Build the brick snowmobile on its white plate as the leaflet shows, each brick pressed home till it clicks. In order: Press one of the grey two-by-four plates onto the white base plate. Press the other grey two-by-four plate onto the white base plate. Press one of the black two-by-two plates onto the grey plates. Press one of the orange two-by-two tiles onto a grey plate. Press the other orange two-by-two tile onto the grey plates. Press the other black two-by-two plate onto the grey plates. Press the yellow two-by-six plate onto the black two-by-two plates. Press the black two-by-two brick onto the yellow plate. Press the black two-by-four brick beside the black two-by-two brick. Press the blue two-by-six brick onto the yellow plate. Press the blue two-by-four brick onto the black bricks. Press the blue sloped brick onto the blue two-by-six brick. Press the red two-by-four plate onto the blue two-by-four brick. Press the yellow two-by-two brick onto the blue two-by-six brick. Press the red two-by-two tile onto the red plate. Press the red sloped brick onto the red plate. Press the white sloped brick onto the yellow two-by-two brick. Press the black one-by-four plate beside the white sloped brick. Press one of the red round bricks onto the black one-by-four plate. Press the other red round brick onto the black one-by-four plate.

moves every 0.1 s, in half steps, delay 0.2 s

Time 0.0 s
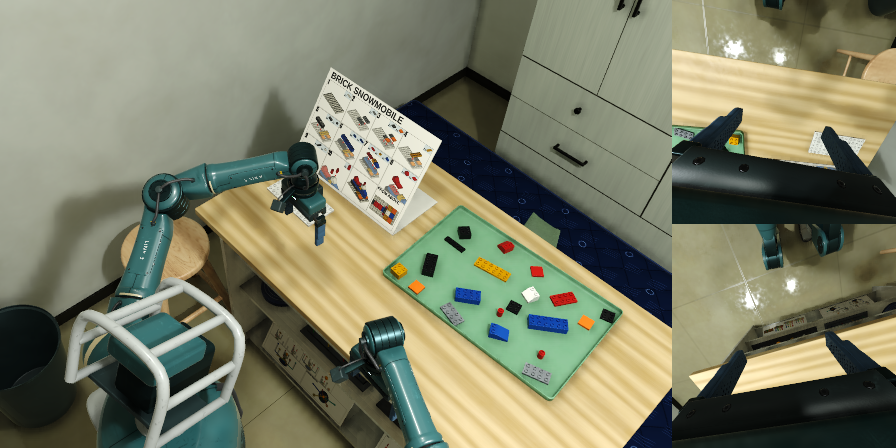C548 R532802406500600500439500579110e550760335 L495797511500600500439500579110e422757497

hold
R500496500 L500496500
R500482500e500482500 L500482500e500482500
R500466500e500464500 L500466500e500464500
R500454500e500456500 L500454500e500456500
R500448500e498454501 L500448500e502456499
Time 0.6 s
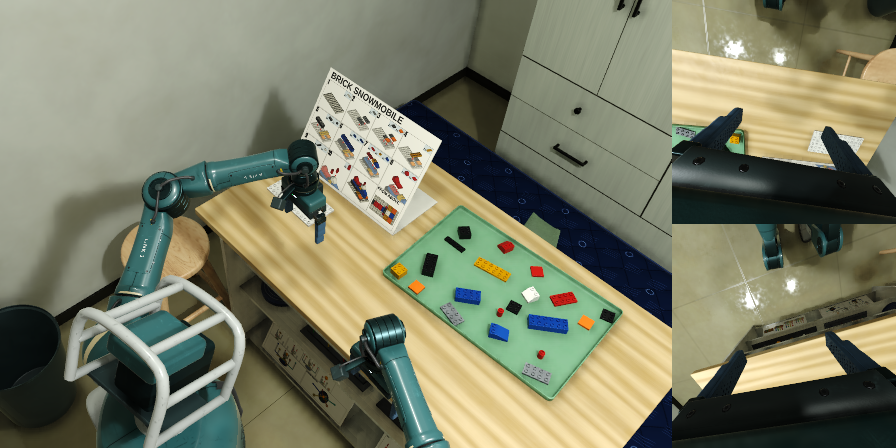C548 R532799406500600500439500579110e550759335 L495794511500600500439500579110e422755496

R500452500e498456501 L500452500e502456499
R500460500e500460500 L500458500e500458500
R500460500e500460500 L500460500e500460500
R500460500e500460500 L500462500e500460500
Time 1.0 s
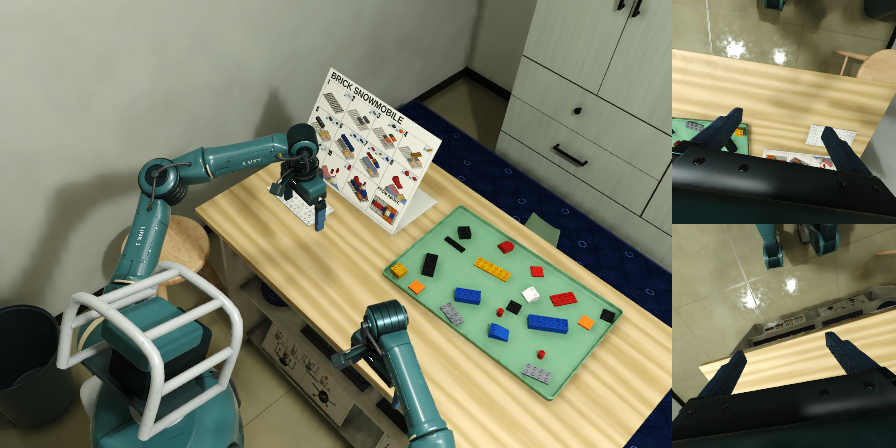C548 R532788406500600500439500579110e550749335 L495783511500600500439500579110e423745496

R500470500e502464499 L500470500e498464501
R500486500e502478499 L500484500e497476502
L500498500
hold
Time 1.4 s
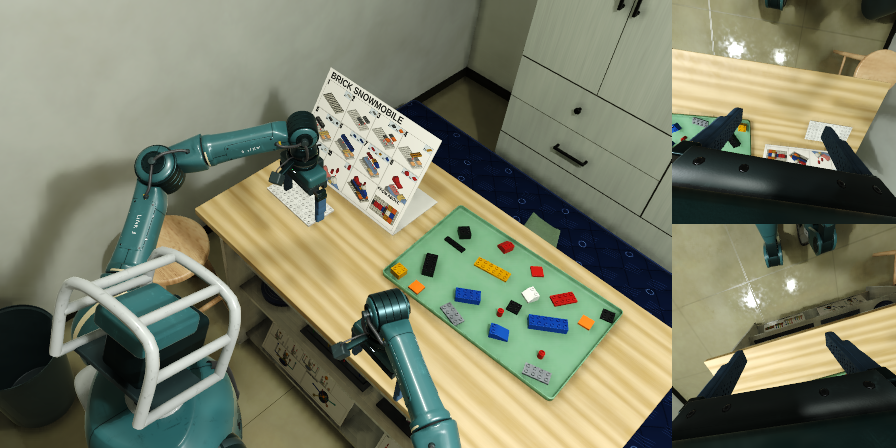C548 R532781406500600500439500579110e550740335 L495776510500600500439500579110e423736496

hold
hold
hold
B501500504
B505501512
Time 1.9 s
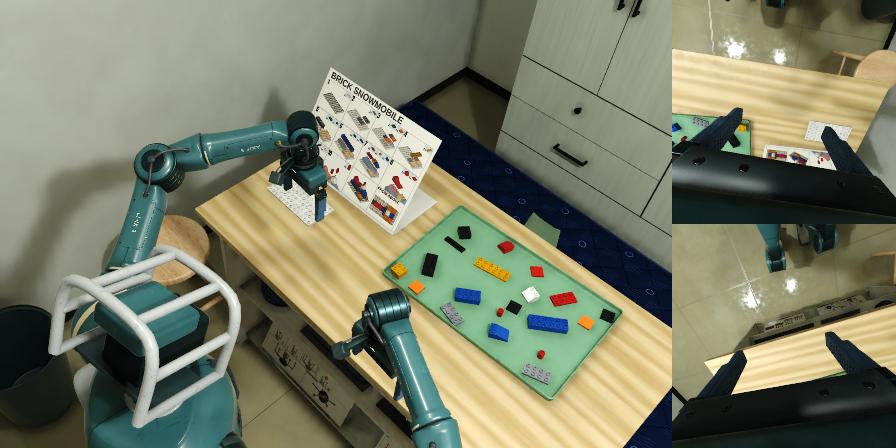C548 R532781406500600500439500579110e550739335 L495776510500600500439500579110e422735496

B509501522
B513501531
B516502540
B519503549
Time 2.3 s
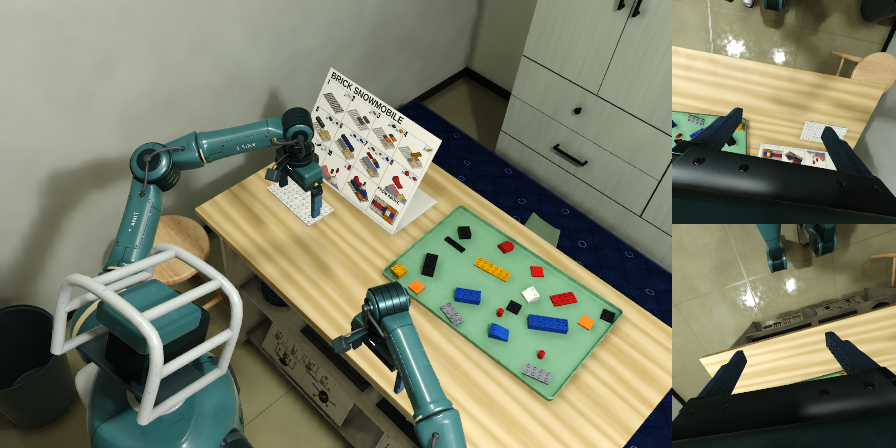C548 R532781411500600500436500577110e553739341 L491776514500600500436500577110e419735497

B522503557
B524504563
B527504568
B528505572
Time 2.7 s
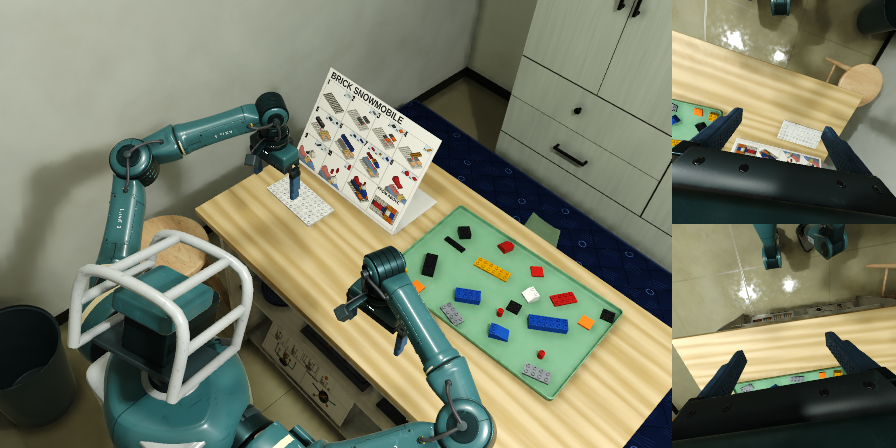C548 R532781431500600500425500566110e562739365 L476776527500600500426500567110e407735500

B530505575
B530505578
B530505579
B530505578
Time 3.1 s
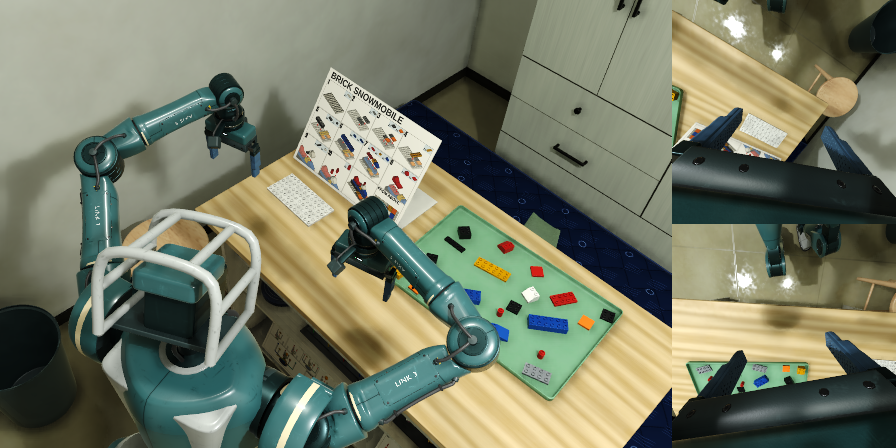C548 R525781462500600500412500548110e570739403 L449776543500600500413500549110e388735501

B530505576
B529505573
B527505568
B525504563
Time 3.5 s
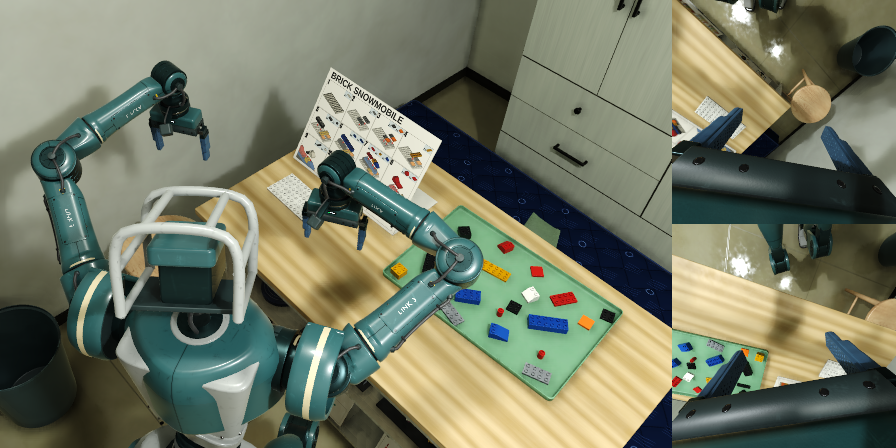C548 R510781492500600500403500526110e567739446 L417776552500600500403500526110e368735497

B522503557
B519503550
B516502541
B513502533
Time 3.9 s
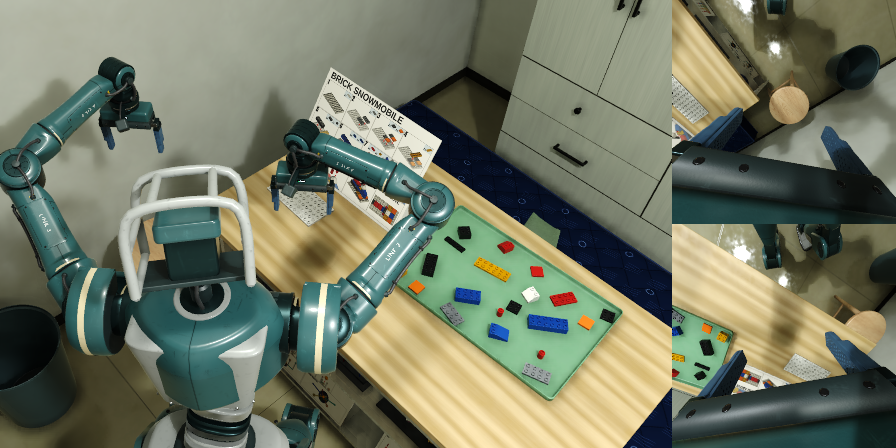C548 R493781513500600500400500506110e558739480 L390776554500600500400500506110e352735490

B509501523
B505500514
hold
hold
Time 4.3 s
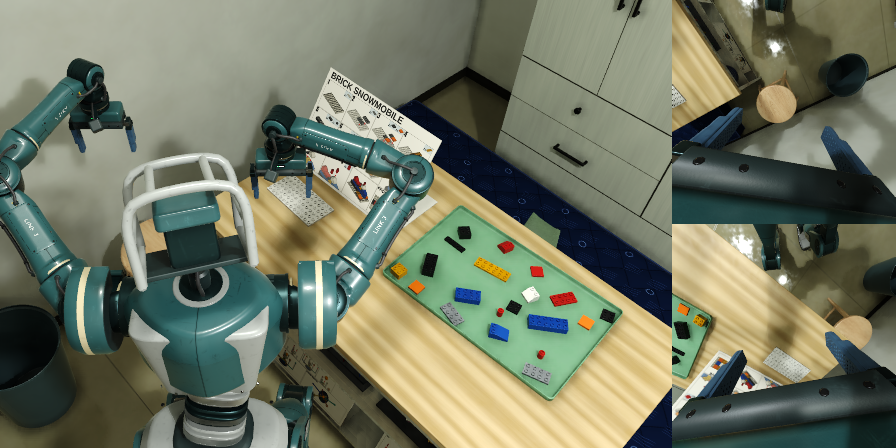C548 R482781523500600500400500495110e550739497 L375776553500600500400500496110e345735485

hold
hold
hold
E489502
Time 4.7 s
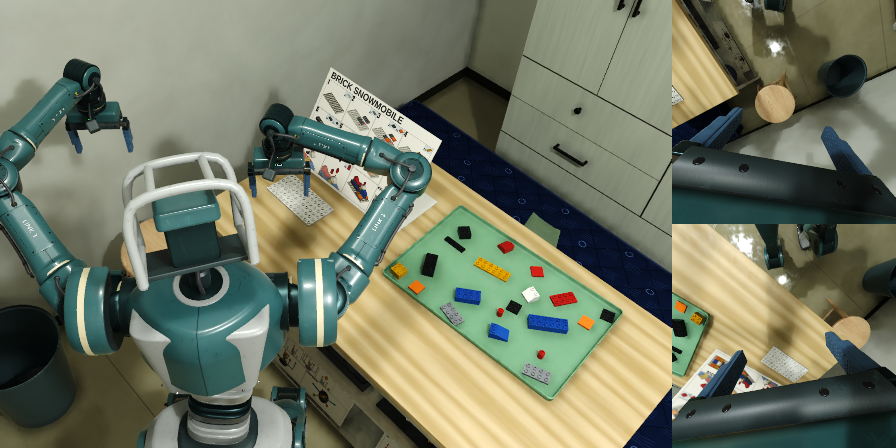C548 R481781524500600500400500494110e550739498 L374776552500600500400500495110e344735485

E466508
E433515
E401522
E376527
E362531
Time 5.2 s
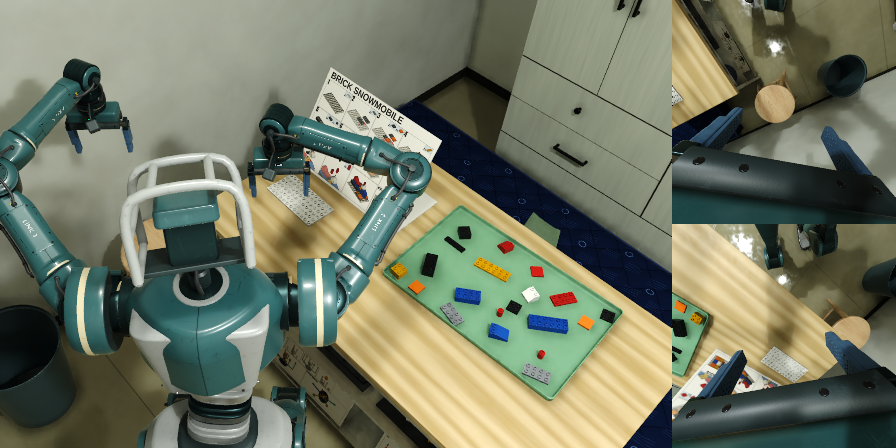C548 R481781524500600500400500494110e550739498 L374776552500600500400500495110e344735485

E362531
E375528
E399522
E434515
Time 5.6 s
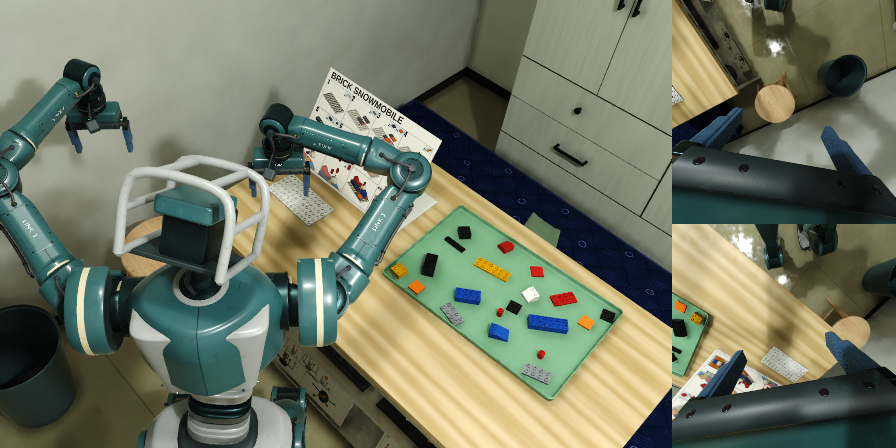C548 R481781524500600500400500494110e550739498 L374776552500600500400500495110e344735485

hold
hold
hold
hold
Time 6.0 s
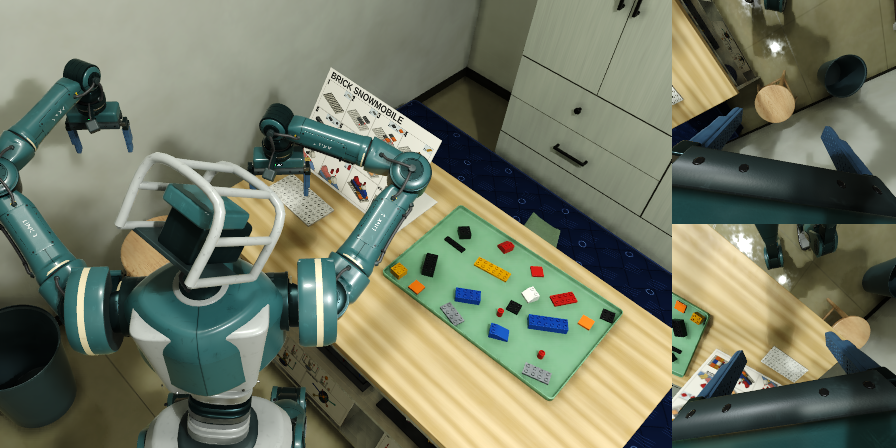C548 R481781524500600500400500494110e550739498 L374776552500600500400500495110e344735485

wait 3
R501500501
R504500504499502501500
R512502510498508504500
R523504516498512507500
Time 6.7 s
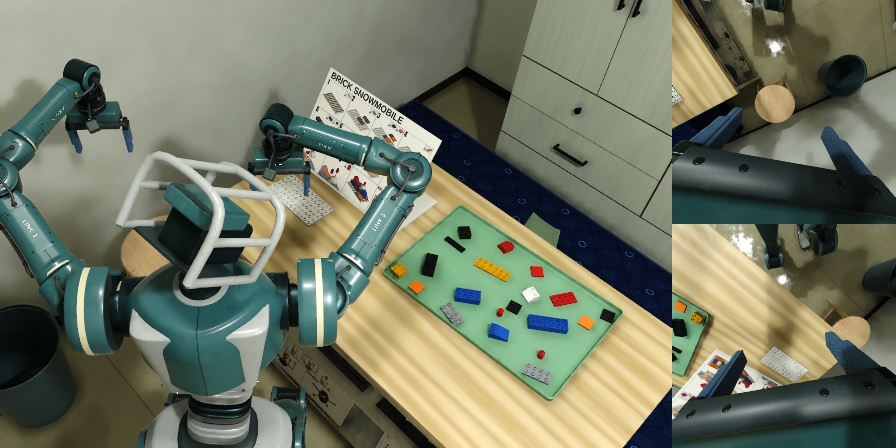C548 R481781524500600500400500494110e550739498 L374776552500600500400500495110e344735485

R533508521497516511500
R541510527495520513500
R554512532497526514500e542536477
R568516535497530514500e549544471
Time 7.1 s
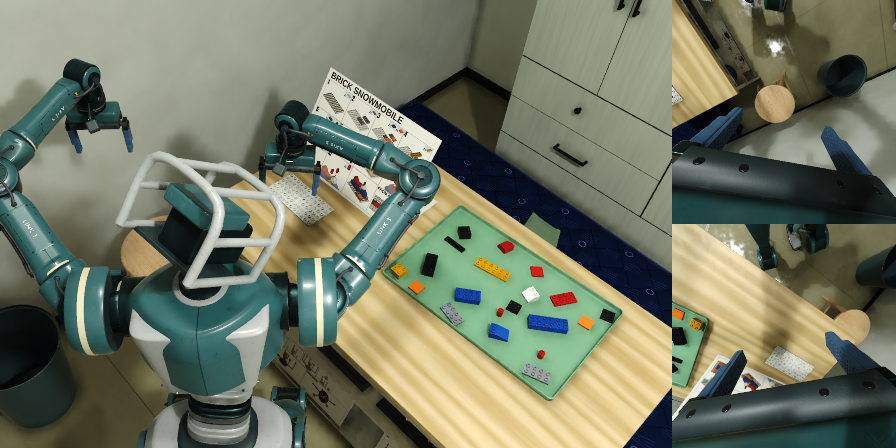C548 R487782528493600498400493505110e555742496 L374776552500600500400500495110e344735485

R582522535495534515500e552548462
R595528532495538515500
R609534527494542514500
R622540520494546514500
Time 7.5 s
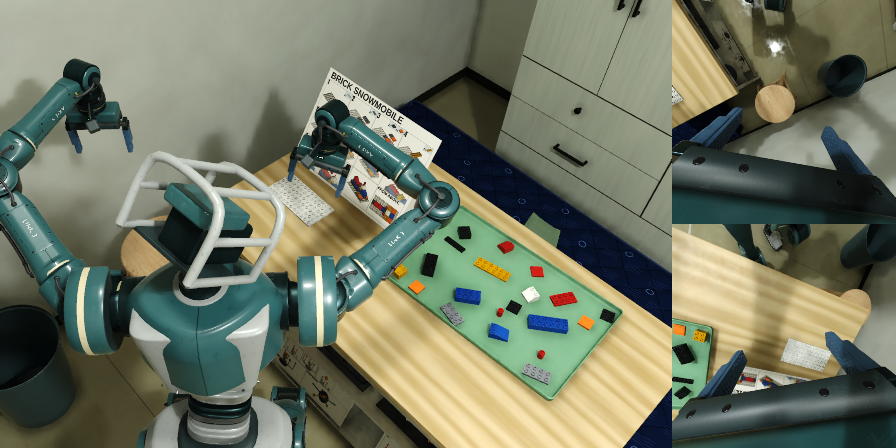C548 R503787535481598498406482529110e565752489 L374776552500600500400500495110e344735485

R637546509494550511500
R650550494493552510500
R658552479493554507500
R666552461493554504500
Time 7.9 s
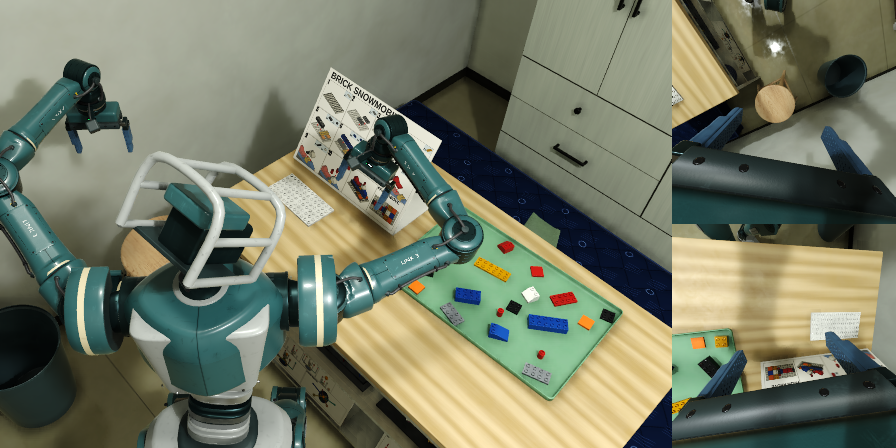C548 R532796538471596502425476562110e577761473 L374776552500600500400500495110e344735485

R669550441492554500500
R667548421492556497500
R662540404492556494500e508504391 Le500500500
R657530387492554491500e498492395
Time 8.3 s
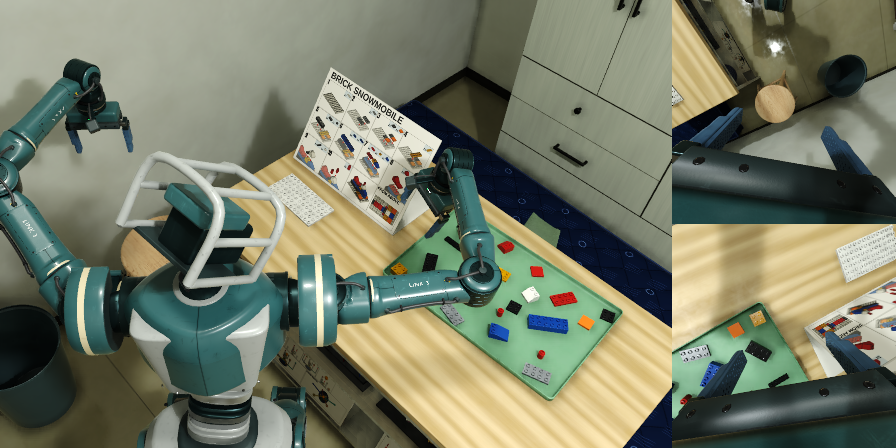C548 R569807527470595509459479589110e584767451 L374776552500600500400500495110e344735485

R646520375492550488500e491484399
R633510367491548487500e485480407
R618500363489546485500e479480413
R602492364491542487500e477474426
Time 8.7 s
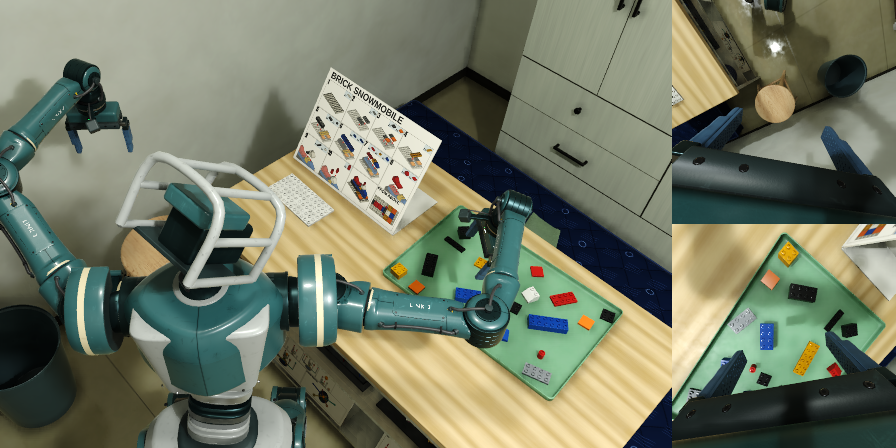C548 R602813500481597513497486599110e584766427 L374776552500600500400500495110e344735485

R587486370492536486500
R571478379492532486500
R556476390492528488500
R543476405492524488500
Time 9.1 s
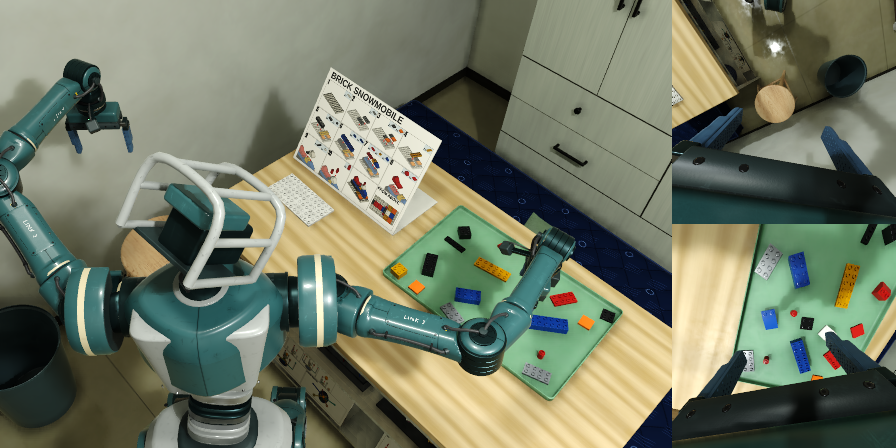C548 R623811470495599510526491596110e578761410 L374776552500600500400500495110e344736485

R532478423493520490500
R523482443496514493500
R514488462497508494500e489484485
R506494483497504497500
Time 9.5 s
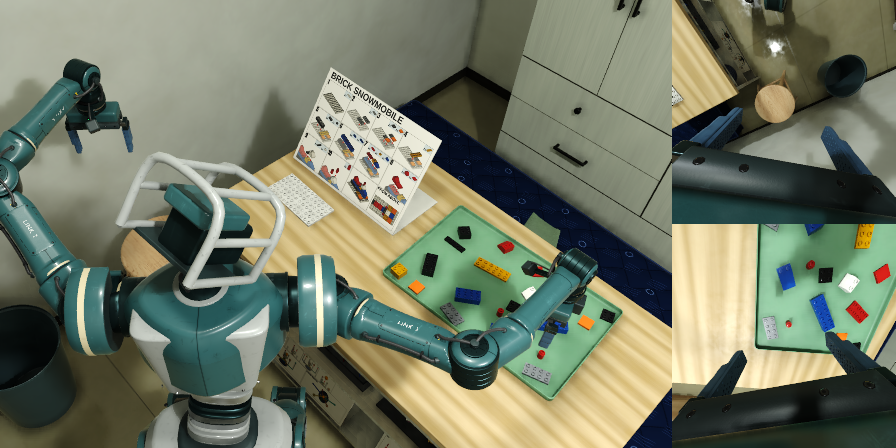C548 R632806451504600506542493590110e573756401 L374776552500600500400500495110e344735485

R500498494
hold
R500500500
hold
R500506500500500500460
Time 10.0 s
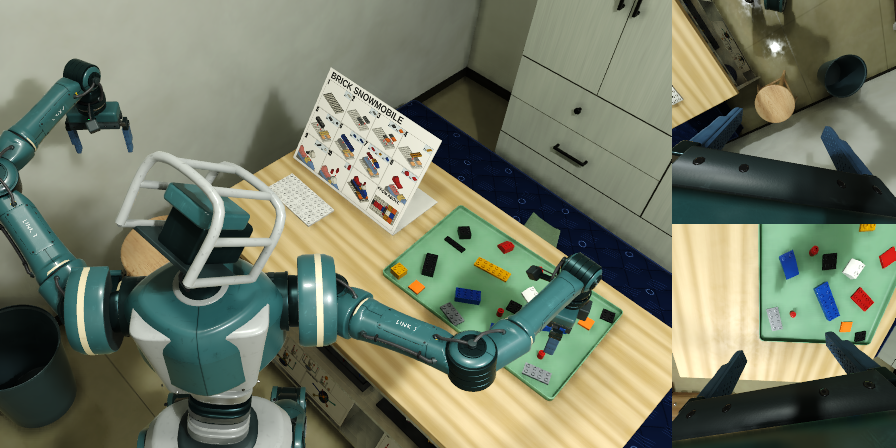C548 R633804447506600504545494589110e571754399 L374776552500600500400500495110e344735485

R500518494500502503460
R499538490498502504460
R499564487497502506500
R499584487496502507500
R500592489496502504460
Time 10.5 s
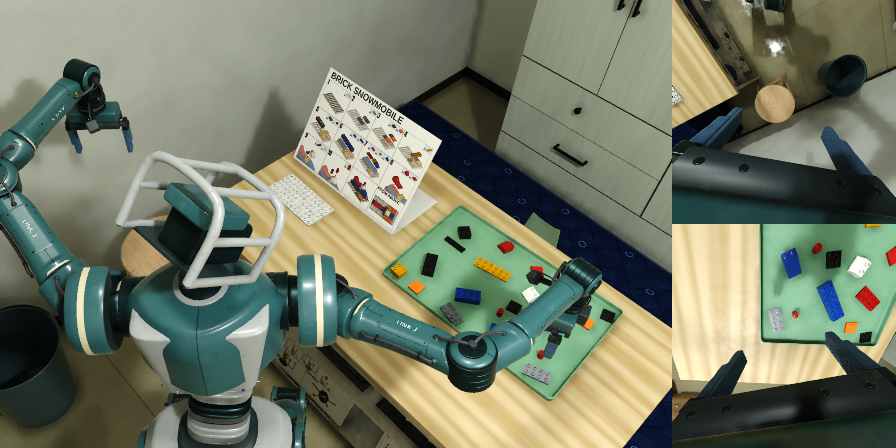C548 R633809446504600504546495589110e571755399 L374776552500600500400500495110e344735485

R500590492497502503460e510534507
R499576493499500501460
R497558497500500500460
R499540499500500500460
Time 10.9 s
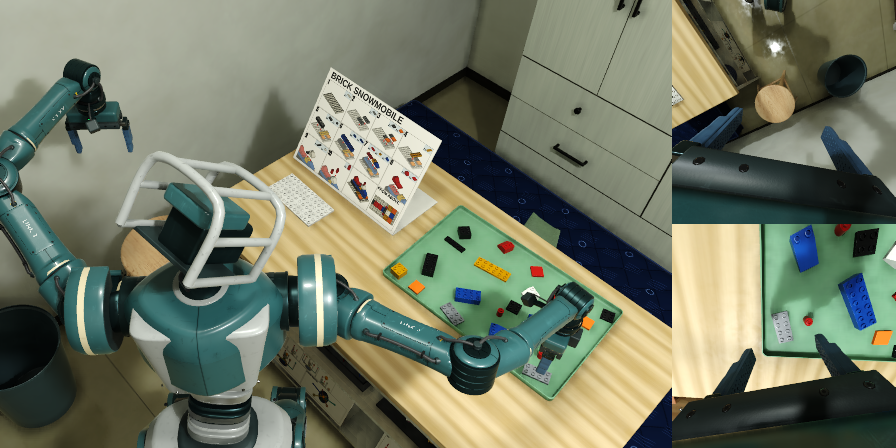C548 R633829443500600501547499588079e573761400 L374776552500600500400500495110e344735485

R500524500
hold
hold
hold
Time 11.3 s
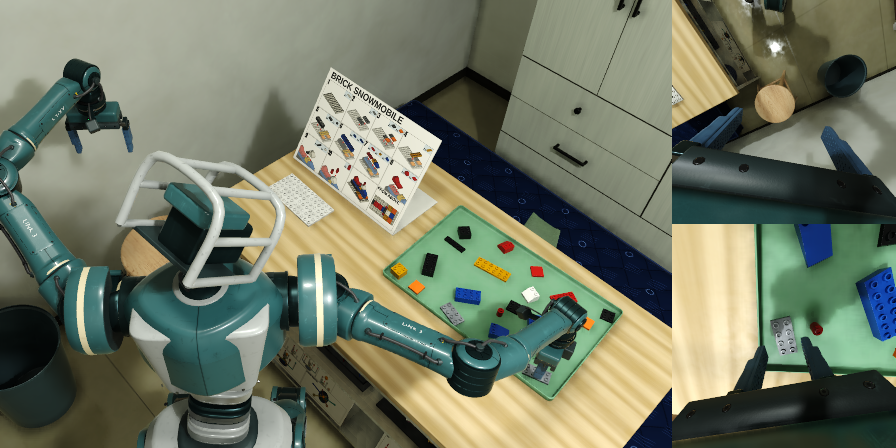C548 R633839443500600501547500588043e574764401 L374776552500600500400500495110e344735485

R500500500
R500504500
R500514503499500501500
R500520503497500500500
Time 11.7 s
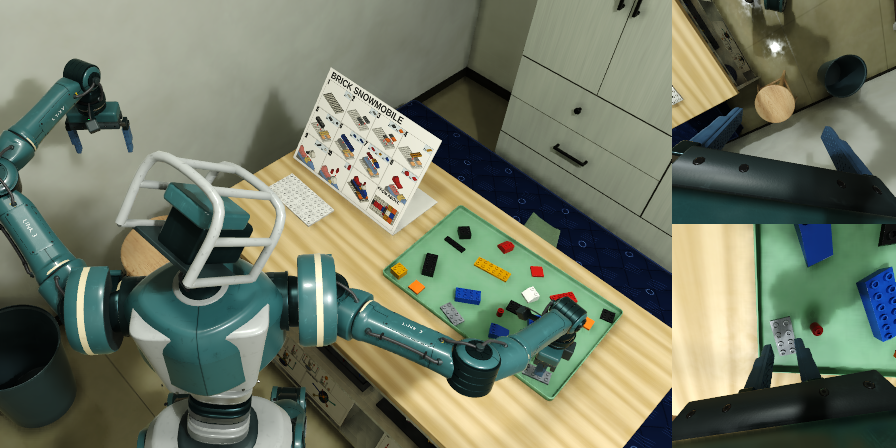C548 R633839443500600501547499588030e574764401 L374776552500600500400500495110e344735485

R501520501
R500516500
R499516501
R499514501
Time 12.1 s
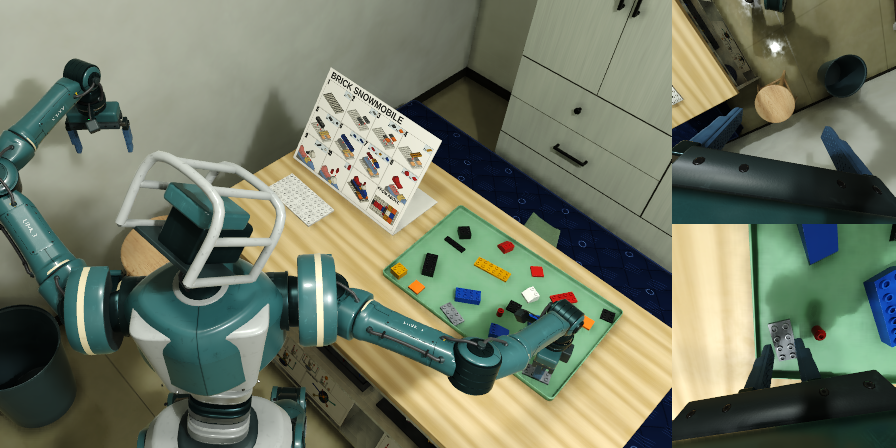C548 R633843443500600499547501588030e575765402 L374776552500600500400500495110e344735485

R500512500
hold
R500502500
R500500500500500500470
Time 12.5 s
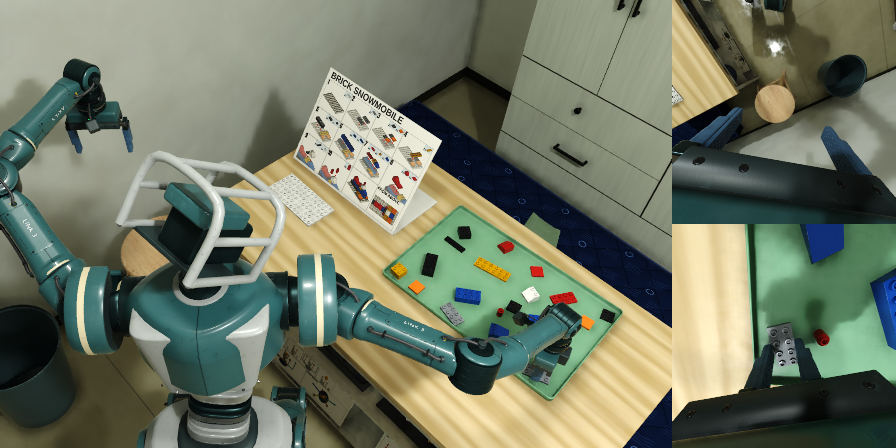C548 R633846444500600499547501588030e575766403 L374776552500600500400500495110e344735485

hold
hold
hold
hold
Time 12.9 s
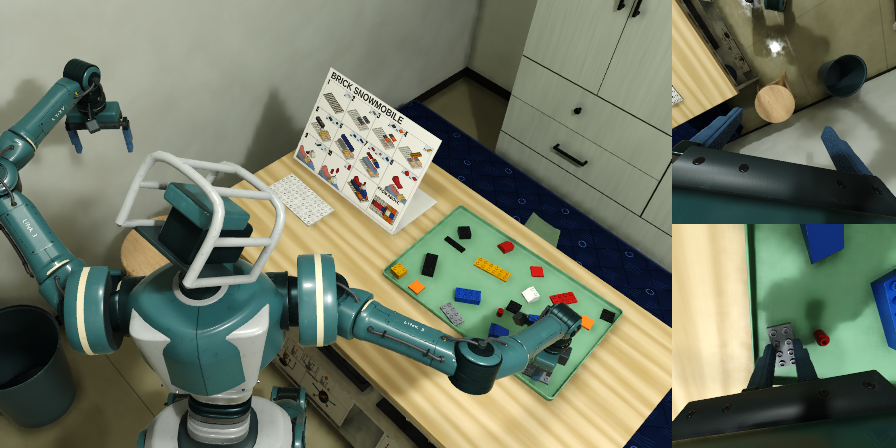C548 R633846444500600500547500588025e575766403 L374776552500600500400500495110e344735485

R496488504
R490474510
R472470529500502500500e495490491
R454472548501504501500e493492490
R440474562501506501500
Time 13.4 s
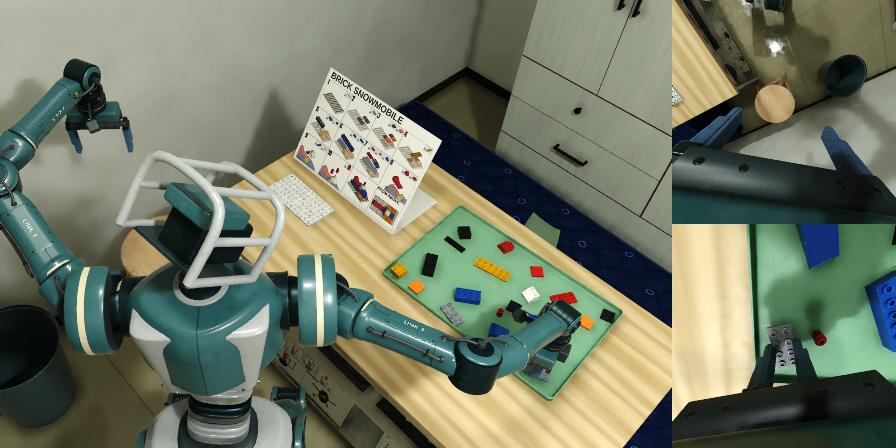C548 R632843445500600499547501588025e575765402 L374776552500600500400500495110e344735485

R431478570500506500500
R428484572500506500500
R427488574500506503500
R428488575500506503500e513502526
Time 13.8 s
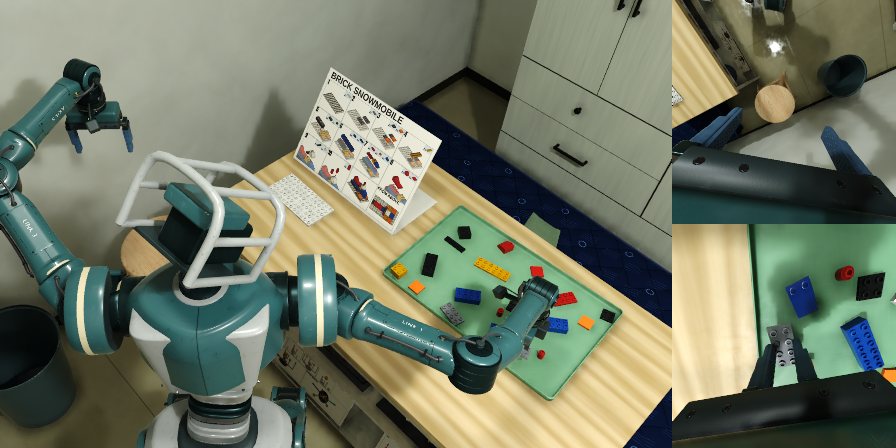C548 R620837458501600500550500586025e574762402 L374776552500600500400500495110e344735485

R428490575501506501500e513508526
R427492574501506501500e516504535
R427492574500506500500e518504543
R428494575500506500500e519508550
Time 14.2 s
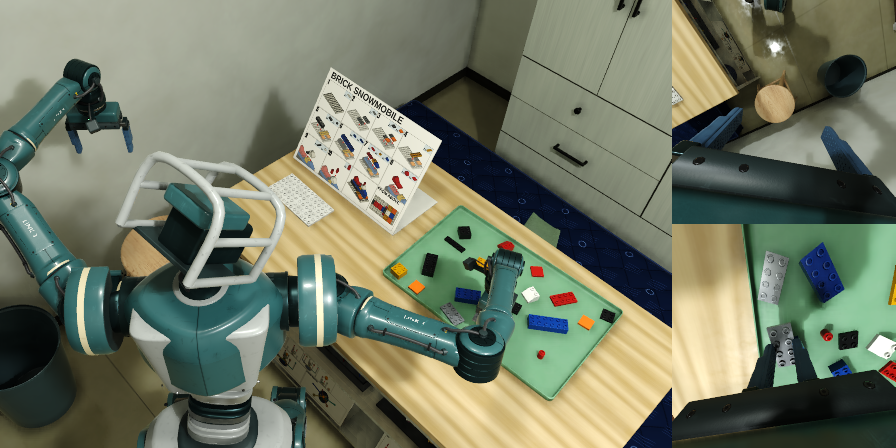C548 R604834474500600500554500584025e577761407 L374776552500600500400500495110e344735485

R427494574501506501500e519512559
R428494572501506501500e518512563
R429496574500506500500e516512570
R427498574500504500500e514518577
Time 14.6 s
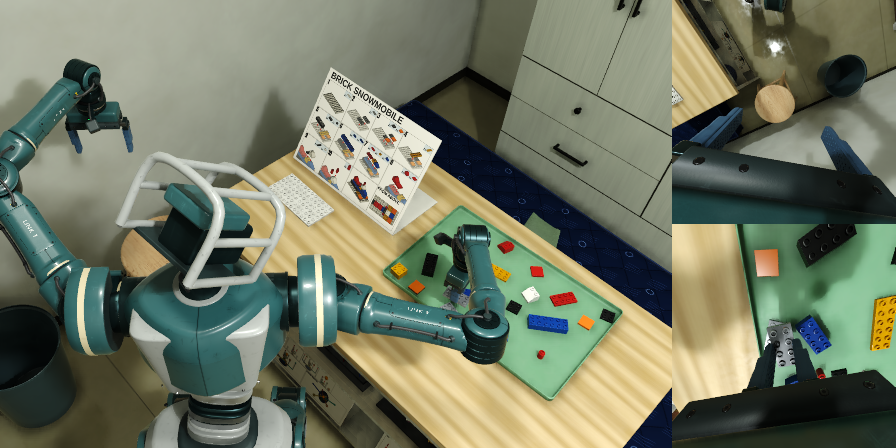C548 R588833491500600499558500581025e581763418 L374776552500600500400500495110e344735485

R427498574501506501500
R428496575501506501500
R428500572500506500500
R427500574500506500500
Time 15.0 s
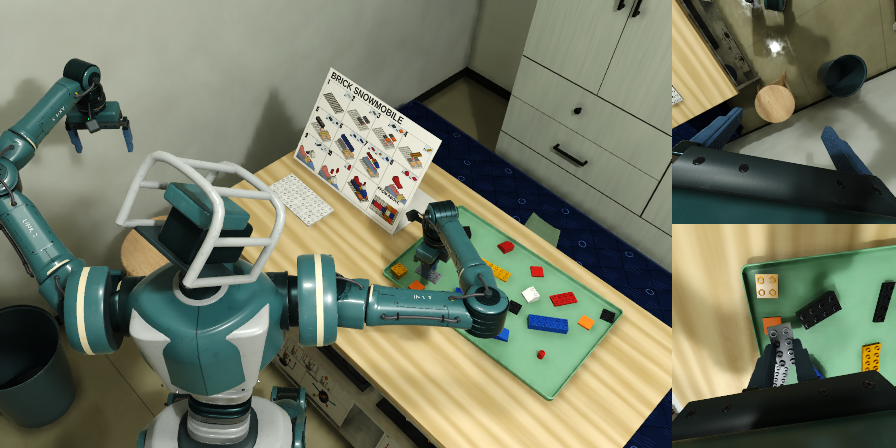C548 R572832508500600500562500579025e584766435 L374776552500600500400500495110e344735485

R427498574500506500500
R428498572500506500500
R428500572500506500500
R428502575501504501500
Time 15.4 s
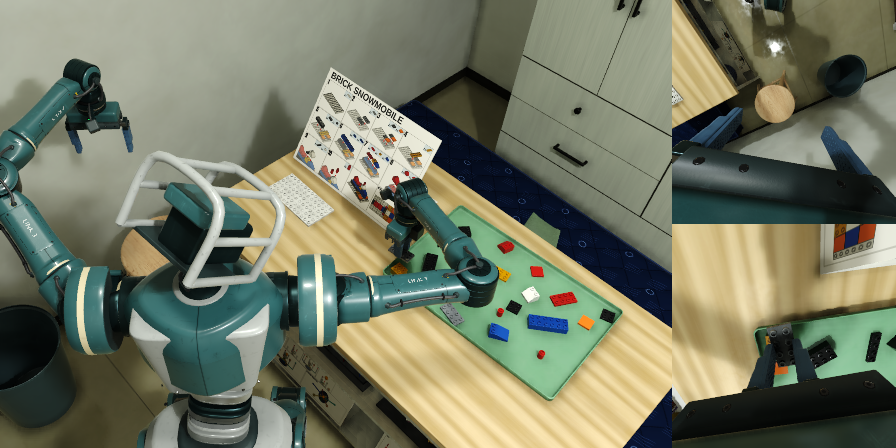C548 R556832524500600499566501576025e583770456 L374776552500600500400500495110e344735485

R428502575503504500500
R428502572501506499500
R428502572500506500500
R428504575500506500500
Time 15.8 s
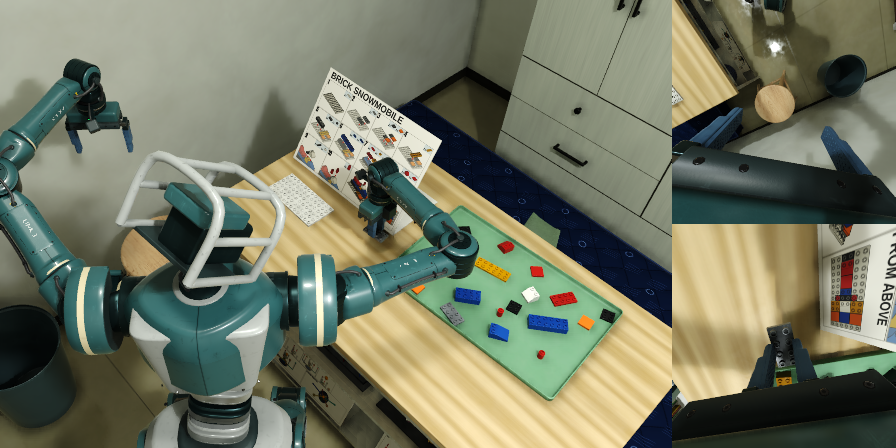C548 R540832541500600499568501573025e576774476 L374776552500600500400500495110e344735485

R429506574503506500500
R428506572503506500500e431502567
R428506572503506500500e423498567
R431510573501506499500
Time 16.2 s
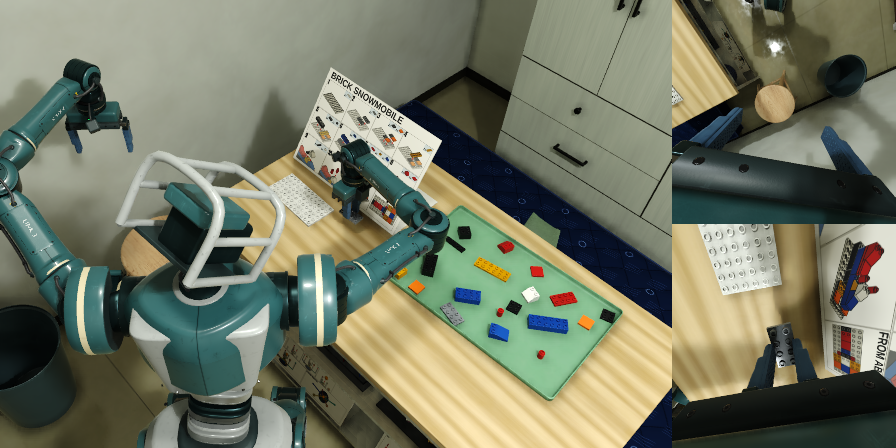C548 R524833558500600499572501569025e562776494 L374776552500600500400500495110e344735485

R437512567501504499500
R446516556503504500500
R459520544503504500500
R478522526
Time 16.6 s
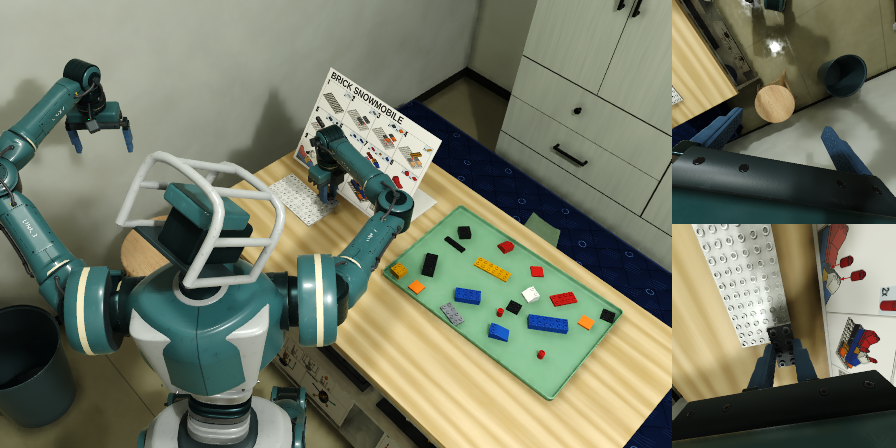C548 R509835574500600499575501566025e543777508 L374776552500600500400500495110e344735485

R494522508
R501516501
hold
hold
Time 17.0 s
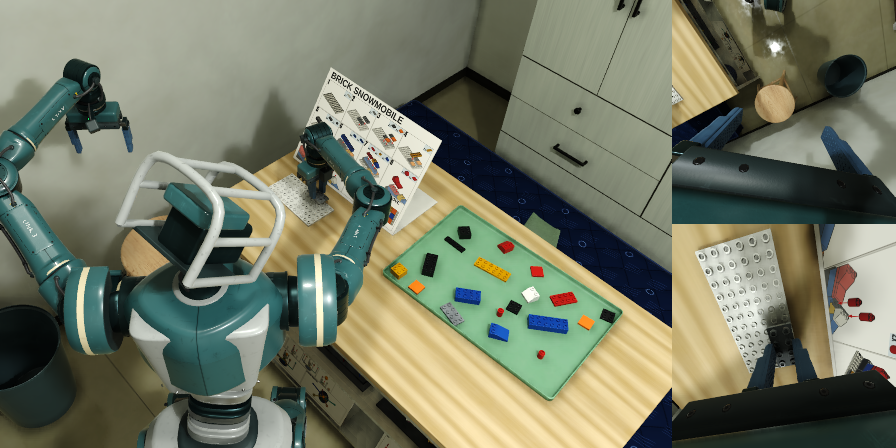C548 R503840580500600500576500565025e534779512 L374776552500600500400500495110e344735485

hold
R501502499499500499500
R503504497497500500500
R501508499
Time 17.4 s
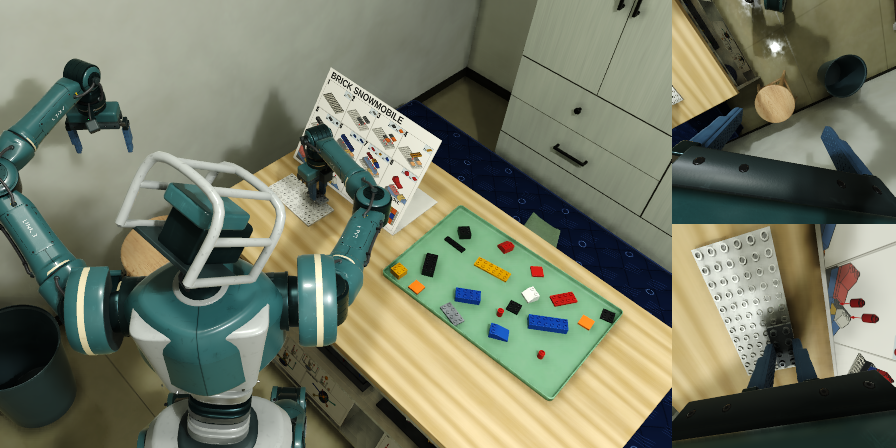C548 R503841580500600500576500565025e534779512 L374776552500600500400500495110e344735485

R501510499
R500510497
R503508497
R504508496
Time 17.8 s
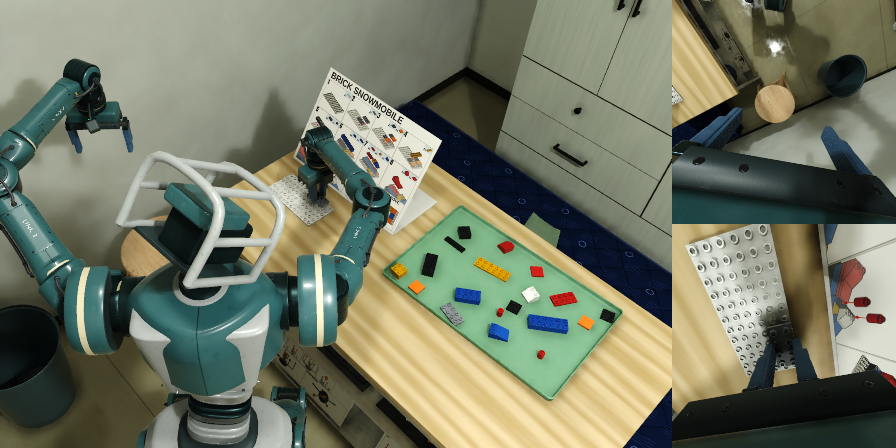C548 R503842580500600499576501565025e533780512 L374776552500600500400500495110e344735485

R504508496
R503508497
R503508497
R501512499
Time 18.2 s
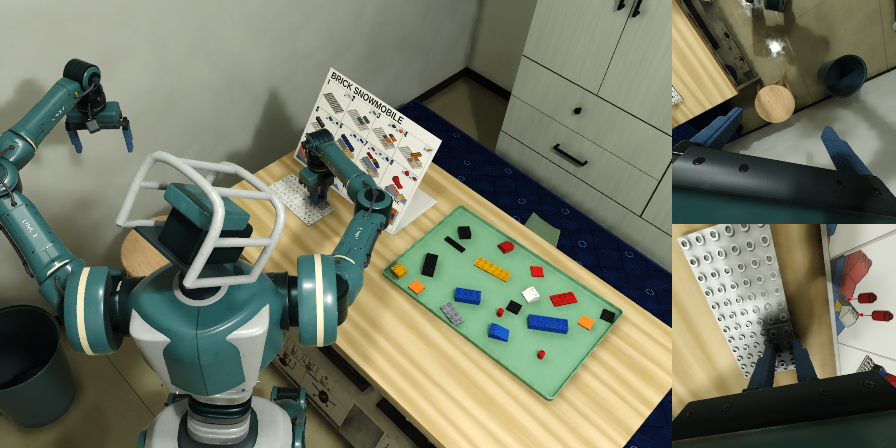C548 R504844579500600499576501565025e534781512 L374776552500600500400500495110e344735485

R500518500
R500524500
R500530500
R500534500
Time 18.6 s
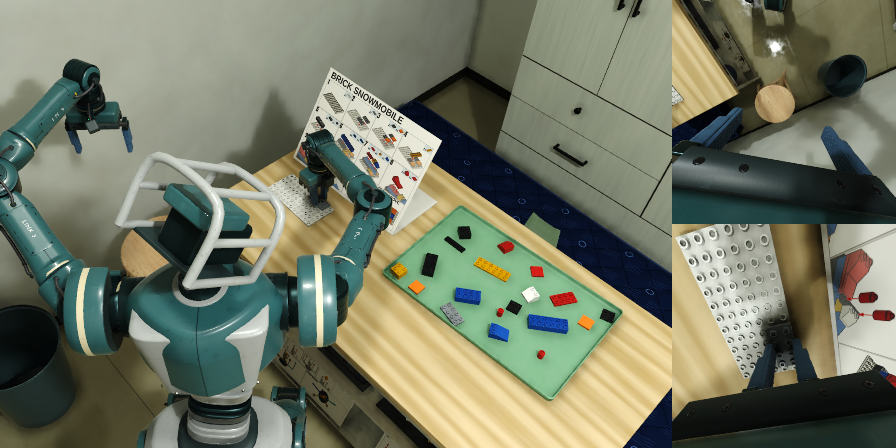C548 R504844579500600499576501565025e534781512 L374776552500600500400500495110e344735485

R500536500
R500534500
hold
hold
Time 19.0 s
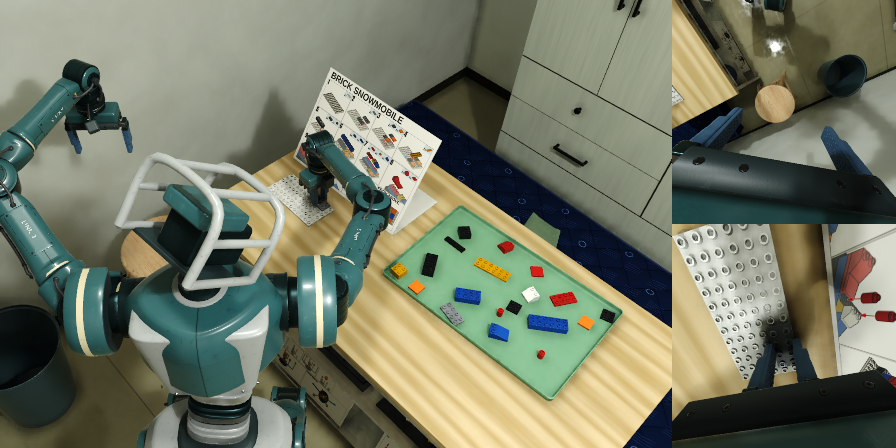C548 R504845579500600499576501565025e534781512 L374776552500600500400500495110e344735485

R500522500
R500510500
R500504500
R500498500499500499510
R500498500499500499508
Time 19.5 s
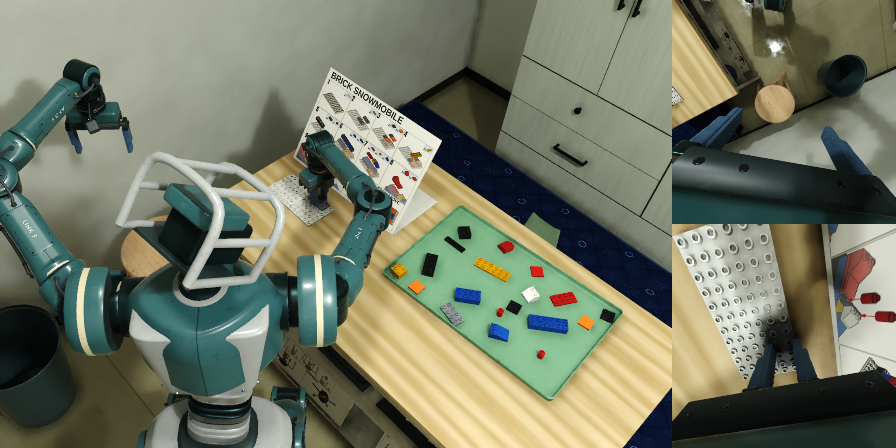C548 R504845579500600499576501565025e534781512 L374776552500600500400500495110e344735485

hold
hold
R499498499
R503486494500498500500
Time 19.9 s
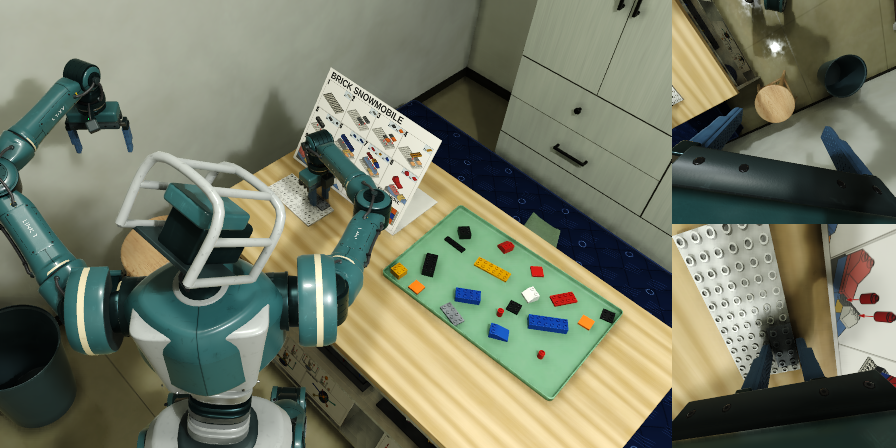C548 R504845579500600499576501565035e534781512 L374776552500600500400500495110e344735485

R512474486500494500528
R528470471499488501500
R543470455499480501500
R556472440500474500500
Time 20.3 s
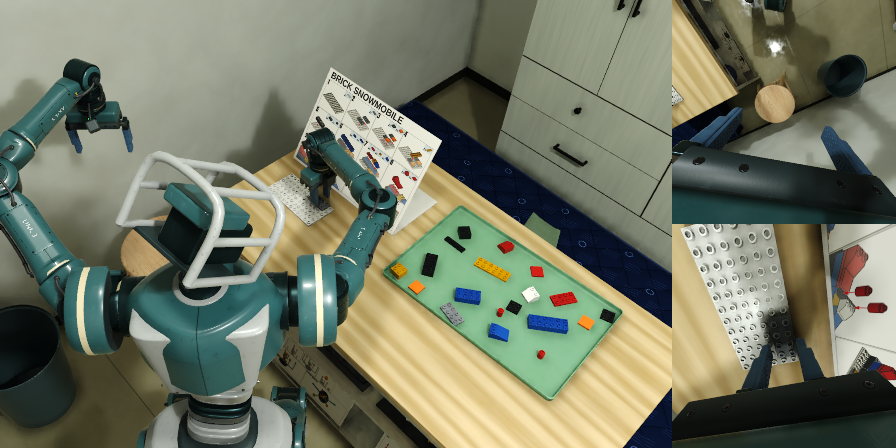C548 R506841576500600499574501567039e537780511 L374776552500600500400500495110e344735485

R563476430499472501500
R566482427499470501500
R566486427499470501500
R568488426499470501500
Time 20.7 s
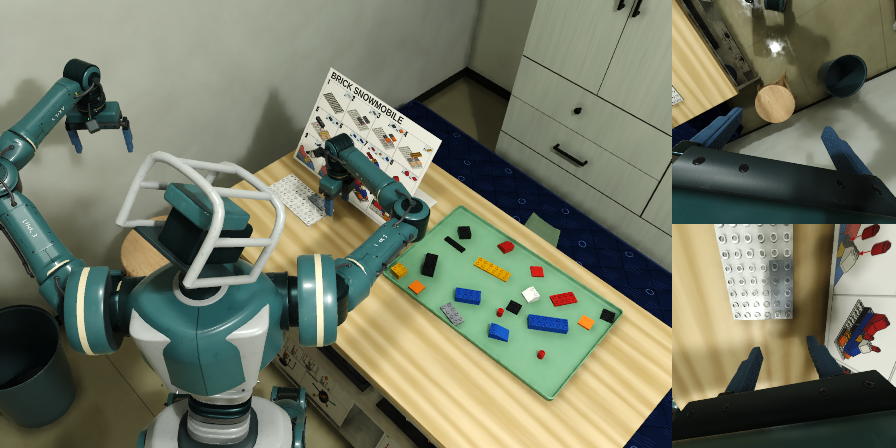C548 R518835563500600499559501581062e554777501 L374776552500600500400500495110e344735485

R568490426499468501500
R568492426497468500500
R568494426497468500500
R568496426500468500500
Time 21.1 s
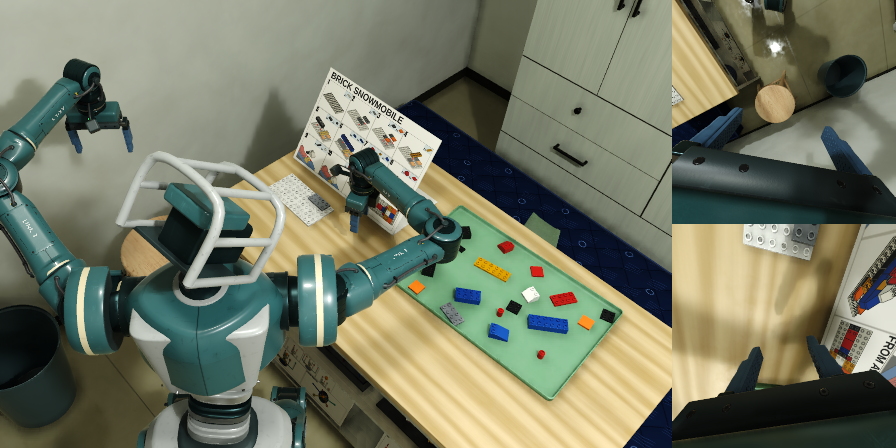C548 R533832546500600499538501593062e570775485 L374776552500600500400500495110e344735485

R568496426500470500500
R568496426499470501500
R568498426499470501500
R569498427500470500500
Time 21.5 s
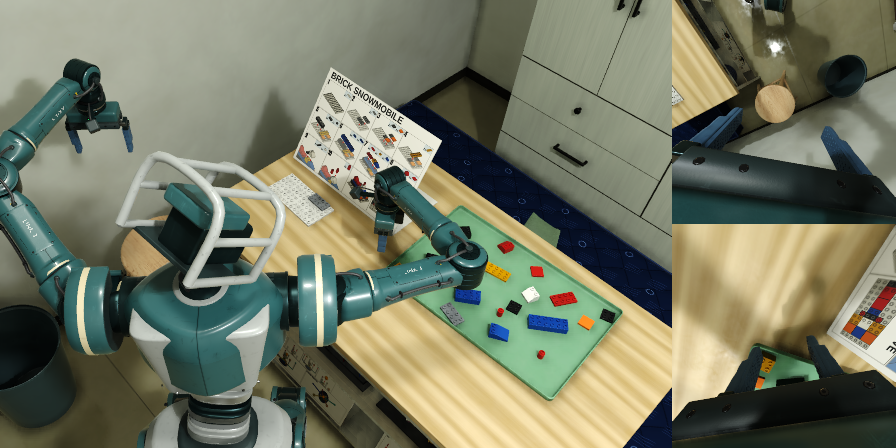C548 R548831529500600500515500599062e580772465 L374776552500600500400500495110e344735485

R568500429500468500500
R568502426500468500500
R568504426500470500500e500486412
R568504426499470499500e495492415
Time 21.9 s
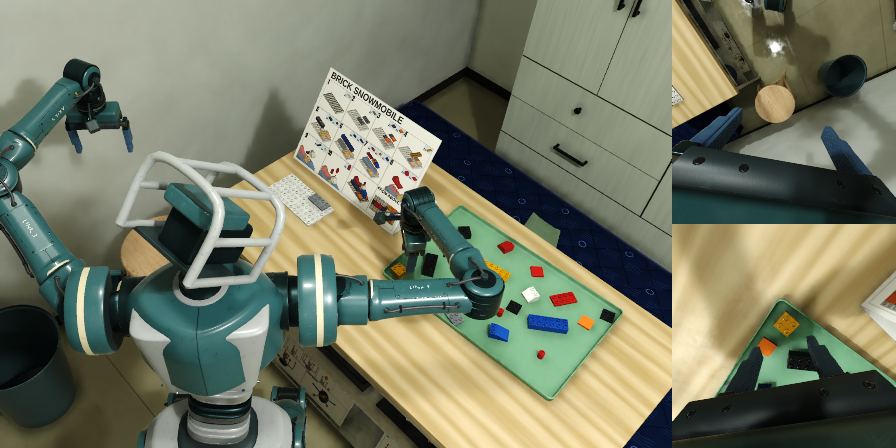C548 R563831513500600500490500600062e585768445 L374776552500600500400500495110e344735485

R568506429500468500500e489488420
R566510430500470500500
R562514434500472500500
R550518445500476500500
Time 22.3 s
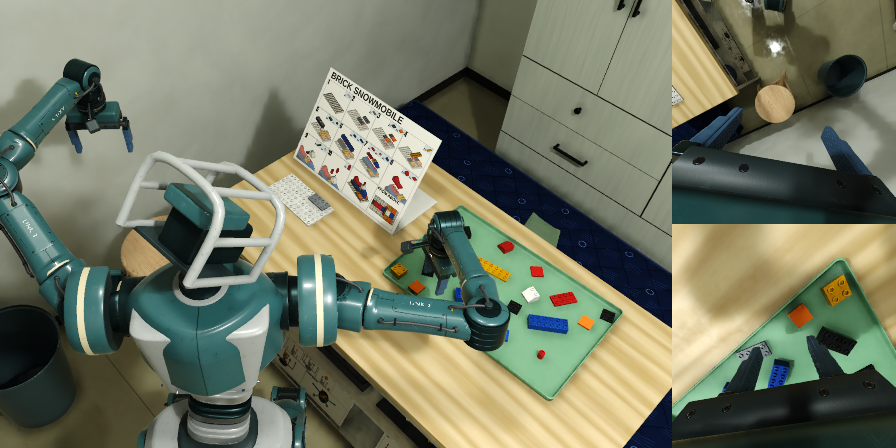C548 R578832496500600500467500594062e583765425 L374776552500600500400500495110e344735485

R538520459499482499500
R522522477499490499500
R507522490
R501512499
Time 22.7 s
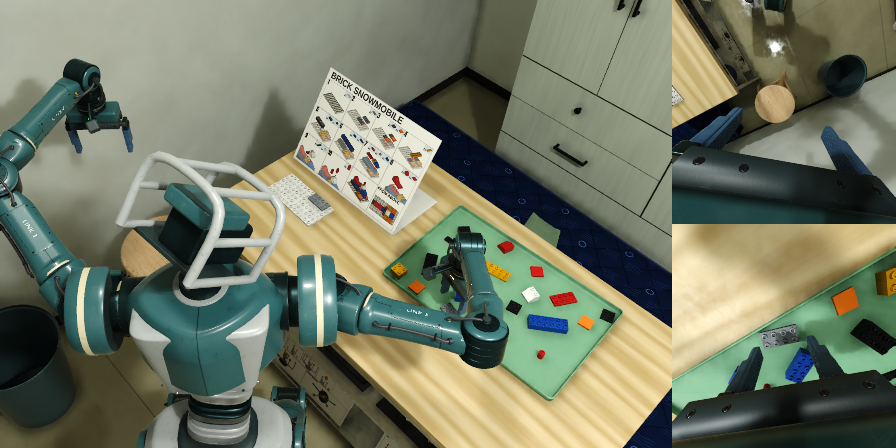C548 R588836485500600500452500588062e580762414 L374776552500600500400500495110e344735485

R500504500
hold
hold
R501510499
R501518499e501508501
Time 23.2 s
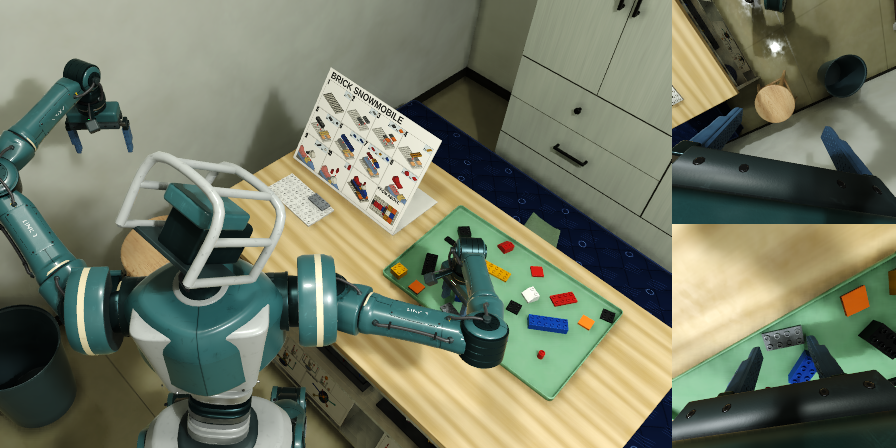C548 R588839485500600500452500588062e580761414 L374776552500600500400500495110e344735485

R501520499
R500518500
R500518500
R500516500
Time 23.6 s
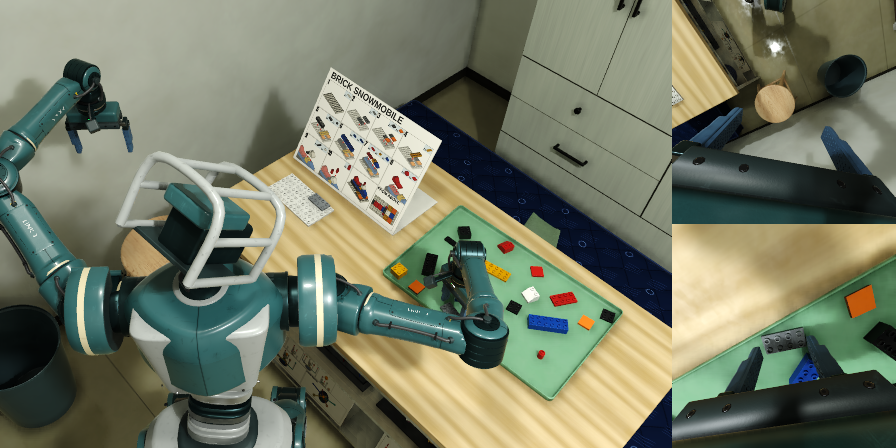C548 R588842484500600500452500588062e580762414 L374776552500600500400500495110e344735485

R500512500
R500508500
R500504500
hold
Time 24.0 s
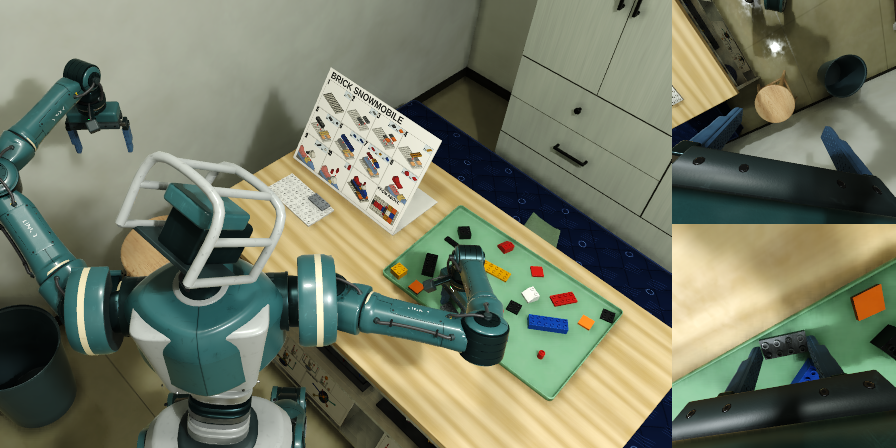C548 R588845484500600500452500588062e580763416 L374776552500600500400500495110e344735485

R500500500500500500460
R500500500500500500460
R500500500500500500460
R500500500500500500490
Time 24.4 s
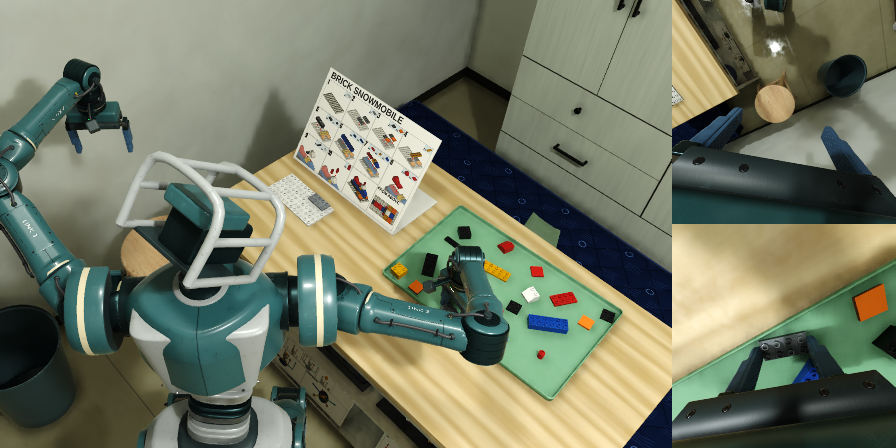C548 R588846484500600500452500588057e581763416 L374776552500600500400500495110e344735485

R499498501500500500490
R496486504500500500490
R487474509500498500500
R467472526
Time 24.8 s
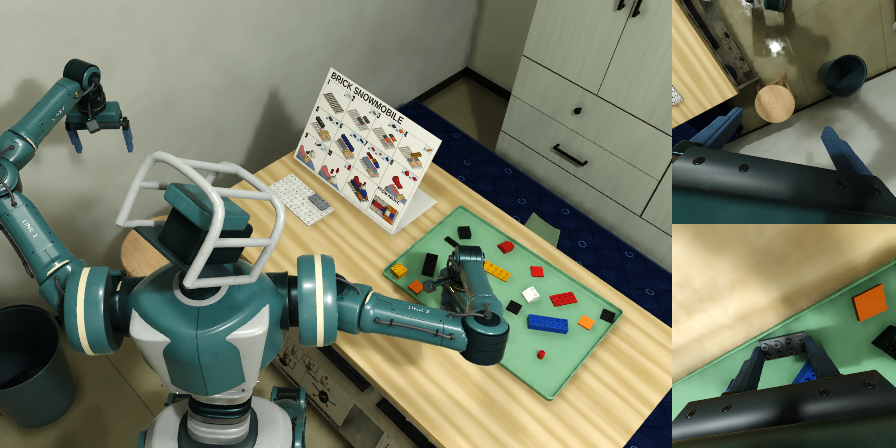C548 R588845485500600500452500588057e581763416 L374776552500600500400500495110e344735485

R448474543500498500500
R434476556500496500500
R427480563499494501500
R423484564
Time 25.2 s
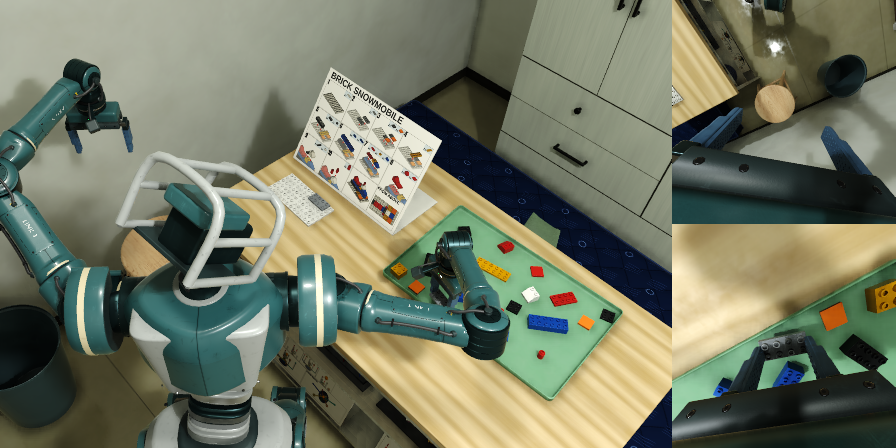C548 R579839492501600500450501587057e582763419 L374776552500600500400500495110e344735485

R421488565501496501500
R421490565501494501500
R421492565500494500500
R423494564500496500500
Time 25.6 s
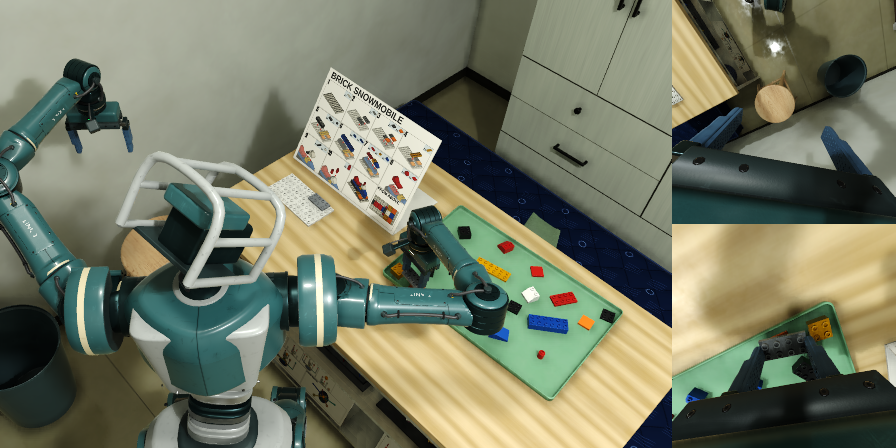C548 R563836506500600500447500585057e584766434 L374776552500600500400500495110e344735485

R423494564500496500500
R421494565501496501500
R421496565501494501500e474510592
R423498564500494500500
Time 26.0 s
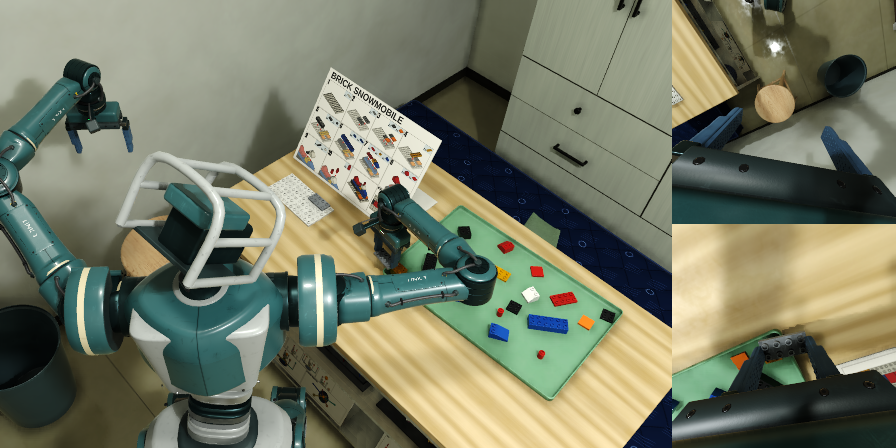C548 R545834521500600499444501583057e583770455 L374776552500600500400500495110e344735485

R423498564500496500500
R423502564500496500500
R421502565501496501500
R421502565503496500500
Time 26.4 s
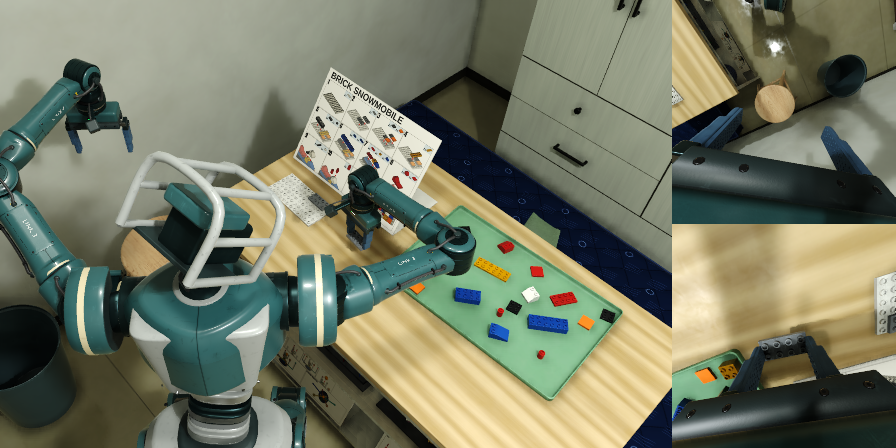C548 R528834536500600499441501581057e576773476 L374776552500600500400500495110e344735485

R424502565501494499500
R424504565500494500500
R423508564501496501500e426504564
R426512561503496500500e424500557
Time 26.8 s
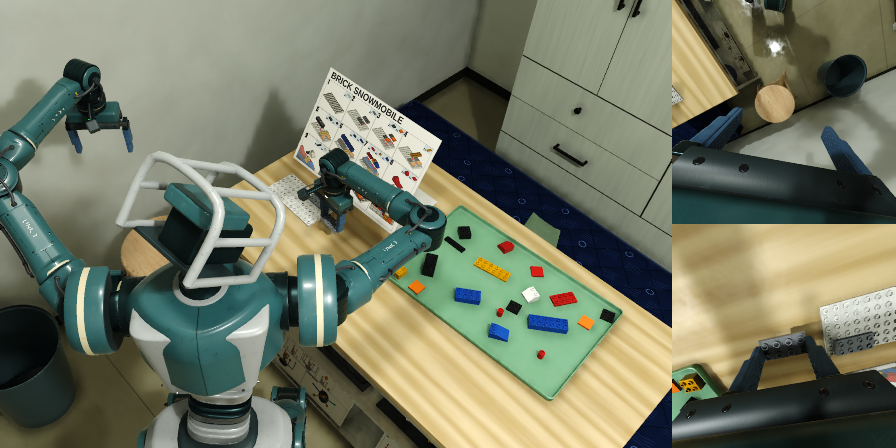C548 R511834551500600499438501579057e563776494 L374776552500600500400500495110e344735485

R431514558503496500500
R444518549501496501500
R459522535500496500500
R480524519
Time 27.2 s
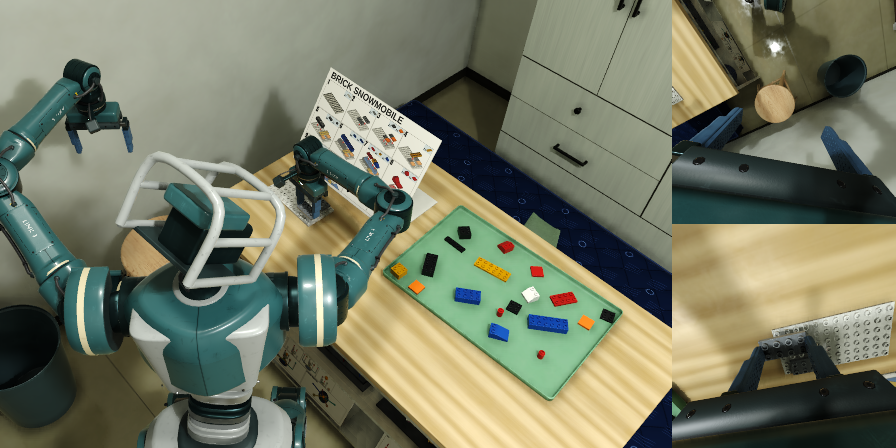C548 R495837564500600499436501577057e546776507 L374776552500600500400500495110e344735485

R494524505
R500514500
hold
R500500500
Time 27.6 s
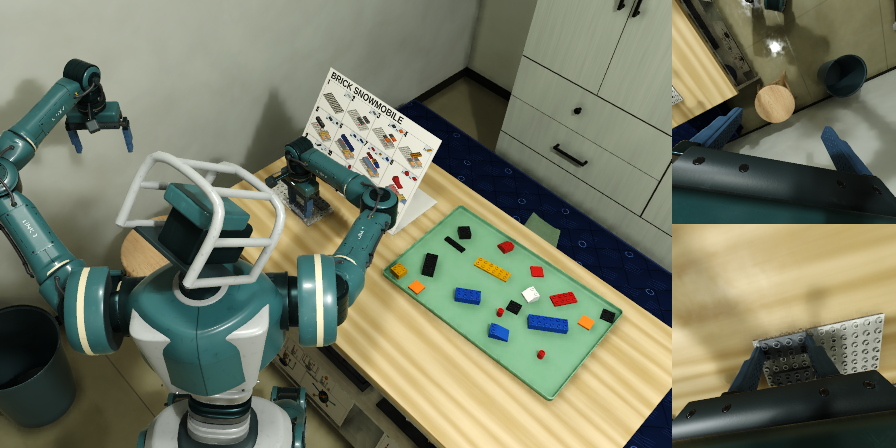C548 R491842568500600499435501576057e538779511 L374776552500600500400500495110e344735485

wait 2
R501504501
R504508504501502499500
R505508506
R504508504
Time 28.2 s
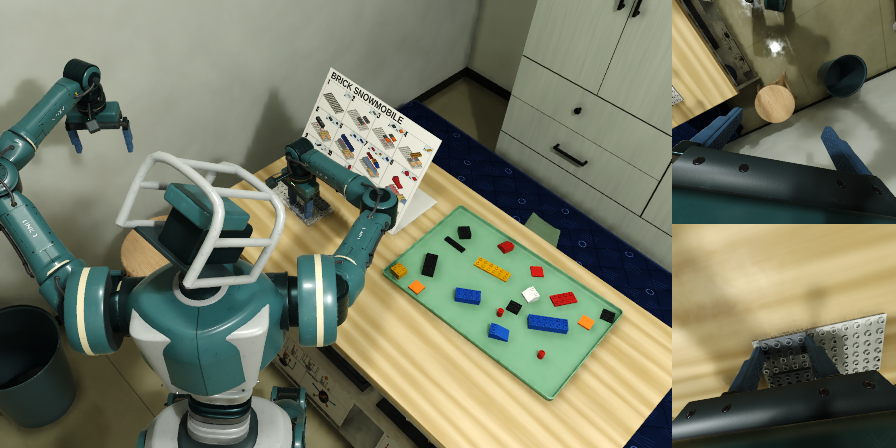C548 R491843568500600499435501576057e538779511 L374776552500600500400500495110e344735485

R504508502
R504508502
R501510501
R500516500
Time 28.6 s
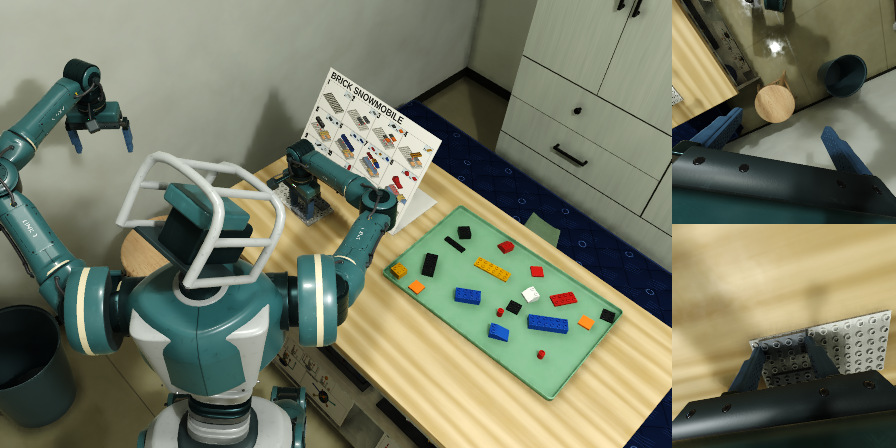C548 R492844569500600499436500576057e538780510 L374776552500600500400500495110e344735485

R499522499
R499526499
R500530497
R500534497
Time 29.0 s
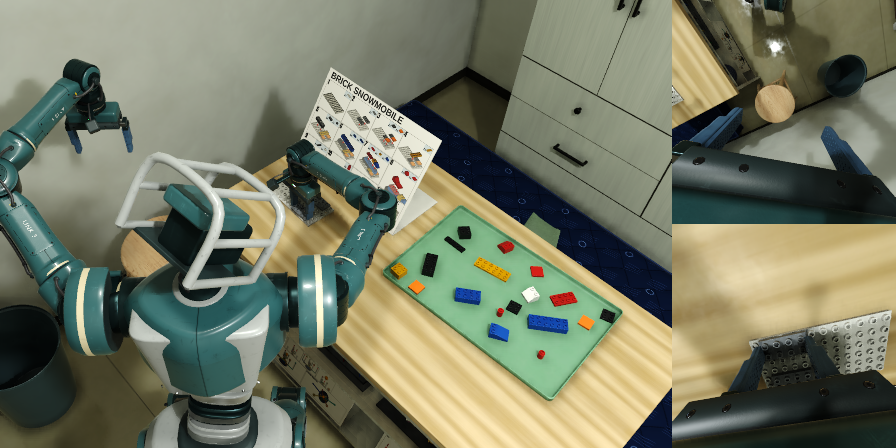C548 R492845569500600500436500577057e537780511 L374776552500600500400500495110e344735485

hold
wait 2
R499518499
R499510499
R499502499
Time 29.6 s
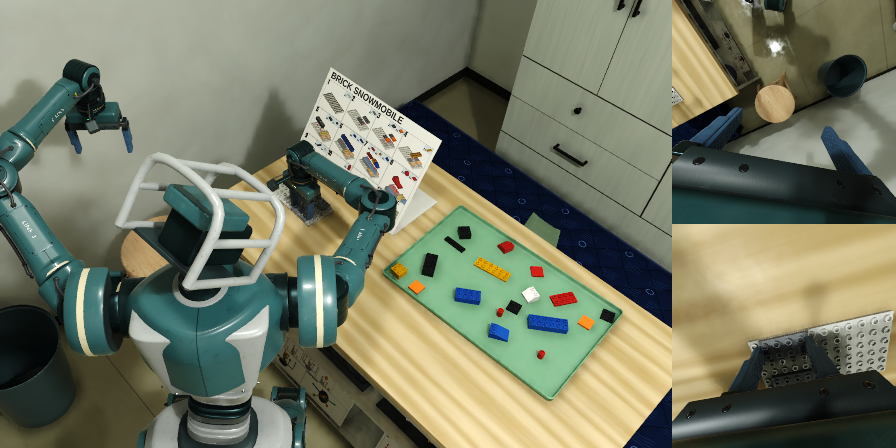C548 R492845569500600500436500577057e537781511 L374776552500600500400500495110e344735485

R499498499499500501510
R501498499499500501508
R501498499
hold
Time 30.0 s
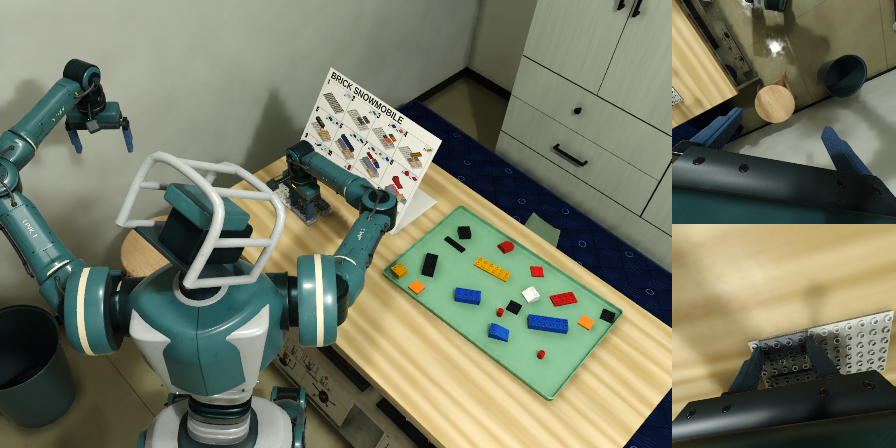C548 R492845569500600500436500577057e538781510 L374776552500600500400500495110e344735485

R500498500500498500479
R504486496
R515472489
R533466474
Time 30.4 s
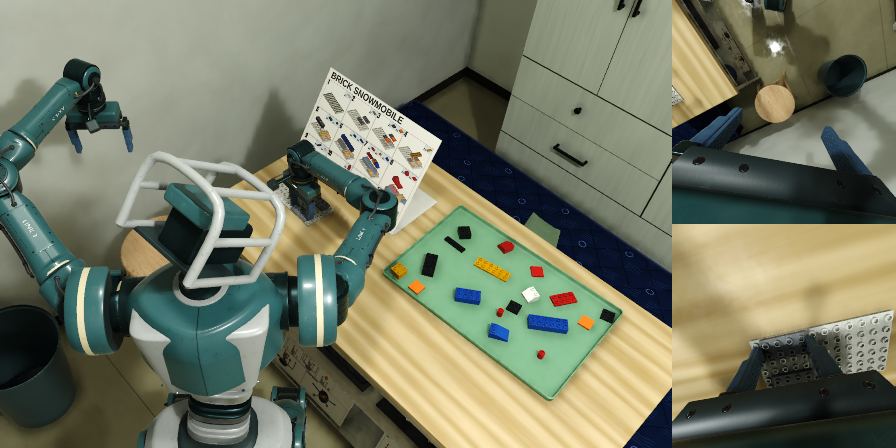C548 R492845568500600499435500576057e538780510 L374776552500600500400500495110e344735485

R552466457
R567470443
R576476438499498501500
R580482433
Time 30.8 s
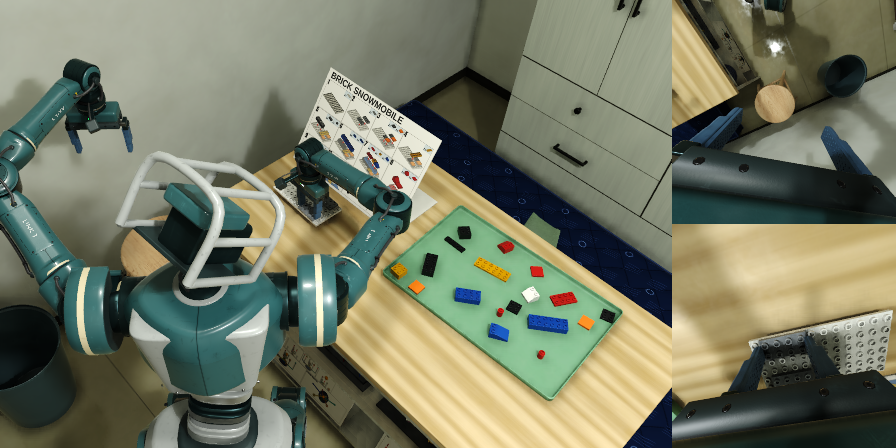C548 R499838563500600500435500576057e547777506 L374776552500600500400500495110e344735485

R582486432499498499500
R583488434499498499500
R582490435
R582494435500498500500
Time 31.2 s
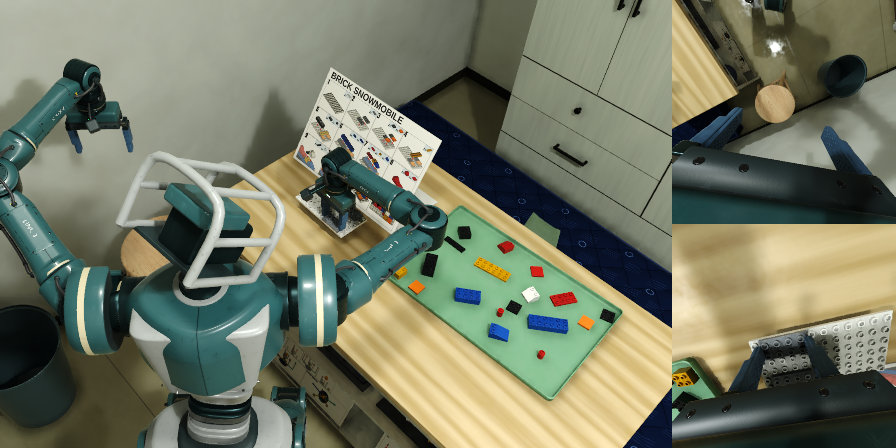C548 R516834548500600500434500575057e565774491 L374776552500600500400500495110e344735485

R582496432
R582496432499498501500
R582498435
R582502435499498499500
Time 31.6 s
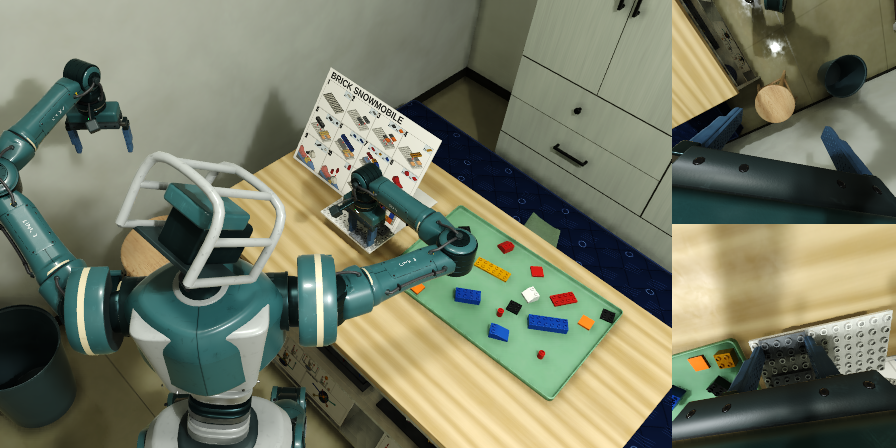C548 R534832533500600501433500574057e578772472 L374776552500600500400500495110e344735485

R582504435
R580506436500498500500
R576510438
R563516447
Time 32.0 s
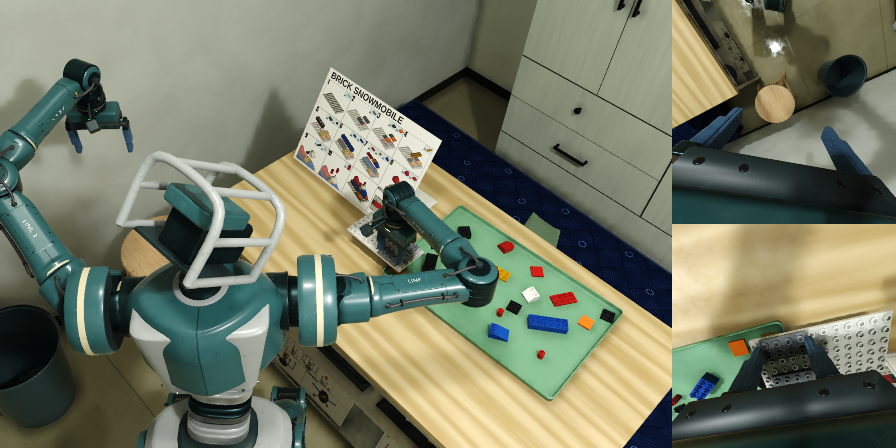C548 R552832518500600500432500573057e584769451 L374776552500600500400500495110e344735485

R548520461
R529522478
R512522492e502506493
R503514497
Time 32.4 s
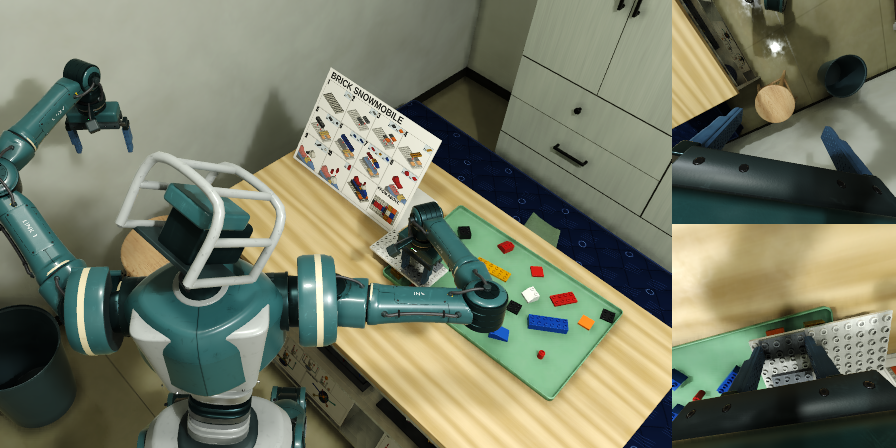C548 R566835506499600500431500573057e584766435 L374776552500600500400500495110e344735485

R500504500501498499500
hold
hold
hold
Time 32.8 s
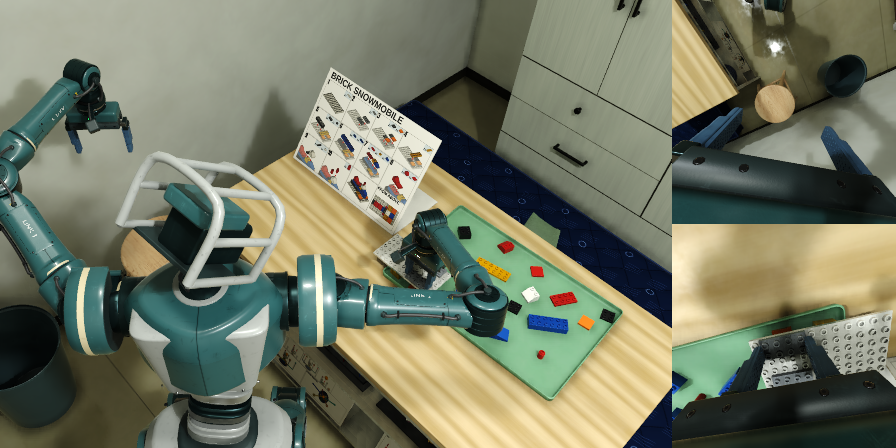C548 R568838505500600501431499572057e584767434 L374776552500600500400500495110e344735485

R519508488
R536512477
R545518469
R544522470
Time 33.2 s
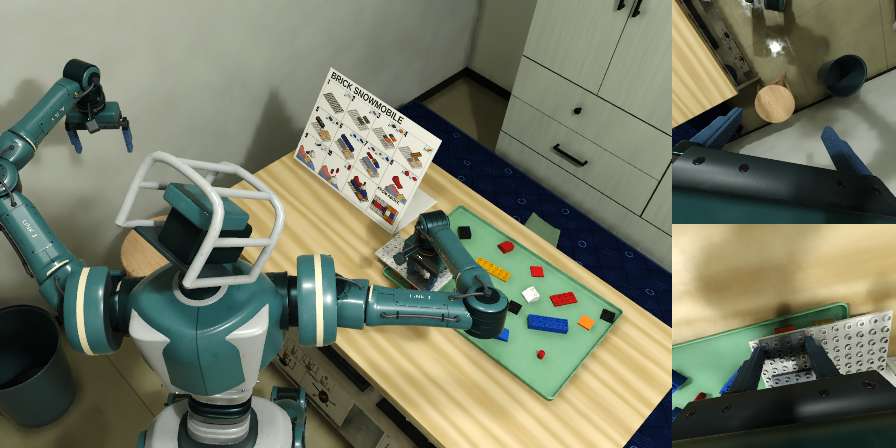C548 R570838504499600502431498572057e584766432 L374776552500600500400500495110e344735485

R529530478
R515540486
R510550488
R504504502499500501500
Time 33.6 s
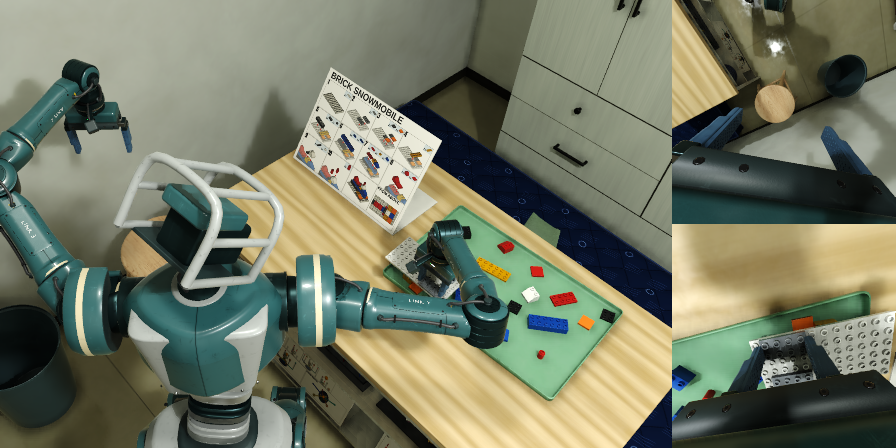C548 R576839500498600505430495572057e583765426 L373776552500600500400500495110e344735485

hold
hold
hold
hold
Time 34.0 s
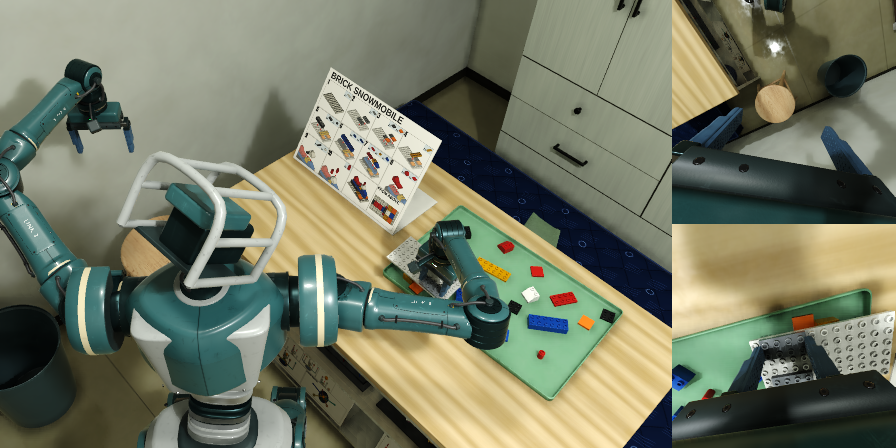C548 R576839500497600505430495572057e583765426 L374776552500600500400500495110e344735485

R500500500
R500496500496500498500
R500486500493500498500
R499478499492500500500
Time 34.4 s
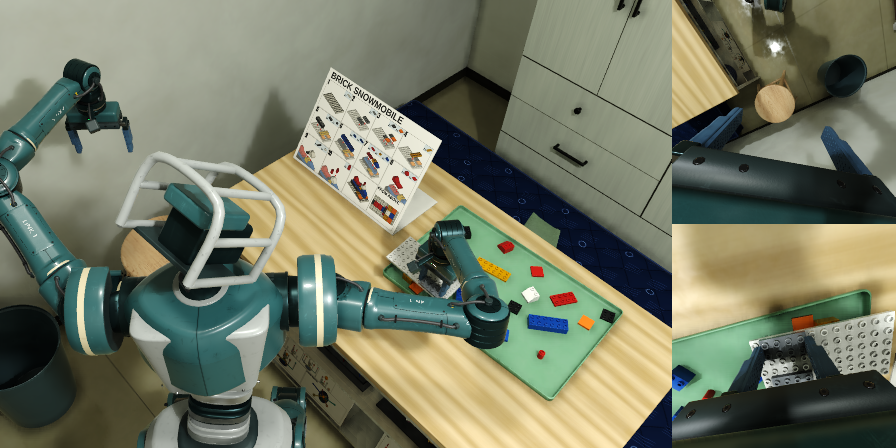C548 R576839500498600504430495572057e583765426 L374776552500600500400500495110e344735485

R499476499492500500500
R499476499492500500500
R499480499493500501500
R501486499494500500500
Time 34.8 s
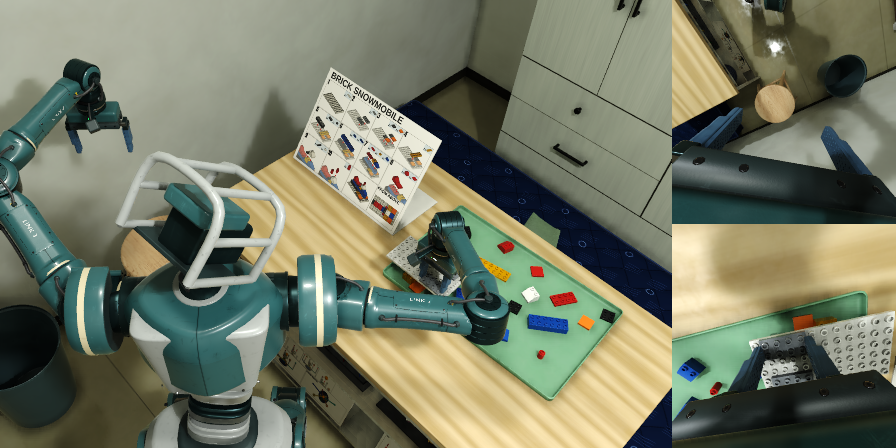C548 R576835500498600498430501572057e584765428 L374776552500600500400500495110e344735485

R503492500
hold
hold
R489500500
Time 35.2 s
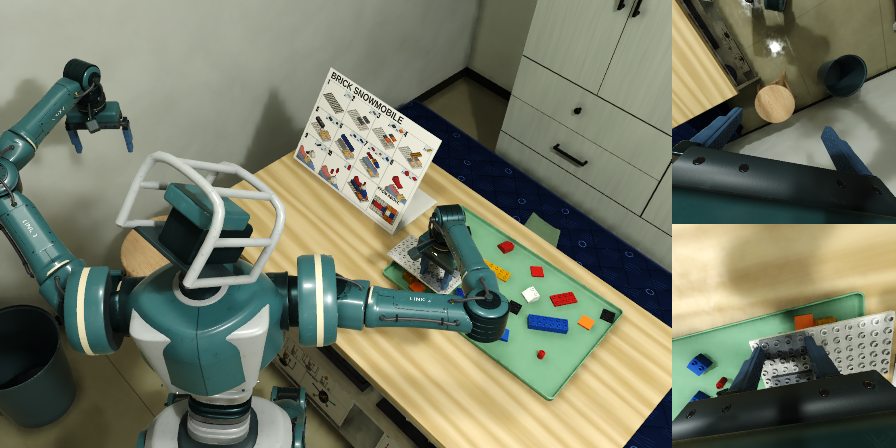C548 R576832500498600494430503572057e584765430 L374776552500600500400500495110e344735485

R477498499
R463496504
R451496512
R441496522500500503500
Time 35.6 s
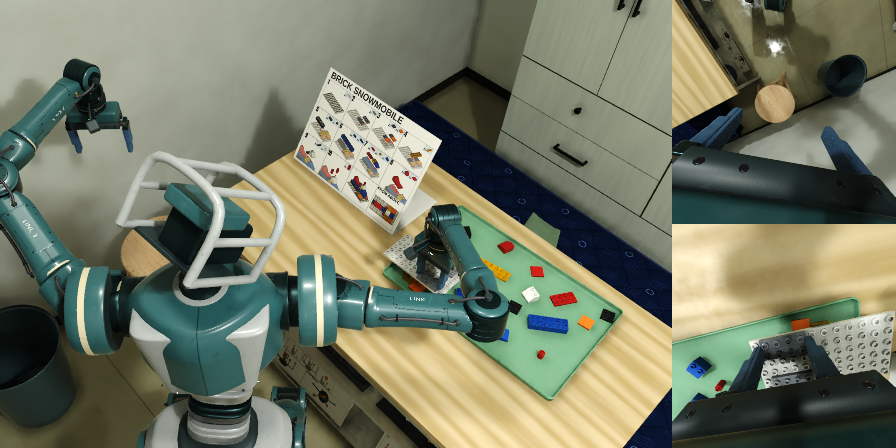C548 R573832500498600494430503572057e584765430 L374776552500600500400500495110e344735485

R431496532500502503500
R422496540
R419496548500502500500
R419498557
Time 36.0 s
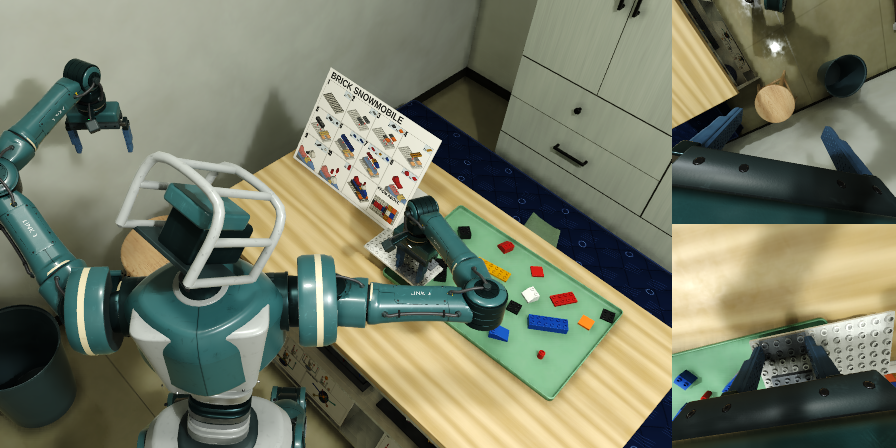C548 R559831506498600494431503572057e585766437 L374776552500600500400500495110e344735485

R421498559
R423500561501502501500e480512593
R426500561
R427500563
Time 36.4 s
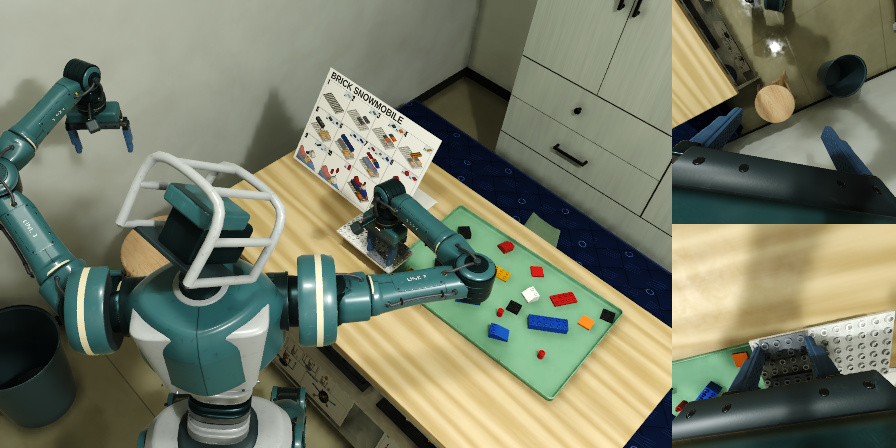C548 R541830519498600494432503573057e583771456 L374776552500600500400500495110e344735485

R426504564500502500500
R427506565
R428506567
R431508567503502500500
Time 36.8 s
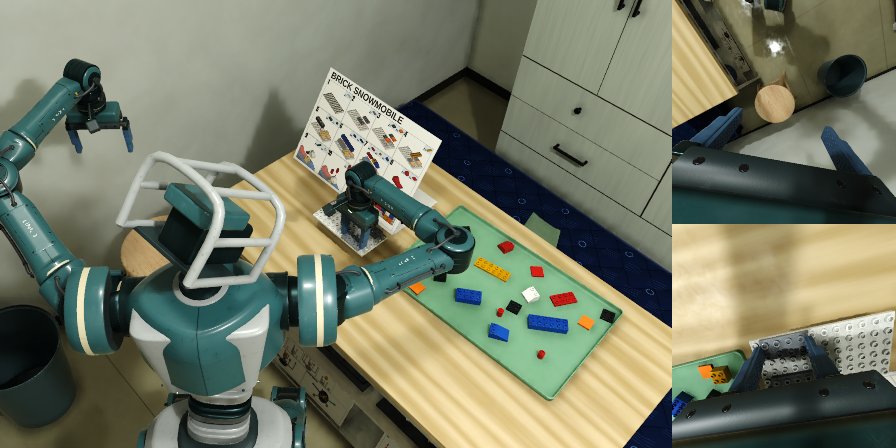C548 R525831533497600493433503574057e575773477 L374776552500600500400500495110e344735485

R431510567
R432514568
R434518567
R441520563501502499500
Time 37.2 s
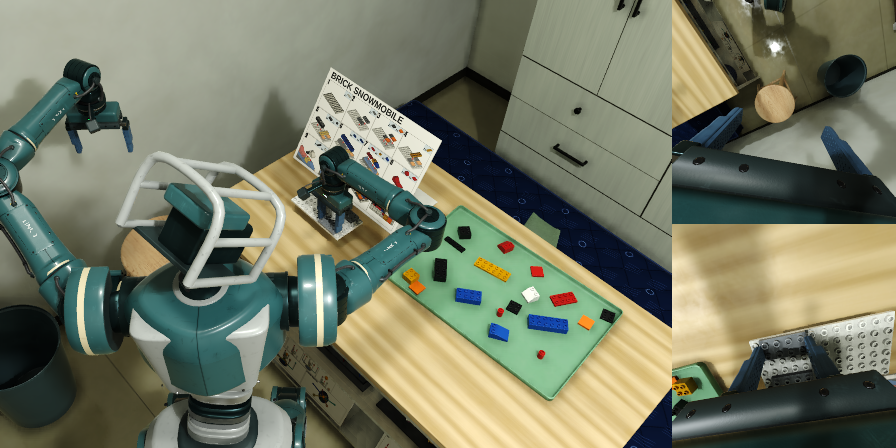C548 R509833548497600494434503575057e563776494 L374776552500600500400500495110e344735485

R448522556
R457524548
R466526540
R476526530
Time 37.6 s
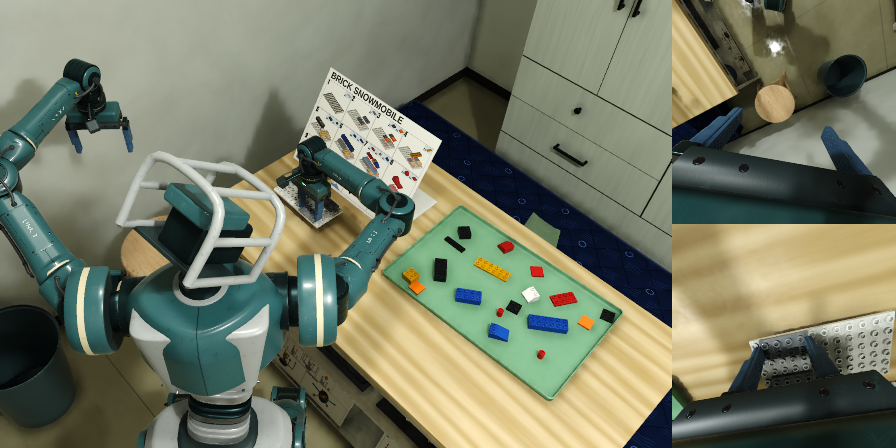C548 R497838562498600493435503576057e547778506 L374776552500600500400500495110e344735485

R482524522503502500500
R488522514
R496518507
R498512504
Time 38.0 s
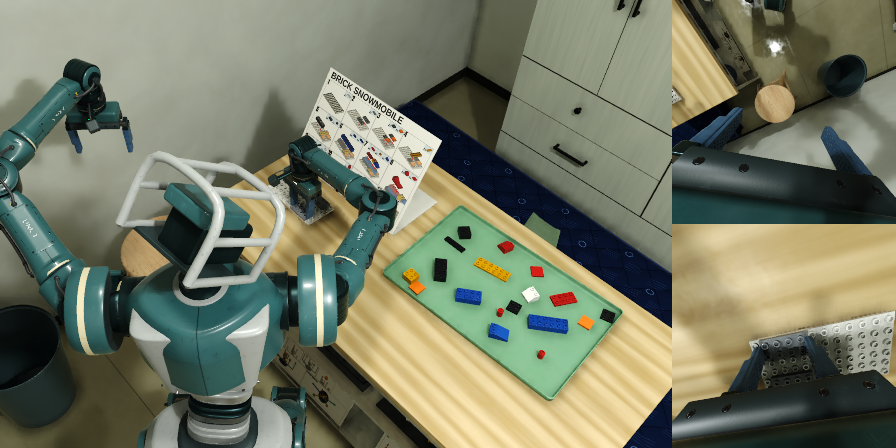C548 R491843568497600494435503576057e537781511 L374776552500600500400500495110e344735485

R499508501
R500508500
R500512500
R500516500
R500520500
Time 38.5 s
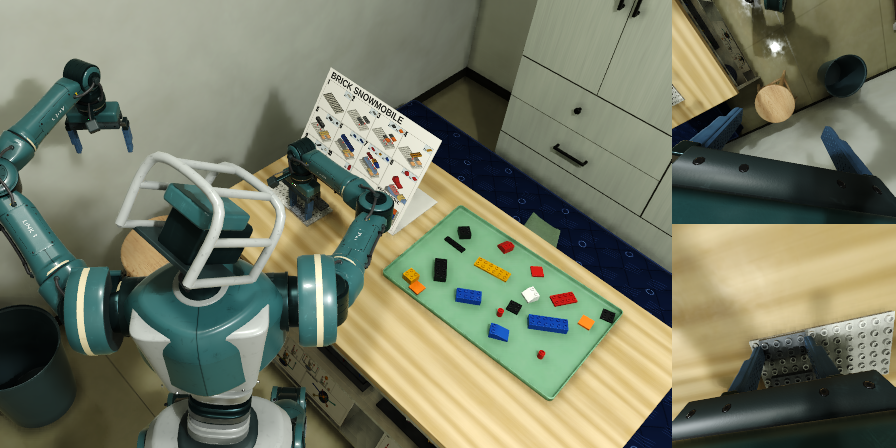C548 R491845569497600495435503576057e535782511 L374776552500600500400500495110e344735485

R500526500
R500530500
hold
hold
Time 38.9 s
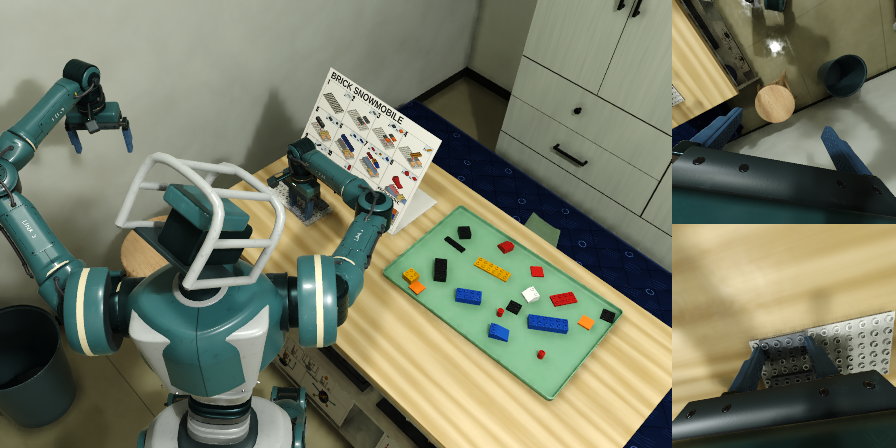C548 R491845569498600495435503576057e535782511 L374776552500600500400500495110e344735485

R501522499
R500516500
R500510500
R500508500500500500510
R500508500500500500508
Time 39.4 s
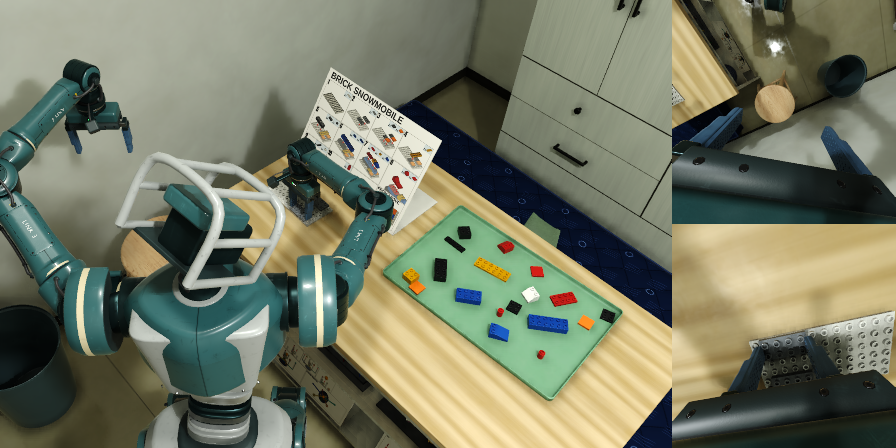C548 R491845569498600495435502576057e535782511 L374776552500600500400500495110e344735485

hold
hold
R503504497
R509494492497502500500
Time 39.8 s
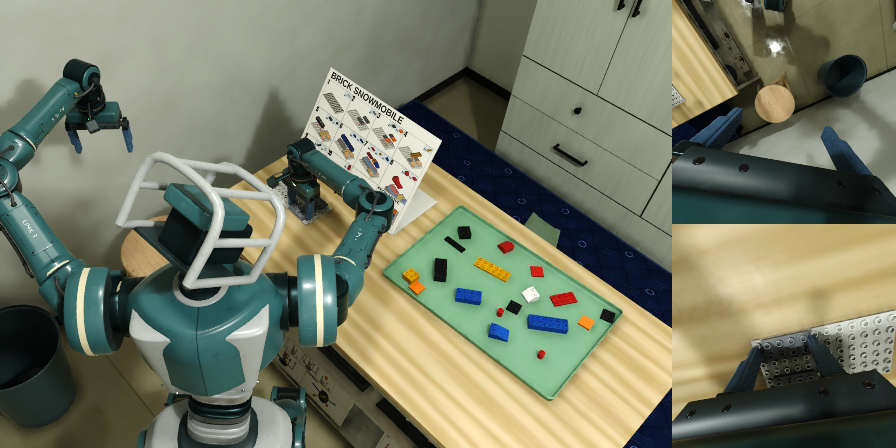C548 R491845569497600495435502576064e535782511 L374776552500600500400500495110e344735485

R520480487497504500500
R540470479499510499500
R562470467499516499500
R579476456500522500500
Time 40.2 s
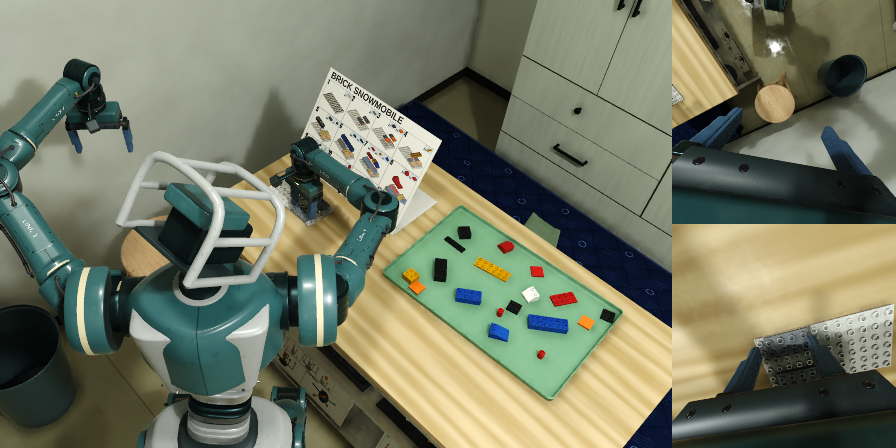C548 R494842567497600495437502578065e538781510 L374776552500600500400500495110e344735485

R588480451500524500500
R590482449499524499500
R590486449499524499479
R591488448499524499500
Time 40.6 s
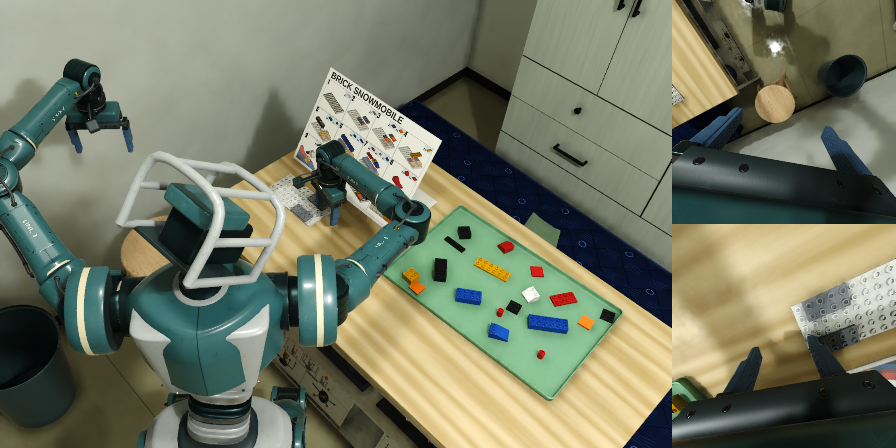C548 R512837557497600496451502587065e555778500 L374776552500600500400500495110e344735485

R592490450499524499500
R592492450499524499500
R592492450499524499500
R591492451499524499500
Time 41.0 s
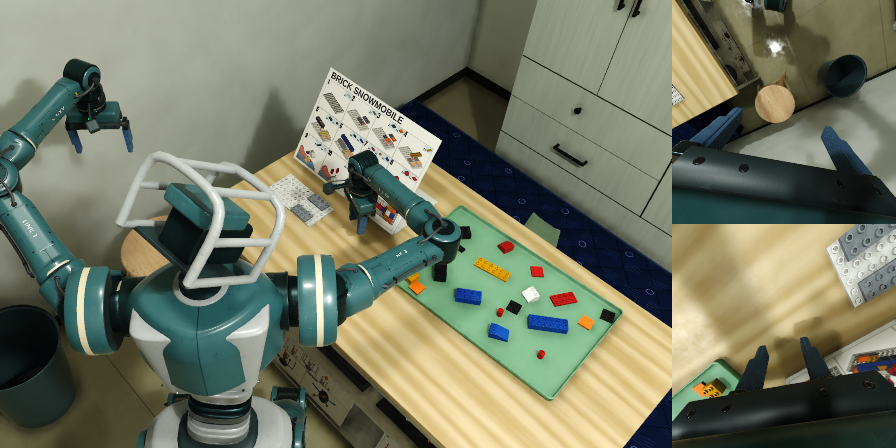C548 R532834545498600496468503595044e570776485 L374776552500600500400500495110e344735485

R591494451500526500500
R591496448500526500500
R592496450500524497500
R592496450500524497500
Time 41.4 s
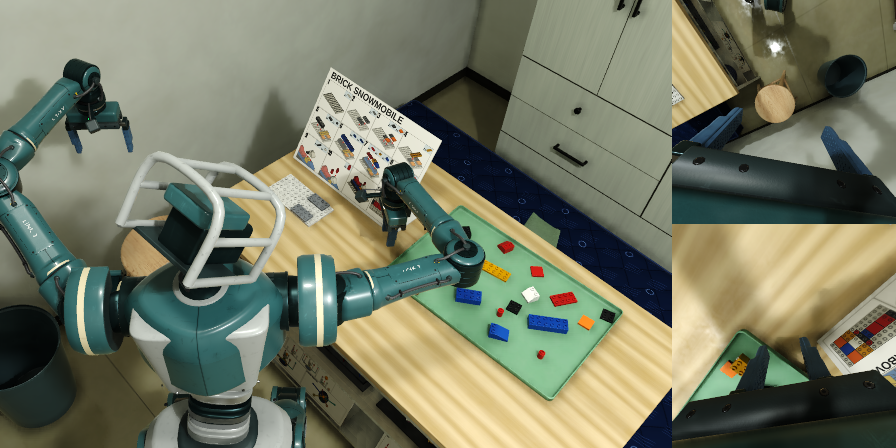C548 R552833533497600497488503599044e579773468 L374776552500600500400500495110e344735485

R592498450499524499500
R592500450499524499500
R592500450501524499500
R592500450501524499500
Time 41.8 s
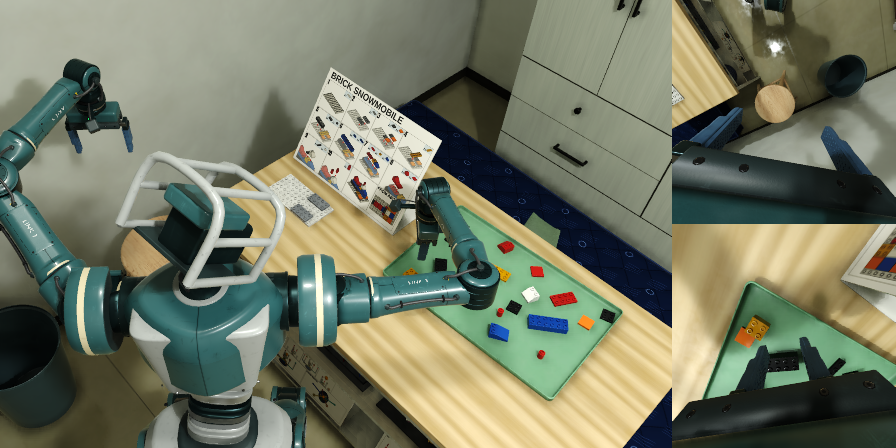C548 R573832522498600497506503600044e584770451 L374776552500600500400500495110e344735485

R592500450500524497500
R592502450500524497500e502494458
R592502450500526497500e500500462
R592504450501526499500
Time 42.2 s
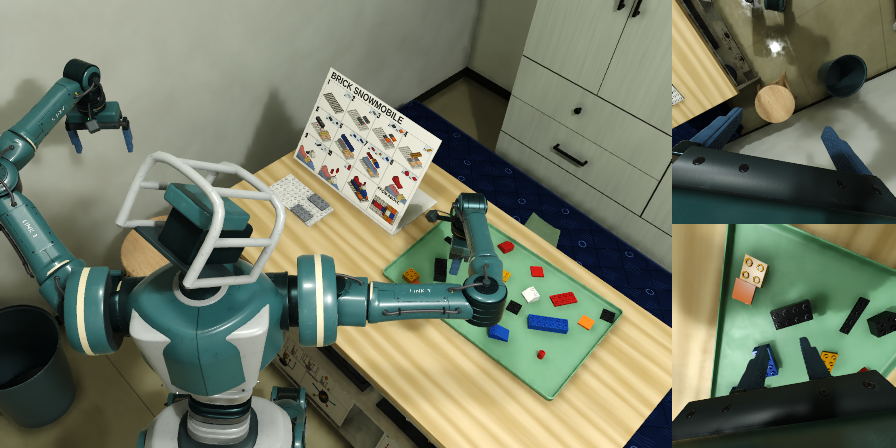C548 R593832510499600498525502597044e585766439 L374776552500600500400500495110e344735485

R592506450501524499500
R590508449500522497500
R585512453500522497500
R572516460500520497500
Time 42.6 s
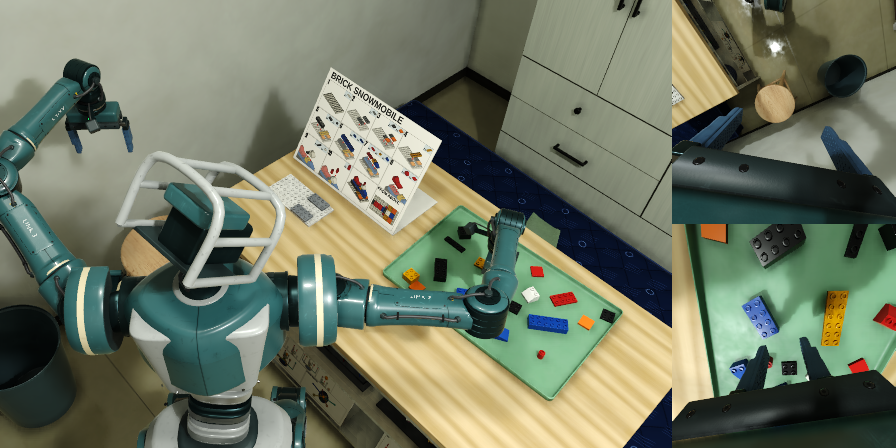C548 R613833499499600499543501590044e584765432 L374776552500600500400500495110e344735485

R556518469500514497500
R533520483500508497500
R513522493
R501514499
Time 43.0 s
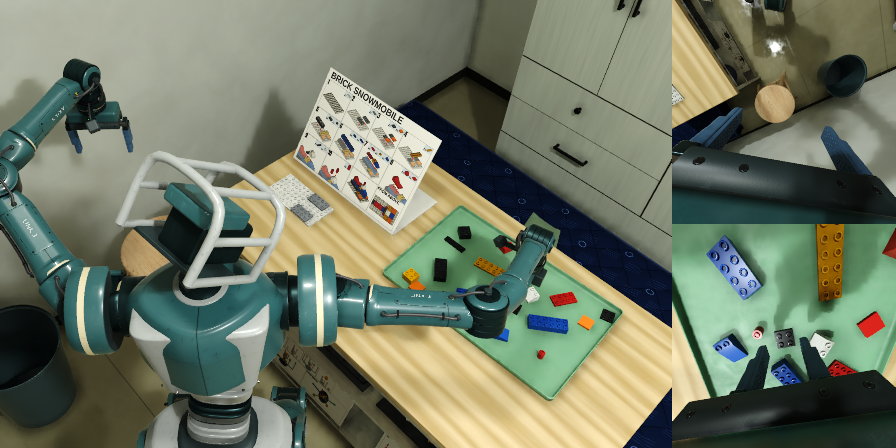C548 R628837490500600499555500584044e584765432 L374776552500600500400500495110e344735485

R500504500
hold
hold
R500510500501502501500
R499520501
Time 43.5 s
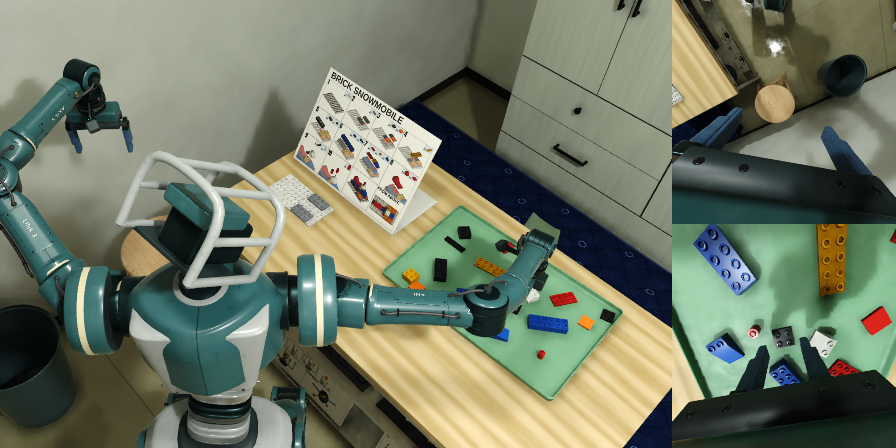C548 R629839490501600499555500584044e584765433 L374776552500600500400500495110e344735485

R499522501
R500522500
R499522499
R500522500
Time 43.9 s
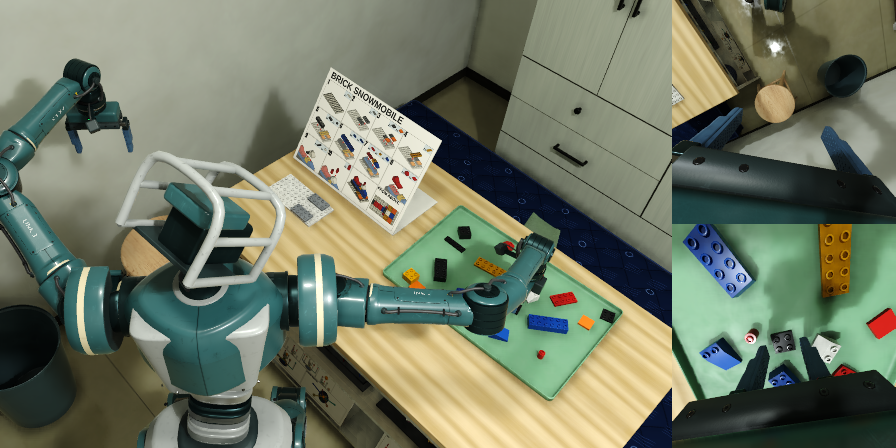C548 R628843490500600500556500583044e584766434 L374776552500600500400500495110e344735485

R500516500
R500508500
hold
R500502500
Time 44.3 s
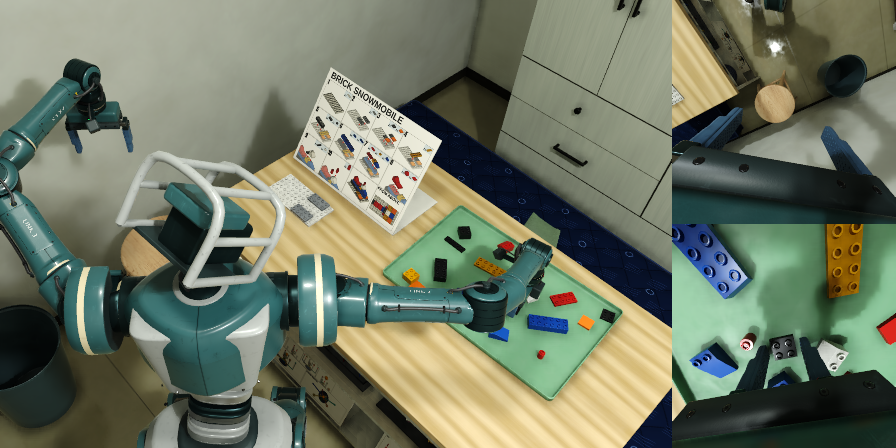C548 R628847490500600500556500583044e584766435 L374776552500600500400500495110e344735485

R500500500500500500460
R500500500500500500460
R500500500500502500460
R500500500500502500467
hold
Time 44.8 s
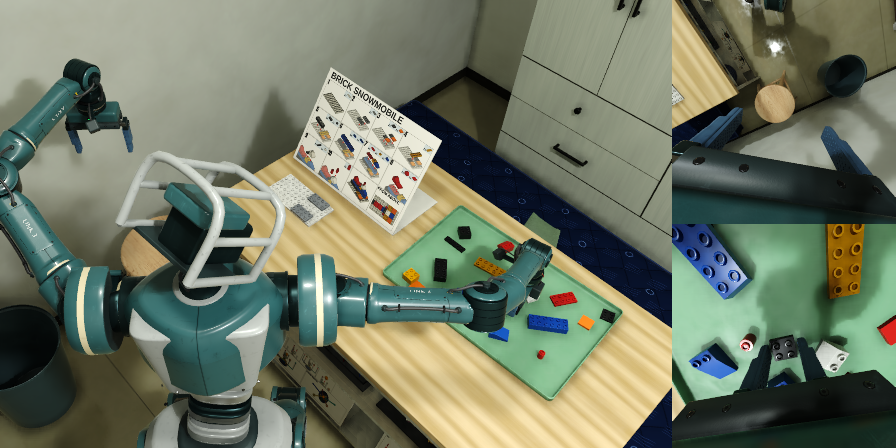C548 R628847490500600500556500583033e584766435 L374776552500600500400500495110e344735485

hold
R500498500
R500484500
R496468501
R478462512e499500482
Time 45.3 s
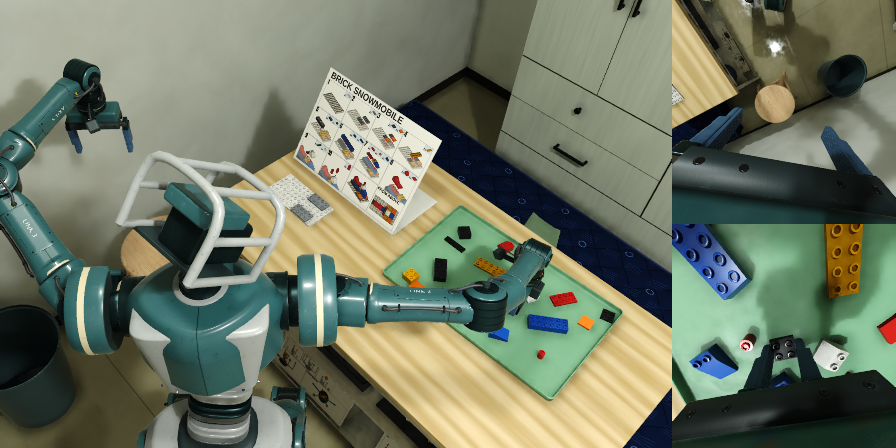C548 R628847490500600500556500583031e584766435 L374776552500600500400500495110e344735485

R457462527500502500500
R435468539500504500500
R419476545501504501500
R410482551501504501500
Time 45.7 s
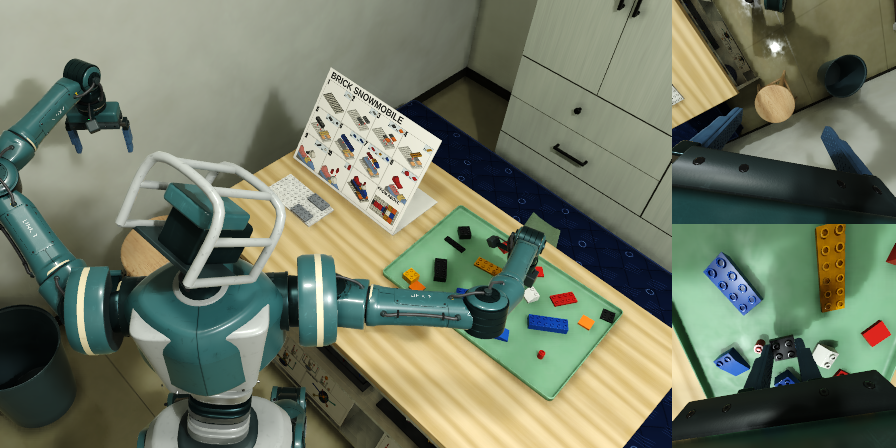C548 R622838494501600500557499582031e584766432 L374776552500600500400500495110e344735485

R409486552500504503500
R409490552499506501500
R409492552
R409492552501504501500
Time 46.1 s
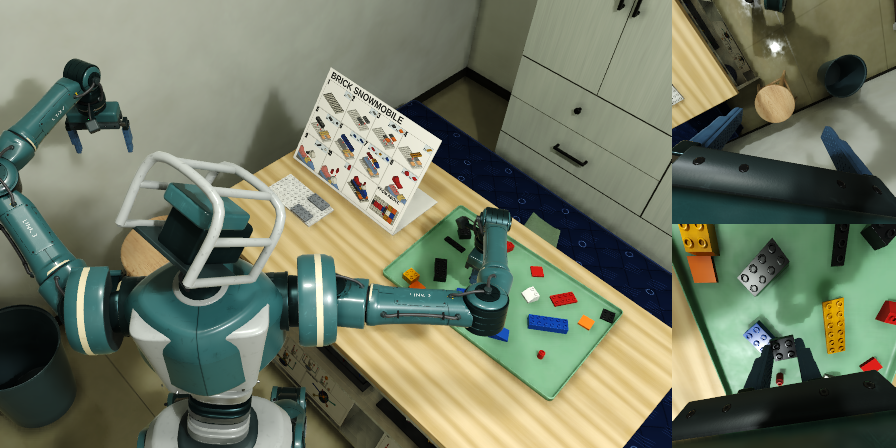C548 R602835505500600500560500580031e584765433 L374776552500600500400500495110e344735485

R409492552501506501500
R409494552500506500500
R409496552499504501500
R409498552500504503500
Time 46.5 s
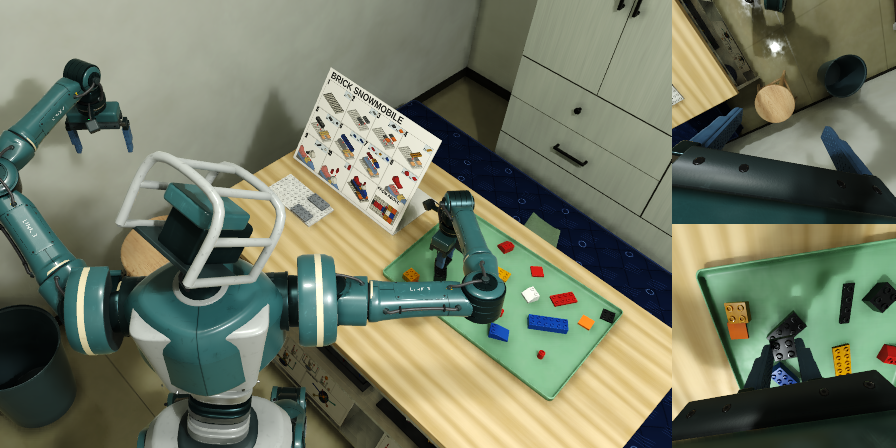C548 R582833517501600501563499577031e585767442 L374776552500600500400500495110e344735485

R409498552501506501500
R409498552e486510570
R409498552500504500500
R409498552500506500500
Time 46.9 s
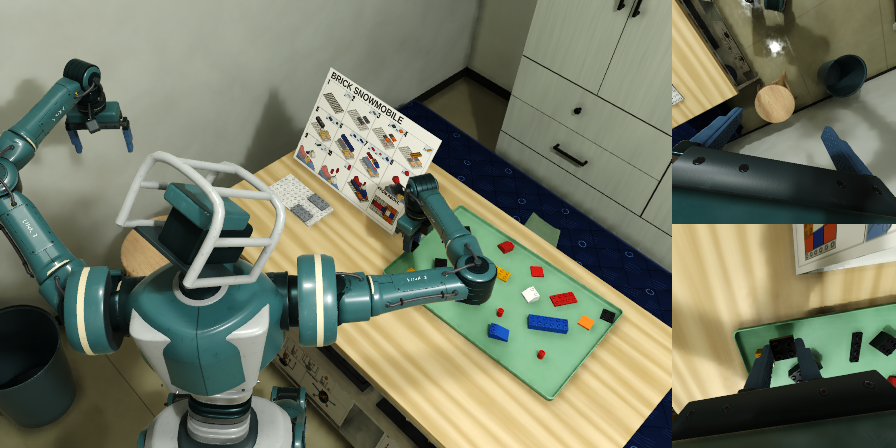C548 R562832529500600500566500575031e583771455 L374776552500600500400500495110e344735485

R409500552500506500500
R409502552500504500500
R409502552501504501500
R409502552501504501500
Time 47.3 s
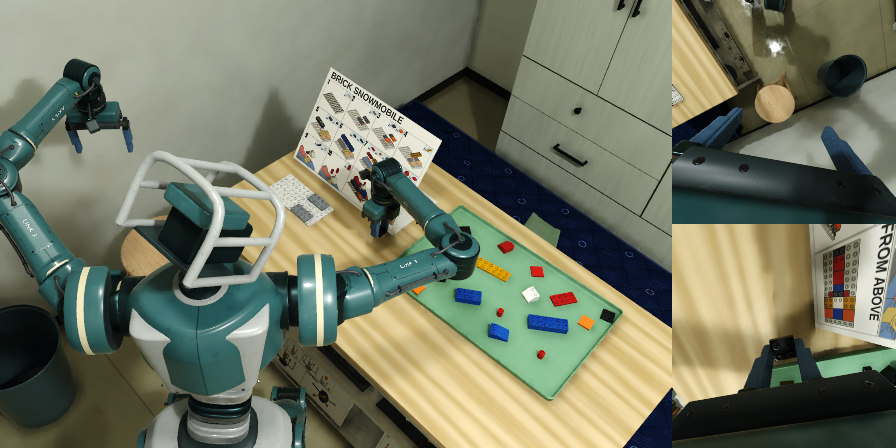C548 R542832541500600500569500572031e577773473 L374776552500600500400500495110e344735485

R409504552501506499500e444502574
R409506552501506499500
R412504552501504501500
R410506551501504501500
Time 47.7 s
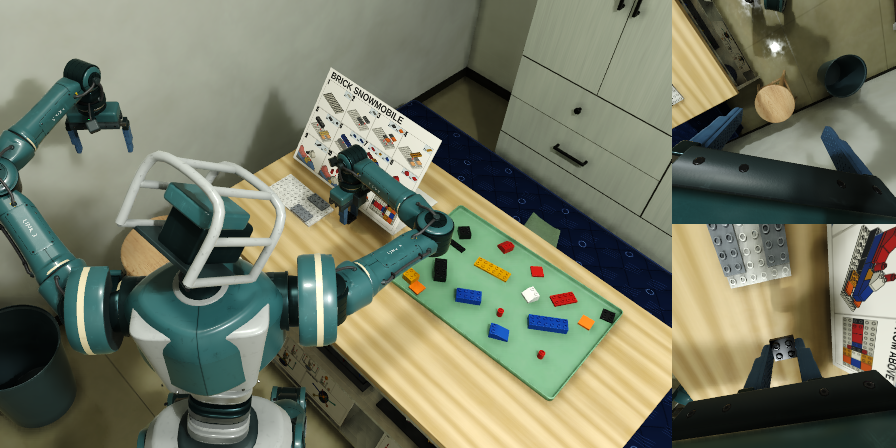C548 R521833553500600500572500569031e566775490 L374776552500600500400500495110e344735485

R410510551500504500500
R413512551501504499500
R421514547503504500500
R435518539503504500500
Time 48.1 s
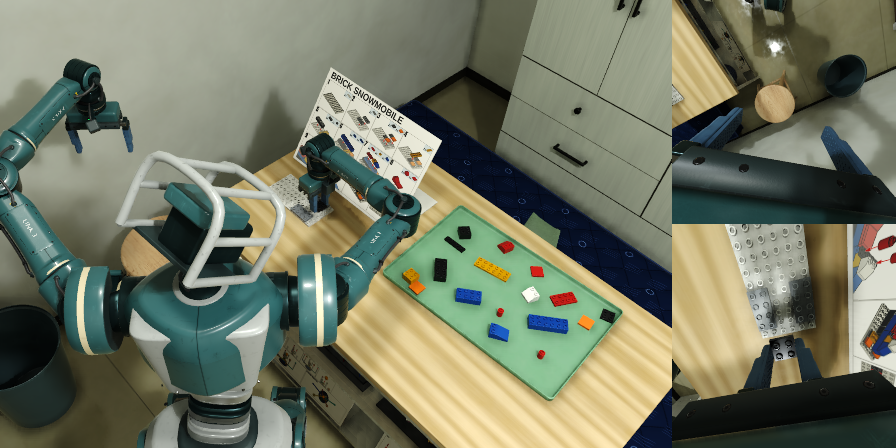C548 R502835565500600500574500567031e550777504 L374776552500600500400500495110e344735485

R449522528
R471524516500502500500
R491524505
R501514501
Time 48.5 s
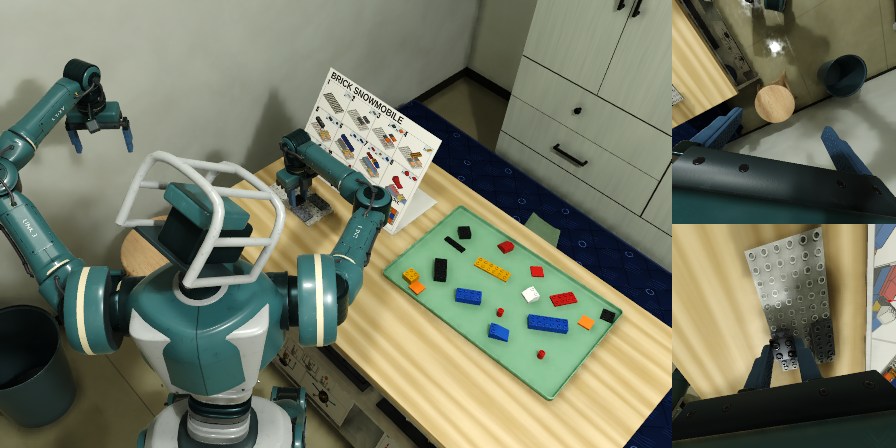C548 R488839573500600500576500565031e534779512 L374776552500600500400500495110e344735485

hold
hold
hold
R502502496500496500500
R502506493500494500500
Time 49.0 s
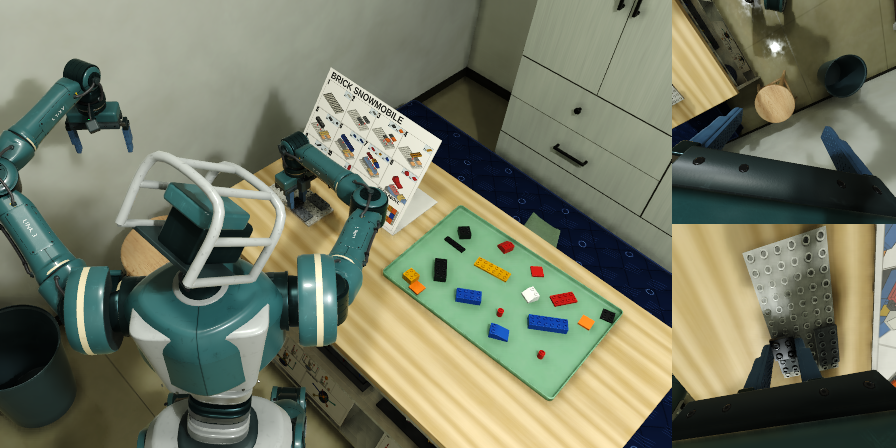C548 R488842573500600500576500565031e532780513 L374776552500600500400500495110e344735485

R504508493
R504508496
R504508496497500500500
R503508494
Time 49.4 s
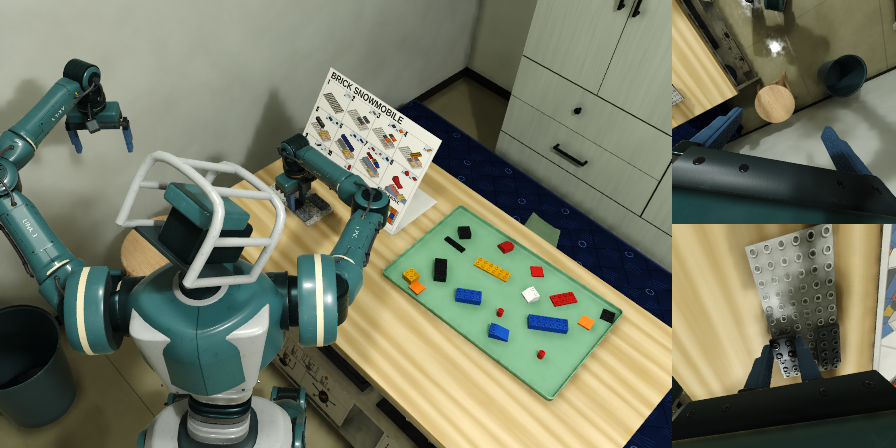C548 R488842572500600500574500567031e533781512 L374776552500600500400500495110e344735485

R503508494500500500500
R503510497
R500512500
R499518501
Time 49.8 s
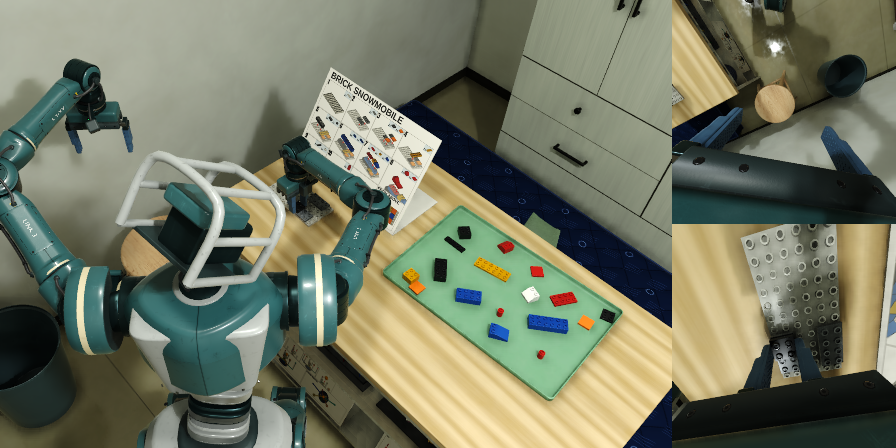C548 R489844571500600499574500567031e534782512 L374776552500600500400500495110e344735485

R499524501
R499524501
hold
hold
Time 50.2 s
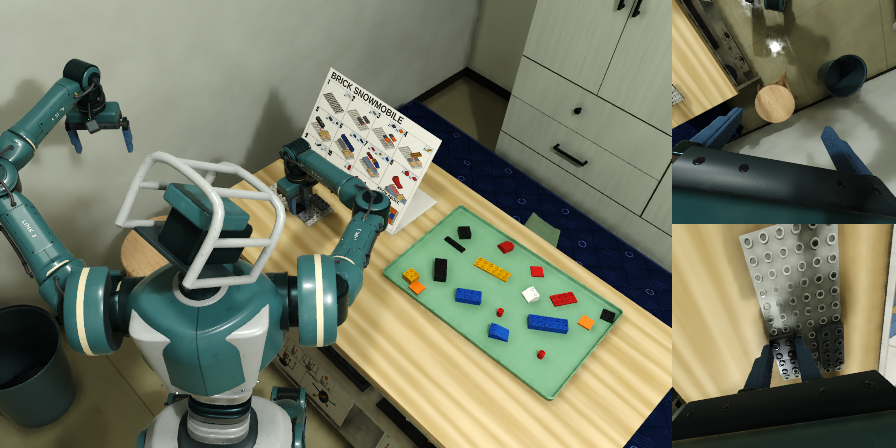C548 R489845571500600500575500567031e533782512 L374776552500600500400500495110e344735485

R499516501
R499506501
R499502501
R500498500500500500510
hold
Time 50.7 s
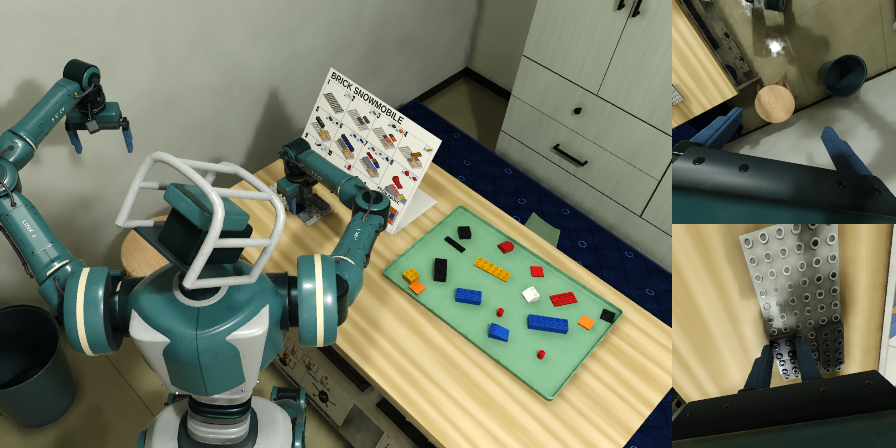C548 R489845571500600500575500567031e533782512 L374776552500600500400500495110e344735485

hold
hold
R500496500
R501484499
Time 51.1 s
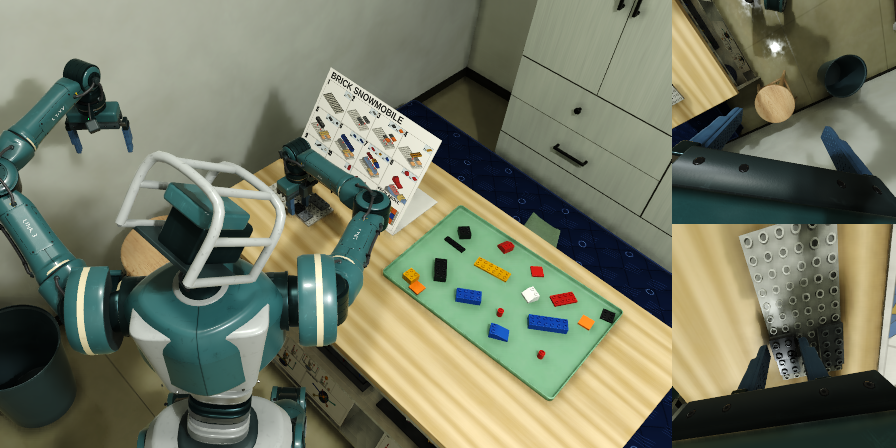C548 R489845571500600500575500567041e534782512 L374776552500600500400500495110e344735485

R507472493500500500503
R526466478
R547466462
R563470450
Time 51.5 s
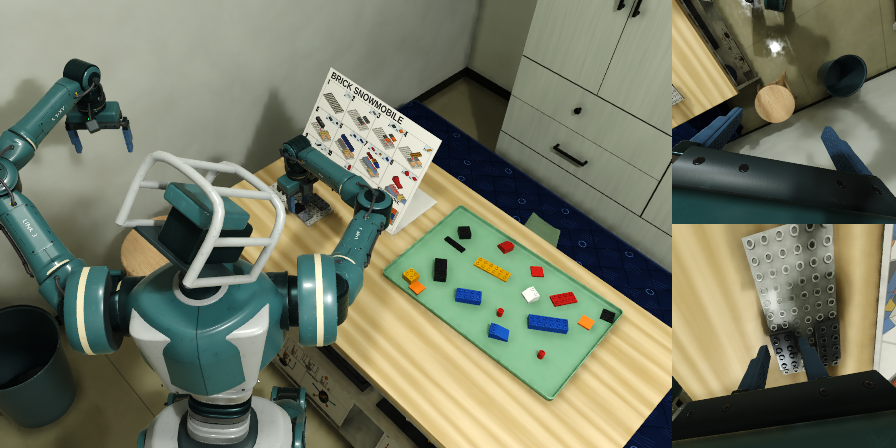C548 R490842570500600500574500567042e535781511 L374776552500600500400500495110e344735485

R571476442
R574482436
R576486435
R579490435
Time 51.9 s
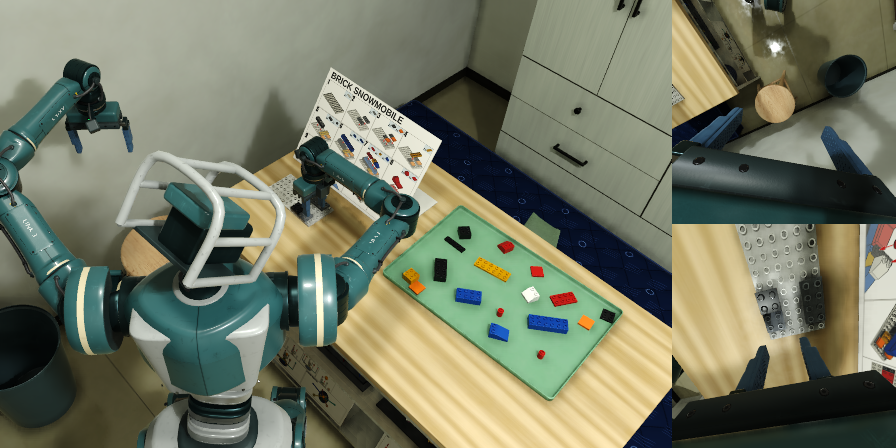C548 R503835560500600501574499567044e551777503 L374776552500600500400500495110e344735485

R579492435499502501500
R579494435
R579496435
R577498436
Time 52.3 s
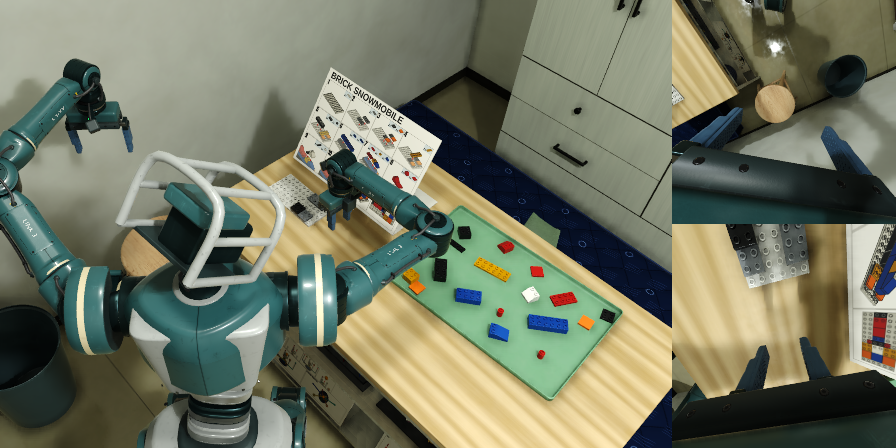C548 R520832545500600501575499566044e568775488 L374776552500600500400500495110e344735485

R577498436
R577500436
R577502436
R577504436
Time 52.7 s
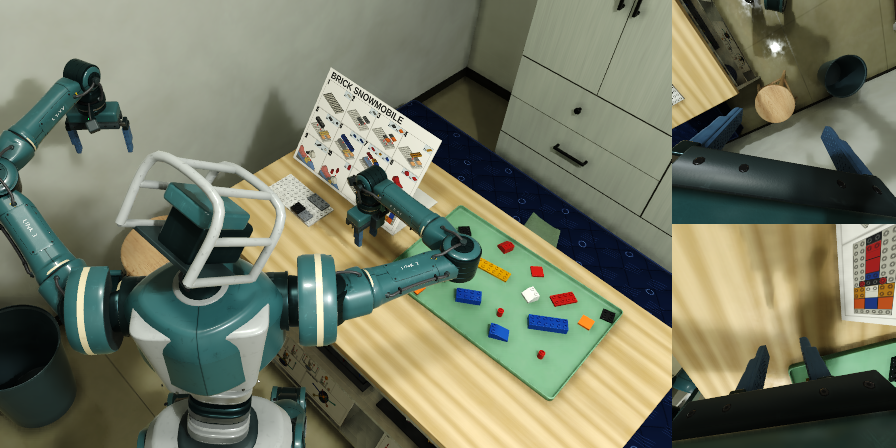C548 R537831530500600501575500566044e579773468 L374776552500600500400500495110e344735485

R579504438
R576508438
R571514442500502500500
R558518451e501490439
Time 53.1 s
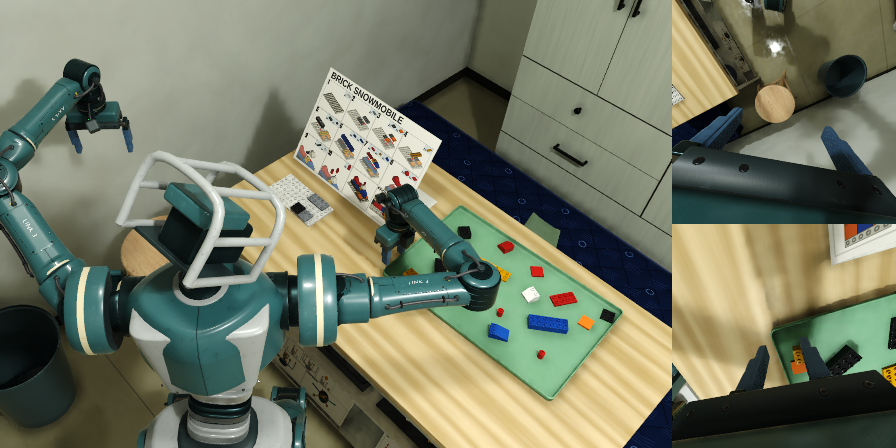C548 R554832516500600500575500566044e584768448 L374776552500600500400500495110e344735485

R544522465
R526522481
R510522490
R501514499
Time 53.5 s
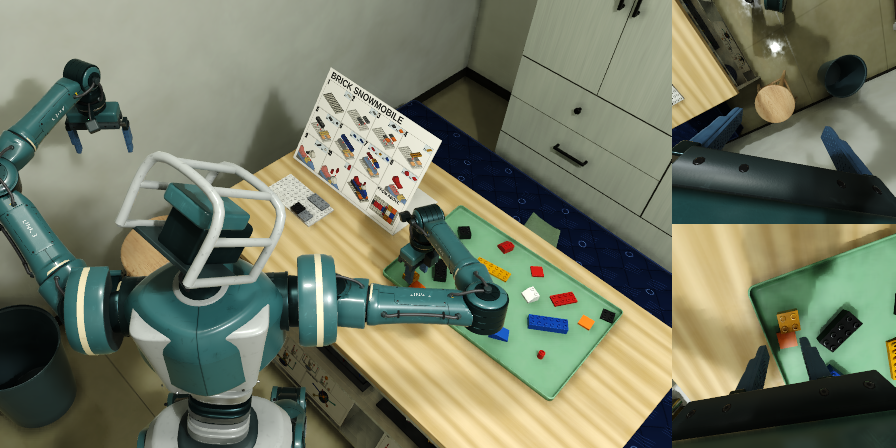C548 R567836505500600501576500566044e584765434 L374776552500600500400500495110e344735485

hold
hold
hold
R500500500500500500460
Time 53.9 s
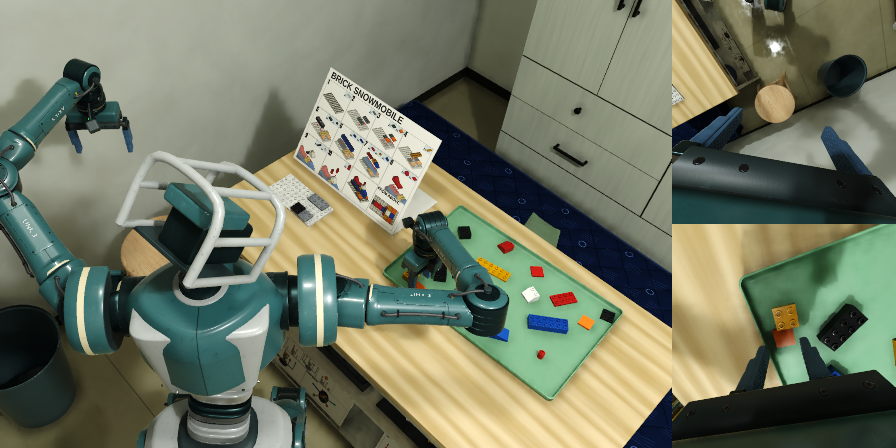C548 R568839504500600500576500566044e584765433 L374776552500600500400500495110e344735485

R500500500500500500460
R500500500500500500460
hold
hold
hold
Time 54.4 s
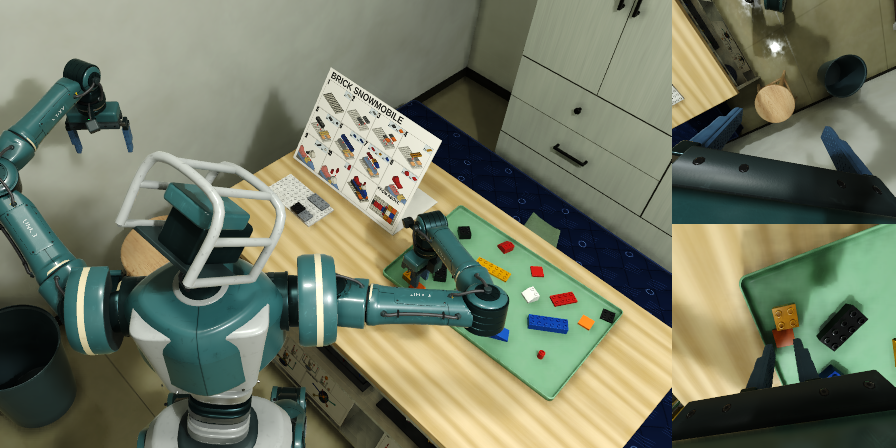C548 R568839504500600500576500566022e584765433 L374776552500600500400500495110e344735485

hold
hold
R499506501
R499516501
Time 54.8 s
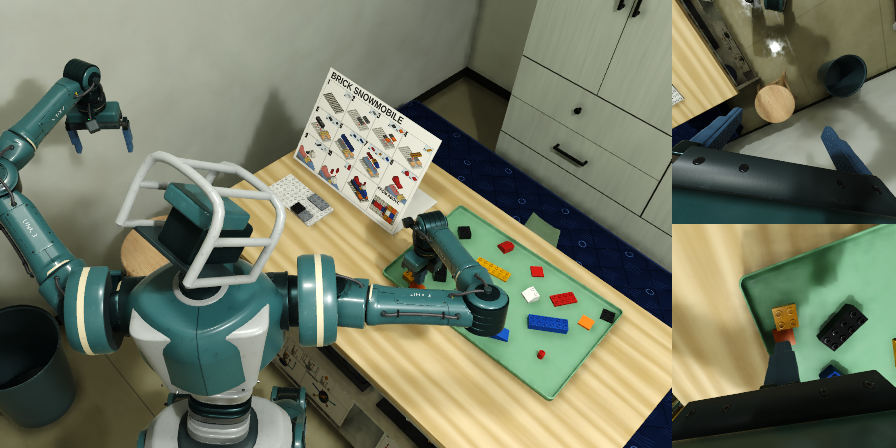C548 R568839504500600500576500566000e584765433 L374776552500600500400500495110e344735485

R500524503
R500526503
R500524503
R500520500
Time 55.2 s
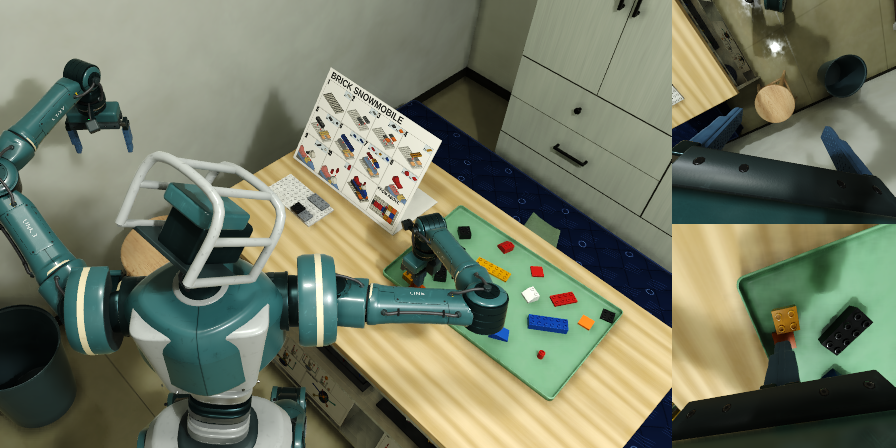C548 R568842504500600500575500566000e584765434 L374776552500600500400500495110e344735485

R500514500
R500506500
R503506503
R507506504
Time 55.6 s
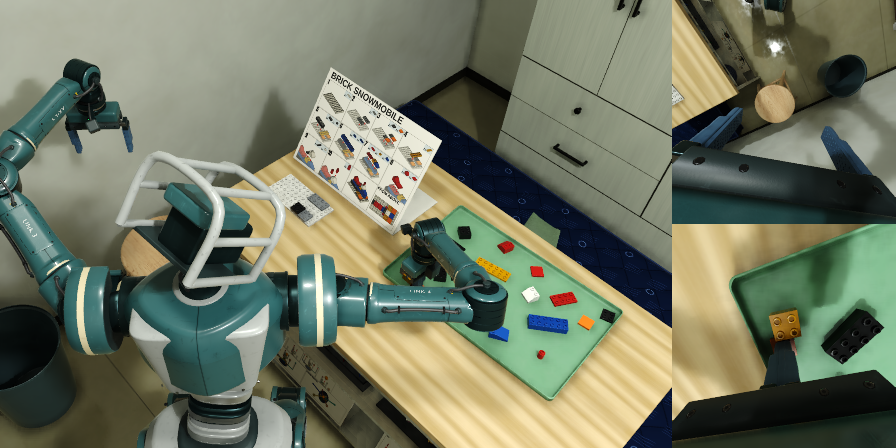C548 R568846505500600500576500565000e585766436 L374776552500600500400500495110e344735485

R511506509
R514506509
R510506507
R506506503
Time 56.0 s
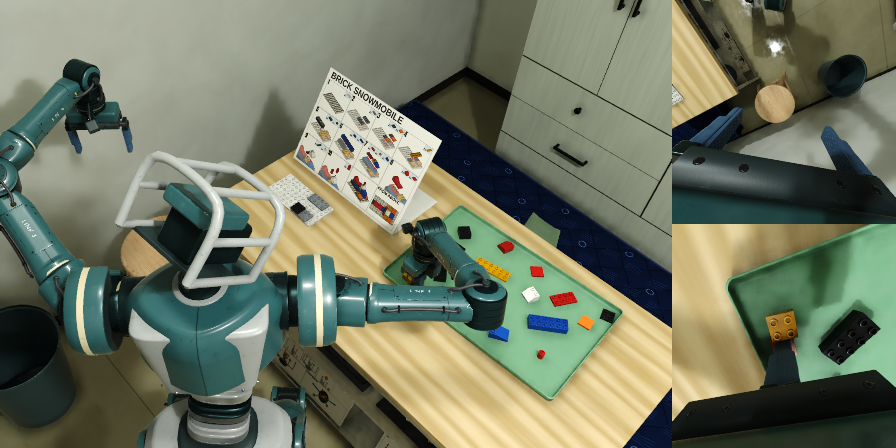C548 R569846506500600500576500565000e585766437 L374776552500600500400500495110e344735485

R503502500
R503496500
R503494500
R500494500
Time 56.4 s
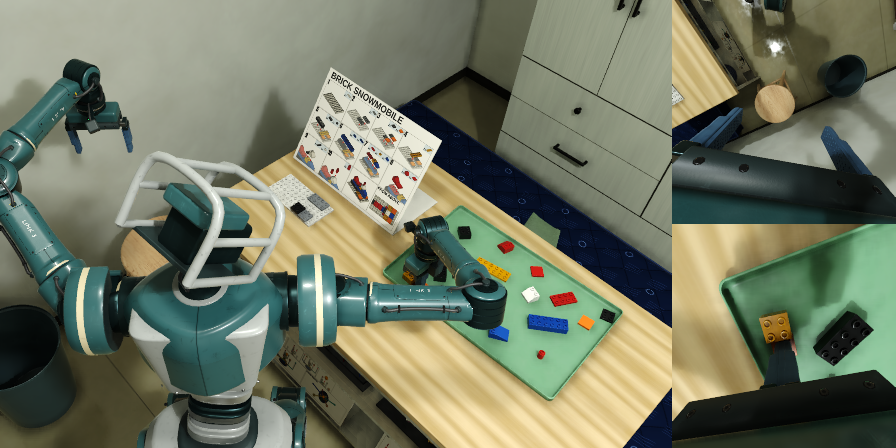C548 R570846507500600500576500565000e585766437 L374776552500600500400500495110e344735485

hold
hold
hold
R500488500500500500540
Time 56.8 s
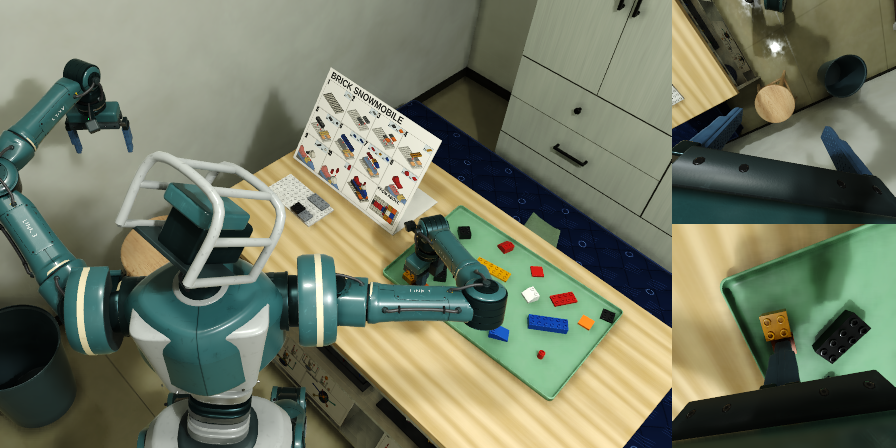C548 R570845507500600500576500566000e585766437 L374776552500600500400500495110e344735485

R500474500500500500540
R500466500500500500540
R500466500500500500534
hold
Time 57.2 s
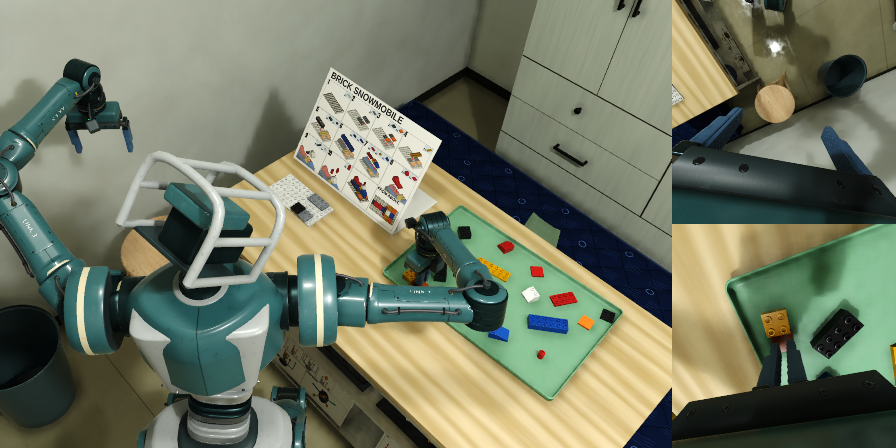C548 R570841506500600500576500566014e585766436 L374776552500600500400500495110e344735485

R499502501
hold
R500504500
hold
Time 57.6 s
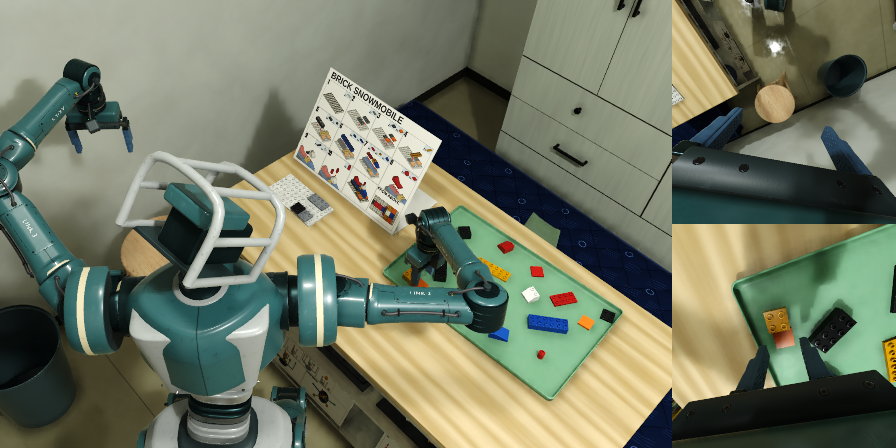C548 R570838507500600500575500566043e584765435 L374776552500600500400500495110e344735485

hold
R501510499
R500520497499502499500
R499524499
R500524500
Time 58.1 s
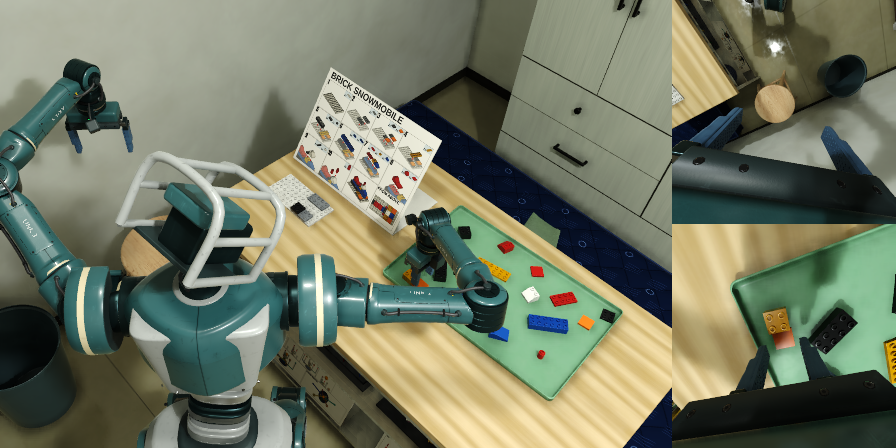C548 R570839506500600500576500566043e584765435 L374776552500600500400500495110e344735485

R501524499
R500522500
R500516500
R500510500
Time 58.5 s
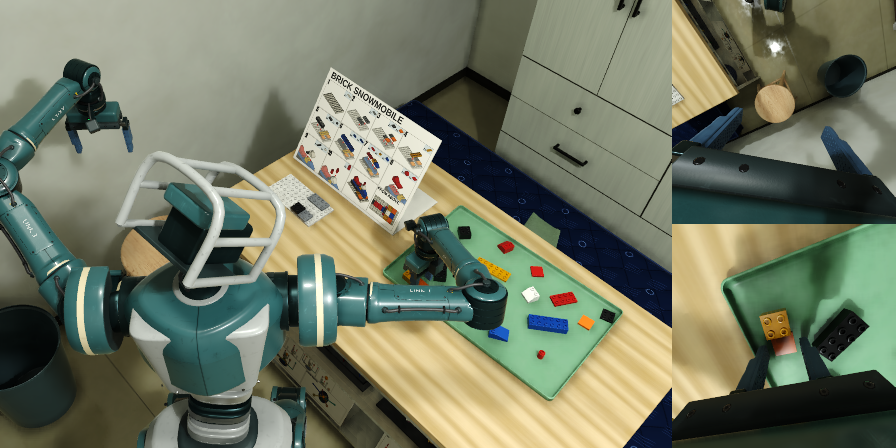C548 R570845506501600500576500565043e585766437 L374776552500600500400500495110e344735485

hold
hold
R500500500500500500460
R500500500500500500460
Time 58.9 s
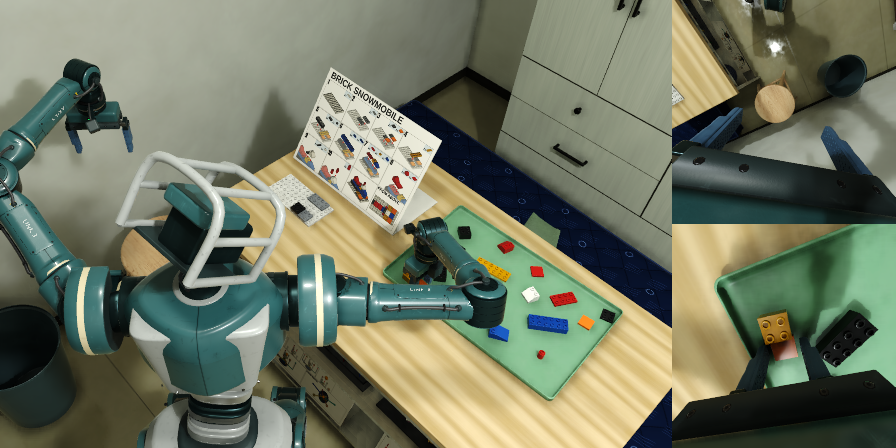C548 R570847506501600500576500565043e585766438 L374776552500600500400500495110e344735485

R500500500500500500462
hold
R500496500
R500484500
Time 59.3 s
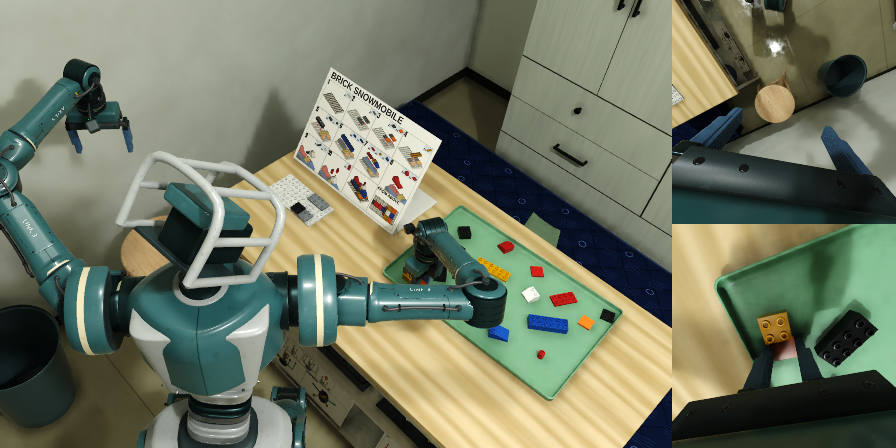C548 R570847506501600500576500565031e585766438 L374776552500600500400500495110e344735485

R497470503
R490462512
R476460525
R459466544
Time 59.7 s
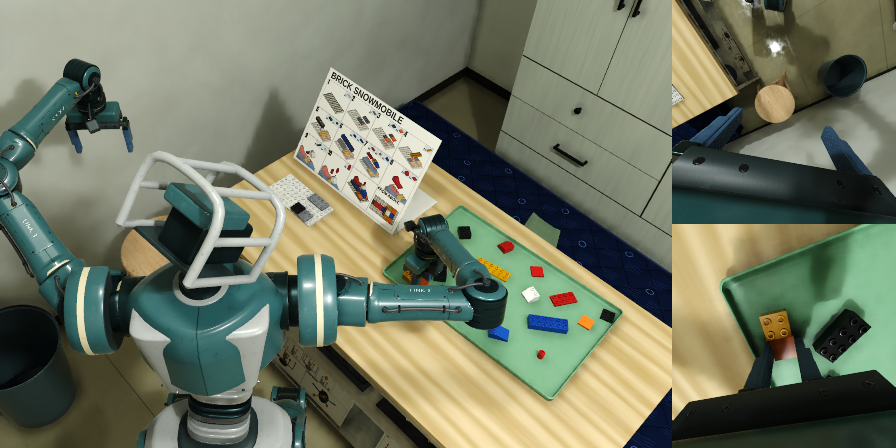C548 R570844506501600500576500565031e585766437 L374776552500600500400500495110e344735485

R444474560499498501500
R437482567
R434488570
R432490571e481516588
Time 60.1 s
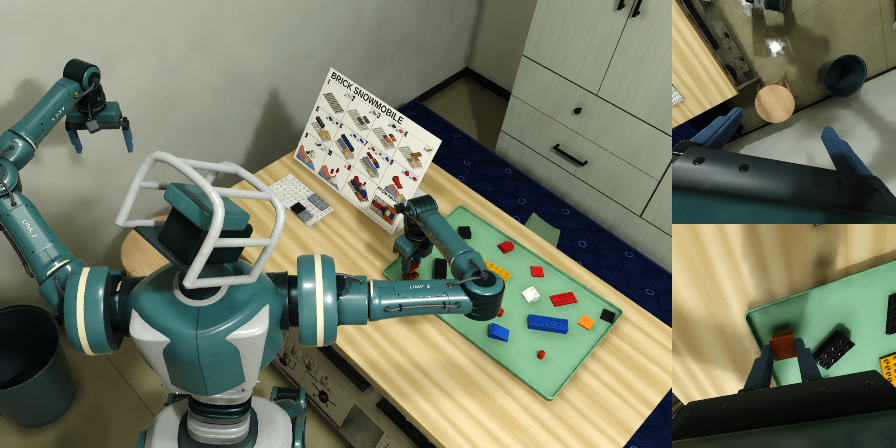C548 R562836516500600499576500565031e584768446 L374776552500600500400500495110e344735485

R431492573e474512587
R431494573e467508588
R432498571501498499500
R432500571
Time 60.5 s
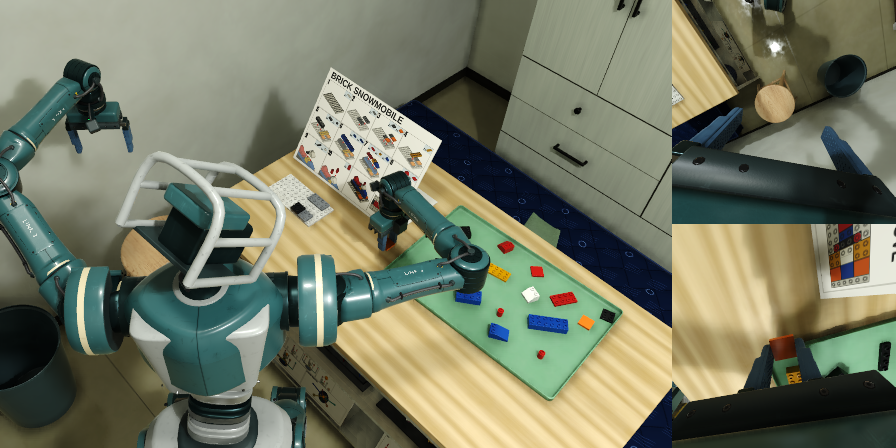C548 R547834532500600499576501565031e580772466 L374776552500600500400500495110e344735485

R432502571
R434502573
R434502573
R432506571
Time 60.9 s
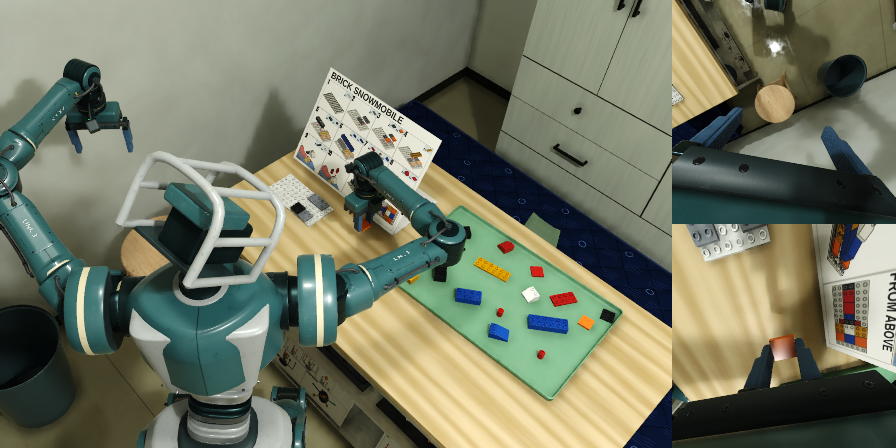C548 R532834548500600499575500566031e570774485 L374776552500600500400500495110e344735485

R432508571
R435512568
R441516563503498500500
R453520552
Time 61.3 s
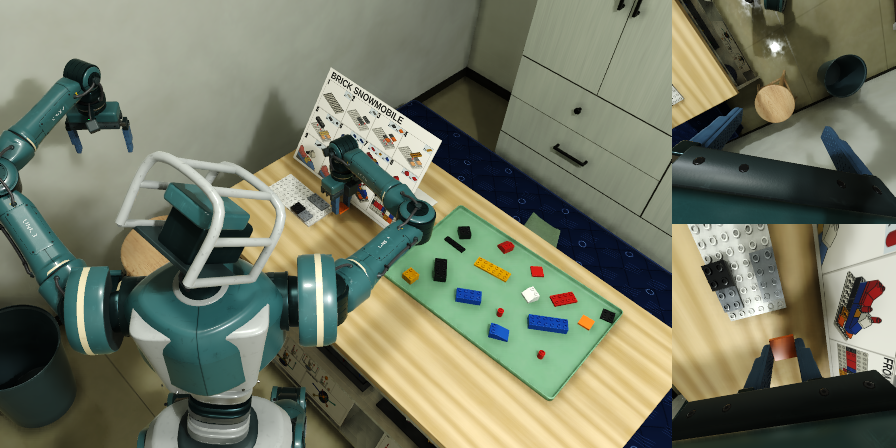C548 R517835564500600499575501566031e555776501 L374776552500600500400500495110e344735485

R468524538
R484526521
R496524507
R500514500500500500500
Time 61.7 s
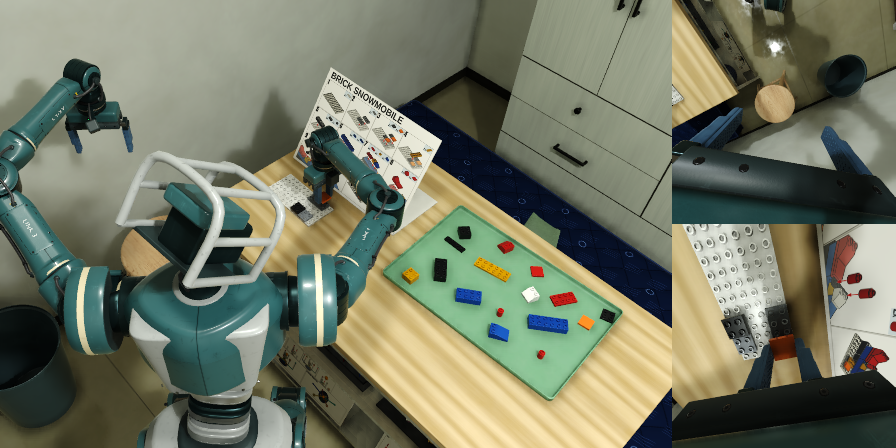C548 R506839576500600499575500567031e540779510 L374776552500600500400500495110e344735485

hold
R500500500
hold
hold
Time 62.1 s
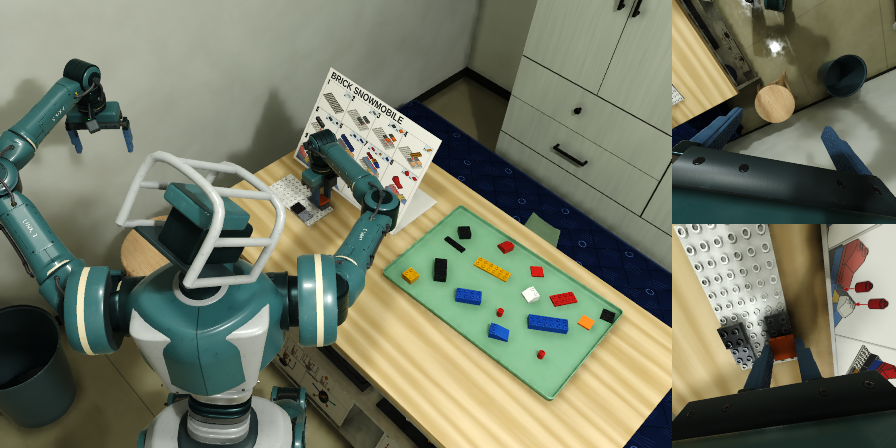C548 R506842577500600499575500567031e538780510 L374776552500600500400500495110e344735485

R500502497
R502506496
R503508494
R503508494
R504508496
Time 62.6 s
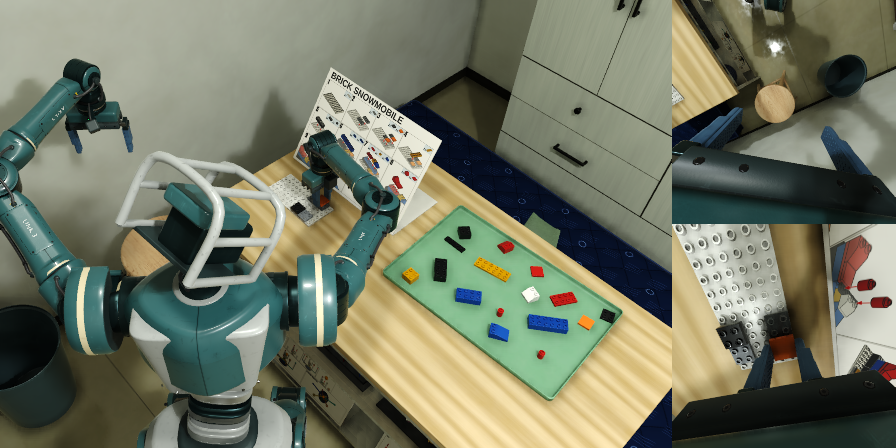C548 R506843576500600499575500567031e539780510 L374776552500600500400500495110e344735485

R503508497
R500512500
R499518501
R499524501
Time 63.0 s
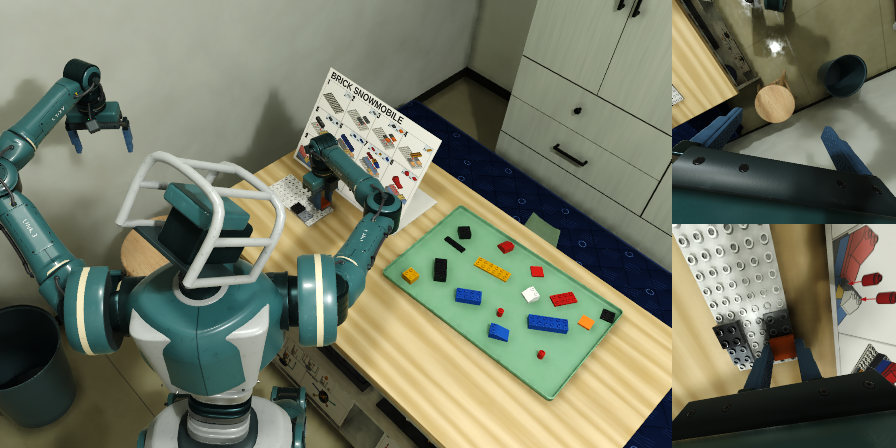C548 R506844575500600500575500567031e540781509 L374776552500600500400500495110e344735485

R499526501
hold
hold
hold
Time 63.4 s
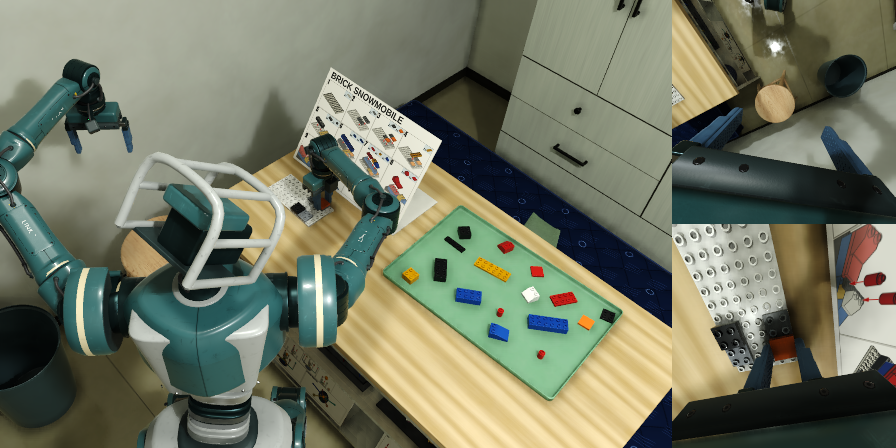C548 R506845576500600500575500567031e539781510 L374776552500600500400500495110e344735485

R499516501
R499508501
R499502501
R500498500499498499510
R500498500
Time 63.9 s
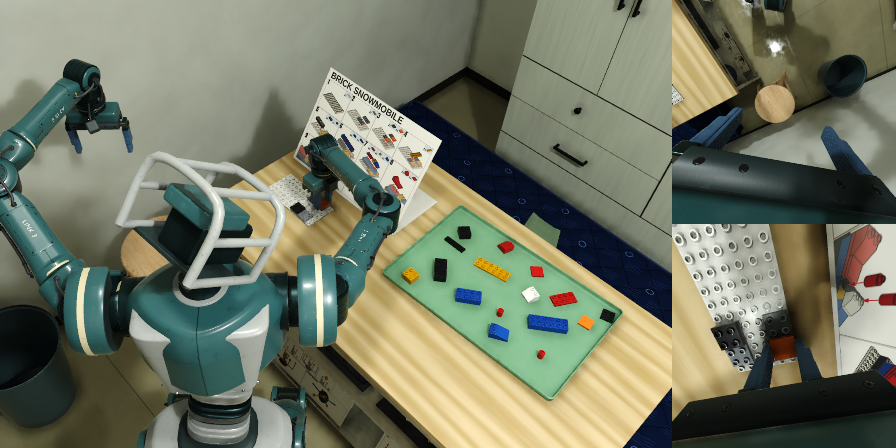C548 R506845576500600499575500567031e539781510 L374776552500600500400500495110e344735485

R499498501500500500500
hold
R500496500
R501484499
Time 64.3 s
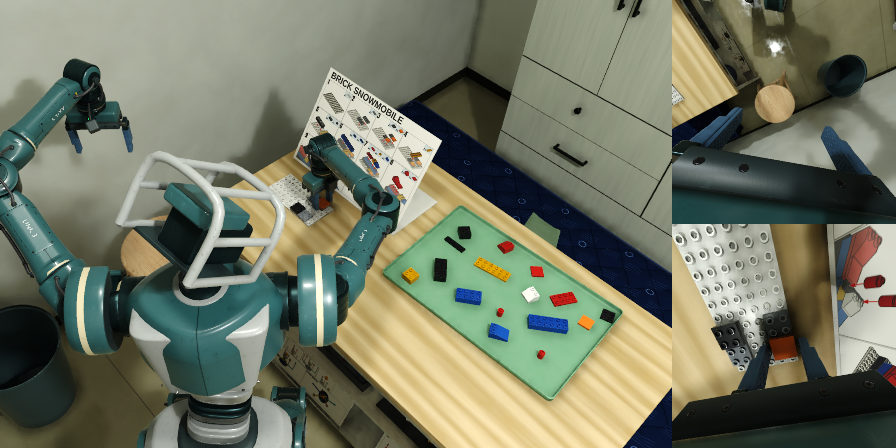C548 R506845576501600499574500567041e539781510 L374776552500600500400500495110e344735485

R506470495500502500500
R521458478499508501500
R538454462499514501500
R556458448500520500500
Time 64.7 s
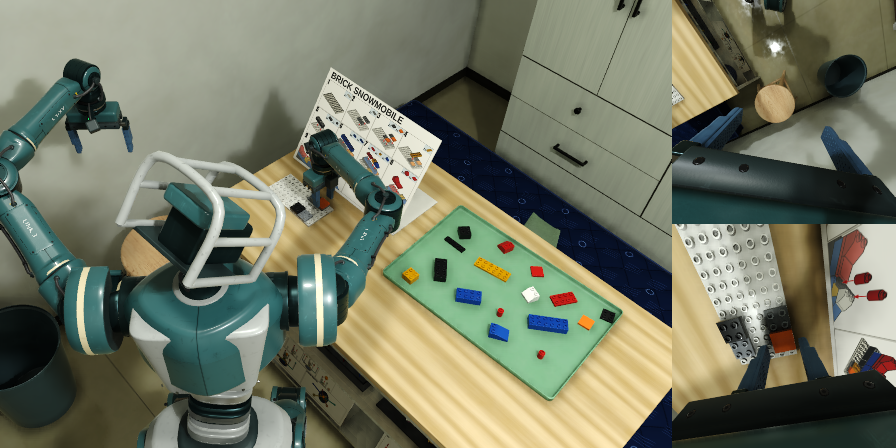C548 R507840575501600499575500566041e540780509 L374776552500600500400500495110e344735485

R564464437500524500500
R568470432500526500500
R569476430499526501500
R572482430499526501500
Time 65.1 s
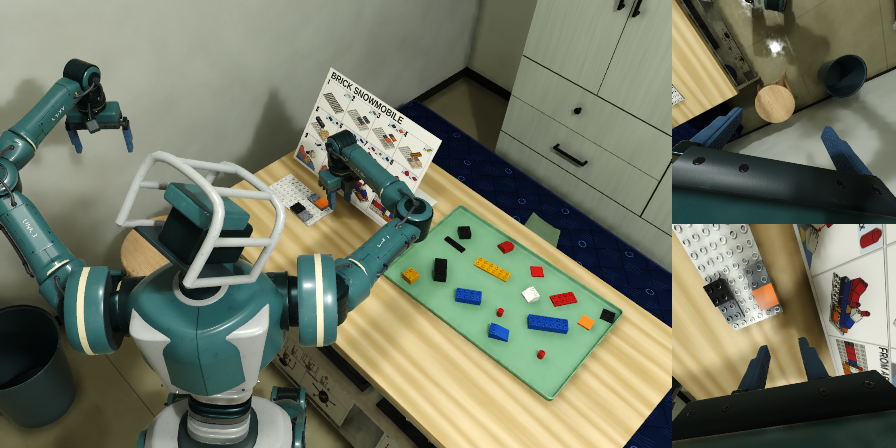C548 R520831562500600500585500553041e556776500 L374776552500600500400500495110e344735485

R572484430497526500500
R572486430497526500500
R572488430500526500500
R573490429500526500500
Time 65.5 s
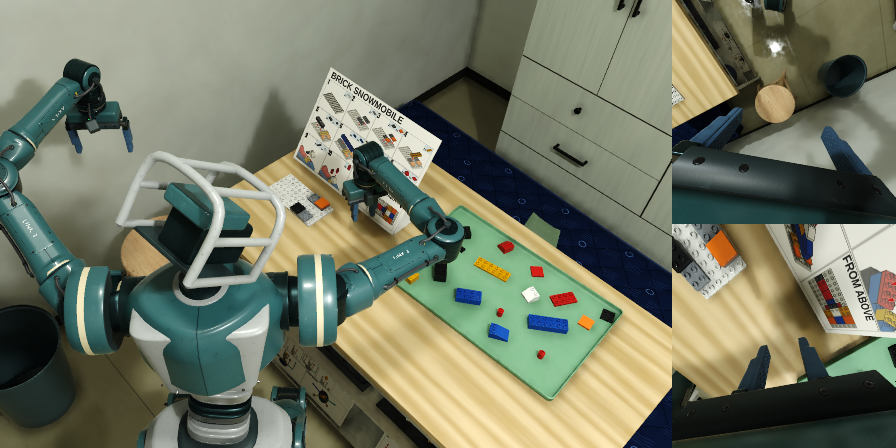C548 R535827546500600499594500535041e571773484 L374776552500600500400500495110e344735485

R572492428499526501500
R570494429499526501500
R572494430499526499500
R573496429499528499500
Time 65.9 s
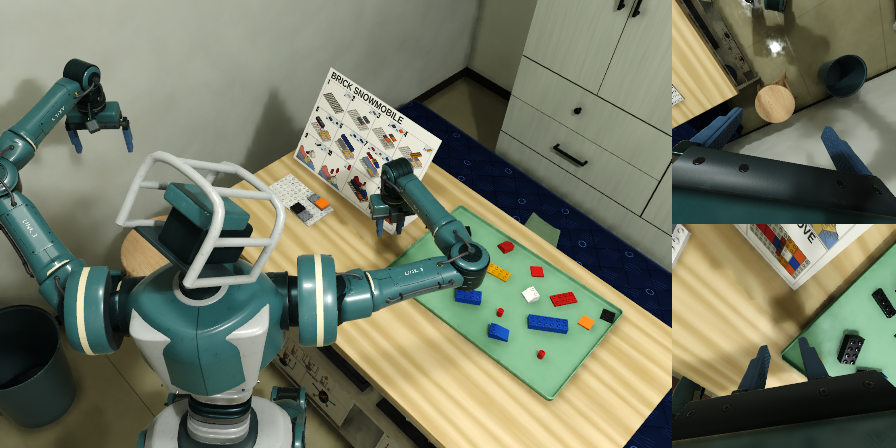C548 R551825530500600500599500515041e581771464 L374776552500600500400500495110e344735485

R573498429500528500500
R573500429500526500500
R572502430500526500500e500490415
R570506432500524500500e496498422
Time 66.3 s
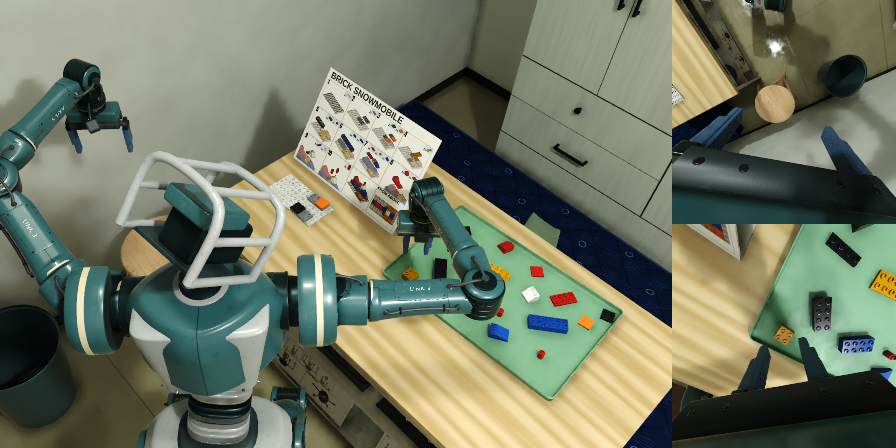C548 R567824514500600500600500494041e585767444 L374776552500600500400500495110e344735485

R566508436500524500500e491496432
R556512445500522500500
R544516456499516499500
R531516471499510499500
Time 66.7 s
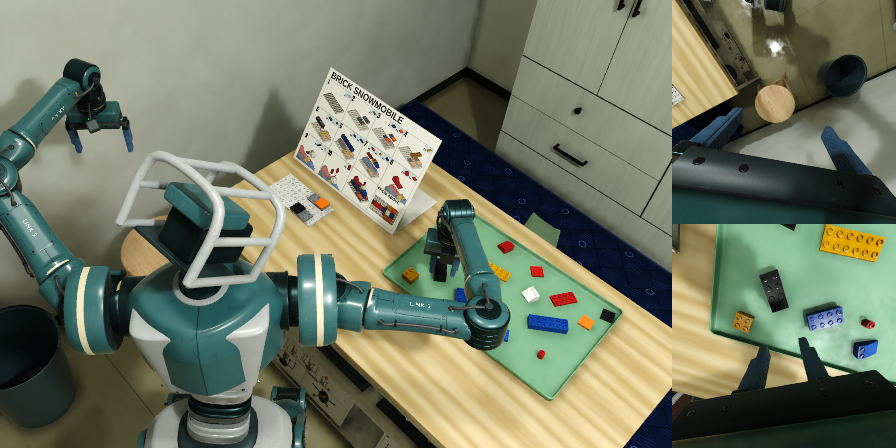C548 R582825499500600501597500475041e583765426 L374776552500600500400500495110e344735485

R518514484500506500500
R507510493
hold
hold
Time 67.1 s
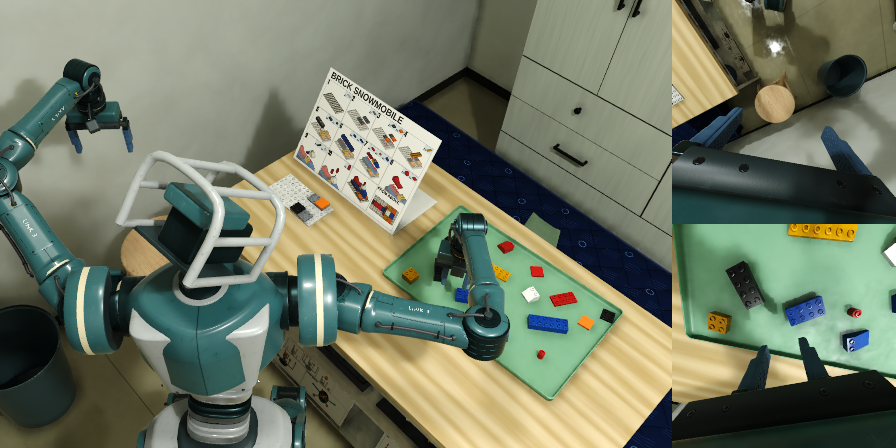C548 R588829493500600500595500468041e582764419 L374776552500600500400500495110e344735485

hold
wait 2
B497497504
B493491511
B488484519
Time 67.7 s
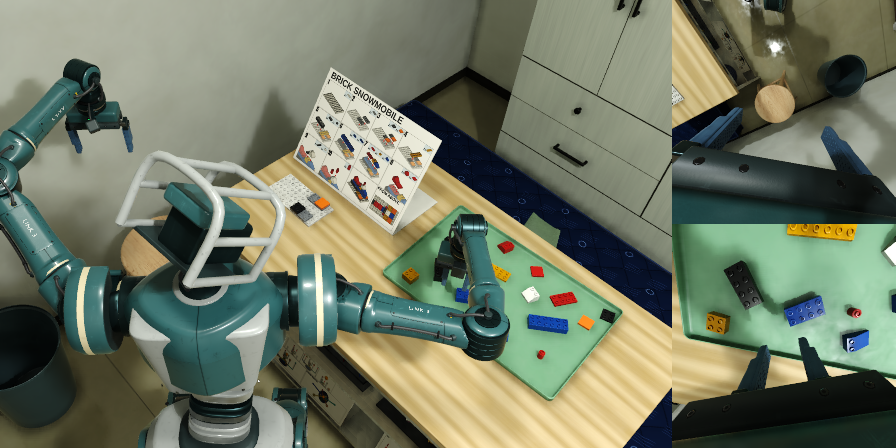C548 R588829494500600500595500469041e582764419 L374776552500600500400500495110e344735485

B484478525
B480473531
B477469536
B476467539
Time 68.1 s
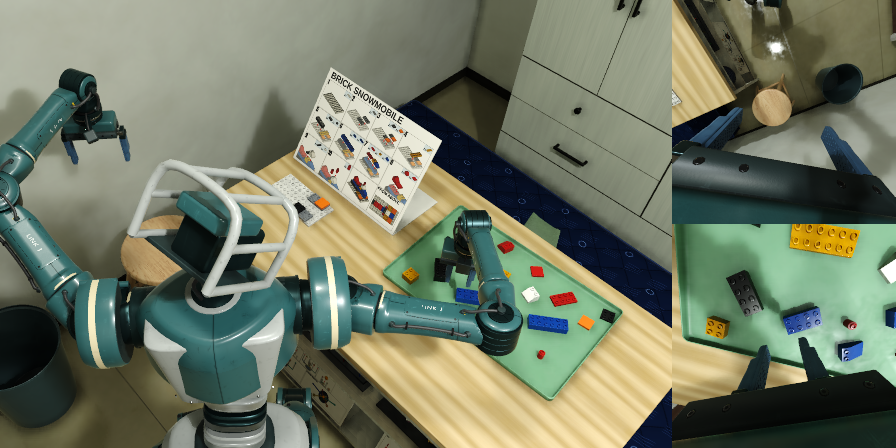C548 R591829497500600500597500475041e589764422 L374776542500600500401500488110e348735475

B475466540
B475466540
B476467538
B478469535
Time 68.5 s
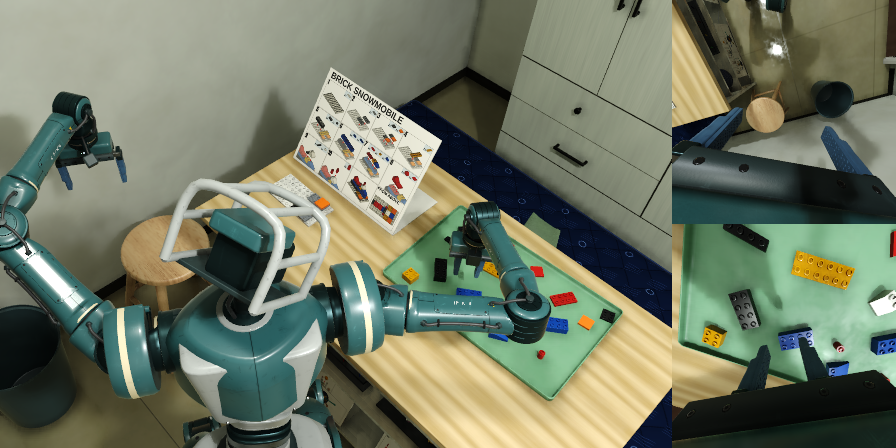C548 R597829504500600500599500487041e603764429 L376776522500600500403500476110e358735453

B481473531
B484478526
B488484519
B493491512
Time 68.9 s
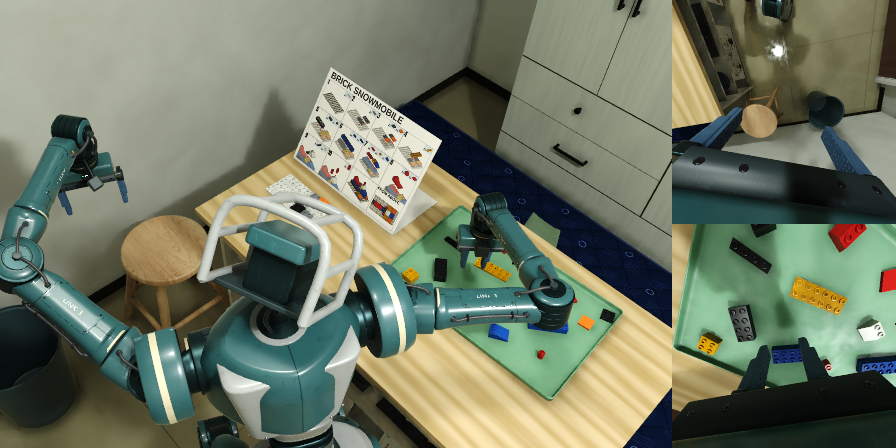C548 R602829510500600500600500497041e616764437 L380776505500600500406500466110e370735433

hold
hold
hold
R500500500
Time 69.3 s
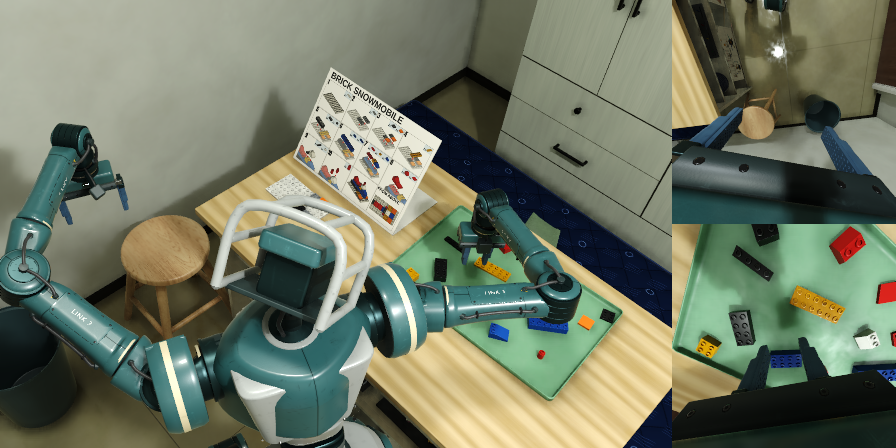C548 R603829512500600500600500500041e621764440 L381776500500600500407500464110e374735427

hold
hold
R511490495500496500503
R525482488500490500500
R549482478500482500500
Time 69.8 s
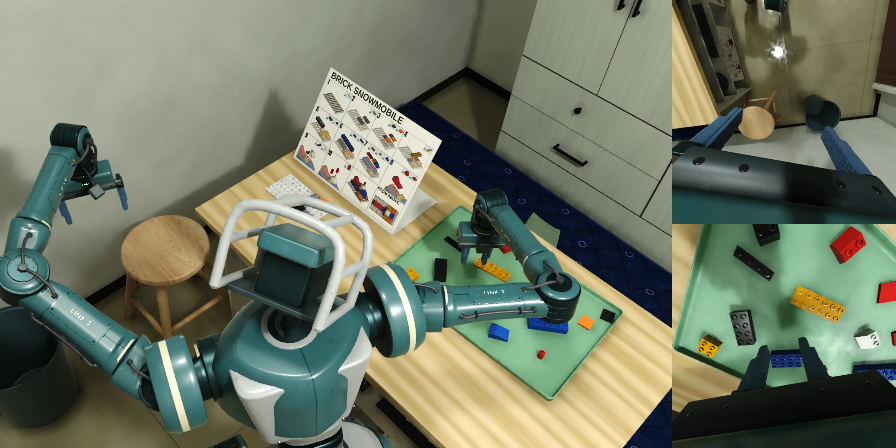C548 R603828512500600500600500501041e620764440 L381776500500600500407500464110e374735427

R570488470500476500500
R586492463500470500500
R594496459500466500500e497498455
R596502456499464498500e497506460
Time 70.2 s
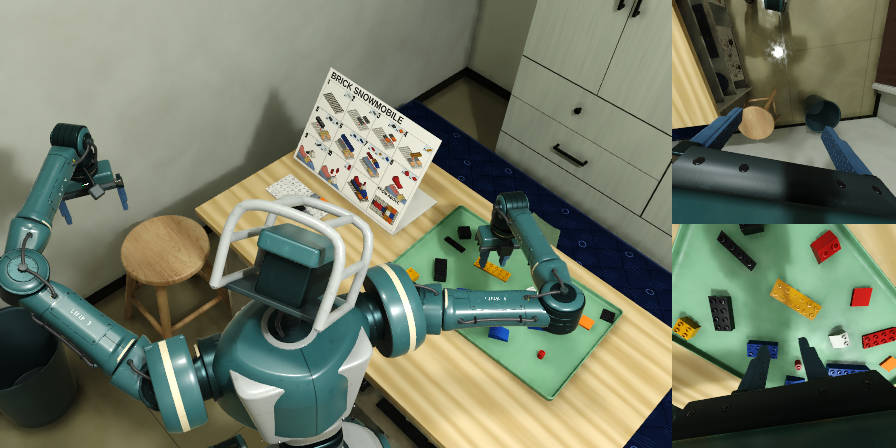C548 R615825507500600500599500516041e620763433 L381776500500600500407500464110e374735427

R596506456499464498500
R596508456500466500500
R597510458499466498500
R595512459499464498500e498506492
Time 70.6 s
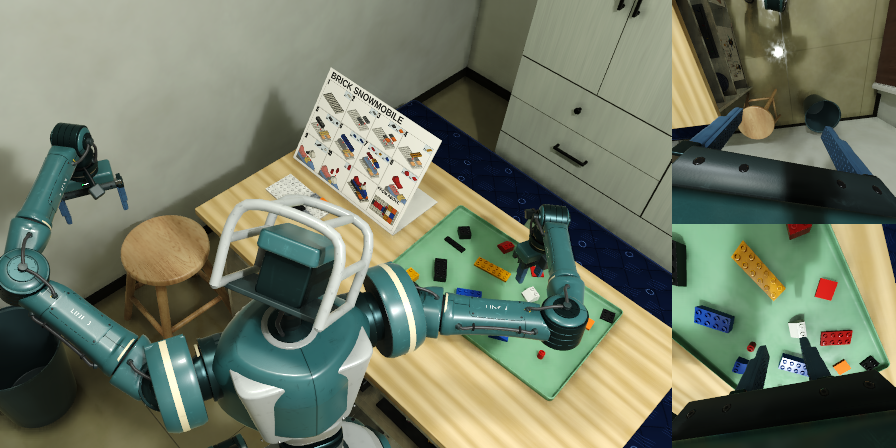C548 R636826497499600500591500542044e620763425 L381776500500600500407500464110e374735427

R595516457499464498500e500516496
R591522458499466498500 Le500500500
R586526463499468498500e504514518
R570530470499474498500
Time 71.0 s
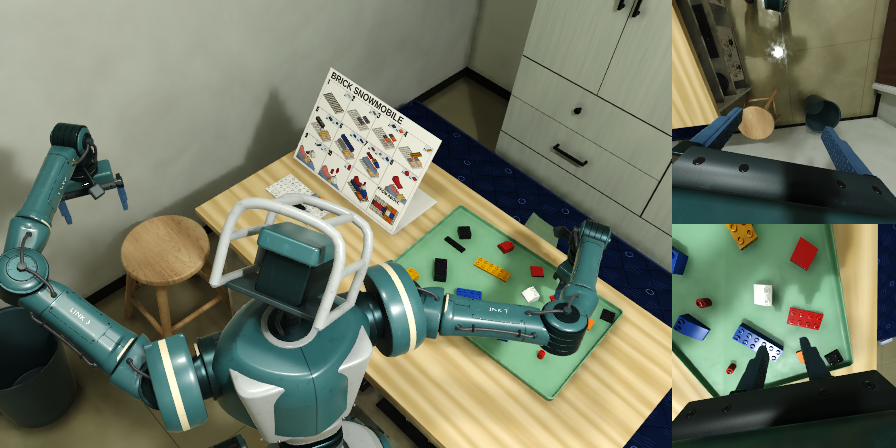C548 R657829487499600500577500564044e619765423 L381775500500600500407500464110e374734427

R550534479501480497500
R528532489
R510524498499496498500
R500514500
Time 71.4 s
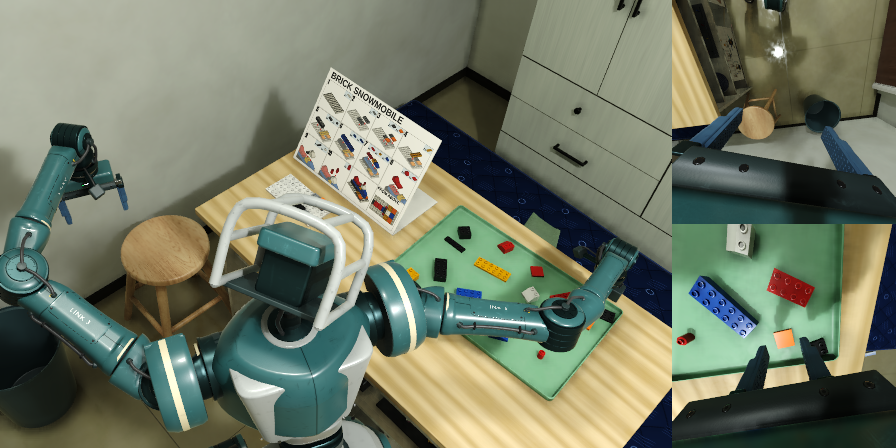C548 R671836480500600500564500577044e620768427 L381776500500600500407500464110e374734427

R498504501500500500500
R500500500
hold
R500502500
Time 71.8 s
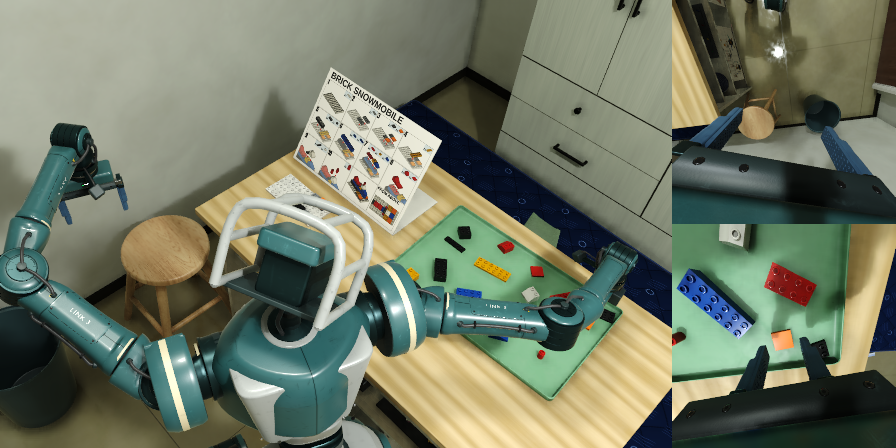C548 R671839480500600500564500577044e620769428 L381776500500600500407500464110e374735427

R500510496500502500500
R503518492
R503524492
R501524497
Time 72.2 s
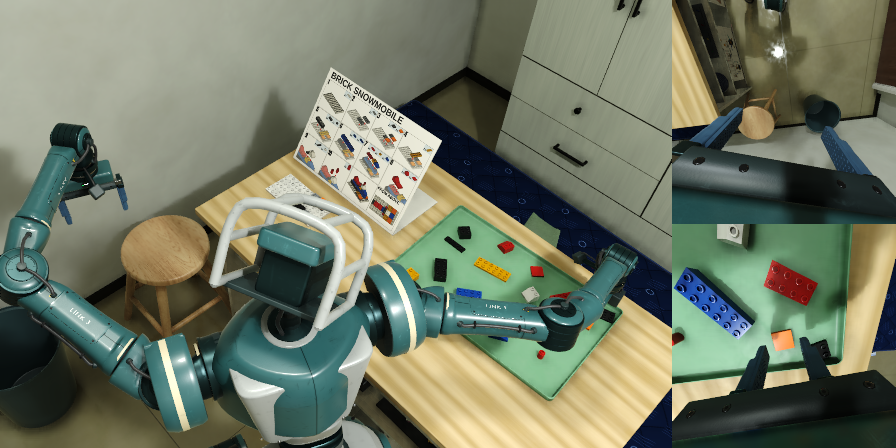C548 R672840480500600500564500577044e620769428 L381776500500600500407500464110e374735427

R500524500
R500524500
R500518500
R499508503
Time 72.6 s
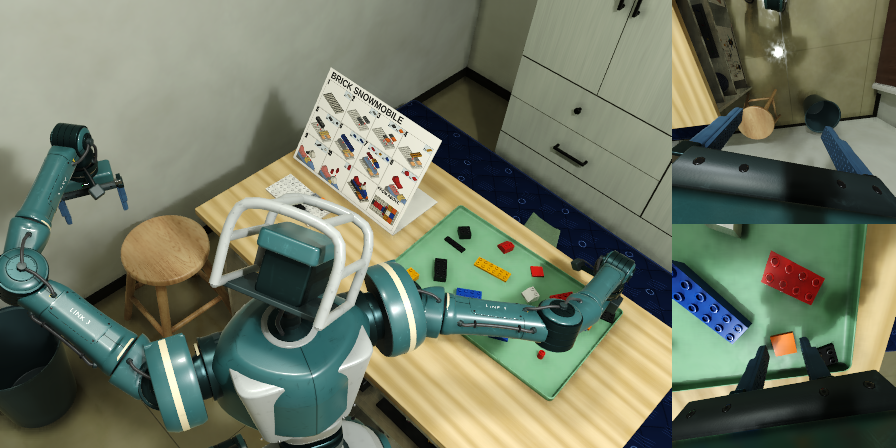C548 R672846479500600500564500576044e620771428 L381776500500600500407500464110e374735427

hold
R500500500
R499502498500500500460
R499502498500500500460
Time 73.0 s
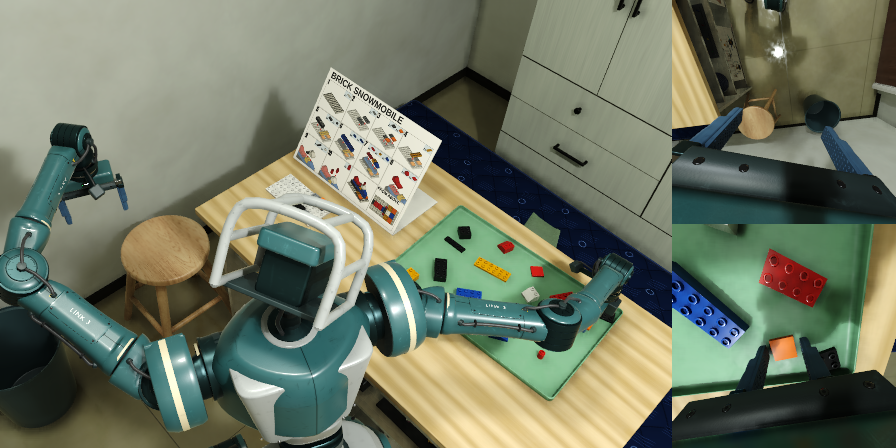C548 R672847479500600500564500577044e620772429 L381776500500600500407500464110e374735427

R500500500500500500462
hold
R501496502
R500482500
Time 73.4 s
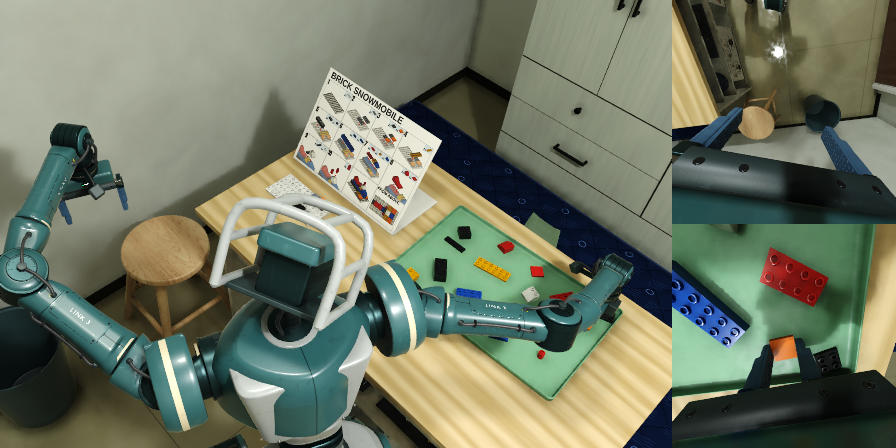C548 R672848479500600500564500577031e620772429 L381776500500600500407500464110e374735427

R496468502
R480462509500502500500e497488479
R460462518
R436468529
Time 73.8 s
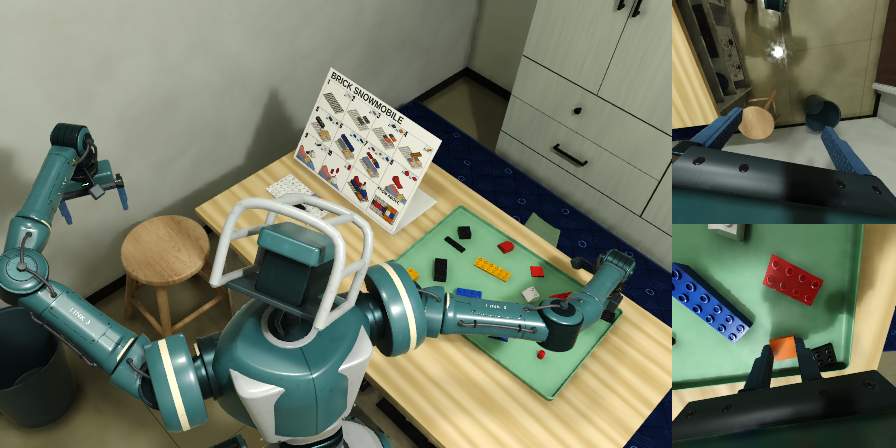C548 R671843480500600500564500576031e620770428 L381776500500600500407500464110e374735427

R416476538501502502500
R409482542
R406486545501502502500e500492500
R404488546e502500508
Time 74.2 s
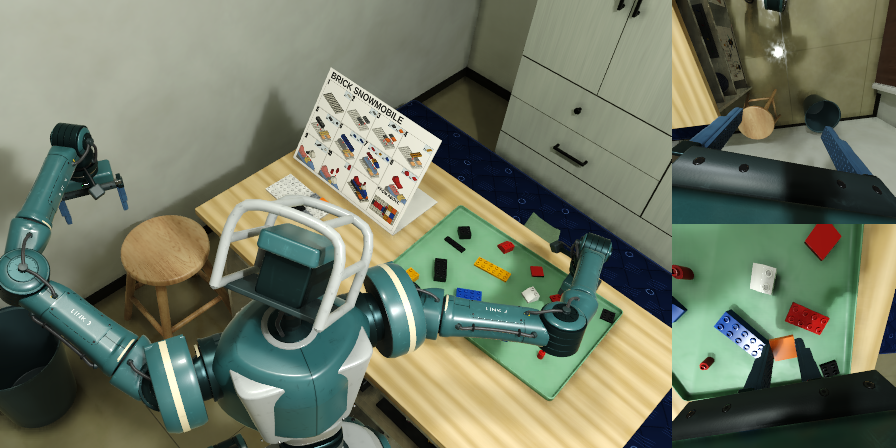C548 R656836487501600500566499576031e619767423 L381776500500600500407500464110e374735427

R404490546501502502500e502500514
R405492543e503498521
R404492544499502503500e503498531
R404494544e504502538
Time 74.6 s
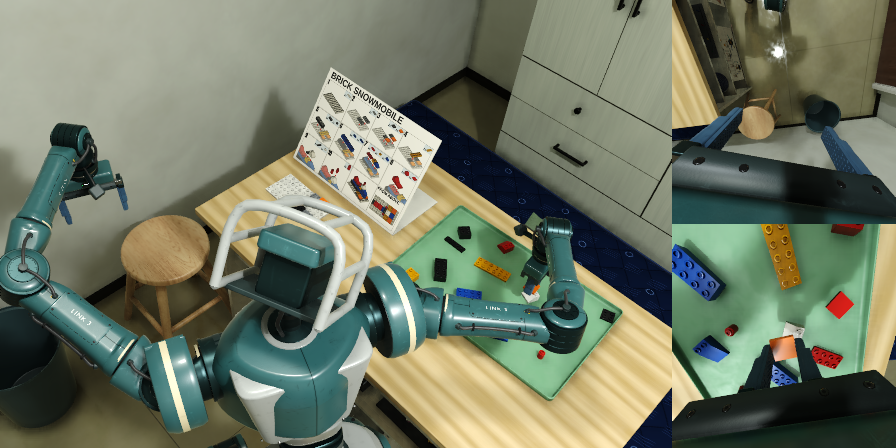C548 R635833497501600500567499575031e620765424 L381776500500600500407500464110e374735427

R404494546500502500500e503506545
R404494546500502500500
R405496543
R405498543501502502500
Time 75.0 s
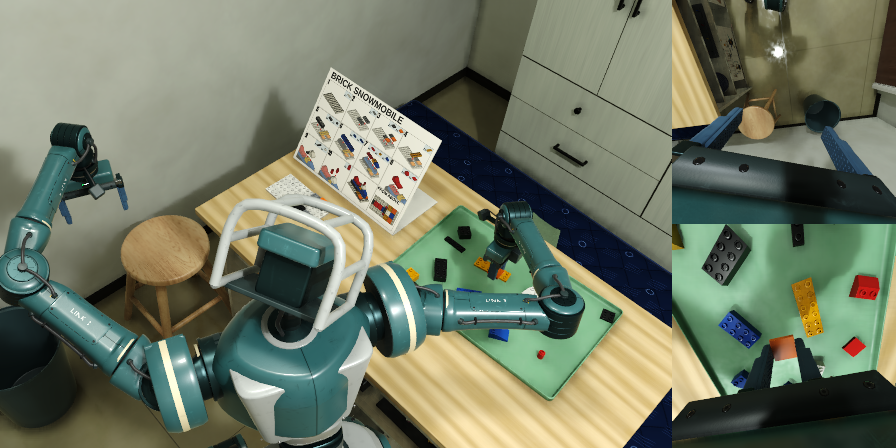C548 R614832507501600500568500574031e620765432 L381776500500600500407500464110e374735427

R404498544501504502500
R404496546
R406498545
R405498543500502500500
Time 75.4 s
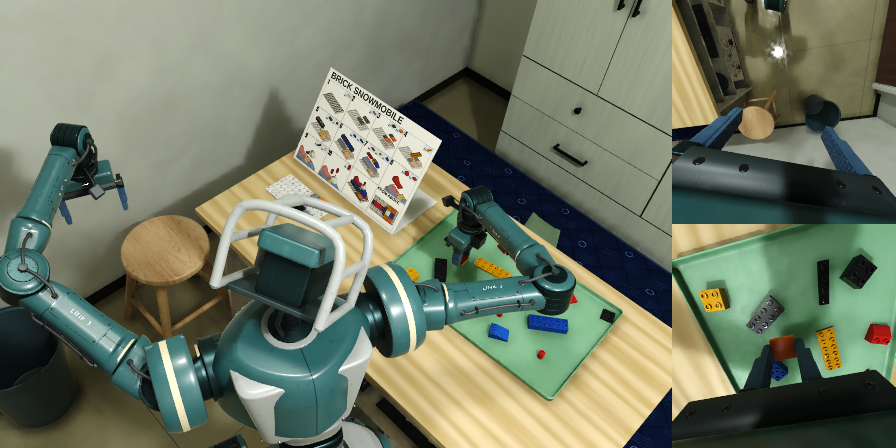C548 R593831517500600500569500572031e620766446 L381776500500600500407500464110e374735427

R405500543
R404500544500502500500
R404500544
R406500545500502500500
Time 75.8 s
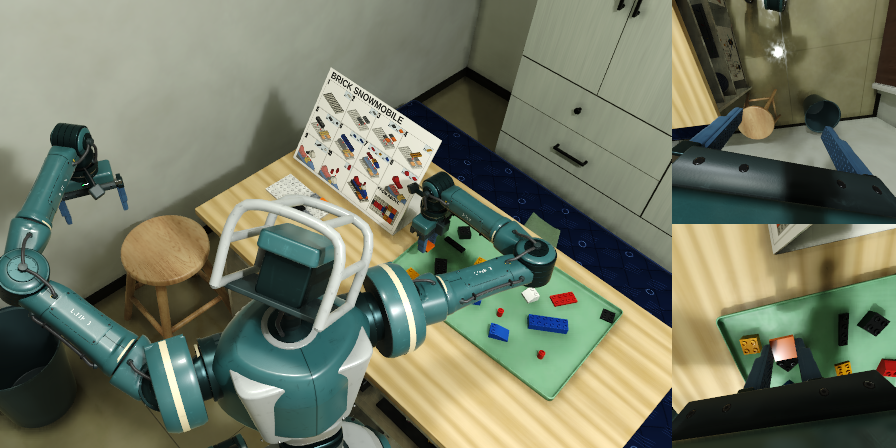C548 R572831528501600500570500571031e615768465 L381776500500600500407500464110e374735427

R406500545
R405502543501502502500e440504576
R405504543e434498572
R406502545
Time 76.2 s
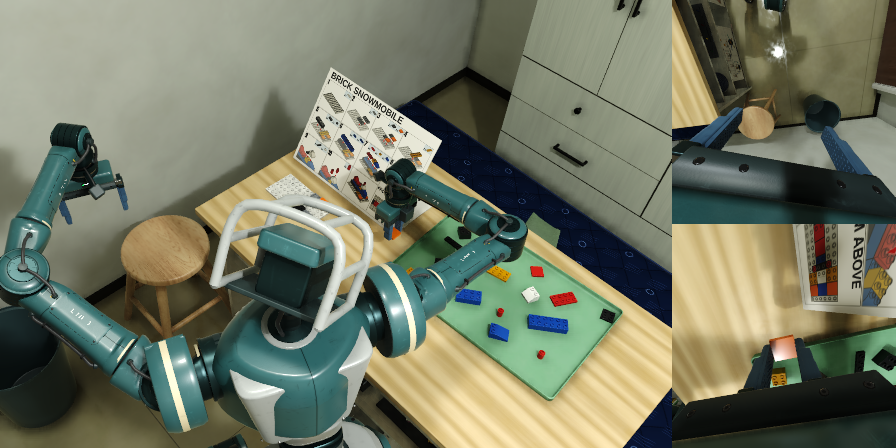C548 R550831538500600499571500570031e604771483 L381776500500600500407500464110e374735427

R406504545500502500500
R405504543
R405506543502502499500
R406506545
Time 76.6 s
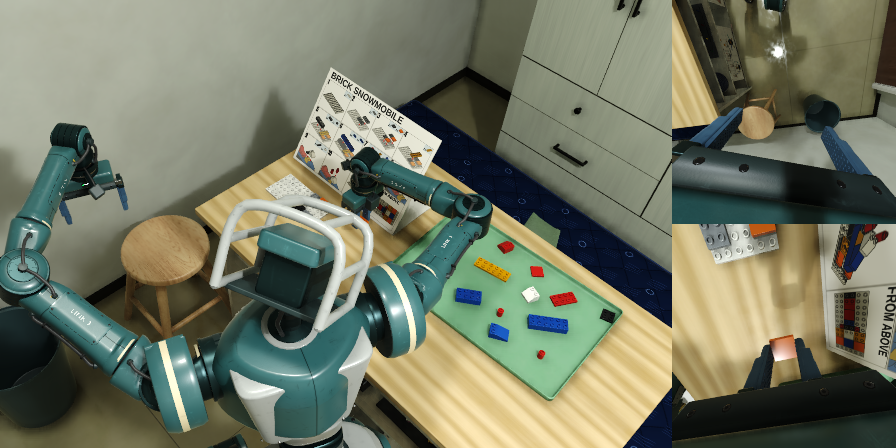C548 R529832548500600498572501569031e588771499 L381776500500600500407500464110e374735427

R406508545503502501500
R410512543
R415514541500502500500
R430516534
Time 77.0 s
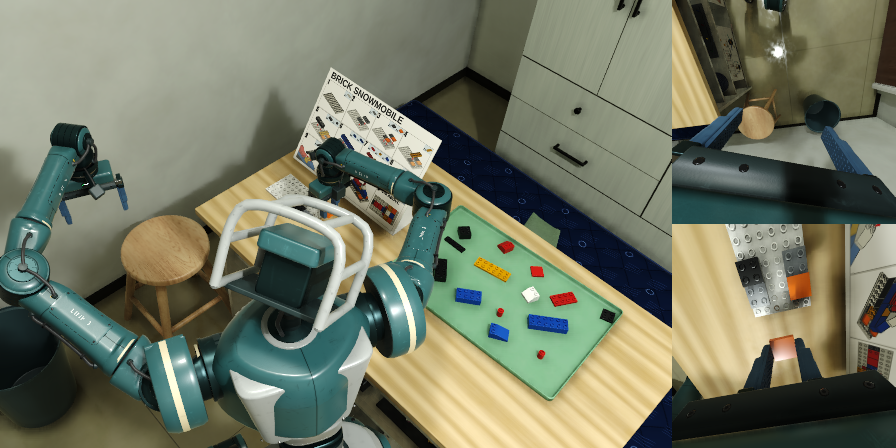C548 R508833558500600499573501568031e568773509 L381776500500600500407500464110e374735427

R447520524503502501500
R472524515
R492524506
R501514502
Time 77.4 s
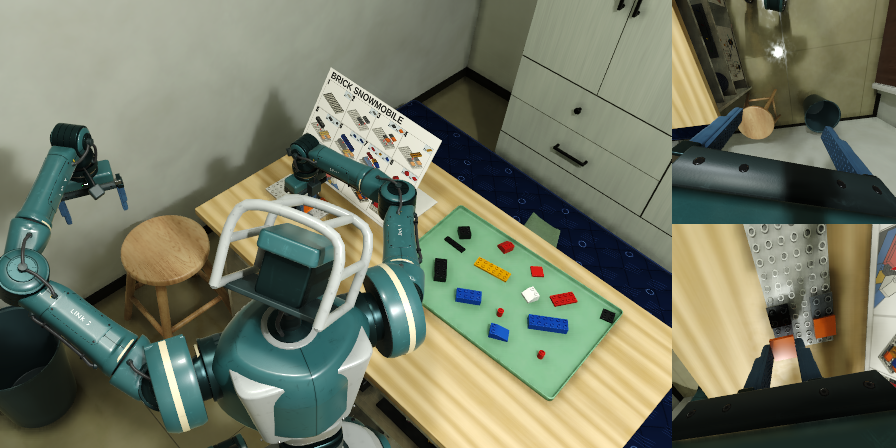C548 R494837565500600499574501567031e548775513 L381776500500600500407500464110e374735427

hold
hold
hold
R505502498499500498500
R511506495
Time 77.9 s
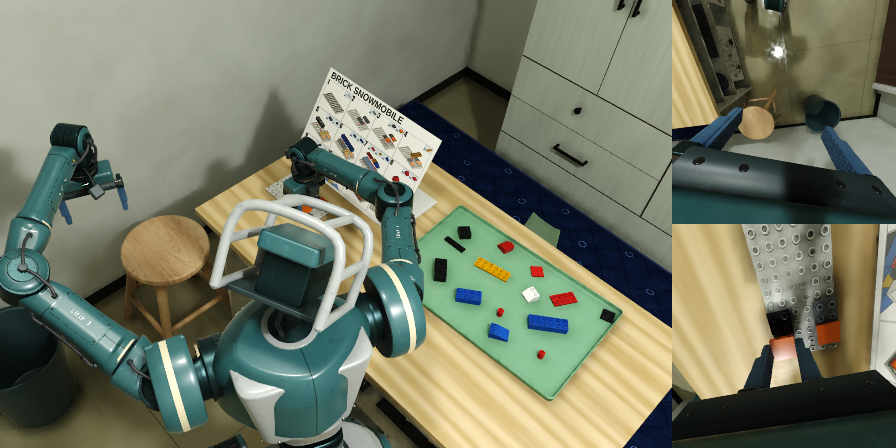C548 R494840565500600499574501567031e547777513 L381776500500600500407500464110e374735427

R509510496
R504514498
R498514501
R496512502
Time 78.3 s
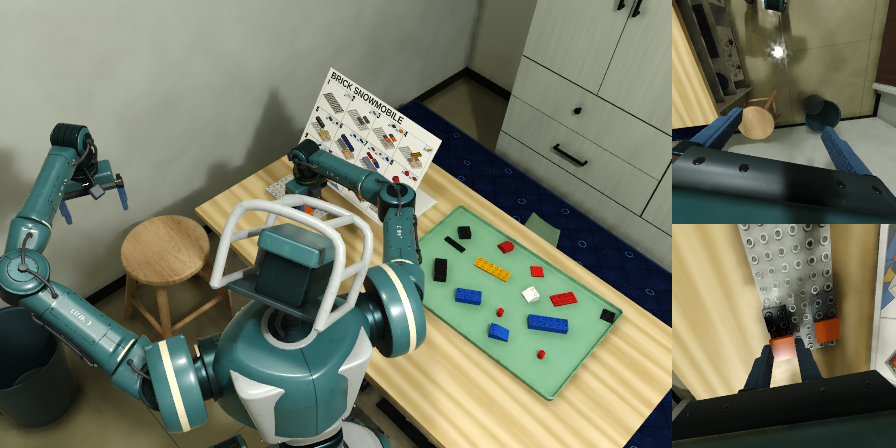C548 R495841564501600499574500567031e548777513 L381776500500600500407500464110e374735427

R496508502
R499506503
R499506503
R497504503
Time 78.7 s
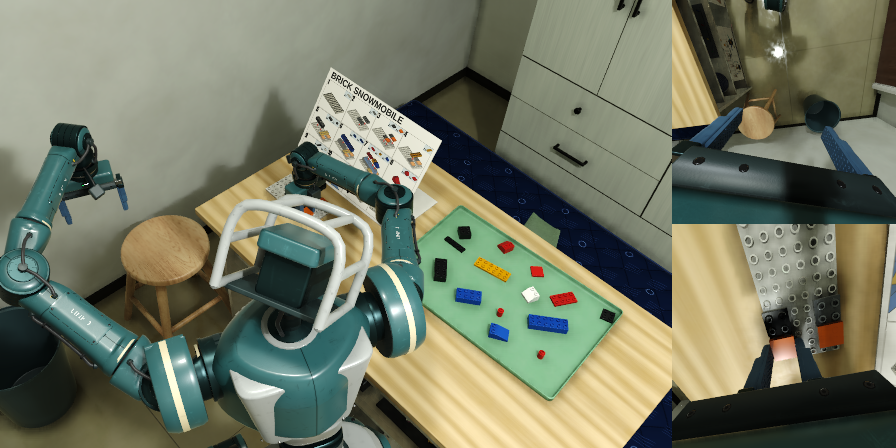C548 R495844565501600499574500567031e547778513 L381776500500600500407500464110e374735427

R496504502
R496506502
R498512501
R500520500
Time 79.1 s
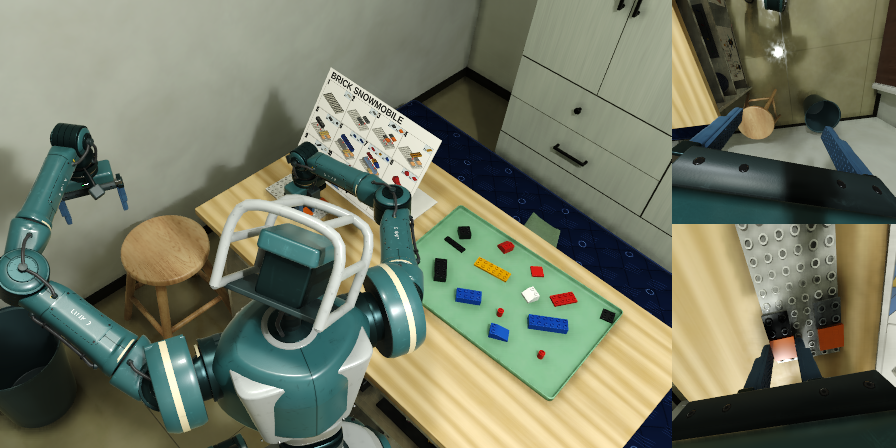C548 R494844565501600499574500567031e546779513 L381776500500600500407500464110e374735427

R502526499
R502532499
hold
R502534499
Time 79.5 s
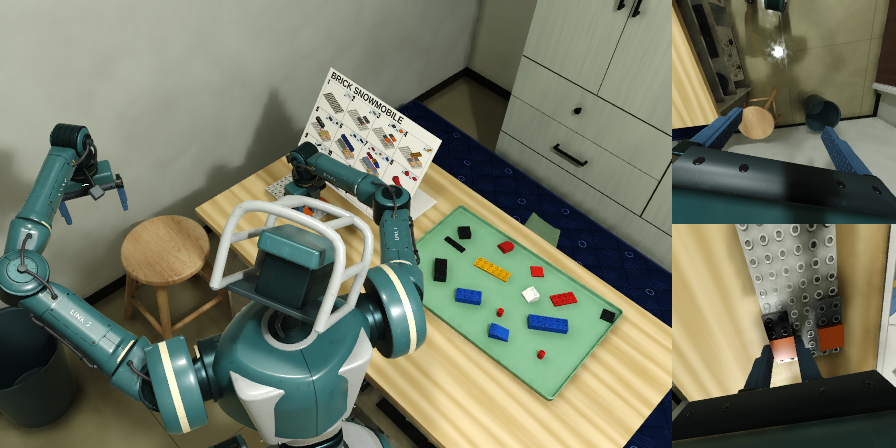C548 R494844565500600499574501567031e545779513 L381776500500600500407500464110e374735427

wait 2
R501522497
R501510497
R501504497
R501498497
R500496500
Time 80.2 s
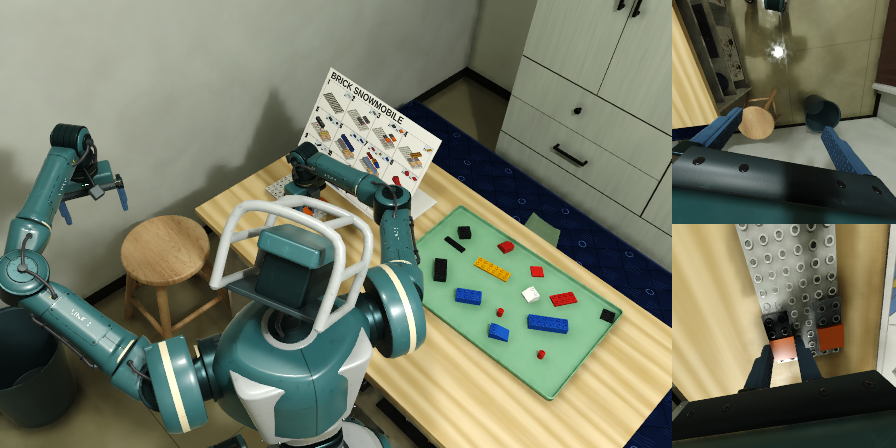C548 R494844566500600499574500567031e546779513 L381776500500600500407500464110e374735427

R500492500
R503490497
R506492495
R505496496
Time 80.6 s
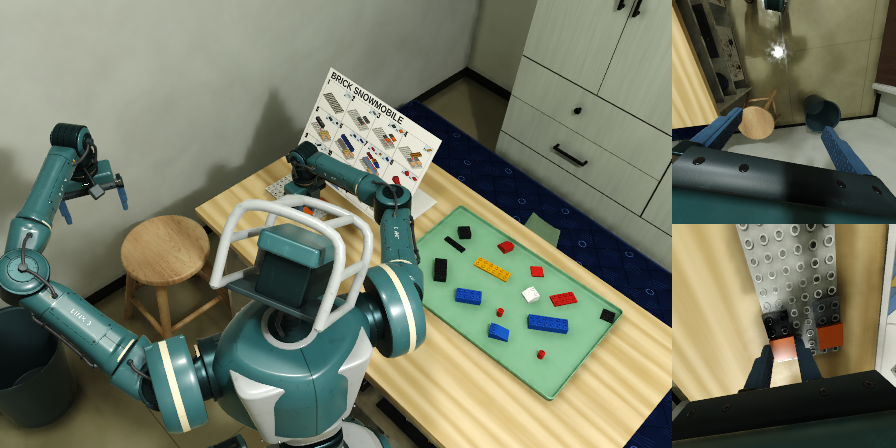C548 R494843565501600499574500567031e546778513 L381776500500600500407500464110e374735427

hold
hold
hold
R498504501
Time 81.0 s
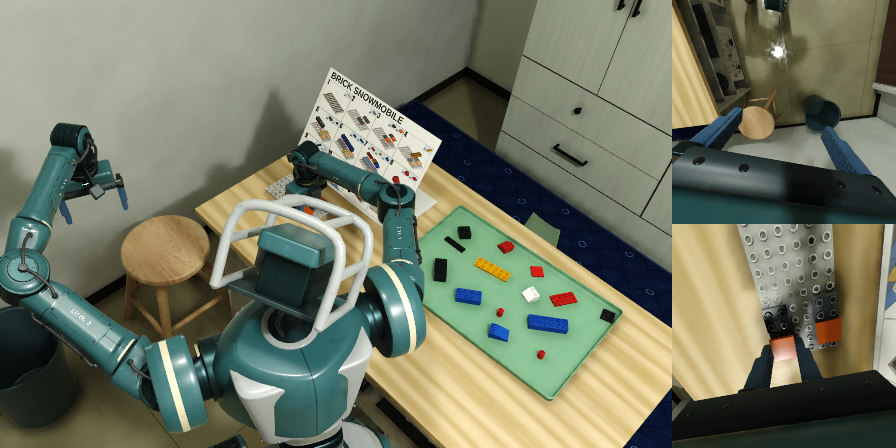C548 R495842564501600499574500567031e548778513 L381776500500600500407500464110e374735427

R496508502
R496510502502500499500
R497508503
R497506503
R497504503
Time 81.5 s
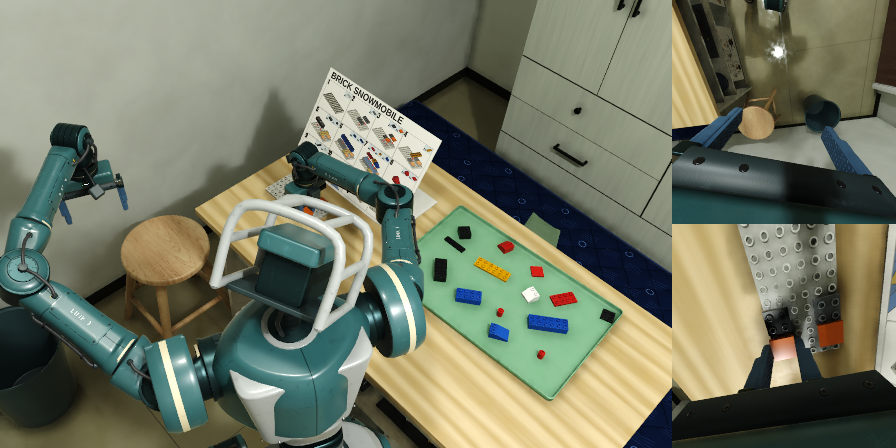C548 R495844565501600500574500567031e547778513 L381776500500600500407500464110e374735427

R497504503
R496506502
R500510500
R502516499
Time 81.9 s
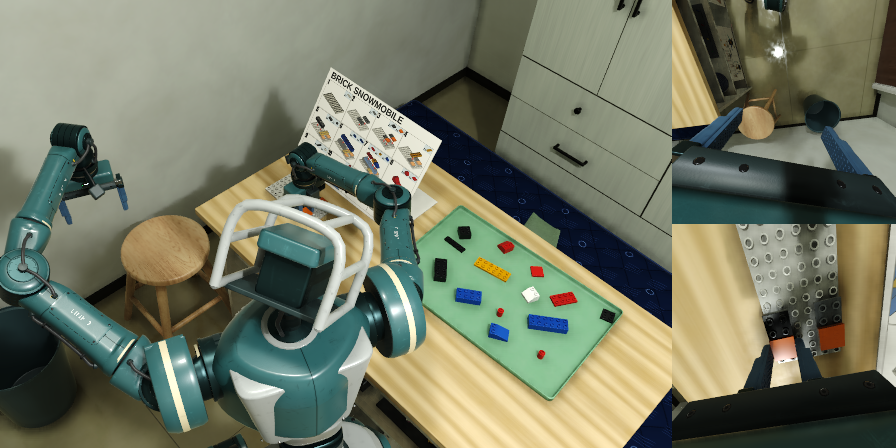C548 R494844565501600500574499567031e546779513 L381776500500600500407500464110e374735427

R501524497
R501526497
R501524497
hold
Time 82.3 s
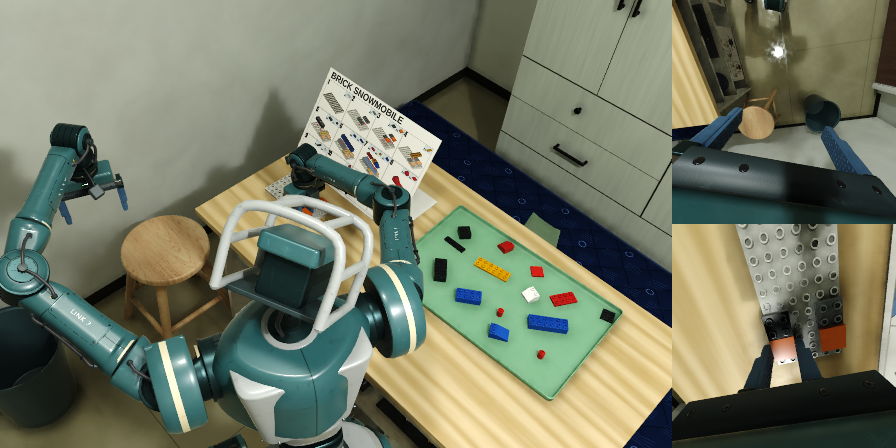C548 R494845566501600500574499567031e545779513 L381776500500600500407500464110e374735427

hold
R501516497
R501506497
R501502497
R502498499498500501510
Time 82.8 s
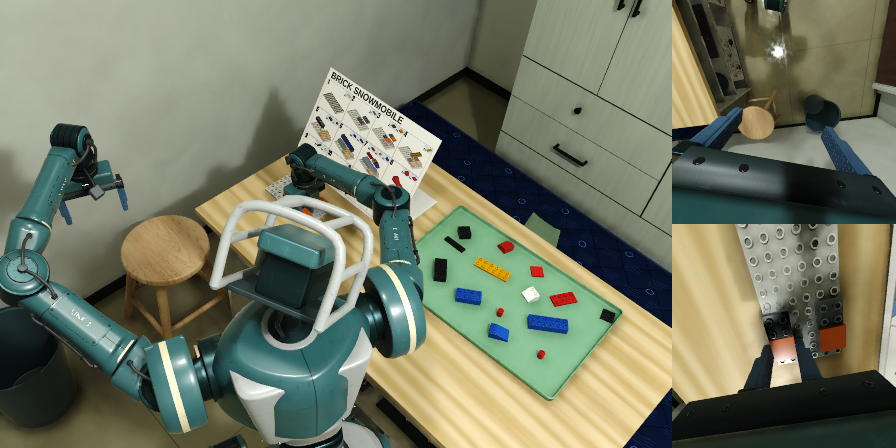C548 R494845566501600500574499567031e545779513 L381776500500600500407500464110e374735427

hold
R500498500
hold
R500496500
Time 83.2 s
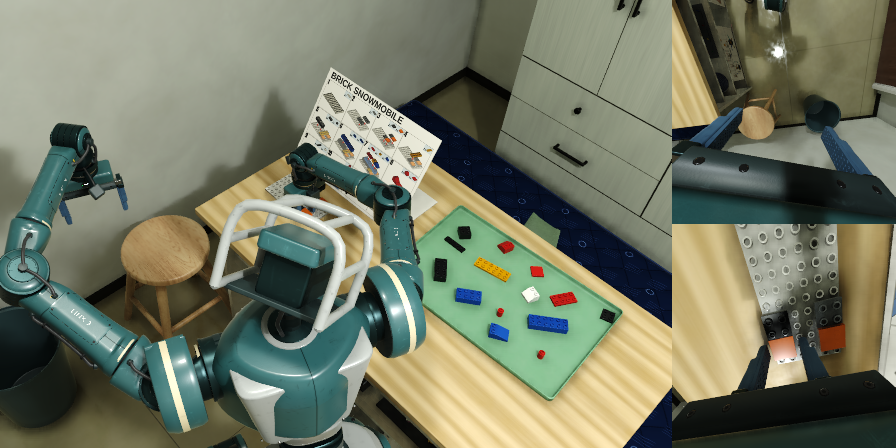C548 R494845565500600499574500567041e546779513 L381776500500600500407500464110e374735427

R505486498
R513474494
R536470482499498498500
R561472470
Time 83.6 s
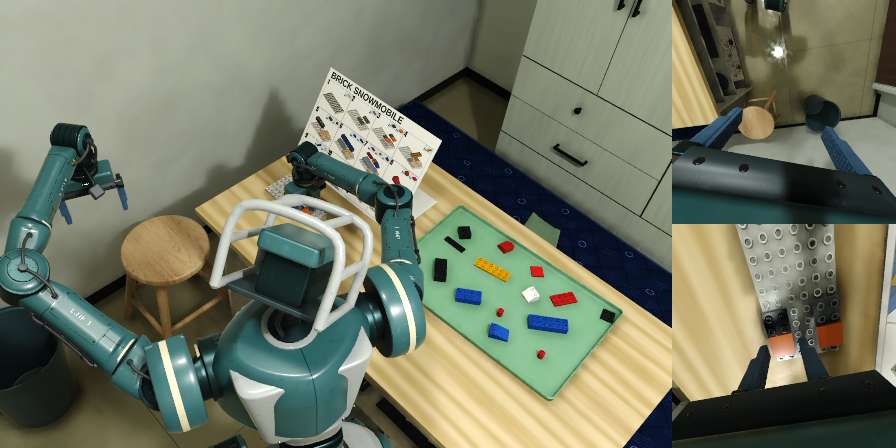C548 R495843565500600499574500567041e547779513 L381776500500600500407500464110e374735427

R582476463499496498500
R593482458497494499500
R596486456497496499500
R598488455497496497495
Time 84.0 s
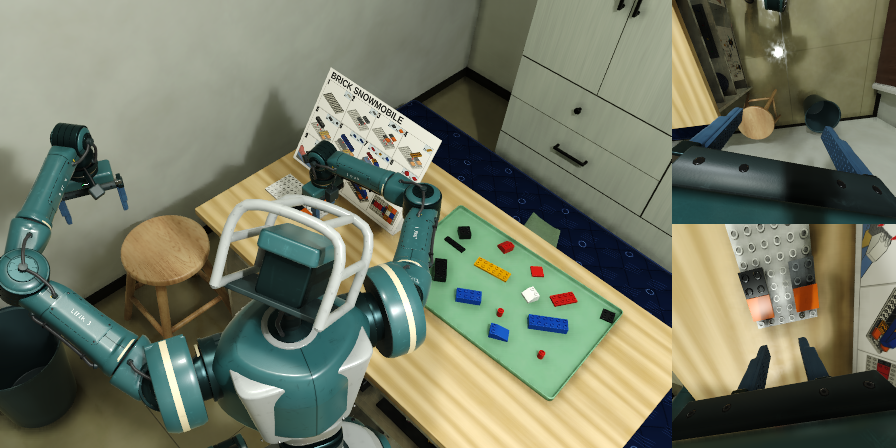C548 R509837558502600500573499569041e562775511 L381776500500600500407500464110e374735427

R598490455497496497500
R598490455497494499500
R599492457497494499500
R599494457497496497500
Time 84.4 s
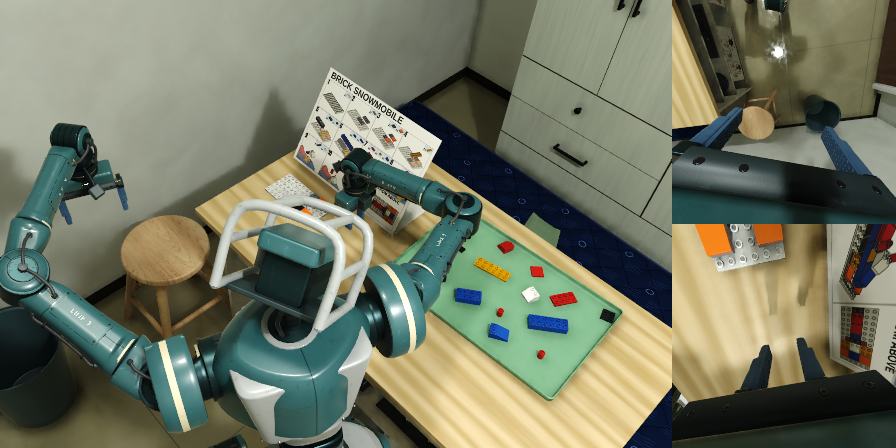C548 R531834548503600499570499571036e584773502 L381776500500600500407500464110e374735427

R597494458498496496500
R597494458499494498500
R599494457497494499500
R600496459497496497500
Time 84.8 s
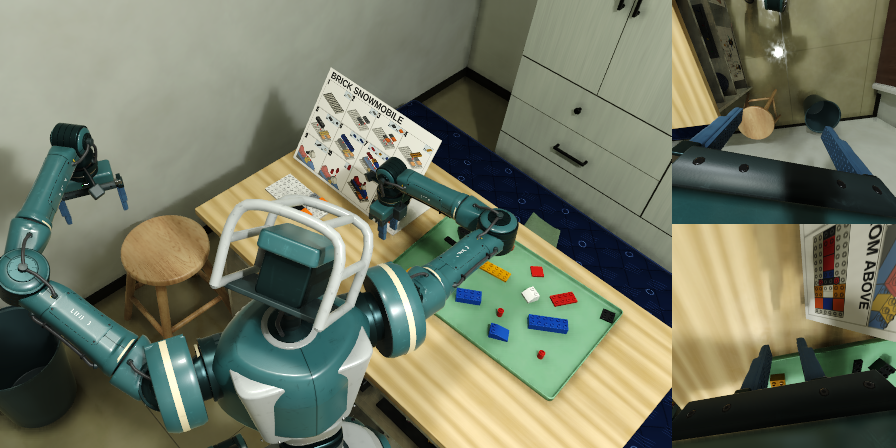C548 R553832538505600498567498574036e601771488 L381776500500600500407500464110e374735427

R598496460497496497500
R598496460498496496500
R598498460499496498500
R601498461497494499500e530494425
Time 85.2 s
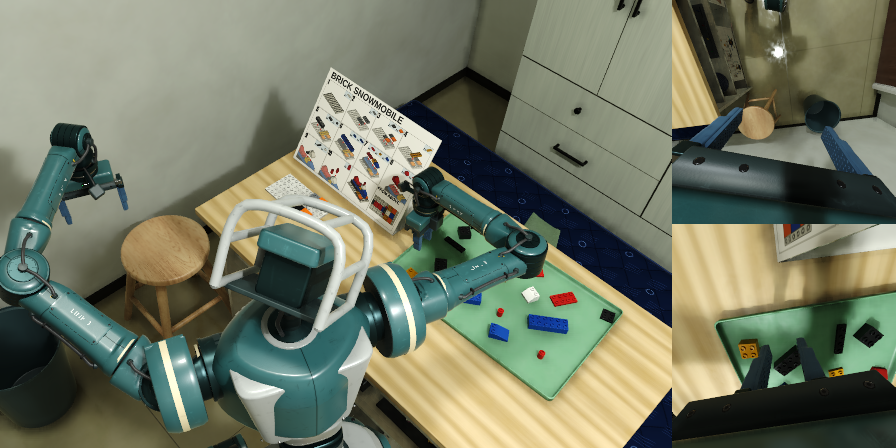C548 R575831528506600497564499576036e612769471 L381776500500600500407500464110e374735427

R601498461497494497500e525500429
R599498461498496496500
R599500461499496498500
R601500461498496496500
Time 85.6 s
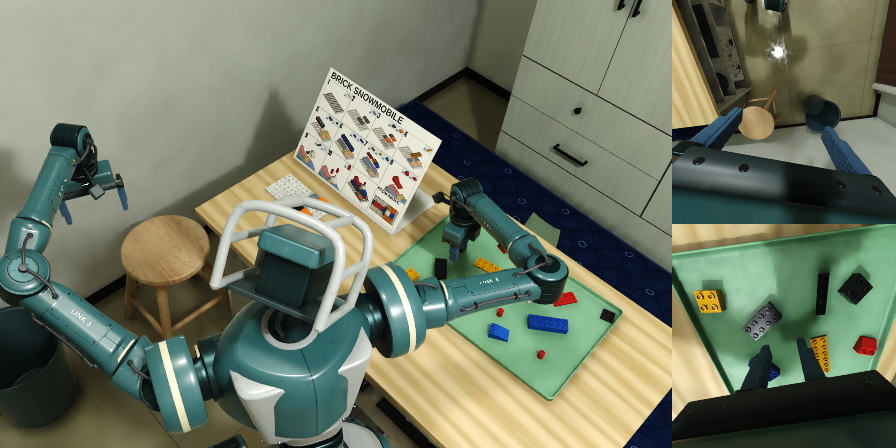C548 R597831519508600496561499579036e618767454 L381776500500600500407500464110e374735427

R601500461498496496500
R601500461499496498500e503498454
R601500461499494498500e501500460
R600502463498494496500e500500467
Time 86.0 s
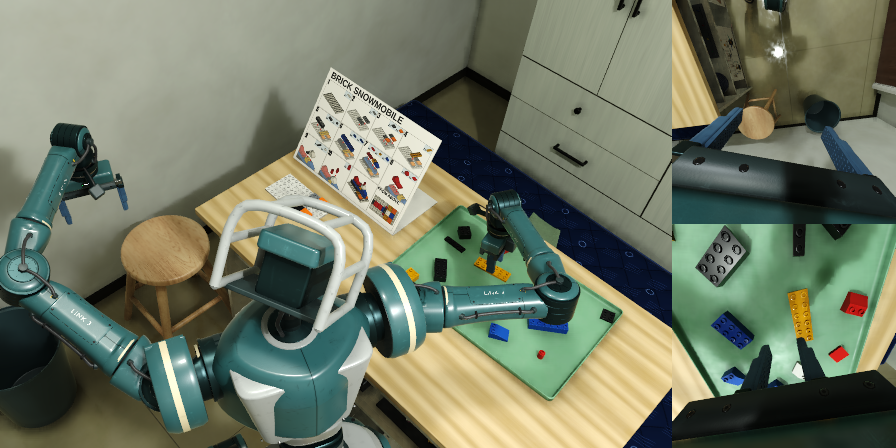C548 R619831510509599495559499581036e620765440 L381776500500600500407500464110e374735427

R600502463498496496500e500500476
R600502463498496496500e500498485
R602504462498496496500e500500491
R602502464498494496500e500504496
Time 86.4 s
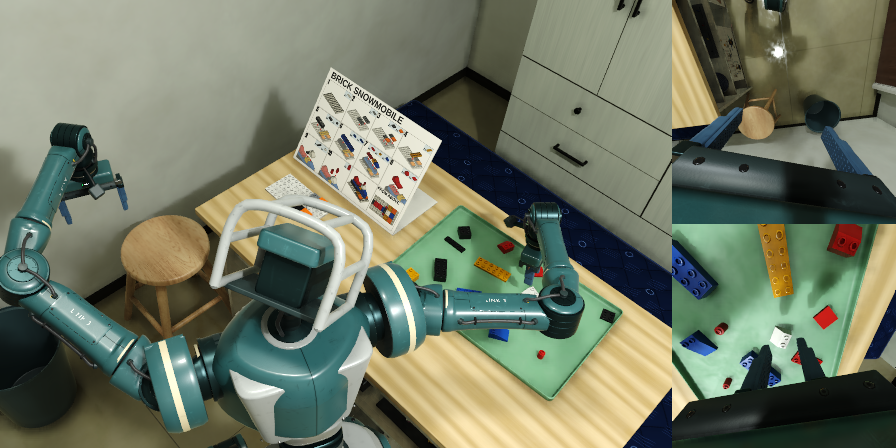C548 R641831501511599494556499583036e620765432 L381776500500600500407500464110e374735427

R601504465499494498500e501502506
R601508465497496497500e501508517
R599508466497496497500
R593510468498494496500
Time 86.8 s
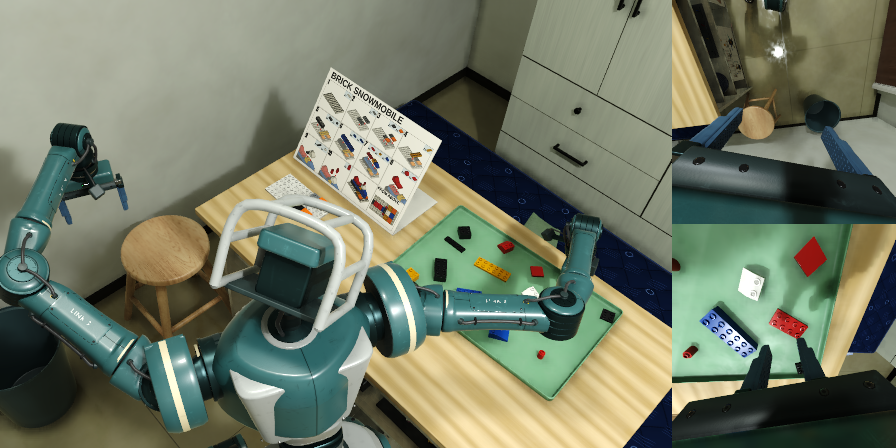C548 R664832493512599493552500585036e620766432 L381776500500600500407500464110e374735427

R580514472
R562516481498496496500
R538520492
R516520497
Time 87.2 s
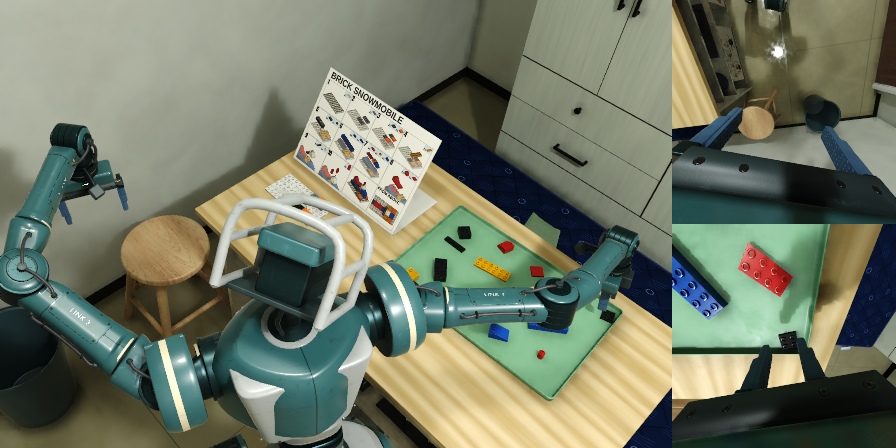C548 R683835486513599493550500587036e621768439 L381776500500600500407500464110e374735427

R504512500
hold
hold
hold
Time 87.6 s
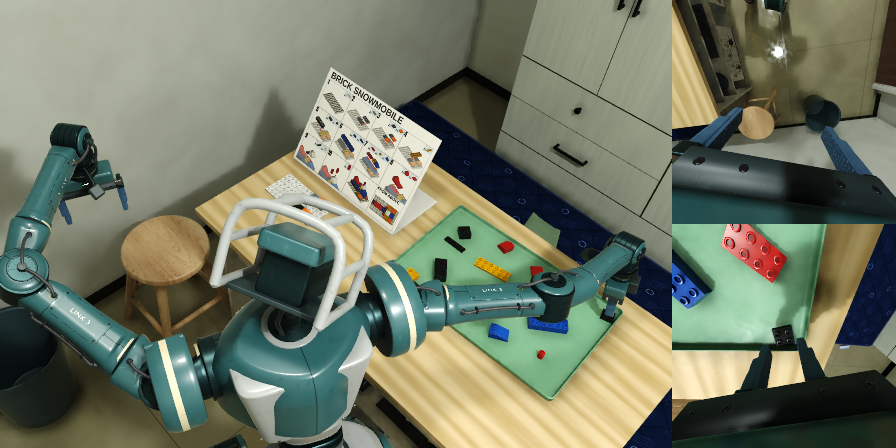C548 R686839485514599492549500587036e620770444 L381776500500600500407500464110e374735427

R496510502502502505500
R493520503506502508500
R493524503505502506500
R498524501
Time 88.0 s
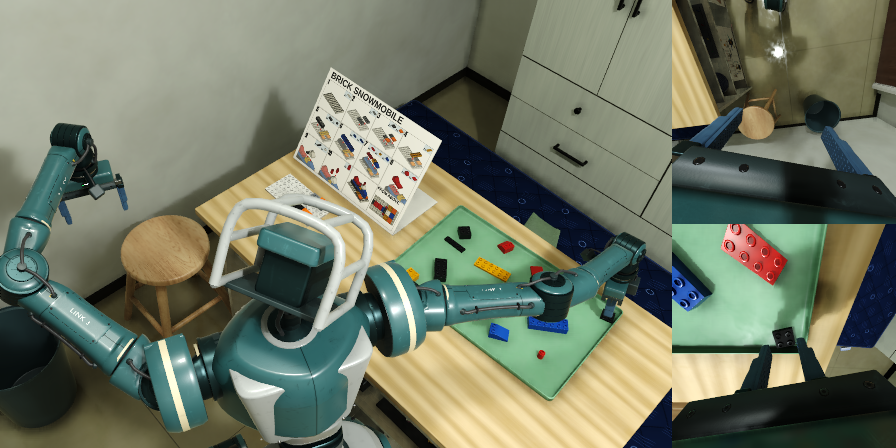C548 R685840485511599494550500587036e620771445 L381776500500600500407500464110e374735427

R501524502
R500522500
R502516499
R500510500
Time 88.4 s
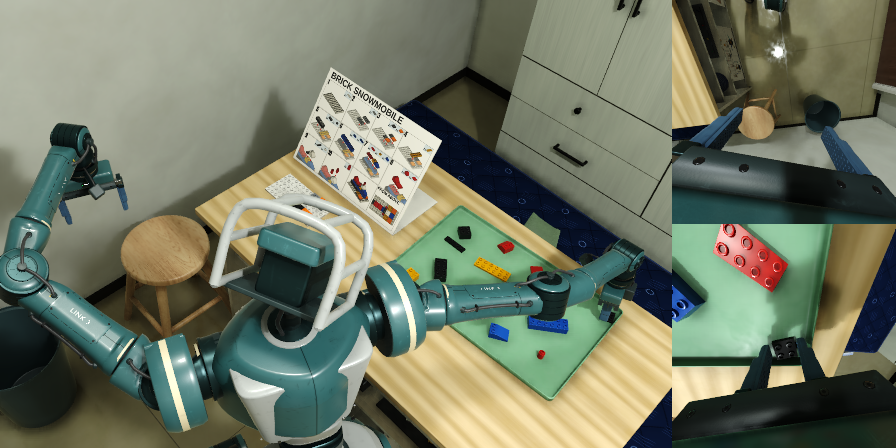C548 R685846485509599495550500587036e620773447 L381776500500600500407500464110e374735427

hold
hold
R500500500500500500464
hold
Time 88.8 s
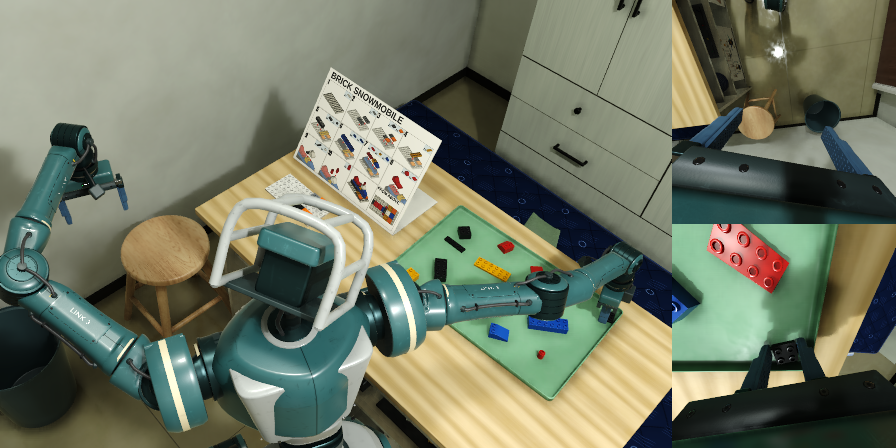C548 R685848485509599495550500586036e619774448 L381776500500600500407500464110e374735427

hold
hold
R500496500
R496484502
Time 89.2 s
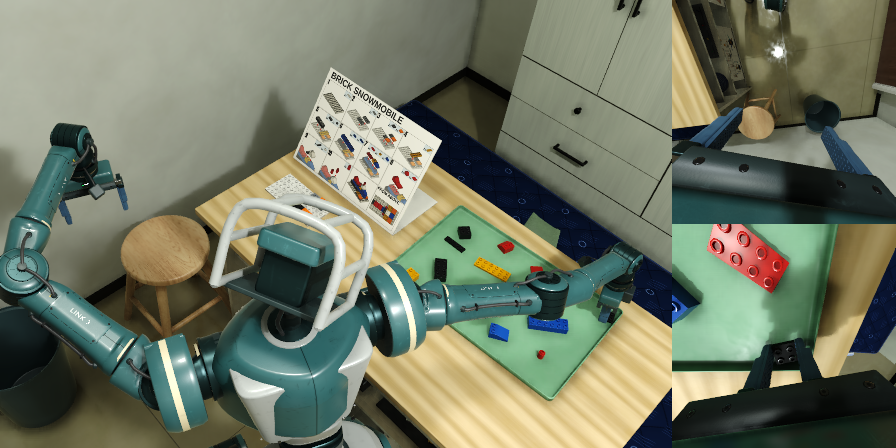C548 R685848485509599495550500586031e619774448 L381776500500600500407500464110e374735427

R486470504
R463460510499500503500e506480455
R440454518e505478443
R421454525501500502500e504478441
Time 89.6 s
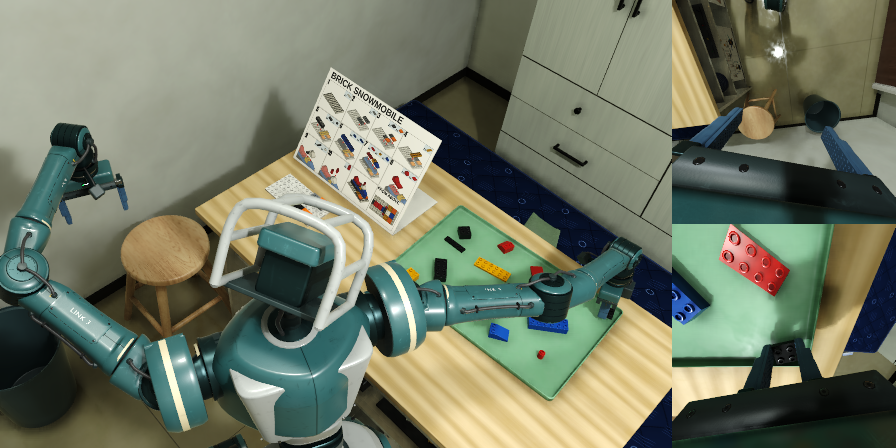C548 R683843486509599495550500586031e620772445 L381776500500600500407500464110e374735427

R408462529502500504500
R400470532502500505500
R399476533
R399480533502500504500
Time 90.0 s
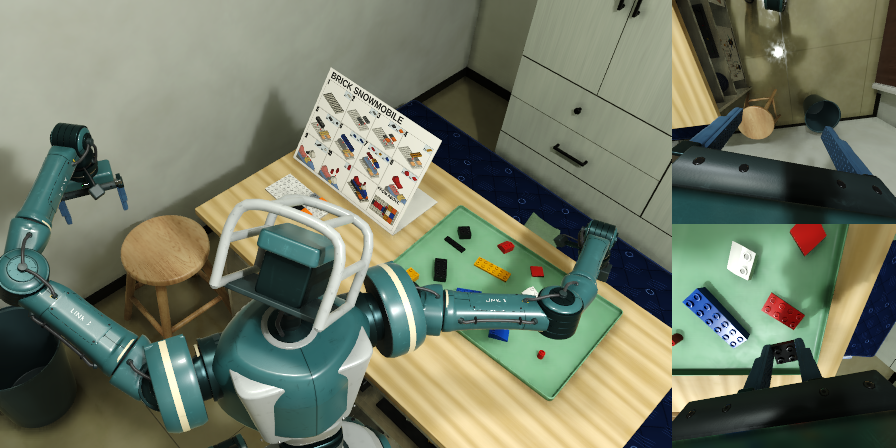C548 R665833492508600496550500587031e620767433 L381776500500600500407500464110e374735427

R397484534501500506500e499502494
R395486535
R395486535502502504500
R396488532502502504500
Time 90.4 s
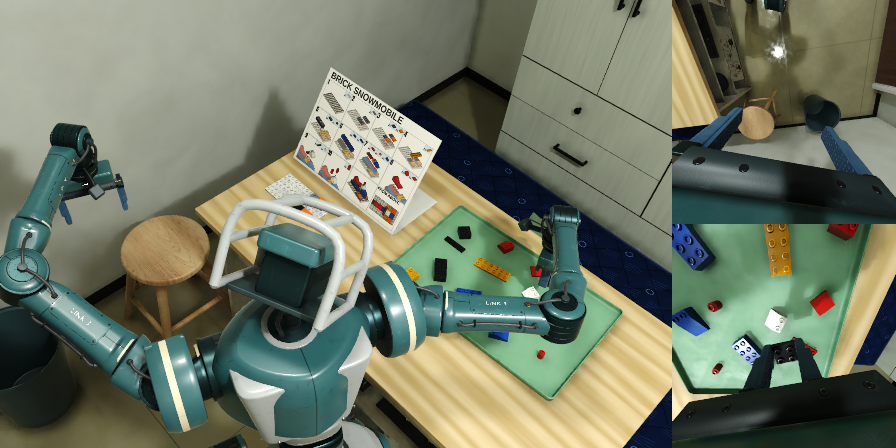C548 R642828500506600497550500587031e620765429 L381776500500600500407500464110e374735427

R397490534502500505500
R397492534e501506535
R397494534500500504500e500514544
R397494534
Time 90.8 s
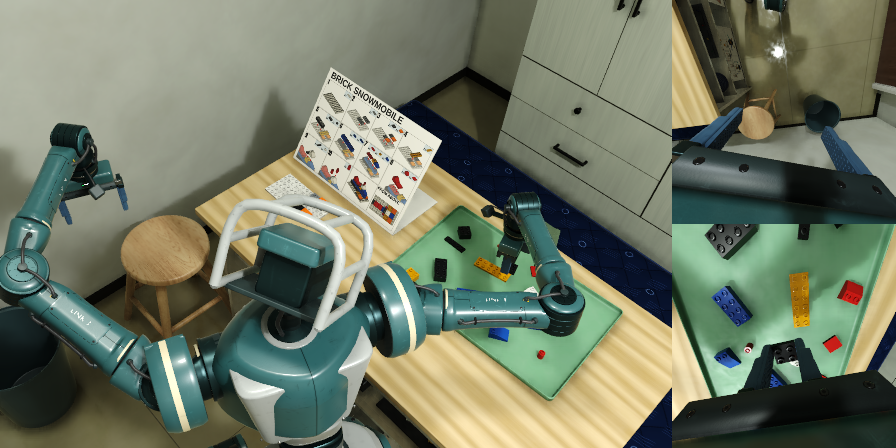C548 R620825507505600498550499586031e620764433 L381776500500600500407500464110e374735427

R397496534502500504500
R396498532502500504500
R399500533502500504500
R400504532
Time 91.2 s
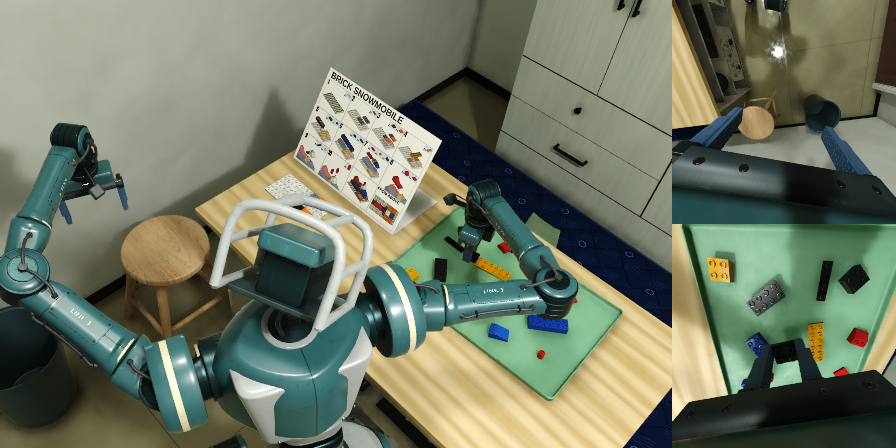C548 R597824515503600499550500586031e620766444 L381776500500600500407500464110e374735427

R404506531502500504500
R418510527
R435514521
R457516513501500502500
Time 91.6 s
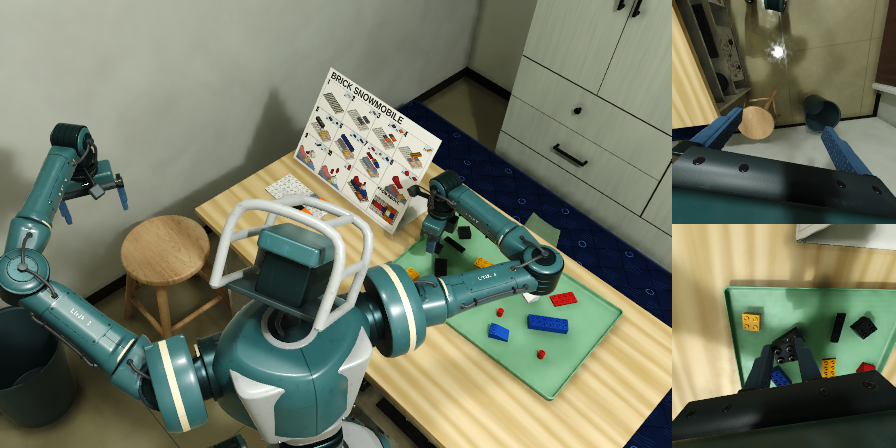C548 R575825522501600500551500586031e617767459 L381776500500600500407500464110e374735427

R477516508
R491510504
hold
hold
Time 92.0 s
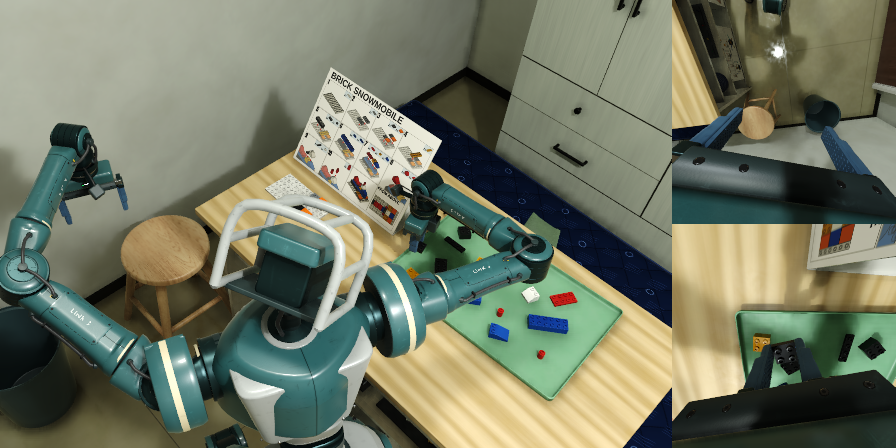C548 R567829525500600500551500586031e614768467 L381776500500600500407500464110e374735427

hold
B503502497
B512507489
B524513478
B535519467
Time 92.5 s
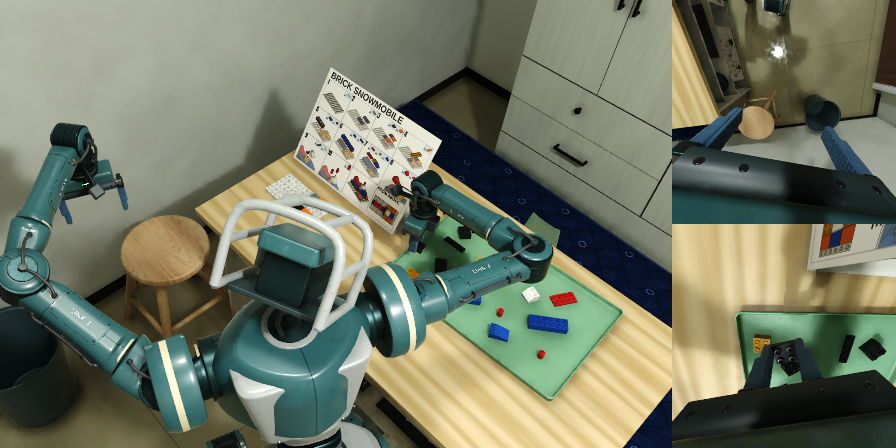C548 R567829525500600500551500586031e614768467 L381776501500600500407500464110e374735428

B544524458
B549527453
B552527451
R500500500 B551527452
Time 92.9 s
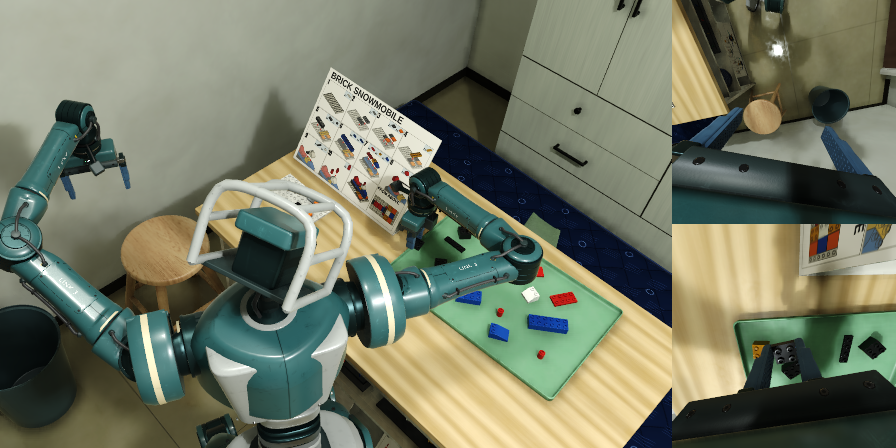C548 R566829528500600500559500581031e607768466 L379776522500600500404500473110e364735450

B547525455
B540521461
B531516470
B519511482
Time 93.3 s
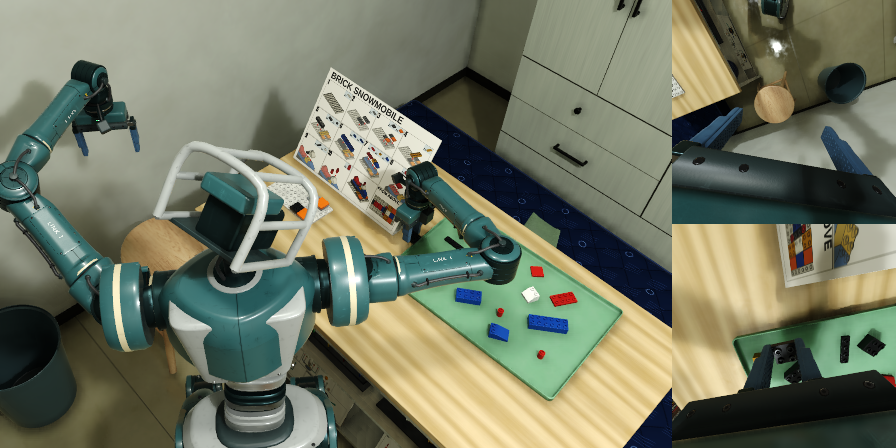C548 R564829534500600500570500571031e596768466 L378776555500600499401500488110e354735486

B507504493
hold
hold
hold
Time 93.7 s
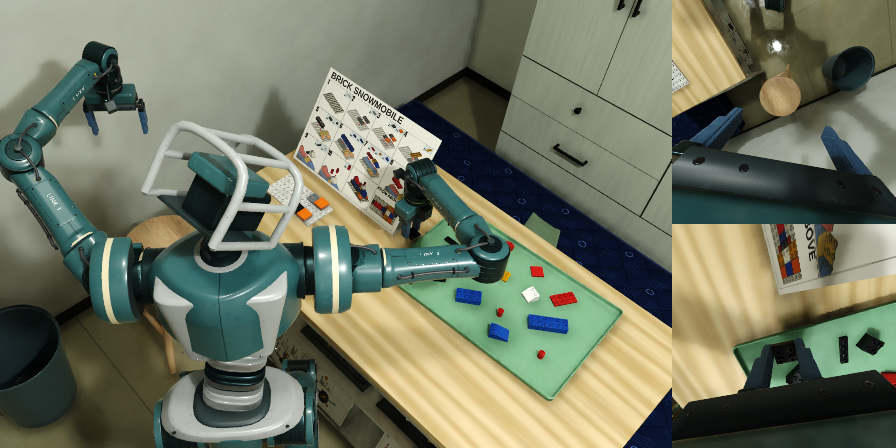C548 R564829536500600500574500567031e592768467 L380776569500600499400500494110e351735501

hold
hold
hold
R488492505
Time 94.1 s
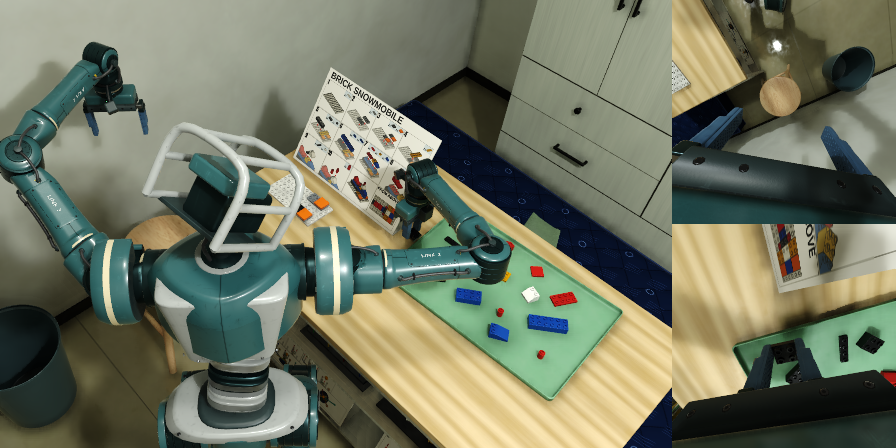C548 R565829536500600500574500567031e592768466 L380776569500600500400500494110e351735501

R474484513
R455484525499500499500
R437488535497500497500
R424492544497500497500
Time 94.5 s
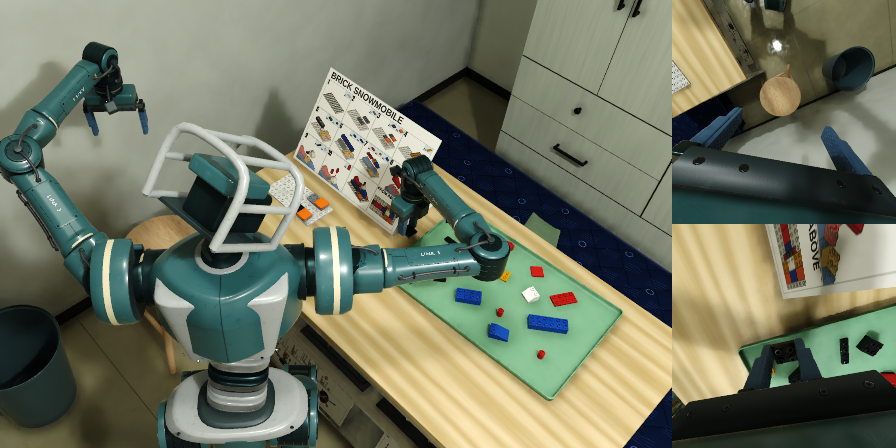C548 R561826538500600500575500567031e592768469 L380776569500600500400500494110e351735501

R415496550496500498500
R415500553
R417504554497500497500
R417506557e446504589
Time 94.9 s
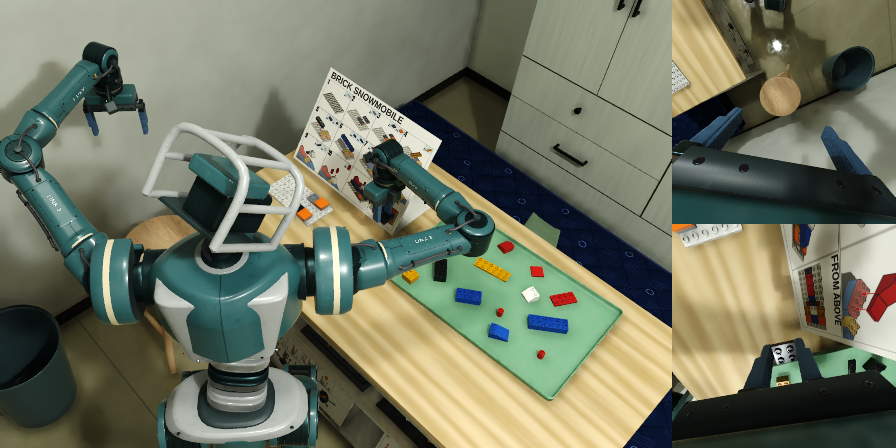C548 R544825548502600497574500567031e587770486 L380776569500600500400500494110e351735501

R418508558497500497500
R421510558
R422514560500500497500
R423516561500500497500
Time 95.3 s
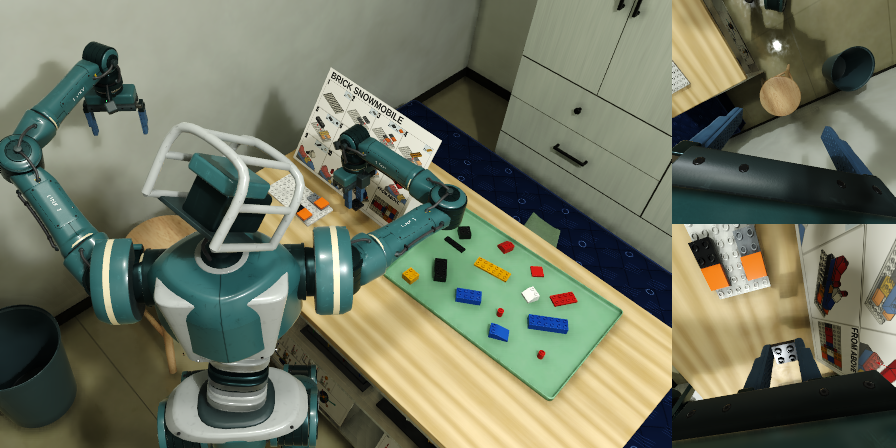C548 R525826561504600494575501567031e575772507 L380776569500600500400500494110e351735501

R425520563497500497500
R429526562
R436532558500500497500
R452536546
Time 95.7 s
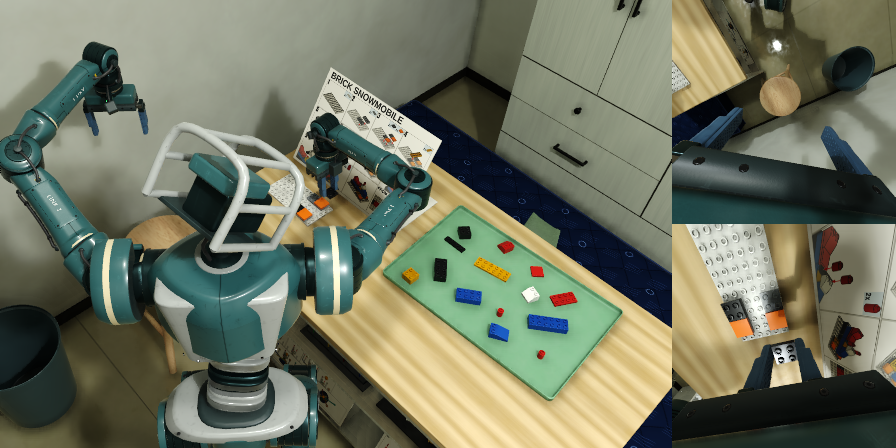C548 R508830575506599492575501566031e558774523 L380776569500600500400500494110e351735501

R469540531
R487536515500498500500
R497526506
R501514501
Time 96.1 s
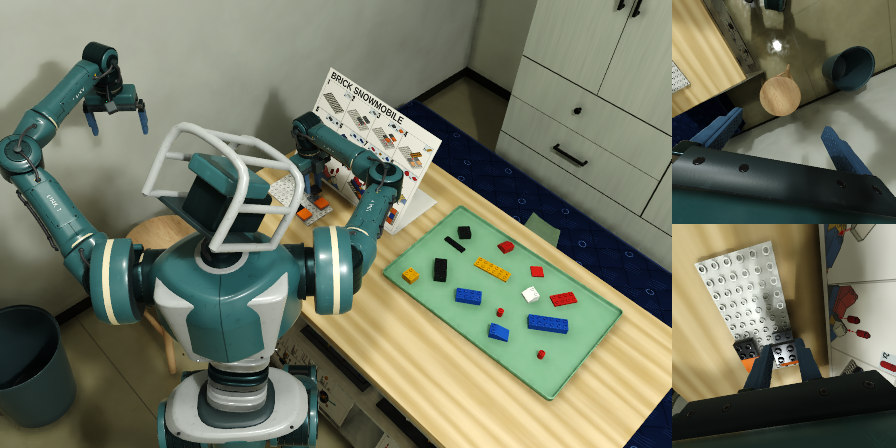C548 R499839584507599491575500567031e542778530 L380776569500600500400500494110e351735501

hold
hold
R497502500
R494506500500502500500
R499508499
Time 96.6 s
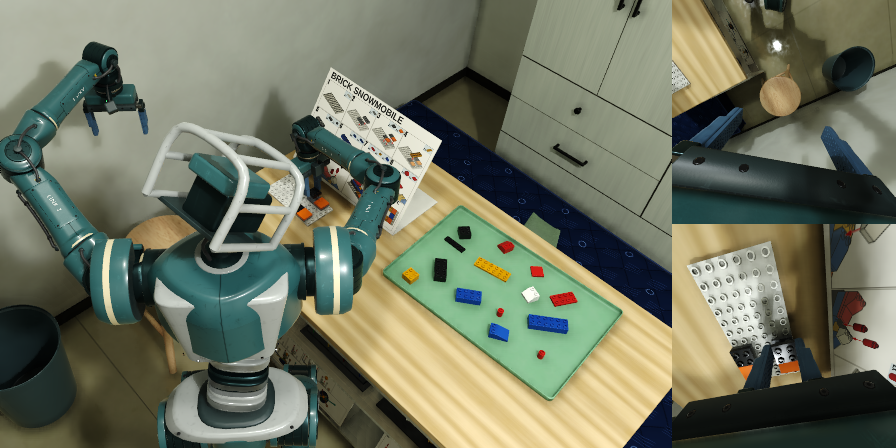C548 R499841584507599492574500567031e541779530 L380776569500600500400500494110e351735501

R503508497
R504508496
R503508494
R503508494
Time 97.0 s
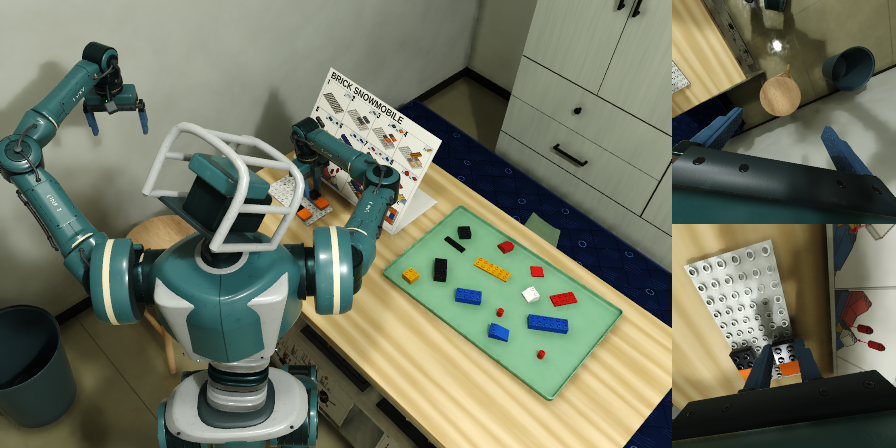C548 R499843584507599492575500566031e540780530 L380776569500600500400500494110e351735501

R503510497
R501514499
R500518500
R499524501
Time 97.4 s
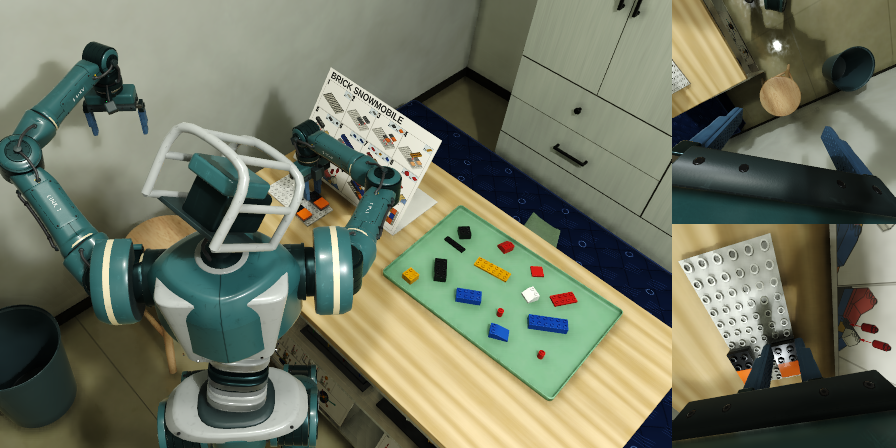C548 R499844583507599492575500566031e541781530 L380776569500600500400500494110e351735501

R500524500
R500524500
hold
hold
R500516500
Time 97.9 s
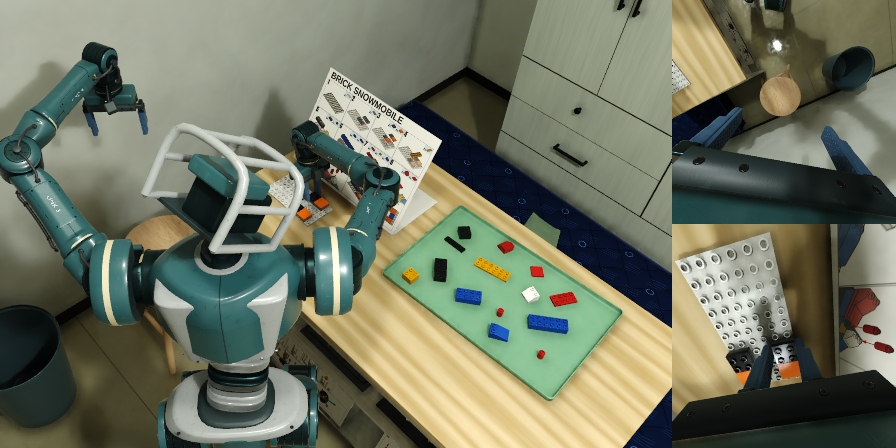C548 R499845584508599492575500566031e541781530 L380776568500600500400500494110e351735501

R500506500
R500502500
R500498500500500500510
hold
hold
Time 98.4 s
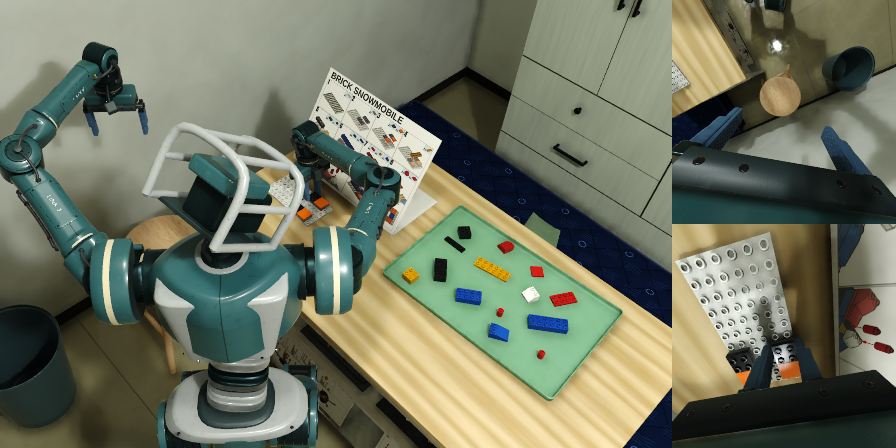C548 R499845584508599492575500566031e541781530 L380776569500600500400500494110e351735501

hold
R500496500
R501484499
R506472492500500500503
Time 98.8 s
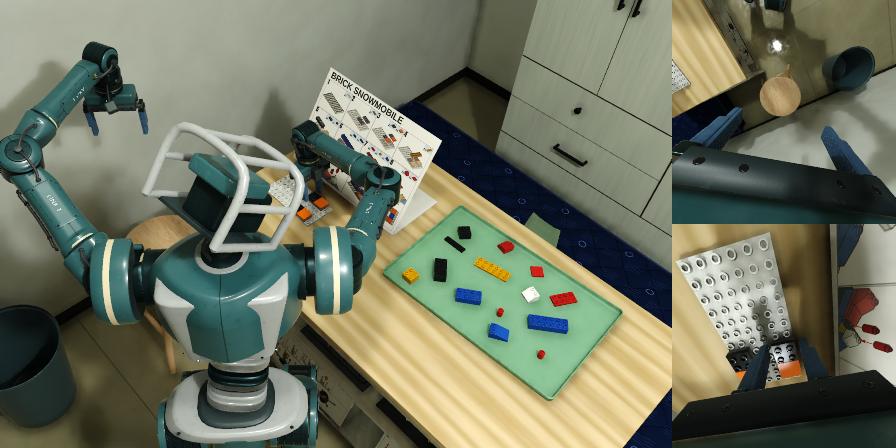C548 R499844584508599492575500566041e541781530 L380776569500600500400500494110e351735501

R523468471499498501500
R541470452
R557474438501496501500
R566478430501496501500
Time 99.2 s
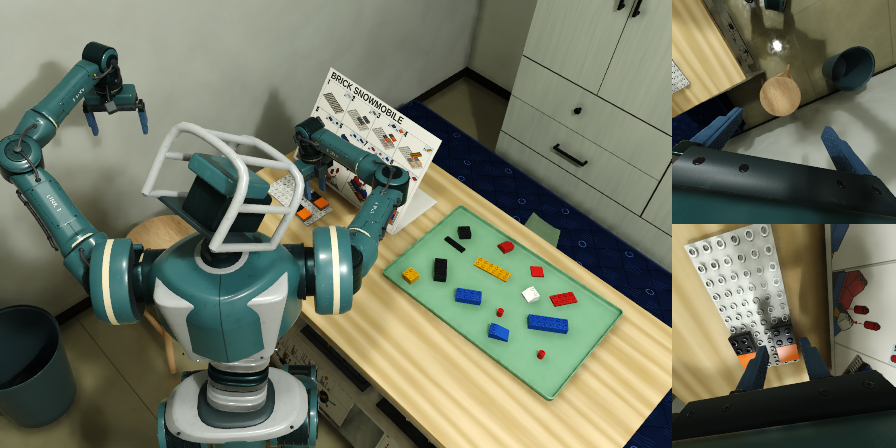C548 R502838579507599492574500567044e546778528 L380776569500600500400500494110e351735501

R570484428500496503500
R573488431500496503500
R577490433500496503500
R580490433499494501500
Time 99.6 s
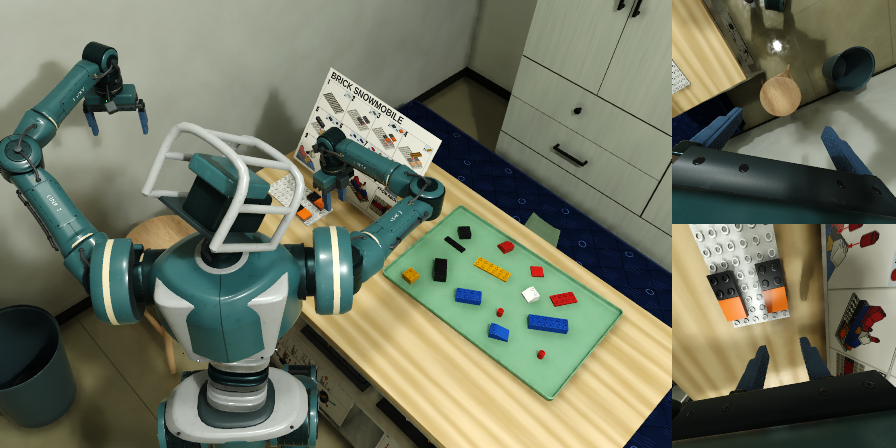C548 R517834564506600494572500569044e565776517 L380776569500600500400500494110e351735501

R581492437499494501500
R582494442500496503500
R586496443501496501500
R588496445501496501500
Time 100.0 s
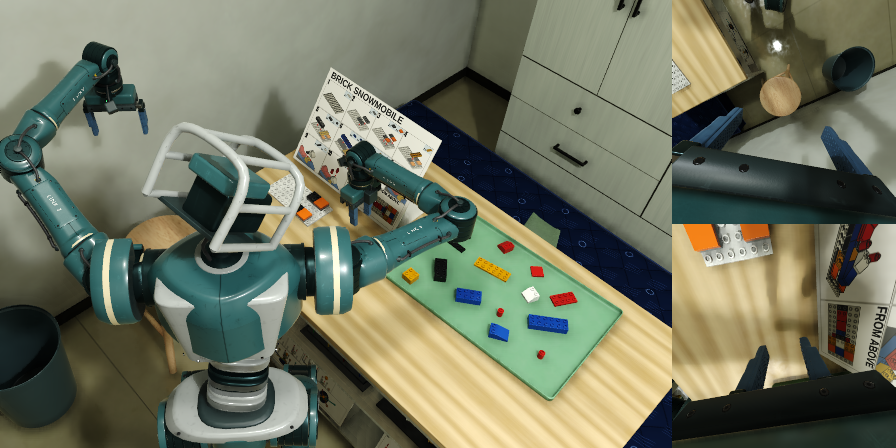C548 R534832549505600495569500572044e580774499 L380776569500600500400500494110e351735501

R589496449500496503500
R591498455501494501500
R593500459501494501500
R594500461501496501500
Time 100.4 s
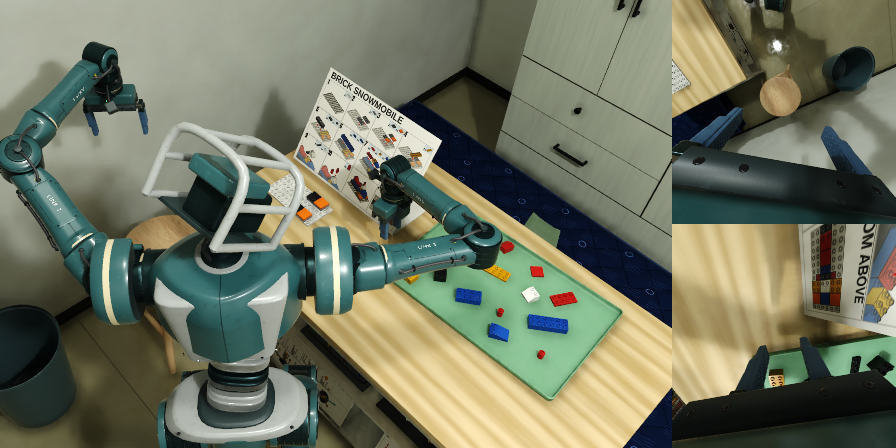C548 R554831537503600496567501574044e590770478 L380776569500600500400500494110e351735501

R597500464501496501500
R596500466501496501500e504494437
R598502471501496501500
R599504475501496501500
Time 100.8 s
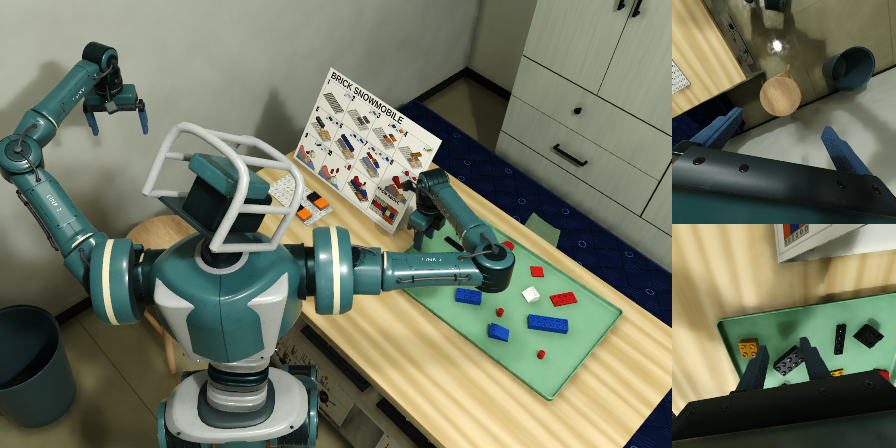C548 R575831528502600497564501577044e592766460 L380776569500600500400500494110e351735501

R600508477501496499500
R600508479501496499500
R598510483501496501500
R593512489501496501500
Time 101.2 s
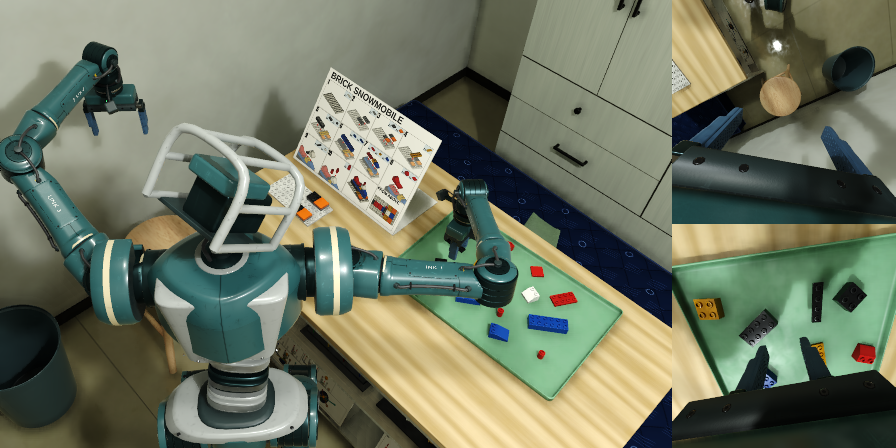C548 R597832522501600499562500579044e592765450 L380776569500600500400500494110e351735501

R577516492501496499500
R560520494501496499500e502508511
R534522496e502510509
R513522499
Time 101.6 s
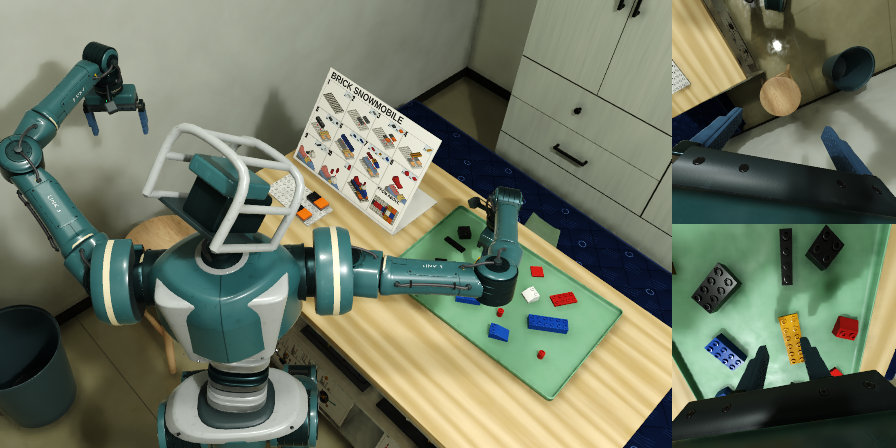C548 R616835520500600500559500581044e592765450 L380776569500600500400500494110e351735501

R503514500
hold
hold
hold
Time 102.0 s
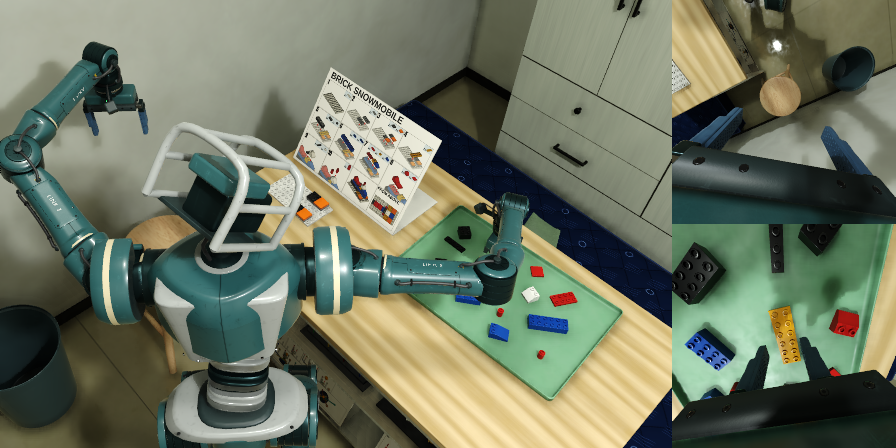C548 R619839519500600500559500581044e592766452 L380776569500600500400500494110e351735501

R503510503
R504520504
R503522506
R501522501
R500522500500502500500
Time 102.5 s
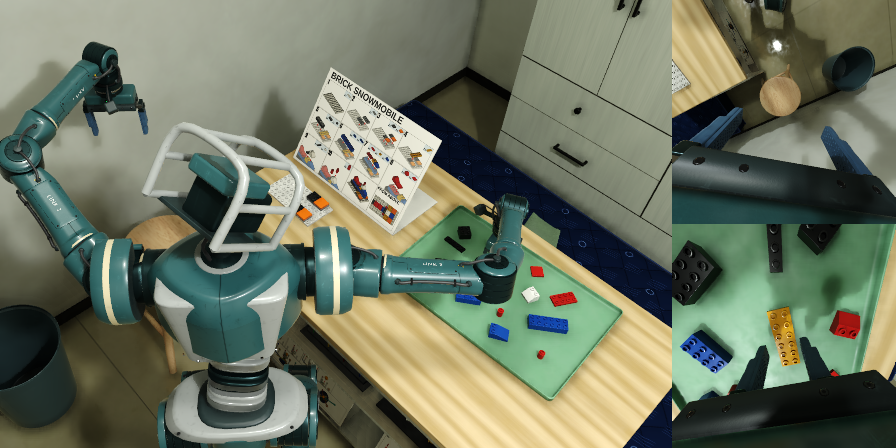C548 R619841520500600500559500581044e592766453 L380776569500600500400500494110e351735501

R500522500
R500516500
R500510500
R500504500
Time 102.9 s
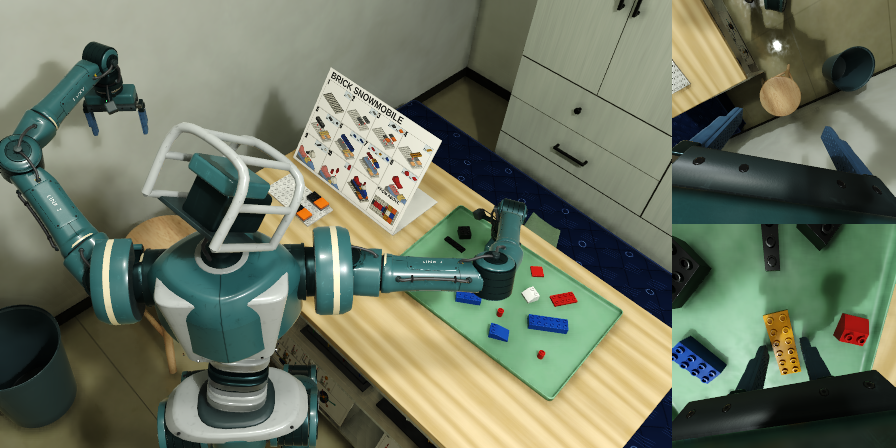C548 R619846520500600500559500580044e592767455 L380776569500600500400500494110e351735501

hold
R500500500500500500460
R500500500500500500460
R500500500500500500461
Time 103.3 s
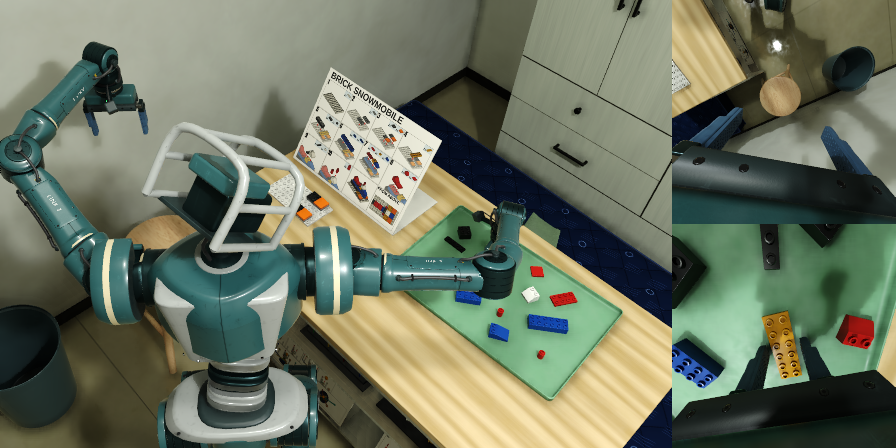C548 R619847520500600500559500580044e592767455 L380776569500600500400500494110e351735501

hold
R500496500
R493486501500498500500
R483474502500494500500
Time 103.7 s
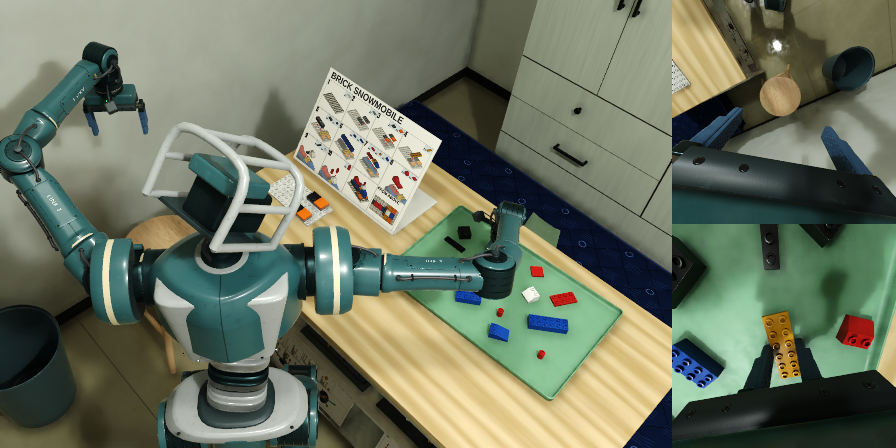C548 R619847520500600500559500580031e592767455 L380776569500600500400500494110e351735501

R460468504500488500500
R433468507500482500500
R415472510499478501500
R404478514499474501500
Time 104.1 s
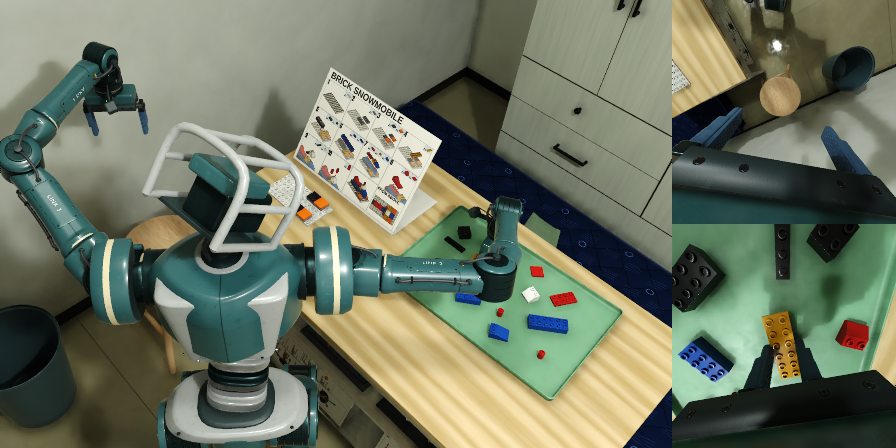C548 R615842521500600500555500583031e592766453 L380776569500600500400500494110e351735501

R400482515499472501500e501506501
R400486518499472501500
R400488523501472501500
R400490524501472501500
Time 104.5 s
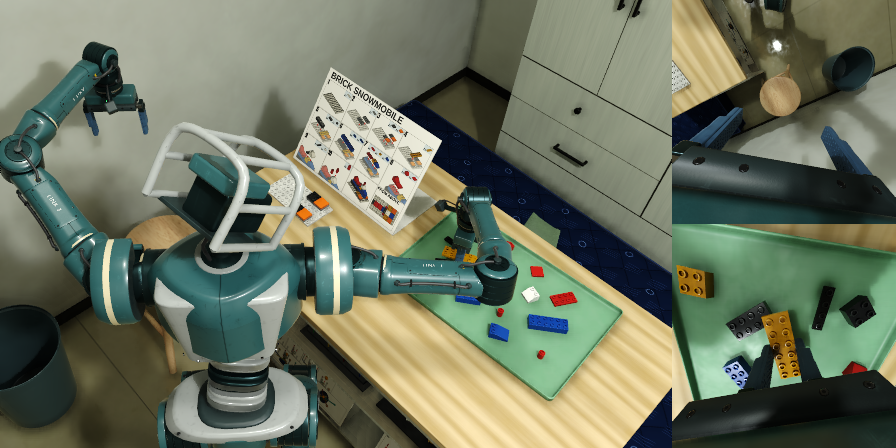C548 R594837524501600500538500592031e592765451 L380776569500600500400500494110e351735501

R400490526499472501500
R402492529499472501500
R404494534499470501500
R405494535500470500500
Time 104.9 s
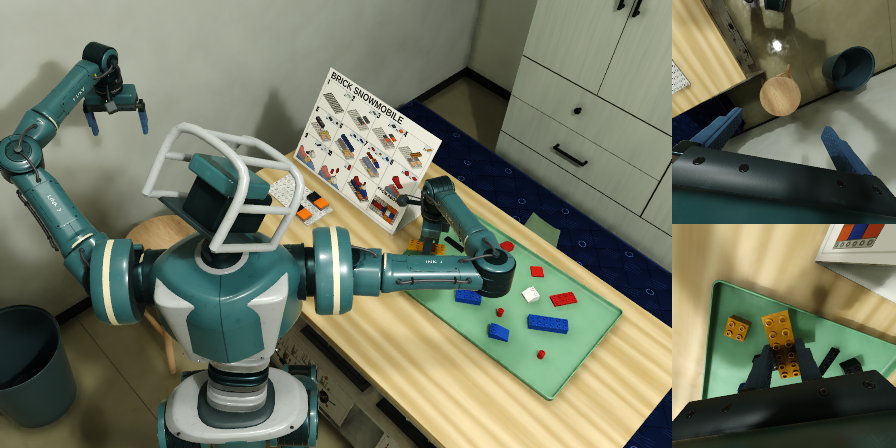C548 R572834529501600500517500599031e592767459 L380776569500600500400500494110e351735501

R405496538501472501500
R406496539500472503500
R407498544499470501500e473510589
R410498547500470500500e463506593
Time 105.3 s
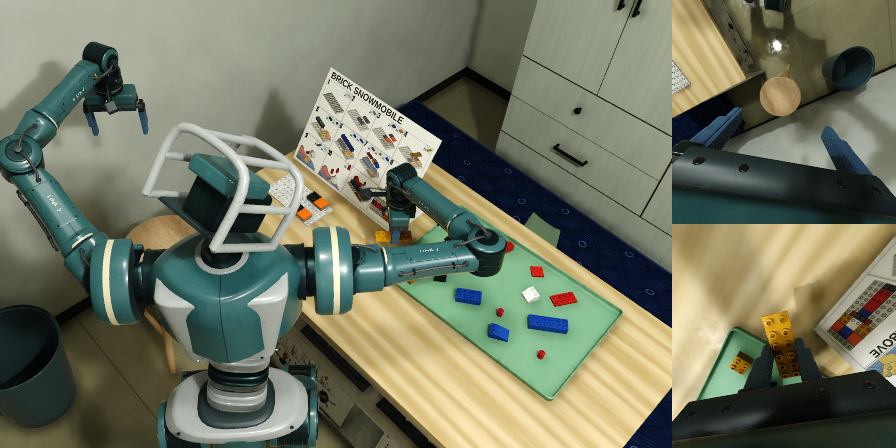C548 R551833537500600500495500600031e590770475 L380776569500600500400500494110e351735501

R410498549503472500500e456504591
R411500551501472501500e449510587
R414500554500472500500e442510585
R415504555500472500500
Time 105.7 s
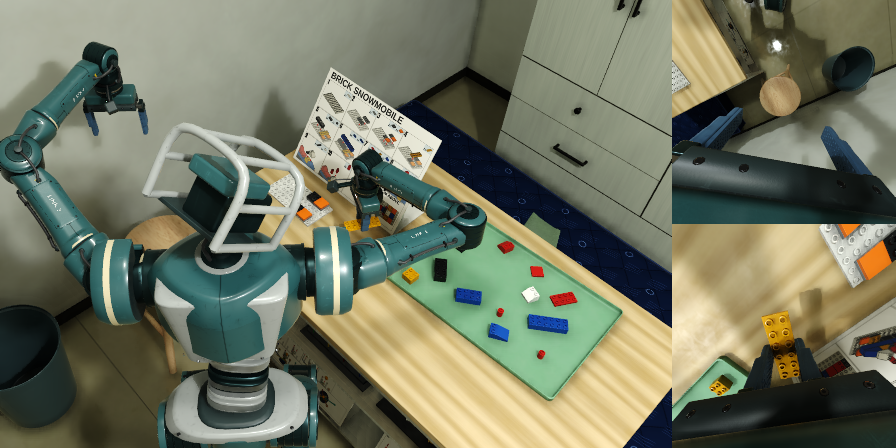C548 R531833548500600499472501596031e583772495 L380776569500600500400500494110e351735501

R418506558501472501500
R419506560501472501500
R422510560501472501500
R429514559503474500500
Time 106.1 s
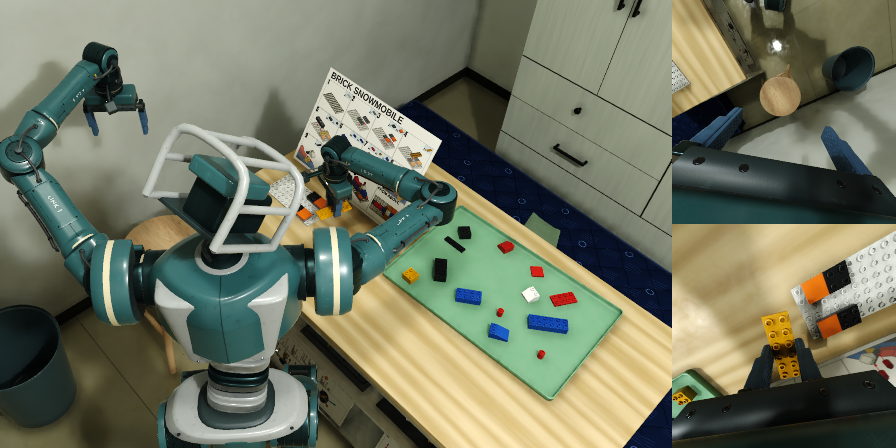C548 R512833561500600499452501588031e569774513 L380776569500600500400500494110e351735501

R444518548503480500500
R460522536500486500500
R478524520500492500500
R493522507
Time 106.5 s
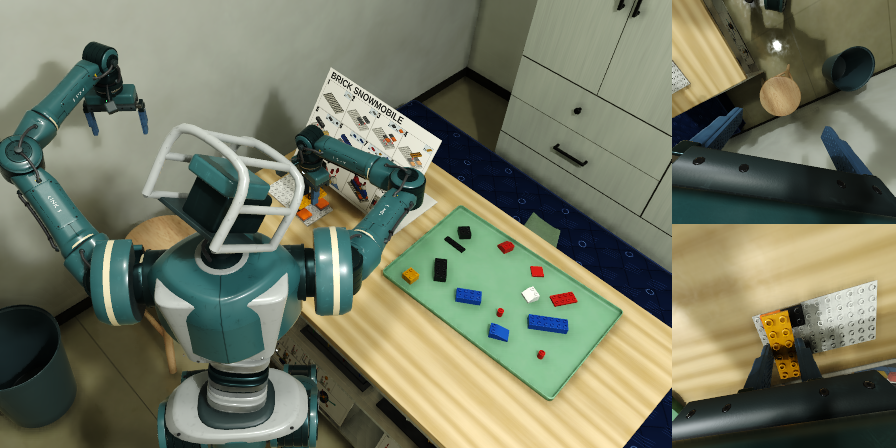C548 R496836573500600499436501577031e553776525 L380776569500600500400500494110e351735501

R501514501
hold
hold
hold
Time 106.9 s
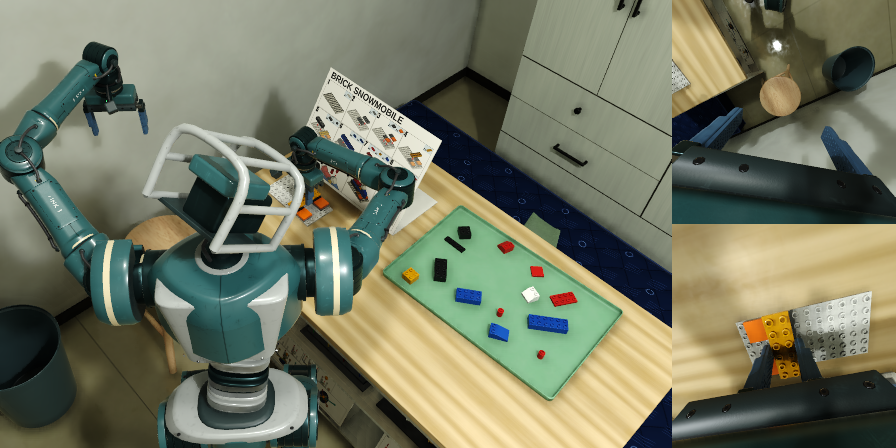C548 R493841576500600499433501575031e549778527 L380776569500600500400500494110e351735501

R501502501501500499500
R503506503
R503508503
R504508504
R504508504
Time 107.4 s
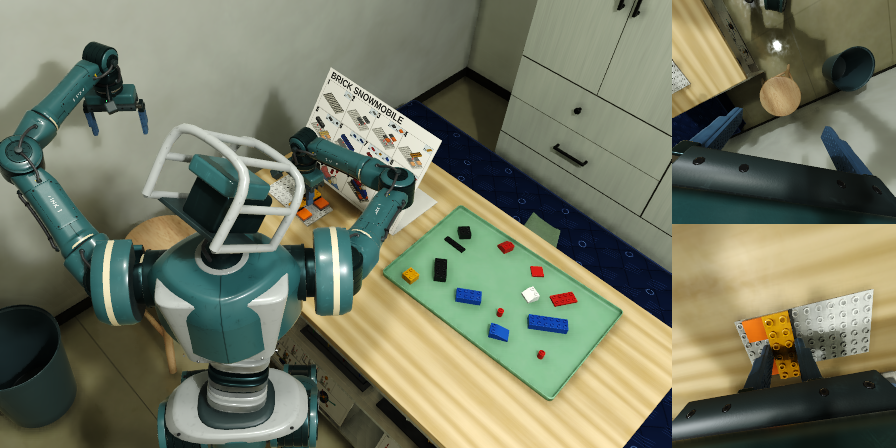C548 R494841576501600500433501575031e549779527 L380776569500600500400500494110e351735501

R503508503
R500512500
R499520499
R499526499
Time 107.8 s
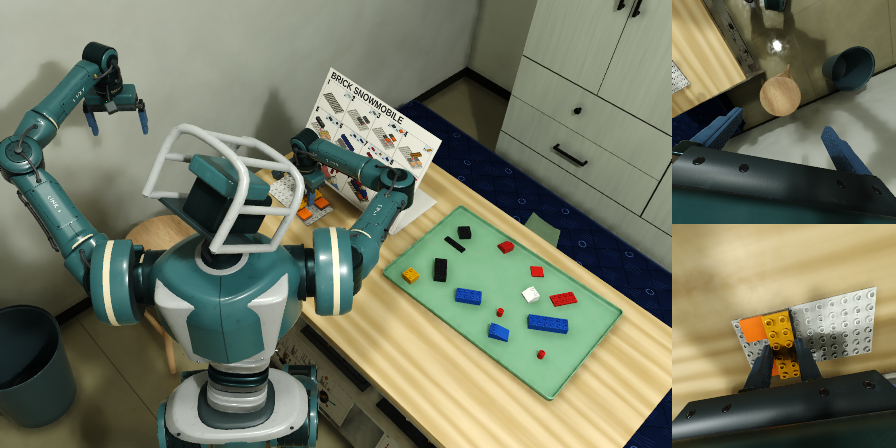C548 R495843577501600500433501575031e549779527 L380776569500600500400500494110e351735501

R499532499500500500500
hold
hold
hold
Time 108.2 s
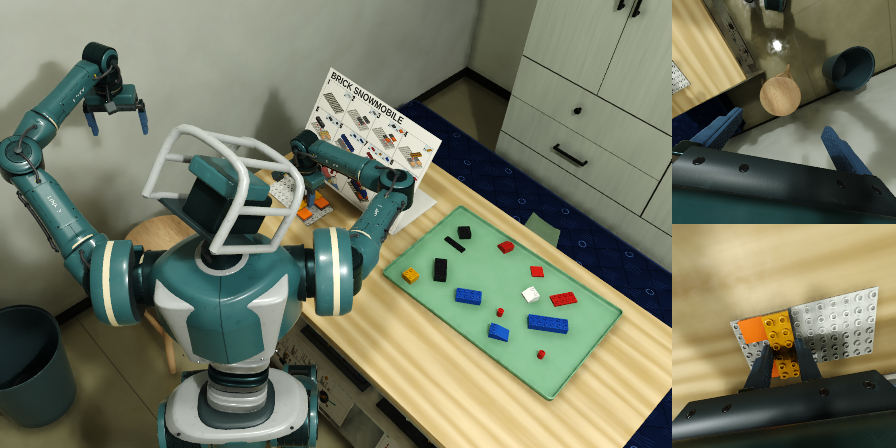C548 R495844577501600500433500575031e549780527 L380776568500600500400500494110e351735501

R499516499
R499508499
R499502499
R499498499500500500510
hold
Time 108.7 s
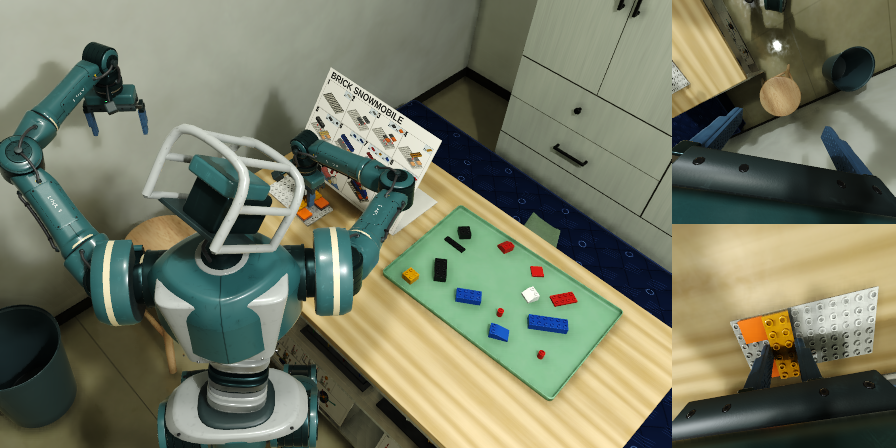C548 R495844577501600500433500575031e549780527 L380776569500600500400500494110e351736501

hold
R500498500
R500496500
R501484499
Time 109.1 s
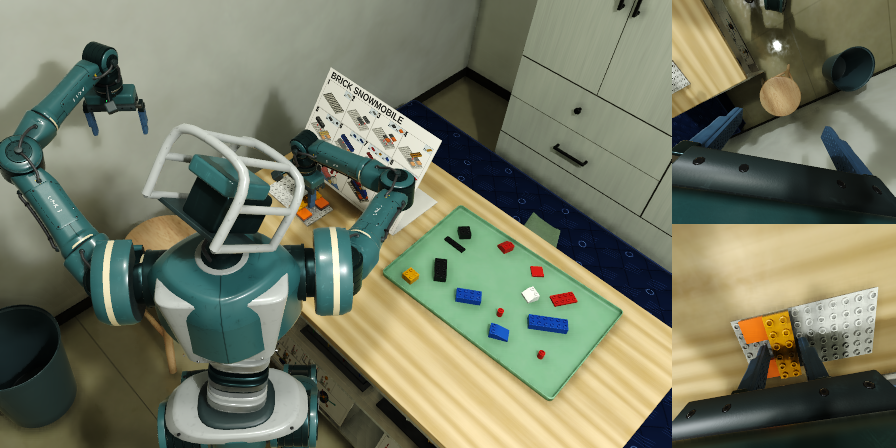C548 R494843577501600500433500575041e549779527 L380776569500600500400500494110e351735501

R506470492499502501503
R520460471499504501500
R536460451500508500500
R550464436500512500500
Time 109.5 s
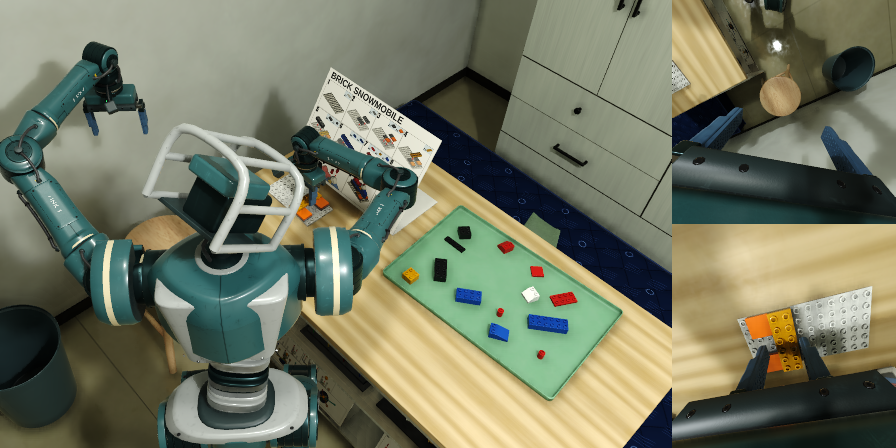C548 R495839575500600500434500575044e550778526 L380776569500600500400500494110e351735501

R560470426500512500500
R567476425499514501500
R573482426497514500500
R578486432497514500500
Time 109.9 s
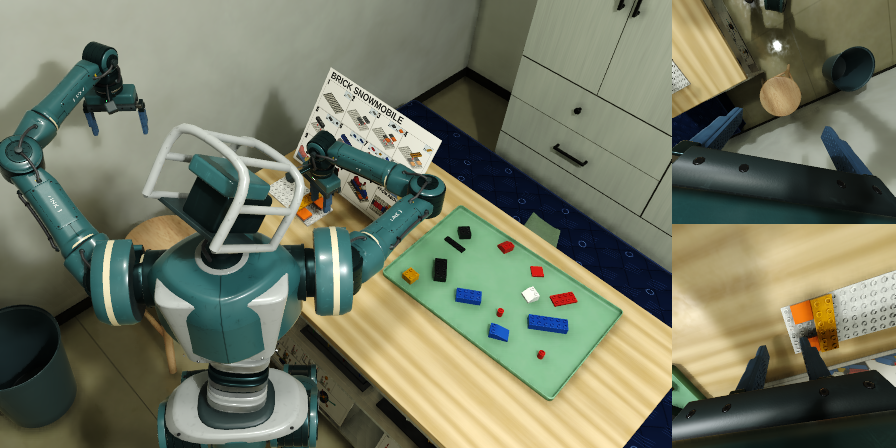C548 R507831560500600501441499581044e565774517 L380776569500600500400500494110e351735501

R582486439499516501500
R588490445500518500500e558484409
R590492451499518499500
R595494459497516500500
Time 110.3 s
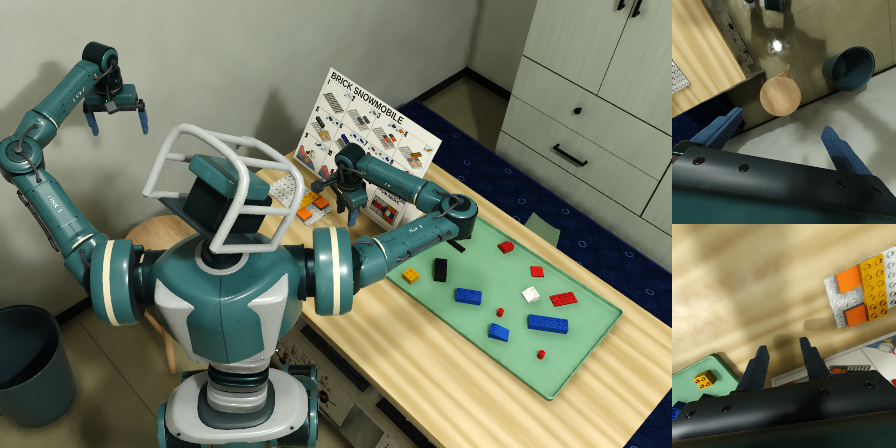C548 R525827546500600501451499587044e580772500 L380776569500600500400500494110e351735501

R598498468497516500500
R602498478499518499500
R604500489500518500500
R603502498500516500500
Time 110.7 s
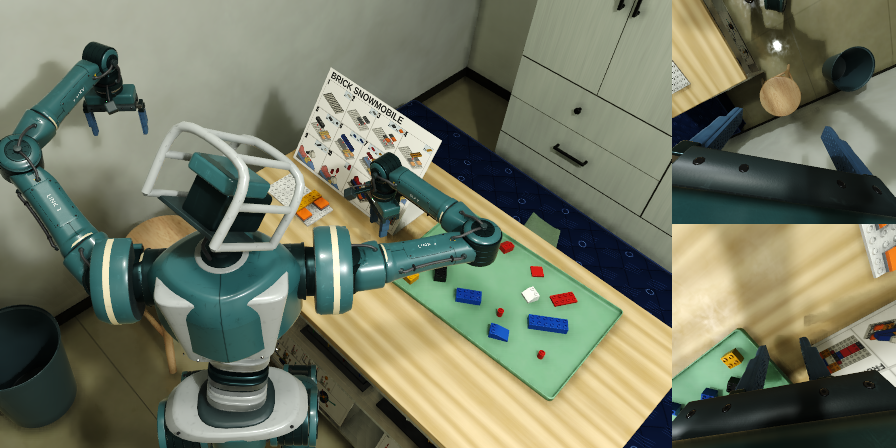C548 R546826537500600500463500593044e589769479 L380776569500600500400500494110e351735501

R603504506499516499500
R603506515500516497500
R602510523501516499500
R599512529501516499500
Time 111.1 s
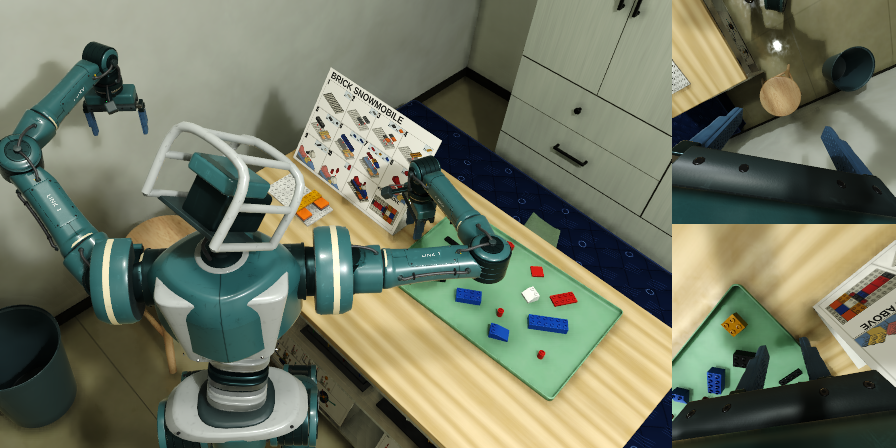C548 R569827537500600500475500597044e592767466 L380776569500600500400500494110e351735501

R596514534500514497500
R590518540499512499500
R583524541500512500500
R568528536501510499500
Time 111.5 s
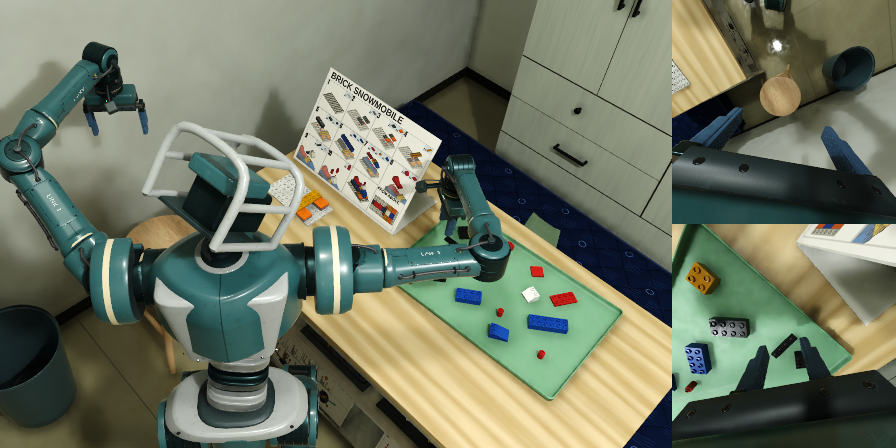C548 R591830543500600500486500599044e592768468 L380776569500600500400500494110e351735501

R550532528500506497500
R526530517500504497500
R507526507
R500514503
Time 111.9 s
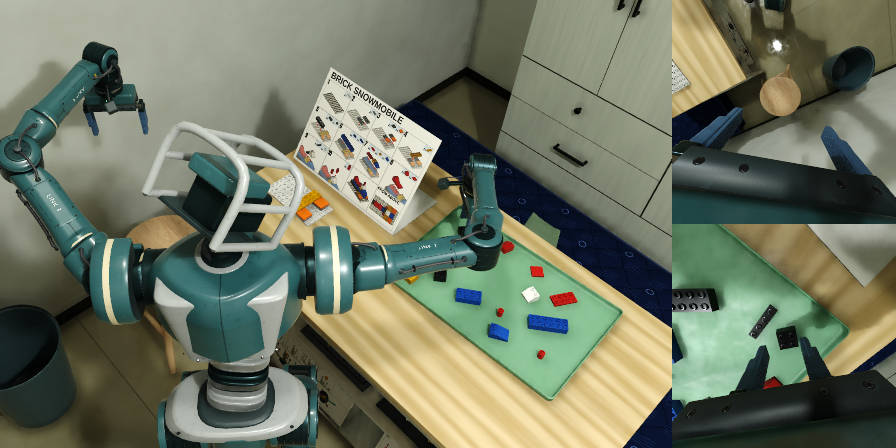C548 R604836550500600499493501600044e590770477 L380776569500600500400500494110e351735501

hold
hold
R499510501
R500520503500502500500
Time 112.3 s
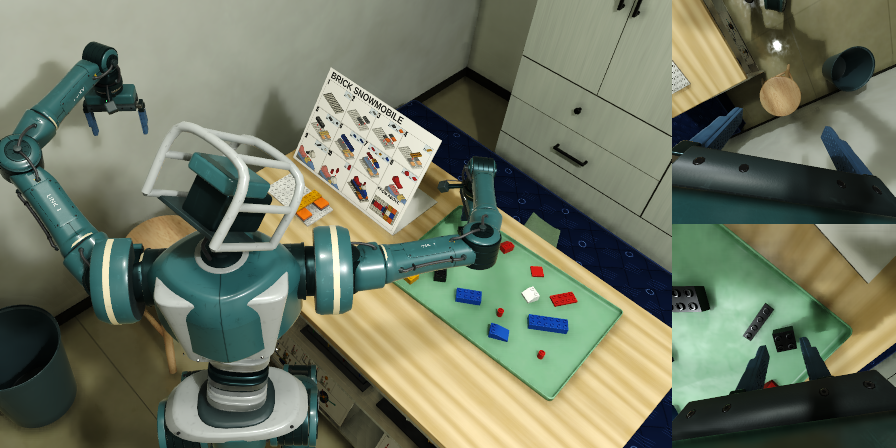C548 R605839550500600500493500600044e590771478 L380776569500600500400500494110e351735501

R500520503
R499518501
R500518500
R500516500
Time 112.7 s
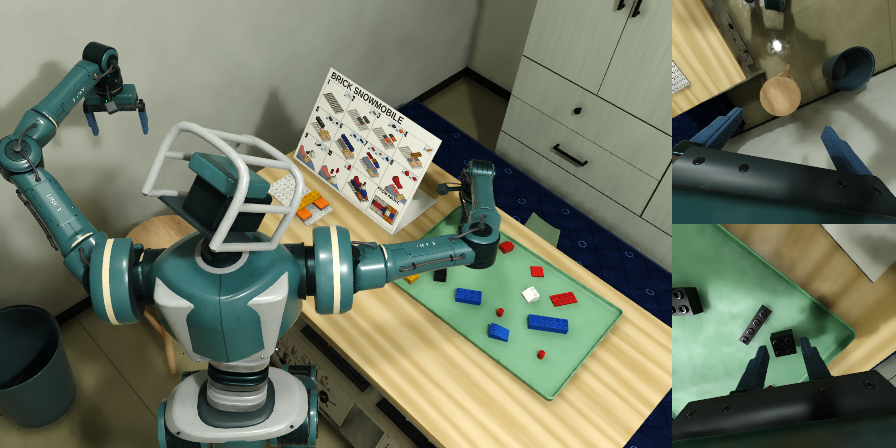C548 R605842551500600500494500600044e589772479 L380776569500600500400500494110e351735501

R500512500
R500508500
hold
hold
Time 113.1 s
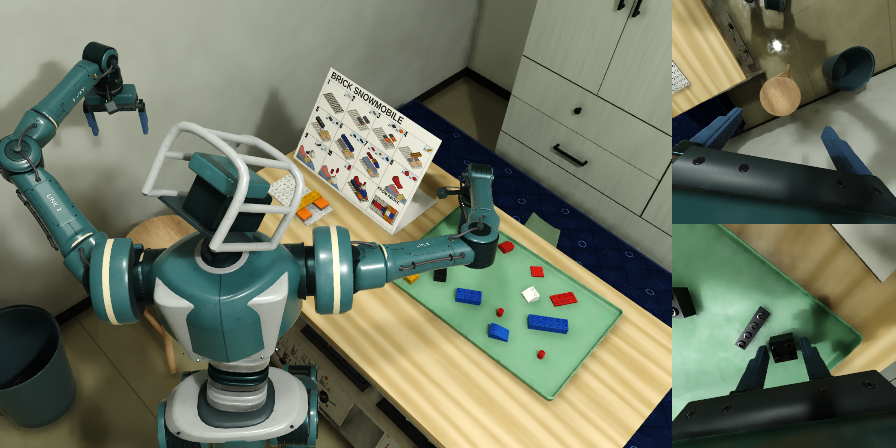C548 R605845551500600500494500600044e589773480 L380776569500600500400500494110e351735501

R500500500500500500460
R500500500500500500460
R500500500500500500461
hold
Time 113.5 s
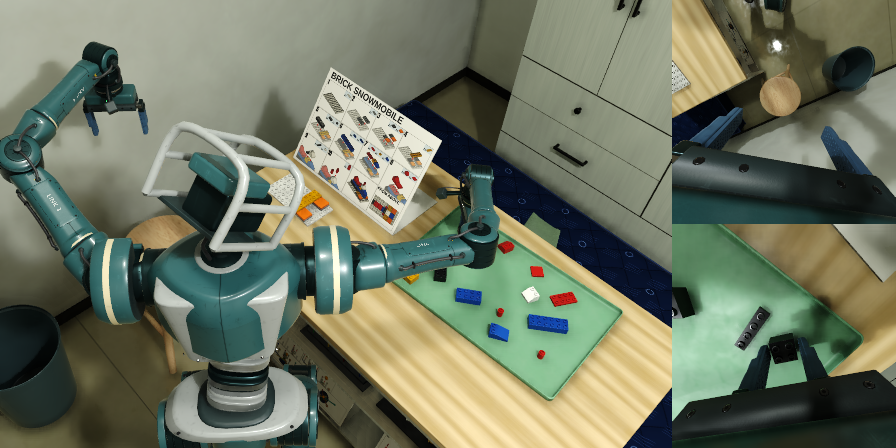C548 R605846551500600500494500600035e589773480 L380776569500600500400500494110e351735501

R499498499
R496484498
R490468495500502500500
R467462484500506500500
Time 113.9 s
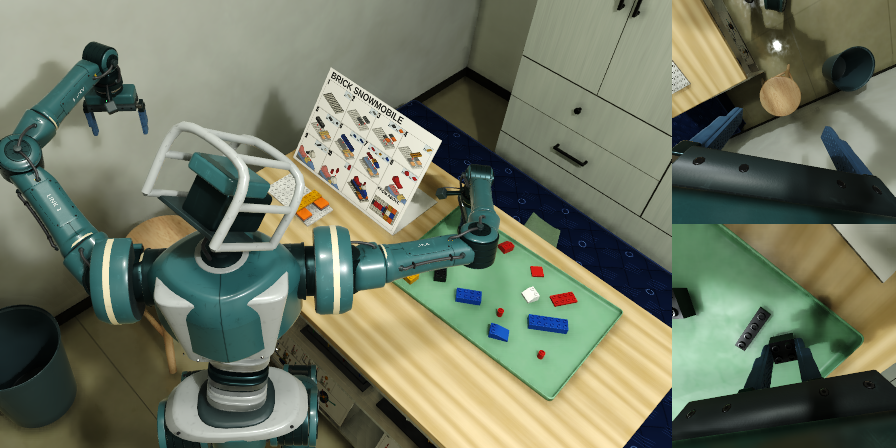C548 R604845551500600500494500600030e589773480 L380776569500600500400500494110e351735501

R442460472500510500500
R422464465501514501500
R410470463500516503500
R402476467499516501500
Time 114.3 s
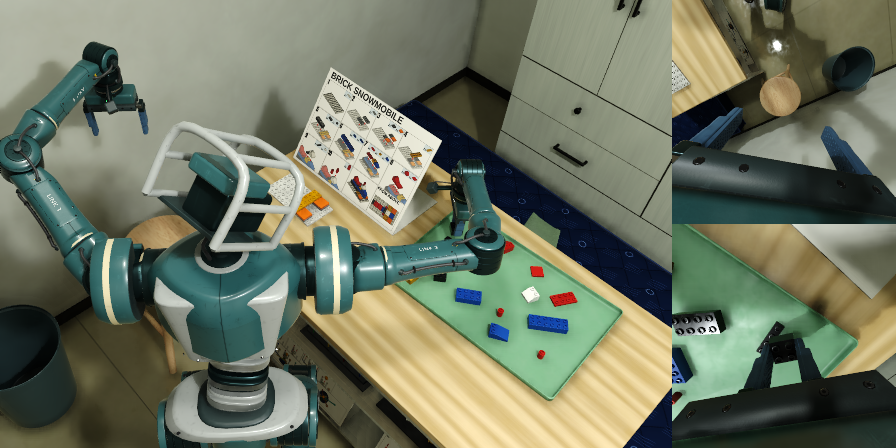C548 R595837546501600500500500600030e591770474 L380776569500600500400500494110e351735501

R400480470499518501500
R398484474499520501500
R396486481499520501500
R394488488500520503500
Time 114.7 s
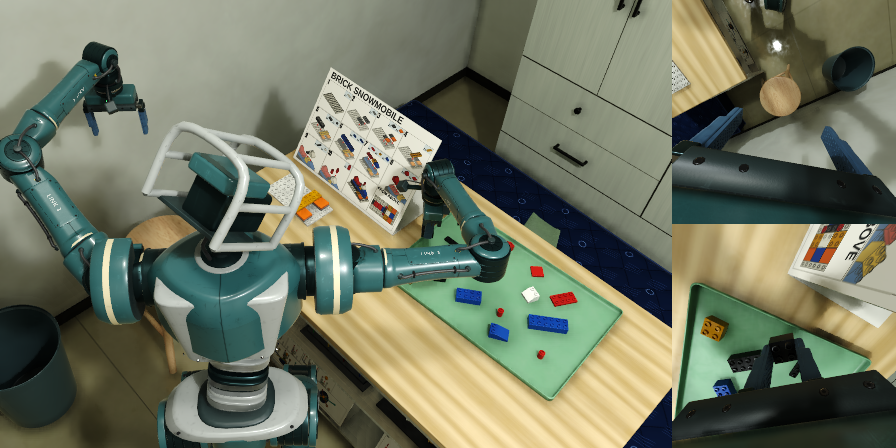C548 R574831539501600500513499599030e592768467 L380776569500600500400500494110e351735501

R394490496500520503500
R395492503499520501500
R395494512499522501500e481512574
R398496522500522500500
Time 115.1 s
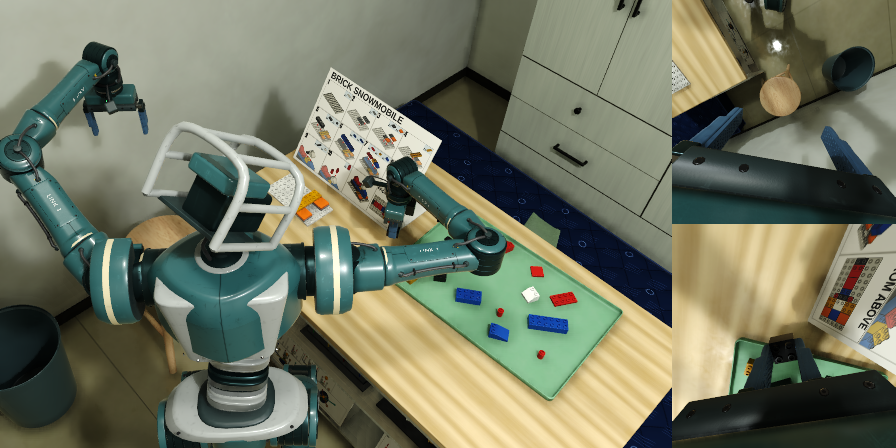C548 R551829538501600500529499596030e591769473 L380776569500600500400500494110e351735501

R401496531500522500500
R403500539500522500500
R407502547500522500500
R411504557501520501500
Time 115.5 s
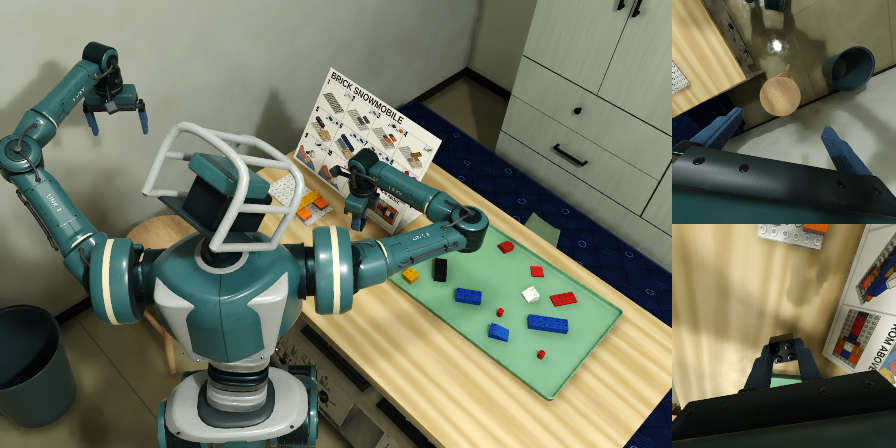C548 R528828543501600500544500590030e585773491 L380776569500600500400500494110e351735501

R416504563501520501500
R420506567500520500500
R426510573501520499500
R433514577503518500500
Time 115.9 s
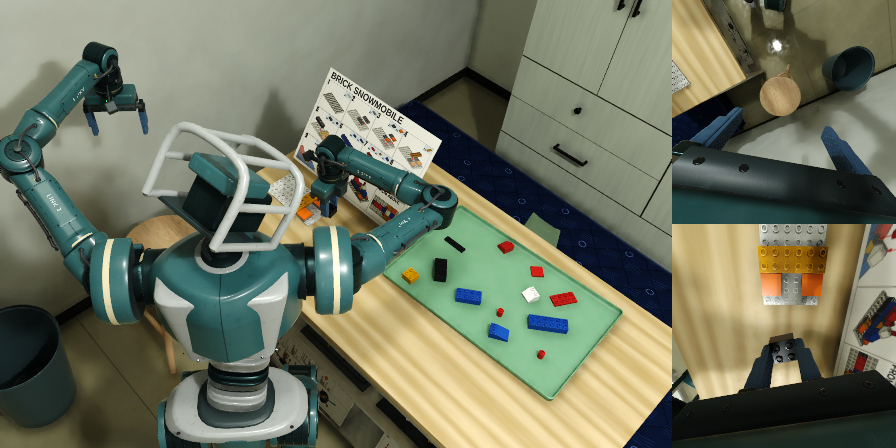C548 R509829557501600499558500581030e571776511 L380776569500600500400500494110e351735501

R437516579503516500500
R441520581503516500500
R448526580503514500500
R462534565503512500500
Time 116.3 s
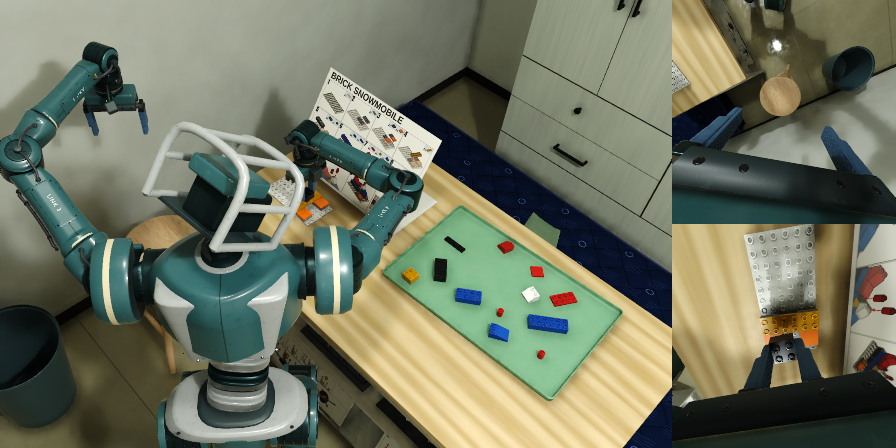C548 R494832574501600499569500572030e553779525 L380776569500600500400500494110e351735501

R475538547503508500500
R489534526
R500528508
R503516500
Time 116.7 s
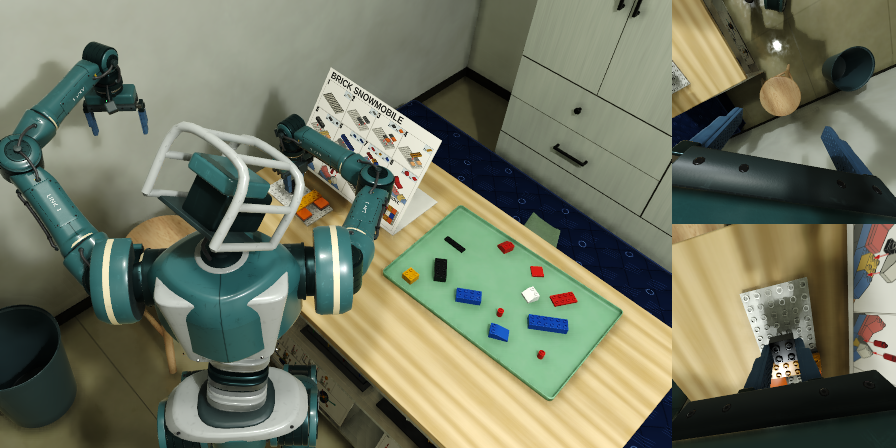C548 R486839586501600500574500567030e537781531 L380776569500600500400500494110e351735501

hold
hold
R501506499
R504510496499500501500
R504510496
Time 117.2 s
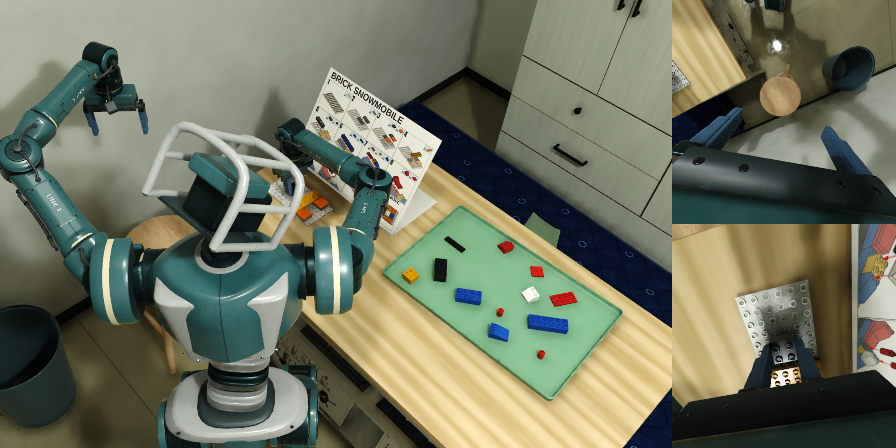C548 R486842587501600500574499567030e536783531 L380776569500600500400500494110e351735501

R504508496
R504508496
R503508497
R501512499
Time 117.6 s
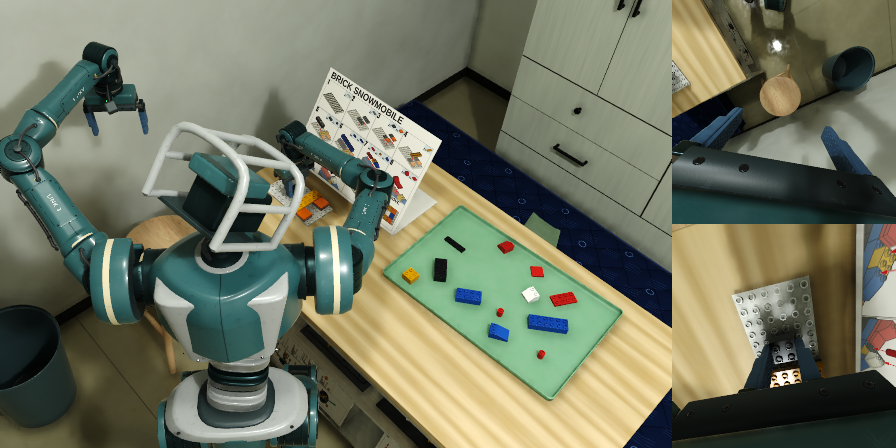C548 R486844586500600500574500567030e537784531 L380776569500600500400500494110e351735501

R500518500
R500524500
R500526500
hold
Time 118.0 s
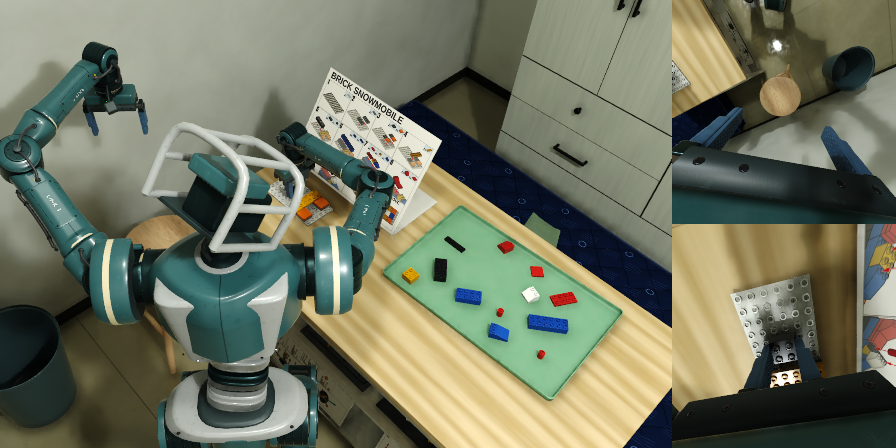C548 R487845586500600500574500567030e537784531 L380776568500600500400500494110e351735501

hold
R500516500
R500506500
R500502500
R500498500500500500510
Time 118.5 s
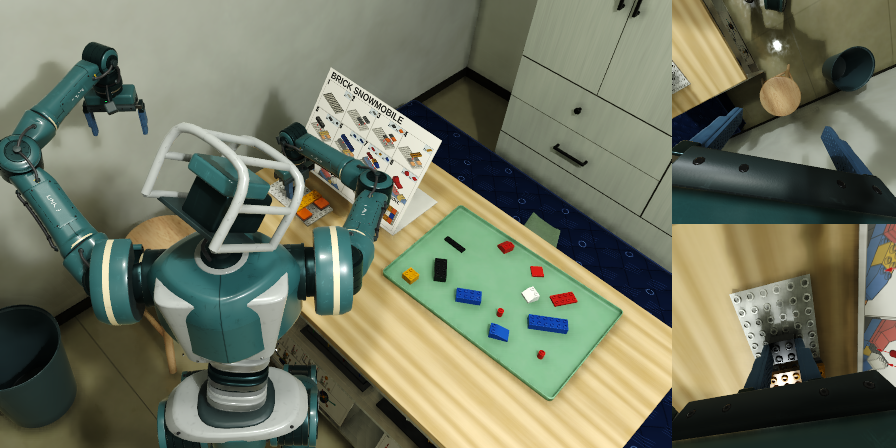C548 R487845586500600500574500567030e536784531 L380776568500600500400500494110e351735501

hold
hold
hold
R500496500
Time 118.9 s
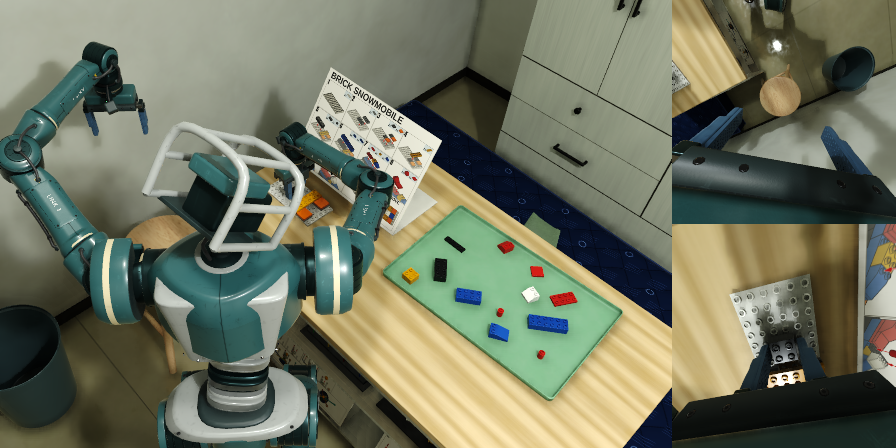C548 R487845586500600500574500567041e537784531 L380776569500600500400500494110e351735501

R500482500
R504468496500502500503
R522464483500506500500
R543466467500512500500
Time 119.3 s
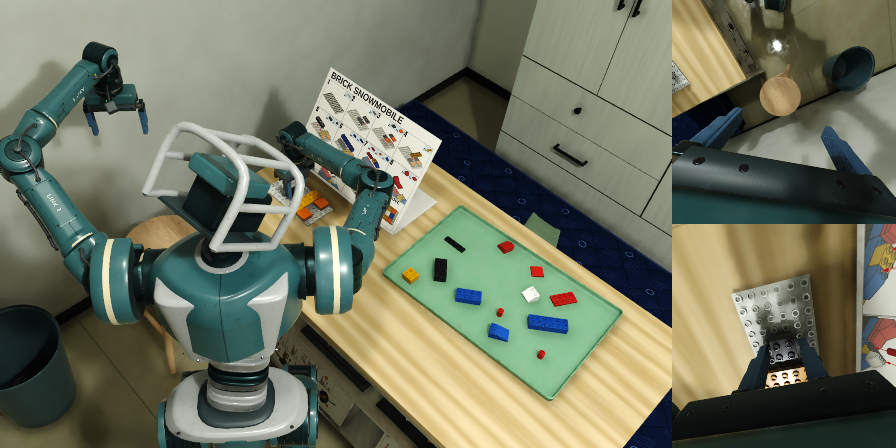C548 R487843586500600500574500567040e537784531 L380776569500600500400500494110e351735501

R560470451500516500500
R574476441499520501500
R580482436497522500500
R584486435497522500500e583488443
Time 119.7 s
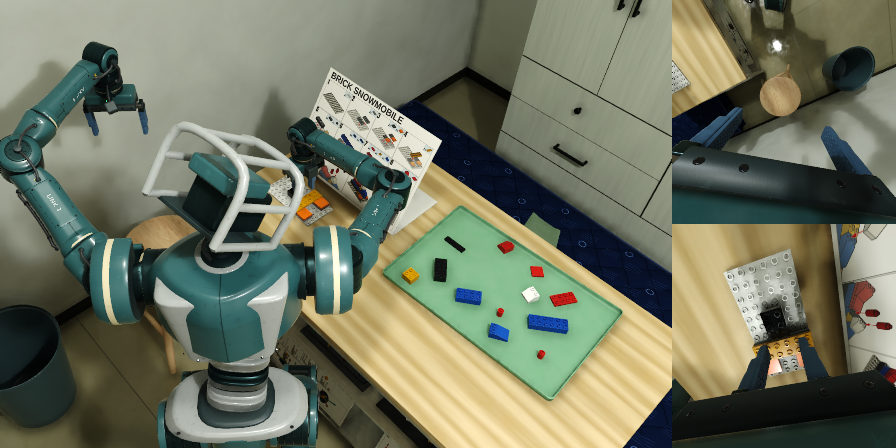C548 R495835579500600501580499561040e549781527 L380776569500600500400500494110e351735501

R585490436499522501500e582482436
R585492436500522500500e576484431
R585494439499522499500
R585496439497524500500
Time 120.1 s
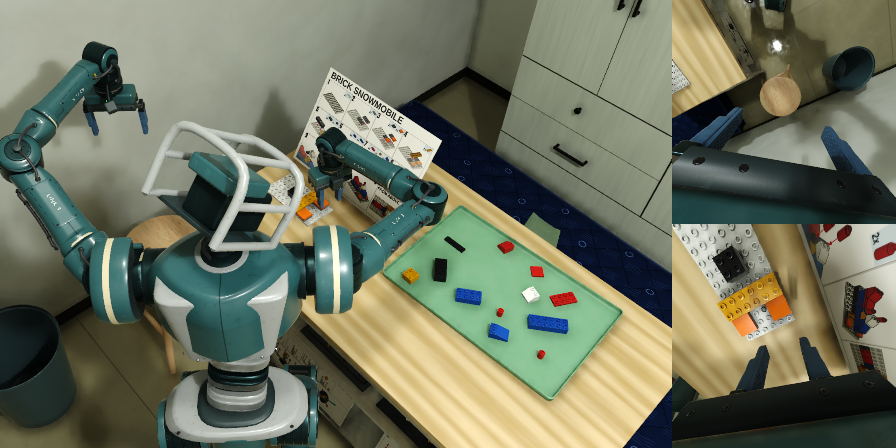C548 R513832564500600500589500546043e568778513 L380776569500600500400500494110e351735501

R588498439499524501500
R589498441499522501500
R588498442500522500500
R588500442499522499500
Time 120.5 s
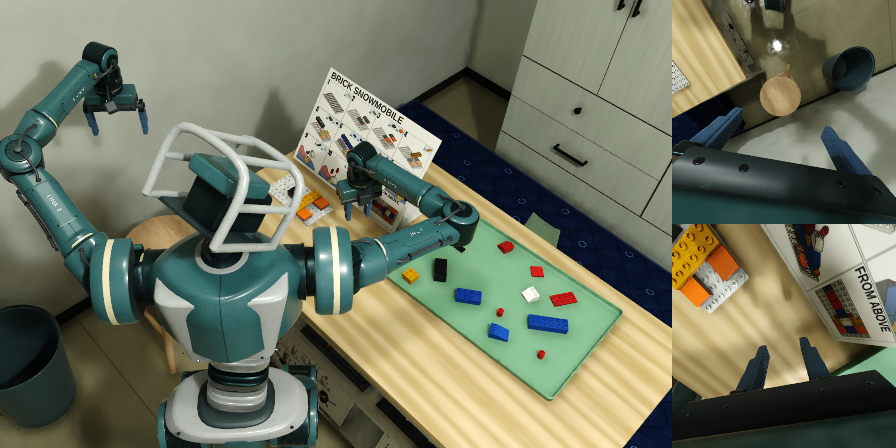C548 R532831550500600500595500530043e583775495 L380776569500600500400500494110e351735501

R589502443499522499500
R590504445500522500500
R592504446500522500500
R590506448499522501500
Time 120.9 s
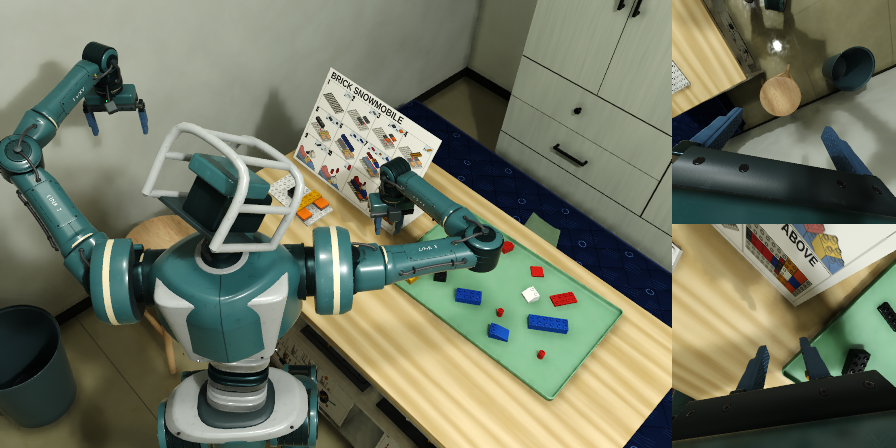C548 R552831537501600500599499513043e591770473 L380776569500600500400500494110e351735501

R589510449500520500500
R586514452499520499500
R573518461499518499500
R555522469500514500500
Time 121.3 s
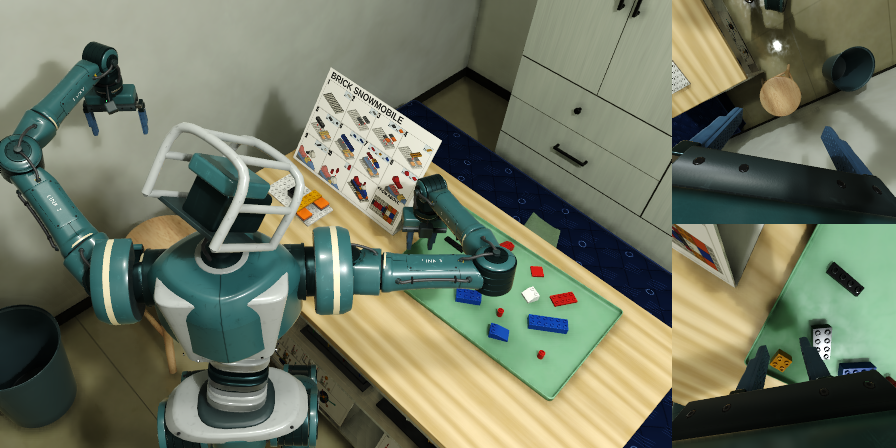C548 R572832525500600500600500497043e592763454 L380776569500600500400500494110e351735501

R532524482
R512524492
R503514500
R500504500
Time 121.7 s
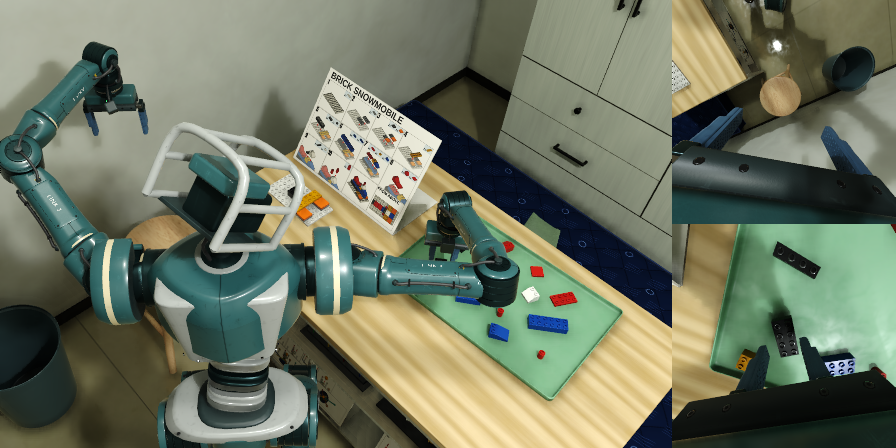C548 R584837518500600500599500486043e591760447 L380776569500600500400500494110e351735501

hold
hold
R500510500500502500500
R500518500
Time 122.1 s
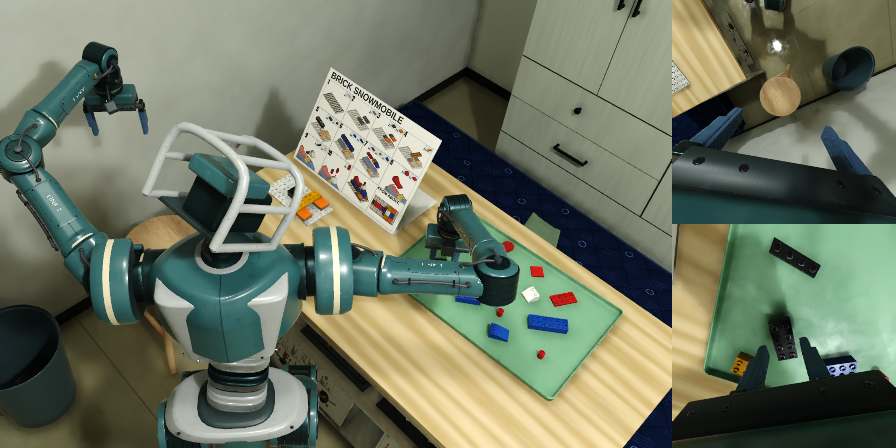C548 R584839518500600500599500486043e591760447 L380776569500600500400500494110e351735501

R500518500
R499516501
R499516501
R500516500
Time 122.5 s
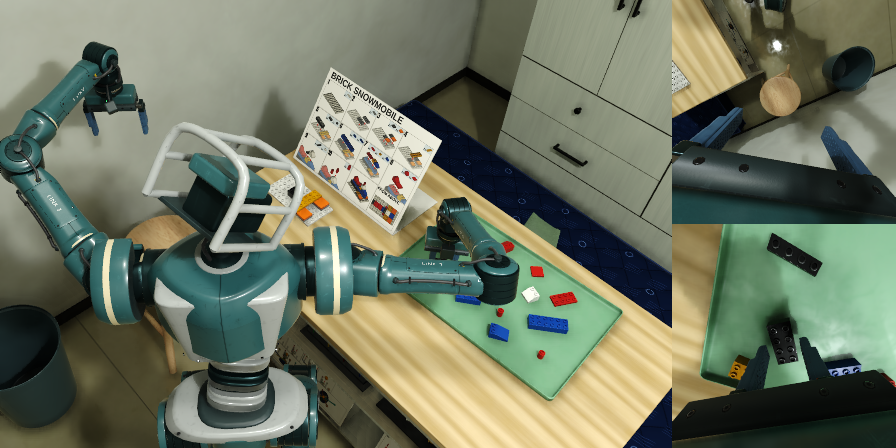C548 R584842518500600500599500485043e591760448 L380776569500600500400500494110e351735501

R501512499
R500508500
Re501510499
hold
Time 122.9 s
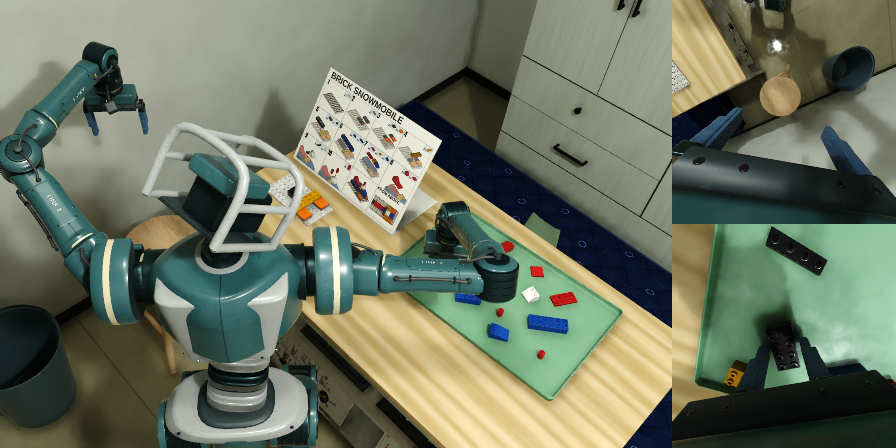C548 R584845518500600500599500486043e591761449 L380776569500600500400500494110e351735501

hold
R501502499500500500460
R500500500500500500460
R500498500500500500460
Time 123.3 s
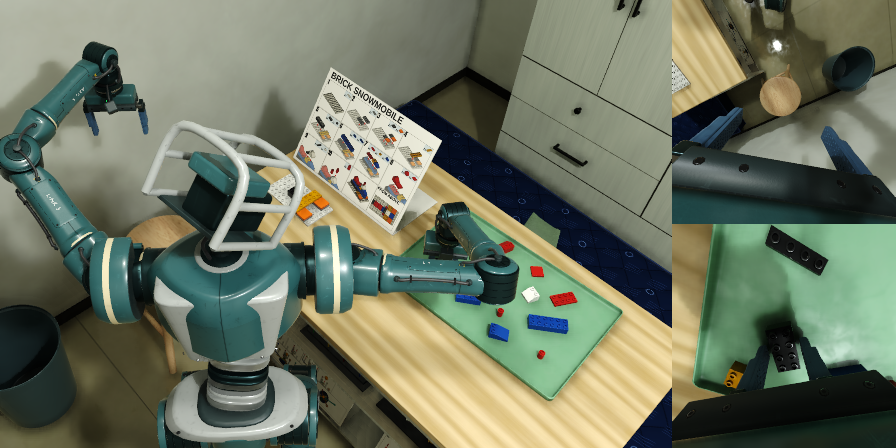C548 R584845518500600500599500485043e592762449 L380776569500600500400500494110e351734501

R500498500500500500467
R500500500
hold
R500498500
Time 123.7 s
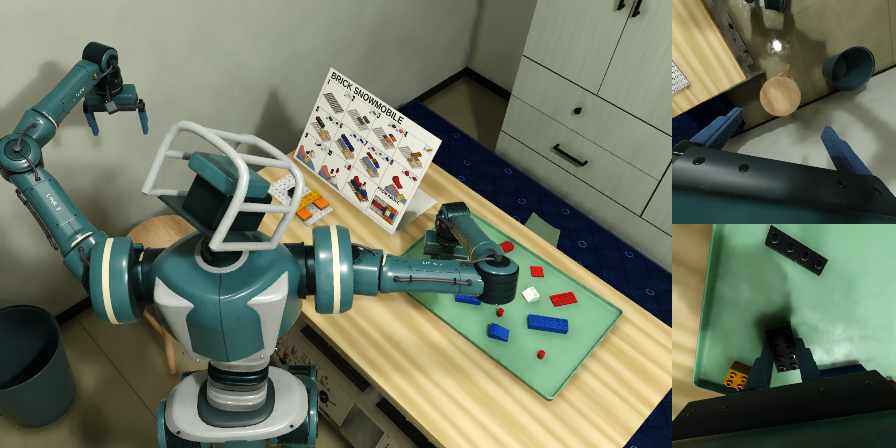C548 R584845518500600500599500485030e592762449 L380776569500600500400500494110e351734501

R496484504
R485470508500498500500
R464462517500492500500
R441462530500486500500
R422466539499484499500
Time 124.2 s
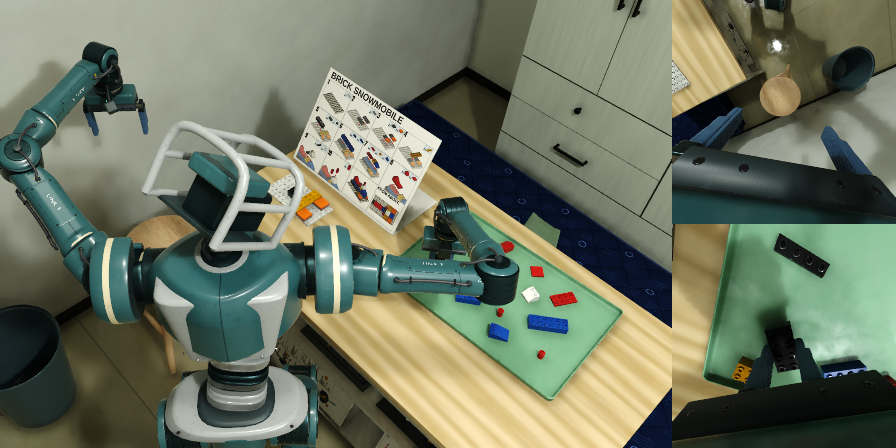C548 R582841519500600500599500487030e592762449 L380776569500600500400500494110e351734501

R411472545500482500500
R408478551499480501500
R407484552499480501500
R408488554500480500500
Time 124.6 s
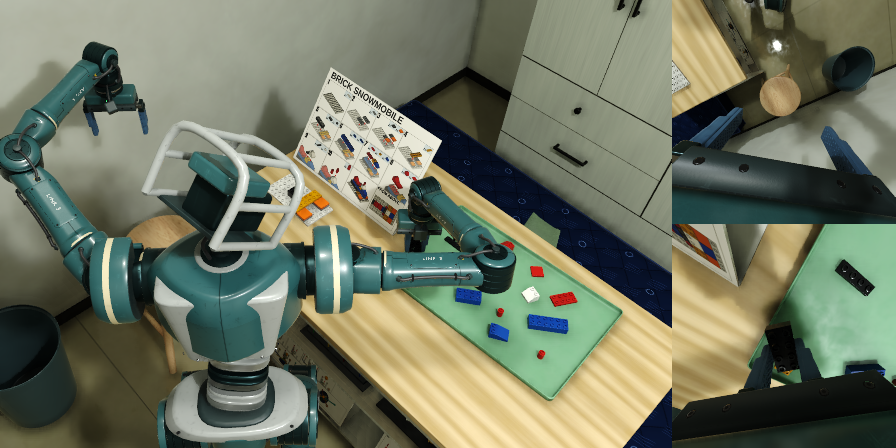C548 R564834528500600500600500500030e592765458 L380776569500600500400500494110e351734501

R410490552500480500500
R410490555501480501500
R411492557501480501500
R414494560500480500500
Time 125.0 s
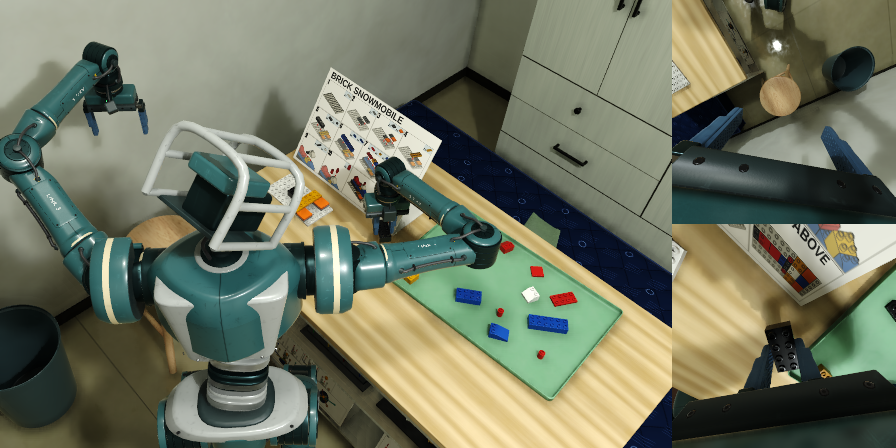C548 R544831540500600499599500516030e589771478 L380776569500600500400500494110e351734501

R414496560500480500500
R413498562500480500500
R415500564503480500500e437504582
R416502563503480500500e433500575
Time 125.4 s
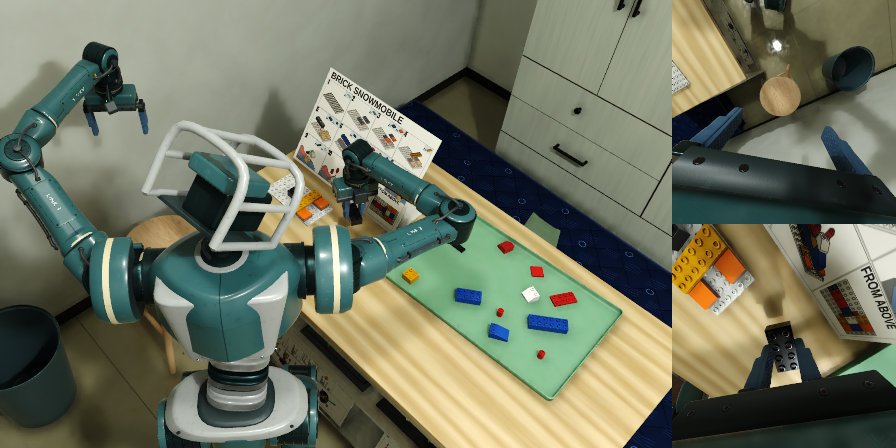C548 R525830554500600499595500531030e580776500 L380776569500600500400500494110e351734501

R418502564500480500500e422508571
R419504568500480500500e416508565
R420508570501480501500
R422510568503480500500
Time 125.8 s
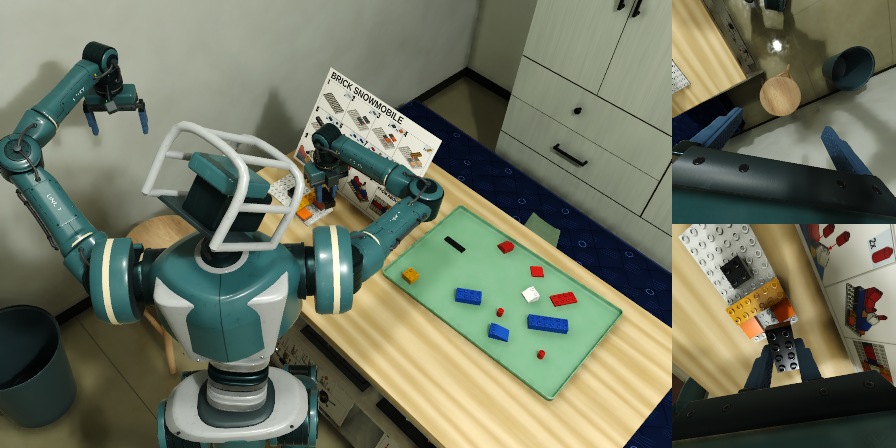C548 R506830569500600499589500545030e564777517 L380776569500600500400500494110e351735501

R423514570503480500500
R427518572503480500500
R434522568503482500500
R446528554503486500500
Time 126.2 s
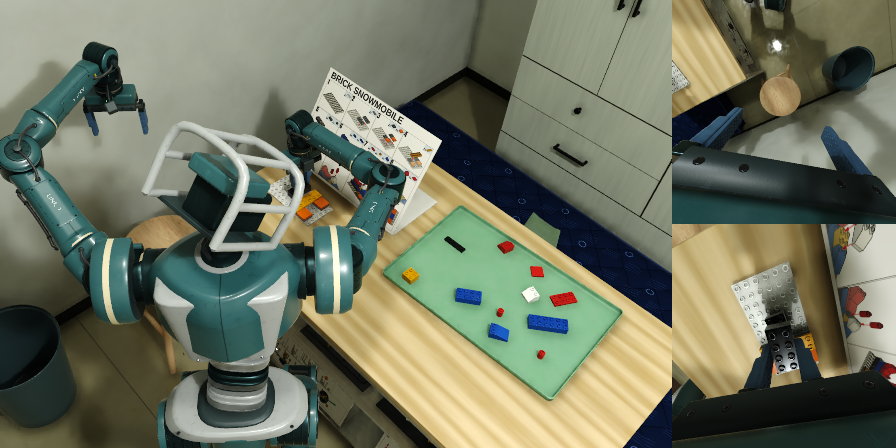C548 R489833584500600499581501559030e543778530 L380776569500600500400500494110e351735501

R461534541503490500500
R482534525
R497528508
R503516503500500500500
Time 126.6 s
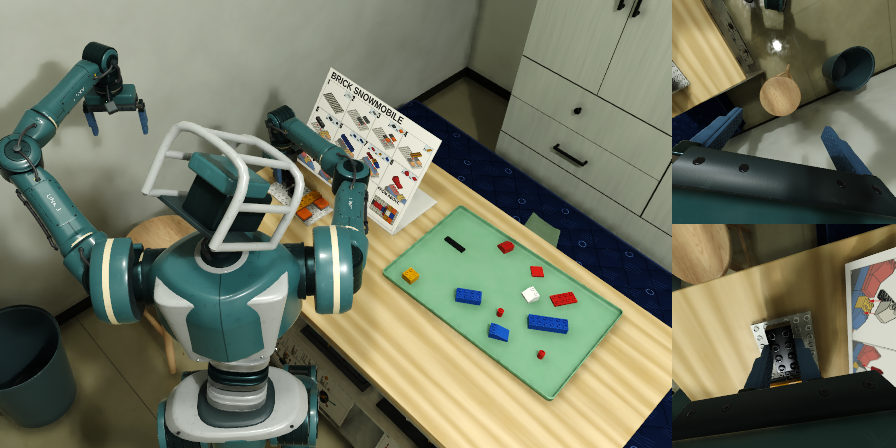C548 R478839595500600499575500566030e522779534 L380776569500600500400500494110e351735501

R503506500
hold
hold
hold
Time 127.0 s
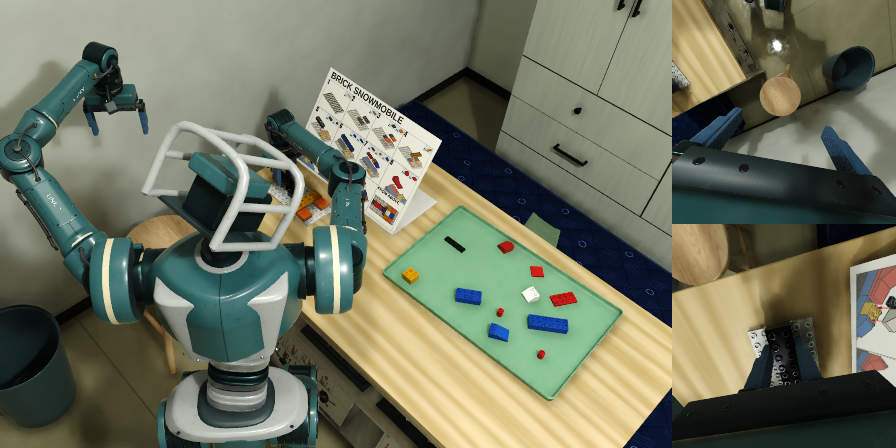C548 R478842596500600499575500566030e520781534 L380776569500600500400500494110e351735501

hold
R502504496501500501500
R503508494
R504508496500500503500
R502508496
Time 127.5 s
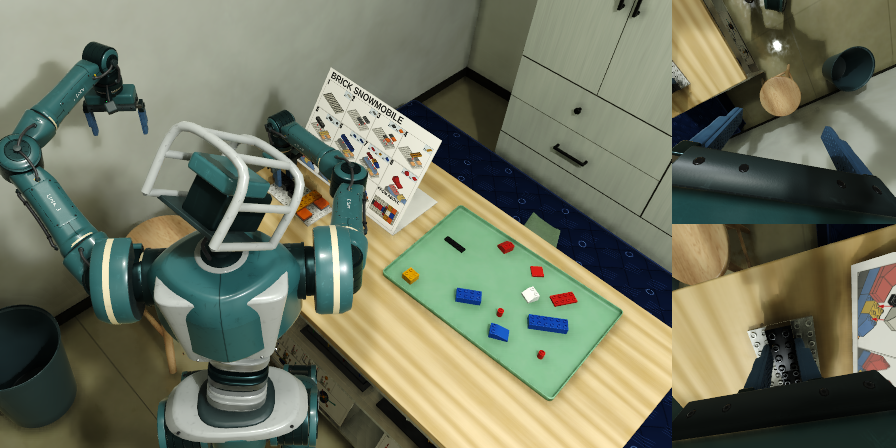C548 R478843595500600500575500566030e521781534 L380776569500600500400500494110e351735501

R502508496
R504508496
R501512499
R501518501
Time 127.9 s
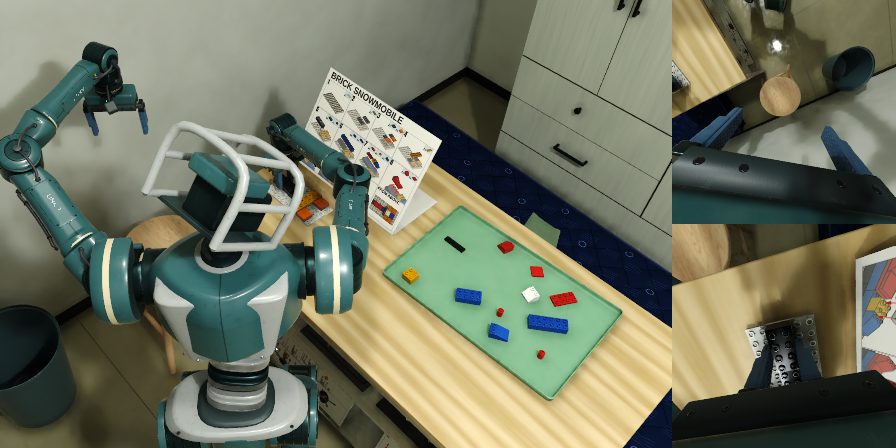C548 R479844594499600500575501566030e523782534 L380776569500600500400500494110e351735501

R500522503
R501528501
R500534500
R500536500
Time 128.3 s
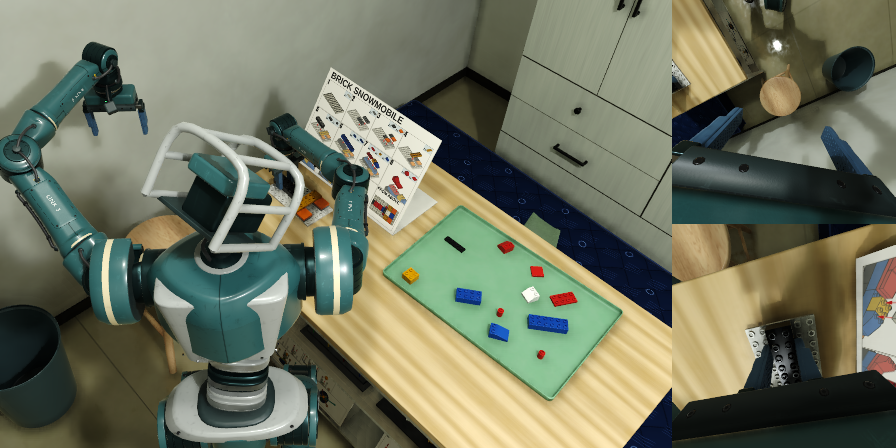C548 R479844594499600500575501566030e522783534 L380776568500600500400500494110e351735501

hold
hold
R500522500
R500510500500500500500
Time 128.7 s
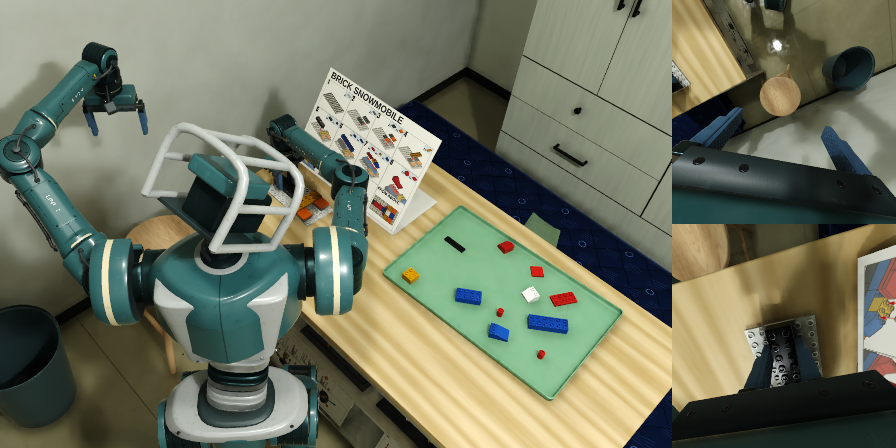C548 R479845594499600500575501566030e522783534 L380776568500600500400500494110e351735501

R500504500
R500498500500500500510
hold
hold
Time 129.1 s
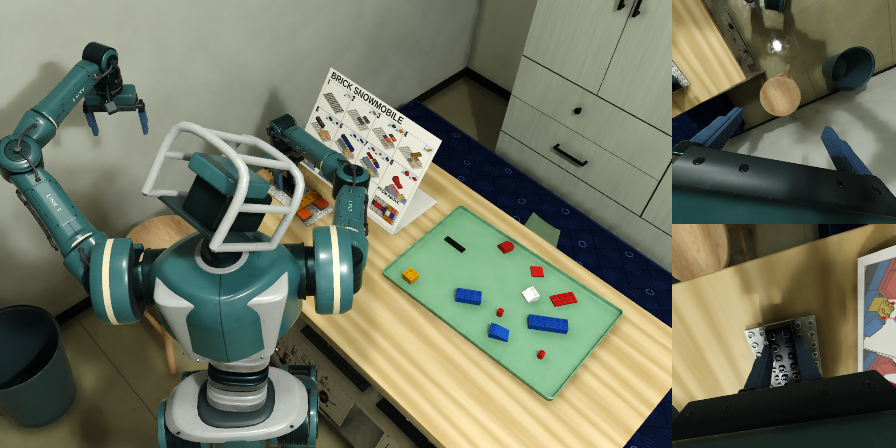C548 R479845594499600500575501566031e522783534 L380776569500600500400500494110e351735501

hold
R500496500
R500484500
R506470497500500500503
R525466483500496500500
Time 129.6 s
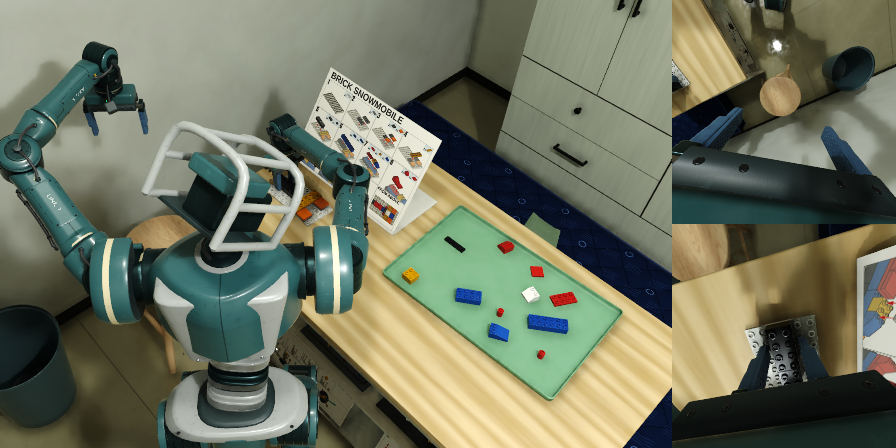C548 R479845594499600500575501566040e523783534 L380776569500600500400500494110e351735501

R546470464500494500500
R565478449500492500500
R576482441500490500500
R584486437497490500500
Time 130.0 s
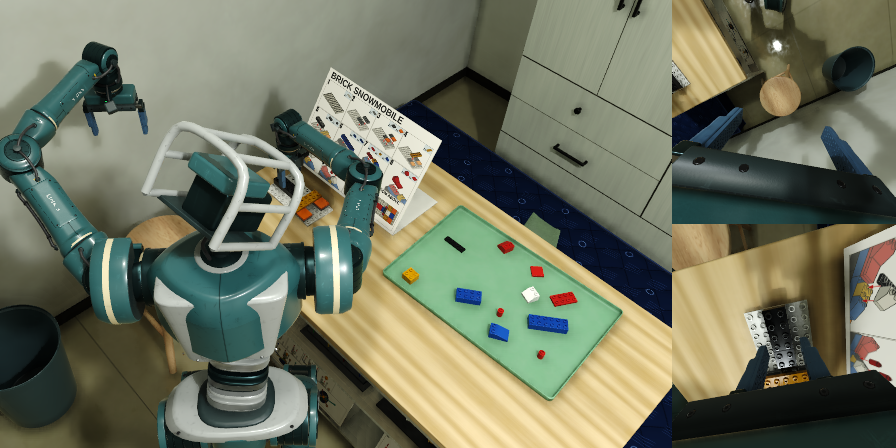C548 R484838590499600500573500568043e532780533 L380776569500600500400500494110e351735501

R587490435497490500500
R587492435497490500500
R587492435497490500500
R587492438499490501500
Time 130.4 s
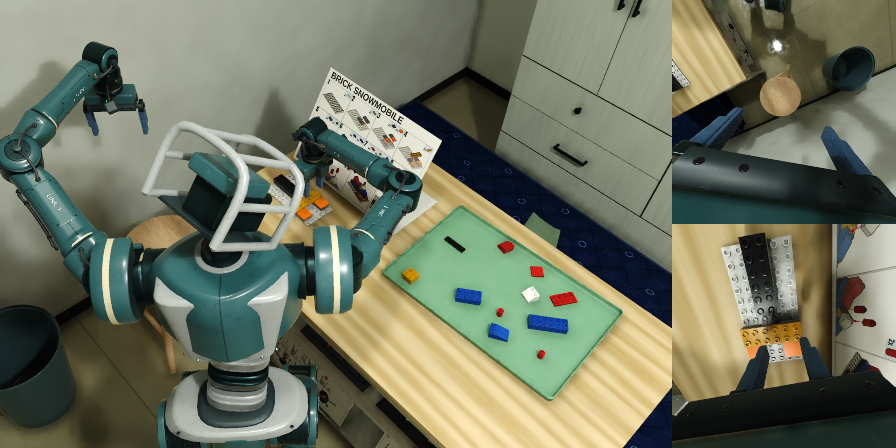C548 R502834577499600501568500573043e555779523 L380776569500600500400500494110e351735501

R587494438500490500500
R588496436499488499500
R587496438497488500500
R587496438499490501500
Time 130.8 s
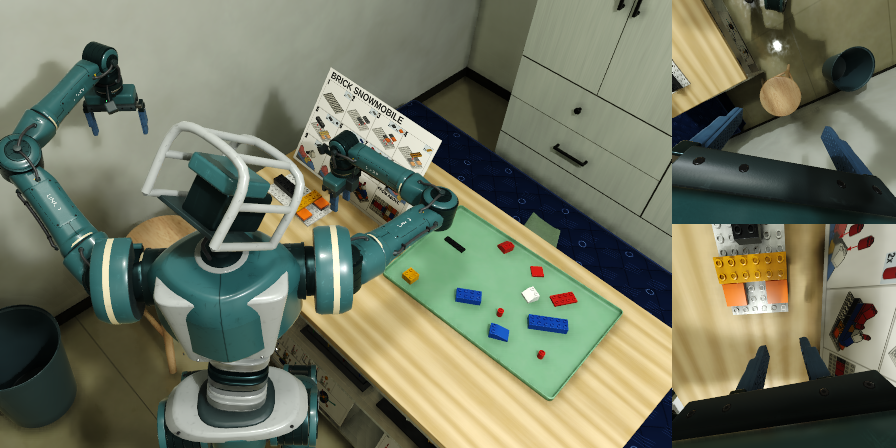C548 R521832562499600501562500578043e573777508 L380776569500600500400500494110e351735501

R588496439500490500500
R588496439499490499500
R588496439499490499500
R591498439500490500500
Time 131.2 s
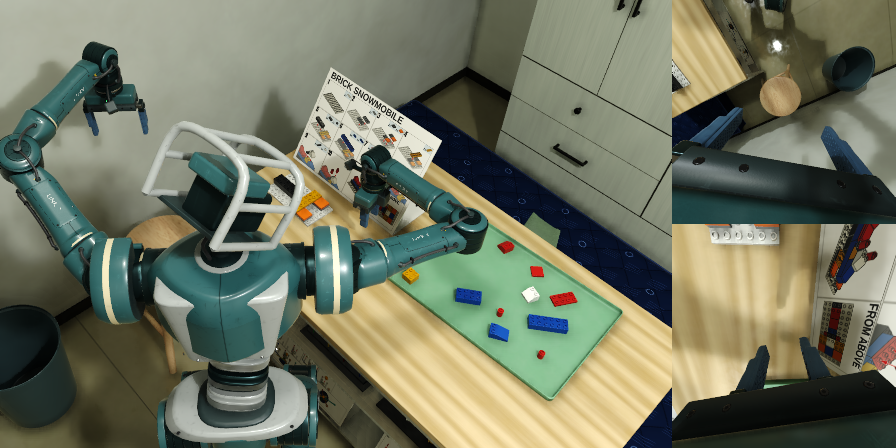C548 R540831548499600501555500583043e586773488 L380776569500600500400500494110e351735501

R589498441500490500500
R588498439497490500500
R589500441499490499500
R591500442500490500500e500484414
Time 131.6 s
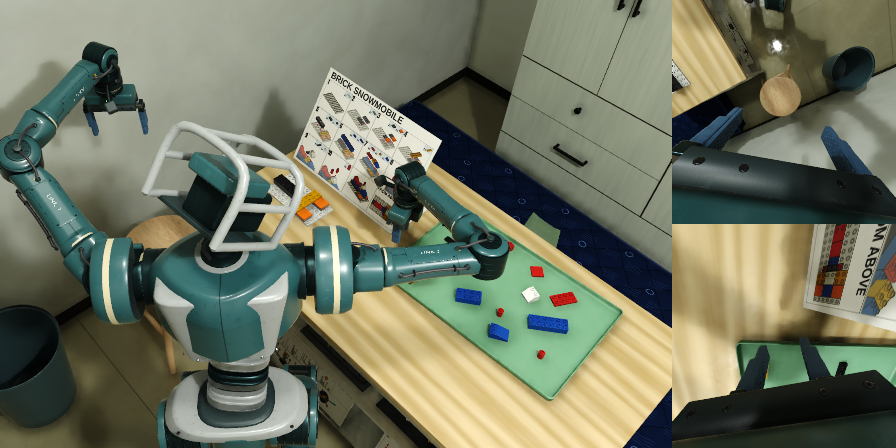C548 R560830534500600501548500588043e592767467 L380776569500600500400500494110e351735501

R589500441500490500500e494488422
R588500442500490500500e489480429
R591502442499490499500e488480436
R591500442499490499500e487484447
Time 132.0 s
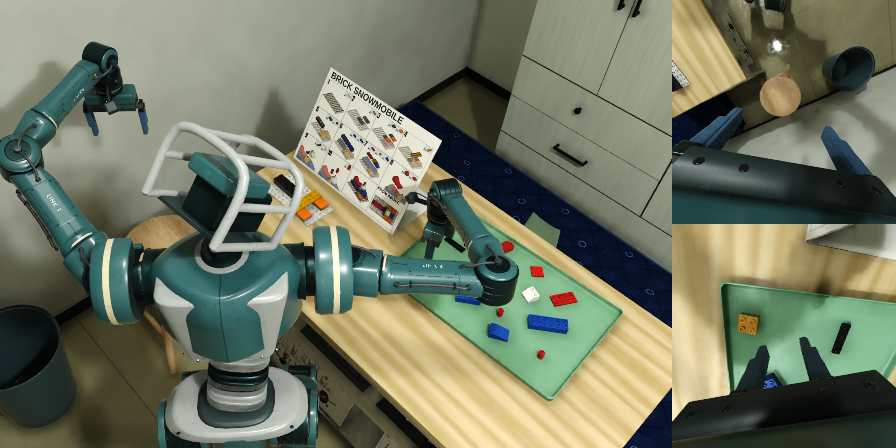C548 R579830521499600500541500591043e591763448 L380776569500600500400500494110e351735501

R591500442500490500500e487486453
R591504442499490499500e488492460
R592504444500490497500e489498467
R592504444500488497500
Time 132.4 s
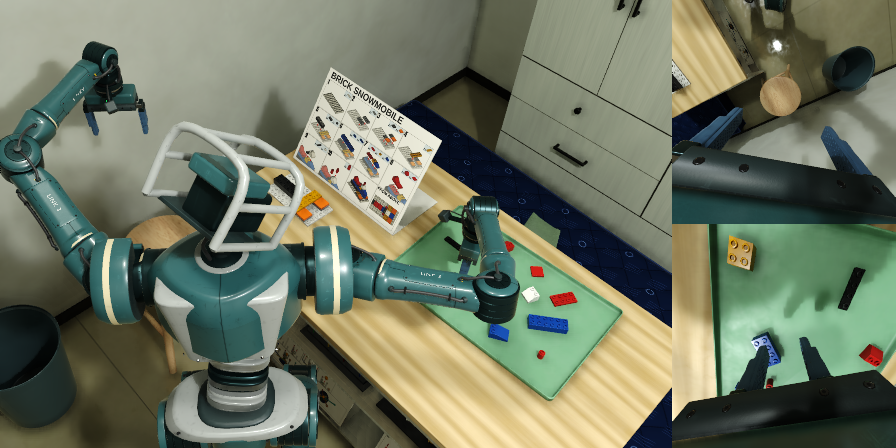C548 R599830507499600500534500594043e588759435 L380776569500600500400500494110e351735501

R591504442499488499500
R591506442499490499500
R592508444500490500500
R589508446499490499500e503518503
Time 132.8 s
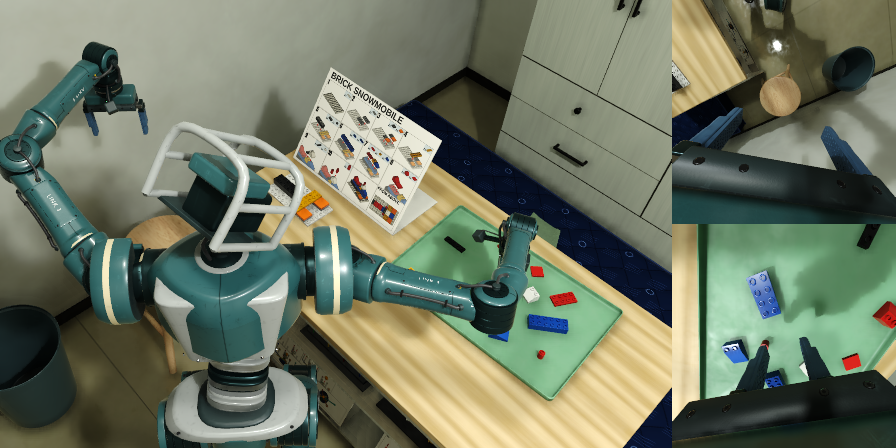C548 R619831494500600500526500597043e586758430 L380776569500600500400500494110e351735501

R585510450500490497500e507522510
R571516457499492499500
R555518466499494499500
R534520480
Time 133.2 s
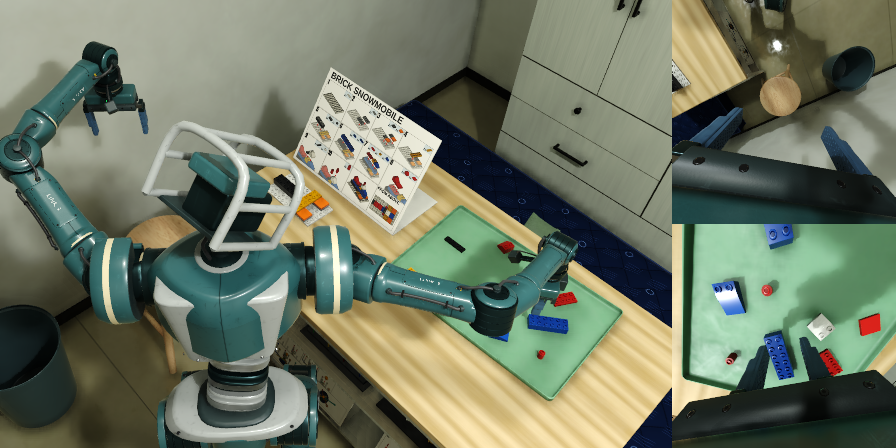C548 R639833482500600500519500598043e587761431 L380776569500600500400500494110e351735501

R515520492500498497500
R504512499
hold
hold
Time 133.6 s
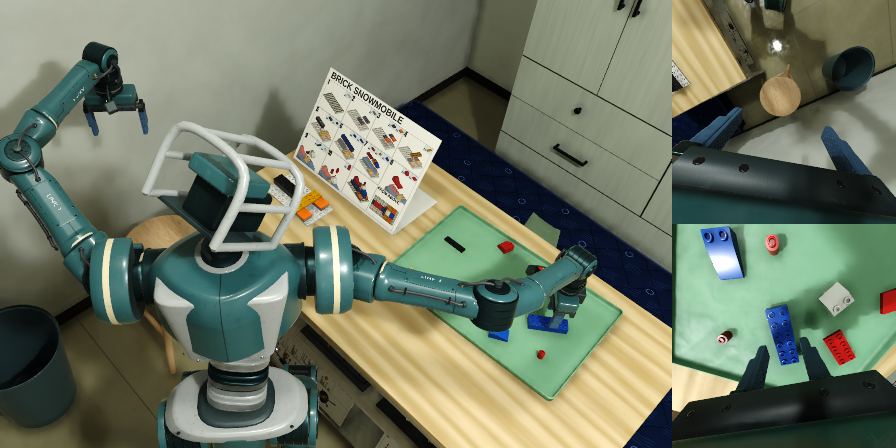C548 R647838477500600500516500599043e588763434 L380776569500600500400500494110e351735501

R497510503
R494520503
R494522503
R499518501
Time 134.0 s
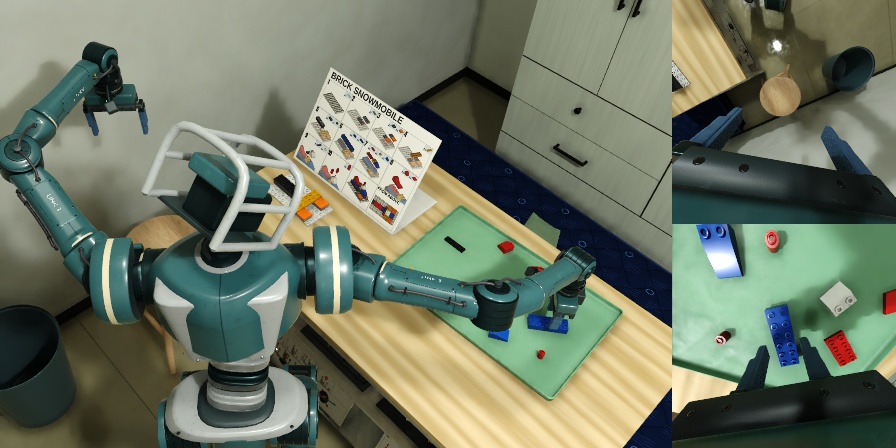C548 R647839477501600500516500599043e588764434 L380776569500600500400500494110e351735501

R500518500
R500516500
R500512500
R500508500
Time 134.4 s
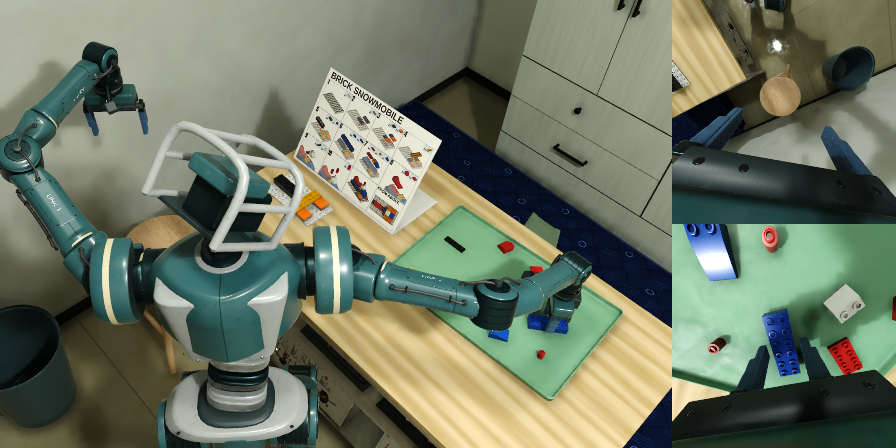C548 R646844477501600500516500599043e589764435 L380776569500600500400500494110e351735501

hold
hold
R500500500499500501460
R500500500499500501460
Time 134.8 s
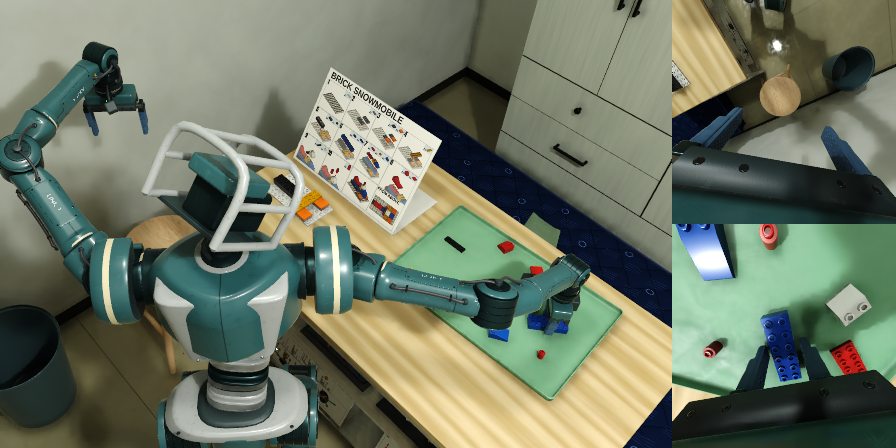C548 R646846477501600500516500599043e589765436 L380776569500600500400500494110e351735501

R500500500500500500460
hold
hold
hold
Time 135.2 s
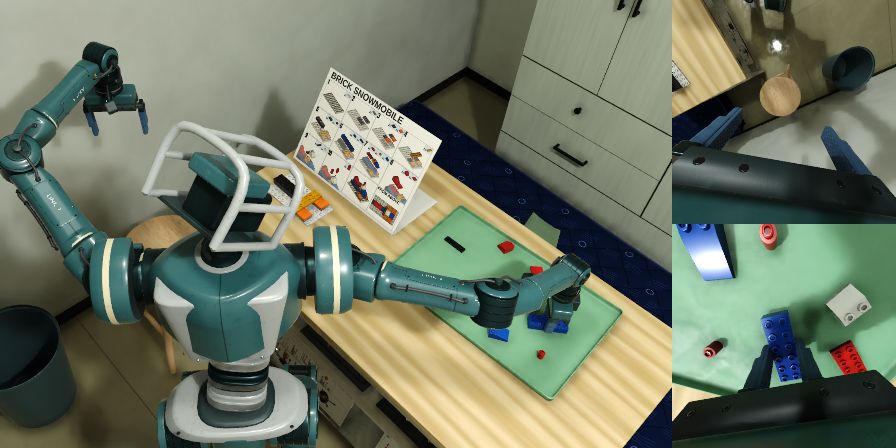C548 R646846477500600500516500599031e589765436 L380776569500600500400500494110e351735501

R500498500
R494486503500502500500
R485472508
R464464522500504500500
R441464540501508501500e491486476
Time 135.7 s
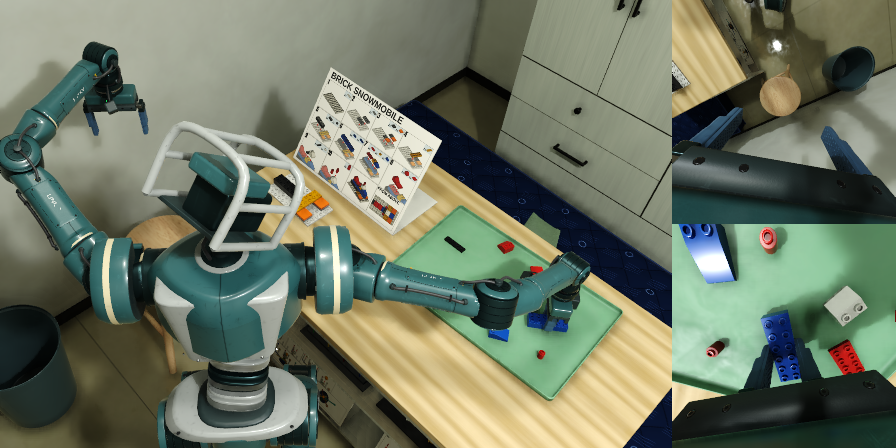C548 R645844478500600500516500599030e589764436 L380776569500600500400500494110e351735501

R424470550501510501500
R415476555501512501500
R412480555500512503500
R411484557500510503500e501496504
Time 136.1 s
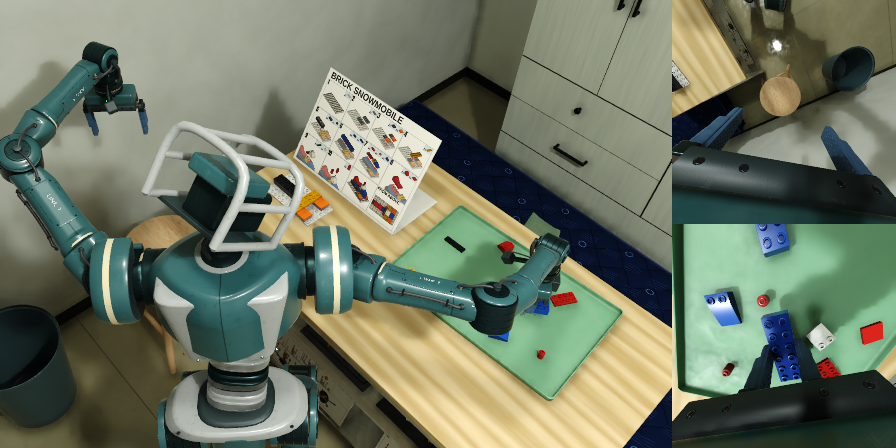C548 R632836487501600500522500597030e587761431 L380776569500600500400500494110e351735501

R409486558501510501500e504502510
R409488561500512500500e506500519
R409490558499512501500e509502524
R411490557500512503500
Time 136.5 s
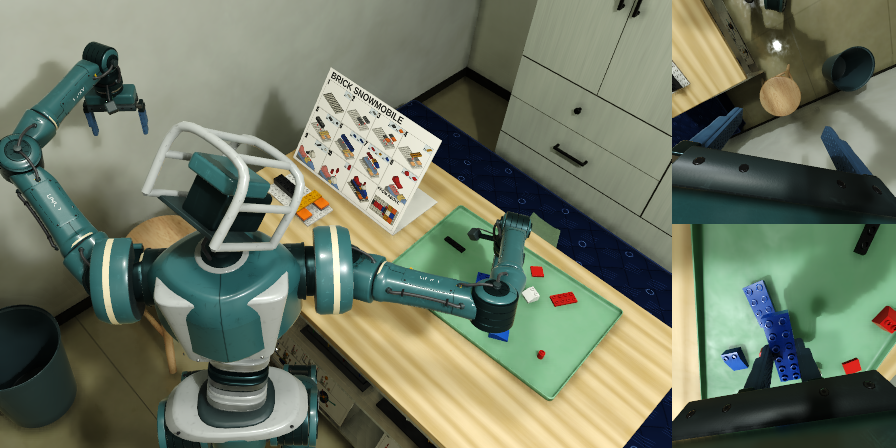C548 R612832500501600500531500595030e587759431 L380776569500600500400500494110e351735501

R409492558501512501500
R409494558500512500500
R409494558500512500500
R409494558500510503500
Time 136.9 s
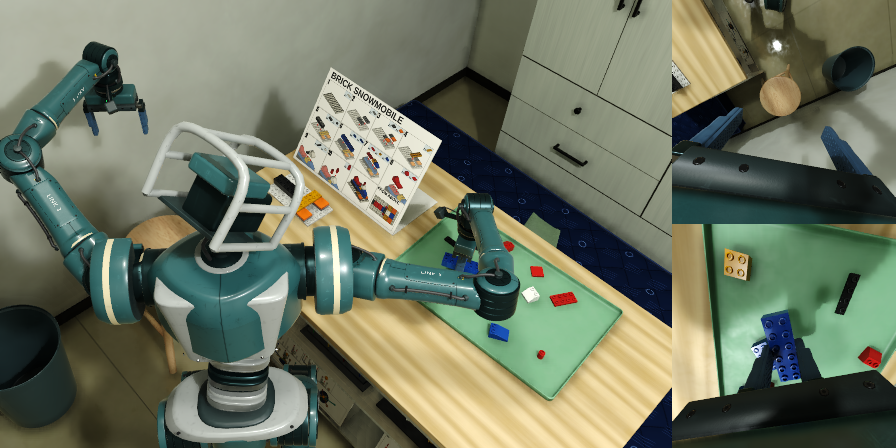C548 R592830513501600500539500592030e589760439 L380776569500600500400500494110e351735501

R411496557500510503500
R409496558500512500500
R409496558500512500500
R409498558500512500500
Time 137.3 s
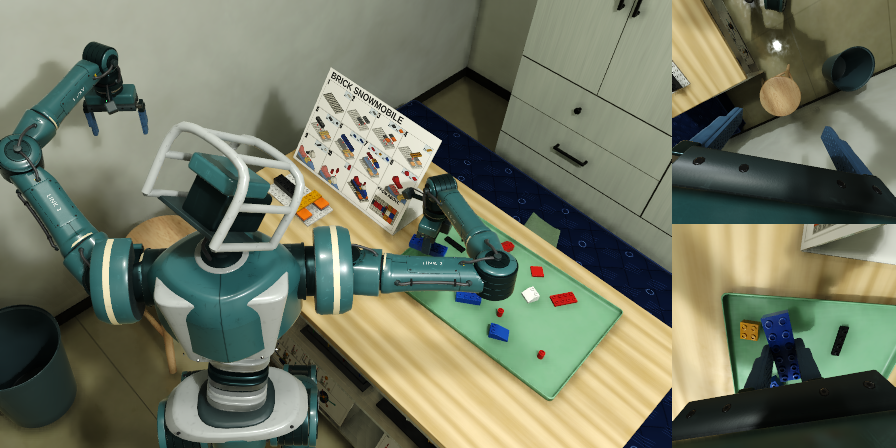C548 R572829526500600499547501588030e592763453 L380776569500600500400500494110e351735501

R411498557500512500500
R411500557501512501500
R409500558501510501500e471520596
R409500558500510500500
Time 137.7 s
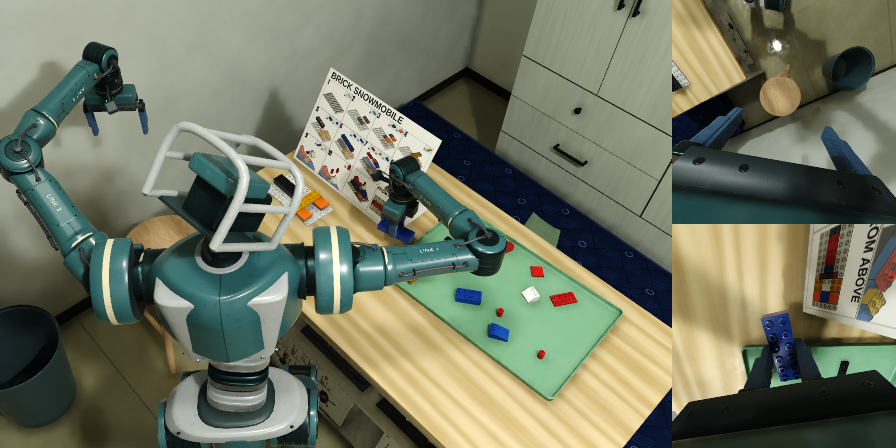C548 R552829539500600499555501584030e591769473 L380776569500600500400500494110e351735501

R411500557500512500500
R411502557500512500500
R411504557500510500500
R409504558501510501500
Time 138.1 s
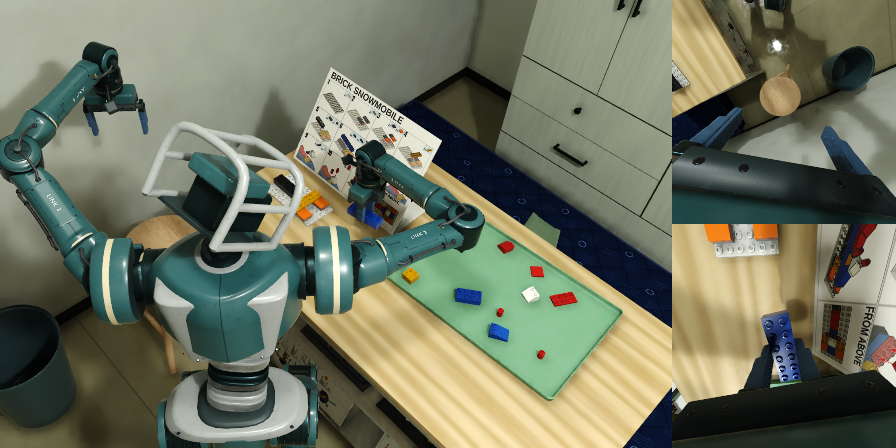C548 R533829552500600499562501578030e583774494 L380776569500600500400500494110e351735501

R411506557503512500500
R411508557501512499500
R414510554500510500500
R420512551501510501500e425500554
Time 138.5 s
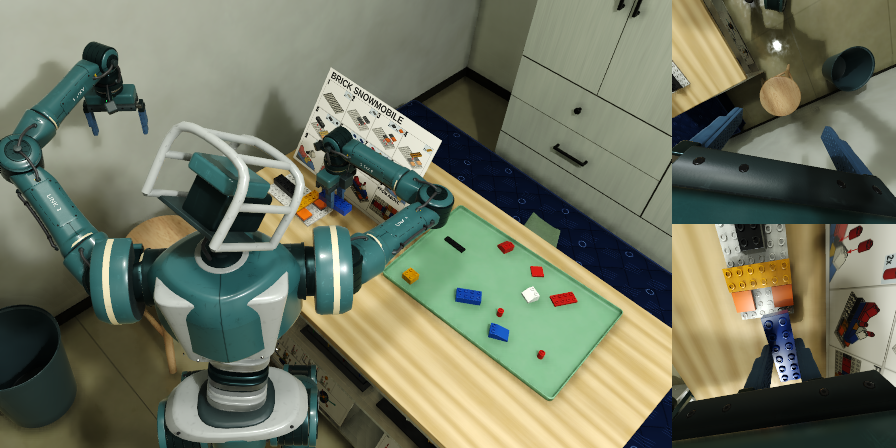C548 R513830565500600499569501572030e569778513 L380776569500600500400500494110e351735501

R433516545503508500500e434502541
R449518533503506500500
R472524517
R493526507500502500500
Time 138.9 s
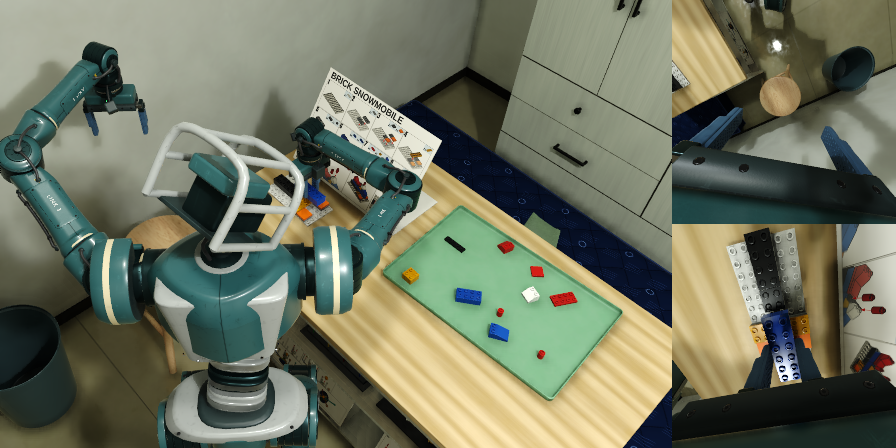C548 R496833576500600499574501568030e552779525 L380776569500600500400500494110e351735501

R500514503
R500504500
hold
hold
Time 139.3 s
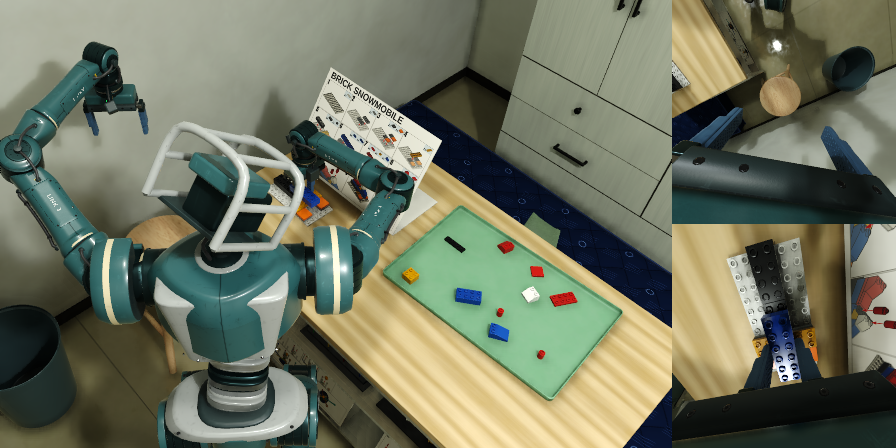C548 R494837578500600499575501566030e548781527 L380776569500600500400500494110e351735501

R503504497
R503508494
R503510494
R503510497
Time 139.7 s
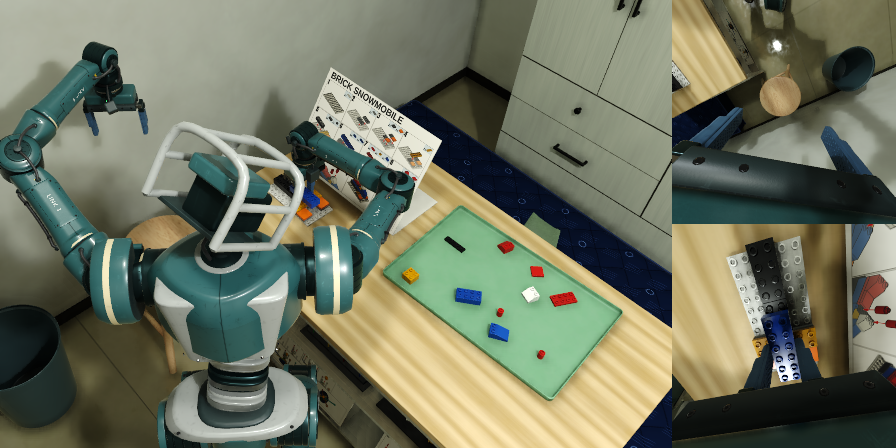C548 R494838577500600499575501566030e548781527 L380776569500600500400500494110e351735501

R503508497
R503508497
R501514499
R500520500
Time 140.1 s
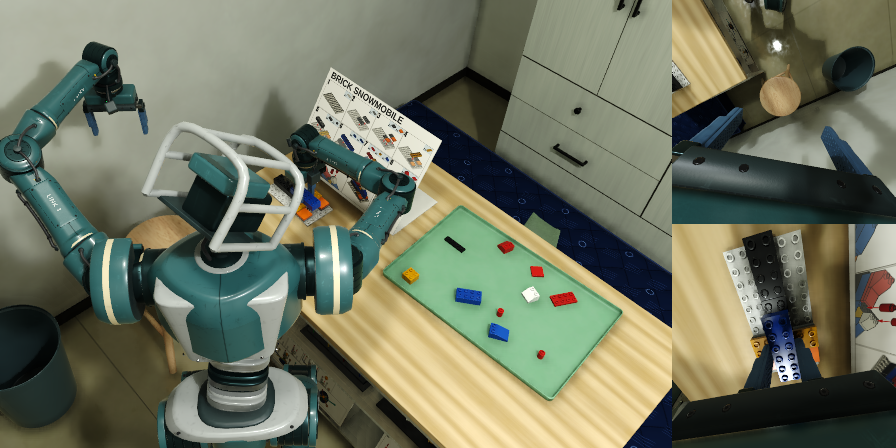C548 R494839577500600500575500566030e549782526 L380776569500600500400500494110e351735501

R500526500
R500532500
R501534499
hold
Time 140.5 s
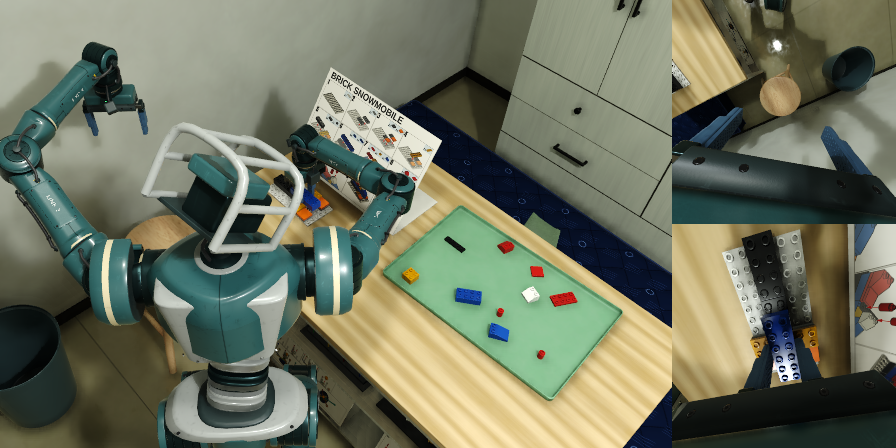C548 R494839577501600500575499566030e549782526 L380776568500600500400500494110e351735501

hold
R500522500
R500510500
R500504500
R500498500
R500494500
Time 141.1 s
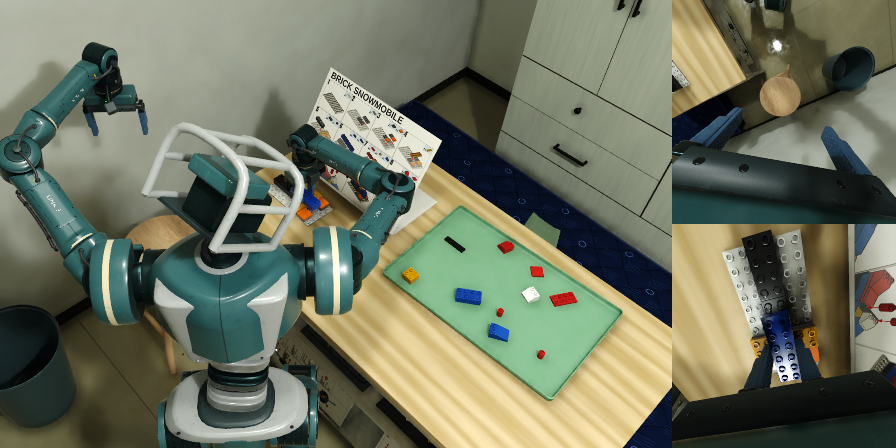C548 R494839577501600499575500566030e549782526 L380776568500600500400500494110e351735501

R500492500
R497492503
R494494505
R494496505
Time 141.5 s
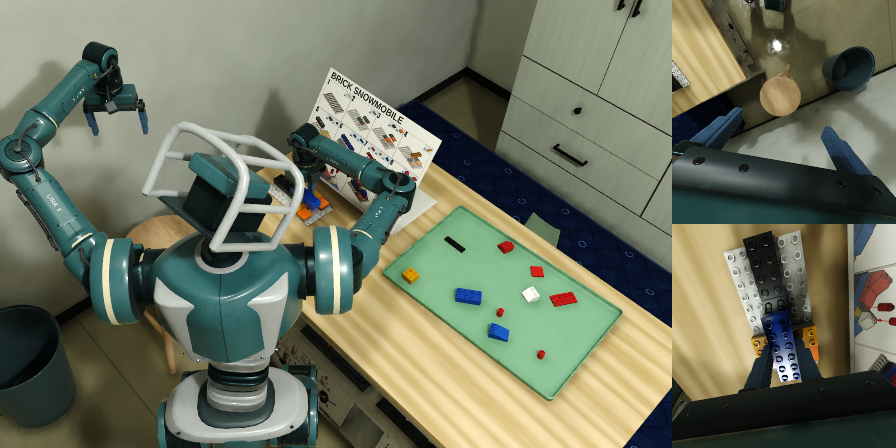C548 R494838577500600499575501566030e549782526 L380776569500600500400500494110e351735501

hold
hold
hold
R503504500
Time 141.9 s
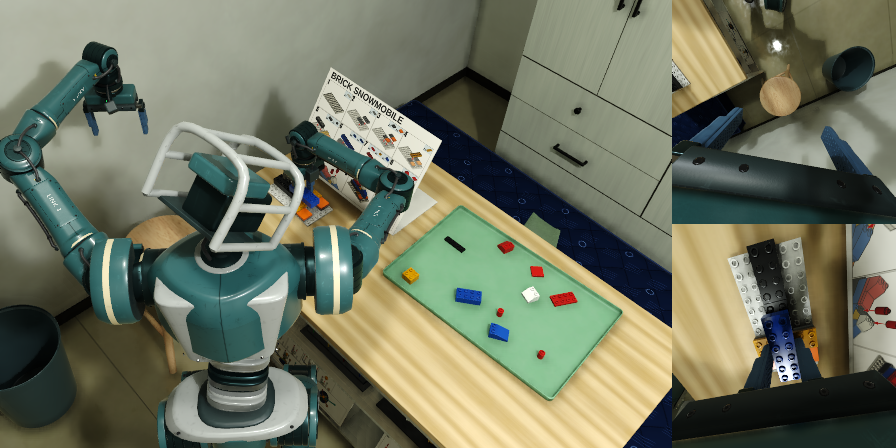C548 R493837578500600499575501566030e548781527 L380776569500600500400500494110e351735501

R504508499
R506510497
R504508496
R504508496
R503508497
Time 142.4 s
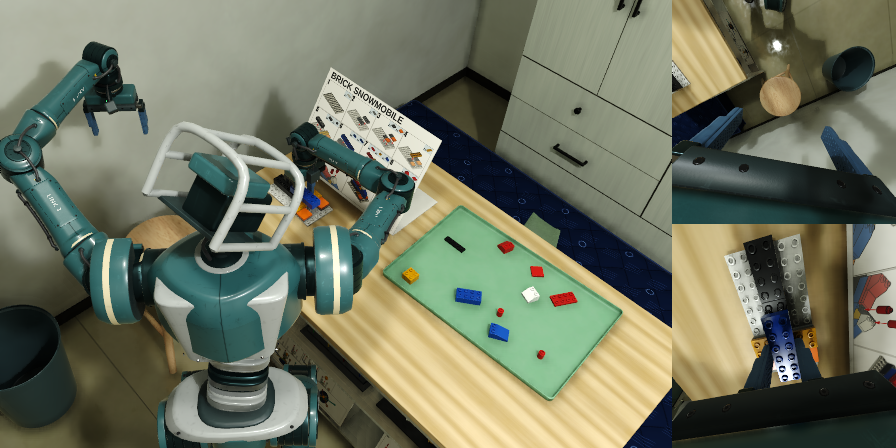C548 R494839577500600499575501566030e549782526 L380776569500600500400500494110e351735501

R501512499
R500518500
R499524501
R500526500
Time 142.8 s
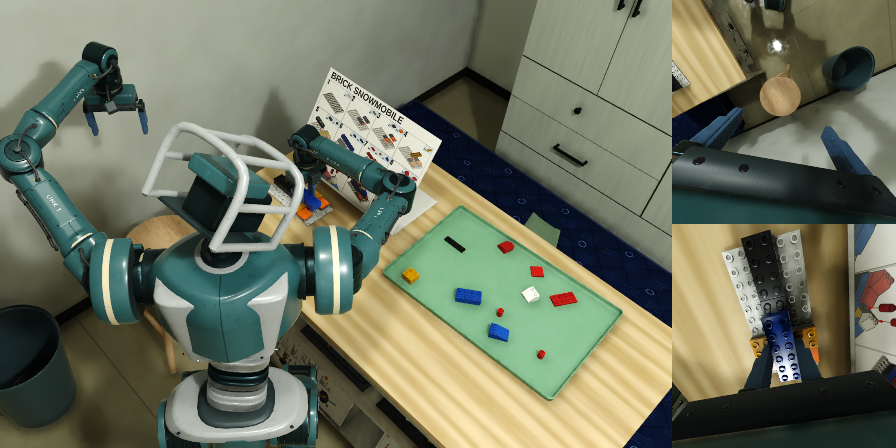C548 R495839577500600500575500566030e549782526 L380776569500600500400500494110e351735501

R500524500
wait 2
R500516500
R500506500
R500502500
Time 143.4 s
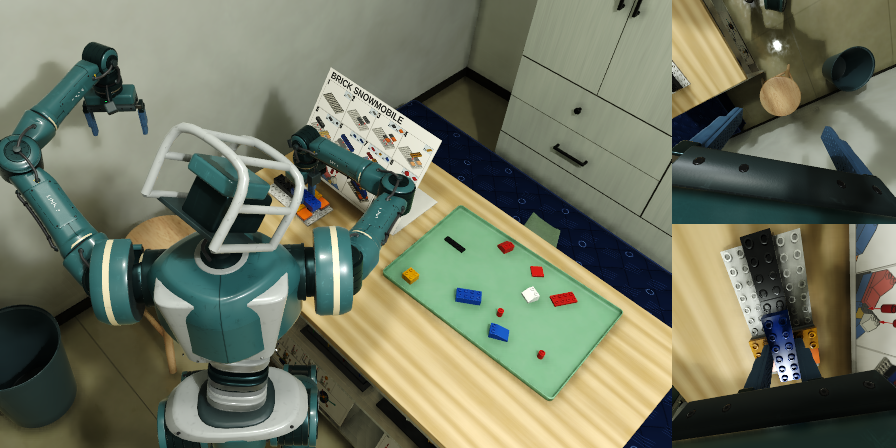C548 R495840577500600499575501566030e549783526 L380776568500600500400500494110e351735501

R500498500499500499510
hold
hold
hold
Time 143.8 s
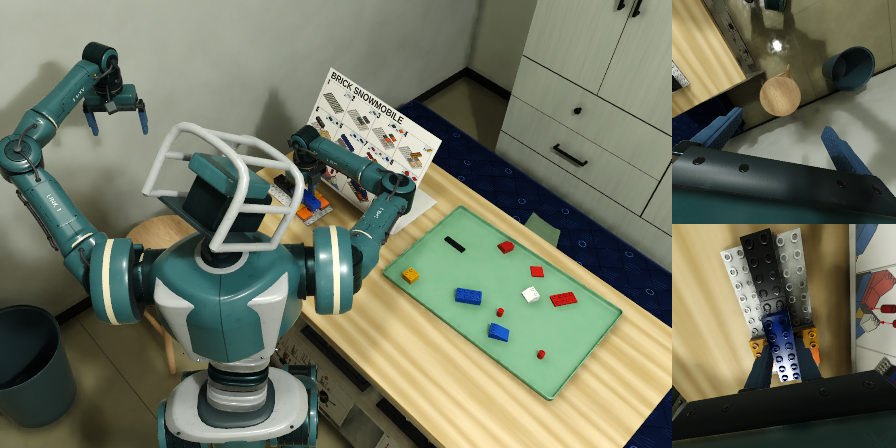C548 R495840577500600499575501566033e549783526 L380776569500600500400500494110e351735501

R500496500
R500484500
R503470497500498500503
R522468483500496500500
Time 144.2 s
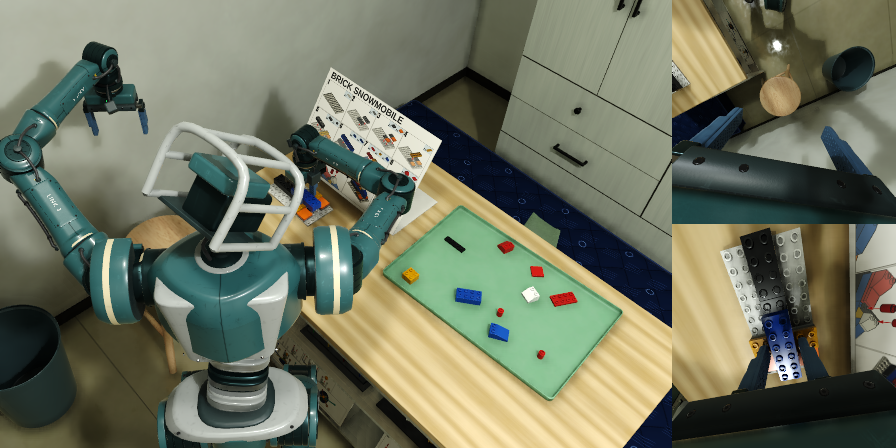C548 R495840577500600499575500567040e549782526 L380776569500600500400500494110e351735501

R544474468499492501500
R563478453499490501500
R575482443500486500500
R582488439500484500500
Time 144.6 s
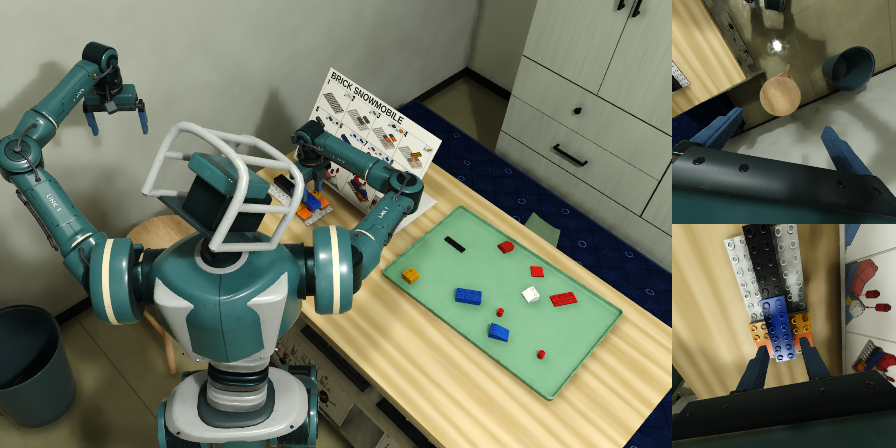C548 R500833573500600499572501569043e555780523 L380776569500600500400500494110e351735501

R585492436499486501500
R585494436499486501500
R585496436500484500500
R587498438499484499500
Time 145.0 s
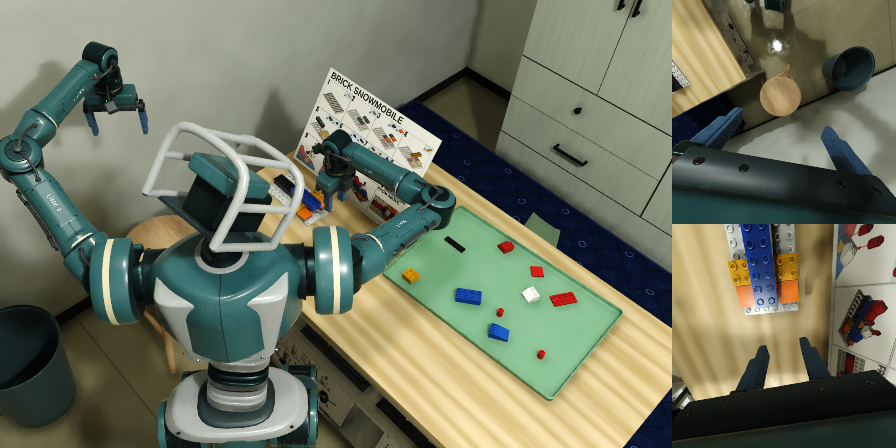C548 R517830560500600499565501576043e572777509 L380776569500600500400500494110e351735501

R587498438497484500500
R585498436499486501500
R585498436500486500500
R585500436500484500500
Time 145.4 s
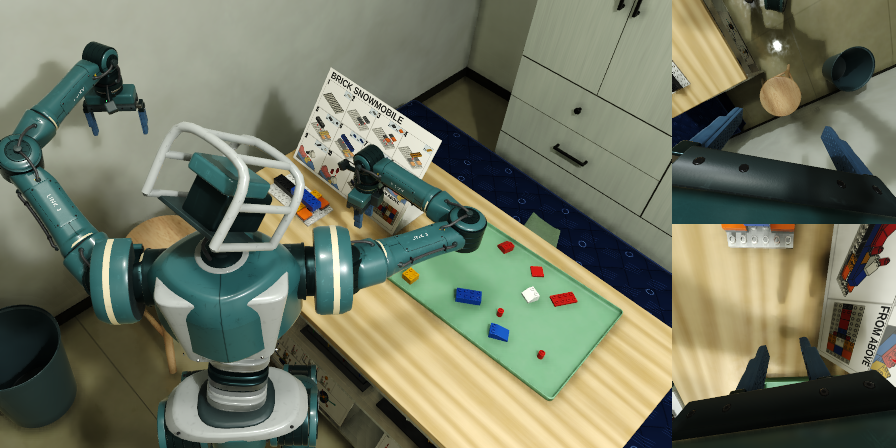C548 R536829545500600499555501584043e585774489 L380776569500600500400500494110e351735501

R585502439500484500500
R587504438499486499500
R585504436499486499500
R584504437500484500500e496476409
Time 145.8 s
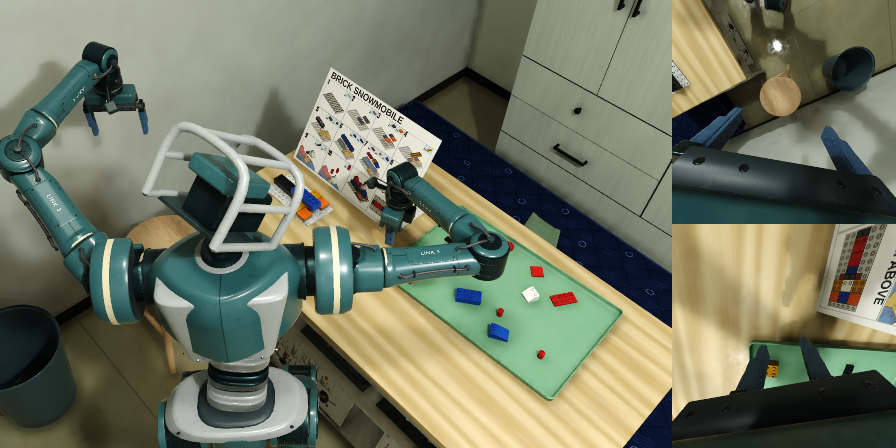C548 R555829531500600500544500590043e592767466 L380776569500600500400500494110e351735501

R587506438500484500500e490478412
R587508438500486500500e486480419
R585510436500486500500
R584512440501486499500
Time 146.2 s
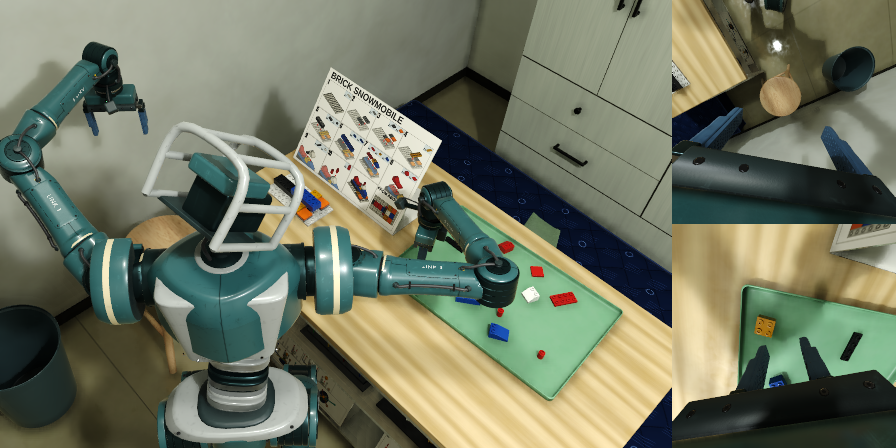C548 R574830517500600500533500594043e591761445 L380776569500600500400500494110e351735501

R578516443501486499500
R566520451499488499500
R551524461499490499500e491500476
R529526479
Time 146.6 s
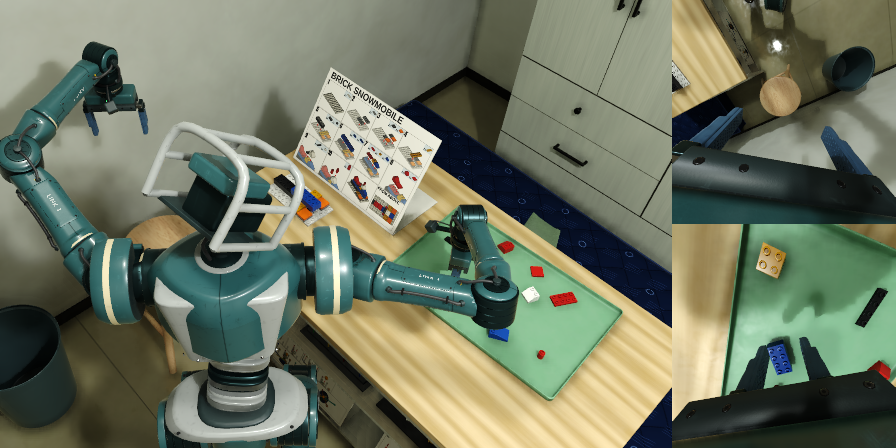C548 R592833503500600500523500597043e587757431 L380776569500600500400500494110e351735501

R512524492500498500500
hold
R500504500
hold
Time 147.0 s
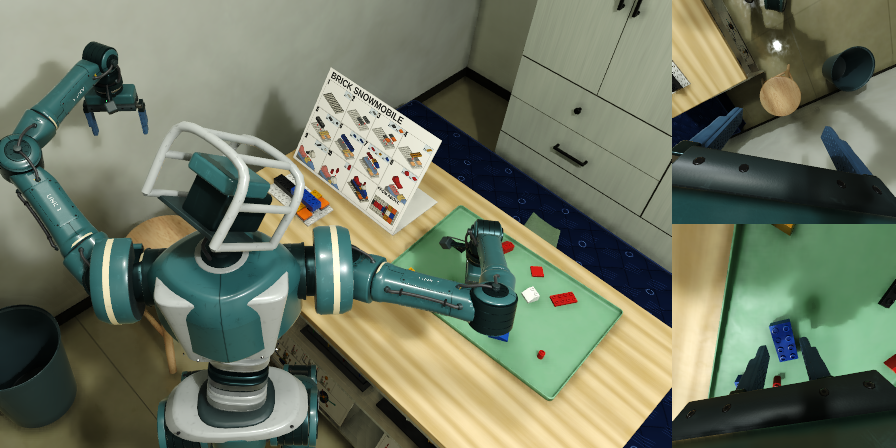C548 R599838497500600500518500598043e586757428 L380776569500600500400500494110e351735501

hold
R503508500
R506516500
R506520500
R501518499
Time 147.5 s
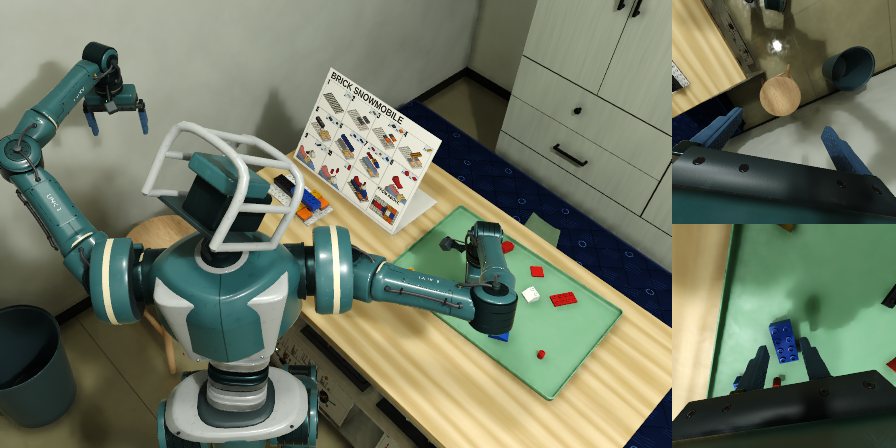C548 R599840497500600500518500598043e586757429 L380776569500600500400500494110e351735501

R500516500
R500514500
R501512499
R500508500
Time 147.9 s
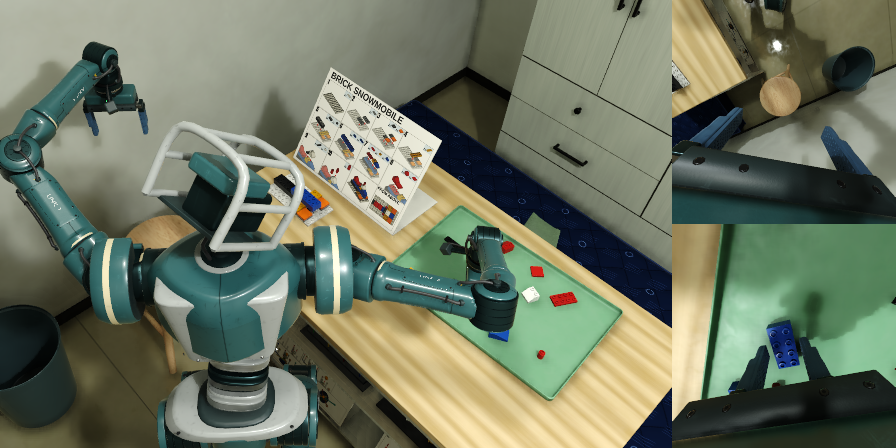C548 R600844497500600500518500598043e587758431 L380776569500600500400500494110e351735501

hold
hold
R500500500500500500460
R500500500500500500460
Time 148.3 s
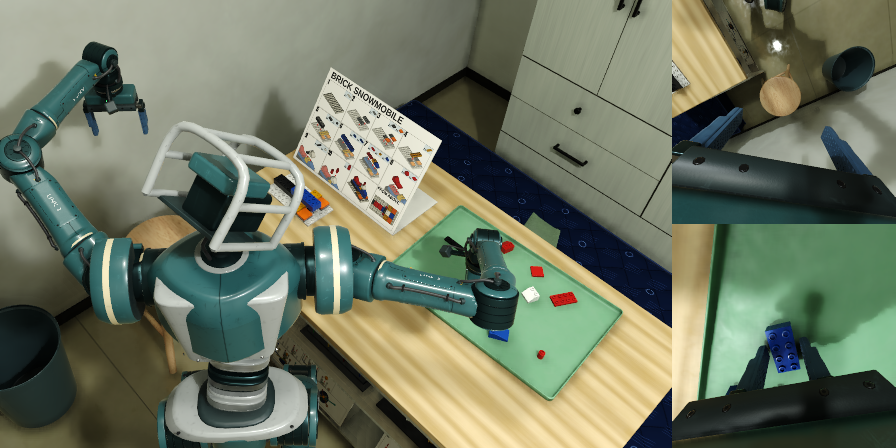C548 R600845497500600500519500598043e587758431 L380776569500600500400500494110e351735501

R500500500500500500460
hold
hold
hold
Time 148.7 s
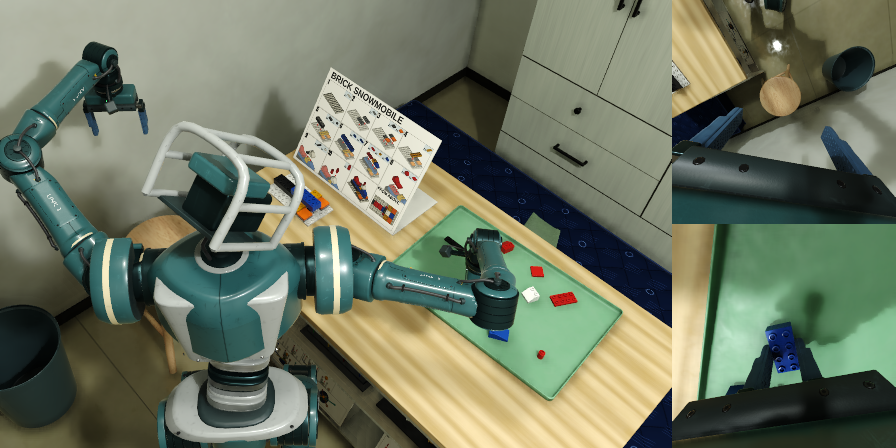C548 R600845497500600500519500598031e587758431 L380776569500600500400500494110e351735501

R500498500
R496486504
R487472509500502500500
R468464524500506500500
R448464541500508500500e506508513
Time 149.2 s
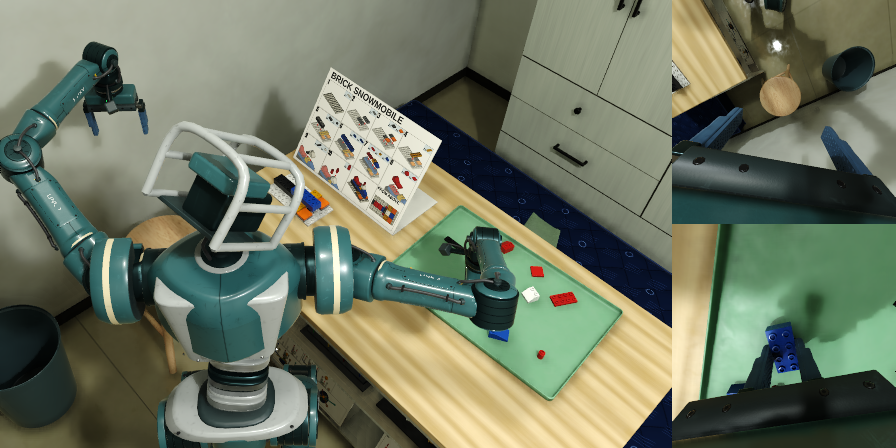C548 R599843498500600500519500598030e587758431 L380776569500600500400500494110e351735501

R434468555500510500500
R423472561500512500500
R419476563499512501500
R419478563500512500500
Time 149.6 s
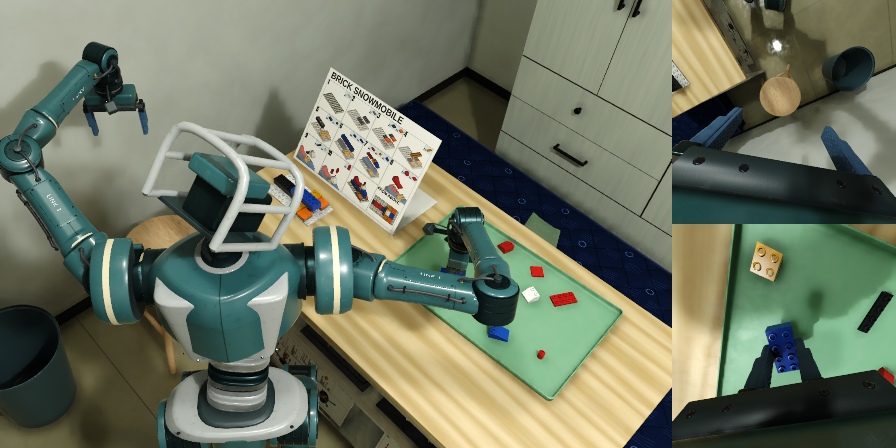C548 R587836508500600500526500597030e588759435 L380776569500600500400500494110e351735501

R419482563500512500500
R418484564501512501500
R418486564501514501500
R418488564500514500500
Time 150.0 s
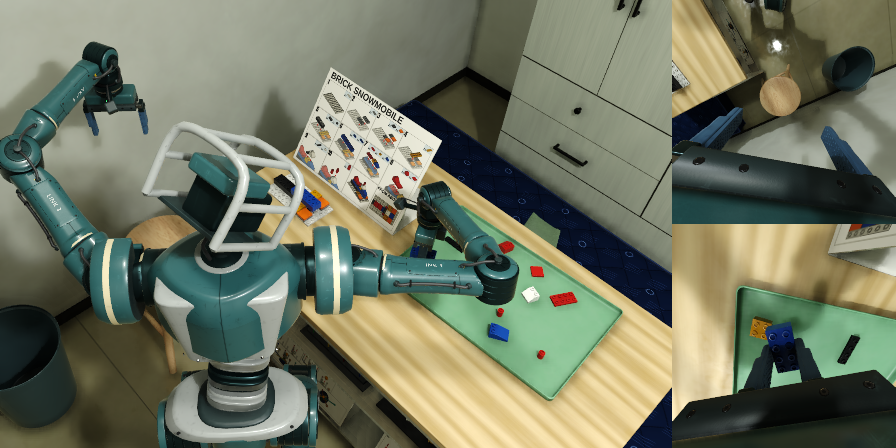C548 R569831522501600500534500594030e592762450 L380776569500600500400500494110e351735501

R418490564500512500500
R418490564500512500500
R418490564500512500500
R418492564501512501500e467516595
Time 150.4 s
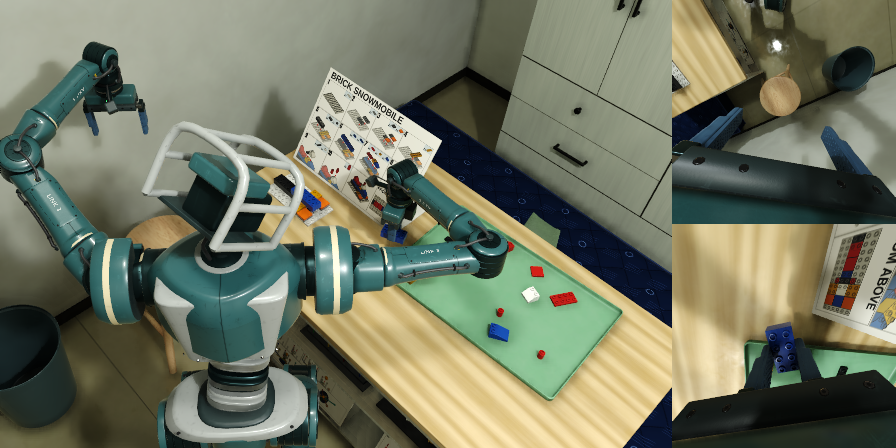C548 R551828536501600500544500590030e591769471 L380776569500600500400500494110e351735501

R418494564501514501500e459508594
R419494563500514500500
R419496563500512500500
R418496564501512499500
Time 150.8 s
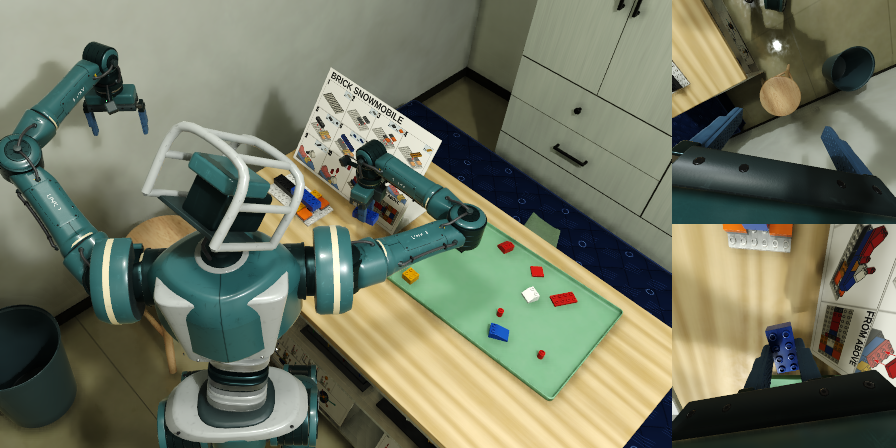C548 R533827551500600499553500585030e584773493 L380776569500600500400500494110e351735501

R418498564501512499500
R418500564503512500500
R419502563501512501500
R420504564501514501500
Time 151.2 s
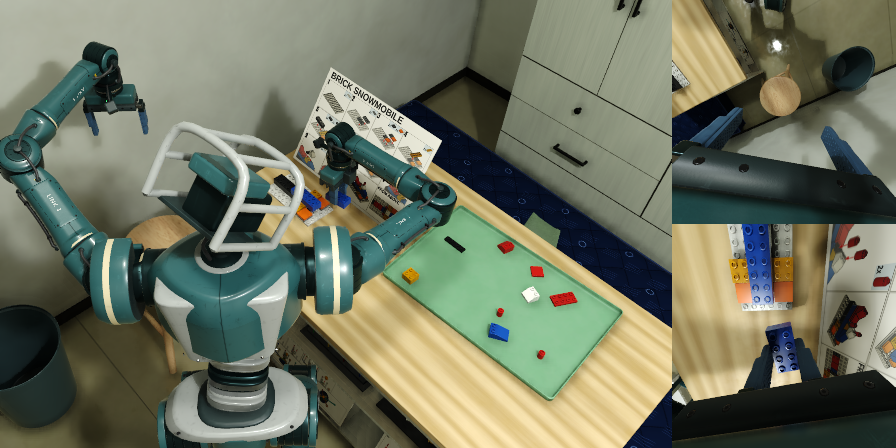C548 R515826565501600499561500579030e570775512 L380776569500600500400500494110e351735501

R420506564503514500500
R420510564501512499500
R422516563501512499500
R426520559503510500500
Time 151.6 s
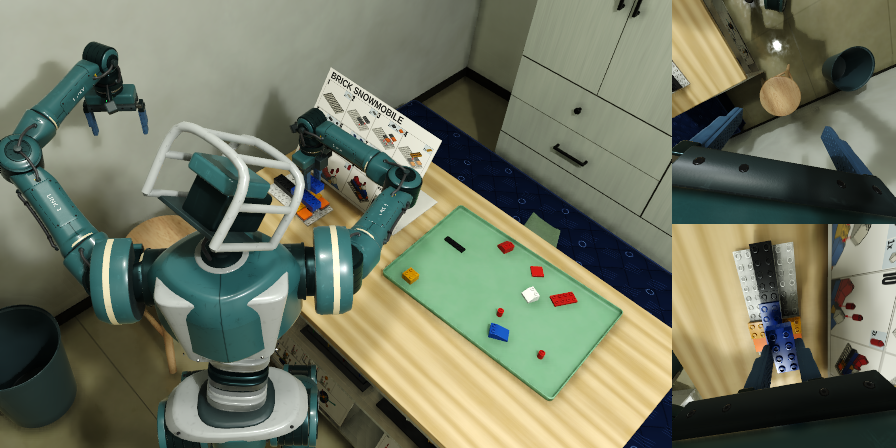C548 R497827580500600499569500573030e552776526 L380776569500600500400500494110e351735501

R443528547503508500500
R460534533503506500500
R482534519
R497528506
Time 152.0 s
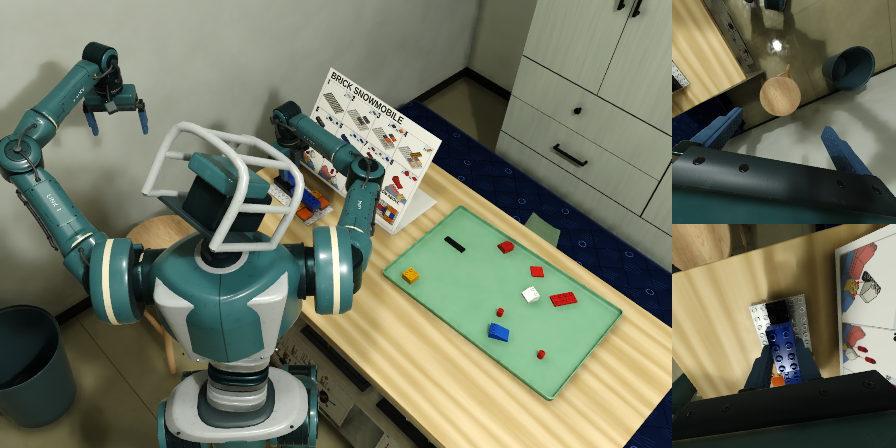C548 R482832591501600499574500567030e531777533 L380776569500600500400500494110e351735501

R501516501
hold
hold
hold
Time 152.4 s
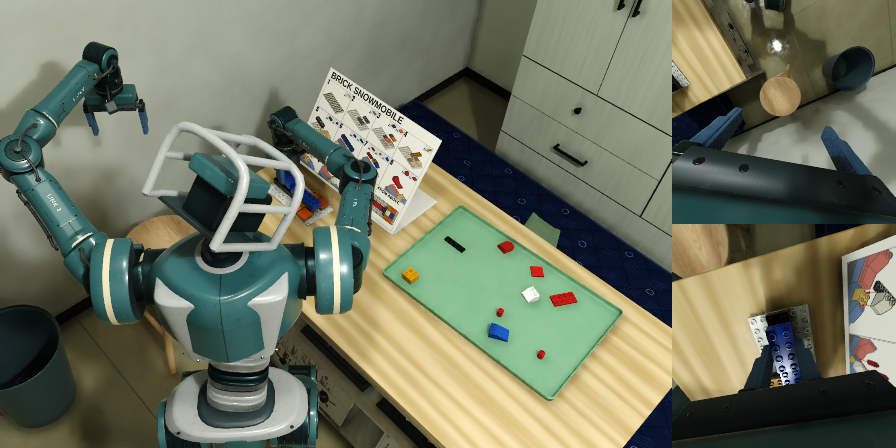C548 R481837593501600500575500567030e526780534 L380776569500600500400500494110e351735501

R503504497
R503508494499498501500
R503510494
R503508497
R504508496
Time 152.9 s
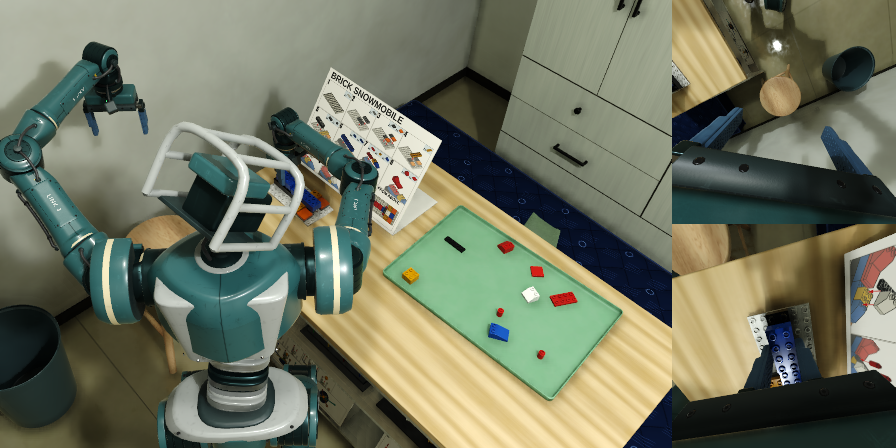C548 R481838592500600500574500567030e527780534 L380776569500600500400500494110e351735501

R504510496
R501512499
R499518501
R499522501
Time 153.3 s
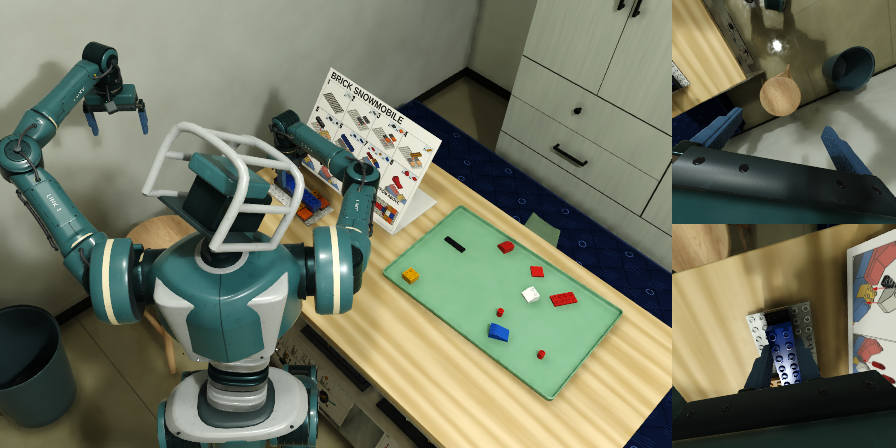C548 R481839592500600500574500567030e528781533 L380776569500600500400500494110e351735501

R499528501
R500534500
R500534500
R500534500
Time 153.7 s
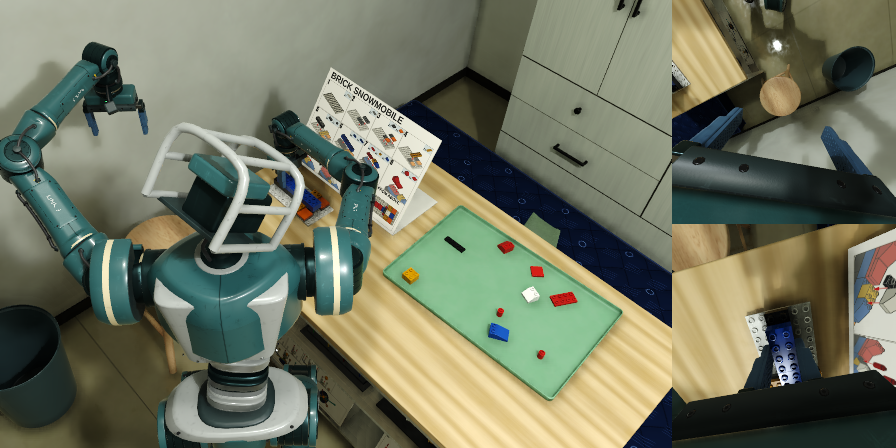C548 R481840592500600500574500567031e527781533 L380776568500600500400500494110e351735501

hold
hold
R500522500
R499510501
R499504501
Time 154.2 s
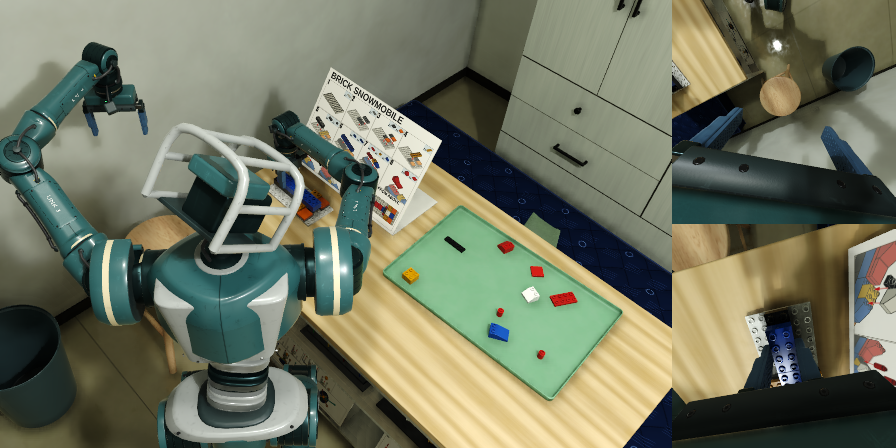C548 R481840592500600500574500567030e527781533 L380776568500600500400500494110e351735501

R500500500500500500510
R500498500
hold
hold
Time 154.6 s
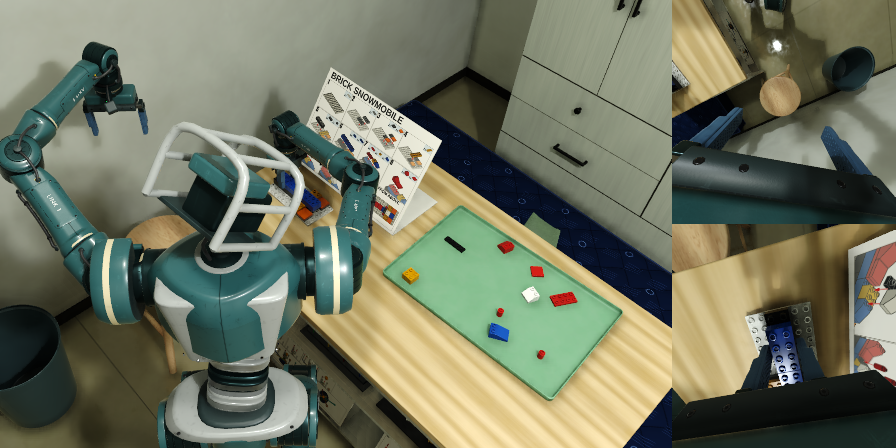C548 R481840592500600500574500567039e528781533 L380776569500600500400500494110e351735501

R500498500
R500484500
R503470497500500500503
R516468485
R531474472500496500500
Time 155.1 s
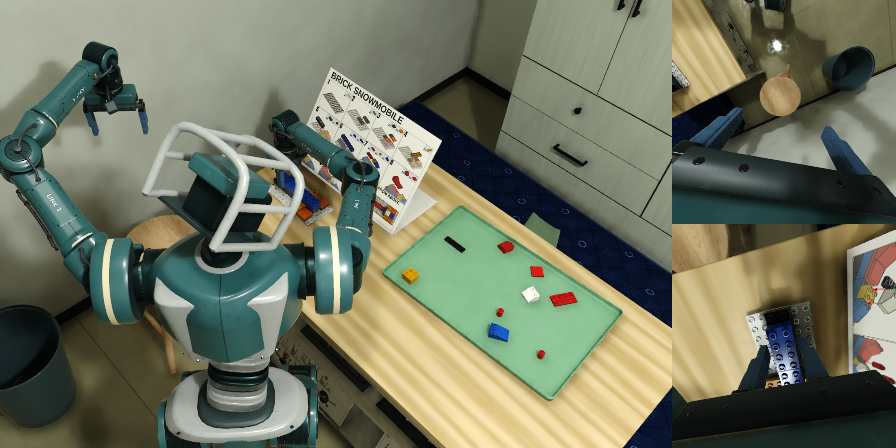C548 R481838592500600500574500567040e528780534 L380776569500600500400500494110e351735501

R550480457499494501500
R565484444497492500500
R574490436497492500500
R575492431499492501500
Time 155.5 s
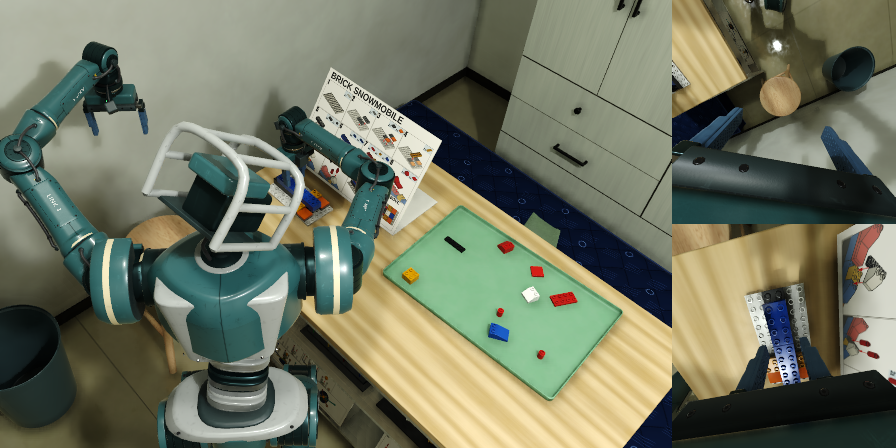C548 R488832586500600500572500569043e539778531 L380776569500600500400500494110e351735501

R575494431500492500500
R575494431499492499500
R578496432497490500500
R578498432499490501500
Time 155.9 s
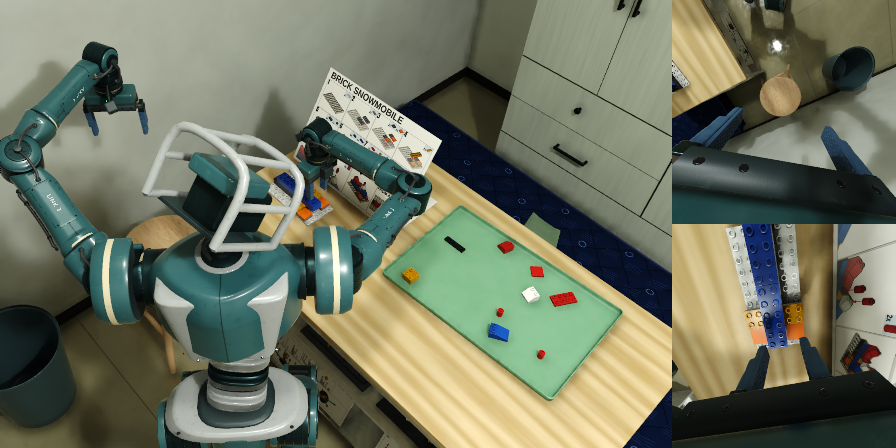C548 R504830571500600501568500574043e560778520 L380776569500600500400500494110e351735501

R577498433499492501500
R577498433497492500500
R577498433497492500500
R577498433500492500500
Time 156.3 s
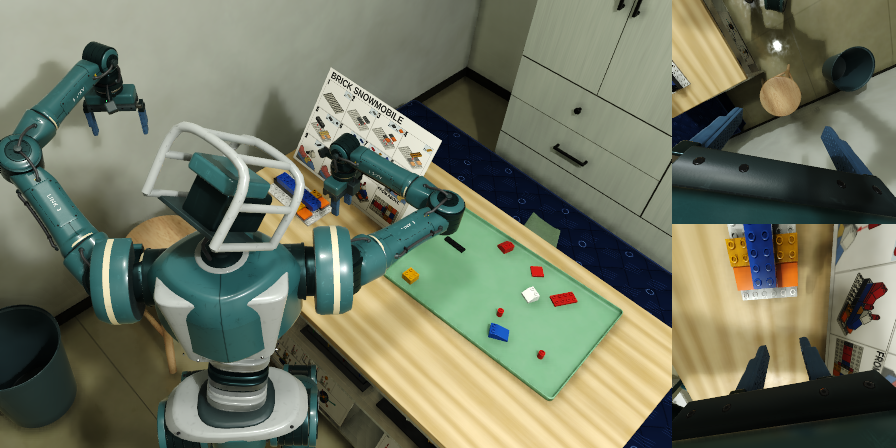C548 R521829556500600501562500578043e576776505 L380776569500600500400500494110e351735501

R577500433500490500500
R577500433499490499500
R577500433499492499500
R578502432499492501500
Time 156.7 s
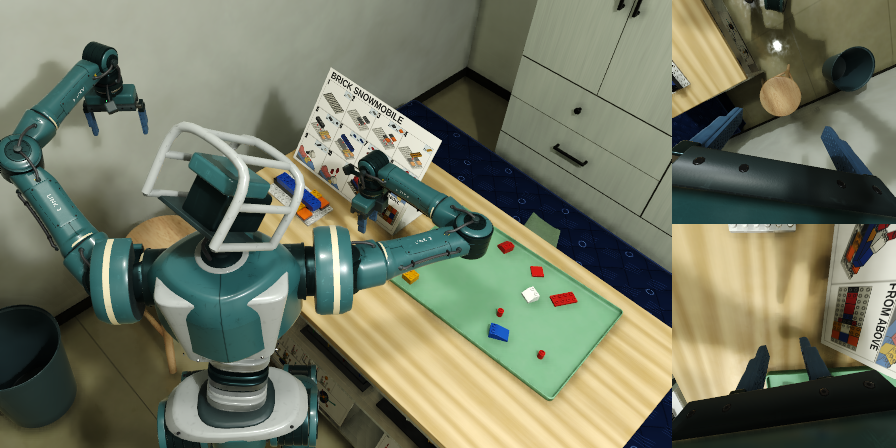C548 R538829540500600500557500582043e588772484 L380776569500600500400500494110e351735501

R578502432499492501500
R577502433500492500500
R575502434500492500500e495476399
R577502433499492499500
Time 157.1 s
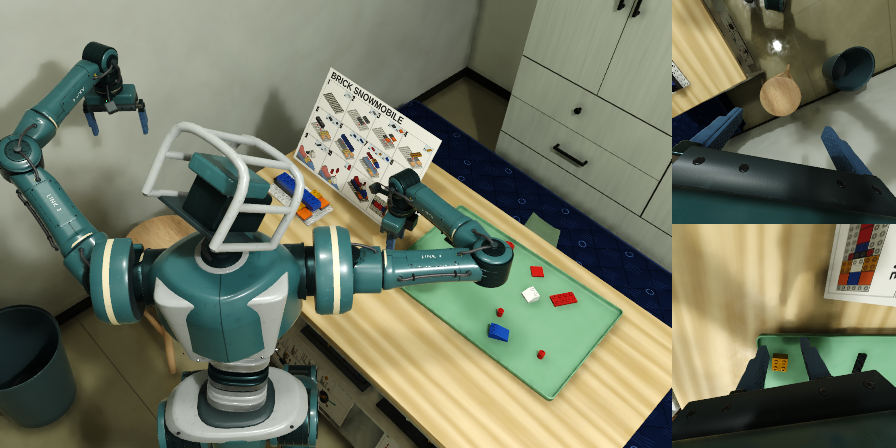C548 R555829525500600500551500586043e592765460 L380776569500600500400500494110e351735501

R577502433499490499500
R577504433500490500500
R577504433500492500500
R578506432499492499500e471486426
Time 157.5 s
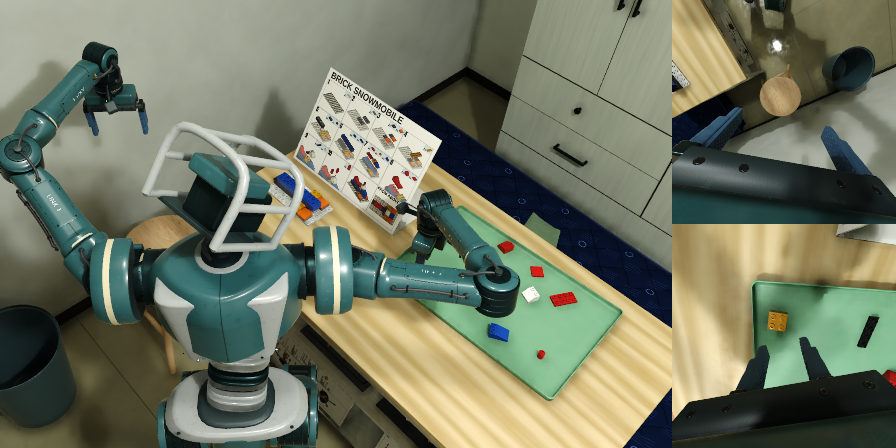C548 R572829510500600500545500589043e589760438 L380776569500600500400500494110e351735501

R578506432499492499500e471492435
R577506433500492500500e472494445
R577508433500490500500
R577510433500490497500
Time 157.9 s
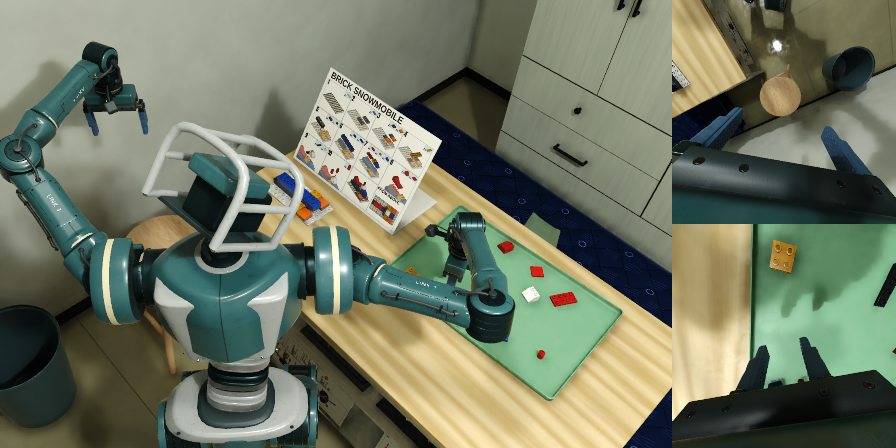C548 R589831494500600500539500592043e583756422 L380776569500600500400500494110e351735501

R574512436500492497500
R569514440499492499500e487506480
R559518449500494500500e491512484
R544520460500496500500e496510493
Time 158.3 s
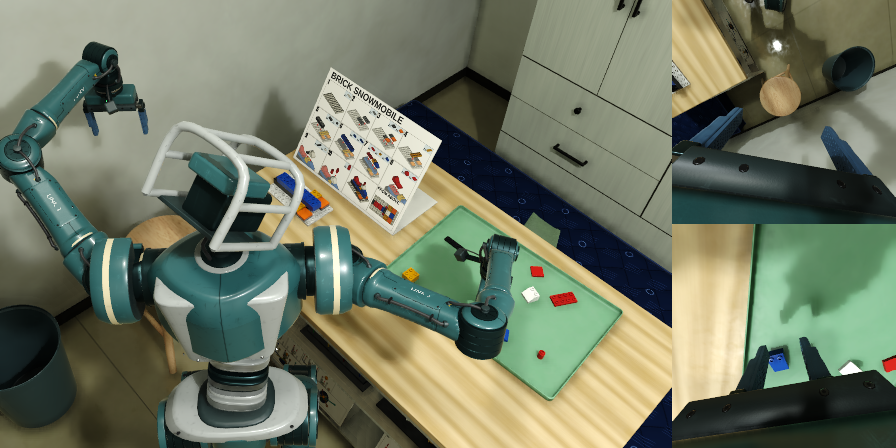C548 R606833479500600500533500594043e577755414 L380776569500600500400500494110e351735501

R525520477499496499500e500508497
R509520492e504504504
R501514499e501502501
hold
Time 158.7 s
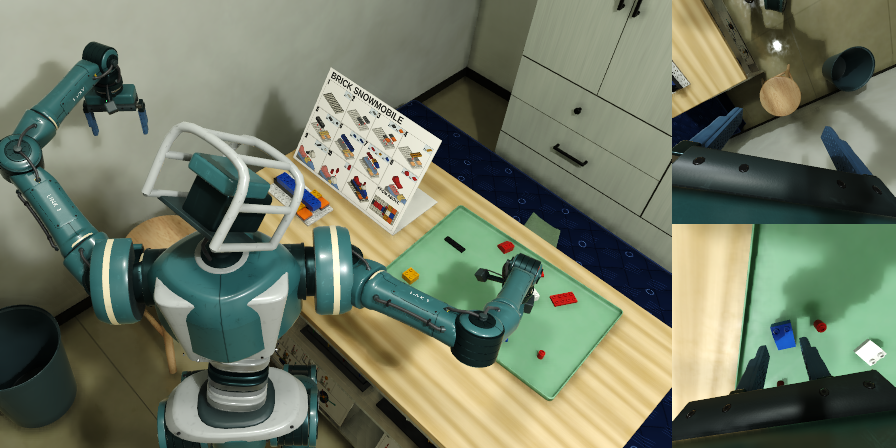C548 R616837470500600500529500596043e576757412 L380776569500600500400500494110e351735501

hold
hold
R499510501
R496520504
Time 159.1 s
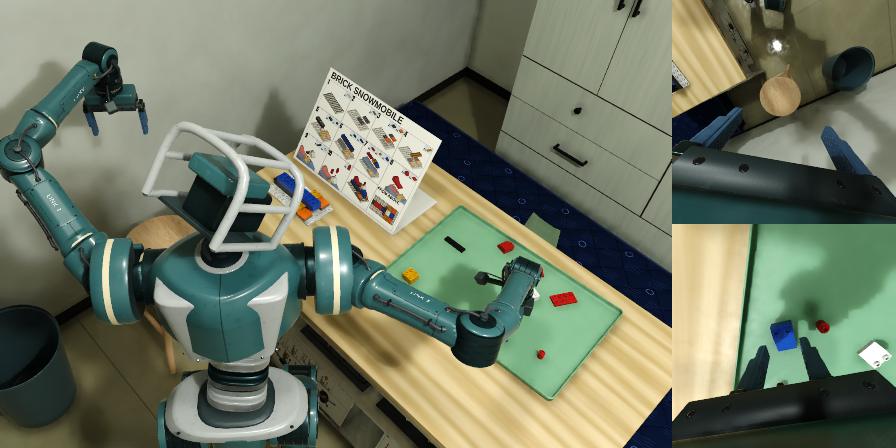C548 R616839470500600500529500596043e576758412 L380776569500600500400500494110e351735501

R497520503
R499518501
R500518500
R500516500
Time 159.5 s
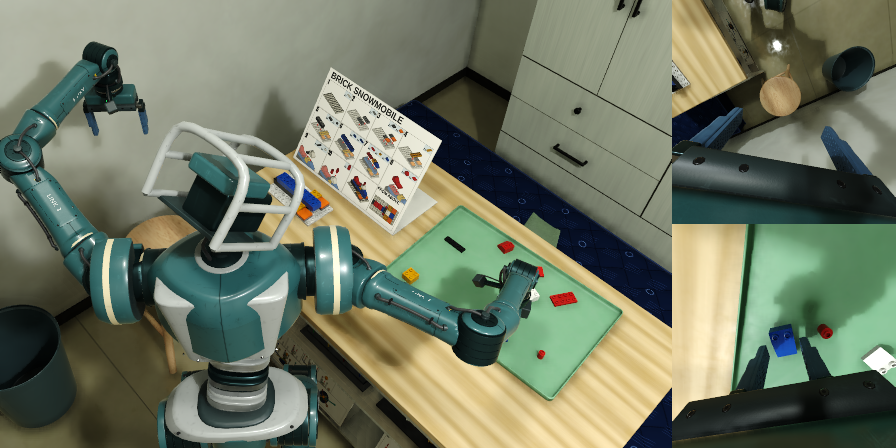C548 R615842470500600500529500596043e577758413 L380776569500600500400500494110e351735501

R500512500
R500508500
hold
hold
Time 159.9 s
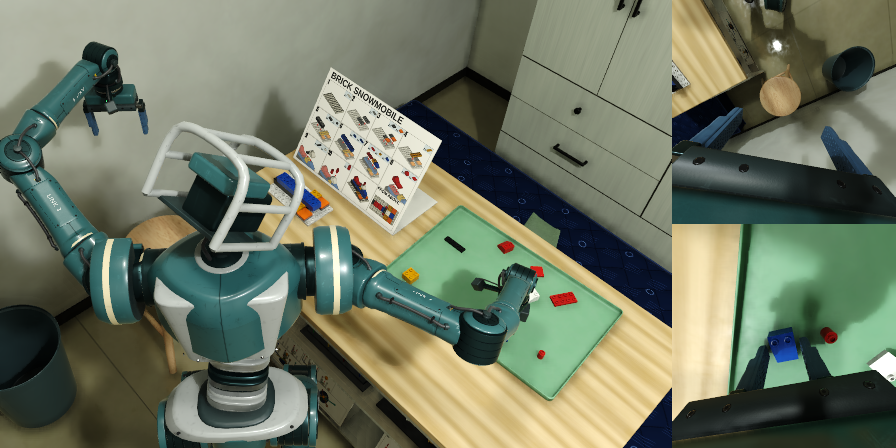C548 R615846470500600500529500596043e578759414 L380776569500600500400500494110e351735501

R500500500500502500460
R500500500500502500460
R500500500500500500460
hold
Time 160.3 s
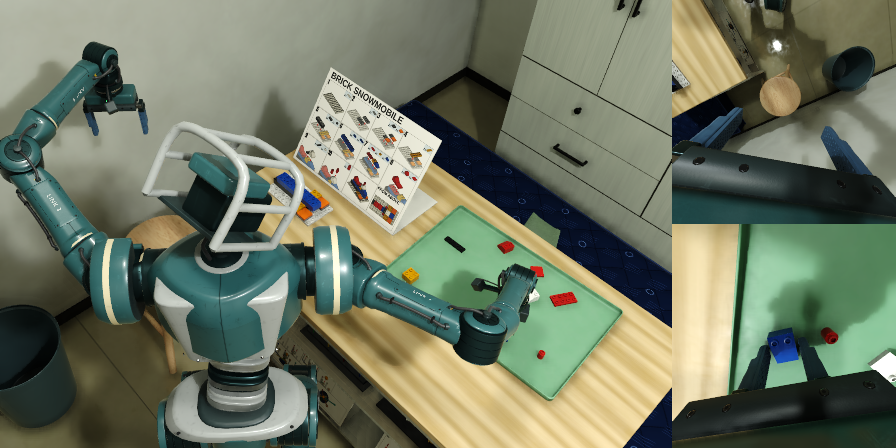C548 R615846470500600500530500595036e578759414 L380776569500600500400500494110e351735501

R499498501
R496484504
R490470509500502500500
R469462525500504500500
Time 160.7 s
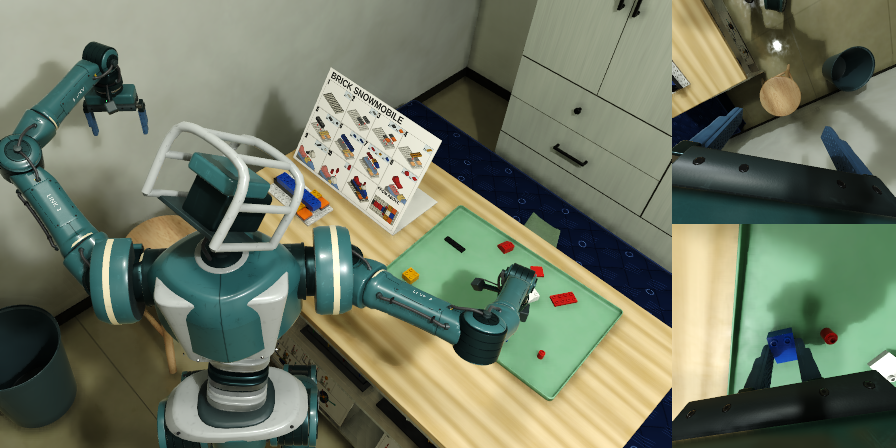C548 R615845471500600500530500596030e578759414 L380776569500600500400500494110e351735501

R448460544500506500500e501492504
R435464556500508500500e505494509
R426470564501510501500e512494519
R423476567500510503500e520500531
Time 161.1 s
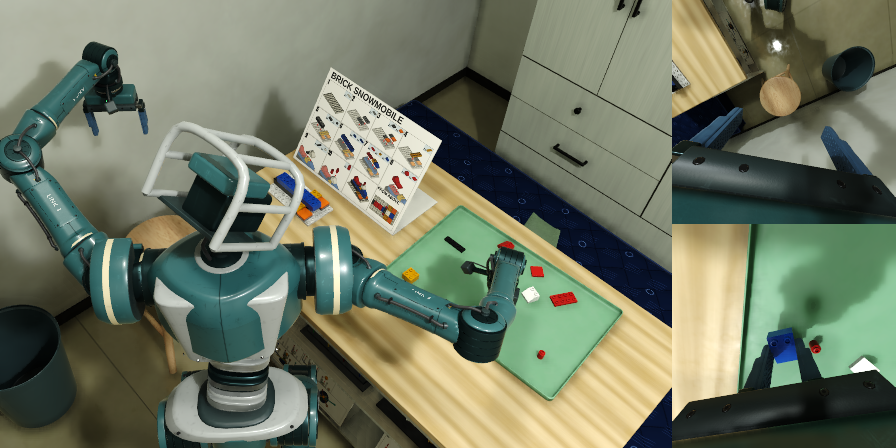C548 R607837478501600500533500594030e577756414 L380776569500600500400500494110e351735501

R420480567500510503500e524504538
R419484568501510501500e526508547
R420486570500512500500e530510557
R422486568499512501500e531512567
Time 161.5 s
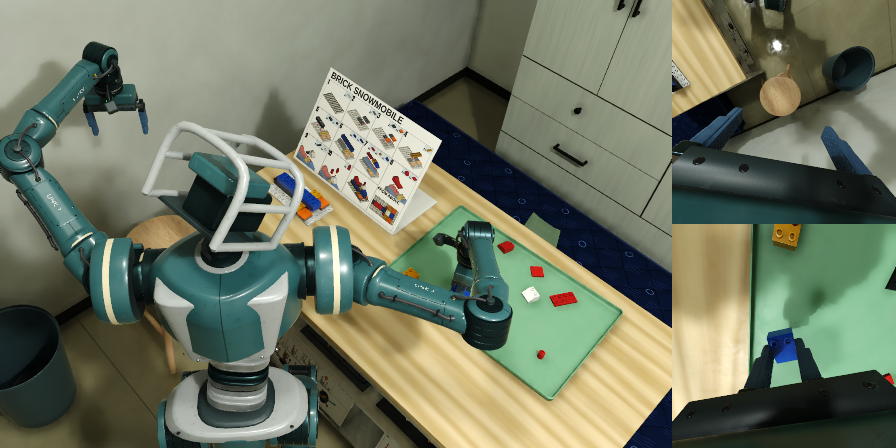C548 R590832493500600500540500591030e581756420 L380776569500600500400500494110e351735501

R420488567499510501500e531520572
R419490568500510500500
R419490568501510501500
R420492567501510501500
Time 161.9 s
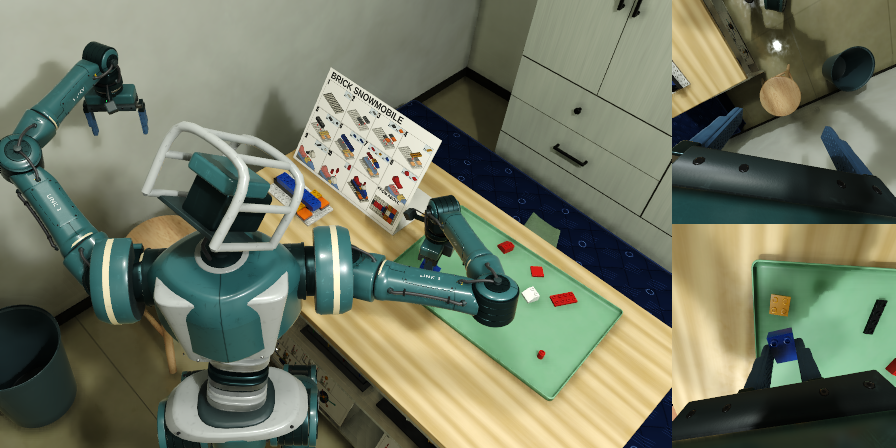C548 R572829508500600499548501588030e588759435 L380776569500600500400500494110e351735501

R420492567500512500500
R419494568500512500500
R420494570500510500500
R420496570500510500500
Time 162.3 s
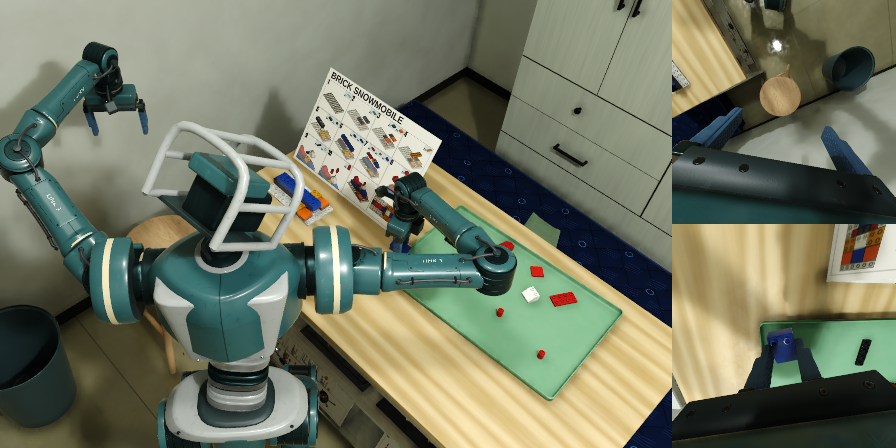C548 R554827524500600499555500583030e592765457 L380776569500600500400500494110e351735501

R419496568500510500500
R419498568500510500500
R420498567500510500500
R420500567503512500500
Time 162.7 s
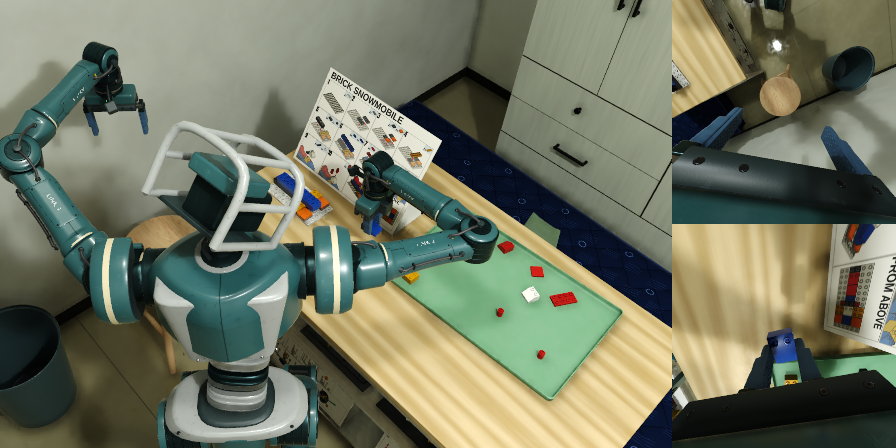C548 R537826539501600499561501579030e588771482 L380776569500600500400500494110e351735501

R420502567503512500500e442508588
R422502568500510500500
R422504568500510500500
R422508566503510500500
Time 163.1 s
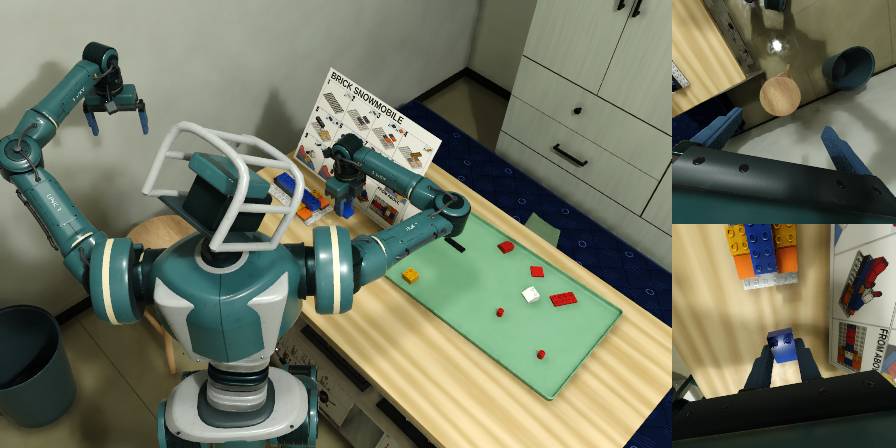C548 R519826555500600499568500573030e577775504 L380776569500600500400500494110e351735501

R428512563503508500500
R441516551500508500500
R454520539500506500500
R476524522503502500500
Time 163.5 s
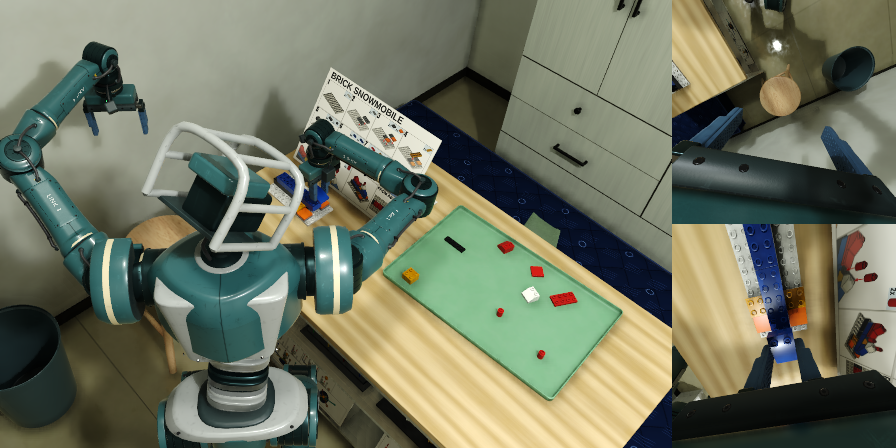C548 R502828569500600499573501568030e561777520 L380776569500600500400500494110e351735501

R493524507
R500514500
hold
R501500501
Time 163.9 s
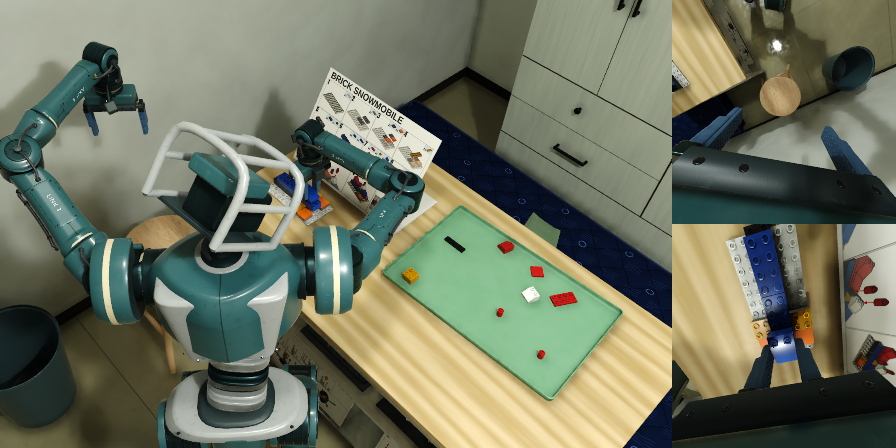C548 R498833573501600499575500567030e554779524 L380776569500600500400500494110e351735501

hold
R500502500
R503504497
R504506496
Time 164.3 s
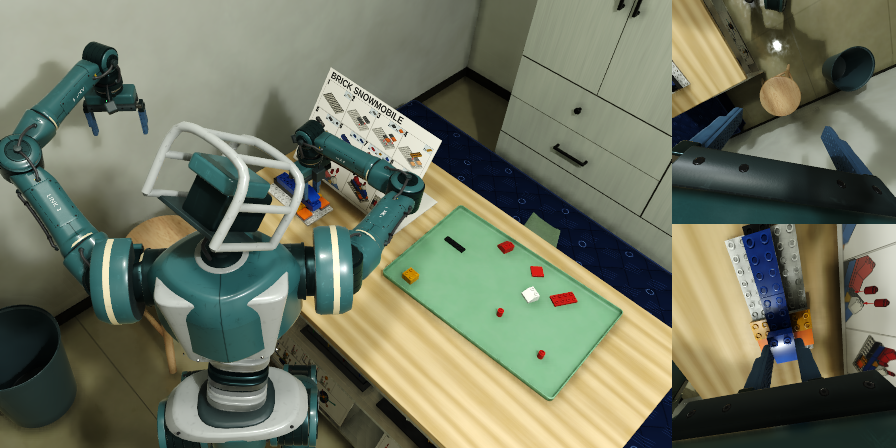C548 R498833574500600499575500567030e554779524 L380776569500600500400500494110e351735501

R504508496
R504508496
R504508496
R503508497
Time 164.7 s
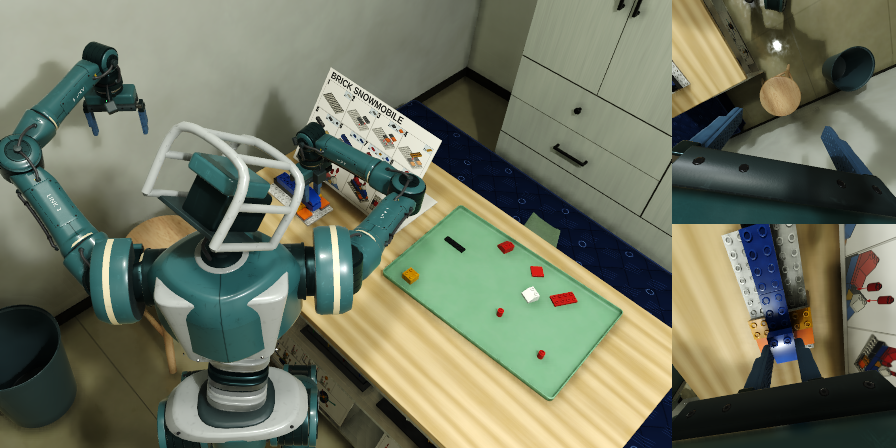C548 R499834573501600499575500567030e554780524 L380776569500600500400500494110e351735501

R501512499
R500520500500500500500
R500524500
R500526500
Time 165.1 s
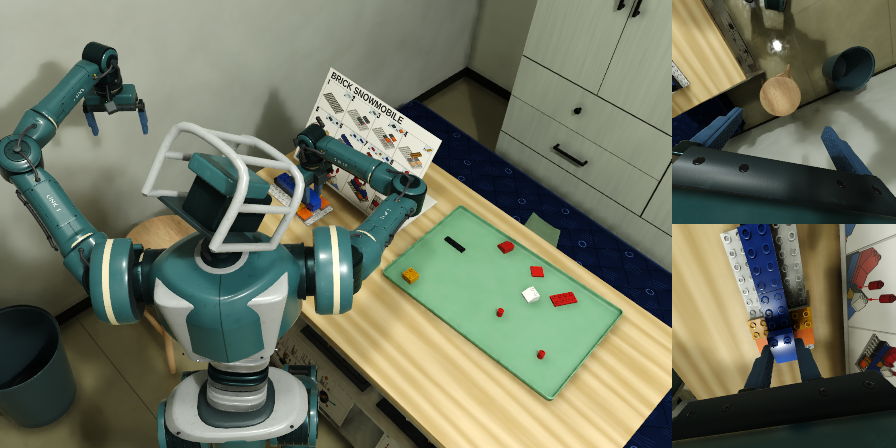C548 R499835572500600500575500567030e555780523 L380776568500600500400500494110e351735501

R500524500
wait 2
R500516500
R500508500
R500502500
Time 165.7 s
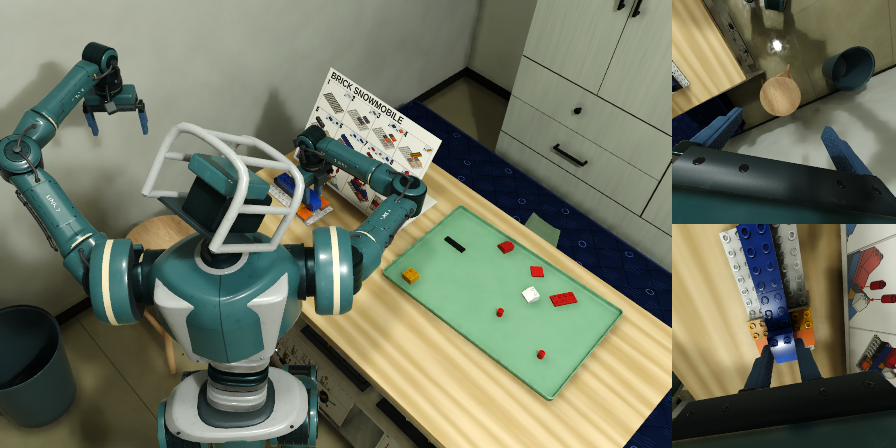C548 R499836572500600500575500567030e555781523 L380776568500600500400500494110e351735501

R500498500500500500510
hold
hold
hold
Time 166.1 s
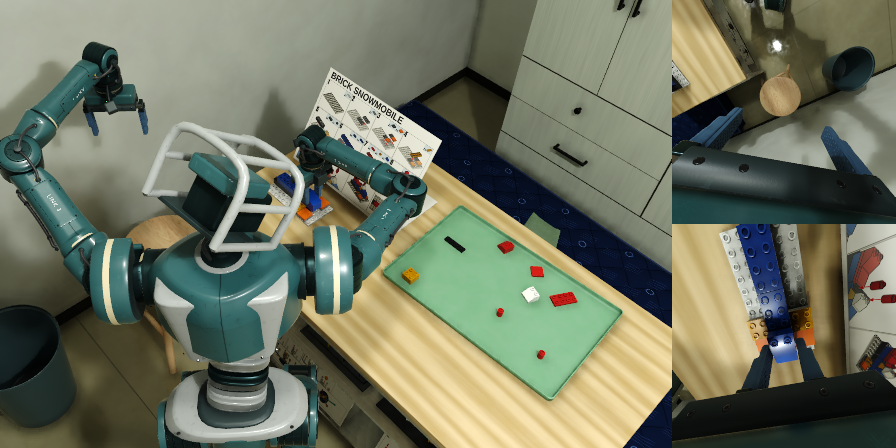C548 R499835572500600500575500567038e555781523 L380776569500600500400500494110e351735501

R500498500
R500484500
R503470500
R517468490499506499500
R537474475499514499503
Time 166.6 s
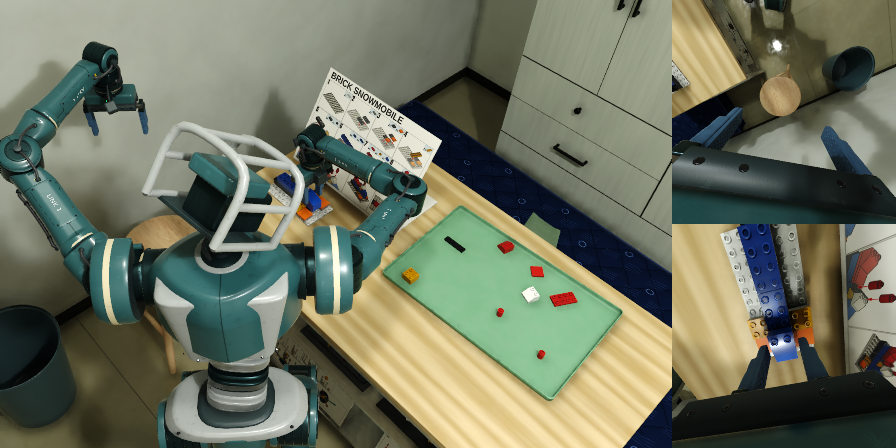C548 R499834572500600500575500567040e555780523 L380776569500600500400500494110e351735501

R556480460500522500500
R572486451500528500500
R580490446499532499500
R583492446499534499500
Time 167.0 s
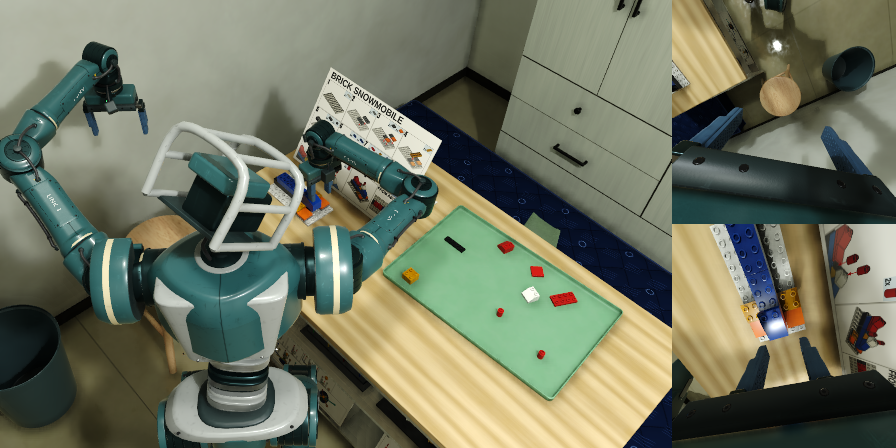C548 R506828567501600500581499559043e563777518 L380776569500600500400500494110e351735501

R586494446501534499500
R587496448501534499500
R587496448499534499500
R587496450499532499500
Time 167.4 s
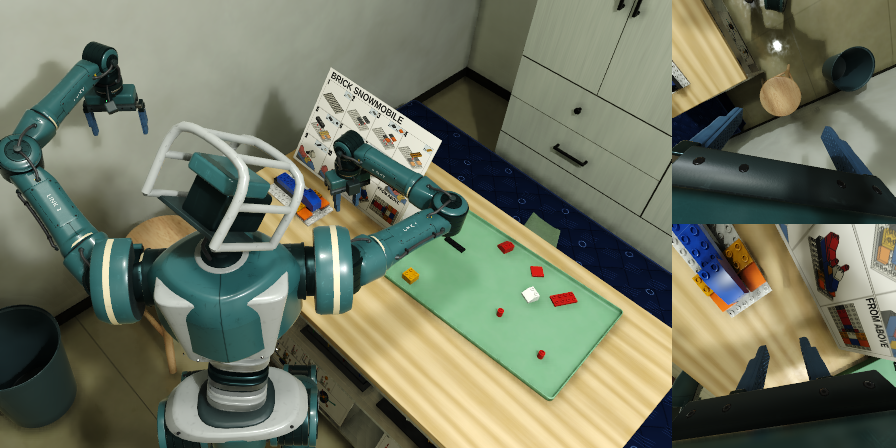C548 R525826555502600501593498536043e578775503 L380776569500600500400500494110e351735501

R589498452500532497500
R590500451500534497500
R592500452501534499500
R591500455501534499500
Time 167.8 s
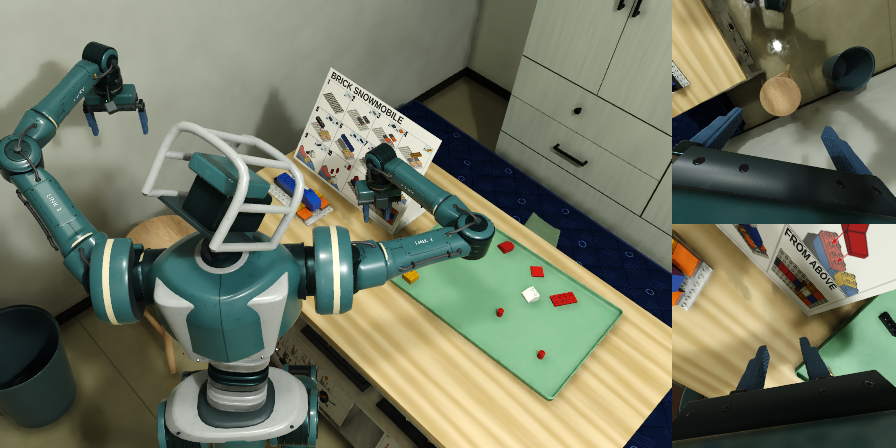C548 R544825543503600501599497511043e588772483 L380776569500600500400500494110e351735501

R591500455501534499500
R593500456501534499500
R591502458501532499500e502484428
R593502459501532499500
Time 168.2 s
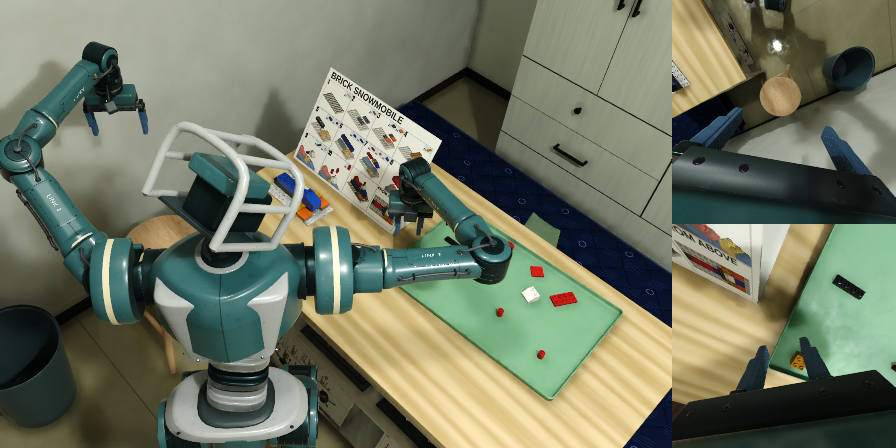C548 R565825532504600501599496485043e592766463 L380776569500600500400500494110e351735501

R594502461501534499500
R595504459500534497500
R595504462502534496500
R597504464503534497500e493496463
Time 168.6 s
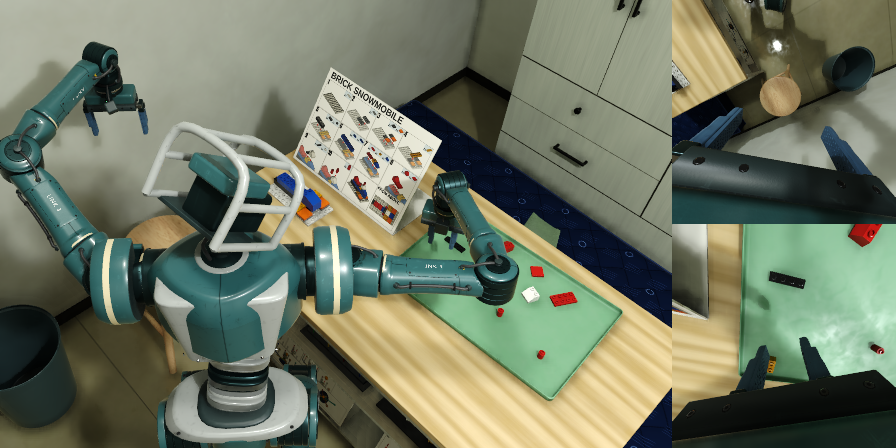C548 R585825523505600501591496460043e591762448 L380776569500600500400500494110e351735501

R597506464503534497500
R595506465503532497500
R595506465501532499500
R598508468503534497500
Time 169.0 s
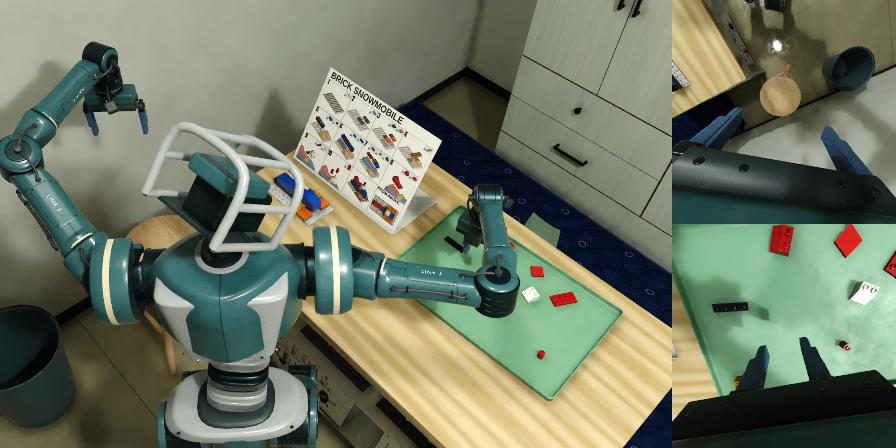C548 R607826514507600502578496437043e590761441 L380776569500600500400500494110e351735501

R598510471503534497500e501508504
R598510471503532497500e504512513
R596510472503532497500e507510526
R598512474503532497500e507512534
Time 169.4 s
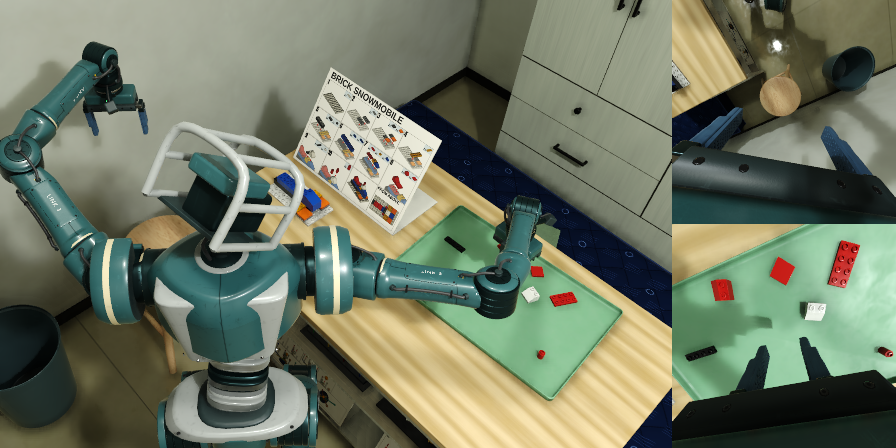C548 R628828507508600502559497419043e590761440 L380776569500600500400500494110e351735501

R595516476503532497500
R589518479503530497500
R573522482503524497500
R554526488503518497500
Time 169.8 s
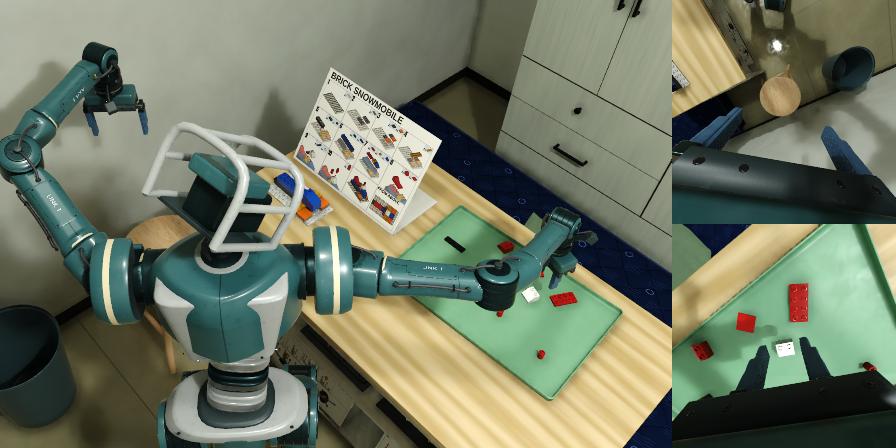C548 R649831500509600502537499407043e591764448 L380776569500600500400500494110e351735501

R531526496500510497500
R511522501
R503514500
hold
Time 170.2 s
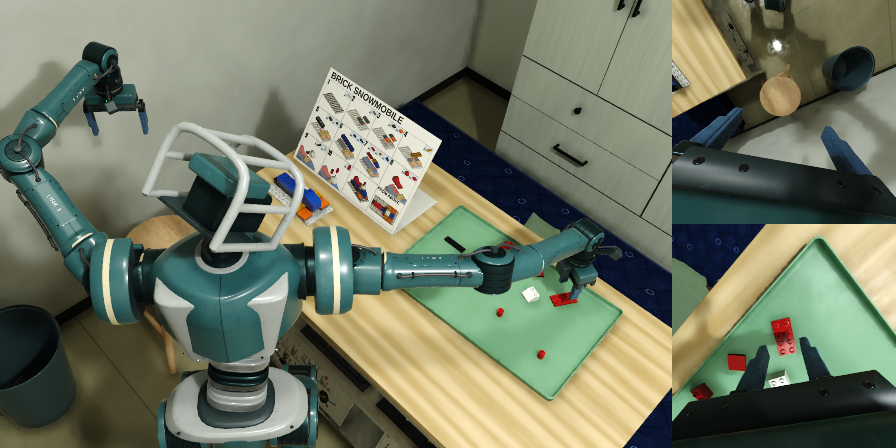C548 R662837497510599502523500403043e592767459 L380776569500600500400500494110e351735501

hold
hold
R497510500
R494520500
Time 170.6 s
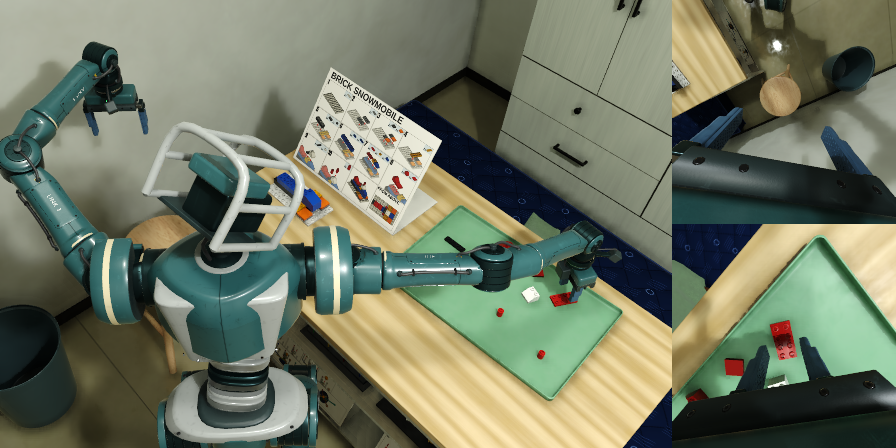C548 R662839497510599502523500403043e592768460 L380776569500600500400500494110e351735501

R496524501
R500524500
R500524500
R500522500
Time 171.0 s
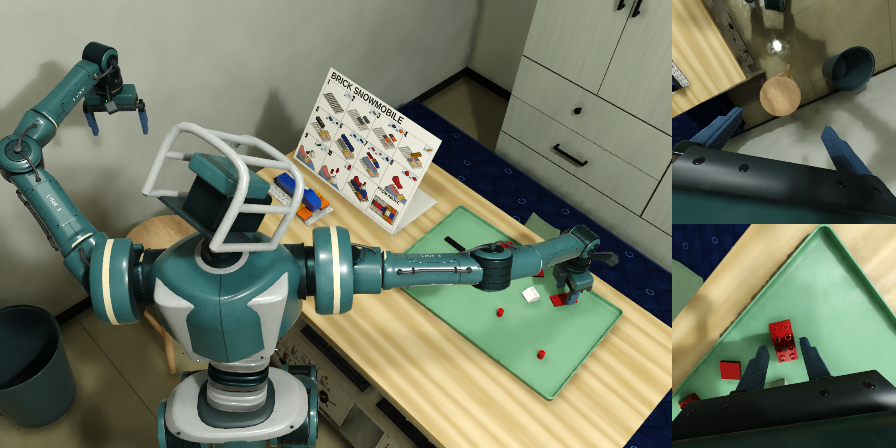C548 R661843497510599502523500403043e592768461 L380776569500600500400500494110e351735501

R501516499
R500510500
hold
hold
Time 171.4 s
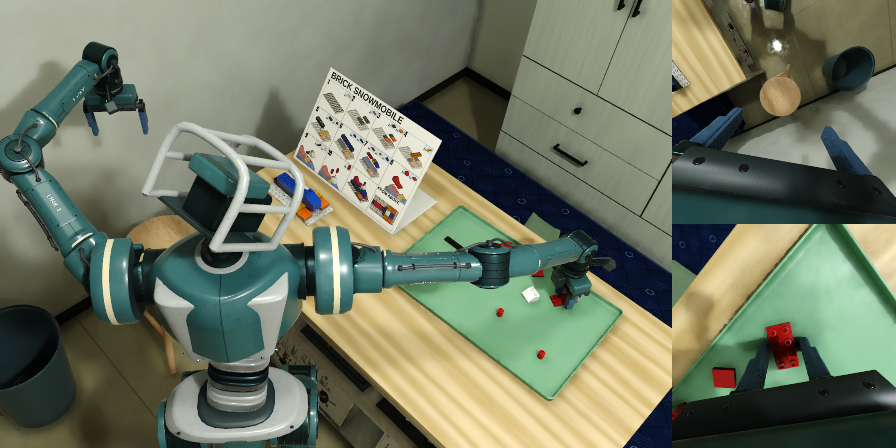C548 R661847497510599502523500403043e592769463 L380776569500600500400500494110e351735501

R500500500500500500460
R500500500500500500460
R501500499500500500463
hold
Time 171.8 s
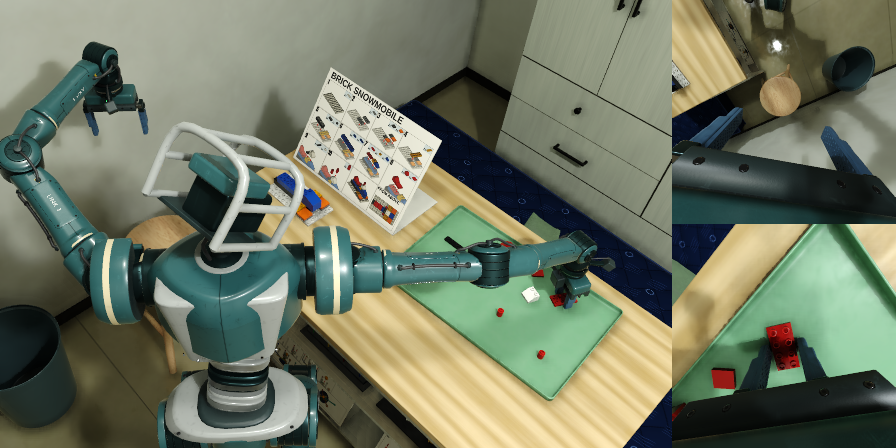C548 R661847497510599502523500403033e592769464 L380776569500600500400500494110e351735501

R500498500
R496484501
R490468504501498501500
R466460510501490501500
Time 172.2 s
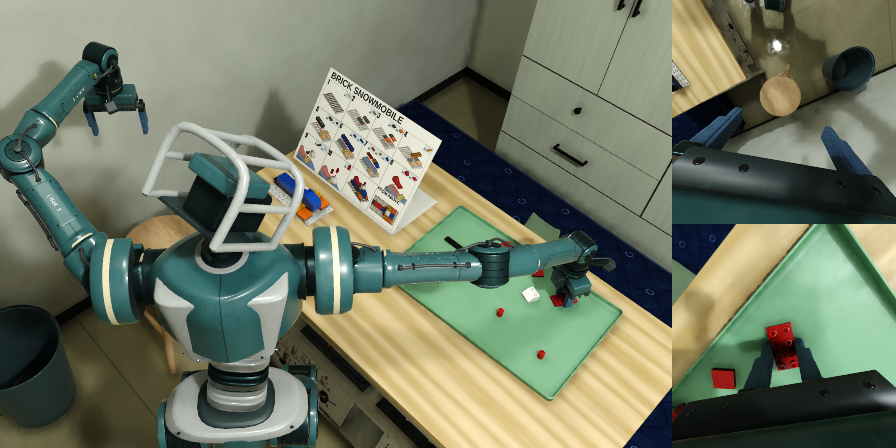C548 R661847497510599502523499403031e592769464 L380776569500600500400500494110e351735501

R438458515500482500500
R418460523500476500500e492478420
R404466528501472501500
R398476533500470503500
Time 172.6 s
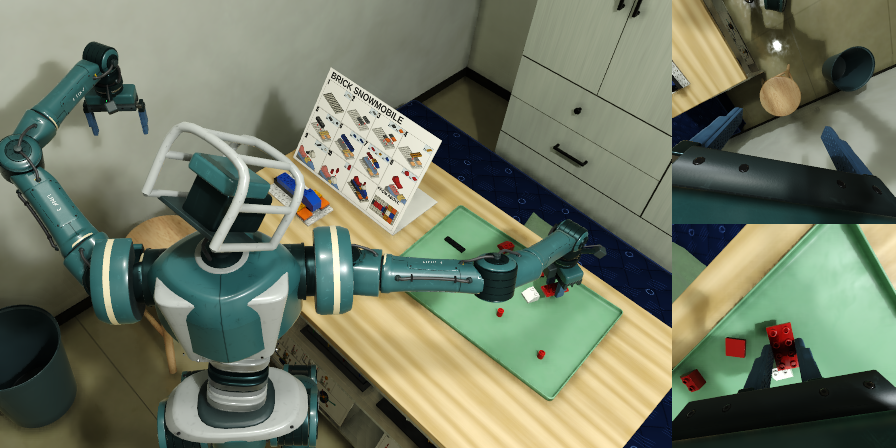C548 R652838500511599503532499405031e592764452 L380776569500600500400500494110e351735501

R397482532500470503500
R398484533500470503500
R398486533500470503500e498500489
R396488537498468504500e499502496
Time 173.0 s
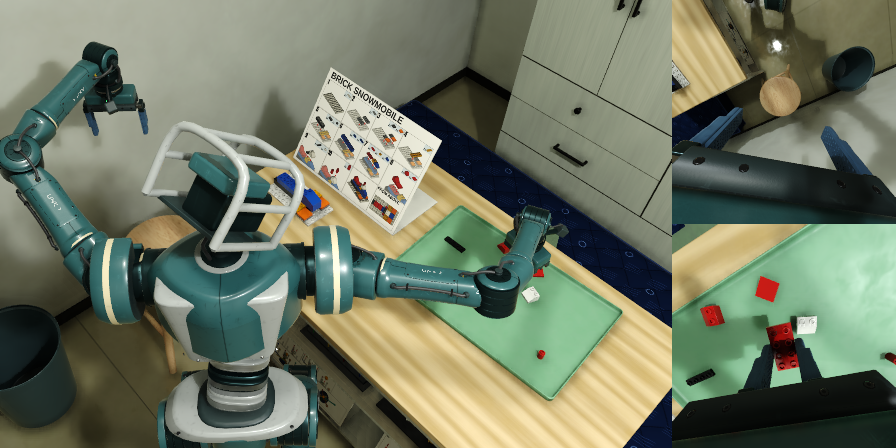C548 R630832507510599506553500415031e590760440 L380776569500600500400500494110e351735501

R398490539500468503500e501502504
R398492539499470501500e504504513
R399490540500470503500
R400492542500468503500
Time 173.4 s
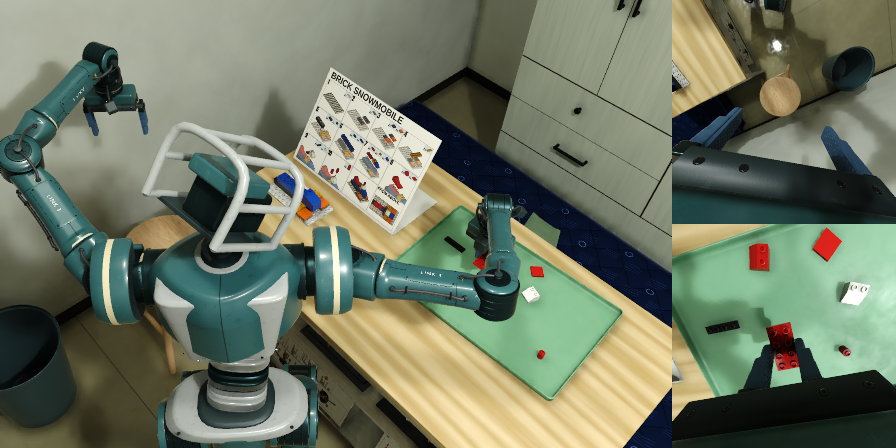C548 R607829515508599508572499430031e589760439 L380776569500600500400500494110e351735501

R399492543500468500500
R400492545500468500500
R401494546500468503500
R401496546499470501500
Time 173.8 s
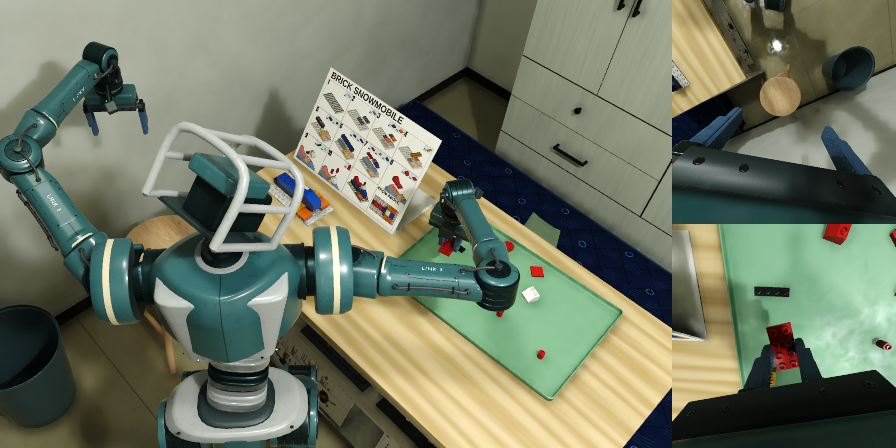C548 R585827525506599509586499450031e591761445 L380776569500600500400500494110e351735501

R403496548500470500500
R404496549500468500500
R406496551501468501500
R406496551500470503500
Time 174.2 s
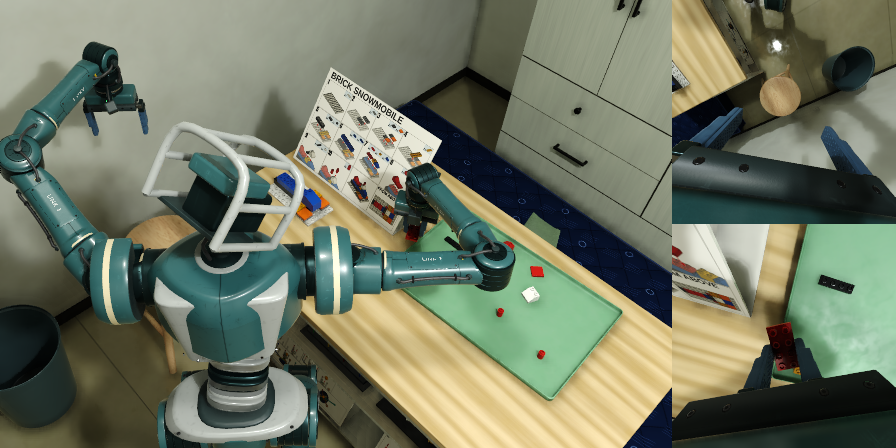C548 R564826536504599510596499472031e592765460 L380776569500600500400500494110e351735501

R407496552500470500500e479520592
R408498554500468500500e467516598
R408498556500468500500e460516596
R408502556500470500500e455518590
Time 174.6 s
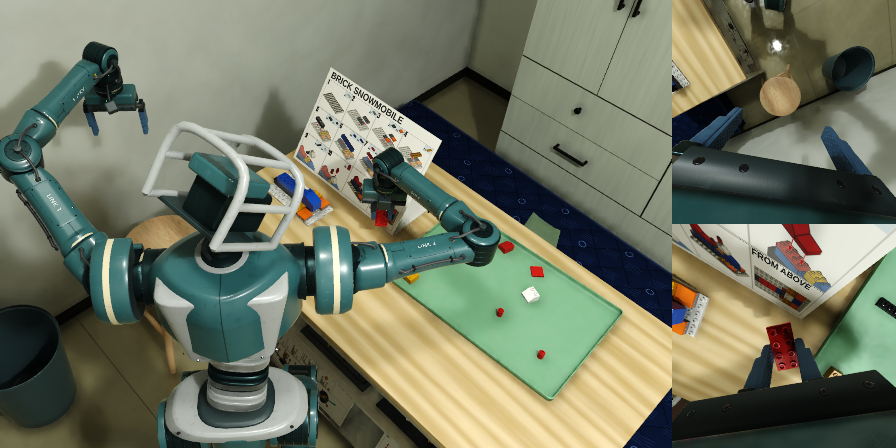C548 R543825548501599510600499496031e589771480 L380776569500600500400500494110e351735501

R408502556501470501500e448516585
R409502558501468501500e442510582
R412502561503468500500
R413502562503470500500
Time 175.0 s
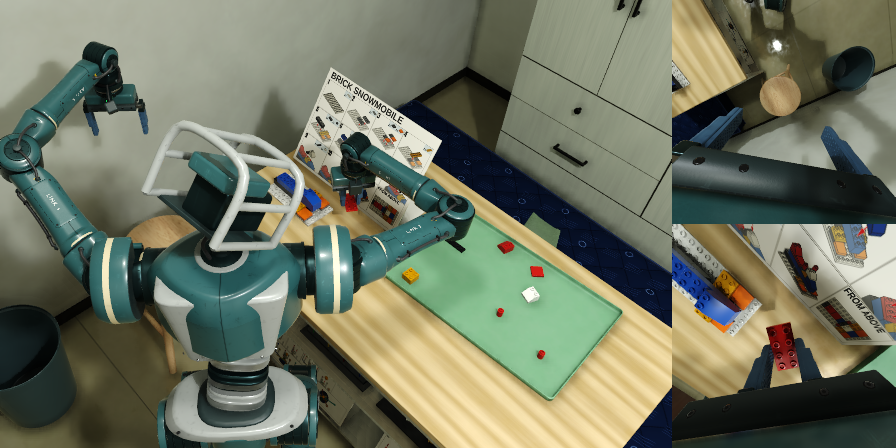C548 R522825561498600509598500520031e579774501 L380776569500600500400500494110e351734501

R413504562500470500500
R413506562500470500500
R415508564503470500500
R420510564503470500500
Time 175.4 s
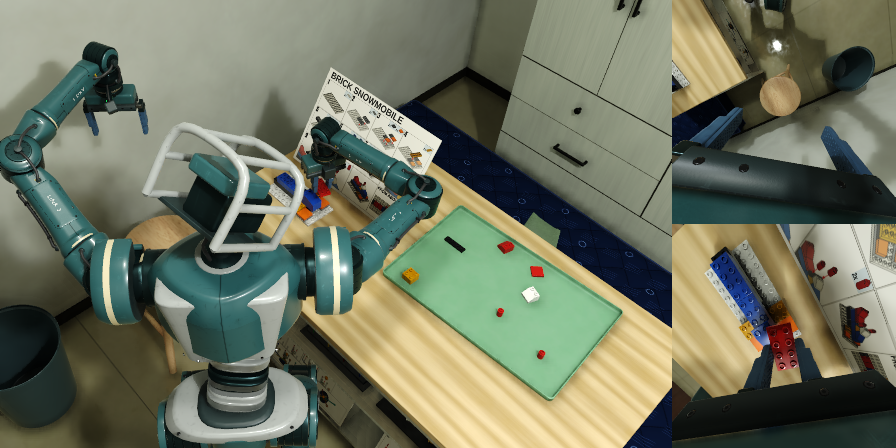C548 R503826575496600508590500543031e563776518 L380776569500600500400500494110e351735501

R425514560501472501500
R437520552501476501500
R454524542503482500500
R475526523
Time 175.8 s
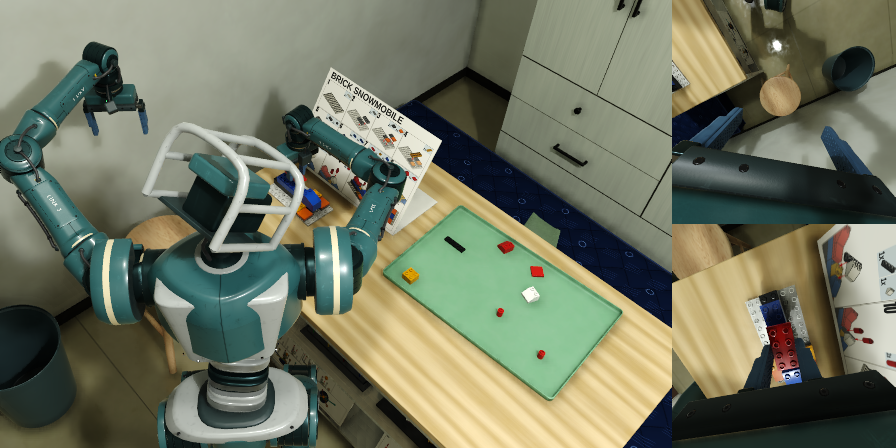C548 R485829588494600507579501562031e543777530 L380776569500600500400500494110e351735501

R494524508
R501516501500498500500
R501506499500498500500
R500500500
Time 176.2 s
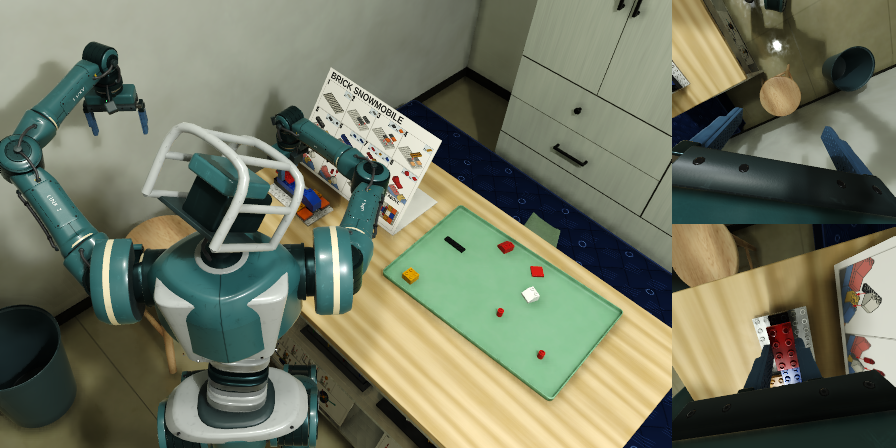C548 R481834593493599508575500566031e534779533 L380776569500600500400500494110e351735501

hold
hold
R499498499
R499500496501500501500
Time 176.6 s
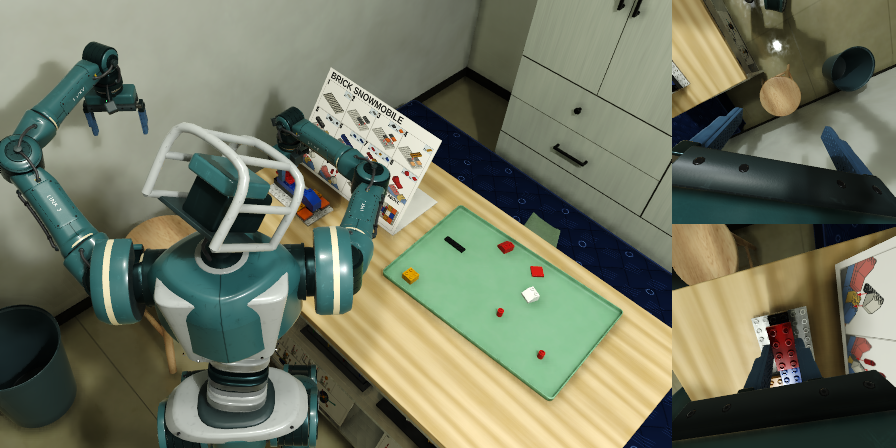C548 R481834593493599508574500567031e534779532 L380776569500600500400500494110e351735501

R502504496
R504508496
R504508496
R503508497
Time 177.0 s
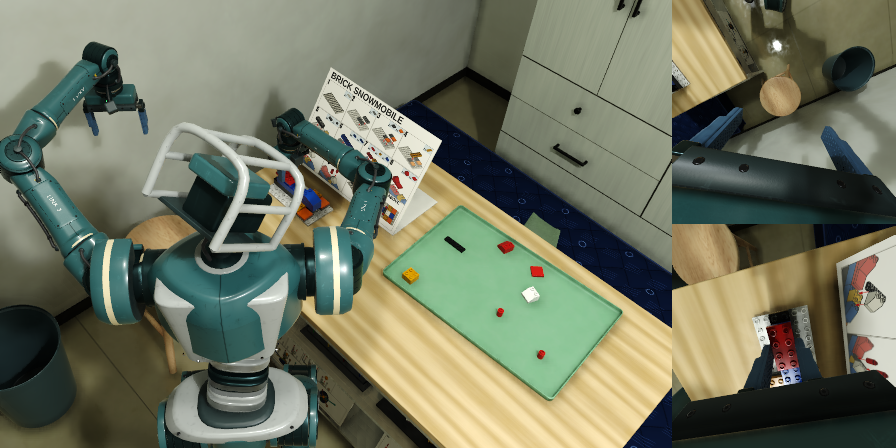C548 R481835592493599508574500567031e535780532 L380776569500600500400500494110e351735501

R502508496
R502508496
R501512499
R500518500
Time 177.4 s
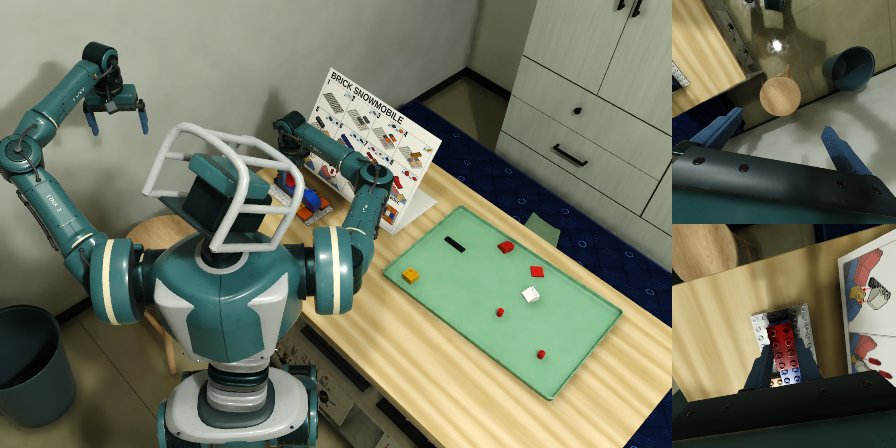C548 R481836592493599509574500567031e536780532 L380776569500600500400500494110e351735501

R500524500
R500528500
R500534500
R500536500
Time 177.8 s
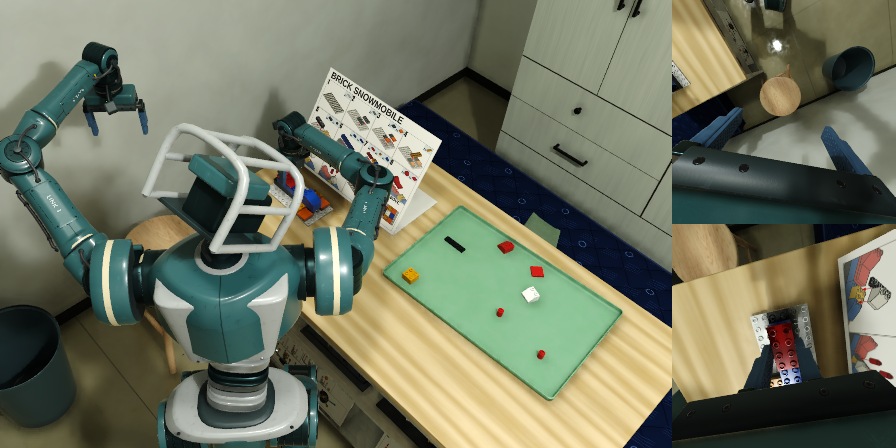C548 R481836592492599509574500567031e536781532 L380776568500600500400500494110e351735501

hold
hold
R500522500
R500510500
R500504500
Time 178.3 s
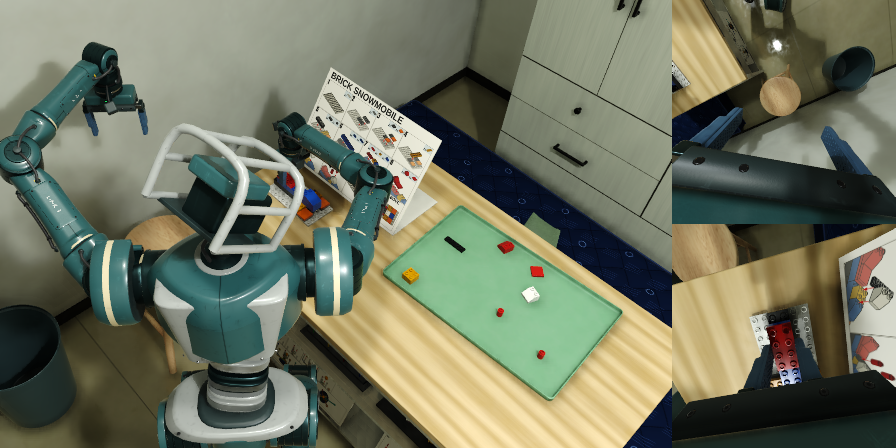C548 R481837592492599509574500567031e536781532 L380776568500600500400500494110e351735501

R500498500497500500510
hold
hold
hold
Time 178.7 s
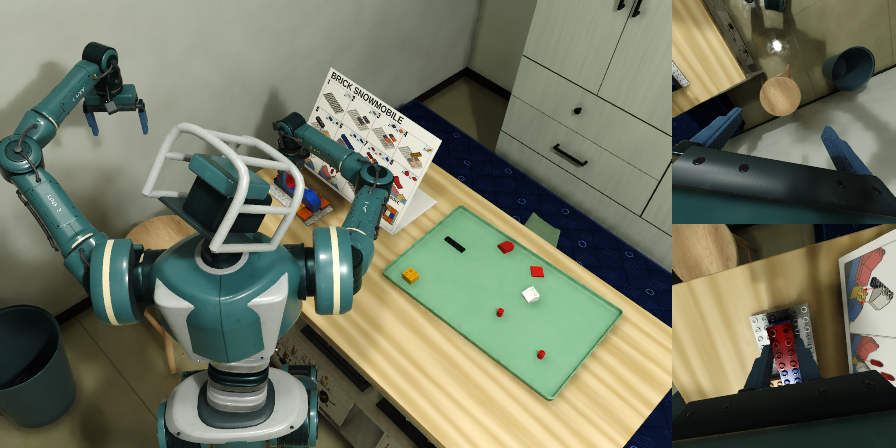C548 R481837592492599509574500567032e536781532 L380776569500600500400500494110e351735501

R500496500
R501484499
R507472493
R525470477500500500503
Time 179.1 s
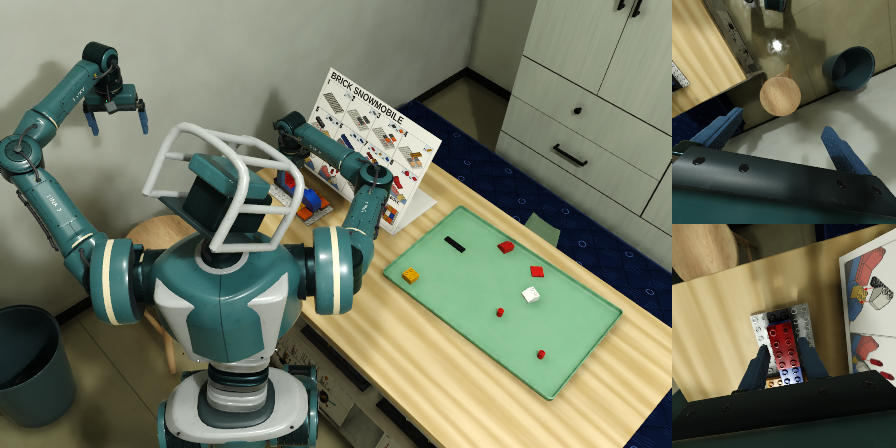C548 R482836592492599508574500567041e536781532 L380776569500600500400500494110e351735501

R544472460499502499500
R559478443
R568484435497500497500
R573490431496500498500
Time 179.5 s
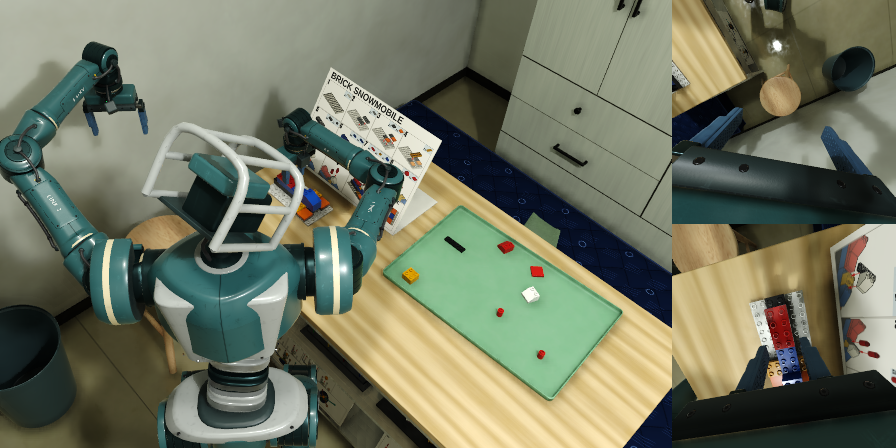C548 R487830586493599508575500567044e544778529 L380776569500600500400500494110e351735501

R574492430496500498500
R574494430496500498500
R574498430496502498500
R574500430496502498500
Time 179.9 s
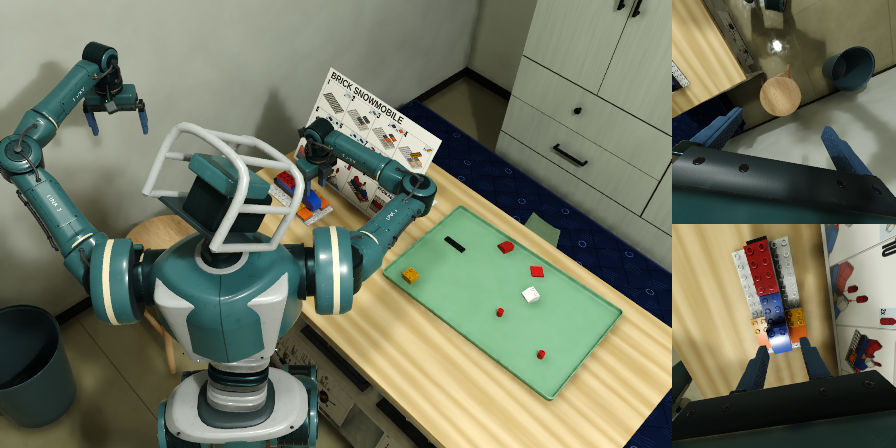C548 R502827571495600507575500566044e562777519 L380776569500600500400500494110e351735501

R574502430496500498500
R574502430496500498500
R574504430
R574506430496500498500
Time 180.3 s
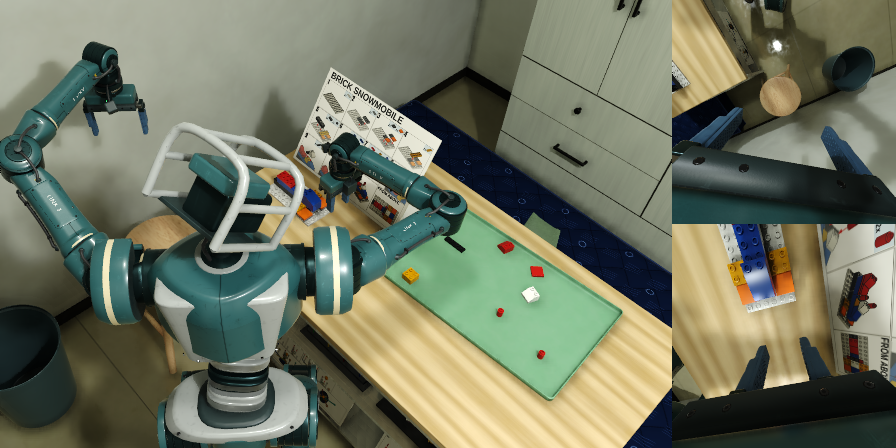C548 R519827556496600505575500566044e577776504 L380776569500600500400500494110e351735501

R574506433
R574508433497502497500
R573510431497502497500
R574512430496500498500
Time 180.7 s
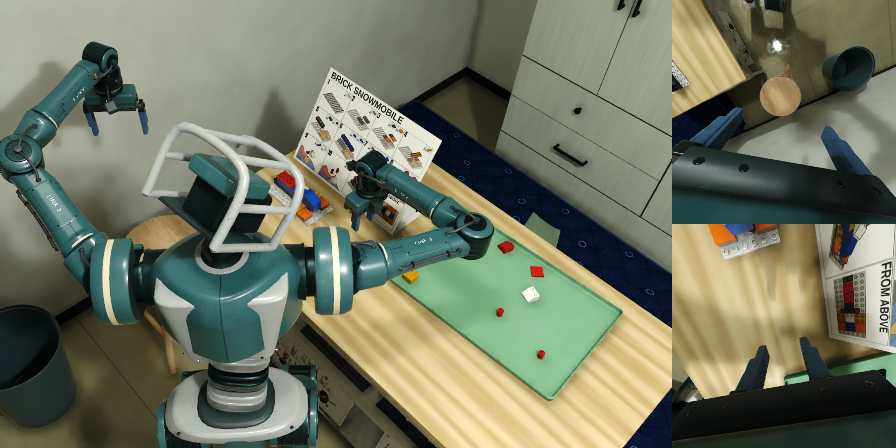C548 R535828540497600503575500566044e588772484 L380776569500600500400500494110e351735501

R573514431496500498500
R570518434
R565520441499500499500
R553526452497500497500
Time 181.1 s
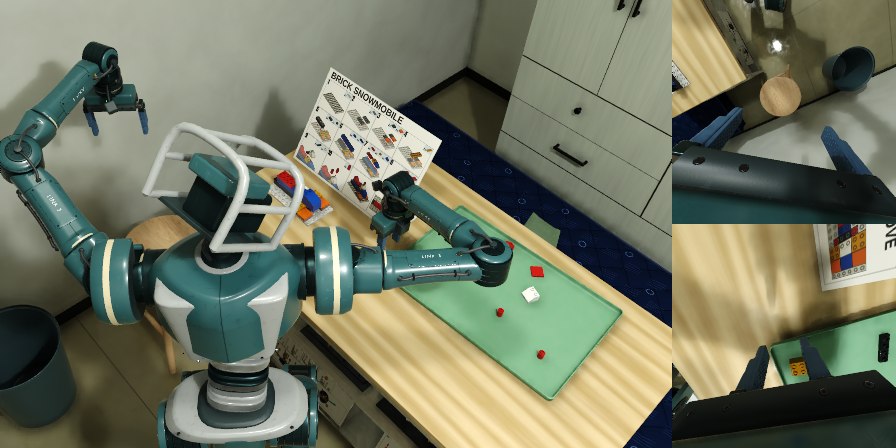C548 R551830524499600501576500565044e592766461 L380776569500600500400500494110e351735501

R540528464e495492459
R522528480
R507522493
R501514499
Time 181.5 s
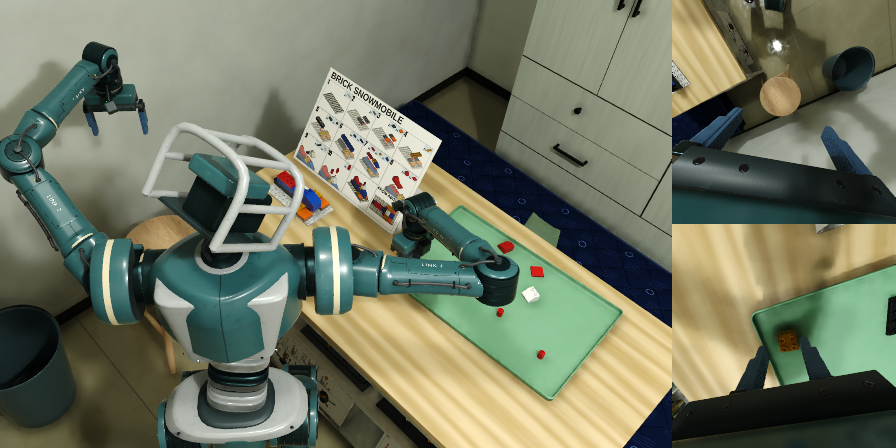C548 R563836513500600500576500565044e591761447 L380776569500600500400500494110e351735501

hold
R500500500
hold
R500500500
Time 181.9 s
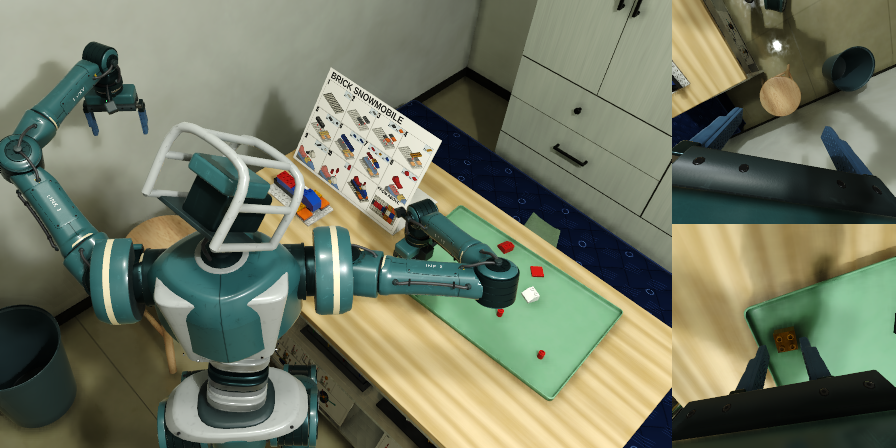C548 R564839512500600500576500565044e591761446 L380776569500600500400500494110e351735501

R503508503
R506518503500502500500
R504520502
R501516501
R500516500
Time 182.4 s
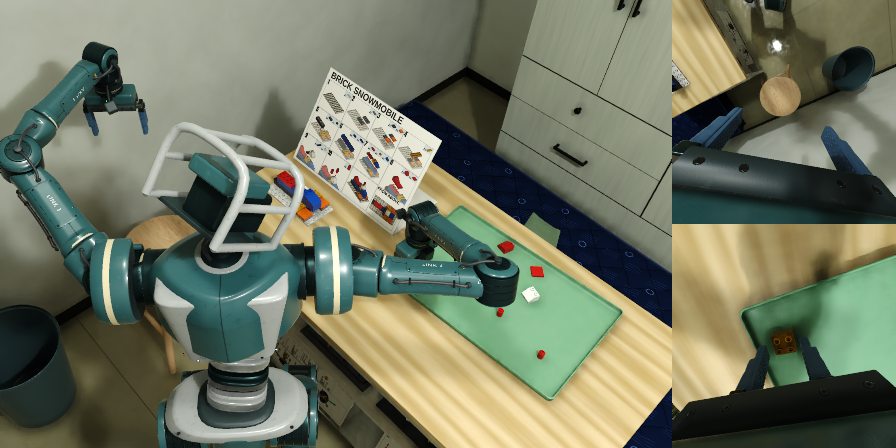C548 R565841513500600500576500565044e591761447 L380776569500600500400500494110e351735501

R500516500
R500512500
R500508500
hold
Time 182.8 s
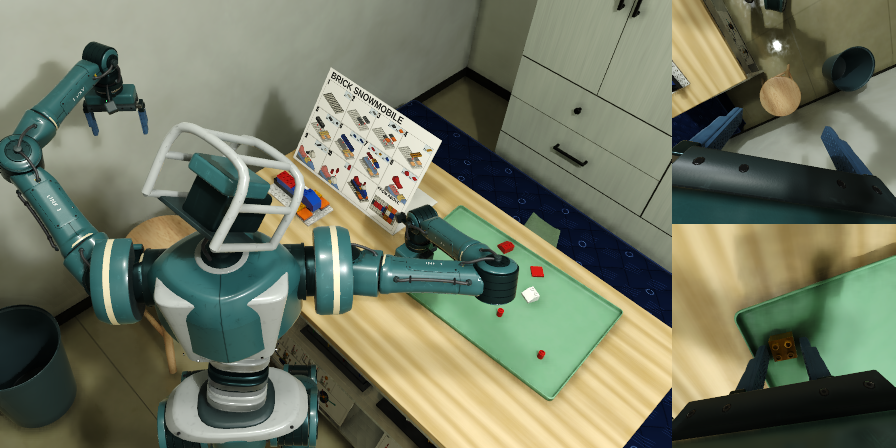C548 R565845513500600500576500565044e591762449 L380776569500600500400500494110e351735501

hold
R500500500500500500460
R500500500500500500460
R500500500500500500460
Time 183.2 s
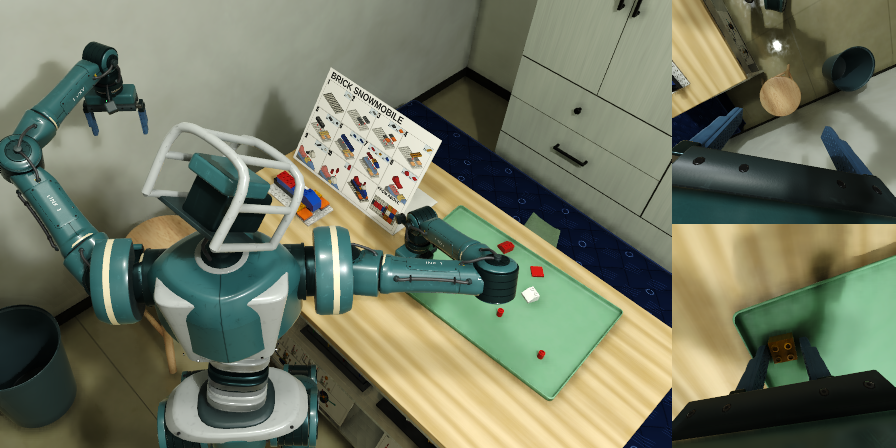C548 R565846513500600500576500565044e592762449 L380776569500600500400500494110e351735501

hold
hold
hold
R499496501
R497484503
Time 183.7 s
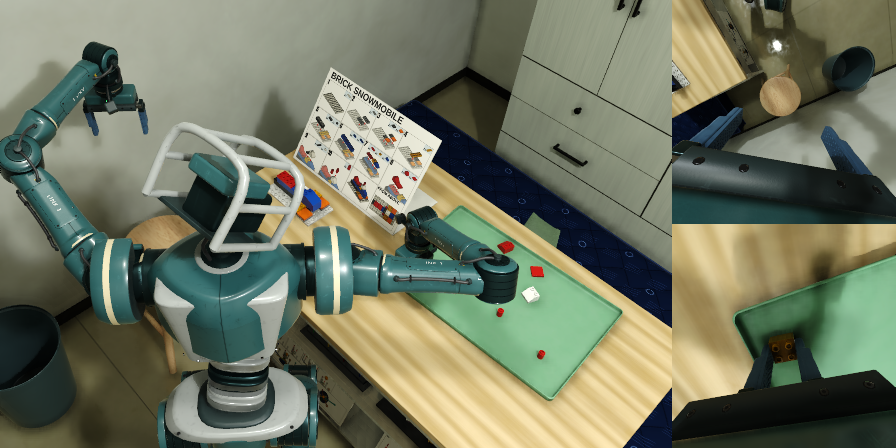C548 R565846513500600500576500565030e592762449 L380776569500600500400500494110e351735501

R493470507
R478460520
R460454536
R444458551
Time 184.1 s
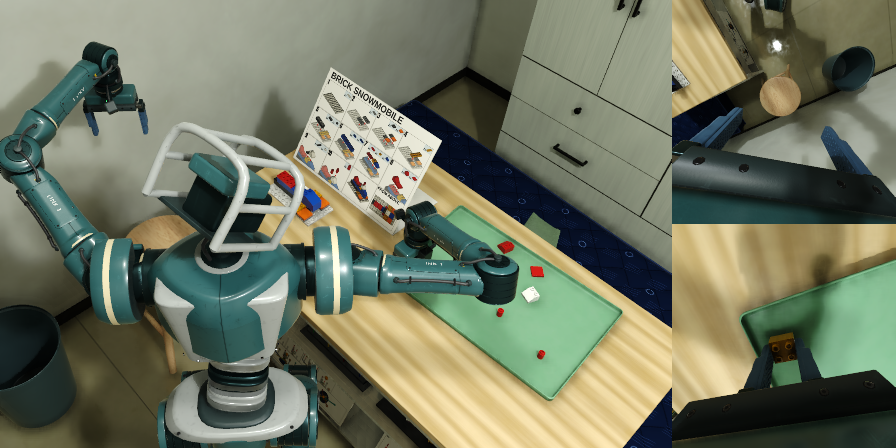C548 R563841514500600500576500564030e591762449 L380776569500600500400500494110e351735501

R433462561500498500500
R430468563
R429474565
R426478564
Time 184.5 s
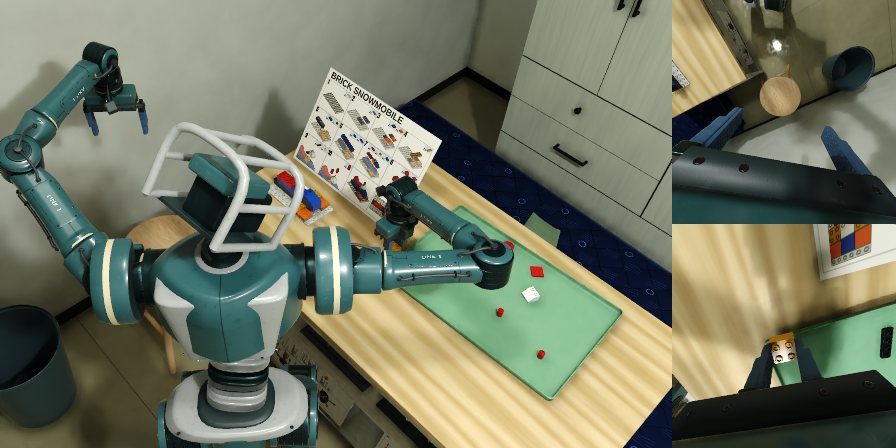C548 R550832526500600500576500565030e592766462 L380776569500600500400500494110e351735501

R425480566e470518600
R426482567500498500500e461508600
R427486566e453508597
R427488566e449514587
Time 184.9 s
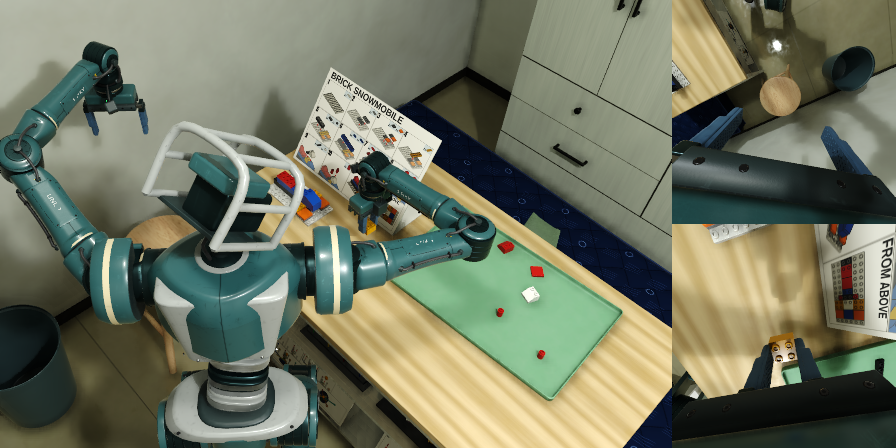C548 R534827541500600500576500565030e588772484 L380776569500600500400500494110e351735501

R426490567e441512584
R425494566e438504578
R426496567
R427498569501498499500
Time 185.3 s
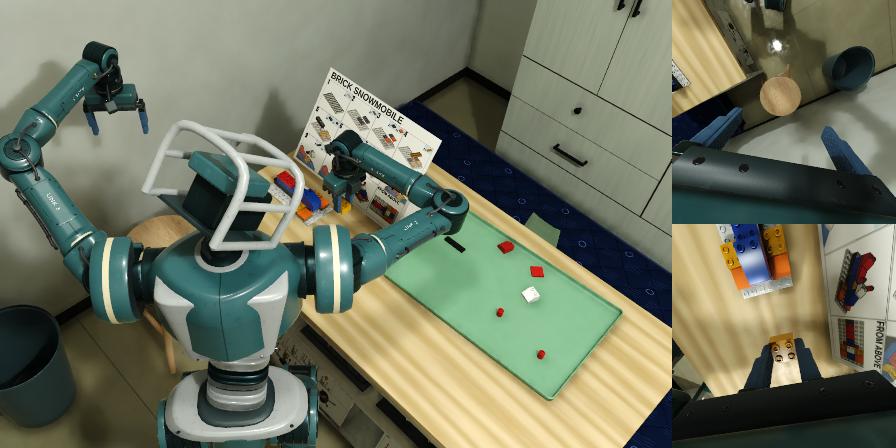C548 R518824556500600499575501566030e576774505 L380776569500600500400500494110e351734501

R426502567
R429510565
R435516559
R448524547
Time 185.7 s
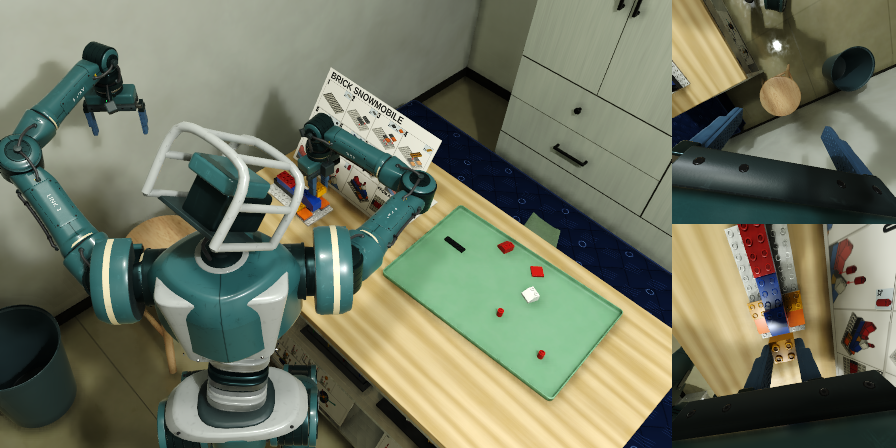C548 R502824571500600499575500566030e560775521 L380776569500600500400500494110e351735501

R464530535
R484532518
R497526506
R501514501
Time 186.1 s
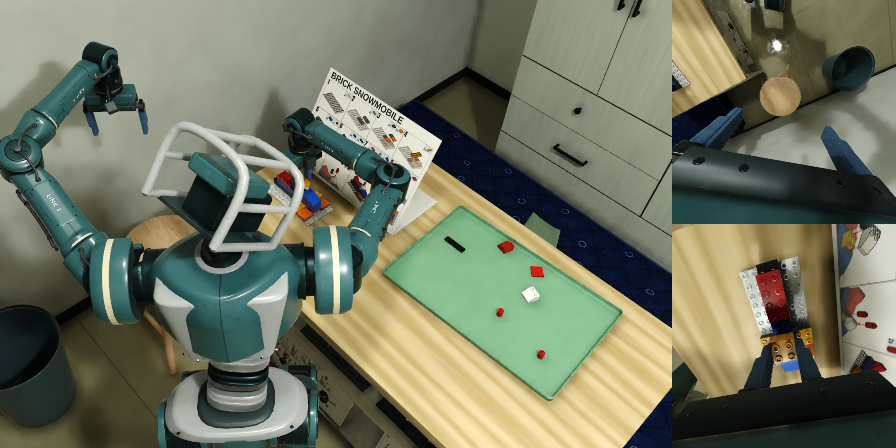C548 R491830580500600499575500566030e545777529 L380776569500600500400500494110e351735501

hold
hold
R503504497
R504510496501498501500
R504510496
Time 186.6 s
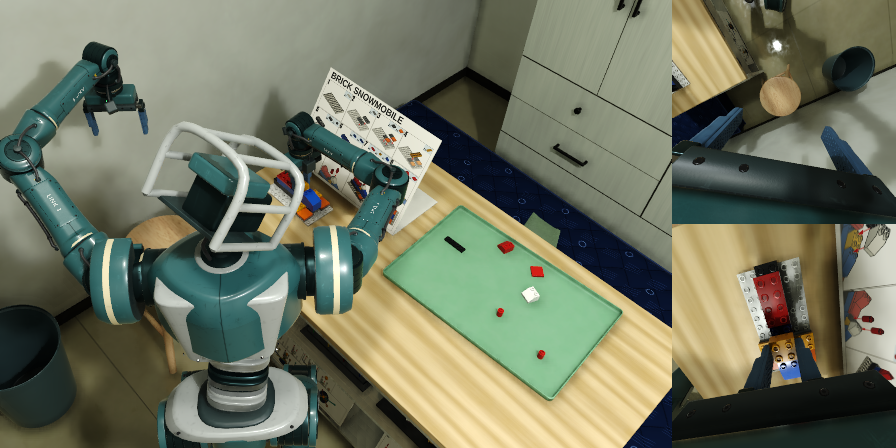C548 R491832581500600499575500566030e545778529 L380776569500600500400500494110e351735501

R504508496
R504508496
R504510496
R501514499
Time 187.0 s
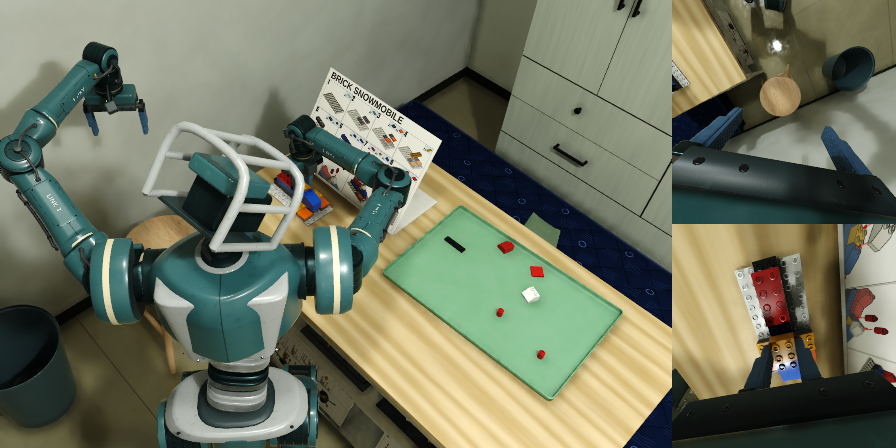C548 R492834580500600500574500567030e546779528 L380776569500600500400500494110e351735501

R500518500
R500524500
R500524500499500499500
hold
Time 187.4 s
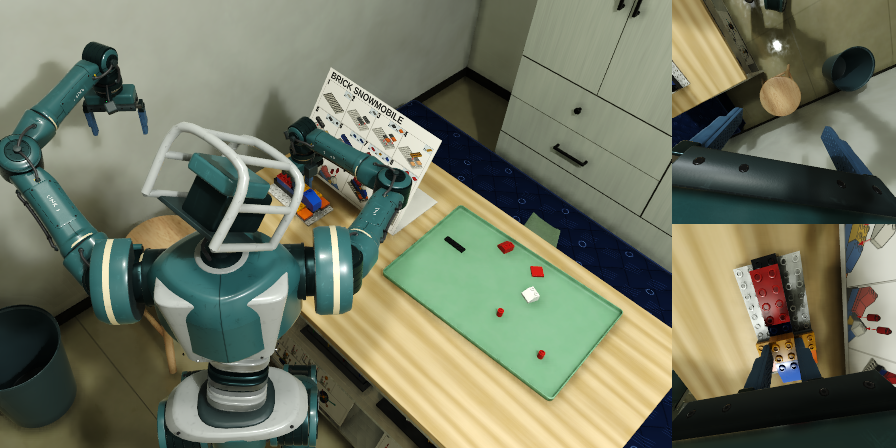C548 R492835580499600500574500567030e547780528 L380776568500600500400500494110e351735501

hold
R500516500
R500506500
R500502500
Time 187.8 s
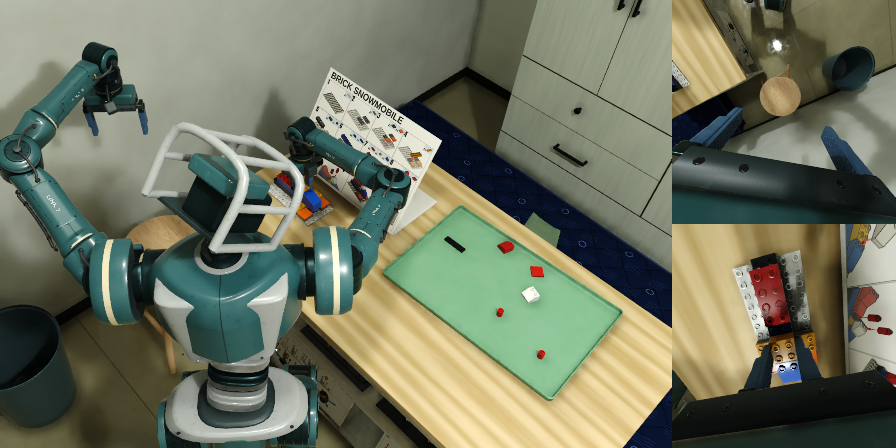C548 R492835580500600500574500567030e546780528 L380776568500600500400500494110e351735501

R500498500500500500510
hold
hold
hold
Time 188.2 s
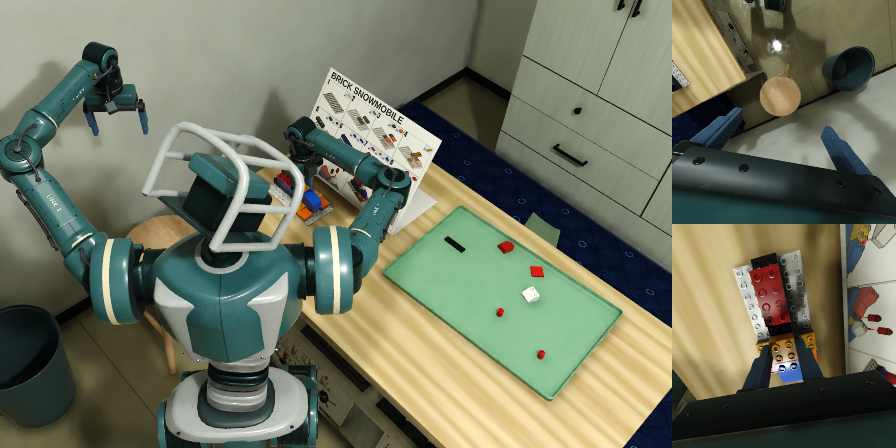C548 R492835580500600500574500567037e546780528 L380776569500600500400500494110e351735501

R500496500
R500484500
R504472496
R521472484500496500500
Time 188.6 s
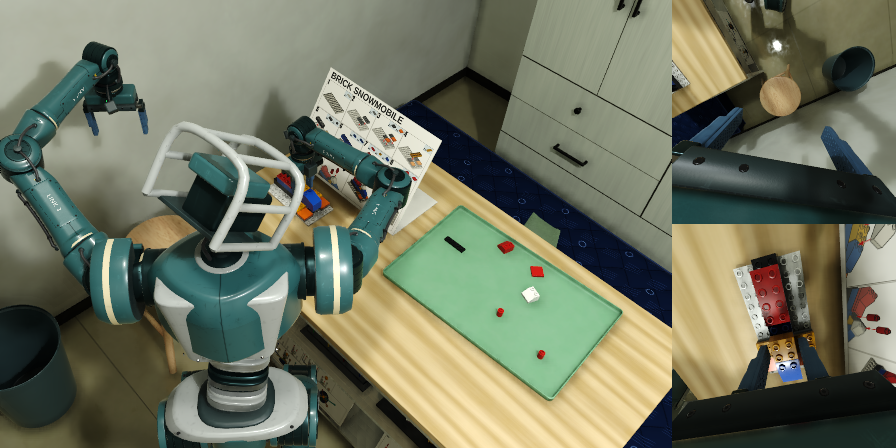C548 R492834580500600500574500567040e546780528 L380776569500600500400500494110e351735501

R538476471500494500503
R559482455500492500500
R572486445499488499500
R579490442499486499500
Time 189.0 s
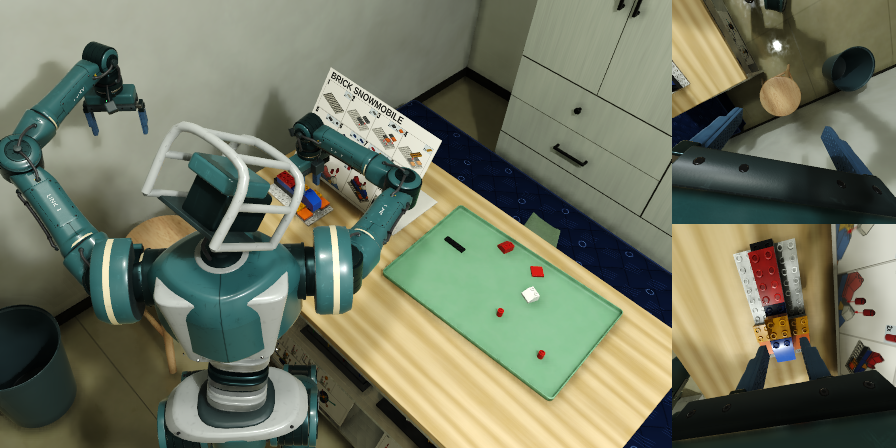C548 R498828575500600500572500569043e552777526 L380776569500600500400500494110e351735501

R584492440499486499500
R585494442497488500500
R586496443497488500500
R589498446499486499500
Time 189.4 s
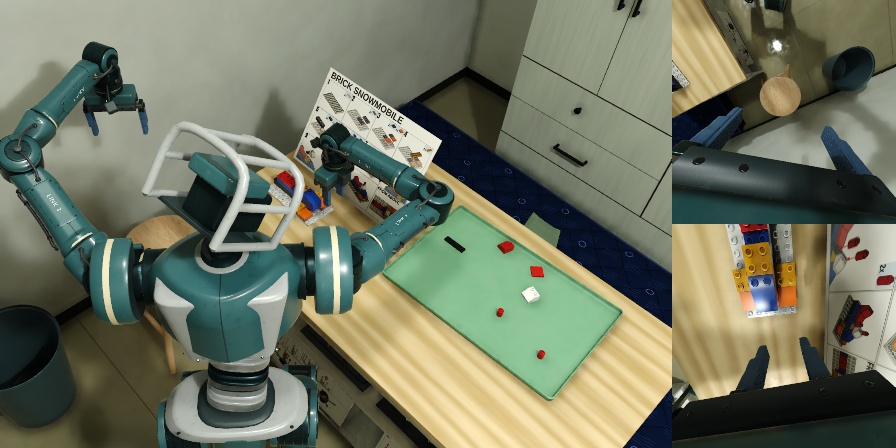C548 R516826562501600500565499576043e569776513 L380776569500600500400500494110e351735501

R589498449499486499500
R589498452499486499500
R591498455500486500500
R593500456500486500500
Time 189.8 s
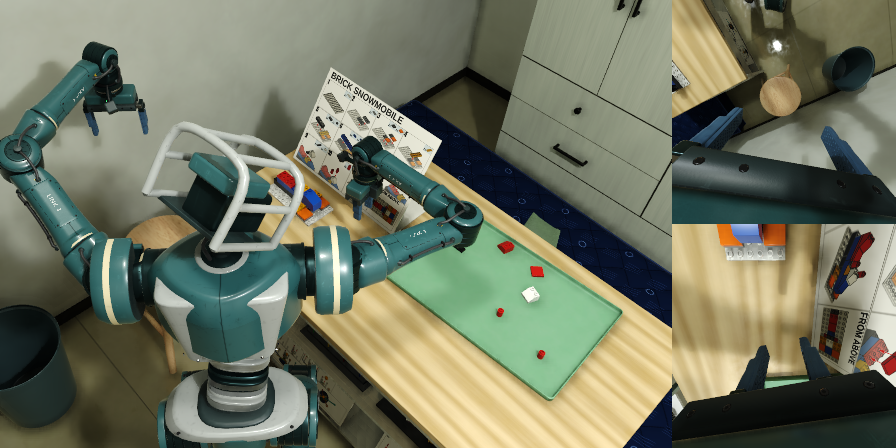C548 R536825550502600500556499583043e582773495 L380776569500600500400500494110e351735501

R593500456499486499500
R595502459499486499500
R597502464499488499500
R596502466499488499500
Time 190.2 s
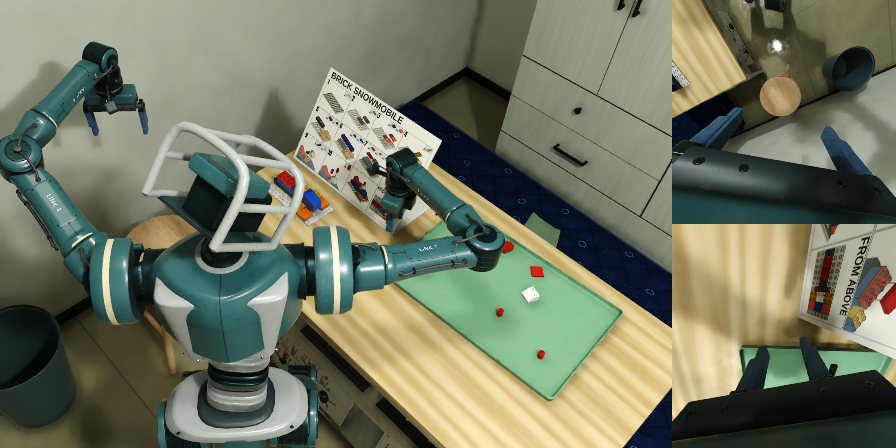C548 R556825539502600500547499588043e590770476 L380776569500600500400500494110e351735501

R596504466500486497500
R598504468500486497500
R601504471499486499500e502494455
R600506474499486499500
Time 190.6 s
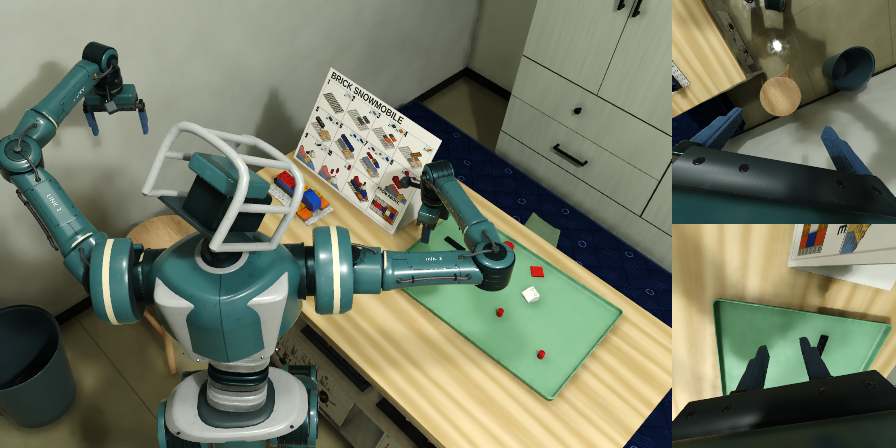C548 R578826531503600500538499593043e592765460 L380776569500600500400500494110e351735501

R600506477500486497500
R600506479500486497500
R601506481499488499500
R601510484499488499500
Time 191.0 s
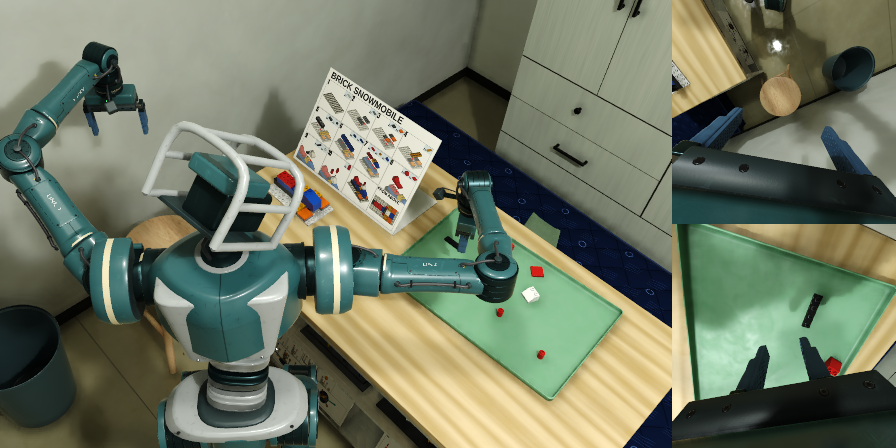C548 R600827525504600500528499596043e592764452 L380776569500600500400500494110e351735501

R601510486500486497500
R601512486500486497500
R601514489499486496500
R598516495499486496500
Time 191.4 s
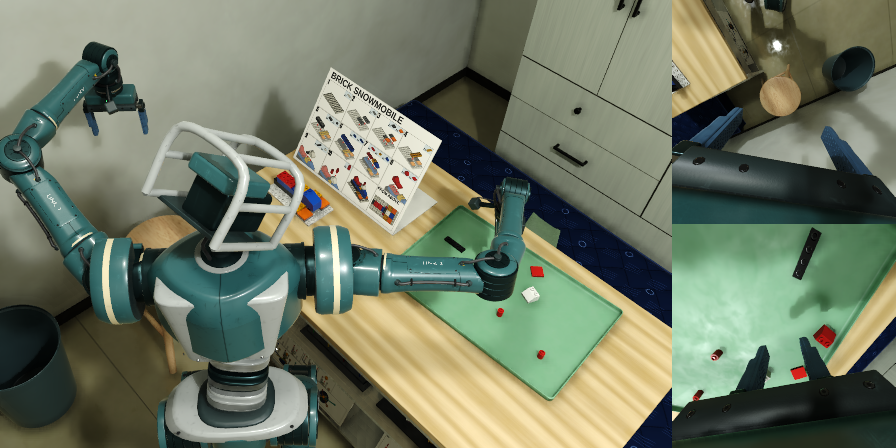C548 R623829521504600500518500598043e592764453 L380776569500600500400500494110e351735501

R591520496499488499500
R577524498499490499500
R557526500500492497500
R533526500
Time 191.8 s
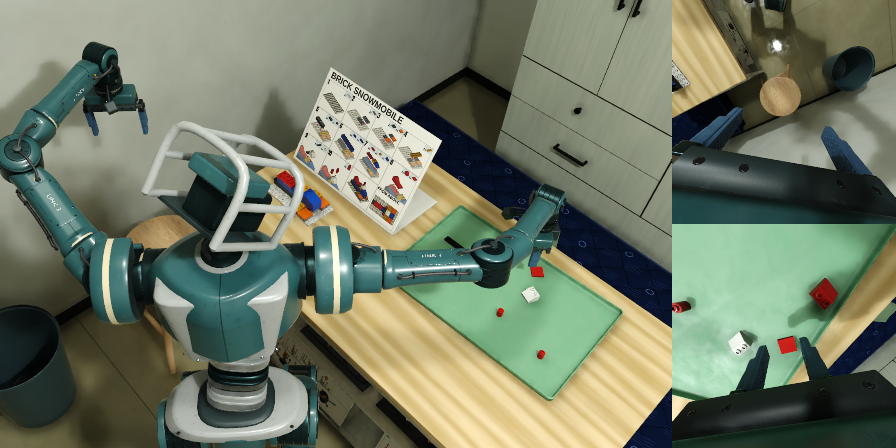C548 R644833519504600499509500600043e592766463 L380776569500600500400500494110e351735501

R513522502
R501514501
hold
hold
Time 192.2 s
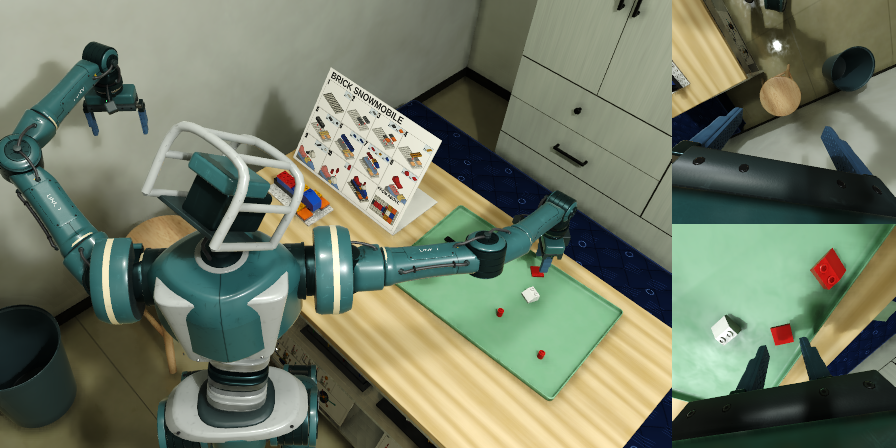C548 R650838519505600500506500600043e591770471 L380776569500600500400500494110e351735501

hold
R497510500500500506500
R496520498499500511500
R499524499
R499524499
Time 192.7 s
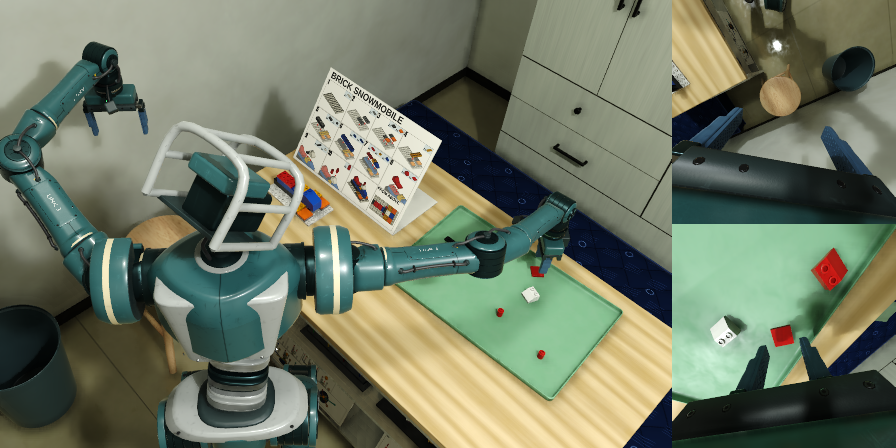C548 R649839519503600500506500600043e591771472 L380776569500600500400500494110e351735501

R499524499
R500524500
R500518500
R500510500
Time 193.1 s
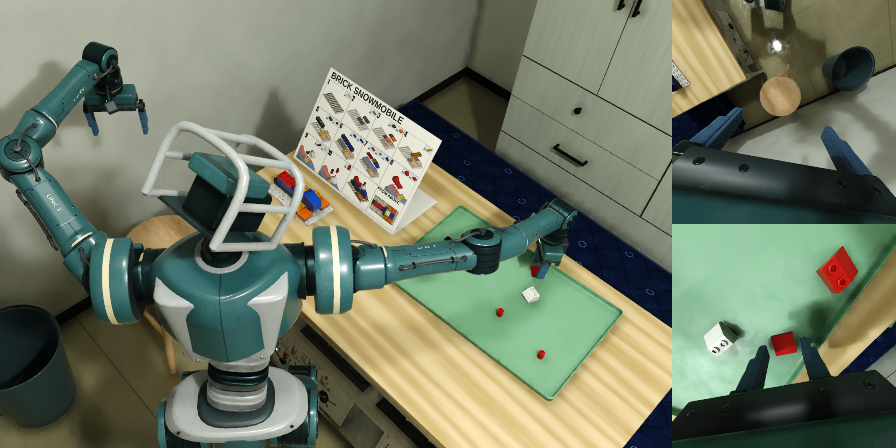C548 R649845519500600500506500600043e590773476 L380776569500600500400500494110e351735501

hold
hold
R500500500500500500460
R500500500500500500460
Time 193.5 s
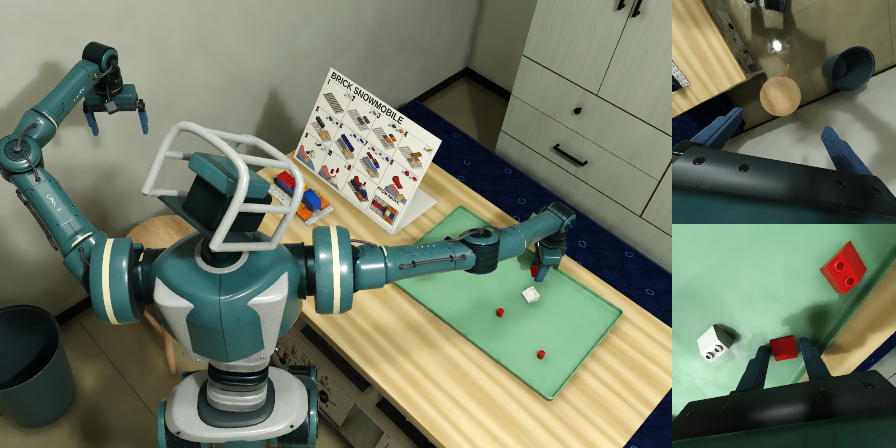C548 R649848519500600500506500600043e590774477 L380776569500600500400500494110e351735501

R500500500500500500460
hold
hold
hold
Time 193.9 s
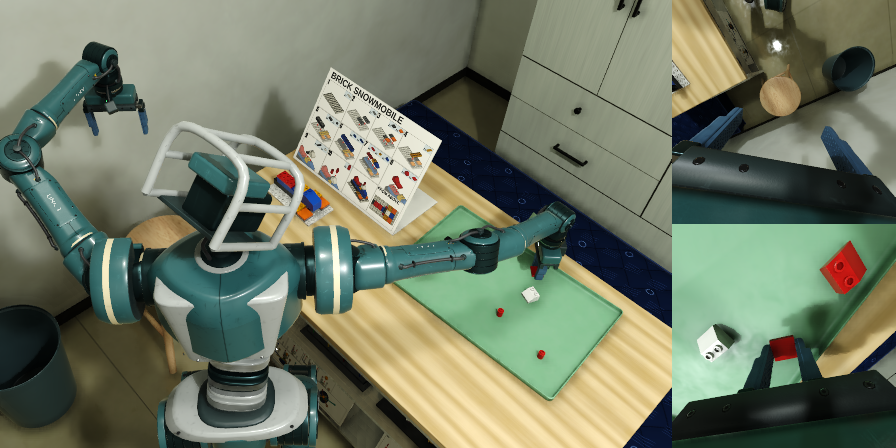C548 R649848519500600500506500600031e590774477 L380776569500600500400500494110e351735501

R500498500
R494486500
R484472501500502500500
R462464502501506501500
R438464503501508501500
R418466505501508501500e509470427
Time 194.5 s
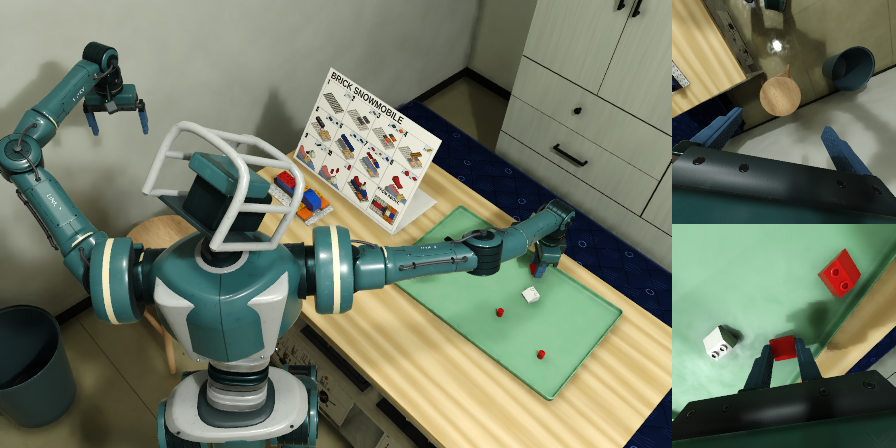C548 R647844519500600500506500600031e591772473 L380776569500600500400500494110e351735501

R405470505500510503500e504480437
R399476508500512503500e501488450
R399480511500512503500
R399484514499512501500
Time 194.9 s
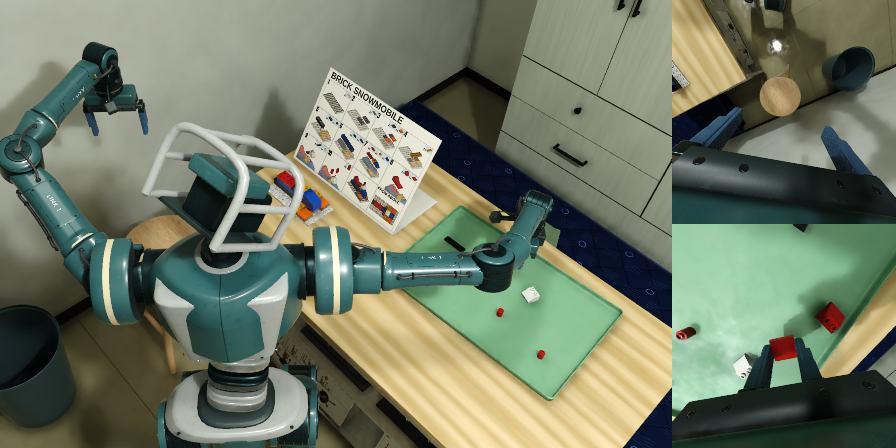C548 R630837520501600500513500599031e592765458 L380776569500600500400500494110e351735501

R399486516499514501500
R399486519500514503500
R397486521500512503500
R398488522499512501500
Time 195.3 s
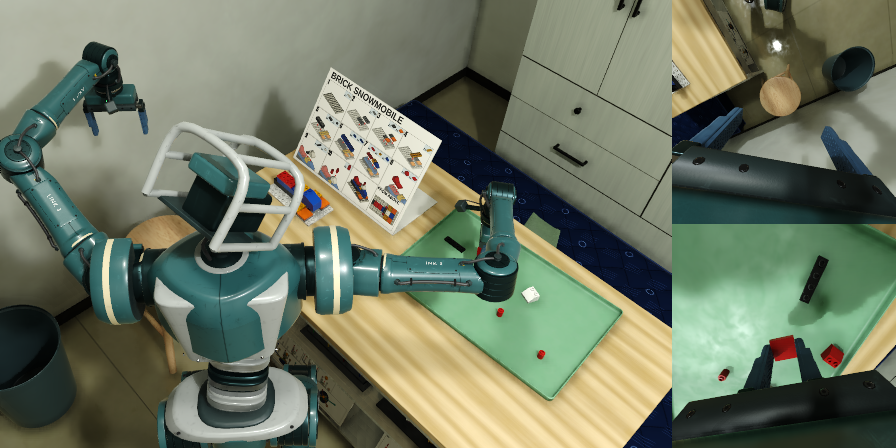C548 R608833523501600500523500597031e592763452 L380776569500600500400500494110e351735501

R401490525500512500500
R401492528501512501500
R402492529500512503500
R402492532499514501500
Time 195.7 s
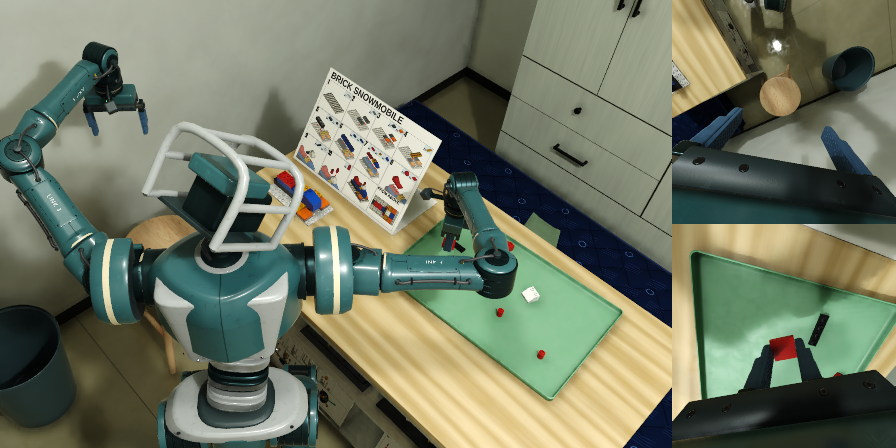C548 R586830528501600500532500595031e592764455 L380776569500600500400500494110e351735501

R404492534499514501500
R405492538500512500500
R406494539500512500500
R406494542501512501500e479516584
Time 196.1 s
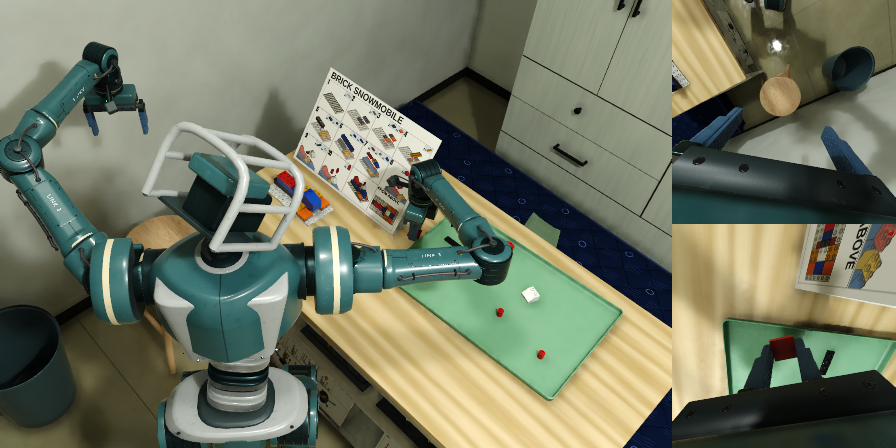C548 R564828536500600499541501591031e592767467 L380776569500600500400500494110e351735501

R407494544501512501500
R410496547500514500500
R411498548500514500500
R411498551500512500500
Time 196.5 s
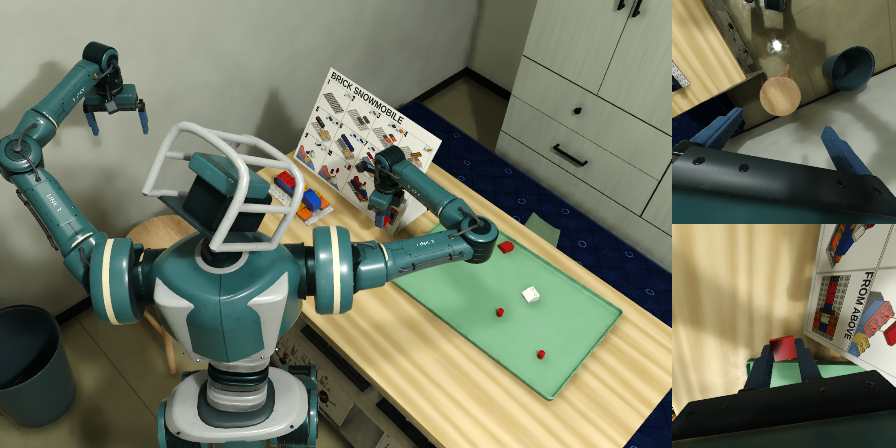C548 R544826545500600500550500587031e587772485 L380776569500600500400500494110e351735501

R413498552500512500500
R414498554501512501500
R415500555501512501500e434500573
R416502560501512499500e426502570
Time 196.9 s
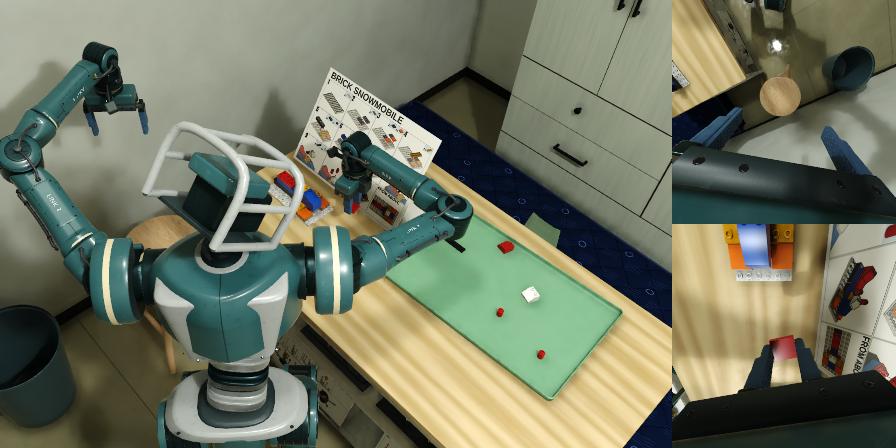C548 R524826557500600499558501581031e576776504 L380776569500600500400500494110e351735501

R418502561501512499500e422506563
R421504561501512501500e419502557
R423504564503512500500
R426506564503512500500
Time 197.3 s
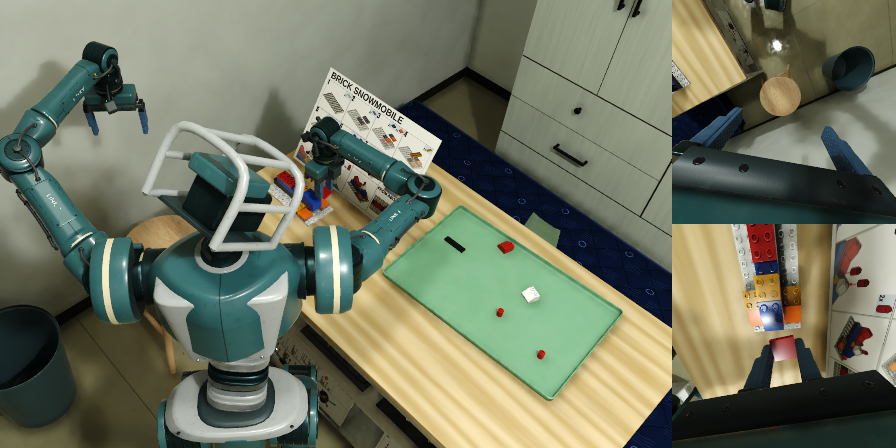C548 R505826570500600499566501575031e560776520 L380776569500600500400500494110e351734501

R432510562501510501500
R447514551501508501500
R461518541501506499500
R480522523
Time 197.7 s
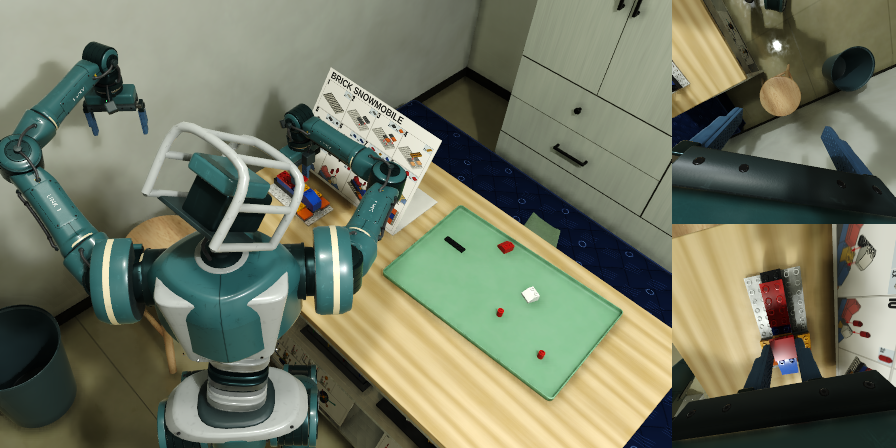C548 R489828584500600499572501569031e541777531 L380776569500600500400500494110e351735501

R494522508
R501514501
hold
hold
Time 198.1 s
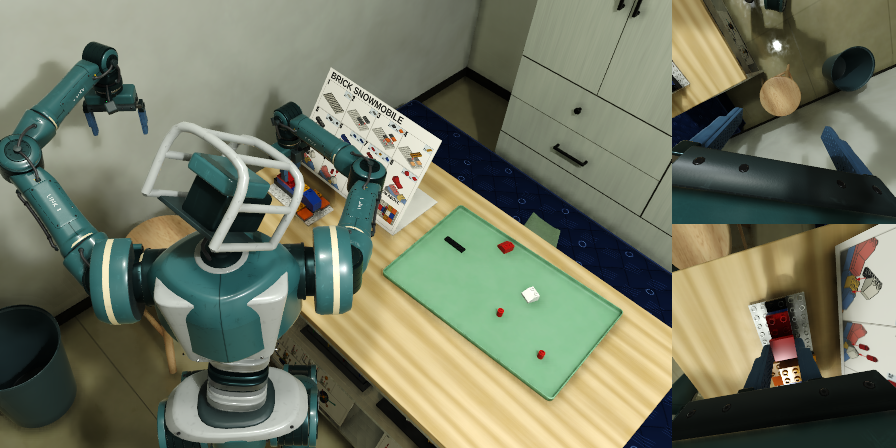C548 R483832590500600499574500567031e532778533 L380776569500600500400500494110e351735501

R500504497
R502508496
R504508496
R504508496
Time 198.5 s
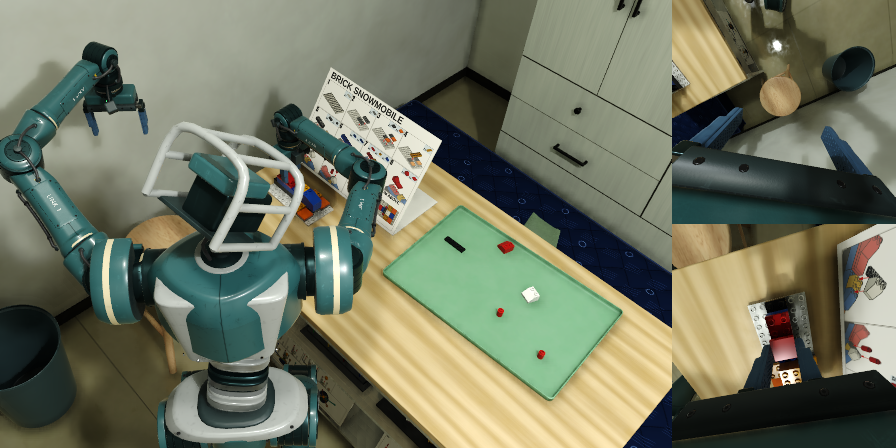C548 R483833589500600499574500567031e532778533 L380776569500600500400500494110e351735501

R504508496
R503508497
R501512499
R499518501
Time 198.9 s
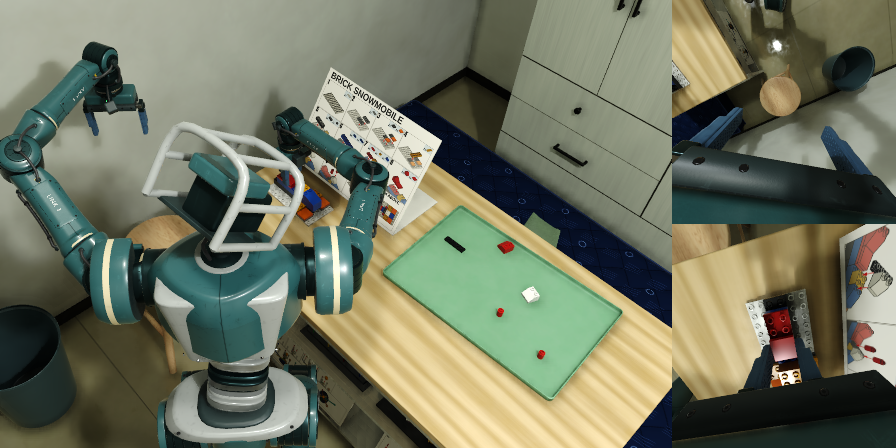C548 R484835589500600499574500567031e533779533 L380776569500600500400500494110e351735501

R500524503
R500524503
R501526501
hold
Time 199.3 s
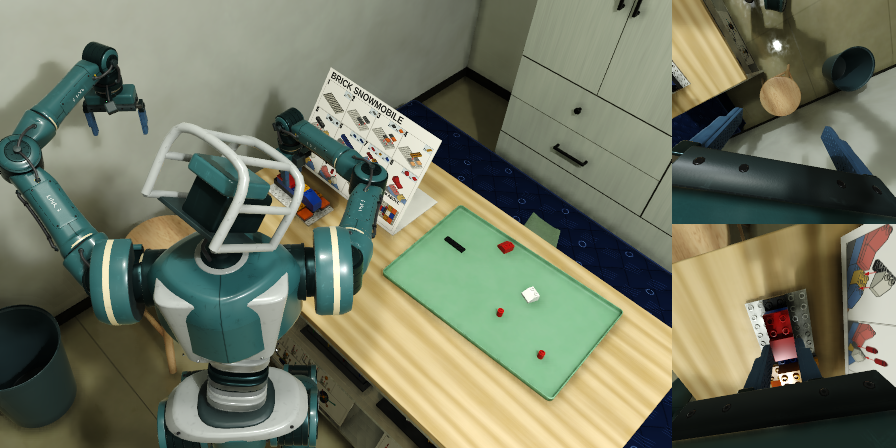C548 R484836589500600499574501567031e533780533 L380776568500600500400500494110e351735501

hold
R501516501
R500508500
R500502500
R499498501500500500510
hold
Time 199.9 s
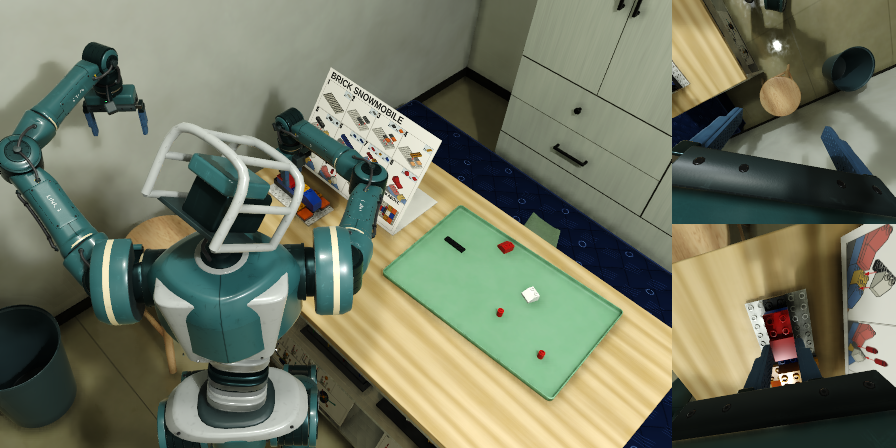C548 R484836589500600499574500567031e533780533 L380776569500600500400500494110e351735501

hold
R501498501
R501496501
R501484499
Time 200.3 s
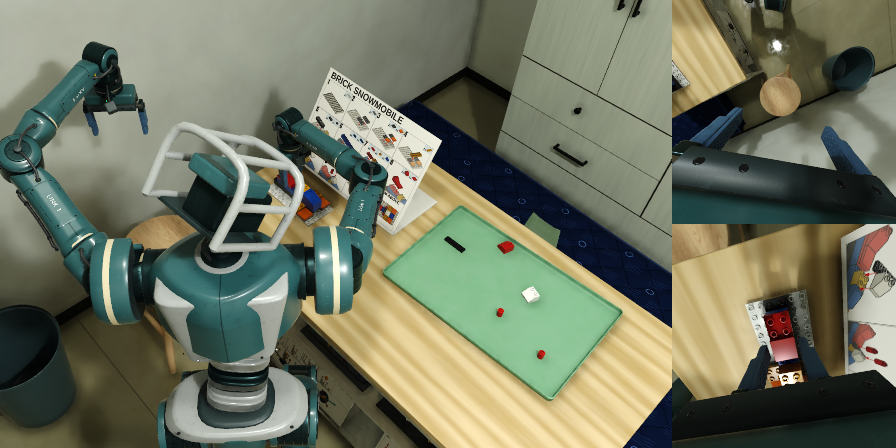C548 R484835589500600499574501567041e533779533 L380776569500600500400500494110e351735501

R503472497500502500497
R512472486500510500500
R521480473500518500500
R533486462500526500500
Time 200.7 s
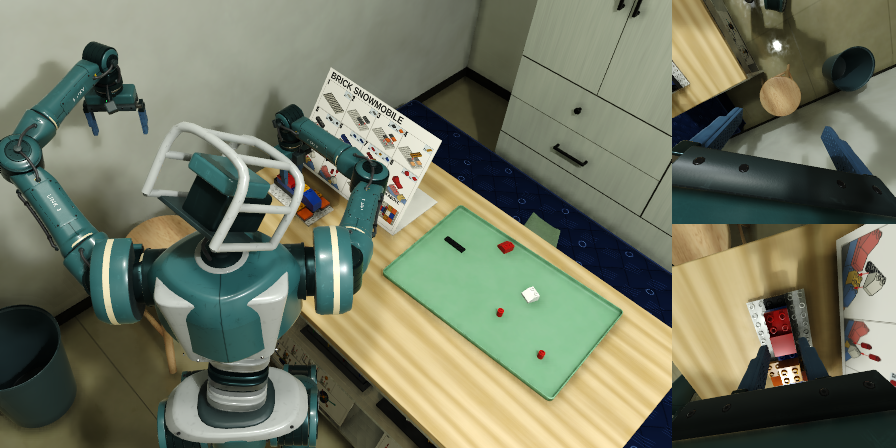C548 R484832589500600499575500567038e533778533 L380776569500600500400500494110e351735501

R539488457499532501500
R543492455499536501500
R545494454499536501500
R546496455499536501500
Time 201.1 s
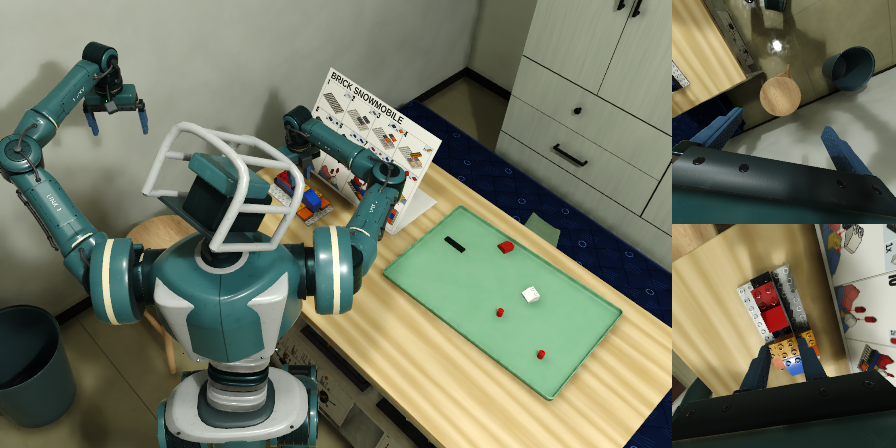C548 R491828581500600500586500551038e545777529 L380776569500600500400500494110e351735501

R547496457499536499500
R546496458499536499500
R544496460499536501500
R546498461499536501500
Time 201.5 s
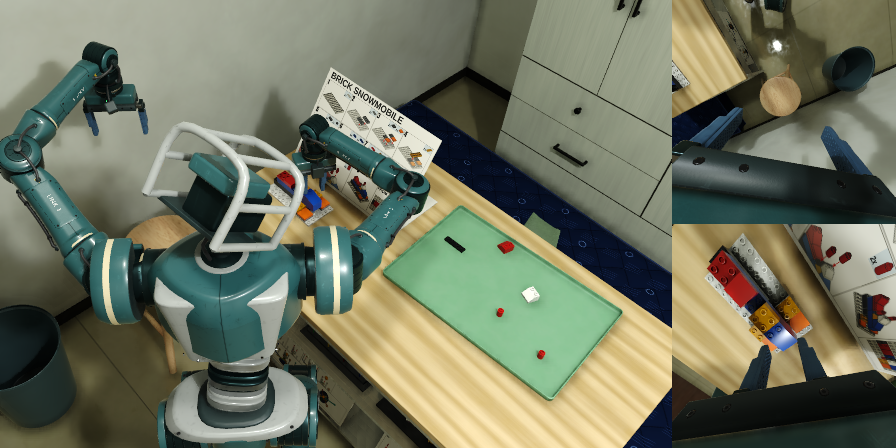C548 R501827571500600500597500525038e558778522 L380776569500600500400500494110e351735501

R547498463497536500500
R548498464499536499500
R550498466500536500500
R551500467500536500500
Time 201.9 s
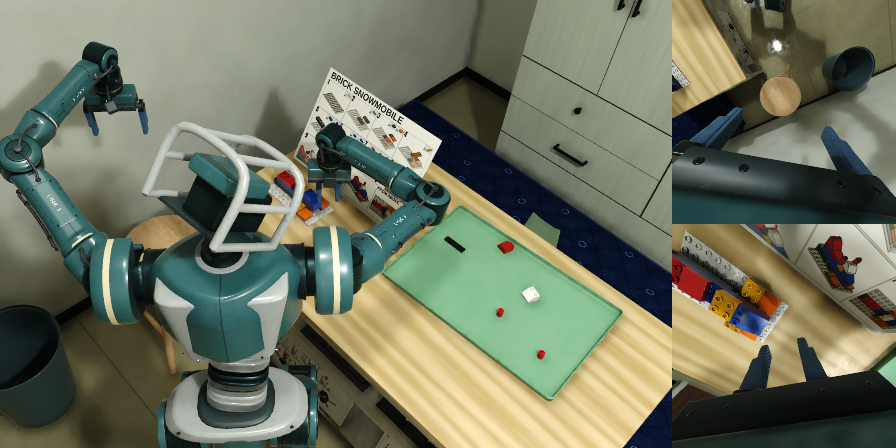C548 R512826562499600500600501497038e568778513 L380776569500600500400500494110e351735501

R550500468497536500500
R548500470497536500500
R550500471500536500500
R554500473500534500500
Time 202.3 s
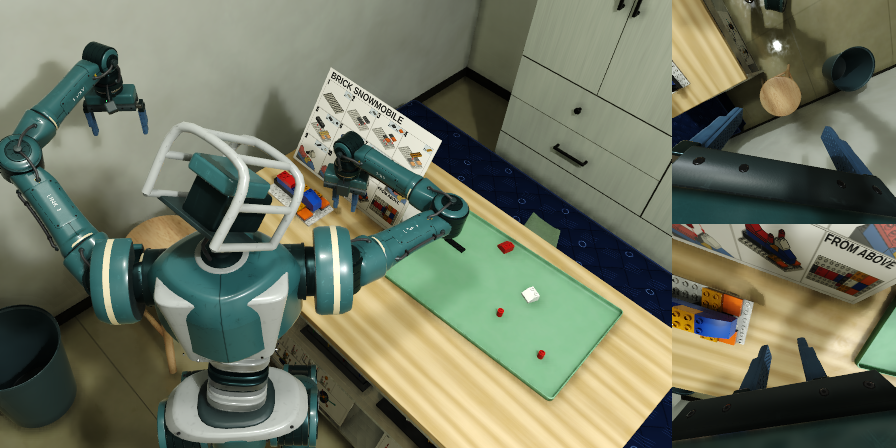C548 R523826554499600500595501469038e577777503 L380776569500600500400500494110e351735501

R552500474499534499500
R551500476499536499500
R552500477500536500500
R553500478499536501500
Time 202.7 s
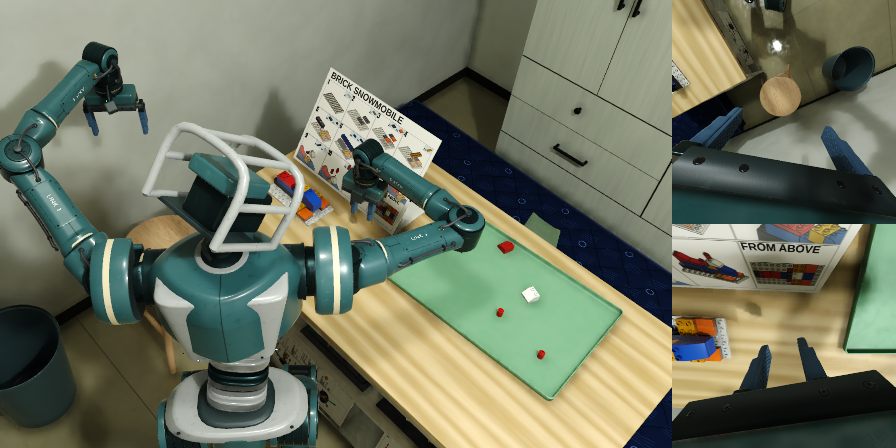C548 R534826548500600500583500444038e584775492 L380776569500600500400500494110e351735501

R555502480499536501500
R556502481500536500500
R555502483499536499500
R555502483499536499500
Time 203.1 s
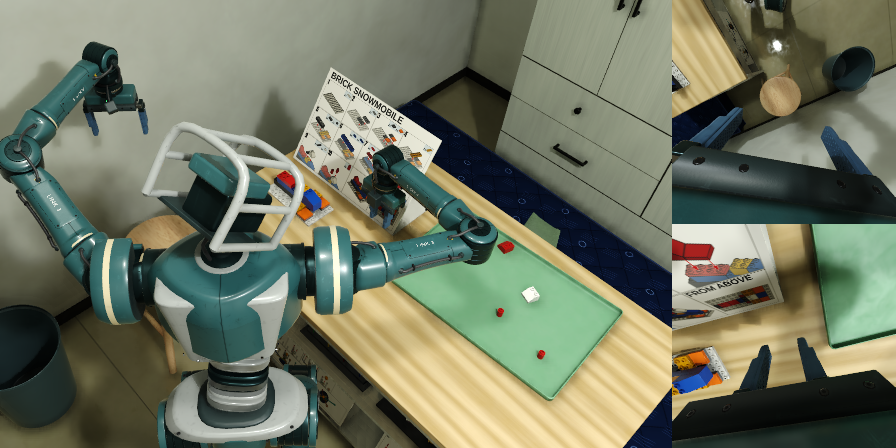C548 R546826543499600500564500423038e589772481 L380776569500600500400500494110e351735501

R554502486500536500500
R556502487500536500500
R557502489500536500500
R557502489500536500500
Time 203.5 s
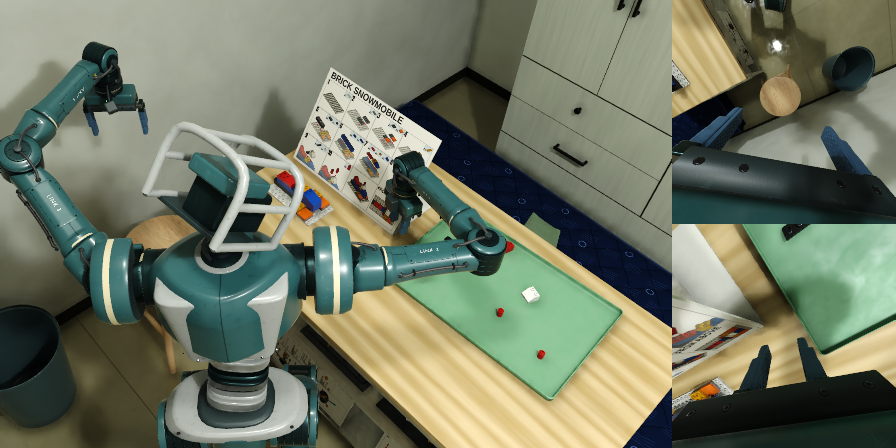C548 R558826539499600500540500408038e591769472 L380776569500600500400500494110e351735501

R557502489499536499500
R557504491499536499500
R560504494501536499500
R560504494501536499500
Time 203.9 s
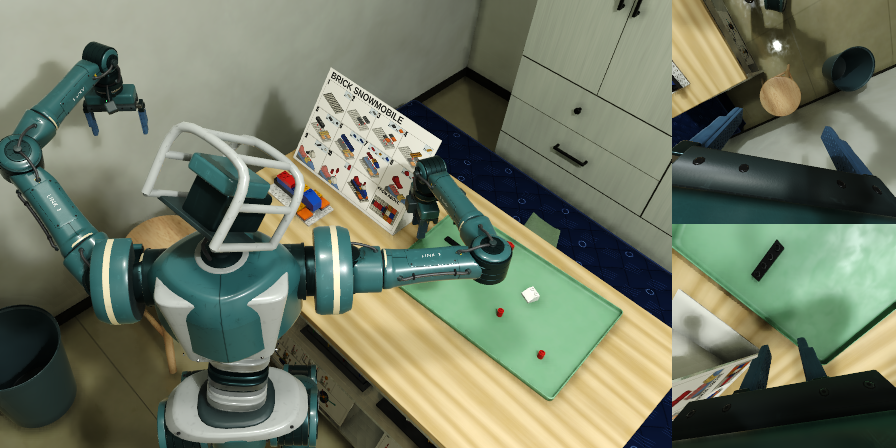C548 R571827536499600500513500401038e592767465 L380776569500600500400500494110e351735501

R558504496499536499500
R558504499499536499500
R561506499500536500500
R562506500500536500500
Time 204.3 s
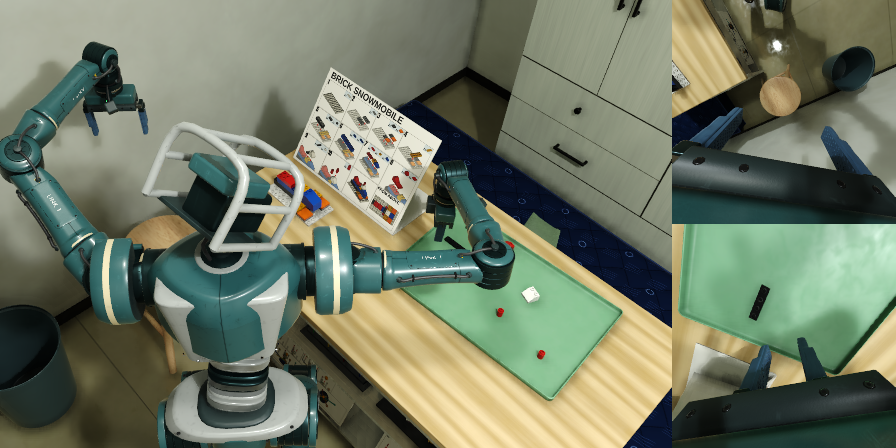C548 R584828535500600500485500401038e592765461 L380776569500600500400500494110e351735501

R561506502500536500500
R561506504501536499500
R561506504500534497500
R562508506499534499500
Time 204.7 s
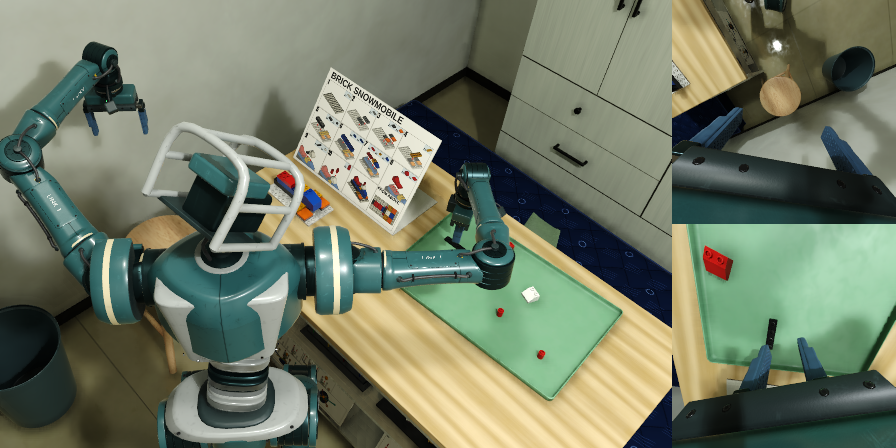C548 R597829535499600500458499409038e592765461 L380776569500600500400500494110e351735501

R563508507500536500500
R563508507501536499500
R563510510500536497500
R562514511499536499500
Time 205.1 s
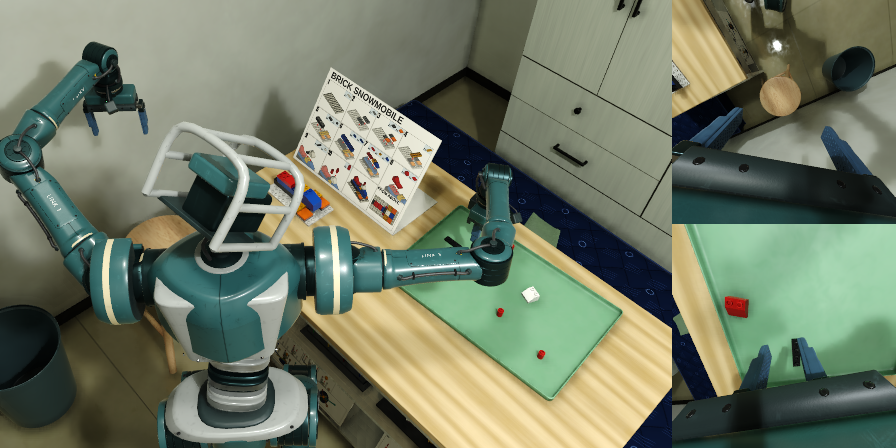C548 R611831536499600500435499424038e592766464 L380776569500600500400500494110e351735501

R559516511499534499500
R552518510500528497500
R541518509501522499500
R525522507501512499500e496504525
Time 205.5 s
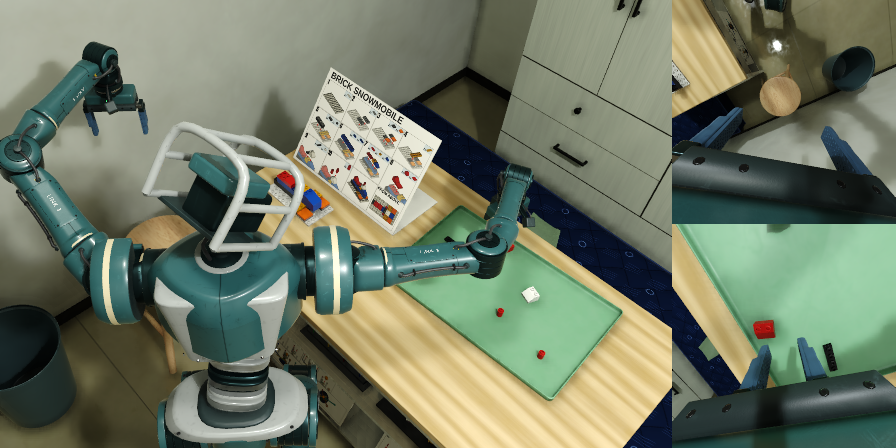C548 R625834538499600499416499445038e591770472 L380776569500600500400500494110e351735501

R511522503500504497500
R504512502
R501504499500500500500
hold
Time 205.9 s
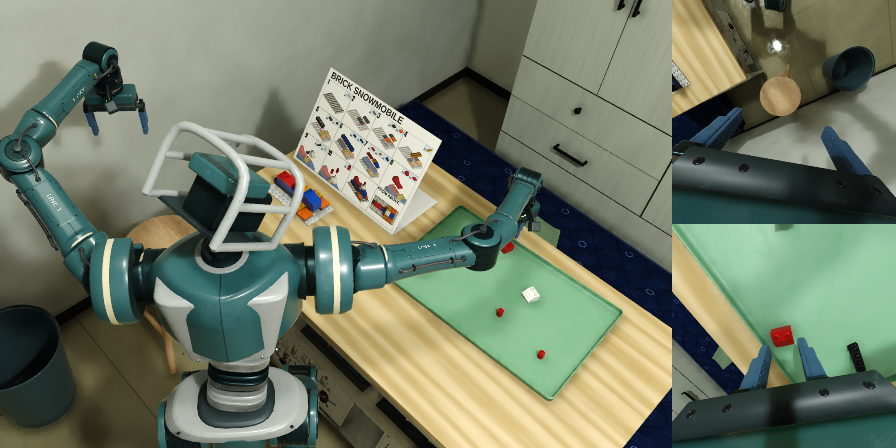C548 R631838539500600500411500454038e590772478 L380776569500600500400500494110e351735501

hold
R499510499
R499520499
R500522500
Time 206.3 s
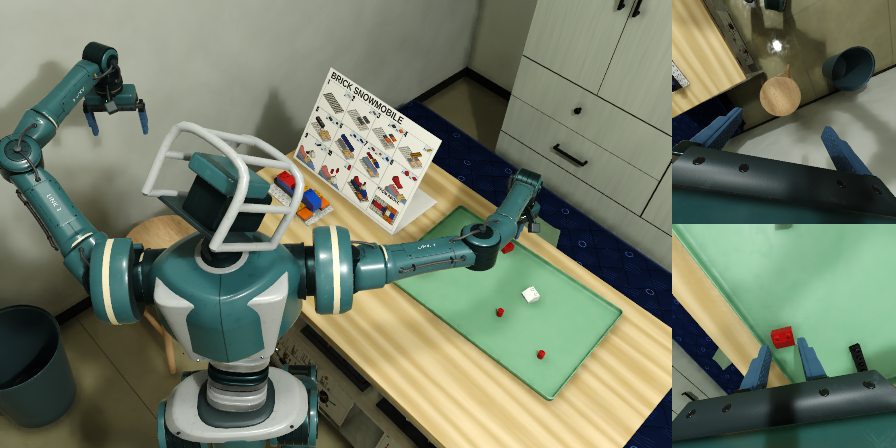C548 R631839539500600500411500455038e589772478 L380776569500600500400500494110e351735501

R500518500
R500518500
R500518500
R499512501
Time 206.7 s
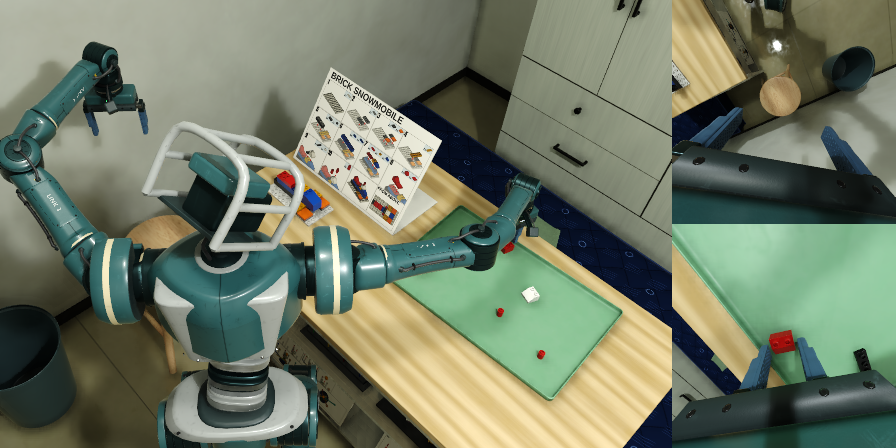C548 R631843539500600500411500454038e589773479 L380776569500600500400500494110e351735501

R499508501
hold
hold
R500500500500500500462
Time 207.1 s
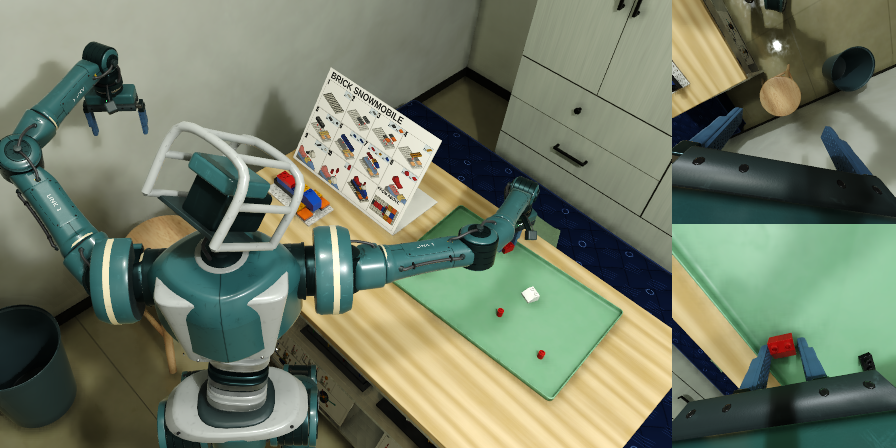C548 R631846539500600500411500454038e589774480 L380776569500600500400500494110e351735501

hold
hold
hold
R500496500
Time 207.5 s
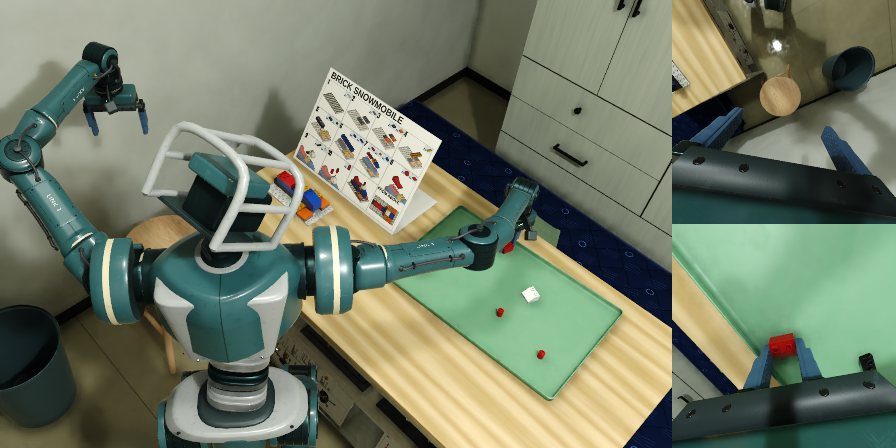C548 R631846539500600500411500454031e589774480 L380776569500600500400500494110e351735501

R497482500500498500500
R490468498500494500500
R469460496500484500500
R449458492500474500500
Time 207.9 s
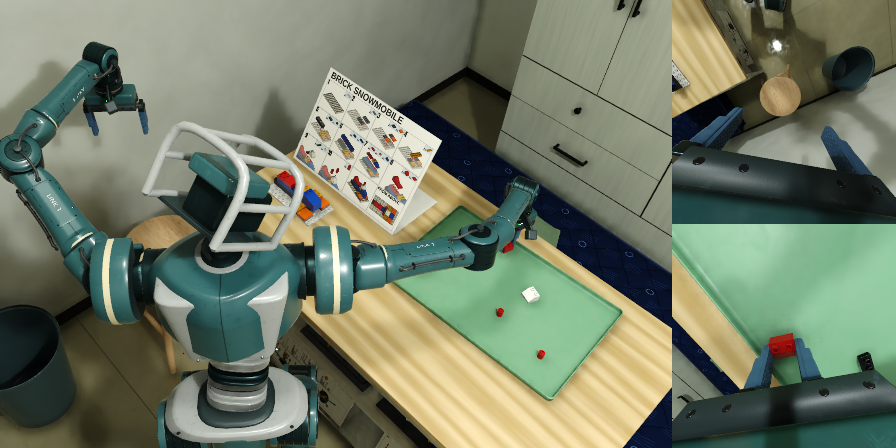C548 R631844539500600500411500454030e589774479 L380776569500600500400500494110e351735501

R437464490499466501500
R431470490500464503500
R431474492500462503500
R432478494499462501500
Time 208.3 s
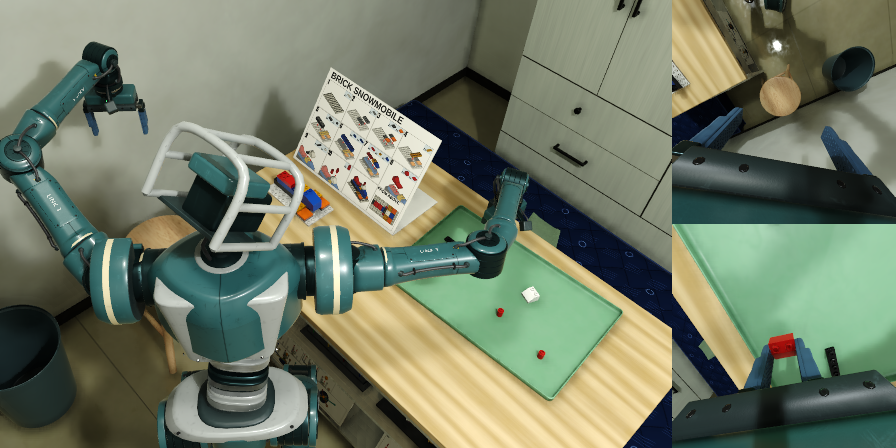C548 R621836538501600500421500438030e591769470 L380776569500600500400500494110e351735501

R431482495499464501500
R432484497500464500500
R434486498500462503500
R434486498500462503500
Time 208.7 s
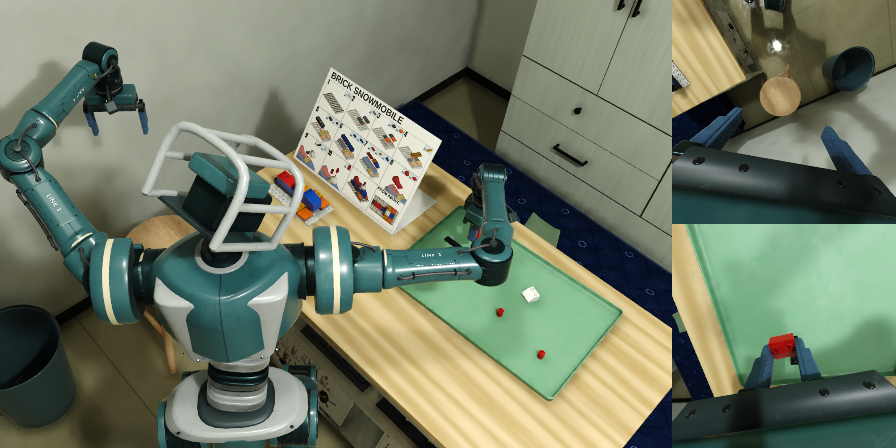C548 R606831536501600500442500419030e592766463 L380776569500600500400500494110e351735501

R433488501500464500500
R435488503500464500500
R435490505499462501500
R436490507499462501500
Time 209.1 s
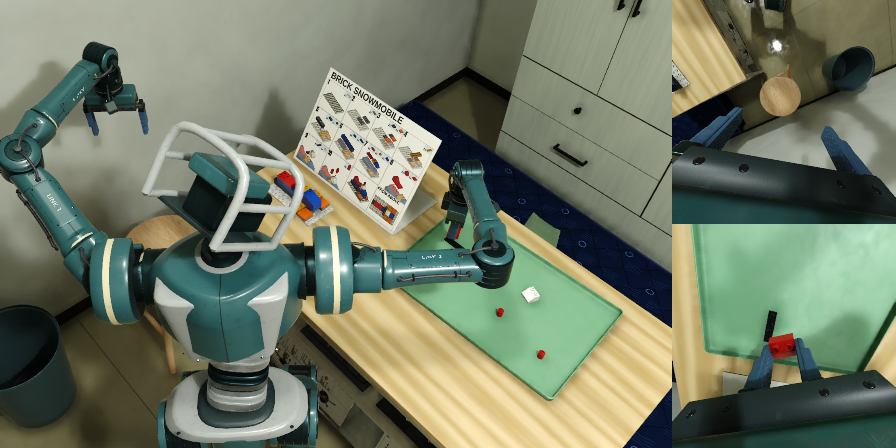C548 R591827536501600500468500405030e592765462 L380776569500600500400500494110e351735501

R436490507500464500500
R436492507501464501500
R437492508500464503500
R437492511499464501500
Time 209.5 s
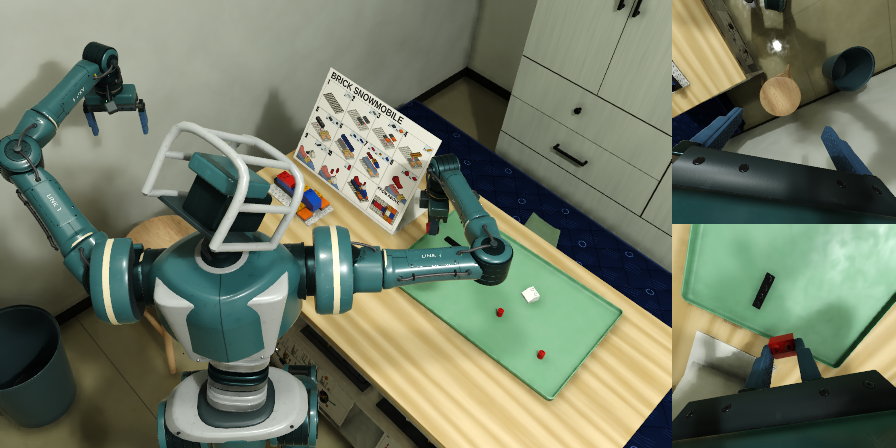C548 R576825538501600500496500400030e592766465 L380776569500600500400500494110e351735501

R439494513500462500500
R440494514500462500500
R440494514500464500500
R440496517500464500500
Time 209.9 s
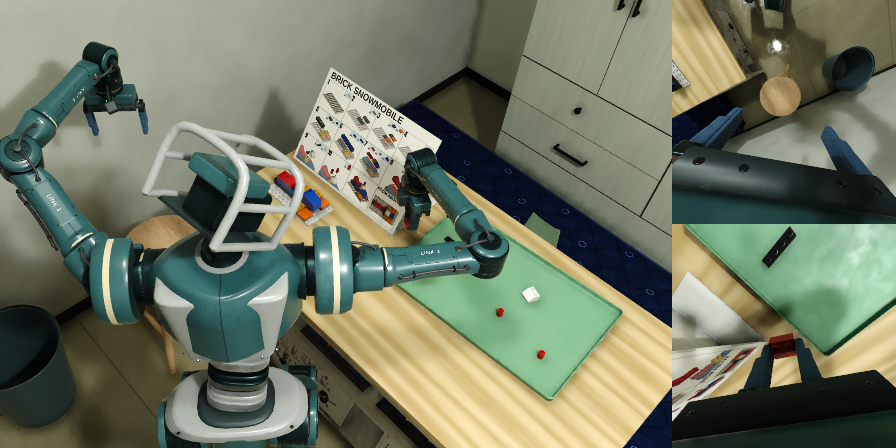C548 R563823540500600500525500403030e591769471 L380776569500600500400500494110e351735501

R441496518499462501500e488508546
R440494520499462501500e485502549
R441494521501464501500e481506550
R442498523501464501500e478512550
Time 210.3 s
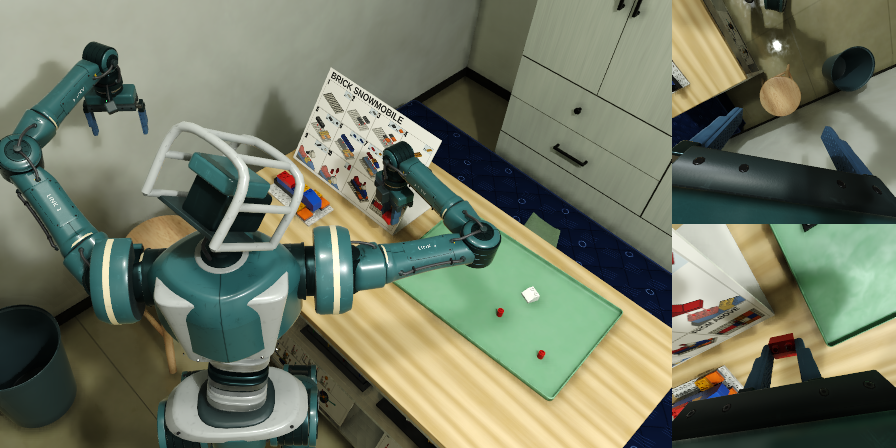C548 R549822544500600499552499414030e589771481 L380776569500600500400500494110e351735501

R444498524500464500500
R444498524500464500500
R445498526500464500500
R445498529501464501500
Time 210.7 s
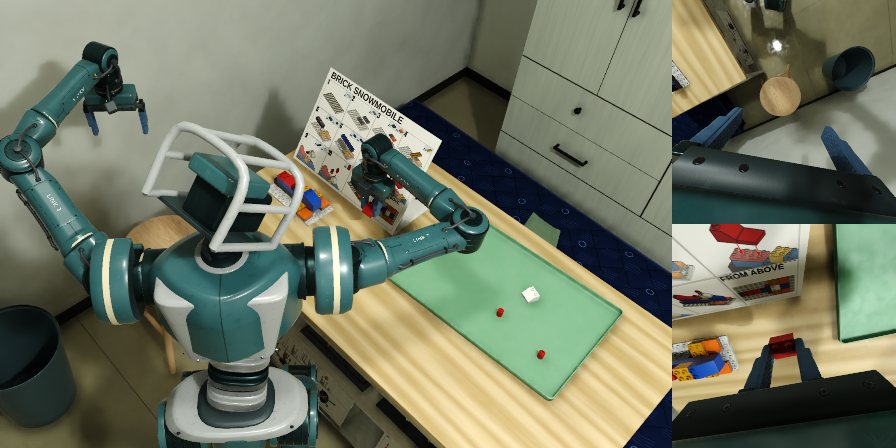C548 R536821549500600499574499432030e584773492 L380776569500600500400500494110e351735501

R443498530501462501500
R445498531500462500500
R446500533501464499500
R447500534503464500500
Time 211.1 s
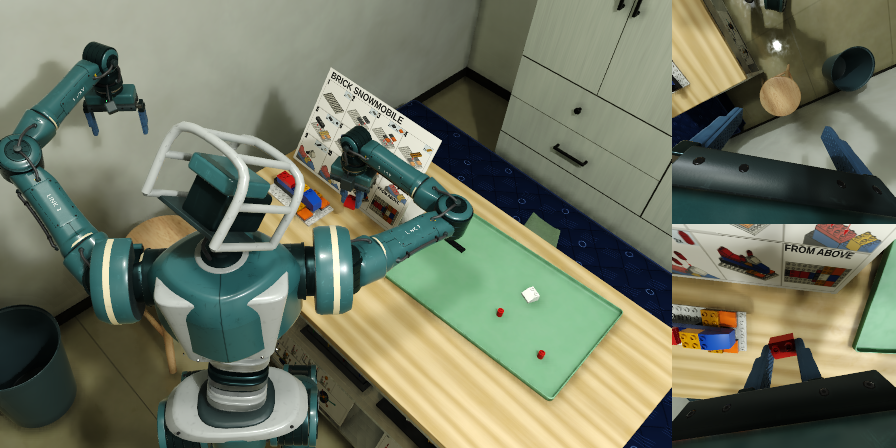C548 R524821556500600499590500456030e577775504 L380776569500600500400500494110e351735501

R447500534501464501500
R447502537500464500500
R449502539500462500500
R449502539501462501500
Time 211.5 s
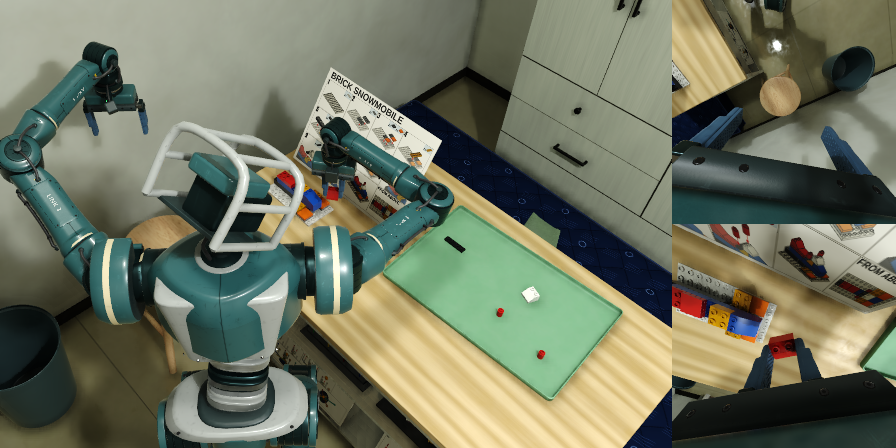C548 R512821563500600500599500483030e567777514 L380776569500600500400500494110e351735501

R448504541503464500500
R450504543501464499500
R451504544500464500500
R451506547501464501500
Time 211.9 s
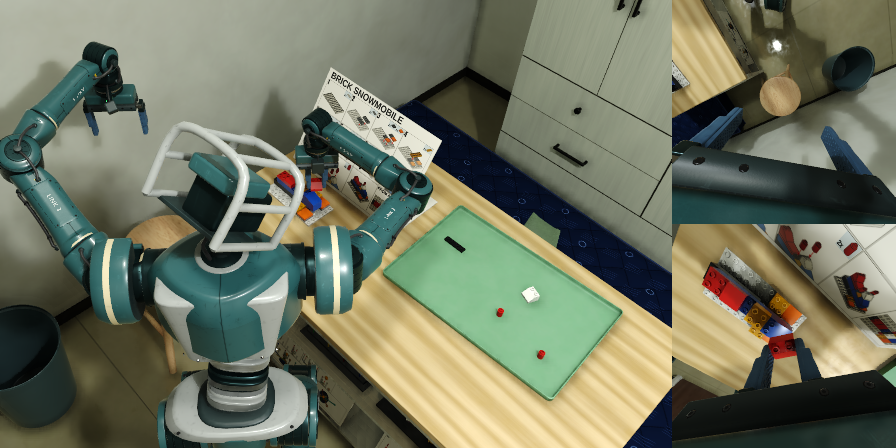C548 R501822572500600500599500512030e556777523 L380776569500600500400500494110e351735501

R451508547501462501500
R454508547501462499500
R455512549501464499500
R455516549503466500500
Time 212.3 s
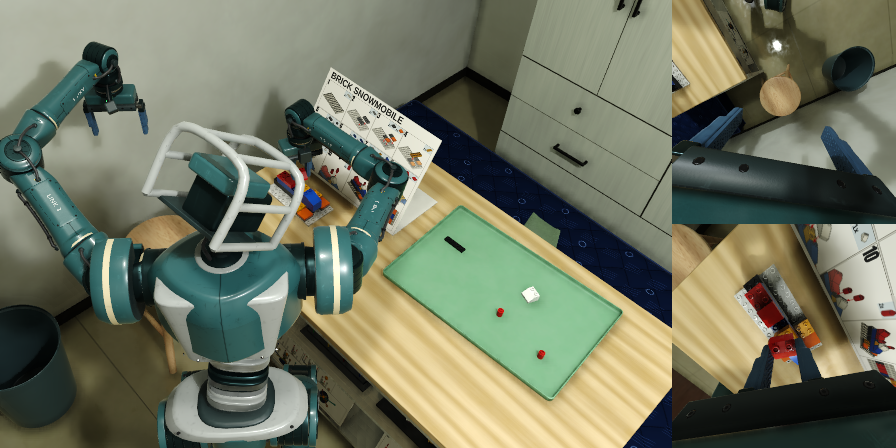C548 R490823583500600499592501540030e542776530 L380776569500600500400500494110e351735501

R463522542503470500500
R471526534501478501500
R485528519500488500500
R495524507
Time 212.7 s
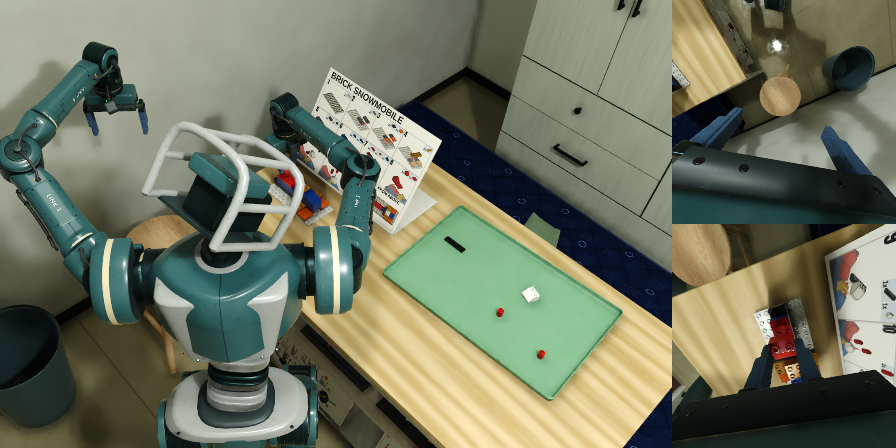C548 R480827593500600499578500562030e526775535 L380776569500600500400500494110e351735501

R500514500
R500504500501500501500
hold
R500500500500500500500
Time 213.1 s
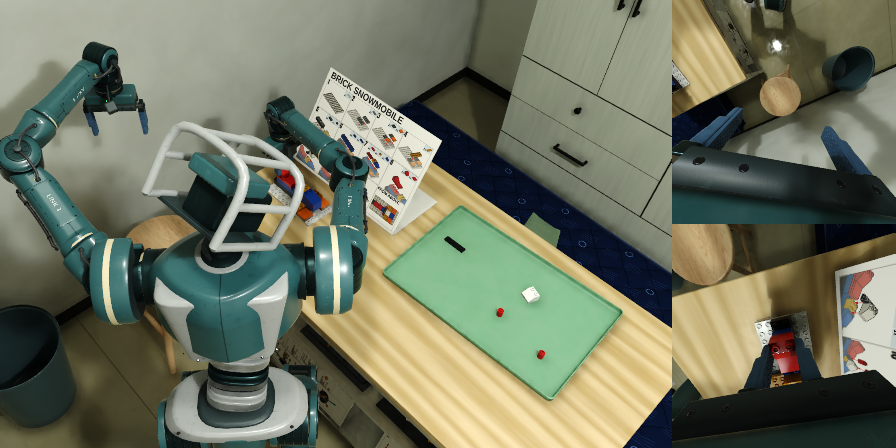C548 R478832596500600499575500567030e521777535 L380776569500600500400500494110e351735501

hold
R500504497
R503506494500498503500
R504508496
R504508496500500500500
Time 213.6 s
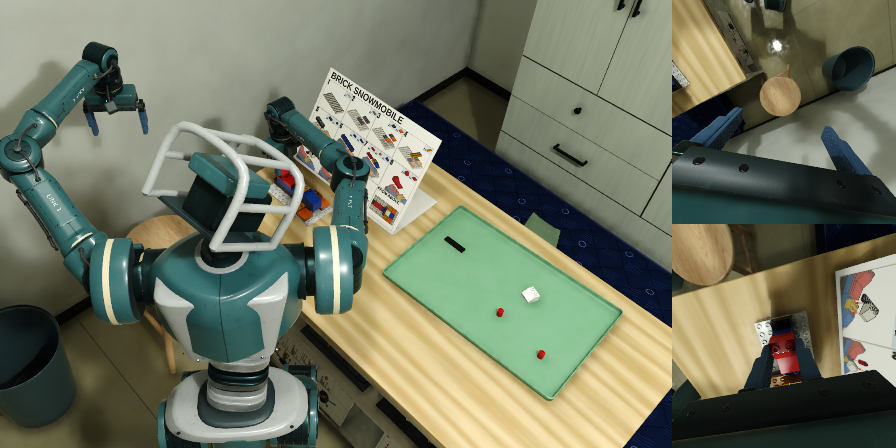C548 R478832595500600500575500567030e522777535 L380776569500600500400500494110e351735501

R503508494
R503508497
R501512499
R500516500
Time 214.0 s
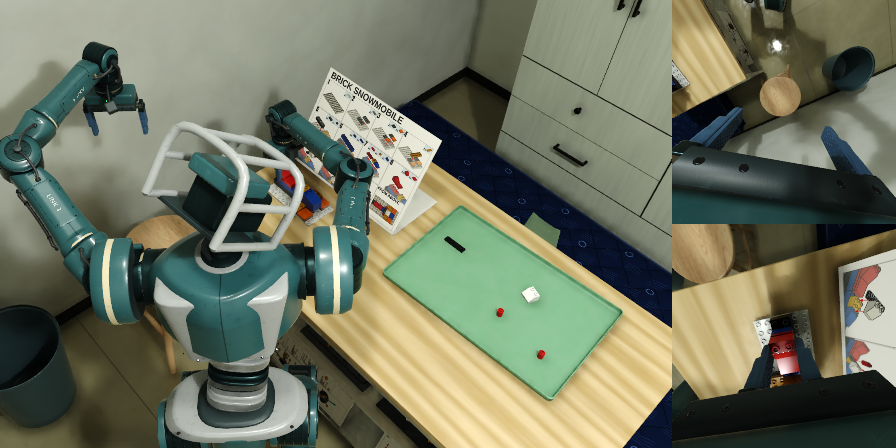C548 R479834594499600500574501567030e524779534 L380776569500600500400500494110e351735501

R501520501
R501520501
R501524501
R501528501
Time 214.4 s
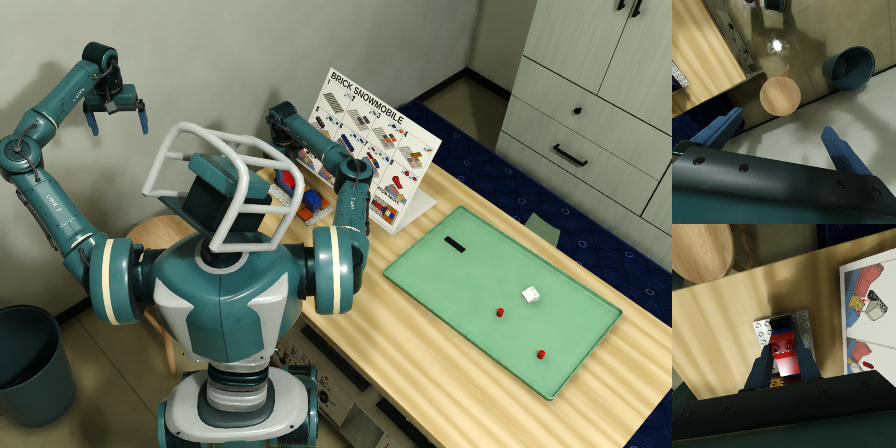C548 R479834594499600500574501567030e524779534 L380776568500600500400500494110e351735501

hold
hold
R501518501
R501508501
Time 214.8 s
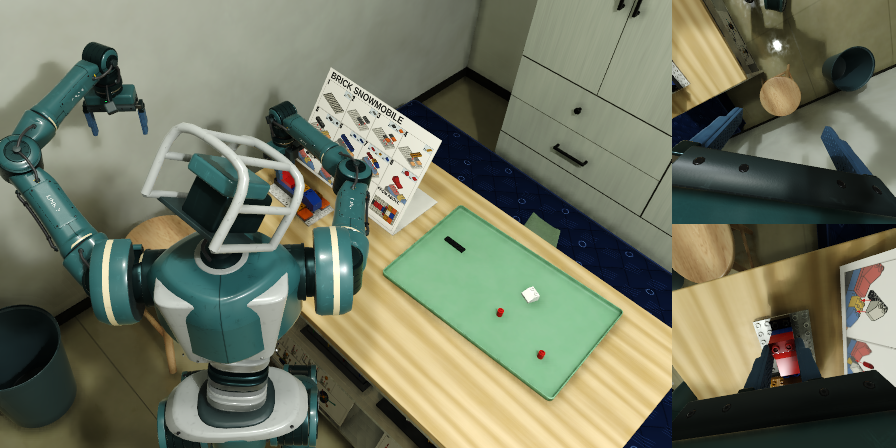C548 R479834594499600500574501567030e523779534 L380776568500600500400500494110e351735501

R501504501
R500500500500500500510
R500498500
hold
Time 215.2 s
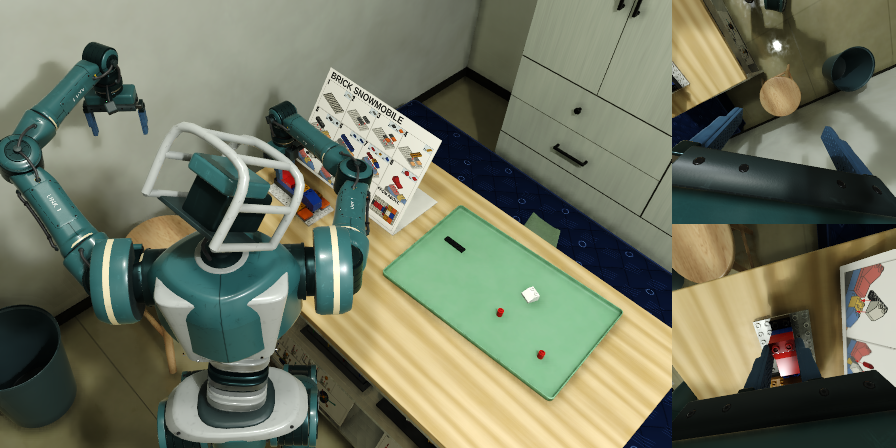C548 R479834594499600499574501567031e524779534 L380776569500600500400500494110e351735501

hold
R500496500
R500484500
R503470497500502500500
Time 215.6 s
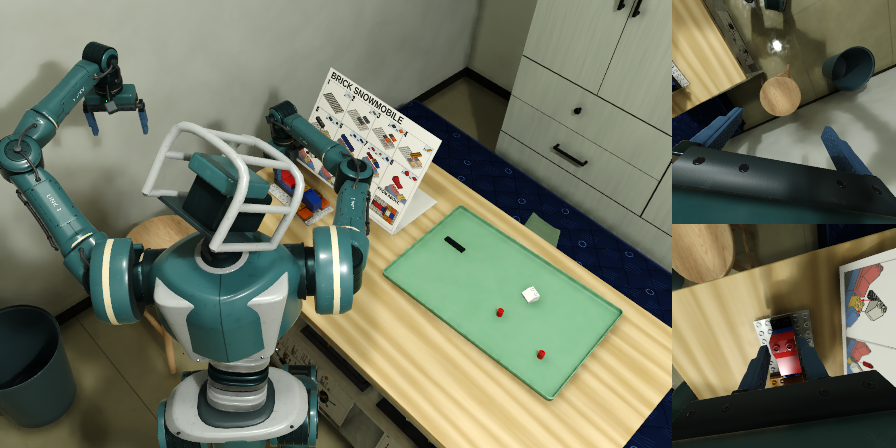C548 R479834594499600499574501567040e524779534 L380776569500600500400500494110e351735501

R516470485500508500500
R534476466500514500503
R555482450500520500500
R568486438499526501500
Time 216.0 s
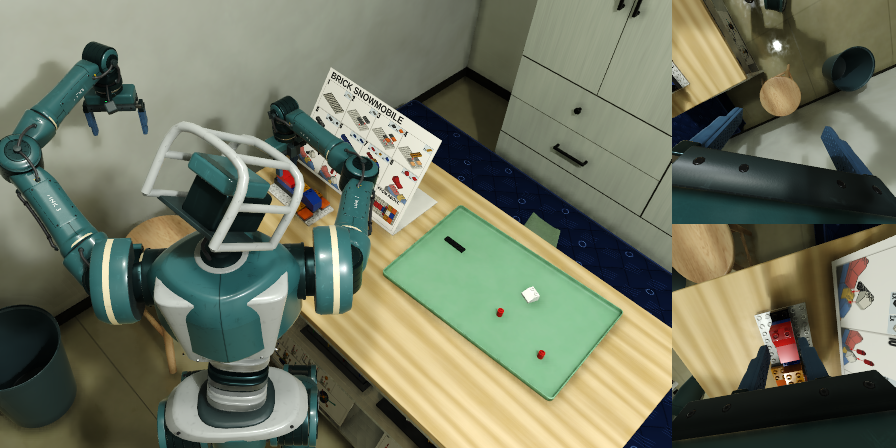C548 R481828592499600500577501564040e527777534 L380776569500600500400500494110e351735501

R577490430497530500500
R578494429497532500500
R580496430497532500500
R584496432497532500500
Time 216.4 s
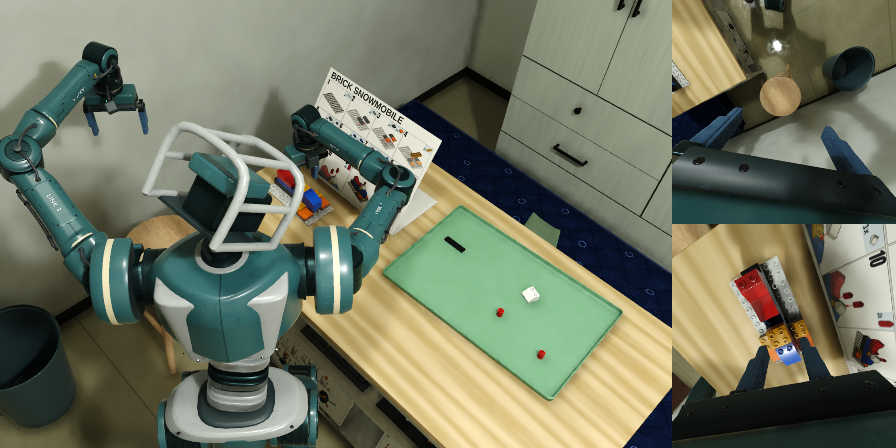C548 R497825578499600500588500547043e548777528 L380776569500600500400500494110e351735501

R585496433499532501500
R585498433499532501500
R587500435497532500500
R587500438497532500500
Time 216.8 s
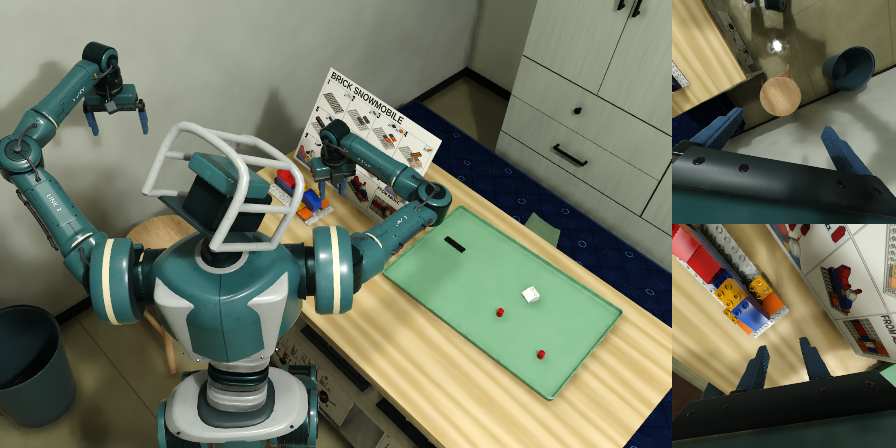C548 R515824563499600501597501524043e568777514 L380776569500600500400500494110e351735501

R588500439497532500500
R589502441499530499500
R589502443499530499500
R590502445499532501500
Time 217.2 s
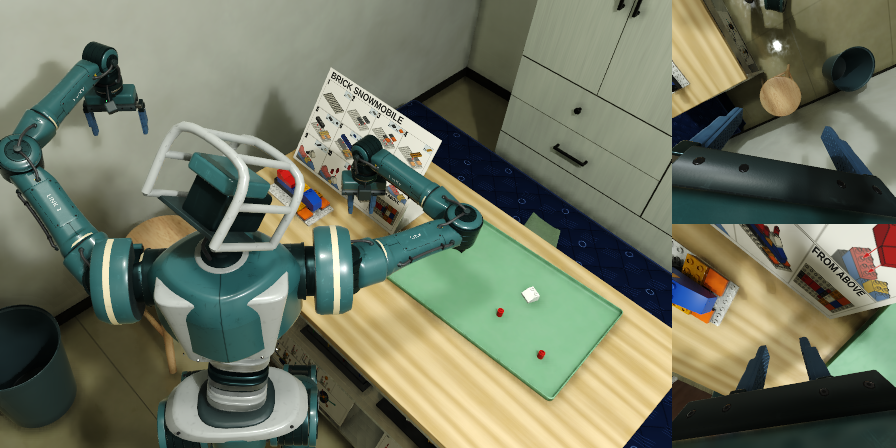C548 R534824549499600500600501500043e582775495 L380776569500600500400500494110e351735501

R592502446500532500500
R592502446499532499500
R593504448499532499500
R594504449500530500500
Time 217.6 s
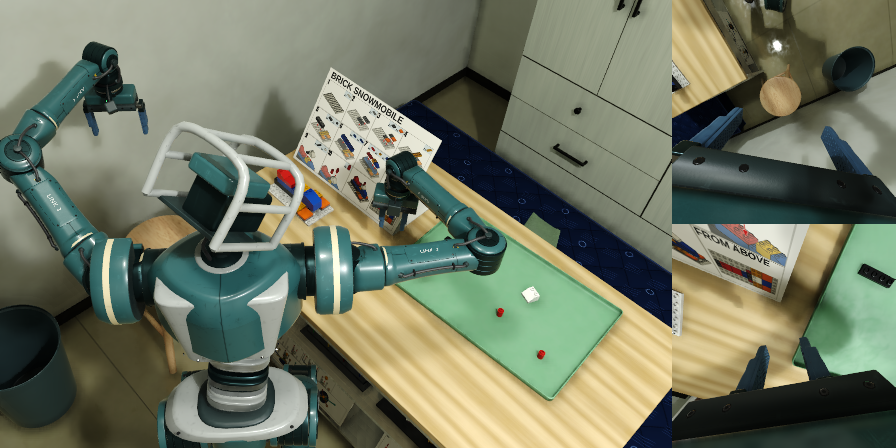C548 R554824536499600500597501476043e591769473 L380776569500600500400500494110e351735501

R596504451500530500500e501478418
R596506454499532499500
R596506456499532499500
R597506455499532499500
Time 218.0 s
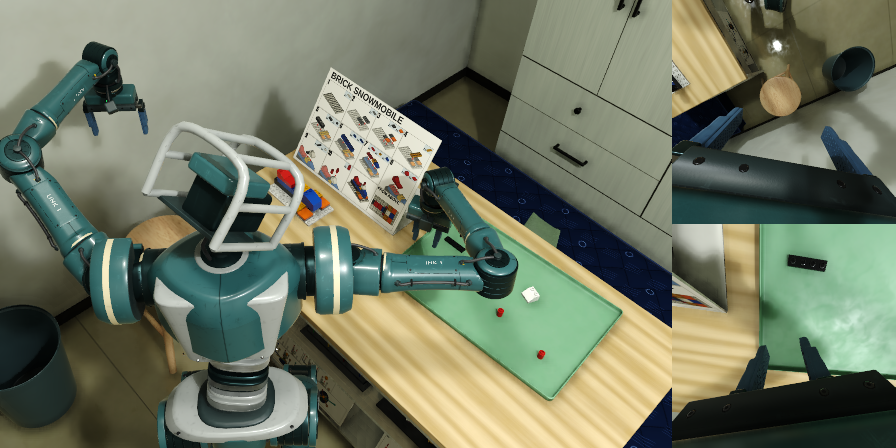C548 R575825525499600500588501453043e592763454 L380776569500600500400500494110e351735501

R598506457500530500500
R598510459500530500500
R598510462499532499500
R598510462499532499500e497502484
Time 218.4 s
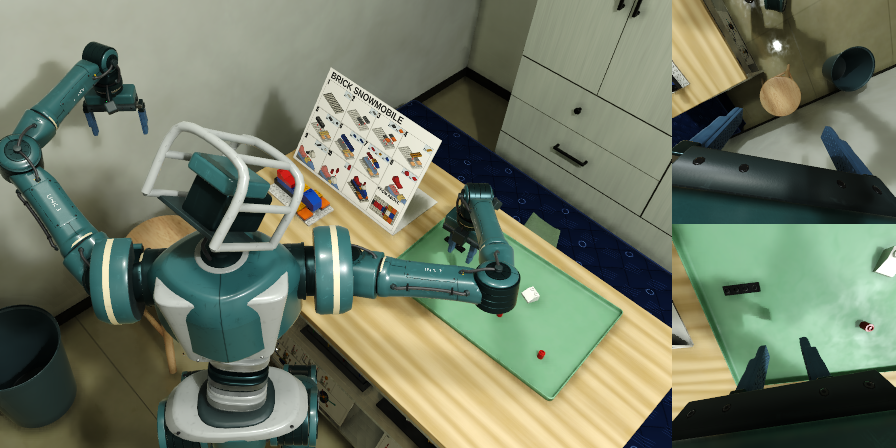C548 R597827514499600500574501433043e590759442 L380776569500600500400500494110e351735501

R601512462500530497500
R599514464500530497500
R596518466499530499500
R592520473499528499500
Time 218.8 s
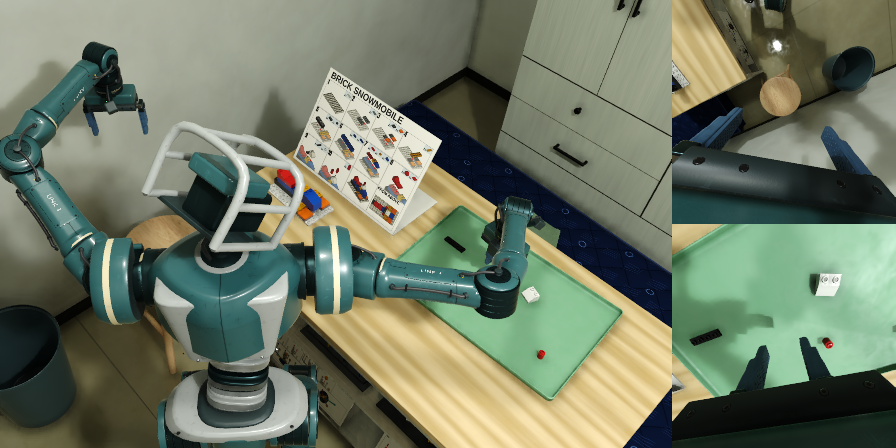C548 R619829506499600500556500417043e589758439 L380776569500600500400500494110e351735501

R577524478500522497500
R559528482500516497500
R533528489500510497500
R513524496
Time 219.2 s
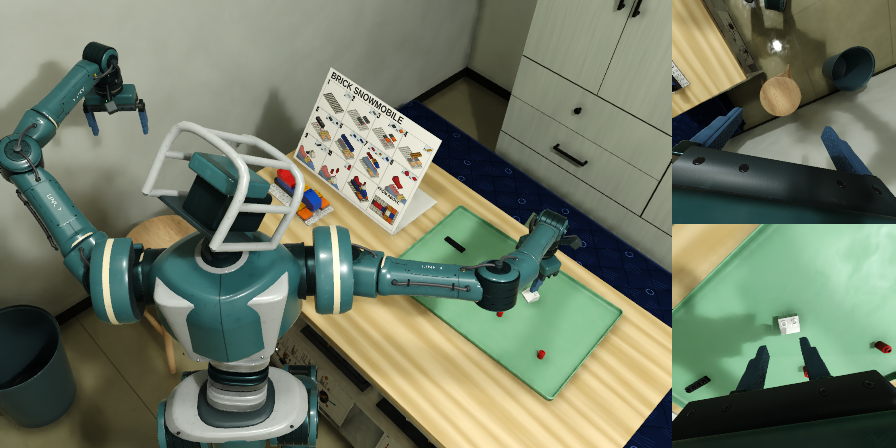C548 R637834500500600500539500408043e591760444 L380776569500600500400500494110e351735501

R503514500
R500504500500500500500
hold
hold
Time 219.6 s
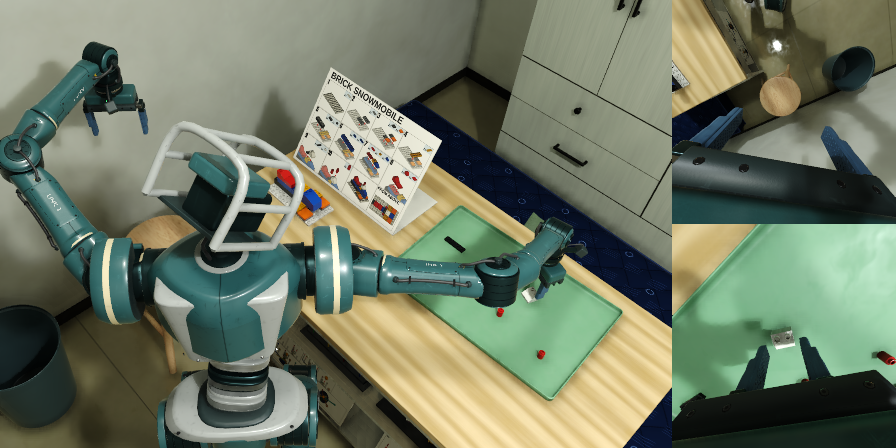C548 R640839499500600500536500407043e591761447 L380776569500600500400500494110e351735501

R499510501e501508501
R500518500e503508506
R500520500e501506504
R500518500
R500518500
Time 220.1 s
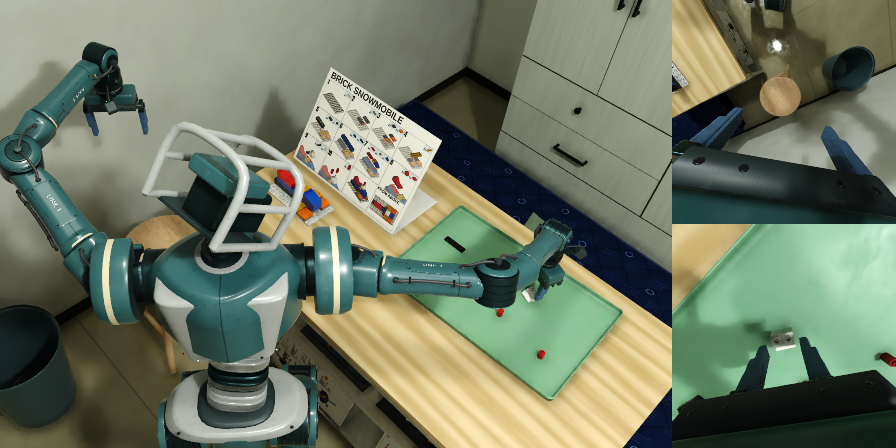C548 R640841499500600500536500407043e591762447 L380776569500600500400500494110e351735501

R500518500
R500514500
R500508500
hold
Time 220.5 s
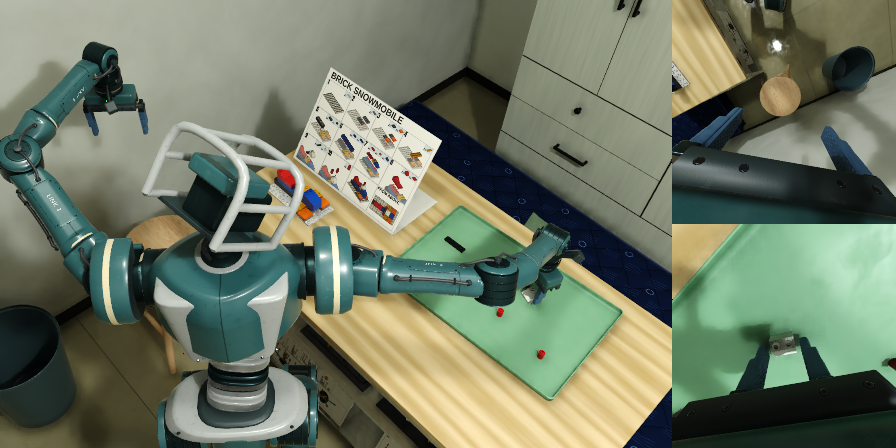C548 R640845499500600500536500407043e592763448 L380776569500600500400500494110e351735501

hold
R500500500500500500460
R500500500500500500460
R500500500500500500460
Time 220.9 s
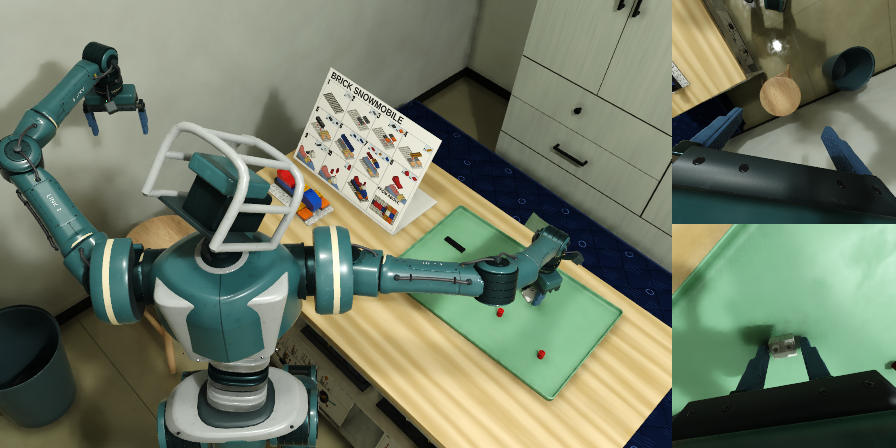C548 R640846499500600500536500407043e592763449 L380776569500600500400500494110e351735501

R500500500500500500467
hold
hold
R499498501
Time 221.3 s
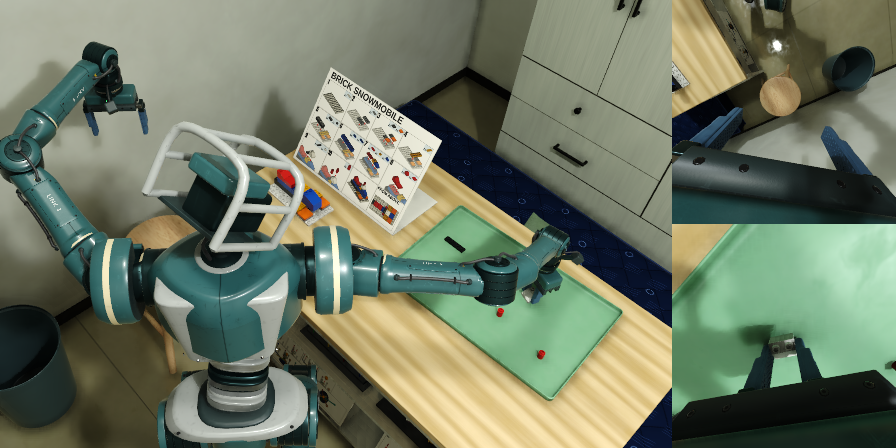C548 R640846499500600500536500407030e592763449 L380776569500600500400500494110e351735501

R496484501500498500500
R487470504500496500500
R465460512500488500500
R441456521499478501500
R422460530499472501500
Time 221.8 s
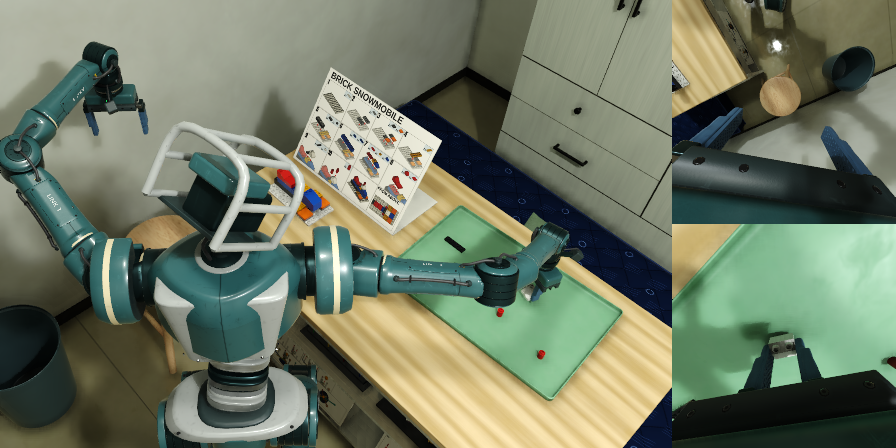C548 R639842499500600500537500407030e591762447 L380776569500600500400500494110e351735501

R411466535501470501500e495496477
R405472538501468501500
R405476538500466503500
R405480541500466503500
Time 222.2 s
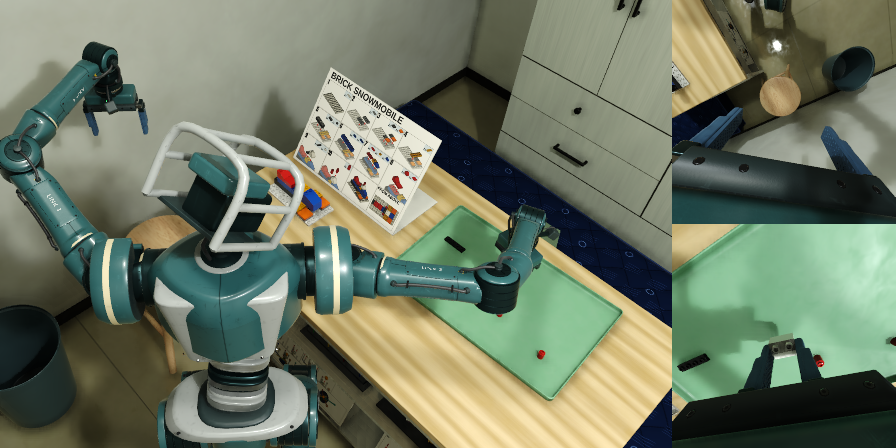C548 R622834506501600500555499417030e590759441 L380776569500600500400500494110e351735501

R403482542500466503500
R403484542499464501500
R404484544500464500500
R406486545501466501500
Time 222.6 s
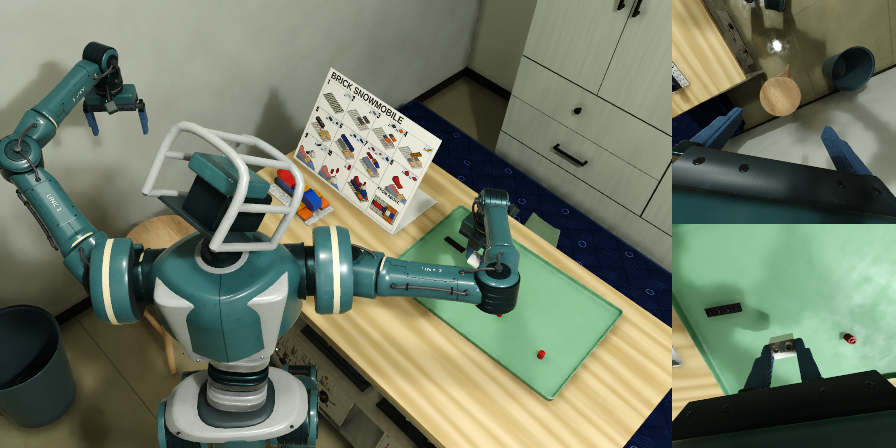C548 R601829515500600500575500434030e590759442 L380776569500600500400500494110e351735501

R406488545500466503500
R406490545499464501500
R406490548500464500500
R406490548500466500500
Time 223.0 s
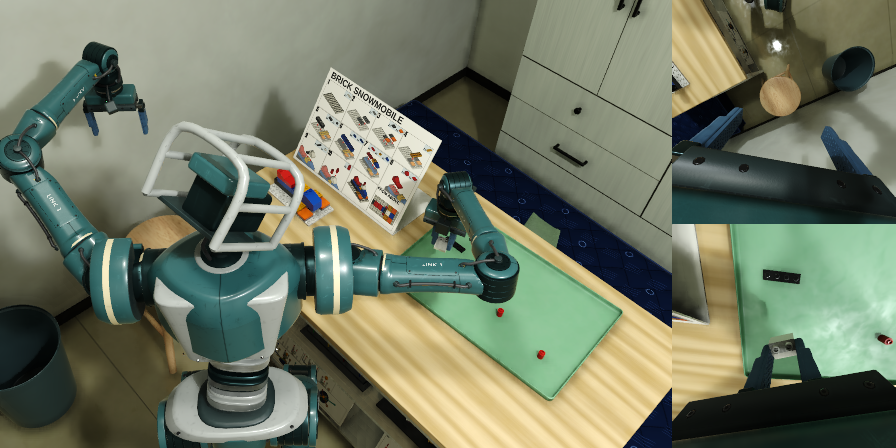C548 R580825525500600500590500457030e592761451 L380776569500600500400500494110e351735501

R407492549501466501500
R407494549500466503500
R407494549499466501500
R408494554500464500500e471520596
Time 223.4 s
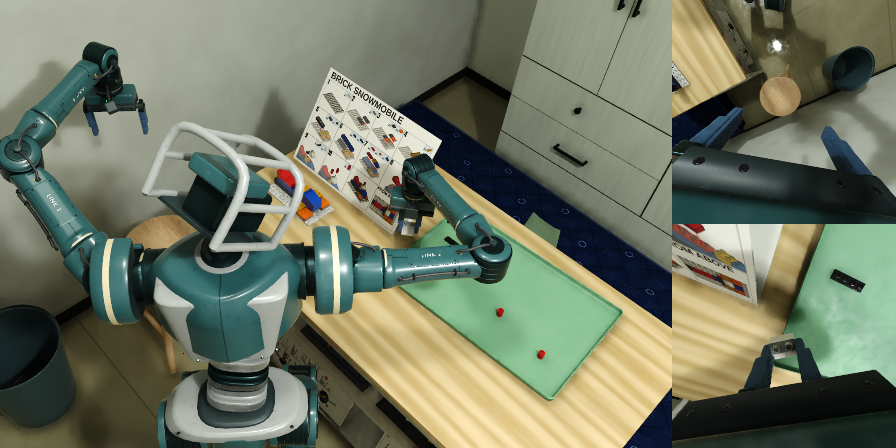C548 R560823536500600500599500483030e592767468 L380776569500600500400500494110e351735501

R408496554501464501500
R410496552501466501500
R411498554500466500500
R411498557501464499500
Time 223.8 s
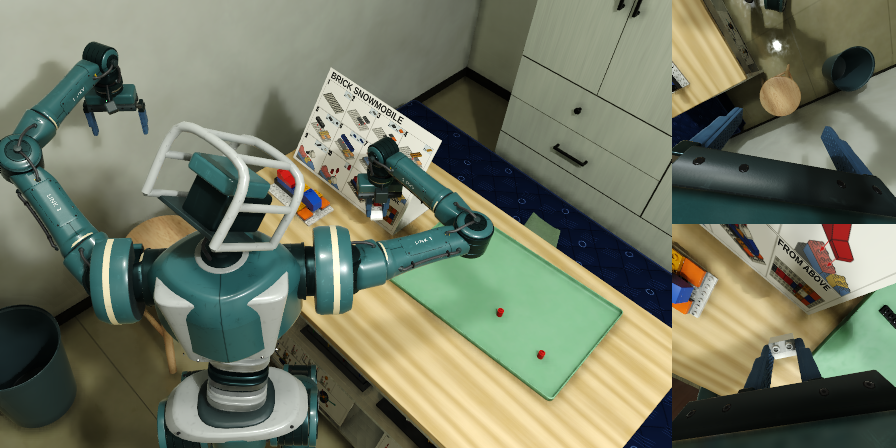C548 R539822548500600499599500510030e585773489 L380776569500600500400500494110e351735501

R411500557503464500500
R412502555501466501500
R414504557501466501500
R417506557501466501500
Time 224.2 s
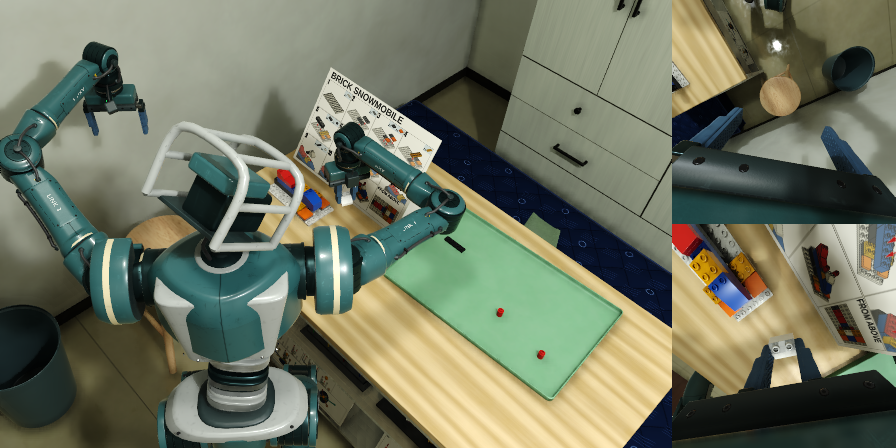C548 R519822560500600499593500537030e573776509 L380776569500600500400500494110e351735501

R422508554503468500500
R436514545503474500500
R452520536500480500500
R475522520500490500500
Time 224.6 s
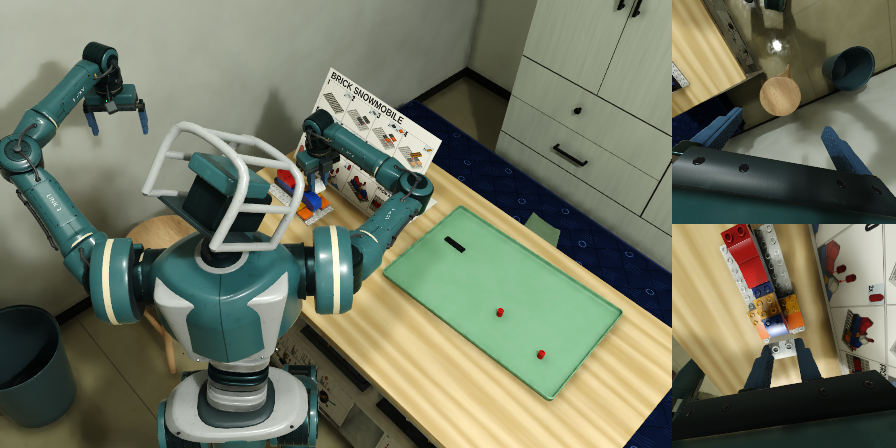C548 R501823573500600499580501560030e556777523 L380776569500600500400500494110e351735501

R493522507
R500516500501500501500
hold
hold
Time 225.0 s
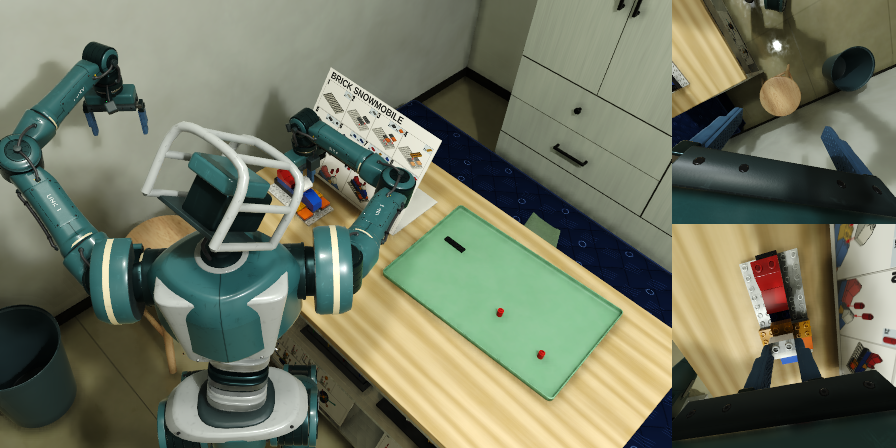C548 R494827578500600499575501567030e548779527 L380776569500600500400500494110e351735501

hold
R504502499
R506506497
R504510496
R504510496
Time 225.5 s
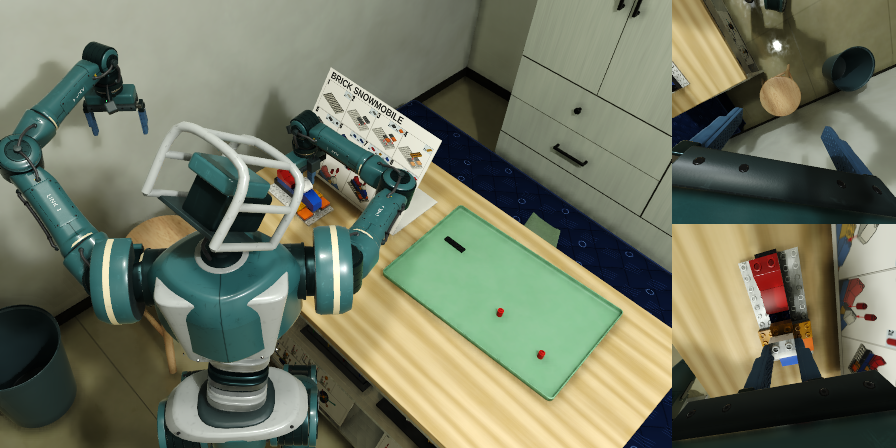C548 R494828578500600499574501567030e549780527 L380776569500600500400500494110e351735501

R504508496
R503510497
R501514499
R500520500499500499500
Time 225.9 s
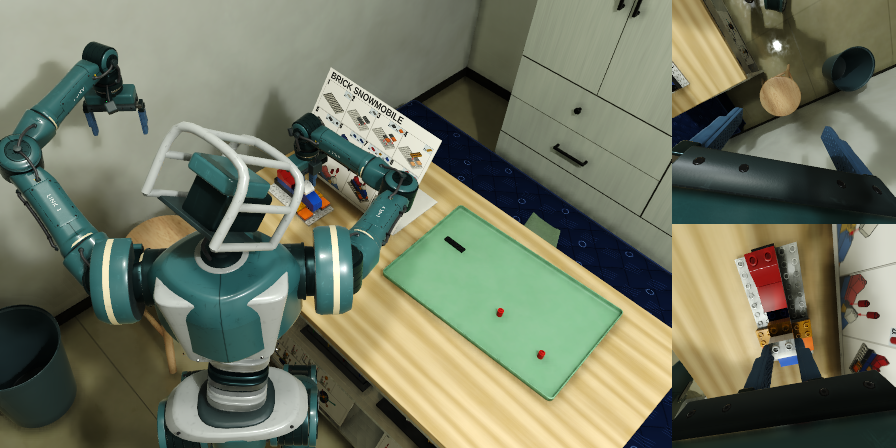C548 R495830577499600500574501567030e550780526 L380776569500600500400500494110e351735501

R500524500
R500524500
R500526500
hold
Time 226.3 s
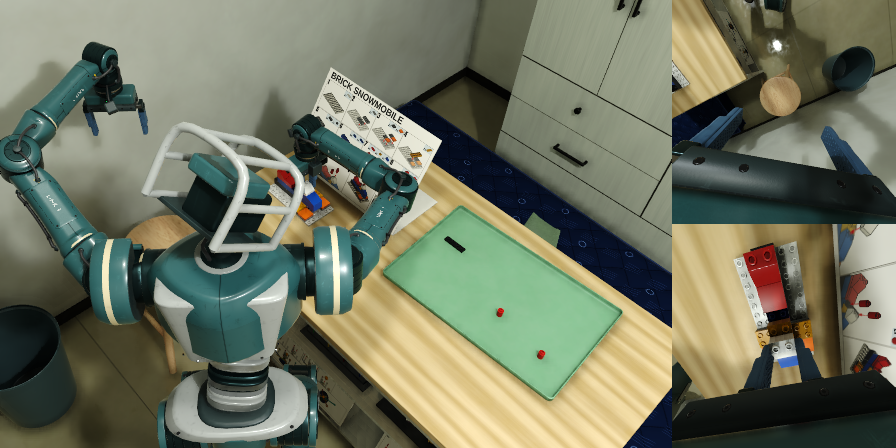C548 R495831577500600500575500567030e550781526 L380776568500600500400500494110e351735501

hold
R500516500
R500508500
R500502500
R500498500499500499510
hold
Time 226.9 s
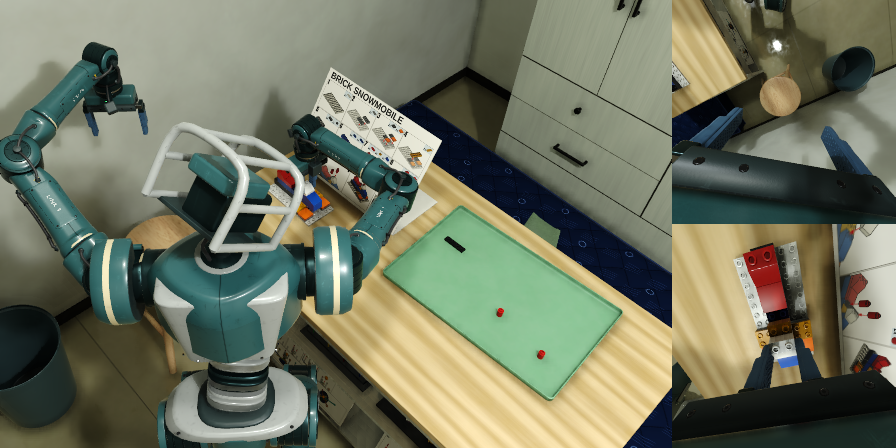C548 R495831577500600500575500567030e550781526 L380776569500600500400500494110e351735501

hold
hold
R499496499
R500482500
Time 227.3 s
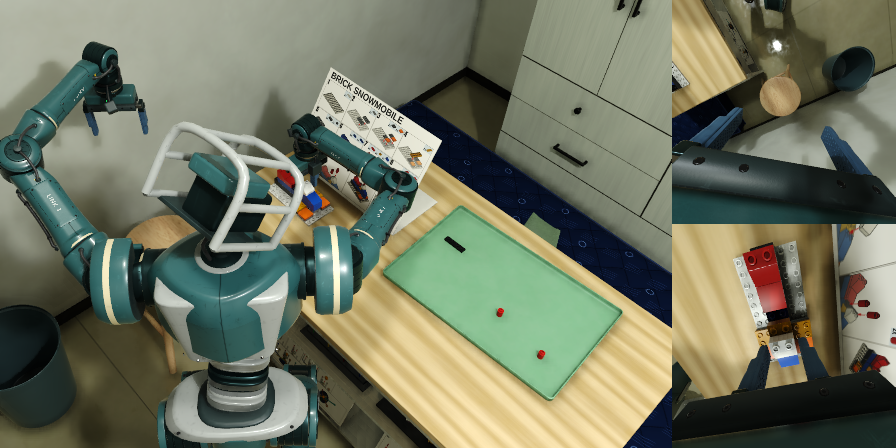C548 R495831577500600500575500567040e550780526 L380776569500600500400500494110e351735501

R503470497501502501535
R514468479500508500500
R527472459500516500500
R544480441499526501500
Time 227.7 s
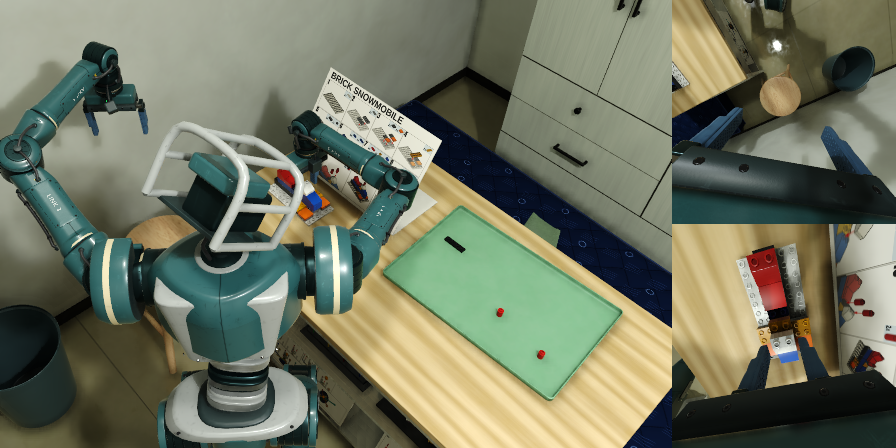C548 R495827577500600500575500566044e550779526 L380776569500600500400500494110e351735501

R557488429499532501500
R566492427499536501500
R569494430497536500500e574486436
R570498434499536499500e566488432
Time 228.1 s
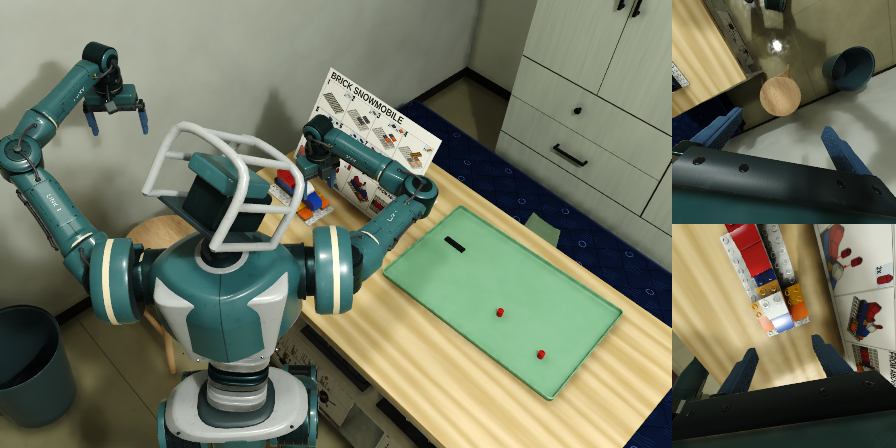C548 R505822564500600500586500552075e563778518 L380776569500600500400500494110e351735501

R572500440499538499500e563488427
R578502446497538500500e556488422
R579502453499538501500
R580504460500536500500
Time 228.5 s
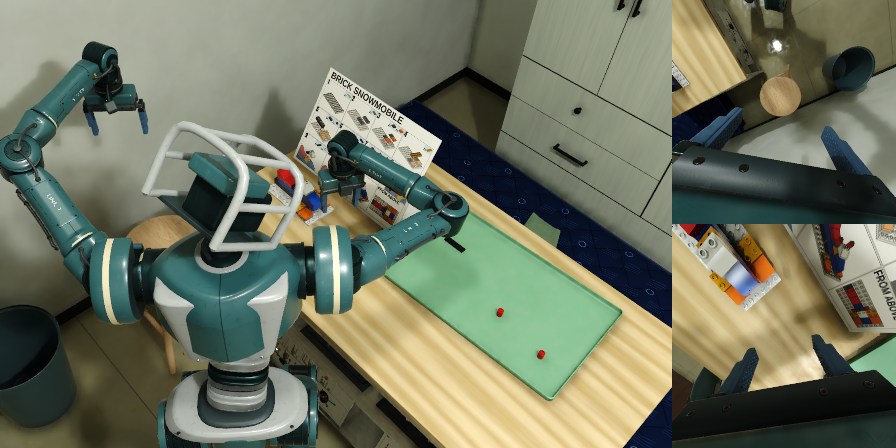C548 R520821550500600501597500525075e578775503 L380776569500600500400500494110e351735501

R581506464499536499500
R583504473499536499500
R586506479500536500500
R589510484500538500500
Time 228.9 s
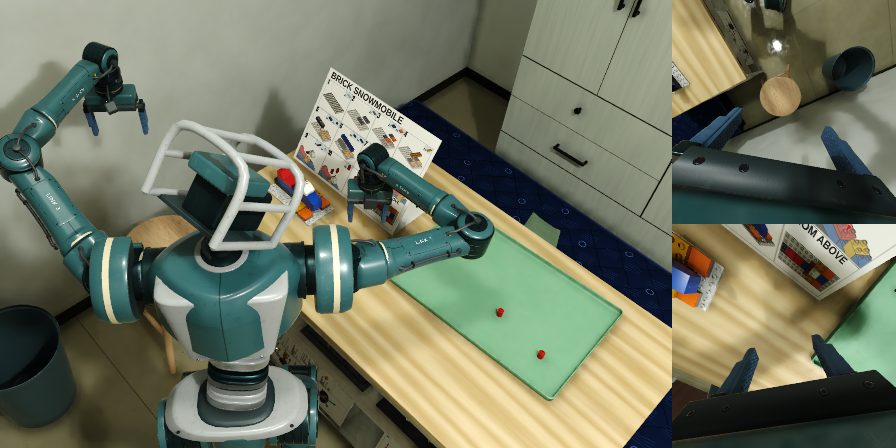C548 R538822540500600500600500497075e588772484 L380776569500600500400500494110e351734501

R590512489500538500500
R591512496500536500500
R593514502499536499500e504496466
R596518507499536499500
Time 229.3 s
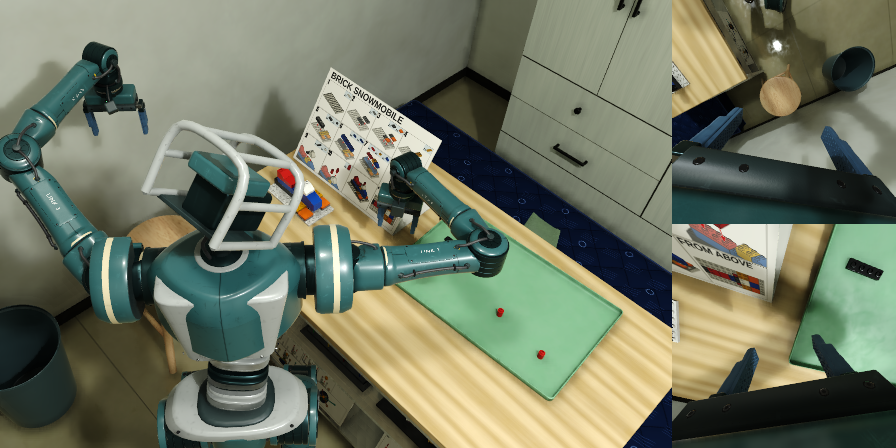C548 R557824536500600500595500468075e591767469 L380776569500600500400500494110e351734501

R597520512500536500500
R597524517501536499500
R591530523500532497500
R573534523499526499500
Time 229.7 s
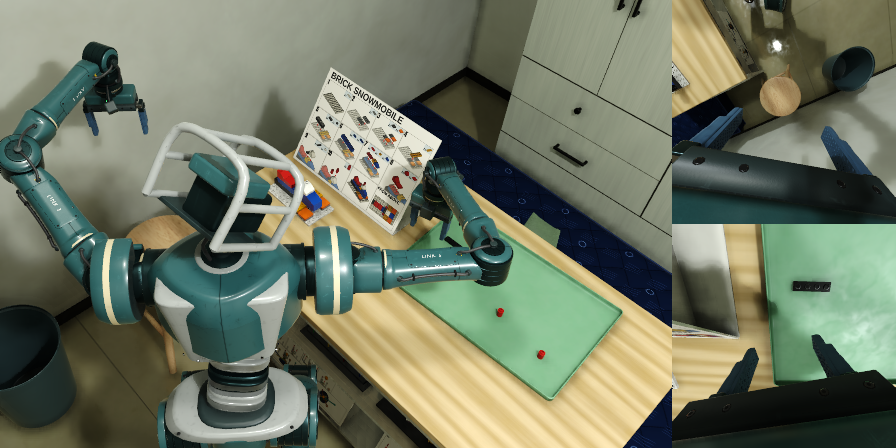C548 R578828537499600500582500443075e592766464 L380776569500600500400500494110e351735501

R553536517500518500500
R528534510501510499500
R508528503
R501514501
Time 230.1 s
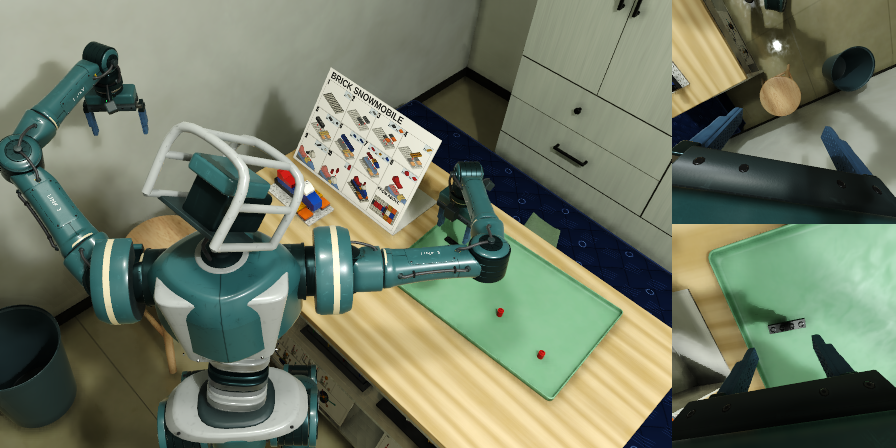C548 R595835541499600500569500427075e592768468 L380776569500600500400500494110e351735501

R500504500
hold
hold
R503510500
R507520499
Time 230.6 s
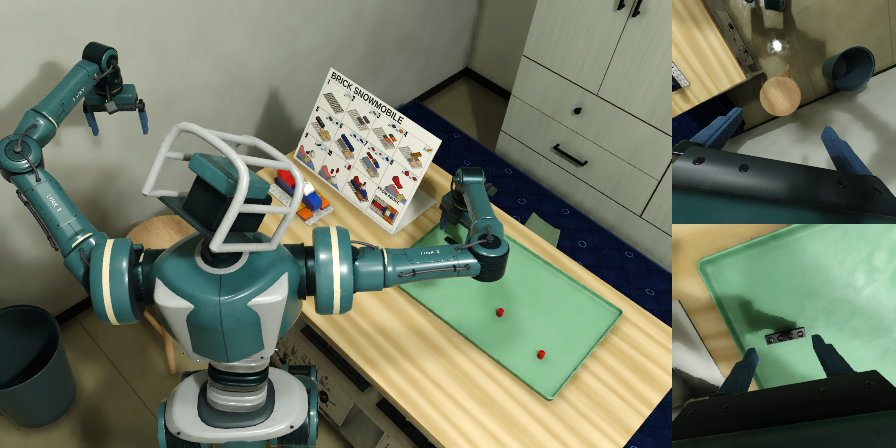C548 R596839541500600500568500426075e592769468 L380776569500600500400500494110e351735501

R504524499
R501522499
R500522500
R500522500
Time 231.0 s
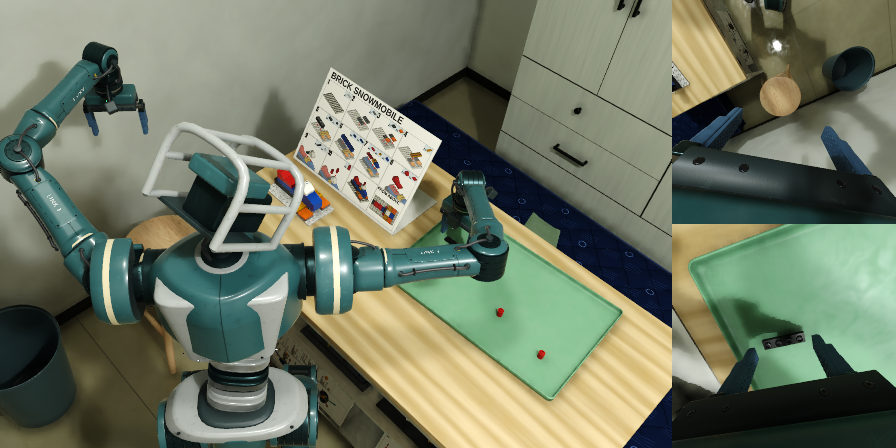C548 R597842541500600500568500426075e591769469 L380776569500600500400500494110e351735501

R500516500
R500510500
hold
hold
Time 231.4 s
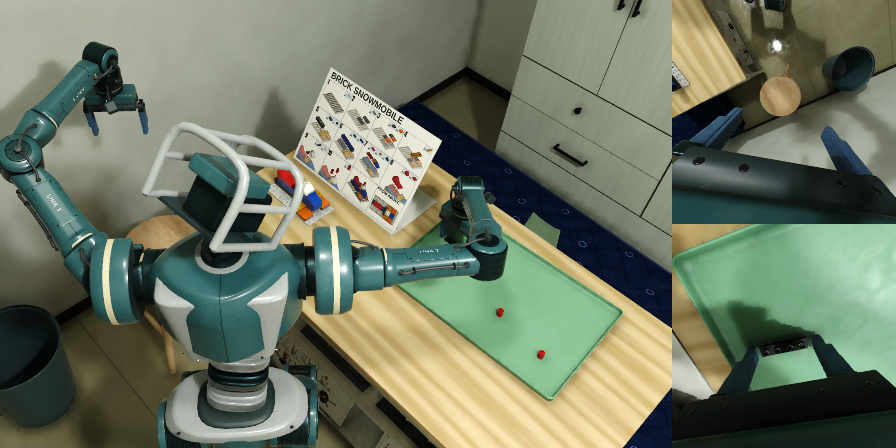C548 R597847541500600500568500426075e591770470 L380776569500600500400500494110e351735501

R500500500500500500460
R500500500500500500460
R500500500500500500460
R500500500500500500460
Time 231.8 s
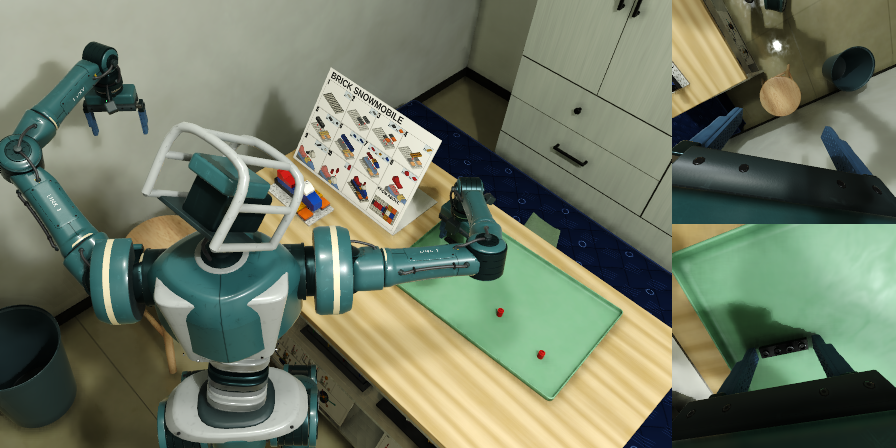C548 R597847541500600500568500426072e591770470 L380776569500600500400500494110e351735501

R500496500500500500490
R496484498500498500490
R489468497500496500490
R467456490500490500500
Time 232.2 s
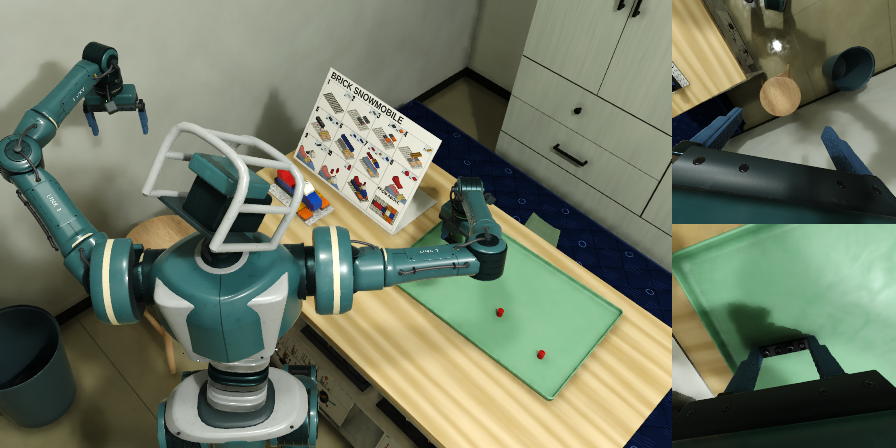C548 R597847541500600500568500426063e591770470 L380776569500600500400500494110e351735501

R441450483500482500500
R420452478500474500500
R408456479499470501500
R400462482499466501500
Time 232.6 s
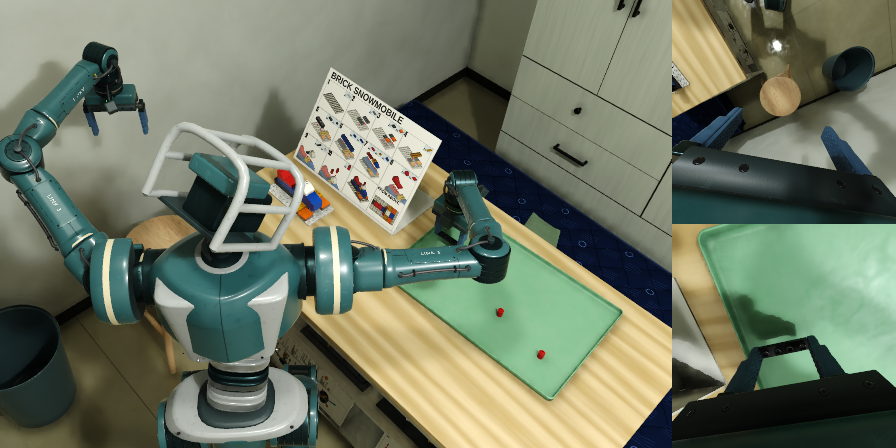C548 R590838539501600500574500432063e592767466 L380776569500600500400500494110e351735501

R397468485499464501500
R396472492499464501500
R397474499499464501500
R398478506499462501500e492518556
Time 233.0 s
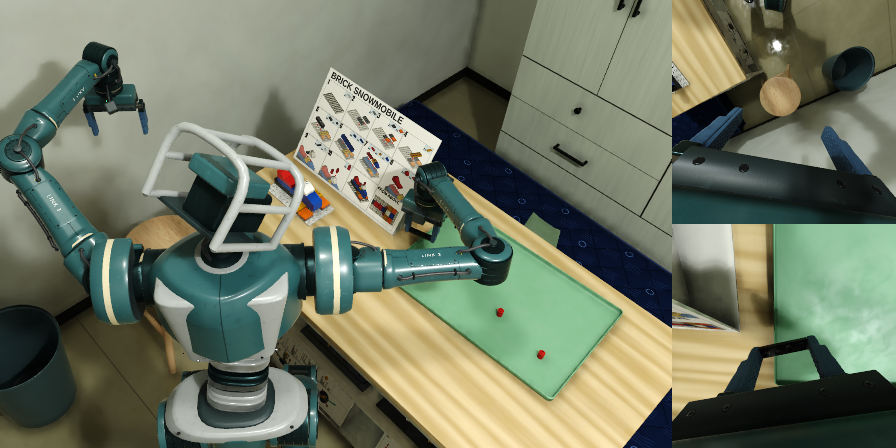C548 R568829535501600500588499453063e592766465 L380776569500600500400500494110e351735501

R402480514500462503500e487516566
R407482520500462503500e479514575
R410484525500464500500e471518584
R411486533500464500500
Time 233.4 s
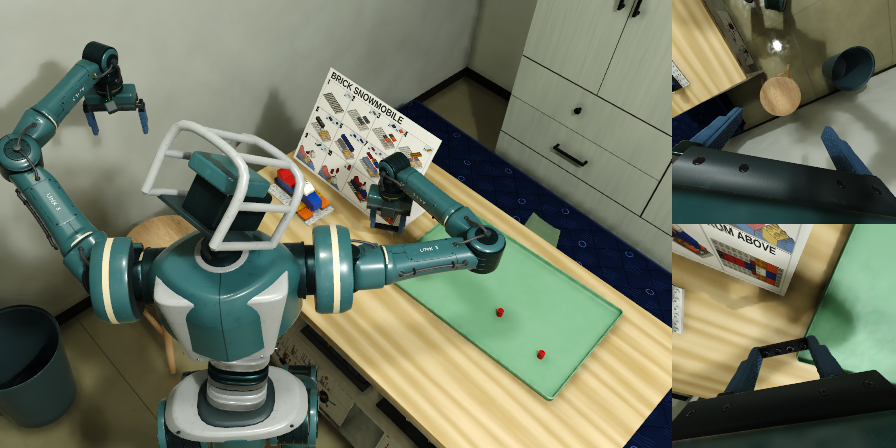C548 R546824537500600500598500480063e590770476 L380776569500600500400500494110e351734501

R412490540499462501500
R416490547500462500500
R420492554501464501500
R421496561501464501500
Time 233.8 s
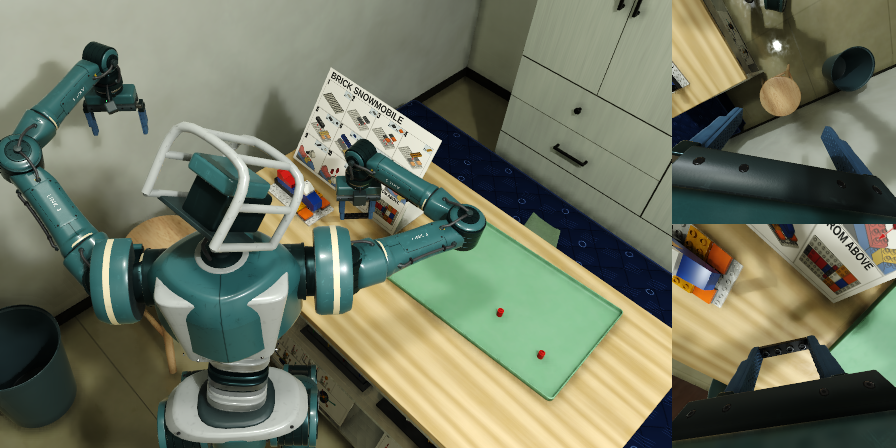C548 R526821544500600499600500509063e582774496 L380776569500600500400500494110e351735501

R423498567500464500500
R427502574500464500500
R432506580503464500500
R439512582503464500500
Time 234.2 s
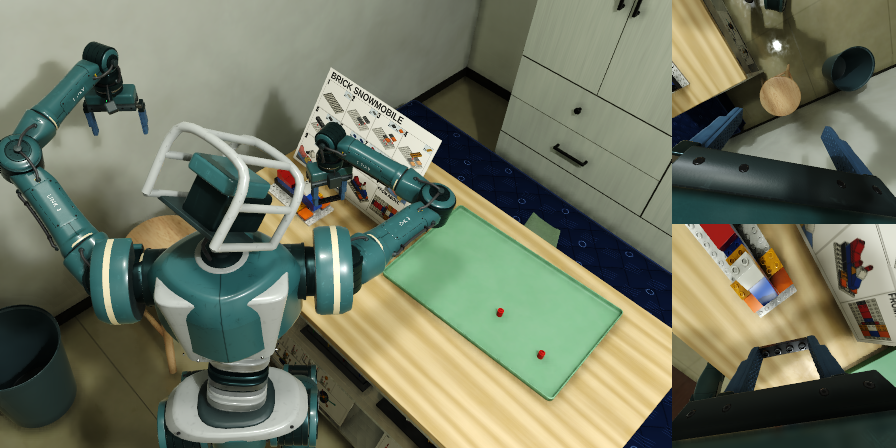C548 R508820558500600499593500537063e567777514 L380776569500600500400500494110e351735501

R445518579503468500500
R459526567503476500500
R472534550503482500500
R486534526
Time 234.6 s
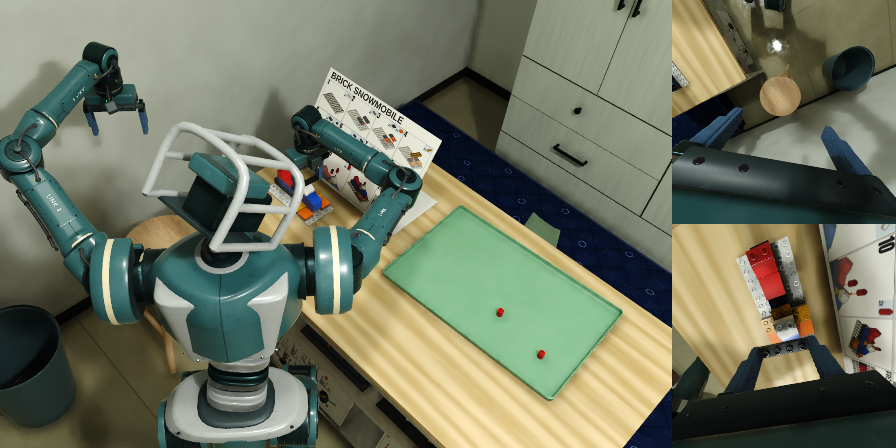C548 R494822575501600499580500560063e549777527 L380776569500600500400500494110e351735501

R498530510501498501500
R503516503
hold
R500502500
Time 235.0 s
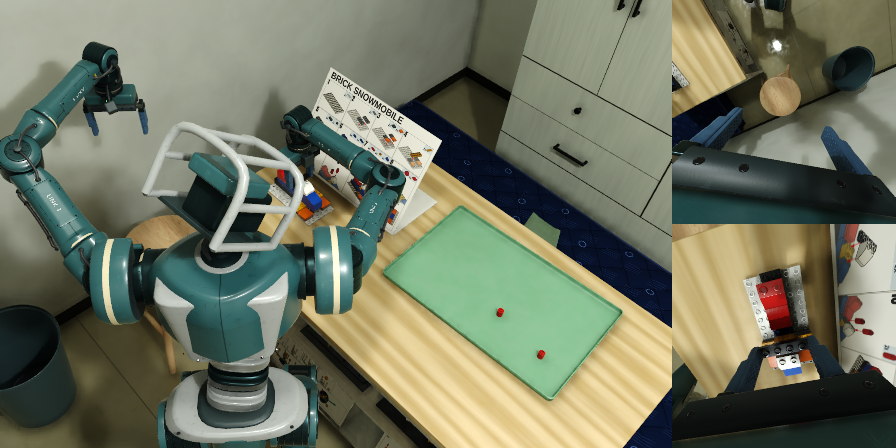C548 R490829582500600499574500567063e543779530 L380776569500600500400500494110e351735501

hold
hold
hold
R503502497
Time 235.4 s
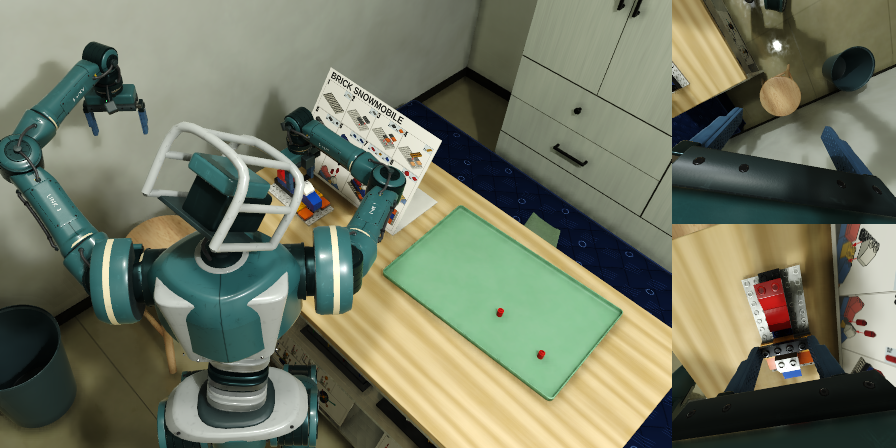C548 R491830582500600500574500567063e543780529 L380776569500600500400500494110e351735501

R503506494
R504508496
R504508496
R504508496
R503508497
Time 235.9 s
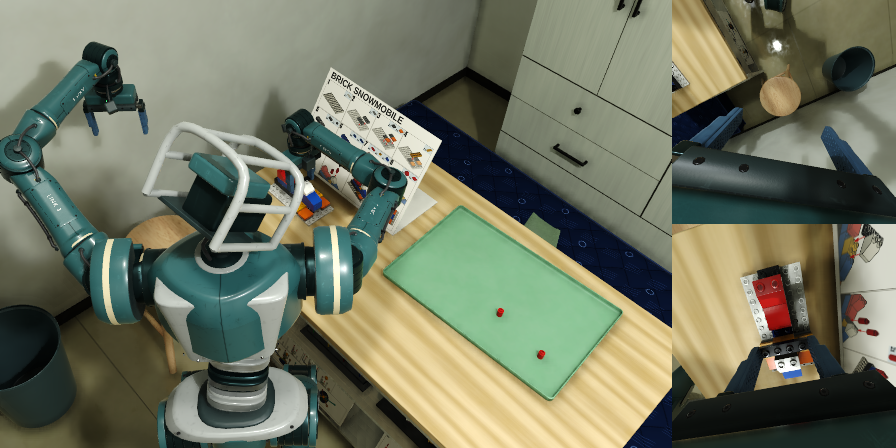C548 R491831582500600500574500567063e544780529 L380776569500600500400500494110e351735501

R501510499
R500514500
R500516500
R500516500
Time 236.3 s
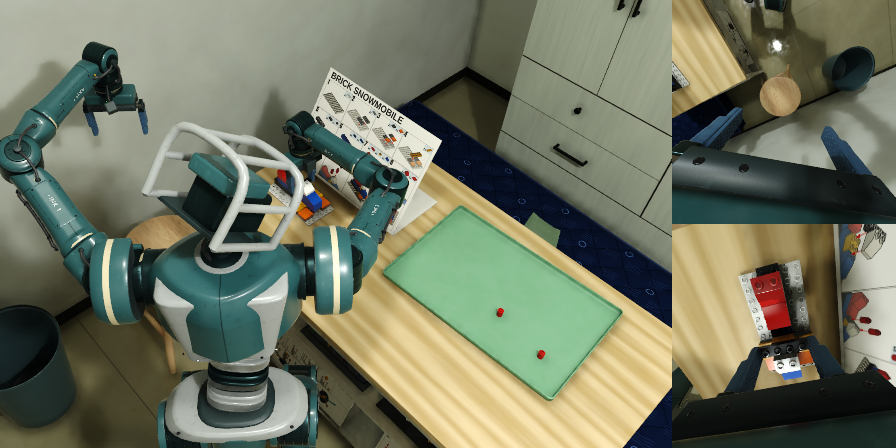C548 R491832581500600500574500567063e544781529 L380776569500600500400500494110e351735501

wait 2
R500510500
R500504500
R500500500
R500498500499500499510
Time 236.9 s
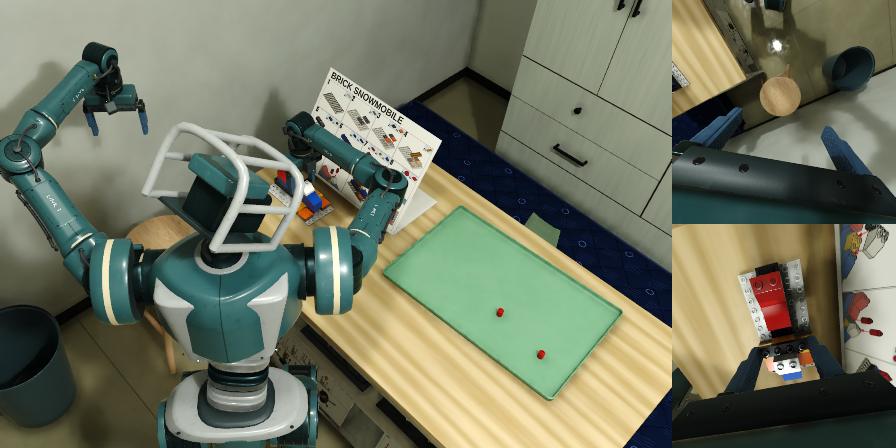C548 R491832581500600500574500567063e544781529 L380776568500600500400500494110e351735501

hold
hold
hold
R500496500
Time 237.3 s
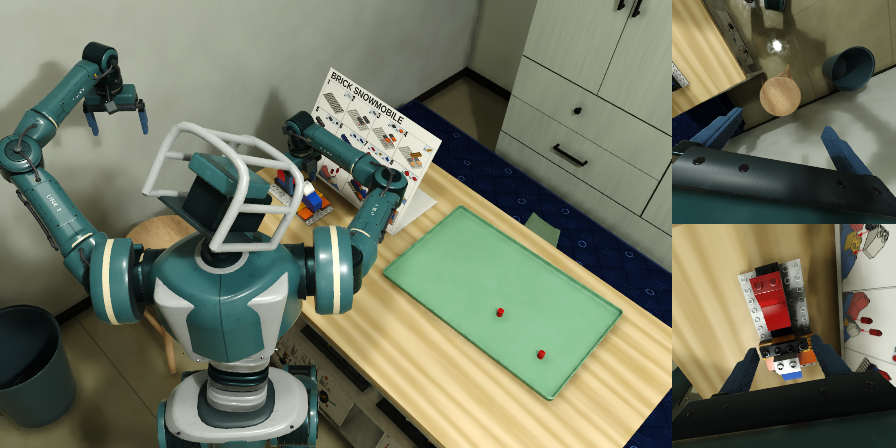C548 R491832581501600499574500567073e544781529 L380776569500600500400500494110e351735501

R503486497
R510476493500502500500
R528474480500506500500
R547480465500508500500
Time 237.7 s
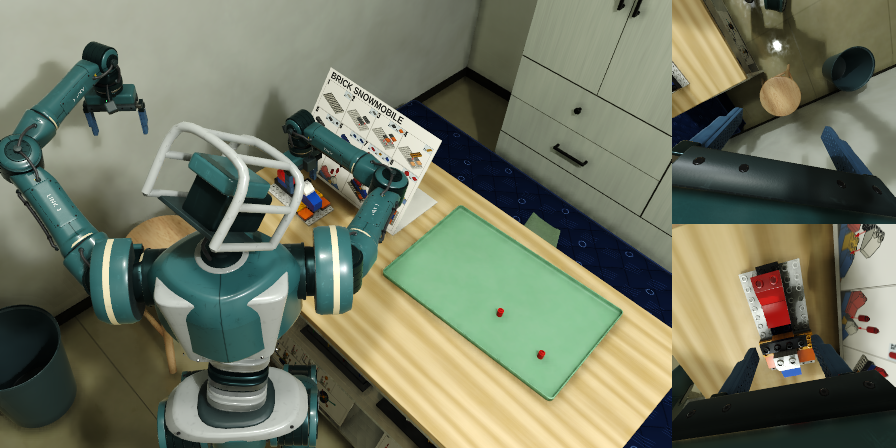C548 R492830581501600499575500567073e544780529 L380776569500600500400500494110e351735501

R565486452500510500500
R576488444499512501500
R581490440499514501500
R581494440500514500460
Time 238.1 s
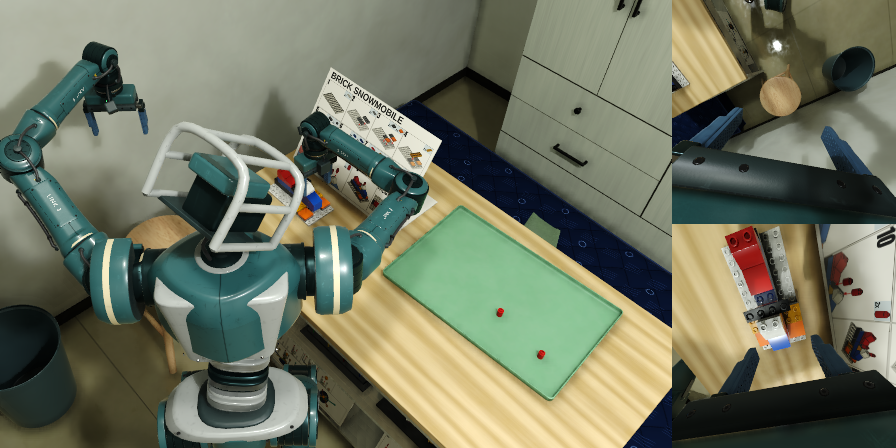C548 R504826572501600500579500561073e555779523 L380776569500600500400500494110e351735501

R581496440500512500460
R581496440497512500460
R581498440497514500467
R581500440499514501500
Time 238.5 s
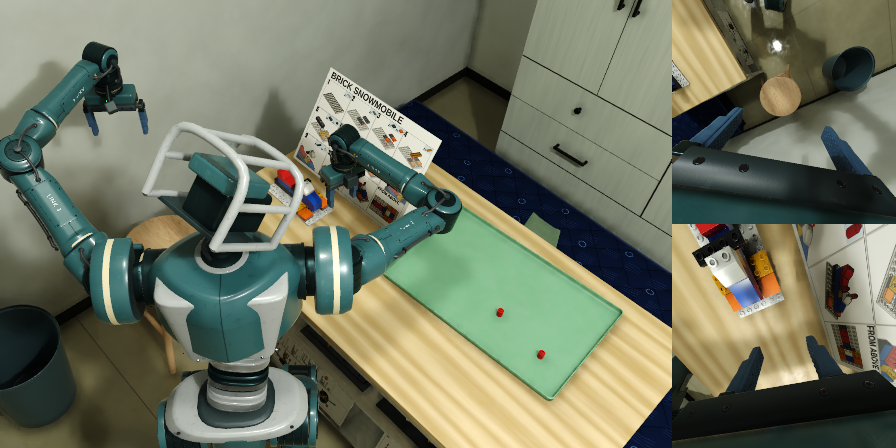C548 R522824559500600500585500553056e573778509 L380776569500600500400500494110e351735501

R584500440500512500500
R584500440499512499500
R581500440500514500500
R581502440500514500500
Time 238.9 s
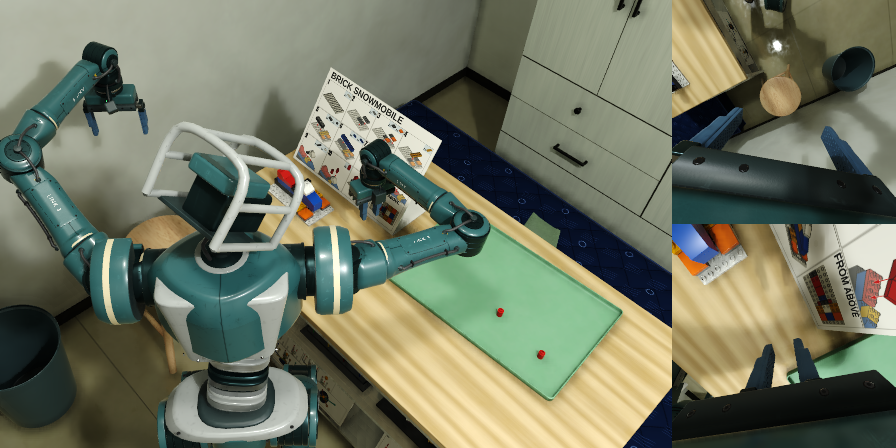C548 R540824545500600500590500544028e585774489 L380776569500600500400500494110e351735501

R582502442500512500500
R581504440499512501500
R581504440499514499500
R584504440499514499500e499474412
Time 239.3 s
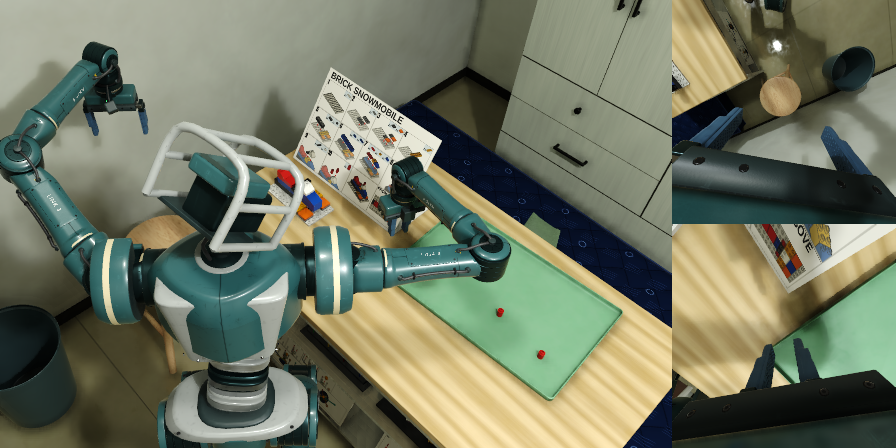C548 R558824531500600500594500535028e592767467 L380776569500600500400500494110e351735501

R584506440500512500500
R581506440500512500500
R581508440499514499500
R582508442500514500500
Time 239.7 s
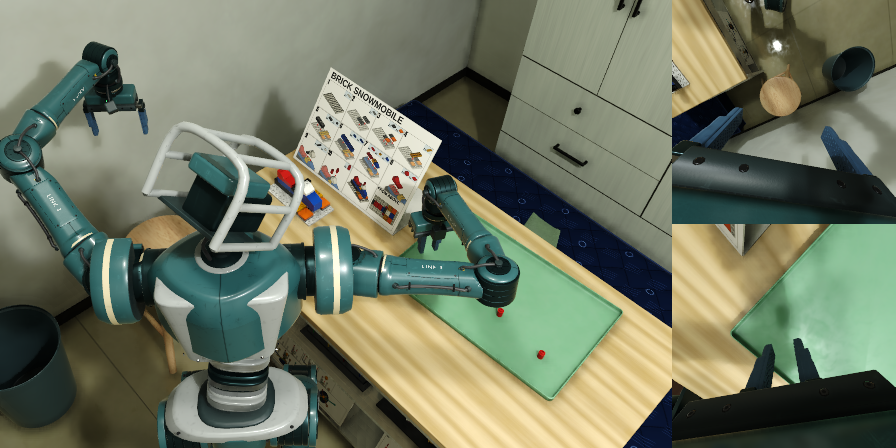C548 R576825518500600500597500525028e591761447 L380776569500600500400500494110e351735501

R581510440500512500500e482488441
R581512440500512500500e483494451
R582514442499514499500e484492458
R581514440499514499500e485494465
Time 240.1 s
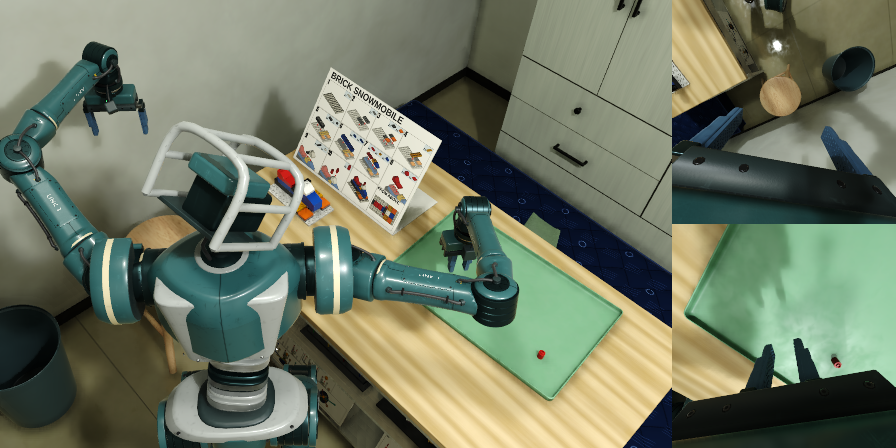C548 R593828504500600500599500516028e587756433 L380776569500600500400500494110e351735501

R578518443500512500500
R572522448501510499500
R559526458500510497500
R543528467499508499500
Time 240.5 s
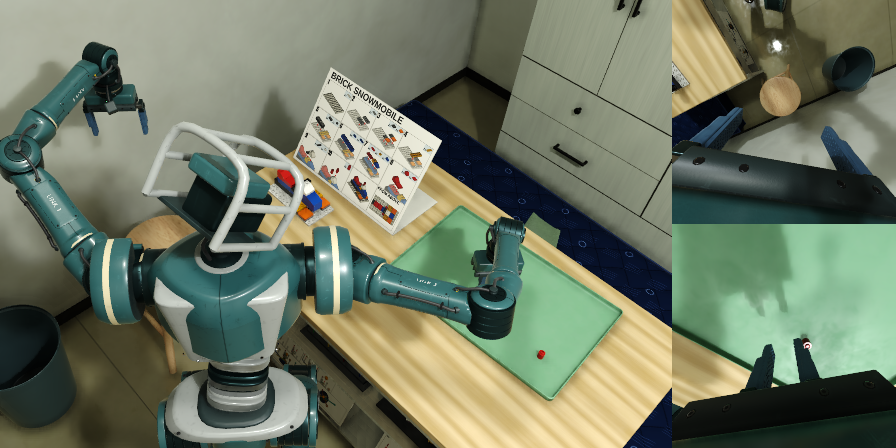C548 R611831491499600500600501506028e584755425 L380776569500600500400500494110e351735501

R524526481
R509522495
R501514499
hold
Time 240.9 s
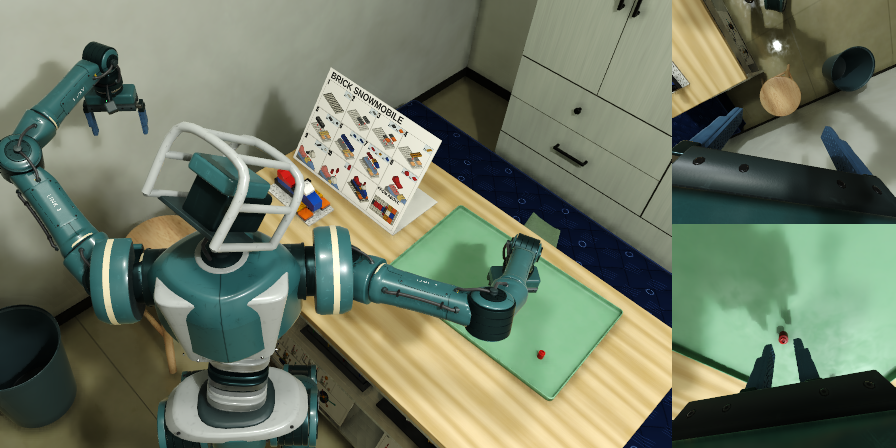C548 R618837485500600500600500501028e583756424 L380776569500600500400500494110e351735501

hold
hold
R499510501
R496518501e503508503
R497520500e504512504
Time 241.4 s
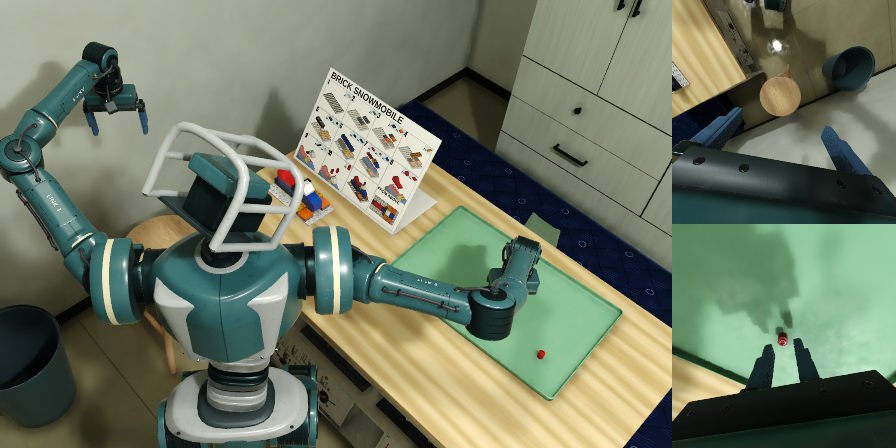C548 R619838485500600500600500501028e584756425 L380776569500600500400500494110e351735501

R499518501
R500516500
R500516500
R500512500
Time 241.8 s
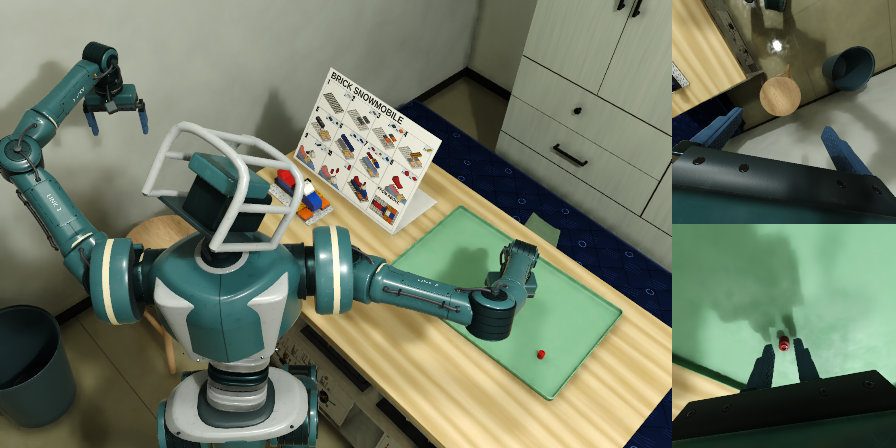C548 R618843485500600500600500501028e584757426 L380776569500600500400500494110e351735501

R500508500
hold
hold
R500500500500500500472
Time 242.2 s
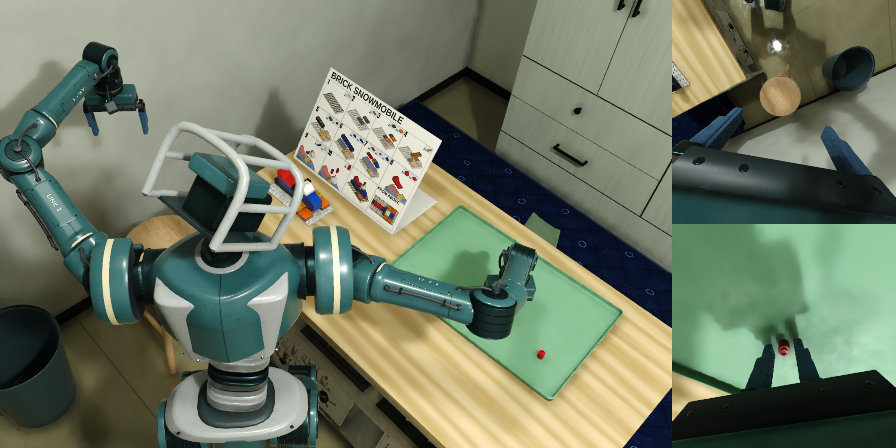C548 R618845485500600500600500501028e585758426 L380776569500600500400500494110e351735501

hold
hold
hold
hold
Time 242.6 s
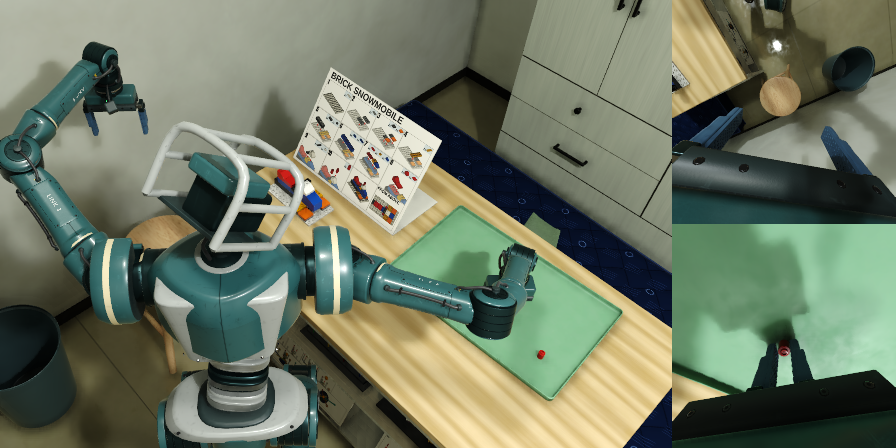C548 R618845485500600500600500501015e585758426 L380776569500600500400500494110e351735501

hold
R500498500
R497484503
R491470508
R475460520
R456456535
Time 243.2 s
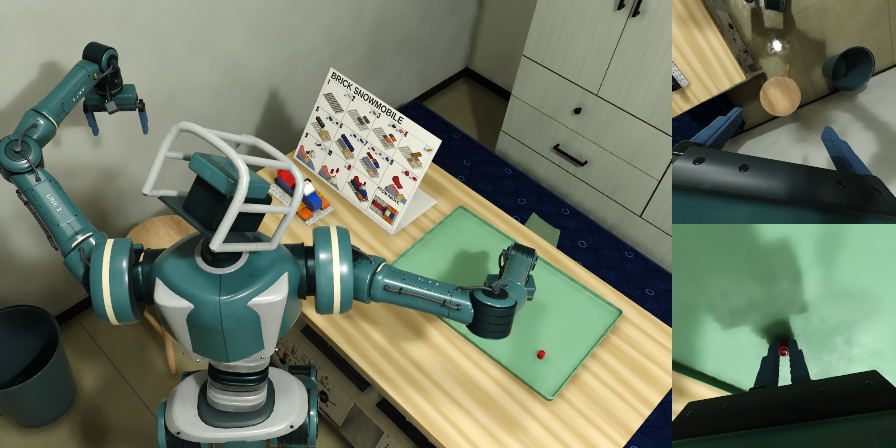C548 R618844485500600500600500501014e585757426 L380776569500600500400500494110e351735501

R441458548500502500500e504498510
R431462558e508504517
R425468563
R422474563
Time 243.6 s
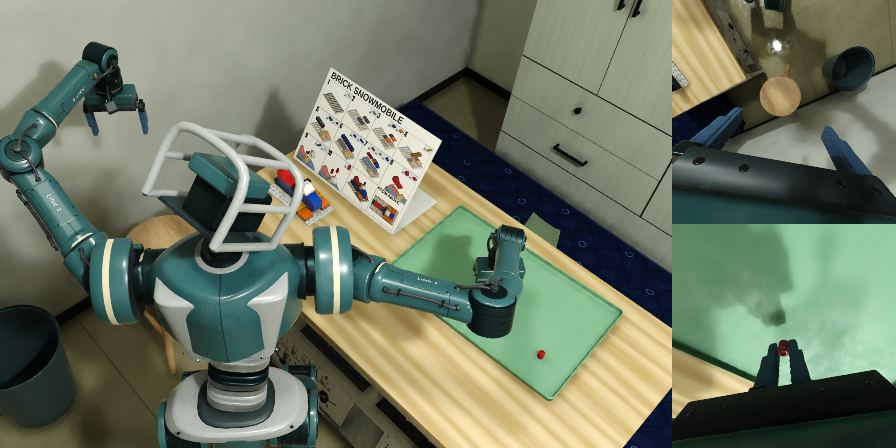C548 R609835492501600500600499501014e584755426 L380776569500600500400500494110e351735501

R422478563500502503500
R422480563
R422482563
R422484563
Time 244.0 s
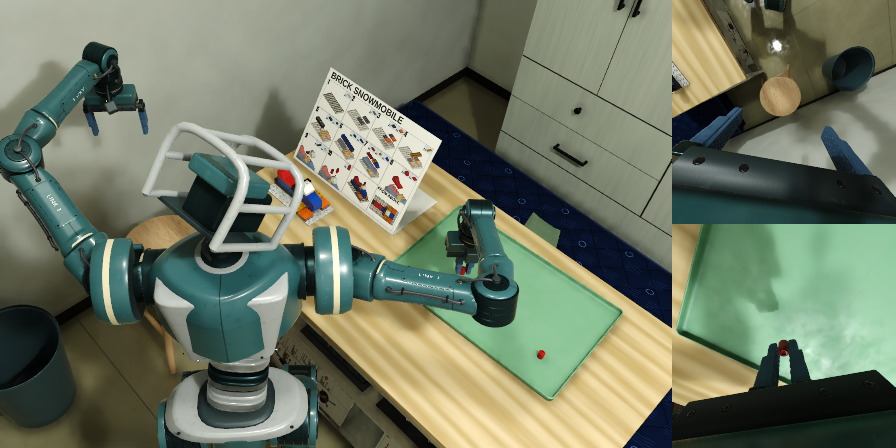C548 R592828507501600500600499500014e588756434 L380776569500600500400500494110e351735501

R422486563500502500500
R422488563
R420488564
R420490564
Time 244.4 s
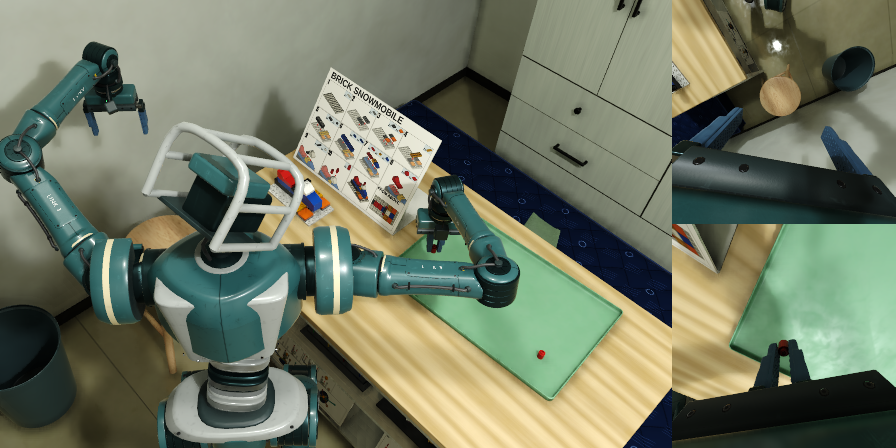C548 R575825521500600500600500499014e591761449 L380776569500600500400500494110e351735501

R420490564499502501500
R420490564
R422492563e477524597
R422494563e468516596
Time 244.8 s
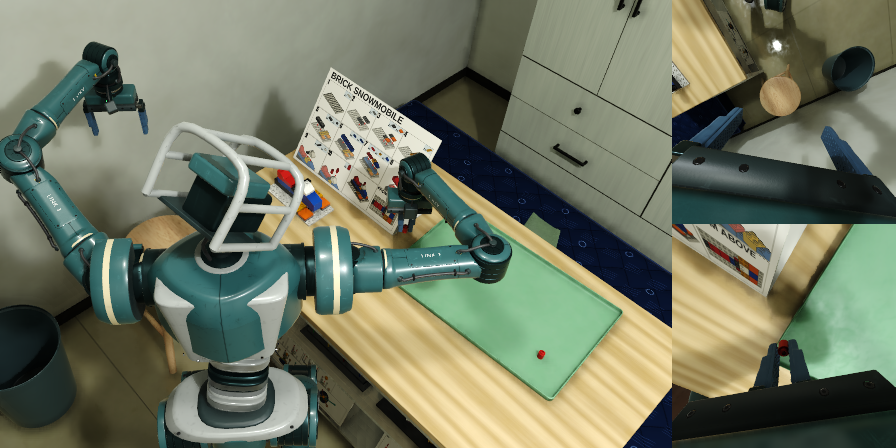C548 R558822535500600499600500498014e591768469 L380776569500600500400500494110e351735501

R420494564501502499500
R420494564
R422496563
R422498563
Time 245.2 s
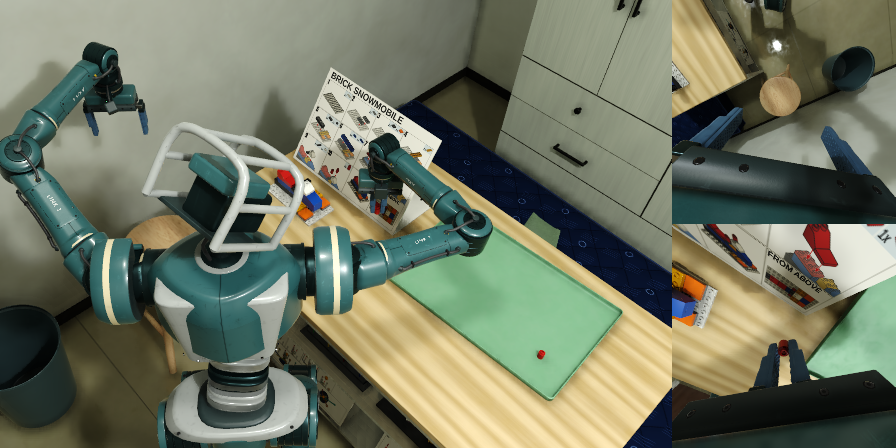C548 R540821550500600499600500497014e585773491 L380776569500600500400500494110e351735501

R420498564500502500500
R422498566
R423502564
R422504563503502500500
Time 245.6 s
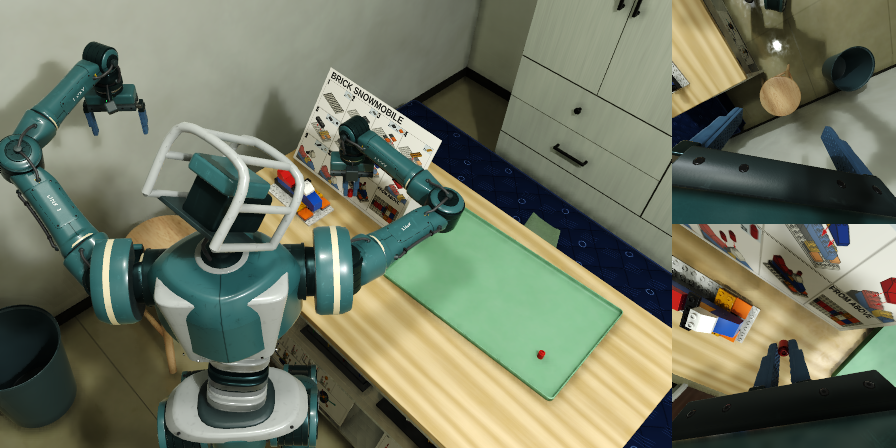C548 R523820564500600499600500496014e572776510 L380776569500600500400500494110e351735501

R425506560
R431508558
R444514548
R459520535
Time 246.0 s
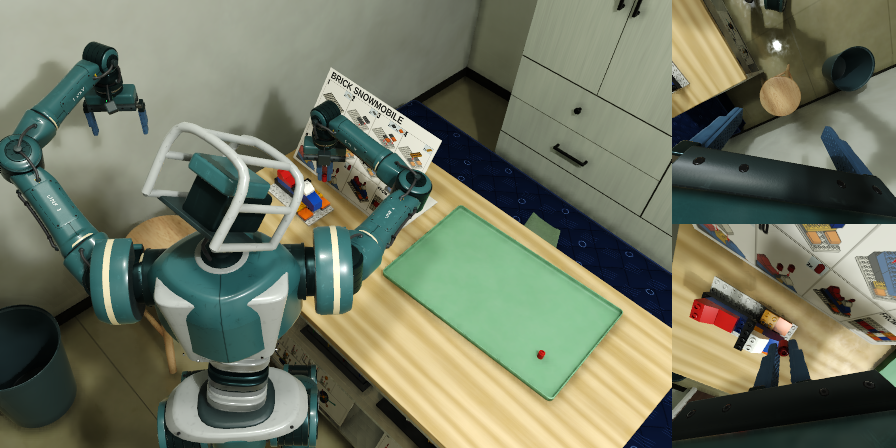C548 R506820579500600499600500495014e555776524 L380776569500600500400500494110e351735501

R478524520
R493524507
R500514500
hold
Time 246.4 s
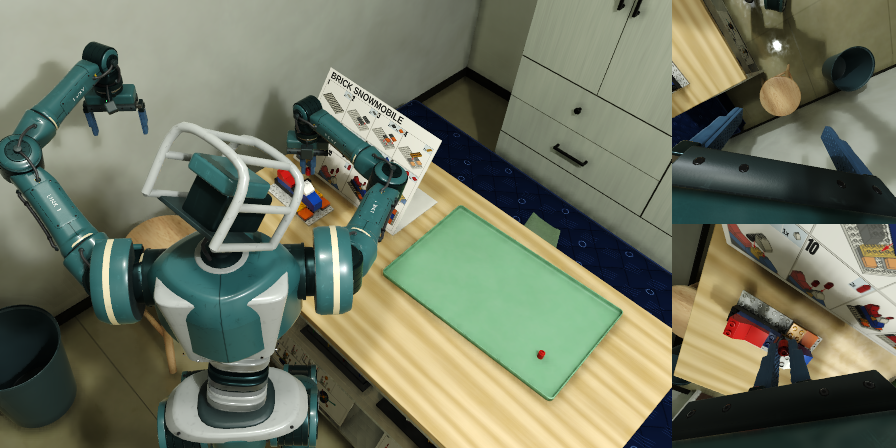C548 R496824587500600499600500495014e543777530 L380776569500600500400500494110e351735501

hold
hold
R500502497
R499506493
R499508493
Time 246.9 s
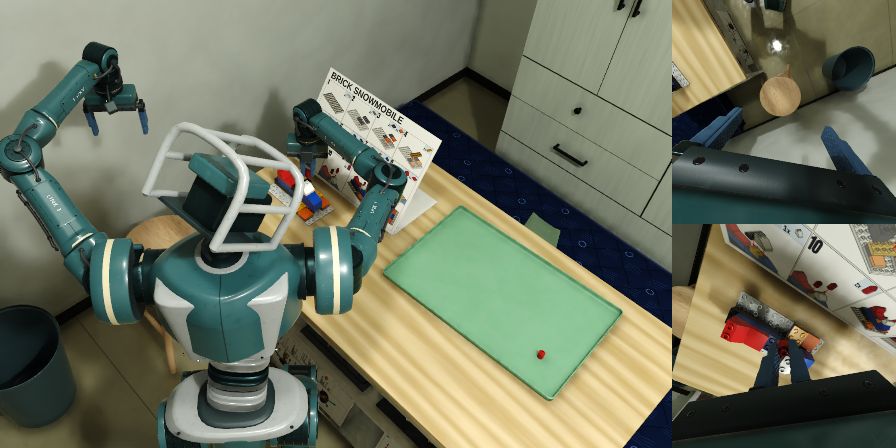C548 R496826587500600499600500495014e543778530 L380776569500600500400500494110e351735501

R500508494
R500508494
R500508494
R501510499
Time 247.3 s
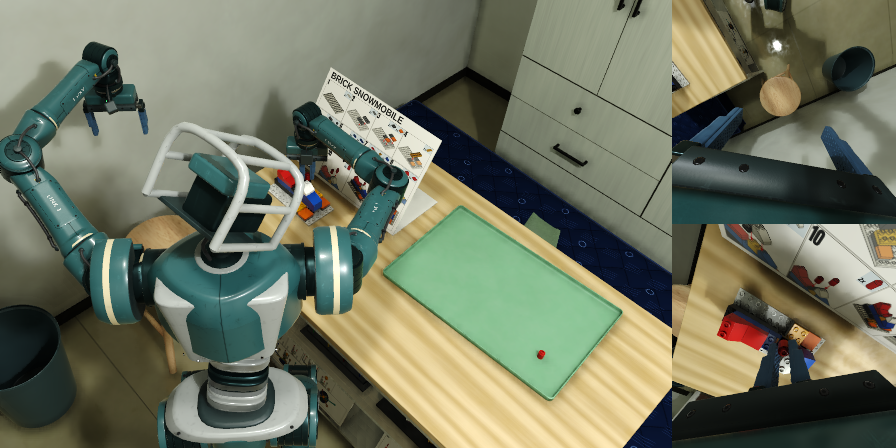C548 R496828585500600499600500495014e544779529 L380776569500600500400500494110e351735501

R501512501
R500512503
R500508503
hold
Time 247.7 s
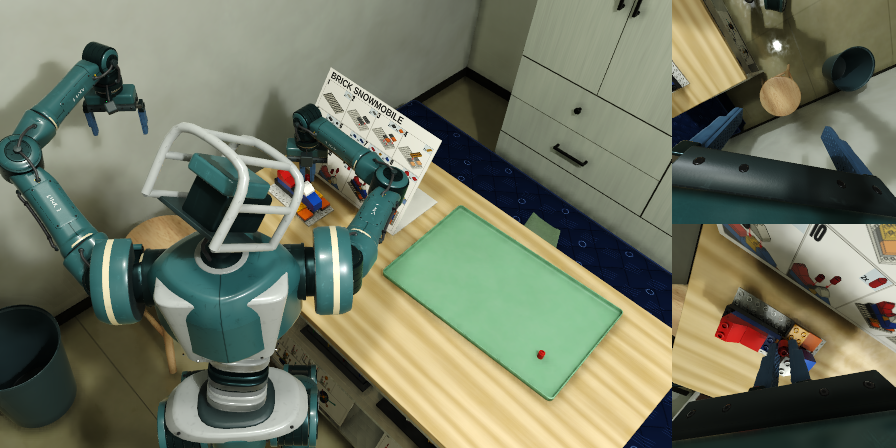C548 R496829585500600499600500495014e544779529 L380776569500600500400500494110e351735501

hold
R501504501
R501502501
R501500501
R501498501500500500510
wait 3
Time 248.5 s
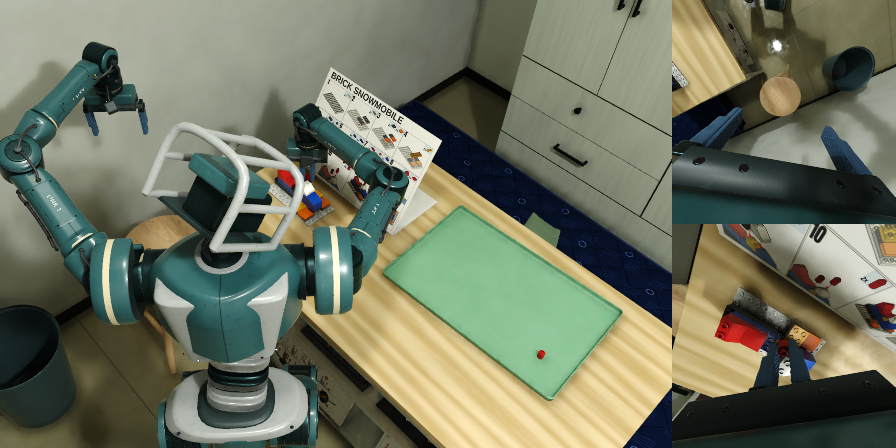C548 R496829585500600499600500495015e544779529 L380776569500600500400500494110e351735501

R499496499
R499484499
R501470499500500500503
R515468487
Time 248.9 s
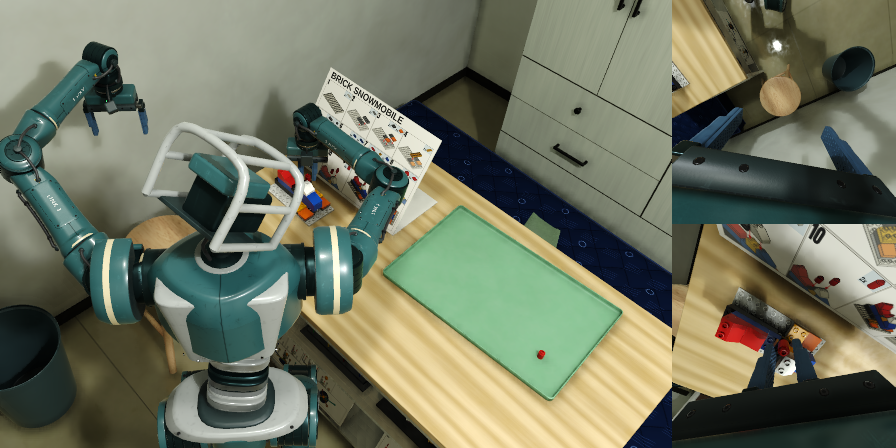C548 R496828585500600499600500495024e544779529 L380776569500600500400500494110e351735501

R534474472500496500500
R553482454500494500500
R565488441500492500500
R571492435499492501500
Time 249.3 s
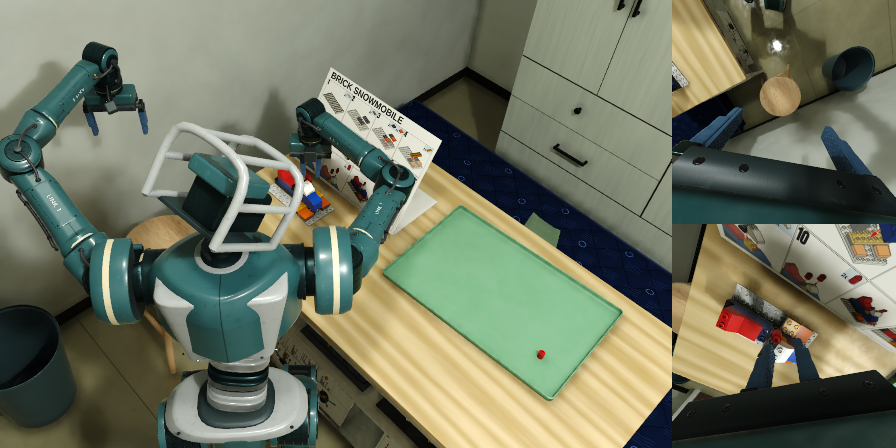C548 R499822582500600500600500496027e549777527 L380776569500600500400500494110e351735501

R575494434499490501500
R577496430497490500500
R577498430499492499500
R577498433500492500500
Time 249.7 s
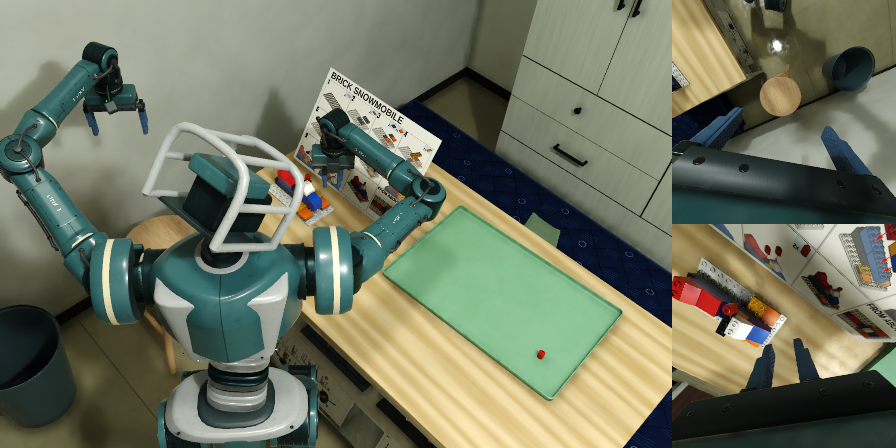C548 R515820568500600500600500502027e567776515 L380776569500600500400500494110e351735501

R578500432499490501500
R578500432499490501500
R576500431499490499500
R575502431499490499500
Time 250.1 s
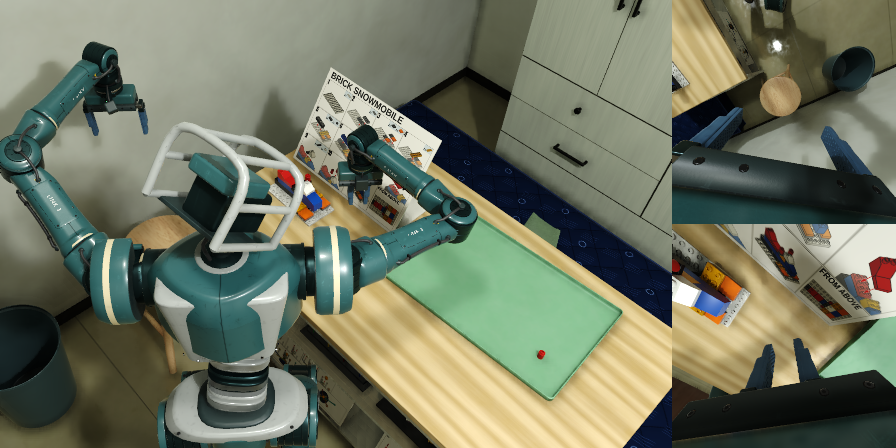C548 R532819552500600500600500509027e581775497 L380776569500600500400500494110e351735501

R577502433499492501500
R578502432499492501500
R578502432500492500500
R577504433500492500500
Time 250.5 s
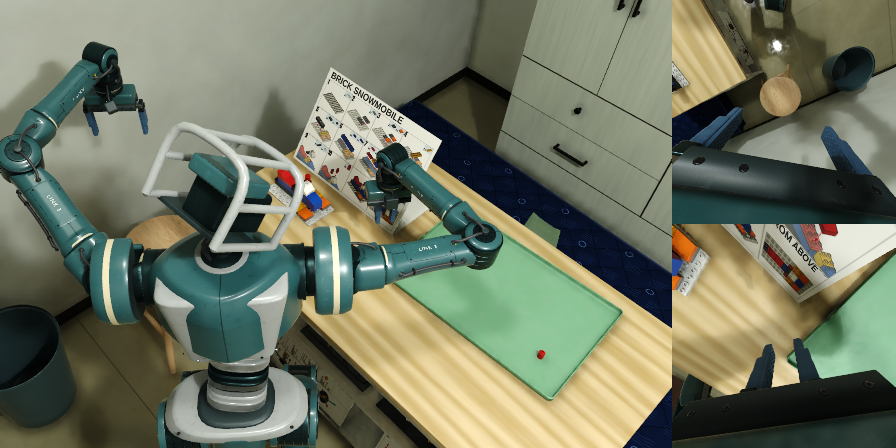C548 R549820537500600500599500516027e590770475 L380776569500600500400500494110e351735501

R577504433499490499500
R578504432499490499500e490474403
R577504433500492500500e485480406
R577506433500492500500
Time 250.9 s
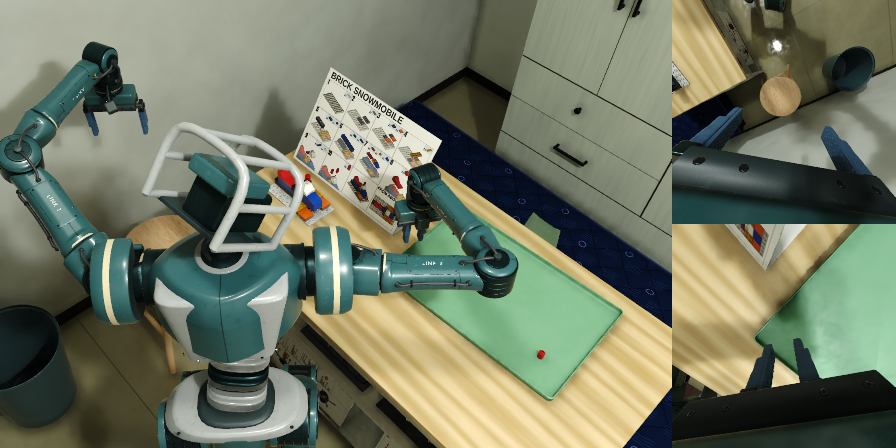C548 R566820521500600500597500523027e592762451 L380776569500600500400500494110e351735501

R577508430500490500500
R577508430500490500500
R578508432499492499500
R577508433499492499500e474496448
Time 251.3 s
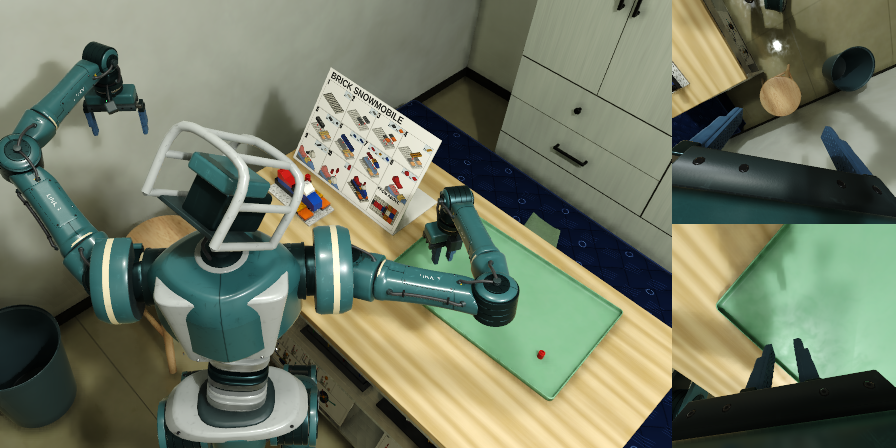C548 R583822506500600500595500530027e587757432 L380776569500600500400500494110e351735501

R577508433500490500500e475504452
R577510433500490500500
R578512432499492499500
R577512433500492497500
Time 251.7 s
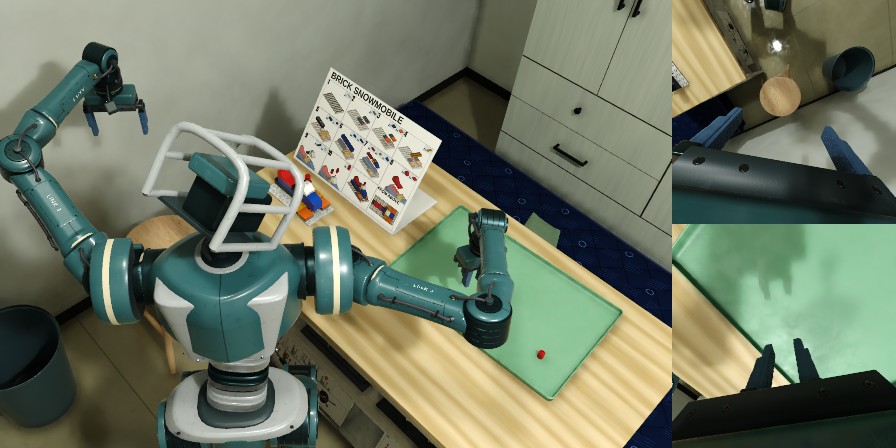C548 R600824490499600500593501537027e581755419 L380776569500600500400500494110e351735501

R576514431500490497500
R576516431499490499500e492514485
R575518434499490499500
R572522437499492499500
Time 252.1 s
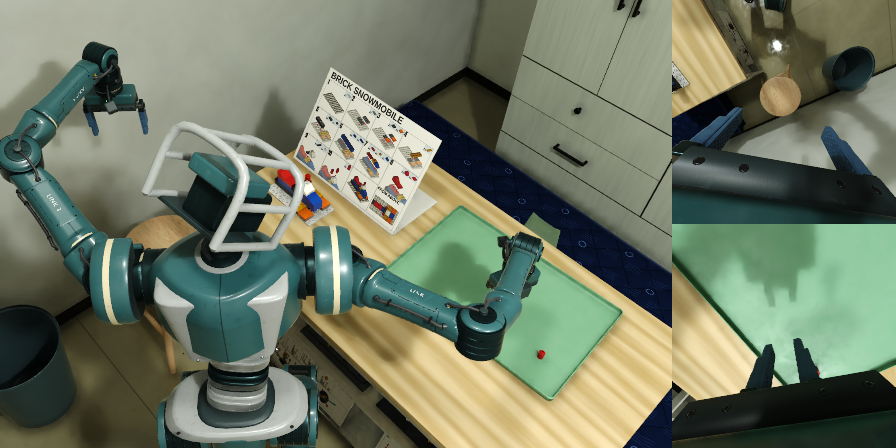C548 R616826475500600500590500543027e577755414 L380776569500600500400500494110e351735501

R567526439499492499500
R555530450500492500500
R540532464
R524530481499498499500
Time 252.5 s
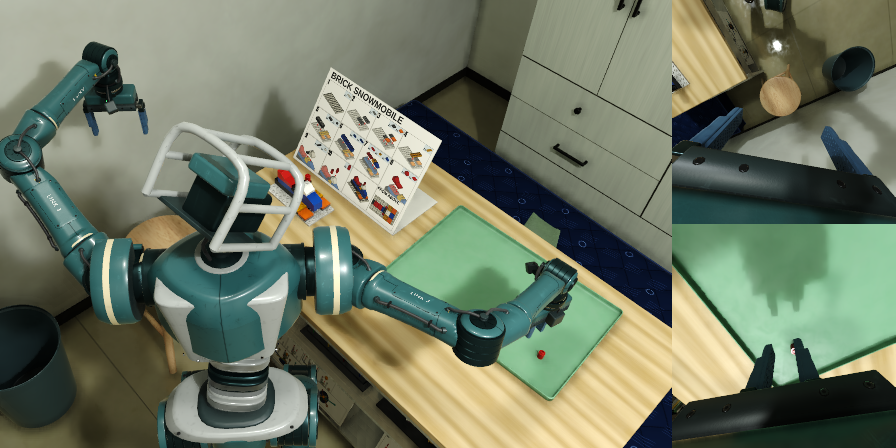C548 R632831460500600500587500549027e577759413 L380776569500600500400500494110e351735501

R509524495
R501514499
R500504500
hold
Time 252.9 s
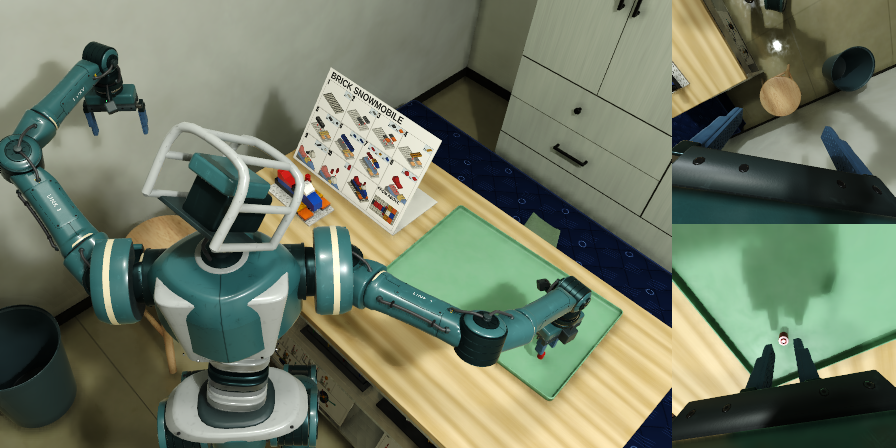C548 R638838455499600500586501551027e579762415 L380776569500600500400500494110e351735501

hold
R499510499e500512497
R499518499
R500520500
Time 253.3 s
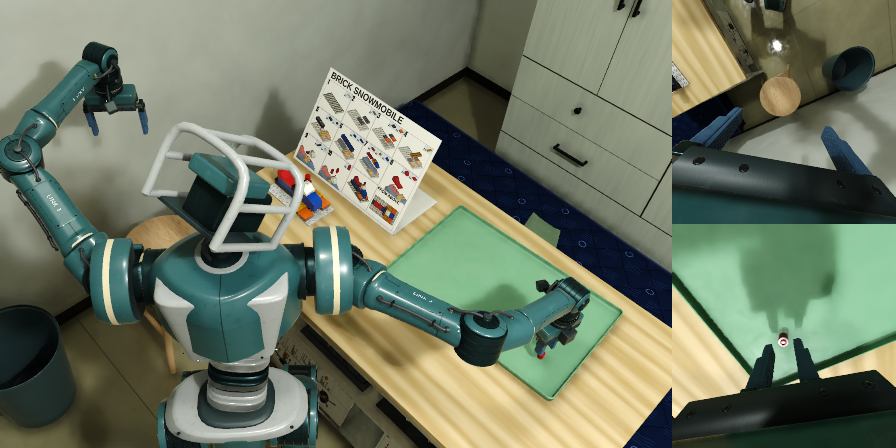C548 R638839455500600500586500551027e579762415 L380776569500600500400500494110e351735501

R499518501
R499516501
R500516500
R500514500
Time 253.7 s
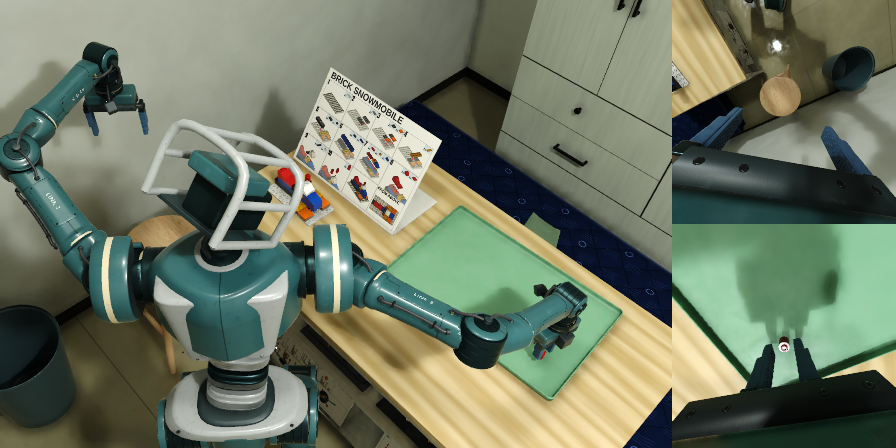C548 R638843455500600500586500551027e579764415 L380776569500600500400500494110e351734501

R500508500
hold
R501500499
R501500499500500500473
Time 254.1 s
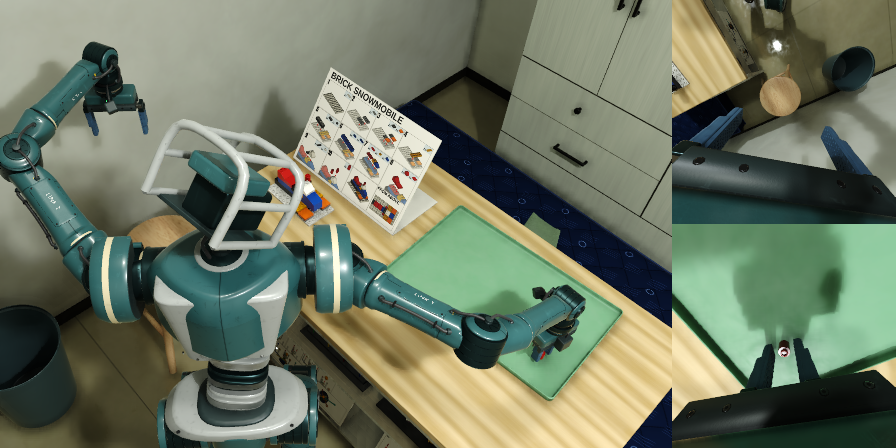C548 R638846455500600500586500551027e580765416 L380776569500600500400500494110e351734501

R500500500
hold
hold
hold
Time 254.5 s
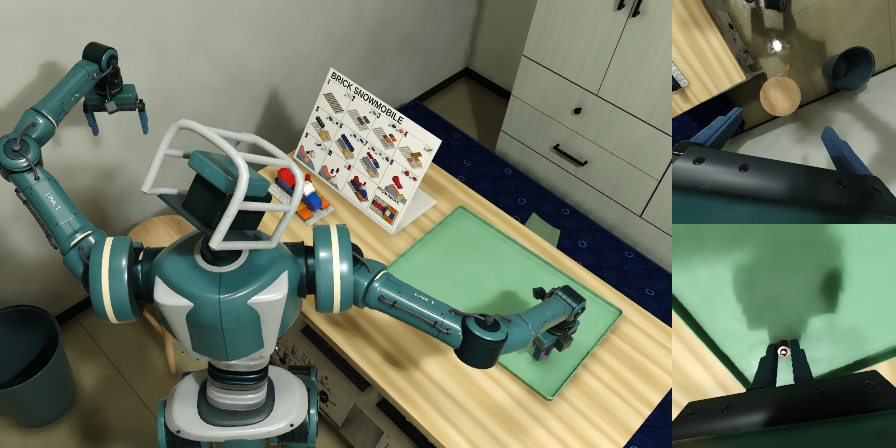C548 R638846455500600500586500551016e580765416 L380776569500600500400500494110e351734501

hold
R500498500
R497486503
R488472508500498500500
R471462521500494500500
R453458537500492500500
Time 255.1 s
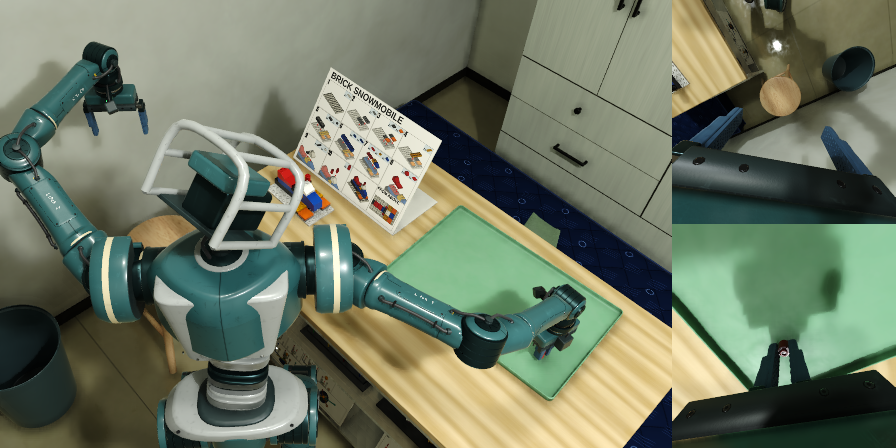C548 R638844456500600500586500551014e579765415 L380776569500600500400500494110e351734501

R437460549501488501500e487480485
R428466557501486501500e489488488
R423472561501486501500
R421476561501486501500
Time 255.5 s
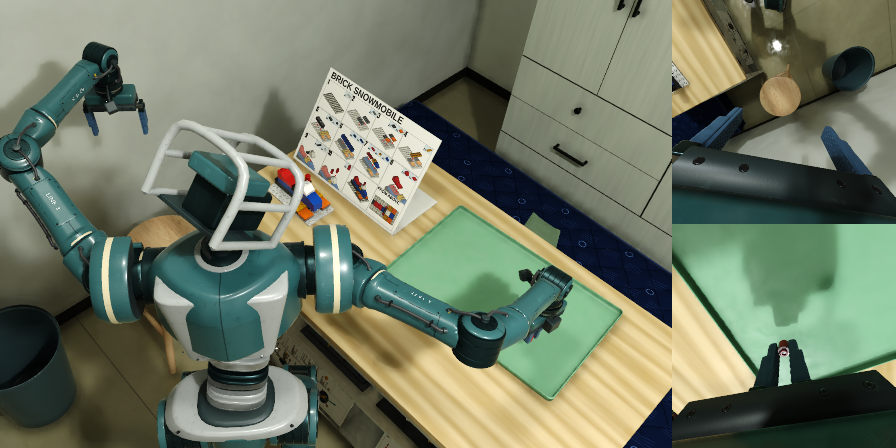C548 R628835463500600500583500557014e577759412 L380776569500600500400500494110e351735501

R421480561500486503500
R420482564499486501500e512494519
R420484564500486500500e515500522
R421484561501486501500e516502523
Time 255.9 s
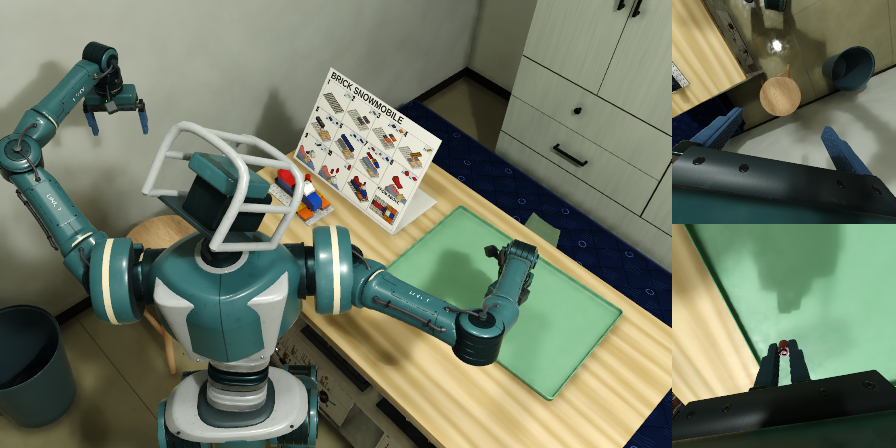C548 R611830477500600500576500565014e577756413 L380776569500600500400500494110e351735501

R419484563501486501500e521502535
R420486564500484503500e526506544
R419488563500484503500e529510555
R419490563500486500500e530512559
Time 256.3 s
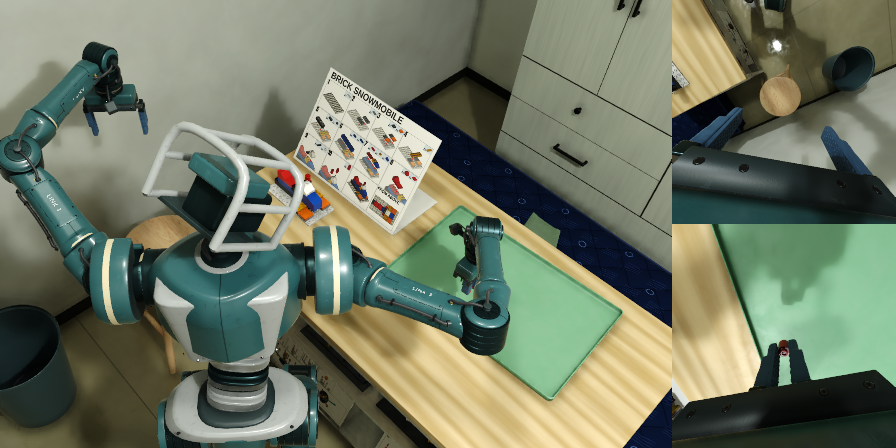C548 R593826491501600500568500573014e581756419 L380776569500600500400500494110e351735501

R419490563500486500500
R420490564501486501500
R419492563501486501500
R419492563500484500500
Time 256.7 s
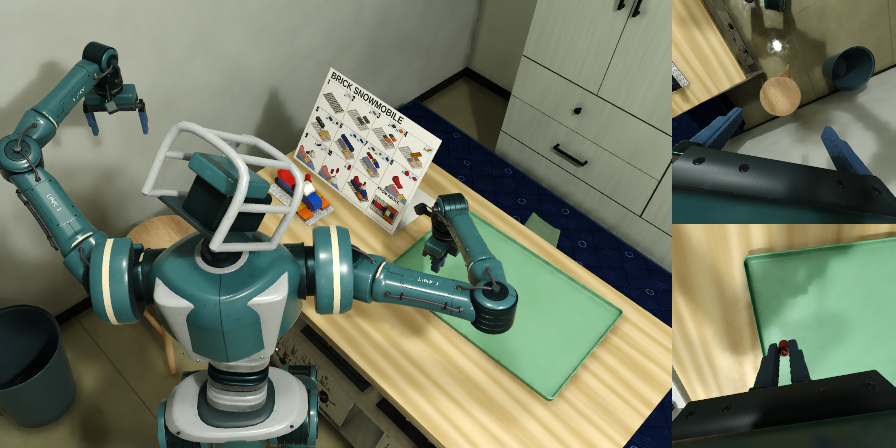C548 R575823505501600499559500580014e587758432 L380776569500600500400500494110e351735501

R419494563500484500500
R419494563499486501500
R419494563499486501500
R419494563501484501500
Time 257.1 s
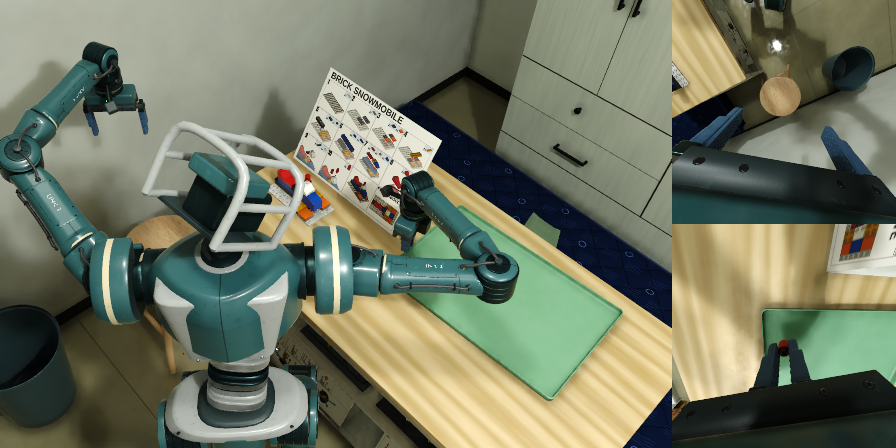C548 R558822520501600500549500587014e592763453 L380776569500600500400500494110e351735501

R419496563501484501500
R419496563500486500500
R419496563500486500500e460518604
R421496561501486499500
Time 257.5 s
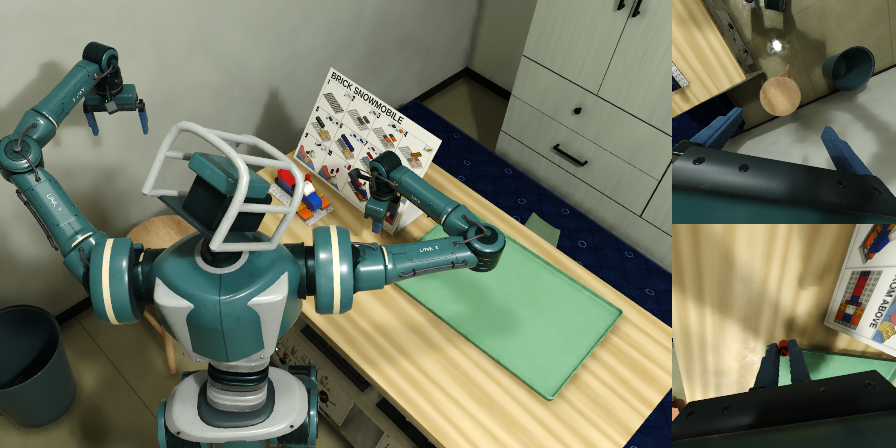C548 R540820534500600499539501592014e590770478 L380776569500600500400500494110e351735501

R421498561501486499500
R419500563501484501500
R420500564501484501500
R420500564503486500500
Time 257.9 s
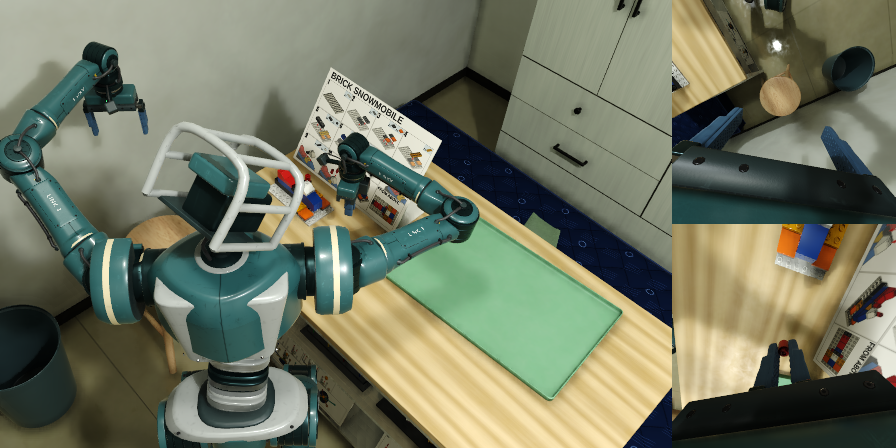C548 R522820548501600499529501596014e579774501 L380776569500600500400500494110e351735501

R419502563503486500500
R421504561500484500500
R425506560500486500500
R429510556501488501500
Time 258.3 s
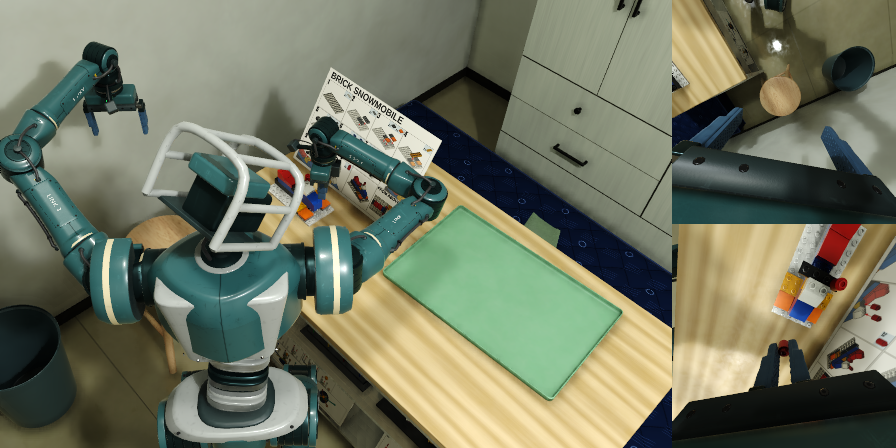C548 R504820562500600499518501598014e563776518 L380776569500600500400500494110e351735501

R443514547503488500500
R457518536503490500500
R478522520
R495522507
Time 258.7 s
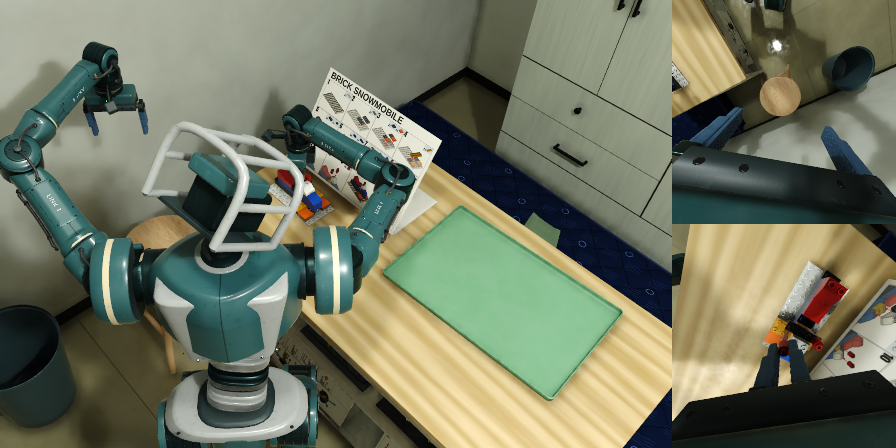C548 R489822575501600499508501600014e546776529 L380776569500600500400500494110e351735501

R500514500
hold
R500500500
hold
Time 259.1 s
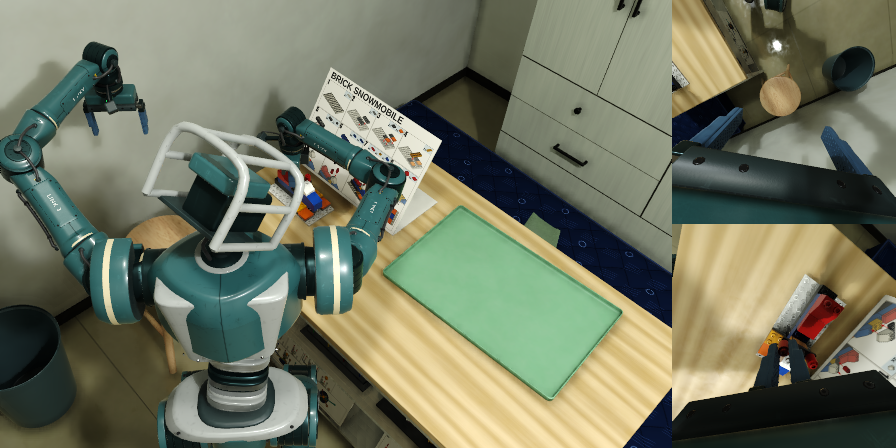C548 R486826577500600500506500600014e543778530 L380776569500600500400500494110e351735501

hold
R503504500
R504508502
R507508502
R507508502
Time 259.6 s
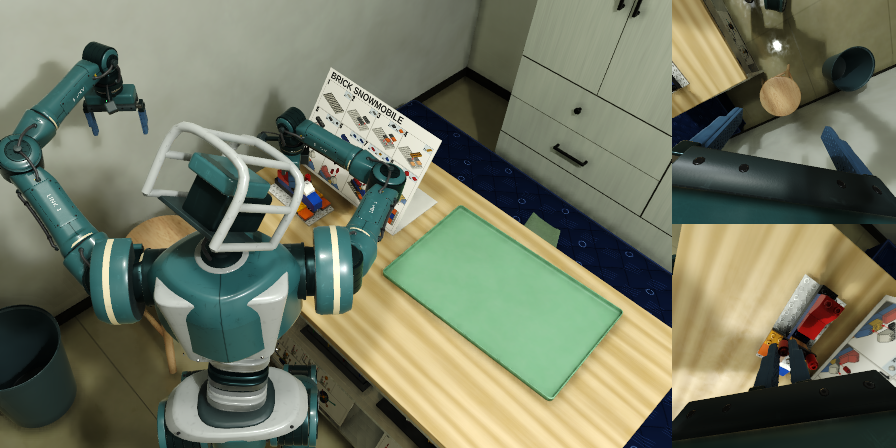C548 R486826577500600500506500600014e543778530 L380776569500600500400500494110e351735501

R506508500
R504508499
R501510499
R500512500
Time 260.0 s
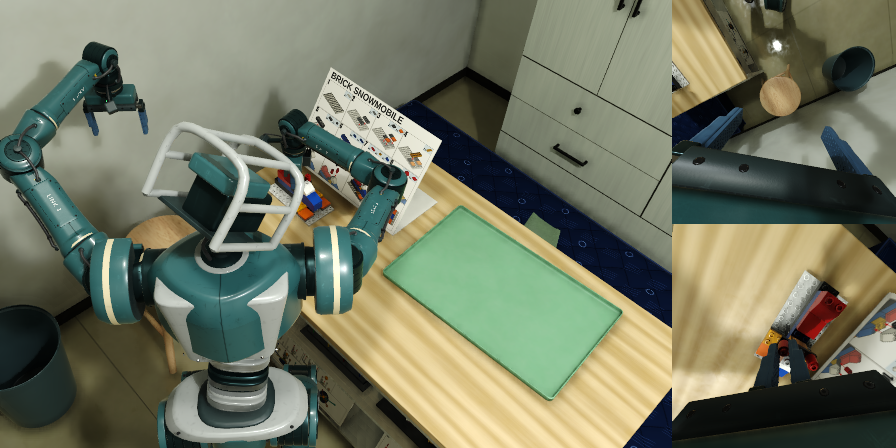C548 R487828578500600499506501600014e544779529 L380776569500600500400500494110e351735501

R497510500
hold
hold
R500504500
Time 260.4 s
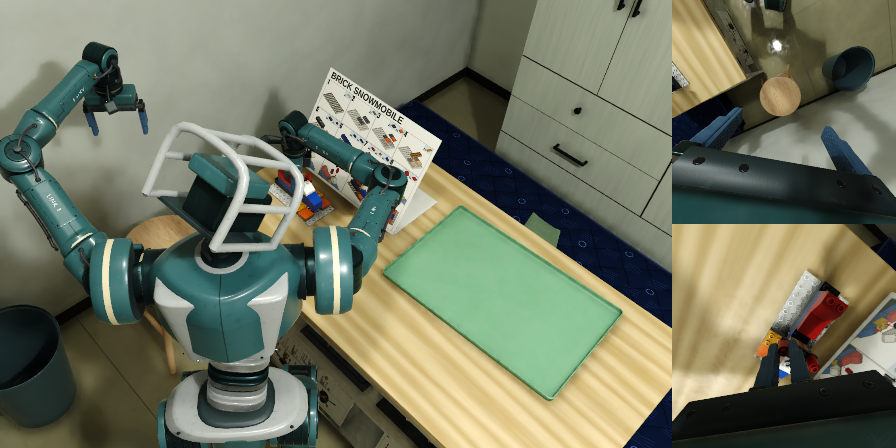C548 R487829578500600500506500600014e544779529 L380776569500600500400500494110e351735501

R500500500
hold
R500498500500500500510
hold
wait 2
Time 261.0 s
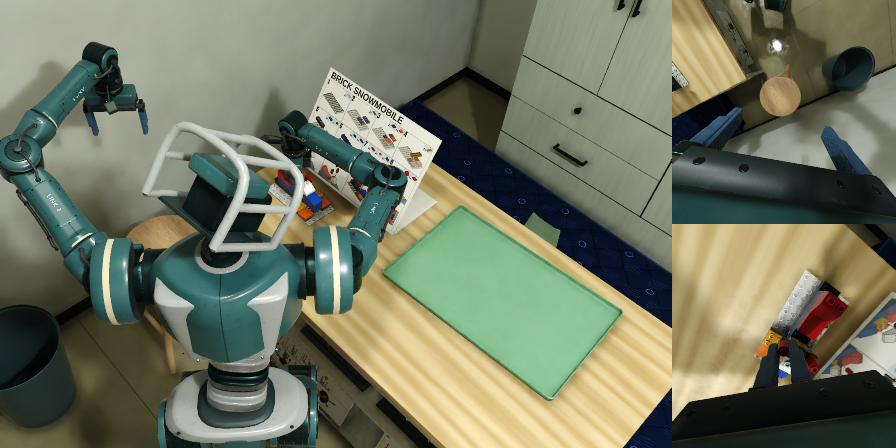C548 R487829578500600500506500600020e544779529 L380776569500600500400500494110e351735501

R499498501
R500492500
R500486500
R500474500
R499464499500500500540
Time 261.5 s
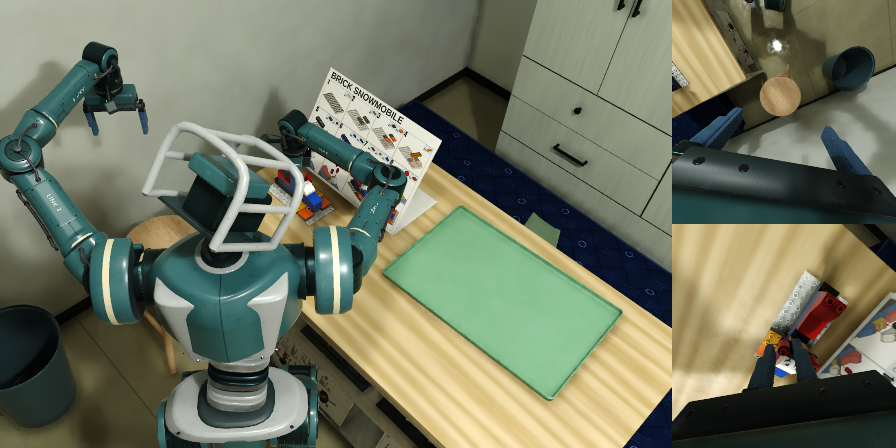C548 R487828578500600500506500600024e544779529 L380776569500600500400500494110e351735501

R497450497500500500540
R494438497500500500540
R489428491
R484426485e490458507
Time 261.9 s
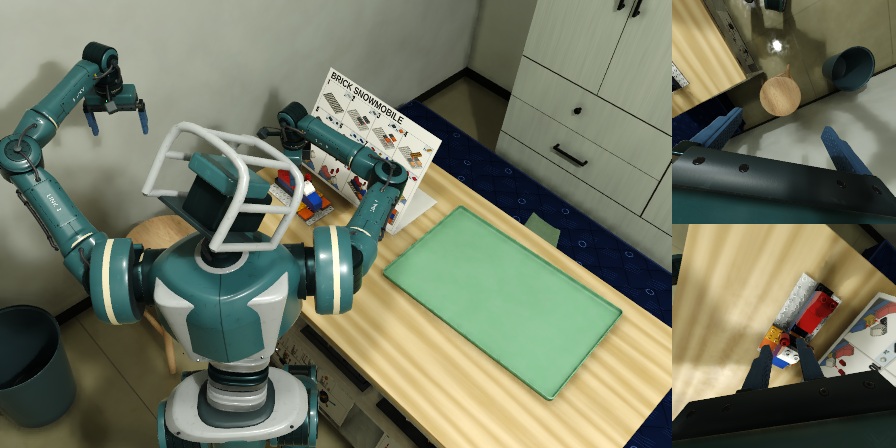C548 R487820577500600500506500600039e543775530 L380776569500600500400500494110e351735501

R477434480e491448502
R474446478e487450504
R477460478e489458502
R481472482e496470498
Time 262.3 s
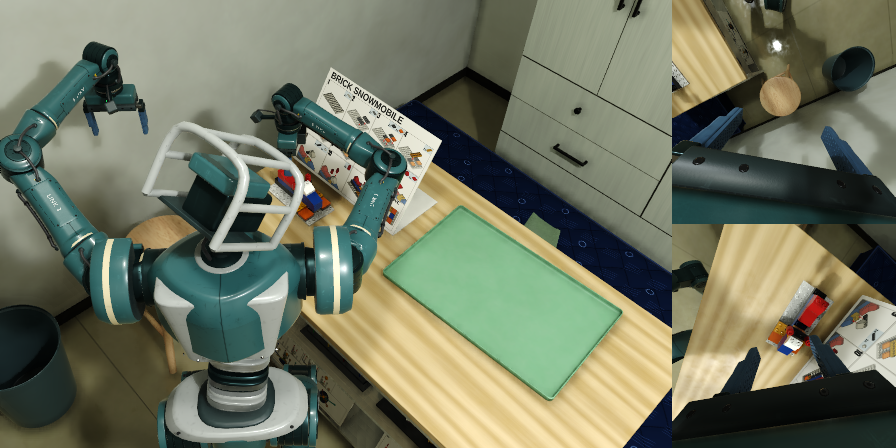C548 R483804574500600500505500600070e542766531 L380776569500600500400500494110e351735501

R486484488e493480501
R493494493
hold
hold
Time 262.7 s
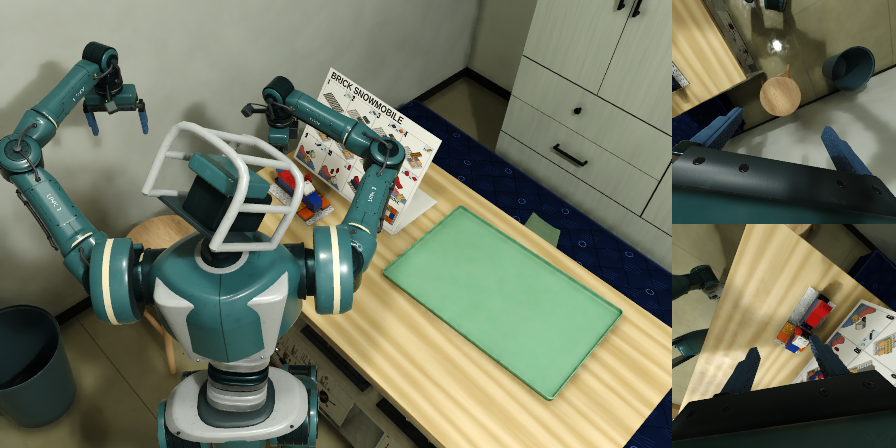C548 R479798570501600500505500600070e540759531 L380776569500600500400500494110e351735501

hold
hold
hold
hold
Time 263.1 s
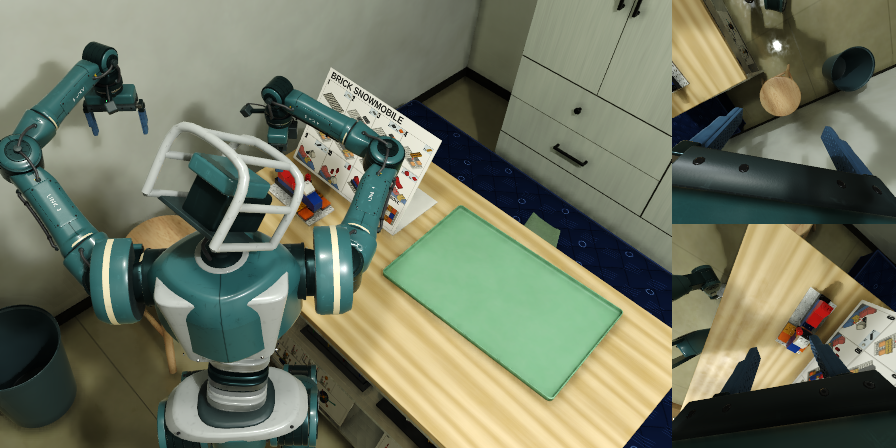C548 R479797570500600500505500600070e540758531 L380776569500600500400500494110e351735501

hold
hold
hold
hold
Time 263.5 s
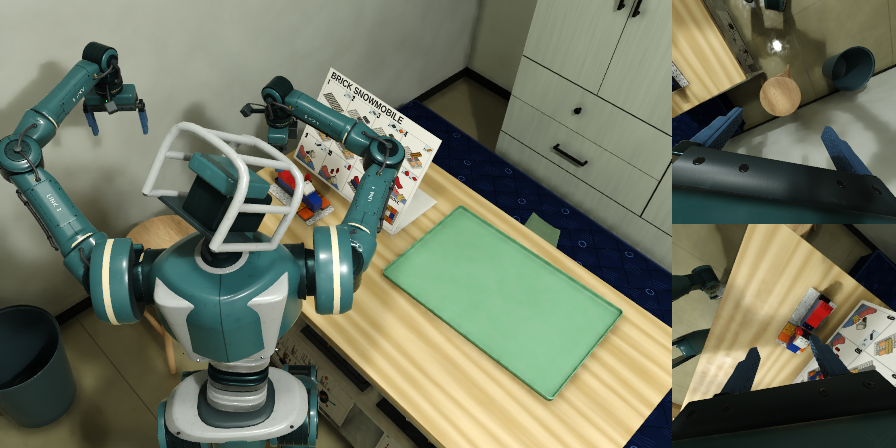C548 R479797570500600500505500600070e540758531 L380776569500600500400500494110e351735501

hold
hold
hold
hold
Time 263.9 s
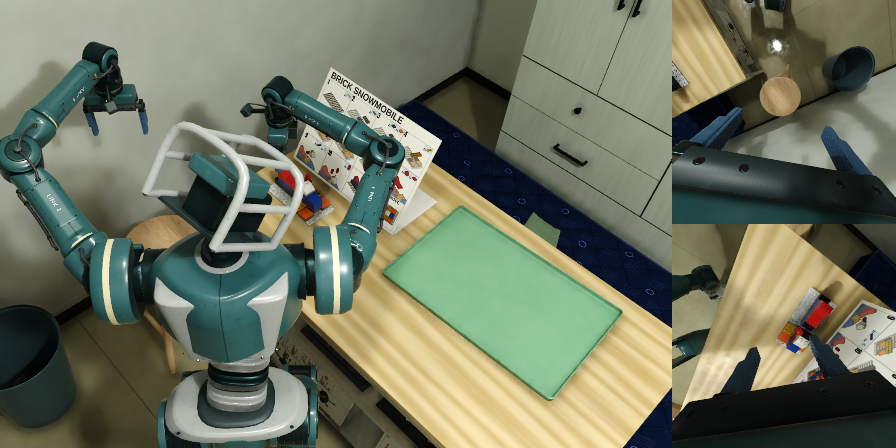C548 R479797570500600500505500600070e540758531 L380776569500600500400500494110e351735501

done
